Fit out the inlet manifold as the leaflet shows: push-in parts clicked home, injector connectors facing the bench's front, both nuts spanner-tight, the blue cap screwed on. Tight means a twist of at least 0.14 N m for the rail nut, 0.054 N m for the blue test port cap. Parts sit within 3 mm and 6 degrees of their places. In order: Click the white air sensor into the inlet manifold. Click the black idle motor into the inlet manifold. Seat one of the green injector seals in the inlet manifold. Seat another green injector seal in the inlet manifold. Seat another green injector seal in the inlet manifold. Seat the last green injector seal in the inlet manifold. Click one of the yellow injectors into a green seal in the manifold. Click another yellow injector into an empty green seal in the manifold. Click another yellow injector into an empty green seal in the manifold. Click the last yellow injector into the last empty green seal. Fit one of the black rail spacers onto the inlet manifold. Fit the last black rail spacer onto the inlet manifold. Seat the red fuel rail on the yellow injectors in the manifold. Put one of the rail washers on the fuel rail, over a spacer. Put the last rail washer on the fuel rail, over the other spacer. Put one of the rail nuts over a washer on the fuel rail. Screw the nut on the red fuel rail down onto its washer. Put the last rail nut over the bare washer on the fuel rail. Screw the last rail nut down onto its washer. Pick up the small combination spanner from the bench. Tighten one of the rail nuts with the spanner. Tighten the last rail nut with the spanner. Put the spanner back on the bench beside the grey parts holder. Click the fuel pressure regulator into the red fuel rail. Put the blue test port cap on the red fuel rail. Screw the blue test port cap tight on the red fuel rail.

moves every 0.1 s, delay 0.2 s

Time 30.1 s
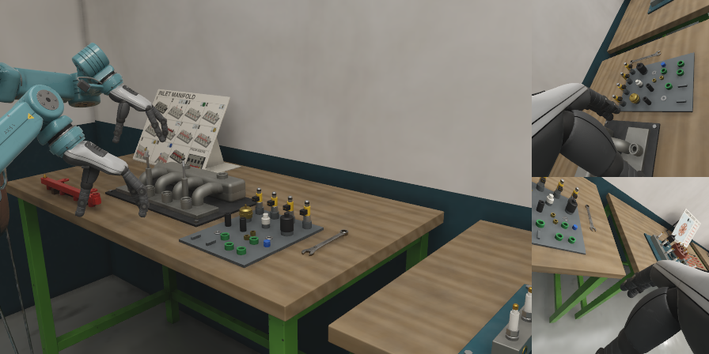C516 R423587491500600500600500504096t515488623i521606624m504606625e377561423 L416574589500600500400500495096t515512623i521394624m504394625e362550651

hold
R500497500 L500497500
R500490500e497501505 L500490500e499499496
R499482500e494498508 L499482500e498495494
R499476500e494492509 L499476500e498490493
R499473500e496489509 L499473500e499487493
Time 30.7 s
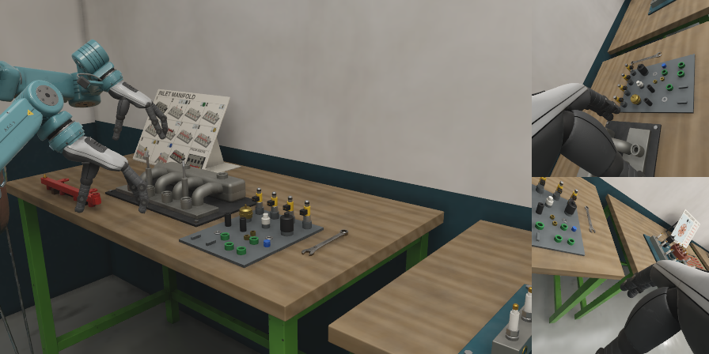C516 R423583491500600500600500504096t515488623i521606624m504606625e376560425 L416569589500600500400500495096t515512623i521394624m504394625e362549650

R501474500e497487508 L500474500e499485493
R501477500e496486506 L501478500e498486495
R500479500e495487506 L501479500e498486495
R500480500e495488507 L500480500e497486495
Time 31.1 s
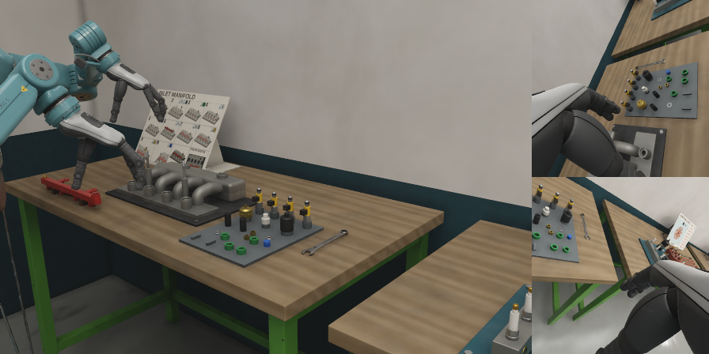C516 R423572491500600500600500504096t515488623i521606624m504606625e374555428 L416558589500600500400500495096t515512623i521394624m504394625e362543647

R500483500e494489507 L500483500e497488495
R500489500e493493506 L500489500e496492495
R501496500e495501506 Le498500496
L501500500
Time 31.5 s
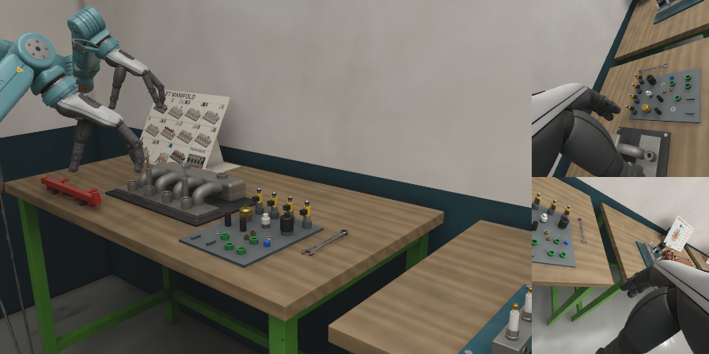C516 R423564491500600500600500504096t515488623i521606624m504606625e371550431 L416551589500600500400500495096t515512623i521394624m504394625e360538645

L501501500
hold
hold
B500500501
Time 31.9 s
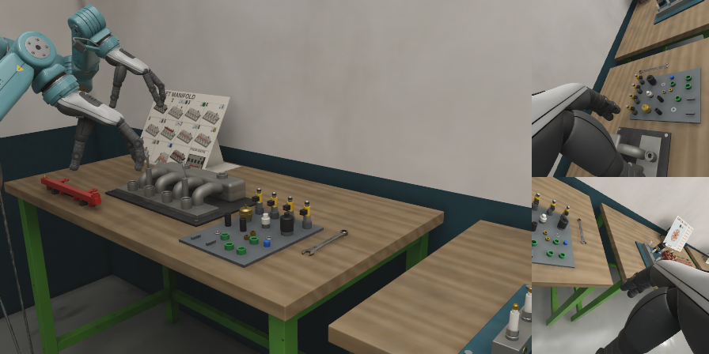C516 R423564491500600500600500504096t515488623i521606624m504606625e371551432 L416551589500600500400500495096t515512623i521394624m504394625e360538644

B502500507
B505501516
B508502526
B511503536
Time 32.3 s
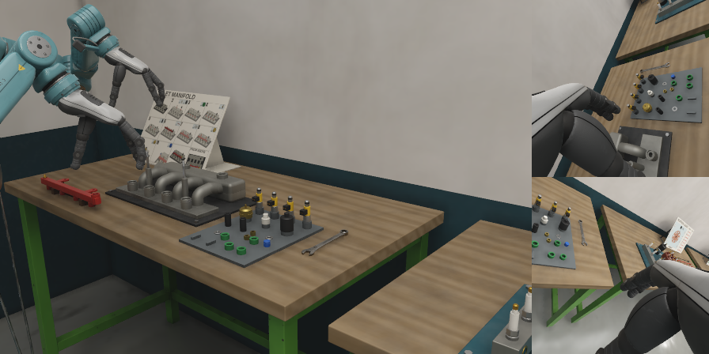C516 R426564495500600500600500508096t515488623i521606624m504606625e374551434 L415551593500600500400500492096t515512623i521394624m504394625e359538645

B513504545
B515504553
B517505560
B519505566
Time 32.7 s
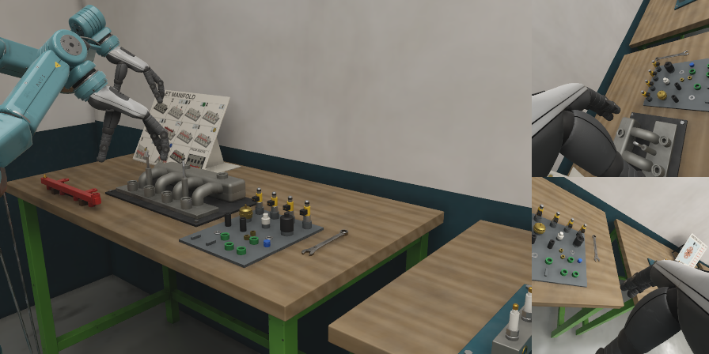C516 R434564512500600500598500520096t515488623i521606624m504606625e392551446 L412551608500600500402500480096t515512623i521394624m504394625e348538653

B521506571
B522506575
B522507577
B522507578
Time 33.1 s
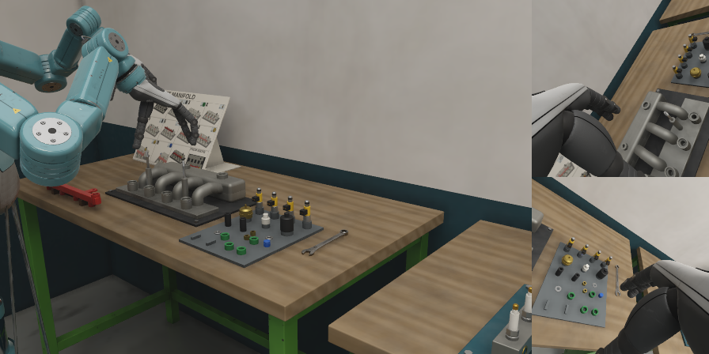C516 R445564549500600500590500543096t515488623i521606624m504606625e417551470 L399551635500600500410500456096t515512623i521394624m504394625e329538663

B523507577
B522506576
B521506573
B520506569
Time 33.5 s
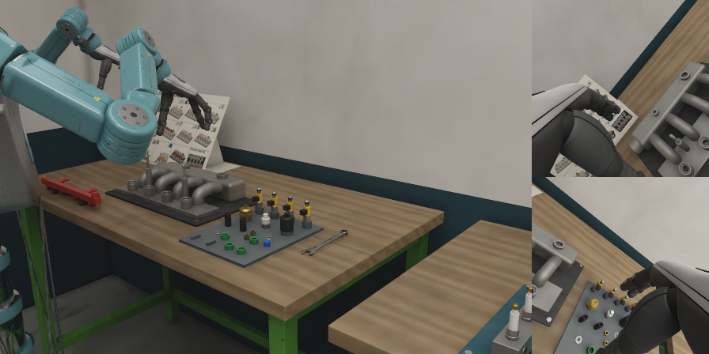C516 R447564581500600500579500561096t515488623i521606624m504606625e438551502 L384551656500600500421500438096t515512623i521394624m504394625e307538669

B518505563
B516505557
B515504549
B512503541
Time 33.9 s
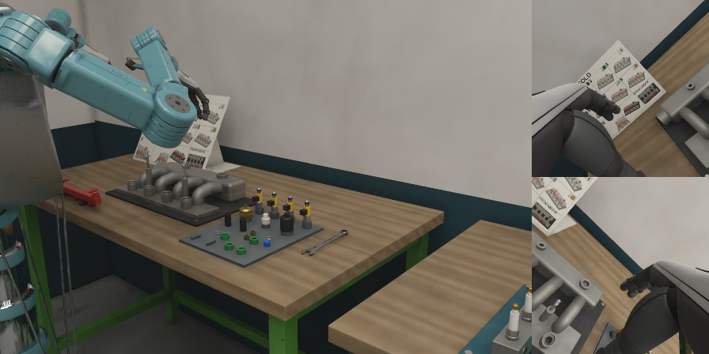C516 R442564611500600500565500576096t515488623i521606624m504606625e449551532 L365551672500600500435500424096t515512623i521394624m504394625e287538669

B509502532
B506502522
B504501512
hold
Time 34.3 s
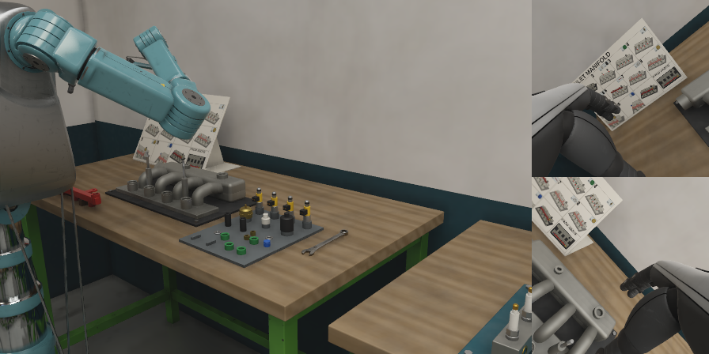C516 R437564626500600500557500582096t515488623i521606624m504606625e452551548 L355551679500600500443500418096t515512623i521394624m504394625e277538668

hold
hold
hold
hold
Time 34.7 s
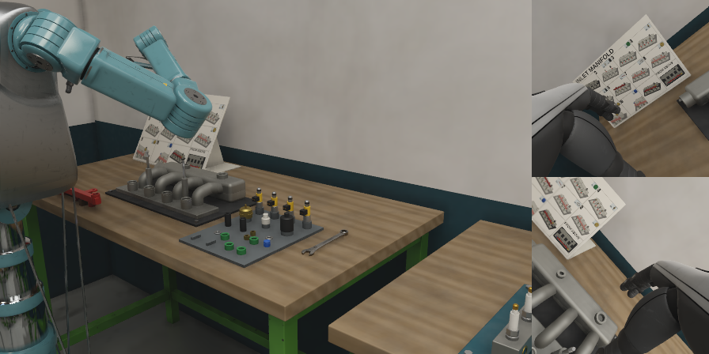C516 R437564626500600500557500582096t515488623i521606624m504606625e452551549 L354551679500600500444500417096t515512623i521394624m504394625e277538668

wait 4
Ri501500500m501500500
Ri502500500
Rm502500500
hold
Ri501500500
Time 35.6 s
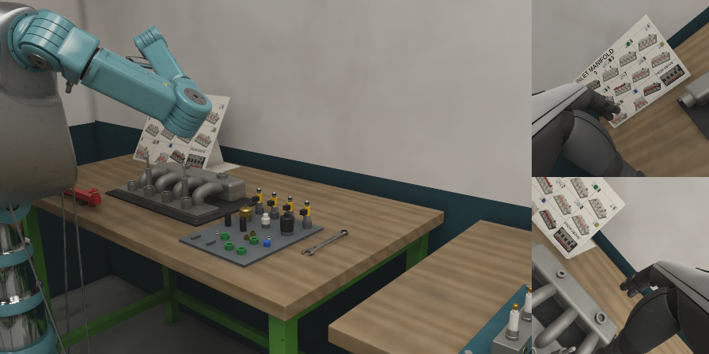C516 R437564627500600500557500582096t515488623i523605624m506606625e452551549 L354551679500600500444500417096t515512623i521394624m504394625e277538668

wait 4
Li501500500m501500500
Li502500500
Lm502500500
Li502500500
hold
hold
hold
R500494500t500502501i500495501m500498500 L500495500t500498501i500505501m500502500
R501489500t500507501i500489501m500492500 L500490499t500493501i500511501m500508500e500490504
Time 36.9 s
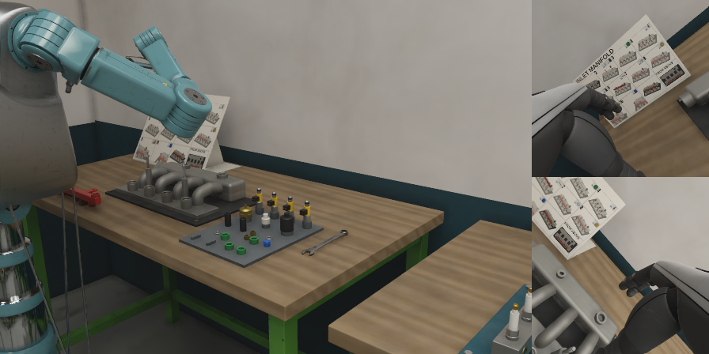C516 R437564627500600500557500582096t515488623i524605624m506606625e452551549 L354551679500600500444500417096t515512623i524395624m506394625e277538668

R506489498500498500500t500512501i500486501m500488500 L499491498t500488501i500514501m500512500e498488504
R512493496500495500500t500513501i500488500m500488500 L497497496500501500500t500487501i500512500m500512500e495492502
R521504493500492500500t500510501i500489500m500488500 L497509491t500490501i500511500m500512500e492501498
R529516491500489500500i500489500m500488500 L496521488500502500500i500511500m500512500
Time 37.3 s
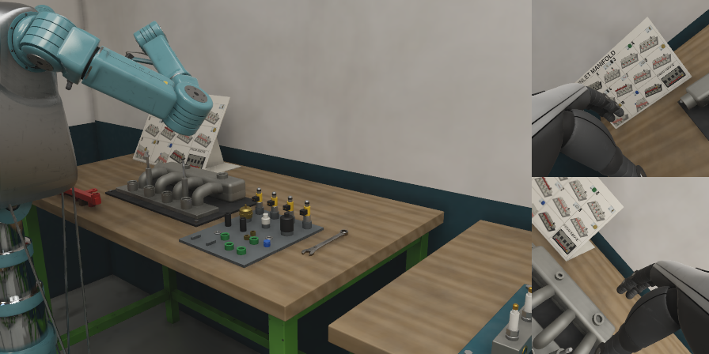C516 R439560626500600500554500584080t515498625i524591626m506595625e454549548 L353548678500600500443500418080t515502625i524409626m506405625e276535669

R536524488500487500500t500503498i500489500m500488500 L493534484500503500500t500497498i500511500m500512500
R540527486500485500500t500507499i500489500m500488500 L492542481500503500500t500493499i500511500m500512500
R542528484501484500500t500509500i500490500m500488500 L491546480500503500500t500491499i500505500m500511500
R541529482501483500500t500511500i500495500m500490500 L491547479500503500500t500489500i500505500m500505500
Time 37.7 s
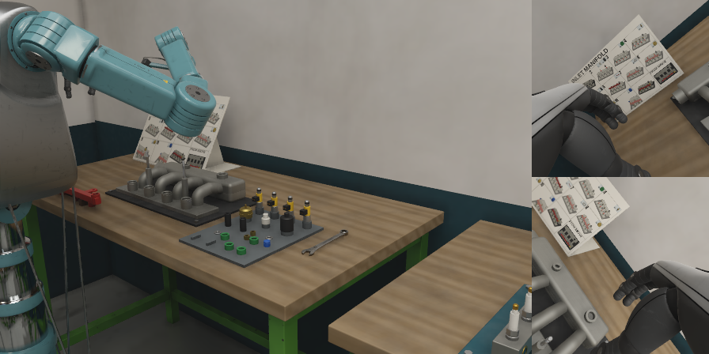C516 R454569622500600499537501593059t515506625i524578626m506581625e457548532 L351561671500600500440500420058t515494625i524422626m506419625e269540665

R539530480500483500500t500511500i500496500m500495500 L491547479500503500500t500489500m500504500
R537530477500483500500t500510500m500497500 L491547479500503500500t500492500i500507499m500504499
R535530473500483500500t500502499i500496499m500497499 L491547479499503500500t499500500i500501500m500502500
R532530470500483499500t501514497i499491498m500491497 L491547479499503500500t500498500
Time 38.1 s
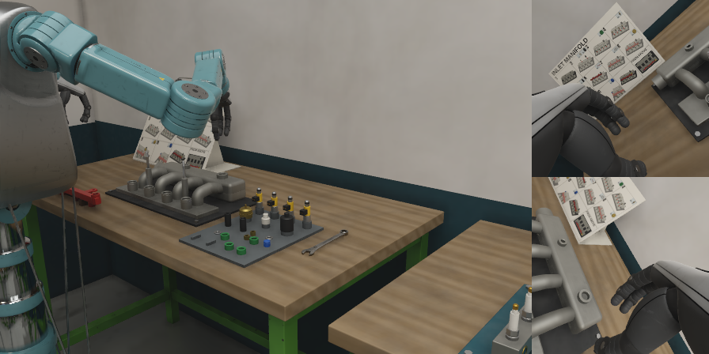C516 R469581615499600500515500599040t515517625i524572626m506572625e458545520 L348579663500600500437501422042t515483625i524427626m506425625e261548658

R529530466500483499500t500503500i500501500m501500500 L491547479500503500500
R525530464500483499500t500512498i500497499m500497499 L492546480500503500500t500497500
R522530461500483500500t499497501i501505501m500505502 L494542484500503500500
R519529460500483500500 L496537489
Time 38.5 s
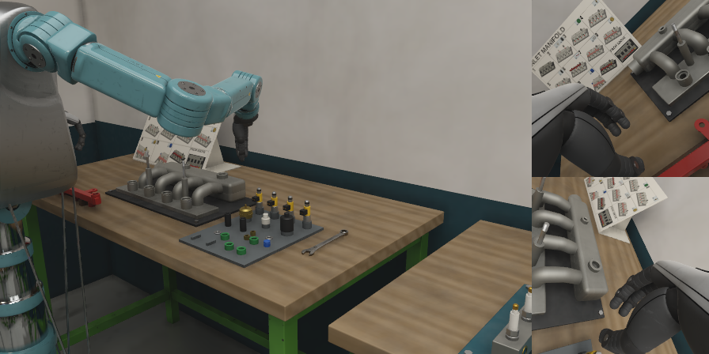C516 R483594602500600500490500600027t516526624i523567625m506568624e457544514 L345599654500600500434500425038t515481624i524427626m506427625e255554650

R517528460500484500500m500503501 L497527495
R516528462500485499500 L499517498
R513529469499488499500 L500508500
R509527479499491499500
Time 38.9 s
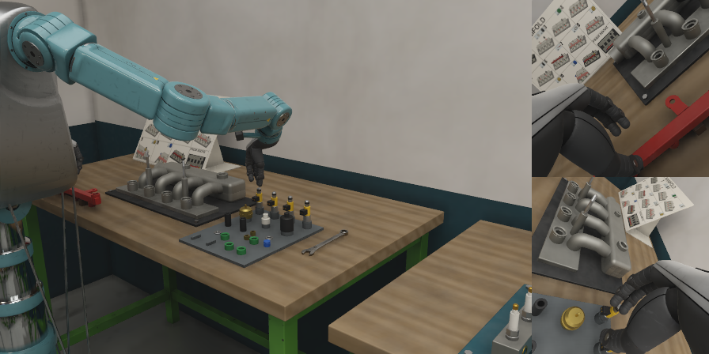C516 R493607583499600501464499593032t515524624i524571625m506571625e455546513 L343614650500600500432500426037t515480624i524427626m506427625e254558645

R505522490
R502516497
R500508500
hold
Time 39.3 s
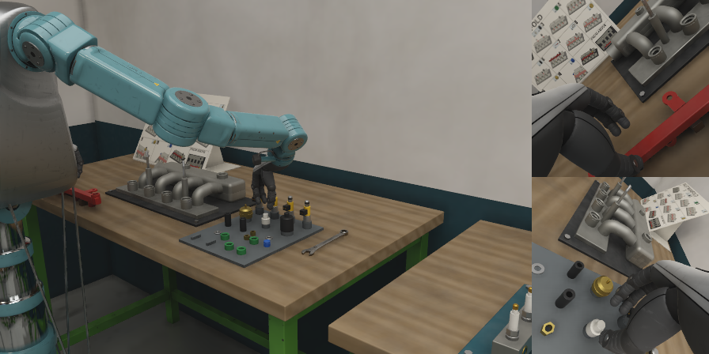C516 R495616577500600500457500590032t515523624i524571625m506571625e455549517 L343614650500600500432500426037t515480624i524427626m506427625e254558645

hold
hold
R500504500
R500508500
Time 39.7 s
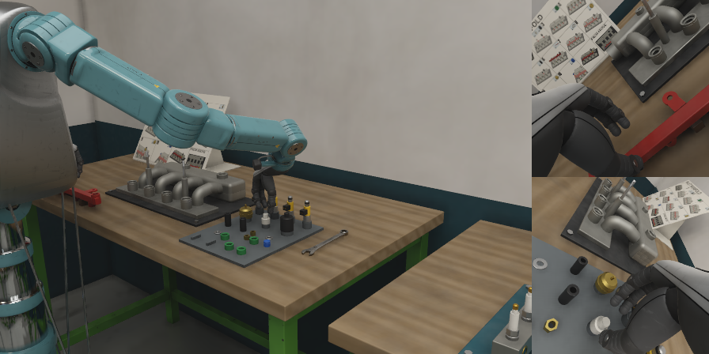C516 R495618577500600500457500590032t515523624i524571625m506571625e454549517 L343614650500600500432500426037t515480624i524427626m506427625e254558645

R500513501
R500515501t500503500i500497500m500497500
R500514500t500508500i500492500m500492500
R500510500t500512500i500488500m500488500
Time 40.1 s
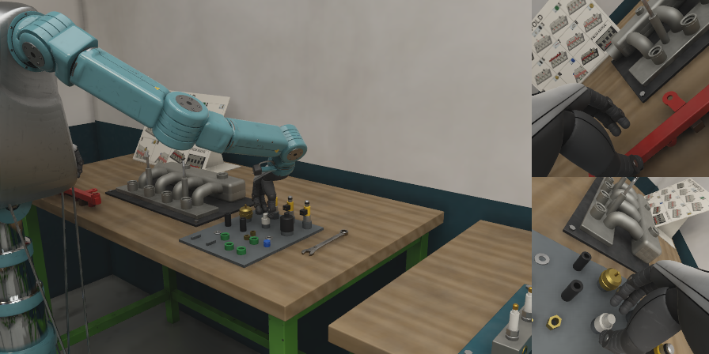C516 R495623578500600500457500590032t515524624i524570625m506570625e454552520 L343614650500600500432500426037t515480624i524427626m506427625e254558645

Rt501509498i499496499m500496499
R500502500t501500500i500498500m500499500
Rt501507498i499495499m500496499
Rt502520493i498486496m499488496
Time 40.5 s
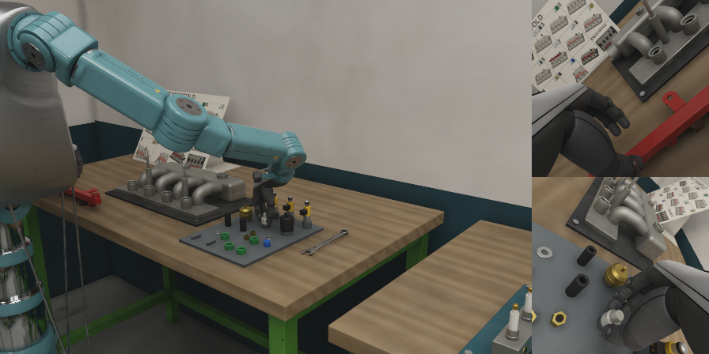C516 R495625578500600500457500590017t515531624i524564625m506563625e453553522 L343614650500600500432500426037t515480624i524427626m506427625e254558645

Rt504534485i497481493m499482492
Rt505537482i497480492m499483491
R500499500
R500494500t504535483i496480492m499483491
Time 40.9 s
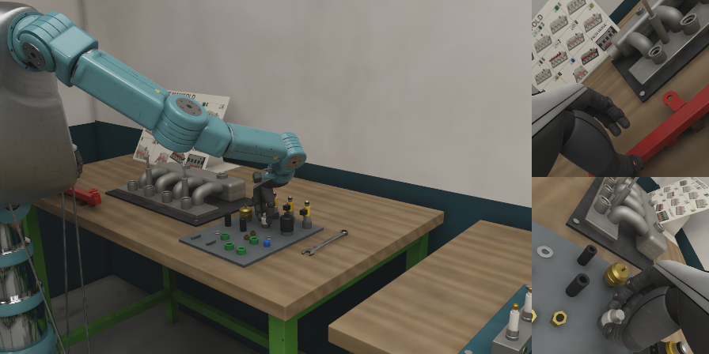C516 R495625578500600500457500590012t515533623i525561625m506560625e453553522 L343614650500600500432500426037t515480624i524427626m506427625e254558645

R499487501
R496478505t505530486i494481492m500485492
R493474512t504523491i495484494m502490495
R486479523t504517494i495486495m502493497
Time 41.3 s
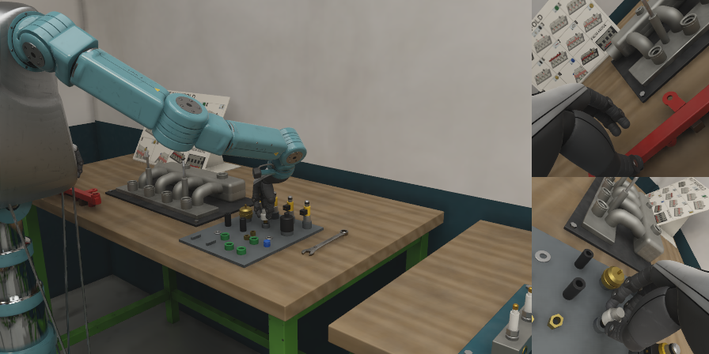C516 R495620579501600500457500590009t514535623i526562626m503558624e454551519 L343614650500600500432500426037t515480624i524427626m506427625e254558645

R479486534t502516494m502494497
R473490542t501515495i495486495
R471491546t501515495i496486495m501495497e501504514
R470492547
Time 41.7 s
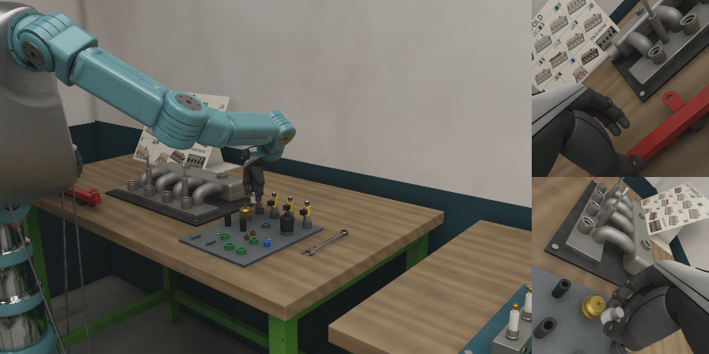C516 R486613591501600499457501590011t516534623i525563626m506558624e454551519 L343614650500600500432500426037t515480624i524427626m506427625e254558645

R471492547t501517494i496485495m500494497
R471492547t501519493i496484494m500493497
R471492547t501521492m500492496
R470492547t501522492i496483493
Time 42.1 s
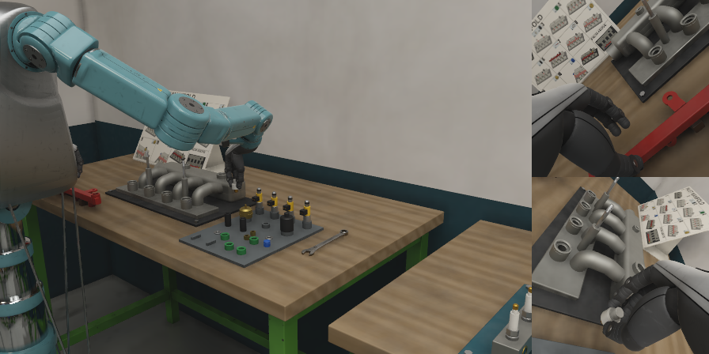C516 R471609614500600499457501590011t516534623i525563626m505558624e453553528 L343614650500600500432500426037t515480624i524427626m506427625e254558645

R470492547
R471492547
R471492547t501521492
R470492547
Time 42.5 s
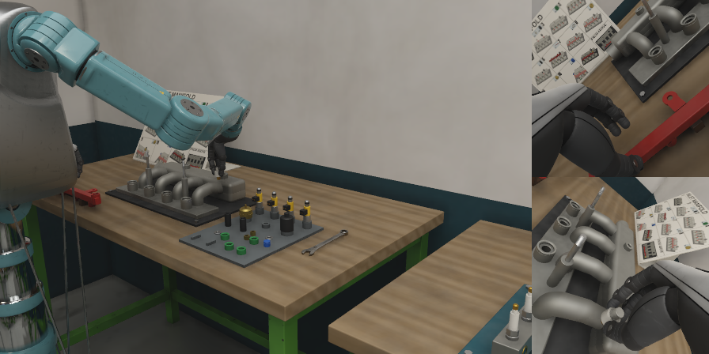C516 R459606631500600499457501590011t516534623i525563626m505558624e450556543 L343614650500600500432500426037t515480624i524427626m506427625e254558645

R470492547
R471492547
R471492546t501525489i496480492m500490495
R472493544t502528487i495478491m500488494
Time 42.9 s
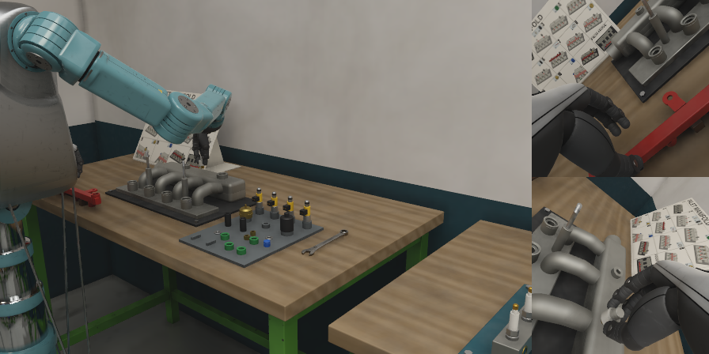C516 R445603651500600499457501590011t516534623i525563626m505558624e444555561 L343614650500600500432500426037t515480624i524427626m506427625e254558645

R474494541t502530487
R480500532t503529487m500487493
R486506523501500500500t503528487
R493511512t502527488m501488494
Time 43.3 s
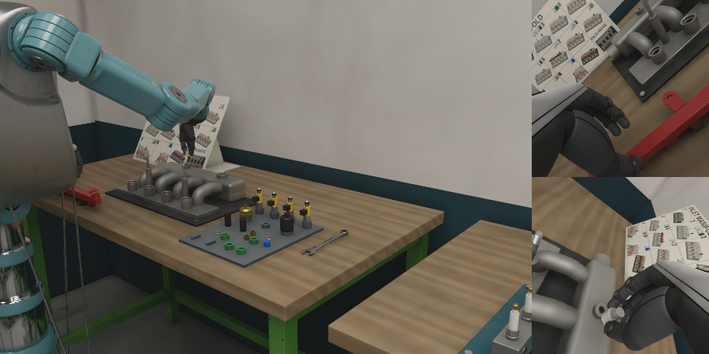C516 R433602669500600499457501590010t515535623i524563626m504558624e435551577 L343614650500600500432500426037t515480624i524427626m506427625e254558645

R498513504t502524490i496479492m501490495
R500509501t500516494i497484494m502493497
Ri497485495
Rt500515495i497483494m501494497
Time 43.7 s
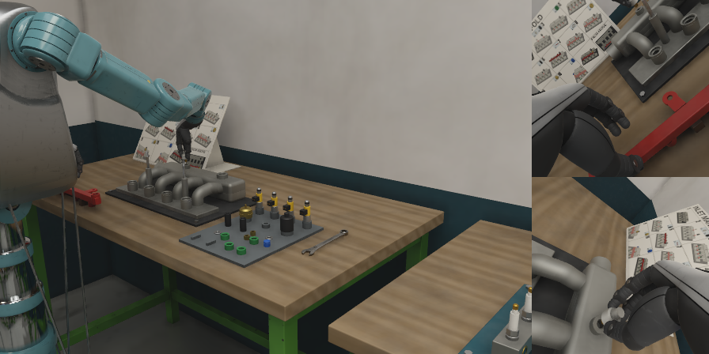C516 R432606671500600500457500590011t515535623i524563626m505558625e431551581 L343614650500600500432500426037t515480624i524427626m506427625e254558645

hold
R500500499
R500501499502500500500
R501502498503500499500t500517494
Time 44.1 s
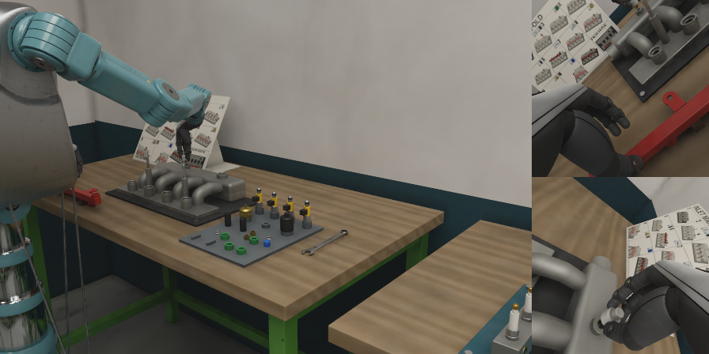C516 R432606671500600500457500590011t515534624i525562626m506558625e431551581 L343614650500600500432500426037t515480624i524427626m506427625e254558645

R502502497504500499500
R501503498505500499500
R501505499504500500500t500518494i496483494
R500508499
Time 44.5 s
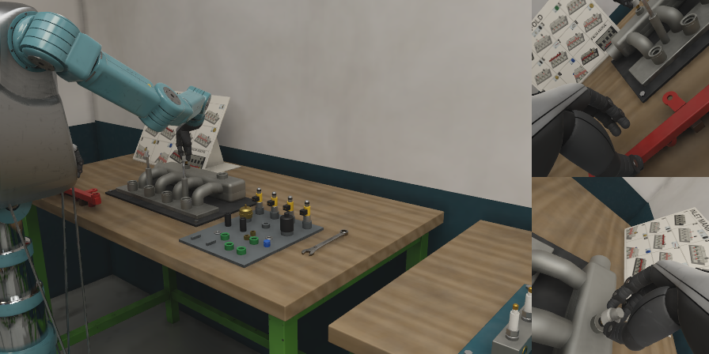C516 R432607670501600507457495590011t515534624i525562626m506558625e433554577 L343614650500600500432500426037t515480624i524427626m506427625e254558645

R500510500
R500513499t501520492i495482493m500492496
R500512499
R501514498t502522491i495481492m500491496
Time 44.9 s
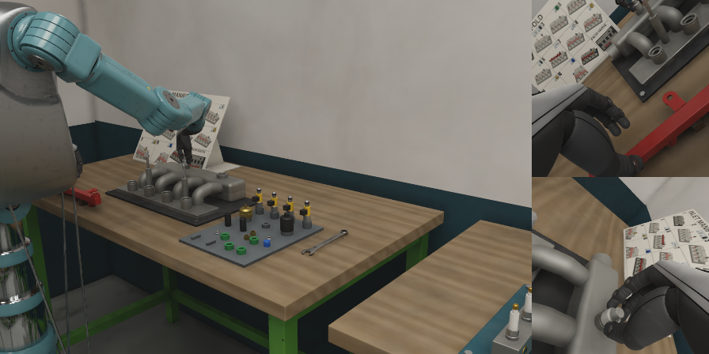C516 R432610670501600508457493590011t514534624i525562626m505558624e432555577 L343614650500600500432500426037t515480624i524427626m506427625e254558645

R501514498t503527489i496479491m500489495
R501512498t506533484i496481492m500486493
R501508498t506535483i496480492m500485492
R501504498i495481492
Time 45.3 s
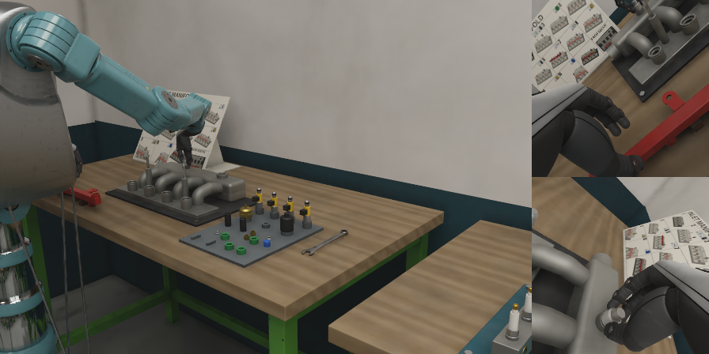C516 R432610671501600509457492590010t514534623i525561625m505558624e431555577 L343614650500600500432500426037t515480624i524427626m506427625e254558645

R501500498t505533484
R500496498t505532485i494481493m500486493 L500500500
R500496499t504529487i494482493m500486493
Rt504526489i495482494m500487493
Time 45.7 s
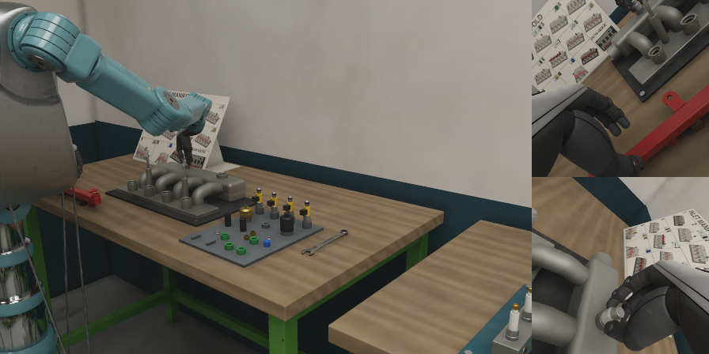C516 R432610670501600508457493590010t515535623i526562626m505559625e432555576 L343614650500600500432500426037t515480624i524427626m506427625e254558645

Rt503523490i496483494m500488493
Rt503520491i496484494m500489494
Rt502515495i497488496m500492496
R500498500t501505499i499496499m500497499
R500499500t500499500i500501500m500501500
Ri500502500
Rt500499500i499502500m500502500
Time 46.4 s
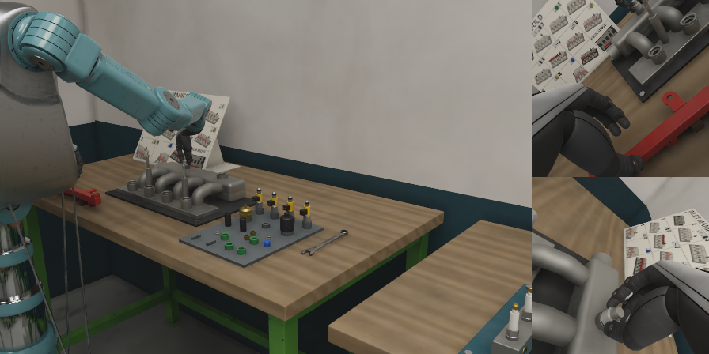C516 R432610670501600508457494590013t515534624i526564626m505559625e432555577 L343614650500600500432500426037t515480624i524427626m506427625e254558645

Rt500498500i499502500m500502500
R500498499t500494500i499504500m500506500
R500494499t500492500i499505499m501509500e506497498
R500489499t500496501i499500500m501505500
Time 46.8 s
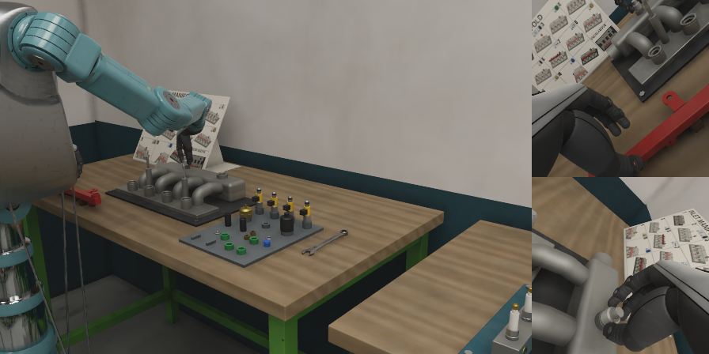C516 R432609670501600508457494590019t514532624i526567626m505563625e432555576 L343614650500600500432500426037t515480624i524427626m506427625e254558645

R502481496t501494501i499504500m501506500
R506478491500501500500t501490501i499508500m501509500
R513484481500503500500i499508499
R520493471499505500500t500493500m500506500
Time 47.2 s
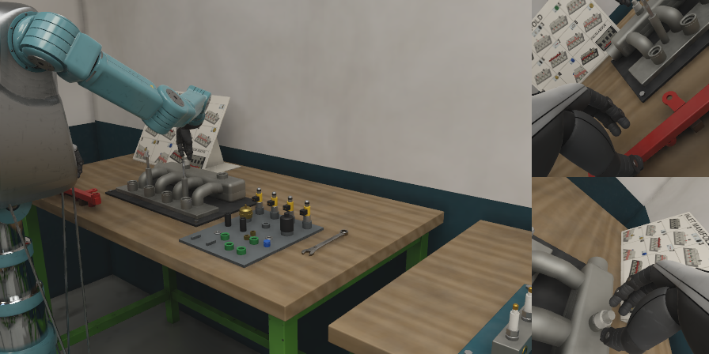C516 R434602668501600508458494590033t515524625i524572626m506571625e436554573 L343614650500600500432500426037t515480624i524427626m506427625e254558645

R525500463499507501500
R528502458499507501500
R530503455499507501500
R530503455499507501500
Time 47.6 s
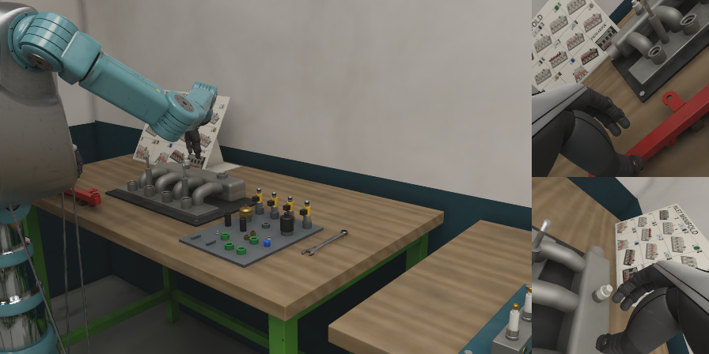C516 R444601654502600507466494594045t515517625i524577625m506577625e445557558 L343614650500600500432500426037t515480624i524427626m506427625e254558645

R530503456499507501500
R529503456499508501500
R530503456499508501500
R530503455499507500500
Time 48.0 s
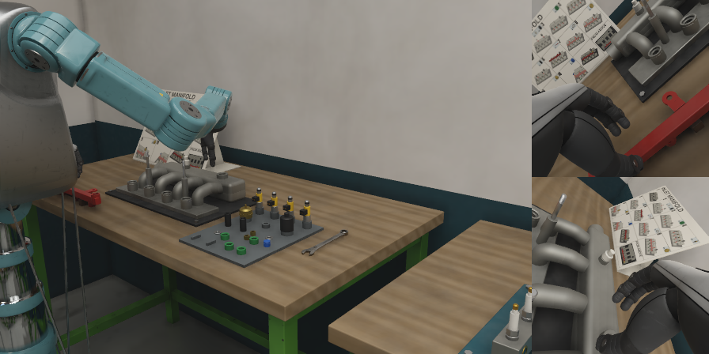C516 R460602632501600505478495598046t515517625i524577625m506577625e450557540 L343614650500600500432500426037t515480624i524427626m506427625e254558645

R530502456499507500500
R529503456498507501500
R529503456498507501500
R530503455499508500500
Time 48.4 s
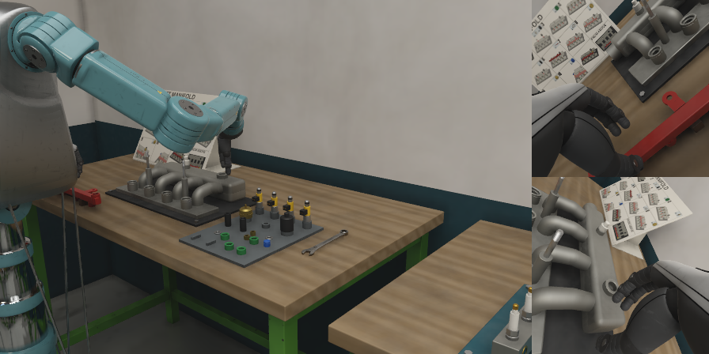C516 R472603616501600504488496599046t515517625i524577625m506577625e453553523 L343614650500600500432500426037t515480624i524427626m506427625e254558645

R530503455499508500500
R530503456499507501500
R530502456499507501500e501481475
R530502455499508500500
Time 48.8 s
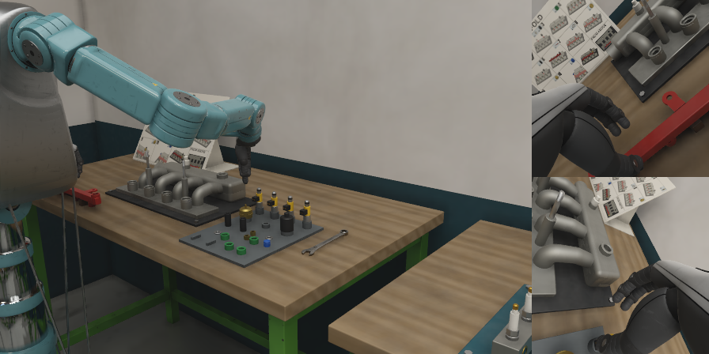C516 R485604597501600503499497600046t515517625i524577625m506577625e454547510 L343614650500600500432500426037t515480624i524427626m506427625e254558645

R530503455499508500500
R529503456499507501500
R528503458499507501500
R526504462498506500500
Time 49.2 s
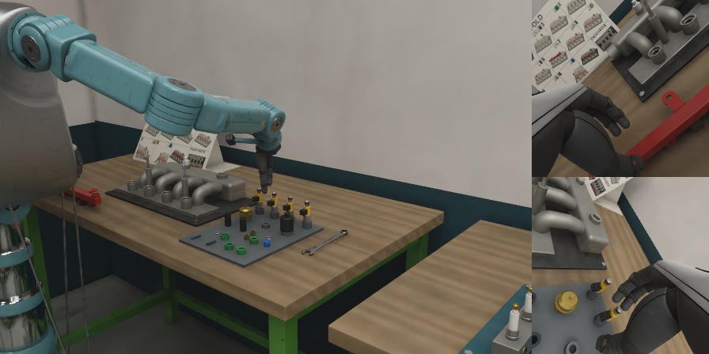C516 R499605578500600502510498599046t515517625i524577625m506577625e454540501 L343614650500600500432500426037t515480624i524427626m506427625e254558645

R520509471498505500500
R512514481499503500500
R506517491
R502514497
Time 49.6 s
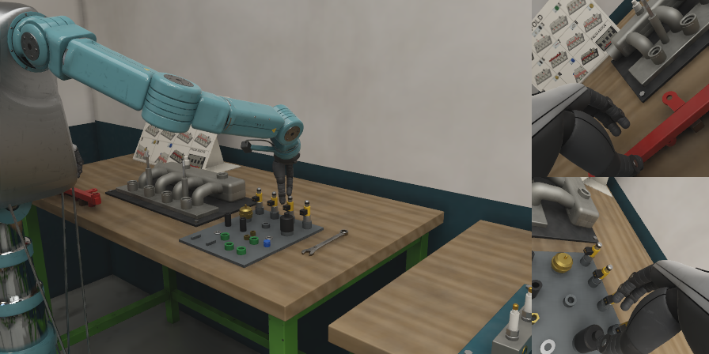C516 R508609566500600500517500598046t515517625i524577625m506577625e453540499 L343614650500600500432500426037t515480624i524427626m506427625e254558645

R500508500
hold
hold
R500505500
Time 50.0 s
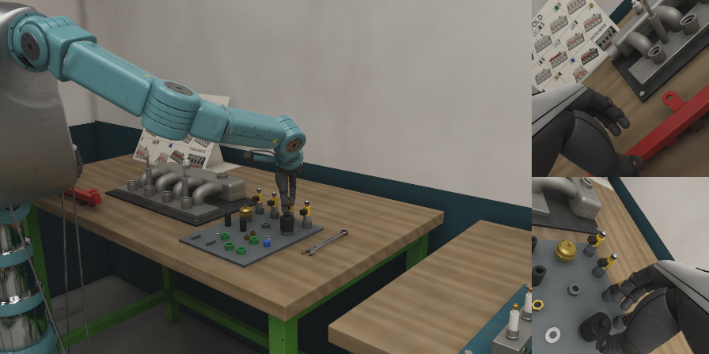C516 R508612565500600500517500598046t515517625i524577625m506577625e453542501 L343614650500600500432500426037t515480624i524427626m506427625e254558645

R500510500500501500500
R500516501
R500520501t500504500i500498500m500497500
R499518501t500509500i500492500m500492500
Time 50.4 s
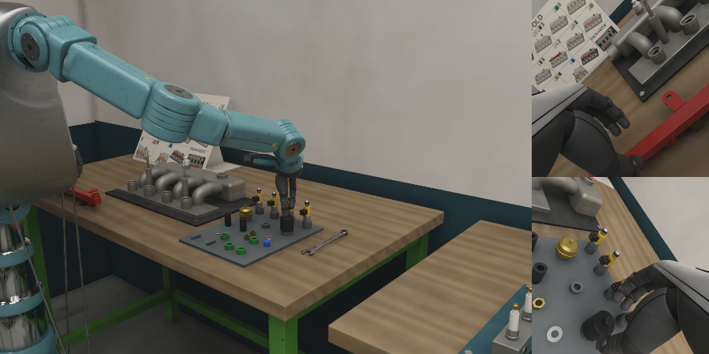C516 R508618565500600500518500598046t515517625i524577625m506577625e452545502 L343614650500600500432500426037t515480624i524427626m506427625e254558645

R500512500t500512500i500489500m500488500
R501506499t500505500i500489500m500490500
R500503500t500499500i500496500m500495500
Rt501507498m500497498
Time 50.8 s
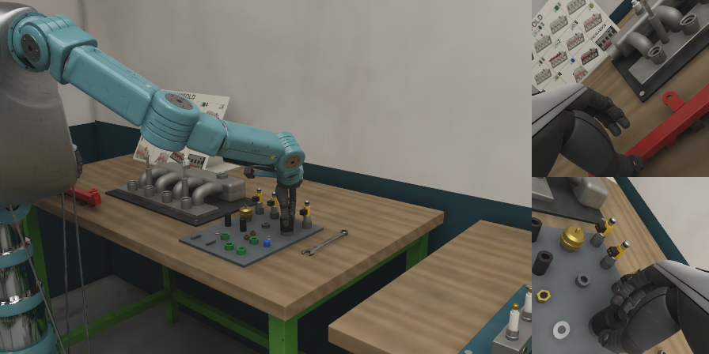C516 R508622565500600500518500598029t515525625i524569625m506568626e451548505 L343614650500600500432500426037t515480624i524427626m506427625e254558645

Rt502524493i499493498m500492496
Rt504538485i498486495m499486493
Rt504539483i497483494m499483493
R500499500i497481493m499482492
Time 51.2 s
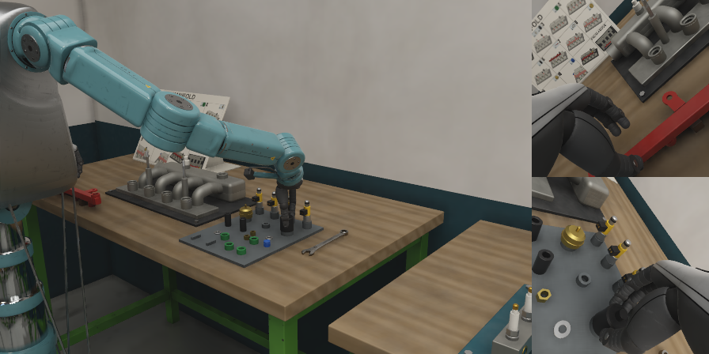C516 R508622565500600500518500598026t515527624i524568625m506567625e451549505 L343614650500600500432500426037t515480624i524427626m506427625e254558645

R500494500t504537484
R500486501m500481492
R498475505t504535485i498481494m500482493
R494468511t503533487i498483495m500484494
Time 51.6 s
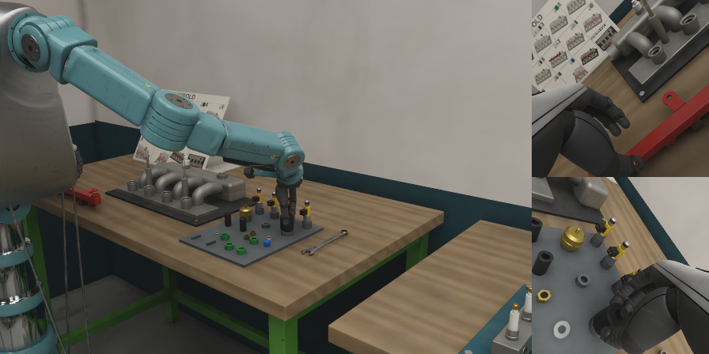C516 R508620565500600500518500598025t516528624i524568625m506567625e452547504 L343614650500600500432500426037t515480624i524427626m506427625e254558645

R487472523t503531488i498484495m500485494e506481493
R481479535t502529489i498485495
R477486543t502527490i498486496m500486495
R474490547t502526491i498487496m499487495
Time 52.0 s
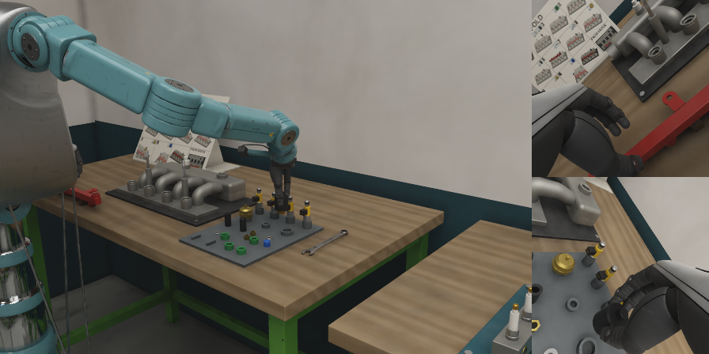C516 R503608574500600499518501598025t515527624i524568625m506567625e454540501 L343614650500600500432500426037t515480624i524427626m506427625e254558645

R473491549t502525491
R473491550t502524492i498488497
R473492549m500488496
R473492549t502526491i498487496m500487495
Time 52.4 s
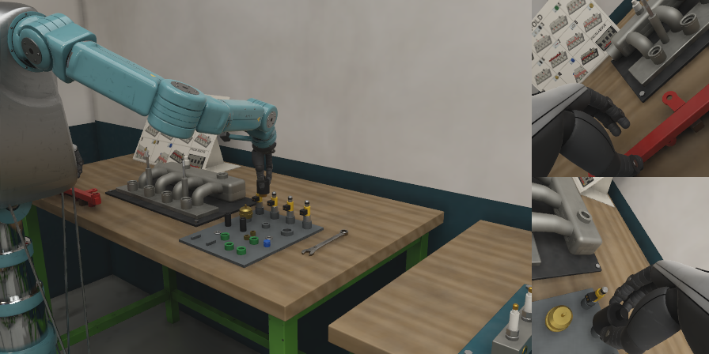C516 R491604595500600499518501598025t515527624i525568625m506567625e455544509 L343614650500600500432500426037t515480624i524427626m506427625e254558645

R473491549
R473491549
R473491549501499500500t502528490i497486496m500486495
R473492549
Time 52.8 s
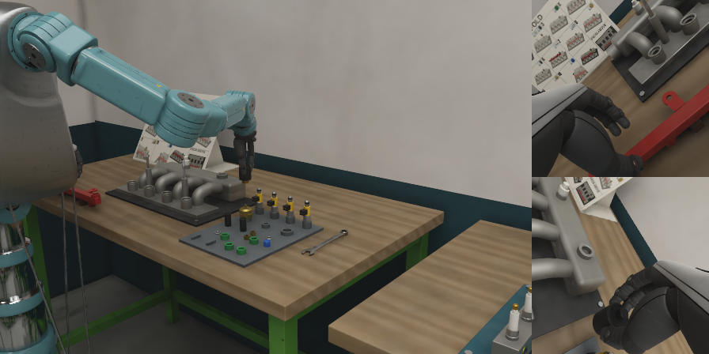C516 R478601615500600500518500598025t515527624i525568625m506567625e454551523 L343614650500600500432500426037t515480624i524427626m506427625e254558645

R474492547
R476493543m499486494
R481499534
R487506523
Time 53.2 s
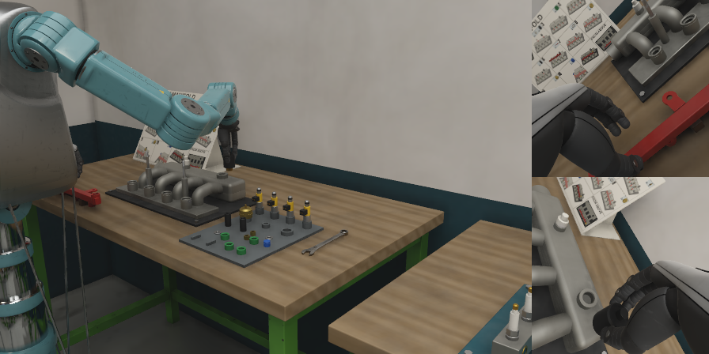C516 R467598635500600500517500598025t515527624i524568625m506567625e451555541 L343614650500600500432500426037t515480624i524427626m506427625e254558645

R493511512
R497513505t503529489i498485495m500485494
hold
R500503500
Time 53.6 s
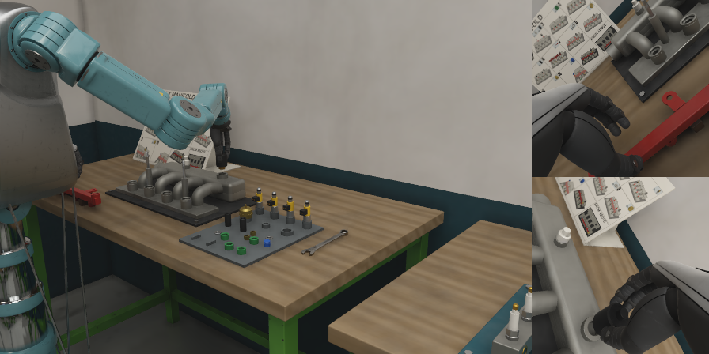C516 R463602642500600500518500598025t515527624i523568625m506567625e448557547 L343614650500600500432500426037t515480624i524427626m506427625e254558645

Rt503530489i498484495
hold
hold
R500502499
R500505499
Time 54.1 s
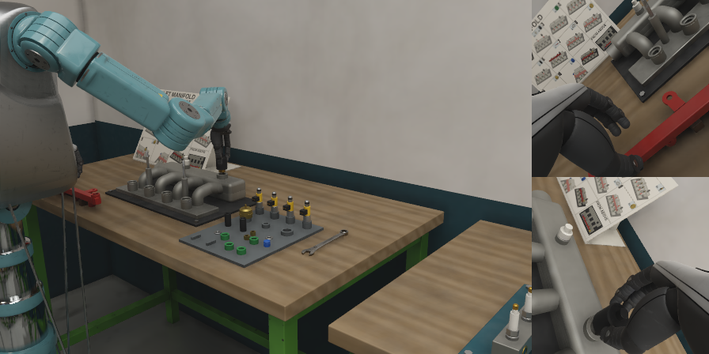C516 R463603642500600500517500598025t515527624i524568625m506567625e448558547 L343614650500600500432500426037t515480624i524427626m506427625e254558645

R500507499
R500508500
R500510500
R500511500
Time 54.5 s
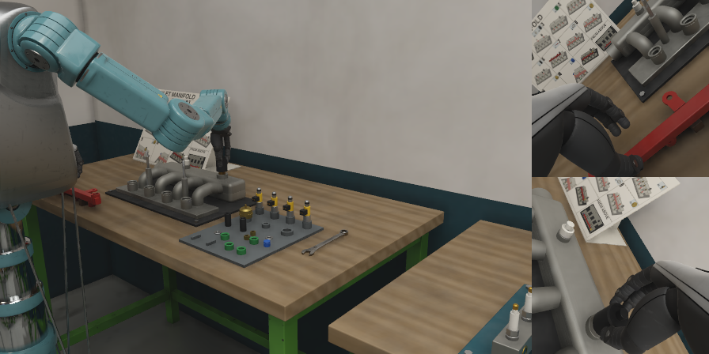C516 R463605641500600500517500598025t515527624i524568625m506567625e447559546 L343614650500600500432500426037t515480624i524427626m506427625e254558645

R500512499
R500515499
R500515499t503531488i498485496
Rt504533487m500485494
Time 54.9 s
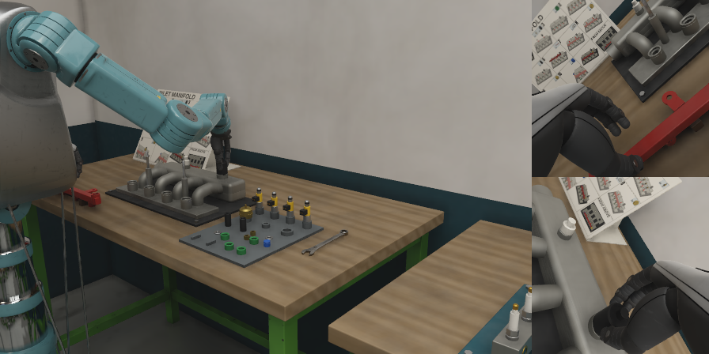C516 R463607642500600502518498598025t515527624i524567625m506566624e447559547 L343614650500600500432500426037t515480624i524427626m506427625e254558645

R500509499t504535486i498484495m500484494
R500504499t504536485
R499500499
R499496499t504535486
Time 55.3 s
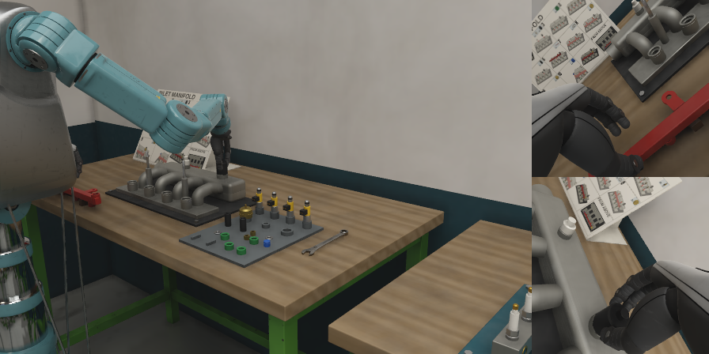C516 R463607642500600501518499598025t515527624i524567625m507567625e447559547 L343615650500600500432500426037t515480624i524427626m506427625e254558645

R499495499t503534486
Rt503532487i498484495m499484493
R499496500500500500500t503529489i498485496m499485494
Rt502527490i498486496
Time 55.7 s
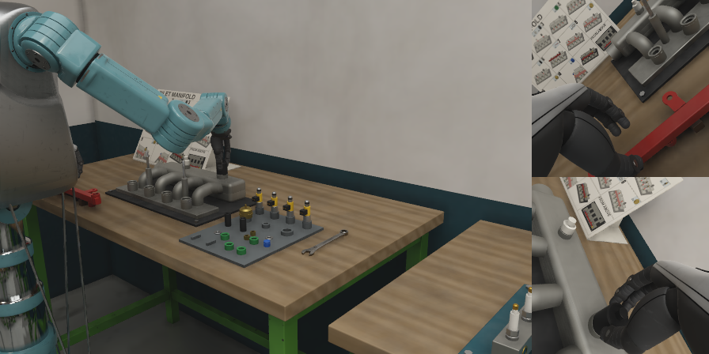C516 R463606641500600500518500598025t515527624i525568625m506567625e447559546 L343614650500600500432500426037t515480624i524427626m506427625e254558645

Rt502520494i498490497m500489496
R499498500t500507499i499496499m500496499
R499499500t500499500i500501500m500501500
Rt500499500
Rt500499500i500502500m500502500
R500499500t500498500i500502500m500502500
Rt500493500i500505500m500505500
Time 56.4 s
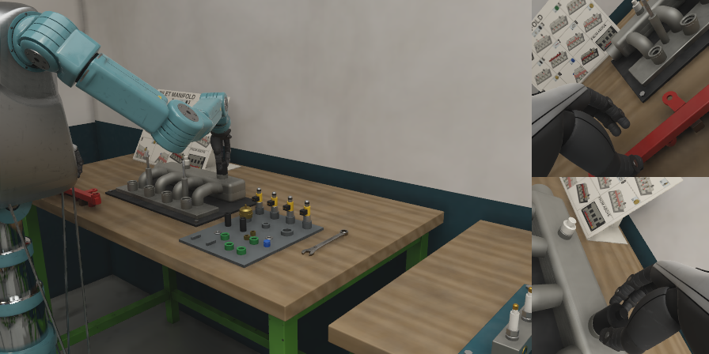C516 R463606641500600500518500598030t515525624i525570625m506570626e447559547 L343614650500600500432500426037t515480624i524427626m506427625e254558645

Rt500492500i500506500m500507500
Rt500494500i500504500m500505500
Rt500498500i499501500m500501500
hold
hold
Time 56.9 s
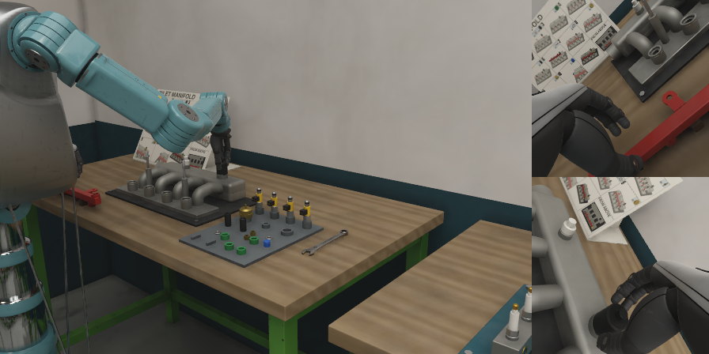C516 R463606641500600500518500598043t515518624i524575625m506576626e447559547 L343614650500600500432500426037t515480624i524427626m506427625e254558645

Re495506501
Re488513504
R499500500e484516506
Re482516507
R500500500e481515509
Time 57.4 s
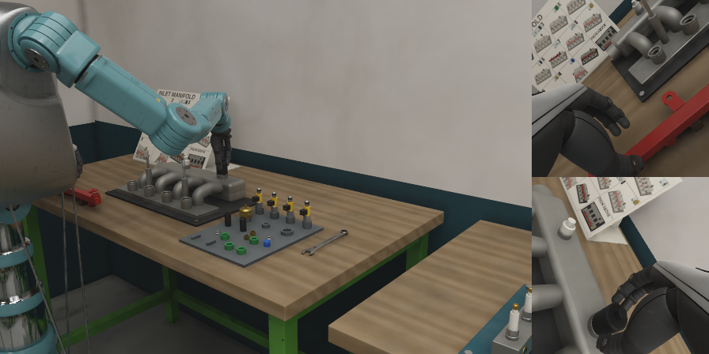C516 R463606641500600500518500598042t515518624i524575625m506575626e443563548 L343614650500600500432500426037t515480624i524427626m506427625e254558645

Re483512508
hold
hold
R500494500
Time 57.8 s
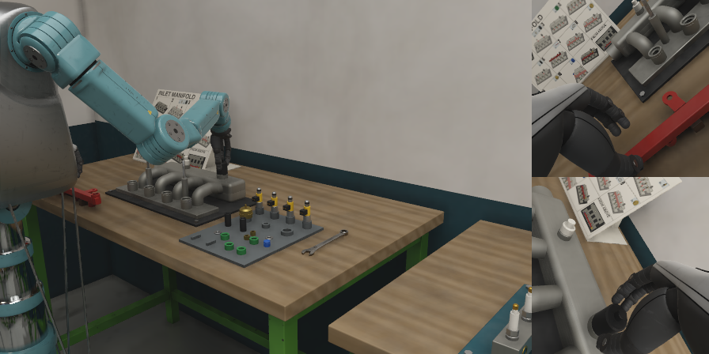C516 R462606641500600500518500598042t515518624i524575625m506575626e437568551 L343614650500600500432500426037t515480624i524427626m506427625e254558645

R500487499
R500478496
R501473491500501500500t500504500i500497500m500497500
R502479480t500506500i500495500m500495500
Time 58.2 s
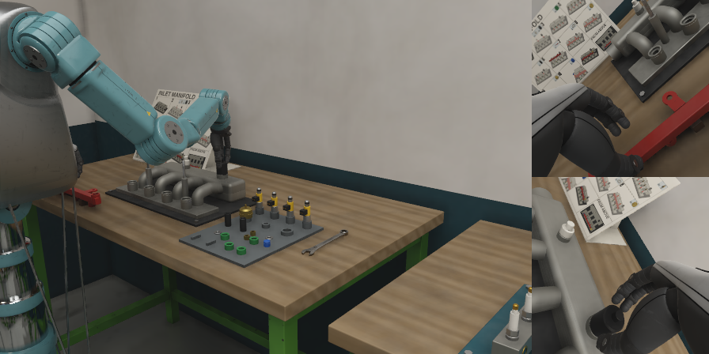C516 R462601641500600500518500598042t515518624i524575625m506575626e438567550 L343614650500600500432500426037t515480624i524427626m506427625e254558645

R502490468500501500500t500504500i500498500m500498500
R502502458500502500500t501516497i499492499m500492498
R502510451t500503499i500498499m500497499
R502514447499502501500t501514496i499492498m500492497
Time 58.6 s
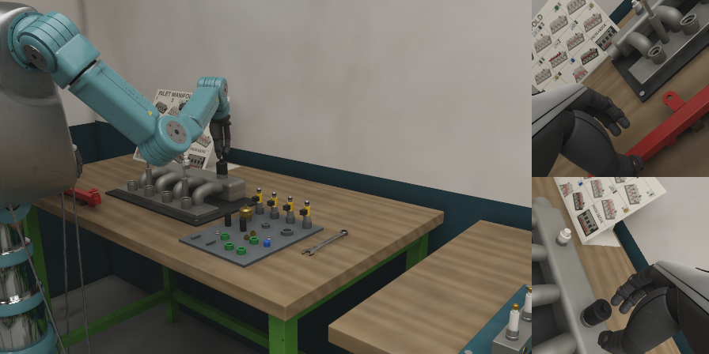C516 R464595631501600501519499598034t515523624i524572625m506571626e440568538 L343614650500600500432500426037t515480624i524427626m506427625e254558645

R503515447t499494502i501502501m500502501e491503449
R503515447500502500500t499494502i501502501
R502514447500502500500t499491502
R502514447499502500500
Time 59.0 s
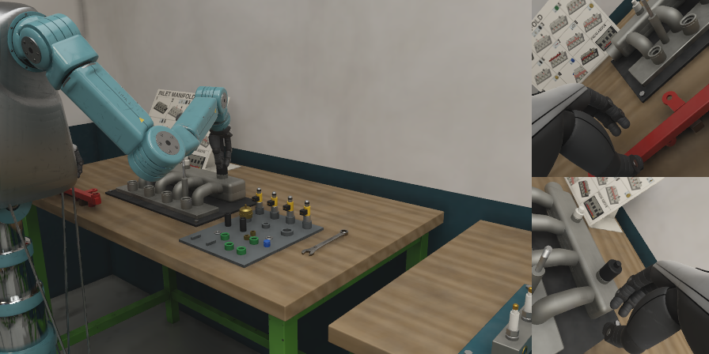C516 R466601608500600500522500598021t515530623i523567625m506567624e438569516 L343614650500600500432500426037t515480624i524427626m506427625e254558645

R503514447499502501500
R503515447500502501500
R503515448500502500500e477488461
R502514449e476489466
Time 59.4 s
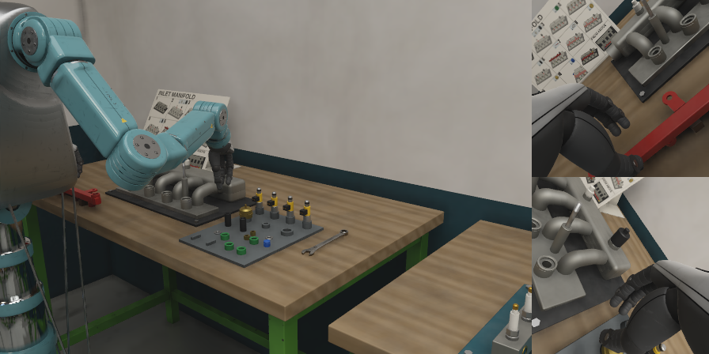C516 R468607582500600501525500597030t515524624i524569625m506569625e432564495 L343614650500600500432500426037t515480624i524427626m506427625e254558645

R502515452499502500500
R502519463
R502523476
R501521488
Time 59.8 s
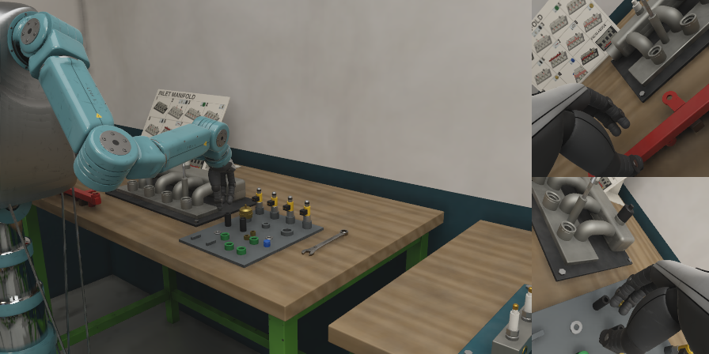C516 R469613564500600500528500596031t515524624i524569625m506569625e422560482 L343614650500600500432500426037t515480624i524427626m506427625e254558645

R500516496
R500509500
hold
hold
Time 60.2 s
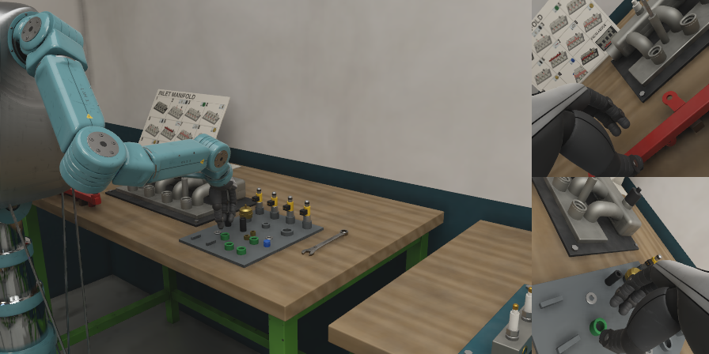C516 R470621560500600500528500596031t515524624i524569625m506569625e421561482 L343614650500600500432500426037t515480624i524427626m506427625e254558645

hold
R500503500
R500507500
R501511499
R501514499t500503500i500497500m500497500
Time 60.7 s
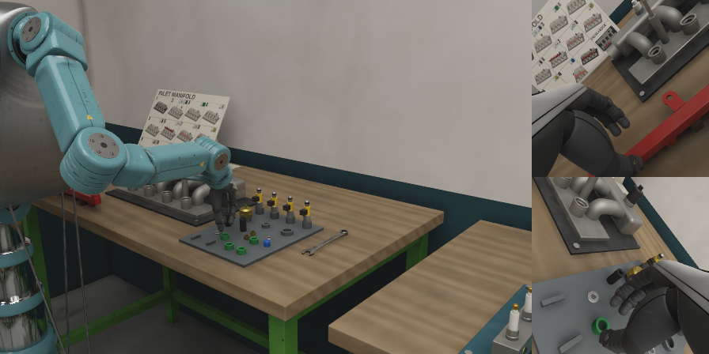C516 R470622560500600500528500596031t515524624i524569625m506569625e420561482 L343614650500600500432500426037t515480624i524427626m506427625e254558645

R500513500t500509500i500491500m500492500
R500509501t501502500i500498500m500499500
Rt501506499i499497499m500498499
Rt500502500i500496500m500496500
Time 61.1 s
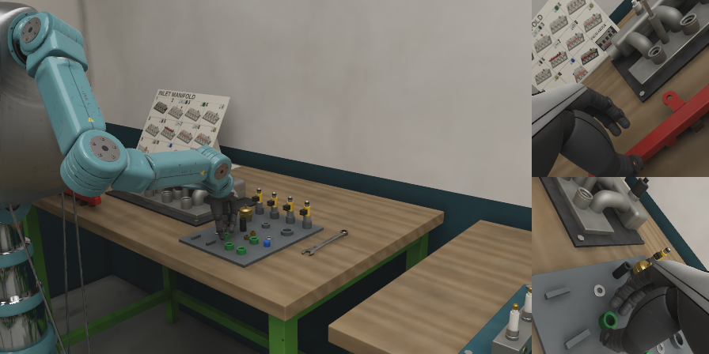C516 R470627560500600500528500596021t515528624i524565626m506565626e420563484 L343614650500600500432500426037t515480624i524427626m506427625e254558645

Rt500503500m500495500
Rt500502500
Rt500501500i500499500m500500499
Rt501505499i499498499m500499499
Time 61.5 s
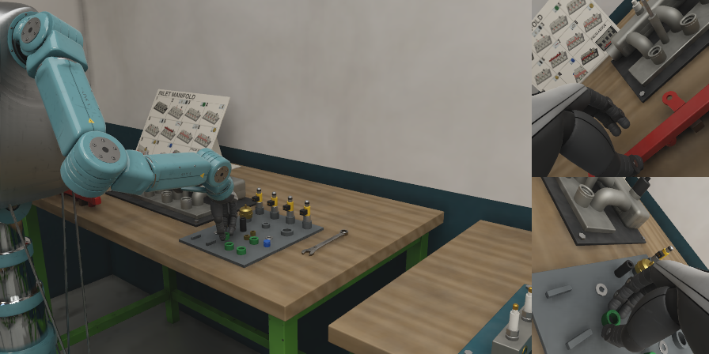C516 R470628560500600500528500596016t515530624i524561626m506562625e420563484 L343614650500600500432500426037t515480624i524427626m506427625e254558645

Rt501509497i499496498m500497498
R500495500t501509497
R500487500t501509498i499495499m500496499
R499475500m500496499
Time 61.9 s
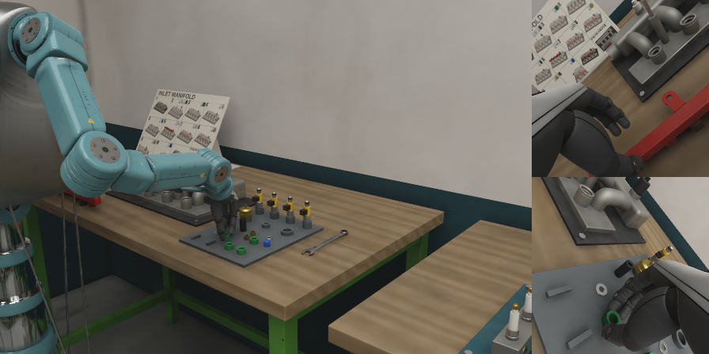C516 R470627560500600500528500596014t515532624i524561625m506561624e420563483 L343614650500600500432500426037t515480624i524427626m506427625e254558645

R498465502
R493460508500499500500t500508498i499494498m500495499
R488461516500497500500t500509498i499494498
R480470526500495500500
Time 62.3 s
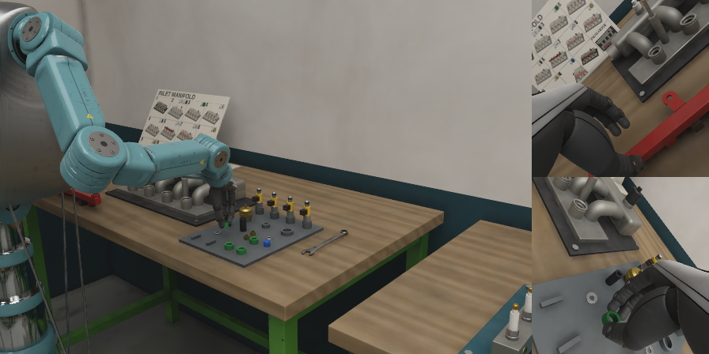C516 R469616560500600500528500596012t516533624i524561626m506560625e422559480 L343614650500600500432500426037t515480624i524427626m506427625e254558645

R474479535500494501500
R470487539500493501500t501509497e513510519
R468492541500492500500e512514524
R467495543501492500500t501507498e512516528
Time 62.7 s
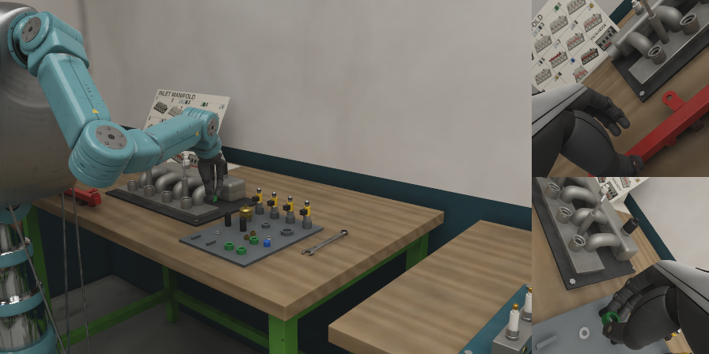C516 R460604572500600500520500598012t515533624i524560625m506560625e427560485 L343614650500600500432500426037t515480624i524427626m506427625e254558645

R467495543501492500500i499496499m500497499e512516532
R467494542500492500500m500496498e509518536
R467494542500492501500t501509497i499495498e506519540
R467494542501492501500e503519543
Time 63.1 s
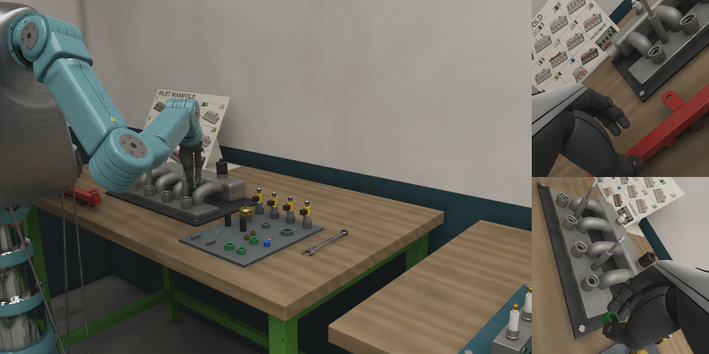C516 R445602590501600500509500600012t515533624i524560625m506560625e431567499 L343614650500600500432500426037t515480624i524427626m506427625e254558645

R468495542501492500500t500508498i500495499e501517545
R468495543501492500500t500506498i500497499m499498499e498515547
R467494543500492500500i500496499m499497499e496512549
R467494542500492500500i499497499e494509549
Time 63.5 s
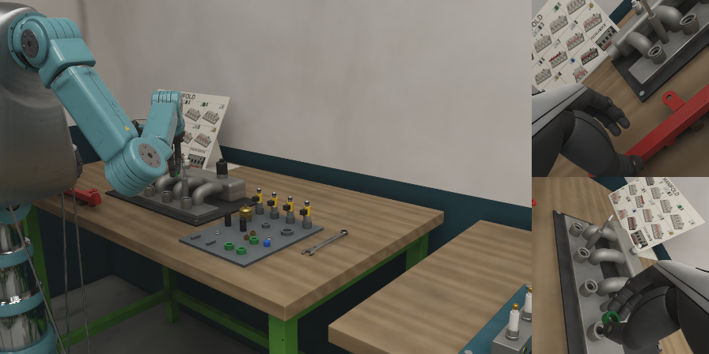C516 R430599607500600500497500600011t515533624i524560625m507559625e431574518 L343614650500600500432500426037t515480624i524427626m506427625e254558645

R468494542501492500500t501507498i499496499
R468494542501492501500t501508498
R467494542500492501500
R467495542500492500500t501510497i499495498m500496498
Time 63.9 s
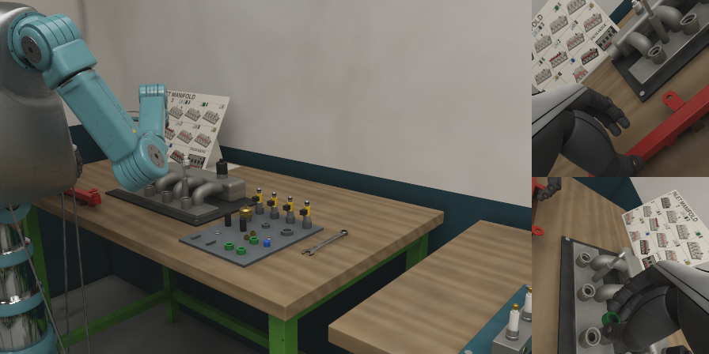C516 R413597627500600500483500599012t515533624i524560625m506560625e427577539 L343614650500600500432500426037t515480624i524427626m506427625e254558645

R467496542501492500500
R469500540501492500500e496489538
R472507536501493500500t501509498i499495499e505484532
R480520527501495500500e501490520
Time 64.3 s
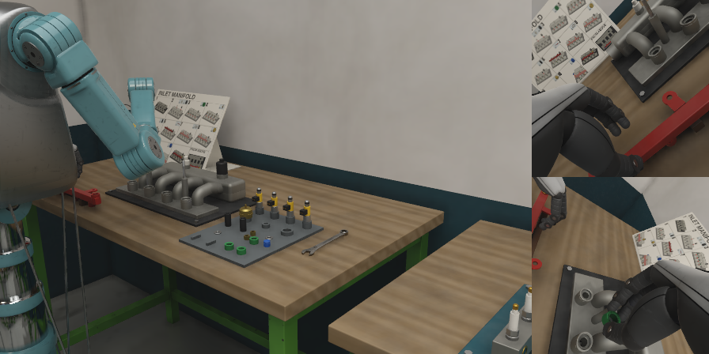C516 R400595643500600499473501596011t515533624i524560625m506559625e422574558 L343614650500600500432500426037t515480624i524427626m506427625e254558645

R486532518501497501500e492500509
R492539509
R497539503
R500531500
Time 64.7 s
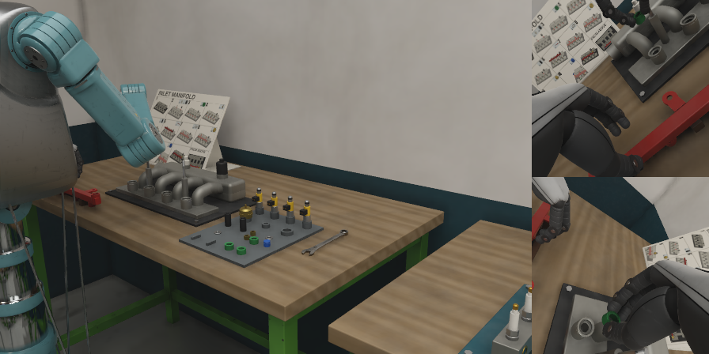C516 R391605653500600500466501594011t515533624i524560626m506559625e420573564 L343614650500600500432500426037t515480624i524427626m506427625e254558645

R501519499
R501509499500500500500
hold
hold
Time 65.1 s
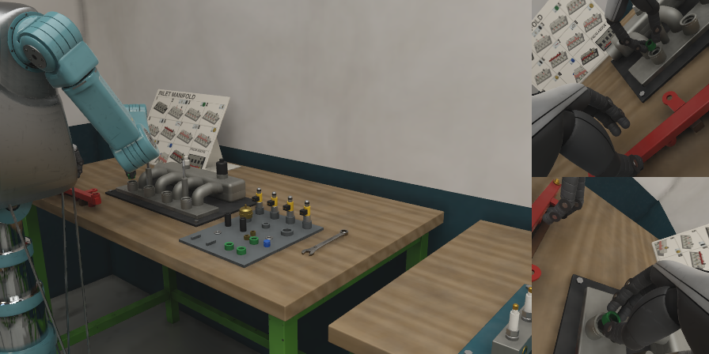C516 R391616654500600500466500594011t515533624i524560626m506559625e418574562 L343614650500600500432500426037t515480624i524427626m506427625e254558645

hold
R500502501
R499504501
R499504501
R500504500
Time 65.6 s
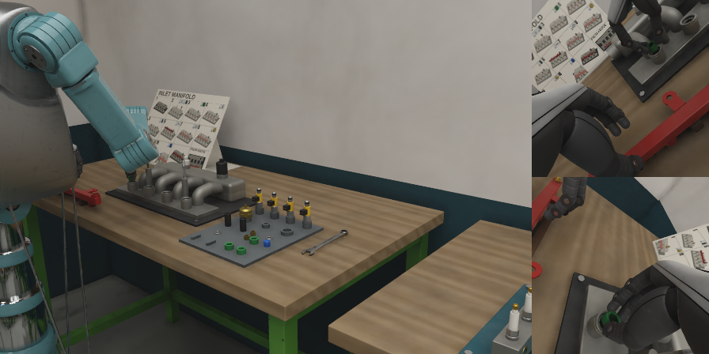C516 R391617654500600500466500594011t515533624i524560626m506559625e418574562 L343614650500600500432500426037t515480624i524427626m506427625e254558645

hold
hold
hold
Rt500505499i500497499m500498499
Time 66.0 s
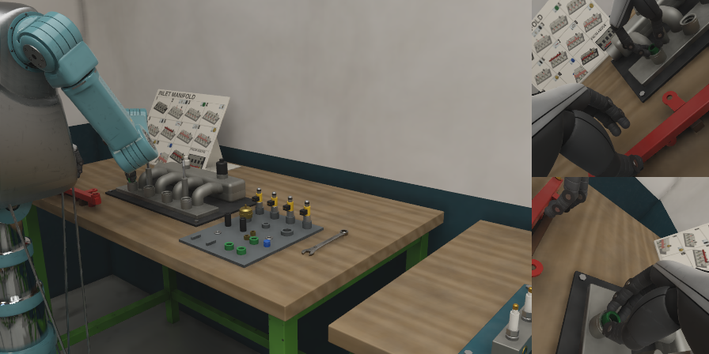C516 R391618654500600500466500594011t515533624i524560626m506559625e418575562 L343614650500600500432500426037t515480624i524427626m506427625e254558645

Rt500499500i500499500m500499500
Ri500501500m500501500
Rt500499500i500502500m500502500
Rt500499500i500503500m500503500
Rt500498500i500503500m500503500
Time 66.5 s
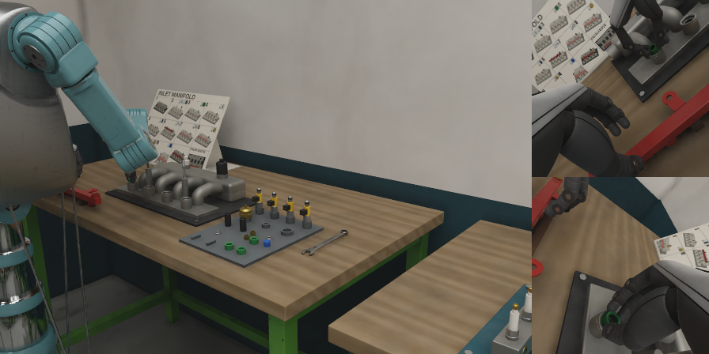C516 R391618654500600500466500594015t515531624i524561626m506560625e418575562 L343614650500600500432500426037t515480624i524427626m506427625e254558645

Rt500494500i499507500m500506500
Rt500495500i500505500
Rt500497500
hold
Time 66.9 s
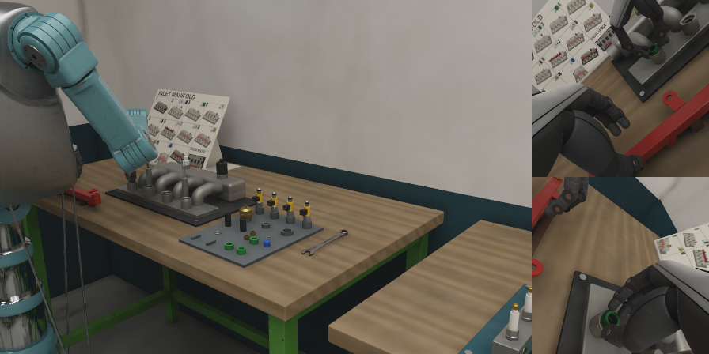C516 R391618654500600500466500594023t515527624i524566626m506565625e418575562 L343614650500600500432500426037t515480624i524427626m506427625e254558645

hold
hold
hold
R500499500
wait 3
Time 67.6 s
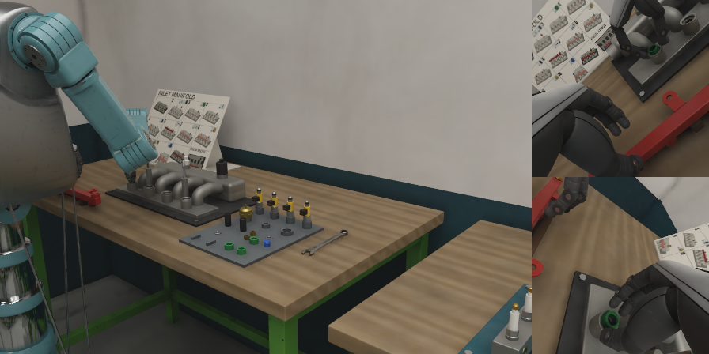C516 R391618654500600500466500594027t515526624i524568626m506567625e418574562 L343614650500600500432500426037t515480624i524427626m506427625e254558645

R500494500
R500486500
R500474500
R501463500
R503455497
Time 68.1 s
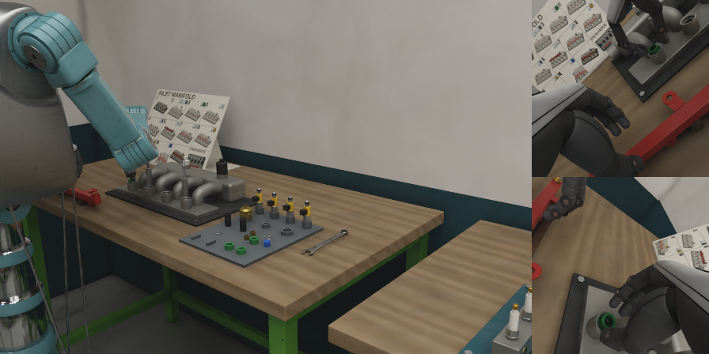C516 R391614654500600500466500594027t515526624i524568626m506568625e419574563 L343614650500600500432500426037t515480624i524427626m506427625e254558645

R507453493500501500500t500498500i500502500m500502501e517487506
R516461486500503500500e522489497
R526472478499504500500
R534485471499506500500
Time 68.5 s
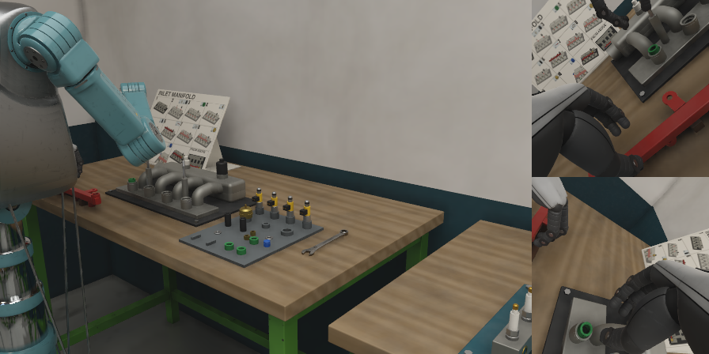C516 R395593651500600501469500595029t515525624i524569626m506569626e426569564 L343614650500600500432500426037t515480624i524427626m506427625e254558645

R539495466500507500500
R541500463500507500500
R540501462499507500500
R539501462499507501500
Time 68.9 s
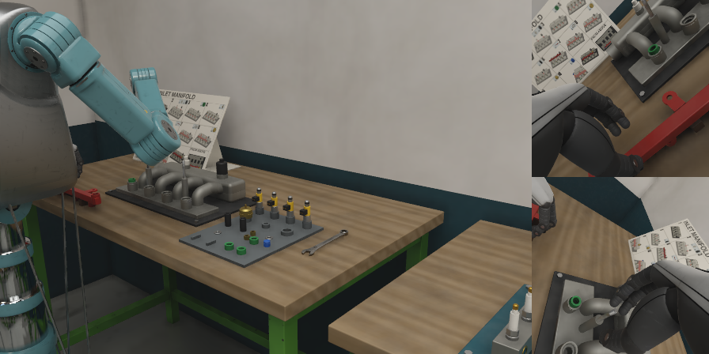C516 R409589639500600501476499597031t515524624i524570626m506569626e436569550 L343614650500600500432500426037t515480624i524427626m506427625e254558645

R539501461500507500500
R538501460500507500500
R537501459499507500500
R536501458499507500500
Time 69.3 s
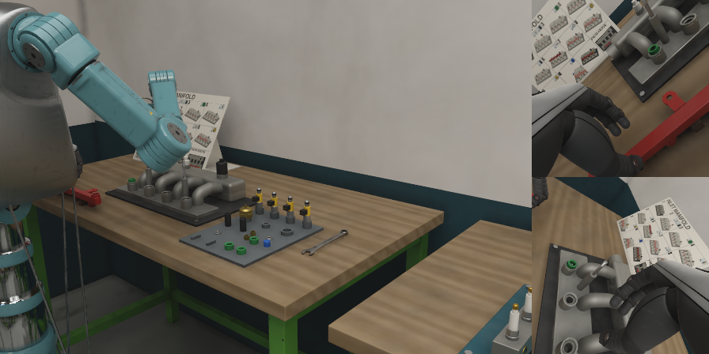C516 R427590623500600501487499599031t515524624i524570626m506569626e443566530 L343614650500600500432500426037t515480624i524427626m506427625e254558645

R535501457500507500500
R533501456500507500500
R531501455499508500500e499473451
R529501453499508500500e495470452
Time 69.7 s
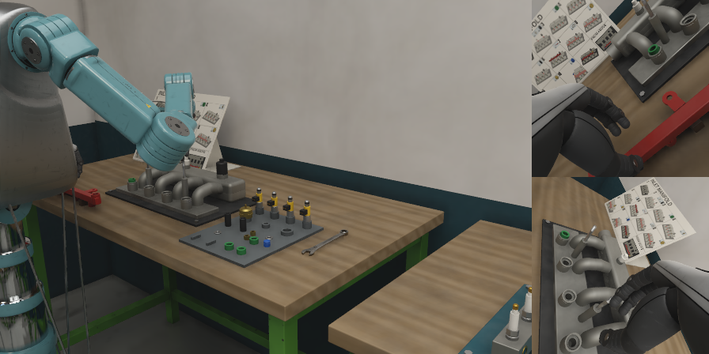C516 R443590605500600501497499600031t515524624i524570626m506569626e447556508 L343614650500600500432500426037t515480624i524427626m506427625e254558645

R527501452499507500500e492467453
R524501452500507500500e485473457
R521501452500507500500e476487463
R520502451499507500500e467502468
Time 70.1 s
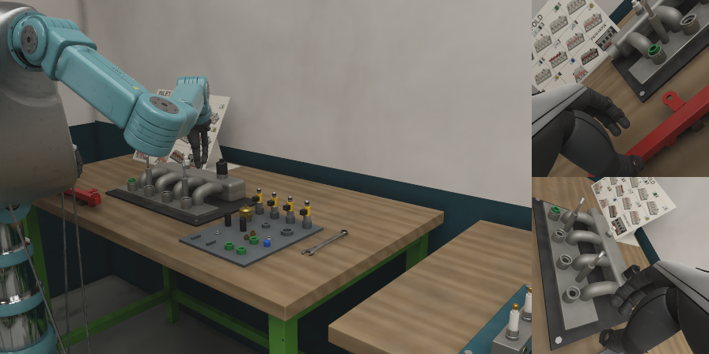C516 R456590586500600500508500600031t515524624i524570626m506569626e444544488 L343614650500600500432500426037t515480624i524427626m506427625e254558645

R520502449499507500500e463507473
R520503447499507500500
R519505447499507500500
R516514454499507500500
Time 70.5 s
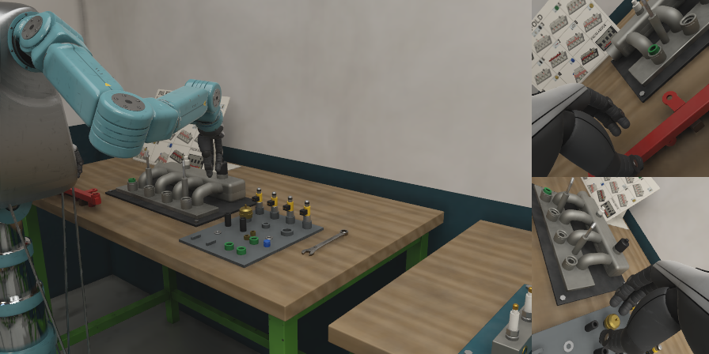C516 R465590565500600501518499598031t515524624i524570626m506569626e429545475 L343614650500600500432500426037t515480624i524427626m506427625e254558645

R513525463499506500500
R509538476
R505548487499502500500
R502549495
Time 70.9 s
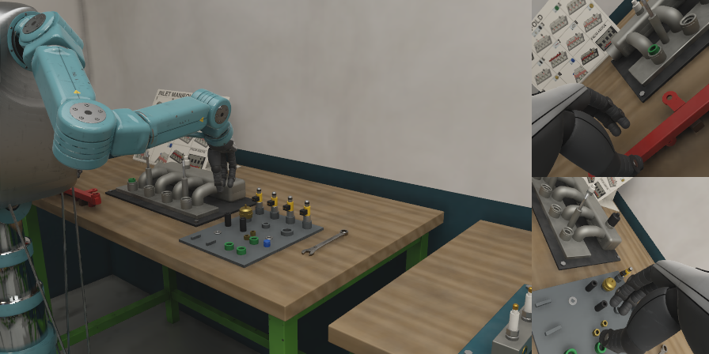C516 R473598547500600501527499596031t515524624i524570626m506569626e419548471 L343614650500600500432500426037t515480624i524427626m506427625e254558645

R500544498
R499532500
R499520500
R500510500
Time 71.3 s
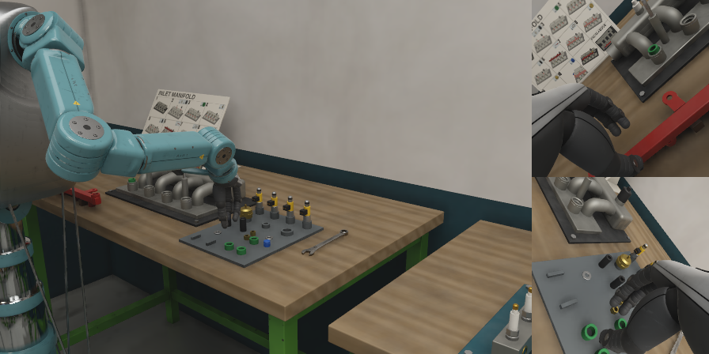C516 R473619545500600500528500596031t515524624i524570626m506569626e418554475 L343614650500600500432500426037t515480624i524427626m506427625e254558645

hold
hold
hold
R500503499
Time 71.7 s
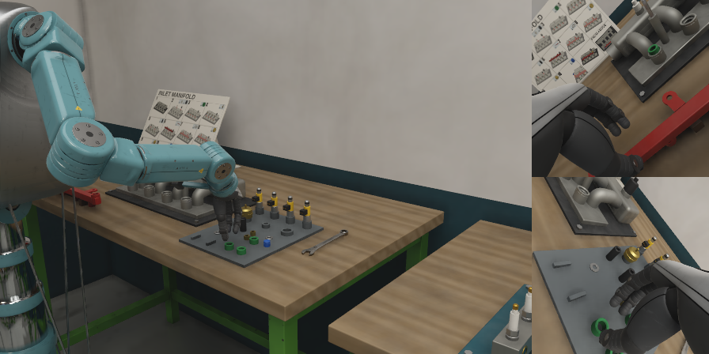C516 R473621545500600500528500596031t515524624i524570626m506569626e418555475 L343614650500600500432500426037t515480624i524427626m506427625e254558645

R500507499
R500511499
R500514499t500504500i500496500m500496500
R500513499t500509500i500493500m500491500
R500509500t500511500m500494500
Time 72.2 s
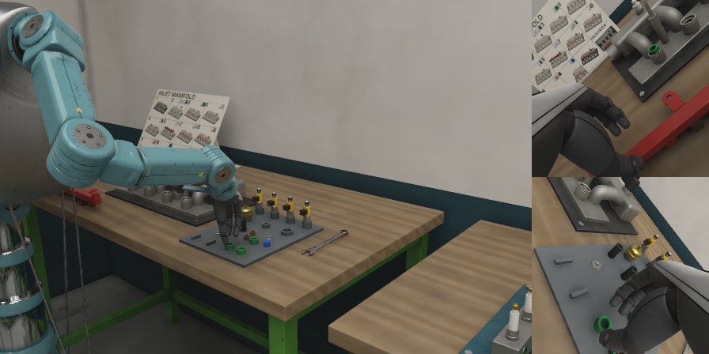C516 R473625544500600500528500596031t515524624i524570626m506569626e417557476 L343614650500600500432500426037t515480624i524427626m506427625e254558645

R500505500t500505500i500493500m500494500
Ri500494500m500496500
Rt501503499i499497499m500497499
Rt501508497i499496498m500497498
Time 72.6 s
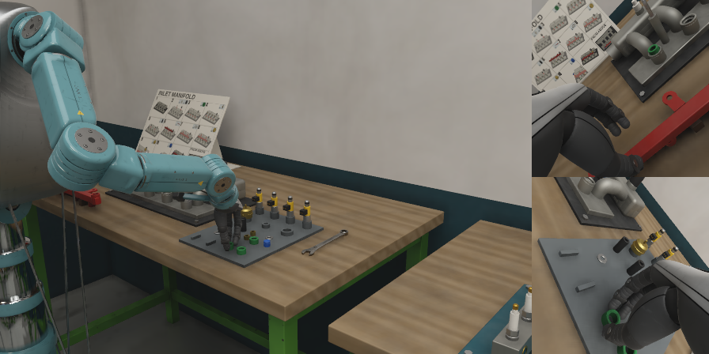C516 R474628544500600500528500596016t515531625i524563626m506562626e417558477 L343614650500600500432500426037t515480624i524427626m506427625e254558645

Rt502512496m500496497
Ri499496498
R500499500i499494498m500495498
R499494501t501509498
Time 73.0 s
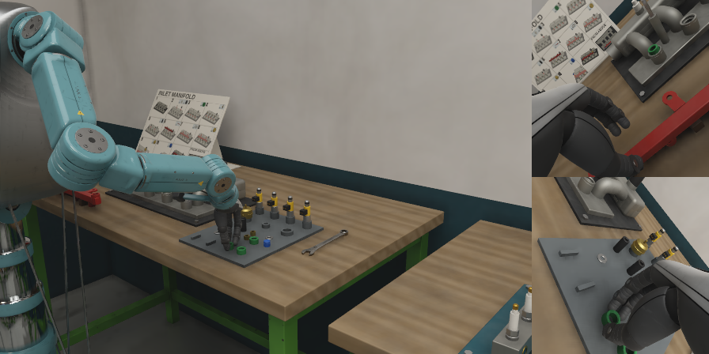C516 R474628544500600500528500596013t515533624i524562625m506560625e417558477 L343614650500600500432500426037t515480624i524427626m506427625e254558645

R498489503500499500500
R494486509500497500500
R489485518500494500500
R481488530500491500500
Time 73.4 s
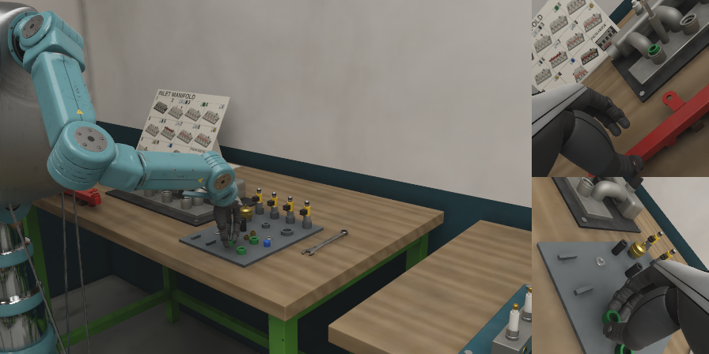C516 R472624546500600500526500596012t515534624i524561625m506560625e418557476 L343614650500600500432500426037t515480624i524427626m506427625e254558645

R475493539500488500500
R472494544500486500500
R471494546500486500500
R470494546500486500500
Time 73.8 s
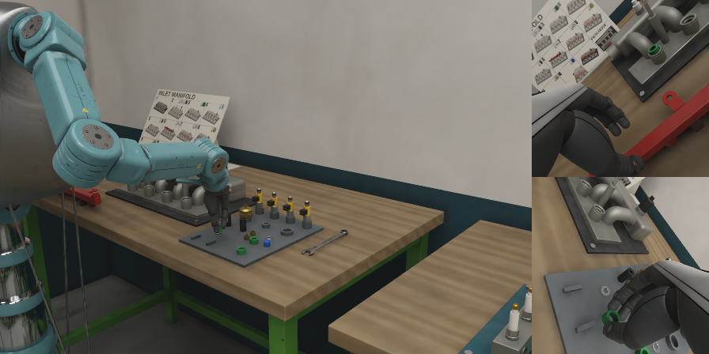C516 R464621559500600500513500599012t515534624i524561625m506560625e422558480 L343614650500600500432500426037t515480624i524427626m506427625e254558645

R470494546501485501500
R470494546501485501500
R470494546500486500500
R470494546500486500500
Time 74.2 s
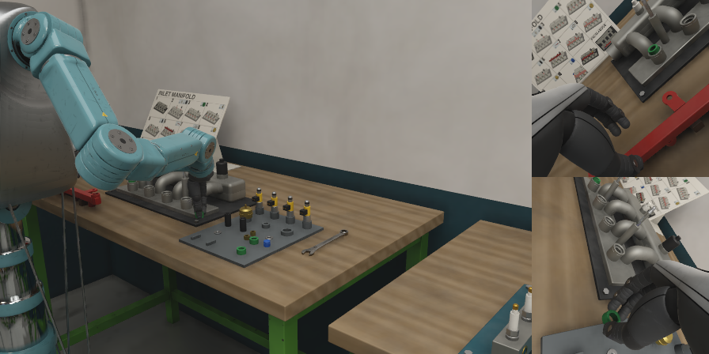C516 R448618580500600500488500599012t515534624i524561625m506560625e429563490 L343614650500600500432500426037t515480624i524427626m506427625e254558645

R470493546501486501500e507520541
R470494546501486501500e504519544
R470494546501485500500e503516547
R471494546500485500500
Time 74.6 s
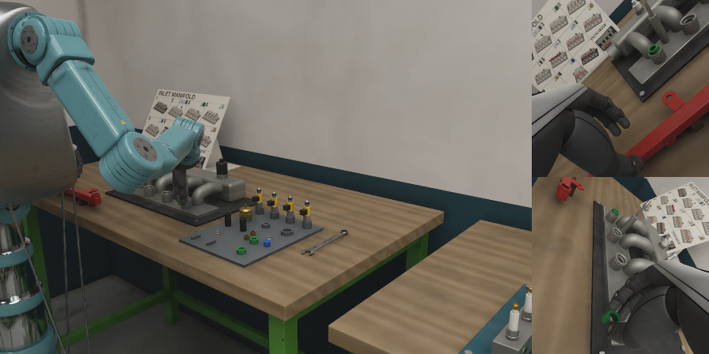C516 R436616597500600500470500595012t515534624i524561625m506560625e432571508 L343614650500600500432500426037t515480624i524427626m506427625e254558645

R471494546500486500500
R470494546501486500500
R470494545501486501500
R472494544500487501500
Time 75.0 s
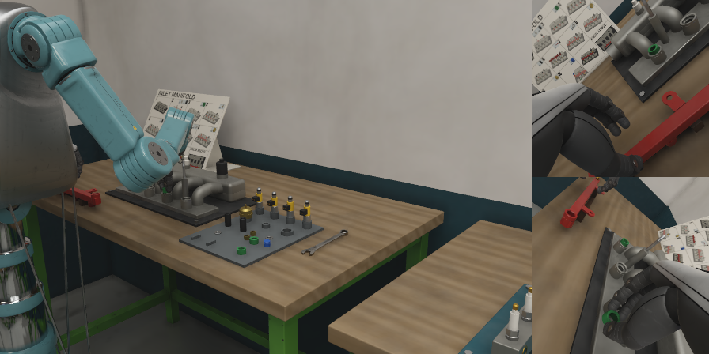C516 R423613617500600500450501587012t515534624i524561625m506560625e432575530 L343614650500600500432500426037t515480624i524427626m506427625e254558645

R474495541500488500500
R479501532501490500500t500509497i499495499m500497499
R486508521501493500500
R493512511
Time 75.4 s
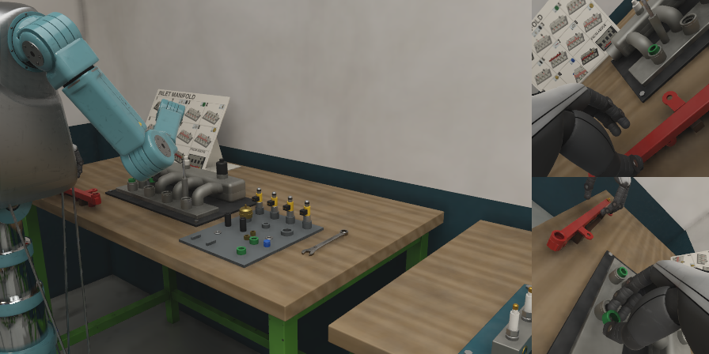C516 R410611635500600500434500575012t515534624i524561625m506560625e429574550 L343614650500600500432500426037t515480624i524427626m506427625e254558645

R498512504500499500500
R500508500
hold
hold
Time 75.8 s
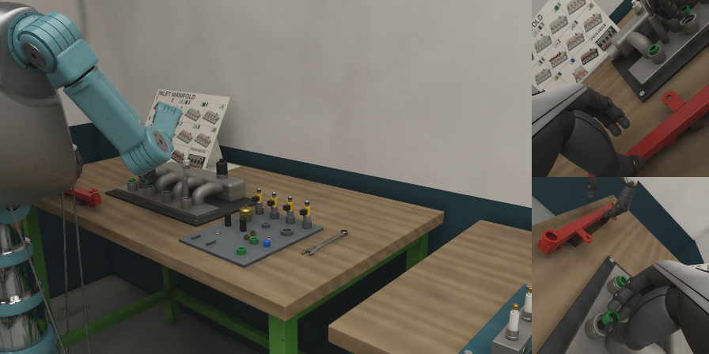C516 R407616639500600500431500572011t514534624i524561625m506560625e427574553 L343614650500600500432500426037t515480624i524427626m506427625e254558645

R500500500
R500501500
R500503500
R500505500
R500505500
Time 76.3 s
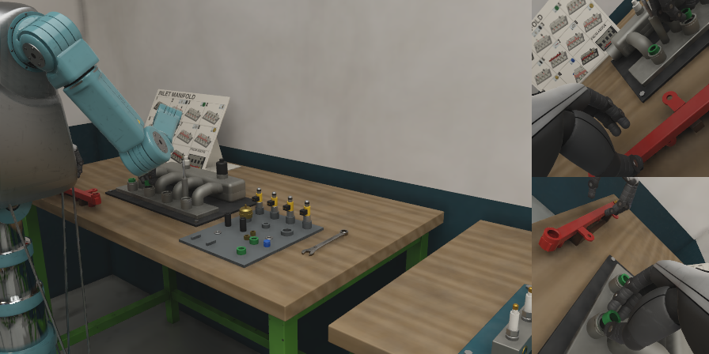C516 R407616639500600500431500572011t514534624i524561625m506560625e427574553 L343614650500600500432500426037t515480624i524427626m506427625e254558645

R500505500
hold
hold
Rt501506498i499496499
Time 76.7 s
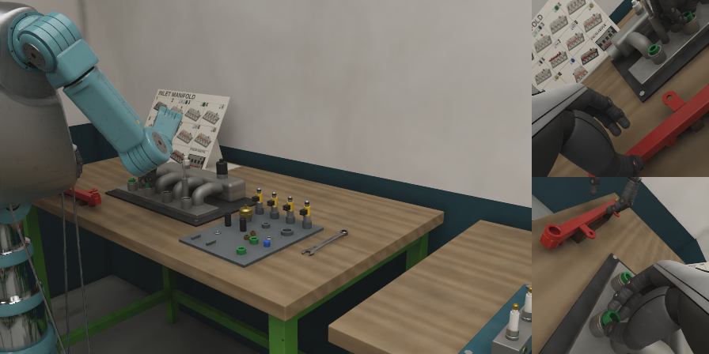C516 R407618639500600500431500572011t514534624i524561625m506560625e426574553 L343614650500600500432500426037t515480624i524427626m506427625e254558645

Rt500502500i500499500m500499500
Rt500499500i500501500m500501500
Rt500499500i500501500m500502500
Rt500499500i500502500m500503500
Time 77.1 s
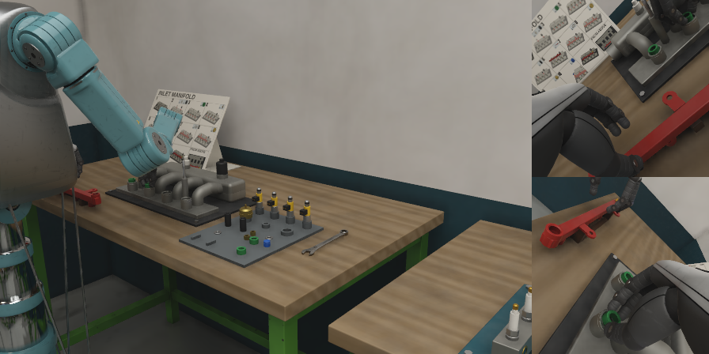C516 R407618639500600500431500572013t514533624i524561626m506560625e426574553 L343614650500600500432500426037t515480624i524427626m506427625e254558645

Rt500499500i500503500
Rt500495500i500506500m500507501
Rt501494500m500507501
Ri500503500m500508501
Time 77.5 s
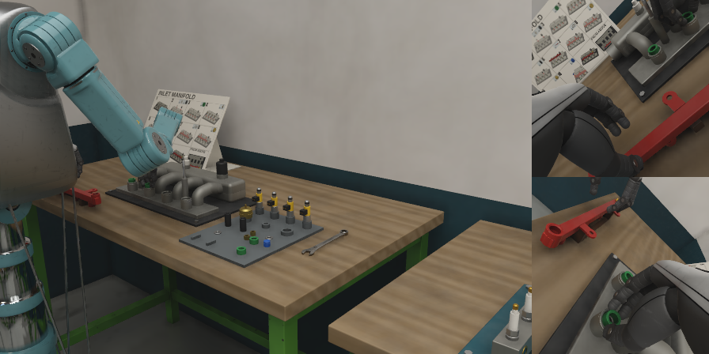C516 R407618639500600500431500572017t514531624i524564626m506562625e426574553 L343614650500600500432500426037t515480624i524427626m506427625e254558645

Rt501498500
Rm500501500
Rm500498500
hold
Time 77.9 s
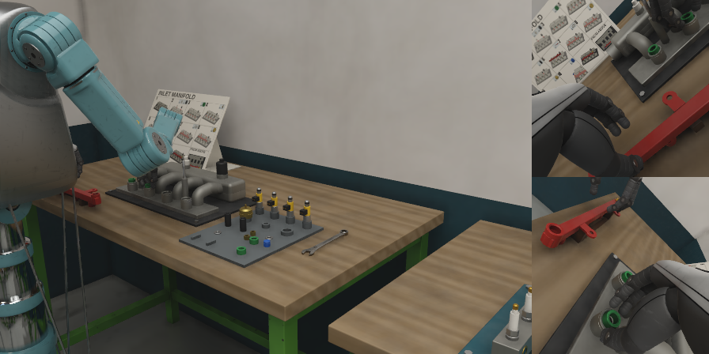C516 R407619639500600500431500572028t515526624i524568626m506569625e426574553 L343614650500600500432500426037t515480624i524427626m506427625e254558645

hold
R500493500
R501487499t500498501i500502500m500502500
R504483494500502500500
R508483488500504500500t501498500
R516490477500507500500e506504474
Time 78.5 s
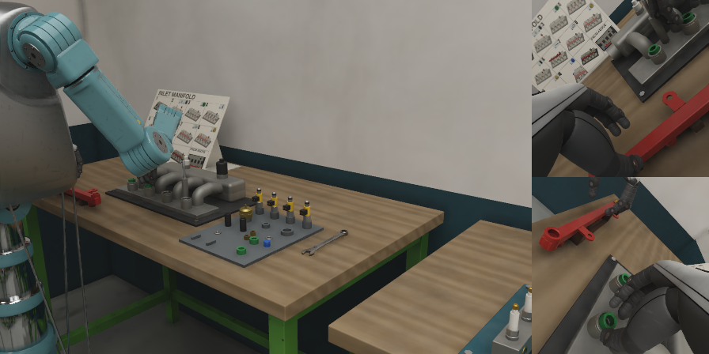C516 R408615638500600500431500573029t515525625i524569626m506569626e428574552 L343614650500600500432500426037t515480624i524427626m506427625e254558645

R523497466500511500500e506505461
R527501458500513500500e506502452
R530502455500514500500
R531503454500515500500
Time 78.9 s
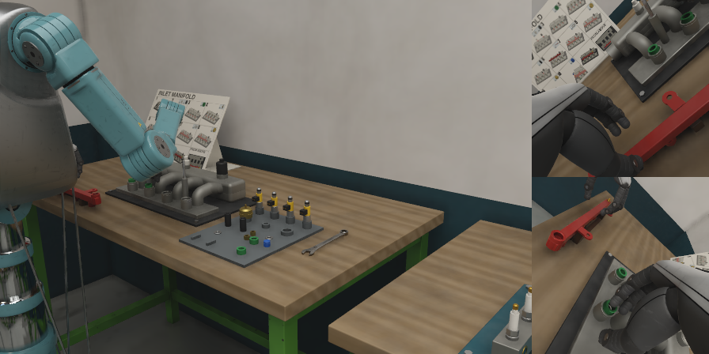C516 R416611627500600500441500581031t515524624i524570626m506570626e431575536 L343614650500600500432500426037t515480624i524427626m506427625e254558645

R531502455499515500500
R531502455499514500500
R531502454500514500500
R530502454500515500500e495484453
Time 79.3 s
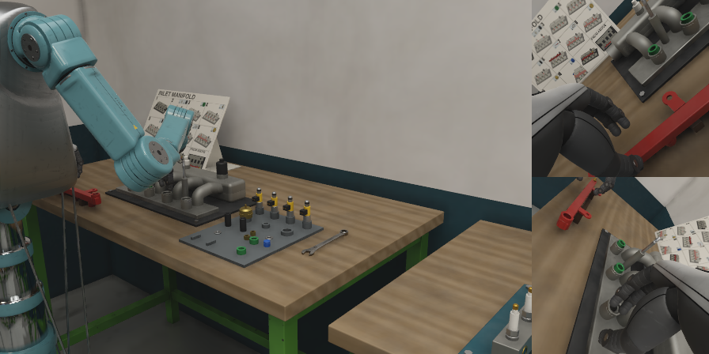C516 R430612608500600500460500592031t515523624i524570626m506570626e434571514 L343614650500600500432500426037t515480624i524427626m506427625e254558645

R531502454500515500500e492484457
R531503454499515500500
R531502454499514500500
R531502455500514500500
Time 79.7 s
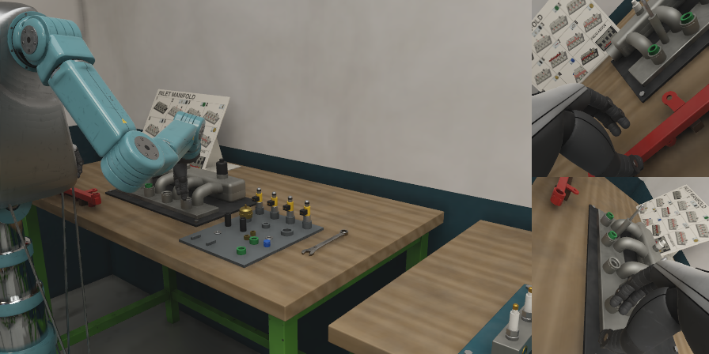C516 R444613589500600501482499598031t515523624i524570626m506570626e432564494 L343614650500600500432500426037t515480624i524427626m506427625e254558645

R531502455500515500500e484485471
R531502454499515500500e481489476
R531503454499515499500
R530503454499515499500
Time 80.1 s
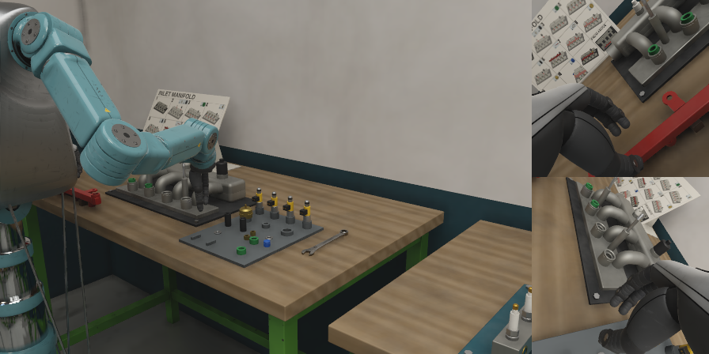C516 R458613569499600501503499600031t515523624i524570626m506570626e426557481 L343614650500600500432500426037t515480624i524427626m506427625e254558645

R530502454499514500500
R530502456499514500500
R528503460500513500500
R521508469500510500500
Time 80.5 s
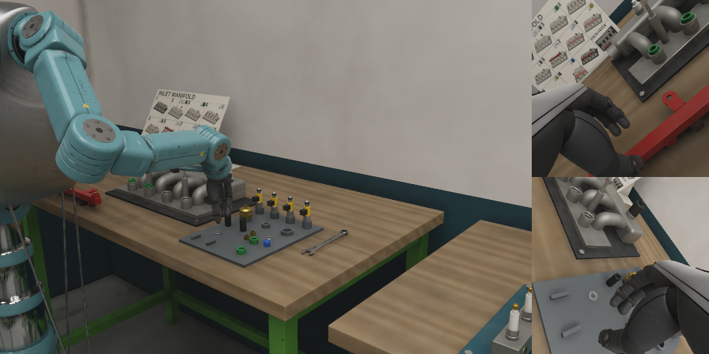C516 R472614550500600500525500597032t515523624i524570626m506570626e420553475 L343614650500600500432500426037t515480624i524427626m506427625e254558645

R514513479499507500500
R507515490
R502514497
R500509500500500499500
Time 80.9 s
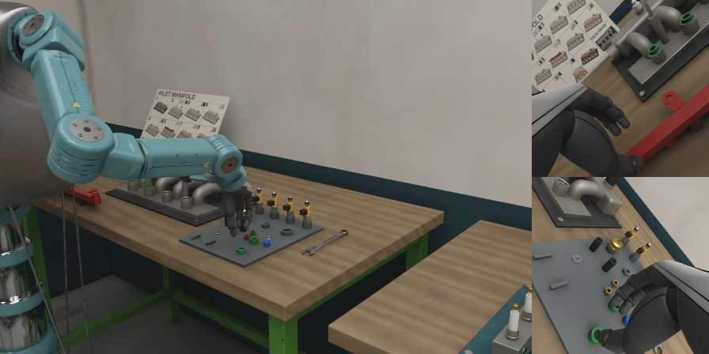C516 R481619538499600500538500593032t515523624i524570626m506570626e418554475 L343614650500600500432500426037t515480624i524427626m506427625e254558645

hold
hold
hold
R500503499
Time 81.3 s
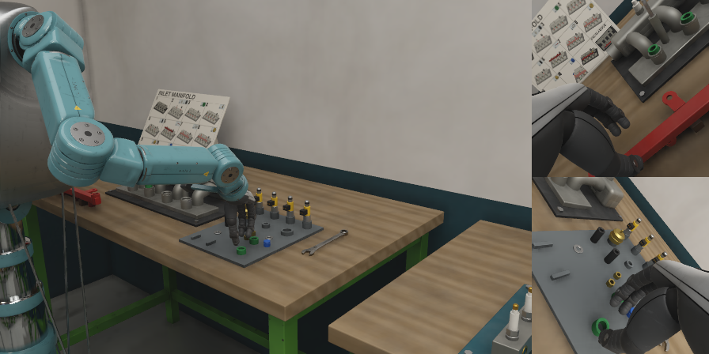C516 R481621538500600500538500593032t515523624i524570626m506570626e418555475 L343614650500600500432500426037t515480624i524427626m506427625e254558645

R501507499
R501512499
R500514499t500503500i500496500m500497500
R500512500t500508500i500490500m500491500
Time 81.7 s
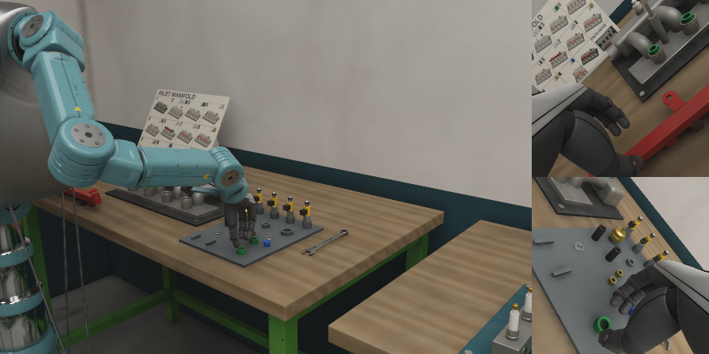C516 R481624538500600500538500593032t515523624i524570626m506570626e418556476 L343614650500600500432500426037t515480624i524427626m506427625e254558645

R500509500t500505500i500495500m500496500
R500505500t500505499i499497499m500497499
Rt500501500i500496500m500497500
R500500500t500503500i500495500m500495500
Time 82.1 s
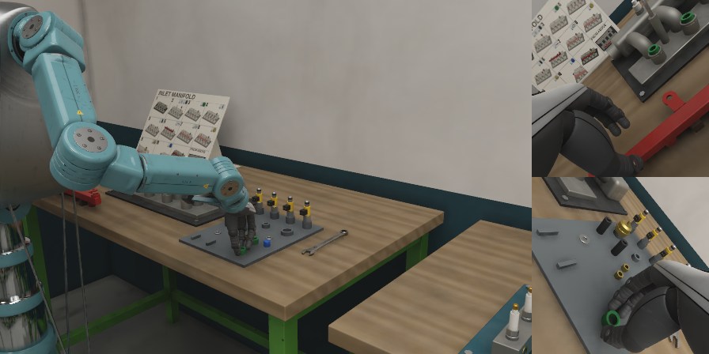C516 R481628538500600500538500593020t516529624i524563626m506564625e418558477 L343614650500600500432500426037t515480624i524427626m506427625e254558645

hold
Rt500501499i500499499m500500499
Rt500506499i499498499m500499499
R500499500t501510497i499496498m500497498
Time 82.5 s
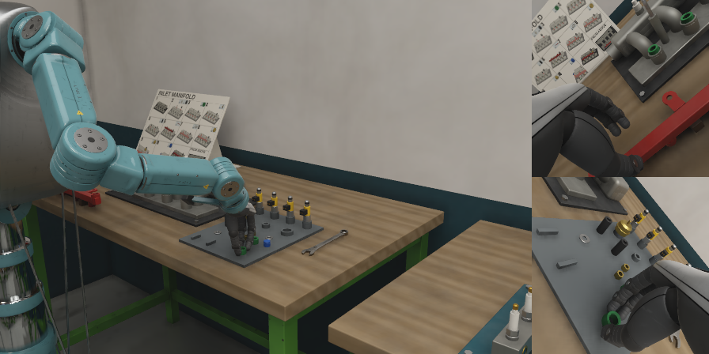C516 R481628538500600500538500593016t516530624i524560626m506561625e418558477 L343614650500600500432500426037t515480624i524427626m506427625e254558645

R500494500
R500486500t501509497i499494498m500495498
R500473500
R499462501t500508498
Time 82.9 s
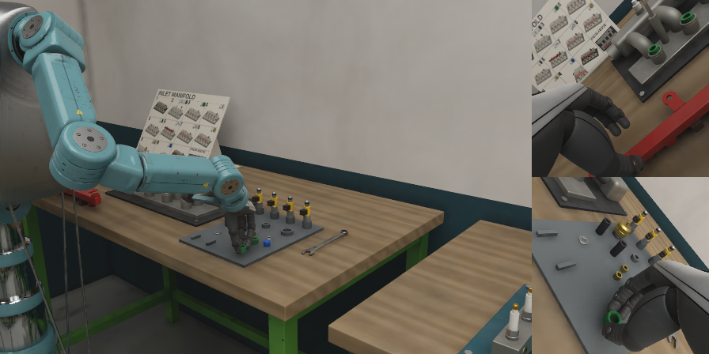C516 R481624538500600500538500593013t516533623i524560625m507561625e418557476 L343614650500600500432500426037t515480624i524427626m506427625e254558645

R497455505500499500500
R494454510500498500500
R487462521500496501500
R481473531500494501500
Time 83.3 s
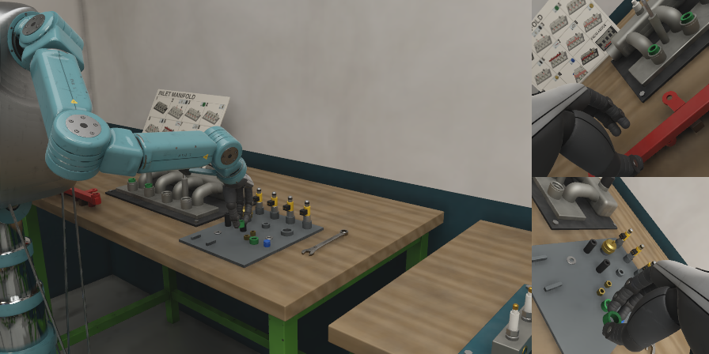C516 R480607540501600500537500593012t515533624i524559625m507560625e418550472 L343614650500600500432500426037t515480624i524427626m506427625e254558645

R476484540500492500500
R472493546500490500500
R470497548500490500500
R471498547501490500500
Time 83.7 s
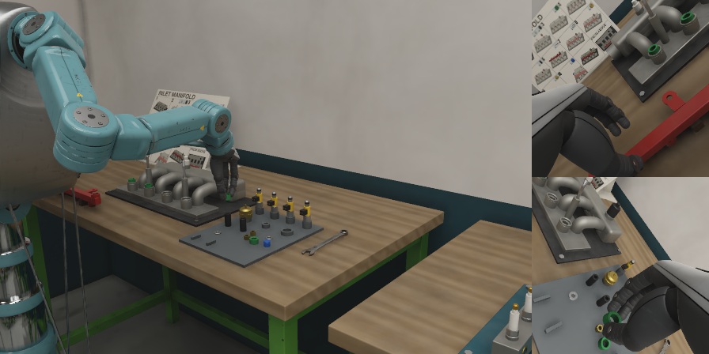C516 R469599556500600499526500597012t515533624i524559625m507560625e424549474 L343614650500600500432500426037t515480624i524427626m506427625e254558645

R471498547501490501500
R471497548500490501500
R471497548500490500500
R471498547501490500500e520517536
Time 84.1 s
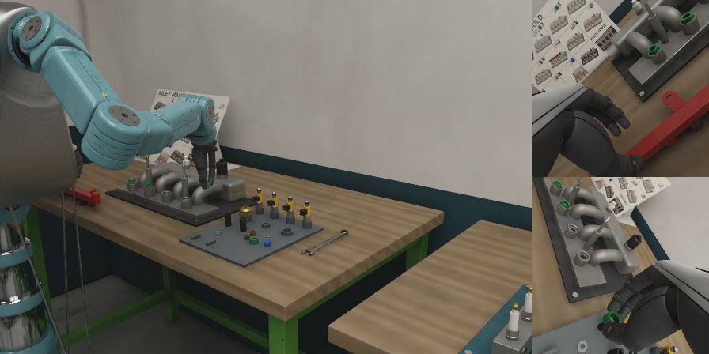C516 R456598576500600499511501599012t515533624i524559625m507560625e435550483 L343614650500600500432500426037t515480624i524427626m506427625e254558645

R471498547501490500500
R470497548501490501500
R470497549501490501500
R471498548501490500500
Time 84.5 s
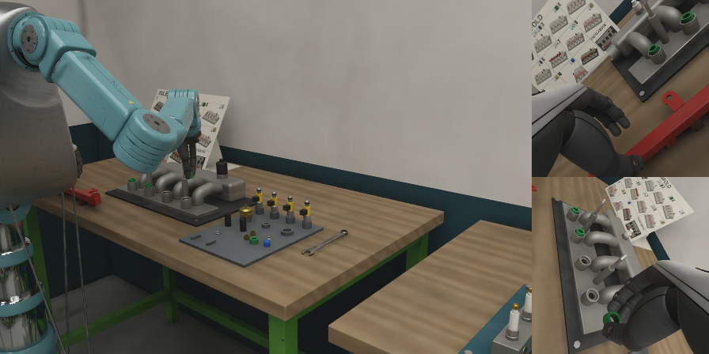C516 R440597598500600499495501600012t515533624i524559625m507560625e442559501 L343614650500600500432500426037t515480624i524427626m506427625e254558645

R471500547501491500500
R472504545501491500500
R477514538500492500500
R483525528500494500500
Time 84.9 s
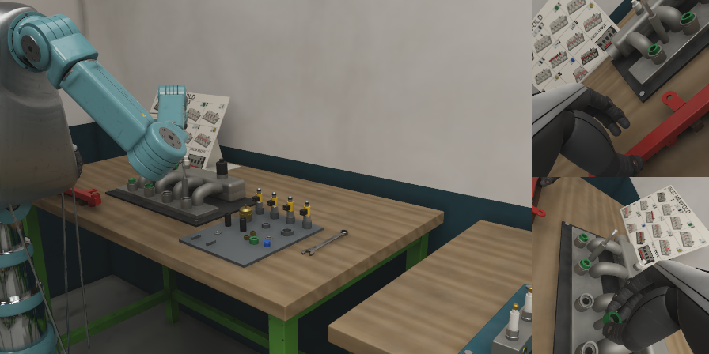C516 R429598615500600500483500598012t515533624i524559625m507560625e440568523 L343614650500600500432500426037t515480624i524427626m506427625e254558645

R490535516
R495538507501499500500
R498531502501499500500
R500520500
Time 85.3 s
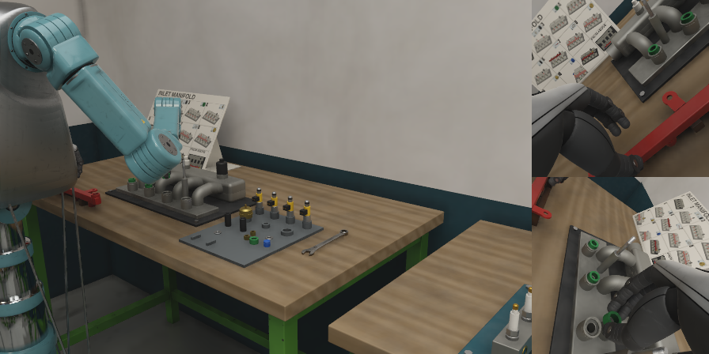C516 R423611624500600499477501597012t515533624i524559625m507560625e435573530 L343614650500600500432500426037t515480624i524427626m506427625e254558645

R500510500
hold
Rt502508498m499497499
hold
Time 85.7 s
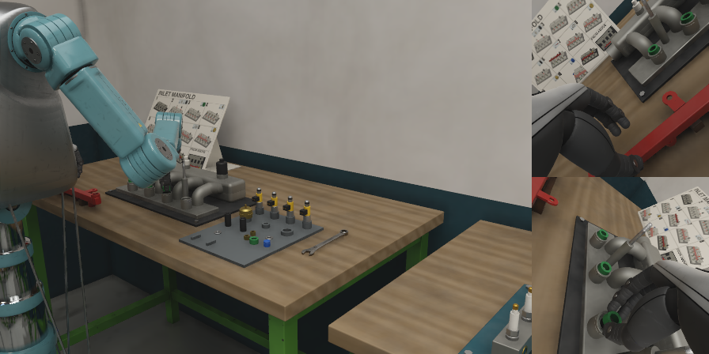C516 R423617624500600500476500597012t515533624i524559625m507560625e434574530 L343614650500600500432500426037t515480624i524427626m506427625e254558645

hold
R500502499
R499504499
R499505499
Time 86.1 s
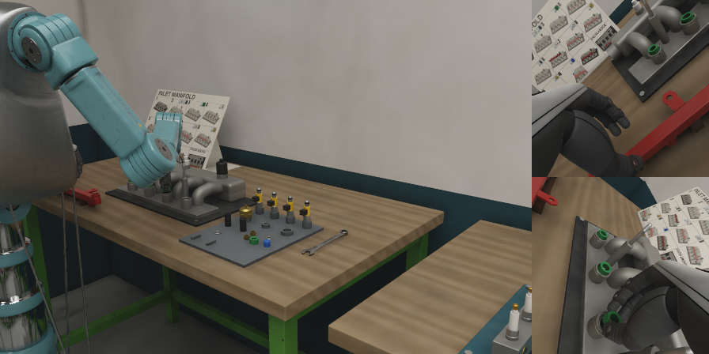C516 R423617624500600500476500597012t516533624i524560625m506560625e434574529 L343614650500600500432500426037t515480624i524427626m506427625e254558645

R500504500
R500503500
hold
hold
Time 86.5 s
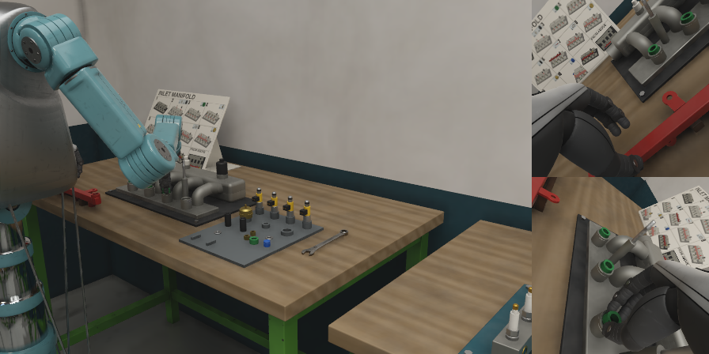C516 R423618624500600500476500597012t516533624i524559625m506560625e433574529 L343614650500600500432500426037t515480624i524427626m506427625e254558645

Rt500504499i500498500m500499500
Rt501500500i501500500m500499500
R500500500t500499500i500501500m500501500
Rt500498500i500502500m500502500
Rt500498500i499503500m500503500
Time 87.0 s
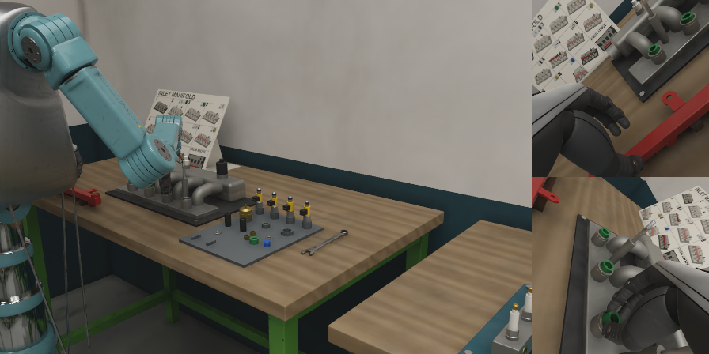C516 R423618624500600500476500597014t516531624i524560625m506561625e433574529 L343614650500600500432500426037t515480624i524427626m506427625e254558645

Rt500498500i500503500m500503500
Rt500496500i500504500m500504500
Rt500497500i500504500m500504500
R500500500i500504500
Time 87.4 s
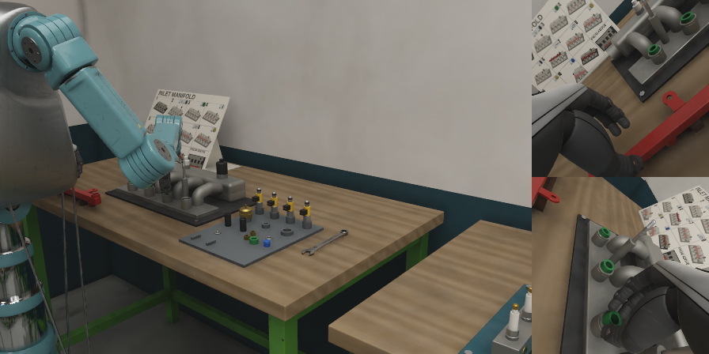C516 R423618623500600500476500597020t516529624i524564625m506564625e433574529 L343614650500600500432500426037t515480624i524427626m506427625e254558645

hold
Rt500499500
hold
Rm501501500
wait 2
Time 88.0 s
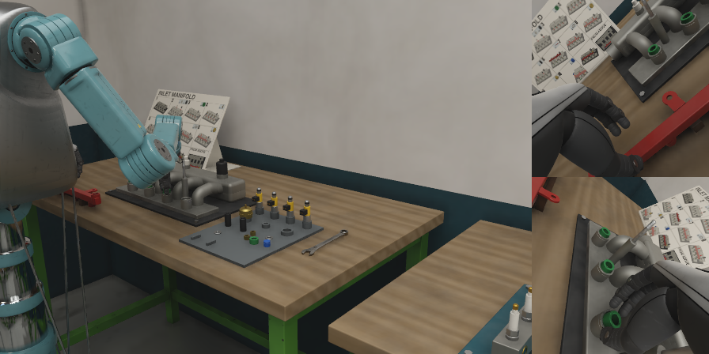C516 R423618623500600500476500597026t516526624i524568625m507568625e433574529 L343614650500600500432500426037t515480624i524427626m506427625e254558645

R501500501
R502500501t500501500i500498500m500497500
Rt500507500i500495500m500495500
Rt500509500
Rt499503500i500495500m500495500
Ri500495500m499500500
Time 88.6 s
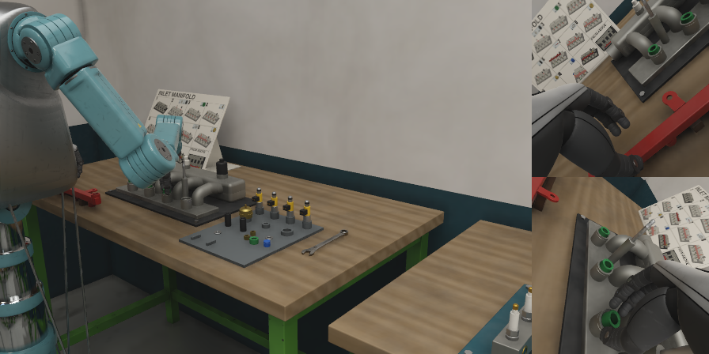C516 R424618624500600500476500597020t516529624i524565625m507565625e433574529 L343614650500600500432500426037t515480624i524427626m506427625e254558645

Rt500501499i500498499m500498499
Rt501507498i499498499m500497498
R500500500t502509498m500496499
Rt501506499m500498500
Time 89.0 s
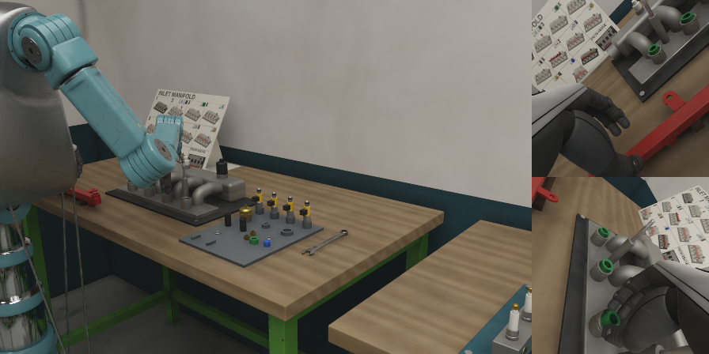C516 R424618624500600500476500597016t515531624i524562625m507563625e433574529 L343614650500600500432500426037t515480624i524427626m506427625e254558645

R501500501m500498499
R501499501t500505499i500496499m500497499
hold
hold
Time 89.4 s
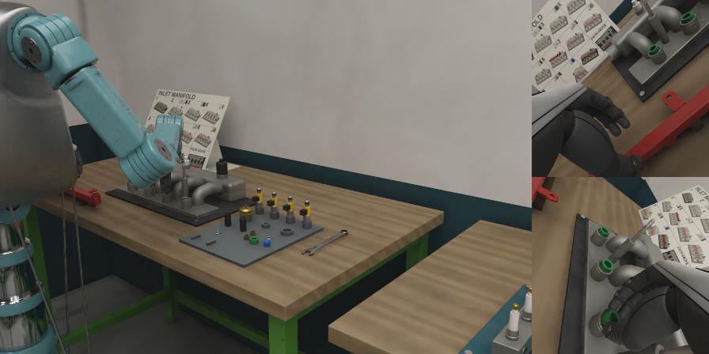C516 R424618624500600500476500597014t516533624i523563625m507562625e433574530 L343614650500600500432500426037t515480624i524427626m506427625e254558645

Rt500506498m499497499
Rt500507498
Rt500505498m500497499
Rt500501500i500499500m500499500
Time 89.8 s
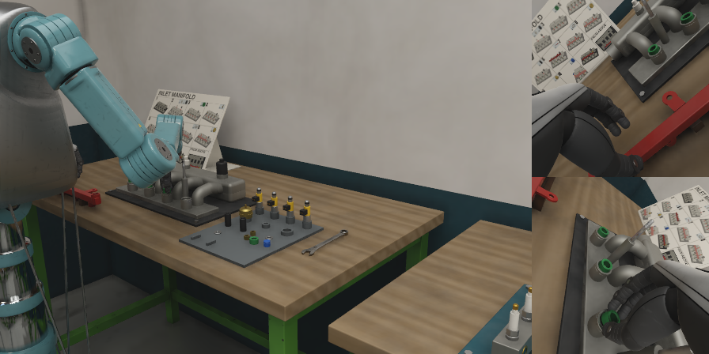C516 R424618624500600500476500597013t516533624i524562625m506562625e433574530 L343614650500600500432500426037t515480624i524427626m506427625e254558645

Rt500499500i500501500m501501500
Rt500498500i500502500m500502500
Rt500498500i500502500m500503500
Rt500497500i500503500m500503500
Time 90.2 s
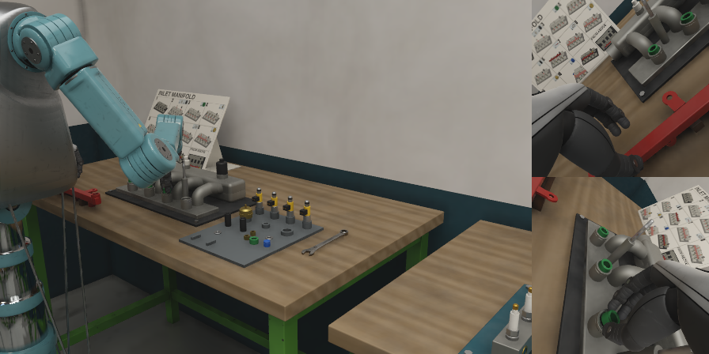C516 R424618624500600500476500597016t515532624i524563625m507563625e433574530 L343614650500600500432500426037t515480624i524427626m506427625e254558645

Rt500497500i500503500m500504500
Rt500497500i500503500
Rt500497500
hold
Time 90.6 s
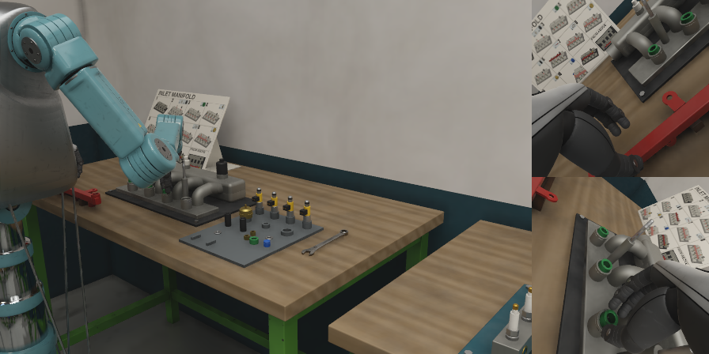C516 R424618624500600500476500597022t515529624i524566625m507566625e433574530 L343614650500600500432500426037t515480624i524427626m506427625e254558645

Ri500501500
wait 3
R500493500
R500486499t500497500i500502500m500502500e501500500
R502479494500501500500
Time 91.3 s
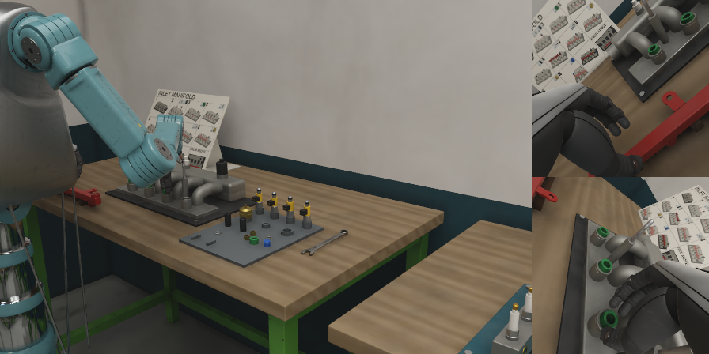C516 R424617624500600500476500597026t515527624i524568625m506567625e434574530 L343614650500600500432500426037t515480624i524427626m506427625e254558645

R504476487500503500500
R510482474500506500500m500501500
R514492462500509501500
R517498453500510501500
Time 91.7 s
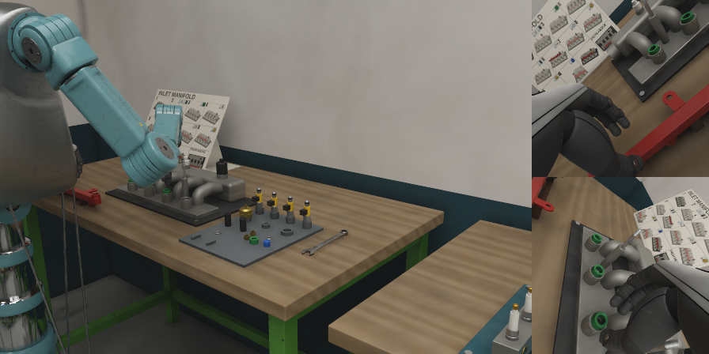C516 R425609620501600501479500598030t515524624i524569625m507569625e436572524 L343614650500600500432500426037t515480624i524427626m506427625e254558645

R520500450500511500500
R523501449499512500500
R525502450499512500500e497471449
R527502451499512500500e495468453
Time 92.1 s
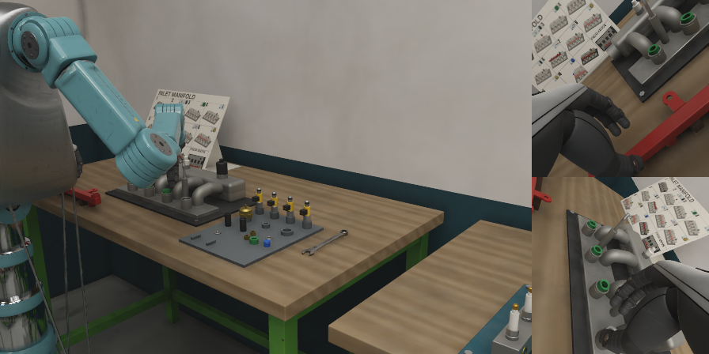C516 R434608600500600501495499600031t515524624i524570625m507570625e438563501 L343614650500600500432500426037t515480624i524427626m506427625e254558645

R530501453500512500500e494467458
R533501455500512500500e493469465
R536502457499512500500e491474472
R541502461499512500500
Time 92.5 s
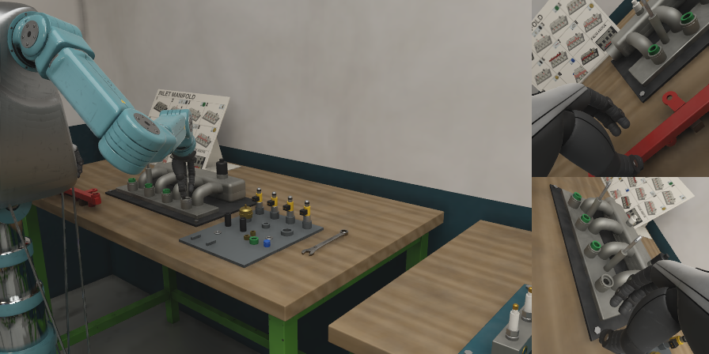C516 R447608580500600501513499599031t515524624i524570625m507570625e436549483 L343615650500600500432500426037t515480624i524427626m506427625e254558645

R544501465499512499500
R547501468499512499500
R547502470499512500500
R545505473500511500500
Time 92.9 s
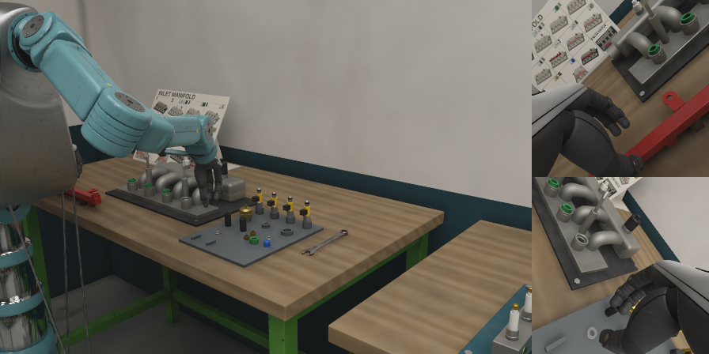C516 R466609564500600500531500595031t515524624i524570625m507570625e433542476 L343614650500600500432500426037t515480624i524427626m506427625e254558645

R540509477500510499500
R530519483499507499500
R519527489499504500500
R509525494500502500500
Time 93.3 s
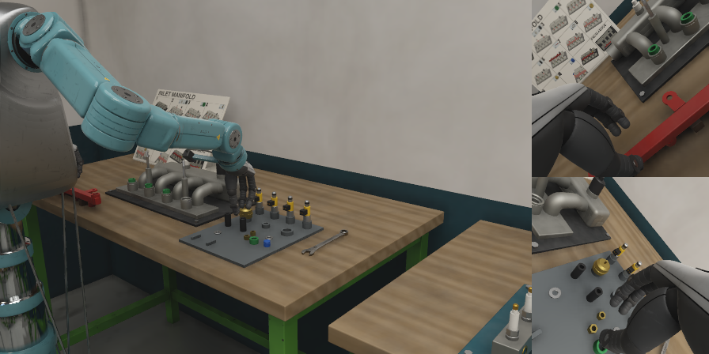C516 R484612554500600500545500589031t515524624i524570625m507570625e435541477 L343614650500600500432500426037t515480624i524427626m506427625e254558645

R502518498
R499509500
hold
hold
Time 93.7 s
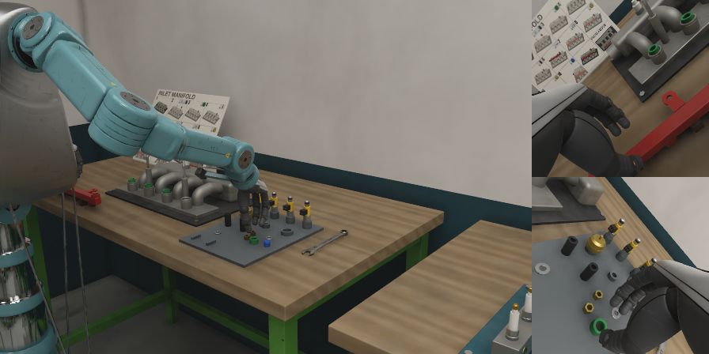C516 R488621552500600500547500588031t515524624i524570625m507570625e436544480 L343614650500600500432500426037t515480624i524427626m506427625e254558645

R501503500
R501507499
R501512499
R500515500t500501500i500498500m500498500
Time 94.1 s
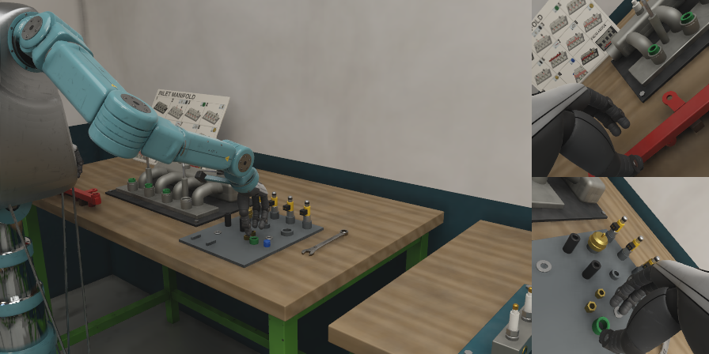C516 R488623552500600500547500588031t515524624i524570625m507570625e436545480 L343614650500600500432500426037t515480624i524427626m506427625e254558645

R500513500t500507500i500492500m500492500
R500509500t500511500i500489500m500489500
R500505500t500510501i500495500m500495500
Rt500502501i500495500m500495500
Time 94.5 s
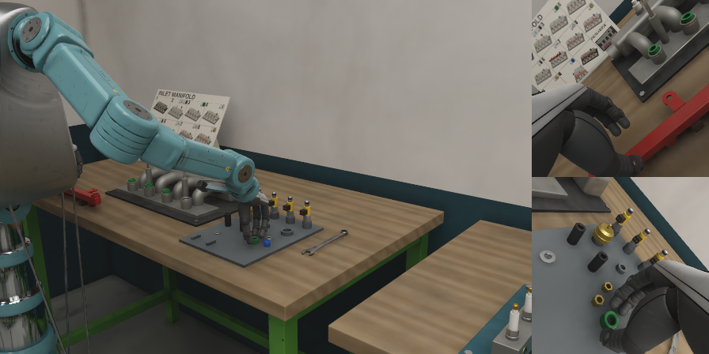C516 R488628552500600500547500588019t515529624i524563625m507563625e436548482 L343614650500600500432500426037t515480624i524427626m506427625e254558645

Rt500500499i499499499m500500499
Rt501504498i499496499m500497499
Rt501509496i499496498m499496498
hold
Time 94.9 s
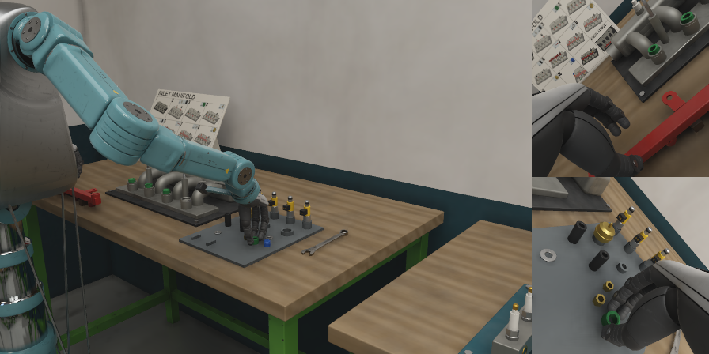C516 R488628552500600500547500588015t515531624i524561625m507561625e436548482 L343614650500600500432500426037t515480624i524427626m506427625e254558645

R500499500t501509498i499495499m500496499
R500494500
R499487501
R496480506500497500500i499494498m500495498
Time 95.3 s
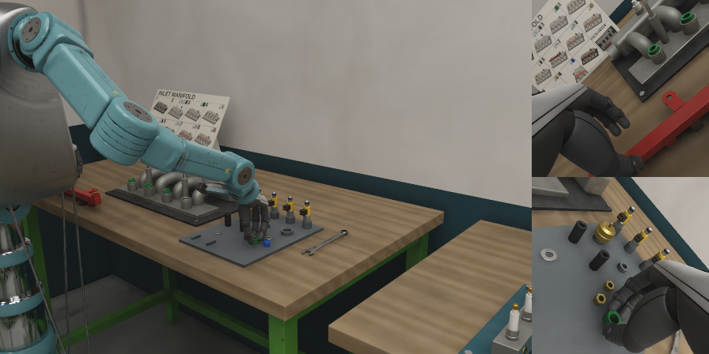C516 R488627552500600500547500588013t515532624i524560625m506560625e436548482 L343614650500600500432500426037t515480624i524427626m506427625e254558645

R491477511500493500500
R485482519500488500500t501509497
R481489525500485500500
R478494529500482500500
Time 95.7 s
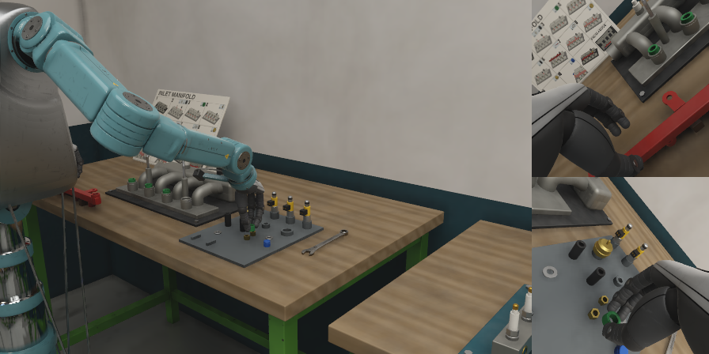C516 R484619556500600500538500592012t515532624i524559625m507559625e438543480 L343614650500600500432500426037t515480624i524427626m506427625e254558645

R476495531500481500500
R475495532500481500500
R475495531500481501500
R475495531500480501500
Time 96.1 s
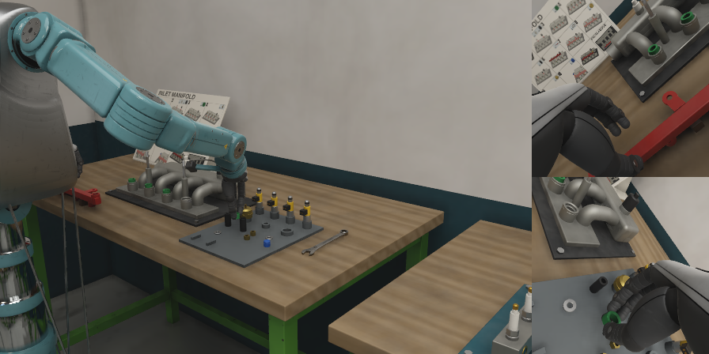C516 R474617569500600500512500599011t515533623i524559625m507559625e443543486 L343614650500600500432500426037t515480624i524427626m506427625e254558645

R475495532501480500500
R475495532501481500500
R475495532500481500500
R475495532500480501500
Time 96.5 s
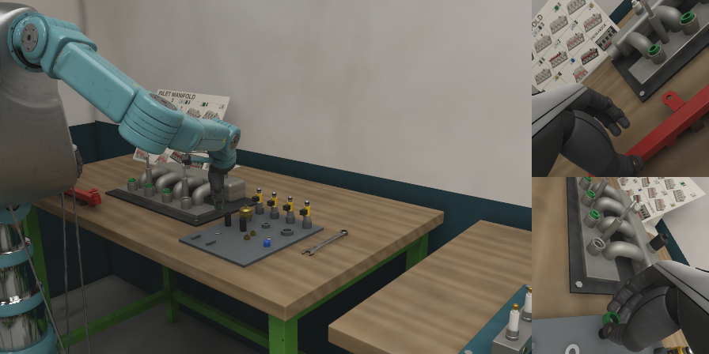C516 R462615582500600500483500599011t515533623i524559625m507559625e446548494 L343614650500600500432500426037t515480624i524427626m506427625e254558645

R475495532500480501500
R475495531500481500500
R476495531501481500500
R477496530501482500500
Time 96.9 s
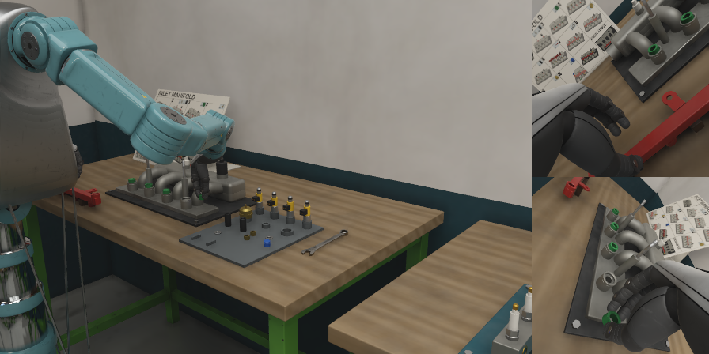C516 R451612596500600499455501589011t515533623i524559625m507559625e447556507 L343614650500600500432500426037t515480624i524427626m506427625e254558645

R478497528500483500500
R483502522500487500500
R488508515500491501500
R493512508500495501500
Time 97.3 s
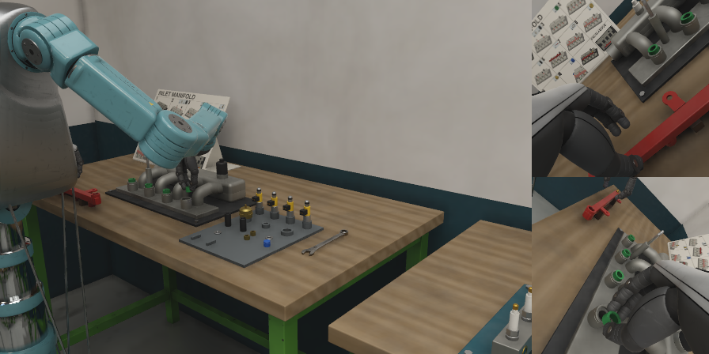C516 R441612608500600500433500574011t515533623i524559625m507559625e447561521 L343614650500600500432500426037t515480624i524427626m506427625e254558645

R498513503
R500508500
hold
hold
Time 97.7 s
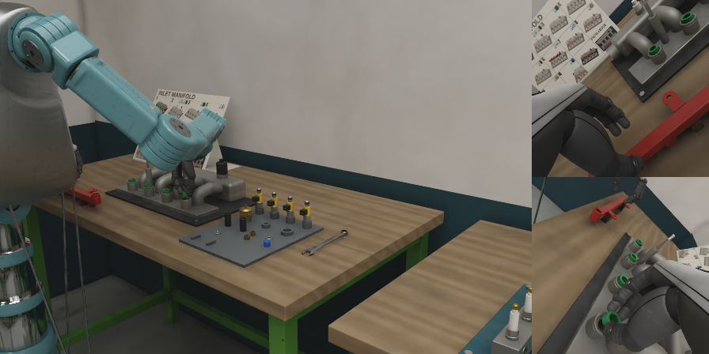C516 R440616609499600500431500572011t515533623i524559625m507559625e446563524 L343614650500600500432500426037t515480624i524427626m506427625e254558645

hold
R500503500
R500505500
R499506500
R499505500
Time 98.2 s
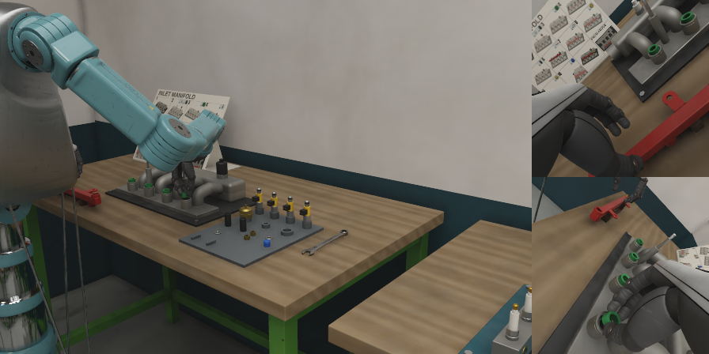C516 R440617609500600500431500573011t515533623i524559625m507559625e445563524 L343614650500600500432500426037t515480624i524427626m506427625e254558645

R500503500
hold
hold
Rt500504499i500498499m500498499
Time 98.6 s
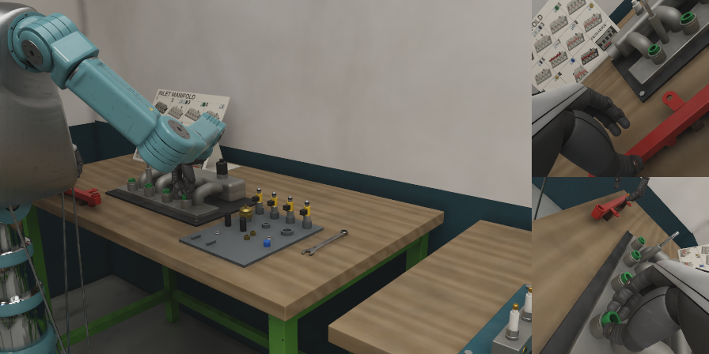C516 R439618609499600500431500572011t515533623i524559625m507559625e445564525 L343614650500600500432500426037t515480624i524427626m506427625e254558645

Rt500499500i499500500m500499500
R500501500i500501500m500501500
Rt500499500i500502500m500502500
Rt500499500i500503500m500503500
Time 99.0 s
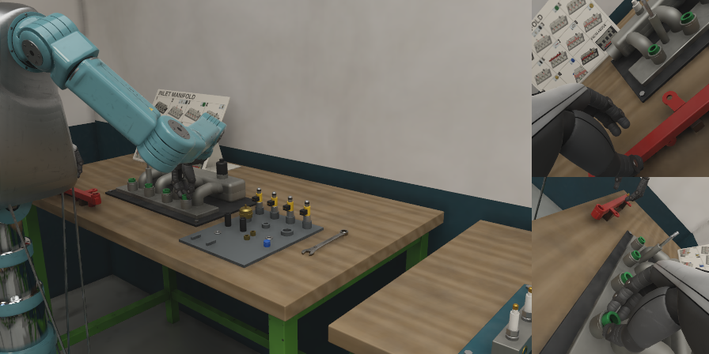C516 R439618609499600500431500573014t515530624i523559625m507559625e445564525 L343614650500600500432500426037t515480624i524427626m506427625e254558645

Rt500498500i500504500m500504500
Rt501495500i500507500m500508500
Rm500509501
Rt500498500m499508501
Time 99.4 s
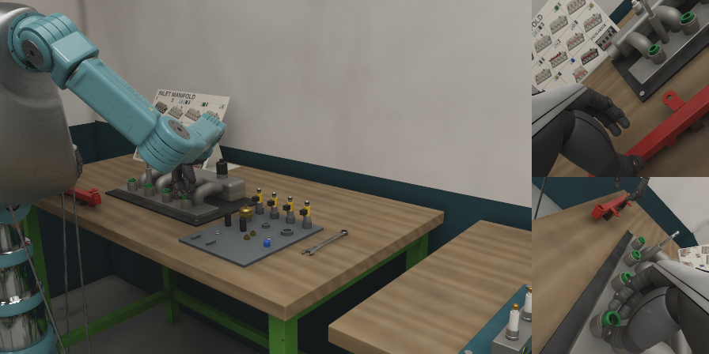C516 R439619609500600500431500573023t515527624i524565625m507565624e445564525 L343614650500600500432500426037t515480624i524427626m506427625e254558645

Ri500501501m500502501
Rm500499500
hold
hold
Rm500499500
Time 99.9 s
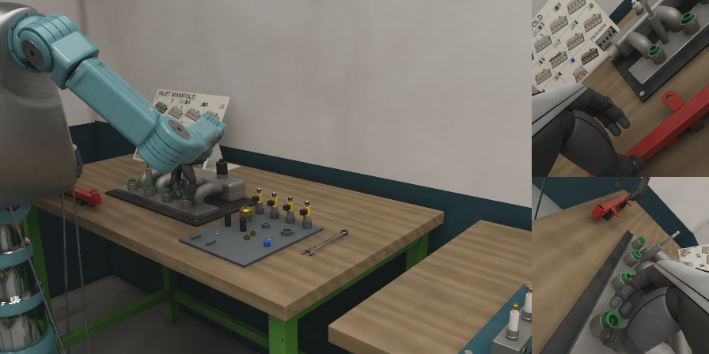C516 R439619609500600500431500573027t515526624i524567626m507568625e445564525 L343614650500600500432500426037t515480624i524427626m506427625e254558645

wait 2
R500494500
R500487500
R500476500
R500466500
R501461500
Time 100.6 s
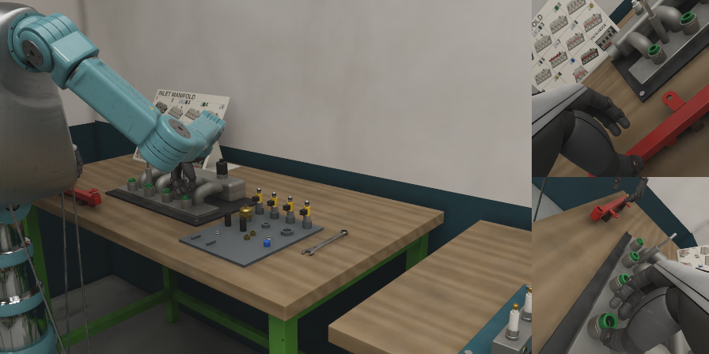C516 R439615609500600500431500572027t515526624i524567626m507568625e446562524 L343614650500600500432500426037t515480624i524427626m506427625e254558645

R500463500
R500473500
R500483500
R501492500
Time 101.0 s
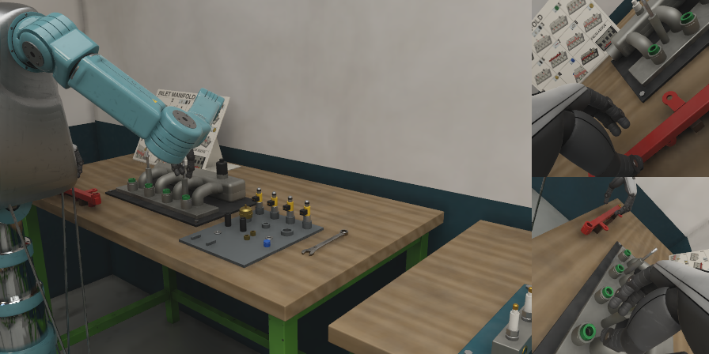C516 R439599609500600500431500573027t515526624i524567626m507568625e450558524 L343614650500600500432500426037t515480624i524427626m506427625e254558645

R500497500
hold
hold
Ri500501500
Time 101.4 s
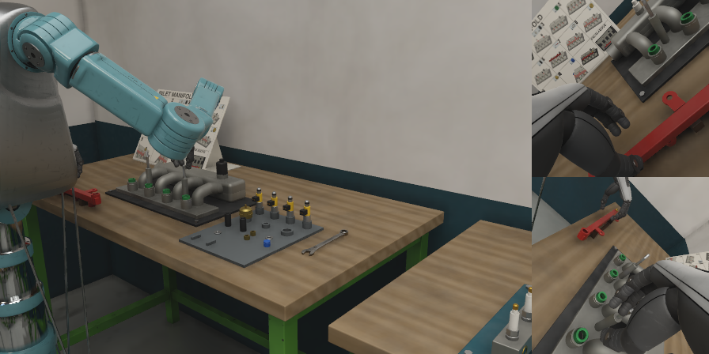C516 R439596609500600500431500573027t515526624i524567626m507568625e451557524 L343614650500600500432500426037t515480624i524427626m506427625e254558645

Rt500496501i499506501m499496498
Rt500485502i498518502m498484486
Rt500472502i496528501m499476468
Rt501470499i494529498m500481458
Rt500475497i494521496m501491465
Rm501498482
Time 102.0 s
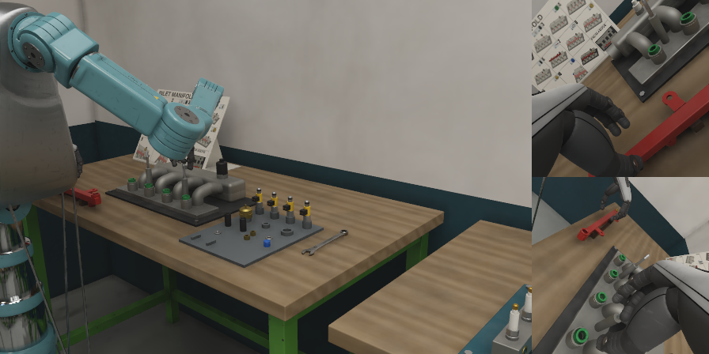C516 R439596609500600500431500573047t515506627i521590628m505547603e451557524 L343614650500600500432500426037t515480624i524427626m506427625e254558645

Rt500494498i497505498m501499494
Ri499502499m500500496
R500499500t500504501i499497501m500501497
R500494500t500510501i500491501
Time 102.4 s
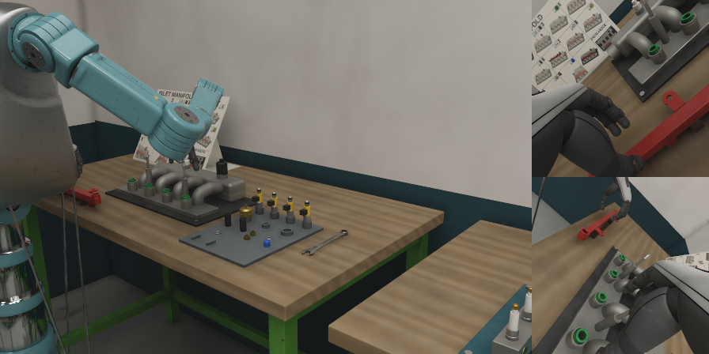C516 R439596609500600500431500573070t515489623i516605624m506543577e451557524 L343614650500600500432500426037t515480624i524427626m506427625e254558645

R501488500t500515501i500487501
R504486500500503499500t500514500i500488500
R507488499500506499500t500512500i500489500
R512494498500510500500t500512500i500488500
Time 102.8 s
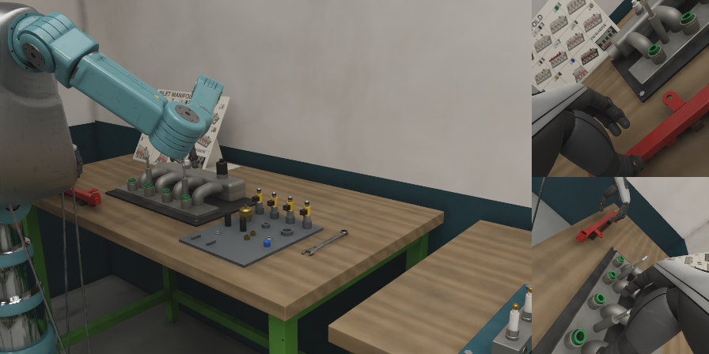C516 R440592609500600500432500574050t515502624i515592625m506544574e452555524 L343614650500600500432500426037t515480624i524427626m506427625e254558645

R517501497500514501500t500514500i500488500
R520505497500517500500t500506500i500489500
R522506497500519500500t500503500i500495500
R522505496500519500500t500502500i500496500
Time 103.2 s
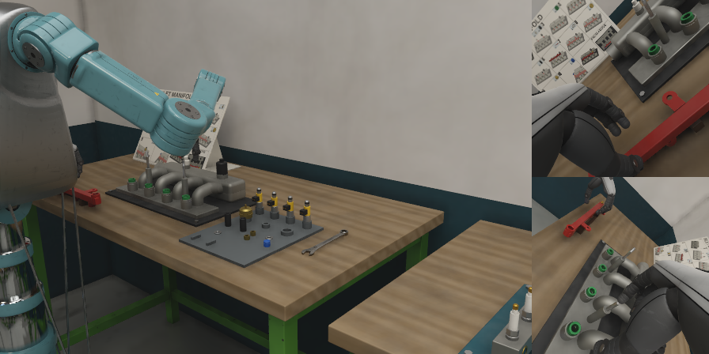C516 R445591608500600500445500583031t515515624i515579625m506544574e452554520 L343614650500600500432500426037t515480624i524427626m506427625e254558645

R522505496500519500500
R522506496500520499500t500499500i500499500
R522506496500520499500t500503500i500495500m500500499
R522505497500519500500t500502500i499500500m500500501
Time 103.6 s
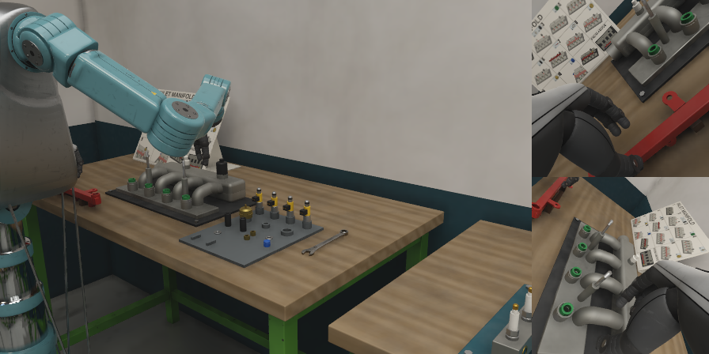C516 R455593607500600500471500596027t515517624i515575625m506544574e452553515 L343614650500600500432500426037t515480624i524427626m506427625e254558645

R522505497500519500500t500503500i500497500m500499500
R522505497500519500500t500501500i500502500m500500501
R522506496500519499500
R522506496500519499500
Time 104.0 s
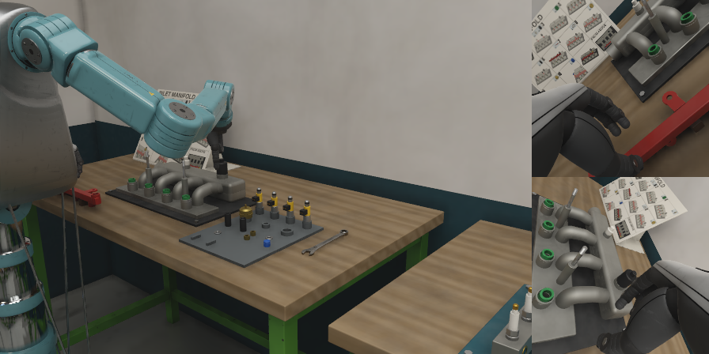C516 R465596606500600500500500600024t515519624i515573626m506543574e451554512 L343614650500600500432500426037t515480624i524427626m506427625e254558645

R522506496500519500500
R522506497500520500500
R522505497500520499500
R522505496500519499500
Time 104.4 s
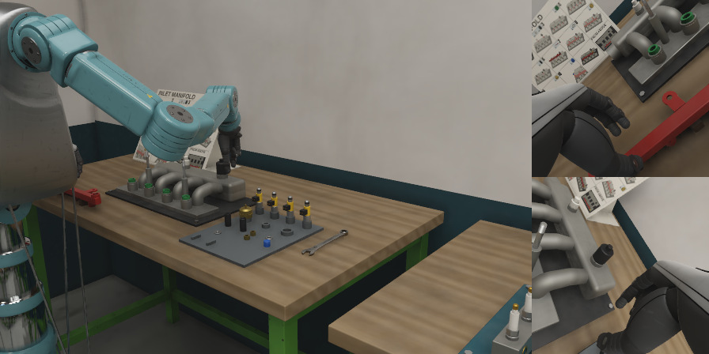C516 R476599605499600500532500595025t515519624i515574626m506543575e449556512 L343614650500600500432500426037t515480624i524427626m506427625e254558645

R522506496500519500500
R521506497500518500500
R519505498500516499500
R514509498500512499500
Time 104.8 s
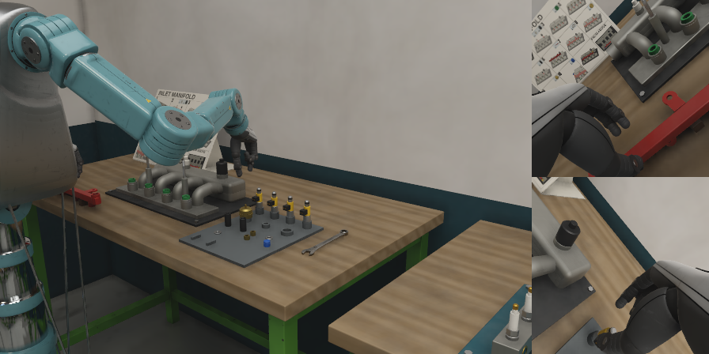C516 R484601603499600500555500584025t515519624i515574626m506543575e448558515 L343614650500600500432500426037t515480624i524427626m506427625e254558645

R509514498500508499500
R504516499500504500500
R502515500
R500509500
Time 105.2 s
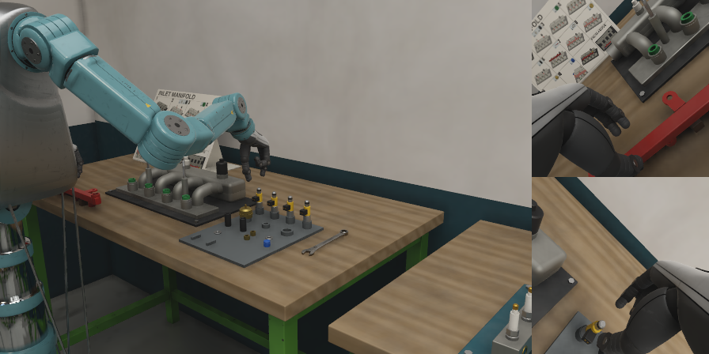C516 R490606603500600500568500574025t515519624i515574626m506544575e446561517 L343614650500600500432500426037t515480624i524427626m506427625e254558645

hold
R500500500
hold
R500501500
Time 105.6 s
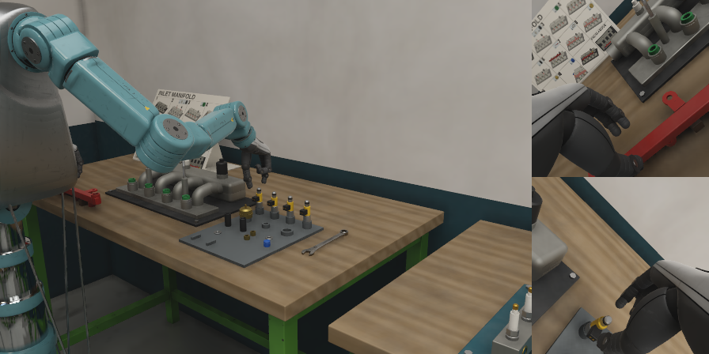C516 R490609603500600500568500574025t515519624i515574626m506544575e446562517 L343614650500600500432500426037t515480624i524427626m506427625e254558645

R500505500500501500500
R500510500
R500517500500501500500
R500521500500502500500t500503500i500497500
R500519500t500508500i500491500
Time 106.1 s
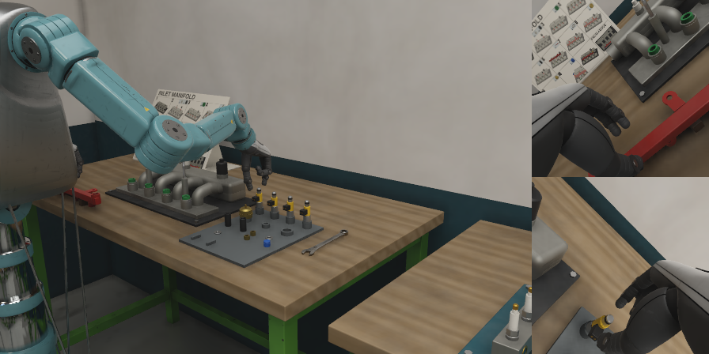C516 R490611603500600500568500573025t515519624i515574626m506544575e444563518 L343614650500600500432500426037t515480624i524427626m506427625e254558645

R500513500t500503500i500495500
R500507500t501509498i501491498m500500498
Rt501519495i502482495m500500497
Rt503529491i504473490m500500497
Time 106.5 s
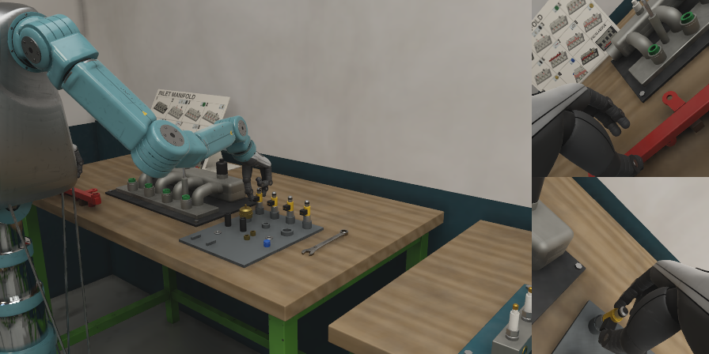C516 R490619603500600500570500572016t515524624i516568625m506544574e443565519 L343614650500600500432500426037t515480624i524427626m506427625e254558645

Rt503528490i504473489m500500497
Rt503528490i504473489m500500497
Rt503528490m500500497
R500499500m500500497
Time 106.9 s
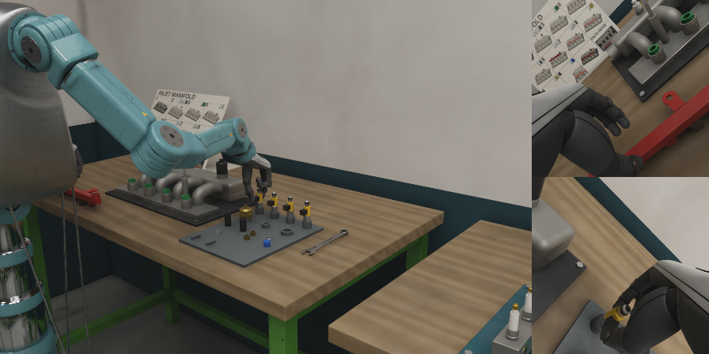C516 R490619603500600500570500572012t515527624i518566625m506544571e443565519 L343614650500600500432500426037t515480624i524427626m506427625e254558645

R500494501t506527490m500500497
R500487501
R500473501t511526490i495473488m500500497
R499461501
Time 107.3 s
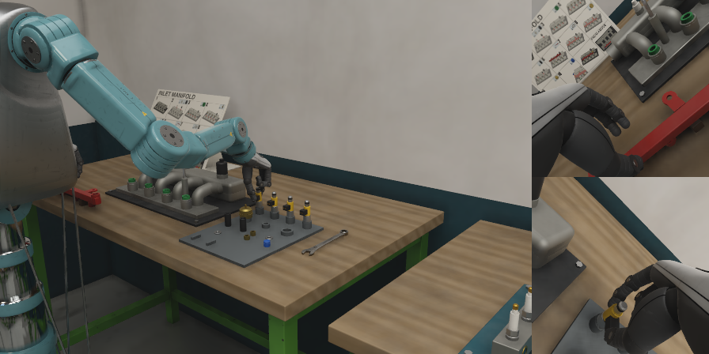C516 R490617603500600500570500572010t511529623i526565625m506544567e443565519 L343614650500600500432500426037t515480624i524427626m506427625e254558645

R496453502t512527490i498472488m500500497
R491451505t505529489i505475490m500501498
R480459511
R470470517t498528490i502474490m500501499
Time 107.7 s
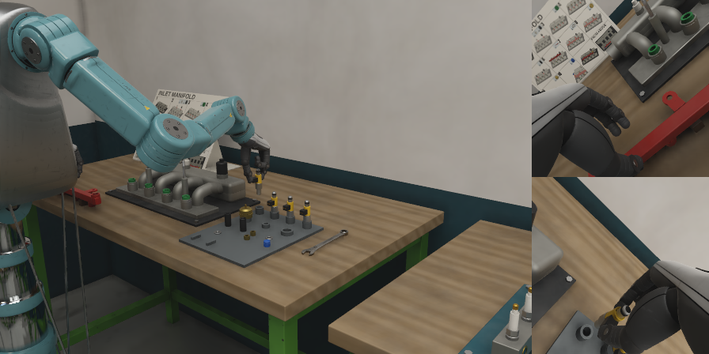C516 R489600603500600500570500572012t522527624i516565625m506544564e447560518 L343614650500600500432500426037t515480624i524427626m506427625e254558645

R460482522
R454491525
R452495527500499500500
R451496528
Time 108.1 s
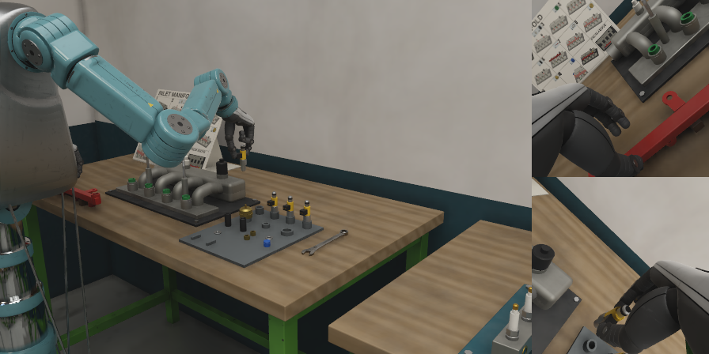C516 R474589611500600500570500572013t521528624i515566625m506545563e446562525 L343614650500600500432500426037t515480624i524427626m506427625e254558645

R451496527t498527490i505473489
R451496527
R451496527
R451496527
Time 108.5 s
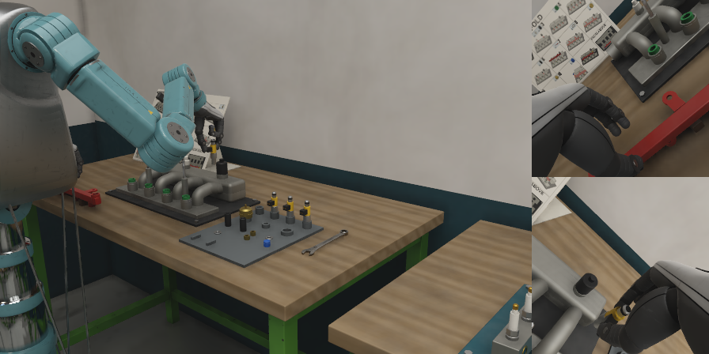C516 R453587621500600500569500572013t520528624i515566625m506545563e440568538 L343614650500600500432500426037t515480624i524427626m506427625e254558645

R451496527t498527490
R451496527500499501500
R451496527
R451496527e482495537
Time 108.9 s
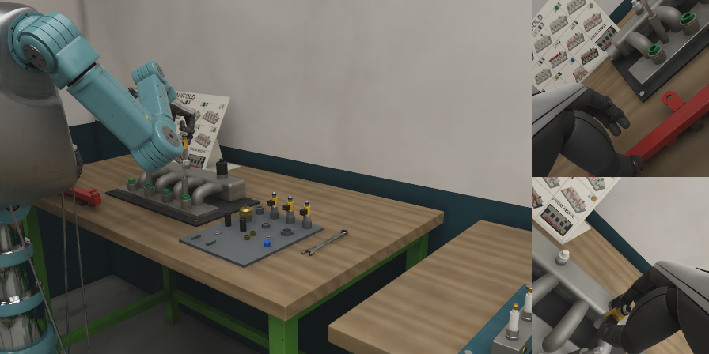C516 R431585632500600500569500572013t519528624i515566625m506545563e431571554 L343614650500600500432500426037t515480624i524427626m506427625e254558645

R451496527e485489537
R452497527e479491536
R454501526500499500500t499527490i505472489e472495532
R457507524e471497525
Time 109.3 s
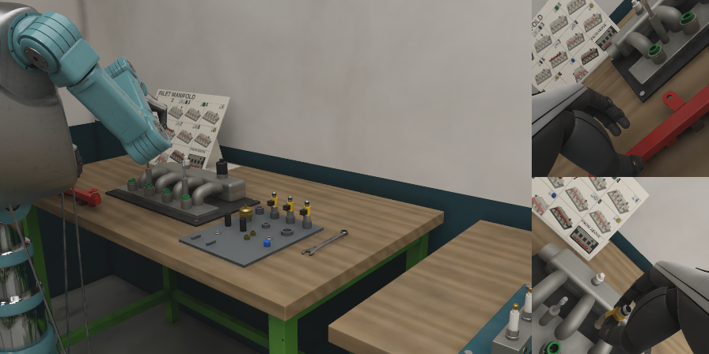C516 R409583643500600500569500573013t517528624i515566625m506545563e422569569 L343614650500600500432500426037t515480624i524427626m506427625e254558645

R465519518e477500514
R476530513e490500505
R488539507e498504497
R496540502e498508491
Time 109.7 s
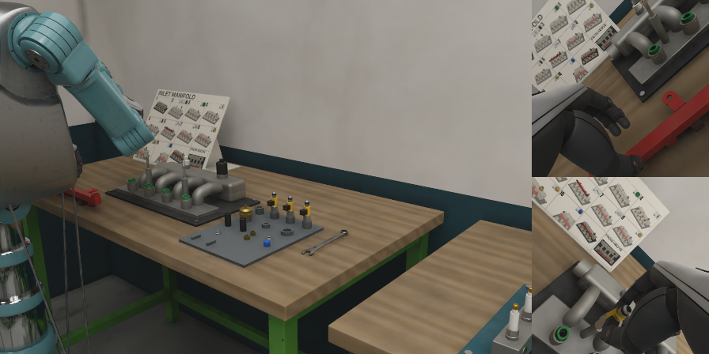C516 R392589652500600500568500573013t515528624i515566625m506545563e412568576 L343614650500600500432500426037t515480624i524427626m506427625e254558645

R499532499e498508490
R500520499
R500510500 L500500500
hold
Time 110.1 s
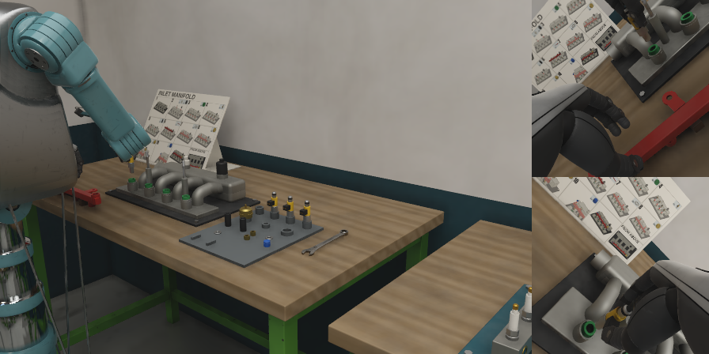C516 R390603653500600500568500573013t514528624i515566625m506545563e411570573 L343614650500600500432500426037t515480624i524427626m506427625e254558645

hold
hold
R500502500
R499506500
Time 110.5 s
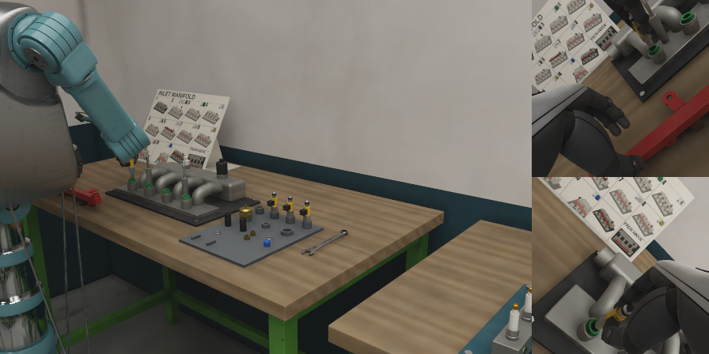C516 R390605653500600500568500573013t514528624i515566625m506545563e411571573 L343614650500600500432500426037t515480624i524427626m506427625e254558645

R499509500
R499510501
R500512500
R500512500
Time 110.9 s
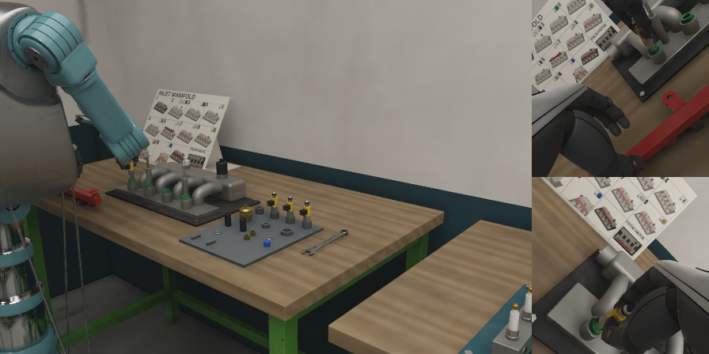C516 R390609653500600500568500573013t514528624i515566625m506545563e411571572 L343614650500600500432500426037t515480624i524427626m506427625e254558645

R500512500
R500512500
hold
Rt505528490i505474490
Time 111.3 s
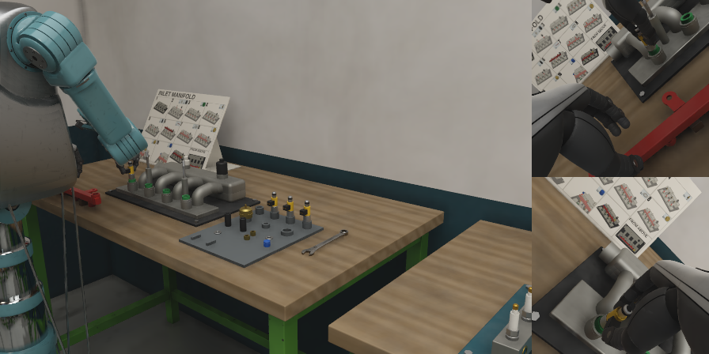C516 R389611653500600501568499573013t513527624i515566625m506545563e410572571 L343614650500600500432500426037t515480624i524427626m506427625e254558645

R501506499
R501502499
R503498500
R506494502t506525491
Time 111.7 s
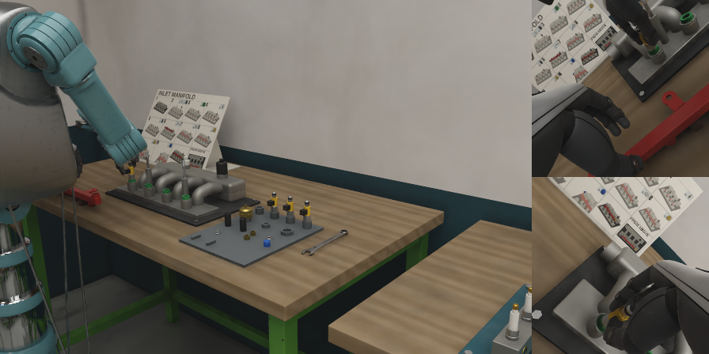C516 R388612652499600500568501574000t511532622i522550620m506545563e409572571 L343614650500600500432500426037t515480624i524427626m506427625e254558645

R506494503i498492496
hold
R507495502t507525491i499492497
Rt507521493i500497500
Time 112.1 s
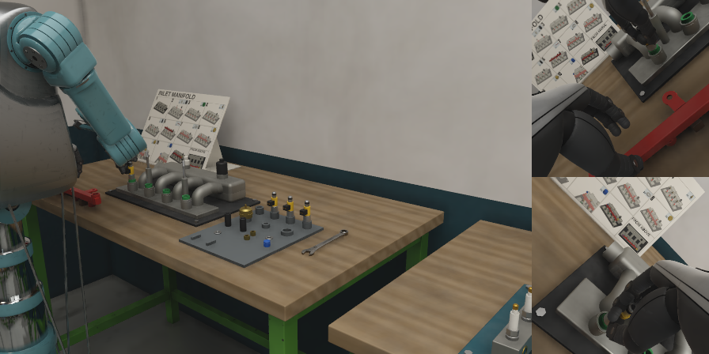C516 R387611653499600500567501574000t510534623i519544618m506545563e409572572 L343614650500600500432500426037t515480624i524427626m506427625e254558645

Rt507517495i499501502
R509498501t507510497i499508503m500500502
R509499501t506498500i497519505m500500504
Rt506489501i497528506m500497508
Rt504488501i496530507m500499509
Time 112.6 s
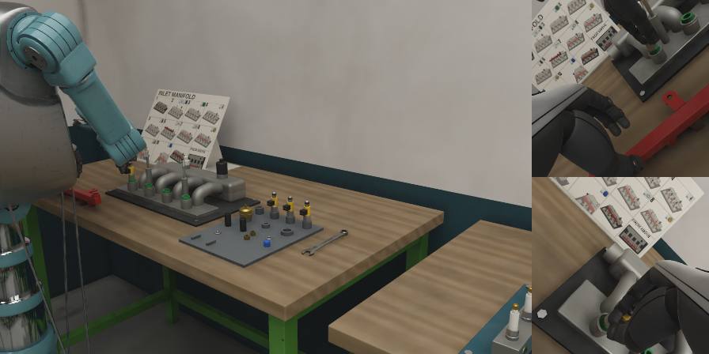C516 R387611653499600500567501574000t510533623i519544618m506545564e409572572 L343614650500600500432500426037t515480624i524427626m506427625e254558645

R509501500t502489501i496533507
R510501500t500496500i495535506
R511497499t500499500i495536504m500500502
R506488498i497517500
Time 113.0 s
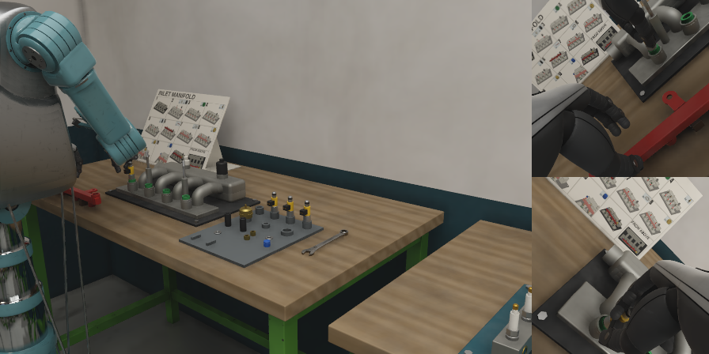C516 R388610653500600500568500574022t515520624i516571625m506544573e410572572 L343614650500600500432500426037t515480624i524427626m506427625e254558645

R501474499i501494500e506493507
R502463498t500501500i502498500
R511462494t501510498i503488499m500500498
R521467488t500498500i501499500m500501500
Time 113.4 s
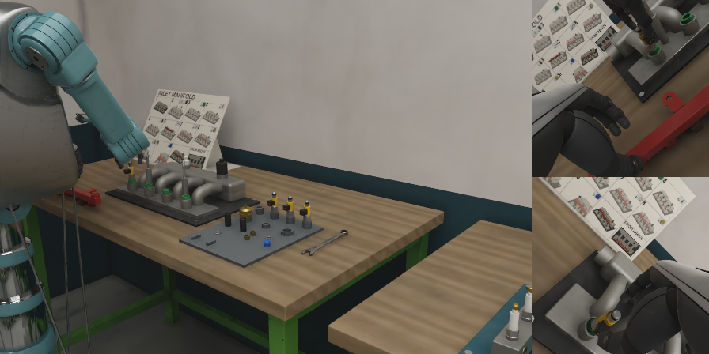C516 R390602653500600500568500573027t515521624i514582626m506543574e412570574 L343614650500600500432500426037t515480624i524427626m506427625e254558645

R533478481i500495500
R541489475t500498500i500497500m500500501
R546497472t501511498i501486498m500500498e533500469
R548500472t500499500i500499500m500499500e533498465
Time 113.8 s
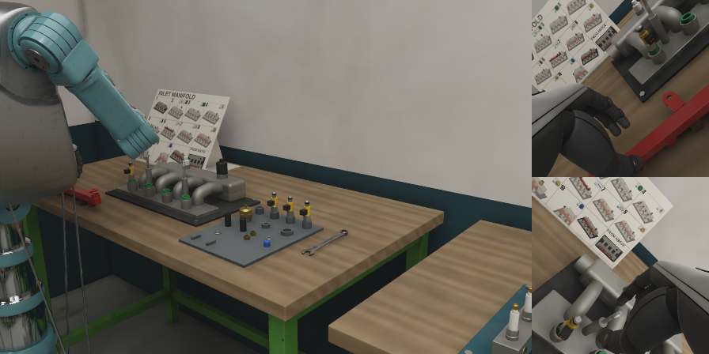C516 R401590647500600501568500573025t515521624i515578625m506544574e422569568 L343614650500600500432500426037t515480624i524427626m506427625e254558645

R548501472i499501501e530497463
R547502472t499492501i499505501m500500501e527495461
R548502472e525493460
R548501472e523491460
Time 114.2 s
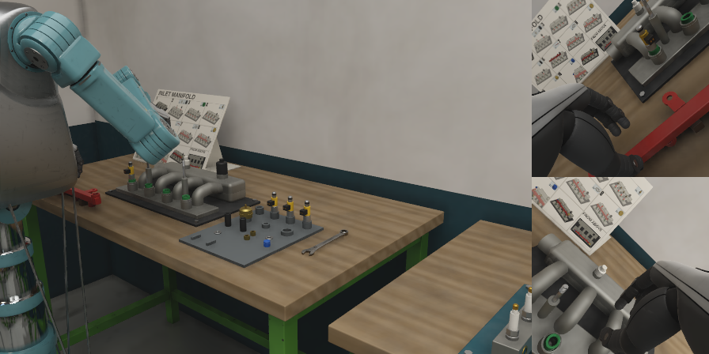C516 R422590635500600500568500573021t515522624i515574625m506543574e436568553 L343614650500600500432500426037t515480624i524427626m506427625e254558645

R548501471e521488460
R547502471e519485460
R547502472
R548501472
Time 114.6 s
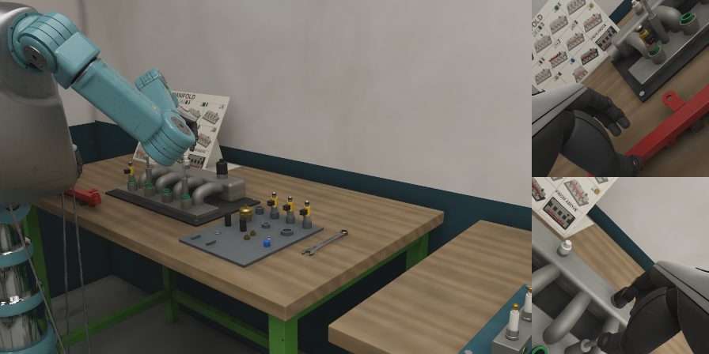C516 R443591624500600500568500573024t515520624i515574625m506544574e446563535 L343614650500600500432500426037t515480624i524427626m506427625e254558645

R548501472
R548502472
R548502472
R548501472
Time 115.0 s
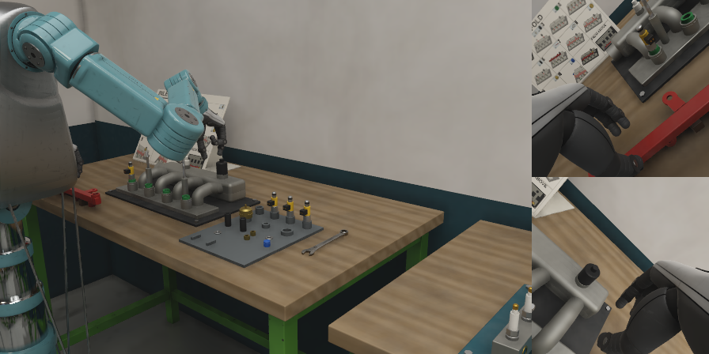C516 R467591611500600500568500573024t515520624i515574625m506544574e452555520 L343614650500600500432500426037t515480624i524427626m506427625e254558645

R547501471
R546503472
R543510475
R537519479
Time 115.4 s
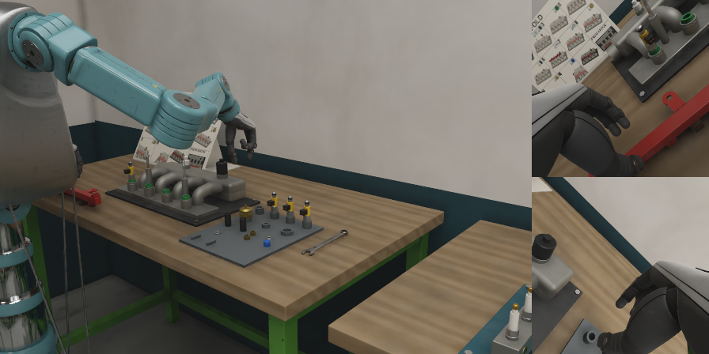C516 R485592601500600500568500573024t515520624i515574625m506544574e455546511 L343614650500600500432500426037t515480624i524427626m506427625e254558645

R525528485
R514533491
R506529496
R502519499
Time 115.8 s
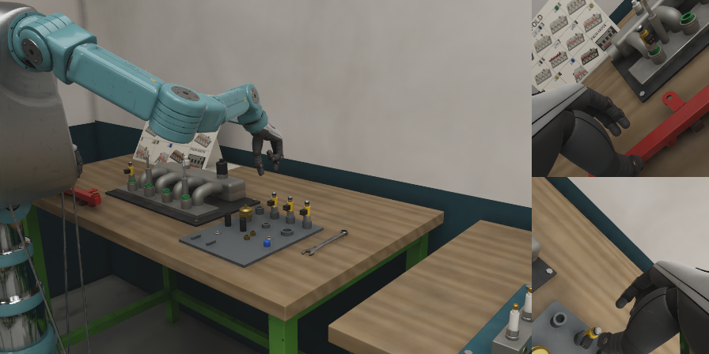C516 R499601594499600500568500573024t515520624i515574625m506544574e454547509 L343614650500600500432500426037t515480624i524427626m506427625e254558645

R500509500
hold
hold
hold
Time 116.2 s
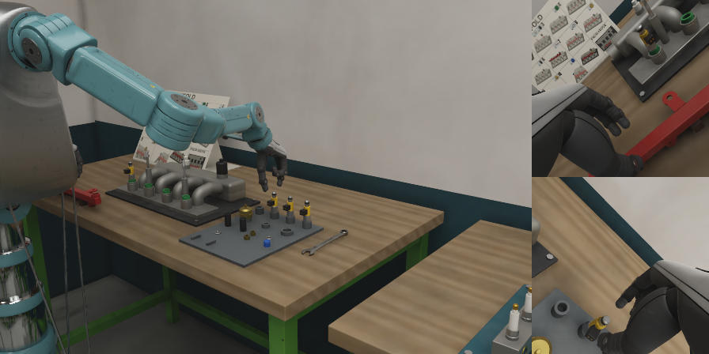C516 R500608593500600500568500573024t515520624i515574625m506544574e453549510 L343614650500600500432500426037t515480624i524427626m506427625e254558645

R500505500
R500511500
R500518500
R500522500500501500500t500503500i500497500
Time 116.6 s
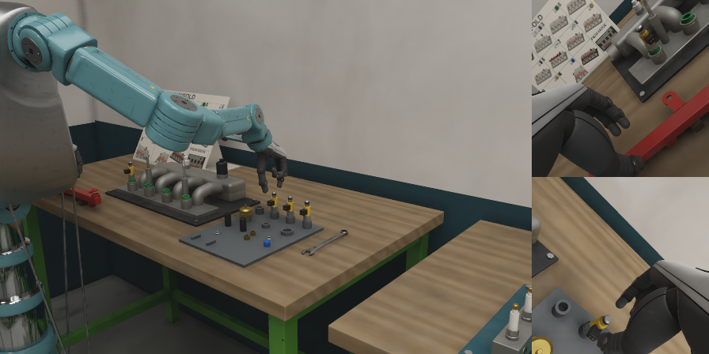C516 R500610593500600500568500573024t515520624i515574625m506544574e452550511 L343614650500600500432500426037t515480624i524427626m506427625e254558645

R500520500t500508500i500492500
R500514500t500506500i500493500
R500507500t501507499i501493499m500500499
Rt501517496i502483495m500500497
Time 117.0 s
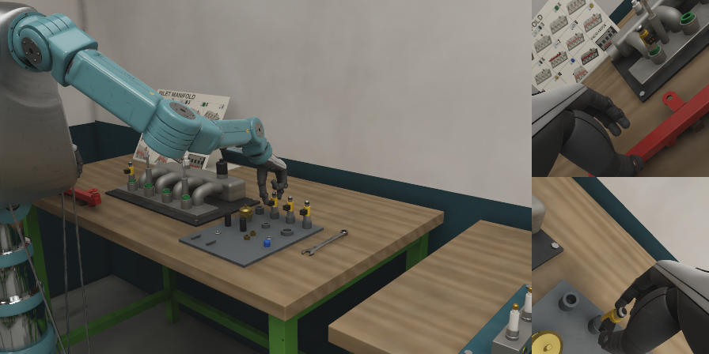C516 R500618593499600500569500573016t515525624i515569625m506544574e450554513 L343614650500600500432500426037t515480624i524427626m506427625e254558645

Rt503527491i504474490
Rt503528491i504473490m500500497
Rt503528490i504473490m500500497
Rm500500497
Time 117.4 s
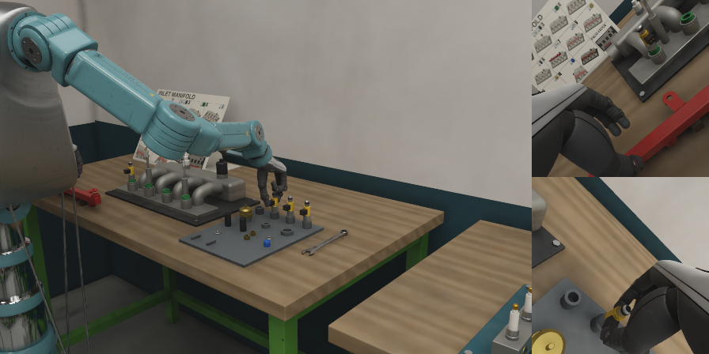C516 R500619593500600500569500573013t515528624i516566625m506544571e450554513 L343614650500600500432500426037t515480624i524427626m506427625e254558645

R501499500m500500497
R501494500m500500497
R500486500
R500472500t502527490m500500497e508485492
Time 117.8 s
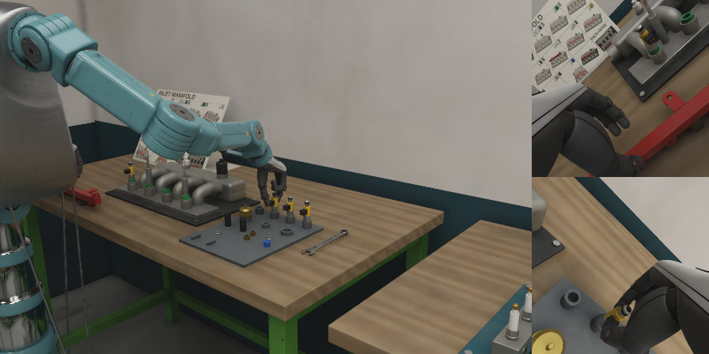C516 R500618593499600500569500573012t516528624i515567625m507544567e451554513 L343614650500600500432500426037t515480624i524427626m506427625e254558645

R500460500
R500451500
R498446501m500501498
R492449504
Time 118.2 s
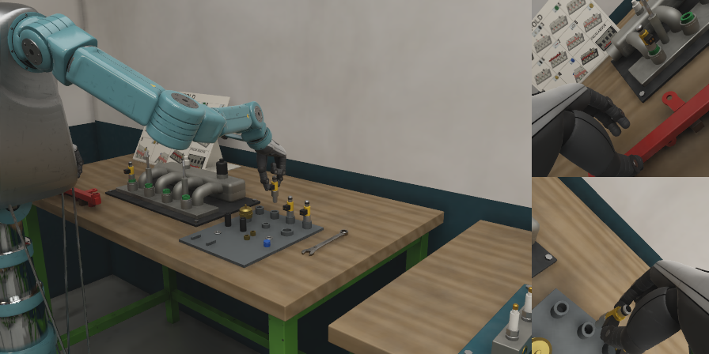C516 R500602593500600500569500573012t516528624i515567625m507544564e454546509 L343614650500600500432500426037t515480624i524427626m506427625e254558645

R483456509
R471469515
R462481521
R454492524
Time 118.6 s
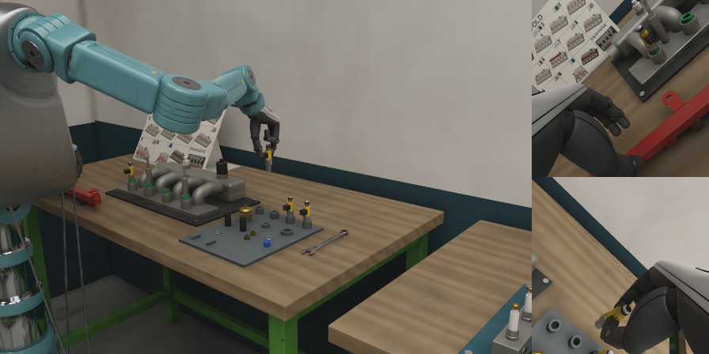C516 R490583598500600500569500573013t516528624i515567625m507545563e457540508 L343614650500600500432500426037t515480624i524427626m506427625e254558645

R451497526
R450499526
R450499527
R450499527
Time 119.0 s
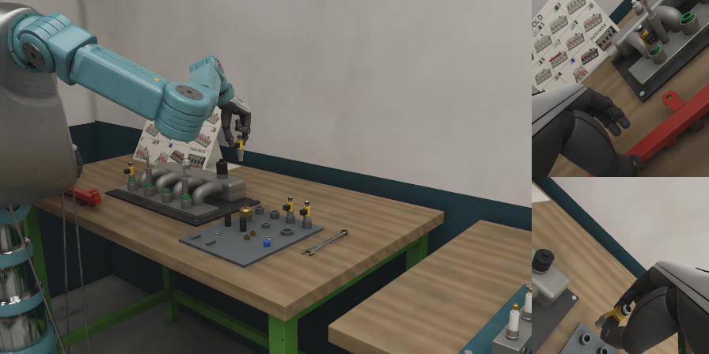C516 R472581606500600500569500573013t516528624i515567625m507545563e456548516 L343614650500600500432500426037t515480624i524427626m506427625e254558645

R449499526
R450499526
R450499527500499500500
R450500527e485513543
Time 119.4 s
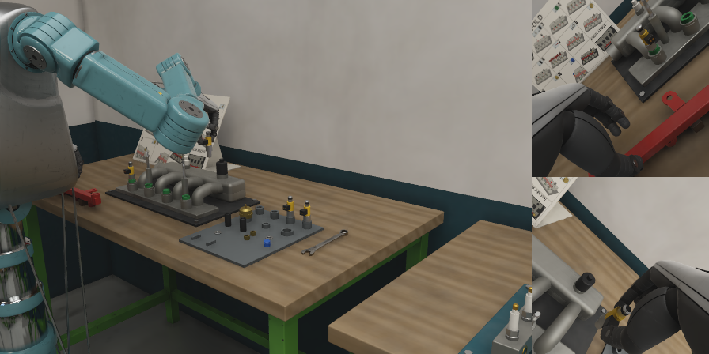C516 R450581617500600500569500573013t516528624i515567625m507545563e451557532 L343614650500600500432500426037t515480624i524427626m506427625e254558645

R449500526
R450499526
R450500526
R453505525
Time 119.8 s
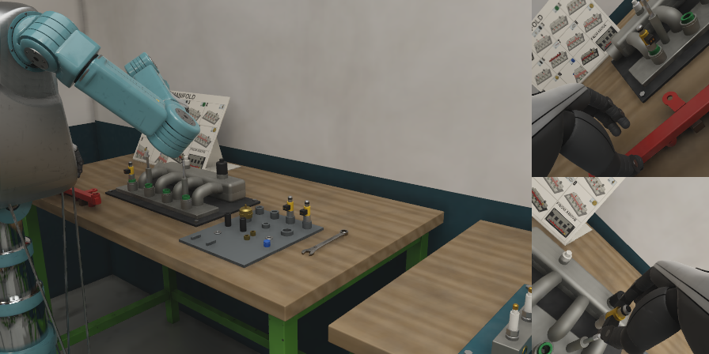C516 R425580629500600500568500573013t516528624i515567625m507545563e442563550 L343614650500600500432500426037t515480624i524427626m506427625e254558645

R457512522
R467524517e480508517
R477536512
R489543506
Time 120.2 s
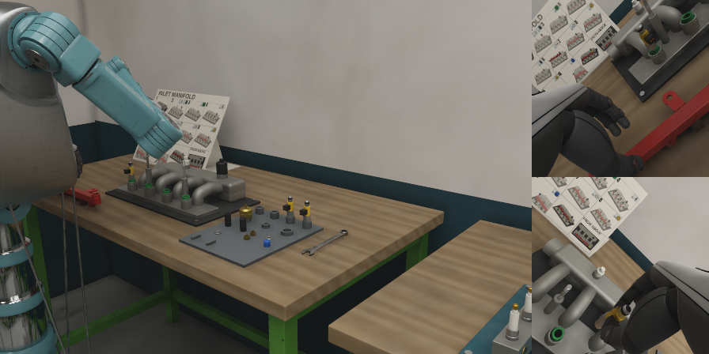C516 R409586636500600500568500573013t516528624i515567625m507545563e431566563 L343614650500600500432500426037t515480624i524427626m506427625e254558645

R496542501
R500532499
R500520500t501527490
R500509500
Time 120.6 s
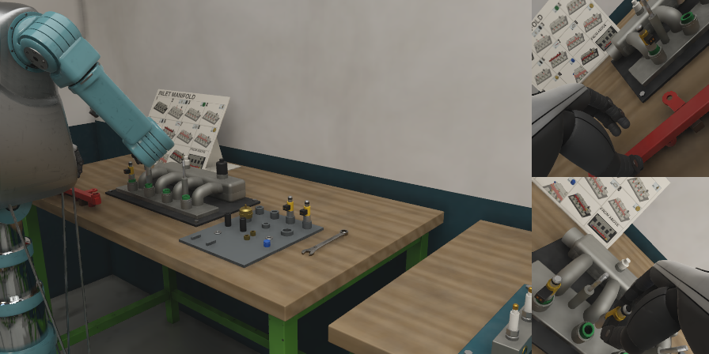C516 R406603638500600500568500573013t516528624i515567625m507545563e427571559 L343614650500600500432500426037t515480624i524427626m506427625e254558645

R500503500
hold
hold
R500503500
R499506500500499500500
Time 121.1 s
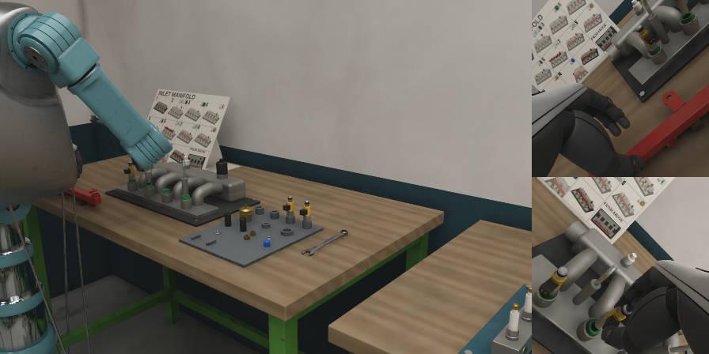C516 R406605638500600500568500573013t514528624i515567625m507545563e427572558 L343614650500600500432500426037t515480624i524427626m506427625e254558645

R499509499
R500511499
R500512500
R500513500e500500499
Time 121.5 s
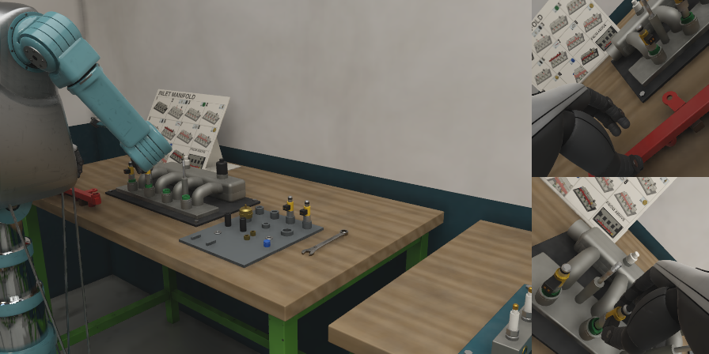C516 R406608638500600500567500574013t514528624i515567625m507545563e427573557 L343614650500600500432500426037t515480624i524427626m506427625e254558645

R500512500
R501512499
R501513499
R501511500t504527490
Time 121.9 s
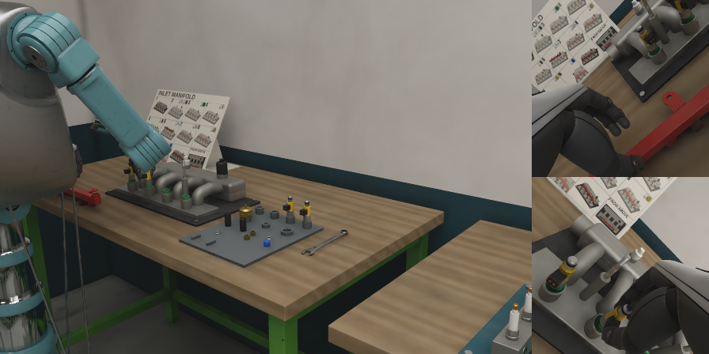C516 R405611638500600501567499574013t514528624i515567625m507545563e427573556 L343614650500600500432500426037t515480624i524427626m506427625e254558645

R501507499
R501503499
R501500499
R500497500
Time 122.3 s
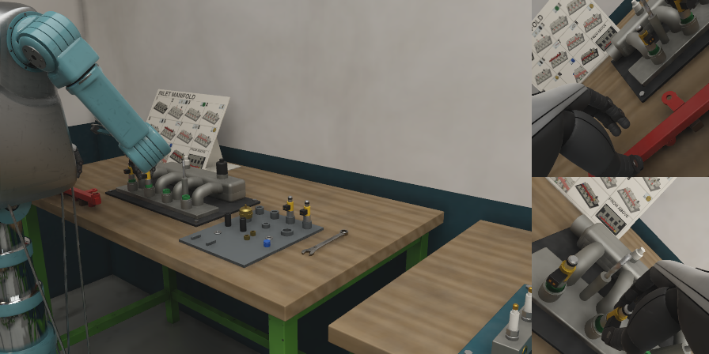C516 R406611638500600501568499574013t514527624i515566625m507545563e427573556 L343614650500600500432500426037t515480624i524427626m506427625e254558645

R500497500
R500497500
hold
hold
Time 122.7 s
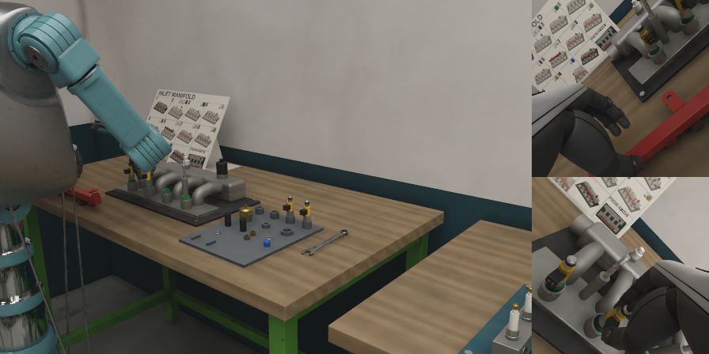C516 R406611638500600500567500574014t514527624i515567625m507545563e427573557 L343614650500600500432500426037t515480624i524427626m506427625e254558645

R500498500t501514496i502486496
R500499500t500501500i500499500
Rt500499500i500501500
R500498500t500499500i500502500
R500494500t500499500i500502500
R500487499t500498500i500502500
R503475498t500497500i500503500
R508467495t500496500m500499503
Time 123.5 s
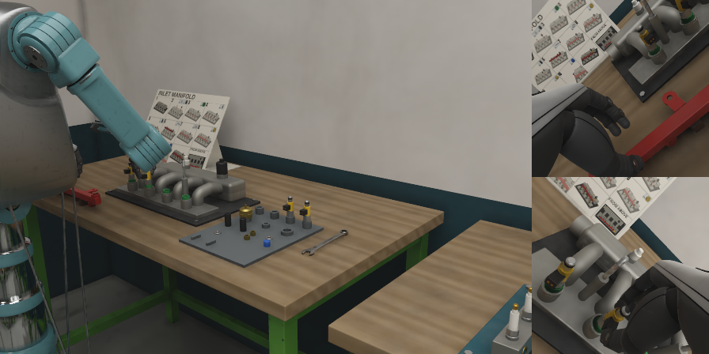C516 R406609638500600500568500574017t514525624i515569625m507545563e427572557 L343614650500600500432500426037t515480624i524427626m506427625e254558645

R518469490t501495500i500503500m500499507
R528476484m500499509e523488487
R538486478t501498500i500502500e528488475
R545495475m500500505e527489465
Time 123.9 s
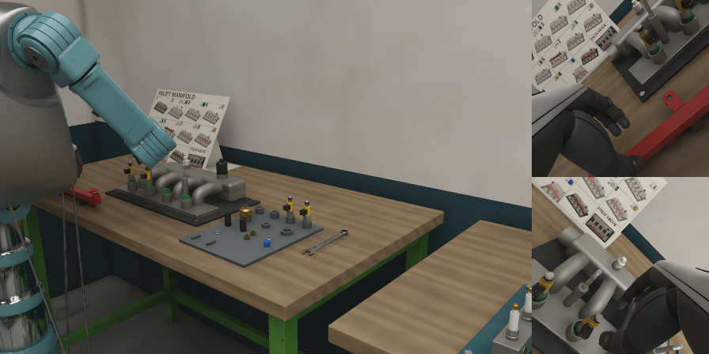C516 R413595634500600501568500574023t515520624i515573625m507543569e434568555 L343614650500600500432500426037t515480624i524427626m506427625e254558645

R548500473e525488459
R548500472e523484458
R548500472
R548501473
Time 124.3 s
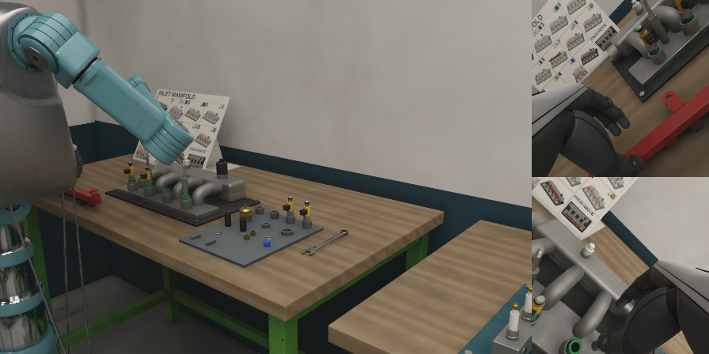C516 R434594623500600500567500574024t515519624i515574625m507543574e446563539 L343614650500600500432500426037t515480624i524427626m506427625e254558645

R548501473
R548500473
R548500472
R548500472
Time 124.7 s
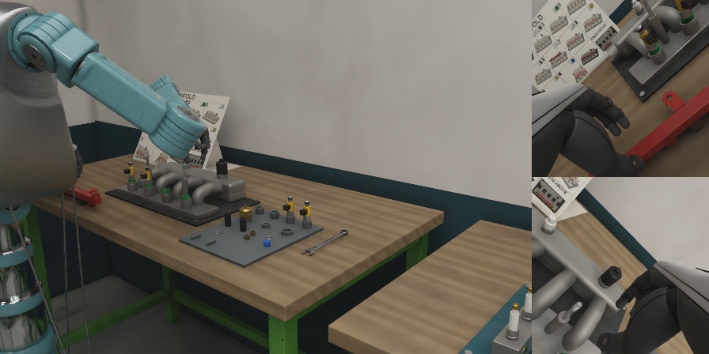C516 R452594614500600500567500574024t515519624i515574625m507543574e453554522 L343614650500600500432500426037t515480624i524427626m506427625e254558645

R548500473
R548501473e506473476
R548501473e505474480
R548500472e504476484
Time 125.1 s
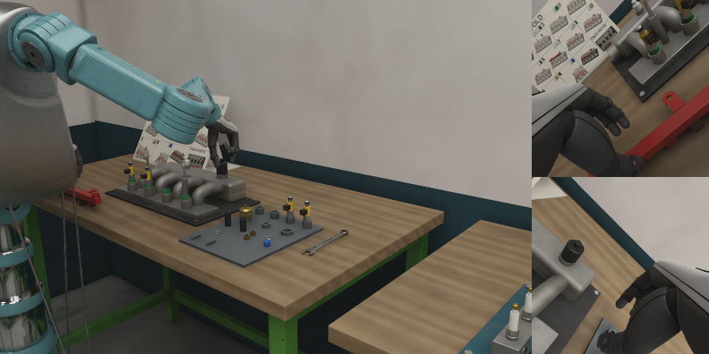C516 R473594603500600500567500574024t515519624i515574625m507543574e456543510 L343614650500600500432500426037t515480624i524427626m506427625e254558645

R548500472
R548501473
R544506476
R538513479
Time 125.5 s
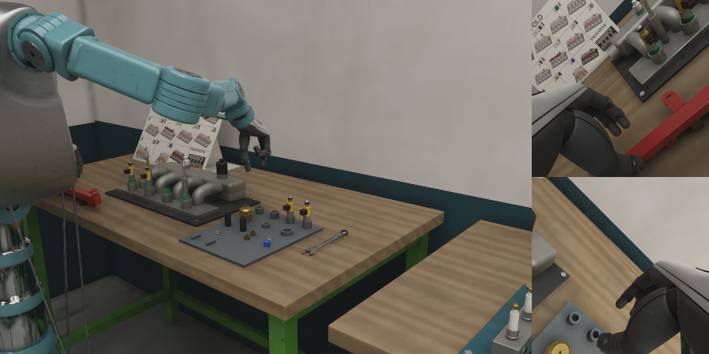C516 R495594592500600500567500574024t515519624i515574625m507543574e458534504 L343614650500600500432500426037t515480624i524427626m506427625e254558645

R526523485
R515530491
R507527496
R502518499
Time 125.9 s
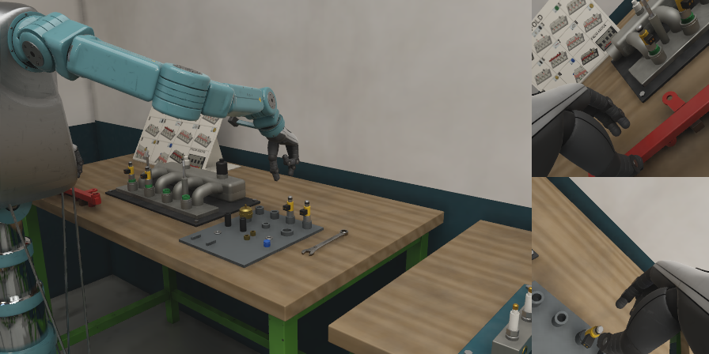C516 R510603584500600500567500574025t515519624i515574625m507543574e457537506 L343614650500600500432500426037t515480624i524427626m506427625e254558645

R500509499
hold
hold
hold
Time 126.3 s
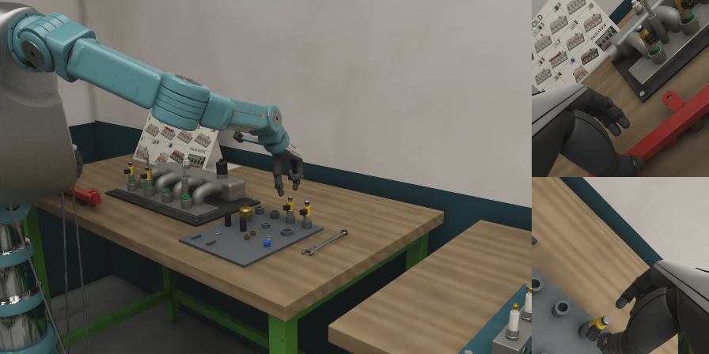C516 R510608583500600500568500574025t515519624i515574625m507543574e457539507 L343614650500600500432500426037t515480624i524427626m506427625e254558645

R500505501500501500500
R500511501
R500518500
R500522500500501500500t500503500i500498500
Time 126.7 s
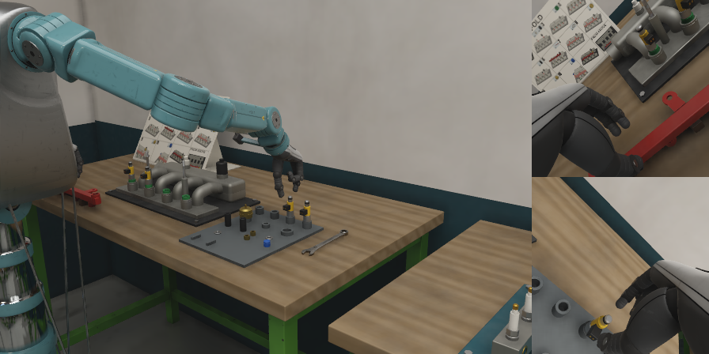C516 R510611584500600500568500573025t515519624i515574625m507543574e456541508 L343614650500600500432500426037t515480624i524427626m506427625e254558645

R500519501t500508500i500492500
R500514501t500506500i500493500
R501507500t501507499i501493499m500500499
Rt501517496i502484496m500500497
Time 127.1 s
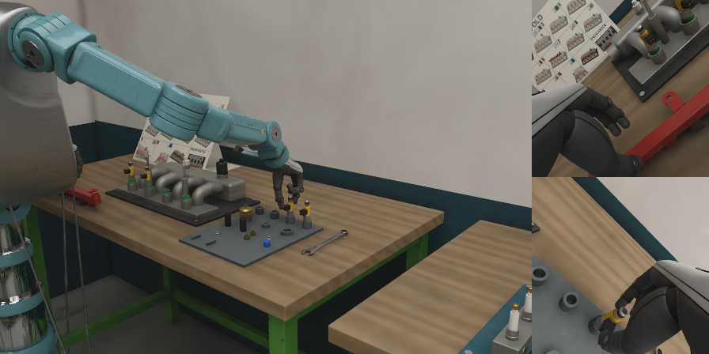C516 R510619584500600500569500573016t515525624i515568625m507543574e455545510 L343614650500600500432500426037t515480624i524427626m506427625e254558645

Rt503527491i504475491
Rt503528490i504474490m500500497
Rt503528490i504473490m500500497
Rm500500497
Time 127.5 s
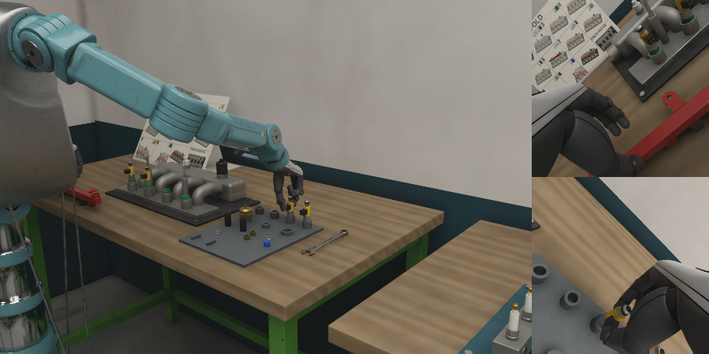C516 R510619584500600500569500573012t516528624i516566625m507543570e455546510 L343614650500600500432500426037t515480624i524427626m506427625e254558645

R500499500i504473489m500500497
R500495500m500500497
R500488500
R499475501m500500497
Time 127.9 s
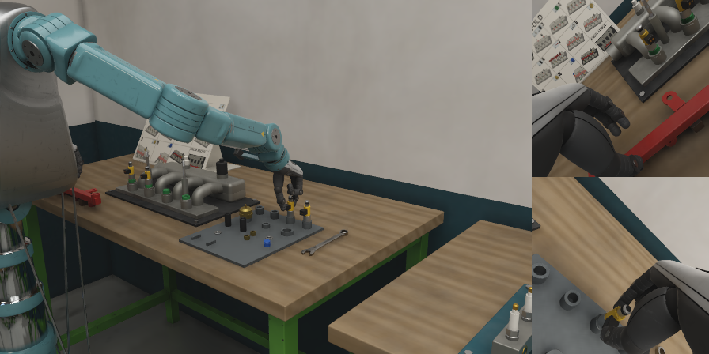C516 R510618584500600500569500573012t515528624i519566625m507544567e455545510 L343614650500600500432500426037t515480624i524427626m506427625e254558645

R495465503500500500500
R487461507
R477463511t507527490m500501498
R467470516
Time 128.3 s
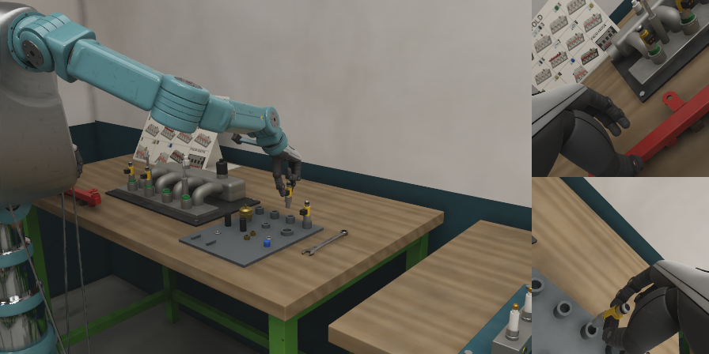C516 R508605585500600500569500573012t513528623i521566625m507544564e457538506 L343614650500600500432500426037t515480624i524427626m506427625e254558645

R458479520
R455485523t507527490i498473489
R453488523
R453489523t507528490
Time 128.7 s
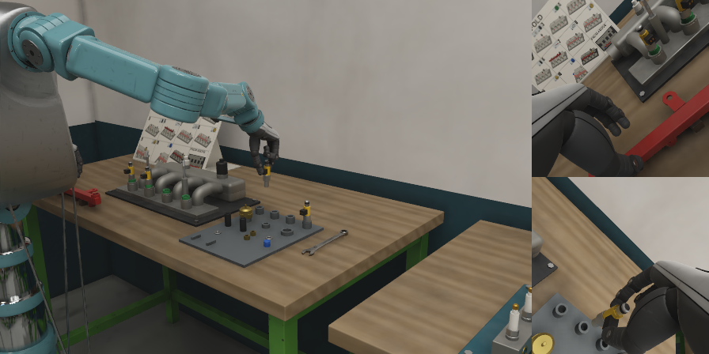C516 R488594594500600500569500572013t516527624i515566625m507545563e457536504 L343614650500600500432500426037t515480624i524427626m506427625e254558645

R453490523i505474490
R454489523e500516519
R453489523t500528490e500517524
R453489524
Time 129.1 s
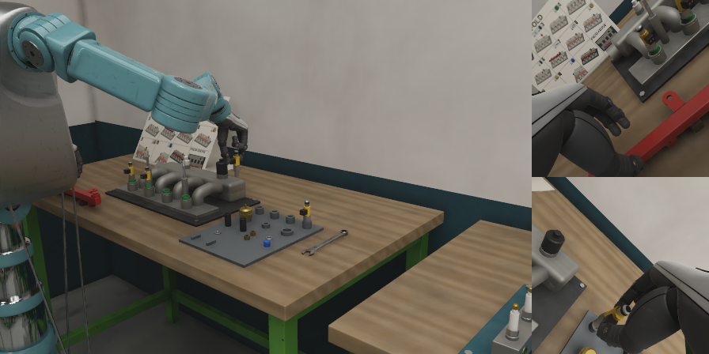C516 R470590601500600500569500572013t521528624i517566625m507545563e456542510 L343614650500600500432500426037t515480624i524427626m506427625e254558645

R453490524
R453489523
R453489523500499500500
R453490523t499527490i502473489
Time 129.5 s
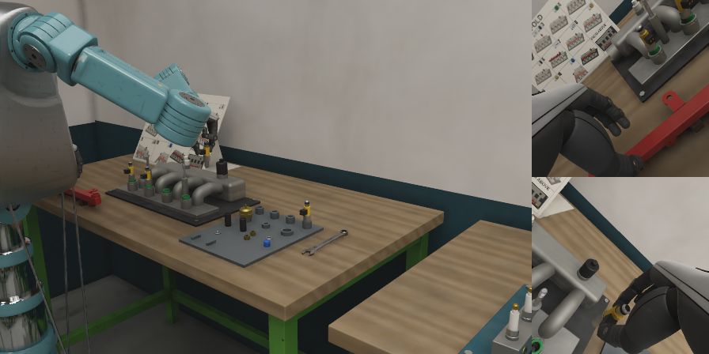C516 R449585611500600500569500572013t520528624i518566625m507545563e454552524 L343614650500600500432500426037t515480624i524427626m506427625e254558645

R454492523
R459500520
R466510517e486512528
R476525512
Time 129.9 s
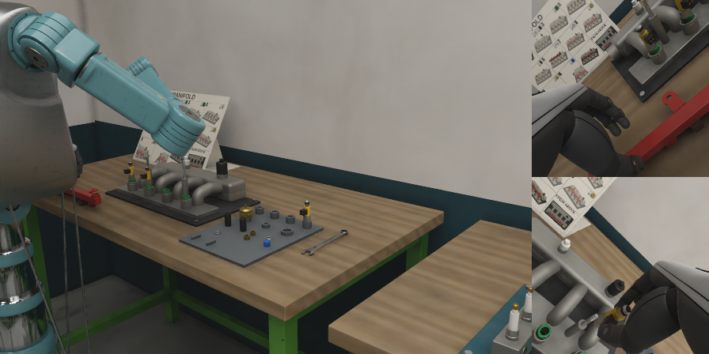C516 R430583619500600501568499573013t520528624i515566625m507545563e447560541 L343614650500600500432500426037t515480624i524427626m506427625e254558645

R486537507
R493541503
R498538501500499501500t498527490
R499529500
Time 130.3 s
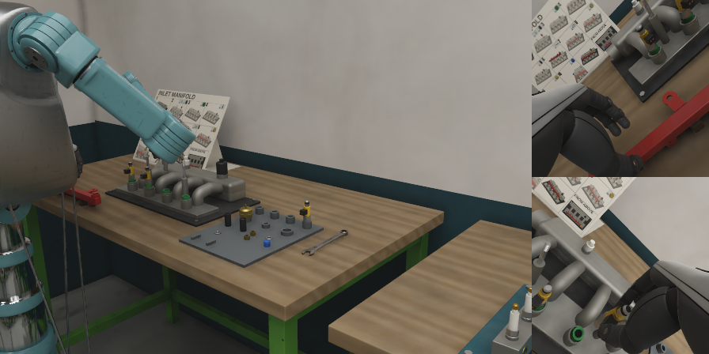C516 R422596623500600500568500573013t520528624i515566625m507545563e442566543 L343614650500600500432500426037t515480624i524427626m506427625e254558645

R500518499
R500508499
hold
hold
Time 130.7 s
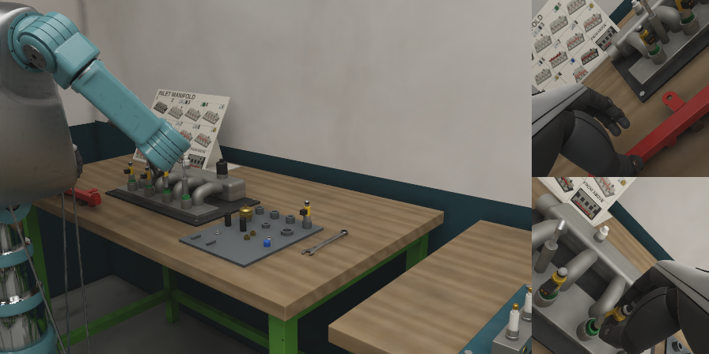C516 R422605623500600500568500573013t518528624i515566625m507545563e440568540 L343614650500600500432500426037t515480624i524427626m506427625e254558645

hold
R500500500500499499500
R500500500500497499500
R500500500500495499500t499527490
R500500500499494500500
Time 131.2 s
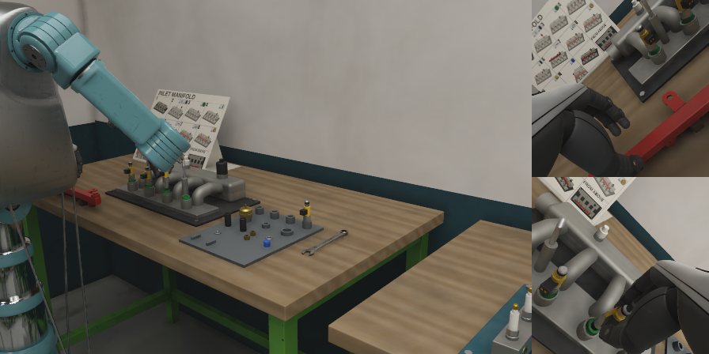C516 R422605623500600500567500574013t517528624i515566625m507545563e440568540 L343614650500600500432500426037t515480624i524427626m506427625e254558645

R500500500499494500500
R500500500500496500500
R500500500
hold
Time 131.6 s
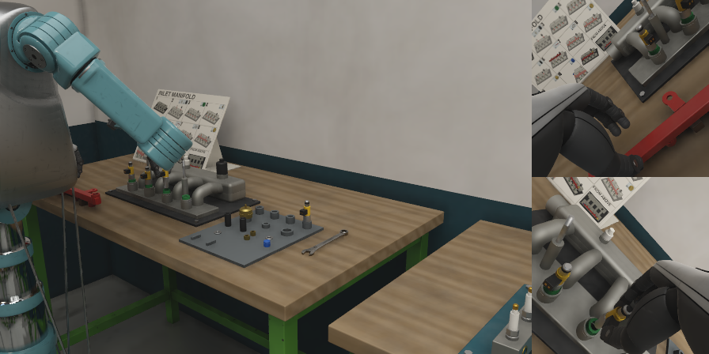C516 R422605623501600499561500580013t515528624i515566625m507545563e442566539 L343614650500600500432500426037t515480624i524427626m506427625e254558645

hold
R500500500500501500500
R500501501500503500500
R499502501500505500500
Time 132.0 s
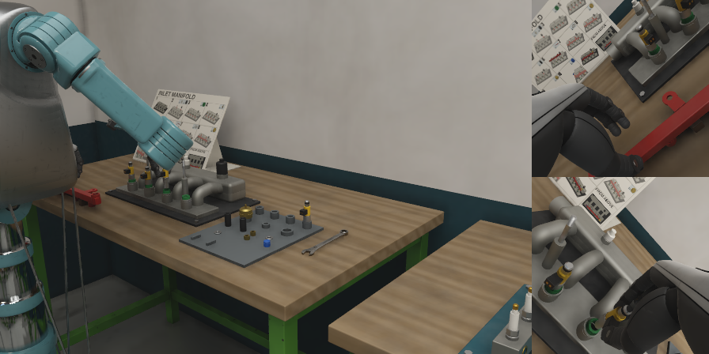C516 R422605623501600499561500579013t515528624i515566625m507545563e442566539 L343614650500600500432500426037t515480624i524427626m506427625e254558645

R499503501500506500500
R499504500500504499500e498501504
R500506500
R500508500500501500500
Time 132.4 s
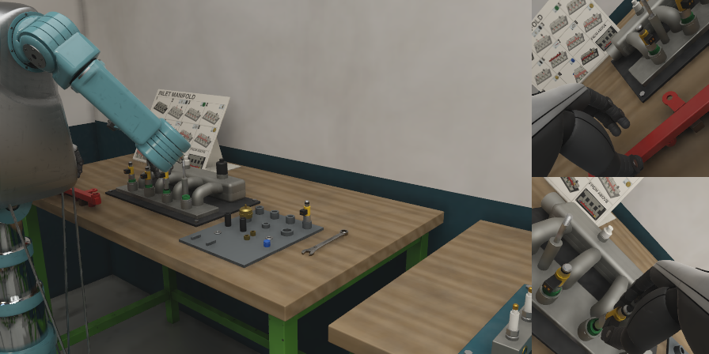C516 R422607623501600499566499575013t515528624i515566625m507545563e440568540 L343614650500600500432500426037t515480624i524427626m506427625e254558645

R500510500
R500511500
R500512500
R500510500
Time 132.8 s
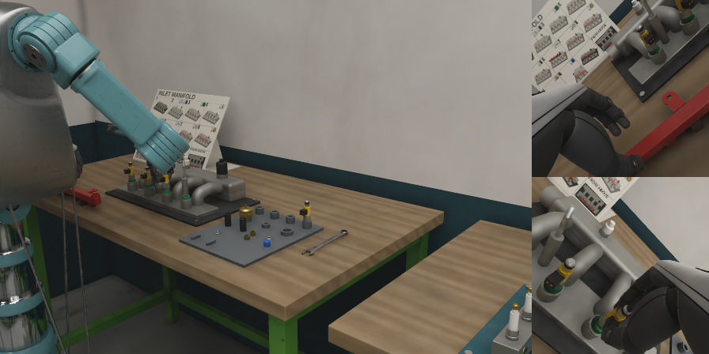C516 R422611623501600499567500575013t515528624i515566625m507545563e439569540 L343614650500600500432500426037t515480624i524427626m506427625e254558645

R500512500
R501512500
R501510499t504529490
R500507499
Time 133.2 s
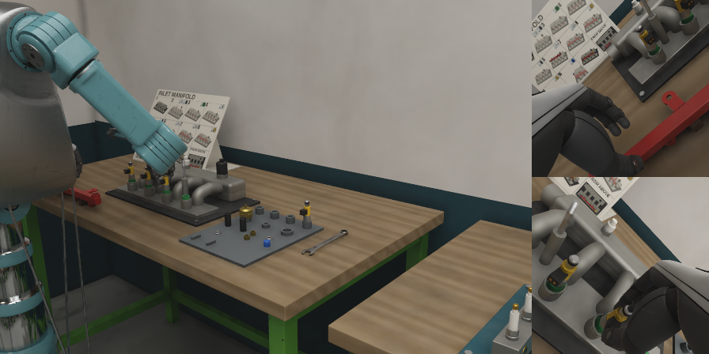C516 R422612623501600501567499574013t514526624i515565624m507545563e439569539 L343614650500600500432500426037t515480624i524427626m506427625e254558645

R500503499
R500499499
R500496500
R500496500
hold
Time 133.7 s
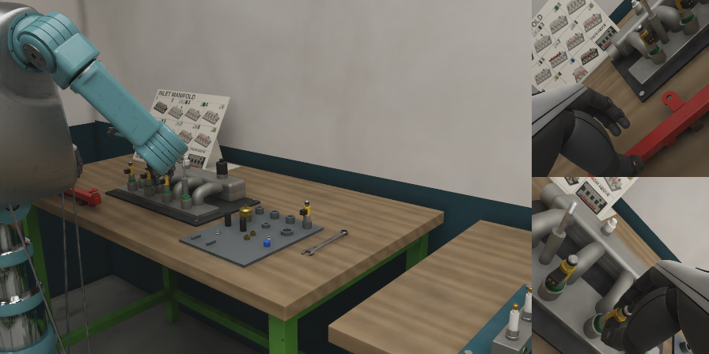C516 R422611623501600499567500574013t514527624i515565624m507545563e439569539 L343614650500600500432500426037t515480624i524427626m506427625e254558645

hold
R500498500t501515496i502486496
R500499500t499500500i500499500
Rt500499500i500501500
Rt500499500i500502500
R500494500t500499500i500502500
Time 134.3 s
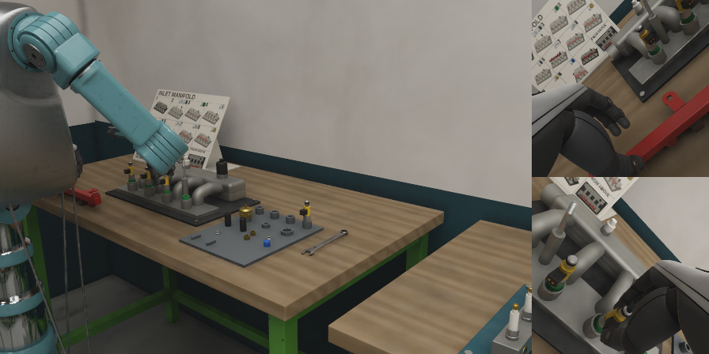C516 R422611623501600500567499575016t514525624i515567625m507545563e439569539 L343614650500600500432500426037t515480624i524427626m506427625e254558645

R500487500t500498500i500502500
R501475500t500497500i500503500
R505467499t501496500m500499503e511489507
R514466497t501496500i500504500m500499507
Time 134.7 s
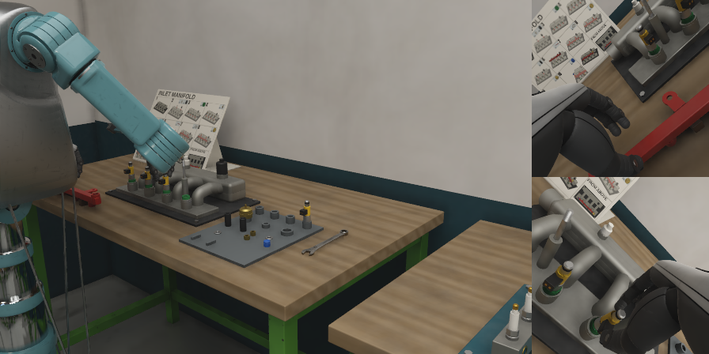C516 R422605623501600500567499575019t514523624i515570625m507545563e440568541 L343614650500600500432500426037t515480624i524427626m506427625e254558645

R525470495m500499509
R536481493
R546492491m499500505
R551500489i500501500
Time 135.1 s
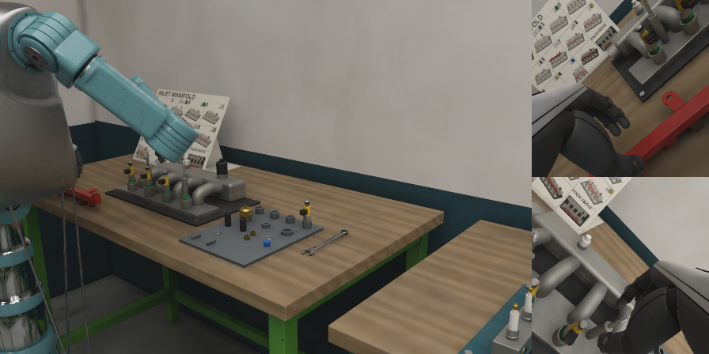C516 R435592621501600500567500575024t515519624i515573625m507543572e447561539 L343614650500600500432500426037t515480624i524427626m506427625e254558645

R553503487
R552504486
R551504484e511479474
R551504482
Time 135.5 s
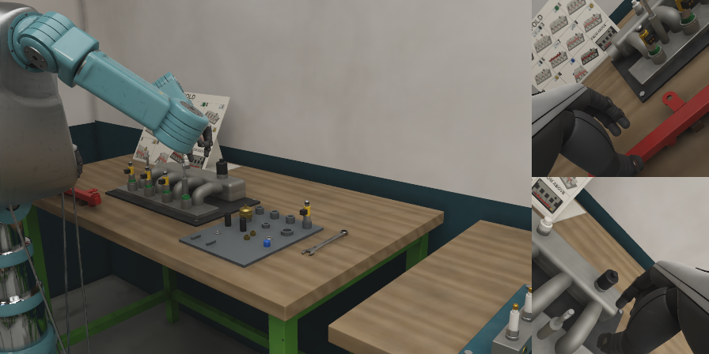C516 R457593616501600499567500575025t515519624i515574625m506543574e453554527 L343614650500600500432500426037t515480624i524427626m506427625e254558645

R551504480
R549505477
R548504475501501500500
R546504472
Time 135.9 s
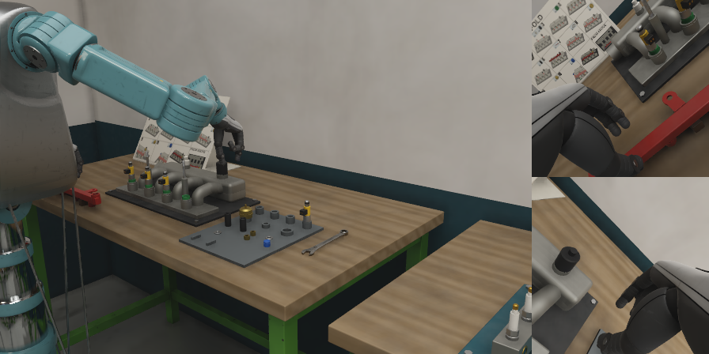C516 R477595609501600499567500575025t515519624i515574625m506543574e457545518 L343614650500600500432500426037t515480624i524427626m506427625e254558645

R544504469
R542504466500500500500
R539504464
R538504462
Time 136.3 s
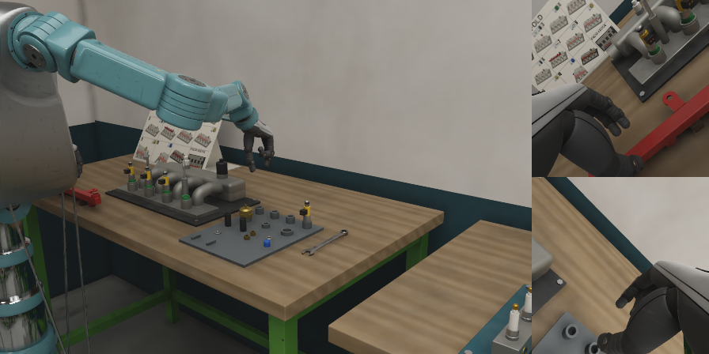C516 R496597597500600500567500574025t515519624i515574625m506543574e458538510 L343614650500600500432500426037t515480624i524427626m506427625e254558645

R537504462
R535505463500501500500
R532507467
R523515476
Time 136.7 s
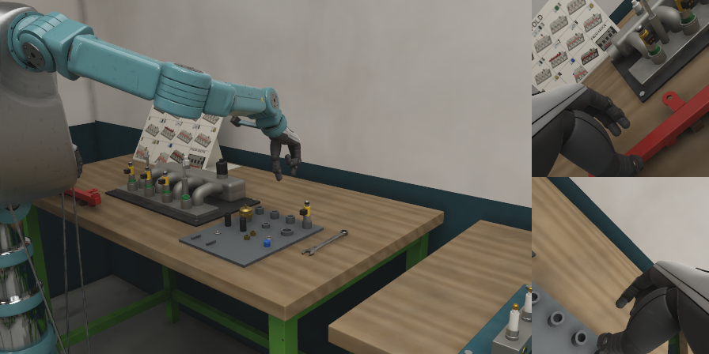C516 R513599581500600500567500574025t515519624i515574625m506543574e458533505 L343614650500600500432500426037t515480624i524427626m506427625e254558645

R515522485
R507521493
R502515498
R500508500
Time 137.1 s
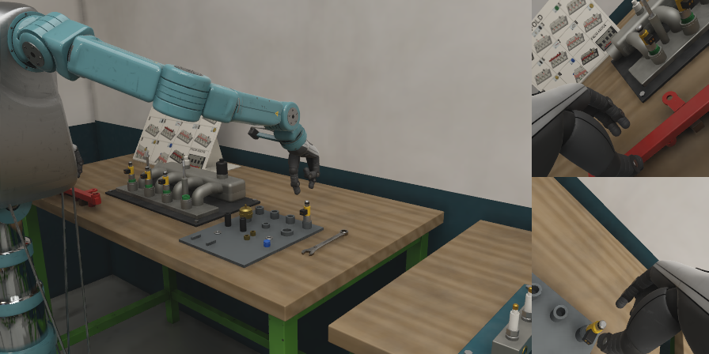C516 R521606574500600500568500574025t515519624i515574625m506543574e458536506 L343614650500600500432500426037t515480624i524427626m506427625e254558645

R500503500
hold
hold
R500505500
R500511500
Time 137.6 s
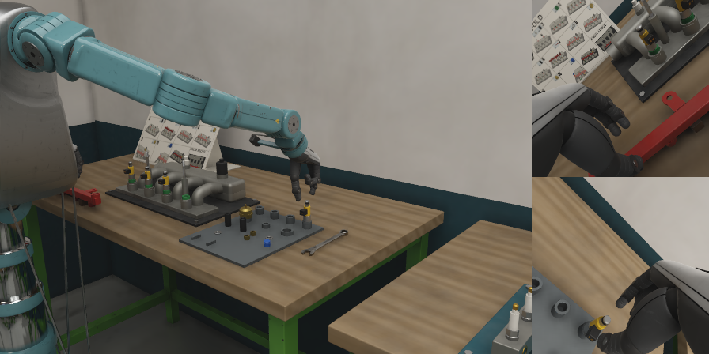C516 R521608574500600500568500574025t515519624i515574625m506543574e457537507 L343614650500600500432500426037t515480624i524427626m506427625e254558645

R500518500500501500500
R500522500t500503500i500498500
R500519500500501500500t500509500i500493500
R500513500t500512500i500489500
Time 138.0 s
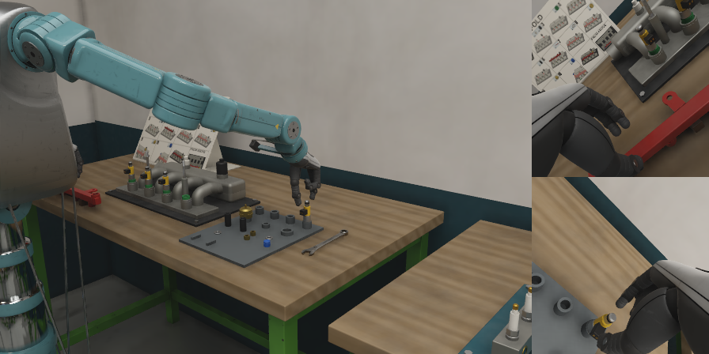C516 R521615574500600500568500573024t515519624i515574625m506543574e457541509 L343614650500600500432500426037t515480624i524427626m506427625e254558645

R500507500t500504500i500494500
Rt501506499i501494499m500500499
Rt502517494i502485495m500500497
Rt503528490i504475491
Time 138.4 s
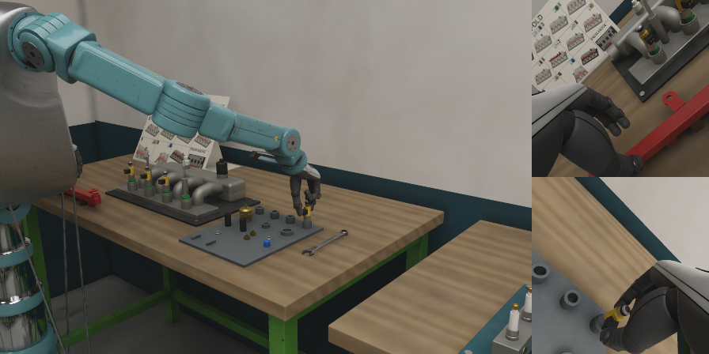C516 R520619574500600500569500573015t515525625i515568625m506543574e456543511 L343614650500600500432500426037t515480624i524427626m506427625e254558645

Rt503528489i504475490m500500497
Rt503529490i504473490m500500497
R500500500t503528490m500500497
R500495500m500500497
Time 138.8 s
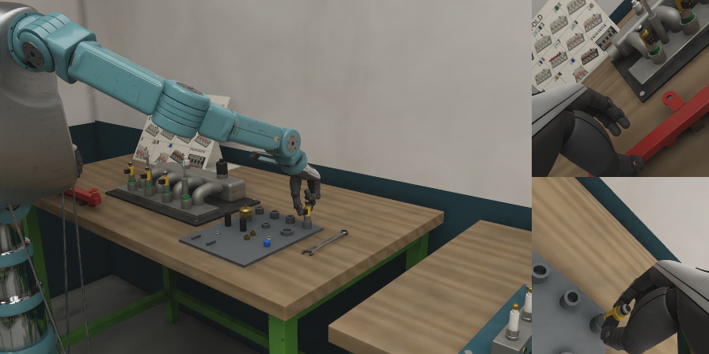C516 R520619574500600500569500573012t515528624i518567625m506543570e456543511 L343614650500600500432500426037t515480624i524427626m506427625e254558645

R499489501m500500497
R498480502
R495476506t506528490m501500497e504483491
R487480513
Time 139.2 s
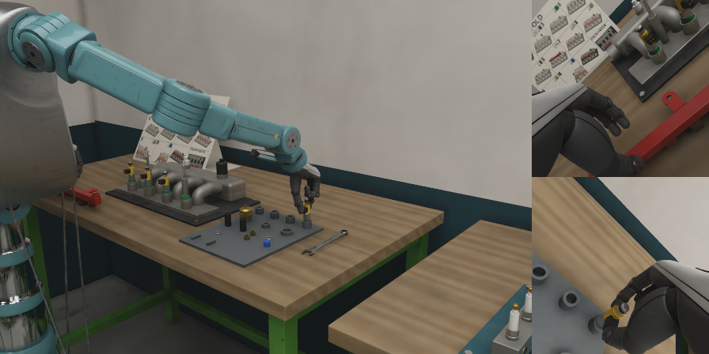C516 R520614575500600500569500573012t513528624i520566625m506543566e457541508 L343614650500600500432500426037t515480624i524427626m506427625e254558645

R479487522
R470492530t507528490m500501498
R464494535
R461494536
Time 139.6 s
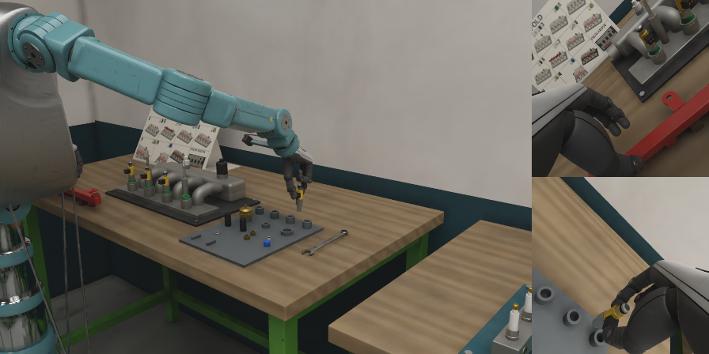C516 R513608581500600500569500573012t514528624i520567625m507543564e458538507 L343614650500600500432500426037t515480624i524427626m506427625e254558645

R460494535
R458494532
R455494530500499501500
R453494526t506528489i500472488m500501500
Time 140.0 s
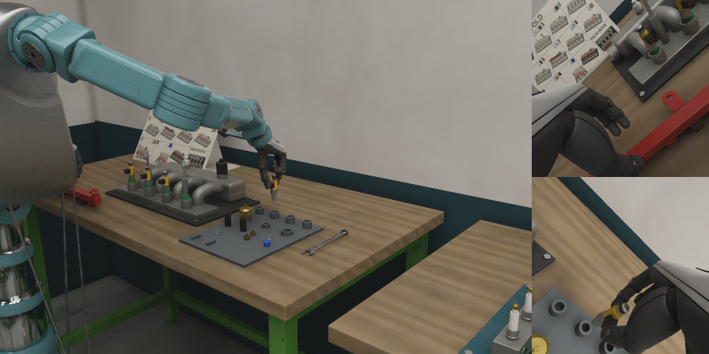C516 R496606596500600500569500573012t516528624i520567625m507544563e457542510 L343614650500600500432500426037t515480624i524427626m506427625e254558645

R452494522
R450495517
R449495513t507528489i493472487
R448494508
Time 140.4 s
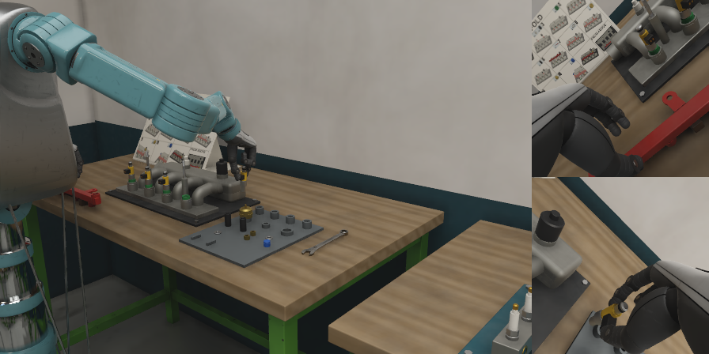C516 R475603605500600500568500573011t515529624i528565625m507545563e455548514 L343614650500600500432500426037t515480624i524427626m506427625e254558645

R447494504t510528489i493471487
R449495503t509528489i498472488e493513510
R454497503i501473489
R465502502t500528489i504476491
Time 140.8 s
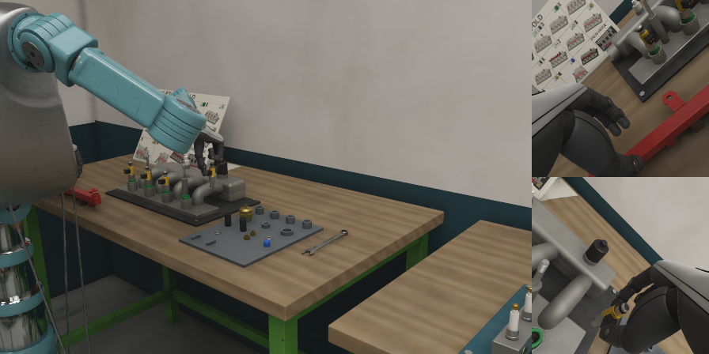C516 R452600607500600500568500573013t521528624i516566625m507545563e451554518 L343614650500600500432500426037t515480624i524427626m506427625e254558645

R476509501t496527490
R488513501
R495513500t494526490i504475490
R499508500
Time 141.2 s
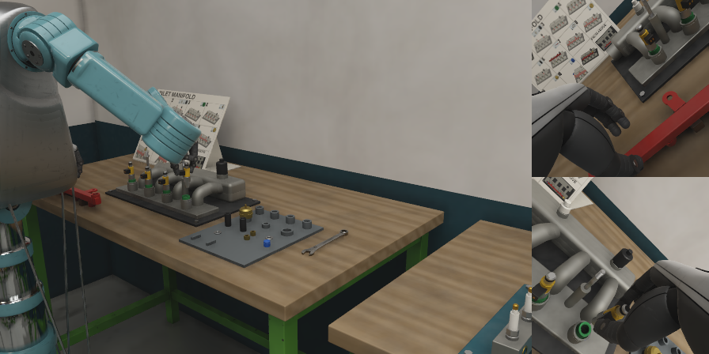C516 R439603608500600500568500573012t526529624i515566625m507545563e448560521 L343614650500600500432500426037t515480624i524427626m506427625e254558645

hold
R500500500t495526490i505474490
hold
hold
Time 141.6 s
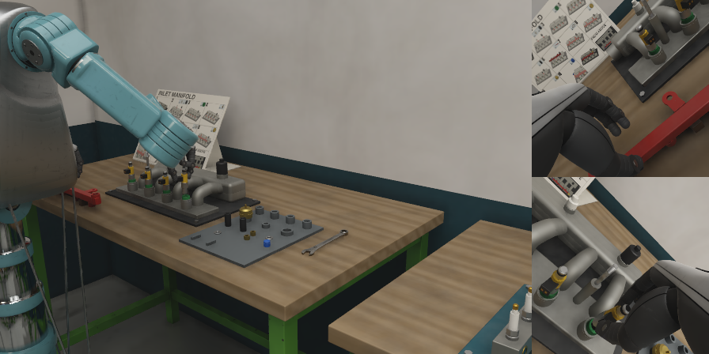C516 R438605608500600500568500573012t523529624i515567625m507545563e447560520 L343614650500600500432500426037t515480624i524427626m506427625e254558645

R500500500500498499500
R501500500500495499500t497526490i504472489
R501500499499492499500
R501500499499489498500
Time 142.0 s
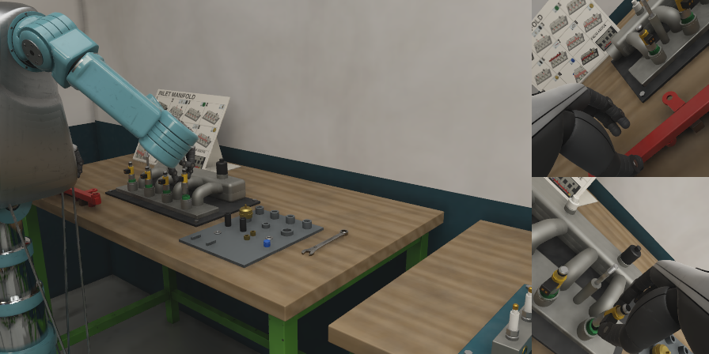C516 R438605608500600500566500576012t519529624i517567625m507545563e448560520 L343614650500600500432500426037t515480624i524427626m506427625e254558645

R501500499499487498500
R500500499499487498500t506526490
R500500499499490499500
R500500500499494499500t509526491i497472488
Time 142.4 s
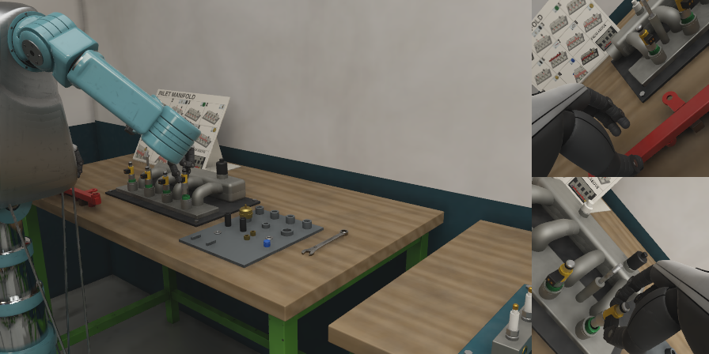C516 R439605607503600499553499585011t511530623i523567625m507545563e450556517 L343614650500600500432500426037t515480624i524427626m506427625e254558645

R501500500500497500500
Rt510526490
R500500500500500500500
hold
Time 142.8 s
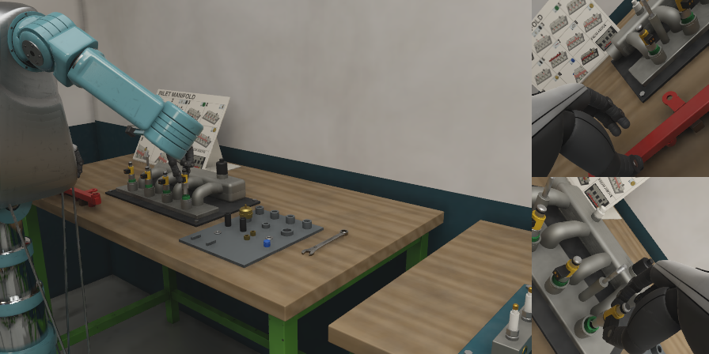C516 R439605607504600498546499589013t515528624i518567625m507545563e451555517 L343614650500600500432500426037t515480624i524427626m506427625e254558645

Rt502528490i502473490
hold
R500500499500502500500
R500501499500504500500t499527490
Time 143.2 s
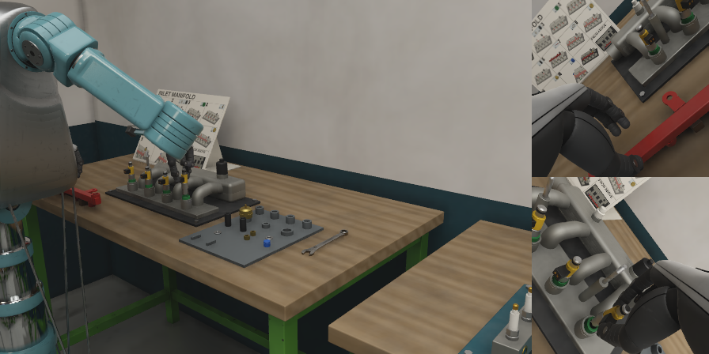C516 R439605607504600498546500589013t521528624i515567625m507545563e451555517 L343614650500600500432500426037t515480624i524427626m506427625e254558645

R500501500500507500500
R500502500500510500500
R500503500500508500500t498526490i505473489
R500504500500505500500
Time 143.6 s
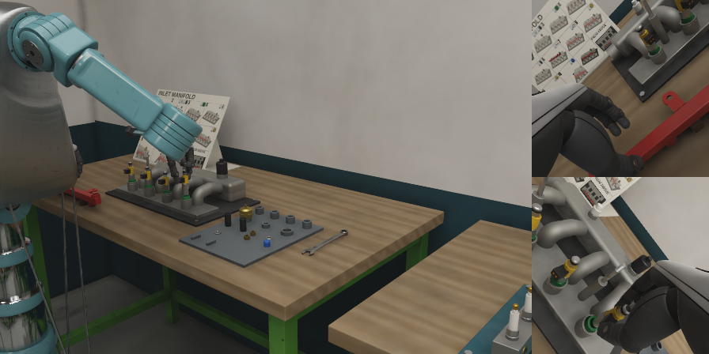C516 R439606607504600498553500585012t521529624i515567625m507545563e449557518 L343614650500600500432500426037t515480624i524427626m506427625e254558645

R500506500
R500509500
R500512500t497526490i504472489
R500513500
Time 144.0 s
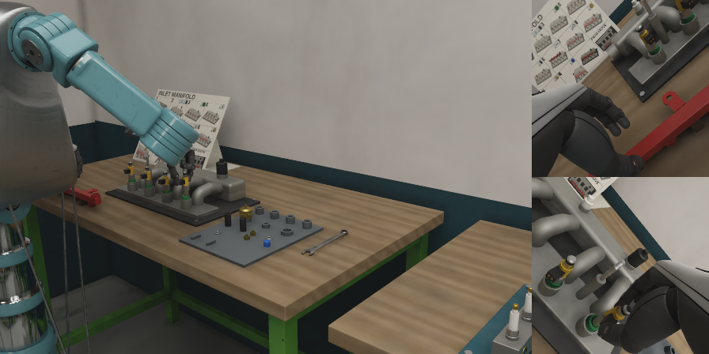C516 R439608607504600498558500581012t520529624i515567625m507545563e448559519 L343614650500600500432500426037t515480624i524427626m506427625e254558645

R500512500e499502501
R501512499e500501501
R502512498
R502510498t501529489i505474490
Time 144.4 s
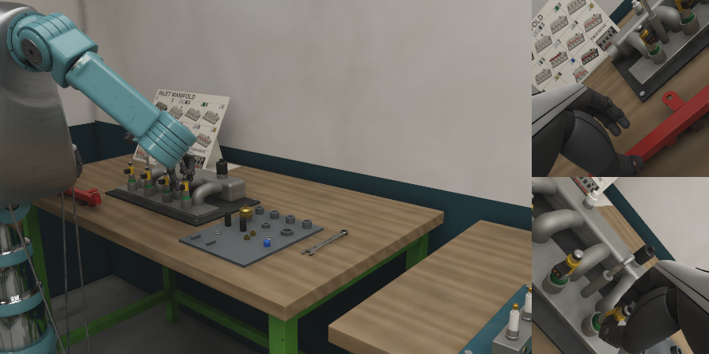C516 R438611607504600499558499581013t518528624i515566624m507545563e447560519 L343614650500600500432500426037t515480624i524427626m506427625e254558645

R502507498
R501503498
R500499499499500500500
R500497499
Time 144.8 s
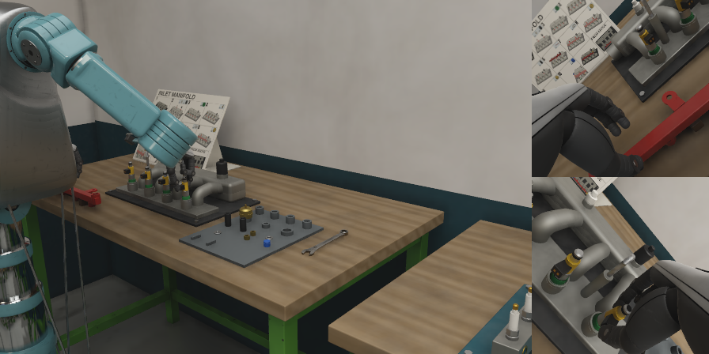C516 R439611607504600498559499581013t520527624i519566625m507545563e448560519 L343614650500600500432500426037t515480624i524427626m506427625e254558645

R500497500
R500497500
hold
hold
R500498500t498515496i499486496
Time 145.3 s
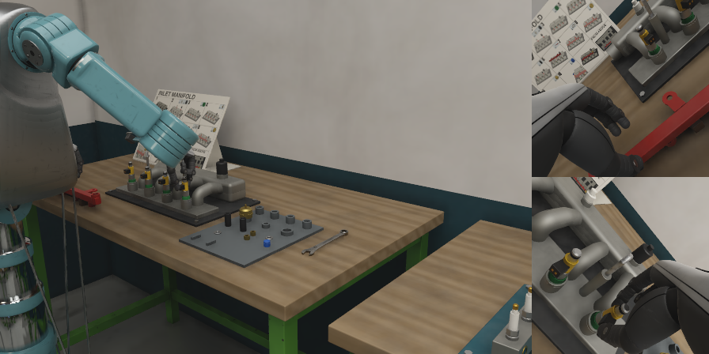C516 R439611607504600498559499581014t520527624i519567625m507545563e448560519 L343614650500600500432500426037t515480624i524427626m506427625e254558645

Rt500501500i500499500
R500493500t500499500i500501500
R501487499t500501500i501499500
R504483496
R509485491t495505499i496498499m499498511
R519493483500500501500t496510498i497492498m500498509
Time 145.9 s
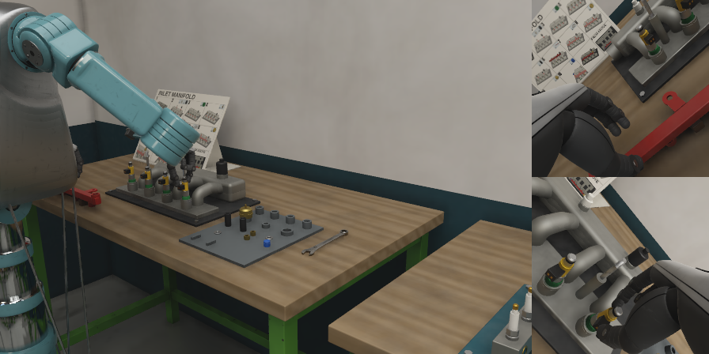C516 R440606606504600498559499581014t521527624i520567625m507545563e449558518 L343614650500600500432500426037t515480624i524427626m506427625e254558645

R529502475501500502500t496498500i497501500m500499510
R536508468501500502500t498495501i498503501
R540510465501500502500
R540511465
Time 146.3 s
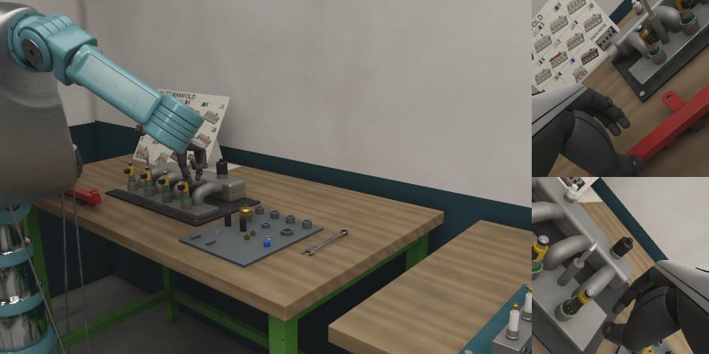C516 R451606597502600498559500581010t516529624i516566625m507543574e453547507 L343614650500600500432500426037t515480624i524427626m506427625e254558645

R538511467501500501500
R530514474501500501500
R521517482501500501500
R511518491
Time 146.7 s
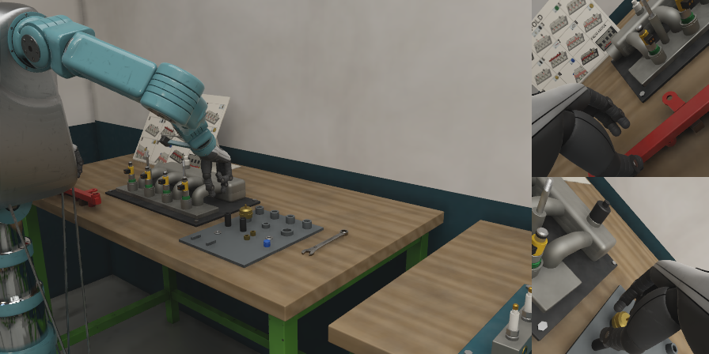C516 R467611584501600500558500581015t515526624i515568626m507543574e455533497 L343614650500600500432500426037t515480624i524427626m506427625e254558645

R504515497
R500509500
R499503500
hold
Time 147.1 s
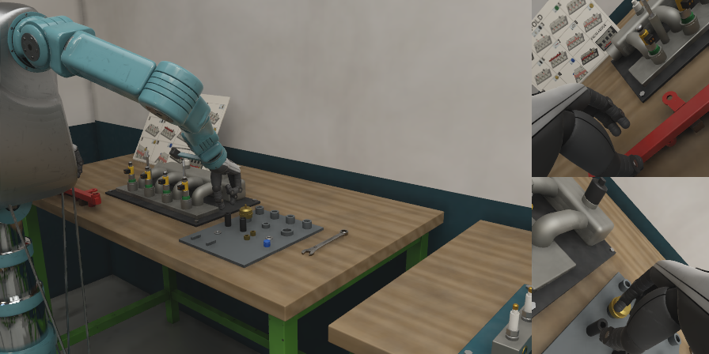C516 R470617582500600500558500581015t515526624i515568626m507543574e454535497 L343614650500600500432500426037t515480624i524427626m506427625e254558645

hold
R501503500
R501507500
R500512500
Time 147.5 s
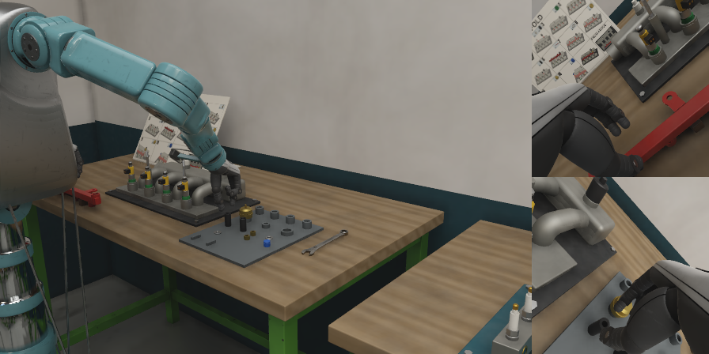C516 R471618582500600500558500581015t515526624i515568626m507543574e454535497 L343614650500600500432500426037t515480624i524427626m506427625e254558645

R500514500t500504500i500496500
R500512500t500506500i501491500
R500509500t500506500i500493500
R500505500t500505500i501494500
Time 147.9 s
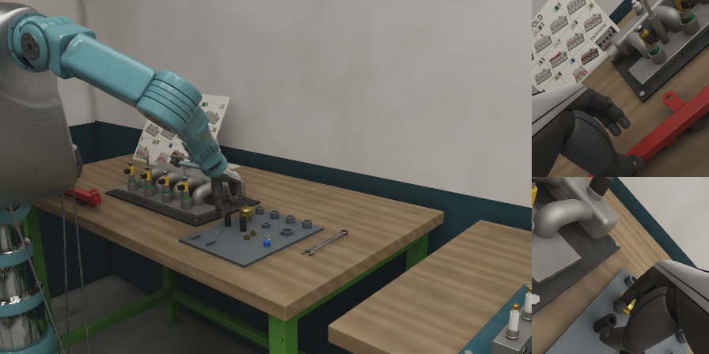C516 R471622582500600500558500581010t515529625i515565626m507543574e453539498 L343614650500600500432500426037t515480624i524427626m506427625e254558645

Rt500505500i500495500
Rt500502499i501496499
Rt500507498i501491497m500500498
Rt501513495i502486494m500500497
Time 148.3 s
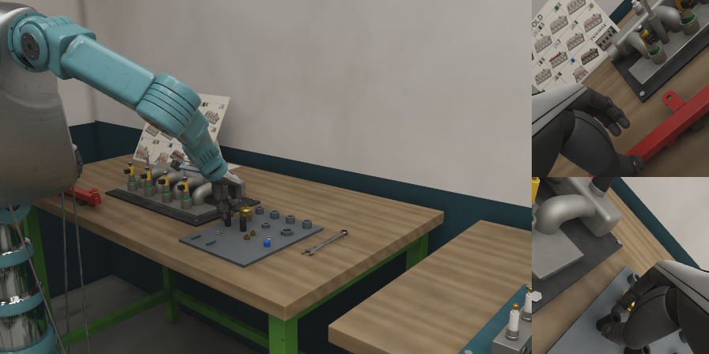C516 R470624582500600500558500581005t515532625i516560626m507543574e453540498 L343614650500600500432500426037t515480624i524427626m506427625e254558645

Rt501516495i502485494
R500499500t502517495i503485495m500500497
R500495500t501516495m500500497
R500488501m500500497
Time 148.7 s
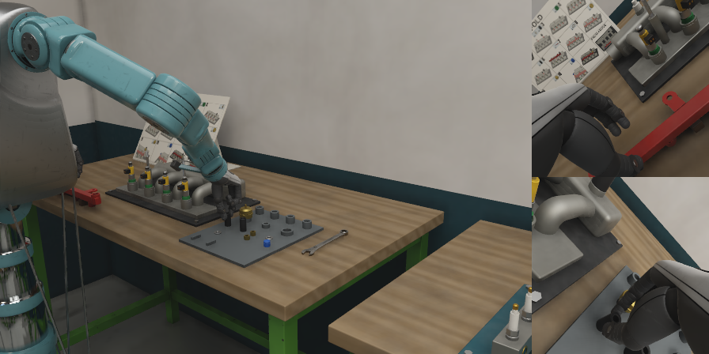C516 R471623582500600500558500581003t516533624i516559625m507544571e453540498 L343614650500600500432500426037t515480624i524427626m506427625e254558645

R499476503i502484494m500500497
R497467507
R494466517m500500497e507489505
R489470528
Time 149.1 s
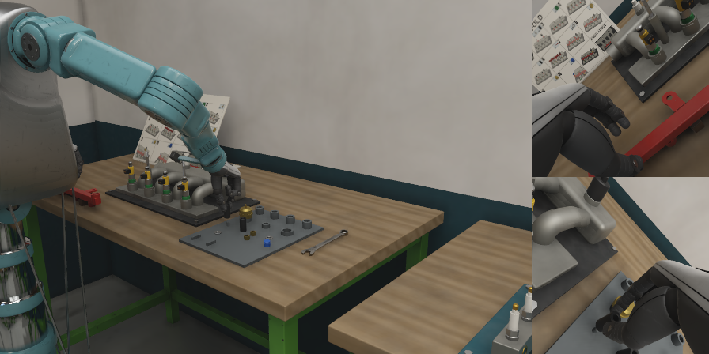C516 R470612584500600500559500581003t515534624i516559626m507544568e454534497 L343614650500600500432500426037t515480624i524427626m506427625e254558645

R485477539t502515495m500500497
R482483545
R480486547m500501497
R479486547
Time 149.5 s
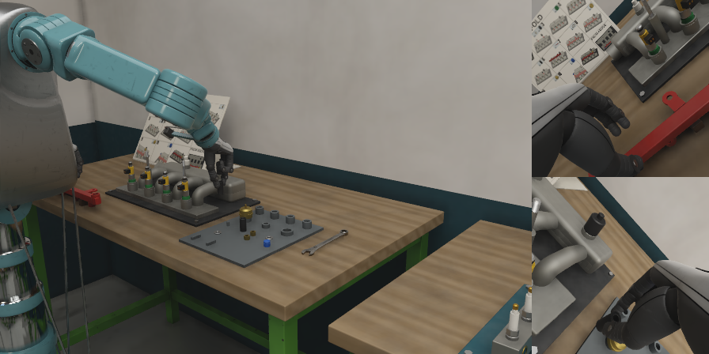C516 R462603601500600500558500581003t516533624i516559626m507544565e456542506 L343614650500600500432500426037t515480624i524427626m506427625e254558645

R477486546
R474486545
R472486543e494516548
R470486541e492511548
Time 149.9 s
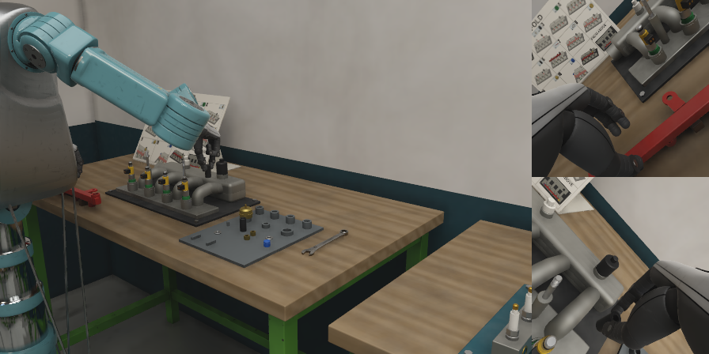C516 R453598618500600500558500581003t516533624i516559626m507545563e453554526 L343614650500600500432500426037t515480624i524427626m506427625e254558645

R467486539e489510547
R464486536e487509547
R461486532e484507545
R458486530e482504543
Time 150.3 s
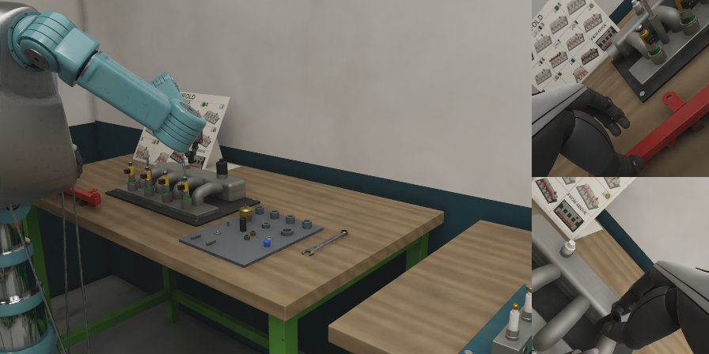C516 R438592634500600500558500581003t516533624i516559626m507545563e448558546 L343614650500600500432500426037t515480624i524427626m506427625e254558645

R456486528
R456487525
R459488523
R463490521
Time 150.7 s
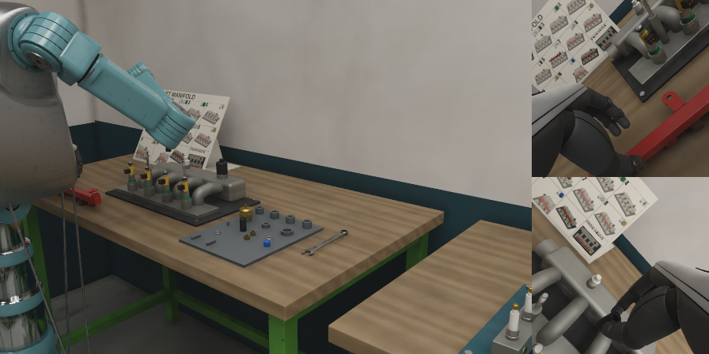C516 R417585647500600500558500581003t516533624i516559626m507545563e438560564 L343614650500600500432500426037t515480624i524427626m506427625e254558645

R471498516
R480506511
R490511505
R497512501
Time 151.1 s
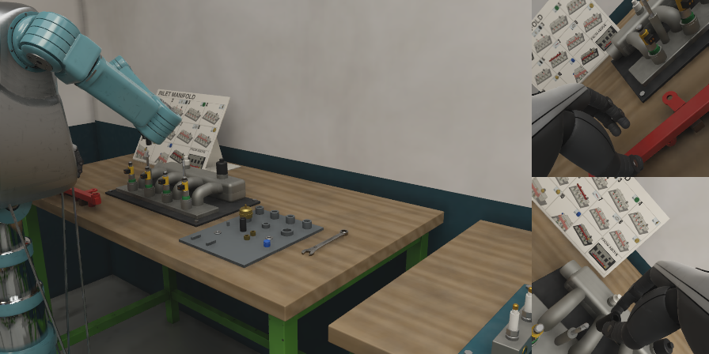C516 R406585652500600500558500581003t516533624i516559626m507545563e430560574 L343614650500600500432500426037t515480624i524427626m506427625e254558645

R500508500
hold
hold
hold
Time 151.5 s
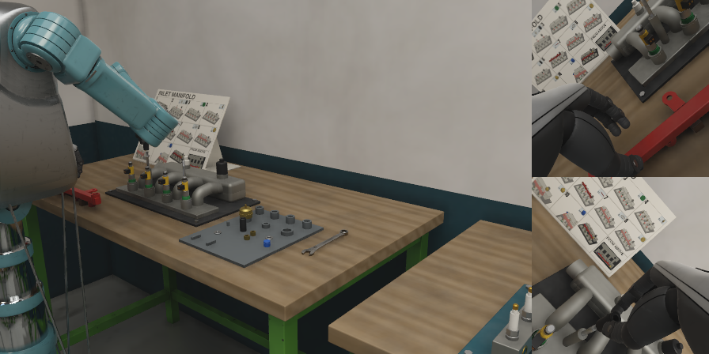C516 R405588652500600500558500581003t516533624i516559626m507545563e429561573 L343614650500600500432500426037t515480624i524427626m506427625e254558645

R500502501
R500505501
R500508501
R500509500e502500498
R500513499
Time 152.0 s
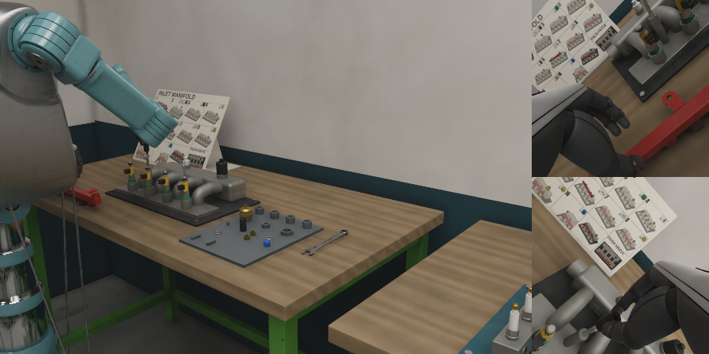C516 R405590653500600500558500581003t516533624i516559626m507545563e428562573 L343614650500600500432500426037t515480624i524427626m506427625e254558645

R500517500
R500520500
R500519500
R500516500
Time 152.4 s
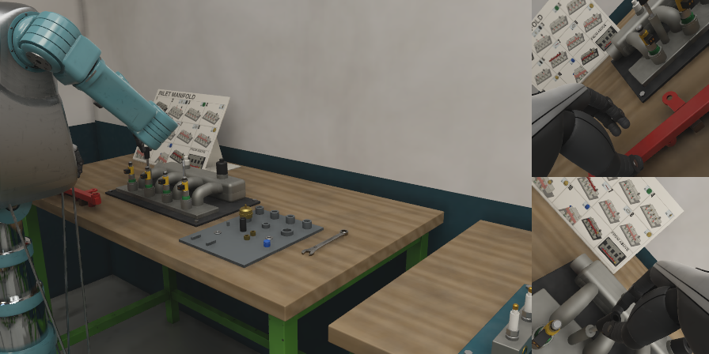C516 R405598653500600500558500581003t516533624i516559626m507545563e428563571 L343614650500600500432500426037t515480624i524427626m506427625e254558645

R500512500
R500506500
hold
hold
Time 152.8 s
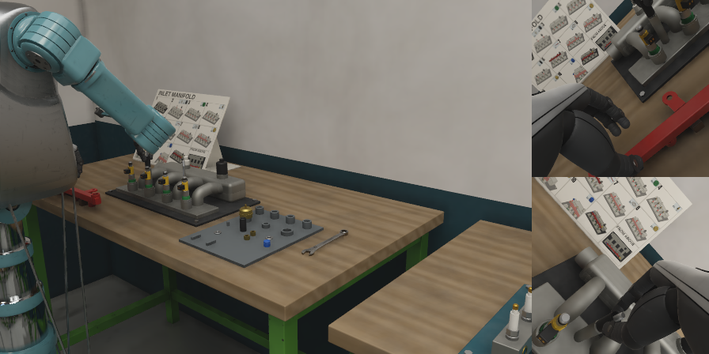C516 R405602653500600500558500581003t516533624i516559626m507545563e427565569 L343614650500600500432500426037t515480624i524427626m506427625e254558645

hold
Rt501508498i501492497
Rt500501500i500499500
Rt500499500i500501500
Rt500498500i500501500
Rt500498500i500502500
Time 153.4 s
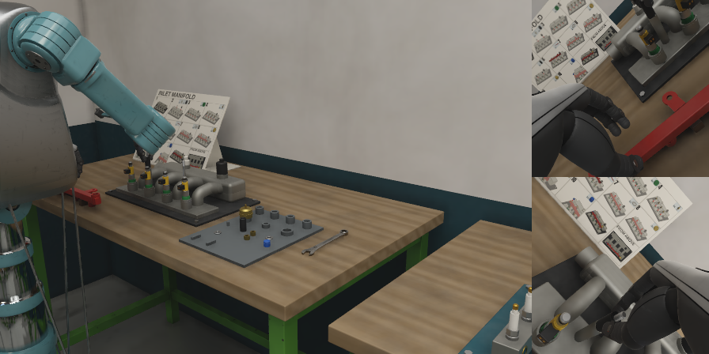C516 R405602653500600500558500581005t516532625i516560626m507545563e427565569 L343614650500600500432500426037t515480624i524427626m506427625e254558645

Rt500498500i500502500
Rt500496500i500506500m500499504
Rt500497500i500504500
Rm500499508
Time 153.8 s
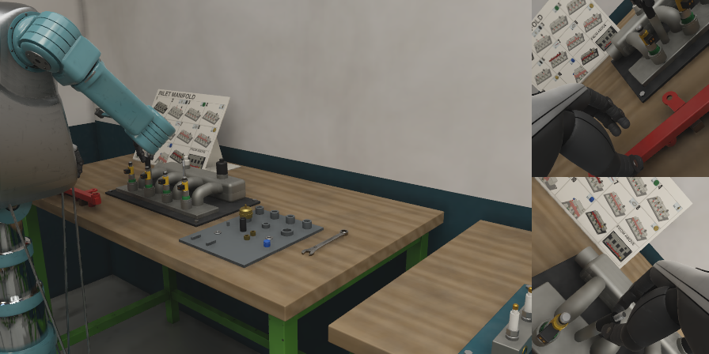C516 R405602653500600500558500581008t516530625i516562626m507545563e427565569 L343614650500600500432500426037t515480624i524427626m506427625e254558645

hold
hold
Rm499500502
Rm499500502
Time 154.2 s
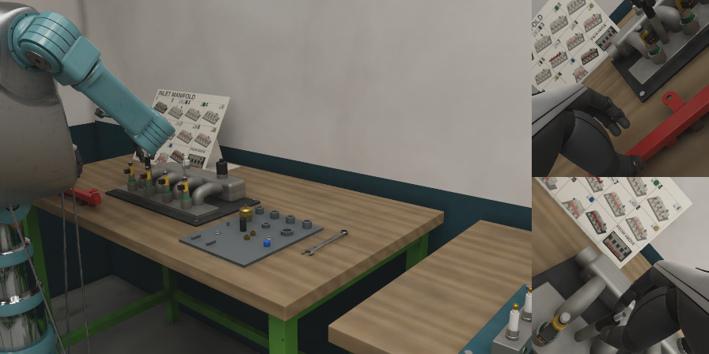C516 R405602653500600500558500581012t516528624i516566626m507543571e427565569 L343614650500600500432500426037t515480624i524427626m506427625e254558645

hold
Rm500500502
Rm500500502
hold
Re496504499
R500499500e486512496
Re477518494
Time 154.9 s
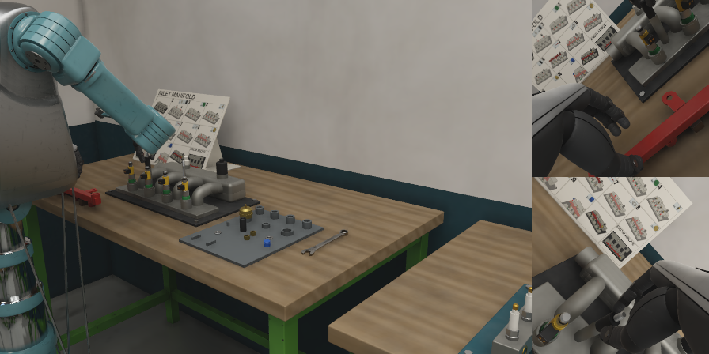C516 R405602653500600500558500581012t516528624i516566626m506543574e427566569 L343614650500600500432500426037t515480624i524427626m506427625e254558645

Re473518494
Re472517495
Re476513496
R500501500
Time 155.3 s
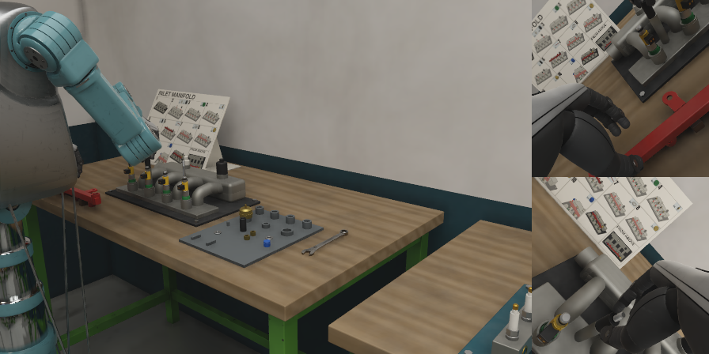C516 R405602653500600500558500581012t516528624i516566626m506543574e416573566 L343614650500600500432500426037t515480624i524427626m506427625e254558645

hold
hold
R500494500
R501486499t499499500i499502500
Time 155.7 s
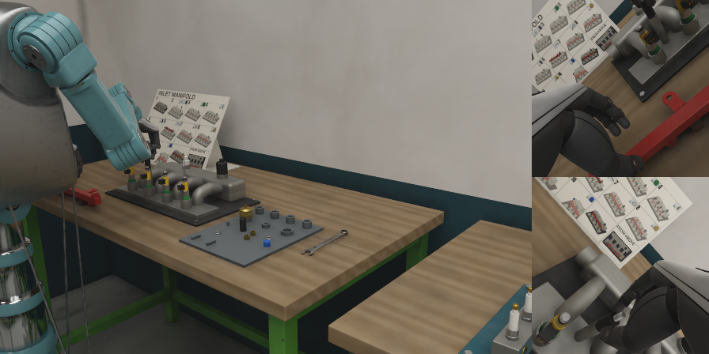C516 R405602653500600500558500581012t516528624i516566626m506543574e413575566 L343614650500600500432500426037t515480624i524427626m506427625e254558645

R503478496t499498500
R508473491t500498500
R517478481t500499500i500501499e518497491
R525488471e525500478
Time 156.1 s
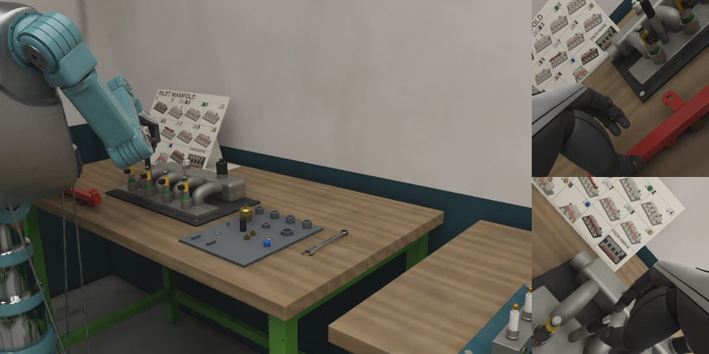C516 R407593651500600500558500581014t515526625i515567626m506543574e415573567 L343614650500600500432500426037t515480624i524427626m506427625e254558645

R532496464e526503467
R535499460
R537500458
R537501458
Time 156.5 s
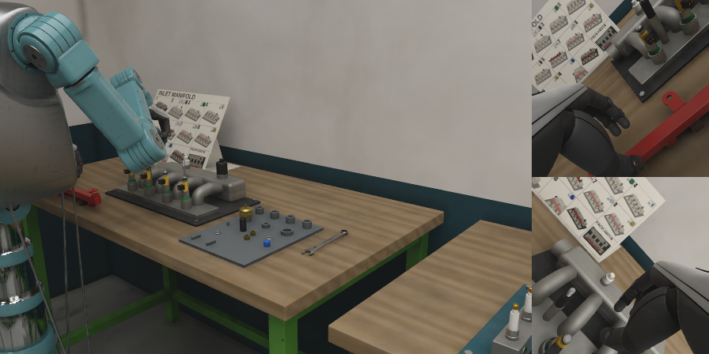C516 R420590637500600501558499581015t515526624i515568625m506543574e426574554 L343614650500600500432500426037t515480624i524427626m506427625e254558645

R536501458
R536501458
R537501458
R537500458
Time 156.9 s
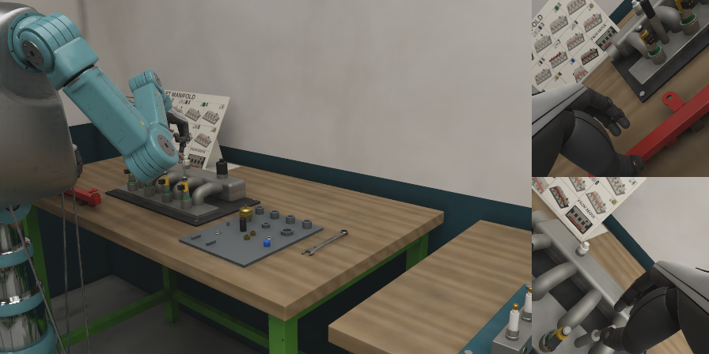C516 R437590619500600501558500581015t515526624i515568625m506543574e435573533 L343614650500600500432500426037t515480624i524427626m506427625e254558645

R536500459
R536501458e512474450
R537501458
R537501458
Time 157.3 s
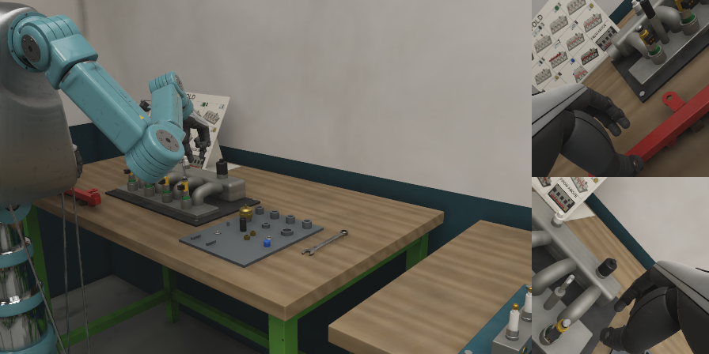C516 R455591599500600500558500581015t515526624i515568625m506543574e442564512 L343614650500600500432500426037t515480624i524427626m506427625e254558645

R536501458
R536501459
R534507462
R530516466
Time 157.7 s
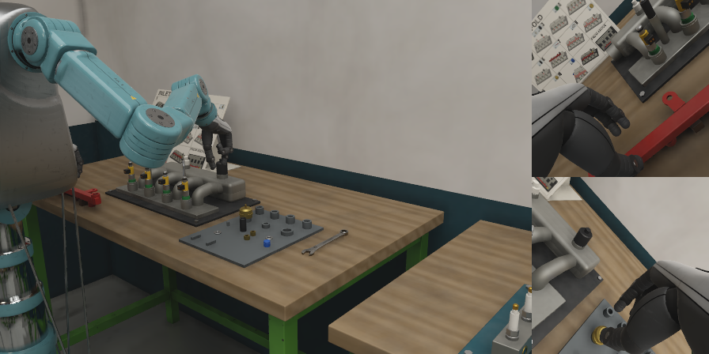C516 R469591584500600500558500581015t515526624i515568625m506543574e443550492 L343614650500600500432500426037t515480624i524427626m506427625e254558645

R523529474
R515540483
R507544492
R502542498
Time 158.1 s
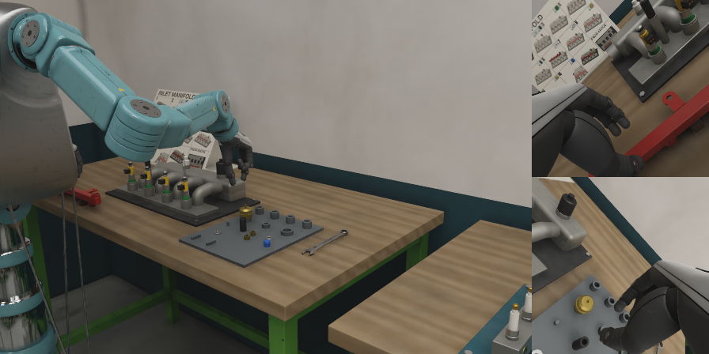C516 R480602573500600500558500581015t515526624i515568625m506543574e439549486 L343614650500600500432500426037t515480624i524427626m506427625e254558645

R500531500
R499520500
R499509500
hold
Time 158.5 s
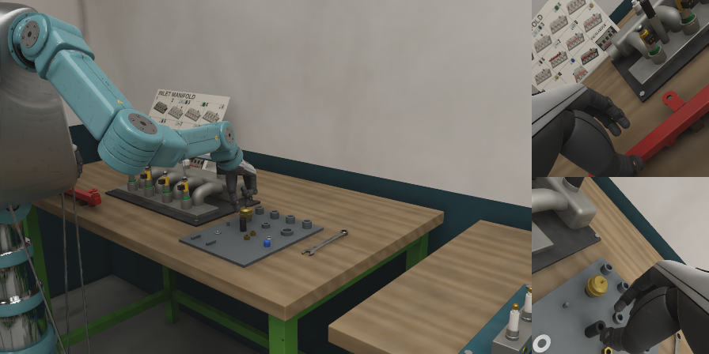C516 R480617573500600500558500581015t515526624i515568625m506543574e436555488 L343614650500600500432500426037t515480624i524427626m506427625e254558645

hold
R500503500
R501507500
R501511499
R501514499t500504500i500499500
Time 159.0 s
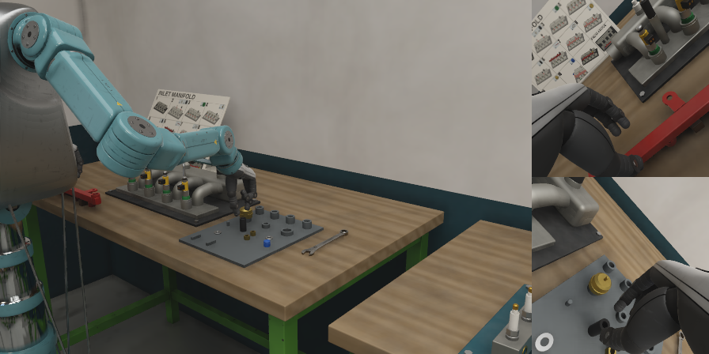C516 R480618572500600500558500581015t515526624i515568625m506543574e435556489 L343614650500600500432500426037t515480624i524427626m506427625e254558645

R500513500t500509500i500493501
R500509500t500506500i500490501
R500504500t500505500i500492500
R500501500t500505500i501494499
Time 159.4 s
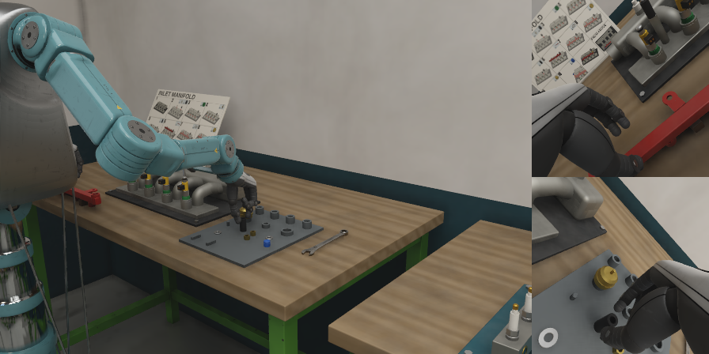C516 R481623572500600500558500581008t515531625i515565626m506543574e434558490 L343614650500600500432500426037t515480624i524427626m506427625e254558645

Rt500506498i501494498m500500499
Rt501512496i502489496m500500497
Rt502516494i503484494
Rm500500497
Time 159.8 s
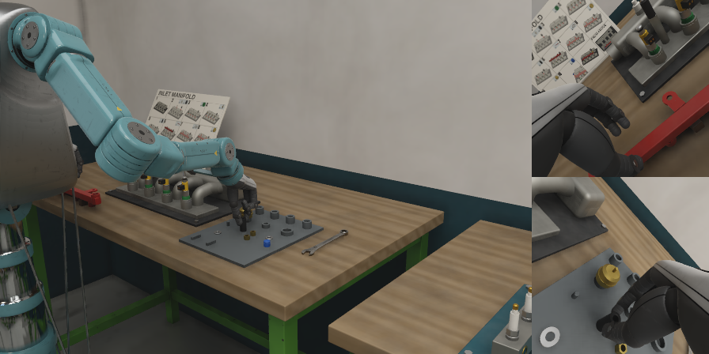C516 R481624572500600500558500581004t515533625i516560626m506543574e434558490 L343614650500600500432500426037t515480624i524427626m506427625e254558645

R500499500t501516494i502484494m500500497
R500494500m500500497
R499488501t502516495m500500497
R497480504
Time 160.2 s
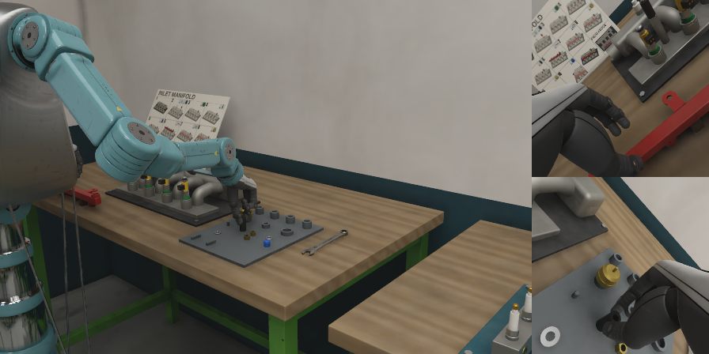C516 R481623572500600500558500581002t515534624i516559626m506544570e434558490 L343614650500600500432500426037t515480624i524427626m506427625e254558645

R493474509t502515495m500500497
R485473519
R477475529
R472476535t501516495m500500497
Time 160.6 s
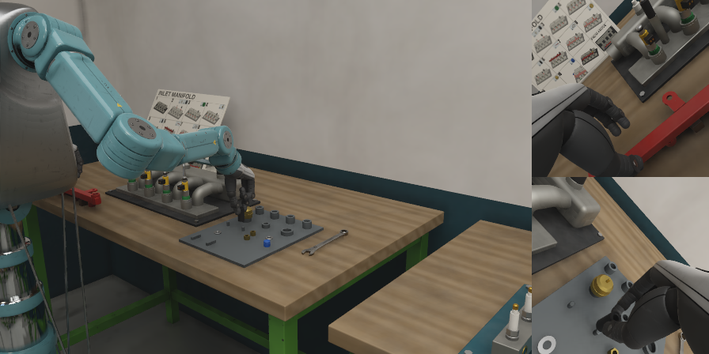C516 R478614575500600500558500581002t516534624i516559625m506544567e436556490 L343614650500600500432500426037t515480624i524427626m506427625e254558645

R470476538
R470476538
R469476538m500501498
R469476538
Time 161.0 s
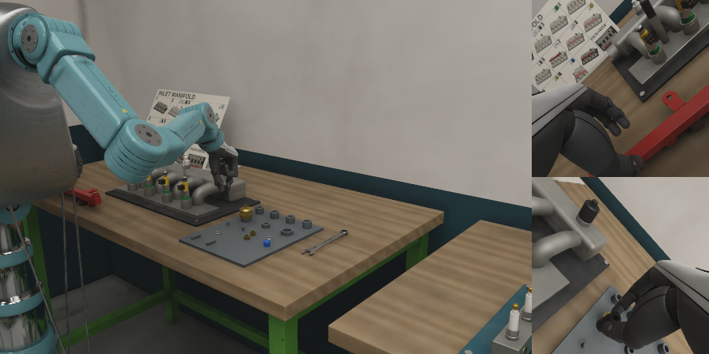C516 R466604590500600500559500581002t516534624i516559625m506544564e437563500 L343614650500600500432500426037t515480624i524427626m506427625e254558645

R469475538
R470475538
R470476538
R472478535
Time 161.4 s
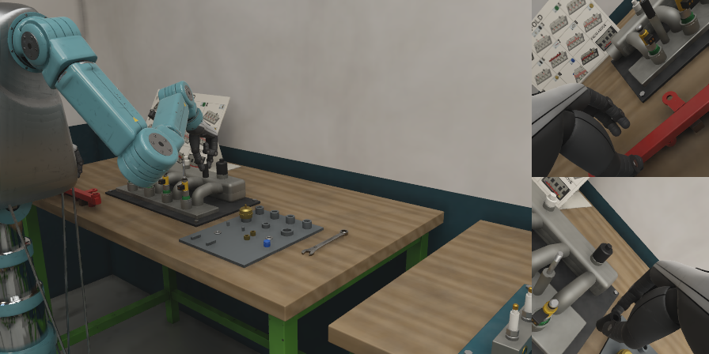C516 R452593605500600500559500581003t516534624i516559625m506545563e438570519 L343614650500600500432500426037t515480624i524427626m506427625e254558645

R475481531
R481491524
R487500516
R494508508
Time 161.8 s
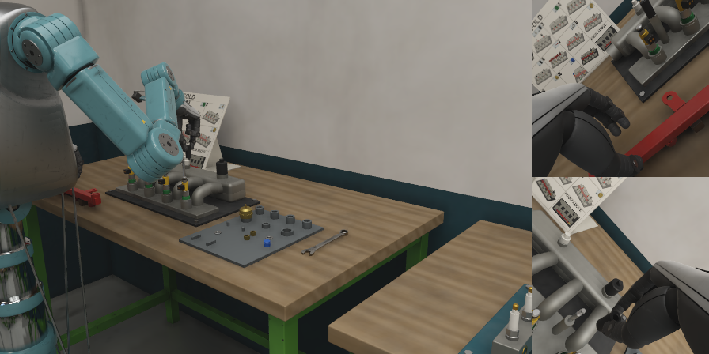C516 R440584619500600500559500581003t516534624i516559625m506545563e436572538 L343614650500600500432500426037t515480624i524427626m506427625e254558645

R498511503
R499508501
hold
R500501500
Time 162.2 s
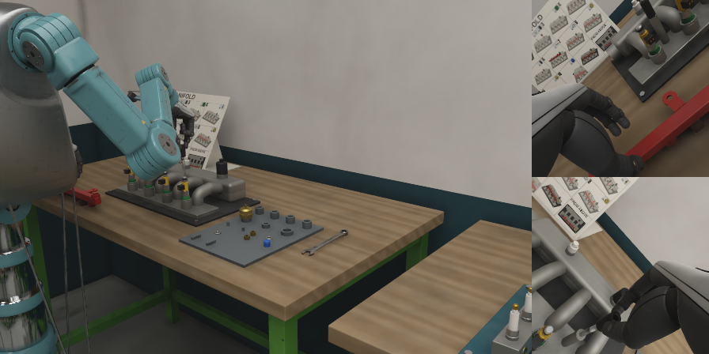C516 R437587623500600500558500581003t516534624i516559625m506545563e434573539 L343614650500600500432500426037t515480624i524427626m506427625e254558645

hold
R500501499
R500503499
R501505500
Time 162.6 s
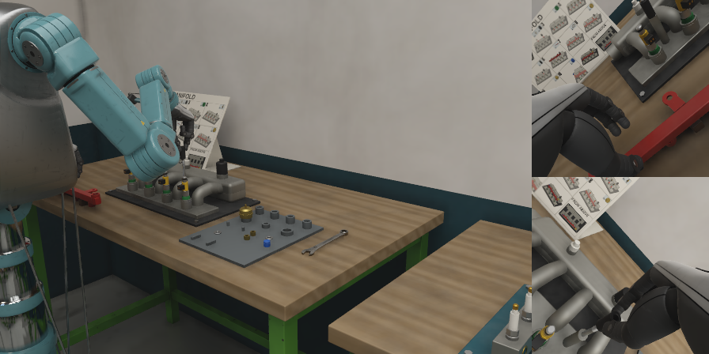C516 R437588622500600500558500581003t516534624i516559625m506545563e434573538 L343614650500600500432500426037t515480624i524427626m506427625e254558645

R501507500
R500509500
R500513500
R500517500
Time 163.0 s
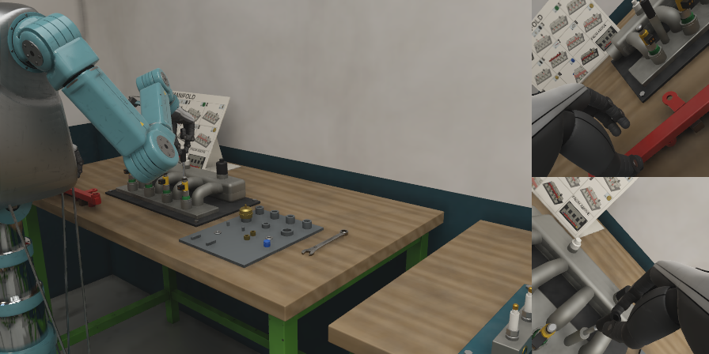C516 R437591622500600500558500581003t516534624i516559625m506545563e433574537 L343614650500600500432500426037t515480624i524427626m506427625e254558645

R500520499
R500520499
R500517500
R500512500
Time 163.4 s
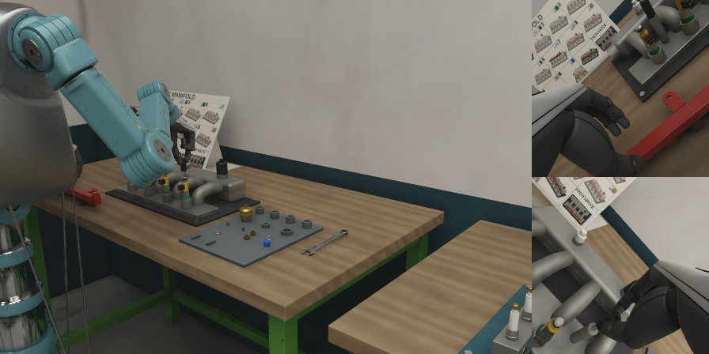C516 R437599622500600500558500581003t516534624i516559625m506545563e431575534 L343614650500600500432500426037t515480624i524427626m506427625e254558645

R500506500
R500502500
hold
R500500500
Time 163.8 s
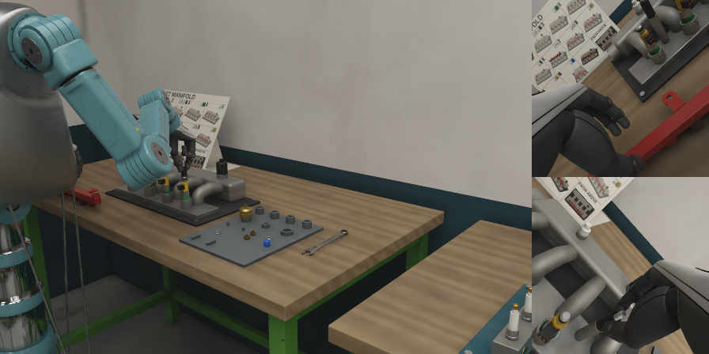C516 R437602622500600500558500581003t516534624i516559625m506545563e430576533 L343614650500600500432500426037t515480624i524427626m506427625e254558645

Rt500512496i502488496 L500501500
Rt500504499i501496499 L500505500
Rt500499500i500501500 L500511500
Rt500499500i500501500 L500518500
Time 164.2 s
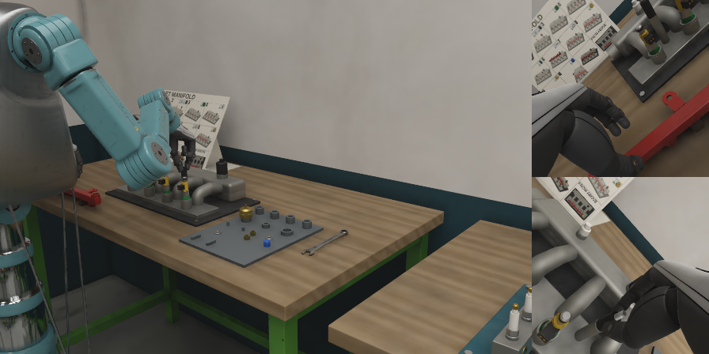C516 R437602622500600500558500581003t516534624i516560626m506545563e430576533 L343615650500600500432500426037t515480624i524427626m506427625e254558645

R500498500t500498500i499502500 L500522501t500497500i500504500m500503500
R500494500t500498500 L500520501t500491500i500509500m500508500
R501489499t500495500i499505500m500500502 L500515500t500488500i500513500m500512500
R502485495t500496500 Lt500488500i500512500m500512500
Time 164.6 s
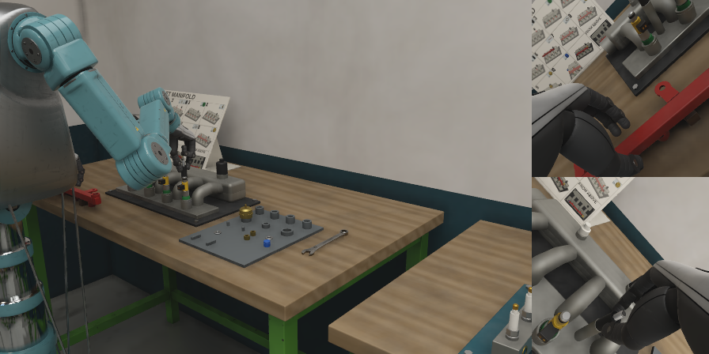C516 R437601622500600500558500581007t515531624i515562626m506545563e431576533 L343623651500600500432500426032t515477625i524431626m506430625e255561643

R505485489500501500500i500503500m500499507 L500502500t500493500i500507500m500505500
R510493479m500499504 Lt500500499i500503499m500501499
R514502469500502500500m500499507 Lt501485495i498508497m500506497
R518507460500502500500m500500505 Lt503471488i497515494m499513494
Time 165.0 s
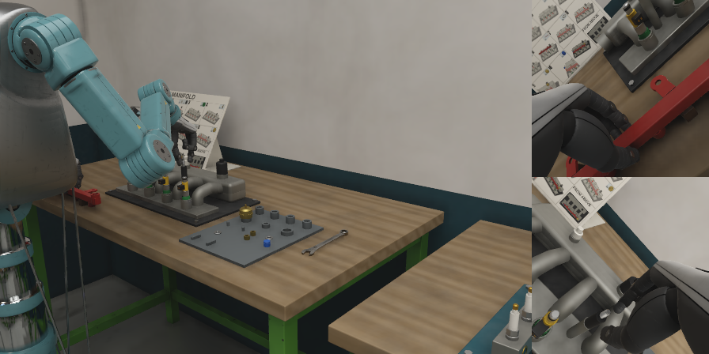C516 R441596616500600500559500580012t515528624i515566626m506544568e433574530 L343625651500600500432500426017t515470625i524439626m506438625e255562642

R520509455500502500500m500500505 Lt505462481i496520491m499518491
R522510453500503500500
R522511453499503500500m500500502 Lt505463482i496521491m499518491
R522511453499503500500
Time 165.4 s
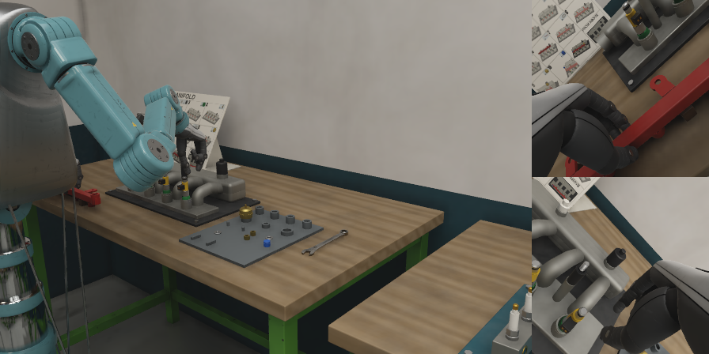C516 R449600599500600501562499578012t515527624i515566626m506543573e435569508 L343626650500600500432500426013t515468624i523439626m506439625e255562642

R522510453500503500500 Lm500518491
R521510455500502500500
R519511459500502500500
R515515468499502500500
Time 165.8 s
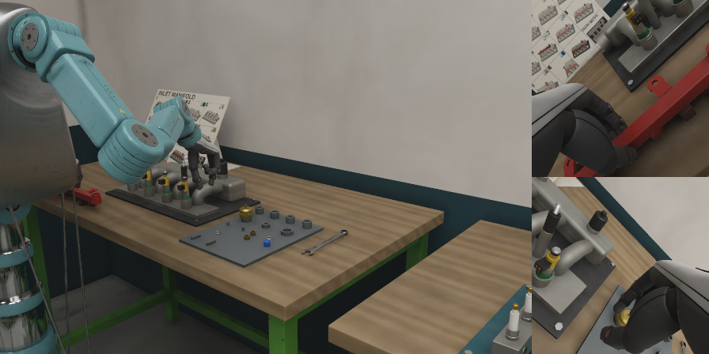C516 R459604580500600500565500576012t515527624i515566626m506543574e434557488 L343626650500600500432500427013t514468624i519439625m505439625e255562642

R510518478499502500500
R505517489
R501514496
R500508500
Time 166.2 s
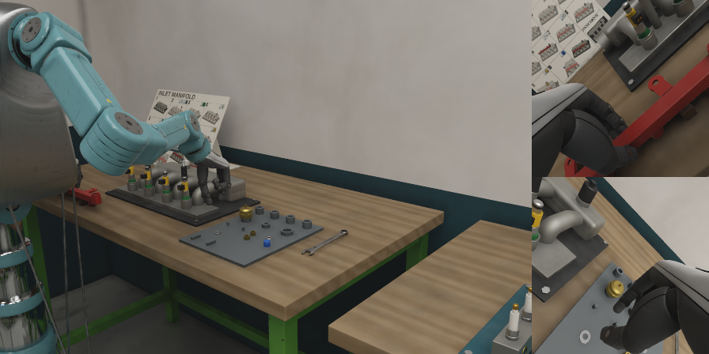C516 R464611570500600500567500575012t515527624i515566626m506543574e430553481 L343626650500600500432500426013t514468624i519439625m505439625e255562642

R500503501
hold
hold
hold
Rt500496501i500506501
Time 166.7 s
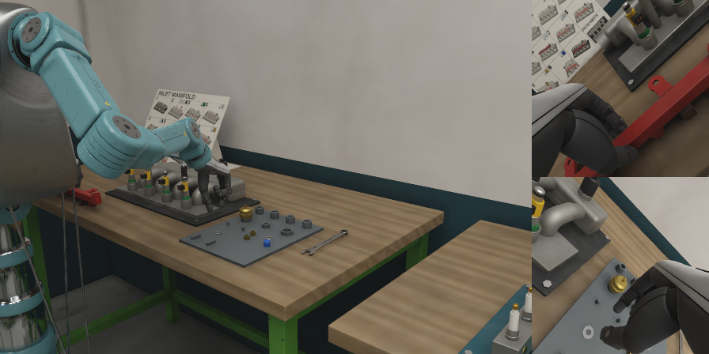C516 R464613570500600500567500574012t515527624i515566626m506543574e430554482 L343626650500600500432500427013t514468624i519439625m505439625e255562642

Rt499484502i499519501
Rt500471501i500531500 Lt505463482i501522491
Rt500467498i500532497
Rt501474496i501522496 Lt504463482i499521492
Rt500485497 Li493517493
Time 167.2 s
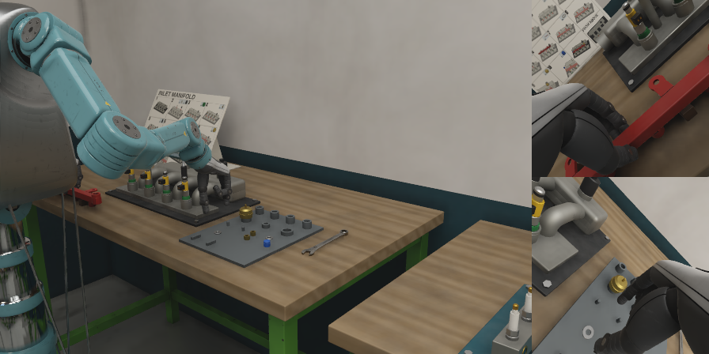C516 R464613570500600500567500574052t515503626i515595627m506543574e430554482 L343625650500600500432500426013t515468624i528441625m506440625e255562642

hold
hold
Li495519492
Lt505465483i496519492m500517492
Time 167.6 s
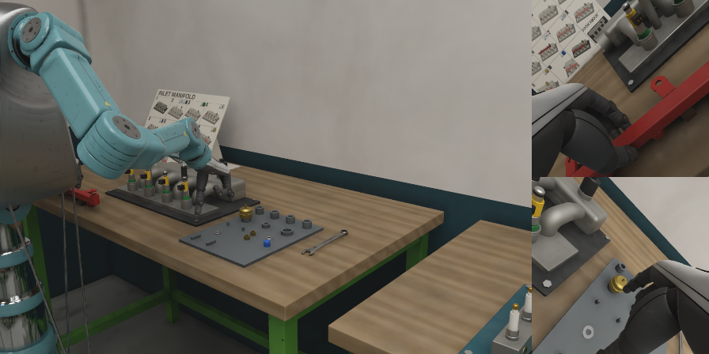C516 R464613570500600500567500574072t515488623i515605624m506543574e430554482 L343625650500600500432500426013t514468624i524440626m506439625e255562642

hold
Lt505466484m499516492
Lt504467485i497518493
Li497517493
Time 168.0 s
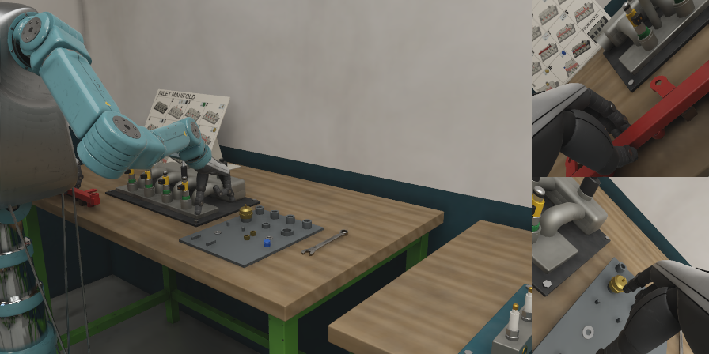C516 R464613570500600500567500574072t515488623i515605624m506543574e430554482 L343625651500600500432500426013t514468624i524440626m508439625e255562642

Lt505468485
Rt500505502i500489502 L499497500m500515492
Rt500510502i499483500 L499492500
Rt500511501i500483496 L501483500e500493507
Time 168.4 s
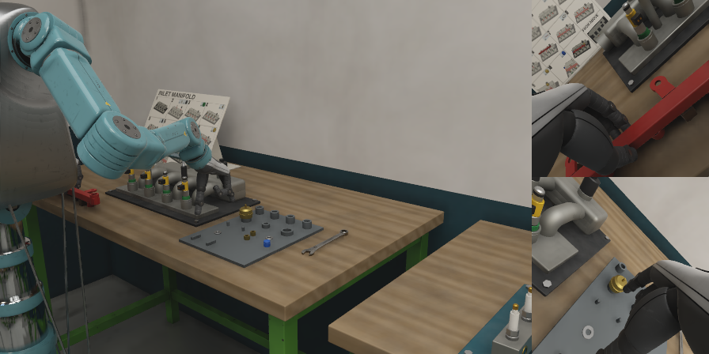C516 R464613570500600500567500574067t515489624i515600625m506543574e430554482 L343625650500600500432500426013t514468624i524440626m506439625e255562642

Rt500512500i500487489 L502473500
Ri501488484 L507468498t505466485i497518493m498516492
Ri501490487 L517473494
Rt500501498i501490493 L529479491
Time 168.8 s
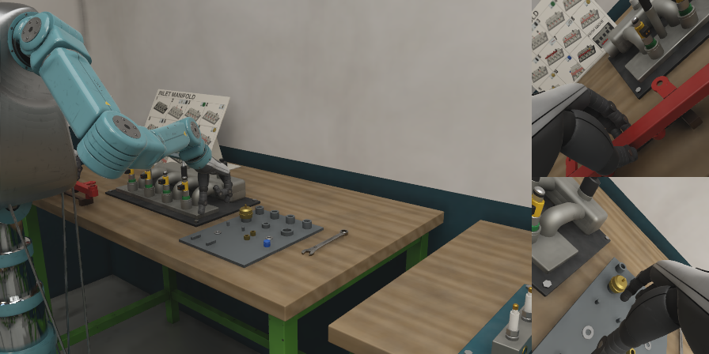C516 R464613570500600500567500575044t515503626i515581615m506543574e430554482 L344615650500600500432500426013t514468624i524440626m507439625e255559645

Rt500505493i501492498 L540482487
Rt501511486i501495500 L547483485t506467485i496517493e553521500
Rt501512483 L549483484e558517499
Rt500510487i500499500 L550483485e558513496
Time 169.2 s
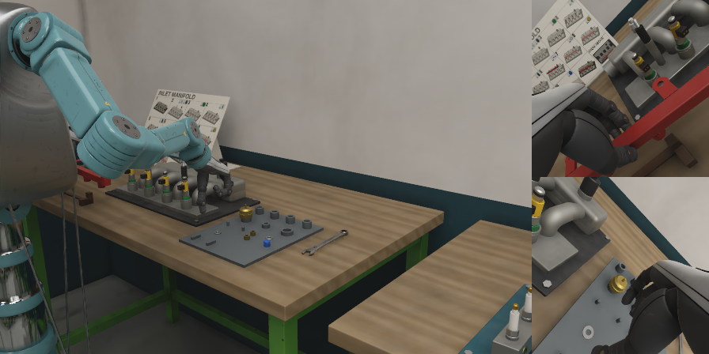C516 R464613570500600500567500574032t516509619i517570608m506543574e430554482 L360608646500600500432500426013t514468624i525440626m507439625e272567646

Rt501509494 L550483484e558508494
Rt500503500i500498499 L550483484
Rt500505499i501492497m500500498 L549483484
Rt500501499i500500501m499500500 L549483484
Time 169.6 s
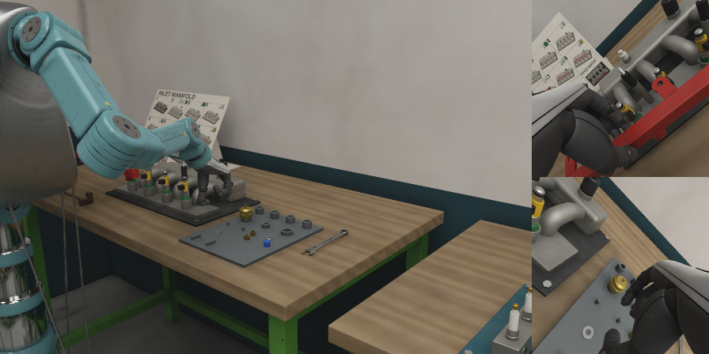C516 R464613570500600500567500574020t517521607i517569608m506543574e430554482 L382601640500600500432500426013t514468624i525440626m507439625e298571645

Rt501503499i500501501 L549483484
R500498500i499504502m500500501 L548483485
R500495500 L544484486e544484489
R500494499i500501500 L537489488e535480496
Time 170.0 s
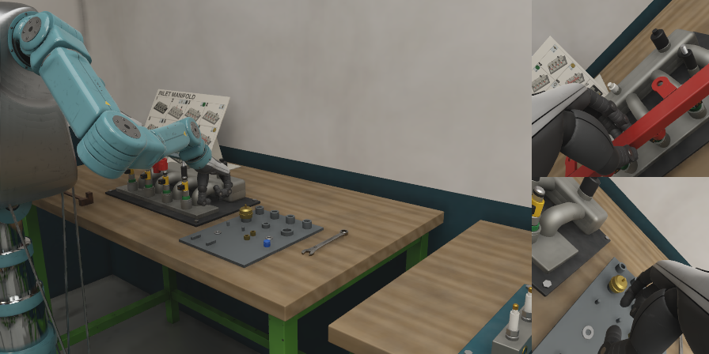C516 R464613570500600500567500574017t517524606i517568608m506543574e430554482 L403594634499600500432499426013t514468624i525440626m507439625e321568639

R500498499 L527498491t507467485e524481501
R500507500 L517506495e513487502
R501518500 L508511498e504494503
R501526500 L502509500e500498503
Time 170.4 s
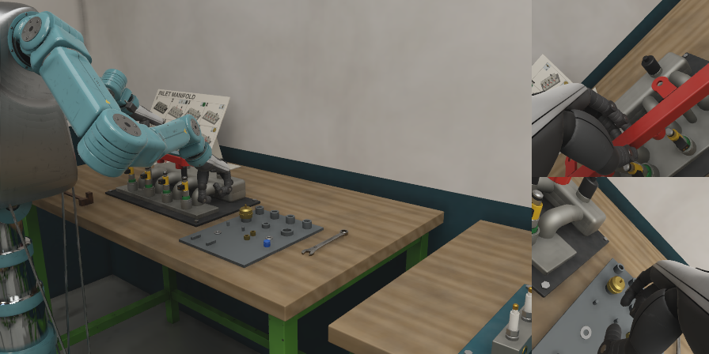C516 R464613569500600500567500574017t517524606i517569608m506543574e430553481 L416593630499600500432500426013t515468624i525440626m506439625e332560639

R501530499 L500505500
R501526500
R500518500
R500509500
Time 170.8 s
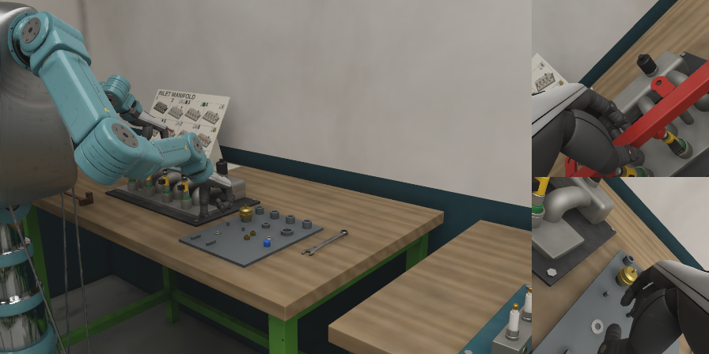C516 R465624569500600500567501575017t517524606i517569608m506543574e427559484 L417596630500600500432500426013t515468624i525440626m506439625e332560639

R499504499
hold
R500500500
hold
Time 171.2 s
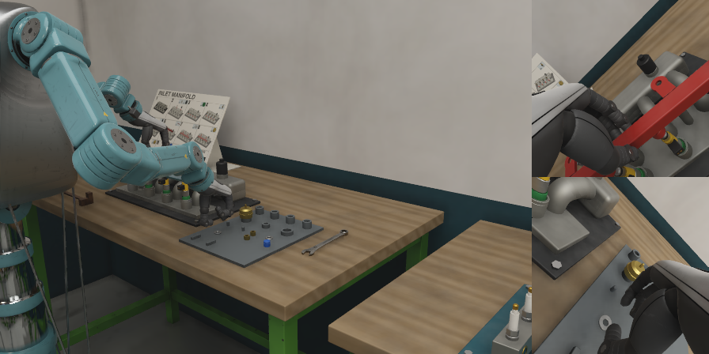C516 R465627569500600500567500575017t517524606i517569608m506543574e426560484 L417596630500600500432500426013t515468624i525440626m506440625e332560639

L500500500
L500503500499500499500e499498504
L500505500e498497506
L500505501499500500500e499497505
L499505501499500500500e499498504
L499504500e499499502
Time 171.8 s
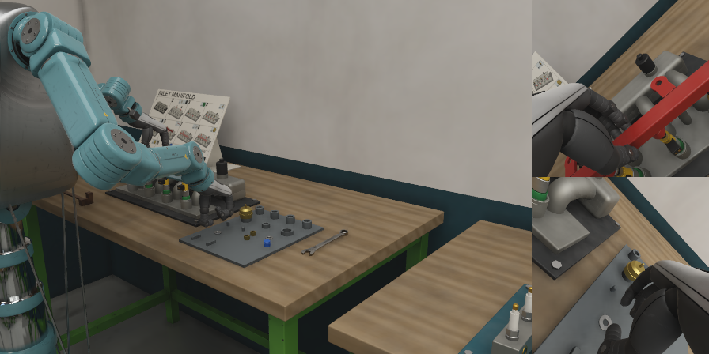C516 R465627570500600500567500575017t517524606i517569608m506543574e426560484 L417598630501600499432499426013t515468624i525440626m506439625e332559641

L500503499
hold
hold
hold
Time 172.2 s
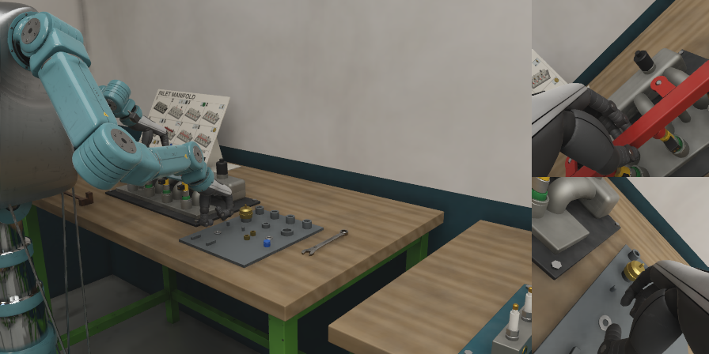C516 R465626569500600500567500575017t517524606i517569608m506543574e426560484 L417599630501600498432499426013t515468624i525440626m506440625e331559641

L500501500
L500504500
L500506500
L500505500
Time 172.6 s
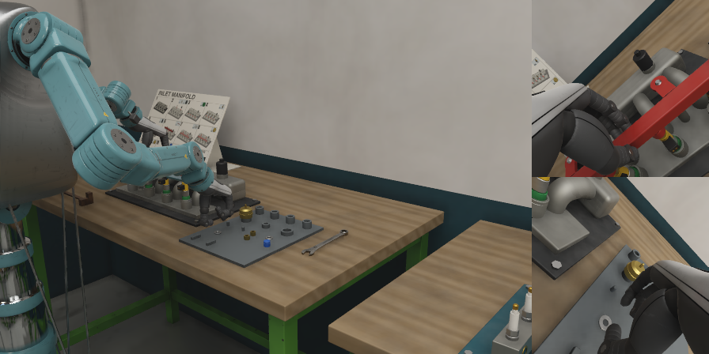C516 R465627569500600500567500575017t517524606i517569608m506543574e426560484 L417600630501600498432499426013t515468624i525440626m506440625e331560641

hold
L500500500
Lt507467485i496518492m499515493
hold
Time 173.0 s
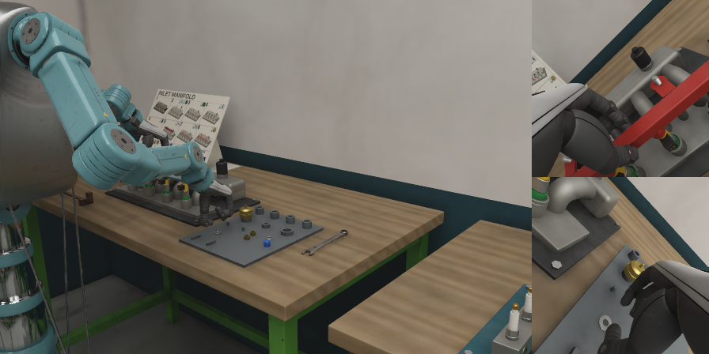C516 R465627569500600500567500575017t517524606i517569608m506543574e426560484 L417602630501600498432499426013t515468624i525440626m506440625e331560640

R500501500 L500500500t505474490i497514495m499511495
R500505499 Lt501491498i498505499m499504499
R500509499 Lt499500500i500499500m500499500
R500512500 L499499500t500501500i500499500m500499500
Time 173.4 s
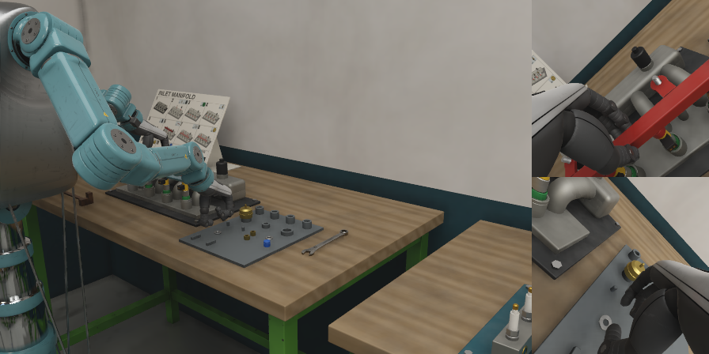C516 R465628569500600500567500575017t517524606i517569608m506543574e426560485 L417602630501600498432499426015t516470624i525439626m506439625e331560640

R500512500 Lt500501500i500498500m500498500
R500510500 Lt500502500i500498500m500498500
R501508500t500503500i500497500 L500499500t500505499i500494499m500494499
R500505500t500505500i500495500 L500494500t500508499i499491499m500491499
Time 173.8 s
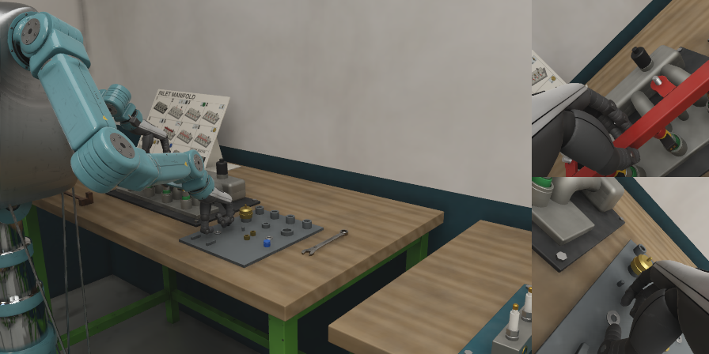C516 R465633569500600500567500575017t517524606i517569608m506543574e425562486 L416602630501600498432499426020t515472625i525437626m507436625e331560641

L500487500t500506500m500493500
Ri500495500 L499478502i499496500
Rt500502500i500495500 L496473505
Ri500495500 L489479512
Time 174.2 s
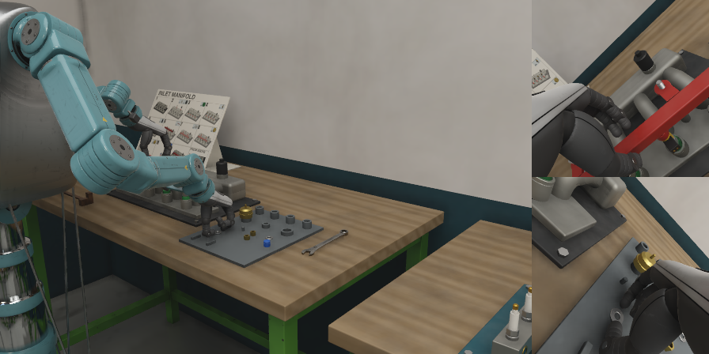C516 R465633569500600500567500575010t517529607i518564608m506543574e424563486 L416596631501600498432499426034t515478624i524429625m507429625e332559642

Rt500502500i500495500 L481487521500499500500t500499500e484496519
Rt500503500i500495500 L473495531e473498524
Rt500501500i500499500 L467499537500498501500e465500525
Rt500502498i500498498m500500499 L464502540e460500523
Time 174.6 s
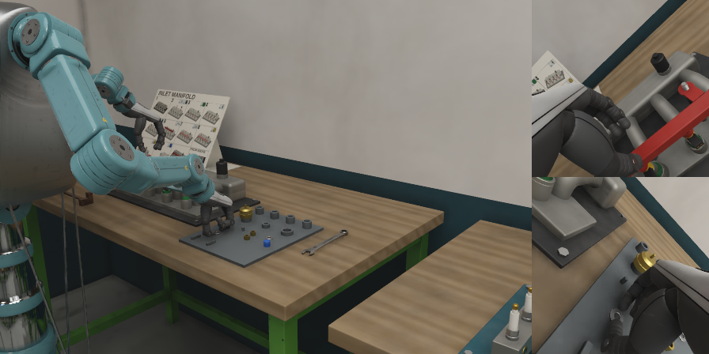C516 R465633569500600500567500575007t517530607i518560608m506543574e424563486 L408590639501600498433500426034t515478624i524429625m507429625e324557649

Rt501503498i501497498m500500497 L464502540501499500500e458498521
L464501540501499500500e457495519
Rt501504498i501495498m500500497 L464501540500498501500e457494517
Rt500503498m500500497 L464501541500498501500e457492514
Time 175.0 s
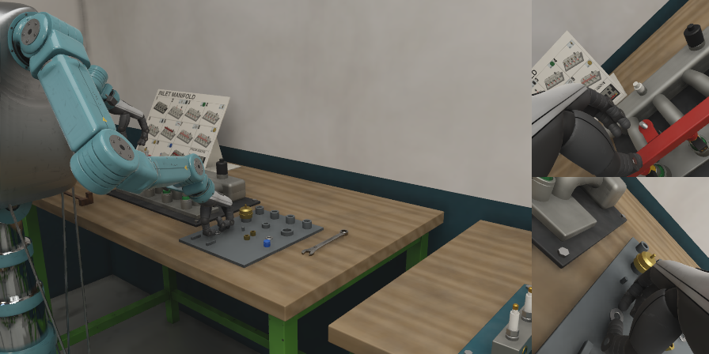C516 R465633569500600500567500575006t518531607i518560608m506543572e424563486 L392590655501600499434500425034t515478624i524429625m507429625e306556658

Rm500500497 L464502541e457490512
L464501541500499500500
Rm500500497 L464501541500498500500
L464501540
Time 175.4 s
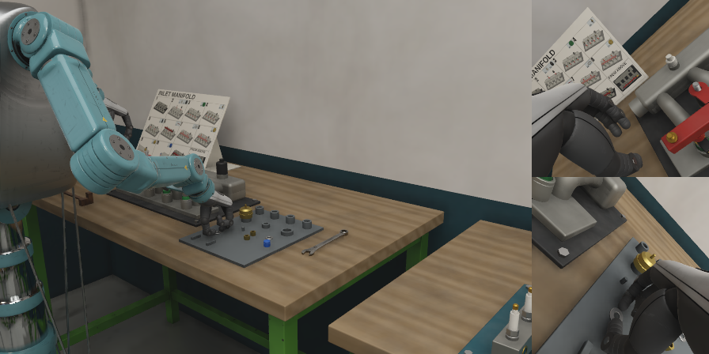C516 R465633569500600500567500575006t518531607i518561608m506543568e424563486 L376591673501600499436500423034t515478624i524429625m507429625e287552662

L464502539500498501500
Rm500501498 L466503538
L470505534501499500500
L478514525501499500500
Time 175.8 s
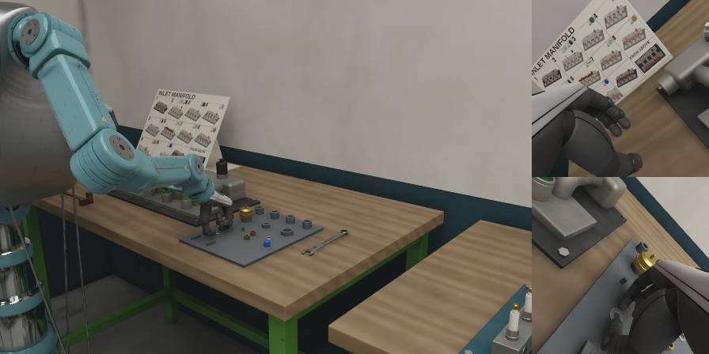C516 R465633569500600500567500575006t518531607i518561608m506544566e424563486 L360592689500600499438500422034t515478624i524429625m507429625e271547662

L486521516e490499497
L493521508e496501498
L498516502
L500509499
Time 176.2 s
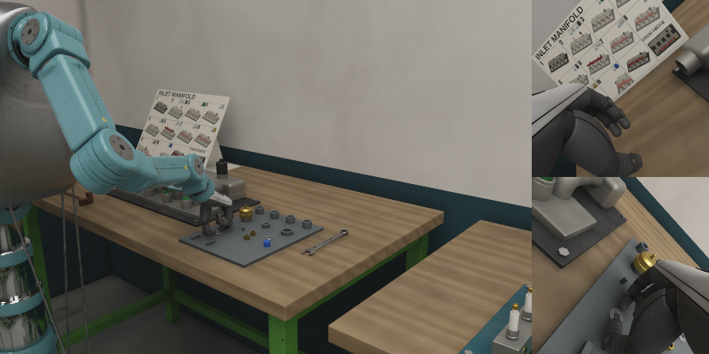C516 R465633569500600500567500575006t518531607i518561608m506545565e424563486 L352599697500600500438500421034t515478624i524429625m507429625e266546661

hold
hold
hold
R500498500
R500494500
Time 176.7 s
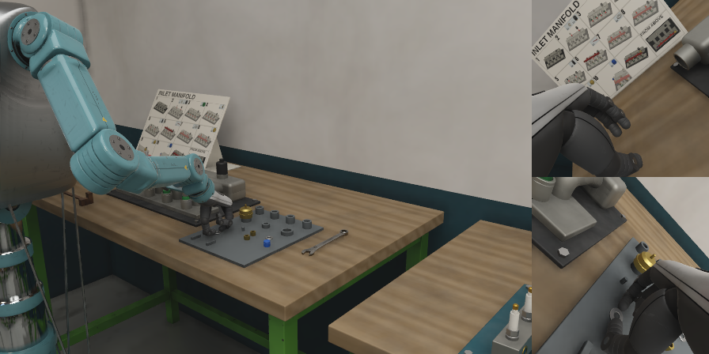C516 R465633569500600500567500575006t518531607i518561608m506545565e424563486 L352601696500600500438500421034t515478624i524429625m507429625e266546661

R500488500
R500482500
R501472500
R500461501
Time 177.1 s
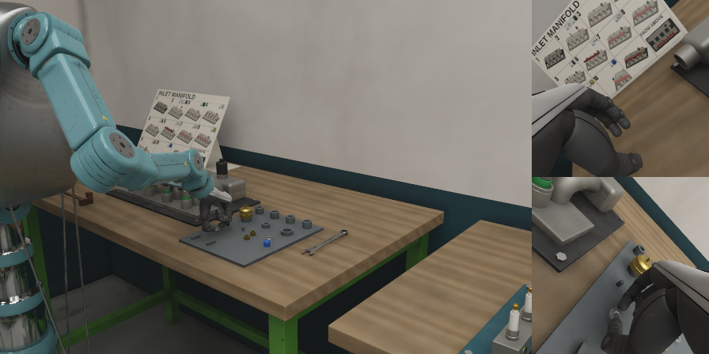C516 R465627569500600500567500575006t518531607i518561608m506545565e425561485 L352601696500600500438500421034t515478624i524429625m507429625e266546661

R499453502500499500500
R497450504e518475492
R492454512500496500500
R487462521500492501500
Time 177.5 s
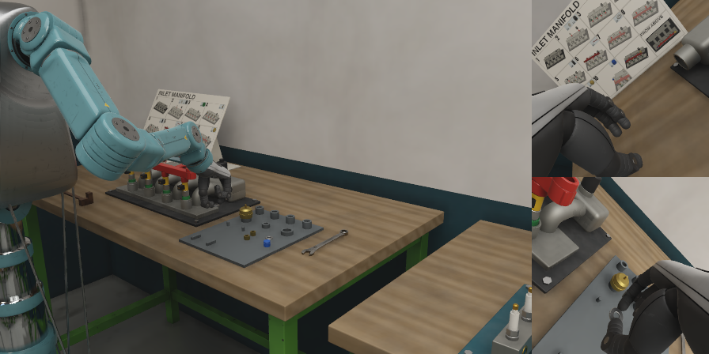C516 R465610570500600500566500575006t518531607i518561608m506545565e431552481 L352601696500600500438500421034t515478624i524429625m507429625e266546661

R480474531500489501500
R474484539500486500500
R472491544500485500500
R471494545500484500500
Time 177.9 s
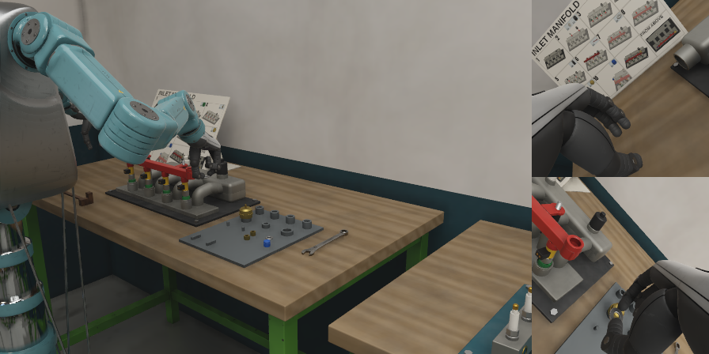C516 R454597584500600500551500586006t518531607i518561608m506545565e440549488 L352601696500600500439500421034t515478624i524429625m507429625e266547661

R471495545500484501500
R471495545501484501500
R470495545501484500500
R470495545501484500500
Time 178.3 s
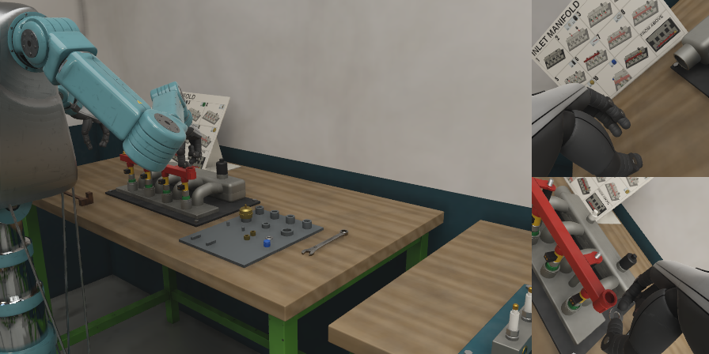C516 R441595603500600500530500595006t518531607i518561608m506545565e444559507 L353601696500600500439500421034t515478624i524429625m507429625e266547661

R471494546500484500500
R471495545500484500500
R471495545501484500500
R470495545501485501500
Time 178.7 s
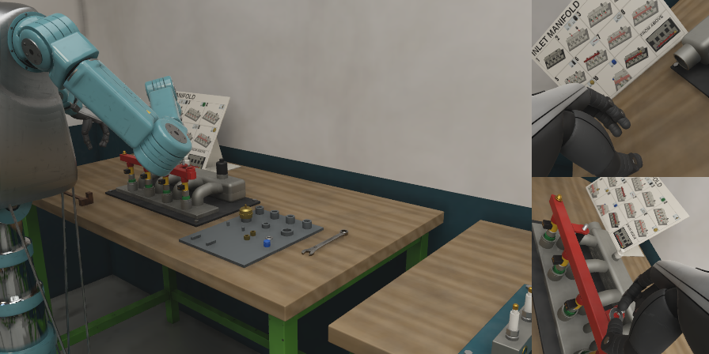C516 R429593620501600499509501600006t518531607i518561608m506545565e443566529 L353601696500600500439500421034t515478624i524429625m507429625e266547661

R470495545500485501500
R471495544500484500500
R472495542501485500500
R475496539501487500500
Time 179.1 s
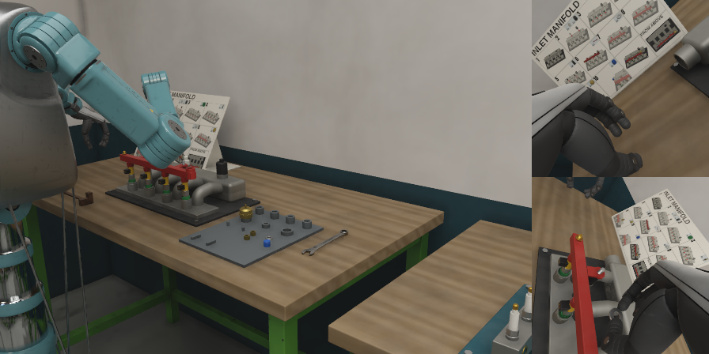C516 R415591639500600499486501599006t518531607i518561608m506545565e438567550 L352601696500600500439500421034t515478624i524429625m507429625e266547661

R480502530501490500500
R486508520501493500500
R493512510501496501500
R498513504
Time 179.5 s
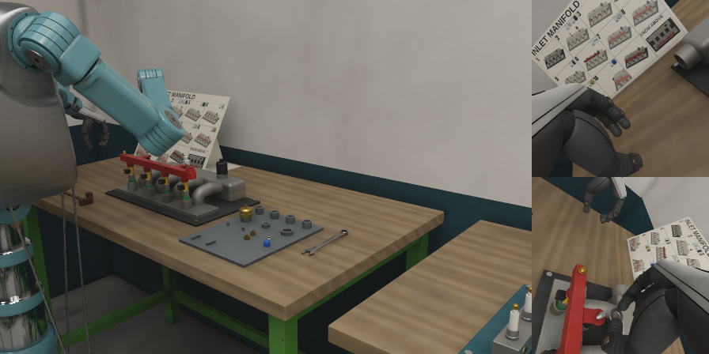C516 R406592652501600499470501595006t518531607i518561608m506545565e433564564 L352601696500600500439500421034t515478624i524429625m507429625e266547661

R500509500
hold
hold
hold
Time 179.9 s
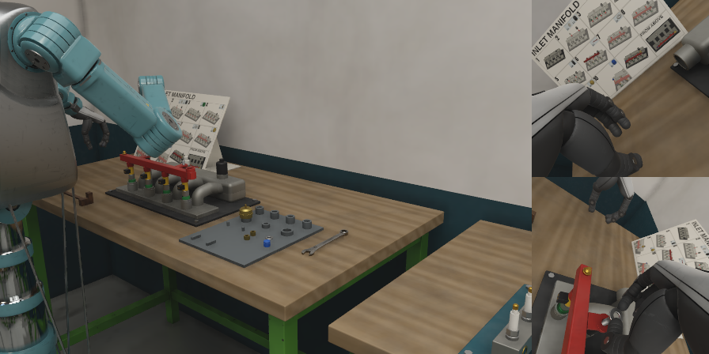C516 R405595653500600500469500595006t518531607i518561608m506545565e432565563 L353601696500600500438500421034t515478624i524429625m507429625e266547661

R500502500
R500505500
R500508500
R501508501t499503498
R501508500
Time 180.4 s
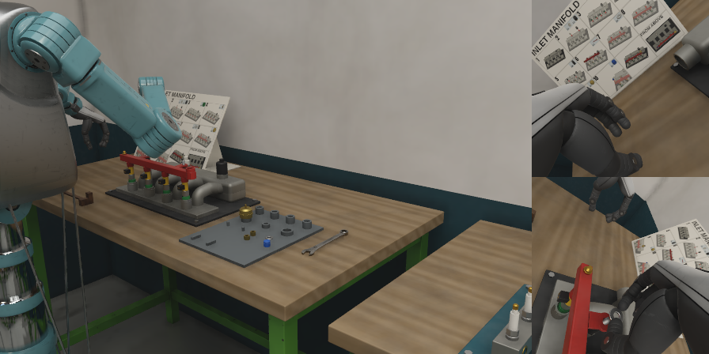C516 R405597653500600500469500595006t518531607i518561608m506545565e432566563 L352601696500600500438500421034t515478624i524429625m507429625e266547661

R500507500
R500507500
R500508500
hold
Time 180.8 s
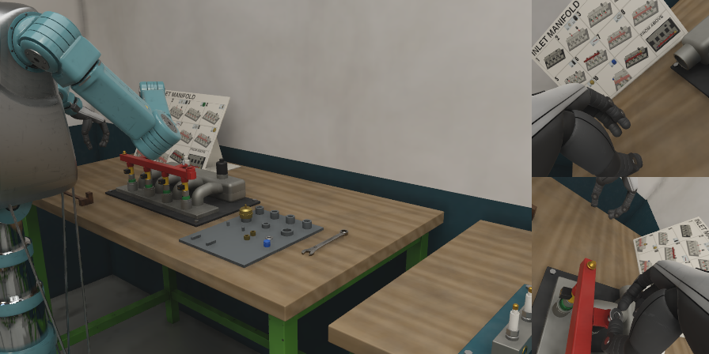C516 R406600653500600500469500595006t517531607i518561608m506545565e431567562 L352601696500600500439500421034t515478624i524429625m507429625e266547661

hold
hold
R500500500500499500500t500501499i501497499
R500500500500498500500t501500500i500499500
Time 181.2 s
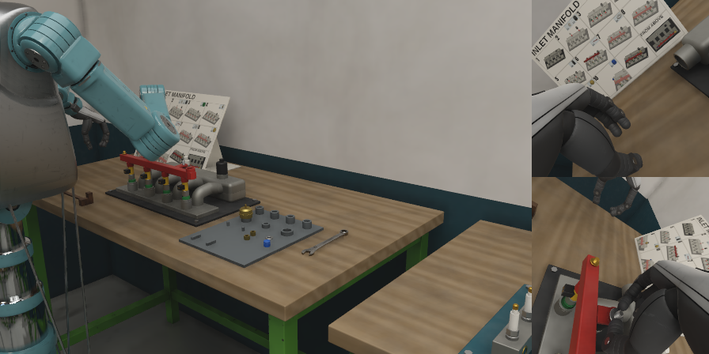C516 R406602653500600500469500595006t517531607i518561608m506545565e431567562 L352601696500600500438500421034t515478624i524429625m507429625e266547661

R500499500500497500500t500499500i500501500
Rt500498500i500502500
R500500500500498500500t499497500i499503500
R500500500500497500500t499495500i499507500m500499504
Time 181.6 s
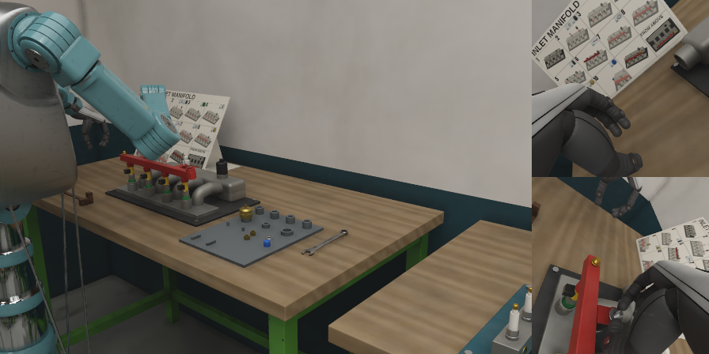C516 R406601653500600500466500594007t518531607i518561608m506545565e432567562 L353601696500600500438500421034t515478624i524429625m507429625e266547661

Rt500497500m500500506
R500498500500498500500m500500506
R500494500i500501499m500500505
R501489499t500498499i500502499m500499504
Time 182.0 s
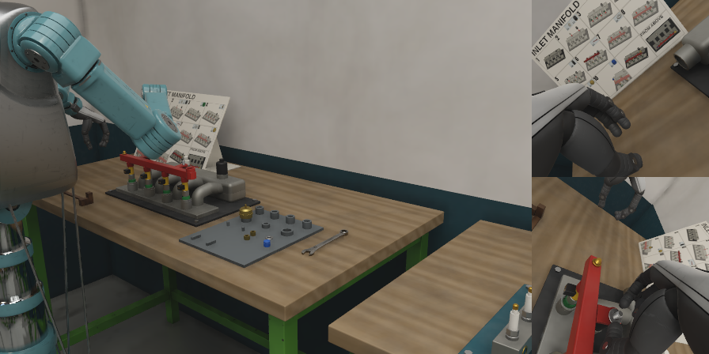C516 R406601653500600500463500593014t517526607i517567608m506544569e432566563 L353601696500600500438500421034t515478624i524429625m507429625e266547661

R505484497
R511483493t500498500
R521491486
R530499480
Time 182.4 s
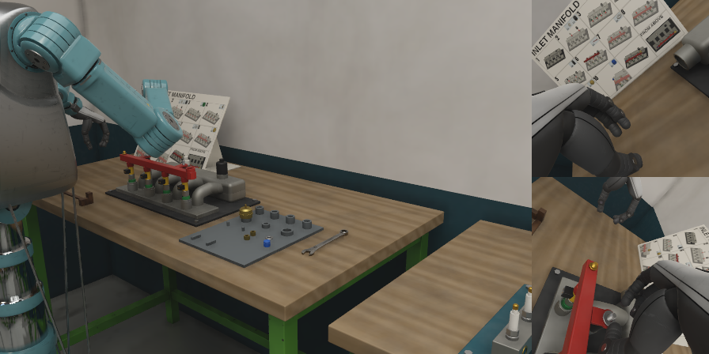C516 R407596652500600500462500593017t517525606i517569607m506543574e435564562 L352601696500600500438500421034t515478624i524429625m507429625e266547661

R538504476
R543505473
R544505470
R543505469
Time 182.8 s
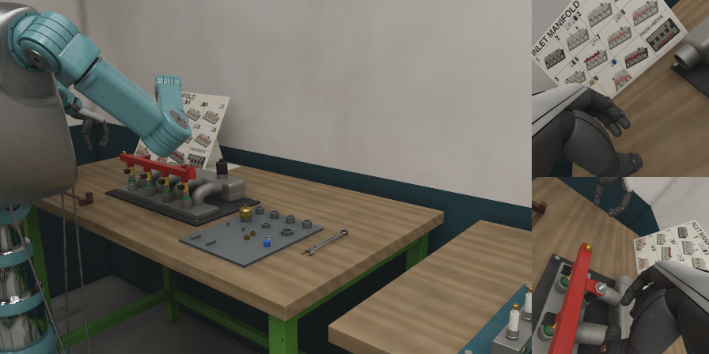C516 R421595644500600500462499593017t517524607i517570607m506543574e442563551 L353601696500600500438500421034t515478624i524429625m507429625e266547661

R543506469
R542506468
R541505467
R541505465
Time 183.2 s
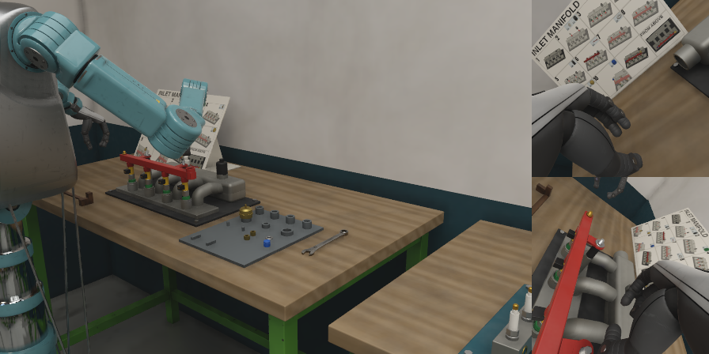C516 R443598629500600500462499593017t517524607i517570607m506543574e449560537 L352601696500600500438500421034t515478624i524429625m507429625e266547661

R539506464
R538506463
R537505462
R535505460
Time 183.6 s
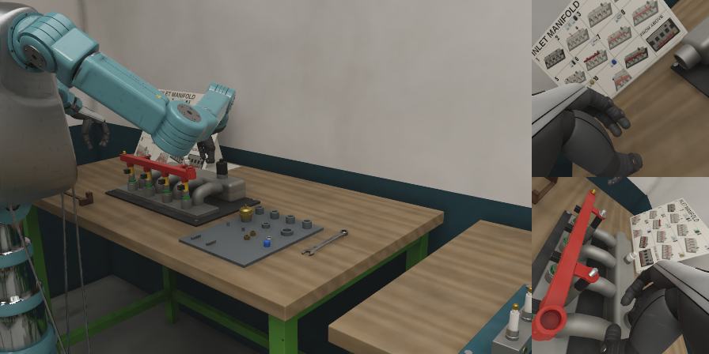C516 R458600617499600501462499593017t517524607i517570607m506543574e452555525 L352601696500600500438500421034t515478624i524429625m507429625e266546661

R532506458
R531506457
R529505456
R526505455
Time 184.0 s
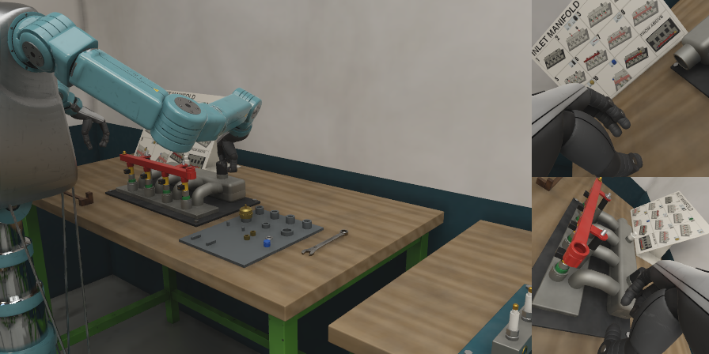C516 R475603597500600501462499593017t517524607i517570607m506543574e454550514 L352601696500600500438500421034t515478624i524429625m507429625e266546661

R525506453
R524506453
R524508454
R523512456
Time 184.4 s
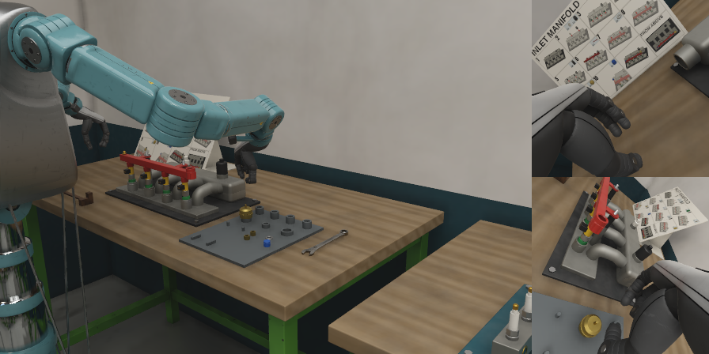C516 R486605580499600501462499593017t517524607i517570607m506543574e453545504 L352601696500600500438500421034t515478624i524429625m507429625e266546661

R520521463
R515530472
R509536483
R504537492499500499500
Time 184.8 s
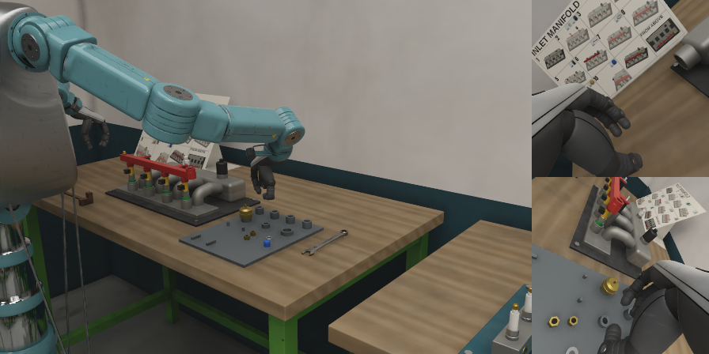C516 R496613562499600501462499593017t517524607i517570607m506543574e452546504 L352601696500600500438500421034t515478624i524429625m507429625e266546661

R501528498
R500517500
R500508500
hold
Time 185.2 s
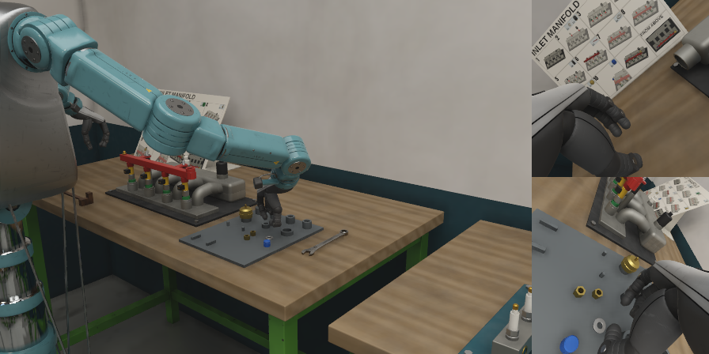C516 R497625560500600500462500593017t517524607i517570607m506543574e451552510 L352601696500600500439500421034t515478624i524429625m507429625e266547661

hold
R500500500
R500501500
R500506500
R500511500
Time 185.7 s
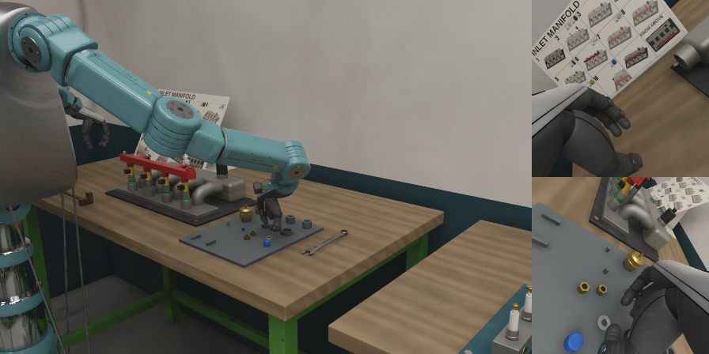C516 R497627560500600500462500593017t517524607i517570607m506543574e451552511 L353601696500600500438500421034t515478624i524429625m507429625e266547661

R500513500
R500512500
R499511500
R500509500
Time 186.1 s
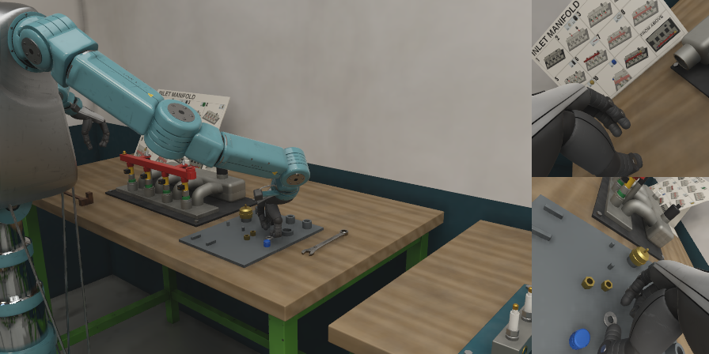C516 R497631560500600500462500593017t517524607i517570607m506543574e451554514 L353601696500600500438500421034t515478624i524429625m507429625e266547661

R500505500
hold
hold
Rt500503500i500498501
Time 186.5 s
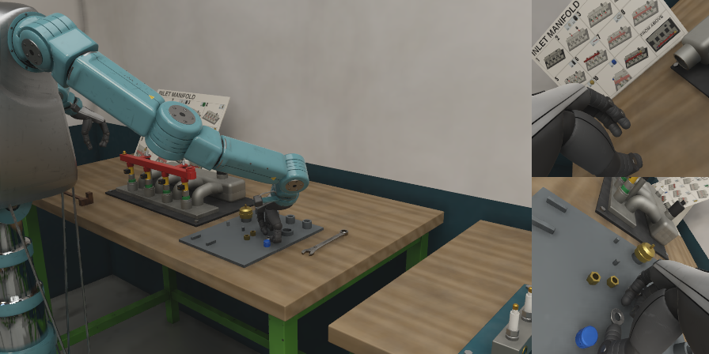C516 R497634560500600500462500593017t517524607i517570607m506543574e451555516 L352601696500600500438500421034t515478624i524429625m507429625e266547661

Rt500505500i500496501
hold
Ri500495500
Rt500502500i500495500
Ri500495500
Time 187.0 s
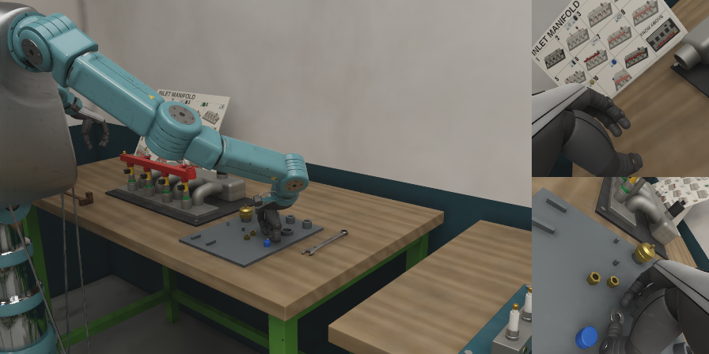C516 R497633560500600500462500593011t517529607i517566608m506543574e451555516 L352601696500600500438500421034t515478624i524429625m507429625e266547661

Rt500502500i500495500
Rt500503500i500495500
Rt500503500
Rt500500499i500499499
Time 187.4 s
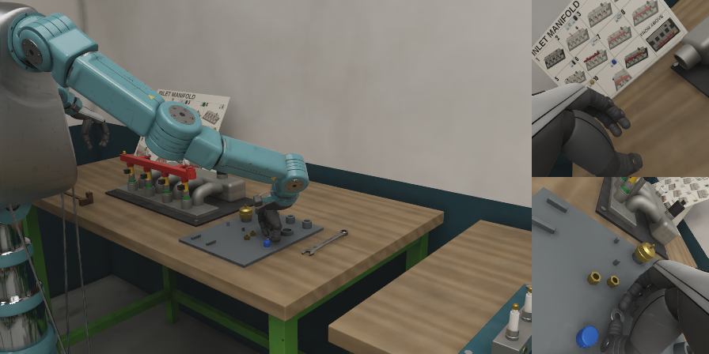C516 R497633560500600500462500593006t517530607i518561608m506543574e451555516 L352601696500600500438500421034t515478624i524429625m507429625e266547661

Rt501502498i501497498m500500498
Rm500500497
Rt501504499i501496499m500500497
Rm500500497
Rt499503498m500500497
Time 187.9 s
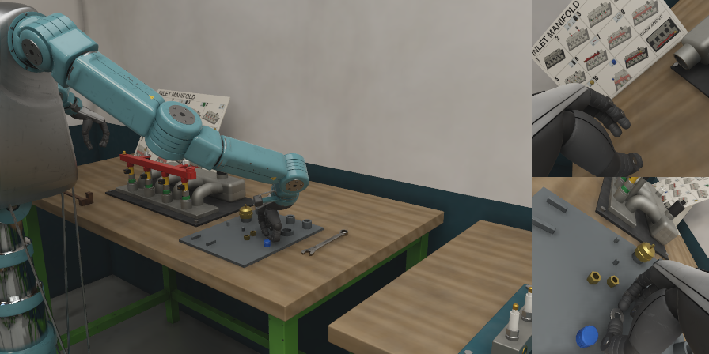C516 R497633560500600500462500593006t518531607i518561608m506543571e451555516 L352601696500600500438500421034t515478624i524429625m507429625e266547661

Rm500500497
hold
Rm500500497
R500498500
R500494500
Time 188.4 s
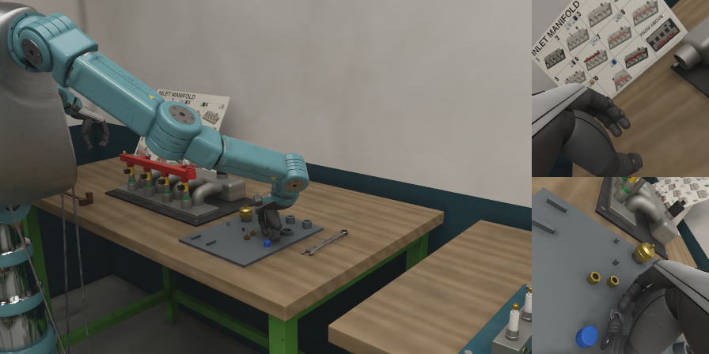C516 R497633560500600500462500593006t518531607i518561608m507543568e451555516 L352601696500600500438500421034t515478624i524429625m507429625e266547661

R500488501i500495497m500501498
R498482503
R493474508
R486468516
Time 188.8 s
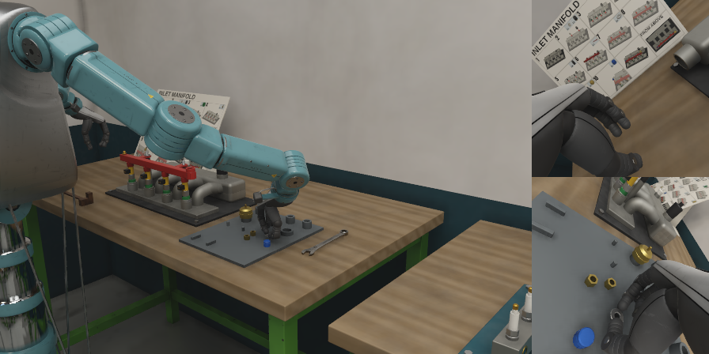C516 R497629560500600500462500593006t518531607i518561608m507544565e451554512 L353601696500600500438500421034t515478624i524429625m507429625e266547661

R477469526e500485478
R470474534
R466479538
R465481540
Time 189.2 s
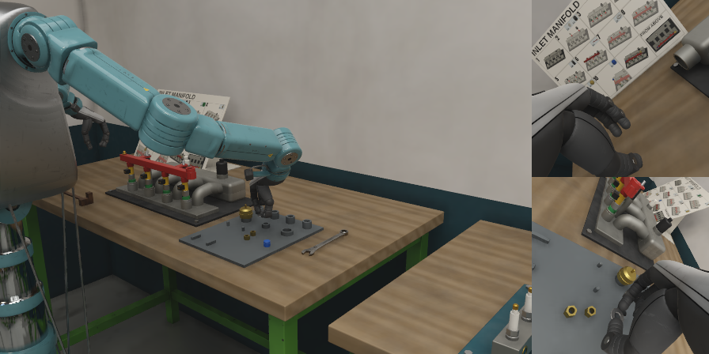C516 R490617568501600499462501593006t518531607i518561608m507544564e451548503 L352601696500600500439500421034t515478624i524429625m507429625e266546661

R466481540
R466480539
R465481539
R465481539
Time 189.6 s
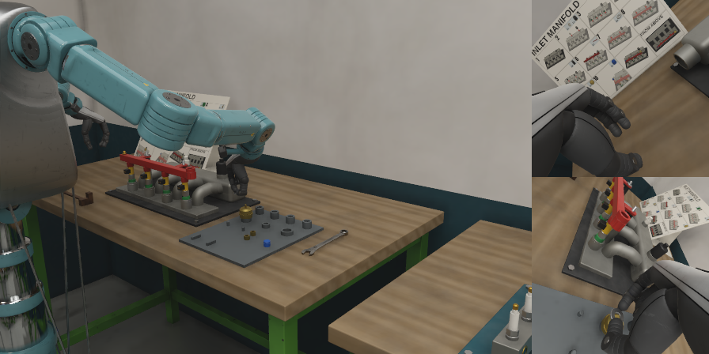C516 R474609584501600499462501593006t518531607i518561608m507544564e451548504 L352601696500600500439500421034t515478624i524429625m507429625e266546661

R466481540
R466481540
R466481539
R466481538
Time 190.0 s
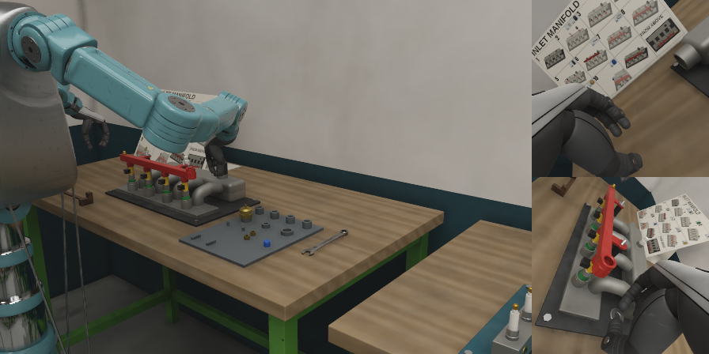C516 R459600601501600500462501593006t518531607i518561608m507544564e452552513 L352601696500600500439500421034t515478624i524429625m507429625e266546661

R468482537
R471485534
R477493526
R484502517
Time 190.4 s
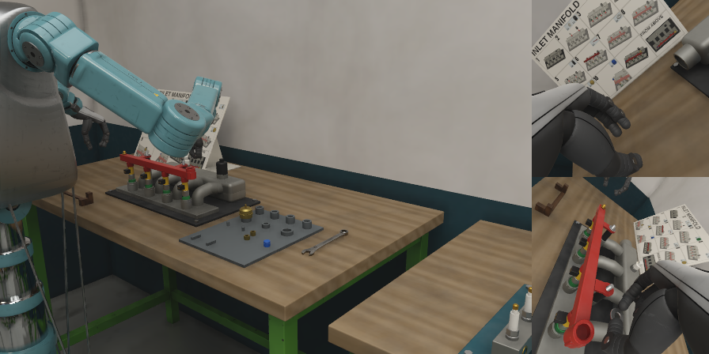C516 R444593617500600500462500593006t518531607i518561608m507544564e451557527 L352601696500600500439500421034t515478624i524429625m507429625e266546661

R492509509
R497511503
R499508501
hold
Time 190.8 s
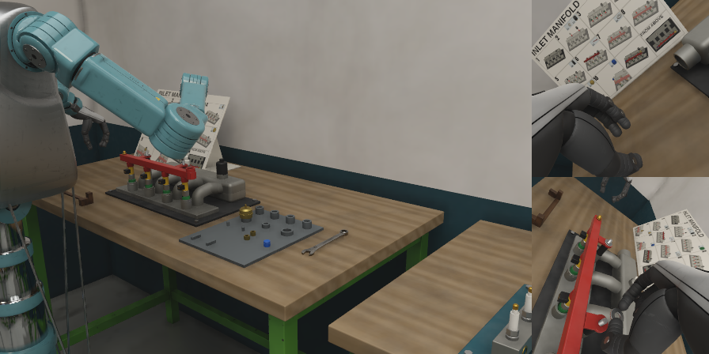C516 R438594623500600500462500593006t518531607i518561608m507544564e449559532 L353601696500600500438500421034t515478624i524429625m507429625e266546661

Rt499502499i501494497
R500501499
hold
R501503500
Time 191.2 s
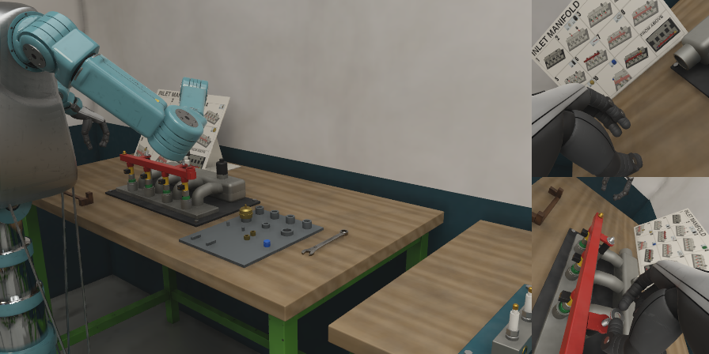C516 R437595623500600500462500593006t518531607i518561608m507544564e449560531 L352601696500600500438500421034t515478624i524429625m507429625e266546661

R501505500
R500507499
R500508499
R500508500
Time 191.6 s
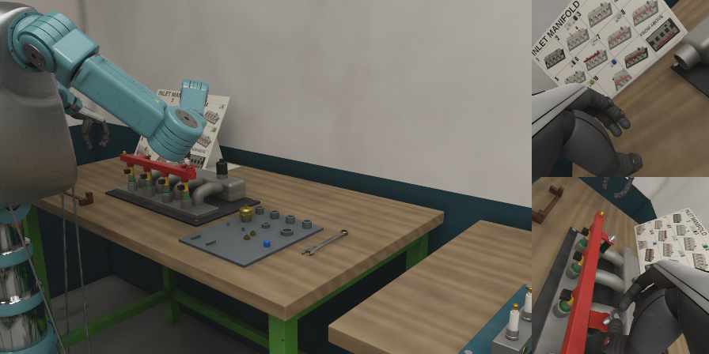C516 R438597623500600500462500593006t518531607i518561608m507544564e448560531 L352601696500600500438500421034t515478624i524429625m507429625e266546661

R500507500
R500507500
R500509499
hold
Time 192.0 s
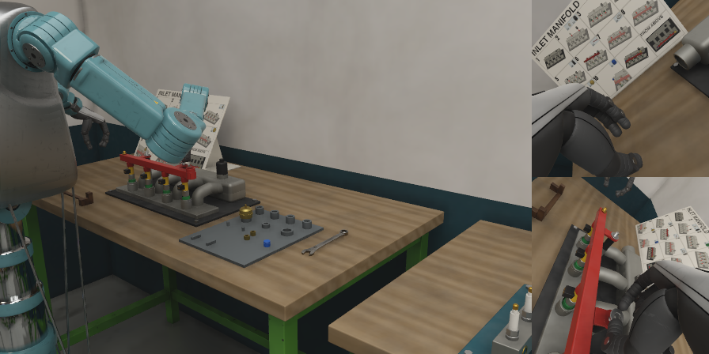C516 R438600623500600500462500593006t518531607i518561608m507544564e448561531 L352601696500600500439500421034t515478624i524429625m507429625e266546661

hold
hold
R501501499500499500500t500501499i501497499
R501500499500498500500t501500500i500499500
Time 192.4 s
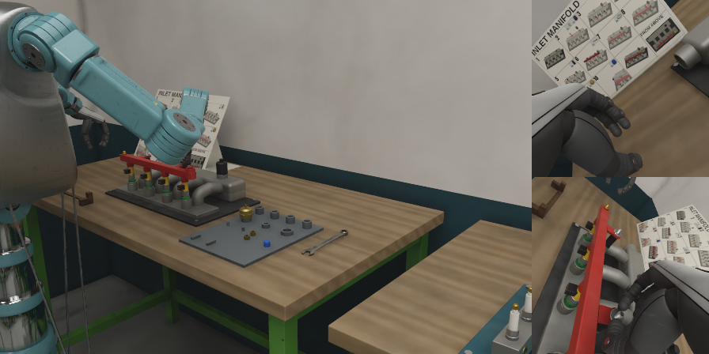C516 R438602623500600500462500593006t517531607i518561608m507544564e447561531 L352601696500600500438500421034t515478624i524429625m507429625e266546661

R500500499500497500500t500499500i500501500
Rt500498500i500502499
R500499500500498500500t500497500i500503499
R500499500500497500500t499496500i499503500
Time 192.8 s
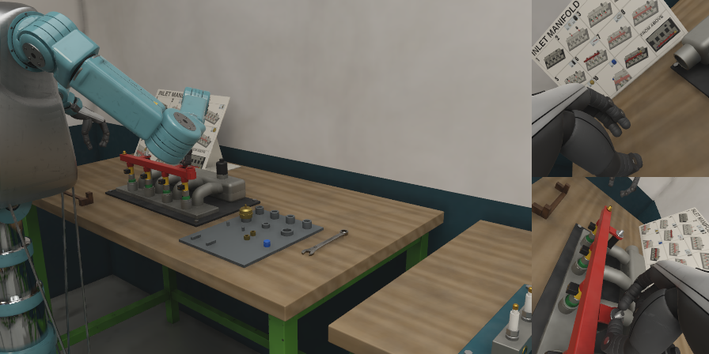C516 R438602623500600500459500591008t518530607i518562608m507544564e448561531 L353601696500600500438500421034t515478624i524429625m507429625e266546661

Ri499505500m500499504
R500498501500498500500m500500506
R500493500m500499507
R501488500t500501500i500499500m500500506
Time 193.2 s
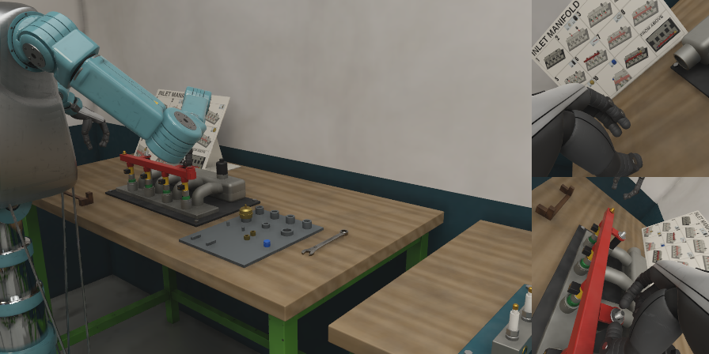C516 R438601623500600500456500590014t517526607i517567608m507544569e448561531 L353601696500600500438500421034t515478624i524429625m507429625e266546661

R502484498500502500500i500499500
R503484496500504500500
R506490492500508500500m500500501
R509497488500512501500
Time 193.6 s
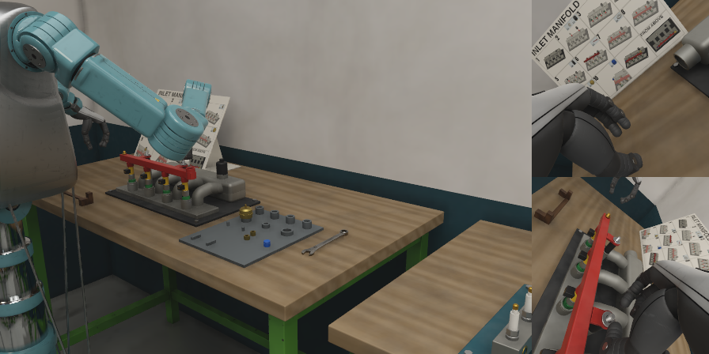C516 R439595622500600500460500592013t517527607i517566608m507543573e450559531 L352601696500600500438500421034t515478624i524429625m507429625e266546661

R512502484500516500500
R513503482500518500500
R514503482500519500500
R515504482500519500500
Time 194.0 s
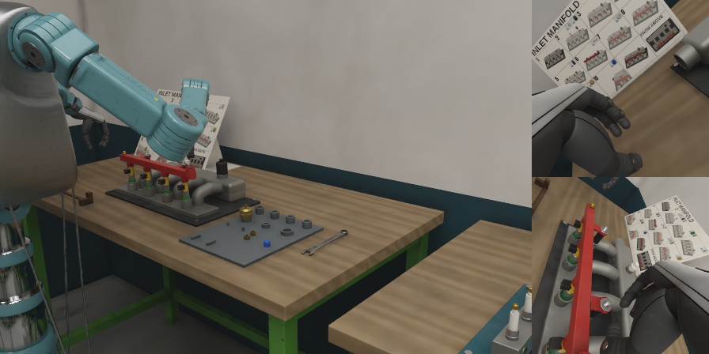C516 R443595616500600500479500598012t517528607i517566608m507543574e450558522 L353601696500600500438500421034t515478624i524429625m507429625e266546661

R514504482500519500500
R514503482500519500500
R514503482500519500500
R514504482500519500500
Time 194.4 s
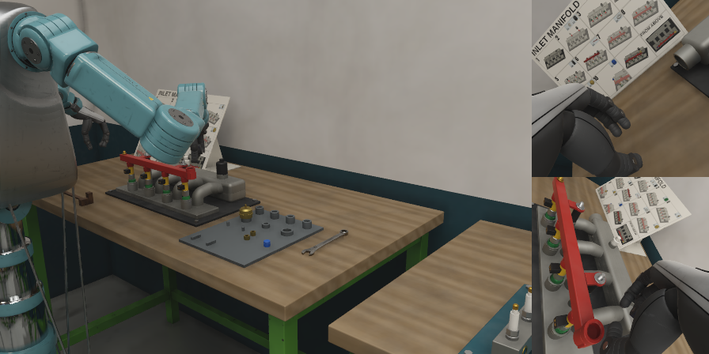C516 R450596608500600500508500600012t517528607i517566608m507543574e449556512 L352601696500600500438500421034t515478624i524429625m507429625e266546661

R514504482500519500500
R514503482499519500500
R514503481499519500500
R514503481500518499500
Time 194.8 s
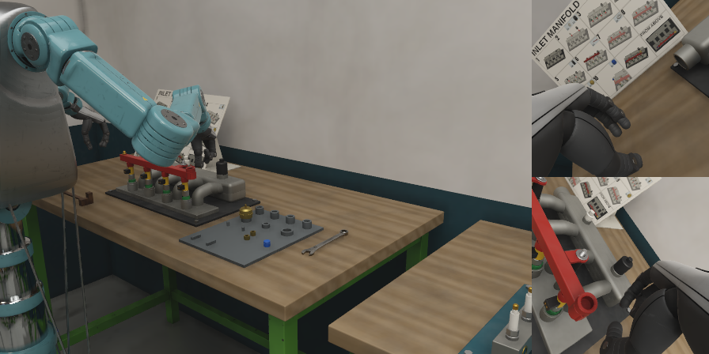C516 R456598601499600500536500593012t517528607i517566608m507543574e446556505 L352601696500600500438500421034t515478624i524429625m507429625e266546661

R514504482500518499500
R514504482500519500500
R514503482500519500500
R515503482499519500500
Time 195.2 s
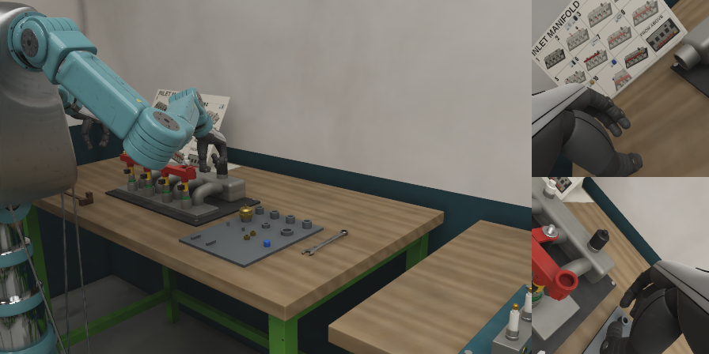C516 R463599593500600501560500580012t517528607i517566608m507543574e443556500 L352601696500600500438500421034t515478624i524429625m507429625e266546661

R514503482499519500500
R514504482500519500500
R514504482500519500500
R514503482499519499500
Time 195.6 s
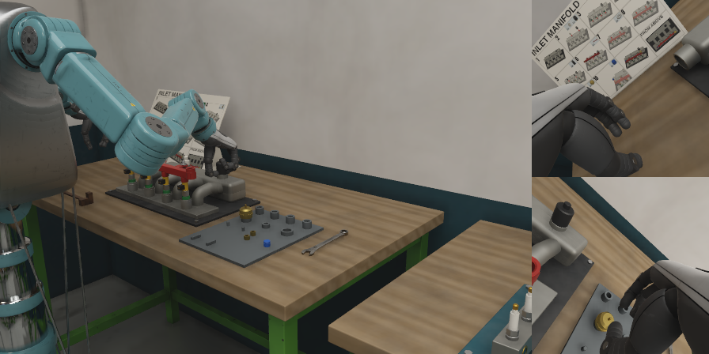C516 R469601585499600501580500559012t517528607i517566608m507543574e440558498 L352601696500600500438500421034t515478624i524429625m507429625e266546661

R514503482499519500500
R514503482500519500500
R514503482500519500500
R514504482499518499500
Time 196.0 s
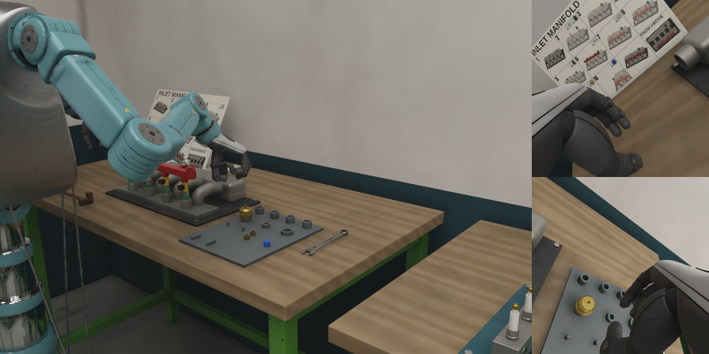C516 R476602577499600501595500531012t517528607i517566608m507543574e437561497 L352601696500600500438500421034t515478624i524429625m507429625e266546661

R514504482499518499500
R514504482500519500500
R514506482500518500500
R512512484500516500500
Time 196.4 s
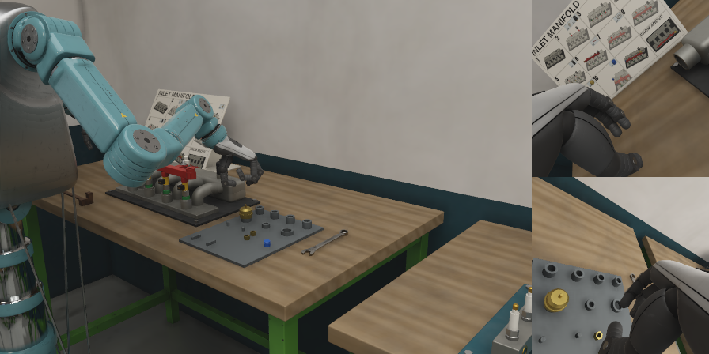C516 R482604570500600500600500507012t517528607i517566608m507543574e434564498 L352601696500600500438500421034t515478624i524429625m507429625e266546661

R510522488499513500500
R508531491499510500500
R504538495500506499500e492509505
R501539498
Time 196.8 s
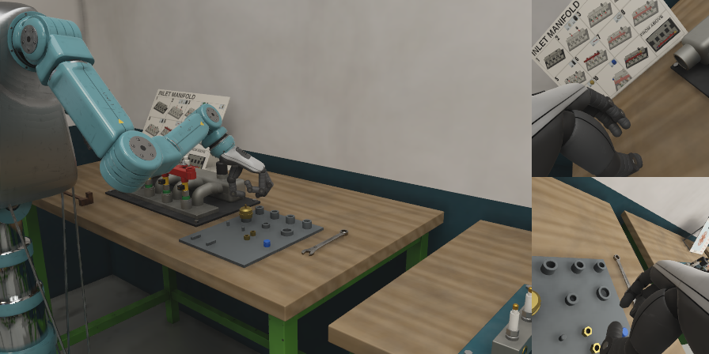C516 R487615564499600500599501485012t517528607i517566608m507543574e431568501 L352601696500600500438500421034t515478624i524429625m507429625e266546661

R500530499
R500519500500500500500
R500509500
hold
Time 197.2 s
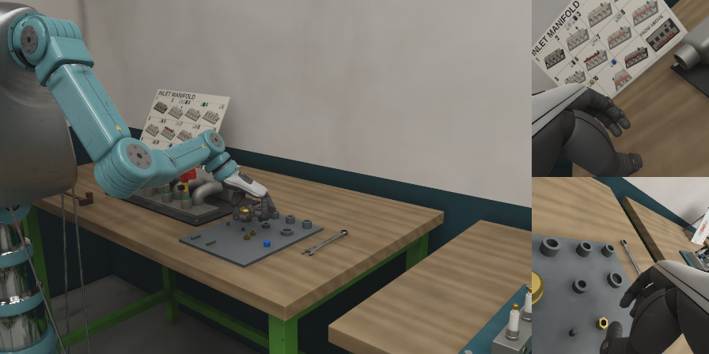C516 R487626564500600500599500485012t517528607i517566608m507543574e429571502 L353601696500600500438500421034t515478624i524429625m507429625e266547661

hold
R500504500500499500500
R500510500500498500500
R500513500
R500512500500499500500
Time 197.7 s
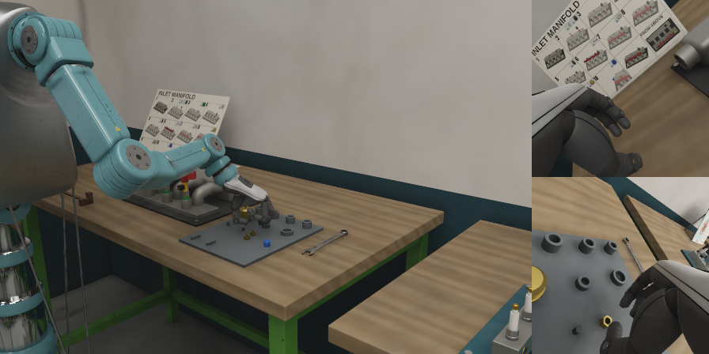C516 R487627564500600500599500485012t517528607i517566608m507543574e428571503 L352601696500600500438500421034t515478624i524429625m507429625e266546661

R500510500
R500508500
hold
R500501500
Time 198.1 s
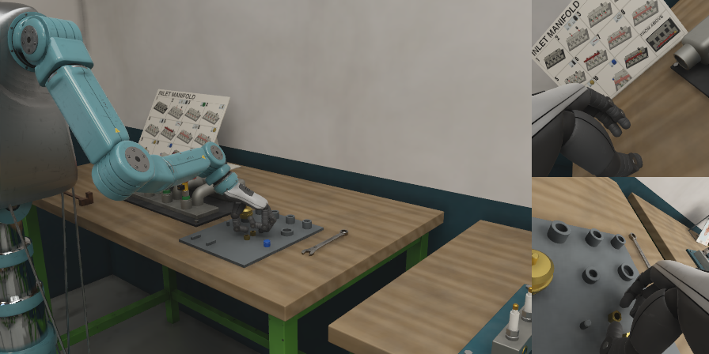C516 R487633564500600500599500487012t517528607i517566608m507543574e427572503 L352601696500600500438500421034t515478624i524429625m507429625e266546661

hold
Rt501505499i501495500
hold
Ri501495500
Rt500502500i500495500
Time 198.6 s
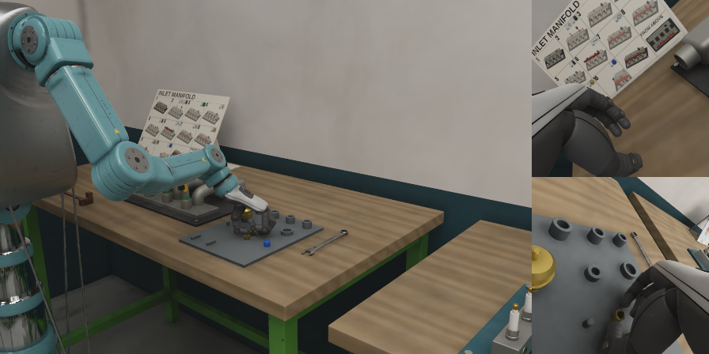C516 R487633564500600500599500487009t517529607i518564608m507543574e427572504 L352601696500600500438500421034t515478624i524429625m507429625e266547661

Ri500495500
Rt500501500i500495500
Rt500501500i500499500
Rt500500499i500499499
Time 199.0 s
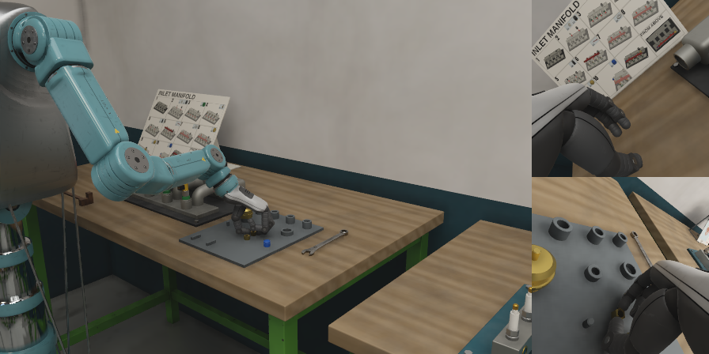C516 R487633564500600500599500487003t517533606i518559608m507543574e427572504 L352601696500600500438500421034t515478624i524429625m507429625e266547661

Rt501502498i501497498m500500497
hold
Rt501503499i501496498m500500497
Rm500500497
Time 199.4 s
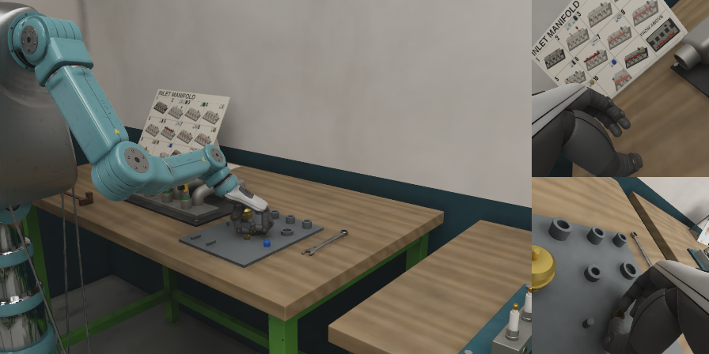C516 R487633564500600500599500487002t518533605i519558608m507543572e427572504 L353601696500600500438500421034t515478624i524429625m507429625e266547661

Rm500500497
Rm500500497
Rt499502499m500500497
R500499500
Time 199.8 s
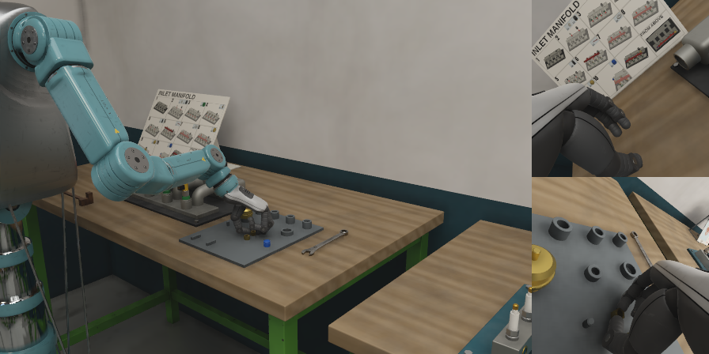C516 R487633564500600500599500487002t518534606i519558608m507543569e427572504 L352601696500600500438500421034t515478624i524429625m507429625e266547661

R500496500
R500491500t500502499m500501498
R500486500
R500478500
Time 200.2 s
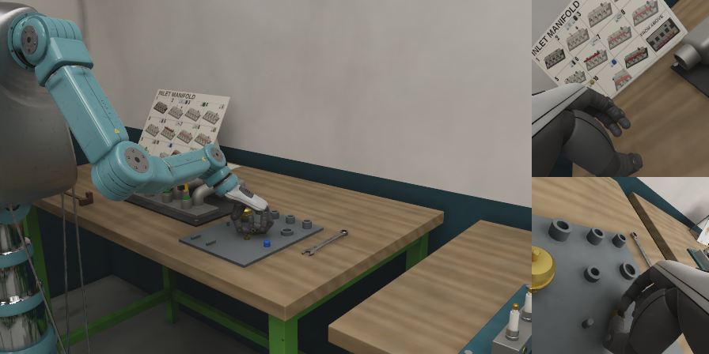C516 R487632564500600500599500487002t518534606i519558608m507543566e427572503 L352601696500600500438500421034t515478624i524429625m507429625e266547661

R500467499e509490492
R499456501500499500500e512487492
R497450503e513487494
R493453508500496500500
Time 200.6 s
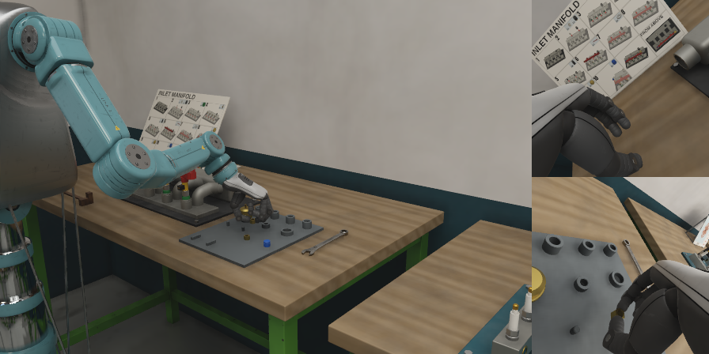C516 R487617564500600500599500487002t518534606i519558608m507544565e431568500 L352601696500600500439500421034t515478624i524429625m507429625e266546661

R487461516500492500500
R479471525499488501500
R472483533499485501500
R469491538500482500500
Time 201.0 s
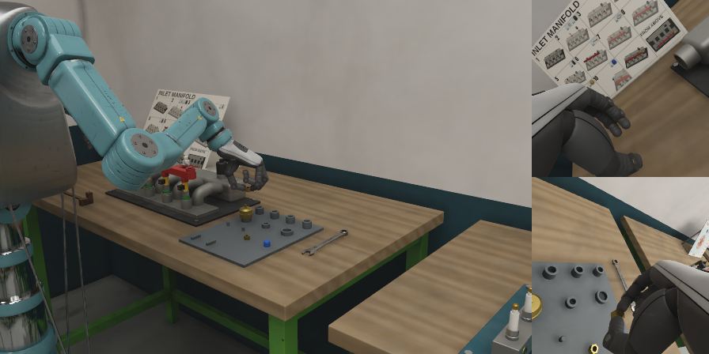C516 R483601569501600501600499495002t518534606i519558608m507544565e435565501 L352601696500600500438500421034t515478624i524429625m507429625e266546661

R467494539500481500500
R467495539500481501500e505505519
R467496539500482501500e504506521
R467496539501482501500e502507524
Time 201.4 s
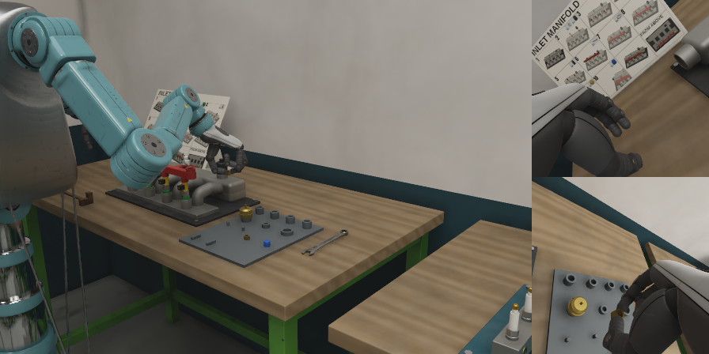C516 R468597584501600499598500522002t518534606i519558608m507544565e437567509 L352601696500600500439500421034t515478624i524429625m507429625e266546661

R467496539501481500500
R467496539501481500500
R467496539500481501500
R467496538500482501500
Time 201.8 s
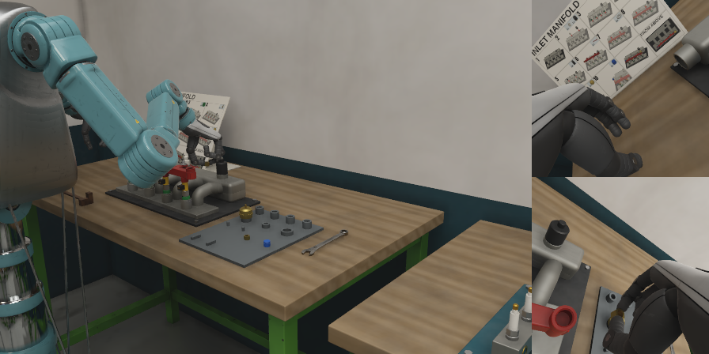C516 R454596600501600500588500548002t518534606i519558608m507544565e436571520 L352601696500600500439500421034t515478624i524429625m507429625e266546661

R467496538500482500500
R467496539501481500500
R468496539501481501500
R467496538500481501500
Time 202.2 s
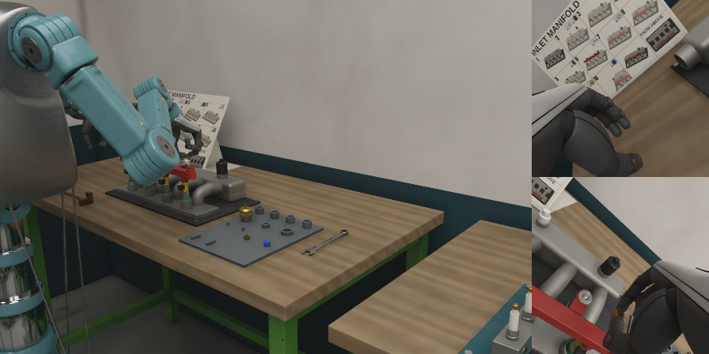C516 R437594619501600500569500573002t518534606i519558608m507544565e434573534 L352601696500600500439500421034t515478624i524429625m507429625e266546661

R467495539500482500500e497497534
R467495539501482500500
R468496538501481501500
R468496537500482501500
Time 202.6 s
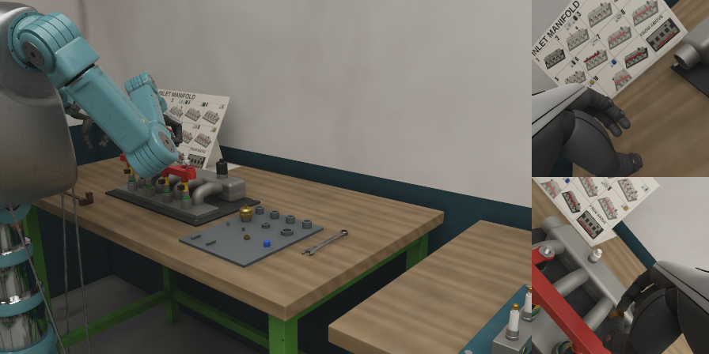C516 R424592633501600499549500587002t518534606i519558608m507544565e432572549 L352601696500600500439500421034t515478624i524429625m507429625e266546661

R470496535500483500500
R475500530501486500500
R482506521501490501500
R489511512501494501500
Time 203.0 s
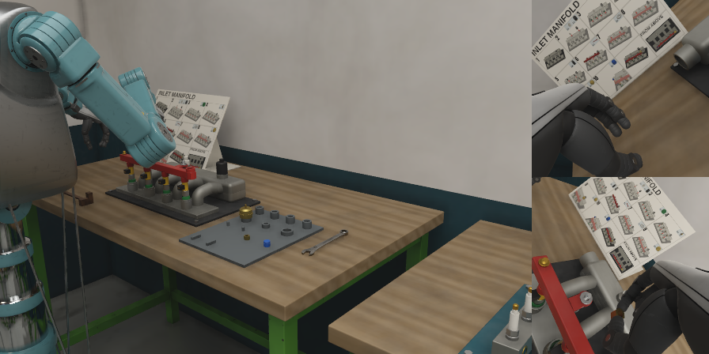C516 R409591649500600499523501597002t518534606i519558608m507544565e427569562 L352601696500600500439500421034t515478624i524429625m507429625e266546661

R495513506501497500500
R498511502
R500505500
hold
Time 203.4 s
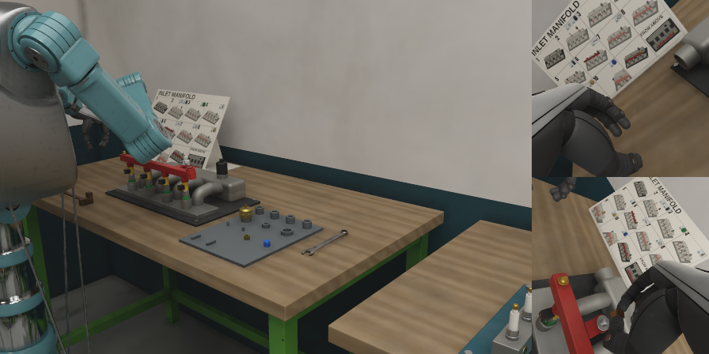C516 R405595653500600500517500598002t518534606i519558608m507544565e425570564 L353601696500600500438500421034t515478624i524429625m507429625e266546661

hold
hold
R500504499500501500500
R500508499500502500500
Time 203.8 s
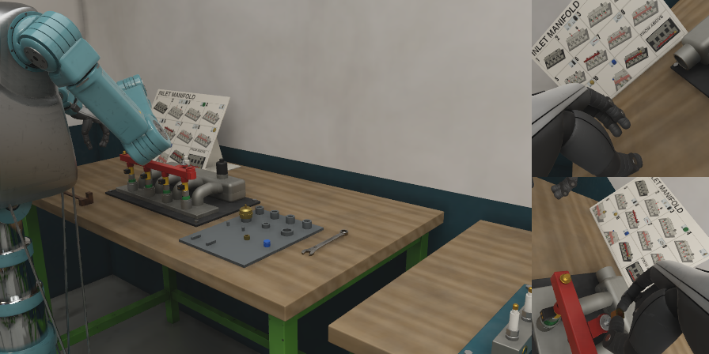C516 R405596653500600500518500598002t518534606i519558608m507544565e425570563 L352601696500600500438500421034t515478624i524429625m507429625e266546661

R501509499500502500500
R500507500500502500500
R500506500
R500506500
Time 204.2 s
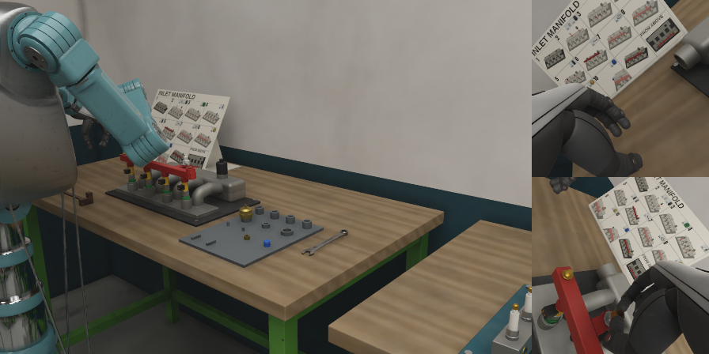C516 R406599652500600500520500598002t518534606i519558608m507544565e425571562 L352601696500600500438500421034t515478624i524429625m507429625e266546661

R500505499
R500502499
hold
hold
Rt501504498i501493497e510494501
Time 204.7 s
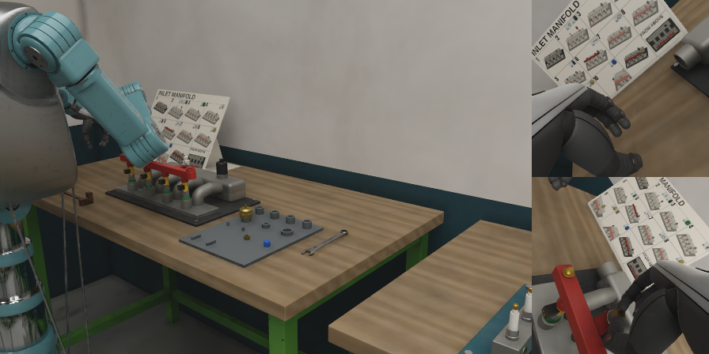C516 R406600653500600500520500598002t518534606i519558608m507544565e424571562 L352601696500600500438500421034t515478624i524429625m507429625e266546661

Rt501505498i501492497m500500499e522485502
Re529477504
Rt500506498e529473506
Rm500501499e527471507
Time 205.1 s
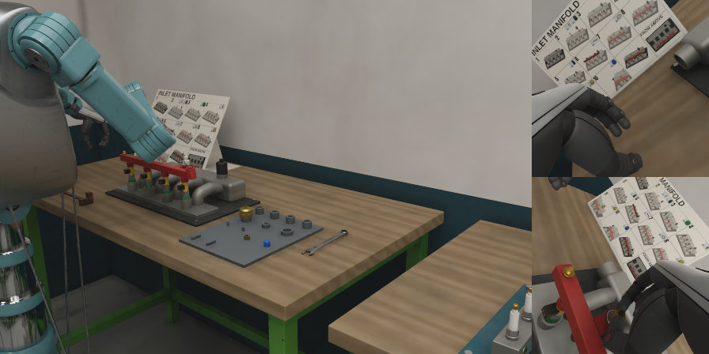C516 R406600653500600501520499598002t518534606i518558608m507544564e432566563 L353601696500600500438500421034t515478624i524429625m507429625e266546661

Re524470508
Re521469509
Re518468510
Re515467511
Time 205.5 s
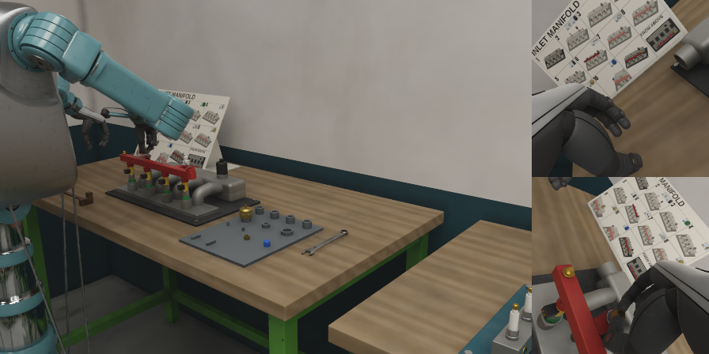C516 R406600653500600501520499598003t518534606i518558608m507545563e442553567 L352601696500600500439500421034t515478624i524429625m507429625e266546661

Re512467512
Re509466513
R499502498499503501500e505469514
R499502498499522501500e493488517
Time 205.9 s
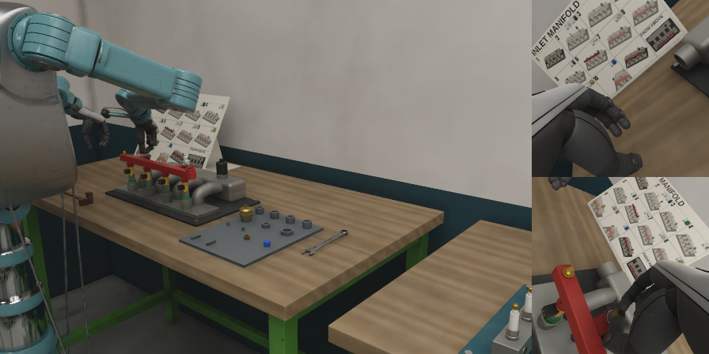C516 R406600653500600501521499598002t518534606i518558608m507545563e447539573 L352601696500600500439500421034t515478624i524429625m507429625e266546661

R499502497499543500500
R499501497500553500500e468518527
R498501498500555500500e464513530
R498501498500555500500
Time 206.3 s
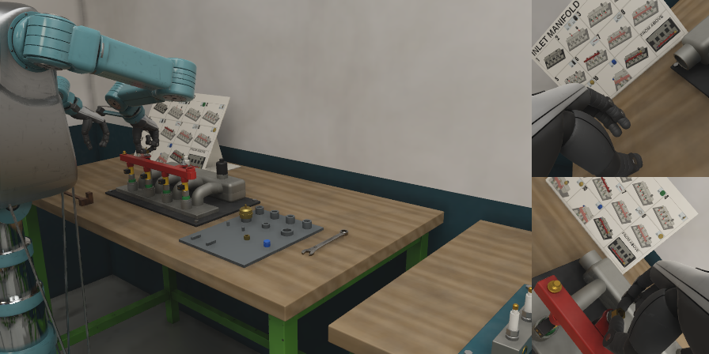C516 R406600652499600500574500568002t518534606i518558608m507545563e440539581 L352601696500600500439500421034t515478624i524429625m507429625e266546661

R498500498499555500500e456512527
R497500499499555500500e455504527
R497500499499551499500e460491527
R497500499500532499500
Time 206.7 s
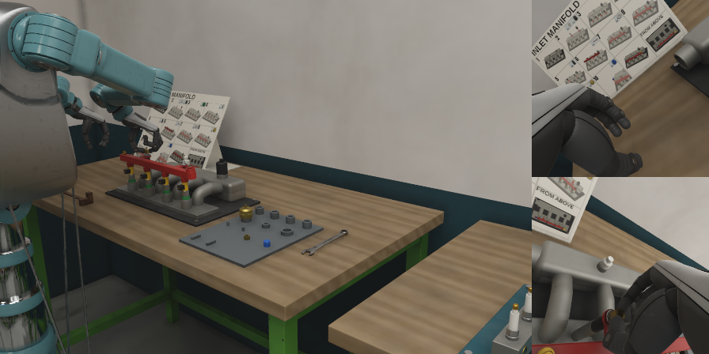C516 R405600652499600500600501493002t518534606i518558608m507545563e422542592 L352601696500600500439500421034t515478624i524429625m507429625e266546661

R498500499500512499500
Ri502492495
hold
Rt500504498i501494497 L500500500
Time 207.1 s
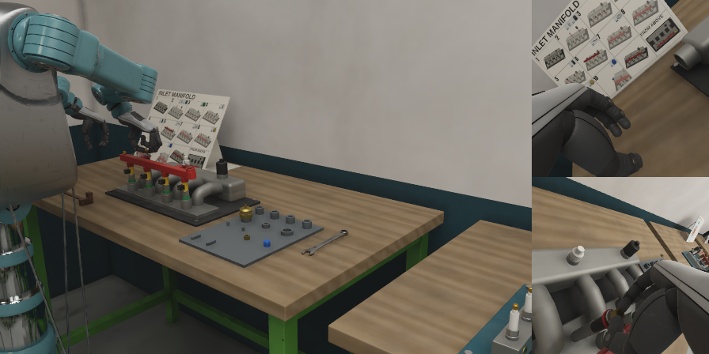C516 R405600651501600500596499474002t518534606i519557608m507545563e415540596 L353601696500600500438500421034t515478624i524429625m507429625e266547661

R499500500500498501500t500501499i500498499
R499500500500497501500t500499500i500501500
Rt500499500i500502500
R499500500500497500500t499497501i499502500
R500500501500494500500t499497501i499502500
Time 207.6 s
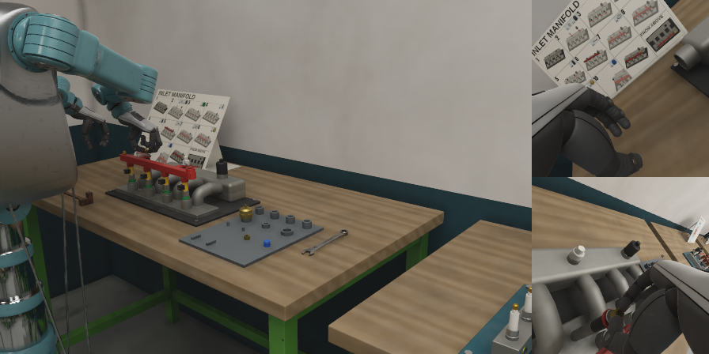C516 R405600651500600500597500476004t519533606i519559608m507545563e416540596 L353601696500600500438500421034t515478624i524429625m507429625e266547661

R501500501501489500500t500494501i499507500m500499502
R502500501501474500500t500497499i499507499m500499505e523493491
R502500501500458500500i500505499m500498507
R502500501500451500500i500501499m500499507
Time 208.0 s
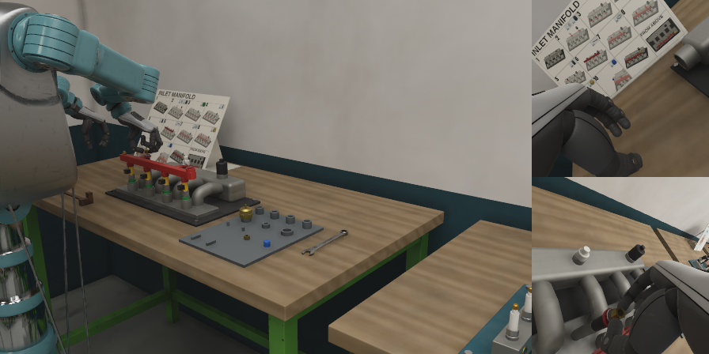C516 R405600652500600500599500489010t518529607i518563608m507545564e421539594 L353601696500600500438500421034t515478624i524429625m507429625e266547661

R501500500500450500500t499500500i500499500m500500506e539485478
R500500500500450501500
R500500501500449501500m500500503e534483475
R501500502500449501500
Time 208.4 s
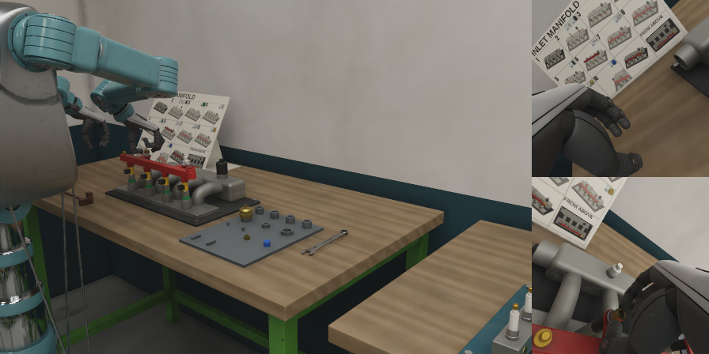C516 R405600652500600500576500565012t517528606i517566608m507544573e437533586 L353601696500600500438500421034t515478624i524429625m507429625e266546661

R501499502500450501500e526482477
R500499501500450501500
R499500501500451501500e513476490
R500499502500461501500
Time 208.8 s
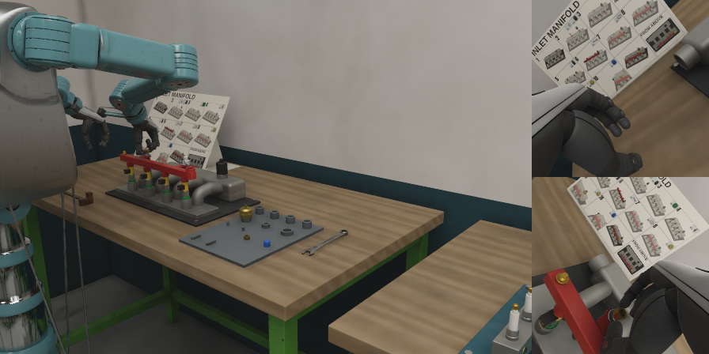C516 R405600652501600499520501598011t517528606i517566608m507543574e449526577 L353601696500600500438500421034t515478624i524429625m507429625e266547661

R501498503501473501500
R500499502500478501500
R501500501500478501500
R501499502500478500500
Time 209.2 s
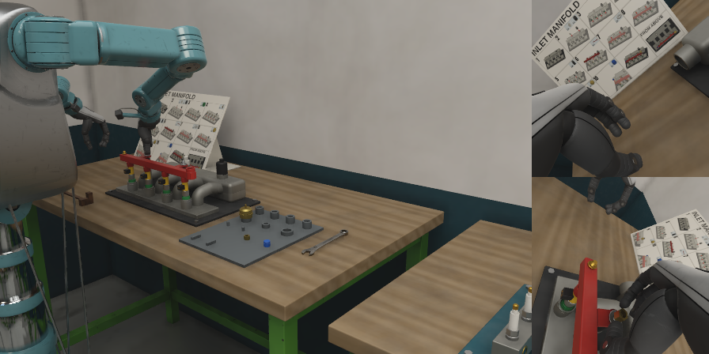C516 R405600652500600499463501593011t517528606i517566608m507543574e449517578 L353601696500600500439500421034t515478624i524429625m507429625e266547661

R500499502501479499500e501515497
R499500501500478500500
R500501499500477500500e500536492
R499500500500475500500t500502500i500498500e495535497
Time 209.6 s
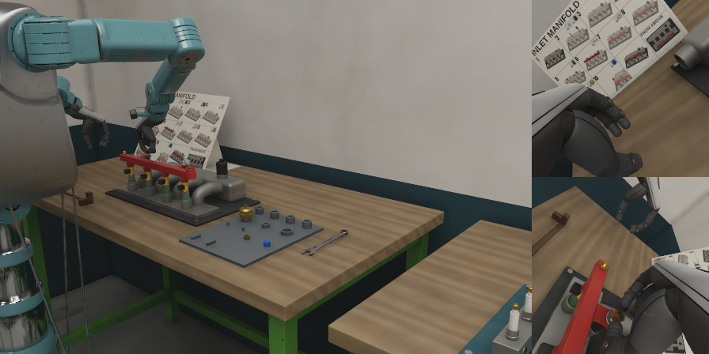C516 R405600653500600500436501577011t517528606i517566608m507543574e449520578 L353601696500600500438500421034t515478624i524429625m507429625e266546661

R500501500500467500500t501505500i501495500e486534505
R499500500500458500500
R498500500500469501500t500504500i500495500
R498500500500487500500i500495500
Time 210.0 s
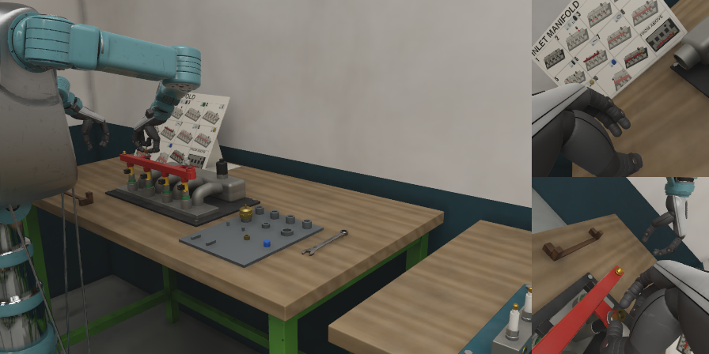C516 R405600653500600500411500546007t518531606i518563608m507543574e443534580 L353601696500600500438500421034t515478624i524429625m507429625e266546661

Rt499497500i500495500
R500500500t500497500i501495500
R500500501500502500500t500499500i500499500
R501500501500517499500t501504498i501498498m500500499
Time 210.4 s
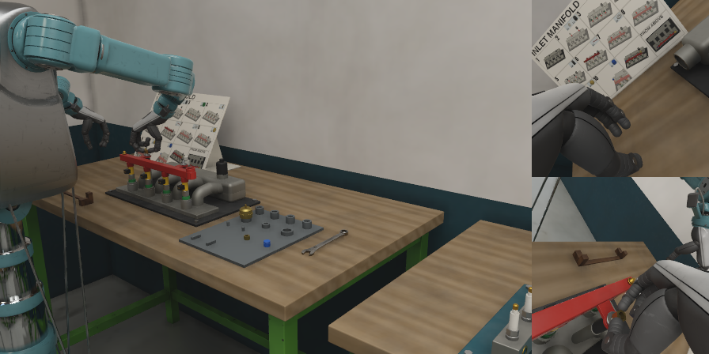C516 R404600653500600500404500527005t517530607i518557608m507543574e441534582 L353601696500600500438500421034t515478624i524429625m507429625e266546661

R503501500500535499500t501507497i501496497m500500497e523488479
R502500499500539500500t501508497i501494497
R501500499500534501500i501493497m500500497
R500500499500529500500t500505498i501493496m500500497e509478495
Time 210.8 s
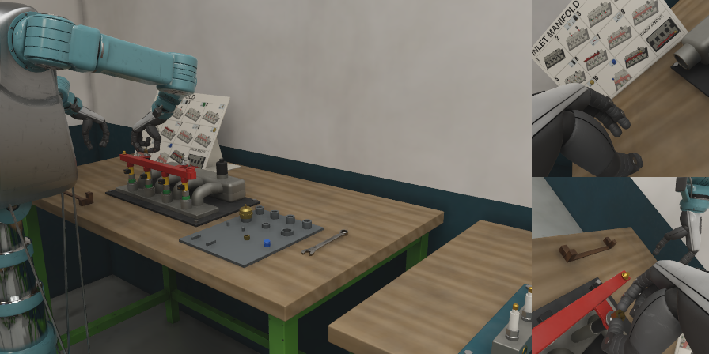C516 R405600653501600500418501557003t518533606i519558608m507543573e448530577 L353601696500600500438500421034t515478624i524429625m507429625e266547661

R500500498500527500500m500500497e505473501
R500501498500527500500m500500497
R499501498500527500500m500500497
R499501498500528500500
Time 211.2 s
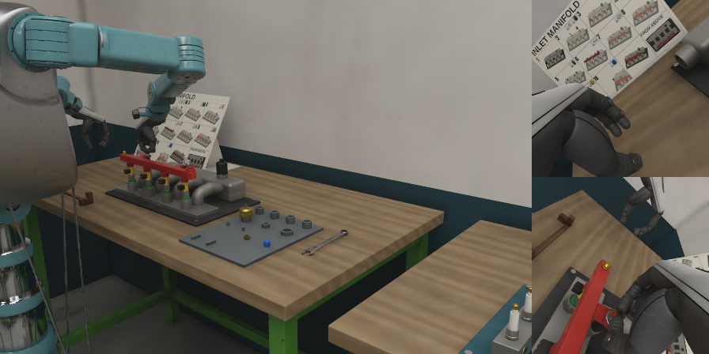C516 R405600653500600500450500586002t518534606i518558608m507543569e450521576 L353601696500600500439500421034t515478624i524429625m507429625e266547661

R499501498500530500500m500500497
R499501498500538500500
R499501498500547500500t501504498m500500497e487523509
R499500498500552499500
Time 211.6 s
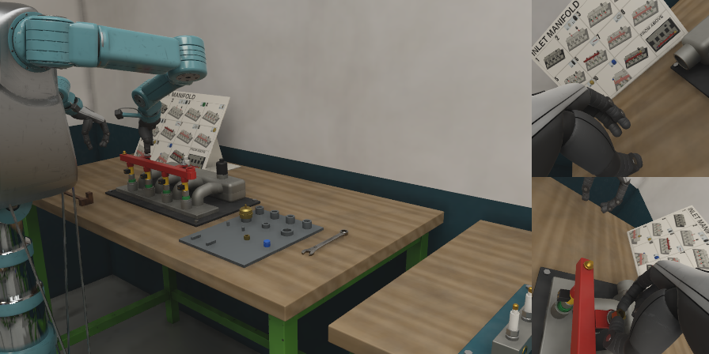C516 R405600653500600500491500600002t517534606i518558608m507543566e450528575 L353601696500600500438500421034t515478624i524429625m507429625e266547661

R499500498500553499500e473519524
R499500498500553499500m500501499
R498500499500553499500e463517528
R498500499500553499500
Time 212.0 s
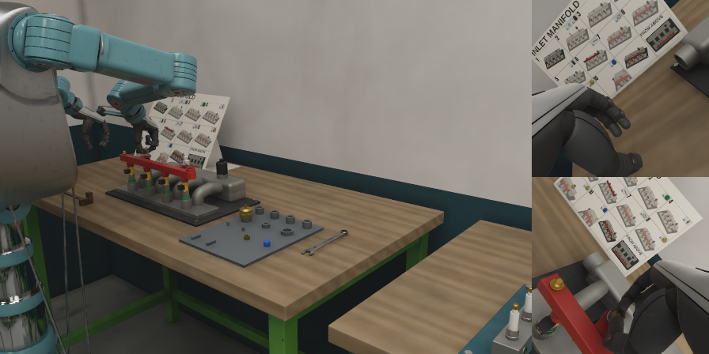C516 R406600652499600500562500578002t518534606i518558608m507543563e439536583 L353601696500600500438500421034t515478624i524429625m507429625e266546661

R498500499499553500500
R497500499499553500500e457504525
R497500499499549499500e460496524
R498500499499531499500
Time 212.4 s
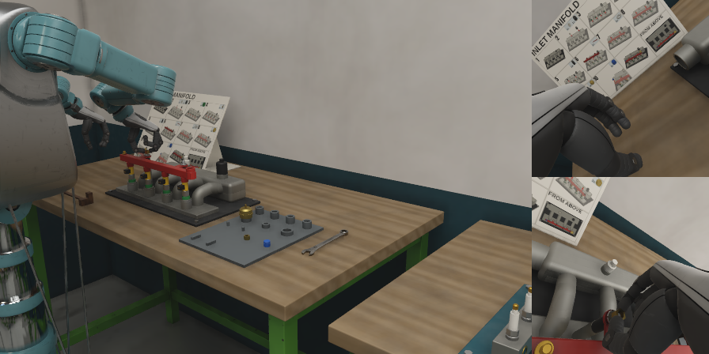C516 R405600652499600500599501512002t518534606i518558608m507544563e422541593 L353601696500600500439500421034t515478624i524429625m507429625e266547661

R498500499500512500500
R498500499500502500500
hold
Rt499503499i501494497
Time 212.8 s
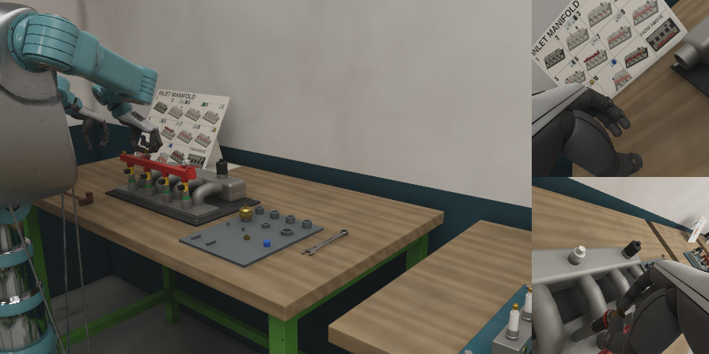C516 R405600652500600501597500474002t519534606i518558608m507544563e415541596 L353601696500600500439500421034t515478624i524429625m507429625e266547661

R499500500499499500500t499501500i500498499
R499500500500498500500t500499500i500501500
R499500500500497500500t500498500
R499500500500497500500t500497501i500502500
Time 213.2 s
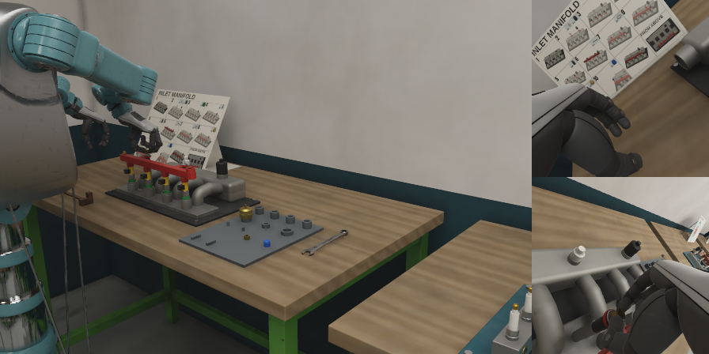C516 R405600652500600500597500475003t518533606i518558608m507544563e416541596 L353601696500600500438500421034t515478624i524429625m507429625e266547661

R500500500500495500500t500497500i500502500
R500500500500489500500t500495500i499506500m500500502
R501500500500474500500t499497499i499507499m500499506
R502500501500458500500i499504500m500498507e534490485
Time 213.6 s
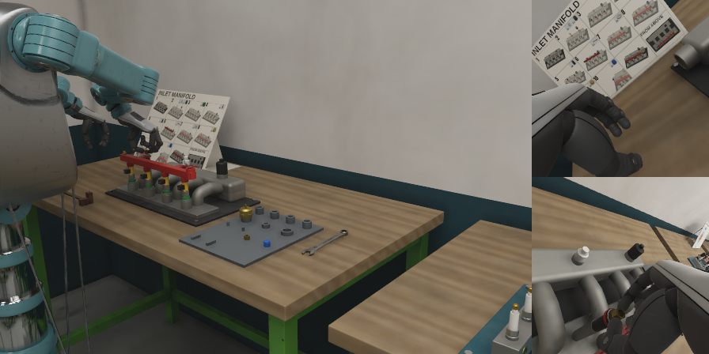C516 R405600652500600501599500485008t518530606i518562608m507544563e418541595 L353601696500600500438500421034t515478624i524429625m507429625e266547661

R502500500499451500500t499500500m500499507
R501500500499450500500m499500506
R500500501500450501500e537485476
R501500501500450501500
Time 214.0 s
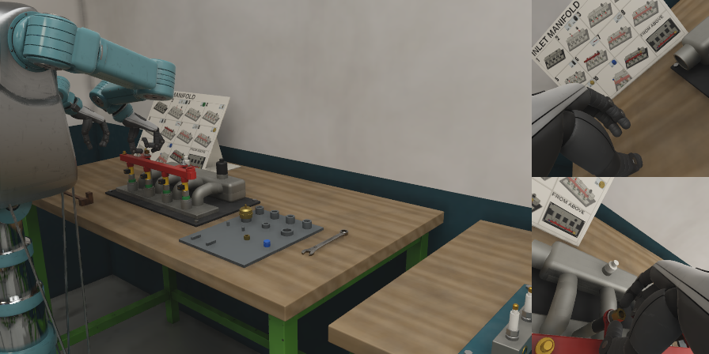C516 R405600652501600500587500550011t517528606i517566608m507543572e433537588 L353601696500600500438500421034t515478624i524429625m507429625e266546661

R501500501500450501500e531482475
R500500502500449501500
R500499502500449501500e521480481
R500500501500451501500
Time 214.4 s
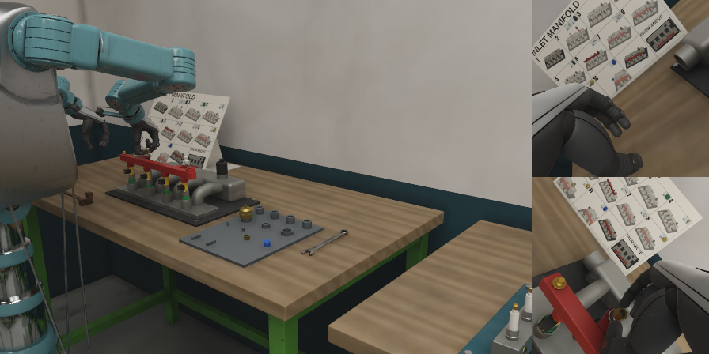C516 R405600652501600499528501596011t517528606i517566608m506543573e446529578 L353601696500600500438500421034t515478624i524429625m507429625e266546661

R500499502501462501500e506475499
R501498502501473501500
R501499502500477501500e495475511
R501500501499478501500
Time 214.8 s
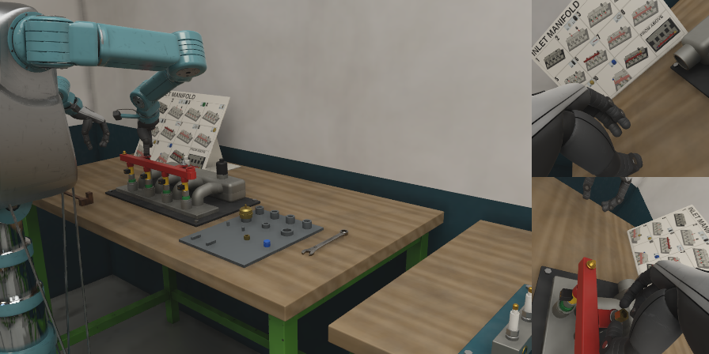C516 R405600653501600500471500596011t517528606i517566608m506543573e450519577 L353601696500600500438500421034t515478624i524429625m507429625e266547661

R501499502500479500500e496494506
R500499502500479500500
R499500501500478500500e503533491
R499500500500477500500
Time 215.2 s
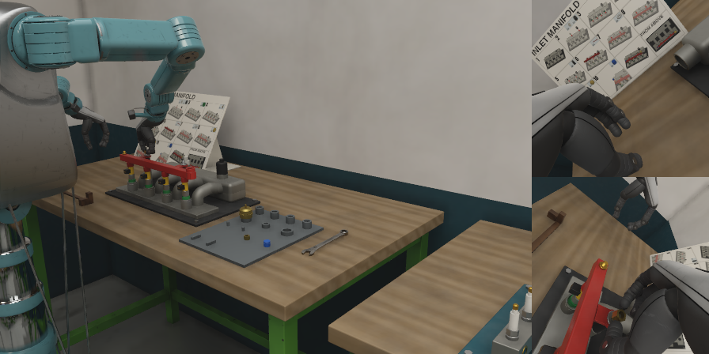C516 R405600653500600500439501579011t517528606i517566608m506543573e448517579 L353601696500600500438500421034t515478624i524429625m507429625e266547661

R500501499500475500500t500502500i500497499e495534496
R499500501500466500500t500505500i501494499e485535506
R499501500500458500500i501495500
R499500500500469501500i500495500
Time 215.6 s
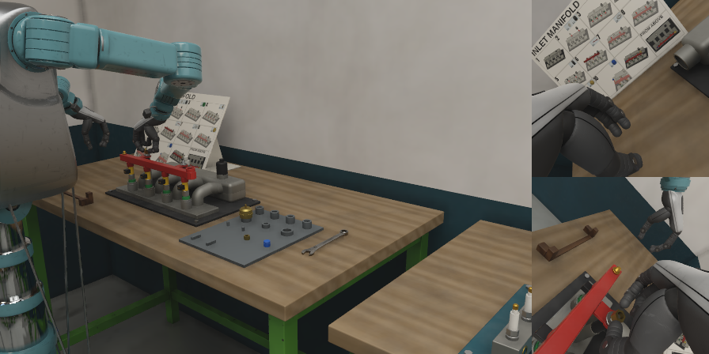C516 R405600653500600500415501552009t517529606i518564608m506543573e446532578 L353601696500600500438500421034t515478624i524429625m507429625e266547661

R499499500t500502500i500495500
Rt500497500i500495500
Ri501495500
R500500500500502499500t500499500i500499500
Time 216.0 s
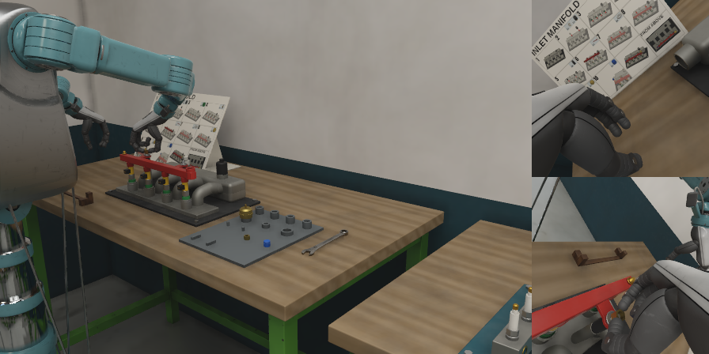C516 R405600653499600500404499528004t517532607i518558608m506543573e441535582 L353601696500600500438500421034t515478624i524429625m507429625e266547661

R501501500500517499500t501504499i501498498
R502501500500535499500t501507498i501496497m500500497e522488479
R502500499500539500500t501508496i501494496
R501500499501533501500t501506497e515480488
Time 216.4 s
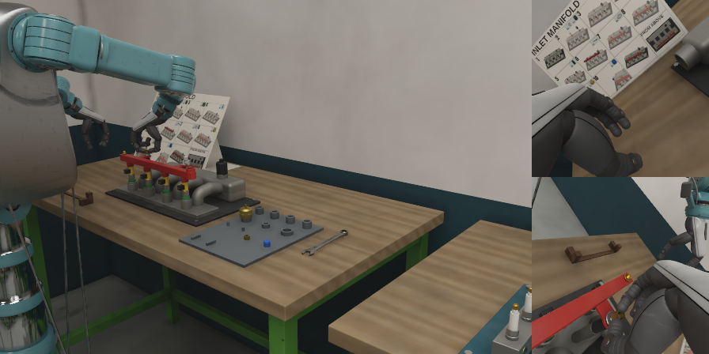C516 R405600653501600499414501551003t518532606i519557608m506543573e445532578 L353601696500600500438500421034t515478624i524429625m507429625e266547661

R500500499501528500500t500506498i501492496m500500497
R500500499500527500500t500506498m500500497e505475501
R500500498500527500500
R499500498500527500500m500500497
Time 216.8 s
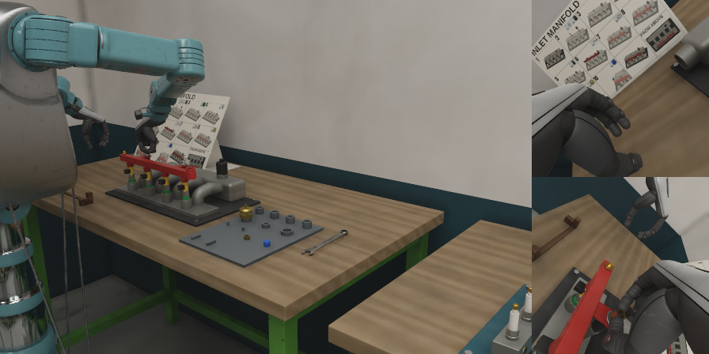C516 R405600653500600500445500584002t518533606i518557608m506543569e450523576 L353601696500600500438500421034t515478624i524429625m507429625e266546661

R499500498500527500500
R500501498500529500500m501500497
R500501498500537500500
R499501498500547500500m500501498e488522508
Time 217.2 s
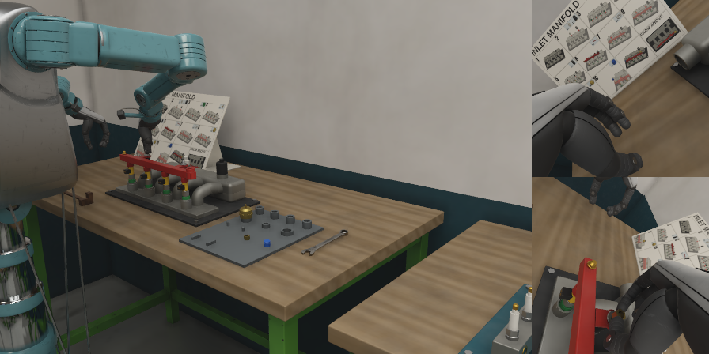C516 R405600653500600500483500598002t517534606i518558609m506543566e451525574 L353601696500600500438500421034t515478624i524429625m507429625e266547661

R499500498500552500500
R499500498500553500500
R499500498500553499500m500501498e468518527
R498500498499553499500
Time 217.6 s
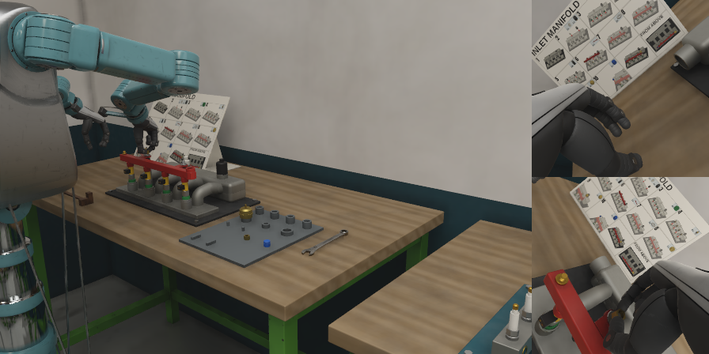C516 R406600653499600500561500579002t517534606i518558609m506544564e443535580 L353601696500600500438500421034t515478624i524429625m507429625e266546661

R498500499499553499500
R498500499499553500500e458513525
R497500499499553500500e458504525
R497500499499550499500e459498523
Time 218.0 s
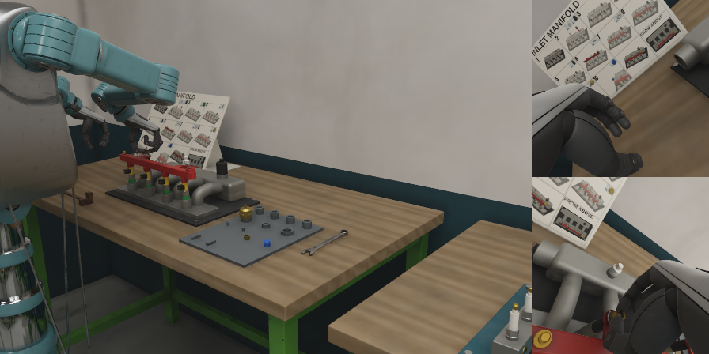C516 R405600652499600500599501513003t518534606i518557608m506545562e427541590 L353601696500600500438500421034t515478624i524429625m507429625e266547661

R497500499499533499500
R498500499500513500500
R498500499
hold
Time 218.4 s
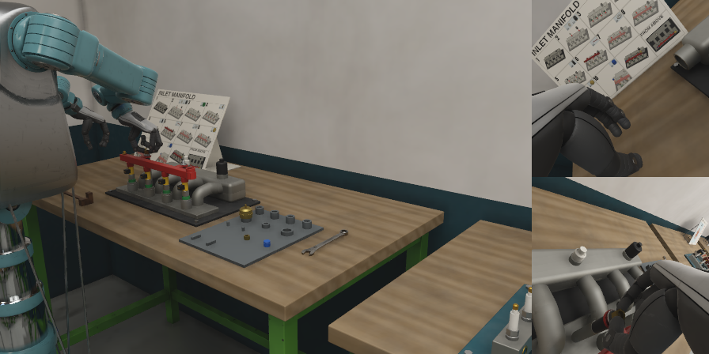C516 R405600652500600501597500474003t518534606i518558608m506545562e415541596 L353601696500600500438500421034t515478624i524429625m507429625e266546661

Rt500504498i501493496
R498500500499499500500t500502499i501497498
R498500500499498500500t500499500i500501500
R498500500499497500500
R499500500500497500500t500497500i500502500
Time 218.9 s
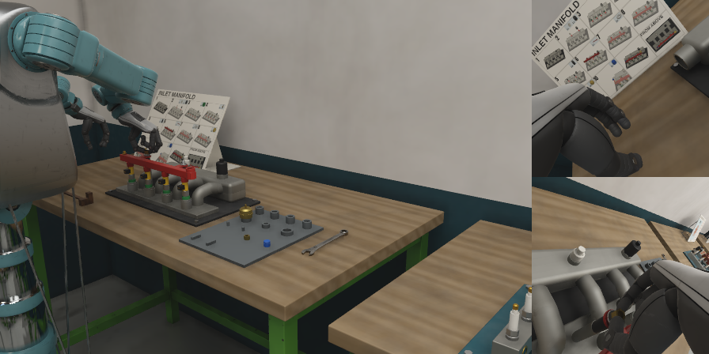C516 R405600652500600500597500475003t518534606i518558608m506545562e415541596 L353601696500600500438500421034t515478624i524429625m507429625e266547661

R500500500500495500500t500497500i500502500
R500500500500490500500t499494501i499506499m500500501
R501500500500475500500t500497500i499507499m500499505
R502500500500459500500i499505499m500499508e534491486
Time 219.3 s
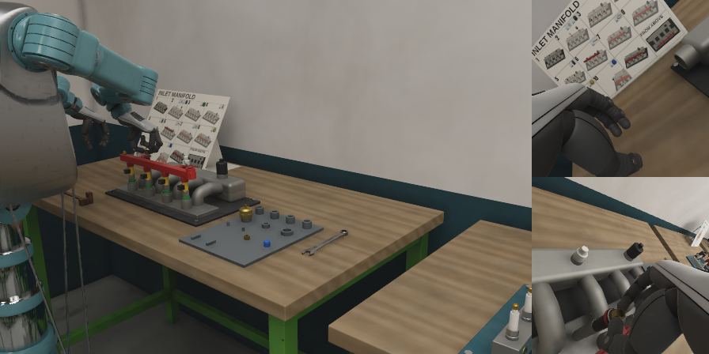C516 R405600652500600500599500484009t518530606i518562609m506545562e417541595 L353601696500600500438500421034t515478624i524429625m507429625e266547661

R502500500500451500500i500502500m500499508
R501500500500449500500i500499500m500500506
R501500501499449501500m500500504e538484476
R501500501499449501500m500500503
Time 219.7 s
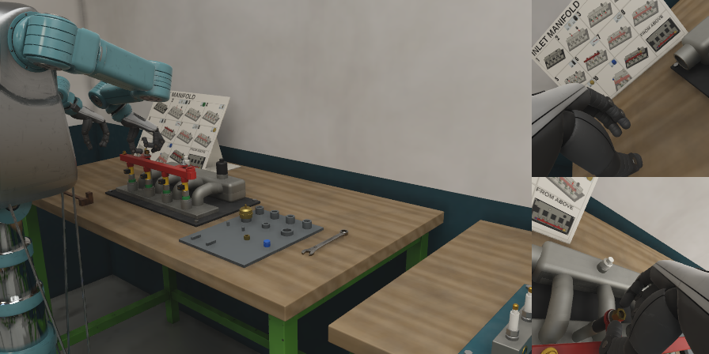C516 R405600652501600501591499541012t518528606i517567608m506544570e433537588 L353601696500600500438500421034t515478624i524429625m507429625e266546661

R501499501500449501500e531482475
R500500501500449501500
R500500502500449501500e521479481
R500500502500450501500
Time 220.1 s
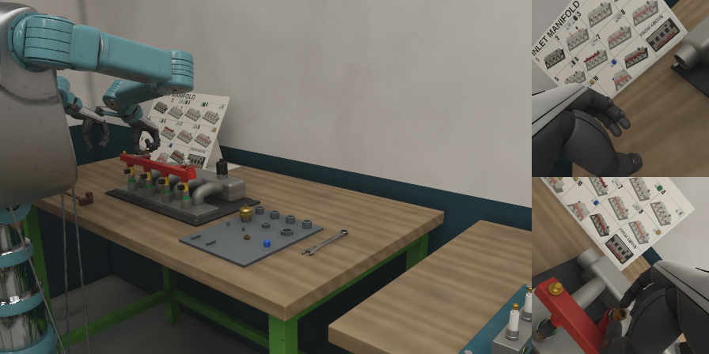C516 R405600652501600499537500593011t518528606i517566608m506543574e447529578 L353601696500600500438500421034t515478624i524429625m507429625e266546661

R500499502501460501500e506474499
R501498502501472501500
R501499502500478501500e496475509
R501500502499479501500
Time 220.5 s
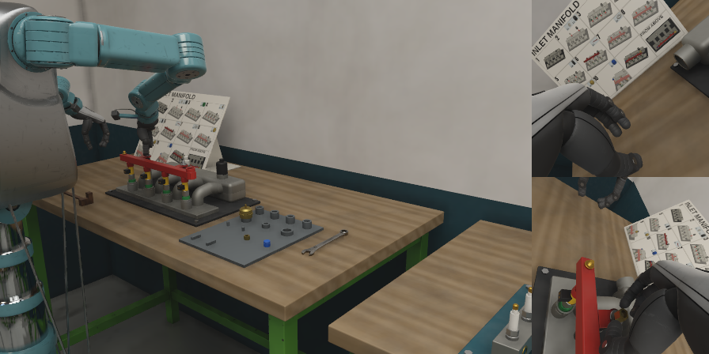C516 R405600652501600500473500596011t518528606i517566608m506543574e450519577 L353601696500600500438500421034t515478624i524429625m507429625e266546661

R501499502500479500500e497498504
R500499502501478500500e503523494
R499500500500476500500e502536491
R500500500500474500500e497537494
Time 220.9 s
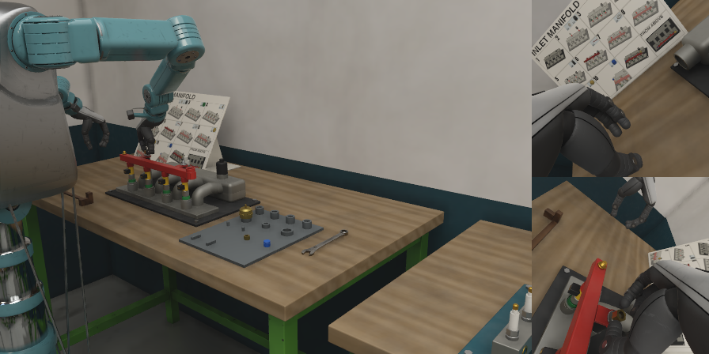C516 R405600653500600500444500583011t518528606i517566608m506543574e449518578 L352601696500600500439500421034t515478624i524429625m507429625e266547661

R500500500500472500500t500503500i501497500e491533501
R499501500500465500500t500505500i501495500
R499501500500458500500
R498500500500470500500i500495500
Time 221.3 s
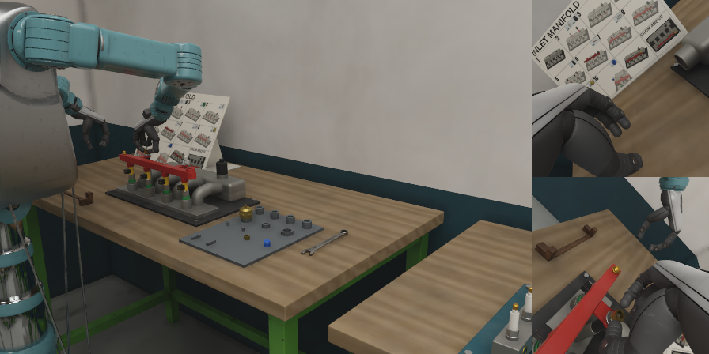C516 R405600653500600500416500555010t518529606i518564608m506544574e445532579 L353601696500600500438500421034t515478624i524429625m507429625e266547661

R498499500500488500500t500502500i500495500
Rt499497500i500495500
R500500500i501495500
R500501500500502499500t500499500i500499500
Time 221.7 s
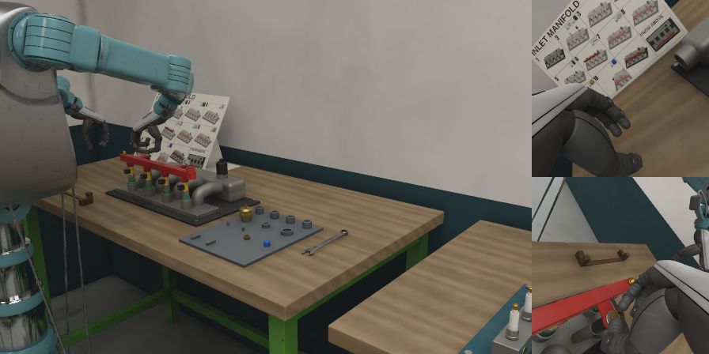C516 R404600653499600500403499523004t518532607i518558608m506544574e440534584 L353601696500600500438500421034t515478624i524429625m507429625e266546661

R502501500500519499500t500504498i500498498
R503501500500538499500t501507497i501496497m500500497e526486477
R502500499500541500500t501508496i501494496
R501500499501534501500t501506497m500500497e515477489
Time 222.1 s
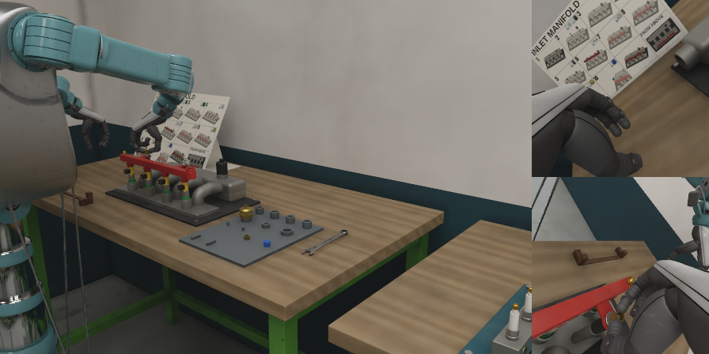C516 R405600653501600499409501541004t517532606i518557608m506544574e445532579 L352601696500600500438500421034t515478624i524429625m507429625e266547661

R500500499500529500500t500505498i501492496m500500497
R500500498500528500500m500500497e506482497
R499500498500529501500m500500497e505496495
R499500498500529501500i501493496m500500497
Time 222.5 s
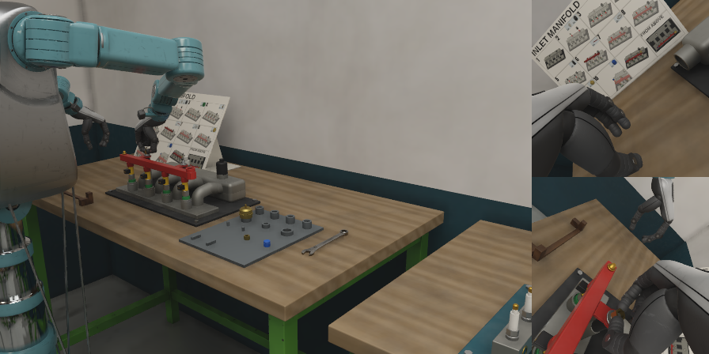C516 R405600653501600499440501580002t518533606i518557608m507544570e450522576 L353601696500600500439500421034t515478624i524429625m507429625e266546661

R499500498500529500500
R499501498500534499500m500500497
R499501498500544499500
R499500498500551500500m500500497
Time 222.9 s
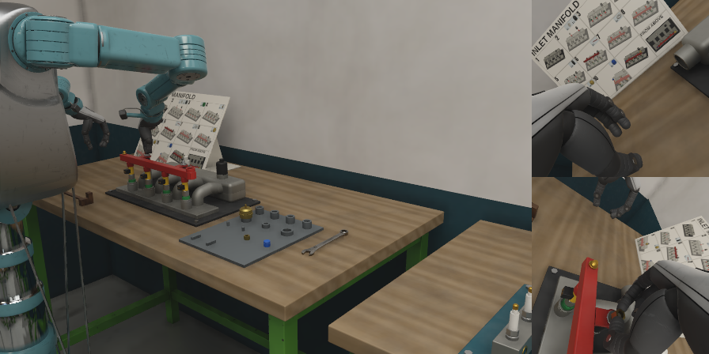C516 R405600653500600499479500598002t517534606i518558608m507544567e450527574 L353601696500600500438500421034t515478624i524429625m507429625e266547661

R499500498500553500500e477521520
R498500499500554499500
R498500499500554499500i502491495m500501499e465517528
R498500499500554499500
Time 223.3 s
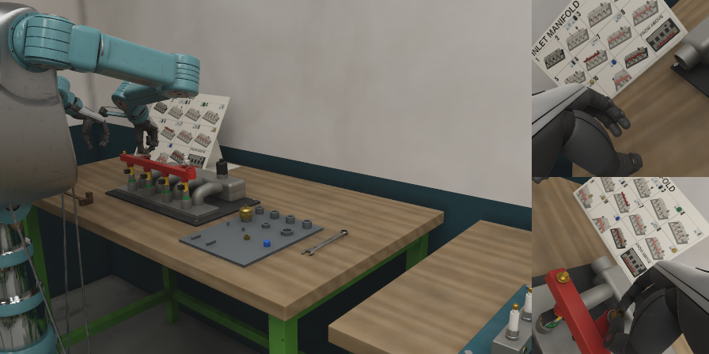C516 R406600653499600500551501586002t517534606i518558608m507544564e441537581 L353601696500600500439500421034t515478624i524429625m507429625e266547661

R497500499500554499500
R497500499500553500500e457508526
R497500499499553500500e459494527
R497499499499544499500e466489523
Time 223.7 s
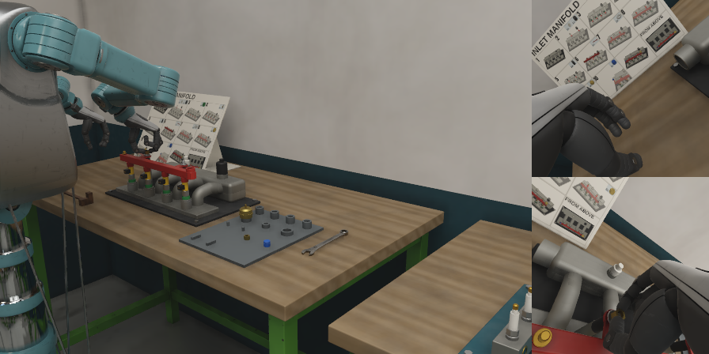C516 R405600652500600501597500524002t517534606i519558608m507545563e424543591 L353601696500600500438500421034t515478624i524429625m507429625e266546661

R497499499500523499500
hold
hold
R498499500499500500500
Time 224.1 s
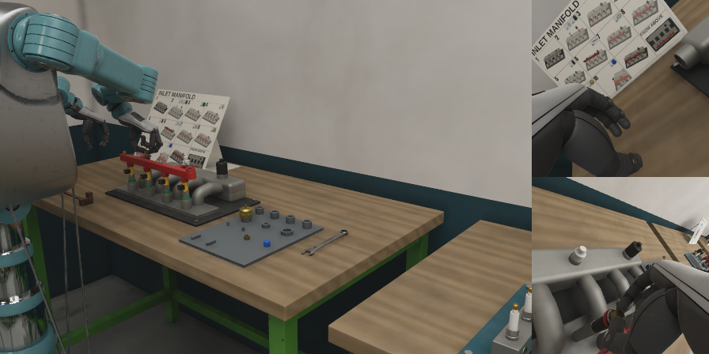C516 R405600652500600501597500474002t518534606i519558608m507545563e416540596 L353601696500600500439500421034t515478624i524429625m507429625e266547661

hold
hold
R498499500500499501500t500502499i501495497
R498499500500498501500t500501500i500499500
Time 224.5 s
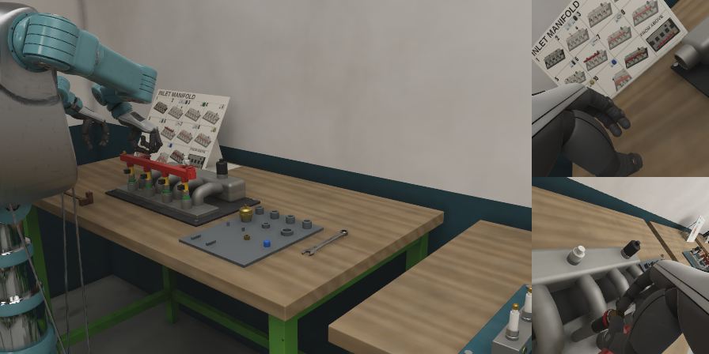C516 R405600652500600500597500474002t518534606i519558608m507545563e415540596 L353601696500600500438500421034t515478624i524429625m507429625e266547661

R498500500500497500500t500499500i500501500
R499500500500496500500t500498500i500502500
R499500500500494500500t500497500
R500500500500489500500t500497500i500502500
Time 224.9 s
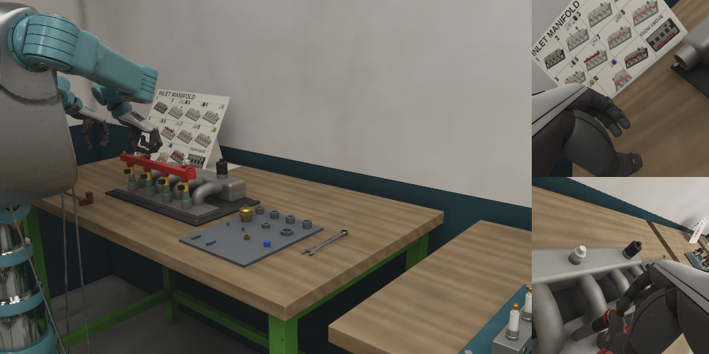C516 R405600652500600500598500478004t518533606i519560609m507545563e416540596 L353601696500600500438500421034t515478624i524429625m507429625e266547661

R501500501500474500500t500495501i499506499m500499504
R502500501500458500500t499497500i498507499m500499506e534490485
R502500500500450500500
R501500500500448500500i499501500m500500506
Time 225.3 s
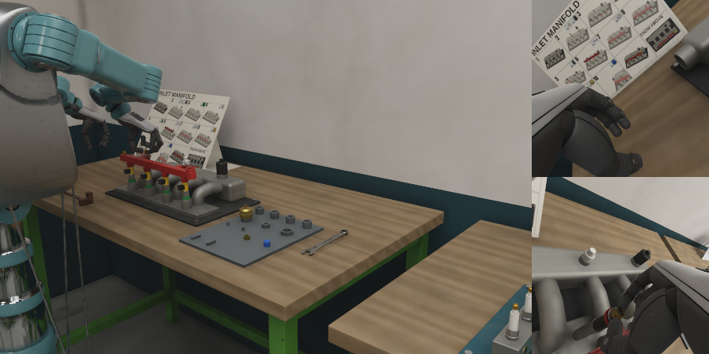C516 R405600652500600500600500506010t518529607i518564608m507544565e425538592 L352601696500600500438500421034t515478624i524429625m507429625e266546661

R500501501500448500500i500499500m500500506e537483476
R501500501499448500500
R501500501499449501500
R501500501500449501500e526482477
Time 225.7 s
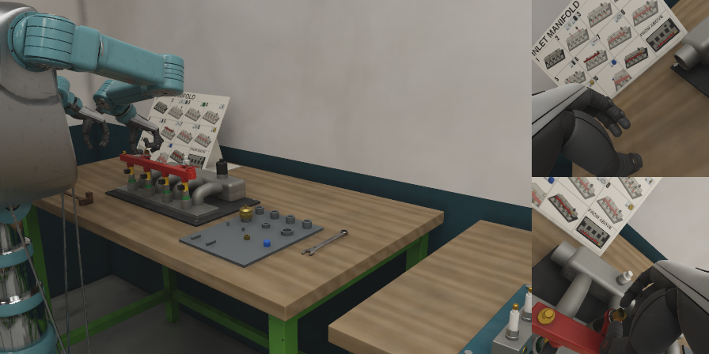C516 R405600652501600500567499574012t517528606i517566608m507543572e441531583 L353601696500600500438500421034t515478624i524429625m507429625e266546661

R500500501500448501500
R500500502500450501500e512473492
R500499502500461502500
R501498502501472502500
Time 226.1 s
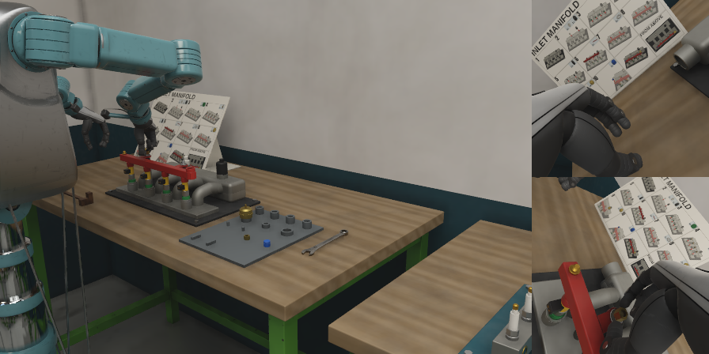C516 R405601652501600499488501599012t517528606i517566608m507544574e450522577 L353601696500600500438500421034t515478624i524429625m507429625e266546661

R500499502500477501500
R501499502500478500500
R501499503501478500500e499508501
R500500502500476500500e503531491
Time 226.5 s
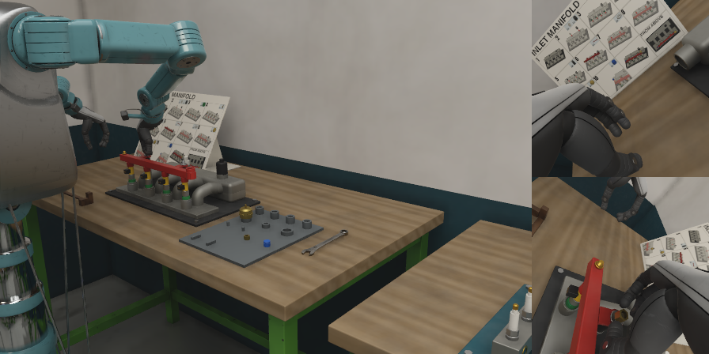C516 R405600653500600500451500587012t517528606i517566608m507544574e448514580 L353601696500600500439500421034t515478624i524429625m507429625e266546661

R500501499500474500500e501539491
R500500499500473500500e495537496
R499500500500468500500t501505500i501495500
R499501500500460500500
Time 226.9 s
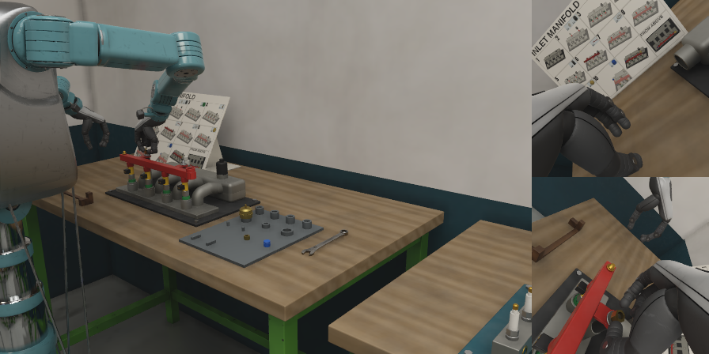C516 R405600653500600500423500564012t517528606i517566608m507544574e448528577 L353601696500600500438500421034t515478624i524429625m507429625e266547661

R499500500501461500500i501495500
R498500500500477500500t500502500i500495500
R499500500500492500500t499497500i500495500
Ri500495500
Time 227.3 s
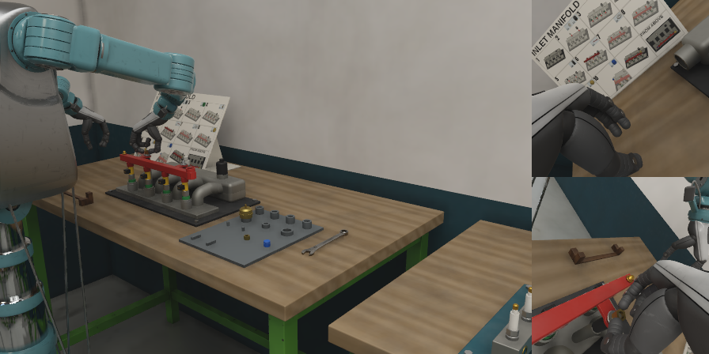C516 R404600653499600500403499523005t518532607i518561608m507544574e439534584 L353601696500600500439500421034t515478624i524429625m507429625e266547661

Rt500497500i501495500
R500500501500508499500t500501499i500499499
R502501501500528499500t501505499i501497498m500500499
R503501500500542499500t501508497i501496496m500500497e527486475
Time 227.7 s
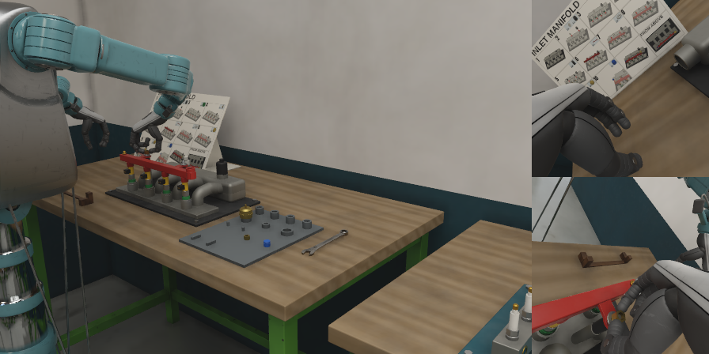C516 R404600653499600500402499521006t517529607i519556608m507544574e440534584 L353601696500600500439500421034t515478624i524429625m507429625e266547661

R502499499500539500500i501494496
R501499499500533501500t500506498i501492496m500500497e514477490
R500500499500530501500m500500497
R499500498500529500500m500500497e506486496
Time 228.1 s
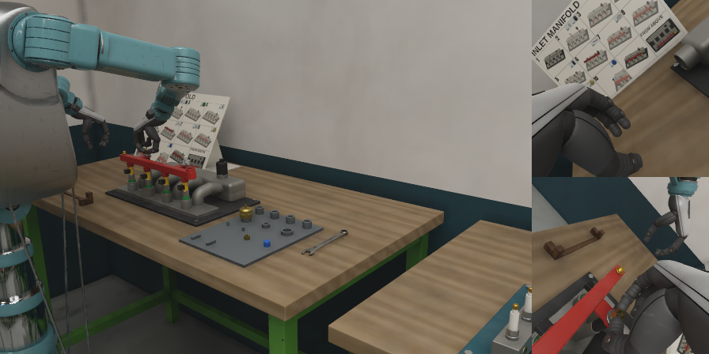C516 R405601653501600500426501567002t518533606i518557608m507544571e449527576 L353601696500600500438500421034t515478624i524429625m507429625e266546661

R499500498500529500500m500500497
R499500498500529500500
R499500498500529500500t501505497m500500497
R499501498500537500500
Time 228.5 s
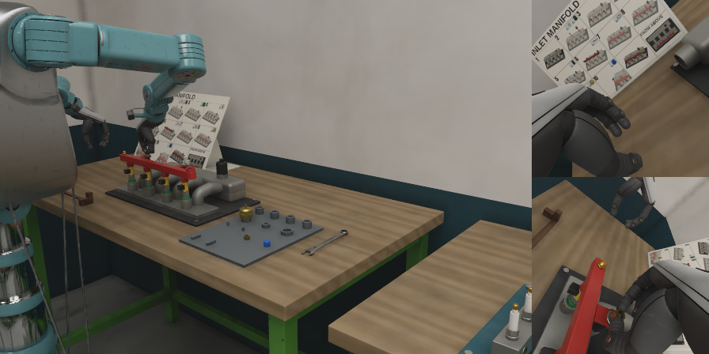C516 R405600653500600500466501594002t517533607i518557609m507544567e451524575 L353601696500600500438500421034t515478624i524429625m507429625e266546661

R499501498500547500500
R498500498500553500500m500501498
R498500498500555499500e474521523
R497500498500554499500
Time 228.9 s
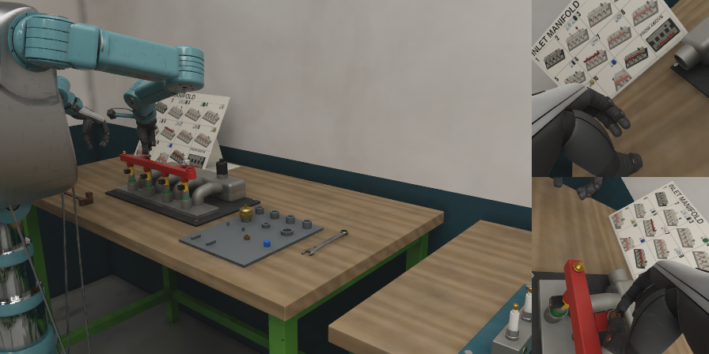C516 R406600653499600500530501595002t518534606i518557609m507544565e447534576 L353601696500600500438500421034t515478624i524429625m507429625e266546661

R497500498500554499500
R497500499500554500500e459515528
R497500499500554500500
R496500499499554500500e456503527
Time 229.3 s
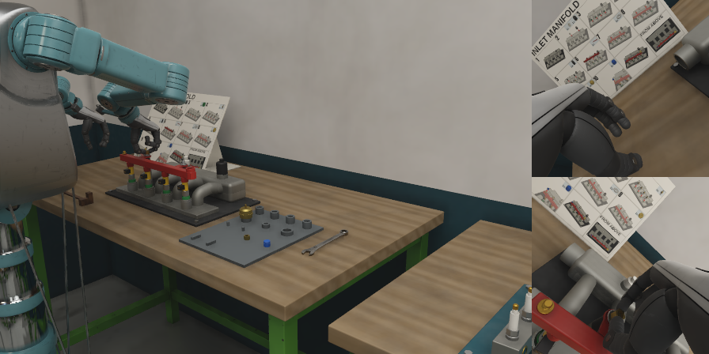C516 R406600652500600500584500554002t518534606i518557609m507545564e432542586 L353601696500600500439500421034t515478624i524429625m507429625e266546661

R496500499499553500500e458492528
R496500499499536499500e471491519
R497500500499515500500e487496508
hold
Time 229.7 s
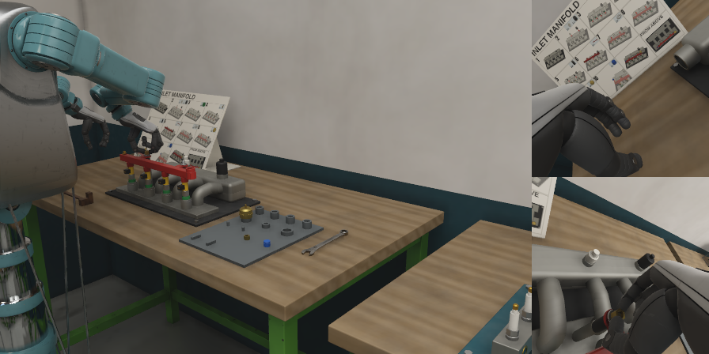C516 R405601652500600500597500477002t518534606i518557609m507545564e416541596 L353601696500600500438500421034t515478624i524429625m507429625e266547661

hold
R497500500500498500500t500503499i502492496m500500499
R498500500500497500500t500501499i501497498
Rt500499500i500501500m500500501
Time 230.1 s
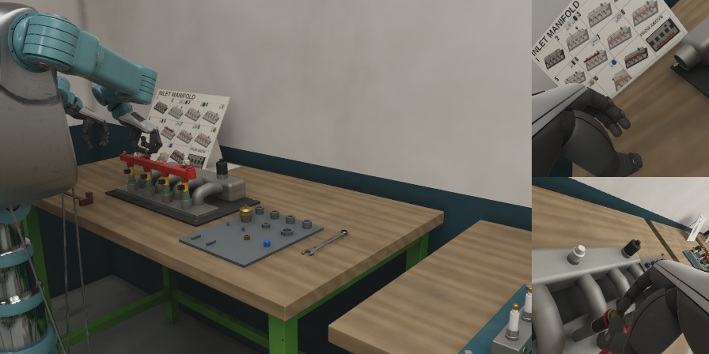C516 R405600652500600500597500474002t518534606i518557609m507545564e415541596 L353601696500600500438500421034t515478624i524429625m507429625e266547661

R498500501499497500500m500500501
R499500500499494500500t499498500i499502500
R499500500500489500500t500497500i500502500
R501500500500473500500t500495500i500504499
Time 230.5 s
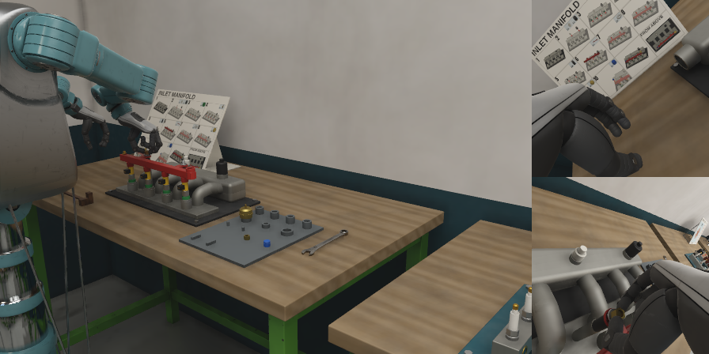C516 R405600652500600500598500478004t518533606i518560609m507545564e416540596 L353601696500600500439500421034t515478624i524429625m507429625e266547661

R501500501500458501500t500496500i499507498m500499505e535491485
R502500501500450500500m500500506
R501501500500449500500i499503499m500500506
R501500500499449500500i500500501m499500506e537484476
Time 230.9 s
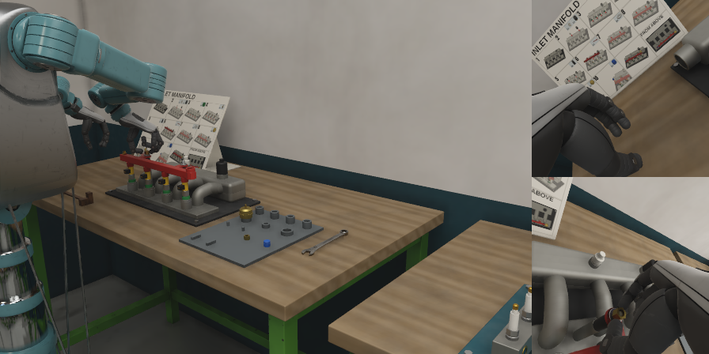C516 R405600652500600500597500524011t518528606i518565608m507544566e429537590 L353601696500600500438500421034t515478624i524429625m507429625e266547661

R501500501499449501500
R501500501500449501500i500499500e531480475
R501500501500449501500
R501500502500448501500m500500501
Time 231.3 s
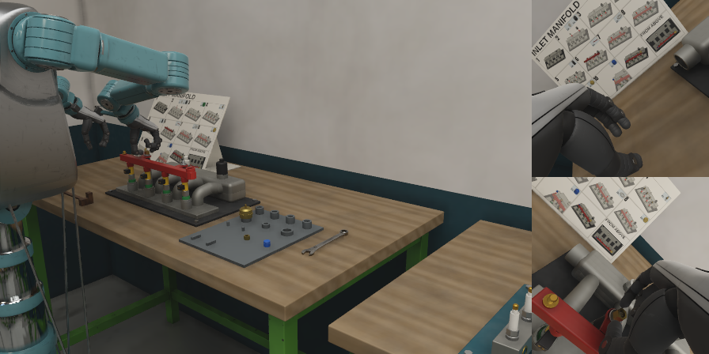C516 R405601652501600500545500590012t518528606i517567608m506544573e444530581 L353601696500600500438500421034t515478624i524429625m507429625e266546661

R500500501500450501500e513476490
R500499502501462501500
R501499503501474501500e498474508
R501500502500479501500
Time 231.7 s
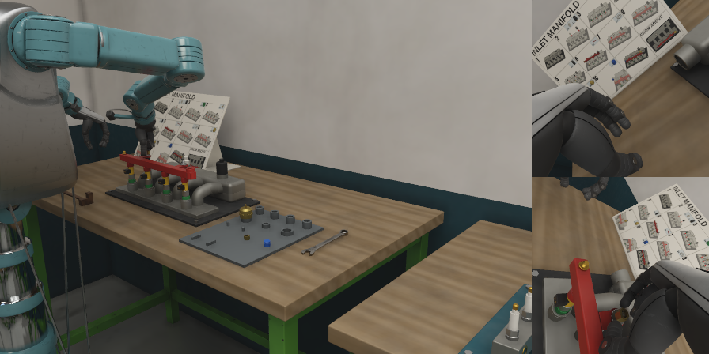C516 R405601652501600500477500597012t518528606i517566608m506544574e450521576 L353601696500600500438500421034t515478624i524429625m507429625e266546661

R501499501499481501500
R501499501500481500500e497495504
R500499502500478500500e503521494
R500500500500476500500e505537488
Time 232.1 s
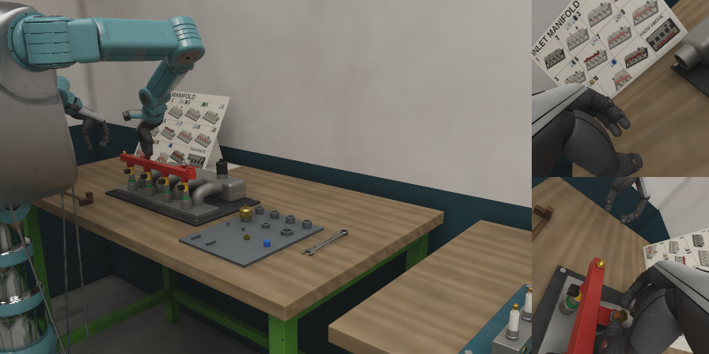C516 R405601653500600500452500588012t518528606i517566608m506544574e448513580 L353601696500600500439500421034t515478624i524429625m507429625e266546661

R499500500500475500500e500539492
R500500500500474500500t499502500i500499500
R499501500500466500500t500505500i501495500
R499500501500457500500
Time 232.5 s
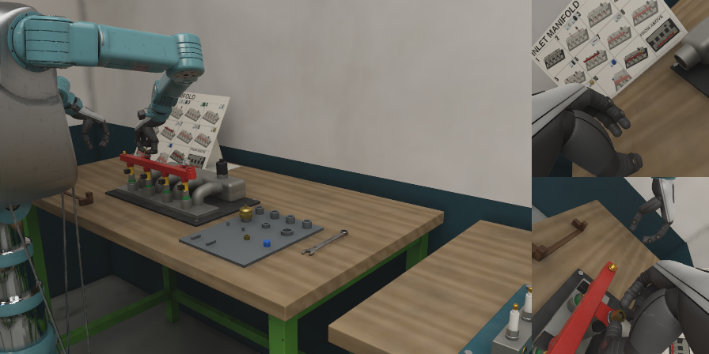C516 R405601653500600499422500562012t518528606i517566608m506544574e448528577 L353601696500600500438500421034t515478624i524429625m507429625e266547661

R499500500500466501500i500495500
R499500500501485500500t500502500i500495500
Rt499497500i500495500
R500500500500500499500i501495500
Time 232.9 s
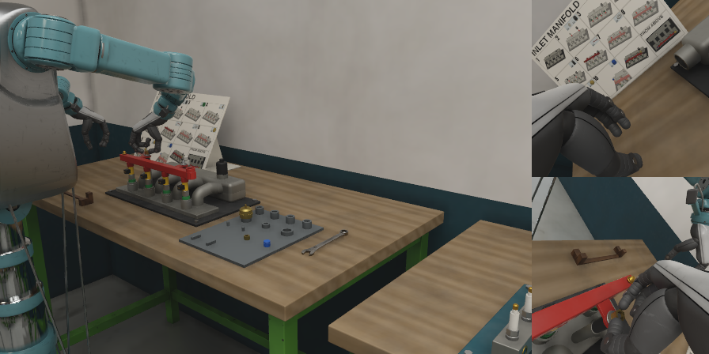C516 R404601653499600500403499524006t518532606i518561608m506544574e440533584 L353601696500600500439500421034t515478624i524429625m507429625e266547661

Rt500497500i501495500
R500500500i500495500
R501500500500506500500t501500500i500499500
R502501500500525499500t500503499i500498498m500500499
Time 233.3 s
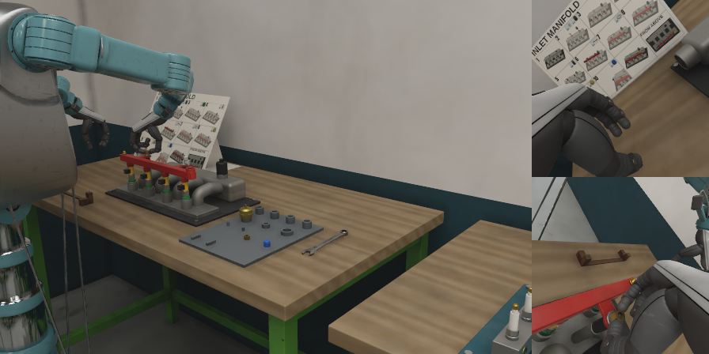C516 R404601653500600500403500523006t517529606i519556608m506544574e440533584 L352601696500600500439500421034t515478624i524429625m507429625e266547661

R503501500500540499500t500506498i501496497m500500497e525485477
R502500499500539500500t500507497i501493496
R501500499500532501500m500500497
R500500499500528501500i502492495m500500497
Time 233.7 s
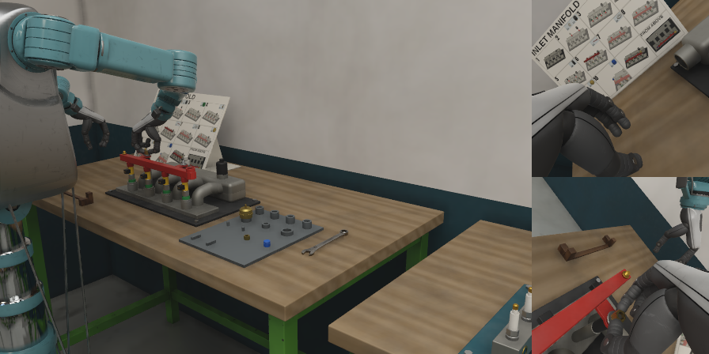C516 R405601653501600500419501558003t518532606i518557608m506544572e447528578 L353601696500600500439500421034t515478624i524429625m507429625e266546661

R500500498500527501500m500500497
R499500498500527501500t500503498m500500497e504493496
R499500498500527500500i501492495m500500497
R498500498500528500500
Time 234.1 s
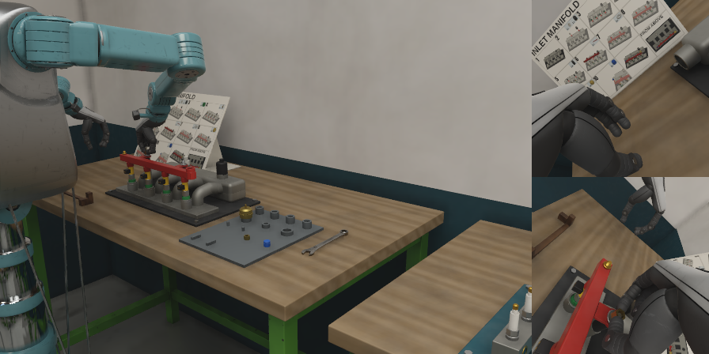C516 R405601653500600499454501589002t518533606i519557609m506544568e450522576 L353601696500600500438500421034t515478624i524429625m507429625e266546661

R498501498500532500500m500500497
R498500498500542500500
R498500498500550500500m500500497e485524511
R498500498501554500500
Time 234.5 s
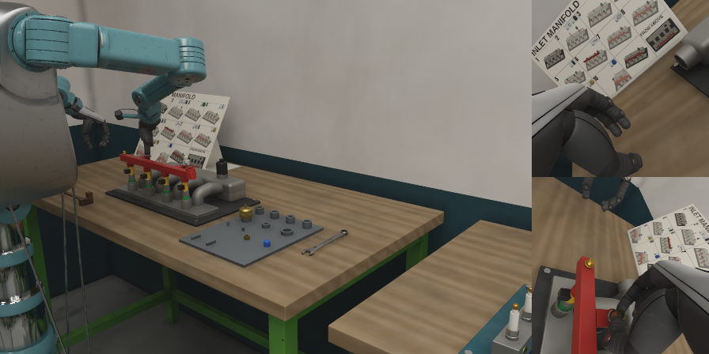C516 R405601653500600499493501600002t518534606i518558609m506544565e449529575 L353601696500600500438500421034t515478624i524429625m507429625e266546661

R498500498501554499500e471519525
R497500498500554499500m500501499
R497500499500553500500
R497500499500553500500e459515526
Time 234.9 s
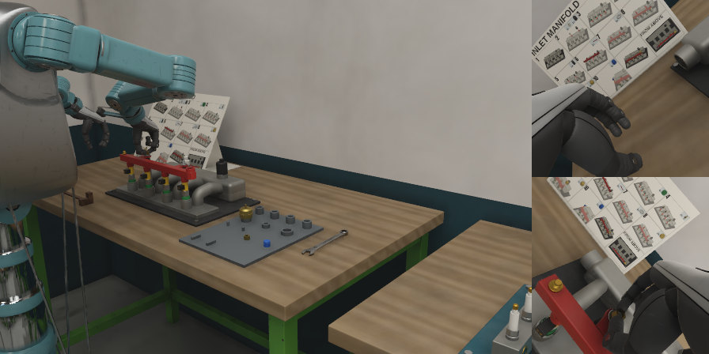C516 R406601652500600500566500576002t518534606i518558609m506544563e438538583 L353601696500600500439500421034t515478624i524429625m507429625e266546661

R496499499500554500500
R496500499499554500500e456500526
R496500499499545500500e463492523
R496499499500525499500e479494513
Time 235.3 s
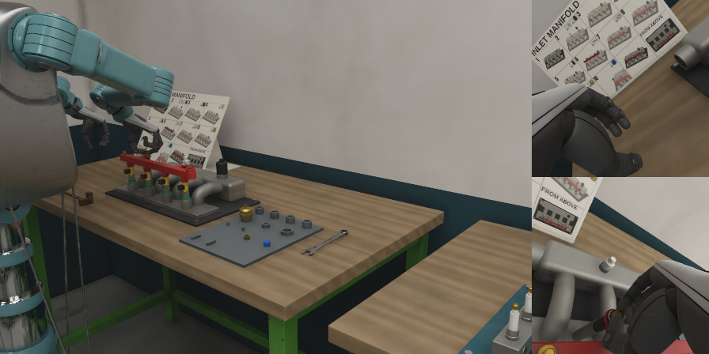C516 R405601652499600500600501506002t518534606i518558608m506545563e420542593 L353601696500600500438500421034t515478624i524429625m507429625e266546661

hold
hold
hold
R497499500500499500500t499501499i501495497
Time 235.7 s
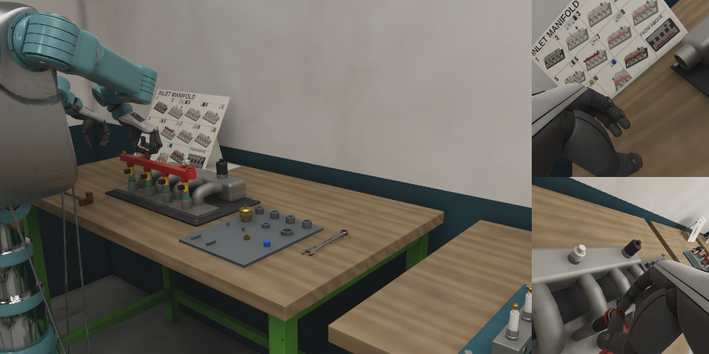C516 R405601652500600500597500474002t519534606i518558608m506545563e415540596 L353601696500600500438500421034t515478624i524429625m507429625e266546661

R498499500500498500500t499500500i500499500
R498499500500497500500t500499500i500501500
R498500500500497500500t500498500i500502500
R499500500500495501500t500497500i500502499
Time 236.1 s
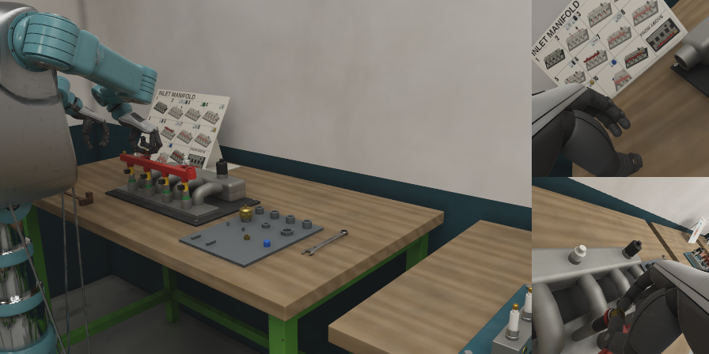C516 R405601652500600500597500476003t519533606i518559609m506545563e415540596 L353601696500600500438500421034t515478624i524429625m507429625e266546661

R500500500500489500500t500497500i500502499
R501500501500473500500t499495501i499506499m500499503
R501500501500458500500t499498500i499506499m500499506
R501500501500451500500e539487482
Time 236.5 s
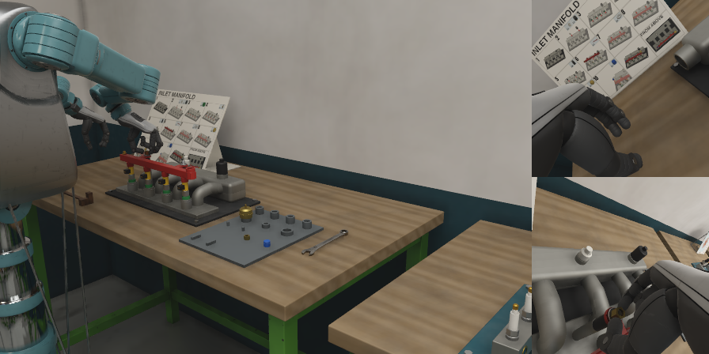C516 R405601652500600500600500497009t519530606i518562608m506545563e420540594 L352601696500600500438500421034t515478624i524429625m507429625e266546661

R501500501500450500500i500501500m500500506
R501500501500450501500m500500506
R501500501500450501500i500499500m500500505e535483475
R501500501500450500500
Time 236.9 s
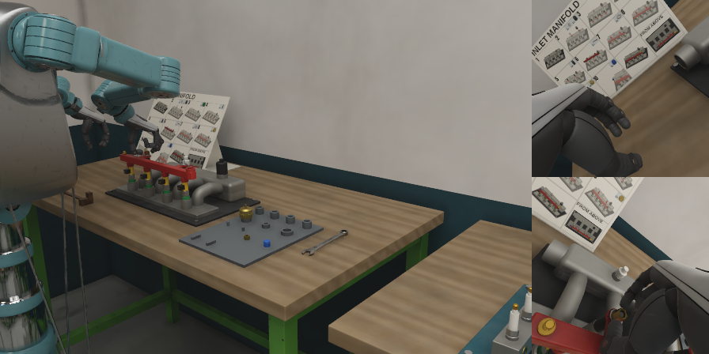C516 R405601652500600500576500566011t518529606i517566608m506544571e437535586 L353601696500600500438500421034t515478624i524429625m507429625e266547661

R501499501500450501500
R500500501500450501500m500500501e521479481
R500500501500452501500
R501499502500461501500
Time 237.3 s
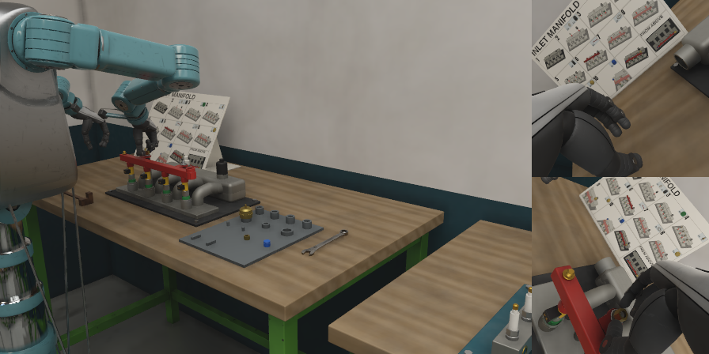C516 R405601652501600500511500599011t518529606i517566608m506543574e448527577 L353601696500600500438500421034t515478624i524429625m507429625e266547661

R501499503500472501500
R500499502500477501500
R500499501500478501500
R501499502500478500500
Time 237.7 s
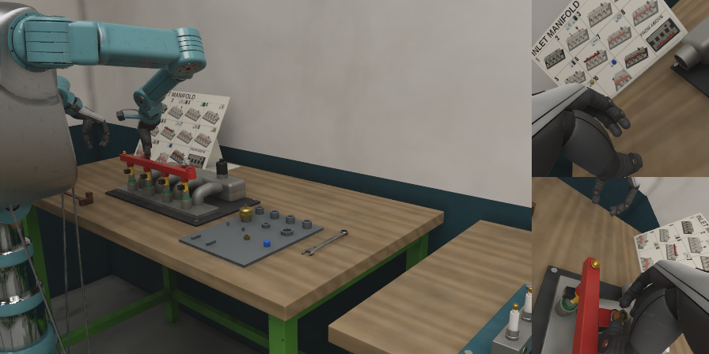C516 R405601653500600499463501593011t518529606i517566608m506543574e449518578 L353601696500600500439500421034t515478624i524429625m507429625e266547661

R501500502500478500500e500514498
R500500501500478500500e502531492
R500500499500477500500e500534492
R499500500500475500500t500502500i500497500e493533499
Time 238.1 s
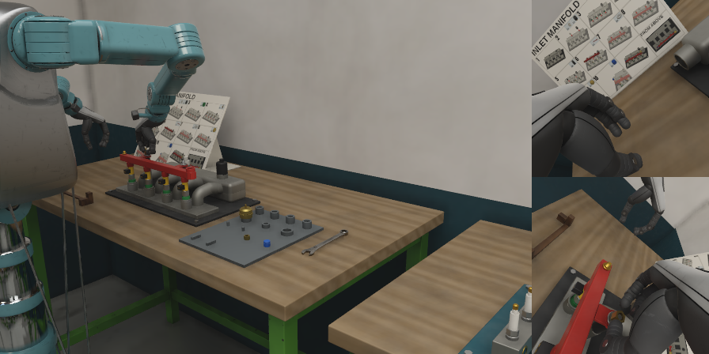C516 R405601653500600499436501576011t518529606i517566608m506543574e449522578 L353601696500600500438500421034t515478624i524429625m507429625e266546661

R499501500500466500500t500504500i501495500e484532508
R499500500501459500500
R499500500501471501500t500503500i501495500
R499500500500488500500t499497500i500495500
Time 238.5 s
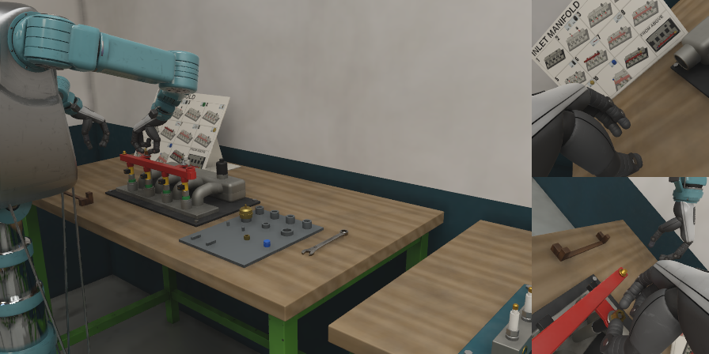C516 R404601653499600500406499533006t518532606i518562608m506543574e443534580 L353601696500600500439500421034t515478624i524429625m507429625e266546661

Ri500495500
Rt500498500i501495500
R500500501t500499500i501495500
R501500501500509500500t500501500i500499499
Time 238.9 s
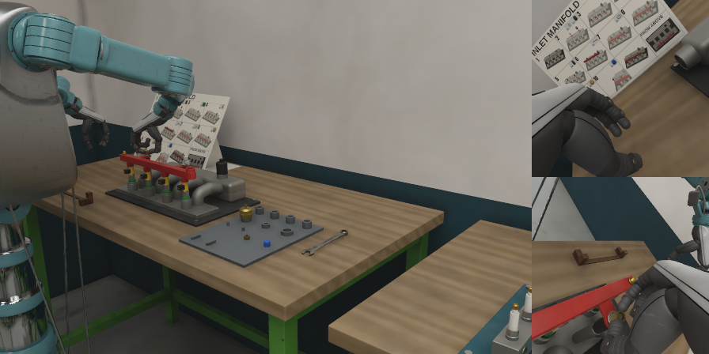C516 R404601653500600500404500528006t517529606i518557608m506543574e441535582 L353601696500600500438500421034t515478624i524429625m507429625e266546661

R502500500500527499500t500503499i500498498m500500499
R503500499500538499500t501506498i501496497m500500497e524484479
R501500499500536500500t501506497i501494496
R501500499500531501500t501505498i501493496m500500497
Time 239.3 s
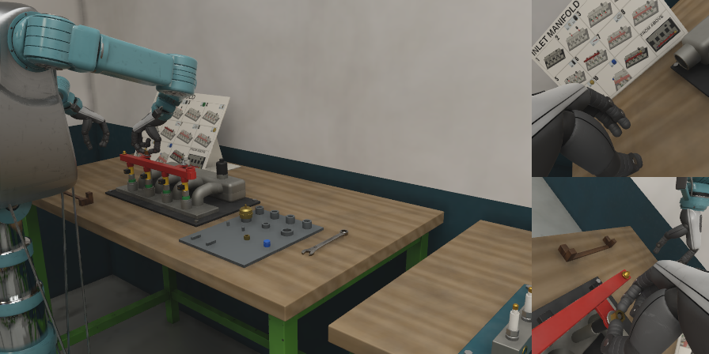C516 R405601653501600500422501563003t518532606i519557608m506544572e446532577 L353601696500600500438500421034t515478624i524429625m507429625e266547661

R500500499500528501500t500505498i501491496m500500497e507476498
R499500498500527500500m500500497
R499501498500527500500i502491495m500500497
R499501498500528500500i502491495m500500497
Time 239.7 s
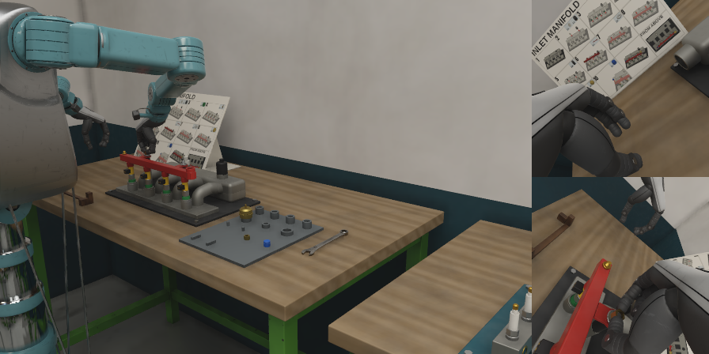C516 R405600653501600500450501587002t518533606i518557609m506544569e450522576 L353601696500600500439500421034t515478624i524429625m507429625e266546661

R499501498500528500500
R498501498500534500500m500500497
R498501498500543500500e490523505
R498501498500550500500
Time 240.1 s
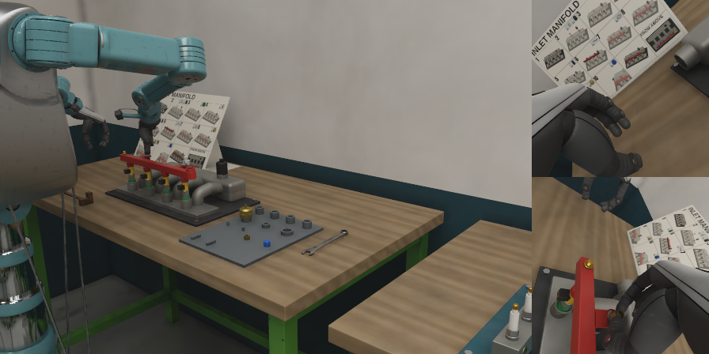C516 R405600653500600500492500600002t518533606i519557609m506544566e450528574 L353601696500600500438500421034t515478624i524429625m507429625e266547661

R497501498500553500500m500501498
R497501498500553500500e470519526
R497501498500552499500
R496501498499552499500
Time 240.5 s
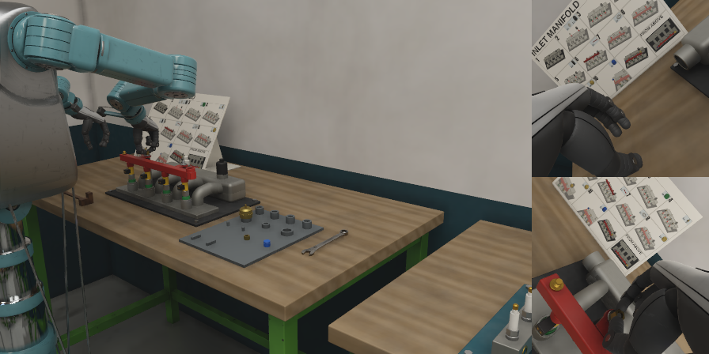C516 R406600653499600500563500578002t518533606i519557609m506544564e441536581 L353601696500600500438500421034t515478624i524429625m507429625e266547661

R496501499499553500500e457514526
R496501499499553500500e456509525
R495501499499553499500e456500525
R495501499499541499500e466494520
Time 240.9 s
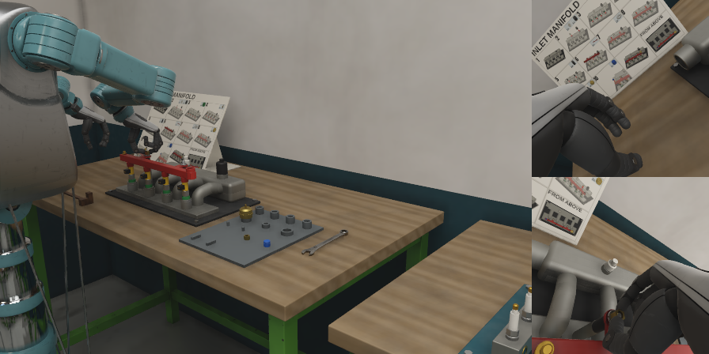C516 R405601652499600500599501511002t518533606i519557609m506545563e424542591 L353601696500600500439500421034t515478624i524429625m507429625e266546661

R496500500500520500500e483495510
hold
hold
hold
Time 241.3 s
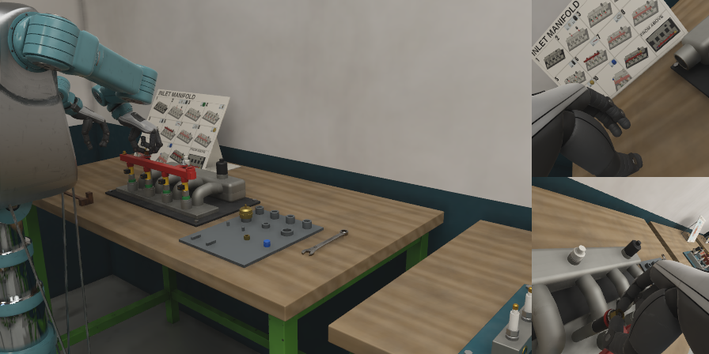C516 R405601652500600501597500474002t518534606i519557609m506545563e415540596 L353601696500600500439500421034t515478624i524429625m507429625e266546661

R497500500499498500500t500502499i501495497
Rt499500500i500499500
R497501500500497500500t500499500i500501500
R498501500500496501500t500498500i500502500
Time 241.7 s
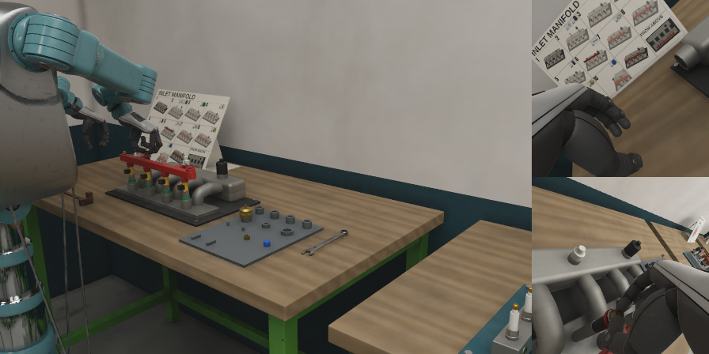C516 R405601652500600500597500475003t518534606i519558609m506545563e415540596 L353601696500600500438500421034t515478624i524429625m507429625e266547661

R499501500500494501500t500497501i500502500
R499500500500489500500t500496500i500502499
R500500500500473500500t500495500i499507499m500499504
R501500501500458500500t499497500i498507498m500500506e534491485
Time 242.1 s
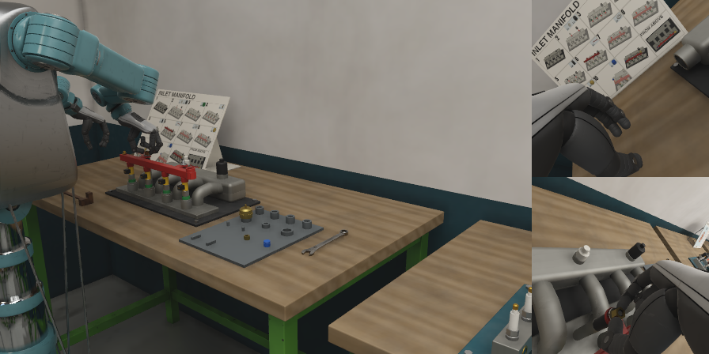C516 R404601652500600501600500490008t518530606i519562609m506545563e418540595 L353601696500600500438500421034t515478624i524429625m507429625e266547661

R502500501500450500500t499499500m500500506
R502501500499448500500i499501499m500500506
R501501500499448500500i500499500m500499505e538483476
R501500501500449501500i500498500m500499504
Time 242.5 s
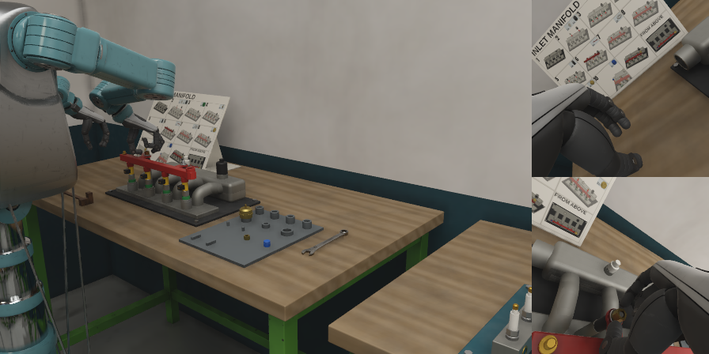C516 R405601652500600500580500560013t517528606i517567608m506544571e433536588 L353601696500600500438500421034t515478624i524429625m507429625e266546661

R500500501500449501500e531481475
R501500501500448501500
R501500502500448501500
R500500502500450501500e512474492
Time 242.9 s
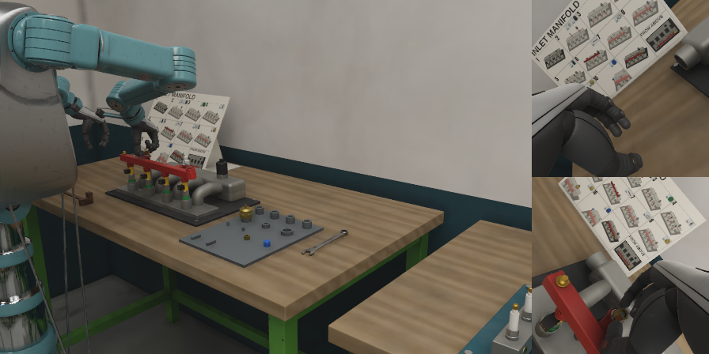C516 R405601652501600499525501597011t517528606i517566608m506543574e447528578 L353601696500600500438500421034t515478624i524429625m507429625e266546661

R500499502501461501500
R501498502501473501500
R501499501500478501500
R501499502500479500500
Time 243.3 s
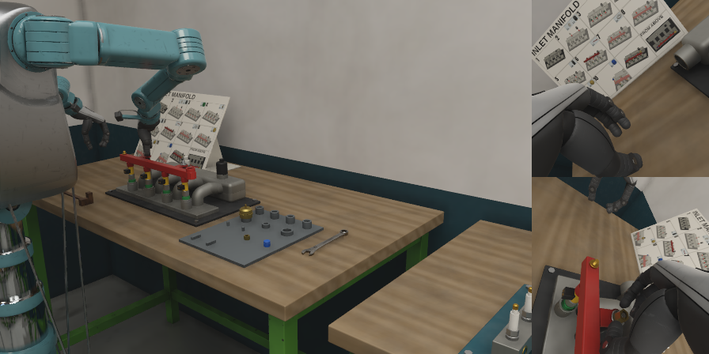C516 R405601653500600500467500594011t517528606i517566608m506543574e450519577 L353601696500600500439500421034t515478624i524429625m507429625e266547661

R501499503500478500500e498504502
R500500502500476500500e502528493
R499501500500474500500e500540492
R500500500500473500500e495537496
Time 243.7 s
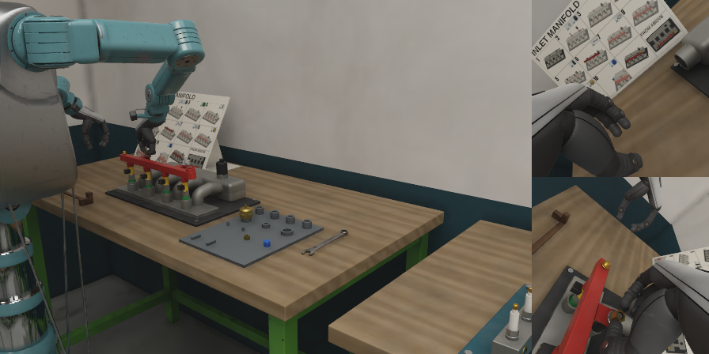C516 R405601653500600500438500579011t517528606i517566608m506543574e449520578 L352601696500600500438500421034t515478624i524429625m507429625e266546661

R500500500500469500500t500504500i500496500
R499500500500461500500i500495500
R498500500500460500500
R498500500500475501500t501503500i501495500
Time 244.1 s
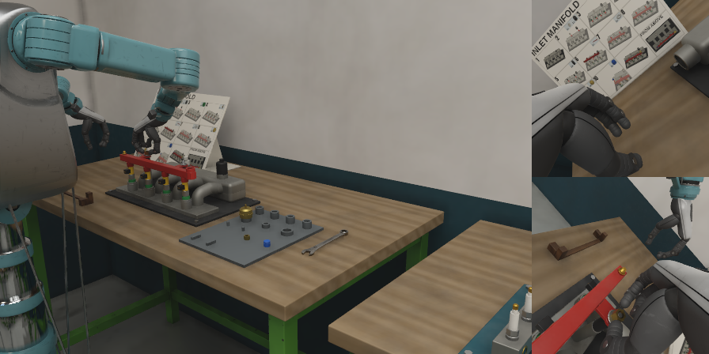C516 R405601653500600500409500542008t517531606i518563608m506543574e444533580 L353601696500600500439500421034t515478624i524429625m507429625e266547661

R499500500500491500500t500498500i500495500
Rt500497500i501495500
Ri501495500
Ri501495500
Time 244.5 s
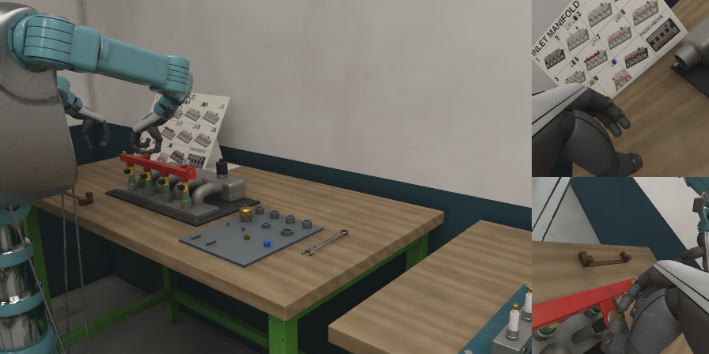C516 R404601653499600500402499520005t517530607i518558608m506543574e439534584 L353601696500600500438500421034t515478624i524429625m507429625e266547661

R501500500500515499500t500501499i500499499
R503501500500536499500t500504499i500498498m500500499
R503500499500543500500t501507498i501496497m500500497e527483475
R502499499501537500500t501507497i501494496
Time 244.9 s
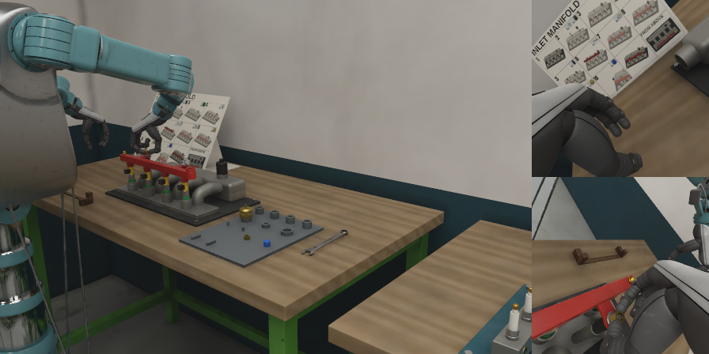C516 R404601653501600499410501543005t517530606i519556608m506543574e444533580 L352601696500600500438500421034t515478624i524429625m507429625e266547661

R501500499500531500500i502492496m500500497
R500500499500528501500t500505497i501491495m500500497
R499500498500528501500m500500497e505490496
R499500498500529501500m500500497
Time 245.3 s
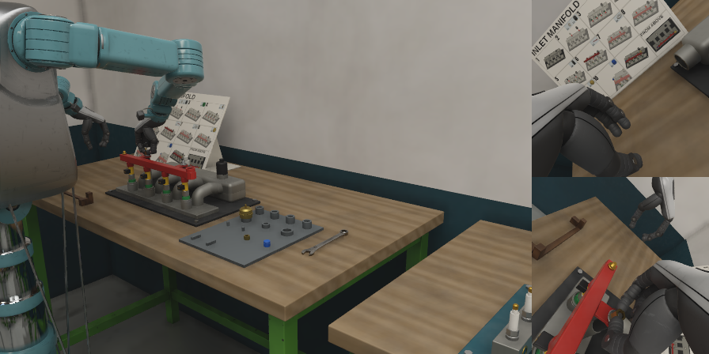C516 R405601653501600499445501583002t518533606i518557608m506543569e450524576 L353601696500600500438500421034t515478624i524429625m507429625e266546661

R499500498500529500500m500500497
R498500498500531500500
R498500498500541500500m500500497
R498500498500550500500
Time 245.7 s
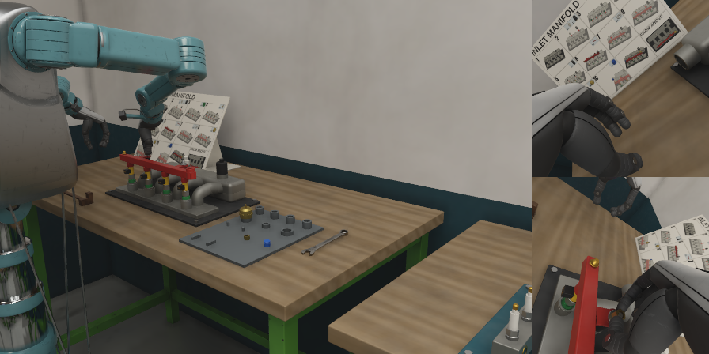C516 R405601653500600499488501599002t518534606i518557609m507543566e450527574 L353601696500600500438500421034t515478624i524429625m507429625e266547661

R498500498501554500500e479523517
R497500498501554500500t500504498m500501498
R497500498500554500500
R497500499500554500500e461517528
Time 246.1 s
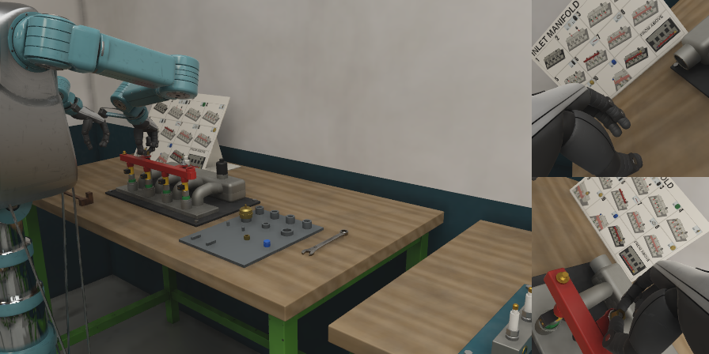C516 R406601653500600500553500585002t518534606i518558609m507543564e442537579 L353601696500600500438500421034t515478624i524429625m507429625e266547661

R496499499500554499500
R496499499500554499500e455511527
R495500499500554500500e457499528
R495500499500549500500e462490526
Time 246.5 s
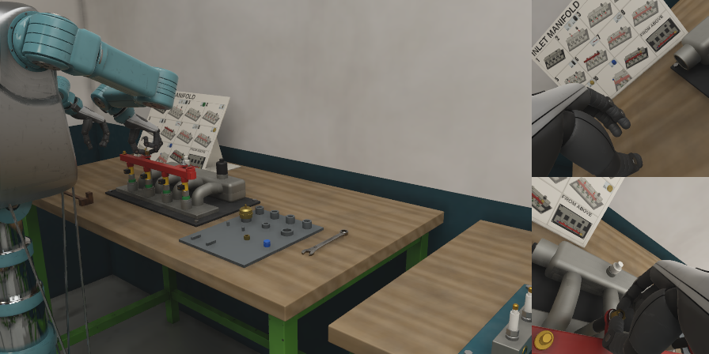C516 R405601652500600500598500521002t518534606i518558609m507544563e425543590 L353601696500600500438500421034t515478624i524429625m507429625e266546661

R495499499500530500500e476492516
hold
hold
Rt498503499m500501500
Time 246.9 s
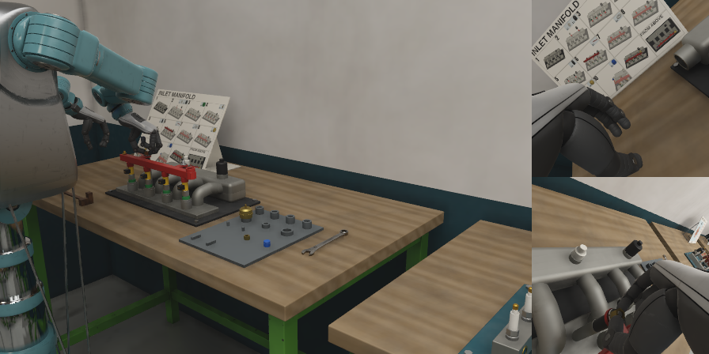C516 R405601652500600500597500474002t519534606i518557609m507544563e415541596 L353601696500600500438500421034t515478624i524429625m507429625e266547661

R497499501500499500500t499502499i501495498
R497499501500498500500t500499500i500500501m500499500
R497499501500497500500i500501500m500499500
R498500500500496500500t501498500i500502499
R499501500500494500500t500497500i500502499
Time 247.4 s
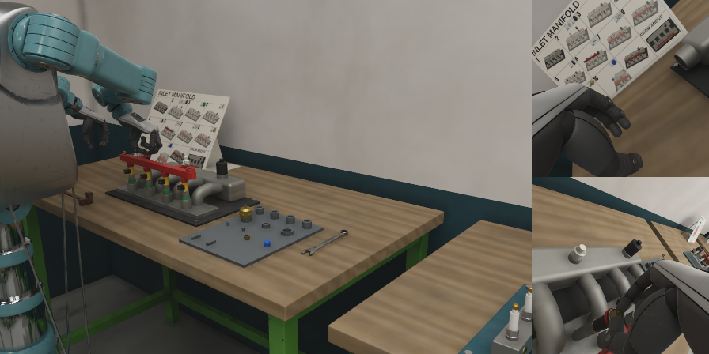C516 R405601652500600500597500476003t518533606i518558610m507544563e415541596 L353601696500600500438500421034t515478624i524429625m507429625e266546661

R500500500500490500500t500496500i500502499
R501500501500474500500t499495501i499507499m500500505
R501500501500459500500t499498500m500499507
R502500500500452500500i499505499m500498507e539488481
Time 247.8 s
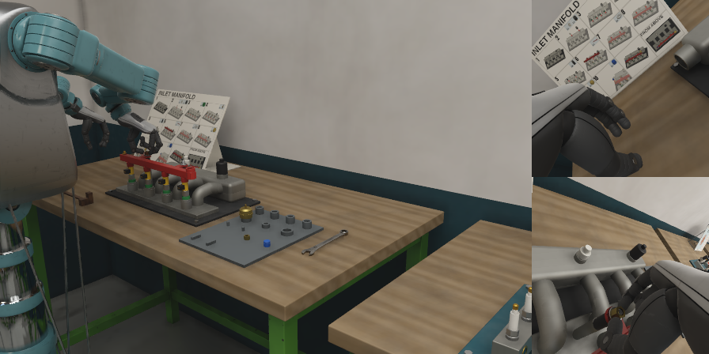C516 R404601652500600500599500489008t519530606i518562609m507544563e420540594 L352601696500600500439500421034t515478624i524429625m507429625e266546661

R502500501500450500500i500500499m500500506
R501500501500450501500m500501505e537483478
R500500501500450501500i500498500
R501500501500450501500
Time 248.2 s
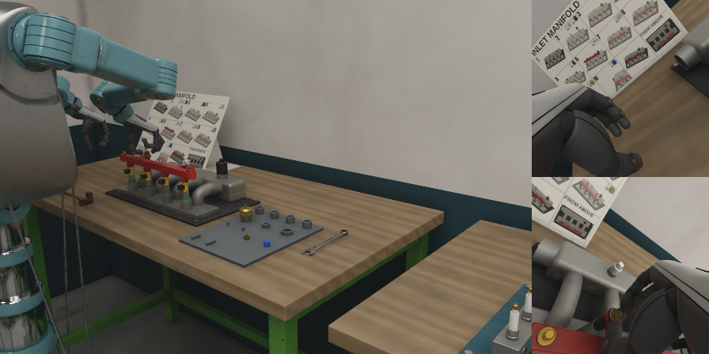C516 R405601652501600500582500557012t518528606i517567608m507543571e436535586 L353601696500600500438500421034t515478624i524429625m507429625e266546661

R501500501500450501500e527482476
R500500501500451501500
R500500502500452501500e514476489
R501499502500462501500
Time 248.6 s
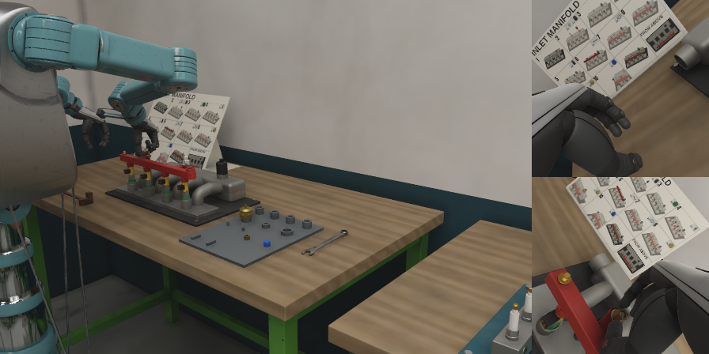C516 R405601652501600499521500598011t518528606i517566608m507544574e448527577 L353601696500600500438500421034t515478624i524429625m507429625e266546661

R501498502501472501500e501475505
R500500501500477501500
R501500501500478501500
R501499502500479501500
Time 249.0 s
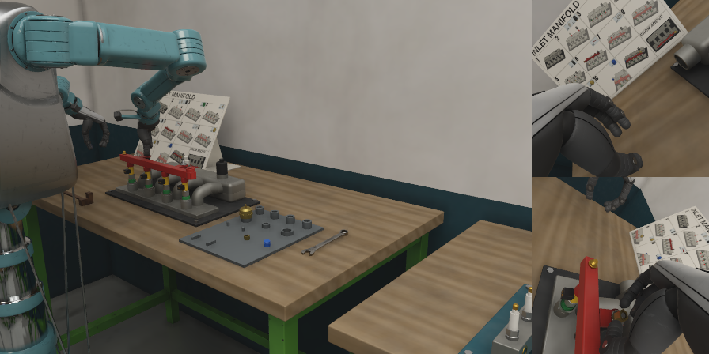C516 R405601653501600500468500595011t518528606i517566608m507544574e449517578 L353601696500600500438500421034t515478624i524429625m507429625e266547661

R501499503500480500500e500509499
R500499502500480500500
R500500499500480500500e503534490
R499500499500480500500
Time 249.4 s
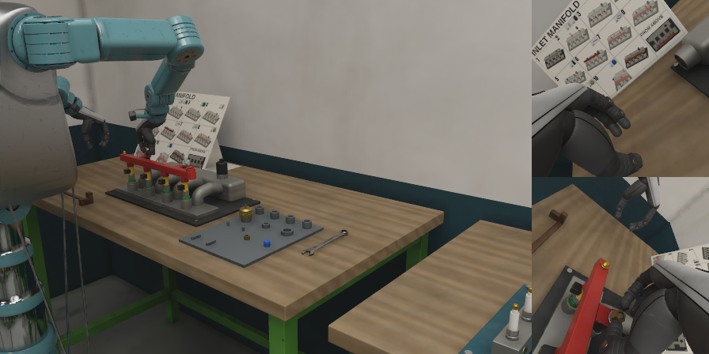C516 R405601653500600500441500581011t518528606i517566608m507544574e448519579 L352601696500600500439500421034t515478624i524429625m507429625e266547661

R499501500500474500500t500504500i501495500e491534500
R499501501500462500500
R500501499500463500500i501495500
R499499500501480500500t500503500i500495500
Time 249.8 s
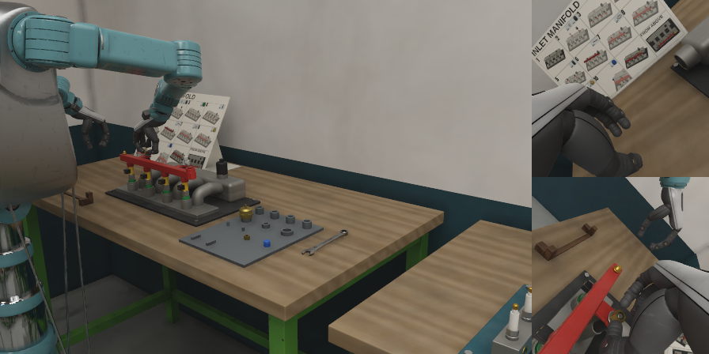C516 R405601653500600499412500548007t518531606i518562608m507544574e445532579 L353601696500600500439500421034t515478624i524429625m507429625e266546661

R499499500501494500500t500497500i500495500
R499500500500499500500i501495500
Ri501495500
Ri500497500
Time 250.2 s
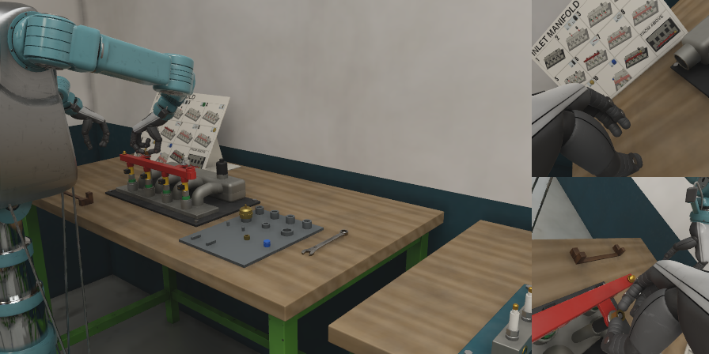C516 R404601653499600500405499531005t518531607i518558608m507544574e441534582 L353601696500600500438500421034t515478624i524429625m507429625e266546661

R501500500t500503499i500498498
Rt500506498i500497497m500500497
R503501500t500508497i501495496
Rm500500497
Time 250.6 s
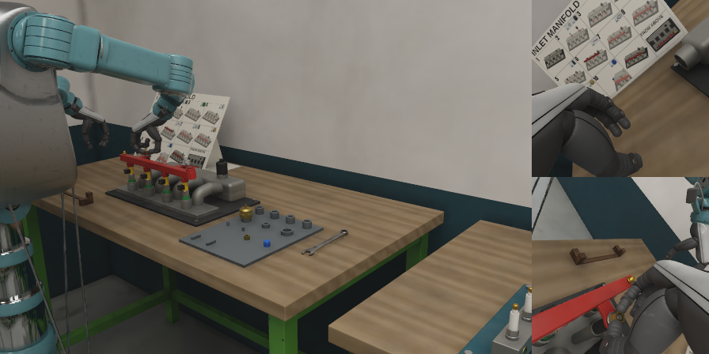C516 R404601653500600500405500531004t518531606i519556608m507544573e441534582 L353601696500600500438500421034t515478624i524429625m507429625e266546661

Rt500505498i501491496m500500497
Ri502491496m500500497
Rm500500497
R501501500500502499500
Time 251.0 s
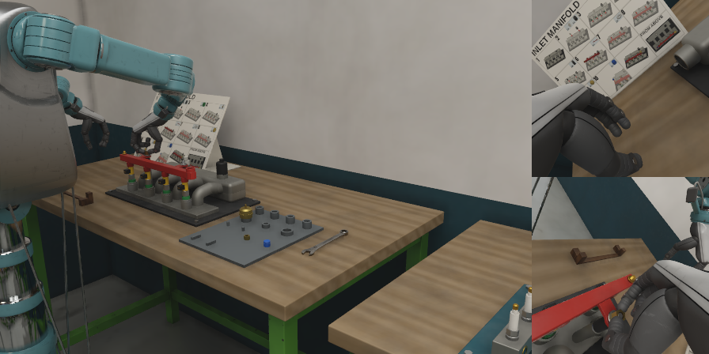C516 R405601653500600500405500531002t518533606i518557608m507544570e441534582 L353601696500600500438500421034t515478624i524429625m507429625e266546661

R502501500500517499500t499504498i501492496m500500497
R502501500500534499500t499503498m500500497e521488481
R502501499500539500500i500493497m500500497
R502501499500535501500m500500497e514477491
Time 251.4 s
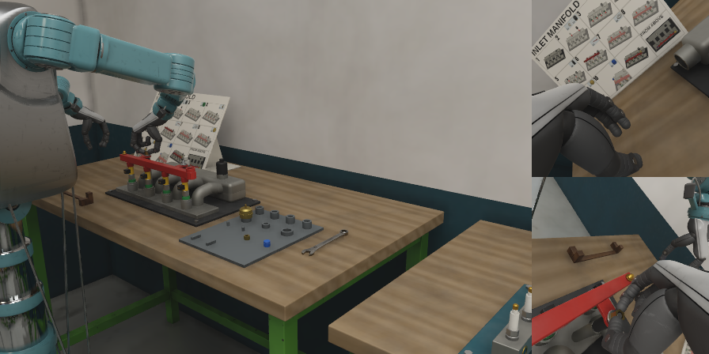C516 R405601653501600500411501546002t518533607i519557608m507544566e446532578 L352601696500600500438500421034t515478624i524429625m507429625e266547661

R501501499500531501500t499502498m500501498
R501501498500529501500e505489496
R500501498500529501500
R500501498499531500500i501493496
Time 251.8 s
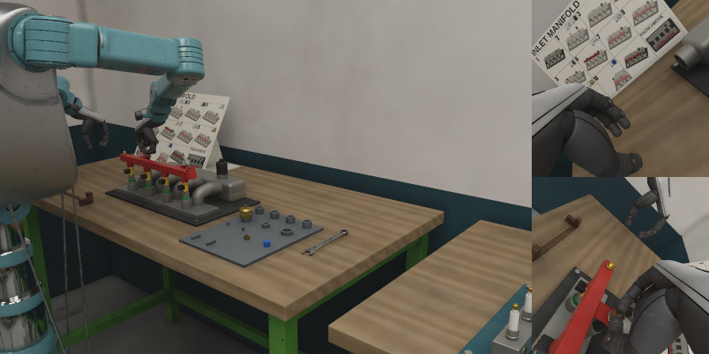C516 R405601653501600500445500583002t518533607i518557609m507544563e450523575 L352601696500600500439500421034t515478624i524429625m507429625e266546661

R500501498500532500500
R500501498500537500500
R500501498500546500500
R500500498500552500500
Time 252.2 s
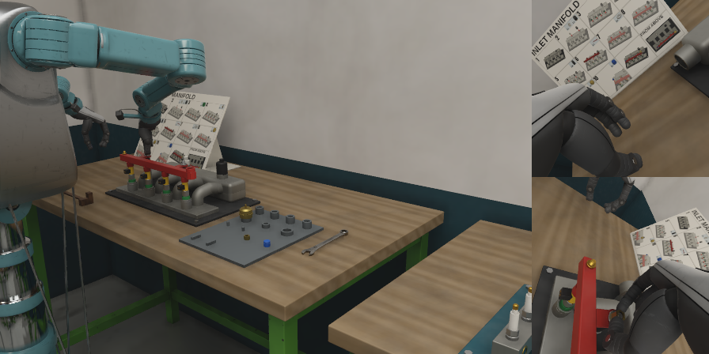C516 R405601653500600500496500600003t518533606i518557609m507545563e450530574 L353601696500600500438500421034t515478624i524429625m507429625e266546661

R499500498500554500500e474520522
R498500498500554500500
R498500497500553499500
R498500497500542499500e469512522
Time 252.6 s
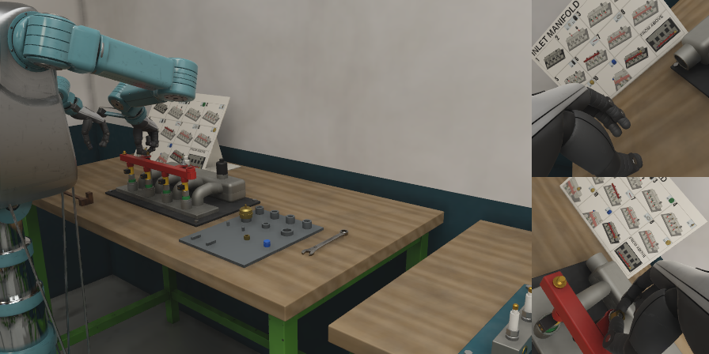C516 R405601653499600500559501581003t517533606i518557609m507545563e439539581 L353601696500600500439500421034t515478624i524429625m507429625e266546661

R498500497499521499500
hold
hold
R497500499500499500500t501501499i501494497
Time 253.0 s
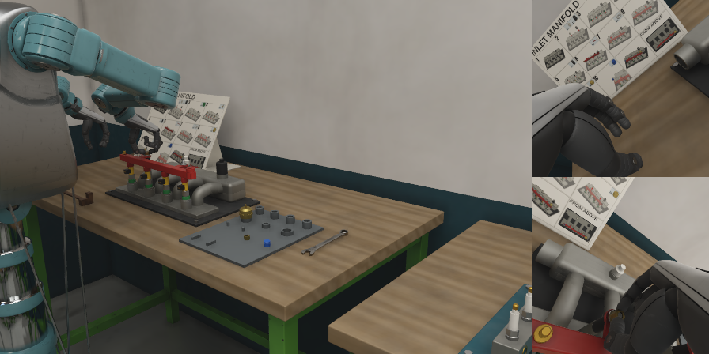C516 R406601652500600500590500544003t517533606i518558609m507545563e431542587 L353601696500600500438500421034t515478624i524429625m507429625e266547661

R497499499500498500500i500498499
R498499499500497501500t500499500i500501500
Rt500498500i500501500
R498499500499498500500t500497501i500502500
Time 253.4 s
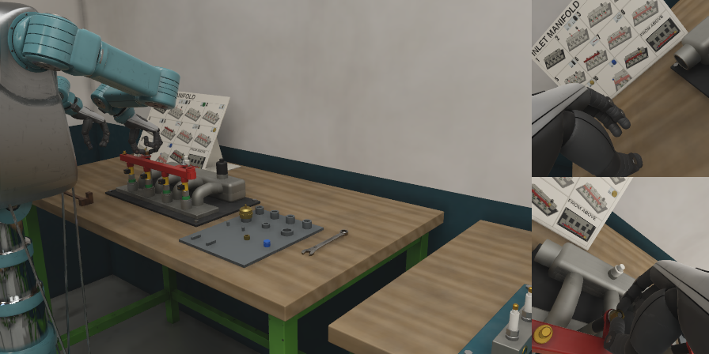C516 R405600652500600501589500546003t517533606i518559610m507545563e432542586 L353601696500600500438500421034t515478624i524429625m507429625e266547661

R499500500499497500500t500497500i500502499
R499500499500497500500t499494501i499506499m500500502
R500498499500498500500t500497500i499507498m500499505
R500494500m500500506
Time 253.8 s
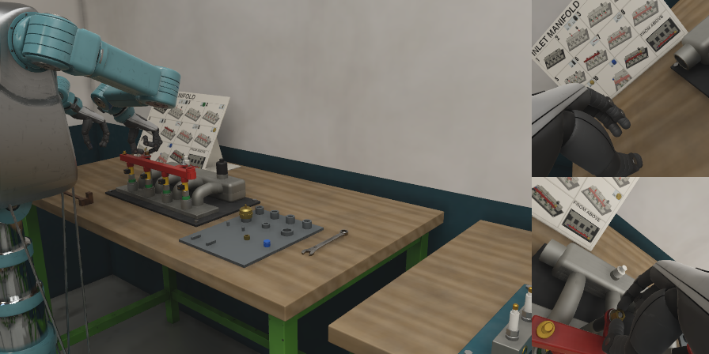C516 R405600652500600500587500549009t517529607i518562609m507545563e432542586 L353601696500600500438500421034t515478624i524429625m507429625e266547661

R500489500t501501499i500501499m500500506
R500486500m500500506
R500487500500496500500
R500492500500477500500i500499500m500499503
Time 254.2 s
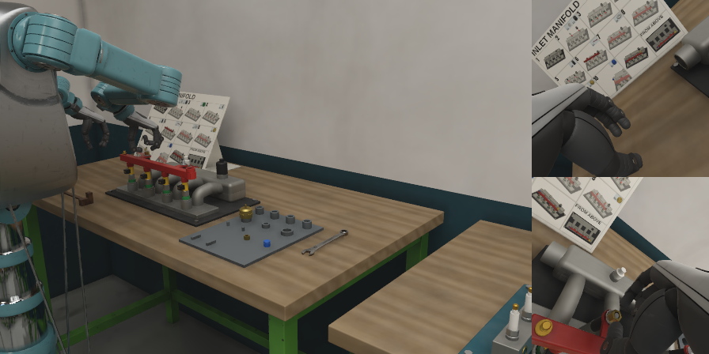C516 R405596652500600500587500550012t517528606i517567608m507544571e433540586 L353601696500600500438500421034t515478624i524429625m507429625e266547661

R501497501500457500500e531485477
R501500500500447500500
R500500499500448501500m499500501e530483472
R500500499501467501500
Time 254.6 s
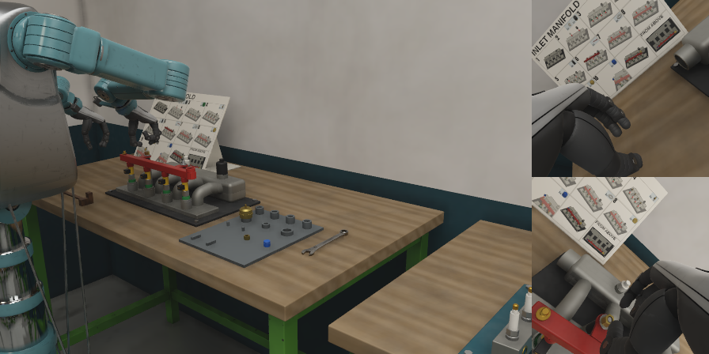C516 R405594652500600500558500581011t517528606i517566608m507543574e444535579 L353601696500600500438500421034t515478624i524429625m507429625e266546661

R500499500501488501500
hold
hold
R500501500500500500500
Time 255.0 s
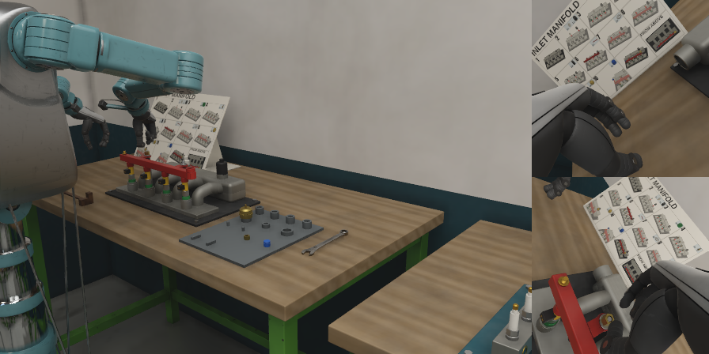C516 R405594652500600500522500597011t517528606i517566608m506543574e449532574 L353601696500600500438500421034t515478624i524429625m507429625e266546661

hold
Re499507498
Re497520494
Re494529491
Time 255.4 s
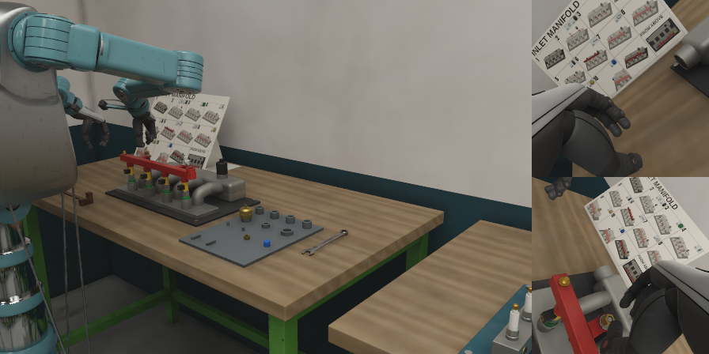C516 R405594652500600500522500597011t517528606i517566608m506543574e449533574 L353601696500600500438500421034t515478624i524429625m507429625e266546661

R500500500e491533489
Re488533490
Re485532491
Re483531492
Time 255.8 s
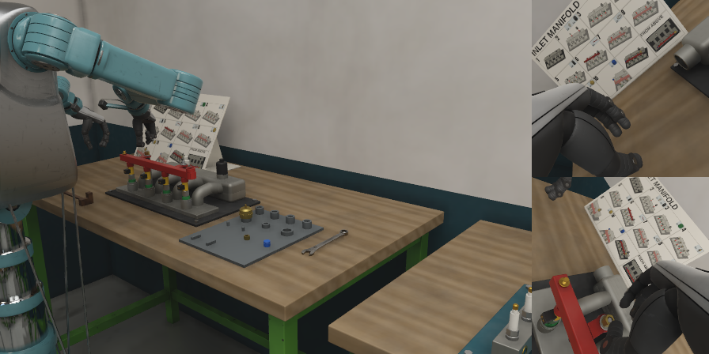C516 R405594652500600500522500597011t517528606i517566608m506543574e445546570 L353601696500600500438500421034t515478624i524429625m507429625e266546661

Re481530492
Re480528494
hold
R500500500e495506499
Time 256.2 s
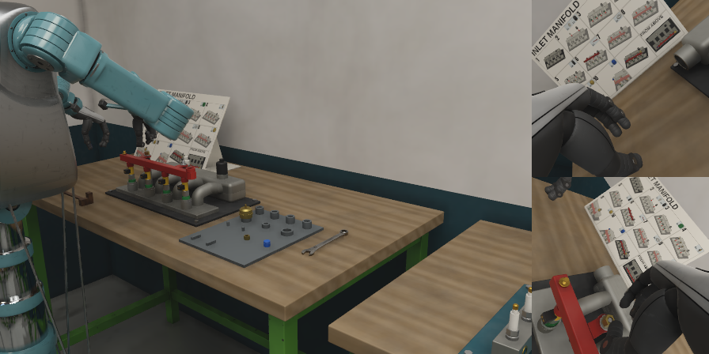C516 R405594652499600500522500597011t517528606i517566608m506543574e437559566 L353601696500600500438500421034t515478624i524429625m507429625e266547661

Re498502499
hold
hold
R500495500
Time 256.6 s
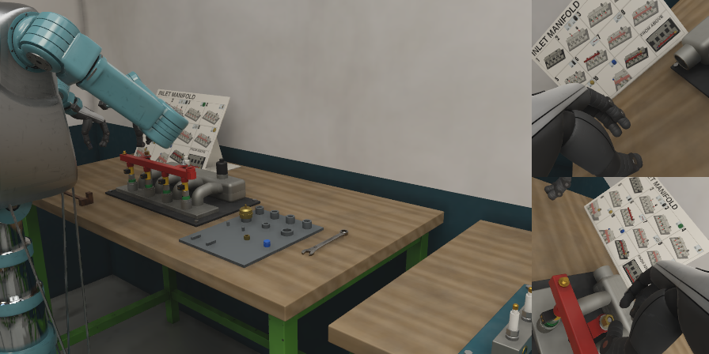C516 R405594652500600500522500597011t517528606i517566608m506543574e436561566 L353601696500600500438500421034t515478624i524429625m507429625e266546661

R502489499t500499500i500501500
R508486497500499500500
R516489494
R527498489500498500500
R537506485500497500500
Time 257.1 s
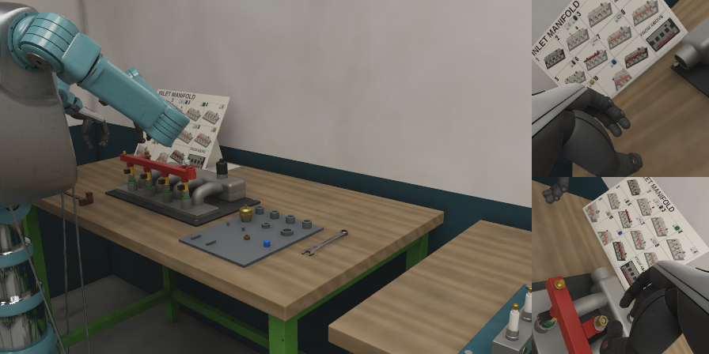C516 R407590651500600500522500598012t517528606i517567608m506543574e439559565 L352601696500600500438500421034t515478624i524429625m507429625e266547661

R545511481499496500500
R549512480500496500500
R549513478500496500500
R549513477500496500500
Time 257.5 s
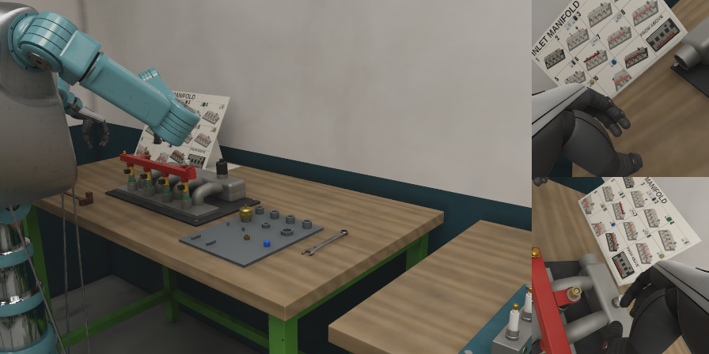C516 R427593644500600500516500599012t517528606i517567608m506543574e448556552 L353601696500600500438500421034t515478624i524429625m507429625e266547661

R548513475500496500500
R546513472500496500500e513486467
R544513469500496500500e511485468
R541514467500496500500e508486469
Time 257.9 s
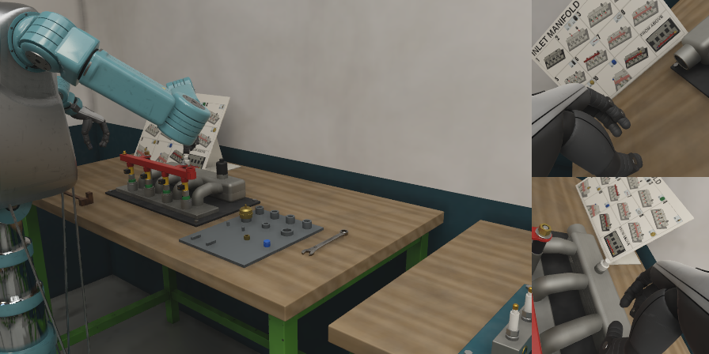C516 R448599634500600500510500599013t517528606i517567608m506543574e454552538 L353601696500600500438500421034t515478624i524429625m507429625e266546661

R538514464500496500500
R536514461500496500500
R532514457500496500500
R527514454500496500500
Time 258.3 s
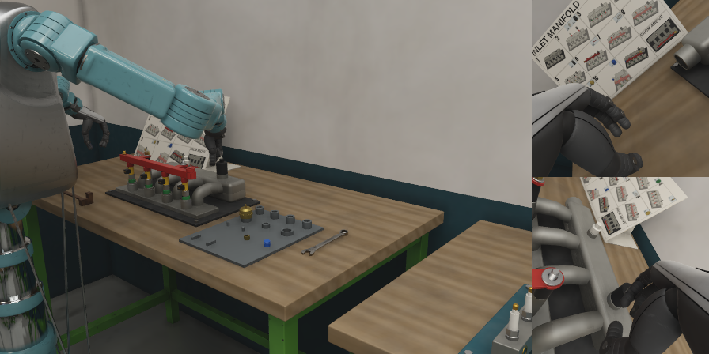C516 R463604621500600500505500600013t517528606i517567608m506543574e457546524 L353601696500600500438500421034t515478624i524429625m507429625e266546661

R522513452500496500500
R518513450500496500500
R513513448499496500500
R510513448499496500500
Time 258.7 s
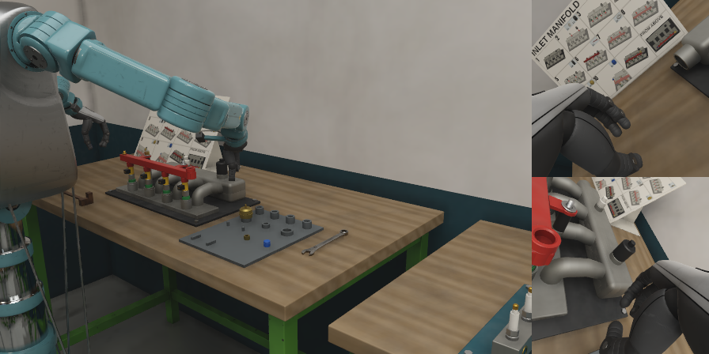C516 R476610599500600501498499600013t517528606i517567608m506543574e458539510 L353601696500600500438500421034t515478624i524429625m507429625e266546661

R508513447500496500500
R508512447500496500500
R508512449500496500500
R507512453500496501500
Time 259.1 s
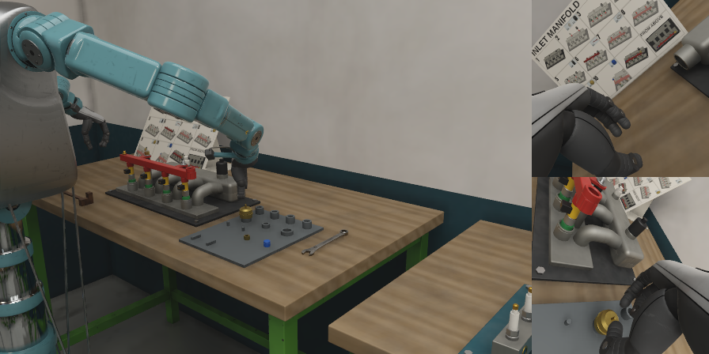C516 R480615579500600500493500600013t517528606i517567608m506543574e456531498 L353601696500600500438500421034t515478624i524429625m507429625e266546661

R505515462500497501500
R503519474500498500500
R501519487
R500515496499499500500
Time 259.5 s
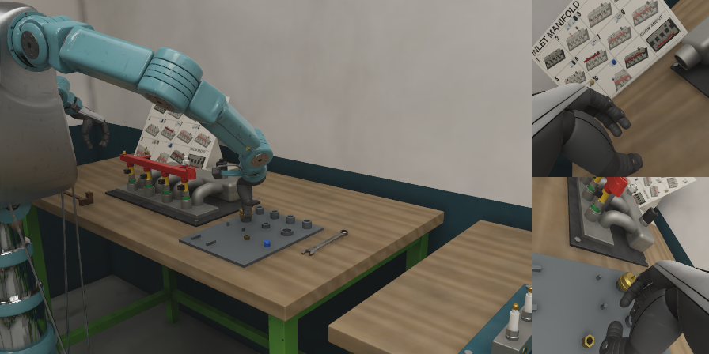C516 R484621561500600501488499599013t517528606i517567608m506543574e454529494 L353601696500600500438500421034t515478624i524429625m507429625e266546661

R500508500
hold
hold
hold
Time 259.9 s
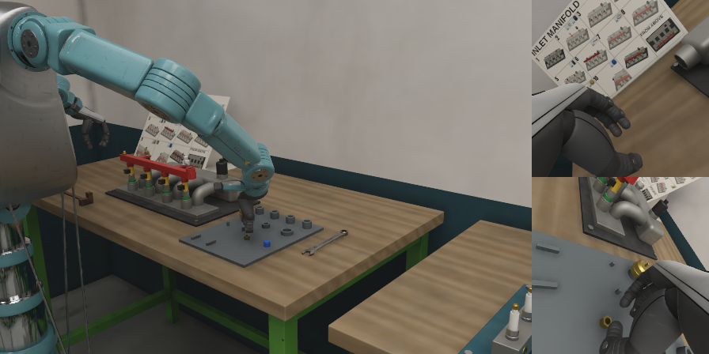C516 R484626559500600500487500599013t517528606i517567608m506543574e454533495 L353601696500600500439500421034t515478624i524429625m507429625e266546661

R500500500
hold
R499500500
hold
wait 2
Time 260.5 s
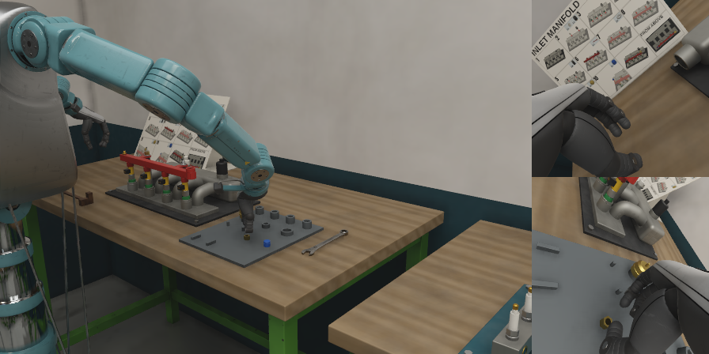C516 R484626559500600500487500599013t517528606i517567608m506543574e454533495 L353601696500600500438500421034t515478624i524429625m507429625e266546661

hold
Re498503498
Re495508496
R499500500e491513494
Re490515495
Re489516495
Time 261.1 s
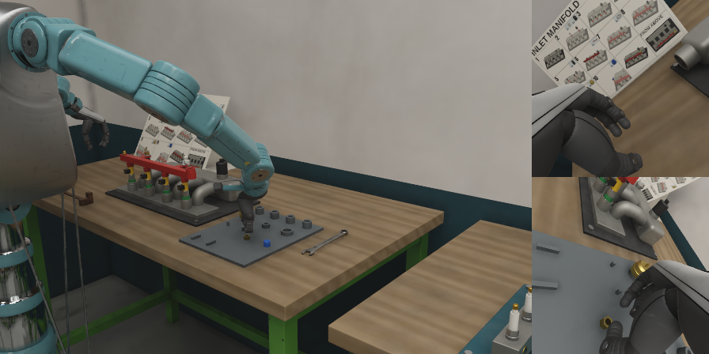C516 R484626559500600500487500599013t517528606i517567608m506543574e452536493 L353601696500600500438500421034t515478624i524429625m507429625e266547661

Re489517496
Re488519497
Re486521498
Re486521500
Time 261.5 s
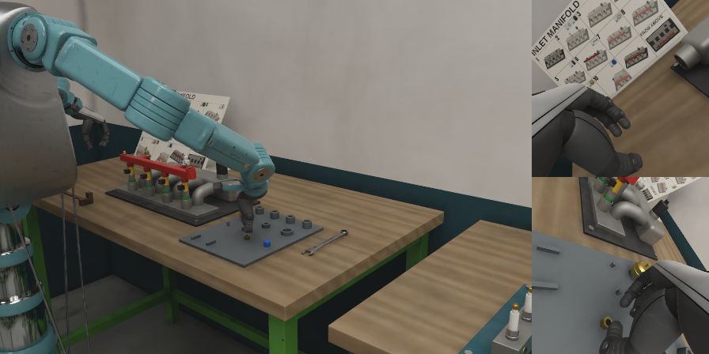C516 R484626559500600500487500599013t517528606i517567608m506543574e447543491 L353601696500600500438500421034t515478624i524429625m507429625e266547661

hold
hold
hold
hold
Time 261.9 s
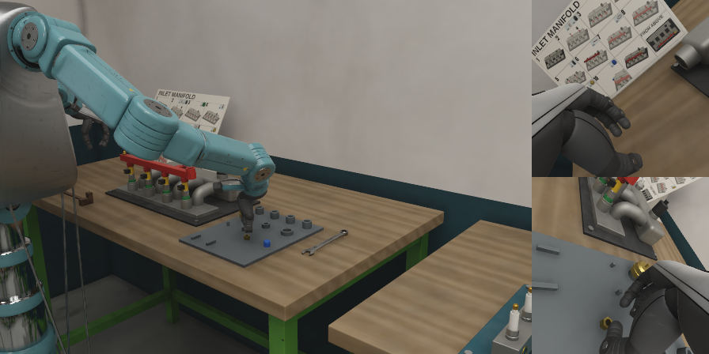C516 R484626559500600500487500599013t517528606i517567608m506543574e443549491 L353601696500600500438500421034t515478624i524429625m507429625e266546661

R501505500
R501510500
R501512501500501500500
R501512500
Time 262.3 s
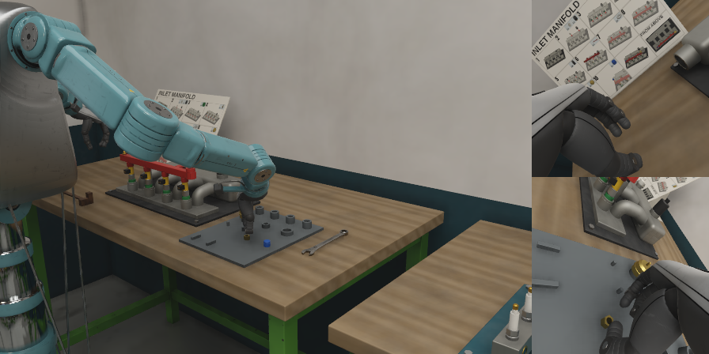C516 R484629559500600500487500599013t517528606i517567608m506543574e443550492 L353601696500600500438500421034t515478624i524429625m507429625e266546661

R500511500
R500508500
R500504500
hold
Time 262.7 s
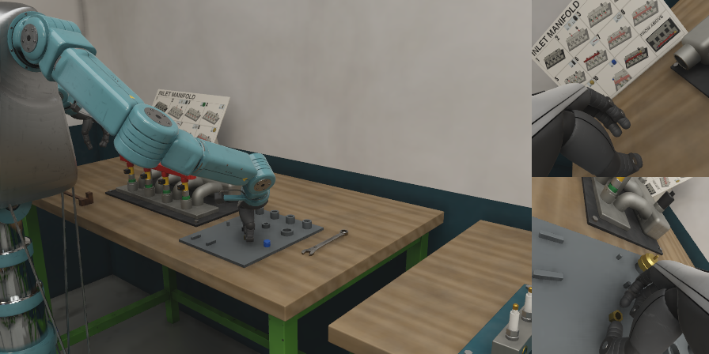C516 R484633559500600500488500599013t517528606i517567608m506543574e442553494 L353601696500600500438500421034t515478624i524429625m507429625e266546661

hold
R500500500t500502501i500497500
Rt500504501i500495500
hold
Rt501503500i501495500
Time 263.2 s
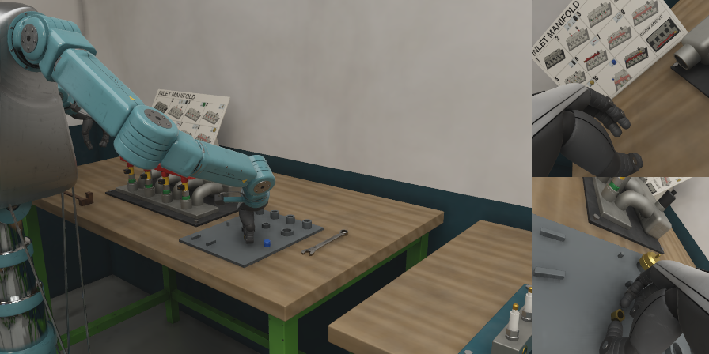C516 R484633559500600500488500599009t517530607i518564608m506543574e442554494 L353601696500600500438500421034t515478624i524429625m507429625e266546661

Rt501502500i501495500
Ri501495500
Rt500502500i501495500
Rt499503500i500495500
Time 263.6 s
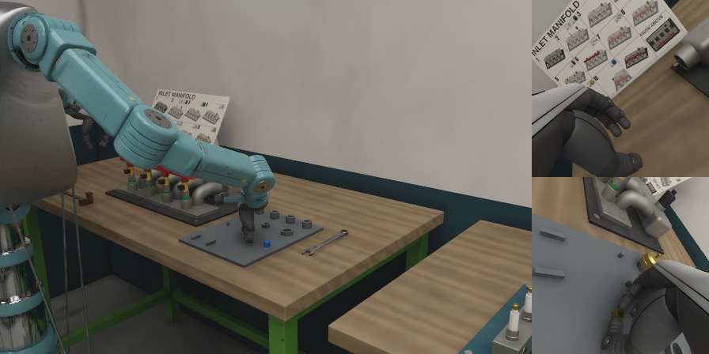C516 R484633559500600500488500599004t518532607i519559608m506543574e442554494 L353601696500600500438500421034t515478624i524429625m507429625e266546661

Rt500500499i500499499
Rt500502498i500497498m501500497
hold
Rt501504498i501496498m500500497
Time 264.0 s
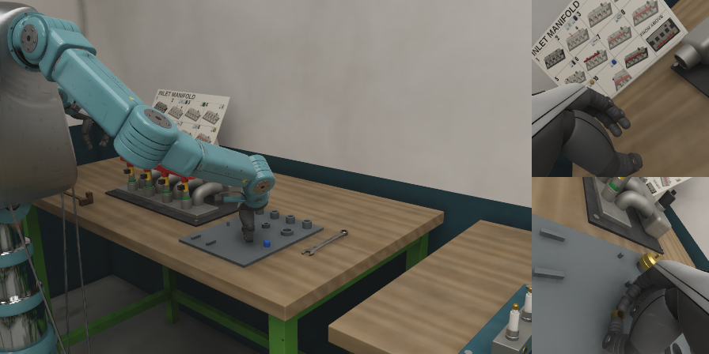C516 R484633559500600500488500599003t518533606i519557608m506543573e442554494 L353601696500600500438500421034t515478624i524429625m507429625e266546661

Ri501496498m500500497
Rt500503499m500500497
Rm500500497
Rm500500497
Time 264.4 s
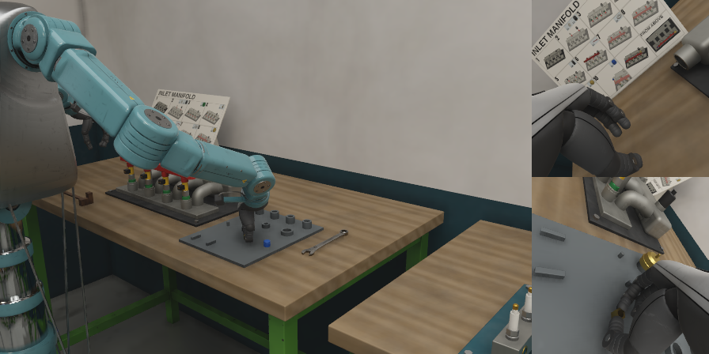C516 R484633559500600500488500599002t518534606i519557608m506544569e442554494 L353601696500600500438500421034t515478624i524429625m507429625e266546661

R500497500
R500493500m500500497
R500488500
R499482500
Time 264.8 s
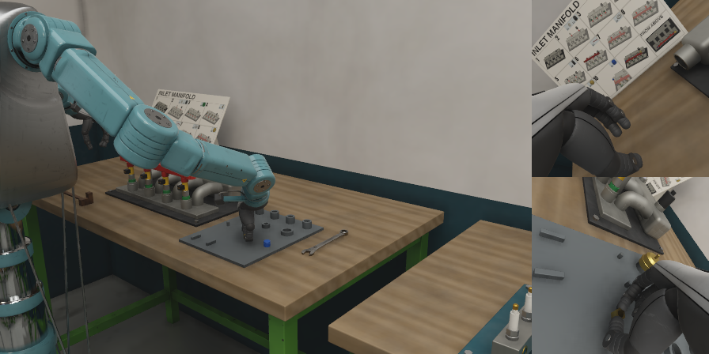C516 R484632559500600500488500599002t518534606i519557608m506544566e442553494 L353601696500600500438500421034t515478624i524429625m507429625e266546661

R499471502
R497462505501498500500
R490459514501495500500
R483461524500492501500
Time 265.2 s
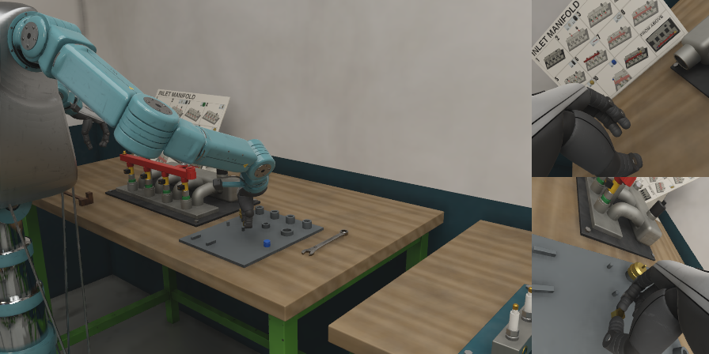C516 R483620560500600500487500599002t518534606i519557608m506544565e444545489 L353601696500600500438500421034t515478624i524429625m507429625e266546661

R478469534500489501500
R474478540500487500500
R472483543500486500500
R471485544500485500500
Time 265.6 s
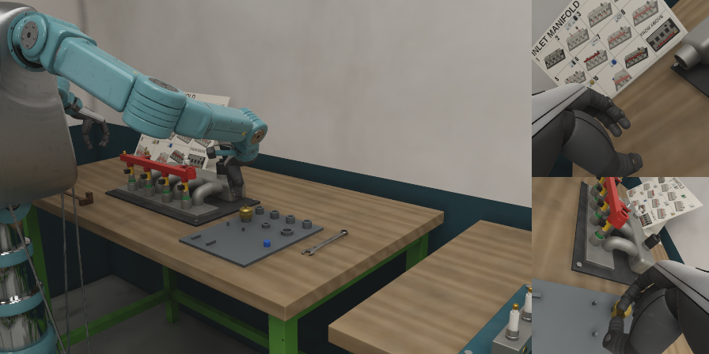C516 R474606573500600500472500596002t518534606i519557608m506544565e449539492 L353601696500600500439500421034t515478624i524429625m507429625e266546661

R471486544500485501500
R471486544500486501500
R470486545501486500500
R470486544501486500500
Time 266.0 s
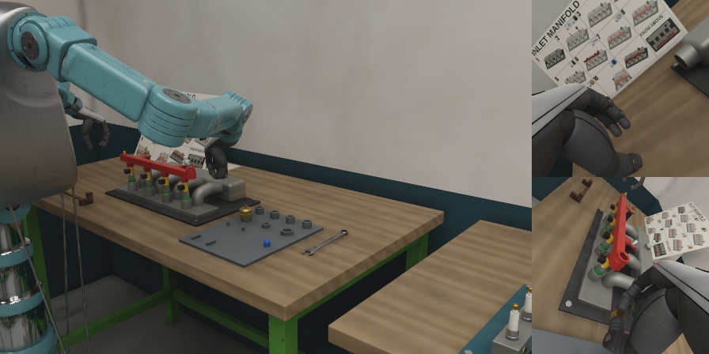C516 R459599594500600499450501586002t518534606i519557608m506544565e452548505 L353601696500600500439500421034t515478624i524429625m507429625e266546661

R471486544501485500500
R472486544500486500500
R473487542500487500500
R475489537500488501500
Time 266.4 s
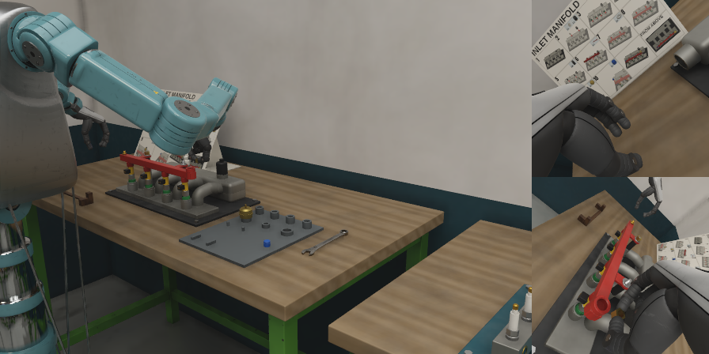C516 R447594610500600500434500575002t518534606i519557608m506544565e452555525 L353601696500600500439500421034t515478624i524429625m507429625e266546661

R480496529501490500500
R487504520501493500500
R493510510
R497512503
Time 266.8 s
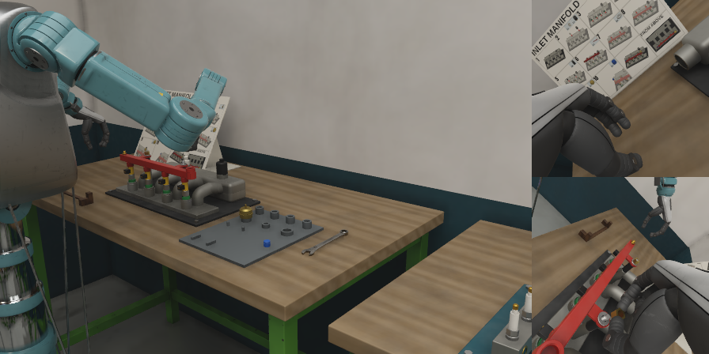C516 R438592623500600500424500565002t518534606i519557608m506544565e450557540 L353601696500600500439500421034t515478624i524429625m507429625e266546661

R499509500500500500500
hold
hold
hold
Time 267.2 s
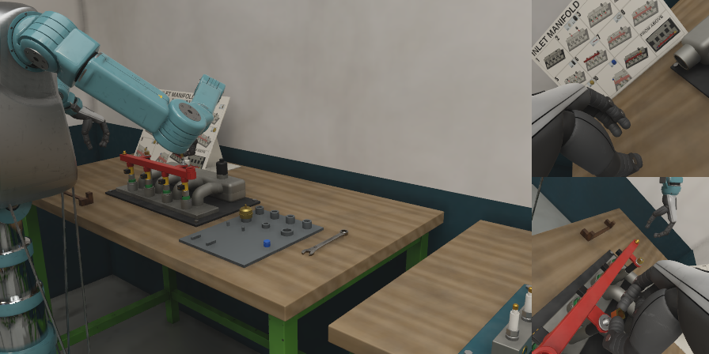C516 R437596623500600500423500564002t518534606i519557608m506544565e449558541 L353601696500600500438500421034t515478624i524429625m507429625e266546661

R501504500
R501507500500501500500
R500508500
R500507500
R500506500
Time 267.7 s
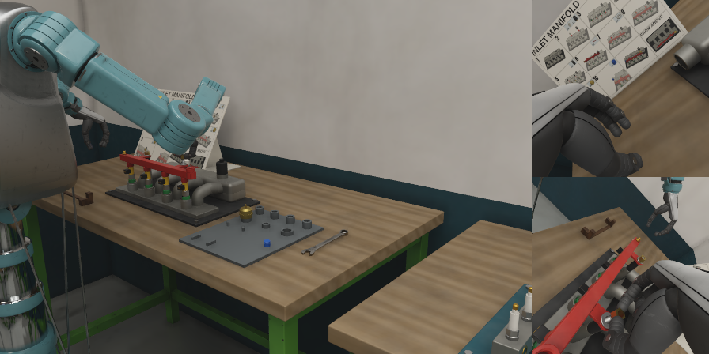C516 R438598623500600500424500565002t518534606i519557608m506544565e449558541 L353601696500600500438500421034t515478624i524429625m507429625e266546661

R500505500
hold
hold
hold
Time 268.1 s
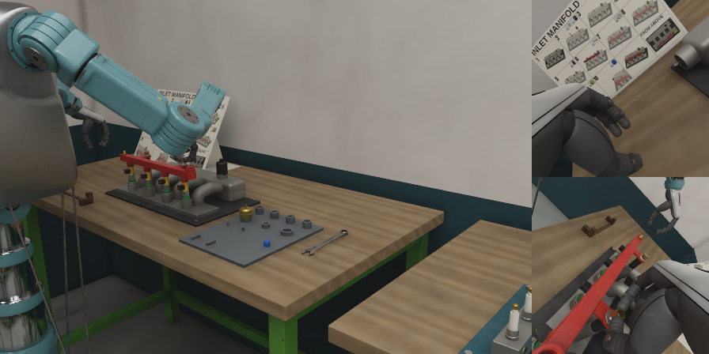C516 R437600623500600500424500565002t518534606i519558608m506544565e448559541 L353601696500600500439500421034t515478624i524429625m507429625e266546661

R501501499500520500500t501505498i501493497m500501499
R501501499500540500500t501506497i501492496
R501500498500548500500
R500500498500549500500m500501499
R500500498500549500500e481519487
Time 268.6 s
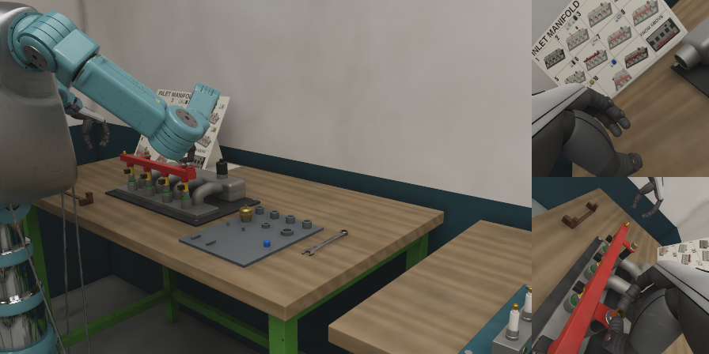C516 R438600623500600500453500588002t518534606i518557608m506544564e447562532 L353601696500600500438500421034t515478624i524429625m507429625e266546661

R499500498500548500500
R499500499500549500500
R499500499500549500500
R498499499500549500500
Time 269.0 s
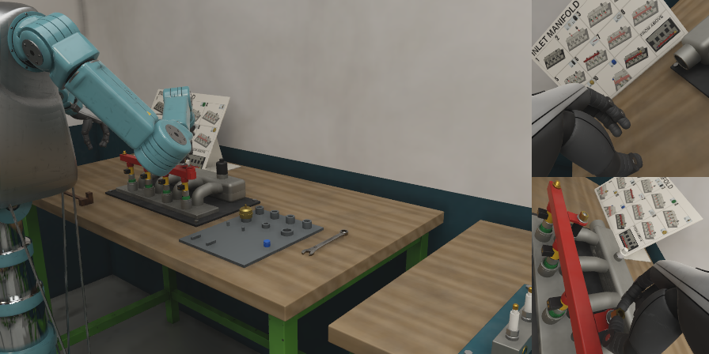C516 R438600623500600500522501598003t518534606i518558608m506545563e438571530 L353601696500600500438500421034t515478624i524429625m507429625e266546661

R498499499500549499500
R498499499500549499500
R498499500500549500500
R498499501500547500500
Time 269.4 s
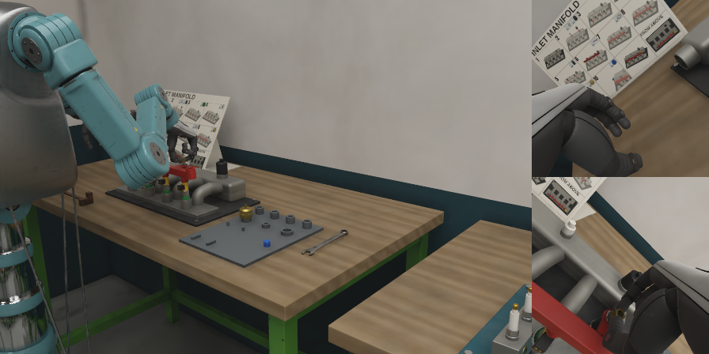C516 R438600622500600500581500559003t518534606i518557608m506545563e423579541 L353601696500600500439500421034t515478624i524429625m507429625e266546661

R498498502500544500500e460503543
R498498501500530500500e463502532
R498499501
hold
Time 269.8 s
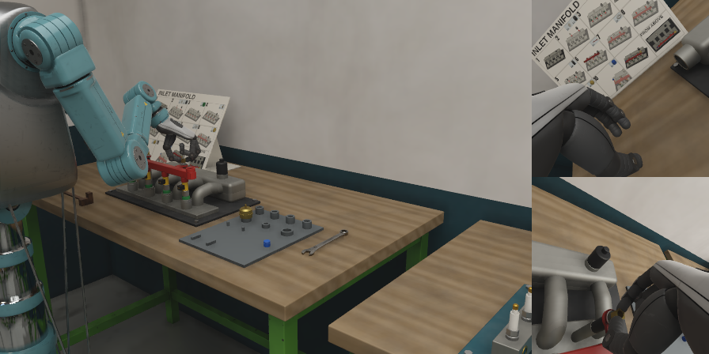C516 R437600622499600501600501497003t518534606i518557609m506545563e407581556 L353601696500600500438500421034t515478624i524429625m507429625e266547661

hold
Rt501505498
R499499501499498500500t500502499i500497498
Rt500499500i500501500
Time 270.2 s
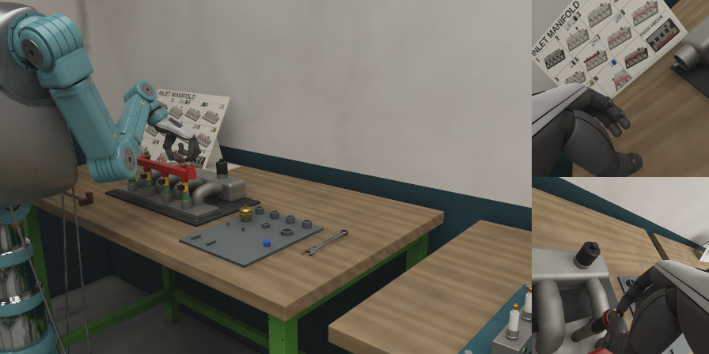C516 R437600622500600500600500492003t518534606i518557608m506545563e406581557 L353601696500600500438500421034t515478624i524429625m507429625e266547661

R499499501500497500500
R500499501500494500500t500498500i500502500
R501500501500489500500t500497500i500502500
R501500501500472500500t500495500i500505499m500500501
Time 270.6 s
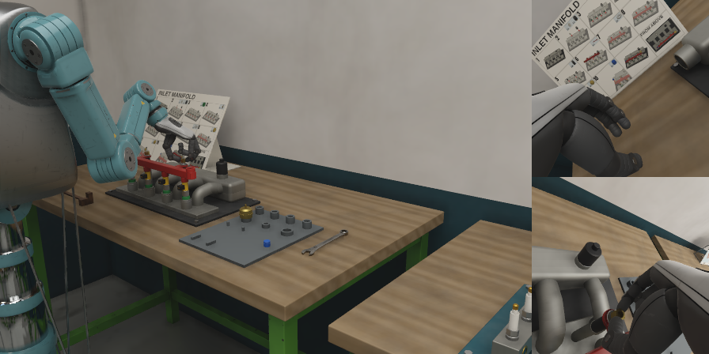C516 R437600622500600500600500498005t518532607i518559609m506545563e407581556 L353601696500600500439500421034t515478624i524429625m507429625e266547661

R502500500500455500500i499507499m500499505
R502500500500447500500t499498500i499505499m500498507
R501500501500445500500m500498508e537491457
R500500501500444501500m500500506
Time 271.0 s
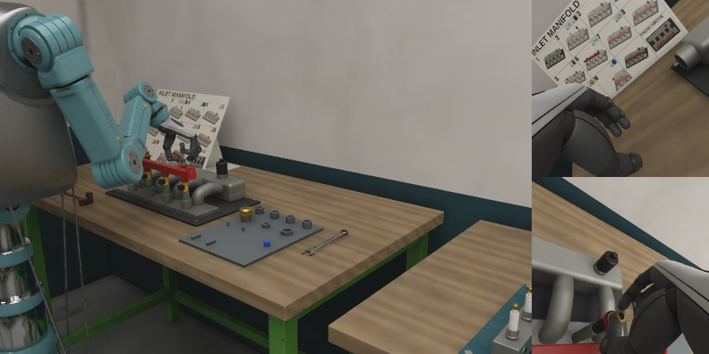C516 R438600622500600500590500543012t518528607i518565608m506545566e416582543 L353601696500600500438500421034t515478624i524429625m507429625e266547661

R500500501500444501500m500500504
R500499501501444501500
R500499501501445501500
R501499501501445501500
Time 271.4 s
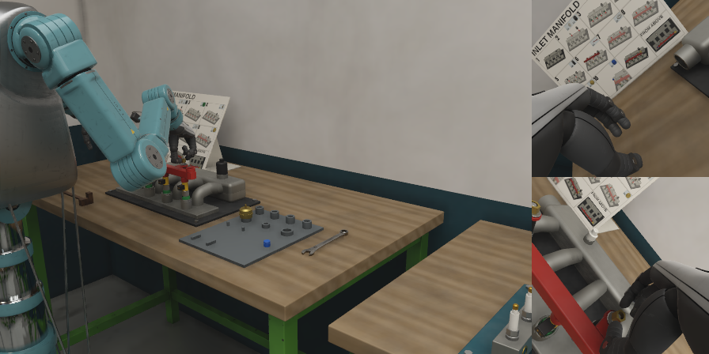C516 R438600623501600499529501596012t517528607i517566608m506543573e434573531 L353601696500600500438500421034t515478624i524429625m507429625e266546661

R501500501500445501500e525478515
R500499501500445501500
R499499502500445502500
R500499501500445501500
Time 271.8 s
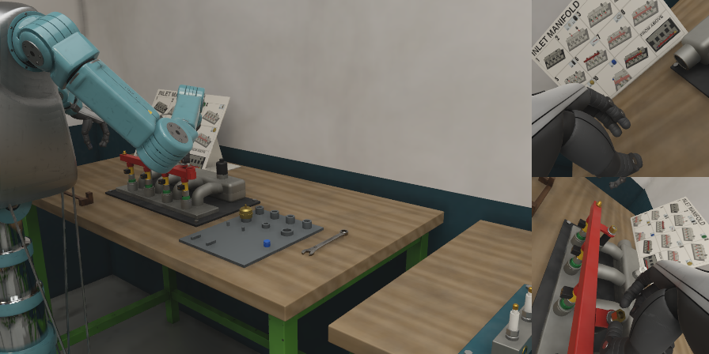C516 R437600623501600499451501587012t517528607i517566608m506543574e445564536 L353601696500600500438500421034t515478624i524429625m507429625e266546661

R499499501500445501500
R499499500500445500500
R498499500500444500500
R498500500500444500500e497471547
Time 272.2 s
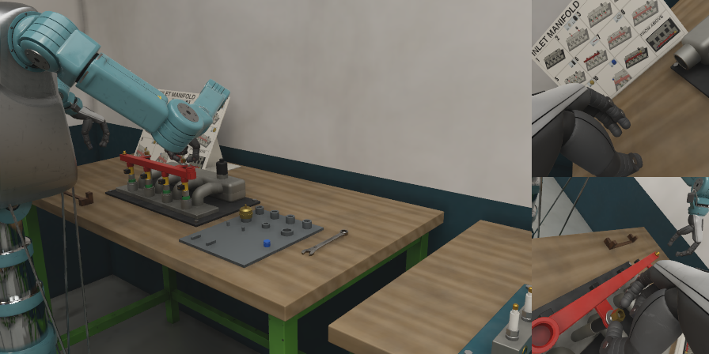C516 R437600623500600500401500513012t517528607i517566608m506543574e447555556 L353601696500600500439500421034t515478624i524429625m507429625e266546661

R498500500500445499500t500503500i500497500e499464542
R500499499500445499500t501505500i501495500e497463537
R501499498499449499500e495468531
R501500499499468499500t500503500i500495500
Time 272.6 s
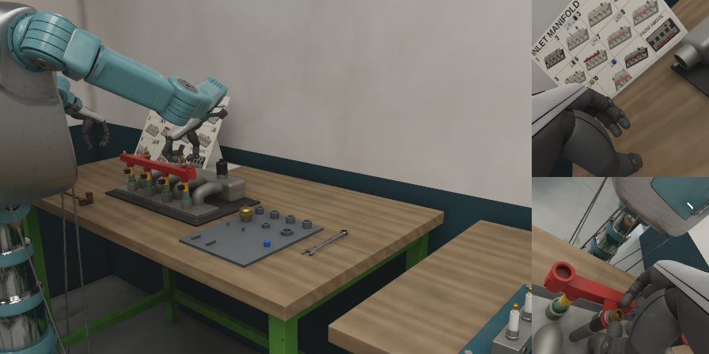C516 R436600623500600501423500436009t517530607i518564608m506543574e445542574 L353601696500600500439500421034t515478624i524429625m507429625e266546661

Ri500495500
R500501499500498500500t500501500i501495500
Rt500502500i500497500
Rt500499499i500499499
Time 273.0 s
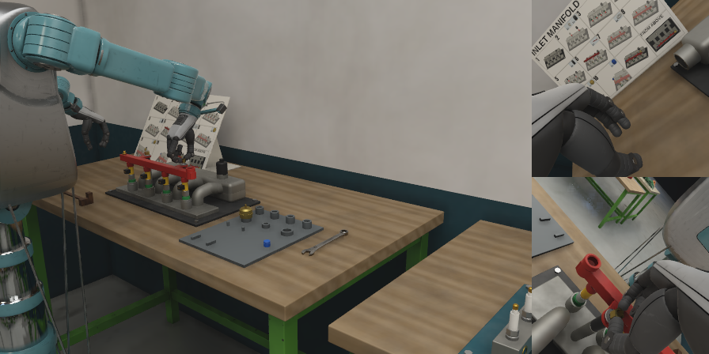C516 R436600623500600500445500417003t517533607i518559608m506543574e443537578 L353601696500600500438500421034t515478624i524429625m507429625e266547661

Rt500502498i500497498m500500499
Rt501505497i501494497m500500497
R501500500500512500500t501506497i501494497e505494497
R501500501500532500500t501507498i501493497m500500497
R501500501500546500500m500500497e518502474
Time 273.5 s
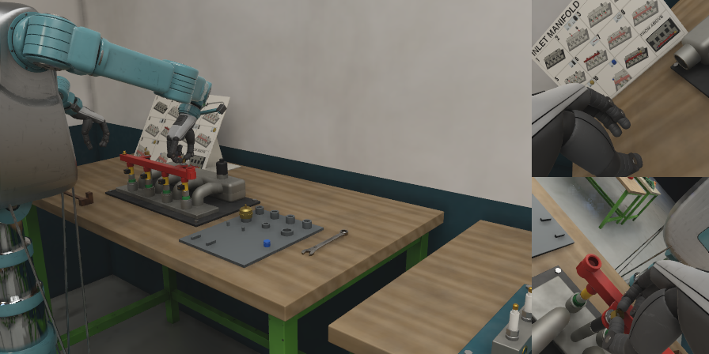C516 R436600623500600500443500418002t518534606i518558608m506543572e444537578 L353601696500600500438500421034t515478624i524429625m507429625e266546661

R501500501500551500500i501492496m500500497
R501500501500552500500t501507497m500500497
R501500501501552501500
R501500500501552501500m500500497
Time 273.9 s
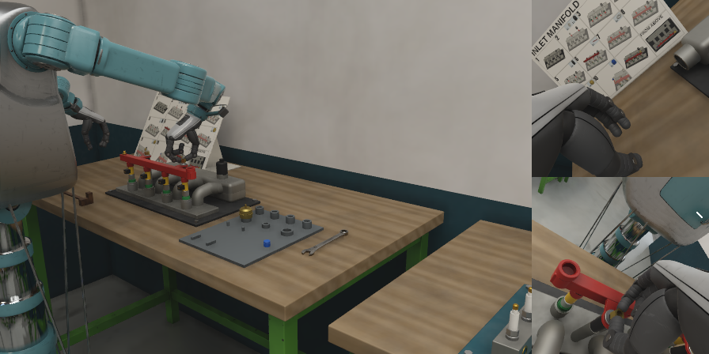C516 R437600623501600500404501470002t518534606i518557608m507543568e453539564 L353601696500600500438500421034t515478624i524429625m507429625e266547661

R501500500500552500500
R501500500500552500500
R501500499501552500500m500501498
R500500499501549501500
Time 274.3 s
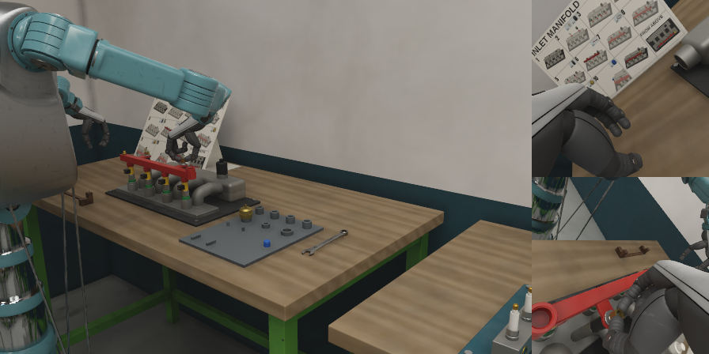C516 R437600624501600499416501553002t518534606i518557608m507543565e459541544 L353601696500600500438500421034t515478624i524429625m507429625e266546661

R500500499500545501500e505490475
R499501499500542501500
R499501499501541500500
R498500499501541500500
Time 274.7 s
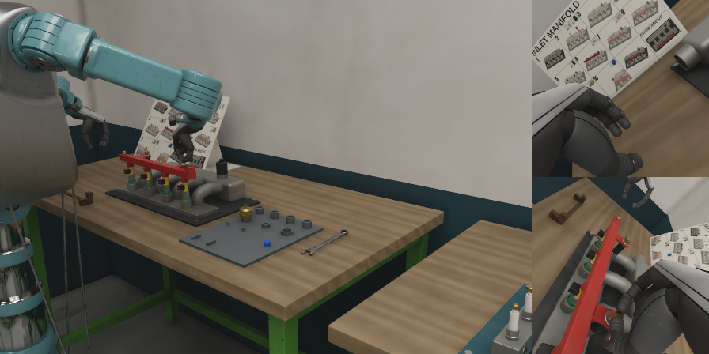C516 R438600623500600499461501592002t518534606i518557608m507544564e461538532 L353601696500600500438500421034t515478624i524429625m507429625e266546661

R498500499500544500500
R498500500500548500500
R498500500501551499500
R498500500501552499500
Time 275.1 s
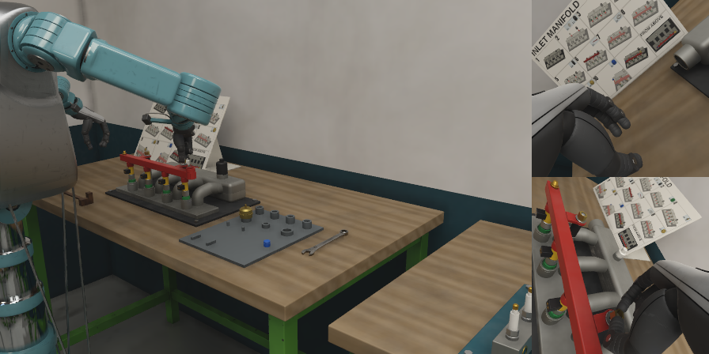C516 R438600623500600499523501597002t518534606i518557608m507544564e458545532 L353601696500600500438500421034t515478624i524429625m507429625e266546661

R498500500500552500500e480526537
R498500501500552500500
R498500501500546499500
R498500501499537499500
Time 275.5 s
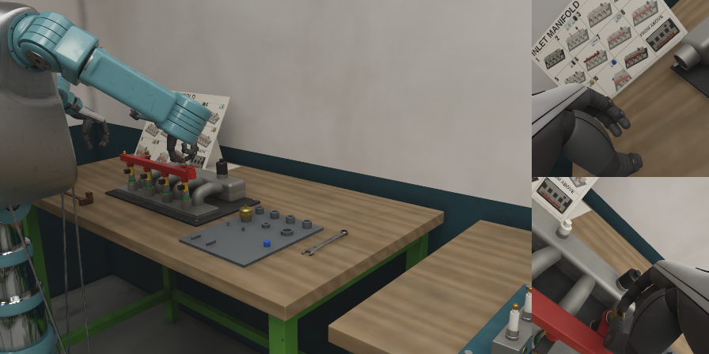C516 R438600622499600500584501554002t517534606i518557608m507544564e449557545 L353601696500600500438500421034t515478624i524429625m507429625e266546661

R497500502499530500500e498489533
R497500502500528500500e515462536
R499500501500519499500e514465526
R500499501499508500500
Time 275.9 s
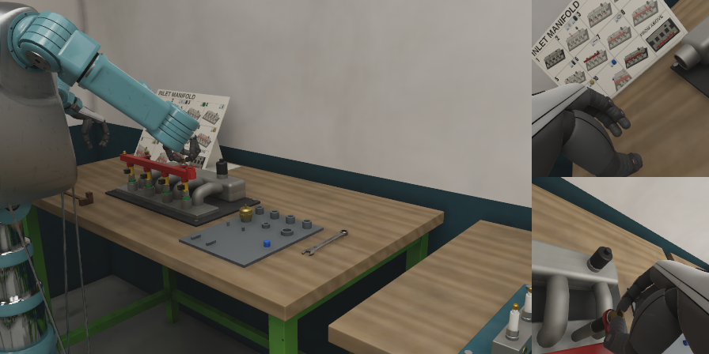C516 R437600622499600500600500504002t517534606i518558608m507544564e447553558 L353601696500600500438500421034t515478624i524429625m507429625e266547661

hold
hold
R499500502500499500500t501505498i502493496m500501499
R499500502500498500500t500502499i500497498
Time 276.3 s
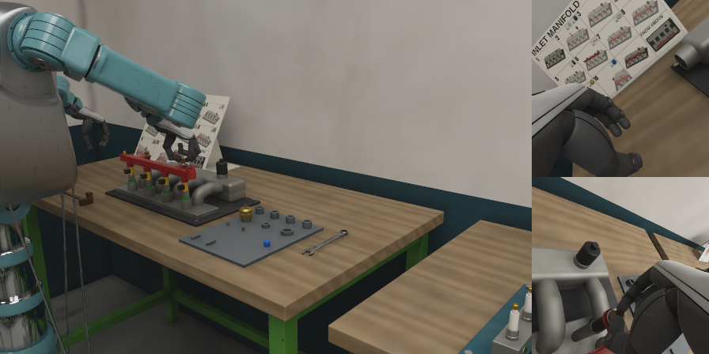C516 R437600622500600500600500492002t517534606i518558608m507544564e449549561 L353601696500600500438500421034t515478624i524429625m507429625e266547661

R500500502500497500500t500499500i500501500m500499500
R500500502500497500500m500499501
R500500501500495500500t501498500i500502500
R500500500500489500500t500497501i499502500
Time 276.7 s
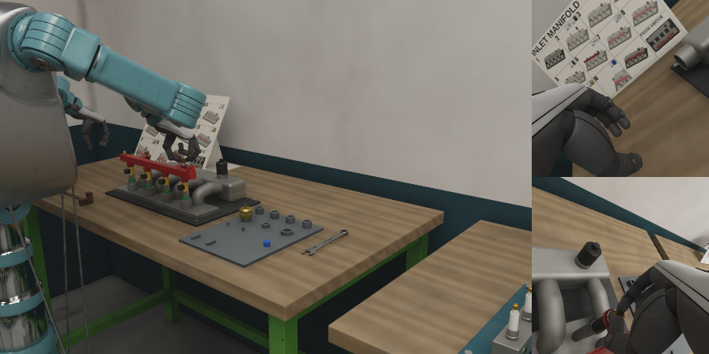C516 R437600622500600500600500495003t517533606i518559609m507544563e449549561 L353601696500600500438500421034t515478624i524429625m507429625e266546661

R501500500500472500500t500495501i499505500
R501500501500454500500i499506499m500499505e522480468
R501500500500446500500t500498499m500499507
R501500500500445500500t500499499i500502499m500499507
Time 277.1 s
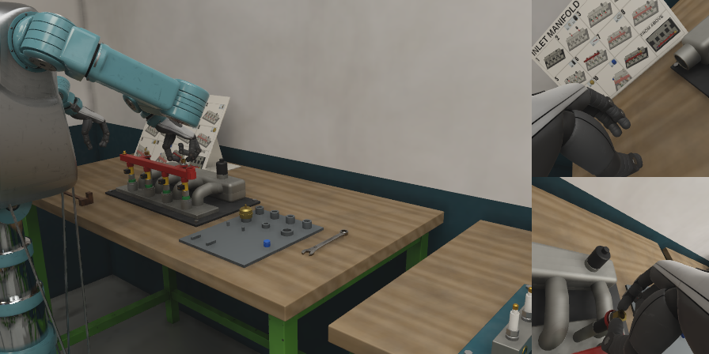C516 R437600623500600500597500524009t517530607i518563609m507544564e455544553 L352601696500600500438500421034t515478624i524429625m507429625e266546661

R500500501500445501500m500500506e517475459
R500500501500445501500
R500499501500448501500
R500500500501453501500e508473488
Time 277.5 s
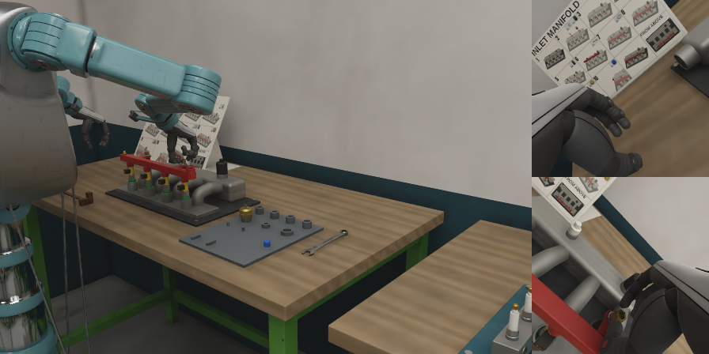C516 R438600623500600499549501587011t517528606i517566607m507543572e462534538 L353601696500600500438500421034t515478624i524429625m507429625e266547661

R500500501501458501500
R501499501501464501500
R501499502500468501500
R501499501500470500500
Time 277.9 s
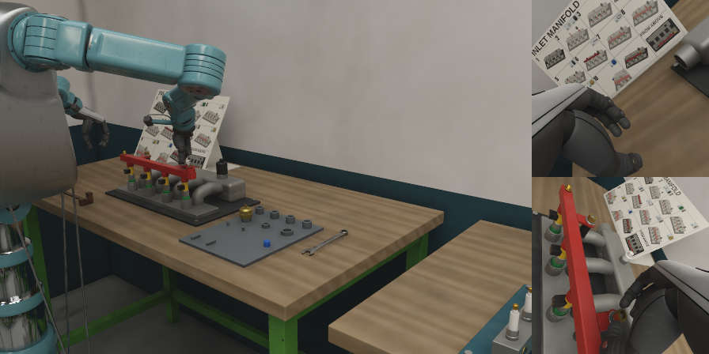C516 R437600623501600499484501599011t517528606i517566607m507543574e465525537 L353601696500600500439500421034t515478624i524429625m507429625e266547661

R500499501500468500500
R499500501500466500500e496517511
R499500501500465501500
R498500500500459501500
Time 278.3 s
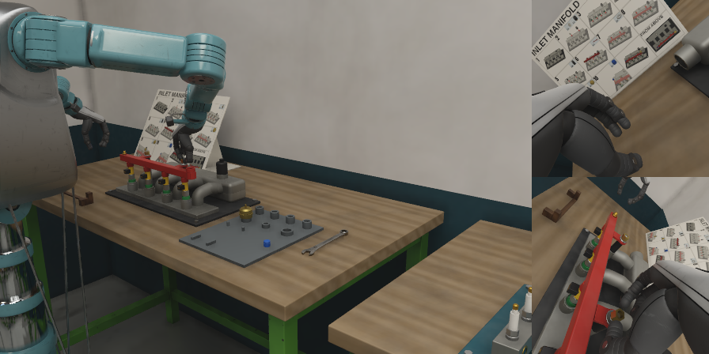C516 R438600623501600499441501581011t517528606i517566607m507543574e464526541 L353601696500600500439500421034t515478624i524429625m507429625e266547661

R498500501500451500500
R498501500500446500500
R499500500500444500500
R499500500500444500500e478498552
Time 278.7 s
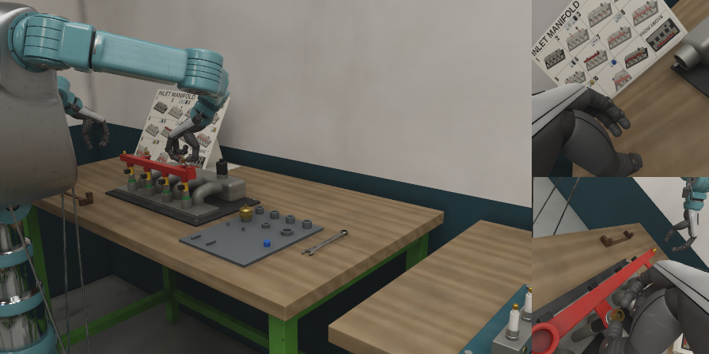C516 R437600624500600500404500529011t517528606i517566607m507543574e459531555 L353601696500600500439500421034t515478624i524429625m507429625e266547661

R499500499500444499500t500501500i500499500
R500500499500444498500t500505500i500495500e475492544
R500500499500445498500
R501500499499461498500i500495500
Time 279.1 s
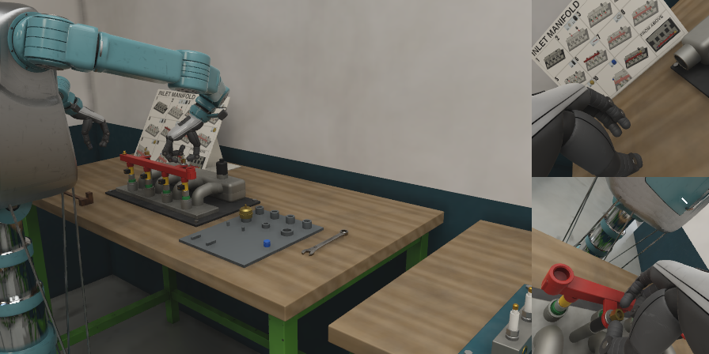C516 R436600623499600501414499449011t517528606i518566607m507543574e449530575 L353601696500600500439500421034t515478624i524429625m507429625e266546661

R502501499499483498500i500495500
R502500500t500497500i501495500
Ri501495500
Rt500499500i500499499
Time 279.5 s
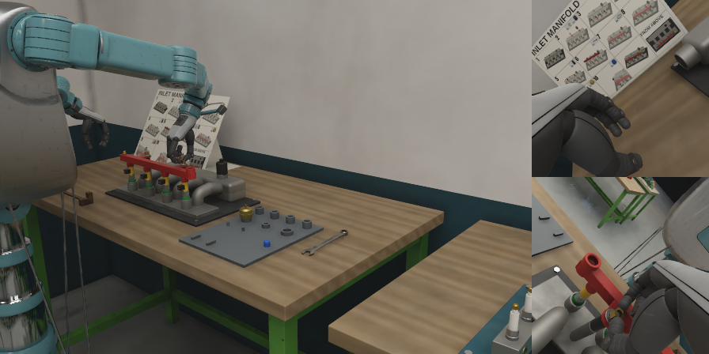C516 R436600623499600500445500417004t517533606i518559608m507543574e445529580 L353601696500600500438500421034t515478624i524429625m507429625e266546661

R501500501500515500500t500504499i500497498m500500499
R501501501500536500500t501507498i501495497m500500497e514501483
R501501501500548500500t501507497i501494496
R502500501500551500500t501506498i501493497m500500497
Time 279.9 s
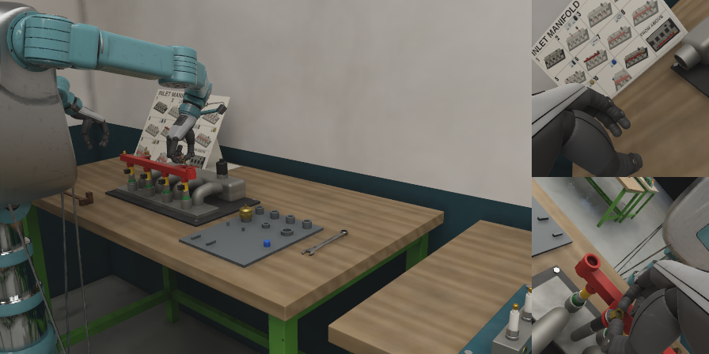C516 R436600623500600500426500432002t517533606i518558608m507543573e447530577 L352601696500600500438500421034t515478624i524429625m507429625e266546661

R502500501500552500500m500500497
R502500500500552500500m500500497e522498453
R501500500500552501500m500500497
R501500500501552501500m500500497
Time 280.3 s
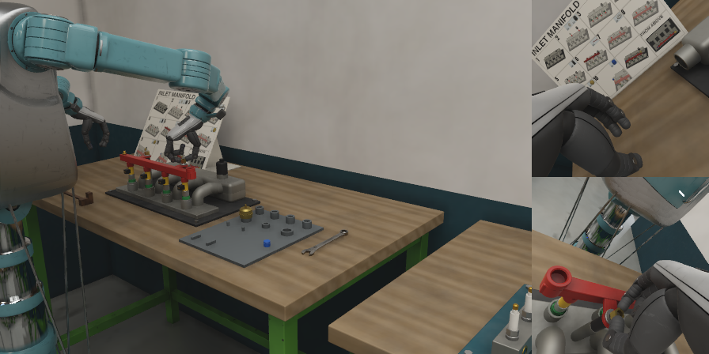C516 R437600624501600500400501501002t518534606i518558608m507543569e457530561 L353601696500600500438500421034t515478624i524429625m507429625e266547661

R501500499501550500500e513490457
R501500499500547500500t500506497m500500497
R501501499500542501500e507481477
R500500499501535501500
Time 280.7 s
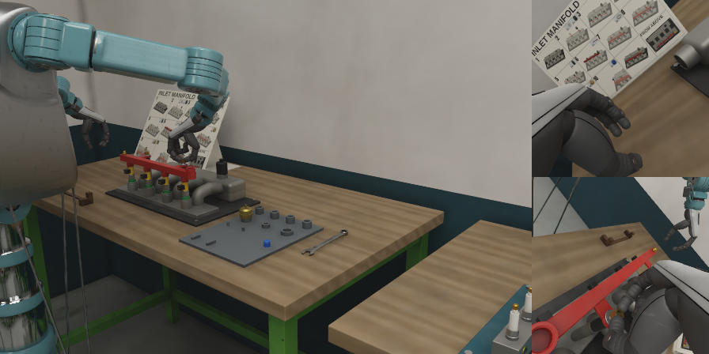C516 R438600624501600499421501562002t518534606i518558608m507543566e464527544 L353601696500600500438500421034t515478624i524429625m507429625e266547661

R499500499501530500500m500501498
R499501499500528500500
R498501499500528501500
R498501499500530501500
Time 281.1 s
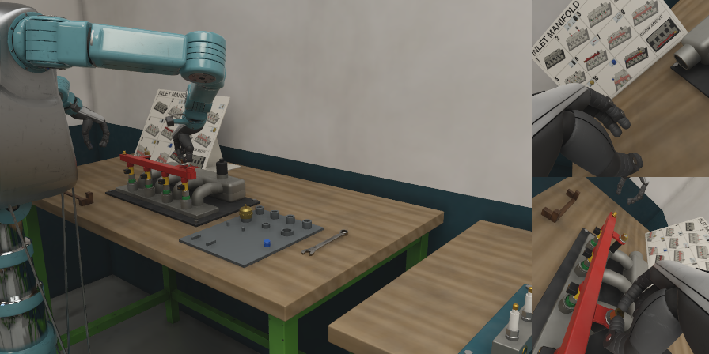C516 R438600623501600500461500592002t517534606i518558608m507544563e465521539 L353601696500600500438500421034t515478624i524429625m507429625e266547661

R498501500500532500500
R499501500500536500500e496518501
R499500500500544500500
R499500500500550499500
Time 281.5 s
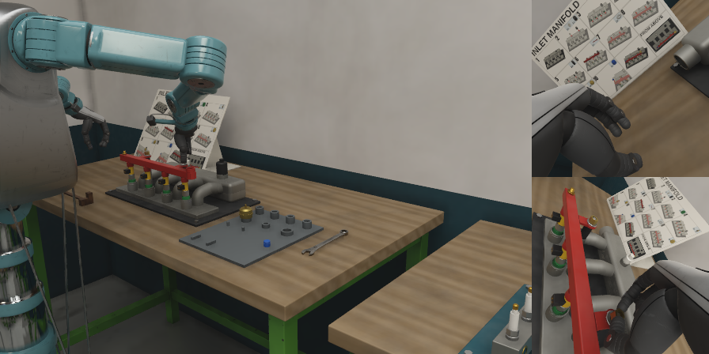C516 R438600623500600500513500599002t517534606i518558608m507544563e464527537 L353601696500600500438500421034t515478624i524429625m507429625e266546661

R498500500500552499500e491522531
R498500501500552500500
R498500501499552500500
R499500501499552500500e480521542
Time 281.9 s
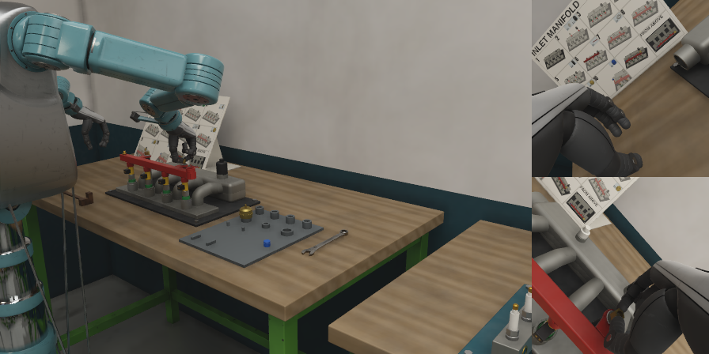C516 R438600622500600501571500571002t517534606i518558608m507544563e460536547 L353601696500600500438500421034t515478624i524429625m507429625e266547661

R498500501499552499500
R498500501499542499500e481511533
R499500501499522500500
Ri502492495m500501500
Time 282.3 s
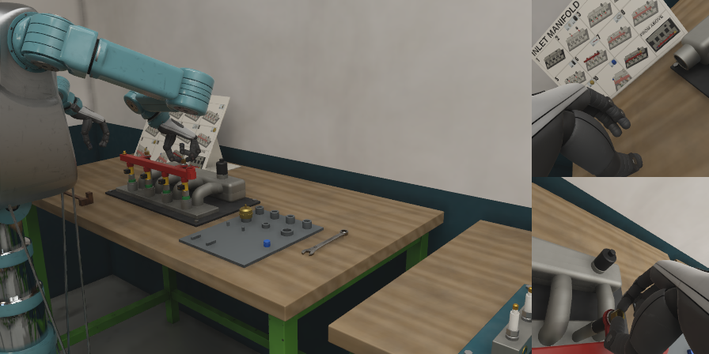C516 R437600622500600501600500497002t517534606i518558608m507544563e452543562 L353601696500600500439500421034t515478624i524429625m507429625e266547661

hold
R499500501499500500500
hold
hold
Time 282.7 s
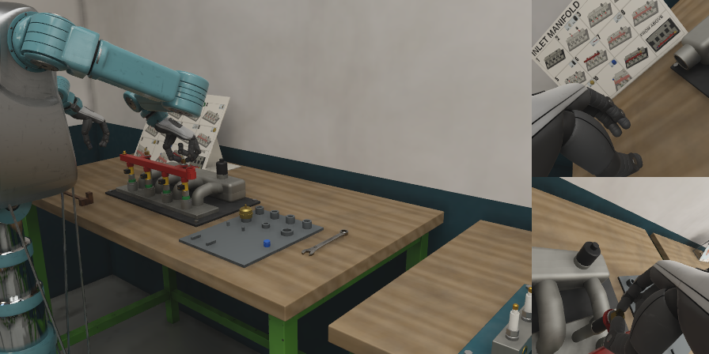C516 R437600622500600501600500492002t517534606i519558608m507545563e451543563 L353601696500600500438500421034t515478624i524429625m507429625e266546661

R499500502499499500500t501503499i500495498
R500500502499498500500t500501500i500499500
R500500502500497501500t500499500i500501500
R500500501500497501500t500498500i500502500
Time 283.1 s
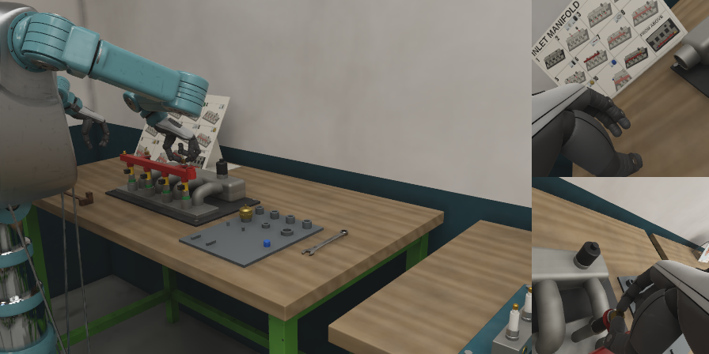C516 R437600622501600500600499493003t517534606i518558609m507545563e451543563 L353601696500600500438500421034t515478624i524429625m507429625e266546661

R500500500499495500500t500497500i500503500
R500500500499489500500t500497500i500503500
R501501500500473500500t500495500i499506499m500499504
R501500500500458500500t501497500m500498507e519482471
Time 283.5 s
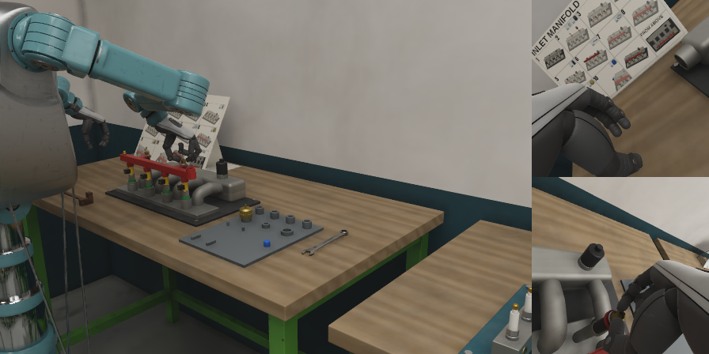C516 R437600623500600500600500502007t516531606i518561609m507545563e452542562 L353601696500600500439500421034t515478624i524429625m507429625e266546661

R501500500500450500500m500498507
R501500500500448501500m500500507
R500500500500448501500e515479461
R500500501500448501500m499500504
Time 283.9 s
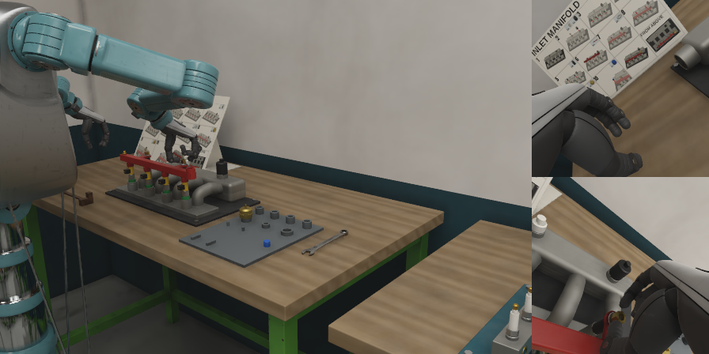C516 R438600623500600500576500565011t517528606i517566608m507543570e460535548 L353601696500600500438500421034t515478624i524429625m507429625e266546661

R500500501500448501500
R500500501500450501500e506476486
R500499501501459501500e505472498
R501498501501468501500
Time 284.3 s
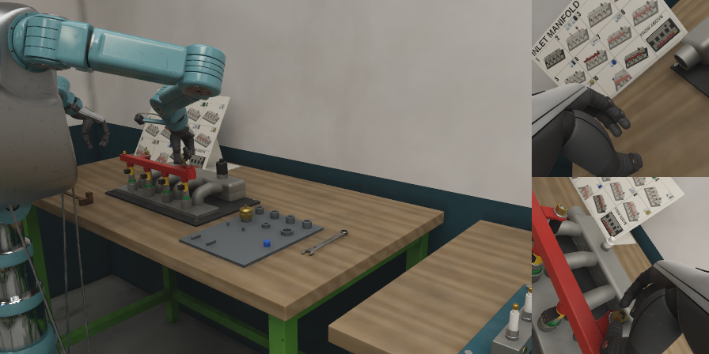C516 R437600623500600499503501600011t517528606i517566608m506543574e464526538 L353601696500600500439500421034t515478624i524429625m507429625e266546661

R500499501501473501500
R500500501500475500500
R501500501500475500500
R501500501500476500500e499507504
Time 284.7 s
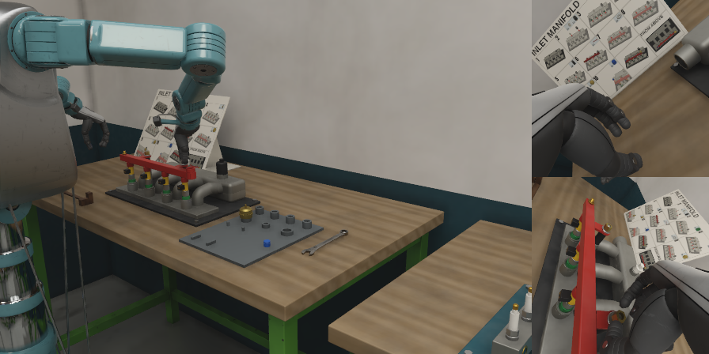C516 R438600623500600499463501593011t517528606i517566608m506543574e465516542 L353601696500600500438500421034t515478624i524429625m507429625e266546661

R499500501500476500500e498522500
R499500499500475500500
R499500499500466500500
R499500501500456500500
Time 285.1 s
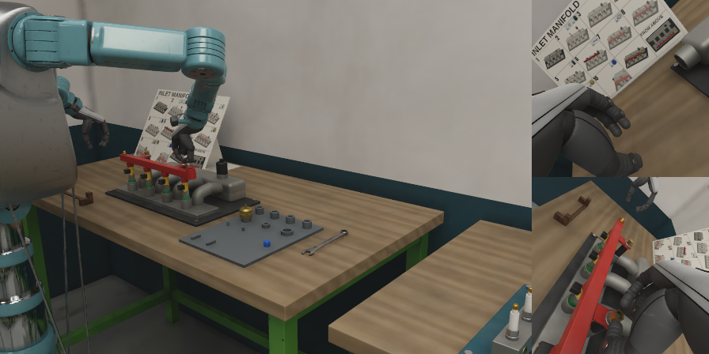C516 R438600623500600500436501577011t517528606i517566608m506543574e464522543 L353601696500600500438500421034t515478624i524429625m507429625e266546661

R498500501500450501500
R498500500500448500500
R498500500500448500500
R499500500500448499500e479501548
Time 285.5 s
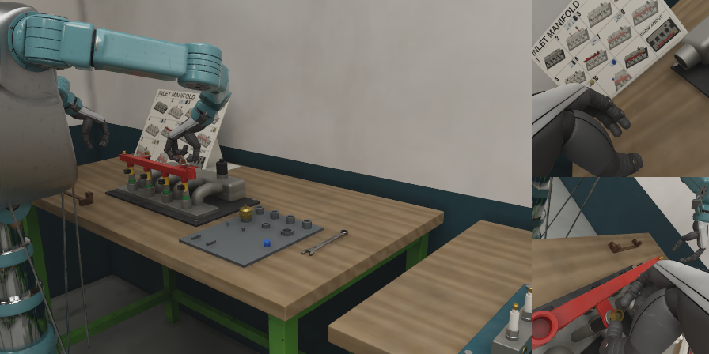C516 R437600623500600500402500518011t517528606i517566608m506543574e460528556 L353601696500600500439500421034t515478624i524429625m507429625e266546661

R500501499500448499500
R500500499500448499500t500501500i500498500e476495542
R500500499499448498500t500505500i500495500
R501500499500450498500
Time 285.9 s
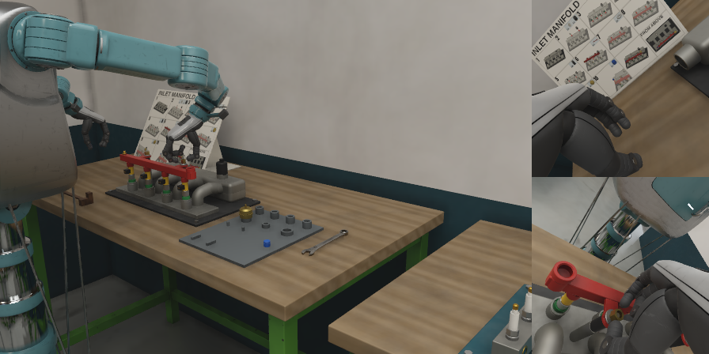C516 R436600623498600501417499445011t517528606i518566608m506543574e450529574 L353601696500600500439500421034t515478624i524429625m507429625e266546661

R501500499500466498500i500495500e489494516
R501500500499485498500i501495500
Rt500497500i501495500
Rt500496500i501494500
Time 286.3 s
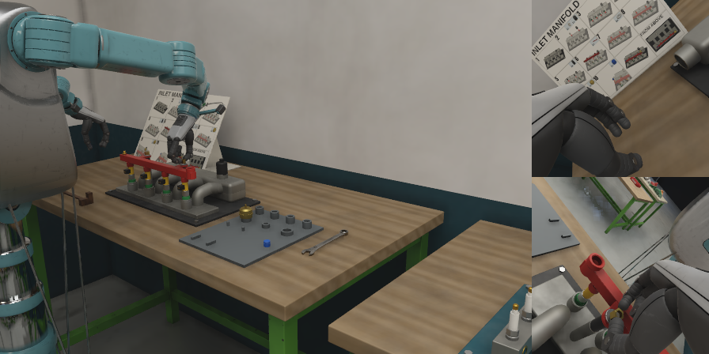C516 R436600623500600500454500411004t517533606i518560608m506543574e444527582 L353601696500600500438500421034t515478624i524429625m507429625e266547661

R501500500500502500500t500499500i500499499
R501500500501518500500t500504499i500497498m500501499
R501501501501538500500t501507498i501495496m501500497
R501501501500550500500t501507497i501493496e520503473
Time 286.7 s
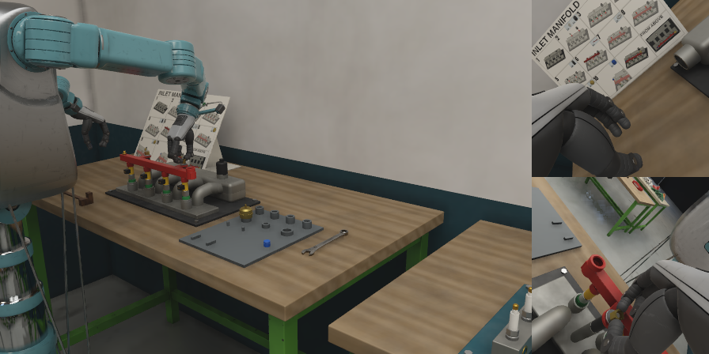C516 R436600623500600500445500417004t517531606i518558608m506543574e445527581 L352601696500600500438500421034t515478624i524429625m507429625e266546661

R501500502500553500500m500500497
R502500501500553500500t501506498i502492497m500500497
R502500501500553500500m500500497e523497455
R502500500500553500500m500500497
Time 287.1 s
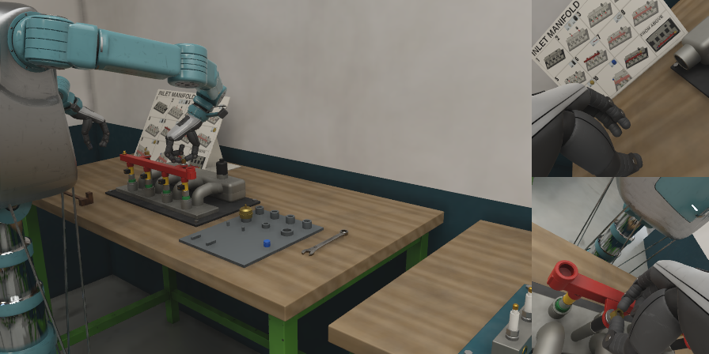C516 R437600623501600500403501477002t518534606i519558608m506543570e455528567 L353601696500600500438500421034t515478624i524429625m507429625e266546661

R502501500500553501500m500500497
R501501499500552501500e514489457
R501501499500551500500t500506497m500500497
R500501499501542500500e507479478
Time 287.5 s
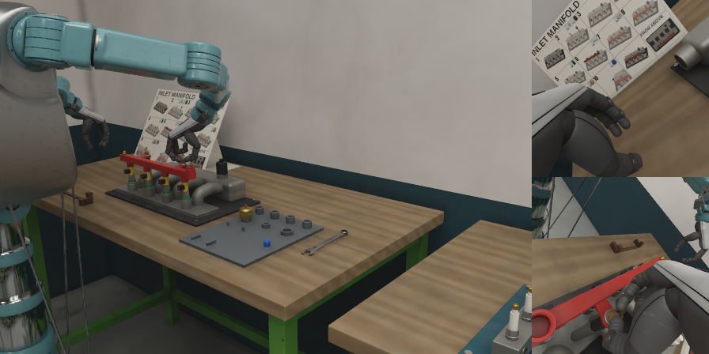C516 R437600624501600499415501552002t518534606i520557608m506543567e463525549 L353601696500600500438500421034t515478624i524429625m507429625e266547661

R500501499501531500500
R499501499500524500500i500493495m500501498
R499501499500522500500e501482502
R499501499500522501500
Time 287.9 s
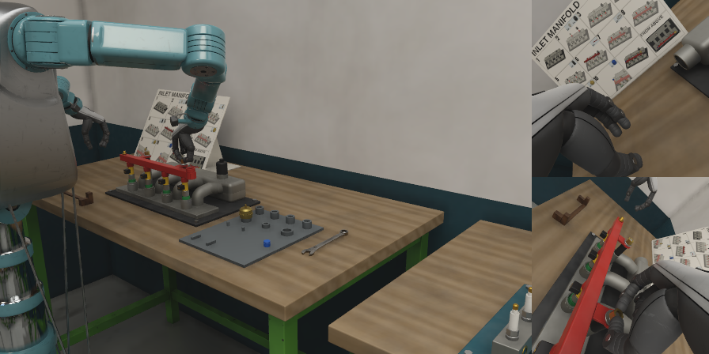C516 R438600623501600500455501590002t518534606i519557608m506544564e465517543 L353601696500600500438500421034t515478624i524429625m507429625e266547661

R498501499500524501500
R498501499500526500500
R499501500500528499500
R499501500500531499500
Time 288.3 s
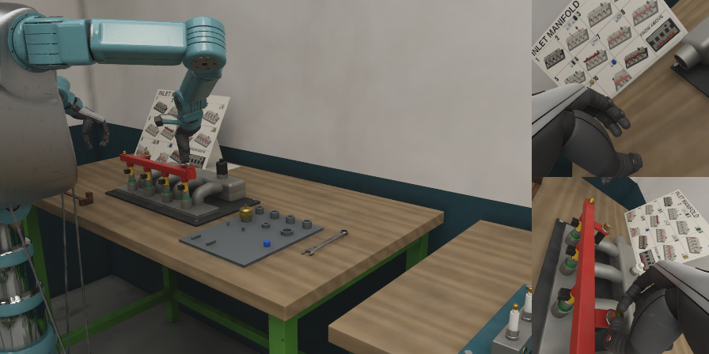C516 R438600623500600500485500599002t517534606i519558608m506544563e465517540 L353601696500600500438500421034t515478624i524429625m507429625e266547661

R499501500500540500500e496521505
R499501500500549500500
R498500500500553499500
R498500500500553499500e489521537
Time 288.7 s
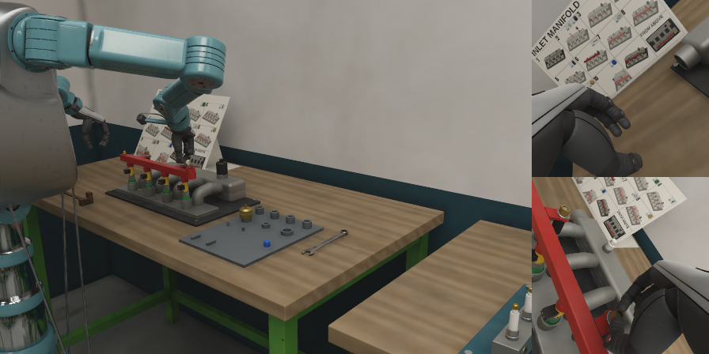C516 R438600623499600500542501591002t517534606i519558608m506544563e464526541 L353601696500600500438500421034t515478624i524429625m507429625e266546661

R498501501500553500500
R498501501499553499500
R498500501499553499500e478520541
R498500501499546500500
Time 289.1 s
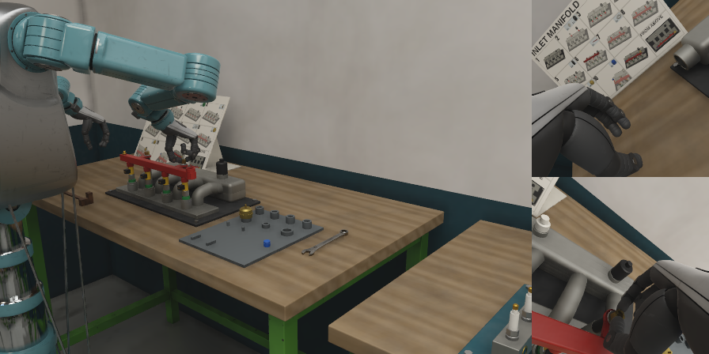C516 R438600622499600501594500534002t517534606i519558608m506544563e457536556 L353601696500600500438500421034t515478624i524429625m507429625e266547661

R498500501499527500500
hold
hold
hold
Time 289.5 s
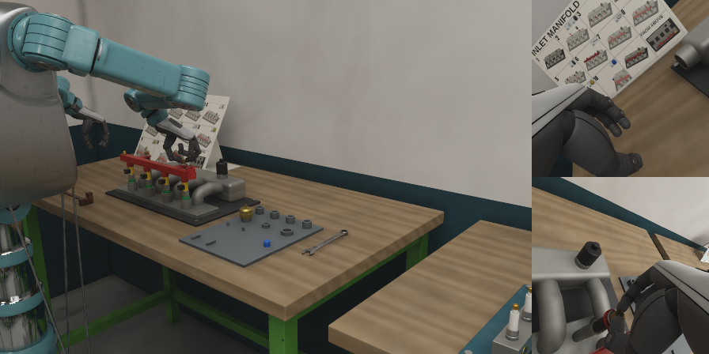C516 R437600622500600501600500491002t517534606i519558608m506544563e452540564 L353601696500600500438500421034t515478624i524429625m507429625e266547661

R499501501499499500500t501503498i501495497
R499501501499498500500t500501500i500499500
R499500501499497500500t500499500i500501500
R500500501499496500500t500498500i500501500
R500501501500494500500t500497501i500502500
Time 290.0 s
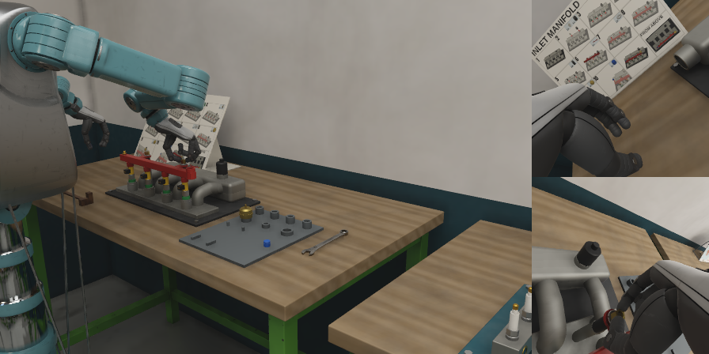C516 R437600622500600501600500493002t517534606i518559608m506544563e452540564 L353601696500600500438500421034t515478624i524429625m507429625e266547661

R500501500500489500500t500497501i500503500
R501500500500474500500t500495500i499507499m500499503e512488484
R501500500500458500500t500497499m500500506
R501500500500451500500t500498500i499503500m500500506
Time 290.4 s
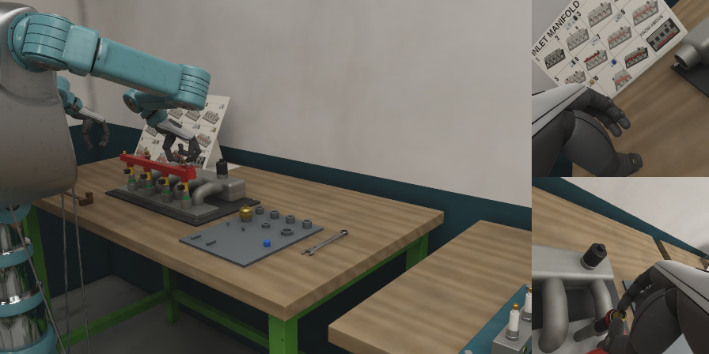C516 R437600623500600500599500515008t517530607i518562608m506544564e455538561 L353601696500600500438500421034t515478624i524429625m507429625e266546661

R501500500500449500500m500500506e517480462
R501500501500449501500m500500505
R500499501500449501500m500500504
R500499500500448501500m500500503e508478473
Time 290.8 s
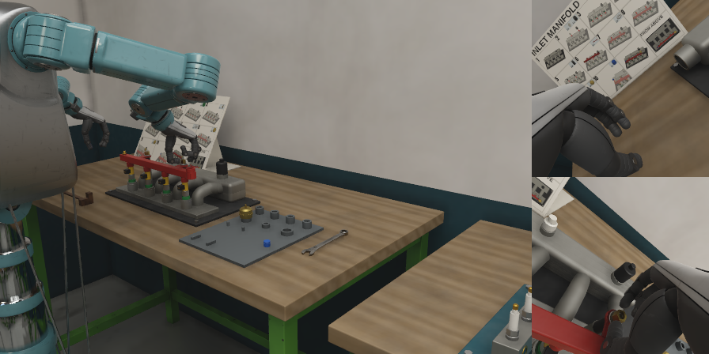C516 R438601623500600500563500578012t517528607i517566608m506544571e462530546 L353601696500600500438500421034t515478624i524429625m507429625e266546661

R500500501500450501500t501500500
R500500501501460501500
R501499501501471501500e502479504
R500499501500475501500
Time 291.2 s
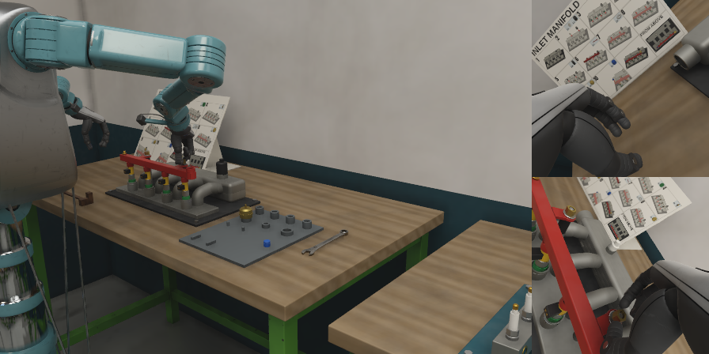C516 R437601623500600499504501600012t517528607i517566608m506544574e465521539 L353601696500600500438500421034t515478624i524429625m507429625e266547661

R500499501500476500500
R501500501500478500500
R502500501500480500500e499501506
R500500501500480500500
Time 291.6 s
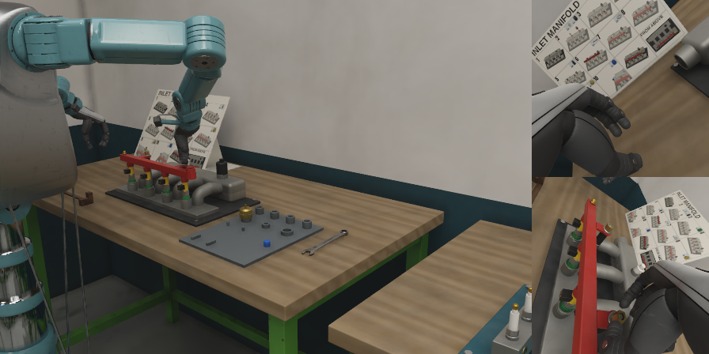C516 R437600623500600499467501594012t518528607i517566608m506544574e465511545 L353601696500600500439500421034t515478624i524429625m507429625e266547661

R499500499500480500500e500524493
R499500500500479500500
R499501500500472500500
R499500501500461500500
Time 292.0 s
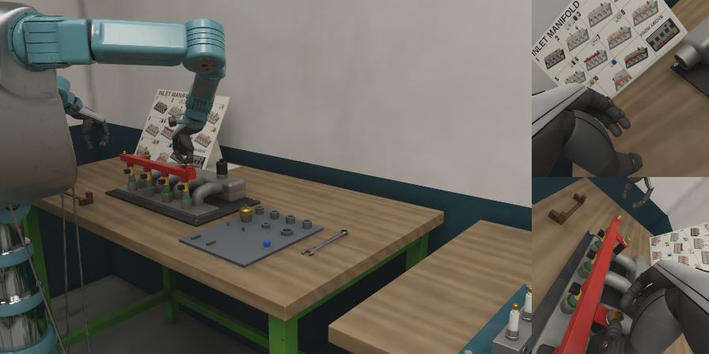C516 R438600623500600500441501581012t518528607i517566608m506544574e465520544 L353601696500600500438500421034t515478624i524429625m507429625e266547661

R499500500500453500500
R498500500500450500500
R498500500500449500500
R499500500500448500500e480504547
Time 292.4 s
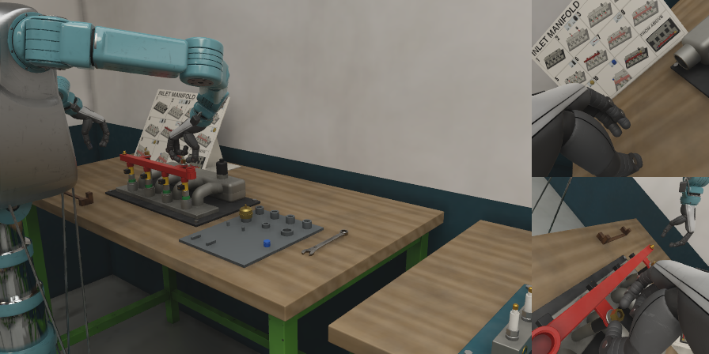C516 R437600623500600500406500534012t518528607i517566608m506544574e461527555 L353601696500600500439500421034t515478624i524429625m507429625e266547661

R499500499500448499500
R500500499500449499500
R501501499499449498500t500505500i501495500e475497539
R501501499499449498500
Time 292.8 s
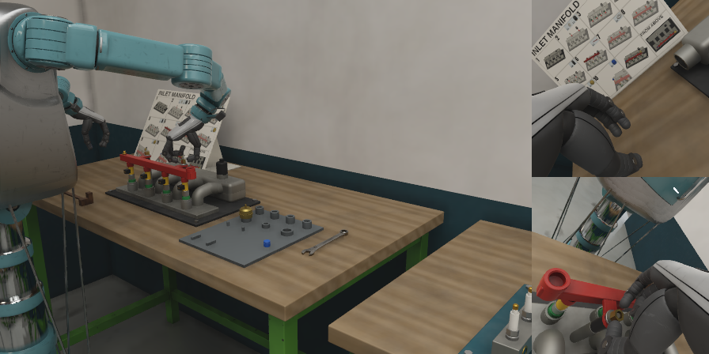C516 R436600623499600501408499460012t518528607i517566608m506544574e451529573 L353601696500600500439500421034t515478624i524429625m507429625e266547661

R501500500500460498500i501494500
R501500500500480498500i501494500
R501499500500494499500t500497500i501495500
Ri501494500
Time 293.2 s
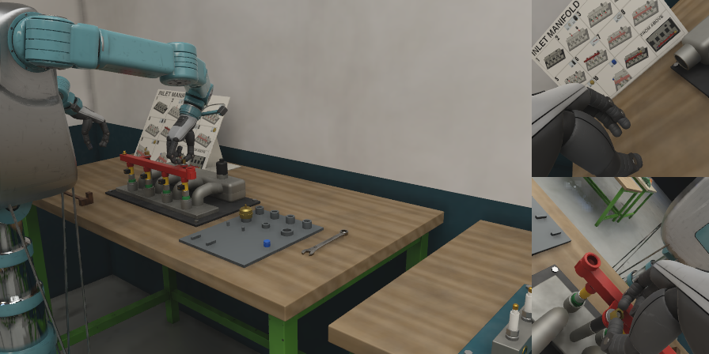C516 R436600623499600500449500414005t518532607i518560608m506544574e444528582 L352601696500600500438500421034t515478624i524429625m507429625e266547661

Rt500500499i500498498
R501501501500512499500t500504498i500496497m500500498
R502501501500532499500t501508497i501494495m500500497e510501487
R502500502500547500500
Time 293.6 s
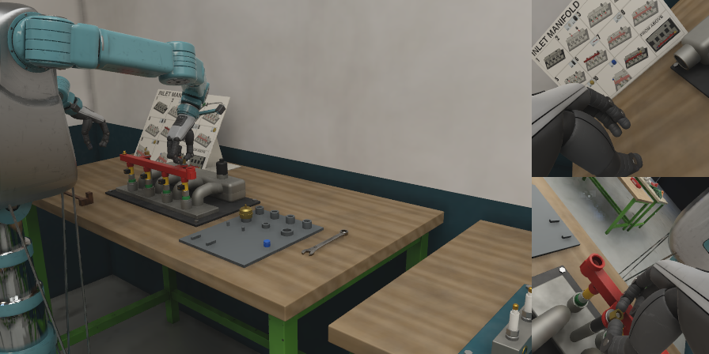C516 R436600623500600500446500416004t518532606i519557608m506544574e445528581 L352601696500600500438500421034t515478624i524429625m507429625e266547661

R502500502500553500500t501506498i502492496m500500497
R502500501500554500500i501492496m500500497e526500459
R502500500500553500500m500500497
R502500500500553500500m500500497e522495453
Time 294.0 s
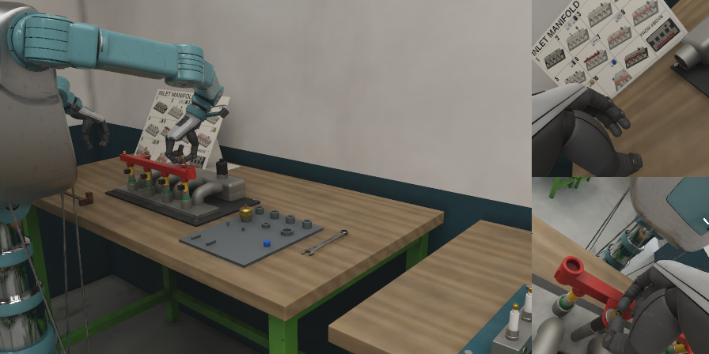C516 R436600623500600500407500464002t518534606i519557608m507544570e454528568 L353601696500600500438500421034t515478624i524429625m507429625e266546661

R502501500500554500500m500500497
R501501500500553501500
R501501499501552501500m500500497e511485463
R501501499501546500500
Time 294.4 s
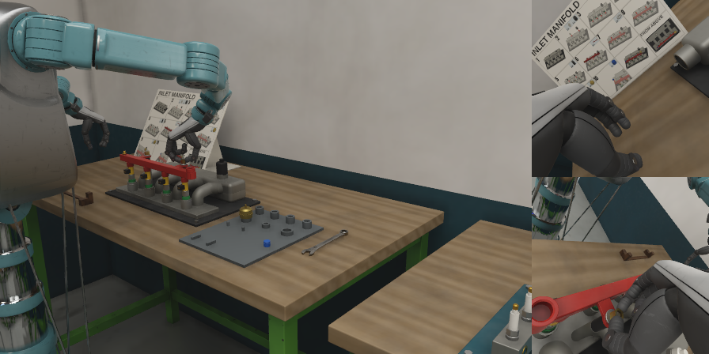C516 R437600624501600499408501540002t518534606i518557608m507544567e462526550 L353601696500600500438500421034t515478624i524429625m507429625e266546661

R500500499501534501500e505478487
R499500500500525501500t500506497m500501498
R499501500500522501500
R499501499500521500500
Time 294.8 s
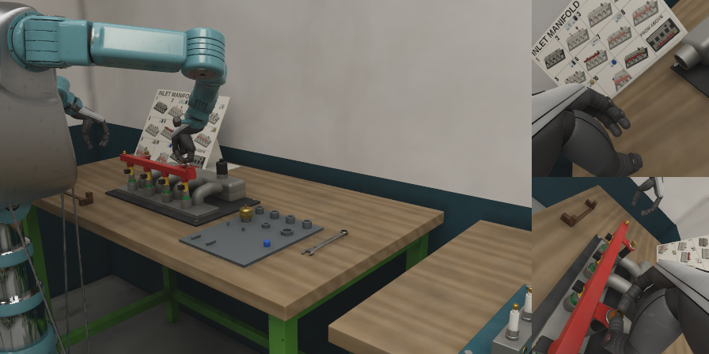C516 R438600624500600500447500584002t518534606i518557608m507544564e465517543 L353601696500600500438500421034t515478624i524429625m507429625e266547661

R498501499500523500500
R498501499500526501500
R498501499500528501500
R498501500500530500500e498520495
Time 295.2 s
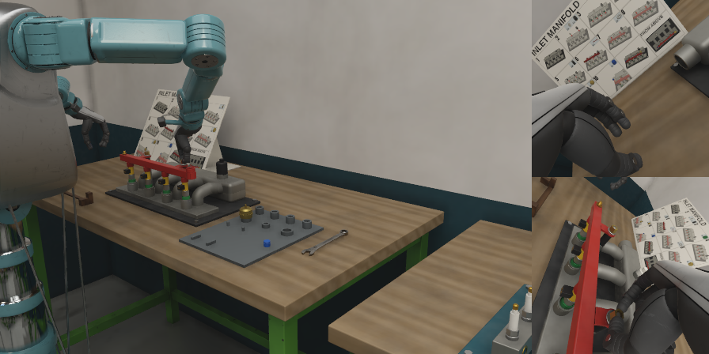C516 R438600623500600500477500597002t517534606i518557608m507545563e465517541 L353601696500600500438500421034t515478624i524429625m507429625e266547661

R498501500500538499500
R498501500500547500500
R498501500500552500500e493523524
R498501500500553500500
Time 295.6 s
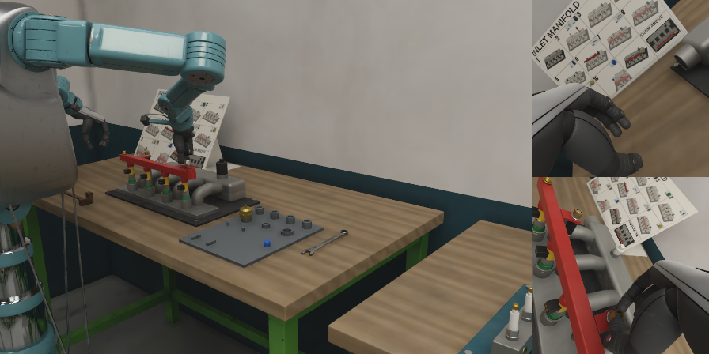C516 R438600623500600499528500596002t517534606i518557608m507545563e464526541 L353601696500600500438500421034t515478624i524429625m507429625e266546661

R498501501500553499500e486521540
R498501501500553499500
R498501501500553500500e479520541
R498501502499550500500
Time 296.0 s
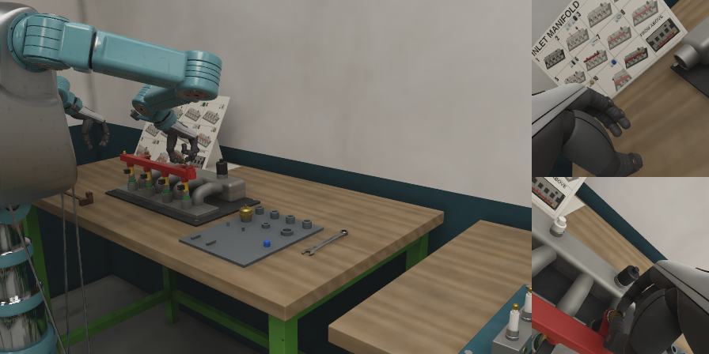C516 R438600622500600500588500548002t517534606i518557608m507545563e458535555 L353601696500600500438500421034t515478624i524429625m507429625e266546661

R498501502499533500500
hold
R499500502500503500500
hold
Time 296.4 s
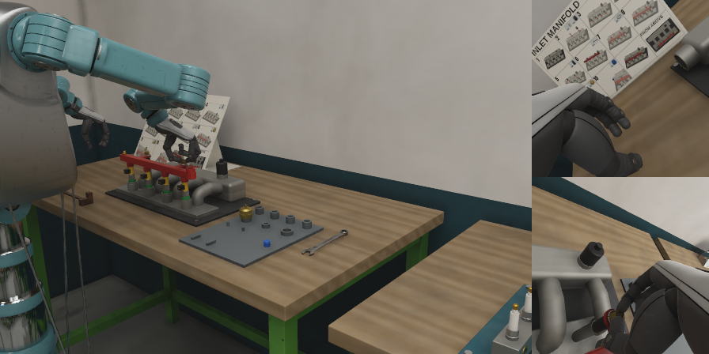C516 R438600622500600500600500492002t517534606i518558609m507545563e452540564 L353601696500600500438500421034t515478624i524429625m507429625e266547661

hold
R499501502499498500500t501504498i501493496
Rt500502499i500497498
R499501502500497501500t500499500i500501500
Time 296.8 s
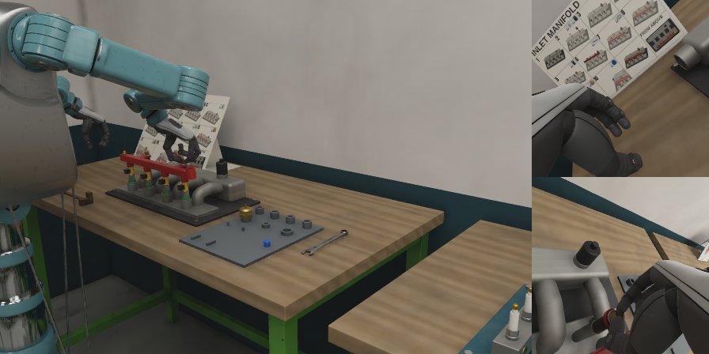C516 R437600622500600500600500491002t517534606i518558609m507545563e452540565 L353601696500600500438500421034t515478624i524429625m507429625e266547661

R500501502500497501500t500498500i500501500
R500500501500495500500t501497501i500502500
R500500500500489500500t501497501i500502500
R501500500500473500500t500495500i499506500m500500501
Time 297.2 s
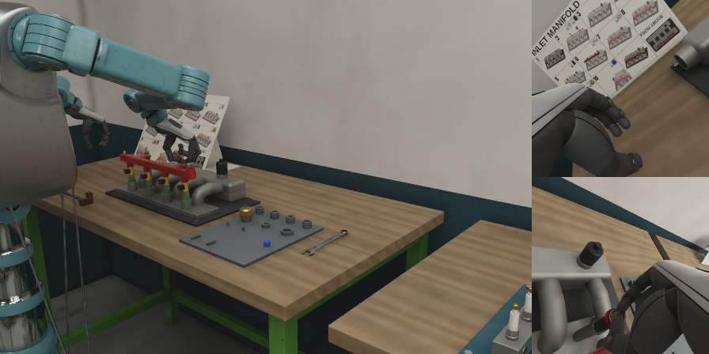C516 R437601623500600500600500496004t517533606i518559609m507545563e452540564 L353601696500600500439500421034t515478624i524429625m507429625e266547661

R501500500500458500500i499507499m500499505e518482473
R501500500500451500500t500498500i499505499m500498507
R501500500500449500500i500502499m500498508
R500500501500449501500m500500506e514479462
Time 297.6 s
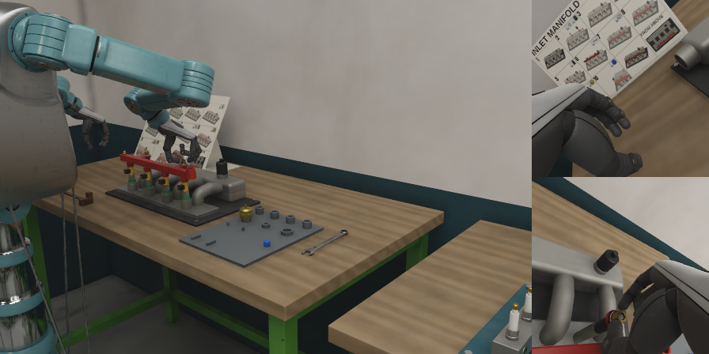C516 R438601623500600500592500540012t517528606i517565608m507544566e459534554 L353601696500600500438500421034t515478624i524429625m507429625e266547661

R500500501500449501500m500501504
R500499501500449501500
R500500500500450501500m500500502e506476484
R501499501501460501500
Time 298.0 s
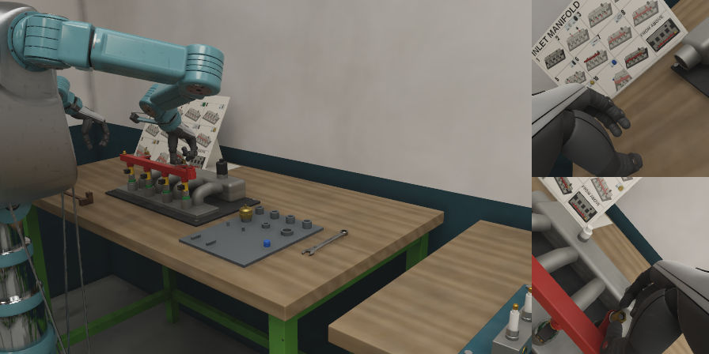C516 R438601623500600499539501592012t517528607i517566608m507543573e464526541 L353601696500600500438500421034t515478624i524429625m507429625e266546661

R501499502501471501500
R500500501500475501500
R500500500500476501500
R501499501500478500500
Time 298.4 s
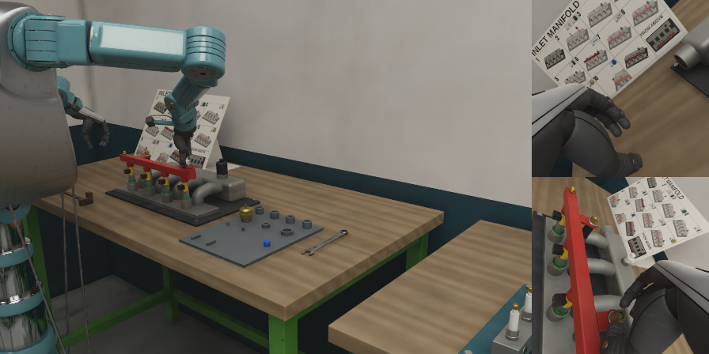C516 R437601623500600499485501599012t517528607i517566608m507543574e465516541 L353601696500600500438500421034t515478624i524429625m507429625e266546661

R501499502500480499500e499498508
R500500501500481500500
R499501499500480501500e500524493
R499500500500480500500e499524494
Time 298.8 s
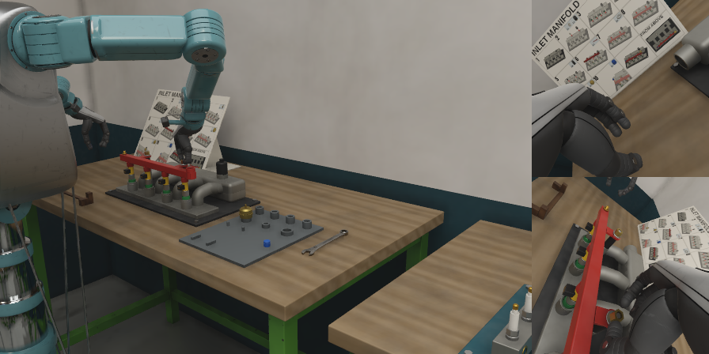C516 R438601624501600500455501589012t517528607i517566608m507543574e465514545 L353601696500600500438500421034t515478624i524429625m507429625e266547661

R499500500500474500500
R499500500500462500500
R499500500500453500500
R499500500500450500500
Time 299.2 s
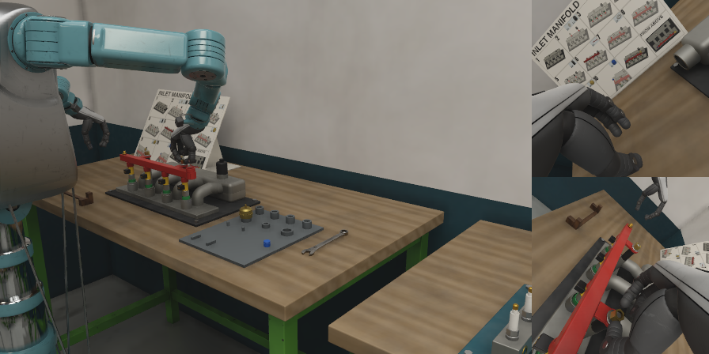C516 R437601624500600499426501567012t517528607i517566608m507543574e463524547 L353601696500600500438500421034t515478624i524429625m507429625e266547661

R498500500500449500500e484506545
R498501500500449500500
R499500500500449499500
R500501499500449499500e476499543
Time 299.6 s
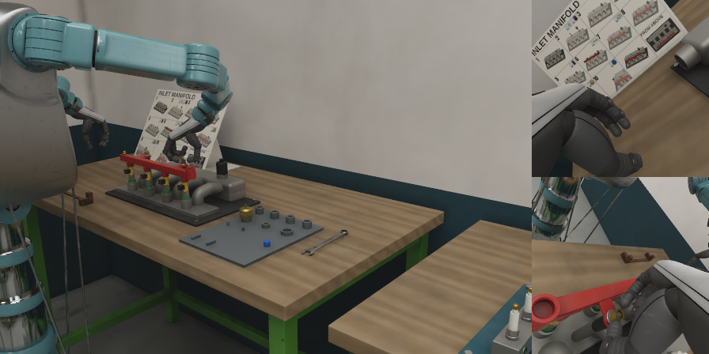C516 R437600623499600500400499500012t517528607i517566608m507543574e456528564 L353601696500600500439500421034t515478624i524429625m507429625e266546661

R501500499500449498500t500505500i500495500
R501500499500448498500
R501500499499458498500
R502500500499478498500i501495500
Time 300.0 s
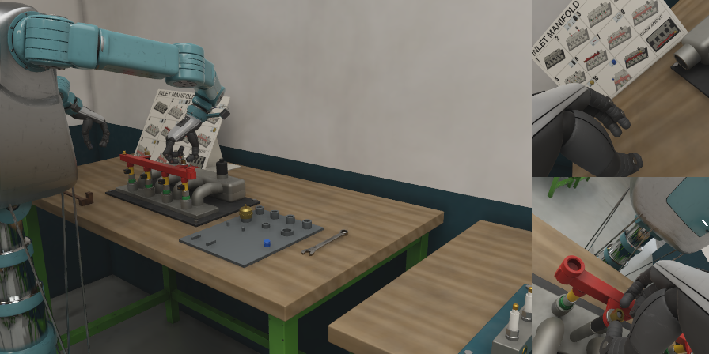C516 R436600623499600501427500431009t517530607i518564608m507543574e446528579 L353601696500600500438500421034t515478624i524429625m507429625e266546661

Rt500497500i500495500
Ri500495500
R500500500t500499499i500499499
Rt501503498i501497498m500500499
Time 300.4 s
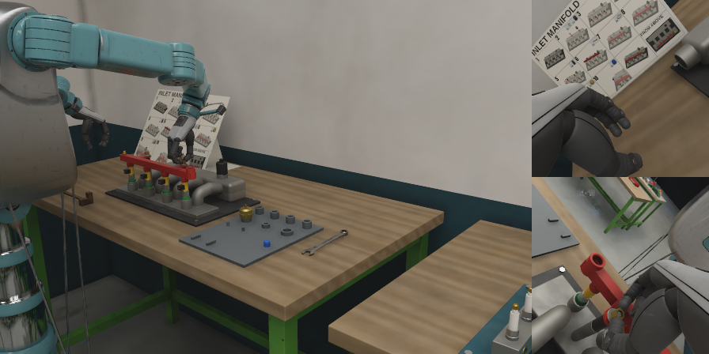C516 R436600623500600500450500413005t517530607i518559608m507543574e444528582 L353601696500600500438500421034t515478624i524429625m507429625e266546661

Rt501507497i501495497m500500497
R501500500500502500500t501507497i501494496
R501500501500519500500i501494497m500500497e506499493
R501500501500539500500t500506498i501493496m500500497
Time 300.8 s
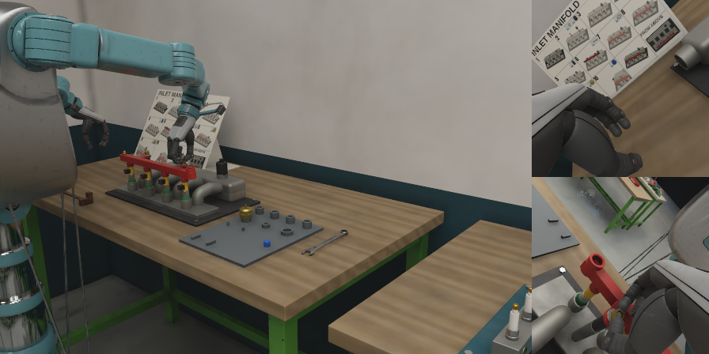C516 R436601623500600500450500414002t518533605i519558608m507543573e444528582 L353601696500600500438500421034t515478624i524429625m507429625e266546661

R501500501500550500500i501493497m500500497
R501500501500553500500m500500497e524500463
R501500501500553500500m500500497
R501501501500553500500
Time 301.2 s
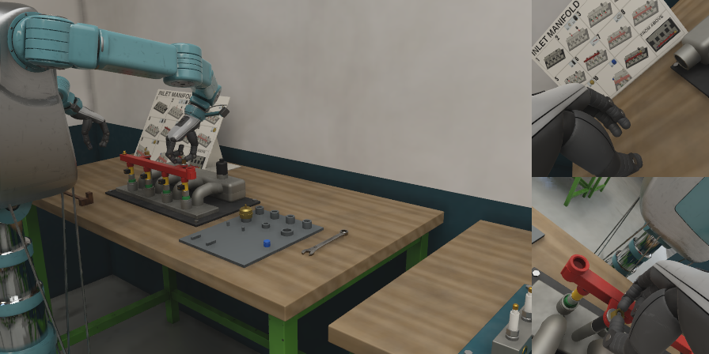C516 R437601623501600500407500463002t518534606i518558608m507543569e452528571 L353601696500600500438500421034t515478624i524429625m507429625e266546661

R501501501500553501500m500500497e520495453
R501501501501552501500
R501500500501550500500m500500497
R501500500500548500500e509483470
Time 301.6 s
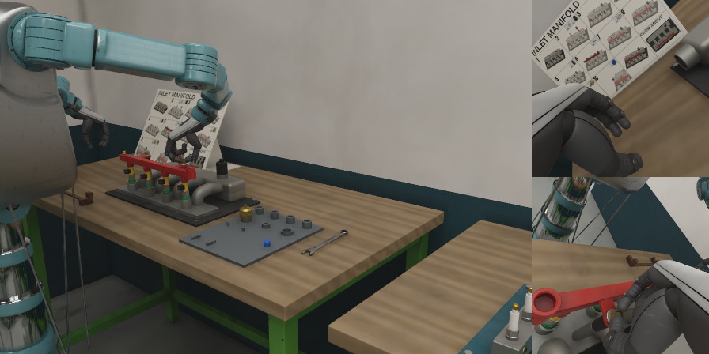C516 R437601624500600499405501531001t518534606i518558608m507543566e462526552 L353601696500600500438500421034t515478624i524429625m507429625e266546661

R500500500500541501500
R500500500501532501500m500501499e504477492
R499500500500527501500e502482498
R499501500499525500500e501494496
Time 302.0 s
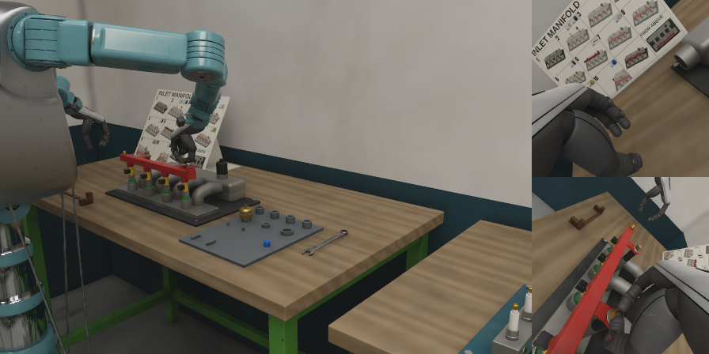C516 R438601623501600500443500582001t517534606i518558608m507543564e465518543 L353601696500600500438500421034t515478624i524429625m507429625e266546661

R498501500500525500500
R498501500500528500500
R499501500500530500500
R499501500500532500500
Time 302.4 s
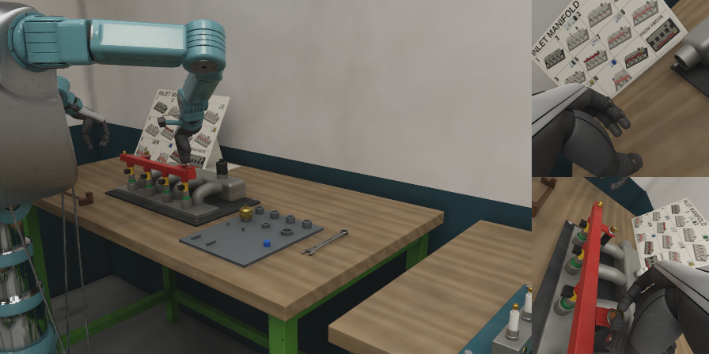C516 R438601623500600500483500598002t516534606i518558608m507544563e465519539 L353601696500600500438500421034t515478624i524429625m507429625e266546661

R499501500500539500500
R499501500500548500500e494522516
R499501500500552500500
R499500501499553499500
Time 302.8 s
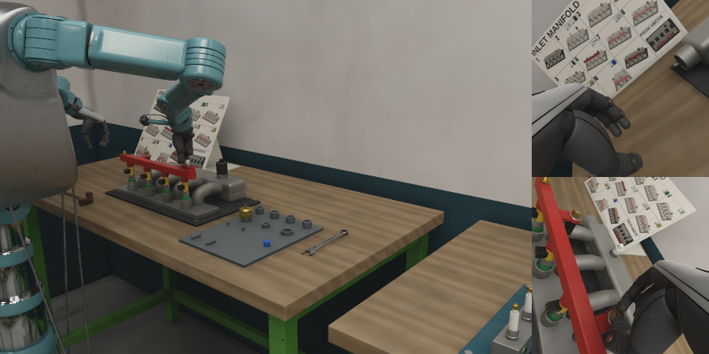C516 R438601623499600500530500595002t517534606i518558608m507544563e464528540 L353601696500600500438500421034t515478624i524429625m507429625e266546661

R498500501499553499500e485522542
R498500501499553499500
R498500501499553500500
R498501501499550500500e479515537
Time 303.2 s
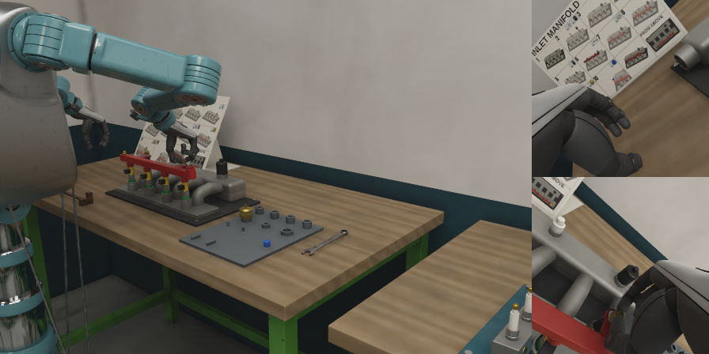C516 R438600622500600501588500547002t516534606i518558608m507544563e457537555 L353601696500600500438500421034t515478624i524429625m507429625e266547661

R498500501499532500500
hold
hold
Rt503505498i502492495m500501500
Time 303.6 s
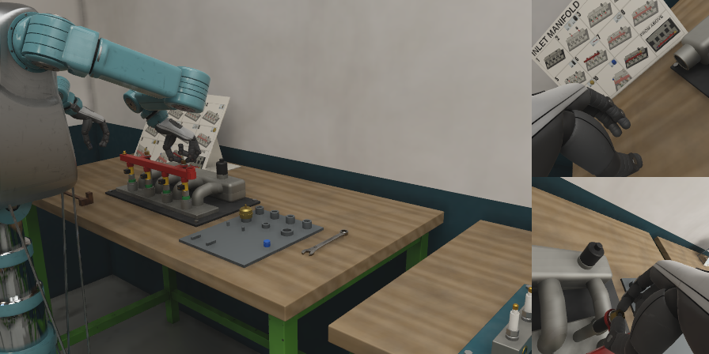C516 R437600622500600501600500492002t516534606i518558608m507544563e452541564 L353601696500600500439500421034t515478624i524429625m507429625e266547661

Rt502504498i501494496
R499500501499499500500t500501500i500498499m499500500
R499500501499498500500t499500500i500501500m500499500
R499500501499498500500t500498500i500501500
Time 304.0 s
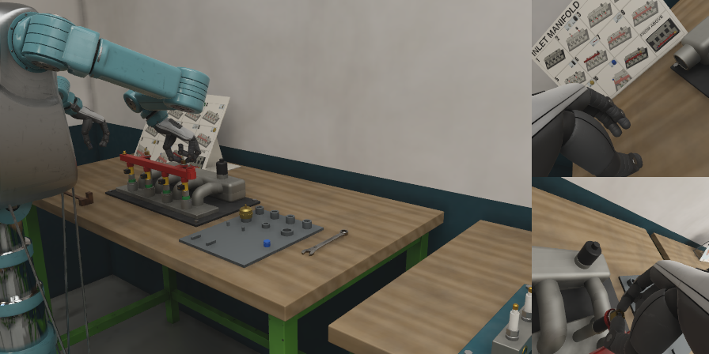C516 R437601622500600501600500492002t517534606i518558608m507545563e452541564 L353601696500600500438500421034t515478624i524429625m507429625e266547661

R500500500499498500500t500497501i500502500
R500501500499495500500t500496501i500502499
R500501500499489500500t500495500i499507499m500500502
R501500500500473500500t500497500i499505500m500499506e512488483
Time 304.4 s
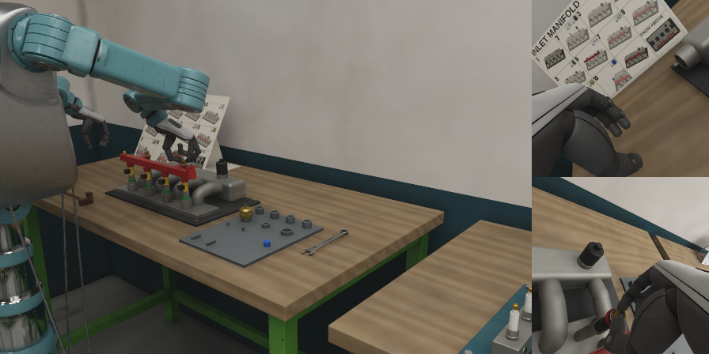C516 R437600623500600500600500496005t516532606i518560609m507544563e452541564 L353601696500600500439500421034t515478624i524429625m507429625e266547661

R502500500500458500500t501498500
R501500499500451500500i500501500m500500506
R501500500500449501500m499500506e518479461
R501500501500448501500
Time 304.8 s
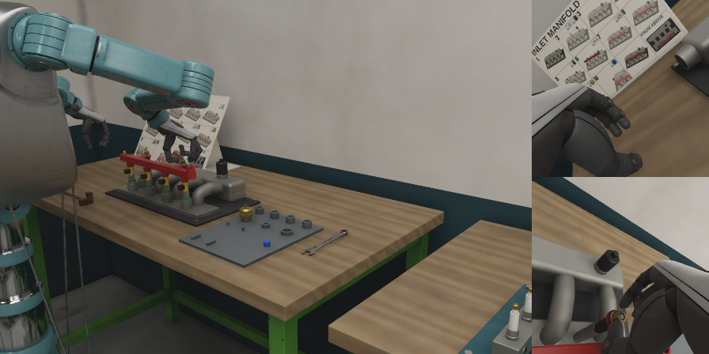C516 R437601623500600500591500541011t517528606i517566608m507543568e459535553 L353601696500600500438500421034t515478624i524429625m507429625e266546661

R500500501500448501500
R500500500500448501500e508478474
R500500500500450501500i500499500m500501501
R501499501501460501500
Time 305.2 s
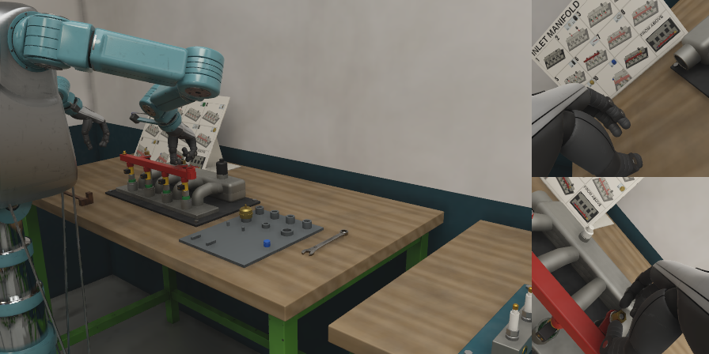C516 R437601623500600499528501596011t517528606i517566608m506543573e464526540 L353601696500600500438500421034t515478624i524429625m507429625e266546661

R501499502501471501500e502479506
R500499501501475501500
R500499501500476501500
R501500501500478500500e499486514
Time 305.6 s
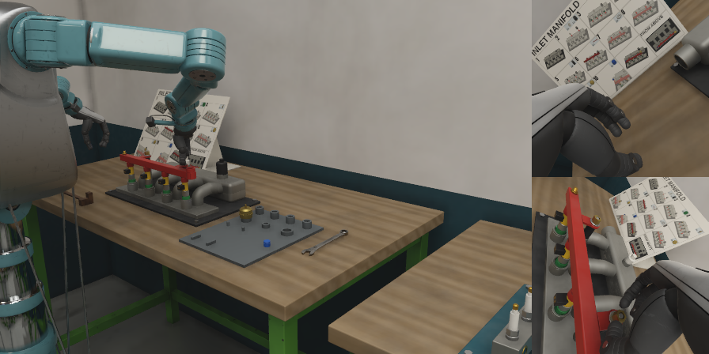C516 R437601623500600499483501599012t517528606i517566608m506544574e465517541 L353601696500600500439500421034t515478624i524429625m507429625e266546661

R502500502500479499500e499505505
R500500500500479500500
R499500499500479501500e499523496
R499500500500478500500e498525499
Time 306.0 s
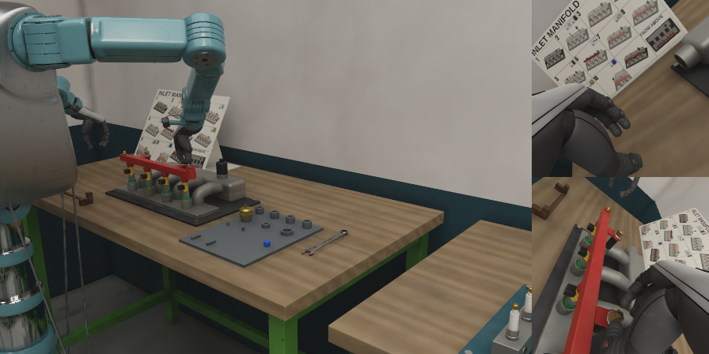C516 R438601624501600500452501588012t517528606i517566608m506544574e465516544 L353601696500600500439500421034t515478624i524429625m507429625e266546661

R499500500500468500500
R499500500500457500500
R498500500500450500500
R498500501500448500500e485509544
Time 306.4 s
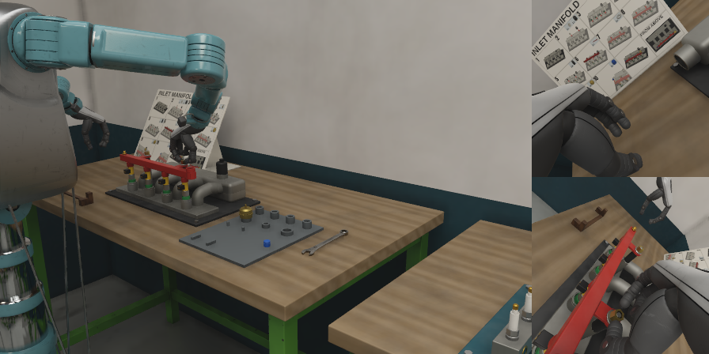C516 R437601623500600499421500561012t517528606i517566608m506544574e463526548 L353601696500600500439500421034t515478624i524429625m507429625e266547661

R499501500500448500500
R499500500500448499500e479501547
R500501499500448499500
R500500499500449499500t500502500i500498500
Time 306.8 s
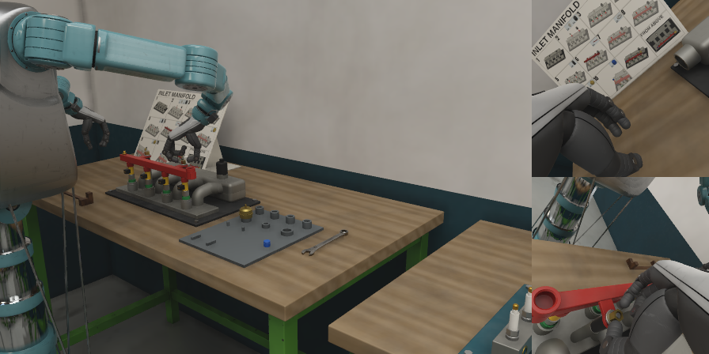C516 R437601623499600500401499490012t517528606i517566608m506544574e455529566 L353601696500600500439500421034t515478624i524429625m507429625e266546661

R500501499500449498500t500505500i500495500e477495536
R501500499500449498500
R502499500499465498500i501494500
R502500500499486498500t500502500i501494500
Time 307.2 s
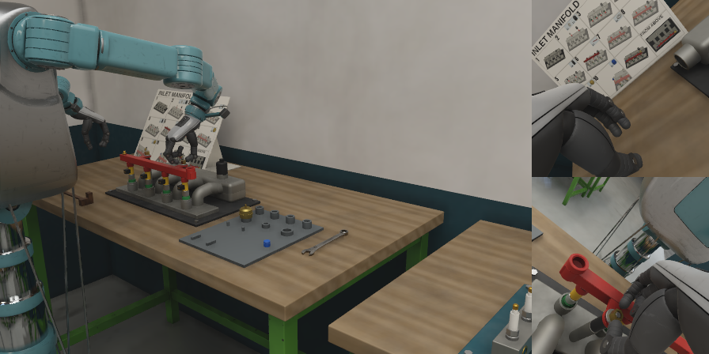C516 R436601623498600501435500424008t517531607i518563608m506544574e445528580 L353601696500600500438500421034t515478624i524429625m507429625e266546661

Rt500497500i501494500
Rt500497499i500499499
R501500500500501499500t500500499i500497498m500500499
R501500501500517500500t501505498i501495496m500500497
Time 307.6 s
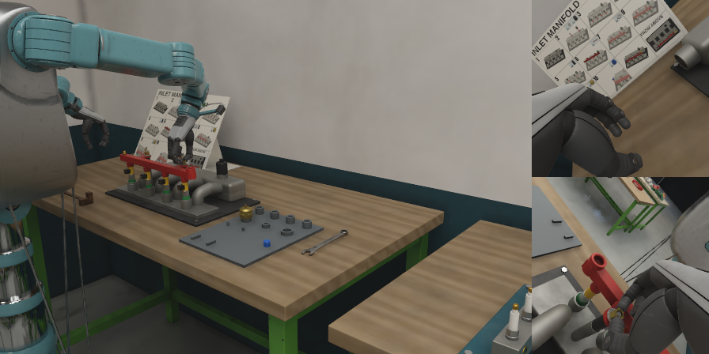C516 R436600623500600500453500412005t517531606i518558609m506544574e443528582 L353601696500600500438500421034t515478624i524429625m507429625e266546661

R500500501500538500500
R501500501500550500500t501505498i501494497m500500497e520502473
R501500502500552500500m500500497
R501500502500553500500m500500497
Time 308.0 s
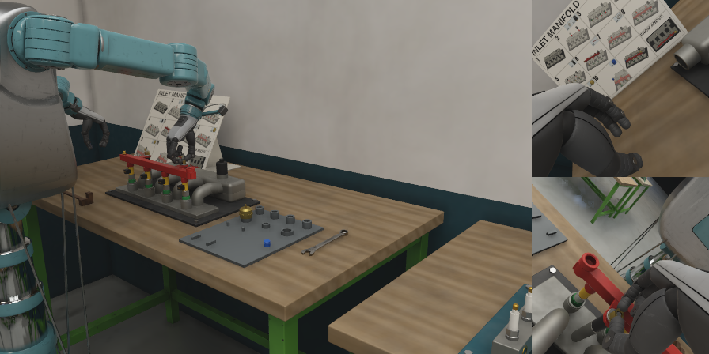C516 R436601623500600500425500434002t518533605i519558608m506544571e449529576 L353601696500600500438500421034t515478624i524429625m507429625e266546661

R501500501500553500500t500503499m500500497e524498454
R501500500500553500500m500500497
R501500500501552500500m500500497e518493453
R501500500501551501500m500500497
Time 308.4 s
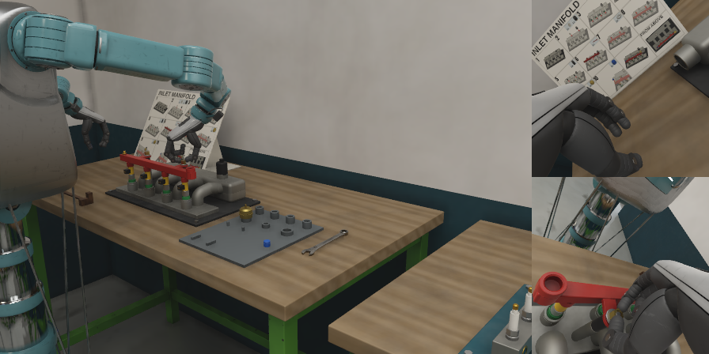C516 R437601624501600499400501506002t518534606i518558608m506544568e459528558 L353601696500600500438500421034t515478624i524429625m507429625e266546661

R501501500501550501500e510484466
R500501500500543501500m500501497
R499500500500533501500
R499500500500527500500
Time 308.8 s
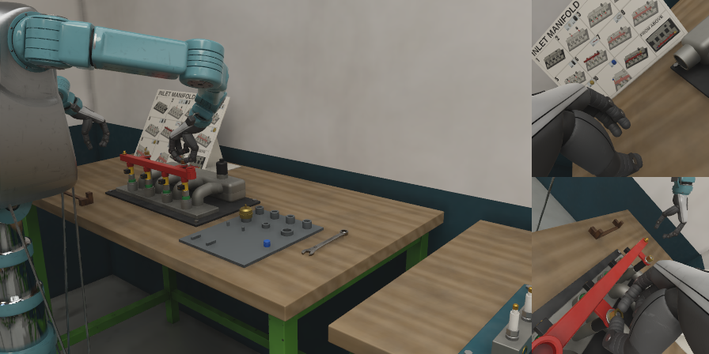C516 R438601624501600500431501572002t518534606i518558608m506544565e464522544 L353601696500600500438500421034t515478624i524429625m507429625e266546661

R499501500500525500500
R498501500500526501500e501505489
R497501500500529500500e499524484
R498501500500531500500e496533484
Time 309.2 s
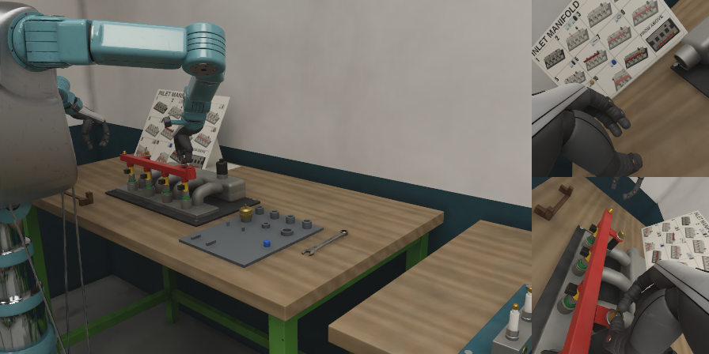C516 R438600623500600500470500595003t516533606i518558608m506545563e465519540 L353601696500600500438500421034t515478624i524429625m507429625e266546661

R499501501500528500500e494532489
R499500501500516499500
hold
R499501501500501499500
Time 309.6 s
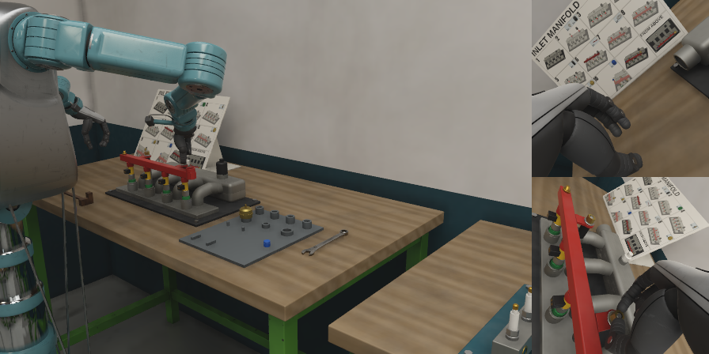C516 R438600623499600500505500600003t515533607i518558608m506545563e464529535 L353601696500600500439500421034t515478624i524429625m507429625e266546661

hold
hold
R499501501500499500500t502503498i500497498
R499501501500498500500t500501500i500499500
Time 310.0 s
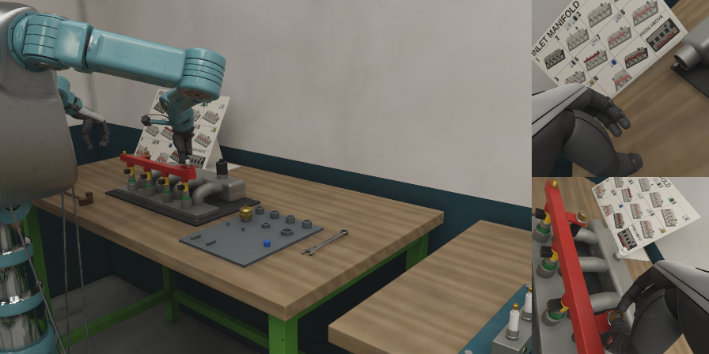C516 R438600623500600500507500600003t515533607i518558608m506545563e464530535 L353601696500600500438500421034t515478624i524429625m507429625e266546661

R499500501499498500500t500499500i500501500
R499500502499498500500t500498500i500502500
R500501501499497499500t501497500i500503500
Rt501497500i500503500
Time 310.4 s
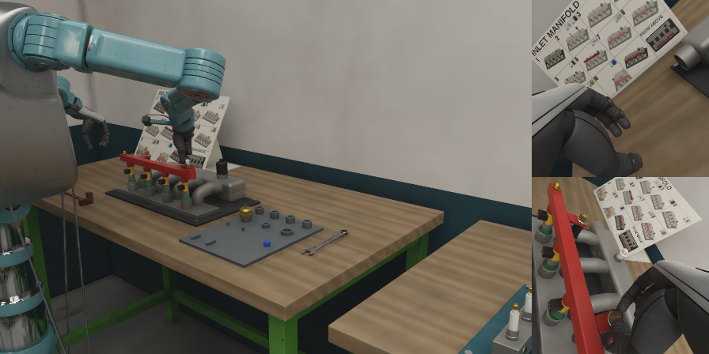C516 R437600623499600500504500600004t514533607i518558608m506545563e464529535 L353601696500600500438500421034t515478624i524429625m507429625e266546661

R501500501500498500500t501494501i499506499m500499503
R501499501500498500500t501495500m500499507
R501494500t501498500m500498507
R500489499t502501499m500499507
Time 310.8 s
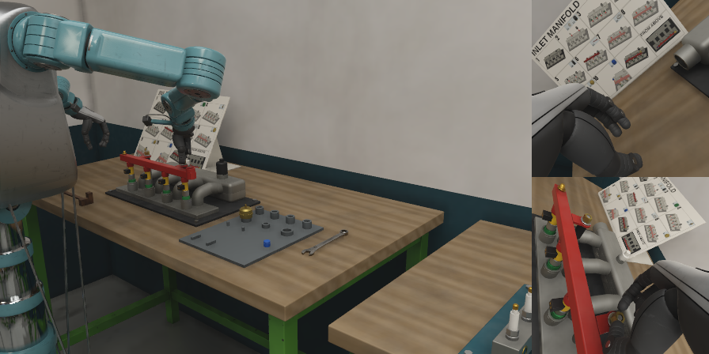C516 R437600624499600500501500600011t515528607i518563608m506544564e464529535 L353601696500600500439500421034t515478624i524429625m507429625e266546661

R500486500m500500505
R500487500
R500492500t500501500
Rt500501500m500500501
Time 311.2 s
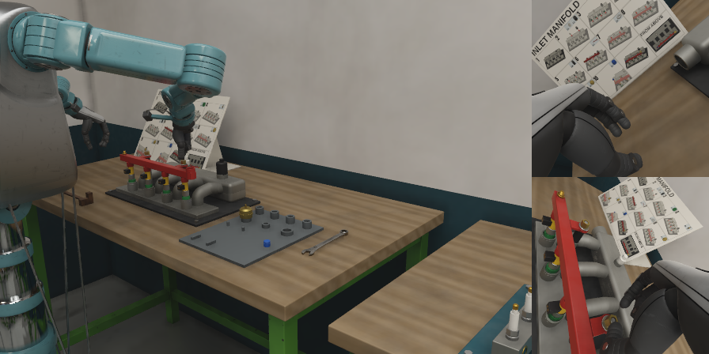C516 R437595623500600500500500600012t517527606i517566607m506543572e465527534 L353601696500600500438500421034t515478624i524429625m507429625e266546661

Rm500500501
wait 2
Re499506497
Re496517495
Re494523493
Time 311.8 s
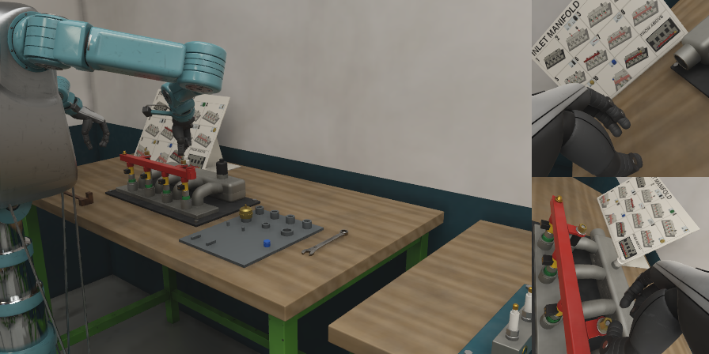C516 R437594623500600500500500600011t517528606i517566607m506543574e464527534 L353601696500600500438500421034t515478624i524429625m507429625e266546661

Re493523494
Re493522495
Re492523495
Re490524496
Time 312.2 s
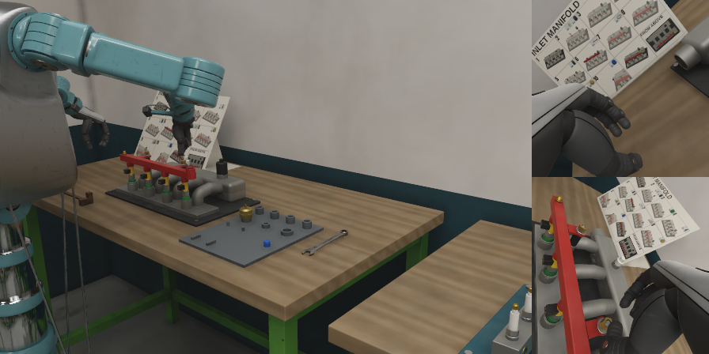C516 R437594623500600500500500600011t517528606i517566607m506543574e462537531 L353601696500600500438500421034t515478624i524429625m507429625e266547661

Re489524497
R500500500e488524498
Re486526499
R500500500500499499500e484526500
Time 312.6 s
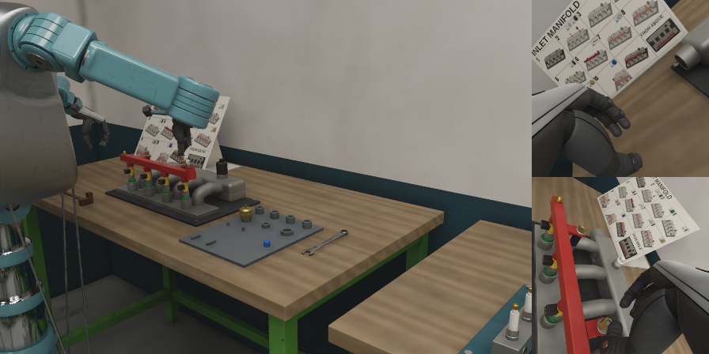C516 R437594623499600500500500600011t517528606i517566607m506543574e457547529 L353601696500600500438500421034t515478624i524429625m507429625e266547661

R500500500e482527501
R500500500500500500500e484521502
Re492511501
hold
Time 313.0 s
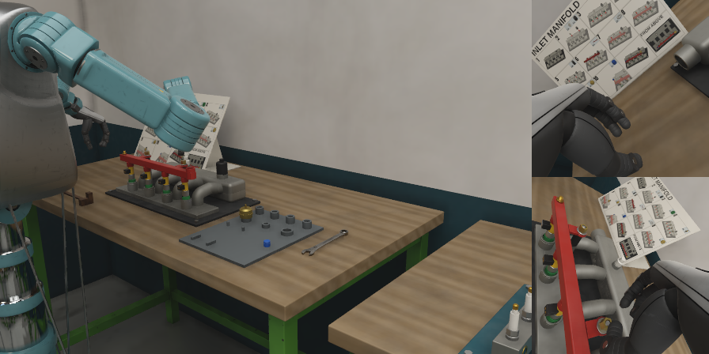C516 R437594623500600500499500600011t517528606i517566607m506543574e450558529 L353601696500600500438500421034t515478624i524429625m507429625e266546661

hold
hold
R500494500
R501488499500501500500t500498500i500502500
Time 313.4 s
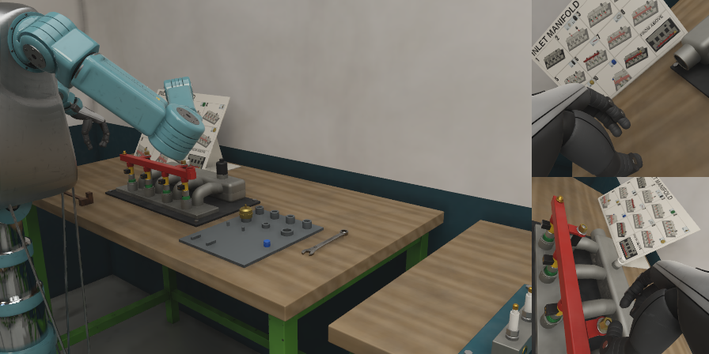C516 R437594623500600500500500600011t517528606i517566607m506543574e450558529 L353601696500600500438500421034t515478624i524429625m507429625e266547661

R503486496500503500500
R506488492500506500500
R511494486500510500500
R514502480500514500500
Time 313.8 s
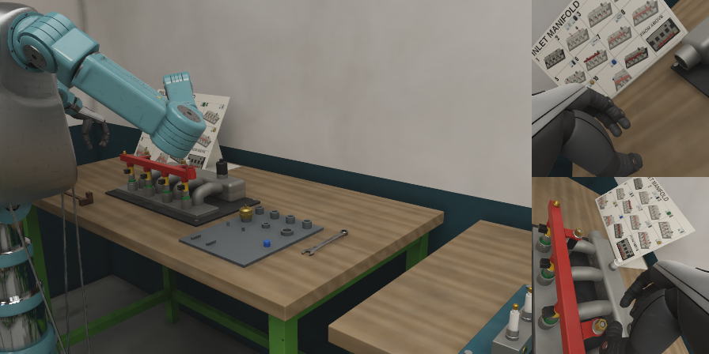C516 R438590622500600500503500600014t517527606i517567607m506543574e451557528 L353601696500600500438500421034t515478624i524429625m507429625e266547661

R517506476500517500500
R519507475500519500500
R519507474500519500500
R519507474499519500500
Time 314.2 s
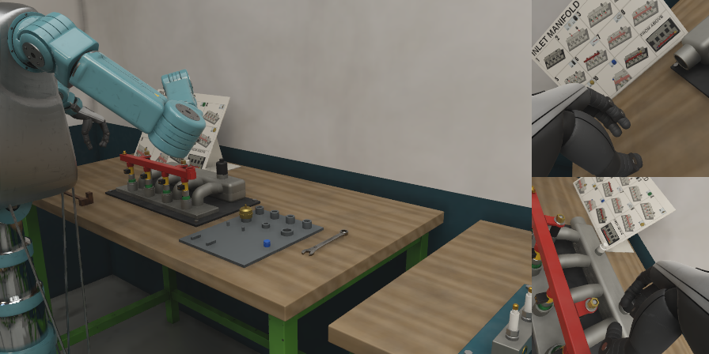C516 R445590614500600500524500597014t517526606i517568608m506543574e451555518 L353601696500600500438500421034t515478624i524429625m507429625e266547661

R519507474499519500500
R520507474500519499500
R520507473500520499500
R519507473500520500500
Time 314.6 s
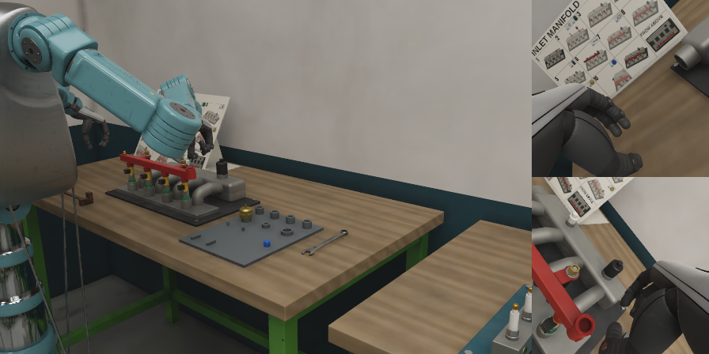C516 R454593603500600500551500586014t517526606i517568608m506543574e450552508 L353601696500600500438500421034t515478624i524429625m507429625e266547661

R519507474500519500500
R519507474499519500500
R519507474499519500500
R519507474499519500500
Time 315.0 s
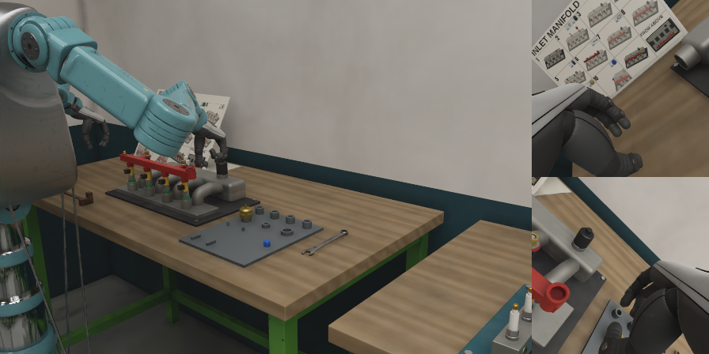C516 R464596590500600500576500565014t517526606i517568608m506543574e449549500 L353601696500600500438500421034t515478624i524429625m507429625e266547661

R519507473500519500500
R519507473500519500500
R519507474499519500500
R520507474499519499500
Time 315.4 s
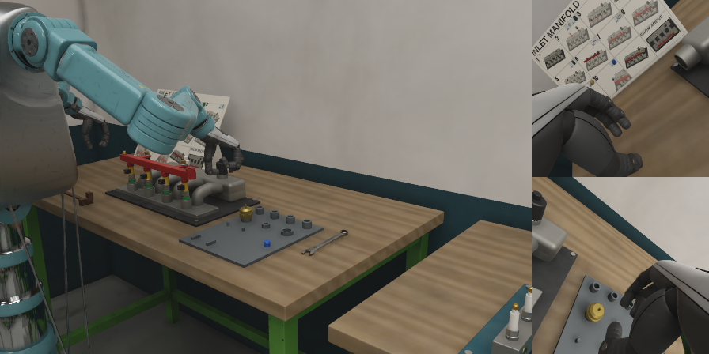C516 R471599580499600501590500544014t517526606i517568608m506543574e447547495 L353601696500600500438500421034t515478624i524429625m507429625e266547661

R519507474500519499500e497497494
R519507473500520500500
R520506474500519500500
R519507474499519500500
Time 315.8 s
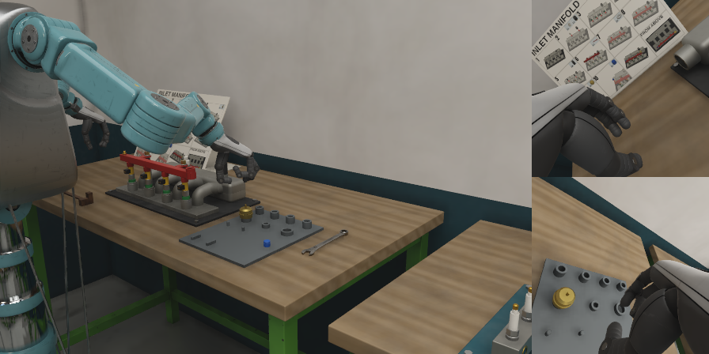C516 R481602568500600501599500513014t517526606i517568608m506543574e446546492 L353601696500600500438500421034t515478624i524429625m507429625e266547661

R519507474499519500500
R519507474499519500500
R519507474500519500500
R519507474500519499500
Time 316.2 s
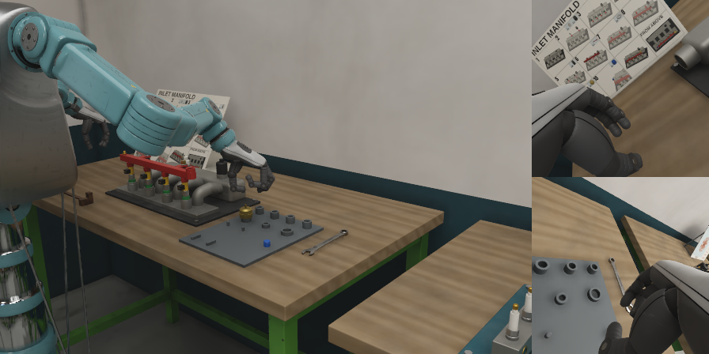C516 R489605558500600500599501488014t517526606i517568608m506543574e444548491 L353601696500600500438500421034t515478624i524429625m507429625e266547661

R519507473499520499500e499503502
R520506474499520500500
R520506474500519500500
R519507474500519500500
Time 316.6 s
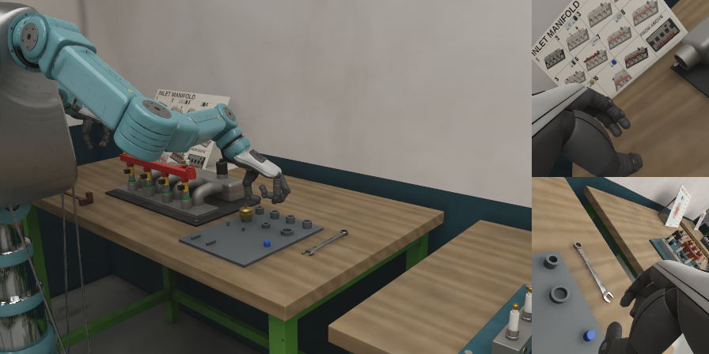C516 R498608547500600500591500460014t517526606i517568608m506543574e443549492 L353601696500600500439500421034t515478624i524429625m507429625e266546661

R519507474499519499500
R519506474500519499500
R518506475500518500500
R516507478500516500500
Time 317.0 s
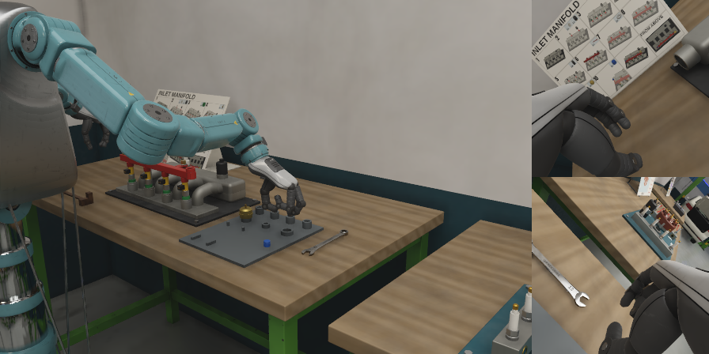C516 R507611536500600500576500435014t517526606i517568608m506543574e443552495 L353601696500600500438500421034t515478624i524429625m507429625e266546661

R512511483499512499500
R509515489499508499500
R505516494500504500500
R501514498500502500500
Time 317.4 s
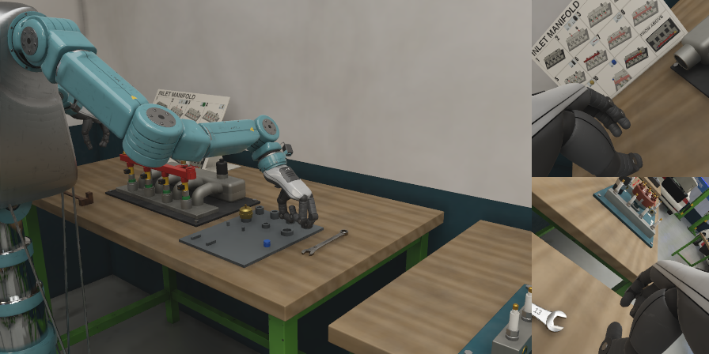C516 R514616527500600500560500420014t517526606i517568608m506543574e444555500 L353601696500600500438500421034t515478624i524429625m507429625e266546661

R500508500
R500503500
hold
hold
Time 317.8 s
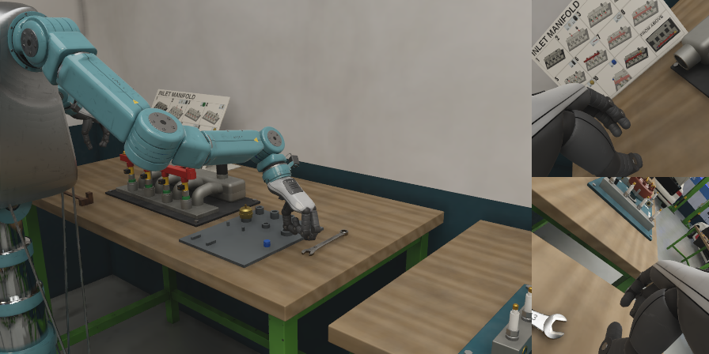C516 R514620527500600500558500419014t517526606i517568608m506543574e444556501 L353601696500600500438500421034t515478624i524429625m507429625e266546661

B499497505
B498487519
B496475536
B495466549
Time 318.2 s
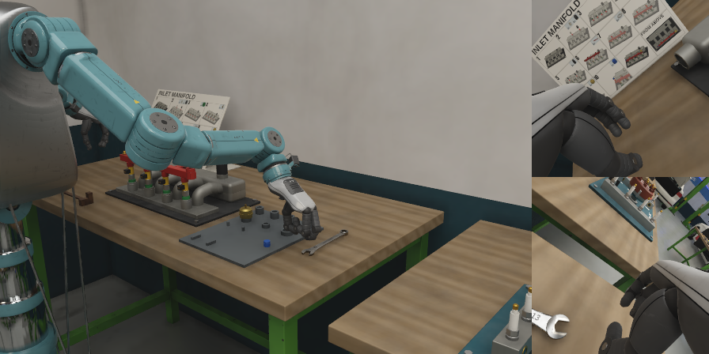C516 R516619530500600500560500420014t517526606i517568608m506543574e447556502 L350601695500600500440500420034t515478624i524429625m507429625e265546657

B495463554
B496466548
B497476534
B499490516
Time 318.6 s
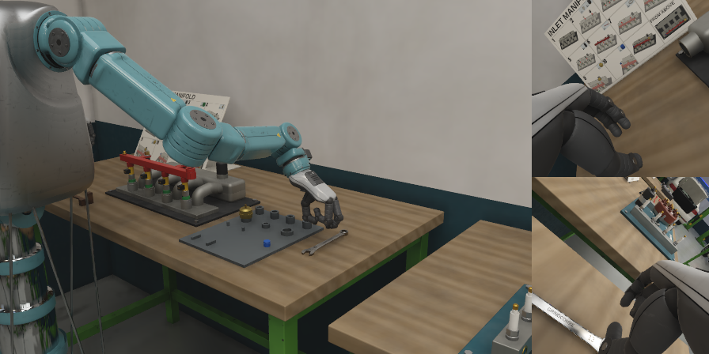C516 R530620547500600500572500430014t517526606i517568608m506543574e465556510 L341601686500600500453500412034t515478624i524429625m507429625e262546636

hold
hold
hold
hold
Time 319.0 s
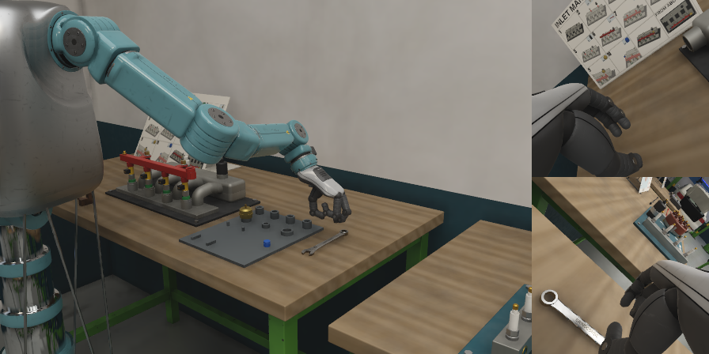C516 R532620552500600500574500432014t517526606i517568608m506543574e469556512 L339601685500600500456500410034t515478624i524429625m507429625e262546632

hold
hold
R500495500
R500492500
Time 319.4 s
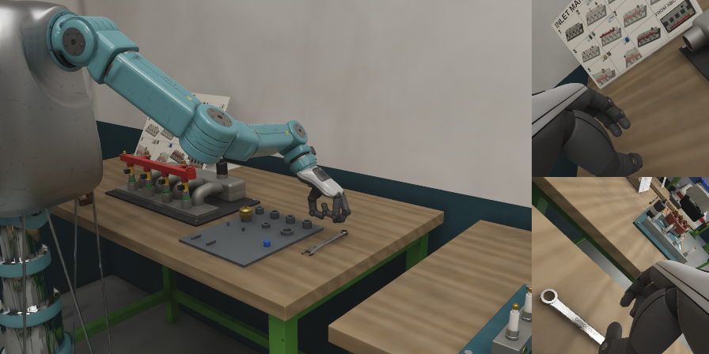C516 R532620551500600500574500432014t517526606i517568608m506543574e468556512 L339601684500600500456500410034t515478624i524429625m507429625e262546632

R500497501
R499506503500499500500
R499517504
R499524503
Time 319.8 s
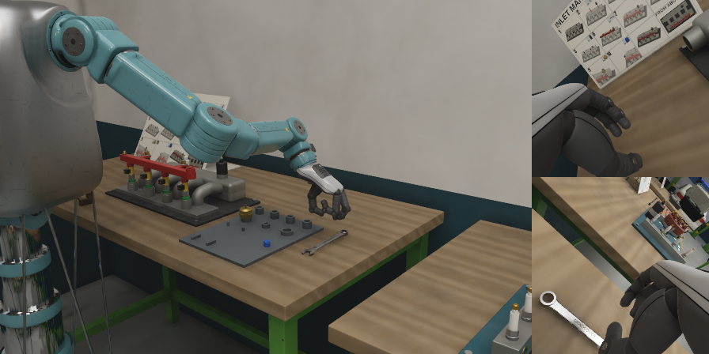C516 R532619552500600500574500433014t517526606i517568608m506543574e469556512 L339601684500600500456500410034t515478624i524429625m507429625e262546632

R499522502
R499515501
R500507500
hold
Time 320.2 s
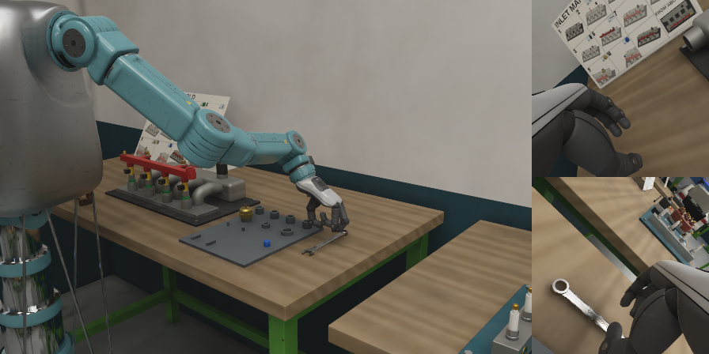C516 R531628553500600500574500433014t517526606i517568608m506543574e467560516 L339601684500600500456500410034t515478624i524429625m507429625e262546632

hold
R499505499
R498510498
R498513498500501500500
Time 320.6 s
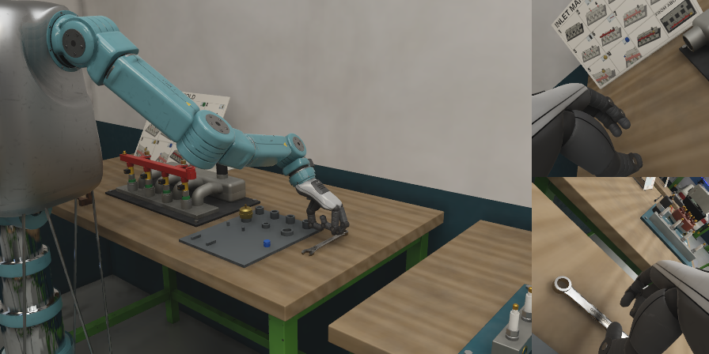C516 R531630553500600500574500433014t517526606i517568608m506543574e466560516 L339601684500600500456500410034t515478624i524429625m507429625e262546632

R499513499
R499512500
R500509500
hold
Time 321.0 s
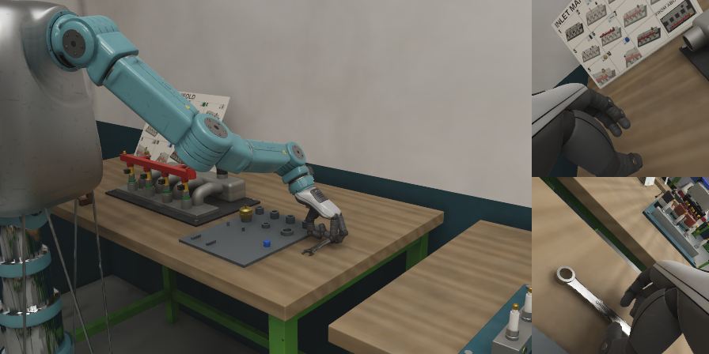C516 R531635552500600500574500433014t517526606i517568608m506543574e465562518 L339601684500600500456500410034t515478624i524429625m507429625e262546632

R500501500
hold
Rt500505500i500495500
hold
hold
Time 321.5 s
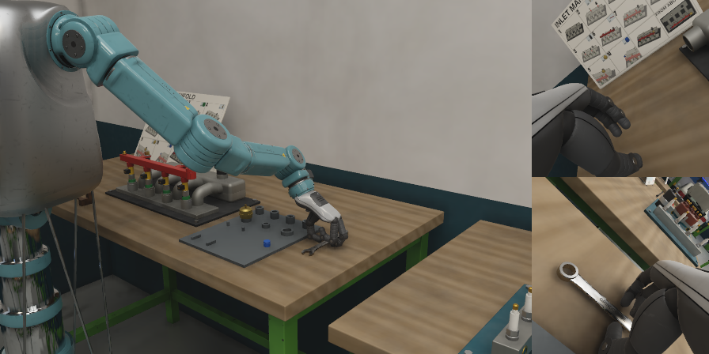C516 R531635552500600500574500432013t517527606i517567607m506543574e465563519 L339601684500600500456500410034t515478624i524429625m507429625e262546632

Ri500495500
hold
Rt500501500i500495500
Rt500502500i500495500
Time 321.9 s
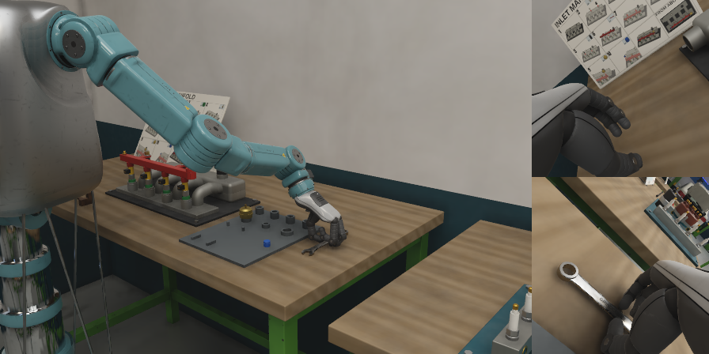C516 R531635552500600500574500432006t517531606i518561608m506543574e465563518 L339601684500600500456500410034t515478624i524429625m507429625e262546632

Rt500503500
Rt501504500i501495500
Rt500500499i500499499
Rt501502498i501498498m500500497
hold
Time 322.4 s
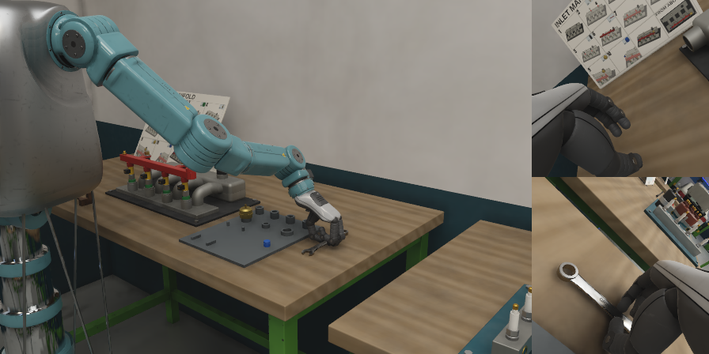C516 R531635552500600500574500432002t517533607i519557608m506543574e465563518 L339601684500600500456500410034t515478624i524429625m507429625e262546632

Rt501504499i501496499m500500497
Rt500503499m500500497
Ri500496499m500500497
R500501500m500500497
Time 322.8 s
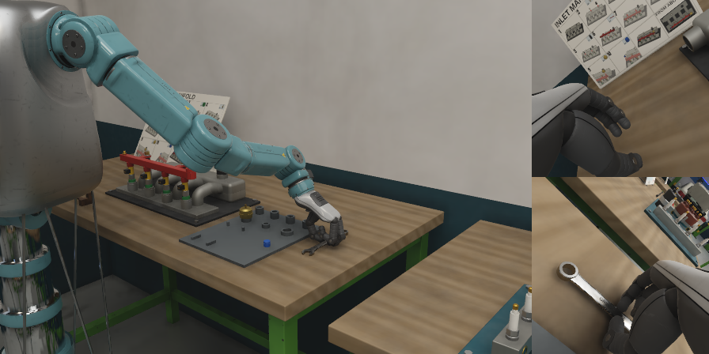C516 R531635552500600500574500432002t518534606i519557608m506543570e465563518 L339601684500600500456500410034t515478624i524429625m507429625e262546632

Rm500500497
R500500500
R500497500
R500491500t500502499m500501499
R500485500
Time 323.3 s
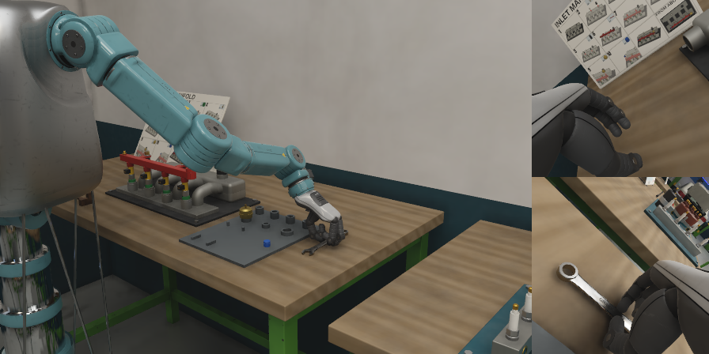C516 R531635552500600500574500433001t518534606i518557608m506543567e465563518 L339601684500600500456500410034t515478624i524429625m507429625e262546632

R497479500500498500500
R493473500499496500500
R487473501500492500500e503486476
R481481502500488500500e501486473
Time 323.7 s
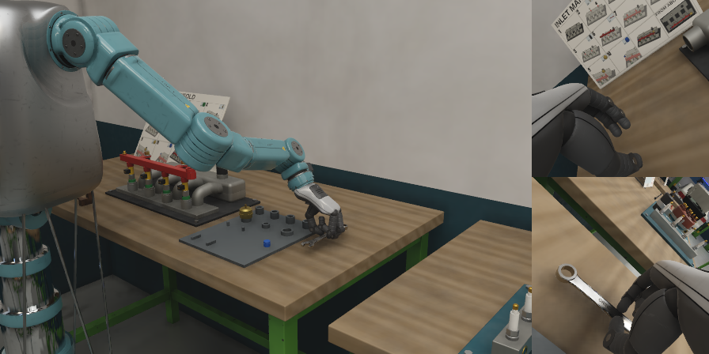C516 R529626552500600500576500435002t518534606i518557608m506544566e466560513 L339601684500600500456500410034t515478624i524429625m507429625e262546632

R475491503500485500500e497488473
R471497503500483501500
R469499503500481501500
R469500503500481500500
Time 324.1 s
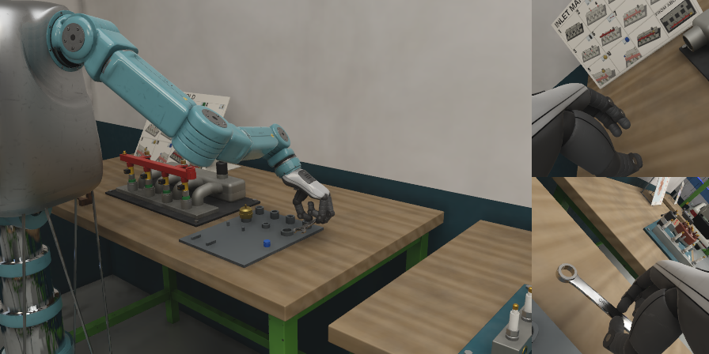C516 R521621553501600500586499449002t518534606i518557608m506544566e465554501 L339601684500600500456500410034t515478624i524429625m507429625e262546632

R469500503500481500500
R469500503500481501500
R469500503500481501500e497486483
R469500504500481500500e498486484
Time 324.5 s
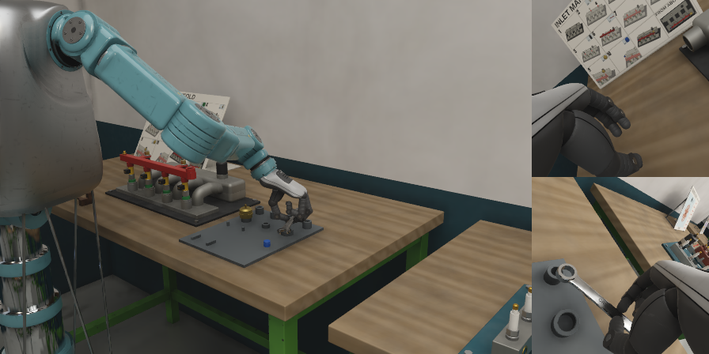C516 R507621554501600500597499476002t518534606i518557608m506544566e463550491 L339601684500600500456500410034t515478624i524429625m507429625e262546632

R469500504500481500500
R469500503500481501500
R469500503500481501500
R469500503500481500500e498488490
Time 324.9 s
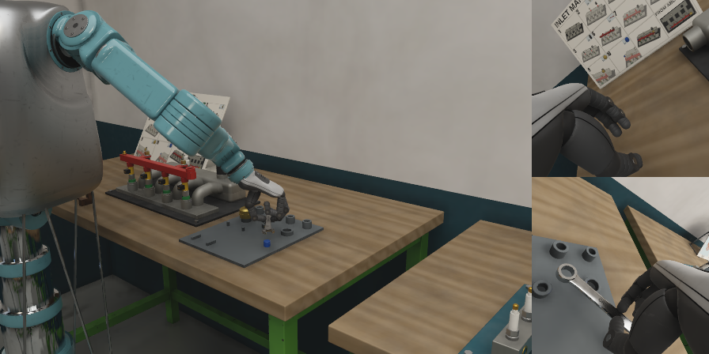C516 R494621555501600500600499504002t518534606i518557608m506544566e462544485 L339601684500600500456500410034t515478624i524429625m507429625e262547632

R469500503500482500500e499488492
R469500503500482501500
R469500503500481501500
R469500503500481500500
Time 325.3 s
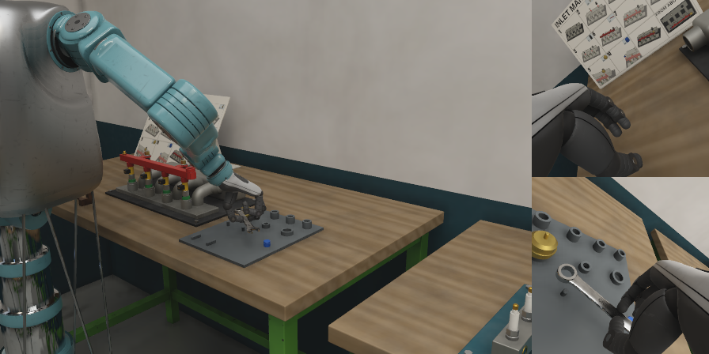C516 R480621555501600500595499532002t518534606i518557608m506544566e461540481 L339601684500600500456500410034t515478624i524429625m507429625e262546632

R469500503500481500500e501491496
R469500503500481501500e503491498
R472501503500483501500e502494499
R476502502500486500500e501497499
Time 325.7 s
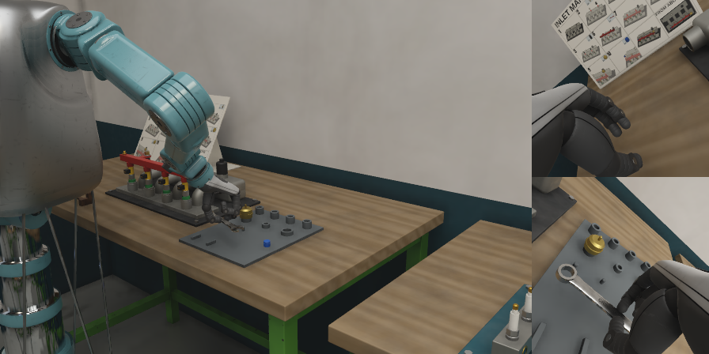C516 R467621556501600500582500557002t518534606i518557608m506544566e461536480 L339601684500600500456500410034t515478624i524429625m507429625e262546632

R482507501500489500500
R490515501500493501500
R496519501
R499517500
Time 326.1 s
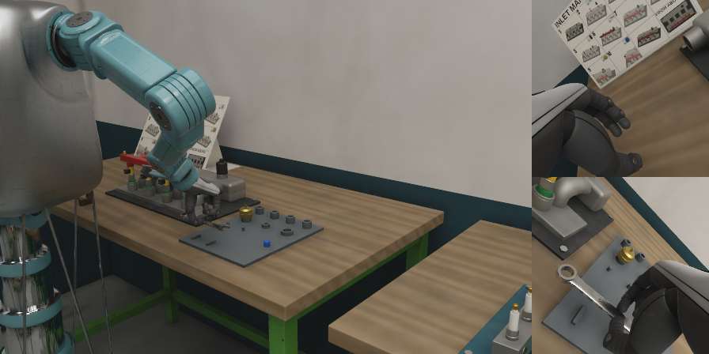C516 R457624557500600500569500573002t518534606i518557608m506544566e460538480 L339601684500600500456500410034t515478624i524429625m507429625e262546632

R500512500501500500500
R500510500
R499507500
hold
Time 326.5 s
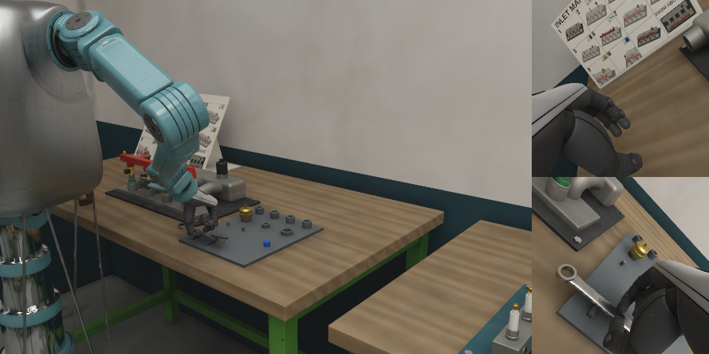C516 R457630557500600500568500573002t518534606i518557608m506544566e457542479 L339601684500600500456500410034t515478624i524429625m507429625e262546632

Rt500502499i501496497
R500500500
hold
Rt500501499i500498499
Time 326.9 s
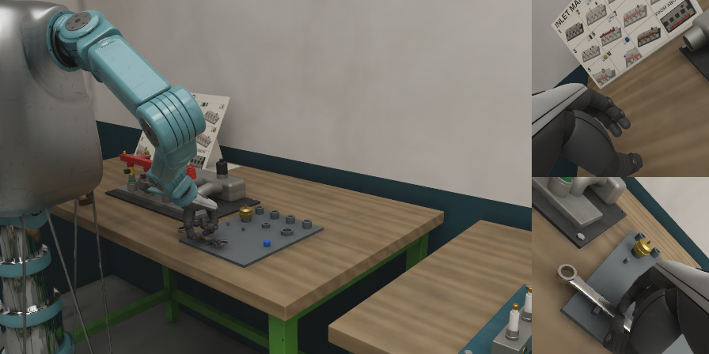C516 R457631557500600500568500573002t518534607i519557608m506544566e457543479 L339601684500600500456500410034t515478624i524429625m507429625e262546632

Rt500500499i499501502
Rt500499500i499502502
Rt500498500i499503501
Rt500497500i500503499
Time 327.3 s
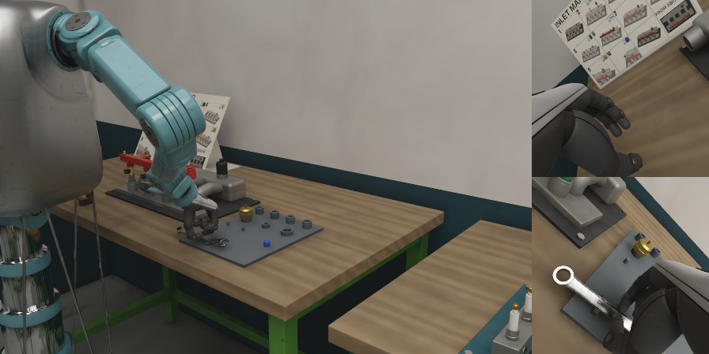C516 R457631557500600500568500573003t517533606i518557608m506544566e457543479 L339601684500600500456500410034t515478624i524429625m507429625e262546632

Rt500495501i499507499m500500502
Rt500495500i499508500m500499505
Rt500497500i499506500m500500506
Rm500500505
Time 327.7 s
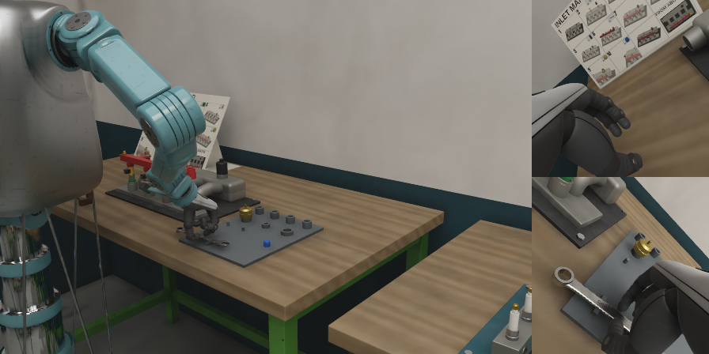C516 R457631557500600500568500573009t517529607i518562608m506544567e457543479 L339601684500600500456500410034t515478624i524429625m507429625e262546632

Rm500500504
hold
hold
R501499500m500500501
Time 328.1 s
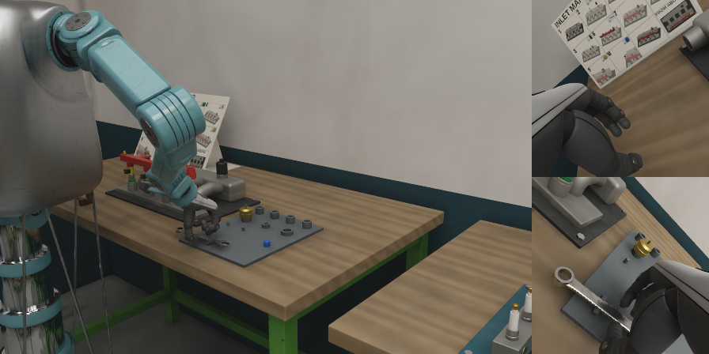C516 R457631557500600500568500573013t517527607i517567608m506544574e457543479 L339601684500600500456500410034t515478624i524429625m507429625e262546632

hold
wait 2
R499497500
R499493500
R499487500e508489501
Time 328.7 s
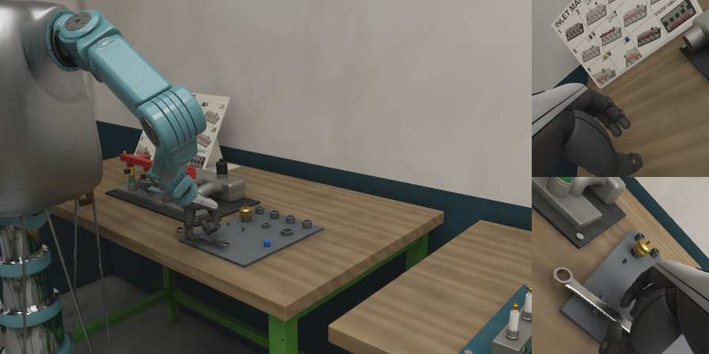C516 R457631557500600500568500573013t517527607i517567608m506544574e457543479 L339601684500600500456500410034t515478624i524429625m507429625e262546632

R499481500
R499481499
R498485500
R499491500
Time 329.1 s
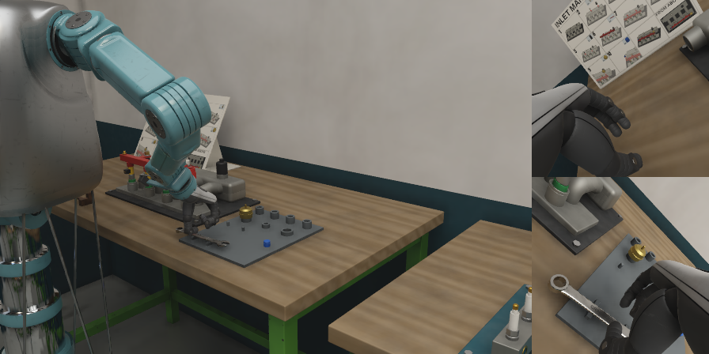C516 R457624557500600500568500573013t517527607i517567608m506544574e460537479 L339601684500600500456500410034t515478624i524429625m507429625e262546632

hold
hold
hold
Rt500499501i500501502m500500501
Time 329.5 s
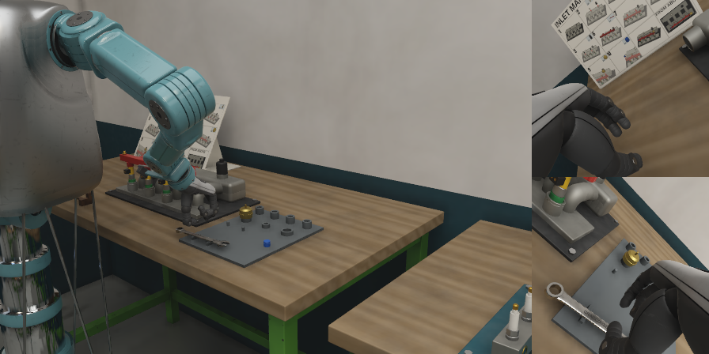C516 R456621557500600500568500573013t517527607i517567608m506543574e461535479 L339601684500600500456500410034t515478624i524429625m507429625e262546632

Rt501494509i499509511m499501510
Rt501481517i501522517m498512533
Rt501471516i504533514m499541547
Rt499470508i504527506m501555540
Rt498477501i506516500m502549520
Rt497488498i504506498m502529503
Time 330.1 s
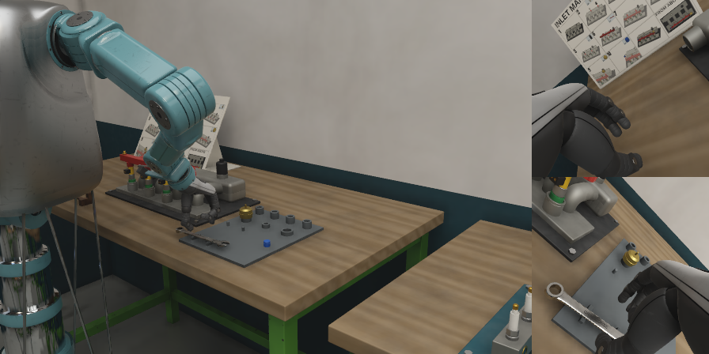C516 R456621557500600500568500573060t519505624i519595626m504564616e461535479 L339601684500600500456500410034t515478624i524429625m507429625e262546632

Rm501513499
Rm500506499
Rt499499500
hold
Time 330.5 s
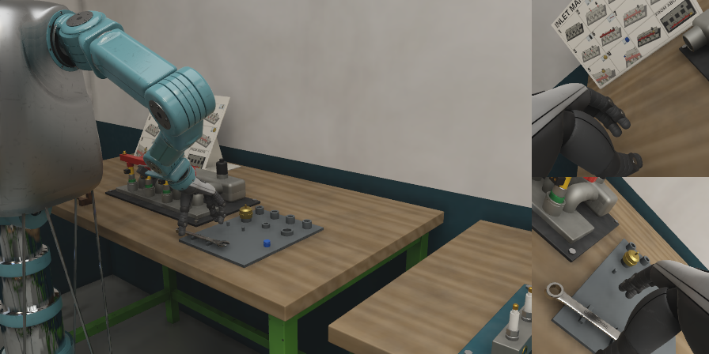C516 R456621557500600500568500573096t516489623i523602625m507605625e461535479 L339601684500600500456500410034t515478624i524429625m507429625e262546632

Rt500510502i501499500m500496500
R500501500500499500500t500516502i501494500m500491500
Rt500516501i501491499m500488500
R500502500t500511500i500494499m500488500
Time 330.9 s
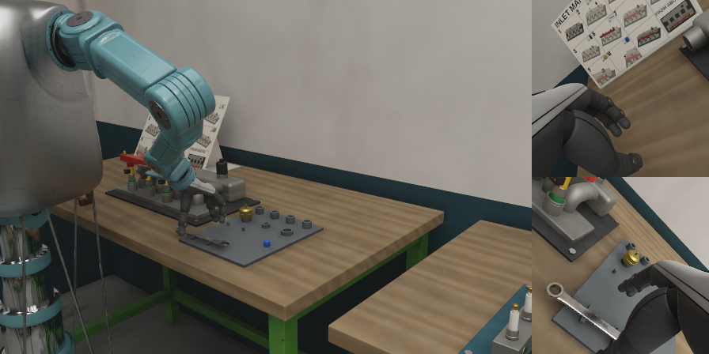C516 R456621557500600500568500573094t515492624i523599626m506604625e461535479 L339601684500600500456500410034t515478624i524429625m507429625e262546632

R500502500500499500500t500510499i500493499m500488500
R500502501t500512500i500489500m500488500
R500502500500499500500t500514500i500488500m500488500
R500502500500499500500t500512500i500489500m500488500
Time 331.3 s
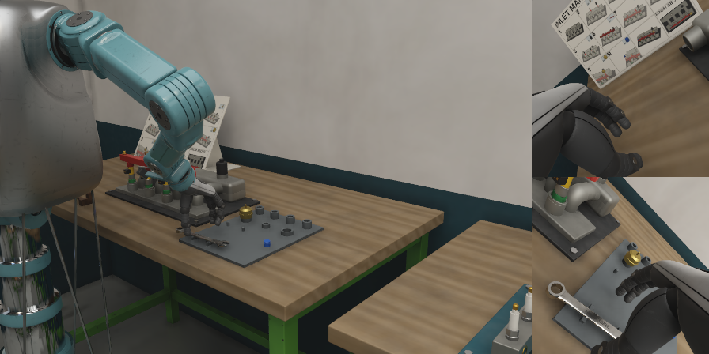C516 R456622557500600500567500574062t515510624i524588626m506587625e461536479 L339601684500600500456500410034t515478624i524429625m507429625e262546632

R500502500t500509500i500488500m500488500
R500502501500499500500t500508500i500488500m500488500
R500502500t500507500i500488500m500489500
R500502500500499500500t500502499i500498499m500498499
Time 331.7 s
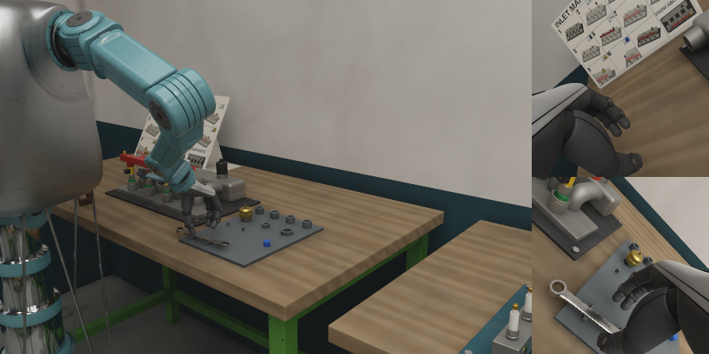C516 R456623557500600500566500575038t515522624i524575626m506574625e461536480 L339601684500600500456500410034t515478624i524429625m507429625e262546632

R500502500500499500500t500500499i500498500m500498500
R500502501500499500500t500499500i500499500
R500503500500499500500t500504500i500496500m500496500
R500503500500499500500t500500501i500498500m500498500
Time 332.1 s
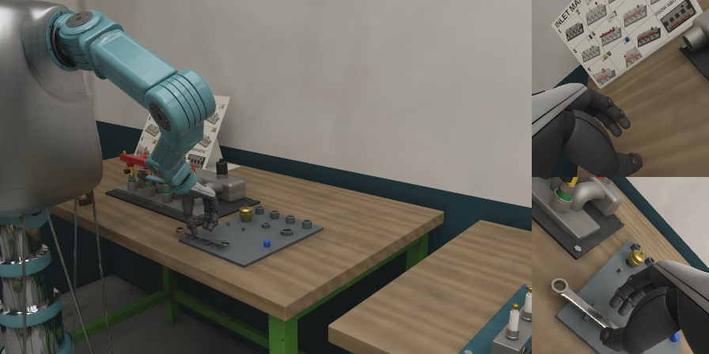C516 R456624557500600500565500576028t515526624i524569625m506568625e461536480 L339601684500600500456500410034t515478624i524429625m507429625e262546632

R500502500500499500500t500501500i500499500
R500501501500499500500t500504499i499497499m500498499
R500502500500499500500t499500500i499500500m500501500
R500502500500499500500t500504500i500498500m500499500
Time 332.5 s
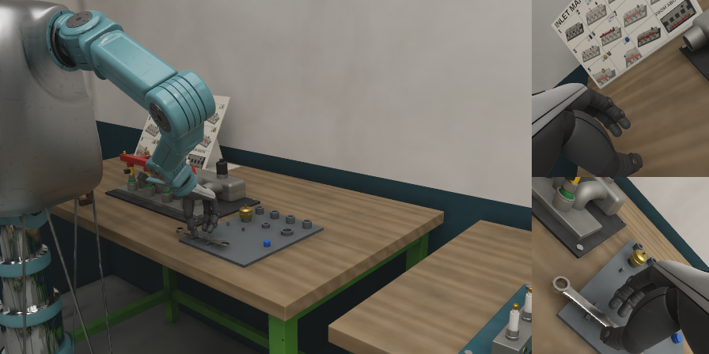C516 R456625557500600500564500577024t515527624i524566625m506566625e461537480 L339601684500600500456500410034t515478624i524429625m507429625e262546632

R500502500500499500500t500506499i500498500m500497500
R500502500500499500500t501509498i500496499m500495499
R500502500500499500500t500498500i500501500m500501500
R500502500500499500500
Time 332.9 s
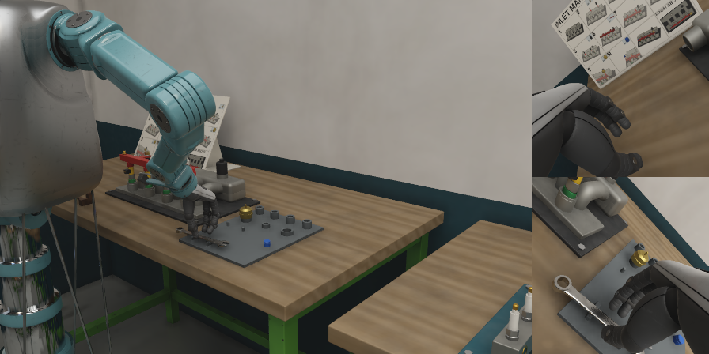C516 R456626557500600500563500578016t515532624i523563625m506564625e461537480 L339601684500600500456500410034t515478624i524429625m507429625e262546632

R500503500500499500500
R500504500
R500504501
R500505501i500501500
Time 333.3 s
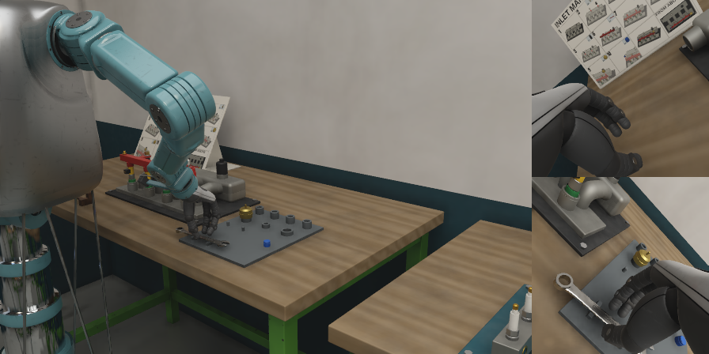C516 R456627557500600500561500579021t515529624i524565625m506566625e461538480 L339601684500600500456500410034t515478624i524429625m507429625e262546632

R500505500
hold
hold
hold
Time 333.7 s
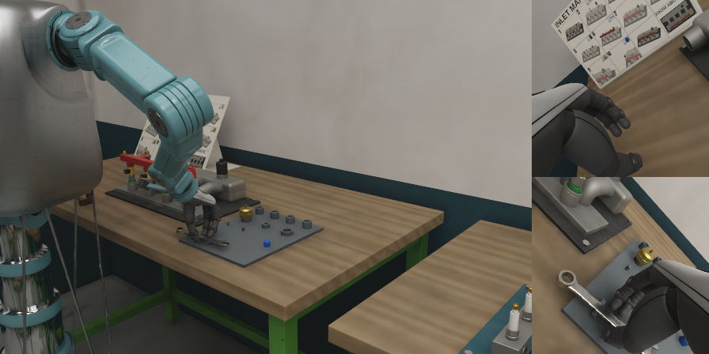C516 R456629557500600500562500579022t515529624i524565625m506566625e460539480 L339601684500600500456500410034t515478624i524429625m507429625e262546632

R500499500
R500498500t500502500i500498500m500498500
Rt500504500i500496500m500496500
hold
Rt500503500i500496500m500496500
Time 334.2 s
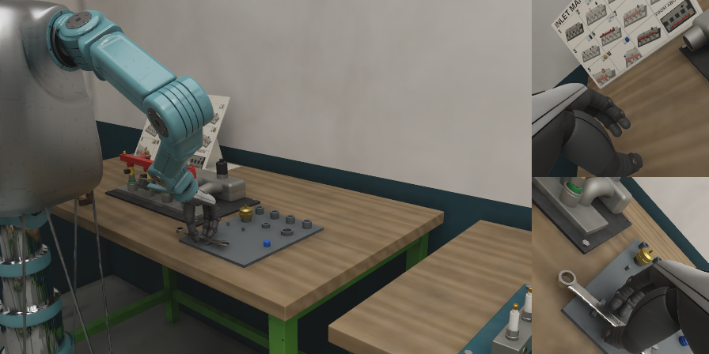C516 R456628557500600500562500579019t515530624i524564625m506564625e460539480 L339601684500600500456500410034t515478624i524429625m507429625e262546632

Rt500503500i500496500m500496500
Rt500503500i500496500m500496500
Rt500503500i500495500m500496500
Rt500501500i500499500m500499500
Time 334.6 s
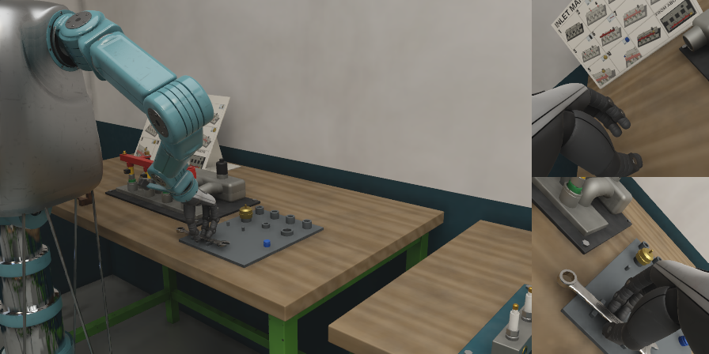C516 R456628557500600500562500579011t515533624i524559626m506559625e460539480 L339601684500600500456500410034t515478624i524429625m507429625e262546632

Rt500505499i500498499m500499499
Rt501509497i499497498m500497498
Rt501510497
Rt501510497i499495499m500495498
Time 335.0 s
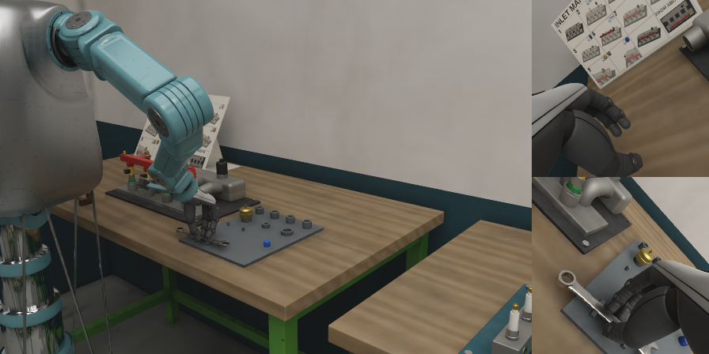C516 R456628557500600500562500579010t515534624i524559625m507559625e460539480 L339601684500600500456500410034t515478624i524429625m507429625e262546632

hold
hold
R500499500t501514495i499493497m499493497
R500498500t501516495i499492497m499492497e505497503
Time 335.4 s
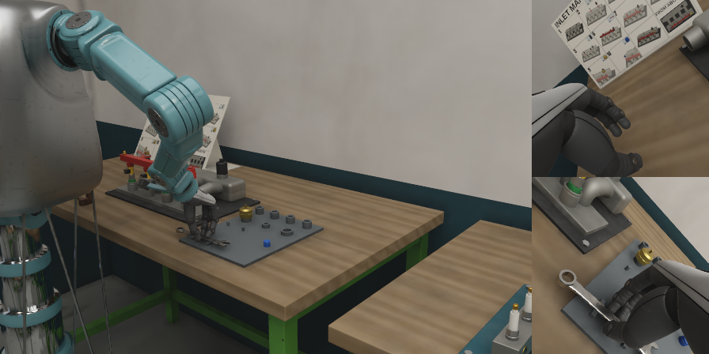C516 R456628557500600500562500579009t515534624i524559626m507559625e460539480 L339601684500600500456500410034t515478624i524429625m507429625e262546632

R500498500e505497503
R500498500e502498501
Rt502516494i498492497
hold
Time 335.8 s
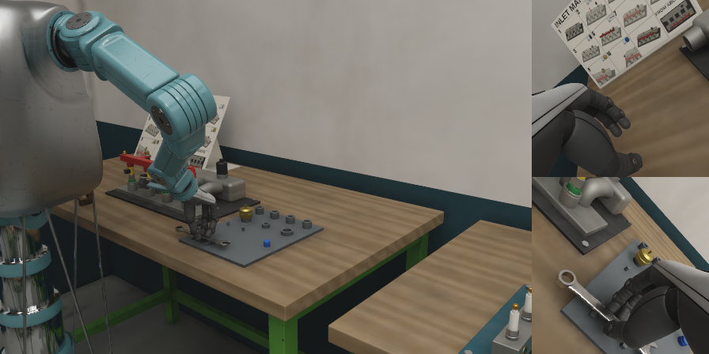C516 R456627558500600500562500579008t515535624i524558625m507558625e461538481 L339601684500600500456500410034t515478624i524429625m507429625e262546632

hold
hold
Re485508491
R500500500e470516483
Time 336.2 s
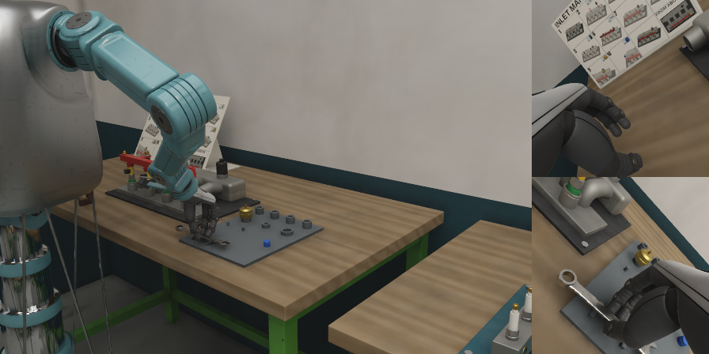C516 R456627557500600500562500579008t515535624i524558625m507558625e461538481 L339601684500600500456500410034t515478624i524429625m507429625e262546632

Re463519482
Re461520485
Re460520488
Re459520492
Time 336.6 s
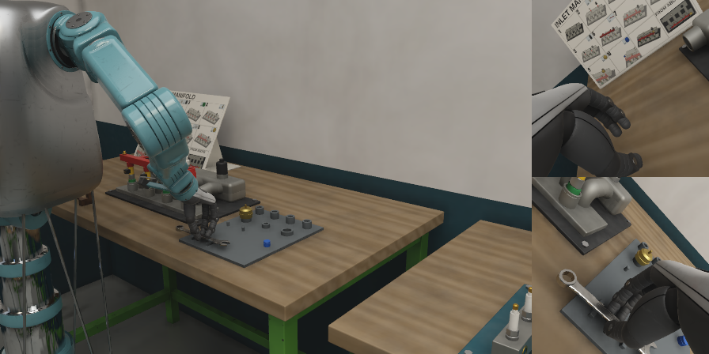C516 R456627557500600500562500579008t515535624i524558625m507558625e447545473 L339601684500600500456500410034t515478624i524429625m507429625e262546632

Re459520496
Re459520499
Re460520503
Re460519506
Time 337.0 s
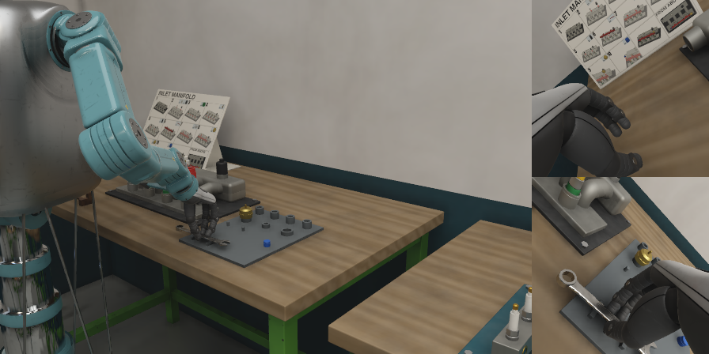C516 R456627557500600500562500579008t515535624i524558625m507558625e430554470 L339601684500600500456500410034t515478624i524429625m507429625e262546632

Re460519510
R500500500e460519514
Re468515513
hold
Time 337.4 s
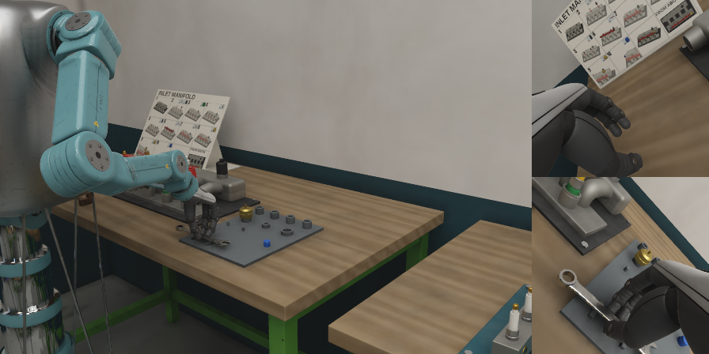C516 R456627557500600500562500579008t515535624i524558625m507558625e413562474 L339601684500600500456500410034t515478624i524429625m507429625e262546632

hold
hold
R500494500
R501486500
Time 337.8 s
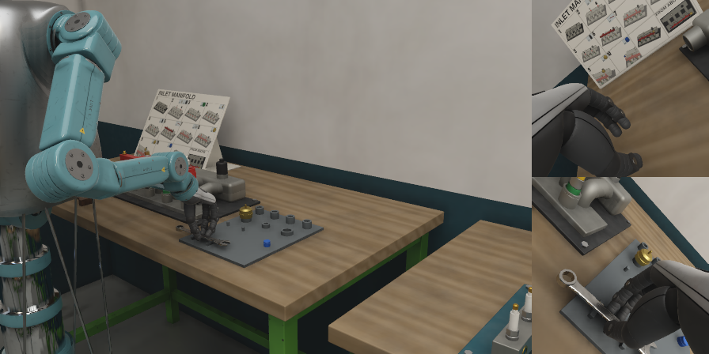C516 R456628557500600500562500579008t515535624i524558625m507558625e409564475 L339601684500600500456500410034t515478624i524429625m507429625e262546632

R508477501
R515469501t502515495
R524463502
R531460503
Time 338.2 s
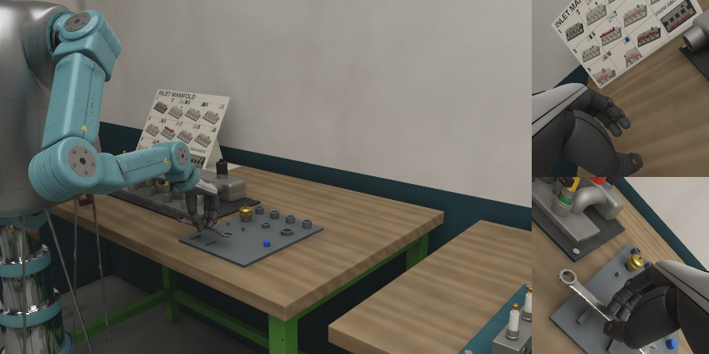C516 R459618558500600500562500579008t515535624i524558625m507558625e414562474 L339601684500600500456500410034t515478624i524429625m507429625e262546632

R534458504
R533458505500499500500
R527462509500496500500
R520467515500494500500
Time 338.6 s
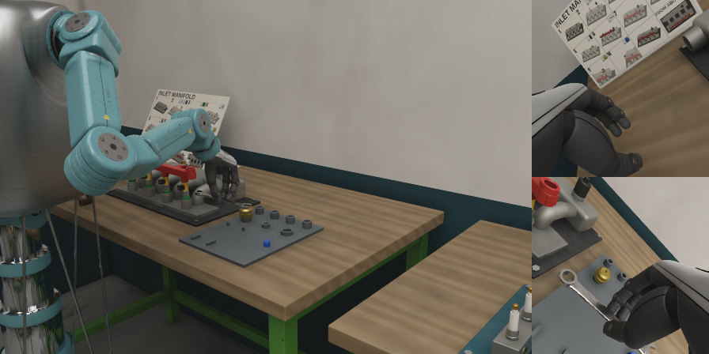C516 R473601560500600500561500579008t515535624i524558625m507558625e431558474 L339601684500600500456500410034t515478624i524429625m507429625e262546632

R508477521500490500500
R496485527500487499500
R487493531500484499500
R481497534500482500500
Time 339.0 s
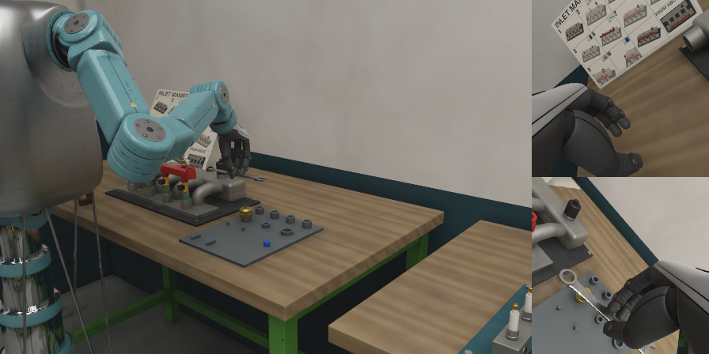C516 R476590570500600500547500588008t515535624i524558625m507558625e446554479 L339601684500600500456500410034t515478624i524429625m507429625e262546632

R479499535500481501500
R479499535500481501500
R478499535500481500500
R477499534501481500500e527495530
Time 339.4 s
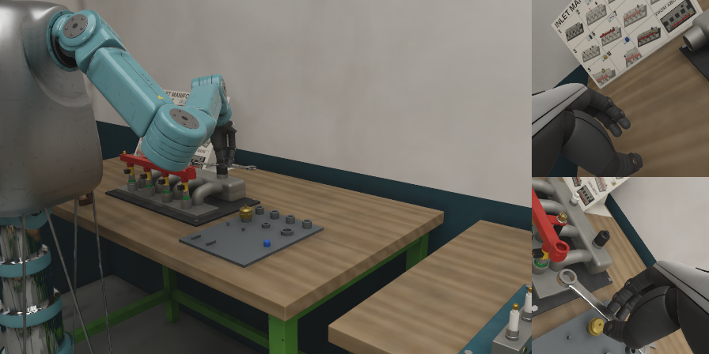C516 R466589585500600499520501598008t515535624i524558625m507558625e459551488 L339601684500600500456500410034t515478624i524429625m507429625e262546632

R475499533501482501500e523498531
R474499531501482501500e519500533
R472499530501481501500e513505535
R470499529501481501500e507512537
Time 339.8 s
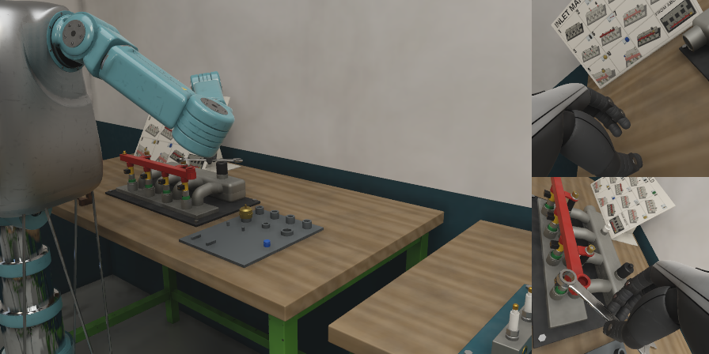C516 R457589597500600499496501600008t515535624i524558625m507558625e470550502 L339601684500600500456500410034t515478624i524429625m507429625e262547632

R468499529501481501500e502517539
R467499527500481500500e498518540
R466499525500481500500
R464499524500481501500
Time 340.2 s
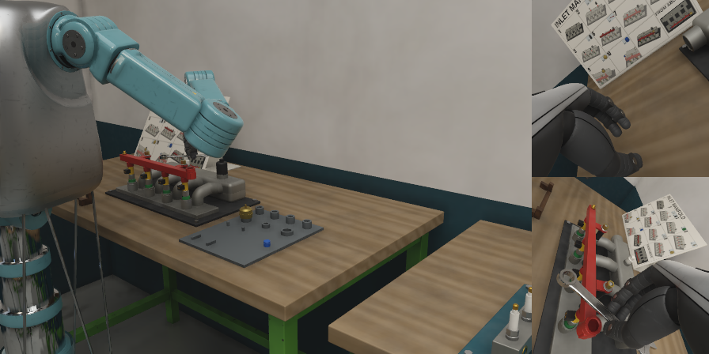C516 R443589608500600499468501595008t515535624i524558625m507558625e470556519 L339601684500600500456500410034t515478624i524429625m507429625e262546632

R462499523500482501500
R461498522501482501500
R460499520501481501500
R459499519500481500500
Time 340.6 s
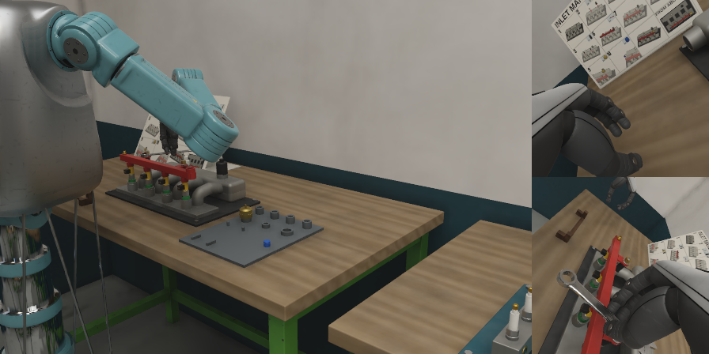C516 R426588618499600499443501583008t515535624i524558625m507558625e466562536 L339601684500600500456500410034t515478624i524429625m507429625e262546632

R458499519500482500500t502515495i499493498m499492496
R459499520500482500500
R461499518500483501500
R465500516500485501500
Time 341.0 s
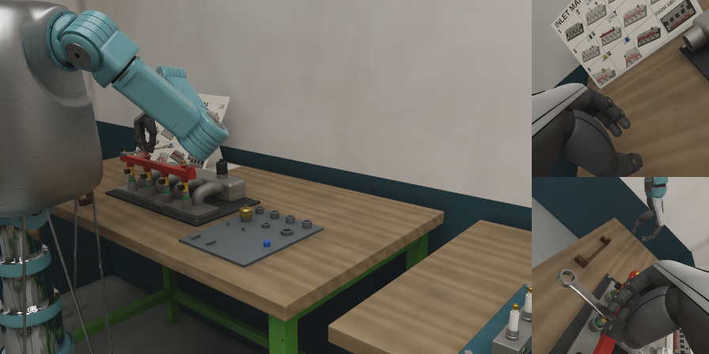C516 R406588626500600498421501561008t516535624i524558625m506558625e459565553 L339601684500600500456500410034t515478624i524429625m507429625e262546632

R473508512501488501500
R482515508501492500500
R491517504500496500500
R497514502
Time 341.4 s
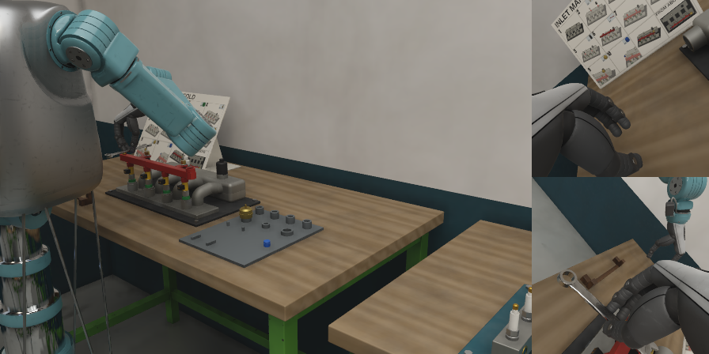C516 R396591630499600498412500548008t516535624i524558625m506558625e451565563 L339601684500600500456500410034t515478624i524429625m507429625e262546632

R500508500
hold
hold
hold
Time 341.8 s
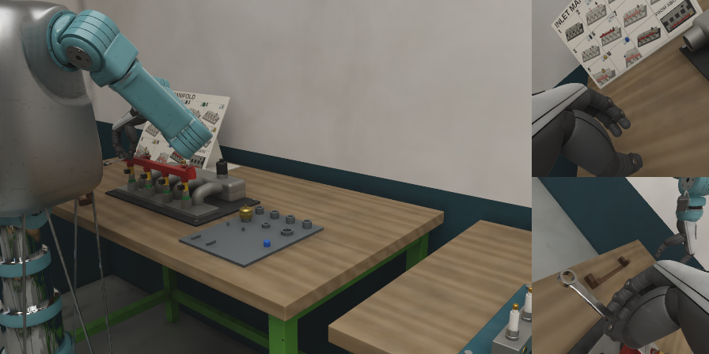C516 R395595631499600498412500547008t516535624i524558625m506558625e450566563 L339601684500600500456500410034t515478624i524429625m507429625e262546632

hold
R500501501501499501500
R501502503502498503500
R501503503502498503500
R502504504502498503500
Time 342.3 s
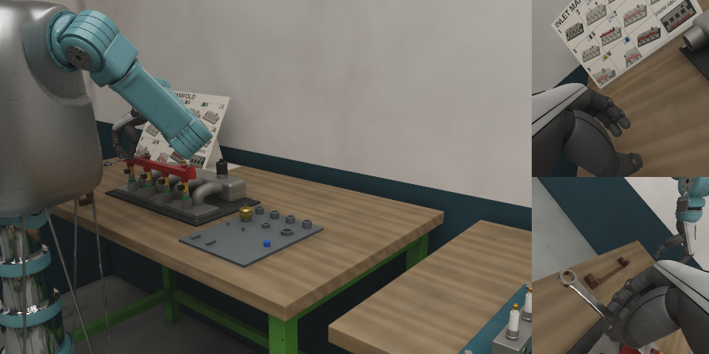C516 R395596632497600500411497546008t516535624i524558625m506558625e451567562 L339601684500600500456500410034t515478624i524429625m507429625e262546632

R502503505
R501501505
R501499506t500514495i498492497
R502499506
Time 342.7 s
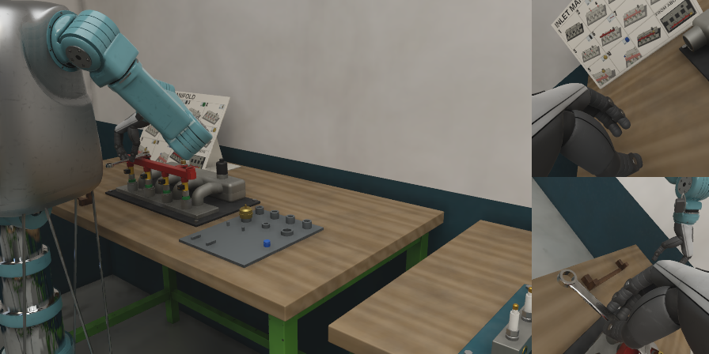C516 R396597633494600501411495544008t516535624i524558625m506558625e450567562 L339601684500600500456500410034t515478624i524429625m507429625e262546632

R502500505
R501500505
hold
hold
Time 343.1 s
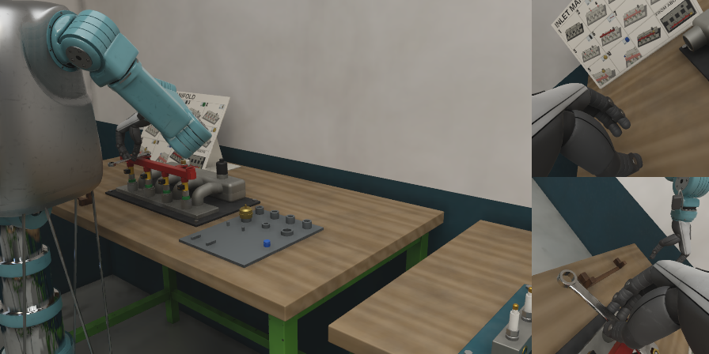C516 R396597636495600501411495544008t515534624i523558625m506558625e450566564 L339601684500600500456500410034t515478624i524429625m507429625e262546632

hold
R499500501500503500500
R497500502500506500500
R494500504500509500500
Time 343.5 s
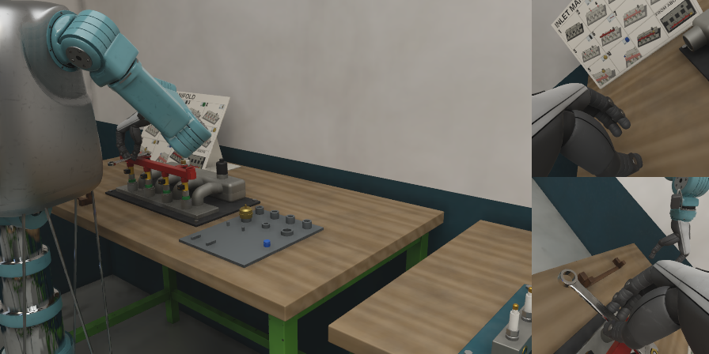C516 R396597636495600501412495547008t515534624i523558625m506558625e449566564 L339601684500600500456500410034t515478624i524429625m507429625e262546632

R493499505500512500500
R492499506500514500500
R492500506500514500500
R493500506500514501500
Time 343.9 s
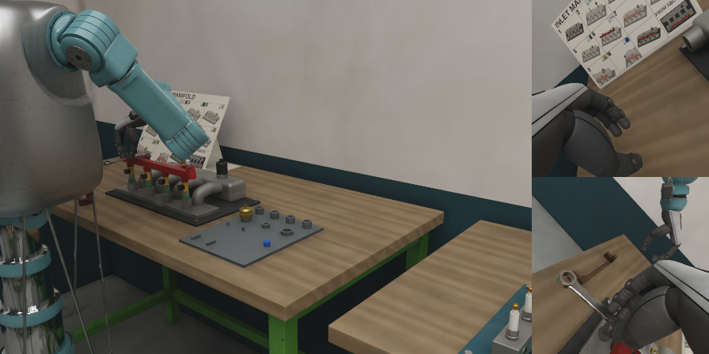C516 R393597638495600502422495562009t515534624i523558625m506557625e447568563 L339601684500600500456500410034t515478624i524429625m507429625e262546632

R493499507501514500500
R493499507501514500500i499494498m500494497
R493500508500514500500
R494500508500514500500
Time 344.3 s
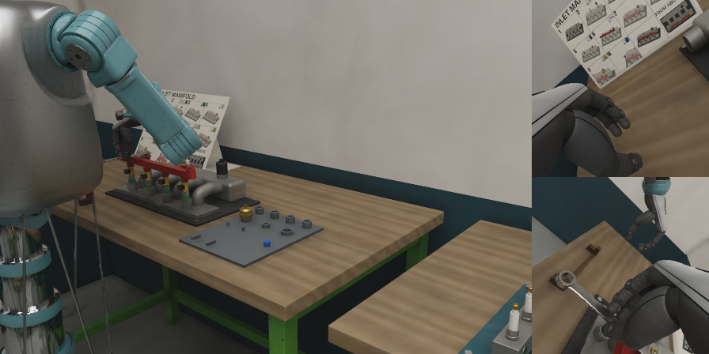C516 R390597641495600503437495577009t515534624i523557625m506557625e444571562 L339601684500600500456500410034t515478624i524429625m507429625e262546632

R494500508500514500500
R495499507500511500500
R496499506501508500500
R498499504501504500500
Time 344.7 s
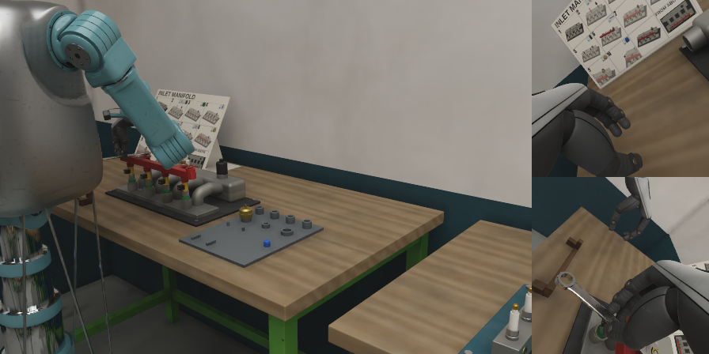C516 R389597643496600503451495587009t515533624i523557625m506557624e439573563 L339601684500600500456500410034t515478624i524429625m507429625e262546632

hold
R499500501
hold
hold
R499499500500499500500
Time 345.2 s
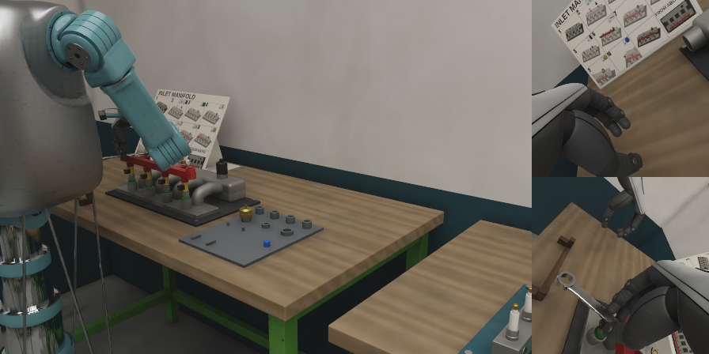C516 R388597644496600504454494589009t515533624i523557625m506557624e438574563 L339601684500600500456500410034t515478624i524429625m507429625e262546632

R500499500500497500500
R501500498500495500500t502516495m499495498
R501500497500494500500
R501499497500494500500
R501500498500496500500
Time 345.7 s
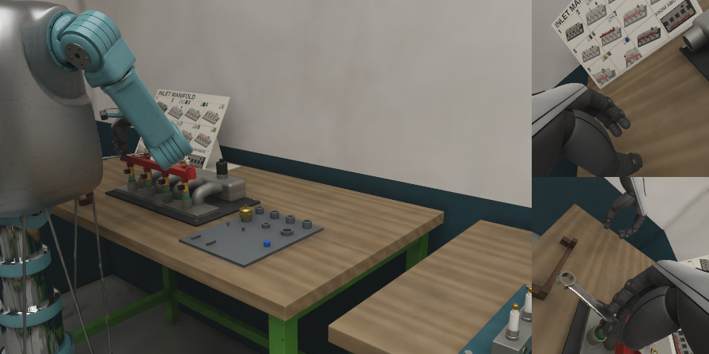C516 R389597643496600504450495586009t515534624i523557625m506557625e439573563 L339601684500600500456500410034t515478624i524429625m507429625e262546632

R500500499500498500500
hold
hold
R498500498
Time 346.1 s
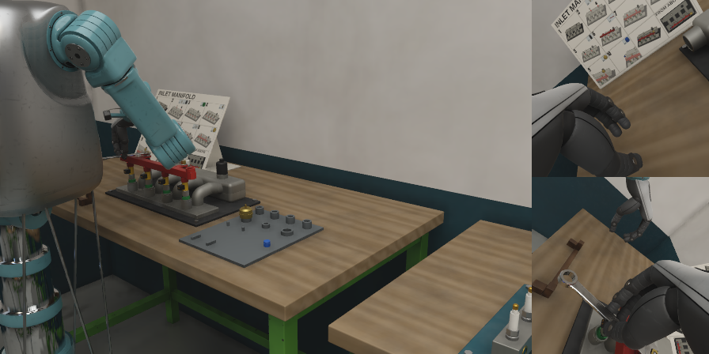C516 R389597643495600504446494584009t515534624i523558625m506558625e440573563 L339601684500600500456500410034t515478624i524429625m507429625e262546632

R496500496
R495500494
R495500494
R495500495
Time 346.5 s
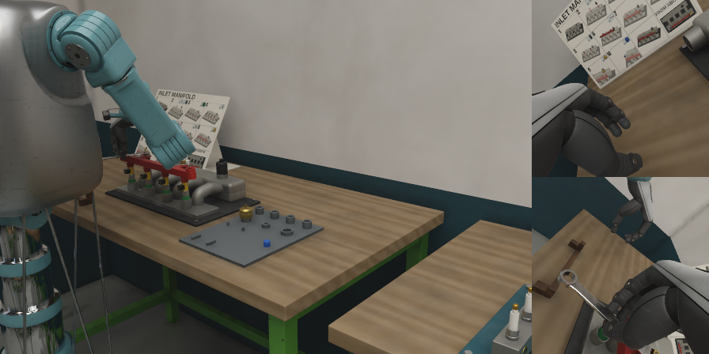C516 R387597641495600504446494584009t515534624i523558625m506558625e440573562 L339601684500600500456500410034t515478624i524429625m507429625e262546632

R495497495
R497489496500499500500
R502483495500498500500e501498503
R510484490500496500500
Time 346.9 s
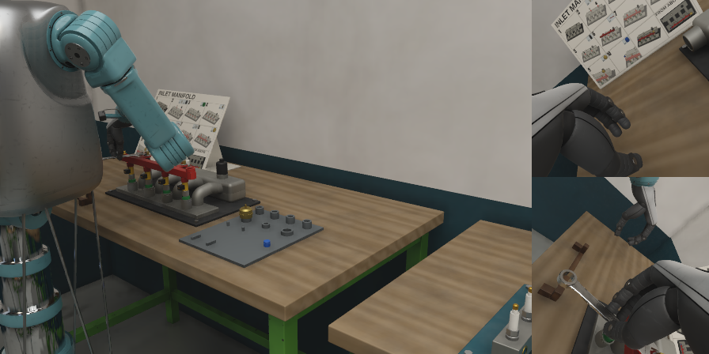C516 R386596639495600504446494584009t515534624i523558625m506558625e440573562 L339601684500600500456500410034t515478624i524429625m507429625e262546632

R518489483499492500500
R528495474499488500500
R536498467500485500500
R539500463500484500500
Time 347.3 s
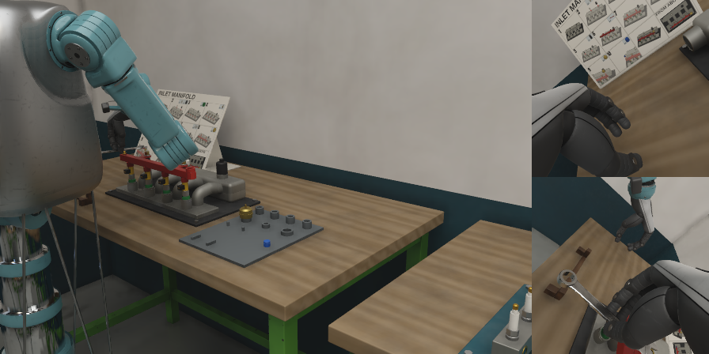C516 R391590634495600503438495578009t515534624i523558625m506558625e447571558 L339601684500600500456500410034t515478624i524429625m507429625e262546632

R540500462500483500500
R540501461499482500500
R540501462499482500500
R539500463499483500500
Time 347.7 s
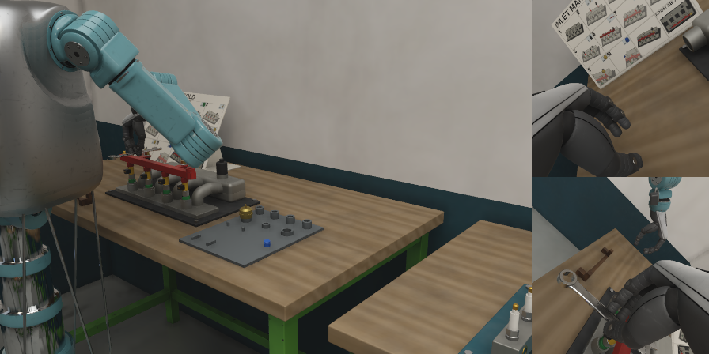C516 R411590616495600502419495559009t515534624i523558625m506558625e463565542 L339601684500600500456500410034t515478624i524429625m507429625e262546632

R536501466500485500500
R529506473500488500500
R520511481499491500500
R511514490
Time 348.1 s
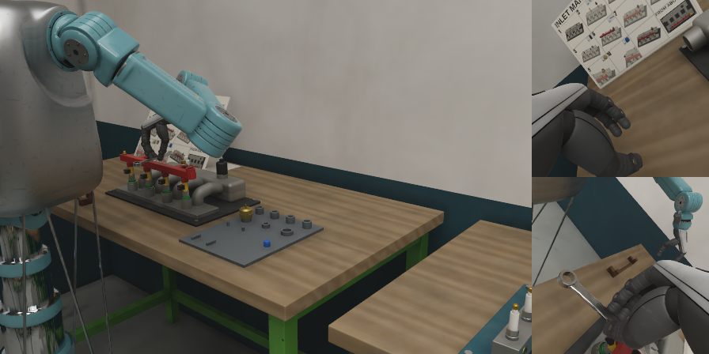C516 R425590604495600502409494541009t515534624i523558625m506558625e471556528 L339601684500600500456500410034t515478624i524429625m507429625e262546632

R504514497
R501509499
hold
R500500500500500499500
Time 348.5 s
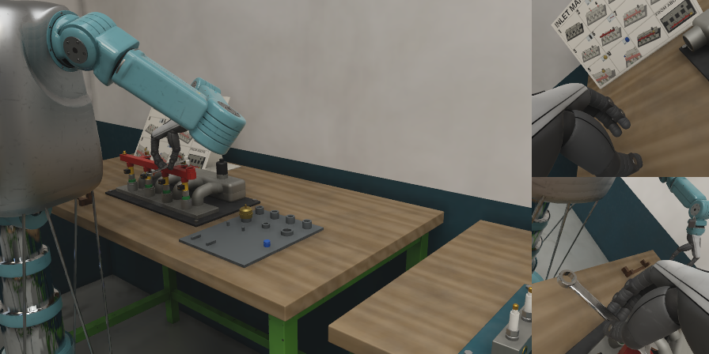C516 R429596600494600500407495536009t515534624i523558625m506558625e471556526 L339601684500600500456500410034t515478624i524429625m507429625e262546632

hold
hold
hold
hold
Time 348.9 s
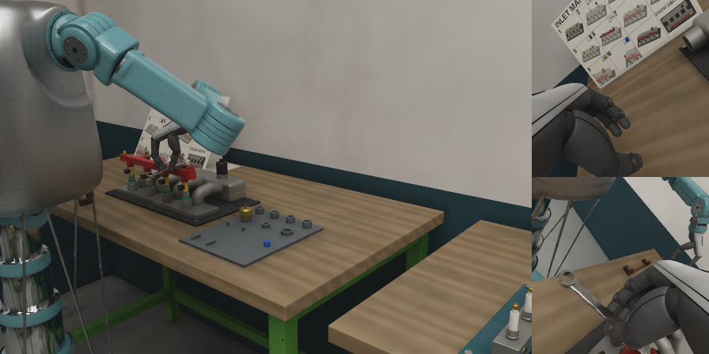C516 R429596600495600500407495536009t515534624i523558625m506558625e471556526 L339601684500600500456500410034t515478624i524429625m507429625e262546632

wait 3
R501501502
R502501504501501500500
R502501506
R501501506
R501500506
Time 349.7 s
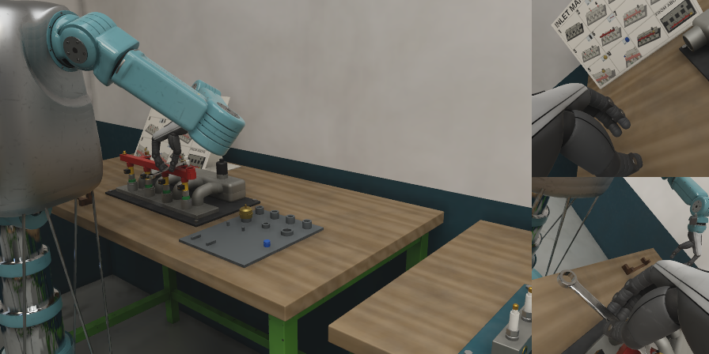C516 R430597602495600501407495537009t515534624i523558625m506558625e471556527 L339601684500600500456500410034t515478624i524429625m507429625e262546632

R501499506
R501500506
R501500505
hold
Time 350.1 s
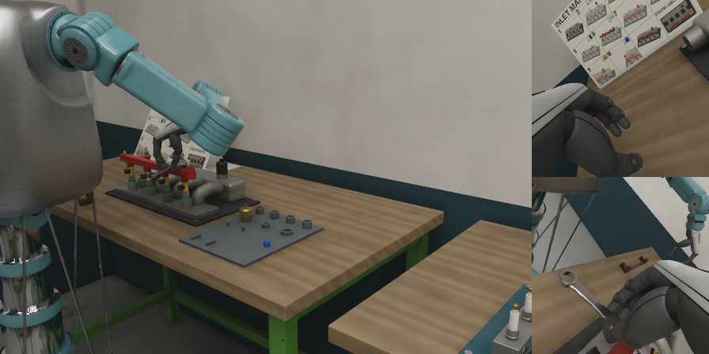C516 R430597604495600501407495537009t515534624i523558625m506558625e471557529 L339601684500600500456500410034t515478624i524429625m507429625e262546632

hold
hold
R498500501500503500500
R496500502500506500500
R494499503500509500500
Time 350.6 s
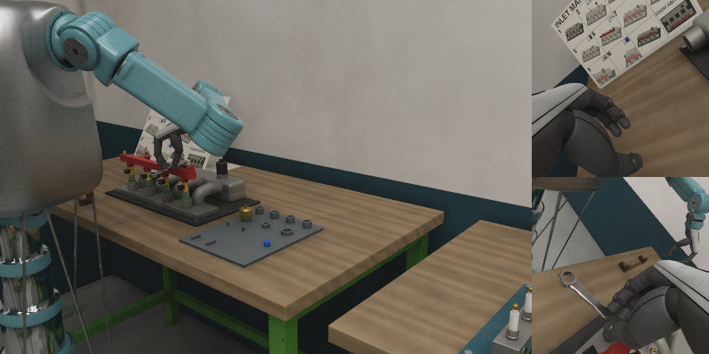C516 R430597605495600501407495537009t515534624i523558625m506558625e470557530 L339601684500600500456500410034t515478624i524429625m507429625e262546632

R493499504500512500500
R492500505500514500500e494507493
R492500505501514501500
R492500505501514500500
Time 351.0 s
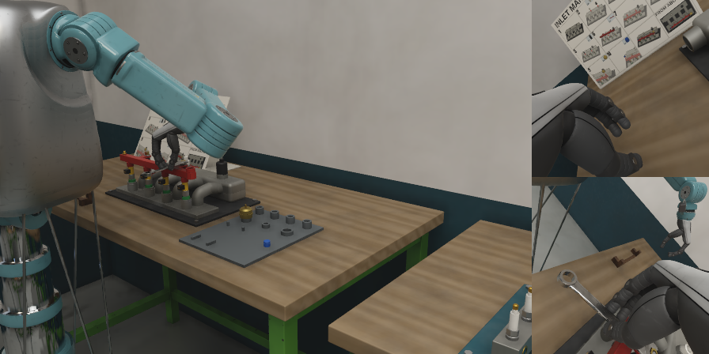C516 R427597607496600502416495553009t515534624i523558625m506558625e469559528 L339601684500600500456500410034t515478624i524429625m507429625e262546632

R492500506500514500500
R492499507500514500500
R492499507500513500500
R493500507500513500500
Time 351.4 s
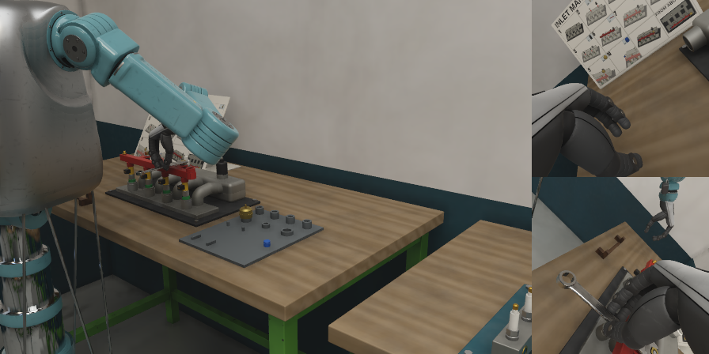C516 R425597609496600503427495568009t515534624i523558625m506558625e467561526 L339601684500600500456500410034t515478624i524429625m507429625e262546632

R493500508500514500500
R493499508501514500500
R494500508501513500500
R495500507500511500500
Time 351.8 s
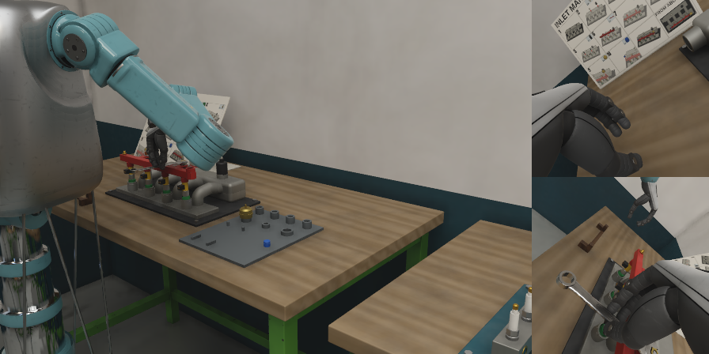C516 R422597612497600504442495581009t515534624i523558625m506558625e463565526 L340601684500600500456500410034t515478624i524429625m507429625e262546632

R496499506500508500500
hold
R498500502500501500500
hold
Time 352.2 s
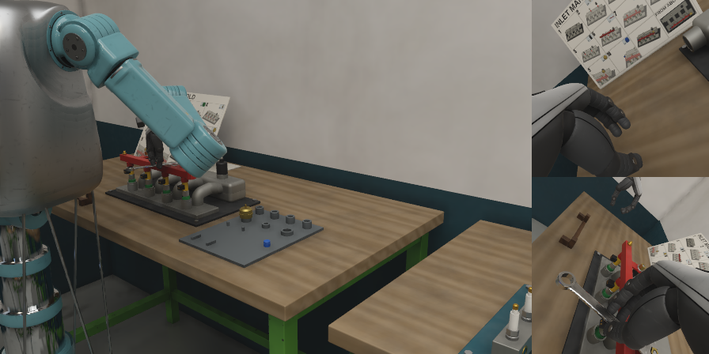C516 R420597614497600504455495589009t515533624i523557625m506557625e460568527 L340601684500600500456500410034t515478624i524429625m507429625e262546632

hold
R499499500500498500500
R500499499500497500500
R500500498500495500500
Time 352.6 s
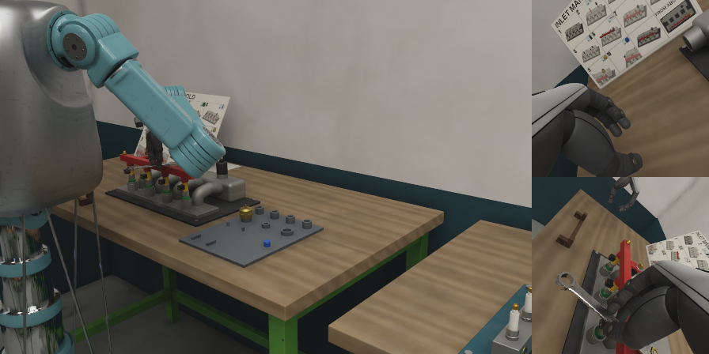C516 R420597614497600504454495589009t514534624i523557625m506557625e461568527 L339601684500600500456500410034t515478624i524429625m507429625e262546632

R501500497500493500500
R501500497500494500500
R501500498500496500500
hold
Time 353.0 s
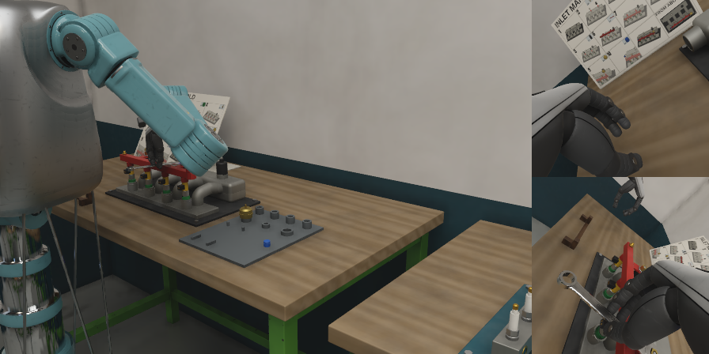C516 R421597613497600504448495585009t515534624i523558625m506557625e462566527 L339601684500600500456500410034t515478624i524429625m507429625e262546632

hold
hold
hold
R498500498
R496500496
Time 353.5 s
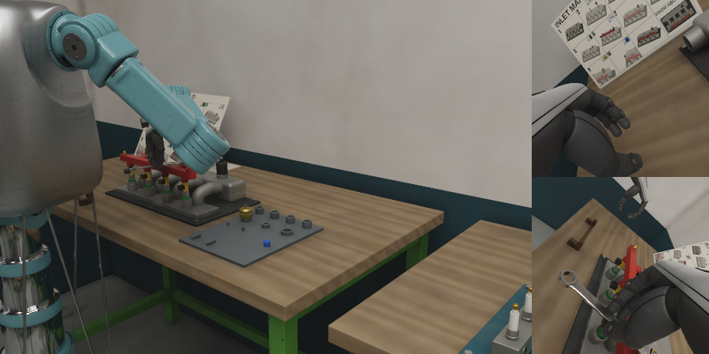C516 R421597612497600504446495584009t515534624i523558625m506558625e463566526 L339601684500600500456500410034t515478624i524429625m507429625e262546632

R494500494
R494499494
R495499495
R496497495
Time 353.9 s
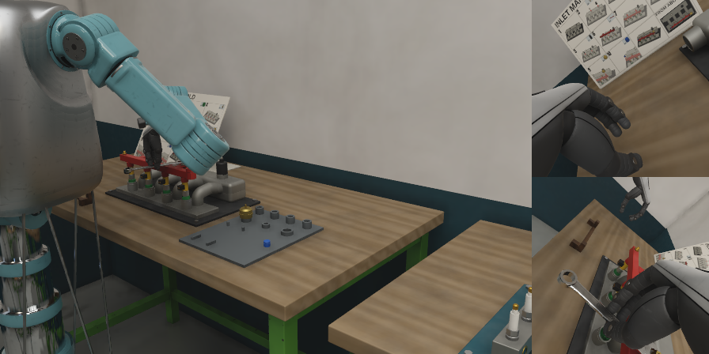C516 R419597610497600504446495584009t515534624i523558625m506558625e462566525 L339601684500600500456500410034t515478624i524429625m507429625e262546632

R498489496
R501482498500502500500
R506484497500505500500
R511491494500508500500
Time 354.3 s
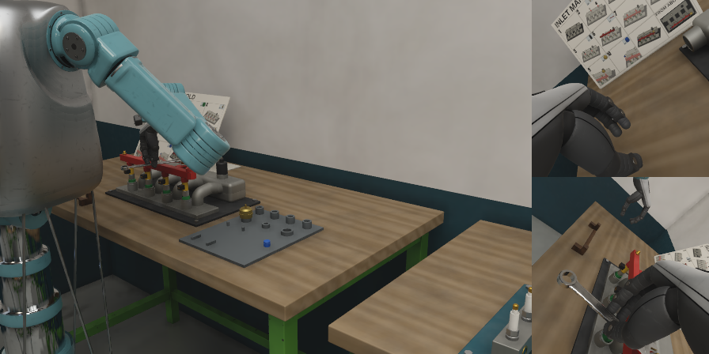C516 R418592609497600504447495585009t515534624i523558625m506558625e463565525 L339601684500600500456500410034t515478624i524429625m507429625e262546632

R517496490500513500500
R522499488500517500500
R525502487500518500500
R525502486500518500500
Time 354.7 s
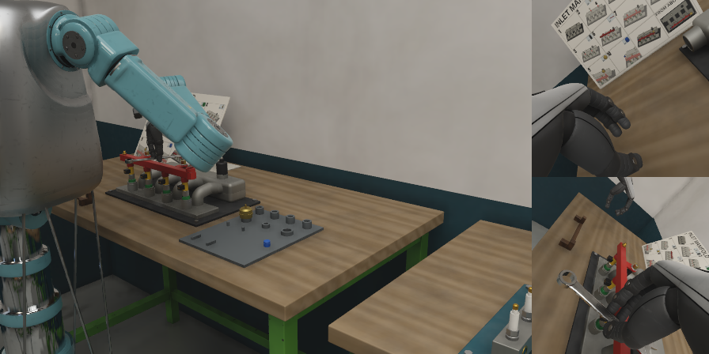C516 R425590605498600505464495593009t515534624i523558625m506558625e465562518 L339601684500600500456500410034t515478624i524429625m507429625e262546632

R526502486500519500500e495495474
R526501486500519500500
R525502486500519500500
R525502486500519499500
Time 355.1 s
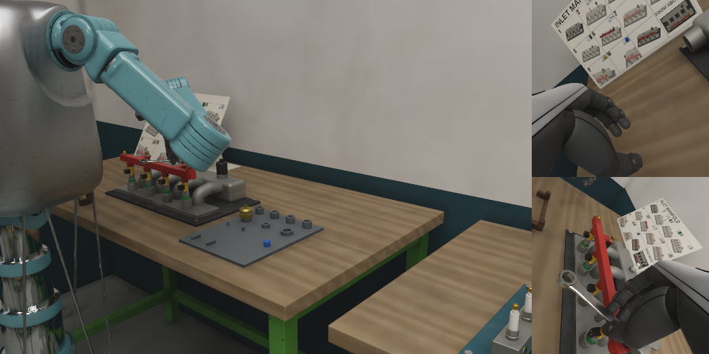C516 R437591600498600505491495599009t515534624i523558625m506558625e464559506 L339601684500600500456500410034t515478624i524429625m507429625e262546632

R525502486499519499500
R525501486499519500500
R526501487500519500500t500516495i499492498
R526502487500519499500
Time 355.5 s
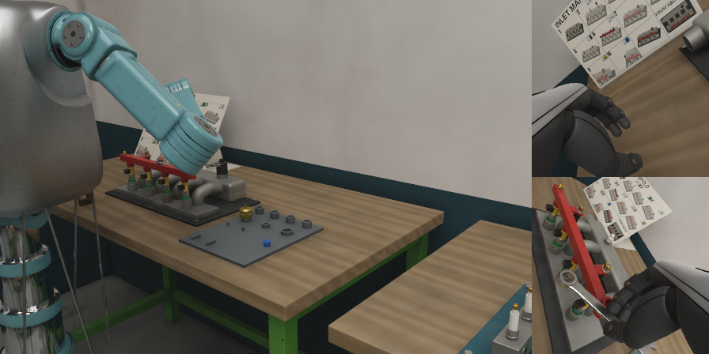C516 R448592594500600505519495598009t515534624i523558625m506558625e460558498 L339601684500600500456500410034t515478624i524429625m507429625e262546632

R525502486500519499500
R525501486500519500500
R525501486500520500500
R526502487499520499500
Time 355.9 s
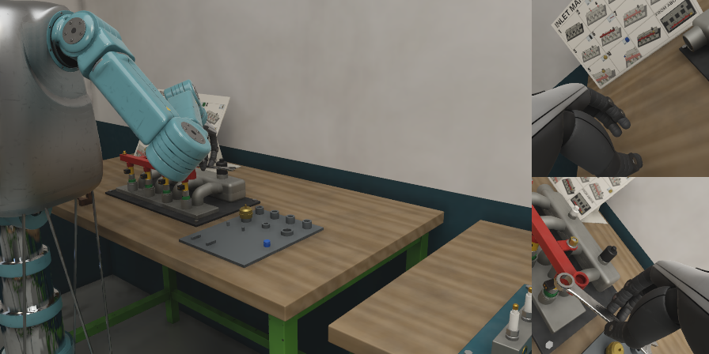C516 R459592588501600505546495589008t514535624i524558626m506559625e455560493 L339601684500600500456500410034t515478624i524429625m507429625e262546632

R526501487499519499500
R526501487500519500500t503515495i498492497m500492497
R525502486500519500500
R525501486500519499500
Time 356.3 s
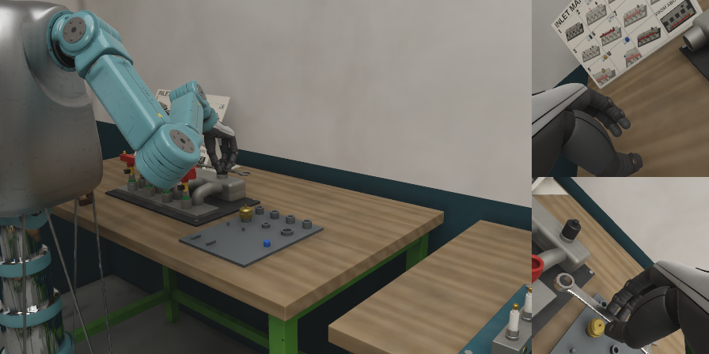C516 R471593583502600505570495572008t514535624i524558626m506559625e450563492 L339601684500600500456500410034t515478624i524429625m507429625e262546632

R526501486499519499500
R526501487499519500500
R526502487500519500500
R526501486500519500500
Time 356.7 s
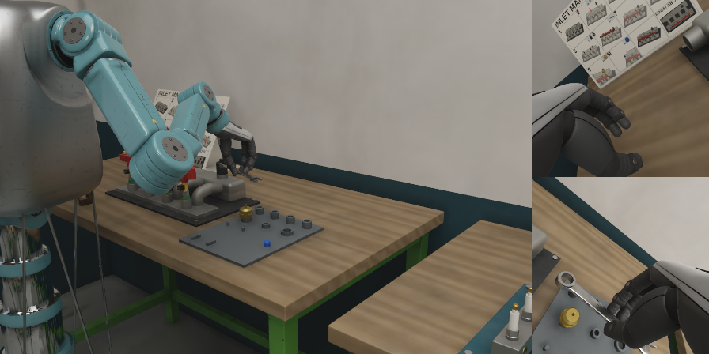C516 R484594577504600503589495546008t514534624i523558626m506558625e448566494 L339601684500600500456500410034t515478624i524429625m507429625e262546632

R525501486499519500500
R525501487499519500500
R526502487500519499500e505502510
R526502486500519499500
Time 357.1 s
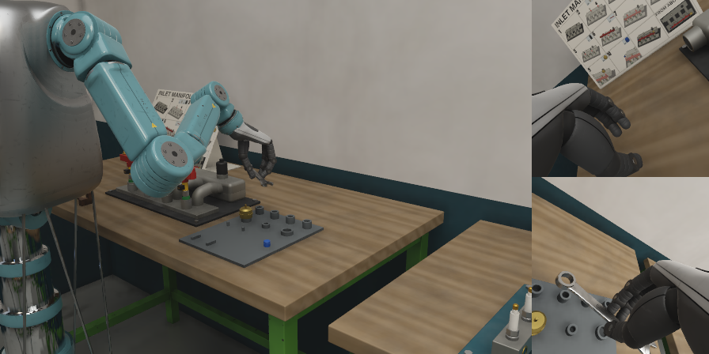C516 R493594572504600502597496522008t514534624i523558626m506558625e448569498 L339601684500600500456500410034t515478624i524429625m507429625e262546632

R526501486500519500500
R525501486499519500500
R525501487499519500500
R526501487500519500500
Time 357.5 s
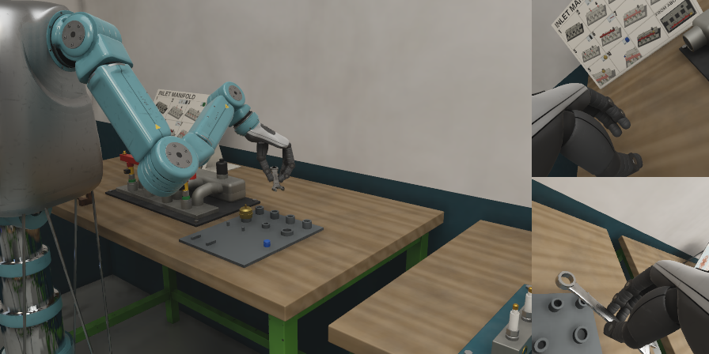C516 R505595566504600500600496494008t514534624i523558626m506558625e450570503 L339601684500600500456500410034t515478624i524429625m507429625e262546632

R526501486500519500500
R525501486499519500500
R526501487499519499500
R526502487499518499500e513495514
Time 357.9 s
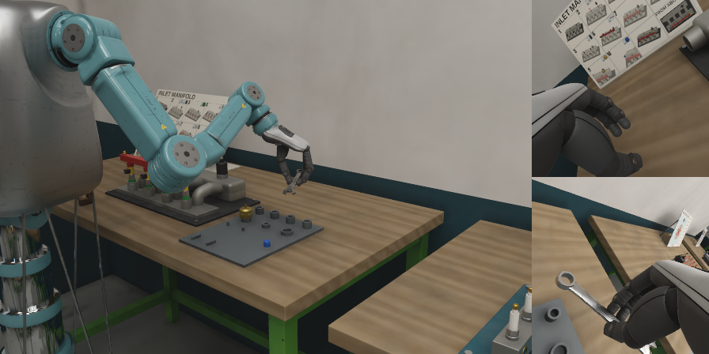C516 R516596561503600499594497466008t514534624i523558626m506558625e454570510 L339601684500600500456500410034t515478624i524429625m507429625e262546632

R524505487500518500500
R522507488500516500500
R513505493500509499500
R504502498500503499500
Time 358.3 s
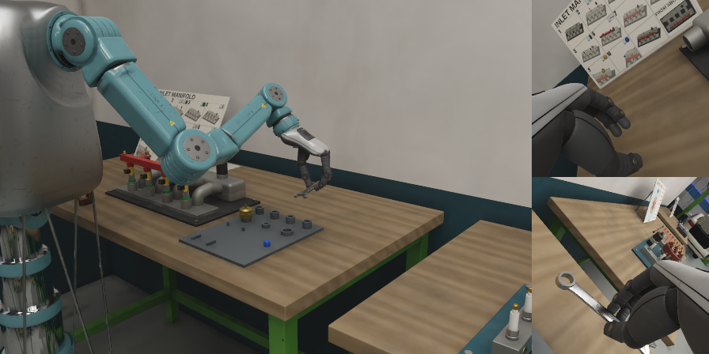C516 R527598556503600498582497442008t514534624i523558626m506558625e458569517 L339601684500600500456500410034t515478624i524429625m507429625e262546632

R500500500
hold
R501502500
R505515498499504500500
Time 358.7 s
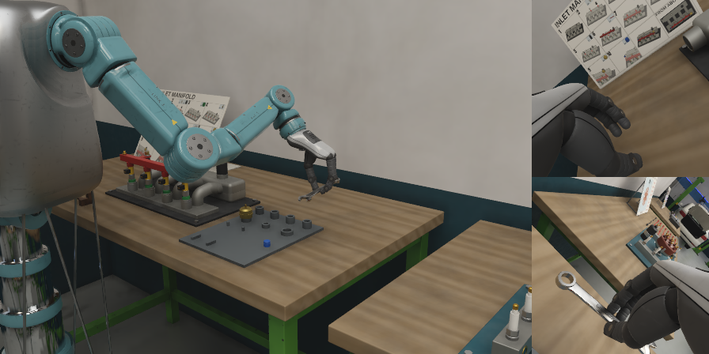C516 R528598555503600498580496440008t514535624i523558626m506558625e458568518 L339601684500600500456500410034t515478624i524429625m507429625e262546632

R508531495499507500500
R507543496500505500500
R503550498
R501547500
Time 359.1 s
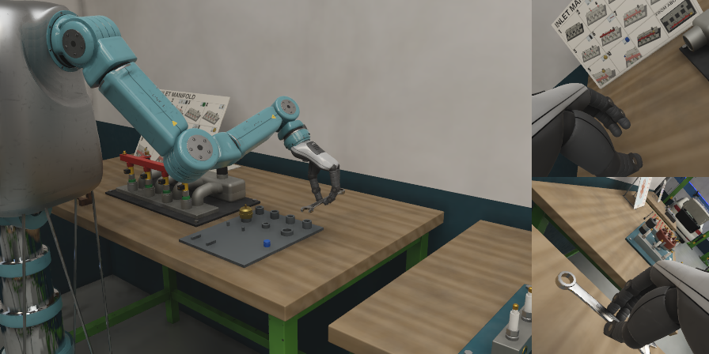C516 R531610554503600497576496435008t514534624i523558626m506558625e457570521 L339601684500600500456500410034t515478624i524429625m507429625e262546632

R500539500
R500527500e498502504
R500517500e500500502
R500511500
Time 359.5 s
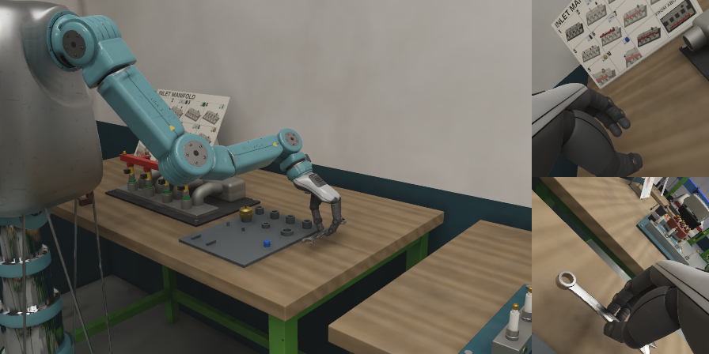C516 R531627554503600497576496435008t514534624i523558626m506558625e455572524 L339601684500600500456500410034t515478624i524429625m507429625e262546632

R499509500
R500505500500501500500t503515495
hold
hold
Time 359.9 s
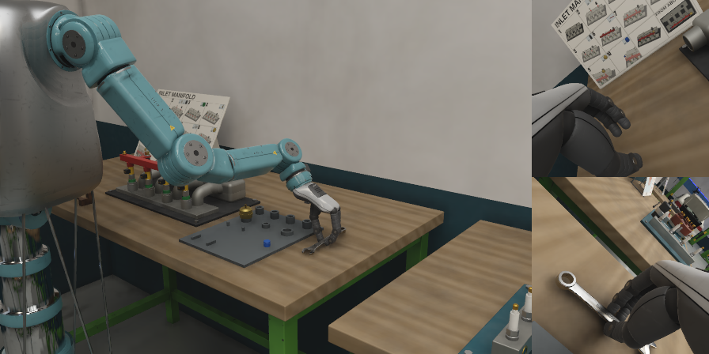C516 R531631554503600497575496434008t514535624i523558626m506558626e454573525 L339601684500600500456500410034t515478624i524429625m507429625e262546632

hold
Rt502508498i500496498m500496498
Rt499500500i500499500m500499500
Rt500499500i500501500m500501500
Rt500498500i499501500m500502500
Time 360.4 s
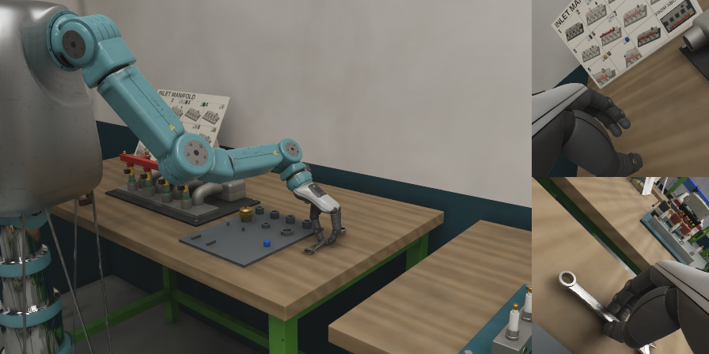C516 R531631554503600497575496434009t514534624i524558626m506559626e454573525 L339601684500600500456500410034t515478624i524429625m507429625e262546632

Rt500497500i499502500
Rt500496500i500502500m500502500
Rt500492500i500507499m500506499
Rt501491500
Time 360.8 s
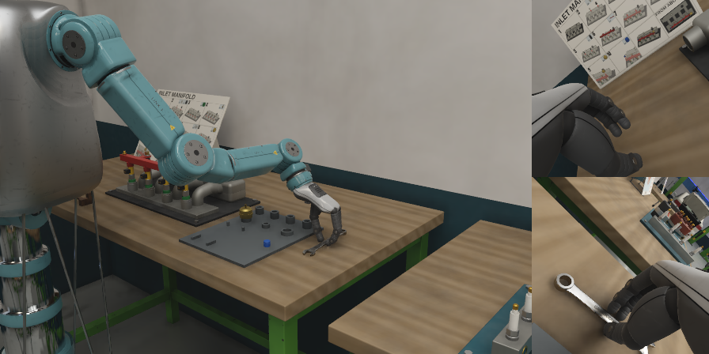C516 R531631554503600497575496434014t514533624i523561626m506561626e454573525 L339601684500600500456500410034t515478624i524429625m507429625e262546632

Rt501491501i501505500
Rt501493501
Rt501494501i501500500
R500500500
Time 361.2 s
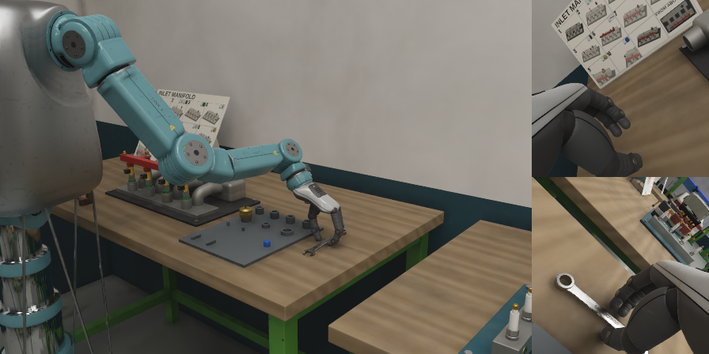C516 R531631554503600497575496434026t515526624i524567626m506567625e454573525 L339601684500600500456500410034t515478624i524429625m507429625e262546632

hold
Rt500498500
R500498500t500499500
R500493500t500500501
R500485500t500504500
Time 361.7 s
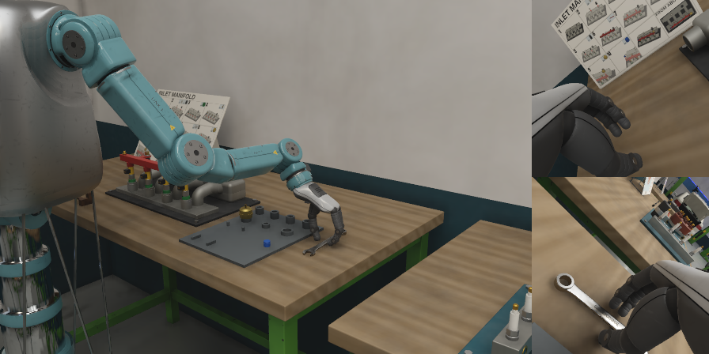C516 R531630554503600497575496434029t515523624i524566625m506567625e454573525 L339601684500600500456500410034t515478624i524429625m507429625e262546632

R500477500
R500476500t500504499
R500482500
R500490500
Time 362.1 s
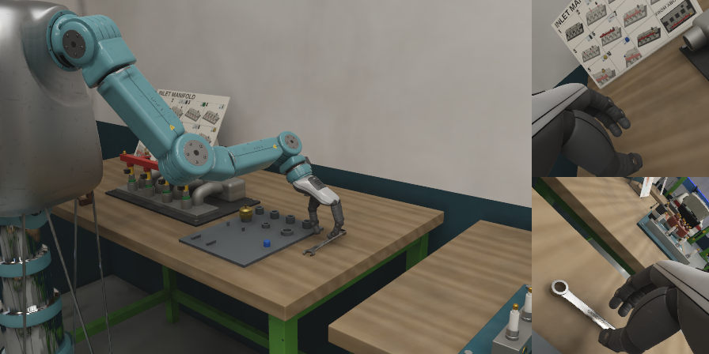C516 R531623554503600497575496434026t515525625i524566625m506567625e455572523 L339601684500600500456500410034t515478624i524429625m507429625e262546632

R500496500
hold
hold
B501503495
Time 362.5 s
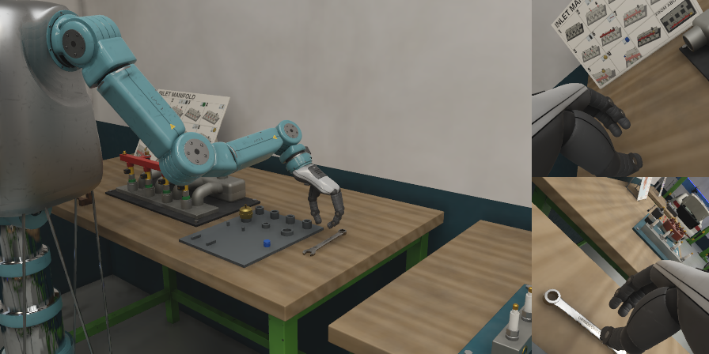C516 R531619554503600497575496434024t516527624i524566625m506567625e455572522 L339601684500600500456500410034t515478624i524429625m507429625e262546632

B503512481
B505523463
B507532450
B508535445
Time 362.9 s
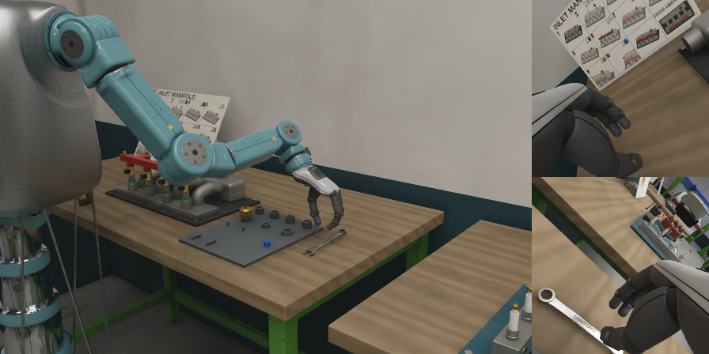C516 R529620548502600497573496431024t516527624i524566625m506567625e450571519 L343601687500600500452500412034t515478624i524429625m507429625e263546640

B508532449
B506524462
B503512481
hold
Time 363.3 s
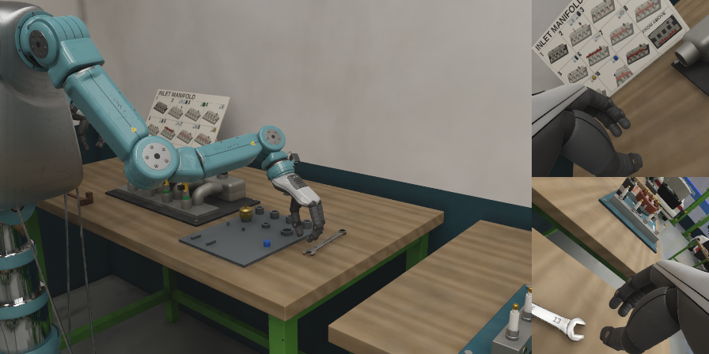C516 R514619529502600496560496420024t516527624i524566625m506567625e434572513 L354601696500600500438500421034t515478624i524429625m507429625e267546661

hold
hold
hold
hold
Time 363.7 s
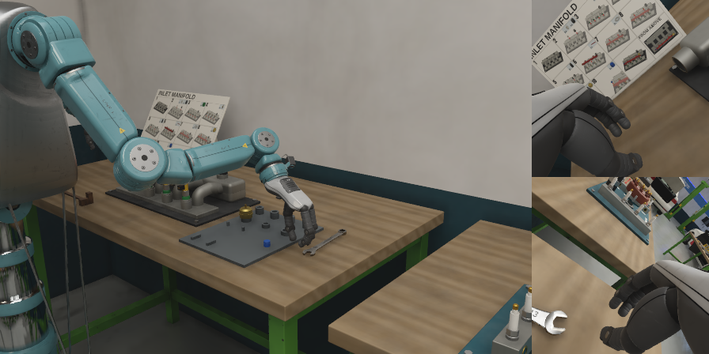C516 R514620527502600496559496420024t516527624i524566625m506567625e433572513 L355601696500600500438500422034t515478624i524429625m507429625e268546662

hold
hold
R500495500
R499489502t500496500i500504500m500504500
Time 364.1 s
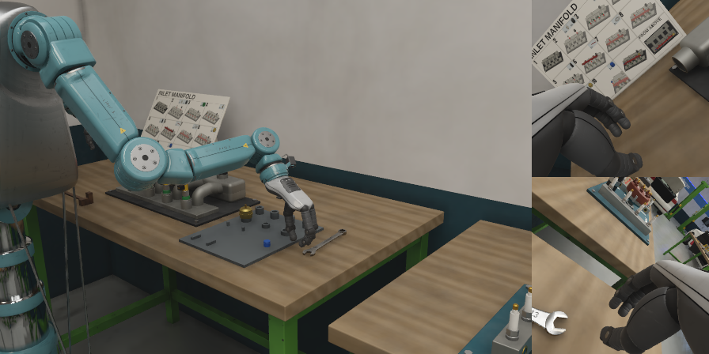C516 R514619528502600496559496420024t516527624i524566625m506567625e433572513 L355601696500600500438500422034t515478624i524429625m507429625e268546662

R497485506500497500500t500490500i500510500m500510500
R494484513500495500500t500488500i500512500m500512500
R489488524500491501500
R484494535500487501500i500505500
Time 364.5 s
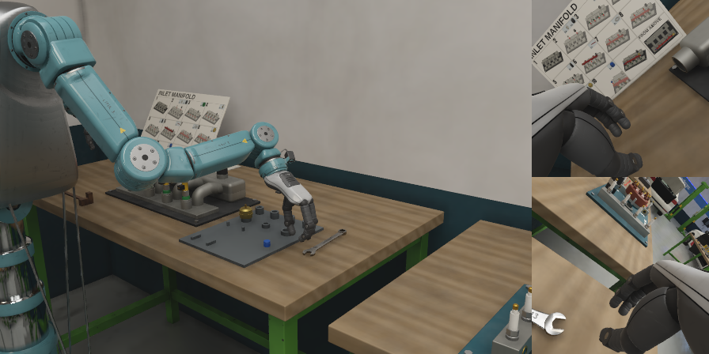C516 R512614530503600497562496422040t515519624i524574625m506575625e433571512 L355601696500600500438500422034t515478624i524429625m507429625e268546662

R480498542501484501500
R479498545501483501500
R479498546501482501500e495504505
R479497546501482501500e497503506
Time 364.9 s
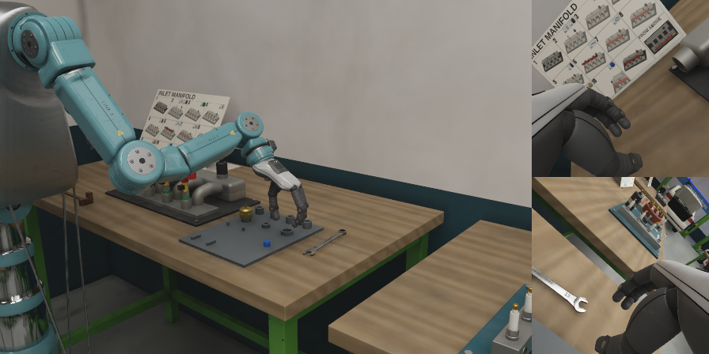C516 R505612545502600497576497435049t515515624i524579625m506579625e429574514 L355601696500600500438500422034t515478624i524429625m507429625e268546662

R479497546501482501500e498504509
R479498547501482501500e498504512
R479498547501482501500e499503513
R479497545501483501500
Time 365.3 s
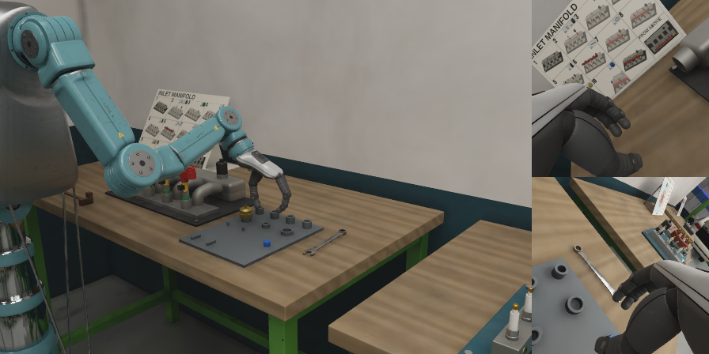C516 R495611564502600498591498458050t515515624i524579625m506579625e428576518 L355601696500600500438500422034t515478624i524429625m507429625e268546662

R480498542501484501500
R483500538501486501500
R488505528501489501500
R491512518501493501500
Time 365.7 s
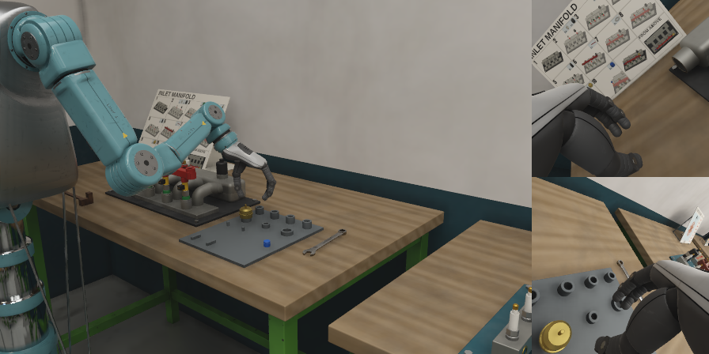C516 R485610583501600499598499481050t515515624i524579625m506579625e428577524 L355601696500600500438500422034t515478624i524429625m507429625e268546662

R496515509
R499513502500499500500
hold
R500502500
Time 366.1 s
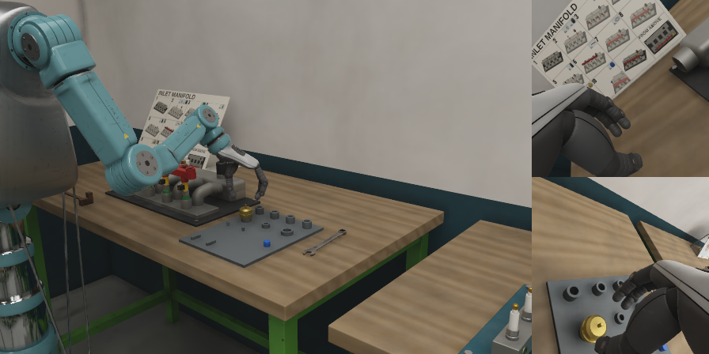C516 R482614590500600500600500490050t515515624i524579625m506579625e426578526 L355601696500600500438500422034t515478624i524429625m507429625e268546662

hold
hold
R500504500
R499508500
R499513500
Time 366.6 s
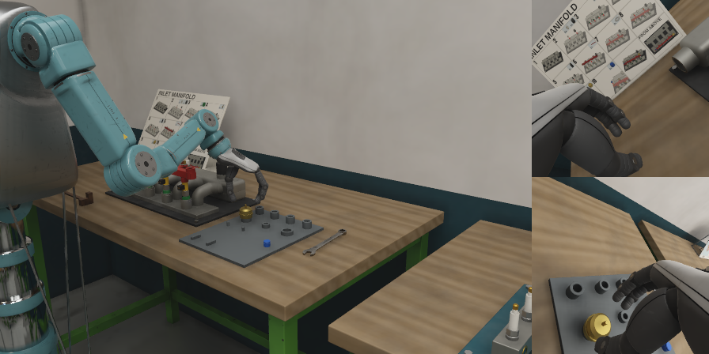C516 R482616590500600500600500490050t515515624i524579625m506579625e426578526 L355601696500600500438500422034t515478624i524429625m507429625e268546662

R500516500t500503500i500497500m500498500
R500514500t500509500i500492500m500492500
R500510499t500512500i500488500m500488500
R500505499t500511500i500488500m500489500
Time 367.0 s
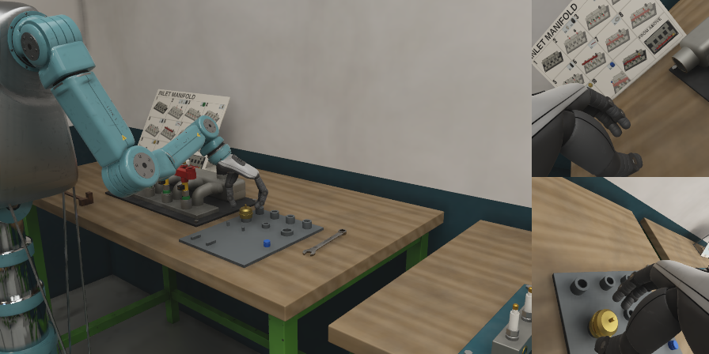C516 R482621590500600500600500490047t516516624i524578625m506578625e424579526 L355601696500600500438500422034t515478624i524429625m507429625e268546662

Rt500502500i500499500m500499500
Rt501513497i499495499m500495498
Rt502528490i498488496m499489495
Rt504536485i497482494m499484493
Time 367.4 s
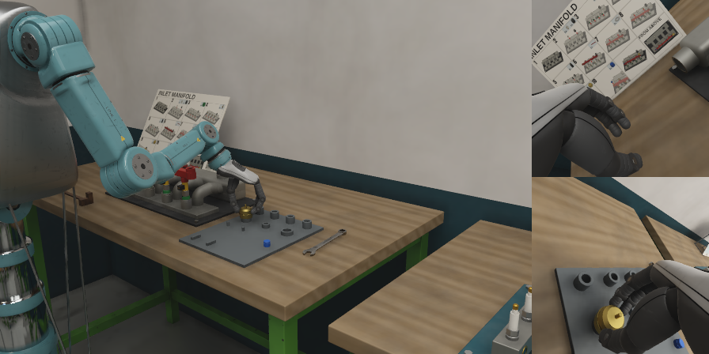C516 R482623590500600500600500490029t516525624i524569625m506569625e424579526 L355601696500600500438500422034t515478624i524429625m507429625e268546662

R500500500t504533486m499483493
R500499500t504534486i497479493m500480492
R500494500
R500488500
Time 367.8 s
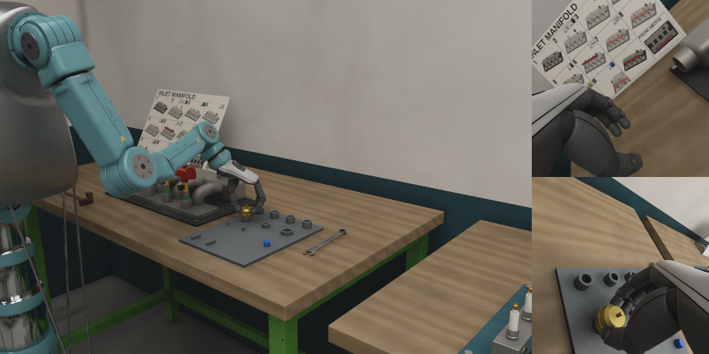C516 R482623590500600500600500490026t515528623i523569625m505569625e424579526 L355601696500600500438500422034t515478624i524429625m507429625e268546662

R499480501500498500500e507496496
R497474502500496500500
R494477503500492500500t504533486i498481494
R491483503500488500500
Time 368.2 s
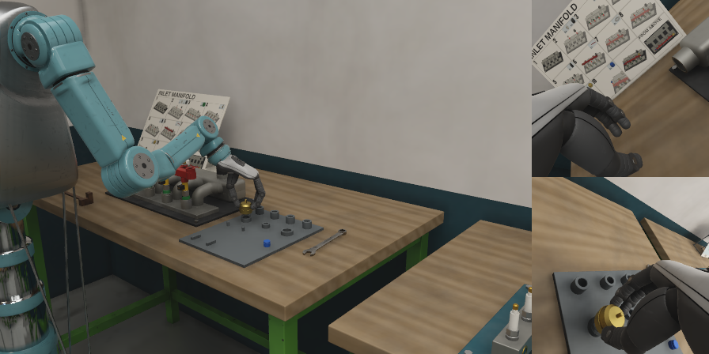C516 R481617590500600500600500492026t515528624i524568625m507569625e426578525 L355601696500600500438500422034t515478624i524429625m507429625e268546662

R488487504500485500500
R487488506500483501500
R486488506500482501500t505532487i497482494m499481492
R486488506500481500500
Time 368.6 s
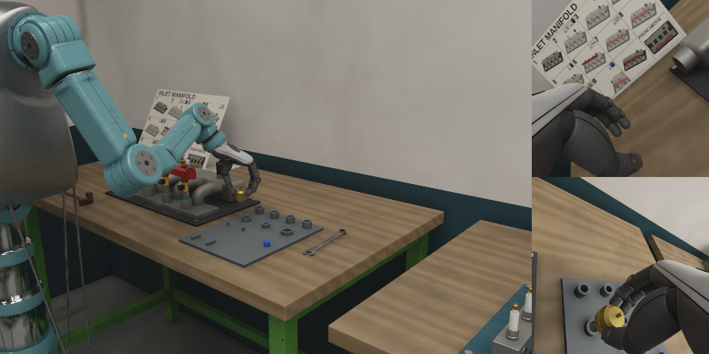C516 R477610591500600500599500511025t514528623i525568625m507569625e428576520 L355601696500600500438500422034t515478624i524429625m507429625e268546662

R486488506500481500500t505531488i497483495m498482492
R486488506500482500500t505530488
R486488507500482500500
R486488506500482501500t505529489m500483493
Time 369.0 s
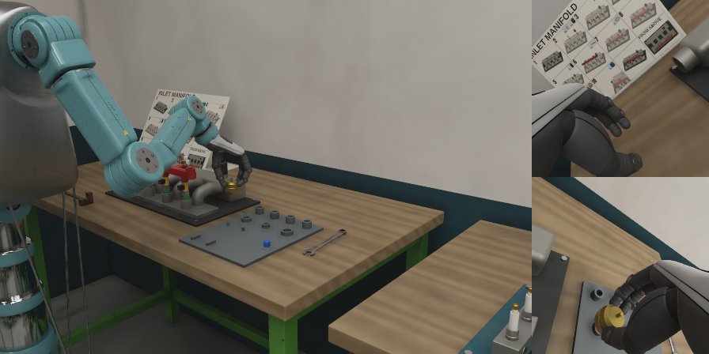C516 R471604594500600500592500538026t514528624i524568625m506569625e430574515 L355601696500600500438500422034t515478624i524429625m507429625e268546662

R486488506500481501500
R487488506500481500500e511489490
R487488506500482500500e512489491
R486488506500482501500
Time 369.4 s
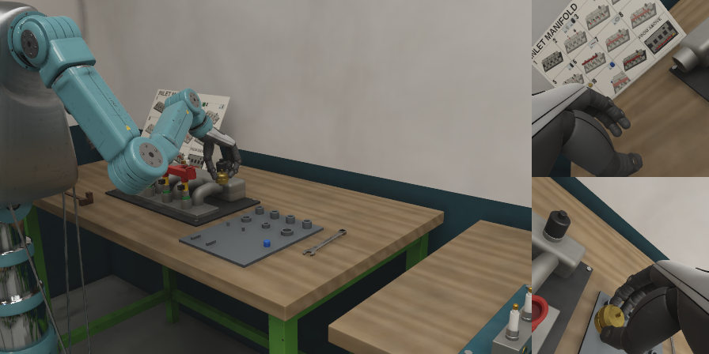C516 R464599596500600500576500565025t516528624i524568625m506568625e434570511 L355601696500600500438500422034t515478624i524429625m507429625e268546662

R486488506500482501500
R486488506501482500500
R486488506501481500500
R487488506500481500500
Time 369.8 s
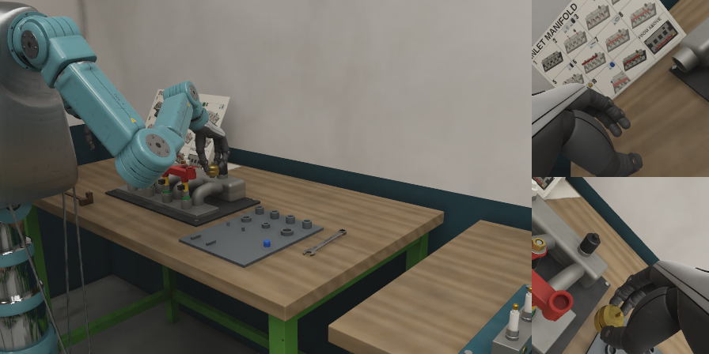C516 R459594599500600500559500581025t516528624i524568625m506568625e438566509 L355601696500600500438500422034t515478624i524429625m507429625e268546662

R487487506500482500500
R486488506500482501500
R486488506500482501500t503528490i497483495m500485494
R487488506500482500500
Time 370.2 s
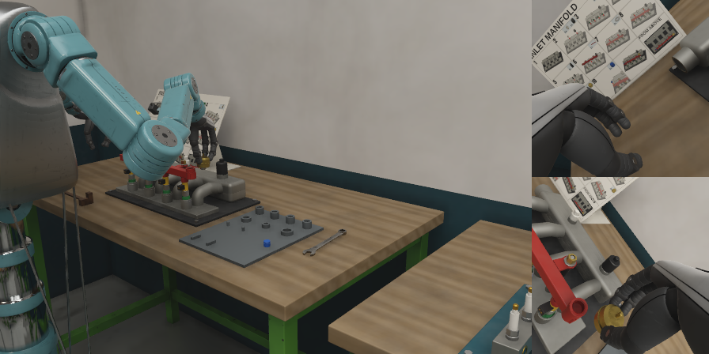C516 R452588601500600500531500595025t516528624i524568625m506568625e443562509 L355601696500600500438500422034t515478624i524429625m507429625e268546662

R488489506500483500500
R489492505500485501500
R492499503500489501500
R494506502500493500500i498484495
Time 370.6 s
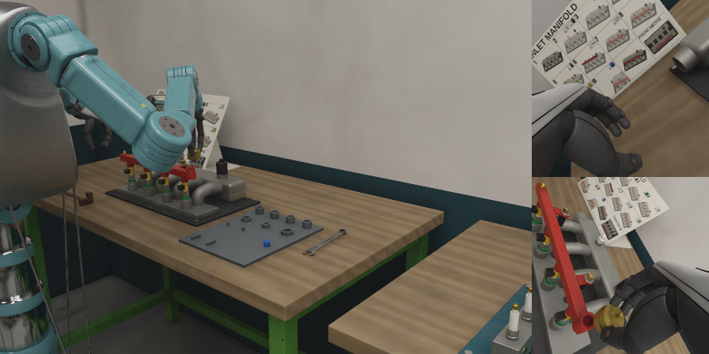C516 R447584603501600500509500600025t516527624i524568625m506568625e447559511 L355601696500600500438500422034t515478624i524429625m507429625e268546662

R497511501500496500500t503528490
R499512500
R500508500t503527490
hold
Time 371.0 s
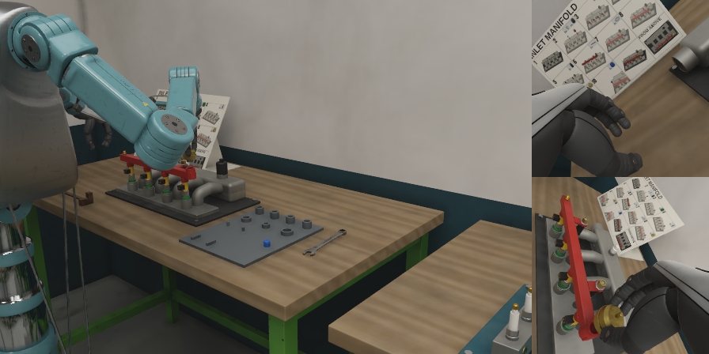C516 R445587604500600500499500600025t516527624i524568625m506568625e446559511 L355601696500600500438500422034t515478624i524429625m507429625e268546662

hold
hold
R500500500501500499500
R500501499502500498500
R499501499503500496500
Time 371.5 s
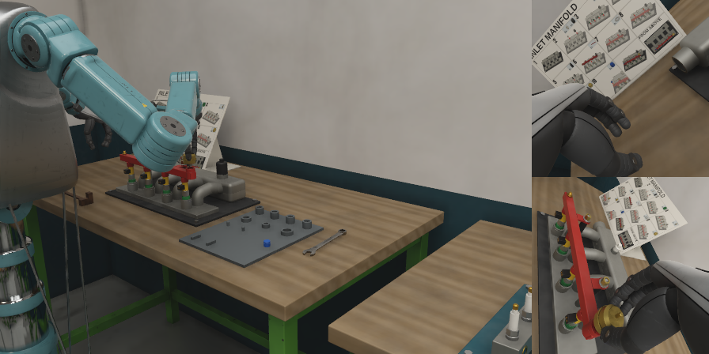C516 R445589604500600500499500600025t516527624i525568625m506568625e446560511 L355601696500600500438500422034t515478624i524429625m507429625e268546662

R499502499503500496500
R500505499
R500507500501500499500
R500509500
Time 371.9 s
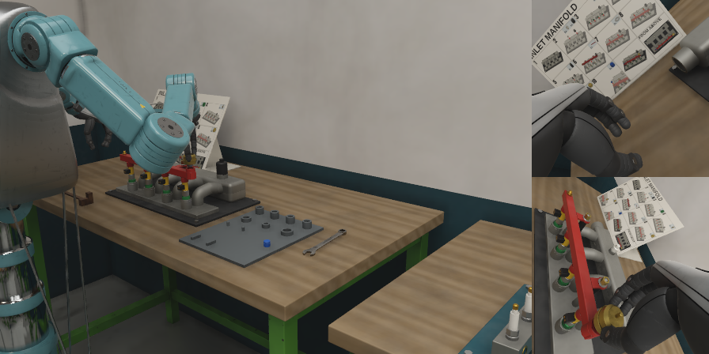C516 R445590604505600504499496600025t516527624i525568625m506568625e444560508 L355601696500600500438500422034t515478624i524429625m507429625e268546662

R500511500
R500510500
R500513499t504529489i497484495
R500513499t504532487i497482494m499484493
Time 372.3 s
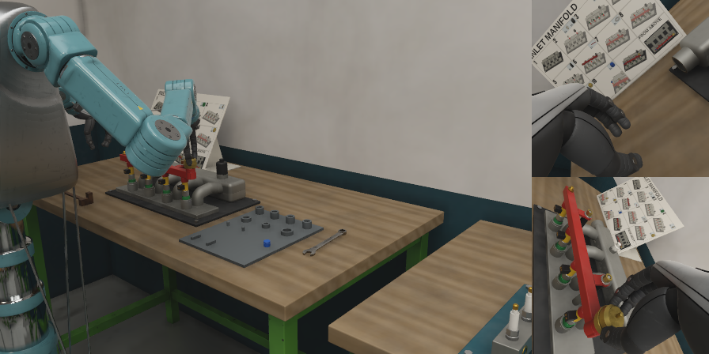C516 R445592604506600506499494600025t515527624i524567625m506567625e443561507 L354601696500600500438500422034t515478624i524429625m507429625e268546662

R500511499t504536485
R500508499i497482494m500484493
R500503499
R500499500
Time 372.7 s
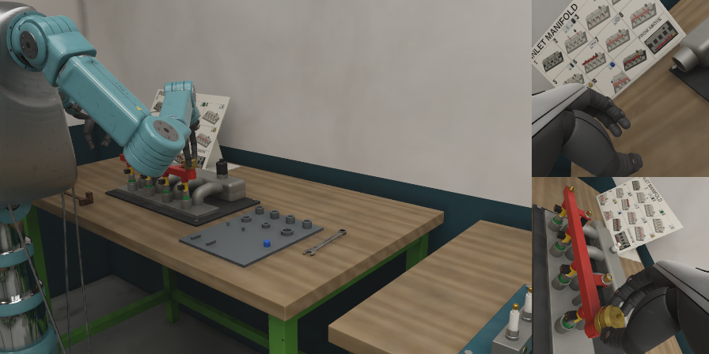C516 R445592604506600506499494600025t515527623i524567625m505567624e443561507 L354601696500600500438500422034t515478624i524429625m507429625e268546662

R500496500
R500496500
R500496500t504534486i497482494m499484494
Rt503532487i497483494m499485494
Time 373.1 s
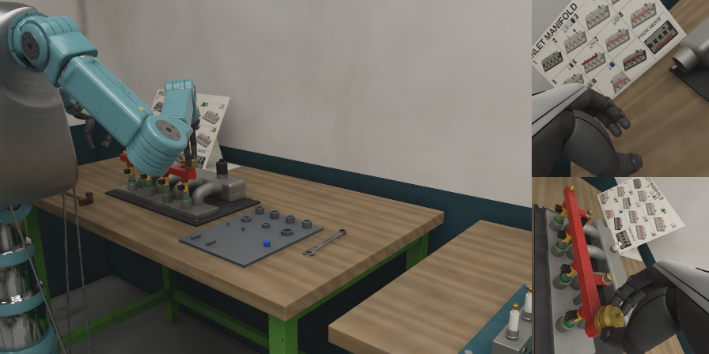C516 R445592604505600504499496600025t515527624i524568625m507567624e444561508 L355601696500600500438500422034t515478624i524429625m507429625e268546662

Rt503530488i498483495
Rt502523493i498488497m500489496
R500498500t501508498i499496499m500496499
R500499500t500499500i499500500m500501500
Rt500499500i500501500m500501500
Rt500499500i500502500m500502500
Rt500499500i500502500m500502500
R500499500t500494500i500506500m500506500
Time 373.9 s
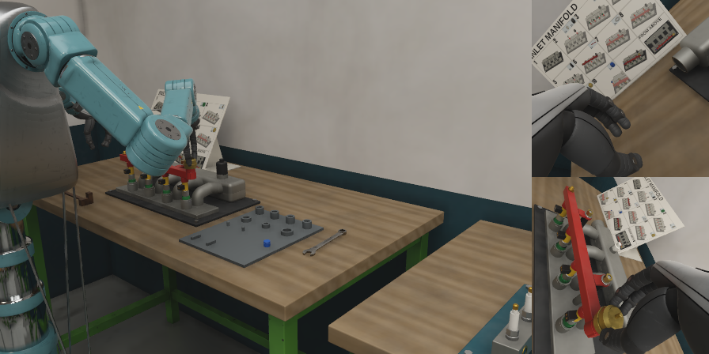C516 R445592604506600505499495600030t515524624i524570626m506569625e444560507 L355601696500600500438500422034t515478624i524429625m507429625e268546662

R500494500t500490500i500508500m500508500
R500489499t500502500i500496500m500497500
R502482497t501511499i499492499m500493499
R505479493500501500500t500503500i500497500m500498500
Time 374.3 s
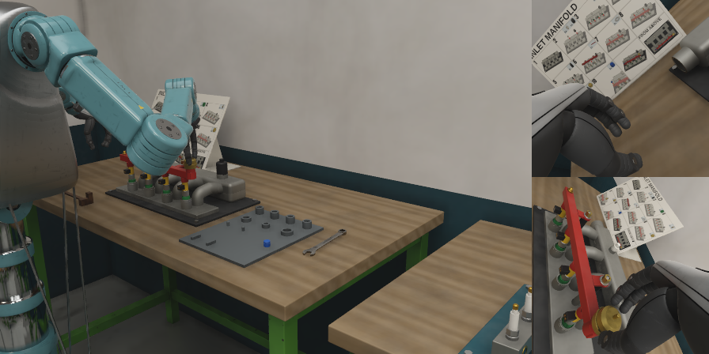C516 R445590604505600505499495600043t515518624i524576626m506575625e444560508 L355601696500600500438500422034t515478624i524429625m507429625e268546662

R512487486500502501500t500503500i500497500m500497500
R518500479499503501500t500511497i499493498m500494498e499488478
R524511471499505501500t500500501i500497500m500498500e493488471
R528519466499506501500t500505499i500496499m500497499e489487466
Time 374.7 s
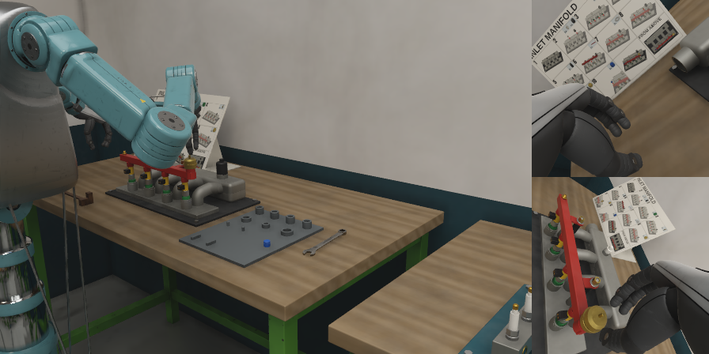C516 R449583600505600505501495600030t515525624i524570626m506570625e446554503 L355601696500600500438500422034t515478624i524429625m507429625e268546662

R531522463499506501500t500495502i501503501m500502501e487487468
R532522462499506501500e485491473
R532522462499506501500
R531522462499506501500t500498500i500501500
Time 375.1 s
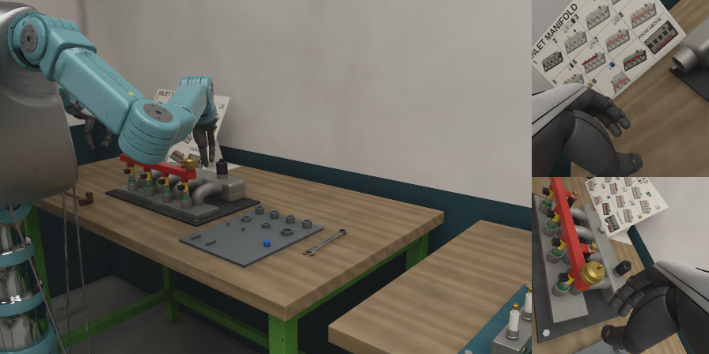C516 R462591585504600503509497599023t515528624i524566625m506567625e441550489 L355601696500600500438500422034t515478624i524429625m507429625e268546662

R532522462499506501500
R532523463499506501500
R532523463499506501500
R531522463499506500500
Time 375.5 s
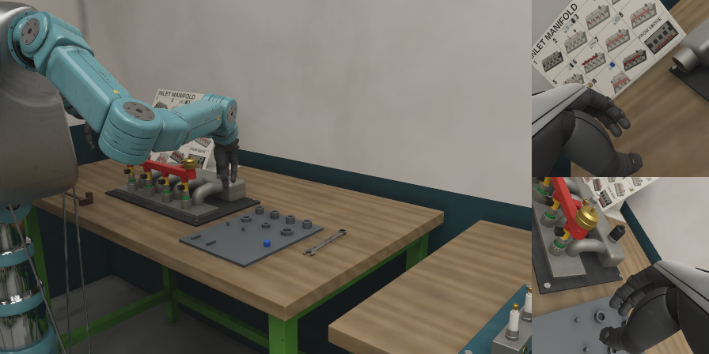C516 R476601569502600502518498598027t515526624i524568625m506567625e436549483 L355601696500600500438500422034t515478624i524429625m507429625e268546662

R531521463499506500500
R529522465499505501500
R522524474499504501500
R514526483499503500500
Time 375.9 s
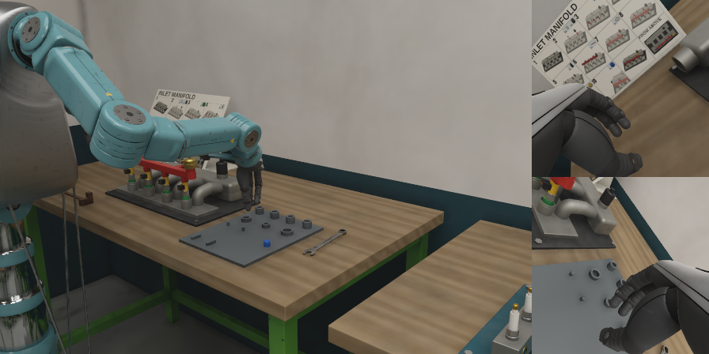C516 R490610554500600501527499596027t515525624i524568625m506567625e434550482 L355601696500600500438500422034t515478624i524429625m507429625e268546662

R507522491
R503515497
R500508500
hold
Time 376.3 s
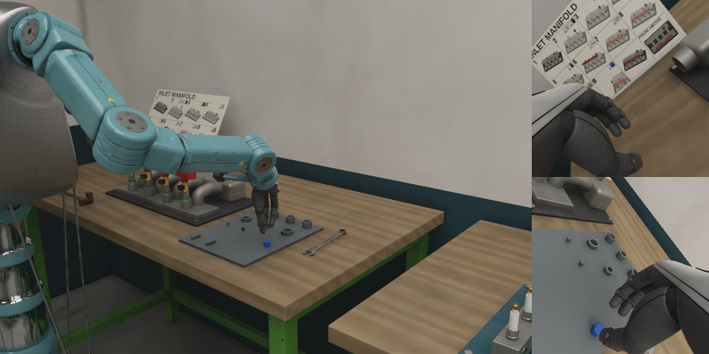C516 R495620547500600501530500595027t515525624i524568625m506567625e434554485 L355601696500600500438500422034t515478624i524429625m507429625e268546662

hold
hold
R501503500
R501507500
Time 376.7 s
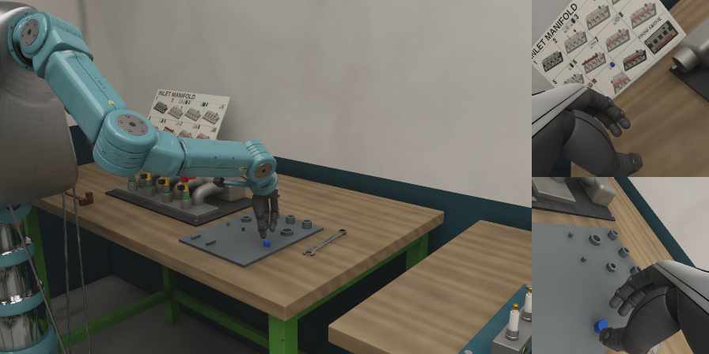C516 R495622547500600500530500595027t515525624i524568625m506567625e434554485 L355601696500600500438500422034t515478624i524429625m507429625e268546662

R501511500
R501514499t500503500i500498500m500498500
R501513499t500505500i500496500m500496500
R500509500t500505500i500496500m500496500
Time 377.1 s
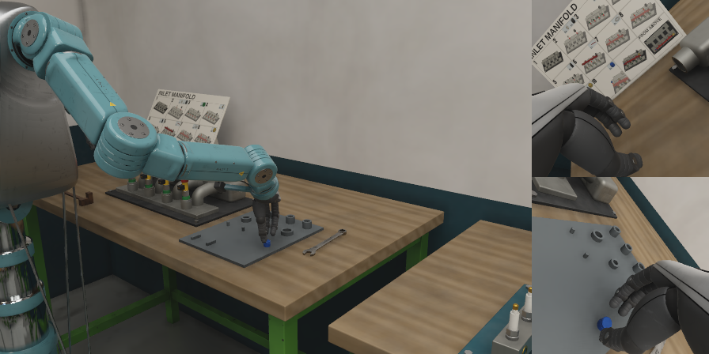C516 R496626547500600500530500595026t515526624i524567625m506567625e434556487 L355601696500600500438500422034t515478624i524429625m507429625e268546662

R500505500t500505500i500495500m500496500
Rt500504500i500495500m500496500
Rt500504500i500495500m500496500
Rt500504500i500495500m500496500
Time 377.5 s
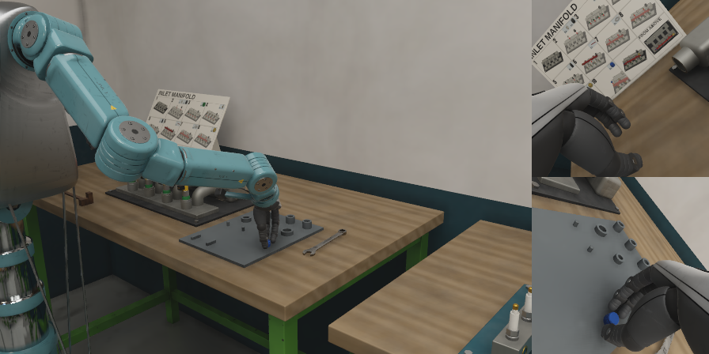C516 R496628547500600500530500595015t516532624i524562625m506562625e434558489 L355601696500600500438500422034t515478624i524429625m507429625e268546662

Rt500504500i500495500m500496500
Rt500499500i499500500m500496500
Rm500495500
Rt500504499i499497499m500500499
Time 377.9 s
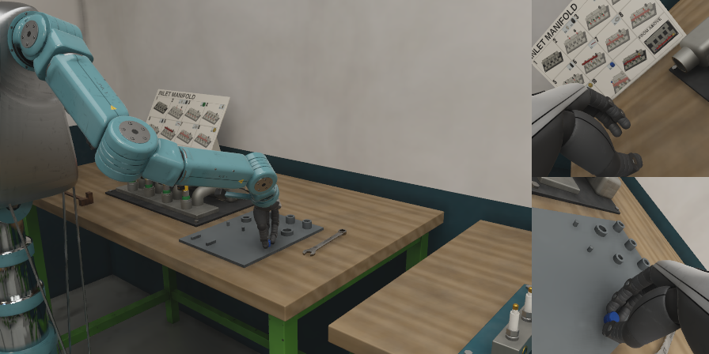C516 R496628547500600500530500595011t515533625i524559626m506557625e434558489 L355601696500600500438500422034t515478624i524429625m507429625e268546662

Rt500510498i500494499m500500499
Ri500494499m500500499
Rt501510497m500497499
Ri498494498
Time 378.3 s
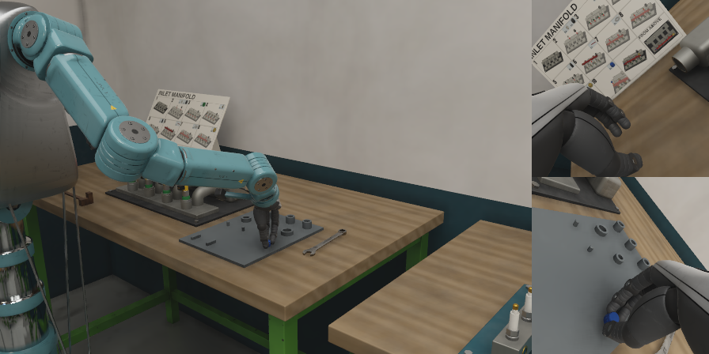C516 R496628547500600500530500595008t515535625i525558626m506558625e434558489 L355601696500600500438500422034t515478624i524429625m507429625e268546662

hold
Ri498493498
R500498499t502509498
R500492499
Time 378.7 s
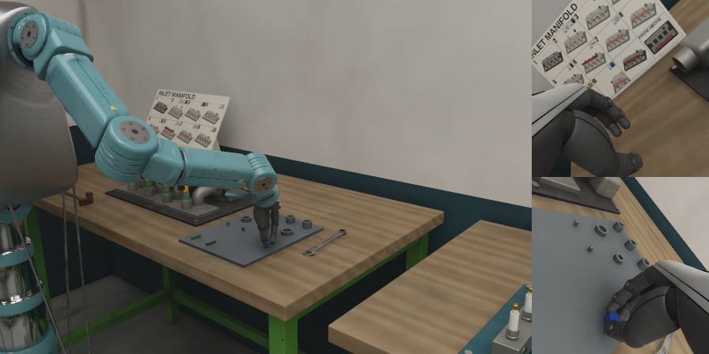C516 R496628547500600500530500595008t514535624i524558626m506557625e434557489 L355601696500600500438500422034t515478624i524429625m507429625e268546662

R500481500
R500468501
R500457501
R500450500
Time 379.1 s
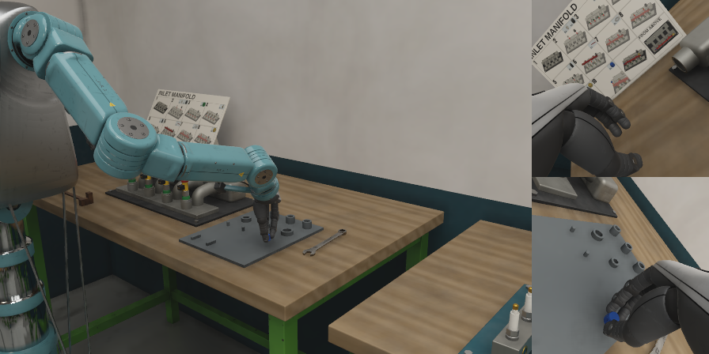C516 R496620547500600500530500595008t515535625i524558626m506557625e434554485 L355601696500600500438500422034t515478624i524429625m507429625e268546662

R499448503t503510497i499493497
R496450508500498501500t503511496i498492497m500496498
R491458517500496501500t503513496i498491497
R484469527500494500500
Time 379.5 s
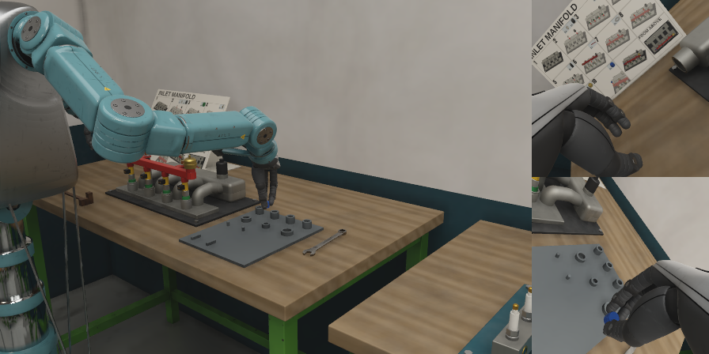C516 R495599548500600500529500596008t515535625i524558626m506557625e436545480 L355601696500600500438500422034t515478624i524429625m507429625e268546662

R479481537500492500500
R475491543500490500500t502508497i499492497m500498499e519487510
R473497547500489500500t502509497
R472499548500489501500t502511497i498491497m499497499
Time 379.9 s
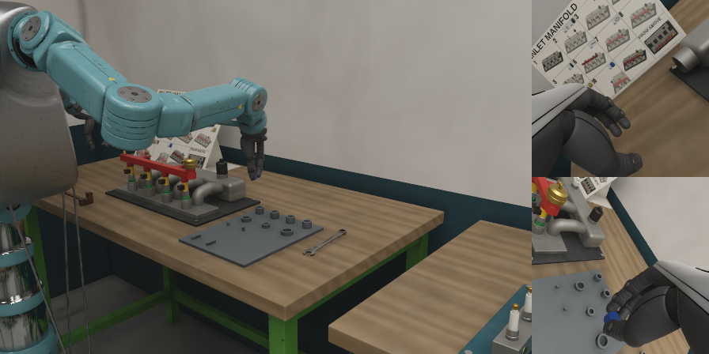C516 R486589563500600500518500598007t515535624i524558626m507557625e442540482 L354601696500600500438500422034t515478624i524429625m507429625e268546662

R472499546501489501500t503513496m499496499
R472499544501489500500e517503524
R471499544501490500500e510523529
R470499545501489500500i498490496e506532535
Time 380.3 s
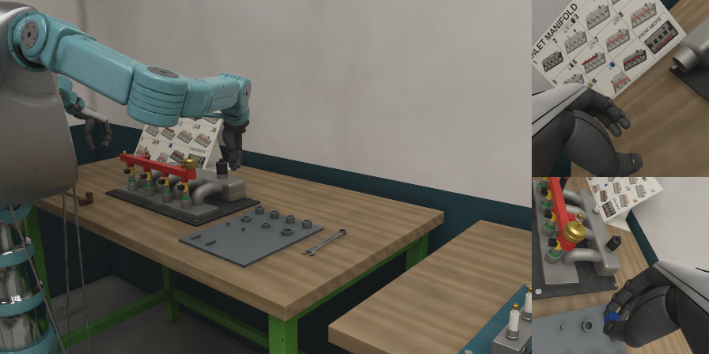C516 R473589582500600499502501600007t516535624i524558626m506556625e451535491 L355601696500600500438500422034t515478624i524429625m507429625e268546662

R468499545501489500500
R467499545501489500500
R466499544501489500500
R466498543500489500500
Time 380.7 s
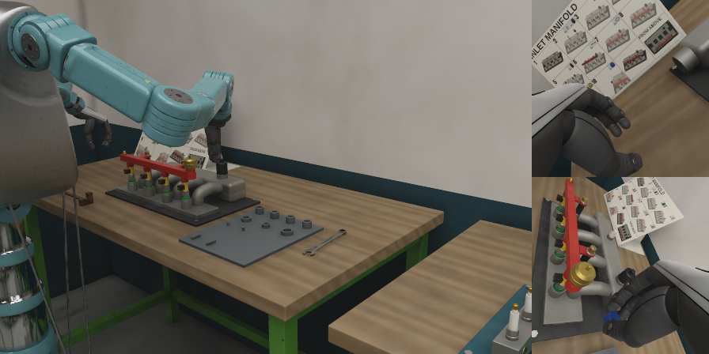C516 R459589601500600500486500599007t516535624i525558626m506556625e452549508 L355601696500600500438500422034t515478624i524429625m507429625e268546662

R465498541500489500500
R463499540501489500500
R462499539501489501500
R460499538500489501500
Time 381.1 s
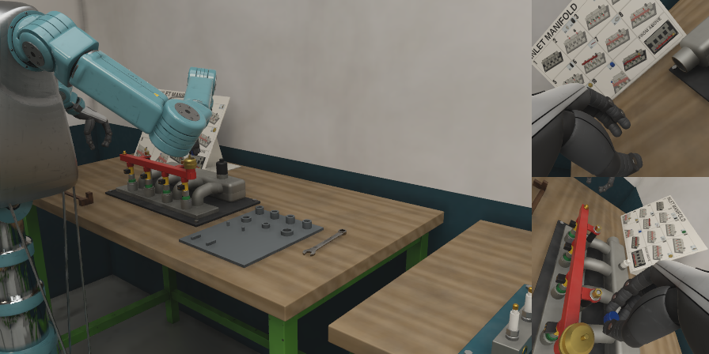C516 R443588618501600500470500595007t516535624i525558626m506556625e451557527 L355601696500600500438500422034t515478624i524429625m507429625e268546662

R459499537500489500500
R458498535501489500500
R457498533501489500500
R456499532500489500500
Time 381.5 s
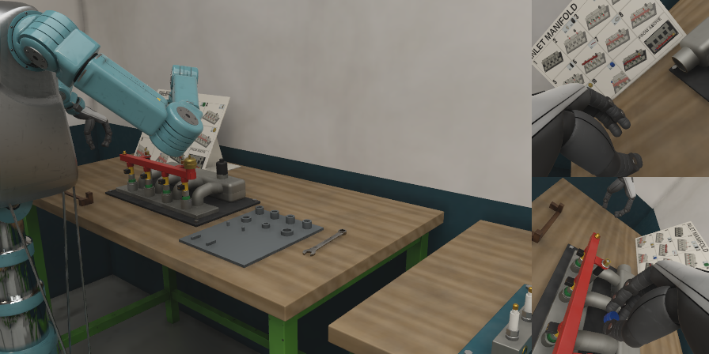C516 R422587635500600500452500588007t516535624i525558626m506556625e446560546 L355601696500600500438500422034t515478624i524429625m507429625e268546662

R455499531500489500500
R455499531501490500500
R456499531501490500500
R458498530500490500500
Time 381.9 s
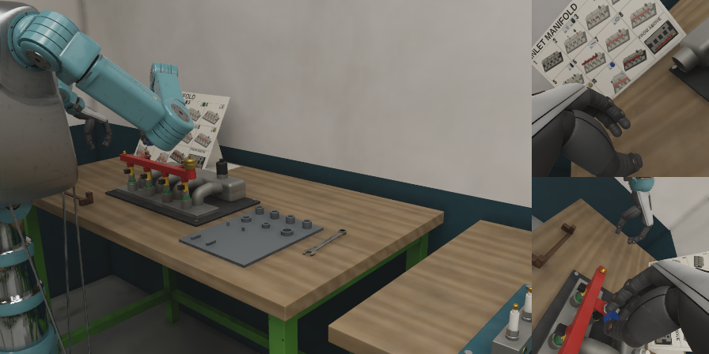C516 R402587648500600500439500579007t516535624i525558626m506556625e438560563 L355601696500600500438500422034t515478624i524429625m507429625e268546662

R464501526500491500500
R473507519501494500500
R483512511501496501500
R492513505
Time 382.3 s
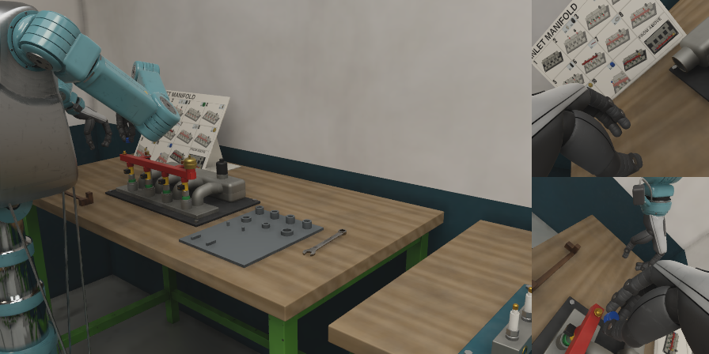C516 R389588657501600499431501572007t516535624i525558626m506556625e428558576 L354601696500600500438500422034t515478624i524429625m507429625e268546662

R497511501
R500506500
hold
hold
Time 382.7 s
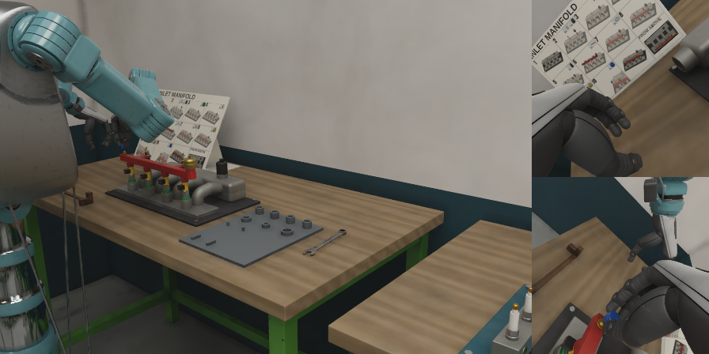C516 R387592658500600500429500571007t516535624i525558626m506556625e426559577 L355601696500600500438500422034t515478624i524429625m507429625e268546662

R500503500t502511497i497490496m500498499
R500506499
R500507499
R501506500
hold
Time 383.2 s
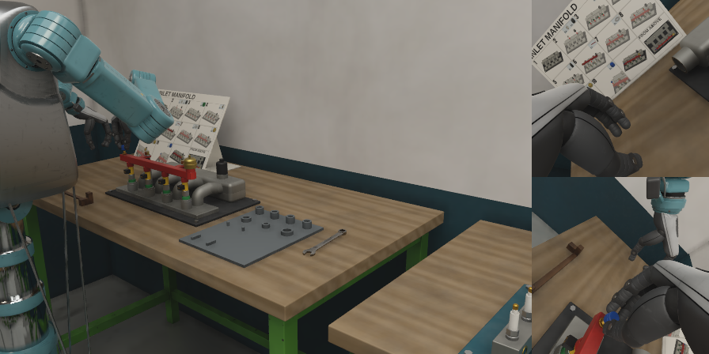C516 R387594658500600500429500571007t516534625i524558626m506556625e426560576 L355601696500600500438500422034t515478624i524429625m507429625e268546662

hold
hold
R500501499500523499500t502516494i498488495m500496498
R500501499499546499500t502517494i498487495e488522484
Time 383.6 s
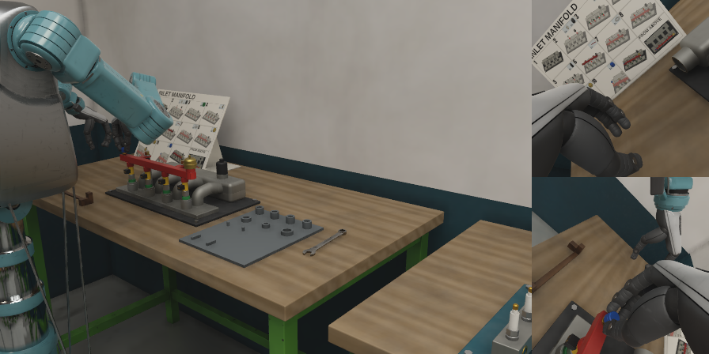C516 R387595658500600500432500573007t516535625i524558626m506556625e425560576 L354601696500600500438500422034t515478624i524429625m507429625e268546662

R500501499500555500500
R499501499501556500500
R499501499501556500500
R499500499500556500500e474500515
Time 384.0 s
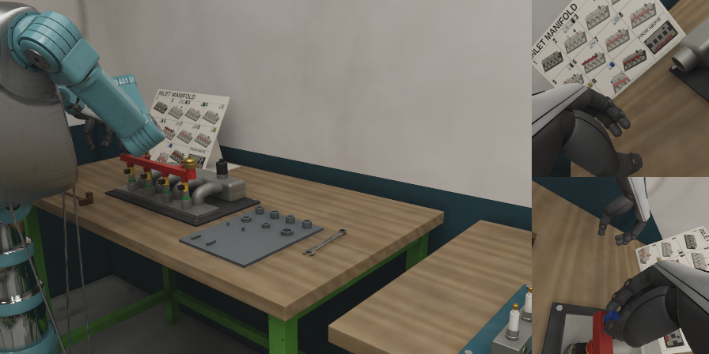C516 R387595658500600500495500600006t515536624i525558625m506556625e417569571 L355601696500600500438500422034t515478624i524429625m507429625e268546662

R498500500499556500500e487484528
R499501500500556500500e488475535
R499501500500556499500e483471537
R499500500500555499500e477467538
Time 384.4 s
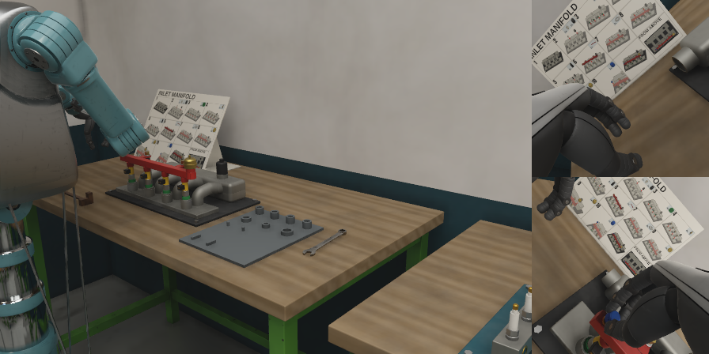C516 R386595658499600500570501571006t514536624i525557625m506557625e409565580 L355601696500600500438500422034t515478624i524429625m507429625e268546662

R498500501500548500500e483461536
R499500501500540500500t505516495i496487495m500495498e489454533
R500500500500535500500e487459526
R500499500500522500500
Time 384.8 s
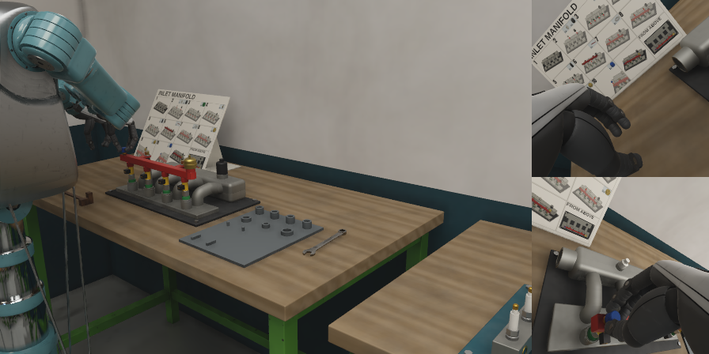C516 R386595658500600500600500501006t515536624i524558625m506557625e401548595 L355601696500600500438500422034t515478624i524429625m507429625e268546662

R500500500500508500500
R500500500
hold
Rt502512496i499489496m500498499
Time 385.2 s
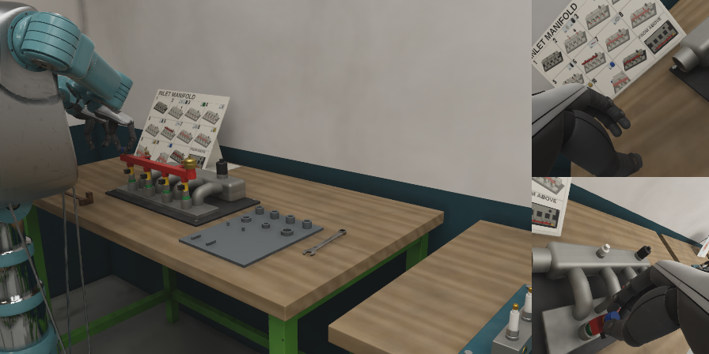C516 R386595658500600500599500488007t516535625i523558626m506555624e398543599 L355601696500600500438500422034t515478624i524429625m507429625e268546662

R500500500500499500500t500504499i500496499m500499500e503497501
R500500500500498500500t500499500i500501500m500501500e505495502
R500500501500498500500t500499500m500502500e505496501
R500500501500497500500t500498500i499502500m500502500e504497501
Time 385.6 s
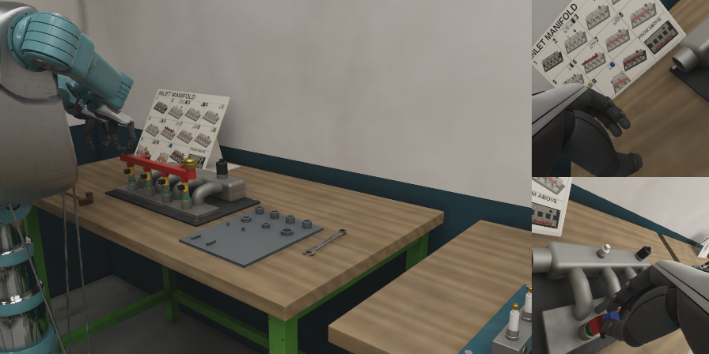C516 R386595658500600500599500489008t516534625i524559626m506556625e399542599 L355601696500600500438500422034t515478624i524429625m507429625e268546662

R500500501500494500500t500498500i499502500m500503500e507497500
R501500501500489501500t500495499i499506499m500507500
R502500501500473501500t500494499i500506499m500509500e530495495
R501500500500456500500t500495500m500508501
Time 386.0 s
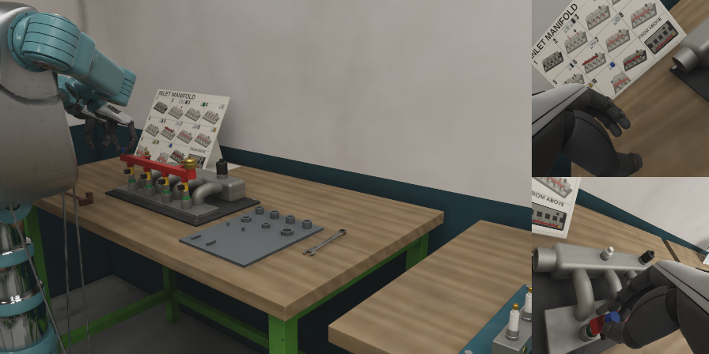C516 R386595658500600500600500499014t516532625i523562626m506560625e402541599 L355601696500600500438500422034t515478624i524429625m507429625e268546662

R501501499500448500500i501502500m500504500
R500501499499447500500m500501500
R501500500499447500500
R500500500500446501500t500501500
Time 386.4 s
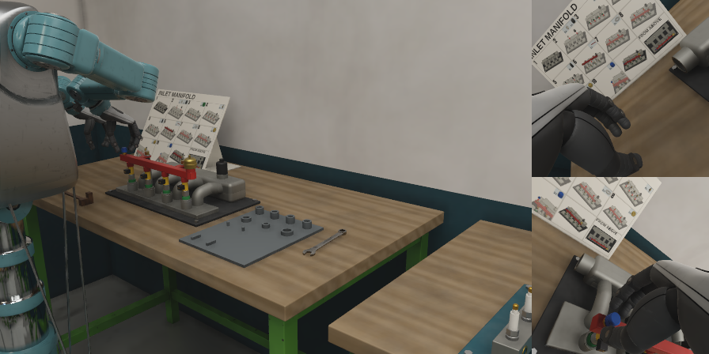C516 R386595658500600500576500565025t516527625i524567625m506567625e422538594 L355601696500600500438500422034t515478624i524429625m507429625e268546662

R501499500500446501500e539484477
R501499500500447501500
R500499501500449501500
R500500501500452501500e515479493
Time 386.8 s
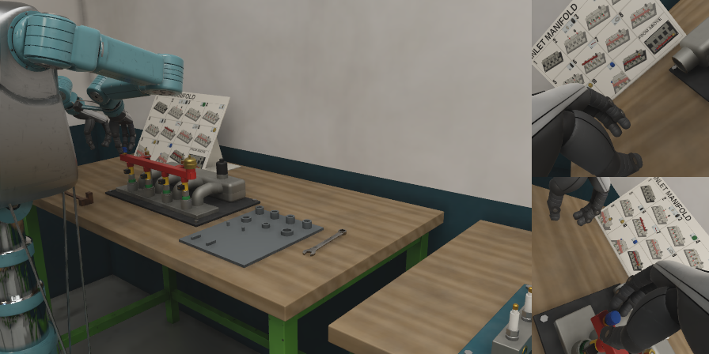C516 R386595658501600499507501600024t516527625i524567625m506567625e438532585 L355601696500600500438500422034t515478624i524429625m507429625e268546662

R501499502500458501500
R502499503500464501500
R501499503500467501500
R501499503501467501500
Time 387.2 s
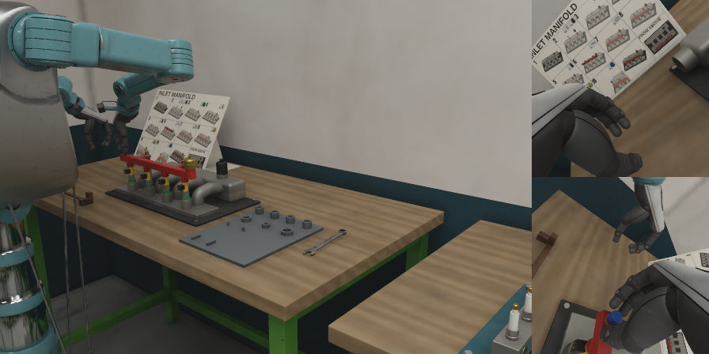C516 R386596658501600499446501584024t516528625i524567625m506567625e442525584 L355601696500600500438500422034t515478624i524429625m507429625e268546662

R500499502501465501500e489525503
R499499501500463500500e481532507
R499501500500460500500t499505500i500496500m500496500
R500501500500455500500
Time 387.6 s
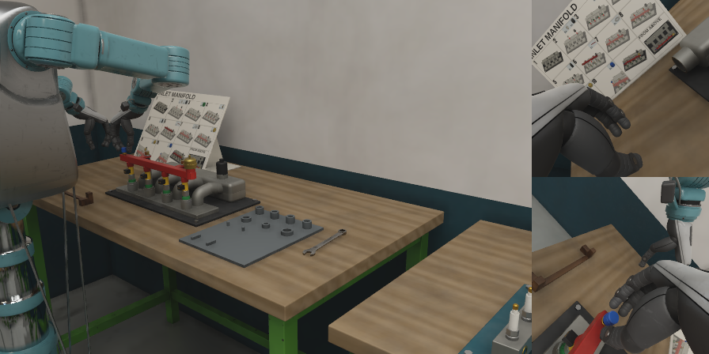C516 R387595658500600500412500547024t516528625i524567625m506567625e437533586 L355601696500600500438500422034t515478624i524429625m507429625e268546662

R499500500500460500500t500505500i500496500m500496500
R498499500500477500500t500505500i500496500m500496500
Rt500505500i500496500m500496500
R501500500t500500499i500495500m500496500
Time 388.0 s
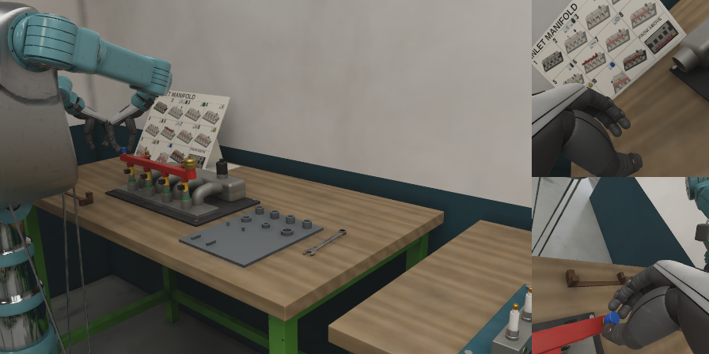C516 R386595658499600500400499496015t515532625i524562625m506562625e423535595 L354601696500600500438500422034t515478624i524429625m507429625e268546662

Rt500500499i500495500m500496500
R500500500500501499500i500495500m500496500
R501501501500516499500i500501500m500496500
R502501501500535499500m500496500
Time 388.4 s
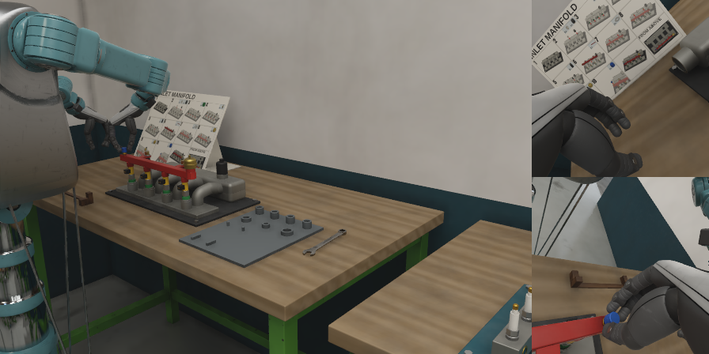C516 R386595658500600500400500497011t515532624i524558626m506557625e423534595 L354601696500600500438500422034t515478624i524429625m507429625e268546662

R502500499500544500500m500496500
R500500499501543501500t500502499i499497499m500500499
R500500499501540500500t501509498i499493498m500497498
R500500498500538500500t501515495i498490497m500494496
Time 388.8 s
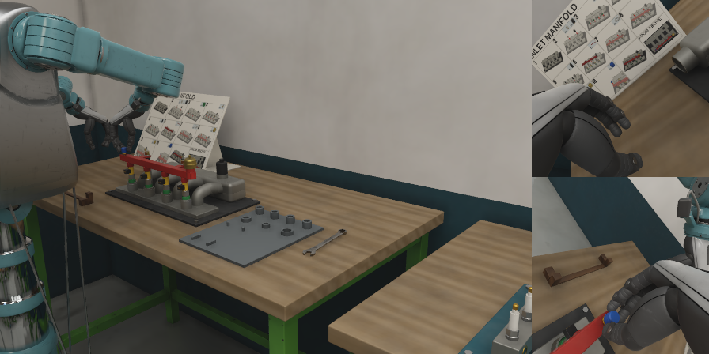C516 R386595658501600500414501551010t515532624i524560626m506555626e437535585 L355601696500600500438500422034t515478624i524429625m507429625e268546662

R500500498500539501500t502516495m500492496e508507488
R499500499500540501500i498491497
R499500499500544500500
R499500499501548500500
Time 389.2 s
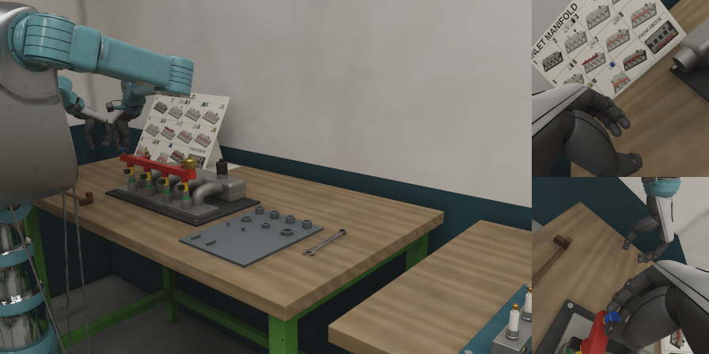C516 R387596658500600499462501593007t515535623i524558626m507556625e441537580 L355601696500600500438500422034t515478624i524429625m507429625e268546662

R499500500501552500500i498490497
R498500500501554500500
R498500500500555500500
R498500500500556500500e457510525
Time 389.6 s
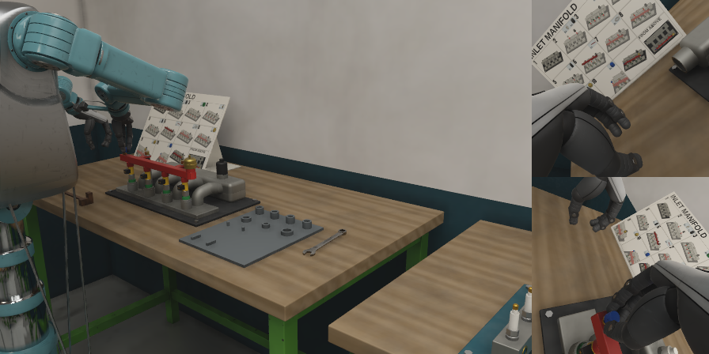C516 R387596658500600500528500596007t515535624i524558626m507555625e433545583 L355601696500600500438500422034t515478624i524429625m507429625e268546662

R498500500500556499500e457494530
R498500501500556499500e456482532
R498500501500556499500e454477530
R499500501500556499500e451477526
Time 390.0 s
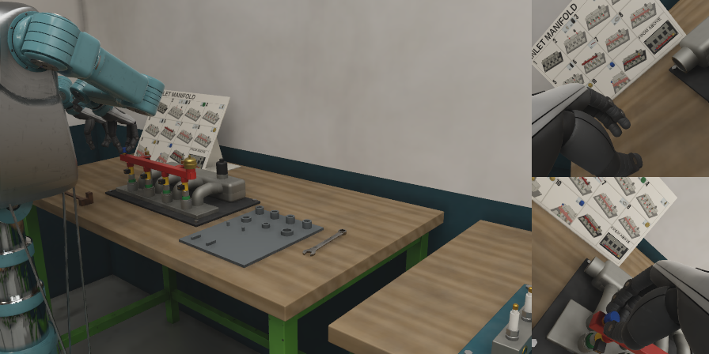C516 R386596658499600500589501545007t515534624i524557626m507555625e415544594 L355601696500600500438500422034t515478624i524429625m507429625e268546662

R499499501500542499500e461482518
R499499501500520500500
hold
hold
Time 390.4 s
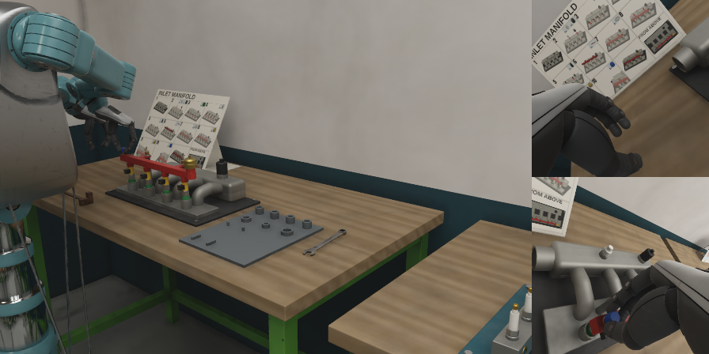C516 R386596658500600499599500489007t515535624i524557626m507555625e400537601 L354601696500600500438500422034t515478624i524429625m507429625e268546662

Rt503514495i498492497m499494497
R500499501500499499500t502507498i499496499m500497499
R500499501500498500500t500499500i500501500m501500500
R500499501500498500500m500501500
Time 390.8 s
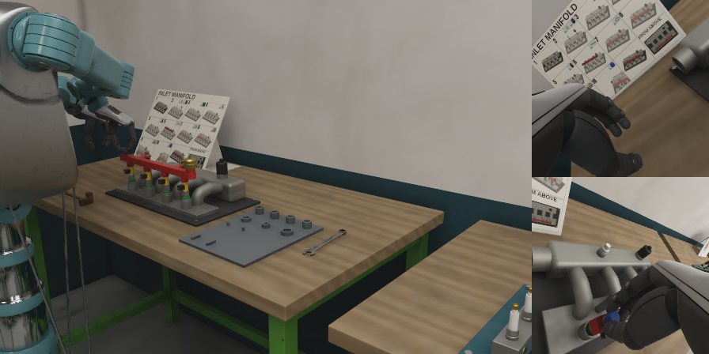C516 R386596658500600500599500489007t515534624i524558626m506555625e400537601 L355601696500600500438500422034t515478624i524429625m507429625e268546662

R500500501500497500500t500498500i500501500m500502500
R500500501501494500500t500498500i500502500m500502500
R500500501501489500500t500497500i500503500m500504500
R501500501500473500500t500494500i500508499m500510499
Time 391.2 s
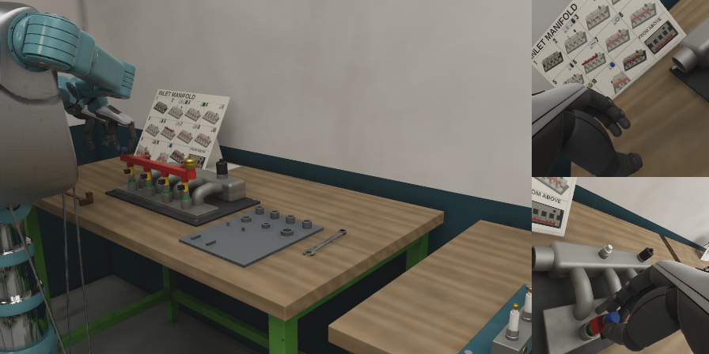C516 R386596658500600500600500496012t515532624i524560626m507558625e402538600 L354601696500600500438500422034t515478624i524429625m507429625e268546662

R500500501500456500500t500496500i500507499m500511499e542494489
R501500499499448500500i500504500m500508500e548500482
R501500498499447500500m500502501e546508475
R500501499500447501500m500499501
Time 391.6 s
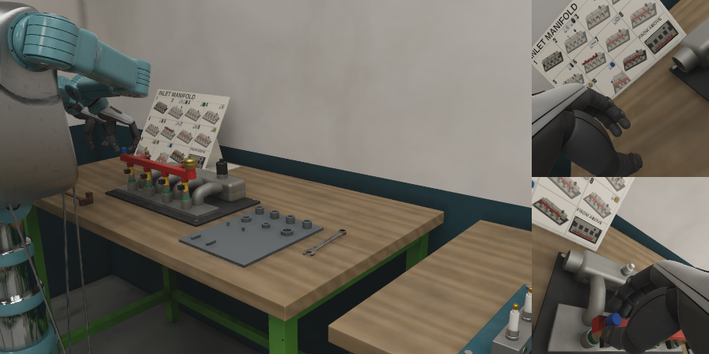C516 R386596658500600500582500557025t514528624i524567625m507568625e417537596 L355601696500600500438500422034t515478624i524429625m507429625e268546662

R500500501500446501500
R501500500500446500500m500499500e538485478
R501500500500447501500m500499500
R500500500500450501500
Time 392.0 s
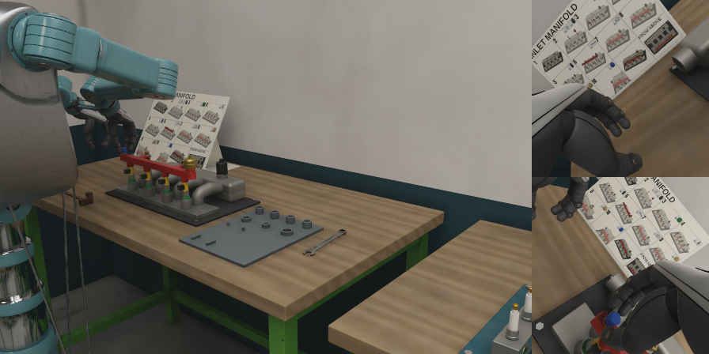C516 R386596658501600500516500599025t515527624i524566626m507567625e435535587 L355601696500600500438500422034t515478624i524429625m507429625e268546662

R501500501500453501500
R501500501500458501500e508479499
R501499502500464501500
R501499502500467501500
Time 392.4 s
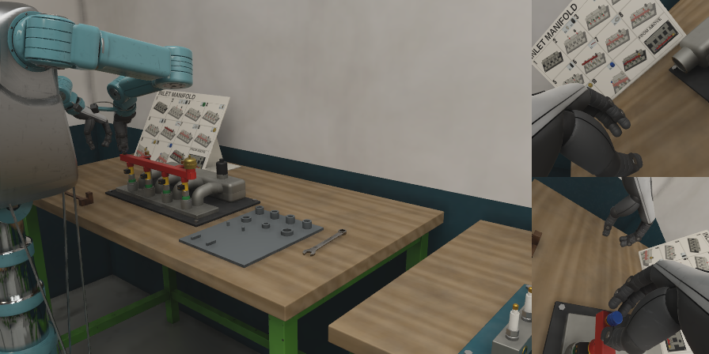C516 R386596657501600500457501590024t515527624i524566626m507566625e442527583 L355601696500600500438500422034t515478624i524429625m507429625e268546662

R501499502500467501500
R500499502500465500500e487524505
R499500501500463500500e480530508
R500501500500460500500t501503501i500493500m500495500
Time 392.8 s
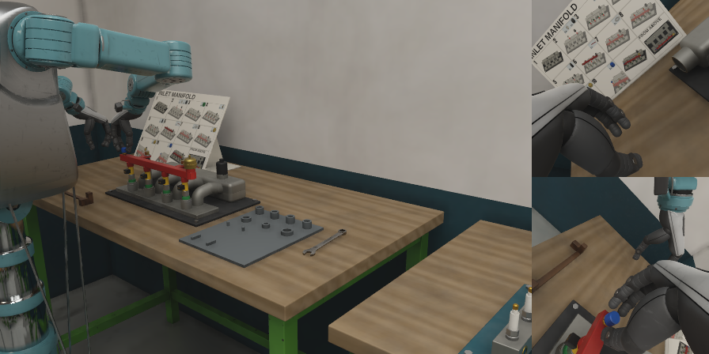C516 R386595658501600500415501553024t515527624i524566626m507566625e439530585 L355601696500600500438500422034t515478624i524429625m507429625e268546662

R500501501500455500500
R499500501500459500500t501504501i499493500m500495500
R498499500500477500500t500505500i499493499m500495500
Rt500506500i500493500m500495500
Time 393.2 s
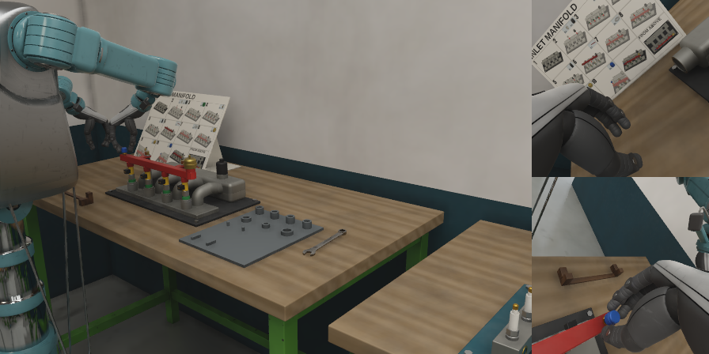C516 R386596658499600500400499498015t515530625i524559626m507561625e424535594 L354601696500600500438500422034t515478624i524429625m507429625e268546662

Rt500501500i500494500m500494500
Rt500501499i500499499m500494499
Rt500505498i499495498m500499499
R501501500500501499500t501513497i498493498m499497498
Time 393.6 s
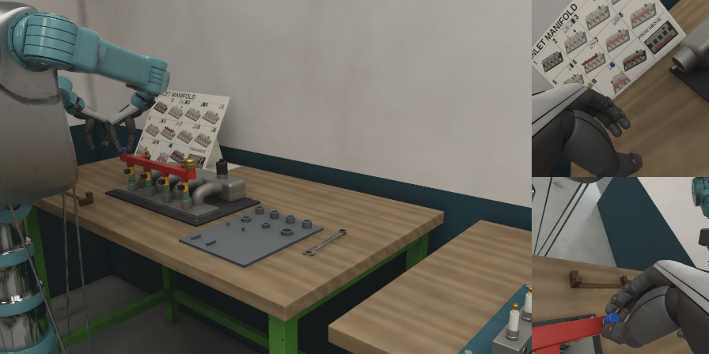C516 R386595658500600500400500496010t515531625i525556627m507556626e422534595 L355601696500600500438500422034t515478624i524429625m507429625e268546662

R502501500500516499500t502517495i498491497m499496497
R502500500500535499500t502515496
R501500500500543500500t502514496i498490496m500495498e539500471
R500500500501542501500t503515496i497488496m500494498
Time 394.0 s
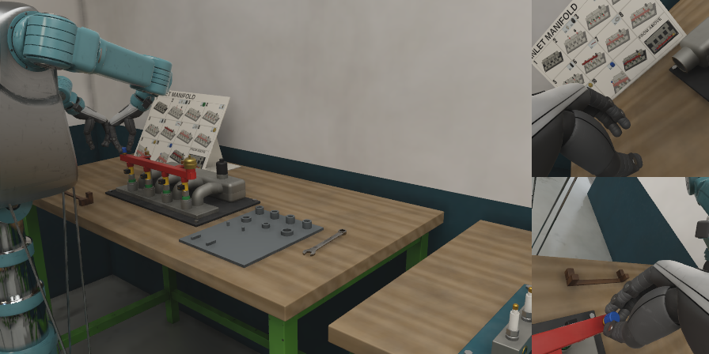C516 R386596658502600500402502521006t514535624i525556626m506556625e430535590 L355601696500600500438500422034t515478624i524429625m507429625e268546662

R500500500501540501500t503516494m500493497
R500500499500539501500t503517494i496488496e516494487
R500500499500538501500i496488495e509506488
R499500499500538501500t504517494
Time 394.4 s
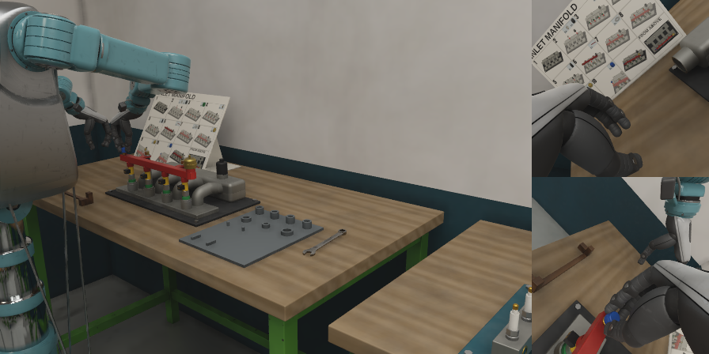C516 R386596658501600500431501573006t514535624i525556626m506556625e441533583 L355601696500600500438500422034t515478624i524429625m507429625e268546662

R499500499500542500500
R499500500500547500500
R499500500500551500500
R499500500500554500500
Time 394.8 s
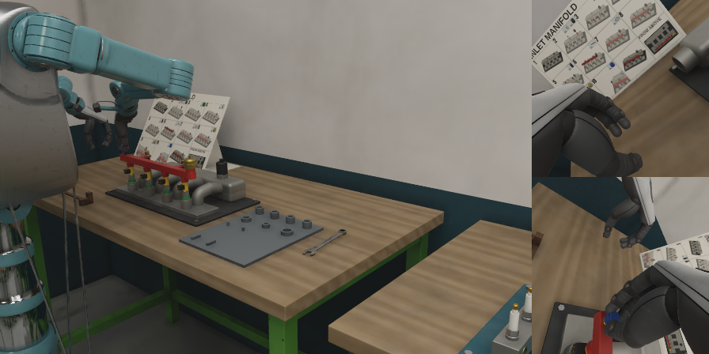C516 R386596658500600500486500599006t514535624i524556626m506556625e440539581 L355601696500600500438500422034t515478624i524429625m507429625e268546662

R499500500500556500500
R499499500500557500500e457512524
R499500500499556499500e455498529
R499500500499556499500e455486531
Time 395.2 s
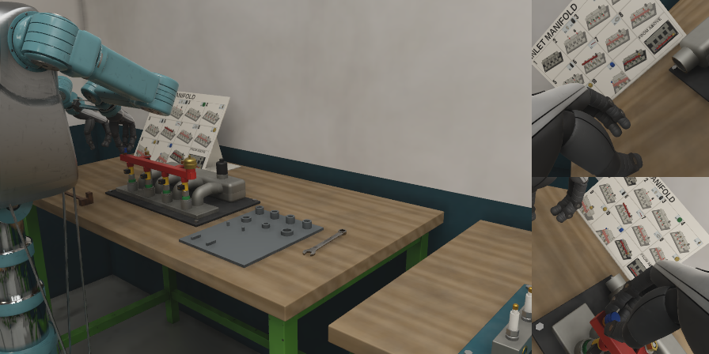C516 R386596658499600500562500578006t513534624i524556626m506556625e425547588 L355601696500600500438500422034t515478624i524429625m507429625e268546662

R499499500499556499500e453481529
R499499501499556499500e449479526
R499499501499544500500t506518494
R499499500500522500500
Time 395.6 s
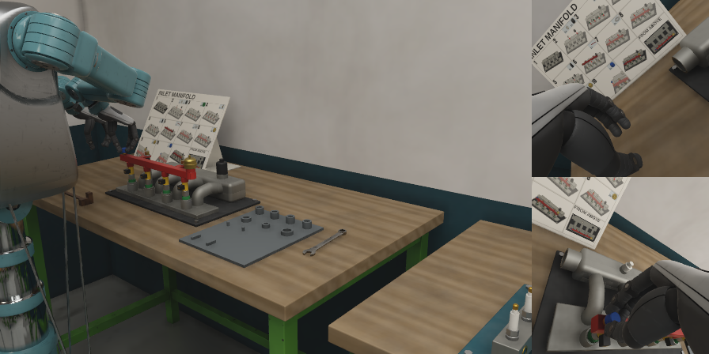C516 R386596658500600500600500499006t513534624i524555626m506556625e405540599 L355601696500600500438500422034t515478624i524429625m507429625e268546662

hold
hold
R499499500
Rt503509497i499494498m500496498
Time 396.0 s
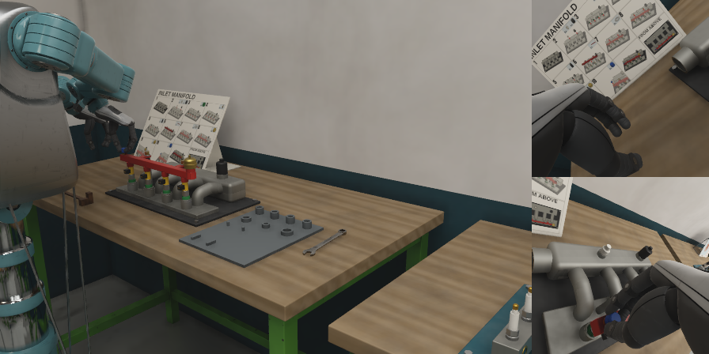C516 R386596658500600501599500488006t514534624i524555626m506556625e400539600 L355601696500600500438500422034t515478624i524429625m507429625e268546662

R499499500499499500500t499500500i500499500m500499500
R499499500499498500500t500499500i500501500m500501500
R499499500499497500500t500499500i499502500m500502500
R499500500499496500500t501498500i499502500m500503500
R500500500500493501500t501497500i499502500m500503500
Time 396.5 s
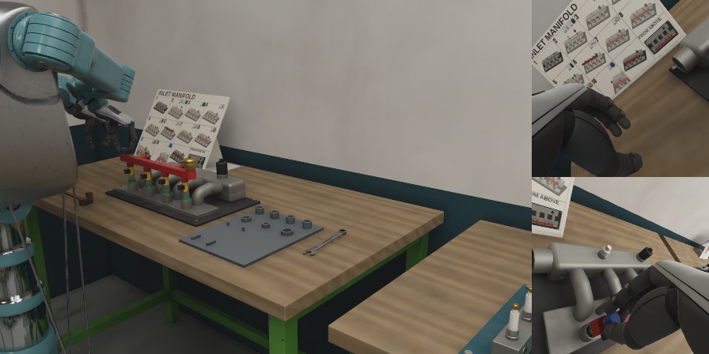C516 R386596658500600500600500491010t513532625i525557626m506558625e400539600 L355601696500600500438500422034t515478624i524429625m507429625e268546662

R500500500500481501500t501493500i500511499m500509500e522497496
R501500499500464500500t501495500i500512498m500509499
R501500499499452500500t501498500i500508499m500506500
R501501499499447500500i500501500m500501500e547499481
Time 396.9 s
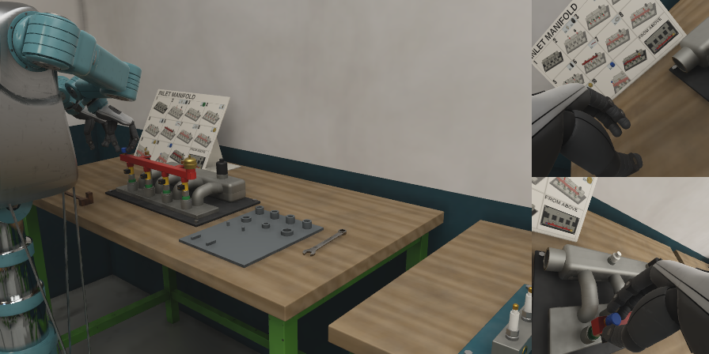C516 R386596658500600501598500521023t514527625i524565625m507565625e409538598 L354601696500600500438500422034t515478624i524429625m507429625e268546662

R500501499499446500500
R500500499500447501500
R500500500500447501500
R500500500500446501500e535484478
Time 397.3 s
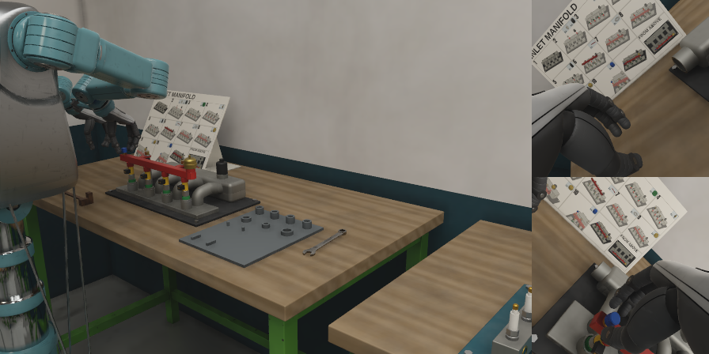C516 R386596658500600500554500584024t515527625i524567625m507567625e429536591 L355601696500600500438500422034t515478624i524429625m507429625e268546662

R500500500500448501500
R501500501500452501500
R501500501500456501500
R501499502500462501500
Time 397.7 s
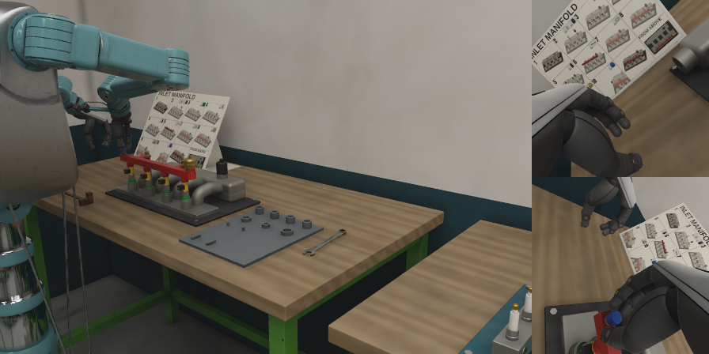C516 R386596657501600500480501598024t515527625i524566625m507567625e441529584 L355601696500600500438500422034t515478624i524429625m507429625e268546662

R501499502500467501500
R501499502500469501500
R501499503500467500500e492516503
R500500502500464500500e485530505
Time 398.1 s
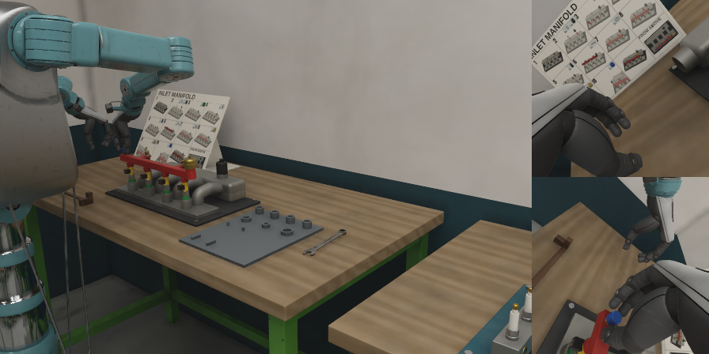C516 R387596658501600500429500571024t515527625i524566625m507566625e442525584 L355601696500600500438500422034t515478624i524429625m507429625e268546662

R499501500500463500500t501503500i500498500m500499500
R500501500500459500500t501506500i500495500m500495500
R500500501500454500500i500495500
R498500500500464500500t500505500i500495500m500495500
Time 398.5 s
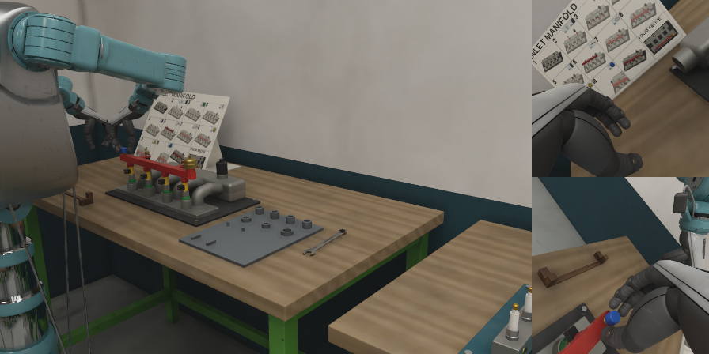C516 R387596658500600500404500529020t515530625i524565625m507565625e433534589 L355601696500600500438500422034t515478624i524429625m507429625e268546662

R498499500500483500500t500505500i500495500m500495500
Rt499500500i500495500m500495500
Rt500500499i500494500m500495500
Ri500499500m500495500
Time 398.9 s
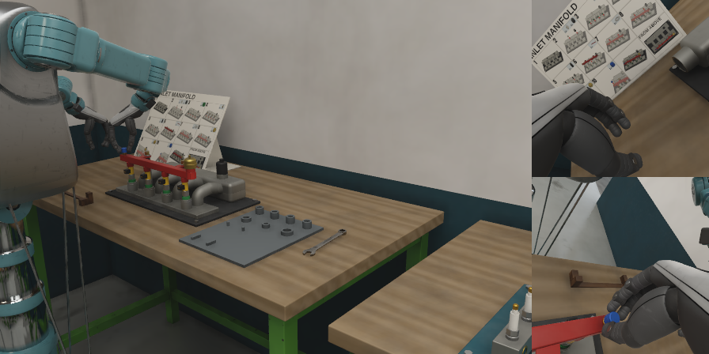C516 R386596658499600500400499496011t515533625i524559626m507559625e422534595 L355601696500600500438500422034t515478624i524429625m507429625e268546662

R501501500500512499500t501508498i499498499m500499499
R502501500500532499500t501516496i498496498m499497498
R502501499500543499500t502521494i498492497m499495497e541499471
R501500499501542500500i498490496m499494496
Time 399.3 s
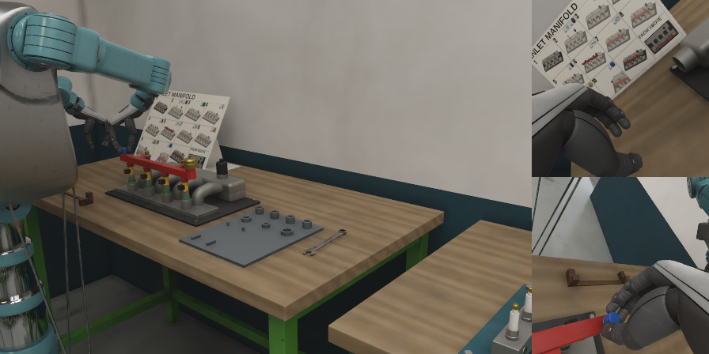C516 R387596658501600499404501526007t515535624i524559626m506557625e429535591 L355601696500600500438500422034t515478624i524429625m507429625e268546662

R500500500501538501500t502516495
R499500500500537501500i498489496m500493497
R499500500500537501500e509500490
R499499500500537501500e503519488
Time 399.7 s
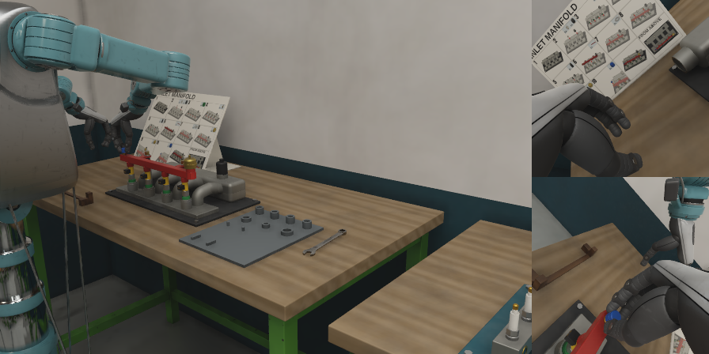C516 R387596658501600500428501570006t515536624i524558625m506556624e441531583 L355601696500600500438500422034t515478624i524429625m507429625e268546662

R499499500500539500500
R500500500500545500500
R500500500500550500500
R500499501500553500500
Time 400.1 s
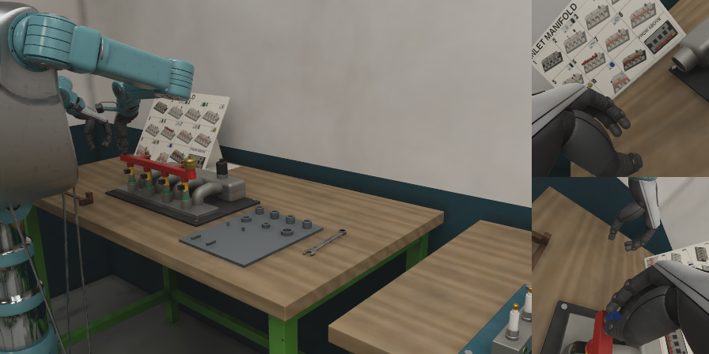C516 R386596658500600499479501598006t515536624i524557625m506557625e440539580 L355601696500600500438500422034t515478624i524429625m507429625e268546662

R500499501500555500500
R500499501500557499500
R499500500499557499500e455504527
R499500500499556499500e456488531
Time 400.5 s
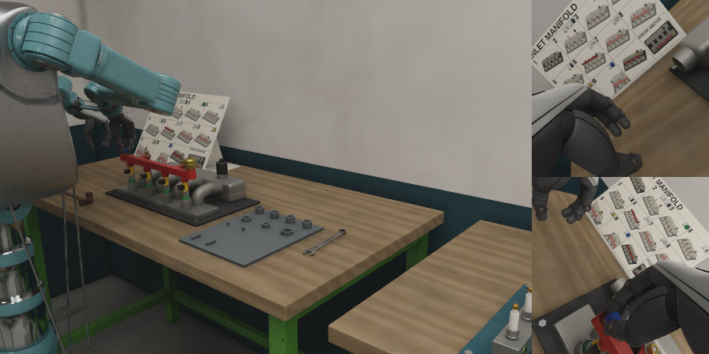C516 R386596658499600500555500583006t514535625i524556625m506556625e426547586 L355601696500600500438500422034t515478624i524429625m507429625e268546662

R499499500499556499500e455480531
R499499500499556499500e452478528
R500499500499551499500e453480522
R499499500499531499500t504518494i498493497
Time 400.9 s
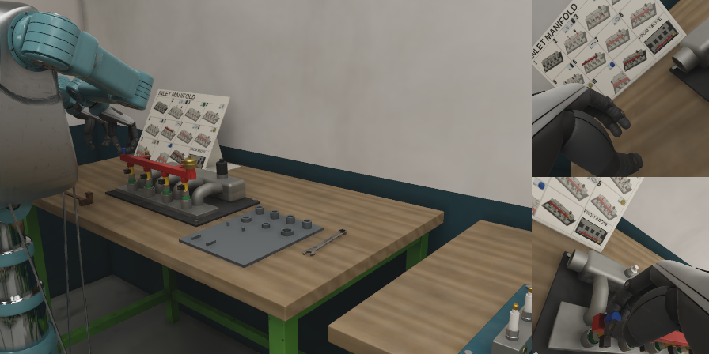C516 R386596658499600500599501516006t514535625i524556625m506556625e407541598 L355601696500600500438500422034t515478624i524429625m507429625e268546662

R500499500500512500500
R500499499
R500499499499500500500
R500499500t503512496i498494498m500495497
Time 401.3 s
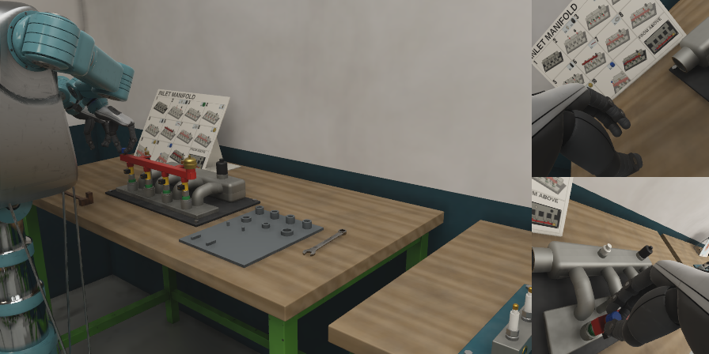C516 R386596658500600501599501488006t515536625i524557625m506557625e400539600 L355601696500600500438500422034t515478624i524429625m507429625e268546662

R500499500499499500500t500503499i499498499m500499499
R500499500500498500500t500499500i500501500m500501500
R500499500500498500500t500499500m500501500
R500499500499497500500t500498500i500501500m500502500
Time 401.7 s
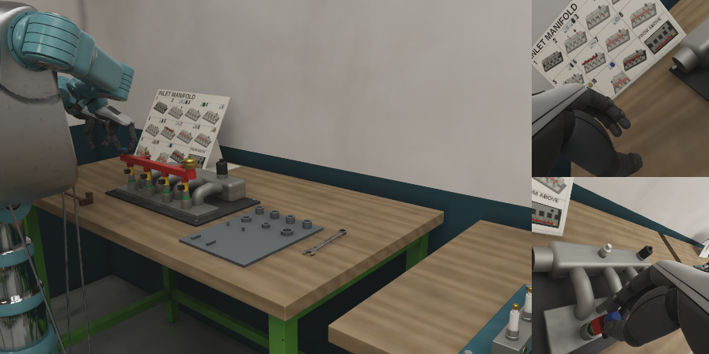C516 R386596658500600501599500490009t514534625i524558625m506558625e400538600 L355601696500600500438500422034t515478624i524429625m507429625e268546662

R500500500499494500500t500498500i500502500m500503500
R500500499500488500500t500494500i500506500m500507500
R501500499500471500500t500494500i500508500m500509500e531498493
R501500500500455500500t501495500i500505500m500506500
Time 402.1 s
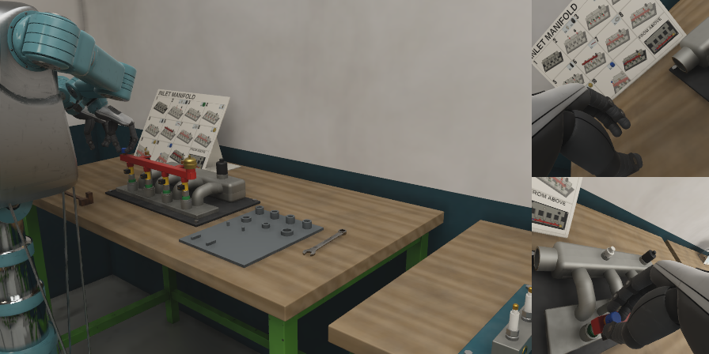C516 R386596658500600500600500500015t514531625i524561625m506561625e403539600 L354601696500600500438500422034t515478624i524429625m507429625e268546662

R501501499499448501500t501498500m500502500e549500482
R500501499499447501500e546508475
R500500500500447500500
R500500500500446500500
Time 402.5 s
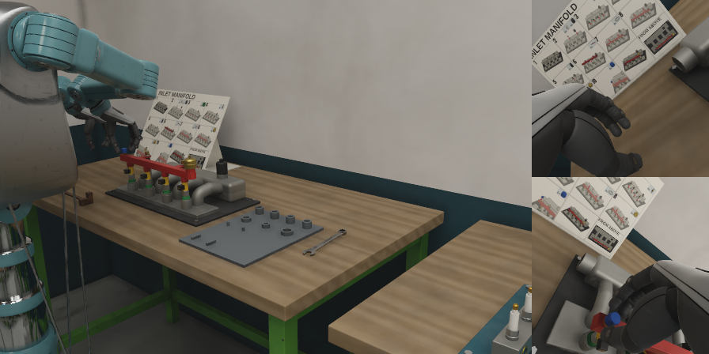C516 R386596658500600499575500566025t515527625i524566625m506567625e422539593 L355601696500600500438500422034t515478624i524429625m507429625e268546662

R501500500500446501500
R501500500500447501500e533483480
R501500500500450501500
R501500501499453501500
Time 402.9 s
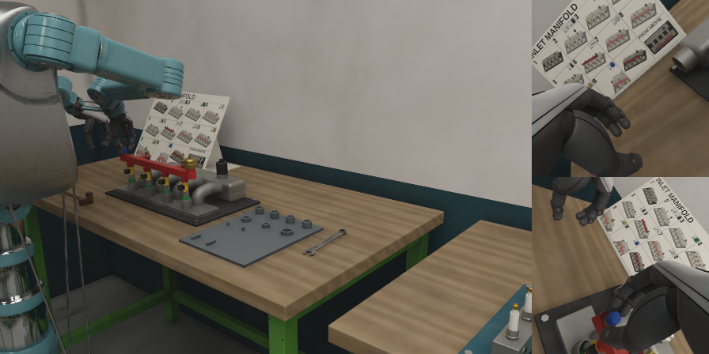C516 R386596658501600500505500600024t515527625i524566625m506567625e438534584 L355601696500600500438500422034t515478624i524429625m507429625e268546662

R501500502500458502500
R501499502500463502500
R501499502500467501500
R500499503500466500500
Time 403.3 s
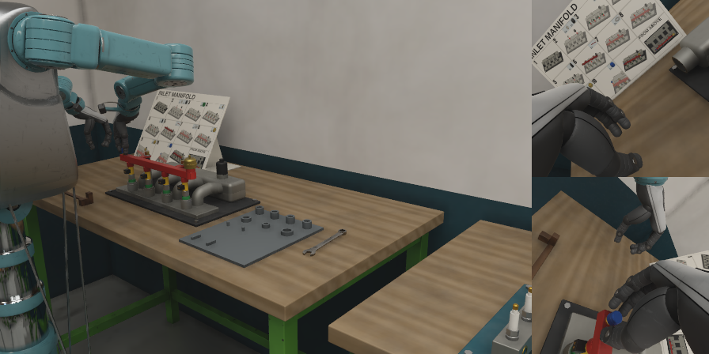C516 R386596657501600499444501583024t515527625i524566625m506567625e442527583 L355601696500600500438500422034t515478624i524429625m507429625e268546662

R500500502500464500500
R500500501500463501500t500503499i500499500m500499500e479526509
R500500500500459500500t500507499i500495500m500495500
R500502500500454500500
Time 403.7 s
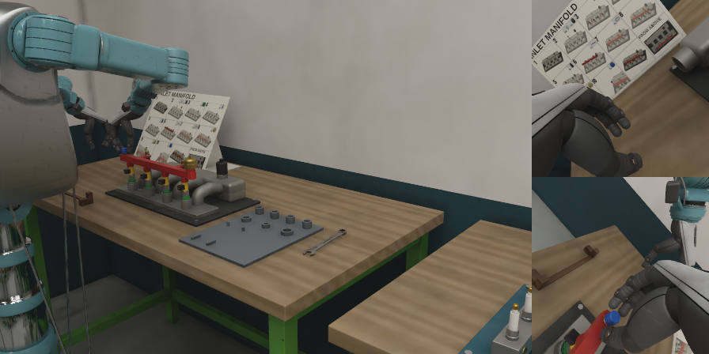C516 R387596658500600499407500538023t515528624i524565625m506566625e436534586 L355601696500600500438500422034t515478624i524429625m507429625e268546662

R499500501501463500500t500504500i500495500m500495500
R498500500500481500500t500503500i500495500m500495500
Rt500498500i500495500m500495500
Ri500494500m500495500
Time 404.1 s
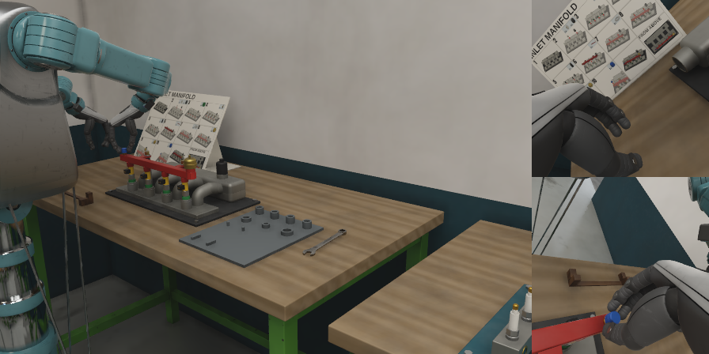C516 R386596658499600500400499496012t515532624i524559626m506560625e423535595 L355601696500600500438500422034t515478624i524429625m507429625e268546662

Ri500494500m500495500
R501500501500511499500t500503499i499498499m500499499
R502500500500530499500t501510498i498496498m500497498
R503500499500543500500t501515496i498494497m500496497
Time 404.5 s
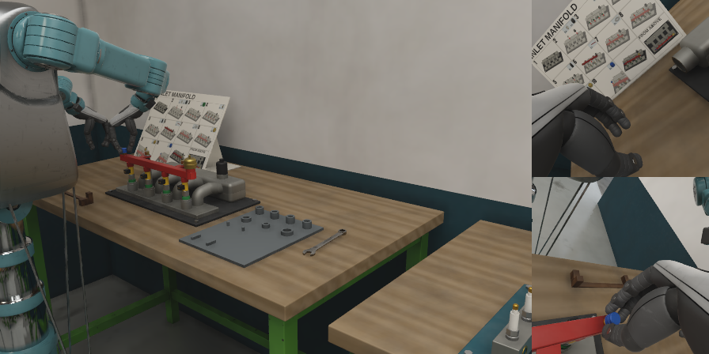C516 R386596658500600500400500502010t515531624i525556626m506556625e424535594 L354601696500600500438500422034t515478624i524429625m507429625e268546662

R501500500501543500500t502516495i498491496m500493496
R500500500501540500500t502513496i498490496e526490481
R500499500501539501500e519490486
R500499499500538501500m499493497e511504486
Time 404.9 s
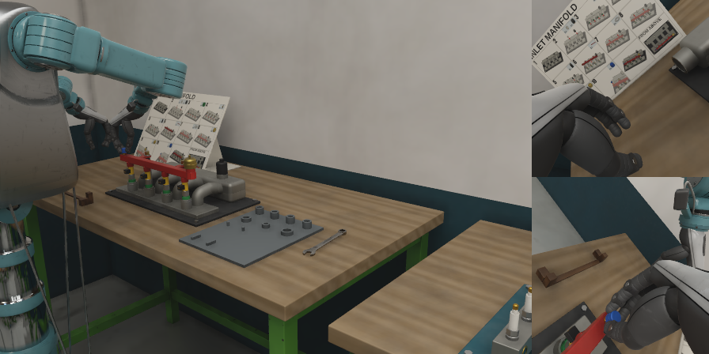C516 R386596658501600500423501564006t515535624i524556625m507556624e439535584 L354601696500600500438500422034t515478624i524429625m507429625e268546662

R500499499500538501500
R500499499500541500500e498516494
R500499499500546500500
R500499500501550500500
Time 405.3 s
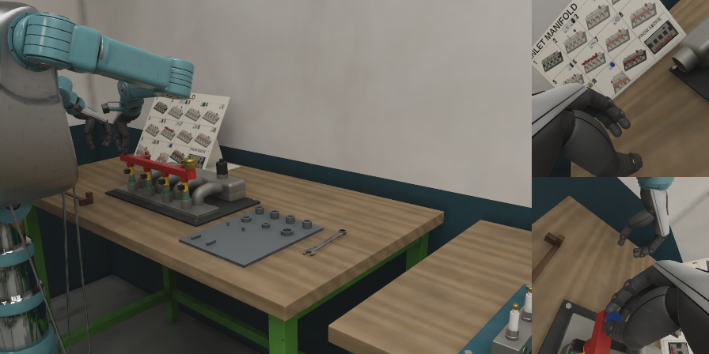C516 R386596658501600499464501593006t515535624i524556625m506556625e441538580 L355601696500600500438500422034t515478624i524429625m507429625e268546662

R500499500501553500500
R500499500500556500500e465516520
R500499500500557500500
R499499500499556499500e456501528
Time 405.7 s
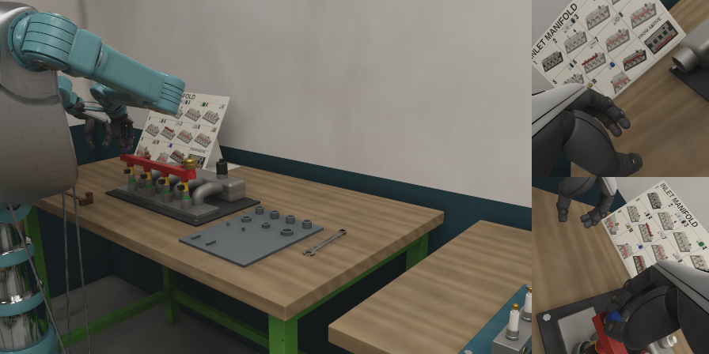C516 R386596658499600500549501587006t515534624i524556625m506556624e430547584 L355601696500600500438500422034t515478624i524429625m507429625e268546662

R499499499499556499500e457485532
R499499499499556499500e456477532
R499498500499556499500e452477528
R499498500499549499500e455479521
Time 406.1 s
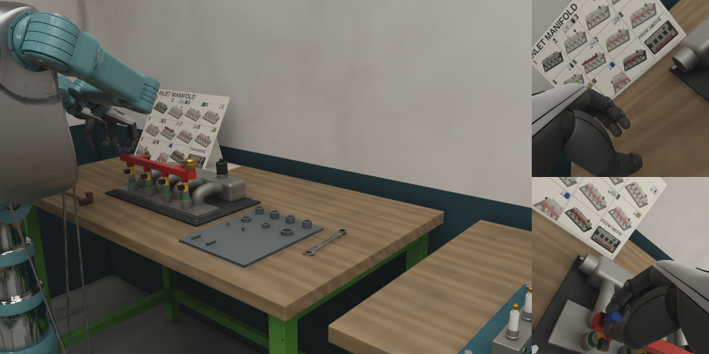C516 R386596658499600500594501533006t515534624i524556625m506556624e412543595 L355601696500600500438500422034t515478624i524429625m507429625e268546662

R499498500500528499500
hold
Rt501513495i498493497m500494497
Rt501509497i498495498m500496498
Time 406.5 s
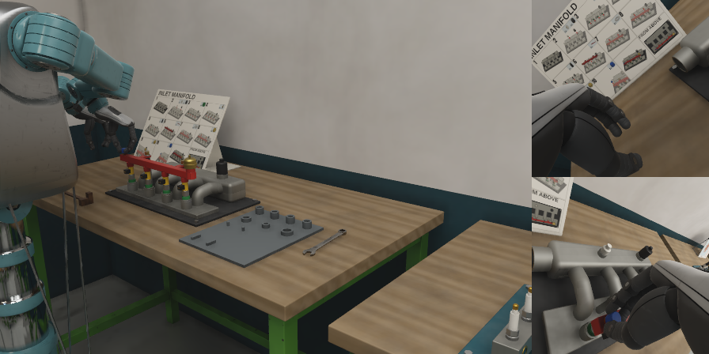C516 R386596658500600500599500488006t515535624i524556625m506556625e399538601 L355601696500600500438500422034t515478624i524429625m507429625e268546662

R499498499500500500500
Rt501508498m500496498
R500499500500499500500t500503499i500497499m500498499
R500499500500498500500t500499500i500499500m500499500
R500498499500498500500i500501500m500501500
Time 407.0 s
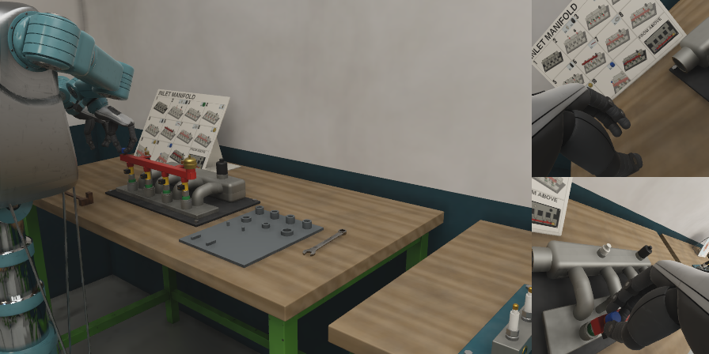C516 R386596658500600500599500488007t515534624i524557625m506557625e400538601 L355601696500600500438500422034t515478624i524429625m507429625e268546662

R500499500500498500500t500499500i500502500m500502500
R500500500500496500500t500498500m500502500
R500500500500492500500t500496500i500503500m500504500
R501500500500478500500t500494500i500508499m500508499e524497495
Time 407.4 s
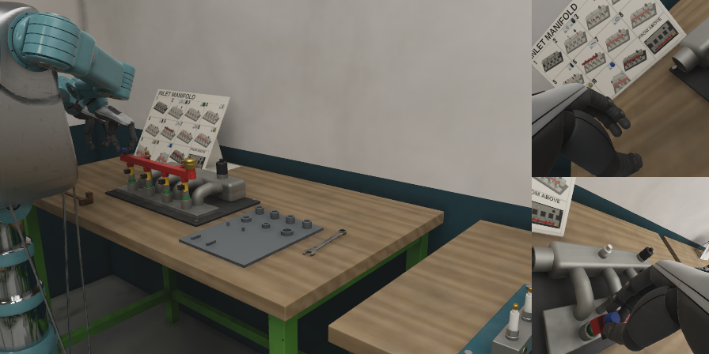C516 R386596658500600500600500493012t515532624i525559626m506559625e401538600 L355601696500600500438500422034t515478624i524429625m507429625e268546662

R501500500500460500500t500496501m500508500
R501500499500449501500i499505500m500505500e549500483
R500501499499446501500e547508476
R501500500500446500500t501500500
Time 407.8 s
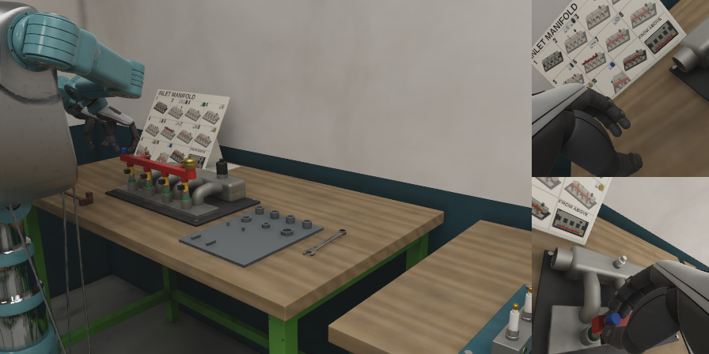C516 R386596658500600500594500534024t514527624i525566625m506566625e416537597 L355601696500600500438500422034t515478624i524429625m507429625e268546662

R501500501500446500500
R501500500500446501500
R500500500500447501500e534484479
R500500501500449501500
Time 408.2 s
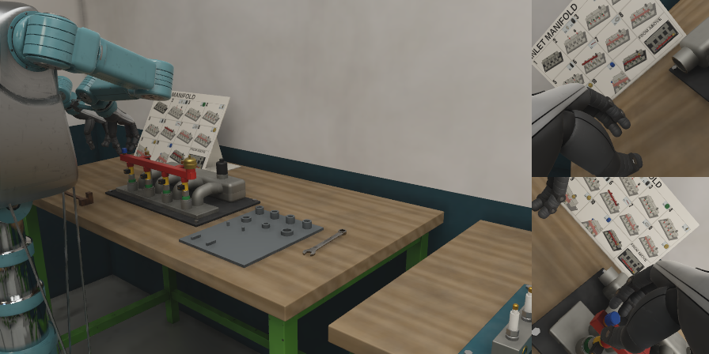C516 R386596658501600499531500595024t515527625i524567625m506567625e434536587 L355601696500600500438500422034t515478624i524429625m507429625e268546662

R500500501500452501500
R501500501500456501500
R502499502500462501500
R502498503500467501500
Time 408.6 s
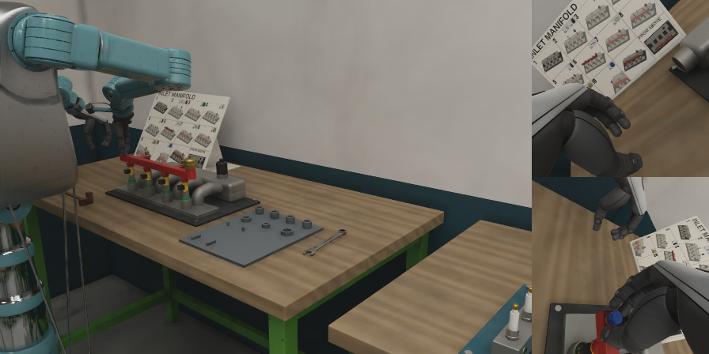C516 R386596657501600499468501595024t515527625i524567625m506567625e442528583 L355601696500600500438500422034t515478624i524429625m507429625e268546662

R501499503500468501500t500503500i500497500m500498500
R500500502500466501500t500505500i500495500m500496500
R500500501500463500500t500505500i500495500m500496500e482528507
R499500500500465500500t500505500i500495500m500496500
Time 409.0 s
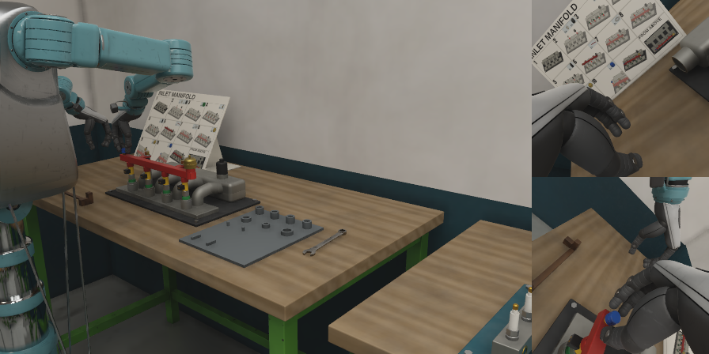C516 R387596658501600500426501567022t515528625i524565625m506566625e440529585 L355601696500600500438500422034t515478624i524429625m507429625e268546662

R499501499500479501500t500505500i500495500m500496500
Rt500505500i500495500m500496500
Rt500500499i500494500m500496501
Rt500499499i500499499m500496500
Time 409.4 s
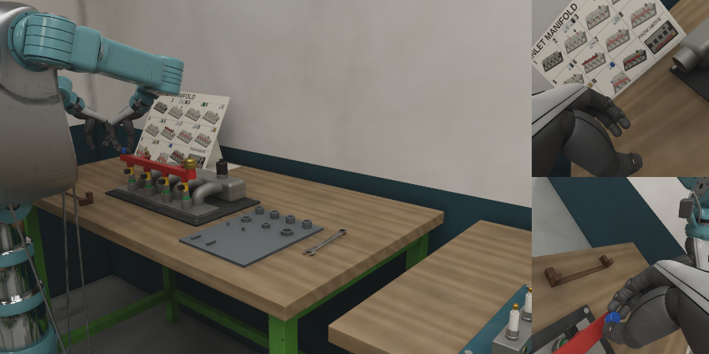C516 R386596658499600500406500534012t515533625i524559626m506561625e434535588 L355601696500600500438500422034t515478624i524429625m507429625e268546662

R500500501500504499500i500500499m500495500
R501500501500518499500t500505499i499496499m500499499
R501500500500533500500t501512497i499493498m500498498
R500500498500539500500t501516496i498490498m500496498e518500482
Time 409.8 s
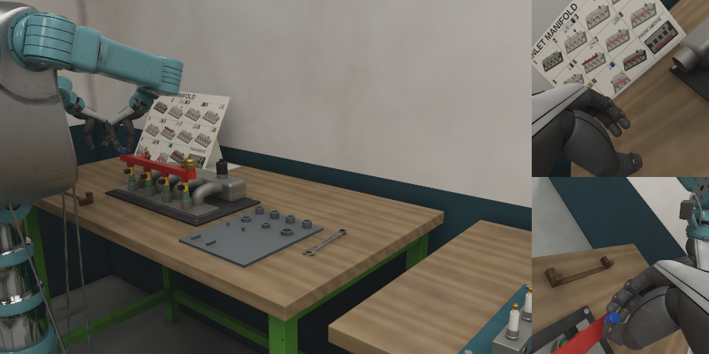C516 R386596658500600500408501539011t515532624i524558625m506557626e436534586 L354601696500600500438500422034t515478624i524429625m507429625e268546662

R500500499500540500500t502516495i498490497m500495497e512509484
R500500500500540500500t503516495i498489496m499493497
R500500500500542500500
R500499500501545500500
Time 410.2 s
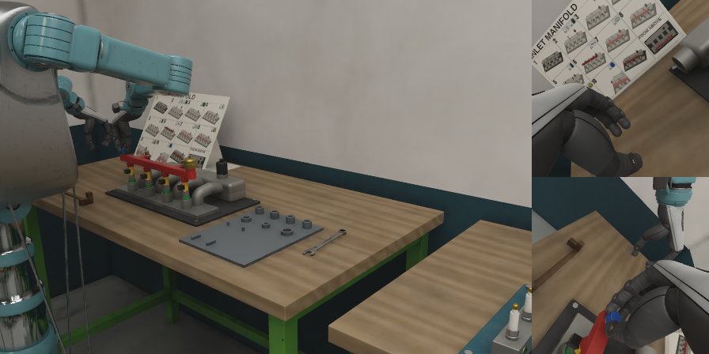C516 R386596658501600499443501582006t514535624i524557626m507557625e441536581 L355601696500600500438500422034t515478624i524429625m507429625e268547662

R500499500501547500500t505516494m500494497
R500499500501549500500
R500499501500550500500
R499499501500550500500
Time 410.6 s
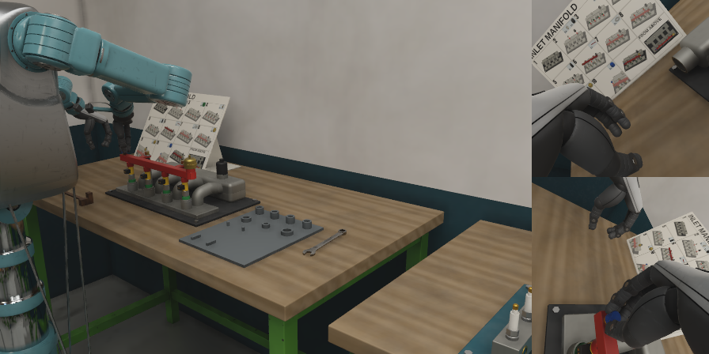C516 R386596658500600500506500600005t514536624i525556626m506556625e436544582 L355601696500600500438500422034t515478624i524429625m507429625e268546662

R499499501500549499500e461506523
R499499500500549499500e462493527
R499499500499550499500e462484528
R500499501499550500500e460481527
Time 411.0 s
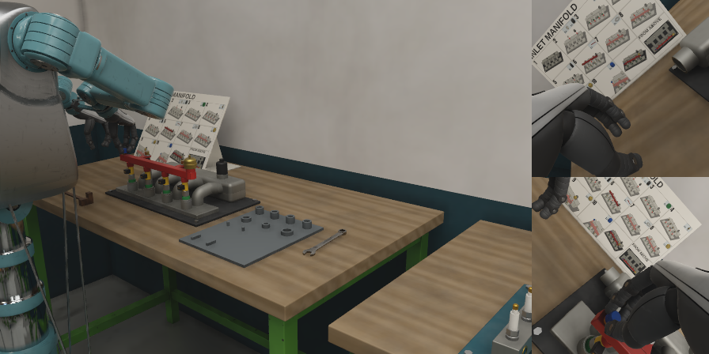C516 R386596658499600500571500571005t514536624i525556626m506556624e420546590 L355601696500600500438500422034t515478624i524429625m507429625e268546662

R500498501499549500500e457481524
R500498500499546499500e458482519
R500498500500530499500
hold
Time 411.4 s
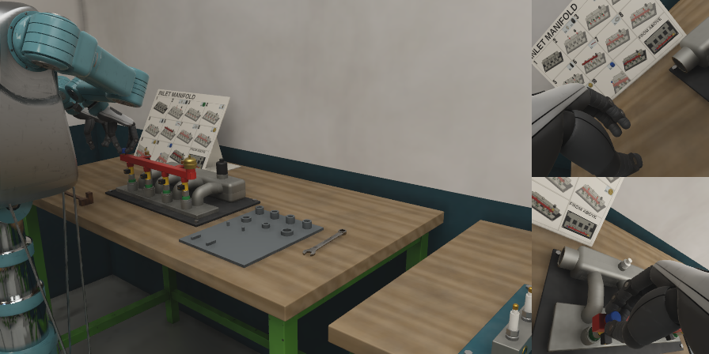C516 R386596658499600500600501506005t514535624i525556626m506556624e402539600 L355601696500600500438500422034t515478624i524429625m507429625e268546662

Rt506516495i496490496
Rt506514496m500496499
Rt504511497i498492498m500497499
R500498500499499500500t501504499i500497499m500499500
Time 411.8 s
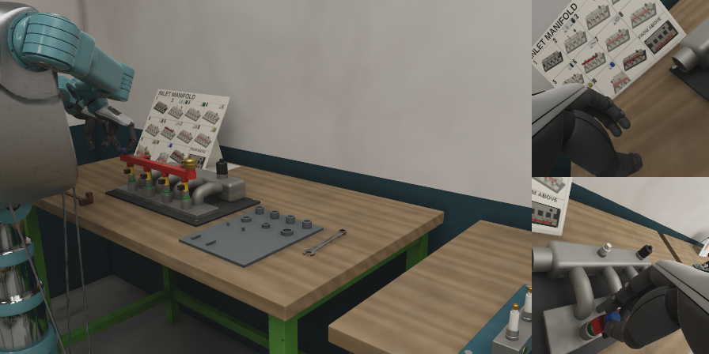C516 R386596658500600501599500488006t514535624i524556626m506556624e400539600 L355601696500600500438500422034t515478624i524429625m507429625e268546662

R500499500500498500500t499500500i501500500m500501500
R500499500500498500500t499499499i500501499m500502499
R500499500500497500500t499499499i500501499m500502499
R500500500500495500500t500498499i500502499m500503499
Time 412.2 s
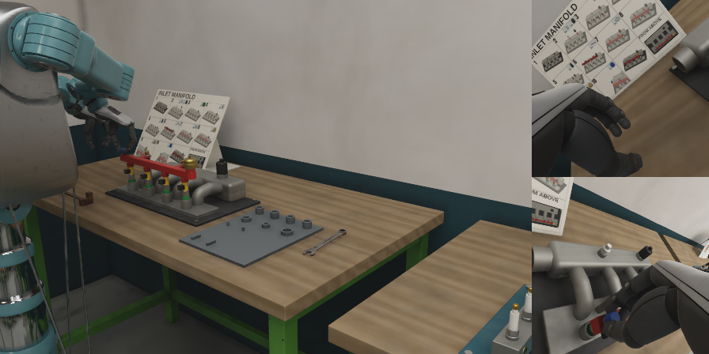C516 R386596658500600500600500490009t515534625i525558626m506557625e400538600 L355601696500600500438500422034t515478624i524429625m507429625e268546662

R500500500500489500500t500495500i500507500m500506500
R501500500500472500500t500494501i499509500m500508501e528497494
R501501500500455500500t501496501i499507500
R501501499499447501500i499503500e549500482
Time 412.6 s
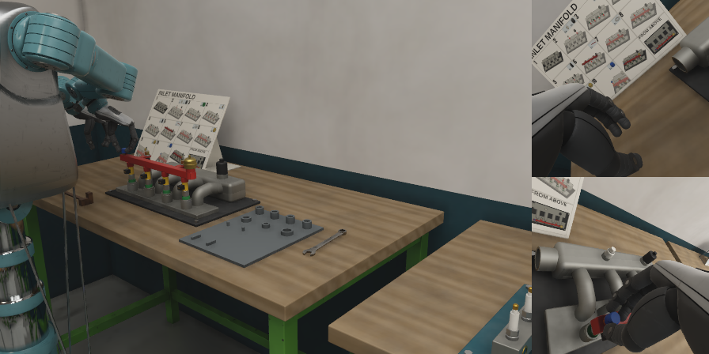C516 R386596658500600500600500504017t514530624i525562625m506562624e407538599 L354601696500600500438500422034t515478624i524429625m507429625e268546662

R500501499499445501500e547508475
R500500500500445500500
R500500500500445500500
R500500500500445501500
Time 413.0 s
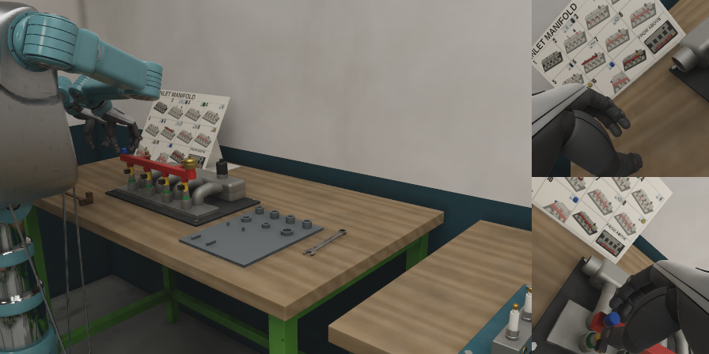C516 R386596658500600500568500574024t515527625i524567625m506566625e427539591 L355601696500600500438500422034t515478624i524429625m507429625e268546662

R501500501500445501500t500504500i500497500m500498500e532482480
R501500501500450501500t500507500i500495500m500495500
R500500501499455501500i500495500e514474496
R500499502500465502500t500506500i500495500m500495500
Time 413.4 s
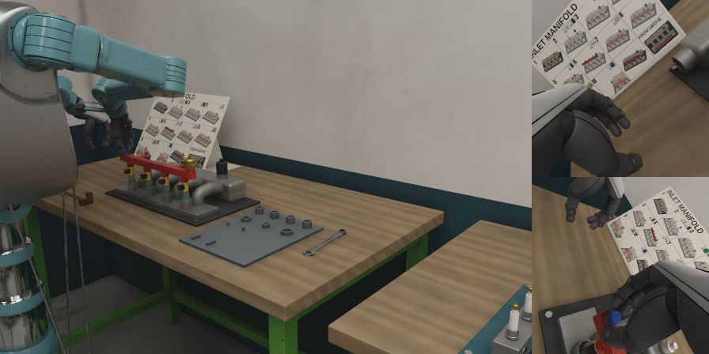C516 R386596658501600500485500599020t515530625i524565625m506565625e440532583 L355601696500600500438500422034t515478624i524429625m507429625e268546662

R502498503501483502500t500505500i500495500m500495500
R501499502500496501500t500501500i500495500m500495500
Ri500494500m500495500
R500500501t500503499i500499500m501500500
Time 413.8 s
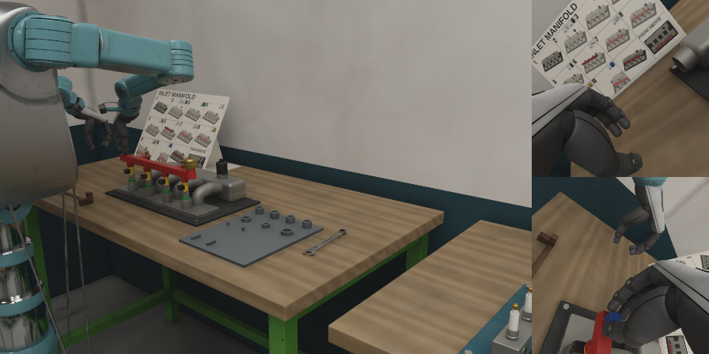C516 R386596658500600500454500589011t516534625i524560626m506559625e442526583 L355601696500600500438500422034t515478624i524429625m507429625e268546662

Rt500510497i499497499m500498499
R501500500500502500500t501518494i498496497m500496497
R500500499500517500500t501523492i498491497m499492496e498514497
R500500500500535500500i498491496
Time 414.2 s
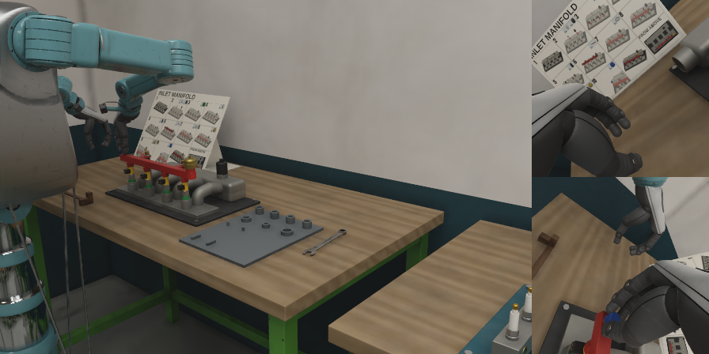C516 R386596658500600500455500589009t516534625i524558626m506558625e442527584 L355601696500600500438500422034t515478624i524429625m507429625e268546662

R500499501500546500500m500491496
R500499502500551499500i498490496
R500499502501553499500
R500498501501553499500e465514521
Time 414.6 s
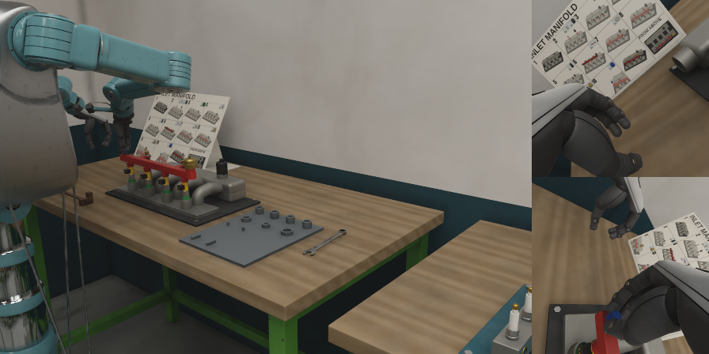C516 R386596658500600499515501599006t515536624i524557625m507557625e437536585 L355601696500600500438500422034t515478624i524429625m507429625e268546662

R500498501501553500500
R500498501500553499500e456506523
R500498501500553499500
R500498500500553499500t505520492i498493497e452496521
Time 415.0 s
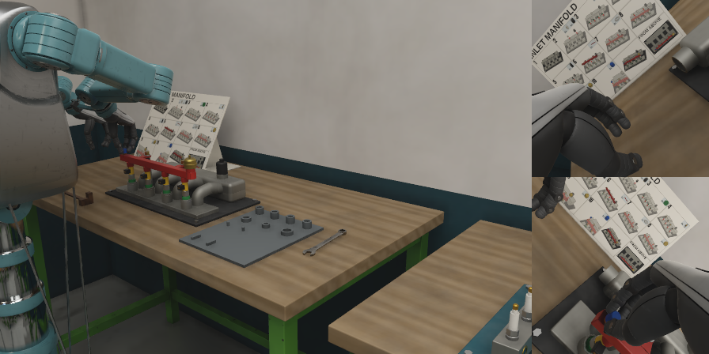C516 R386596658499600500575501567006t514536625i524556625m507558625e420542593 L355601696500600500438500422034t515478624i524429625m507429625e268546662

R500499499500539500500
R500498499500518500500t510520493m498489495e484493508
hold
hold
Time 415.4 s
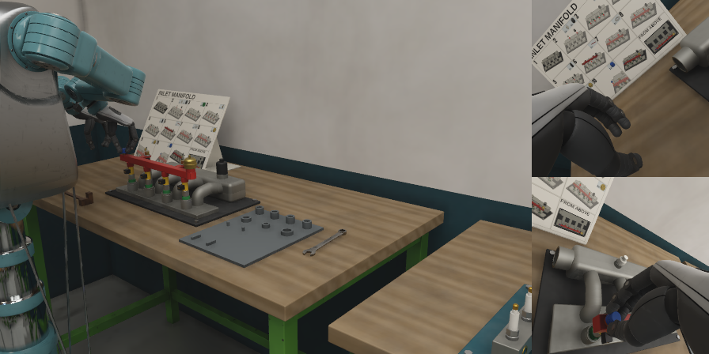C516 R386596658499600500600501509005t511537624i525556625m507559626e405540599 L354601697500600500438500422034t515478624i524429625m507429625e268546662

R501498499500501499500
R502499500500510499500t510519493i497491497m500491495
R502499500500519500500e484492507
R502498499500514500500
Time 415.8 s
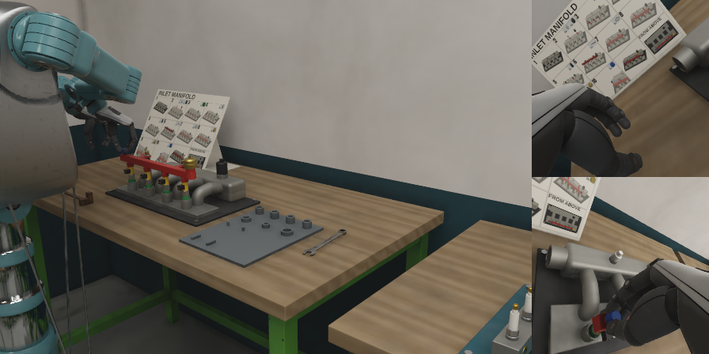C516 R386596658500600500600500501005t512537624i525557625m505557625e403540599 L355601696500600500438500422034t515478624i524429625m507429625e268546662

R502498499500505500500
R502498499500501500500
hold
Rt508515495i498492497m500494497
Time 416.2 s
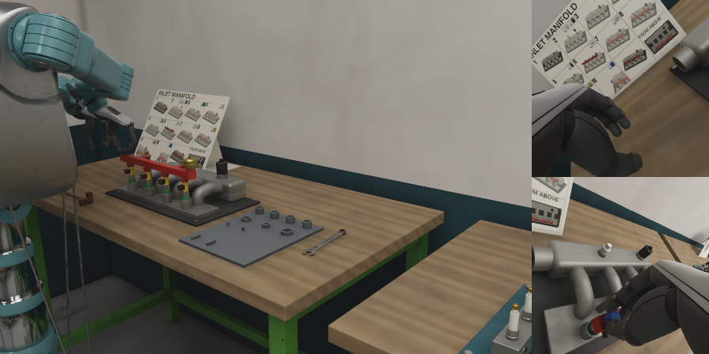C516 R386596658500600500599500488005t513537624i525558625m505556624e400538600 L355601696500600500438500422034t515478624i524429625m507429625e268546662

R502499500500499500500t503505499i499497499m500498499
R502499500500498500500t500499500i500501500m500501500
R502499500500497500500t500499500i500502500m500502500
R501499501500496500500t501499500i500502500m500503500
R500500501500494500500t501499499i500503500m500503500
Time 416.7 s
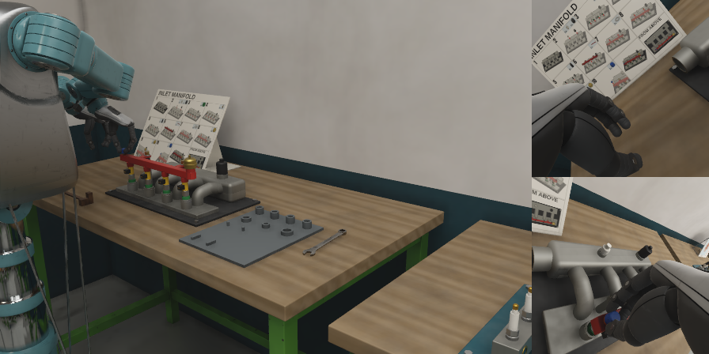C516 R386596658500600500599500489008t512534625i525558626m505557625e400538600 L355601696500600500438500422034t515478624i524429625m507429625e268546662

R500500500500490500500t502495499i500506500m500506500
R501501500500477500500t503493499i499506500m500507500
R500501500500463500500m501506501e536496491
R500501499499457501500t502497500
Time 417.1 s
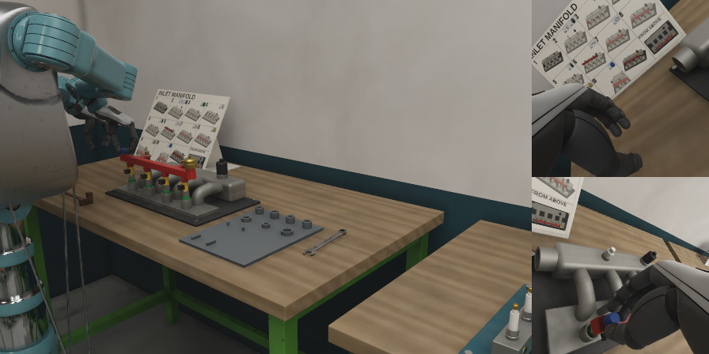C516 R386596658500600500600500502016t513531624i525563625m506562624e406538599 L355601696500600500438500422034t515478624i524429625m507429625e268546662

R500500499499457501500t501504501i500497500m501498501e539502483
R500500500500457501500i500495500m500495500e536510478
R500500500500459500500t500505500i500495500
R501500500500474500500t500506500i500494500m500494500
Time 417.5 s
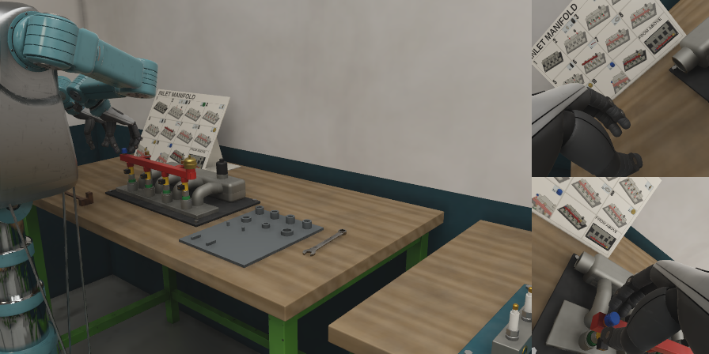C516 R386596658500600500574500567019t515529625i524563626m507564626e423539593 L355601696500600500438500422034t515478624i524429625m507429625e268546662

Rt500505500i500495500m500495500
Ri500494500m500495500
Rt500499500i500499500m500494500
R500500500500503500500t501506498i499497499m500498499
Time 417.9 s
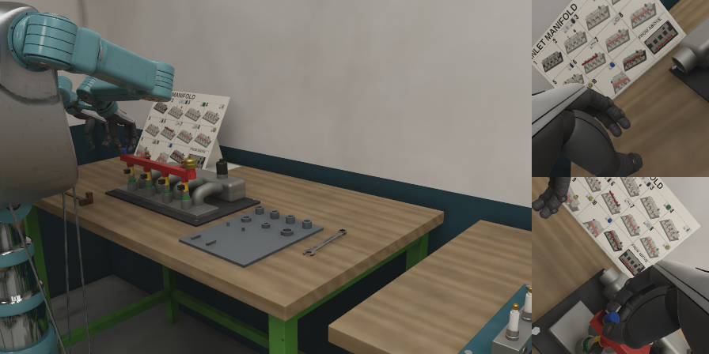C516 R386596658500600500557500582010t515533625i524559626m506558626e428538590 L355601696500600500438500422034t515478624i524429625m507429625e268546662

R500500500500517500500t502515495i498494497m500495497
R499500500500531500500t502523492i498489496m499493495
R500499500500538500500t503524491i498488495m499491495
R500499501501540500500
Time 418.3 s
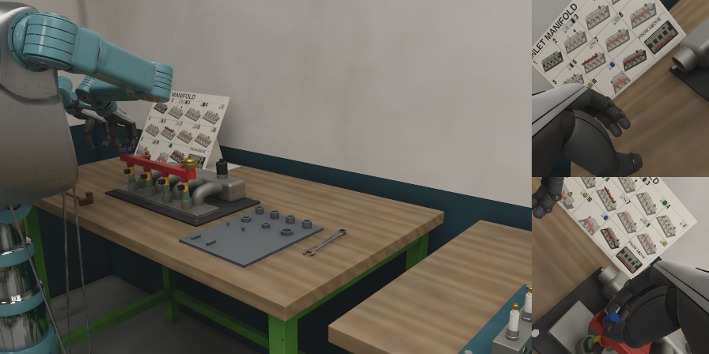C516 R386596658500600500570500572008t514534624i524557626m507556625e422541592 L355601696500600500438500422034t515478624i524429625m507429625e268546662

R501499500500540499500t507522492e464499515
R501498500500537499500t509520493i497492497e468490516
R501498500500523499500t510516495i497493498m500493497
Rt511518493i497492497m500492496
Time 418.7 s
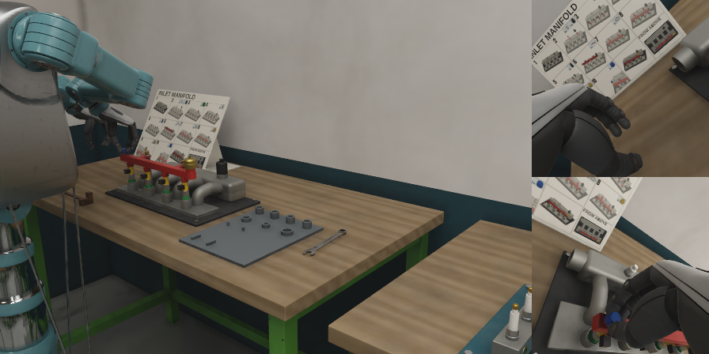C516 R386596658499600500598501522004t510537624i525555625m506556625e407541598 L355601696500600500438500422034t515478624i524429625m507429625e268546662

R501498500500501500500t512520492i497490496m499491495
Rt512521492m499490495
R501499500500502500500i497489496
R501498500500511500500t513521492i497488495m500492496e491493505
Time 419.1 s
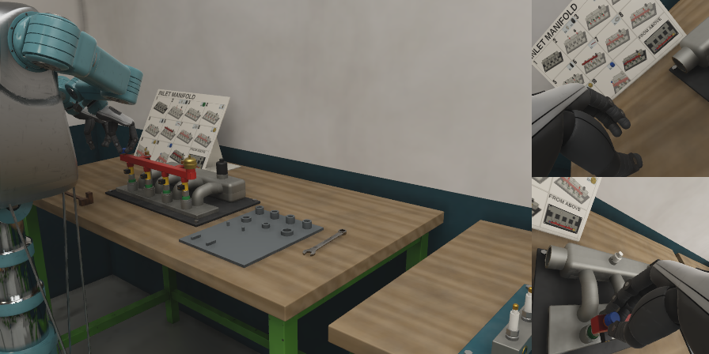C516 R386596658500600500600500508004t510537623i525556625m506555624e405540599 L355601696500600500438500422034t515478624i524429625m507429625e268546662

R501498500500519500500
R500498501500514500500
hold
R501498501501501500500t514521492i496487495m499494498
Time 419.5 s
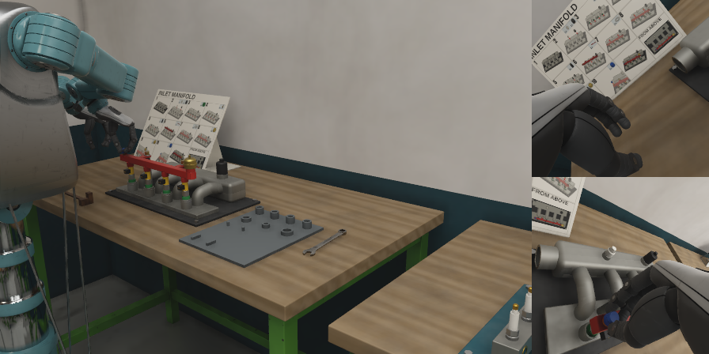C516 R386596657500600499600500490003t510537623i525556625m506554623e400539600 L355601696500600500438500422034t515478624i524429625m507429625e268546662

hold
hold
Rt512516494i496490495m500497498
Rt504505499i498496499m500500499
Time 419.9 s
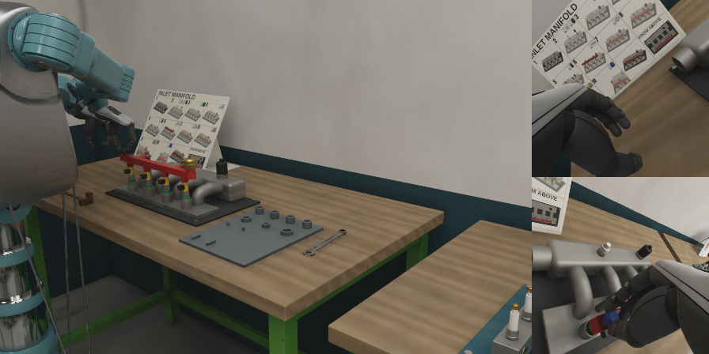C516 R386596657499600500599500488001t510538623i526557625m505552623e400539600 L354601696500600500438500422034t515478624i524429625m507429625e268546662

Rt500499500i500501500m500501500
Rt500498500m500502500
Rt501498500i500502500m500503501
Rt501498500i500502500
Rt503495500i500506500m500507501
Rt505491500i499509500m501513501
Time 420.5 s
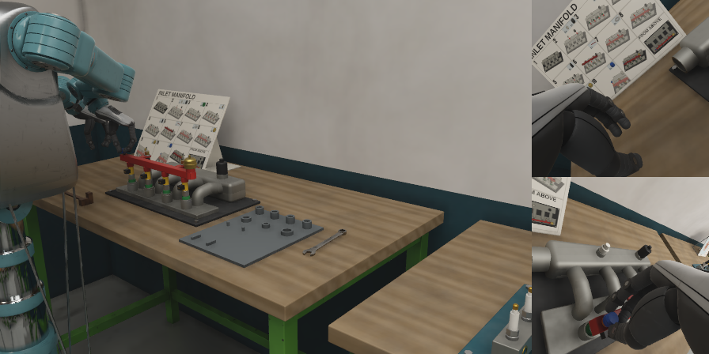C516 R386596658500600500599500488007t509534624i526558626m505555624e400539600 L355601696500600500438500422034t515478624i524429625m507429625e268546662

Rt507490500m501511501
Rt504495501
Rt502499501i499501500
hold
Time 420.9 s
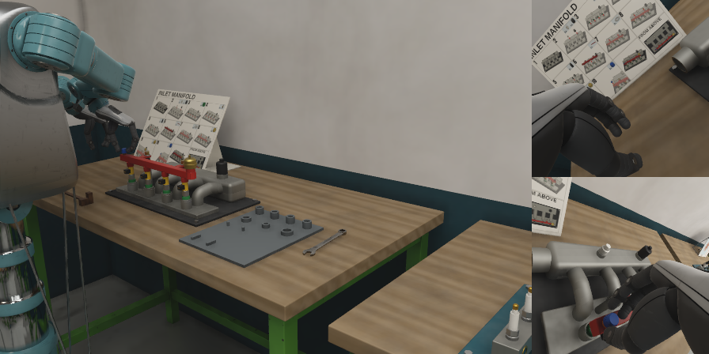C516 R386596658500600500599500488027t515525624i525567626m506567625e400539600 L355601696500600500438500422034t515478624i524429625m507429625e268546662

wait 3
R500499500
hold
hold
R500499500
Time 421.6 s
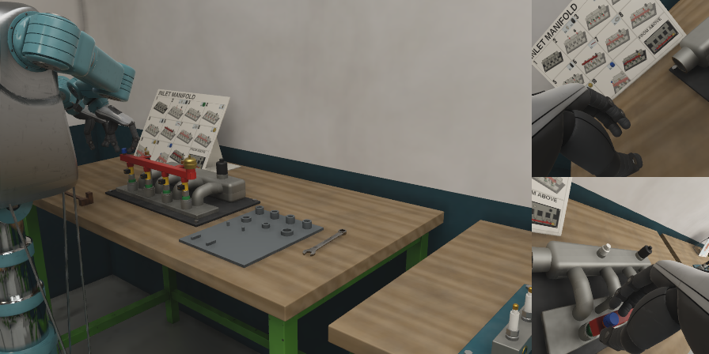C516 R386595658500600500599500488026t515526625i524567626m506567625e400539600 L355601696500600500438500422034t515478624i524429625m507429625e268546662

R500494500e502494502
R500488500t500499499i500502499m500502500e505488503
R500481499500499500500t500494499i500507499m500507500e507485505
R499476498500498500500t500494500i500507500e510482504
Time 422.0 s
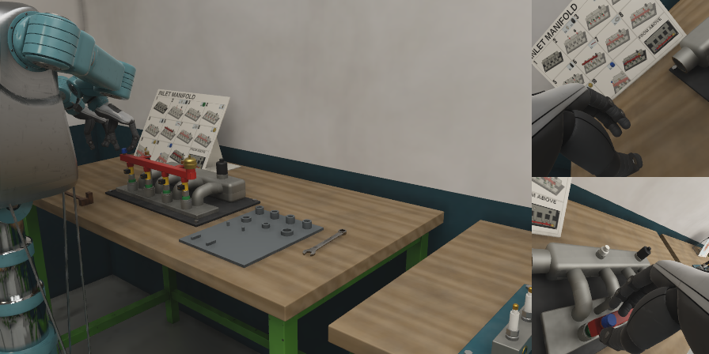C516 R386592658500600500599500489027t515525624i524568625m506568625e401536601 L355601696500600500438500422034t515478624i524429625m507429625e268546662

R498480495500495500500e513486501
R497488491500492500500e515493499
R495492487499488500500t500499500e517496497
R493494484499484500500e520496495
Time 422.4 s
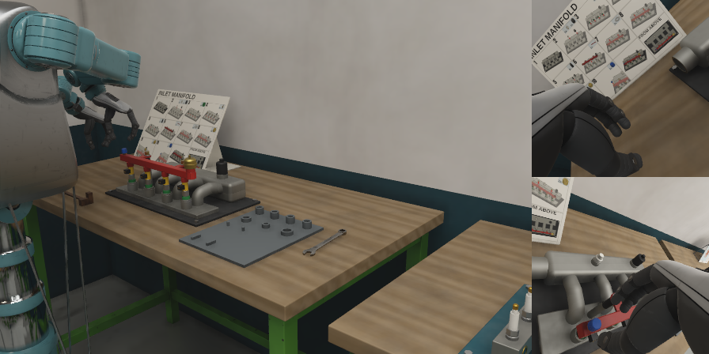C516 R385585656500600501600500496039t515520625i524574626m506574625e407531602 L355601696500600500438500422034t515478624i524429625m507429625e268546662

R493495483500482500500
R493495482500482500500
R492494482499482500500
R492494481499482500500
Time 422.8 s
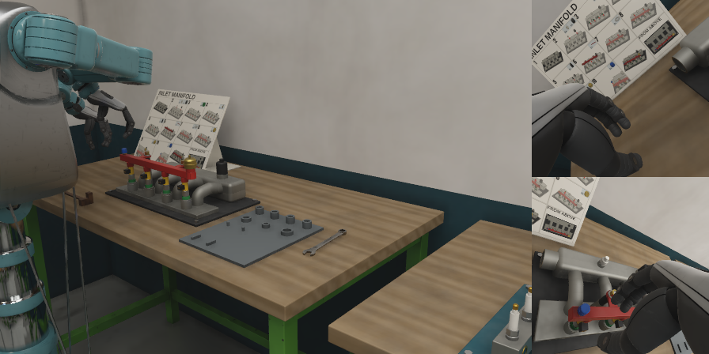C516 R383582648500600501598500521039t515520624i524574626m506574625e416529599 L355601696500600500438500422034t515478624i524429625m507429625e268546662

R493495481499482500500
R493495482499483500500
R493495484500485500500
R494497487500486500500e511492496
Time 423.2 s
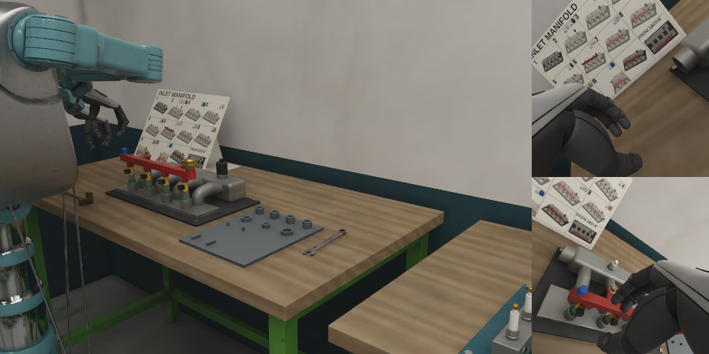C516 R380580640500600500589500546039t515520624i524574626m506574625e422528597 L355601696500600500438500422034t515478624i524429625m507429625e268546662

R496504490499490500500e508490498
R497511493499494500500e503491500
R498514497e501497500
R499512499500499501500
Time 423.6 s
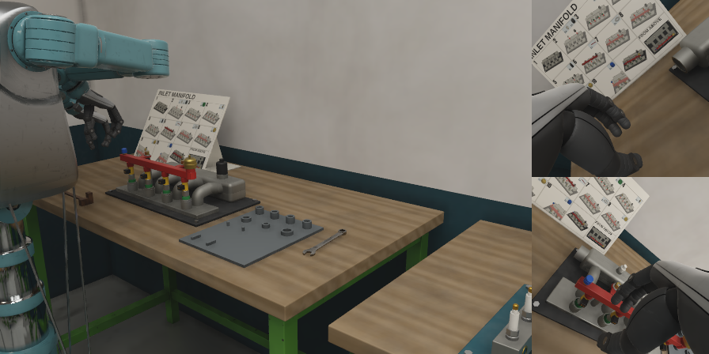C516 R378582635500600500580500559039t515520624i524574626m506574625e425525596 L355601696500600500438500422034t515478624i524429625m507429625e268546662

R500508500
R501503500500500500500
hold
hold
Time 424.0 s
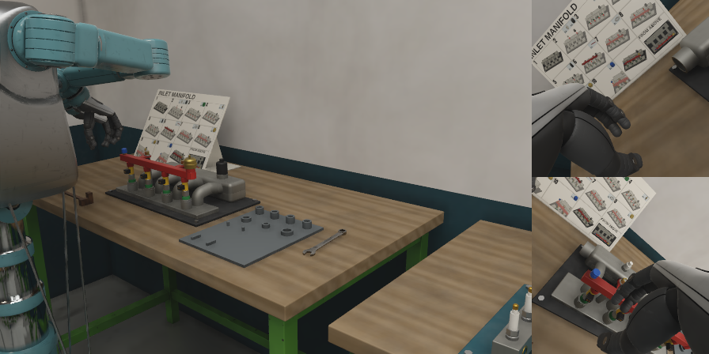C516 R378585635500600500580500560039t515520624i524574626m506574625e425526596 L355601696500600500438500422034t515478624i524429625m507429625e268546662

hold
hold
hold
hold
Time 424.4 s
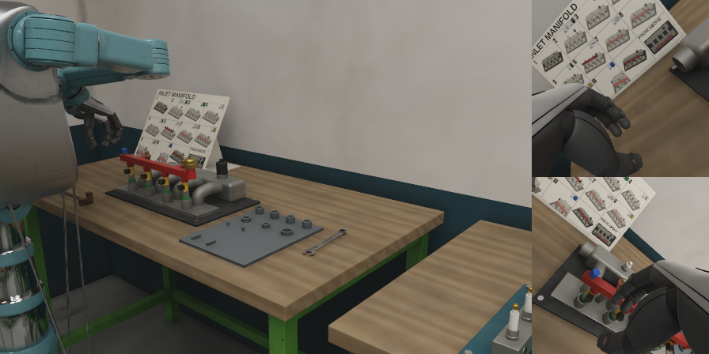C516 R378585635500600500580500560039t515520624i524574626m506574625e425526596 L355601696500600500438500422034t515478624i524429625m507429625e268546662

hold
hold
hold
hold
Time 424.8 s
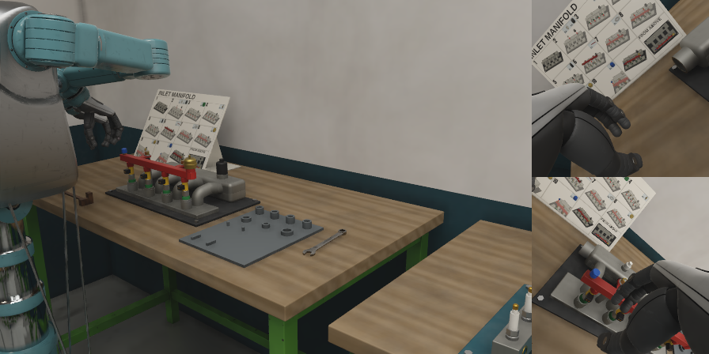C516 R378585635500600500580500560039t515520624i524574626m506574625e425526596 L355601696500600500438500422034t515478624i524429625m507429625e268546662

done
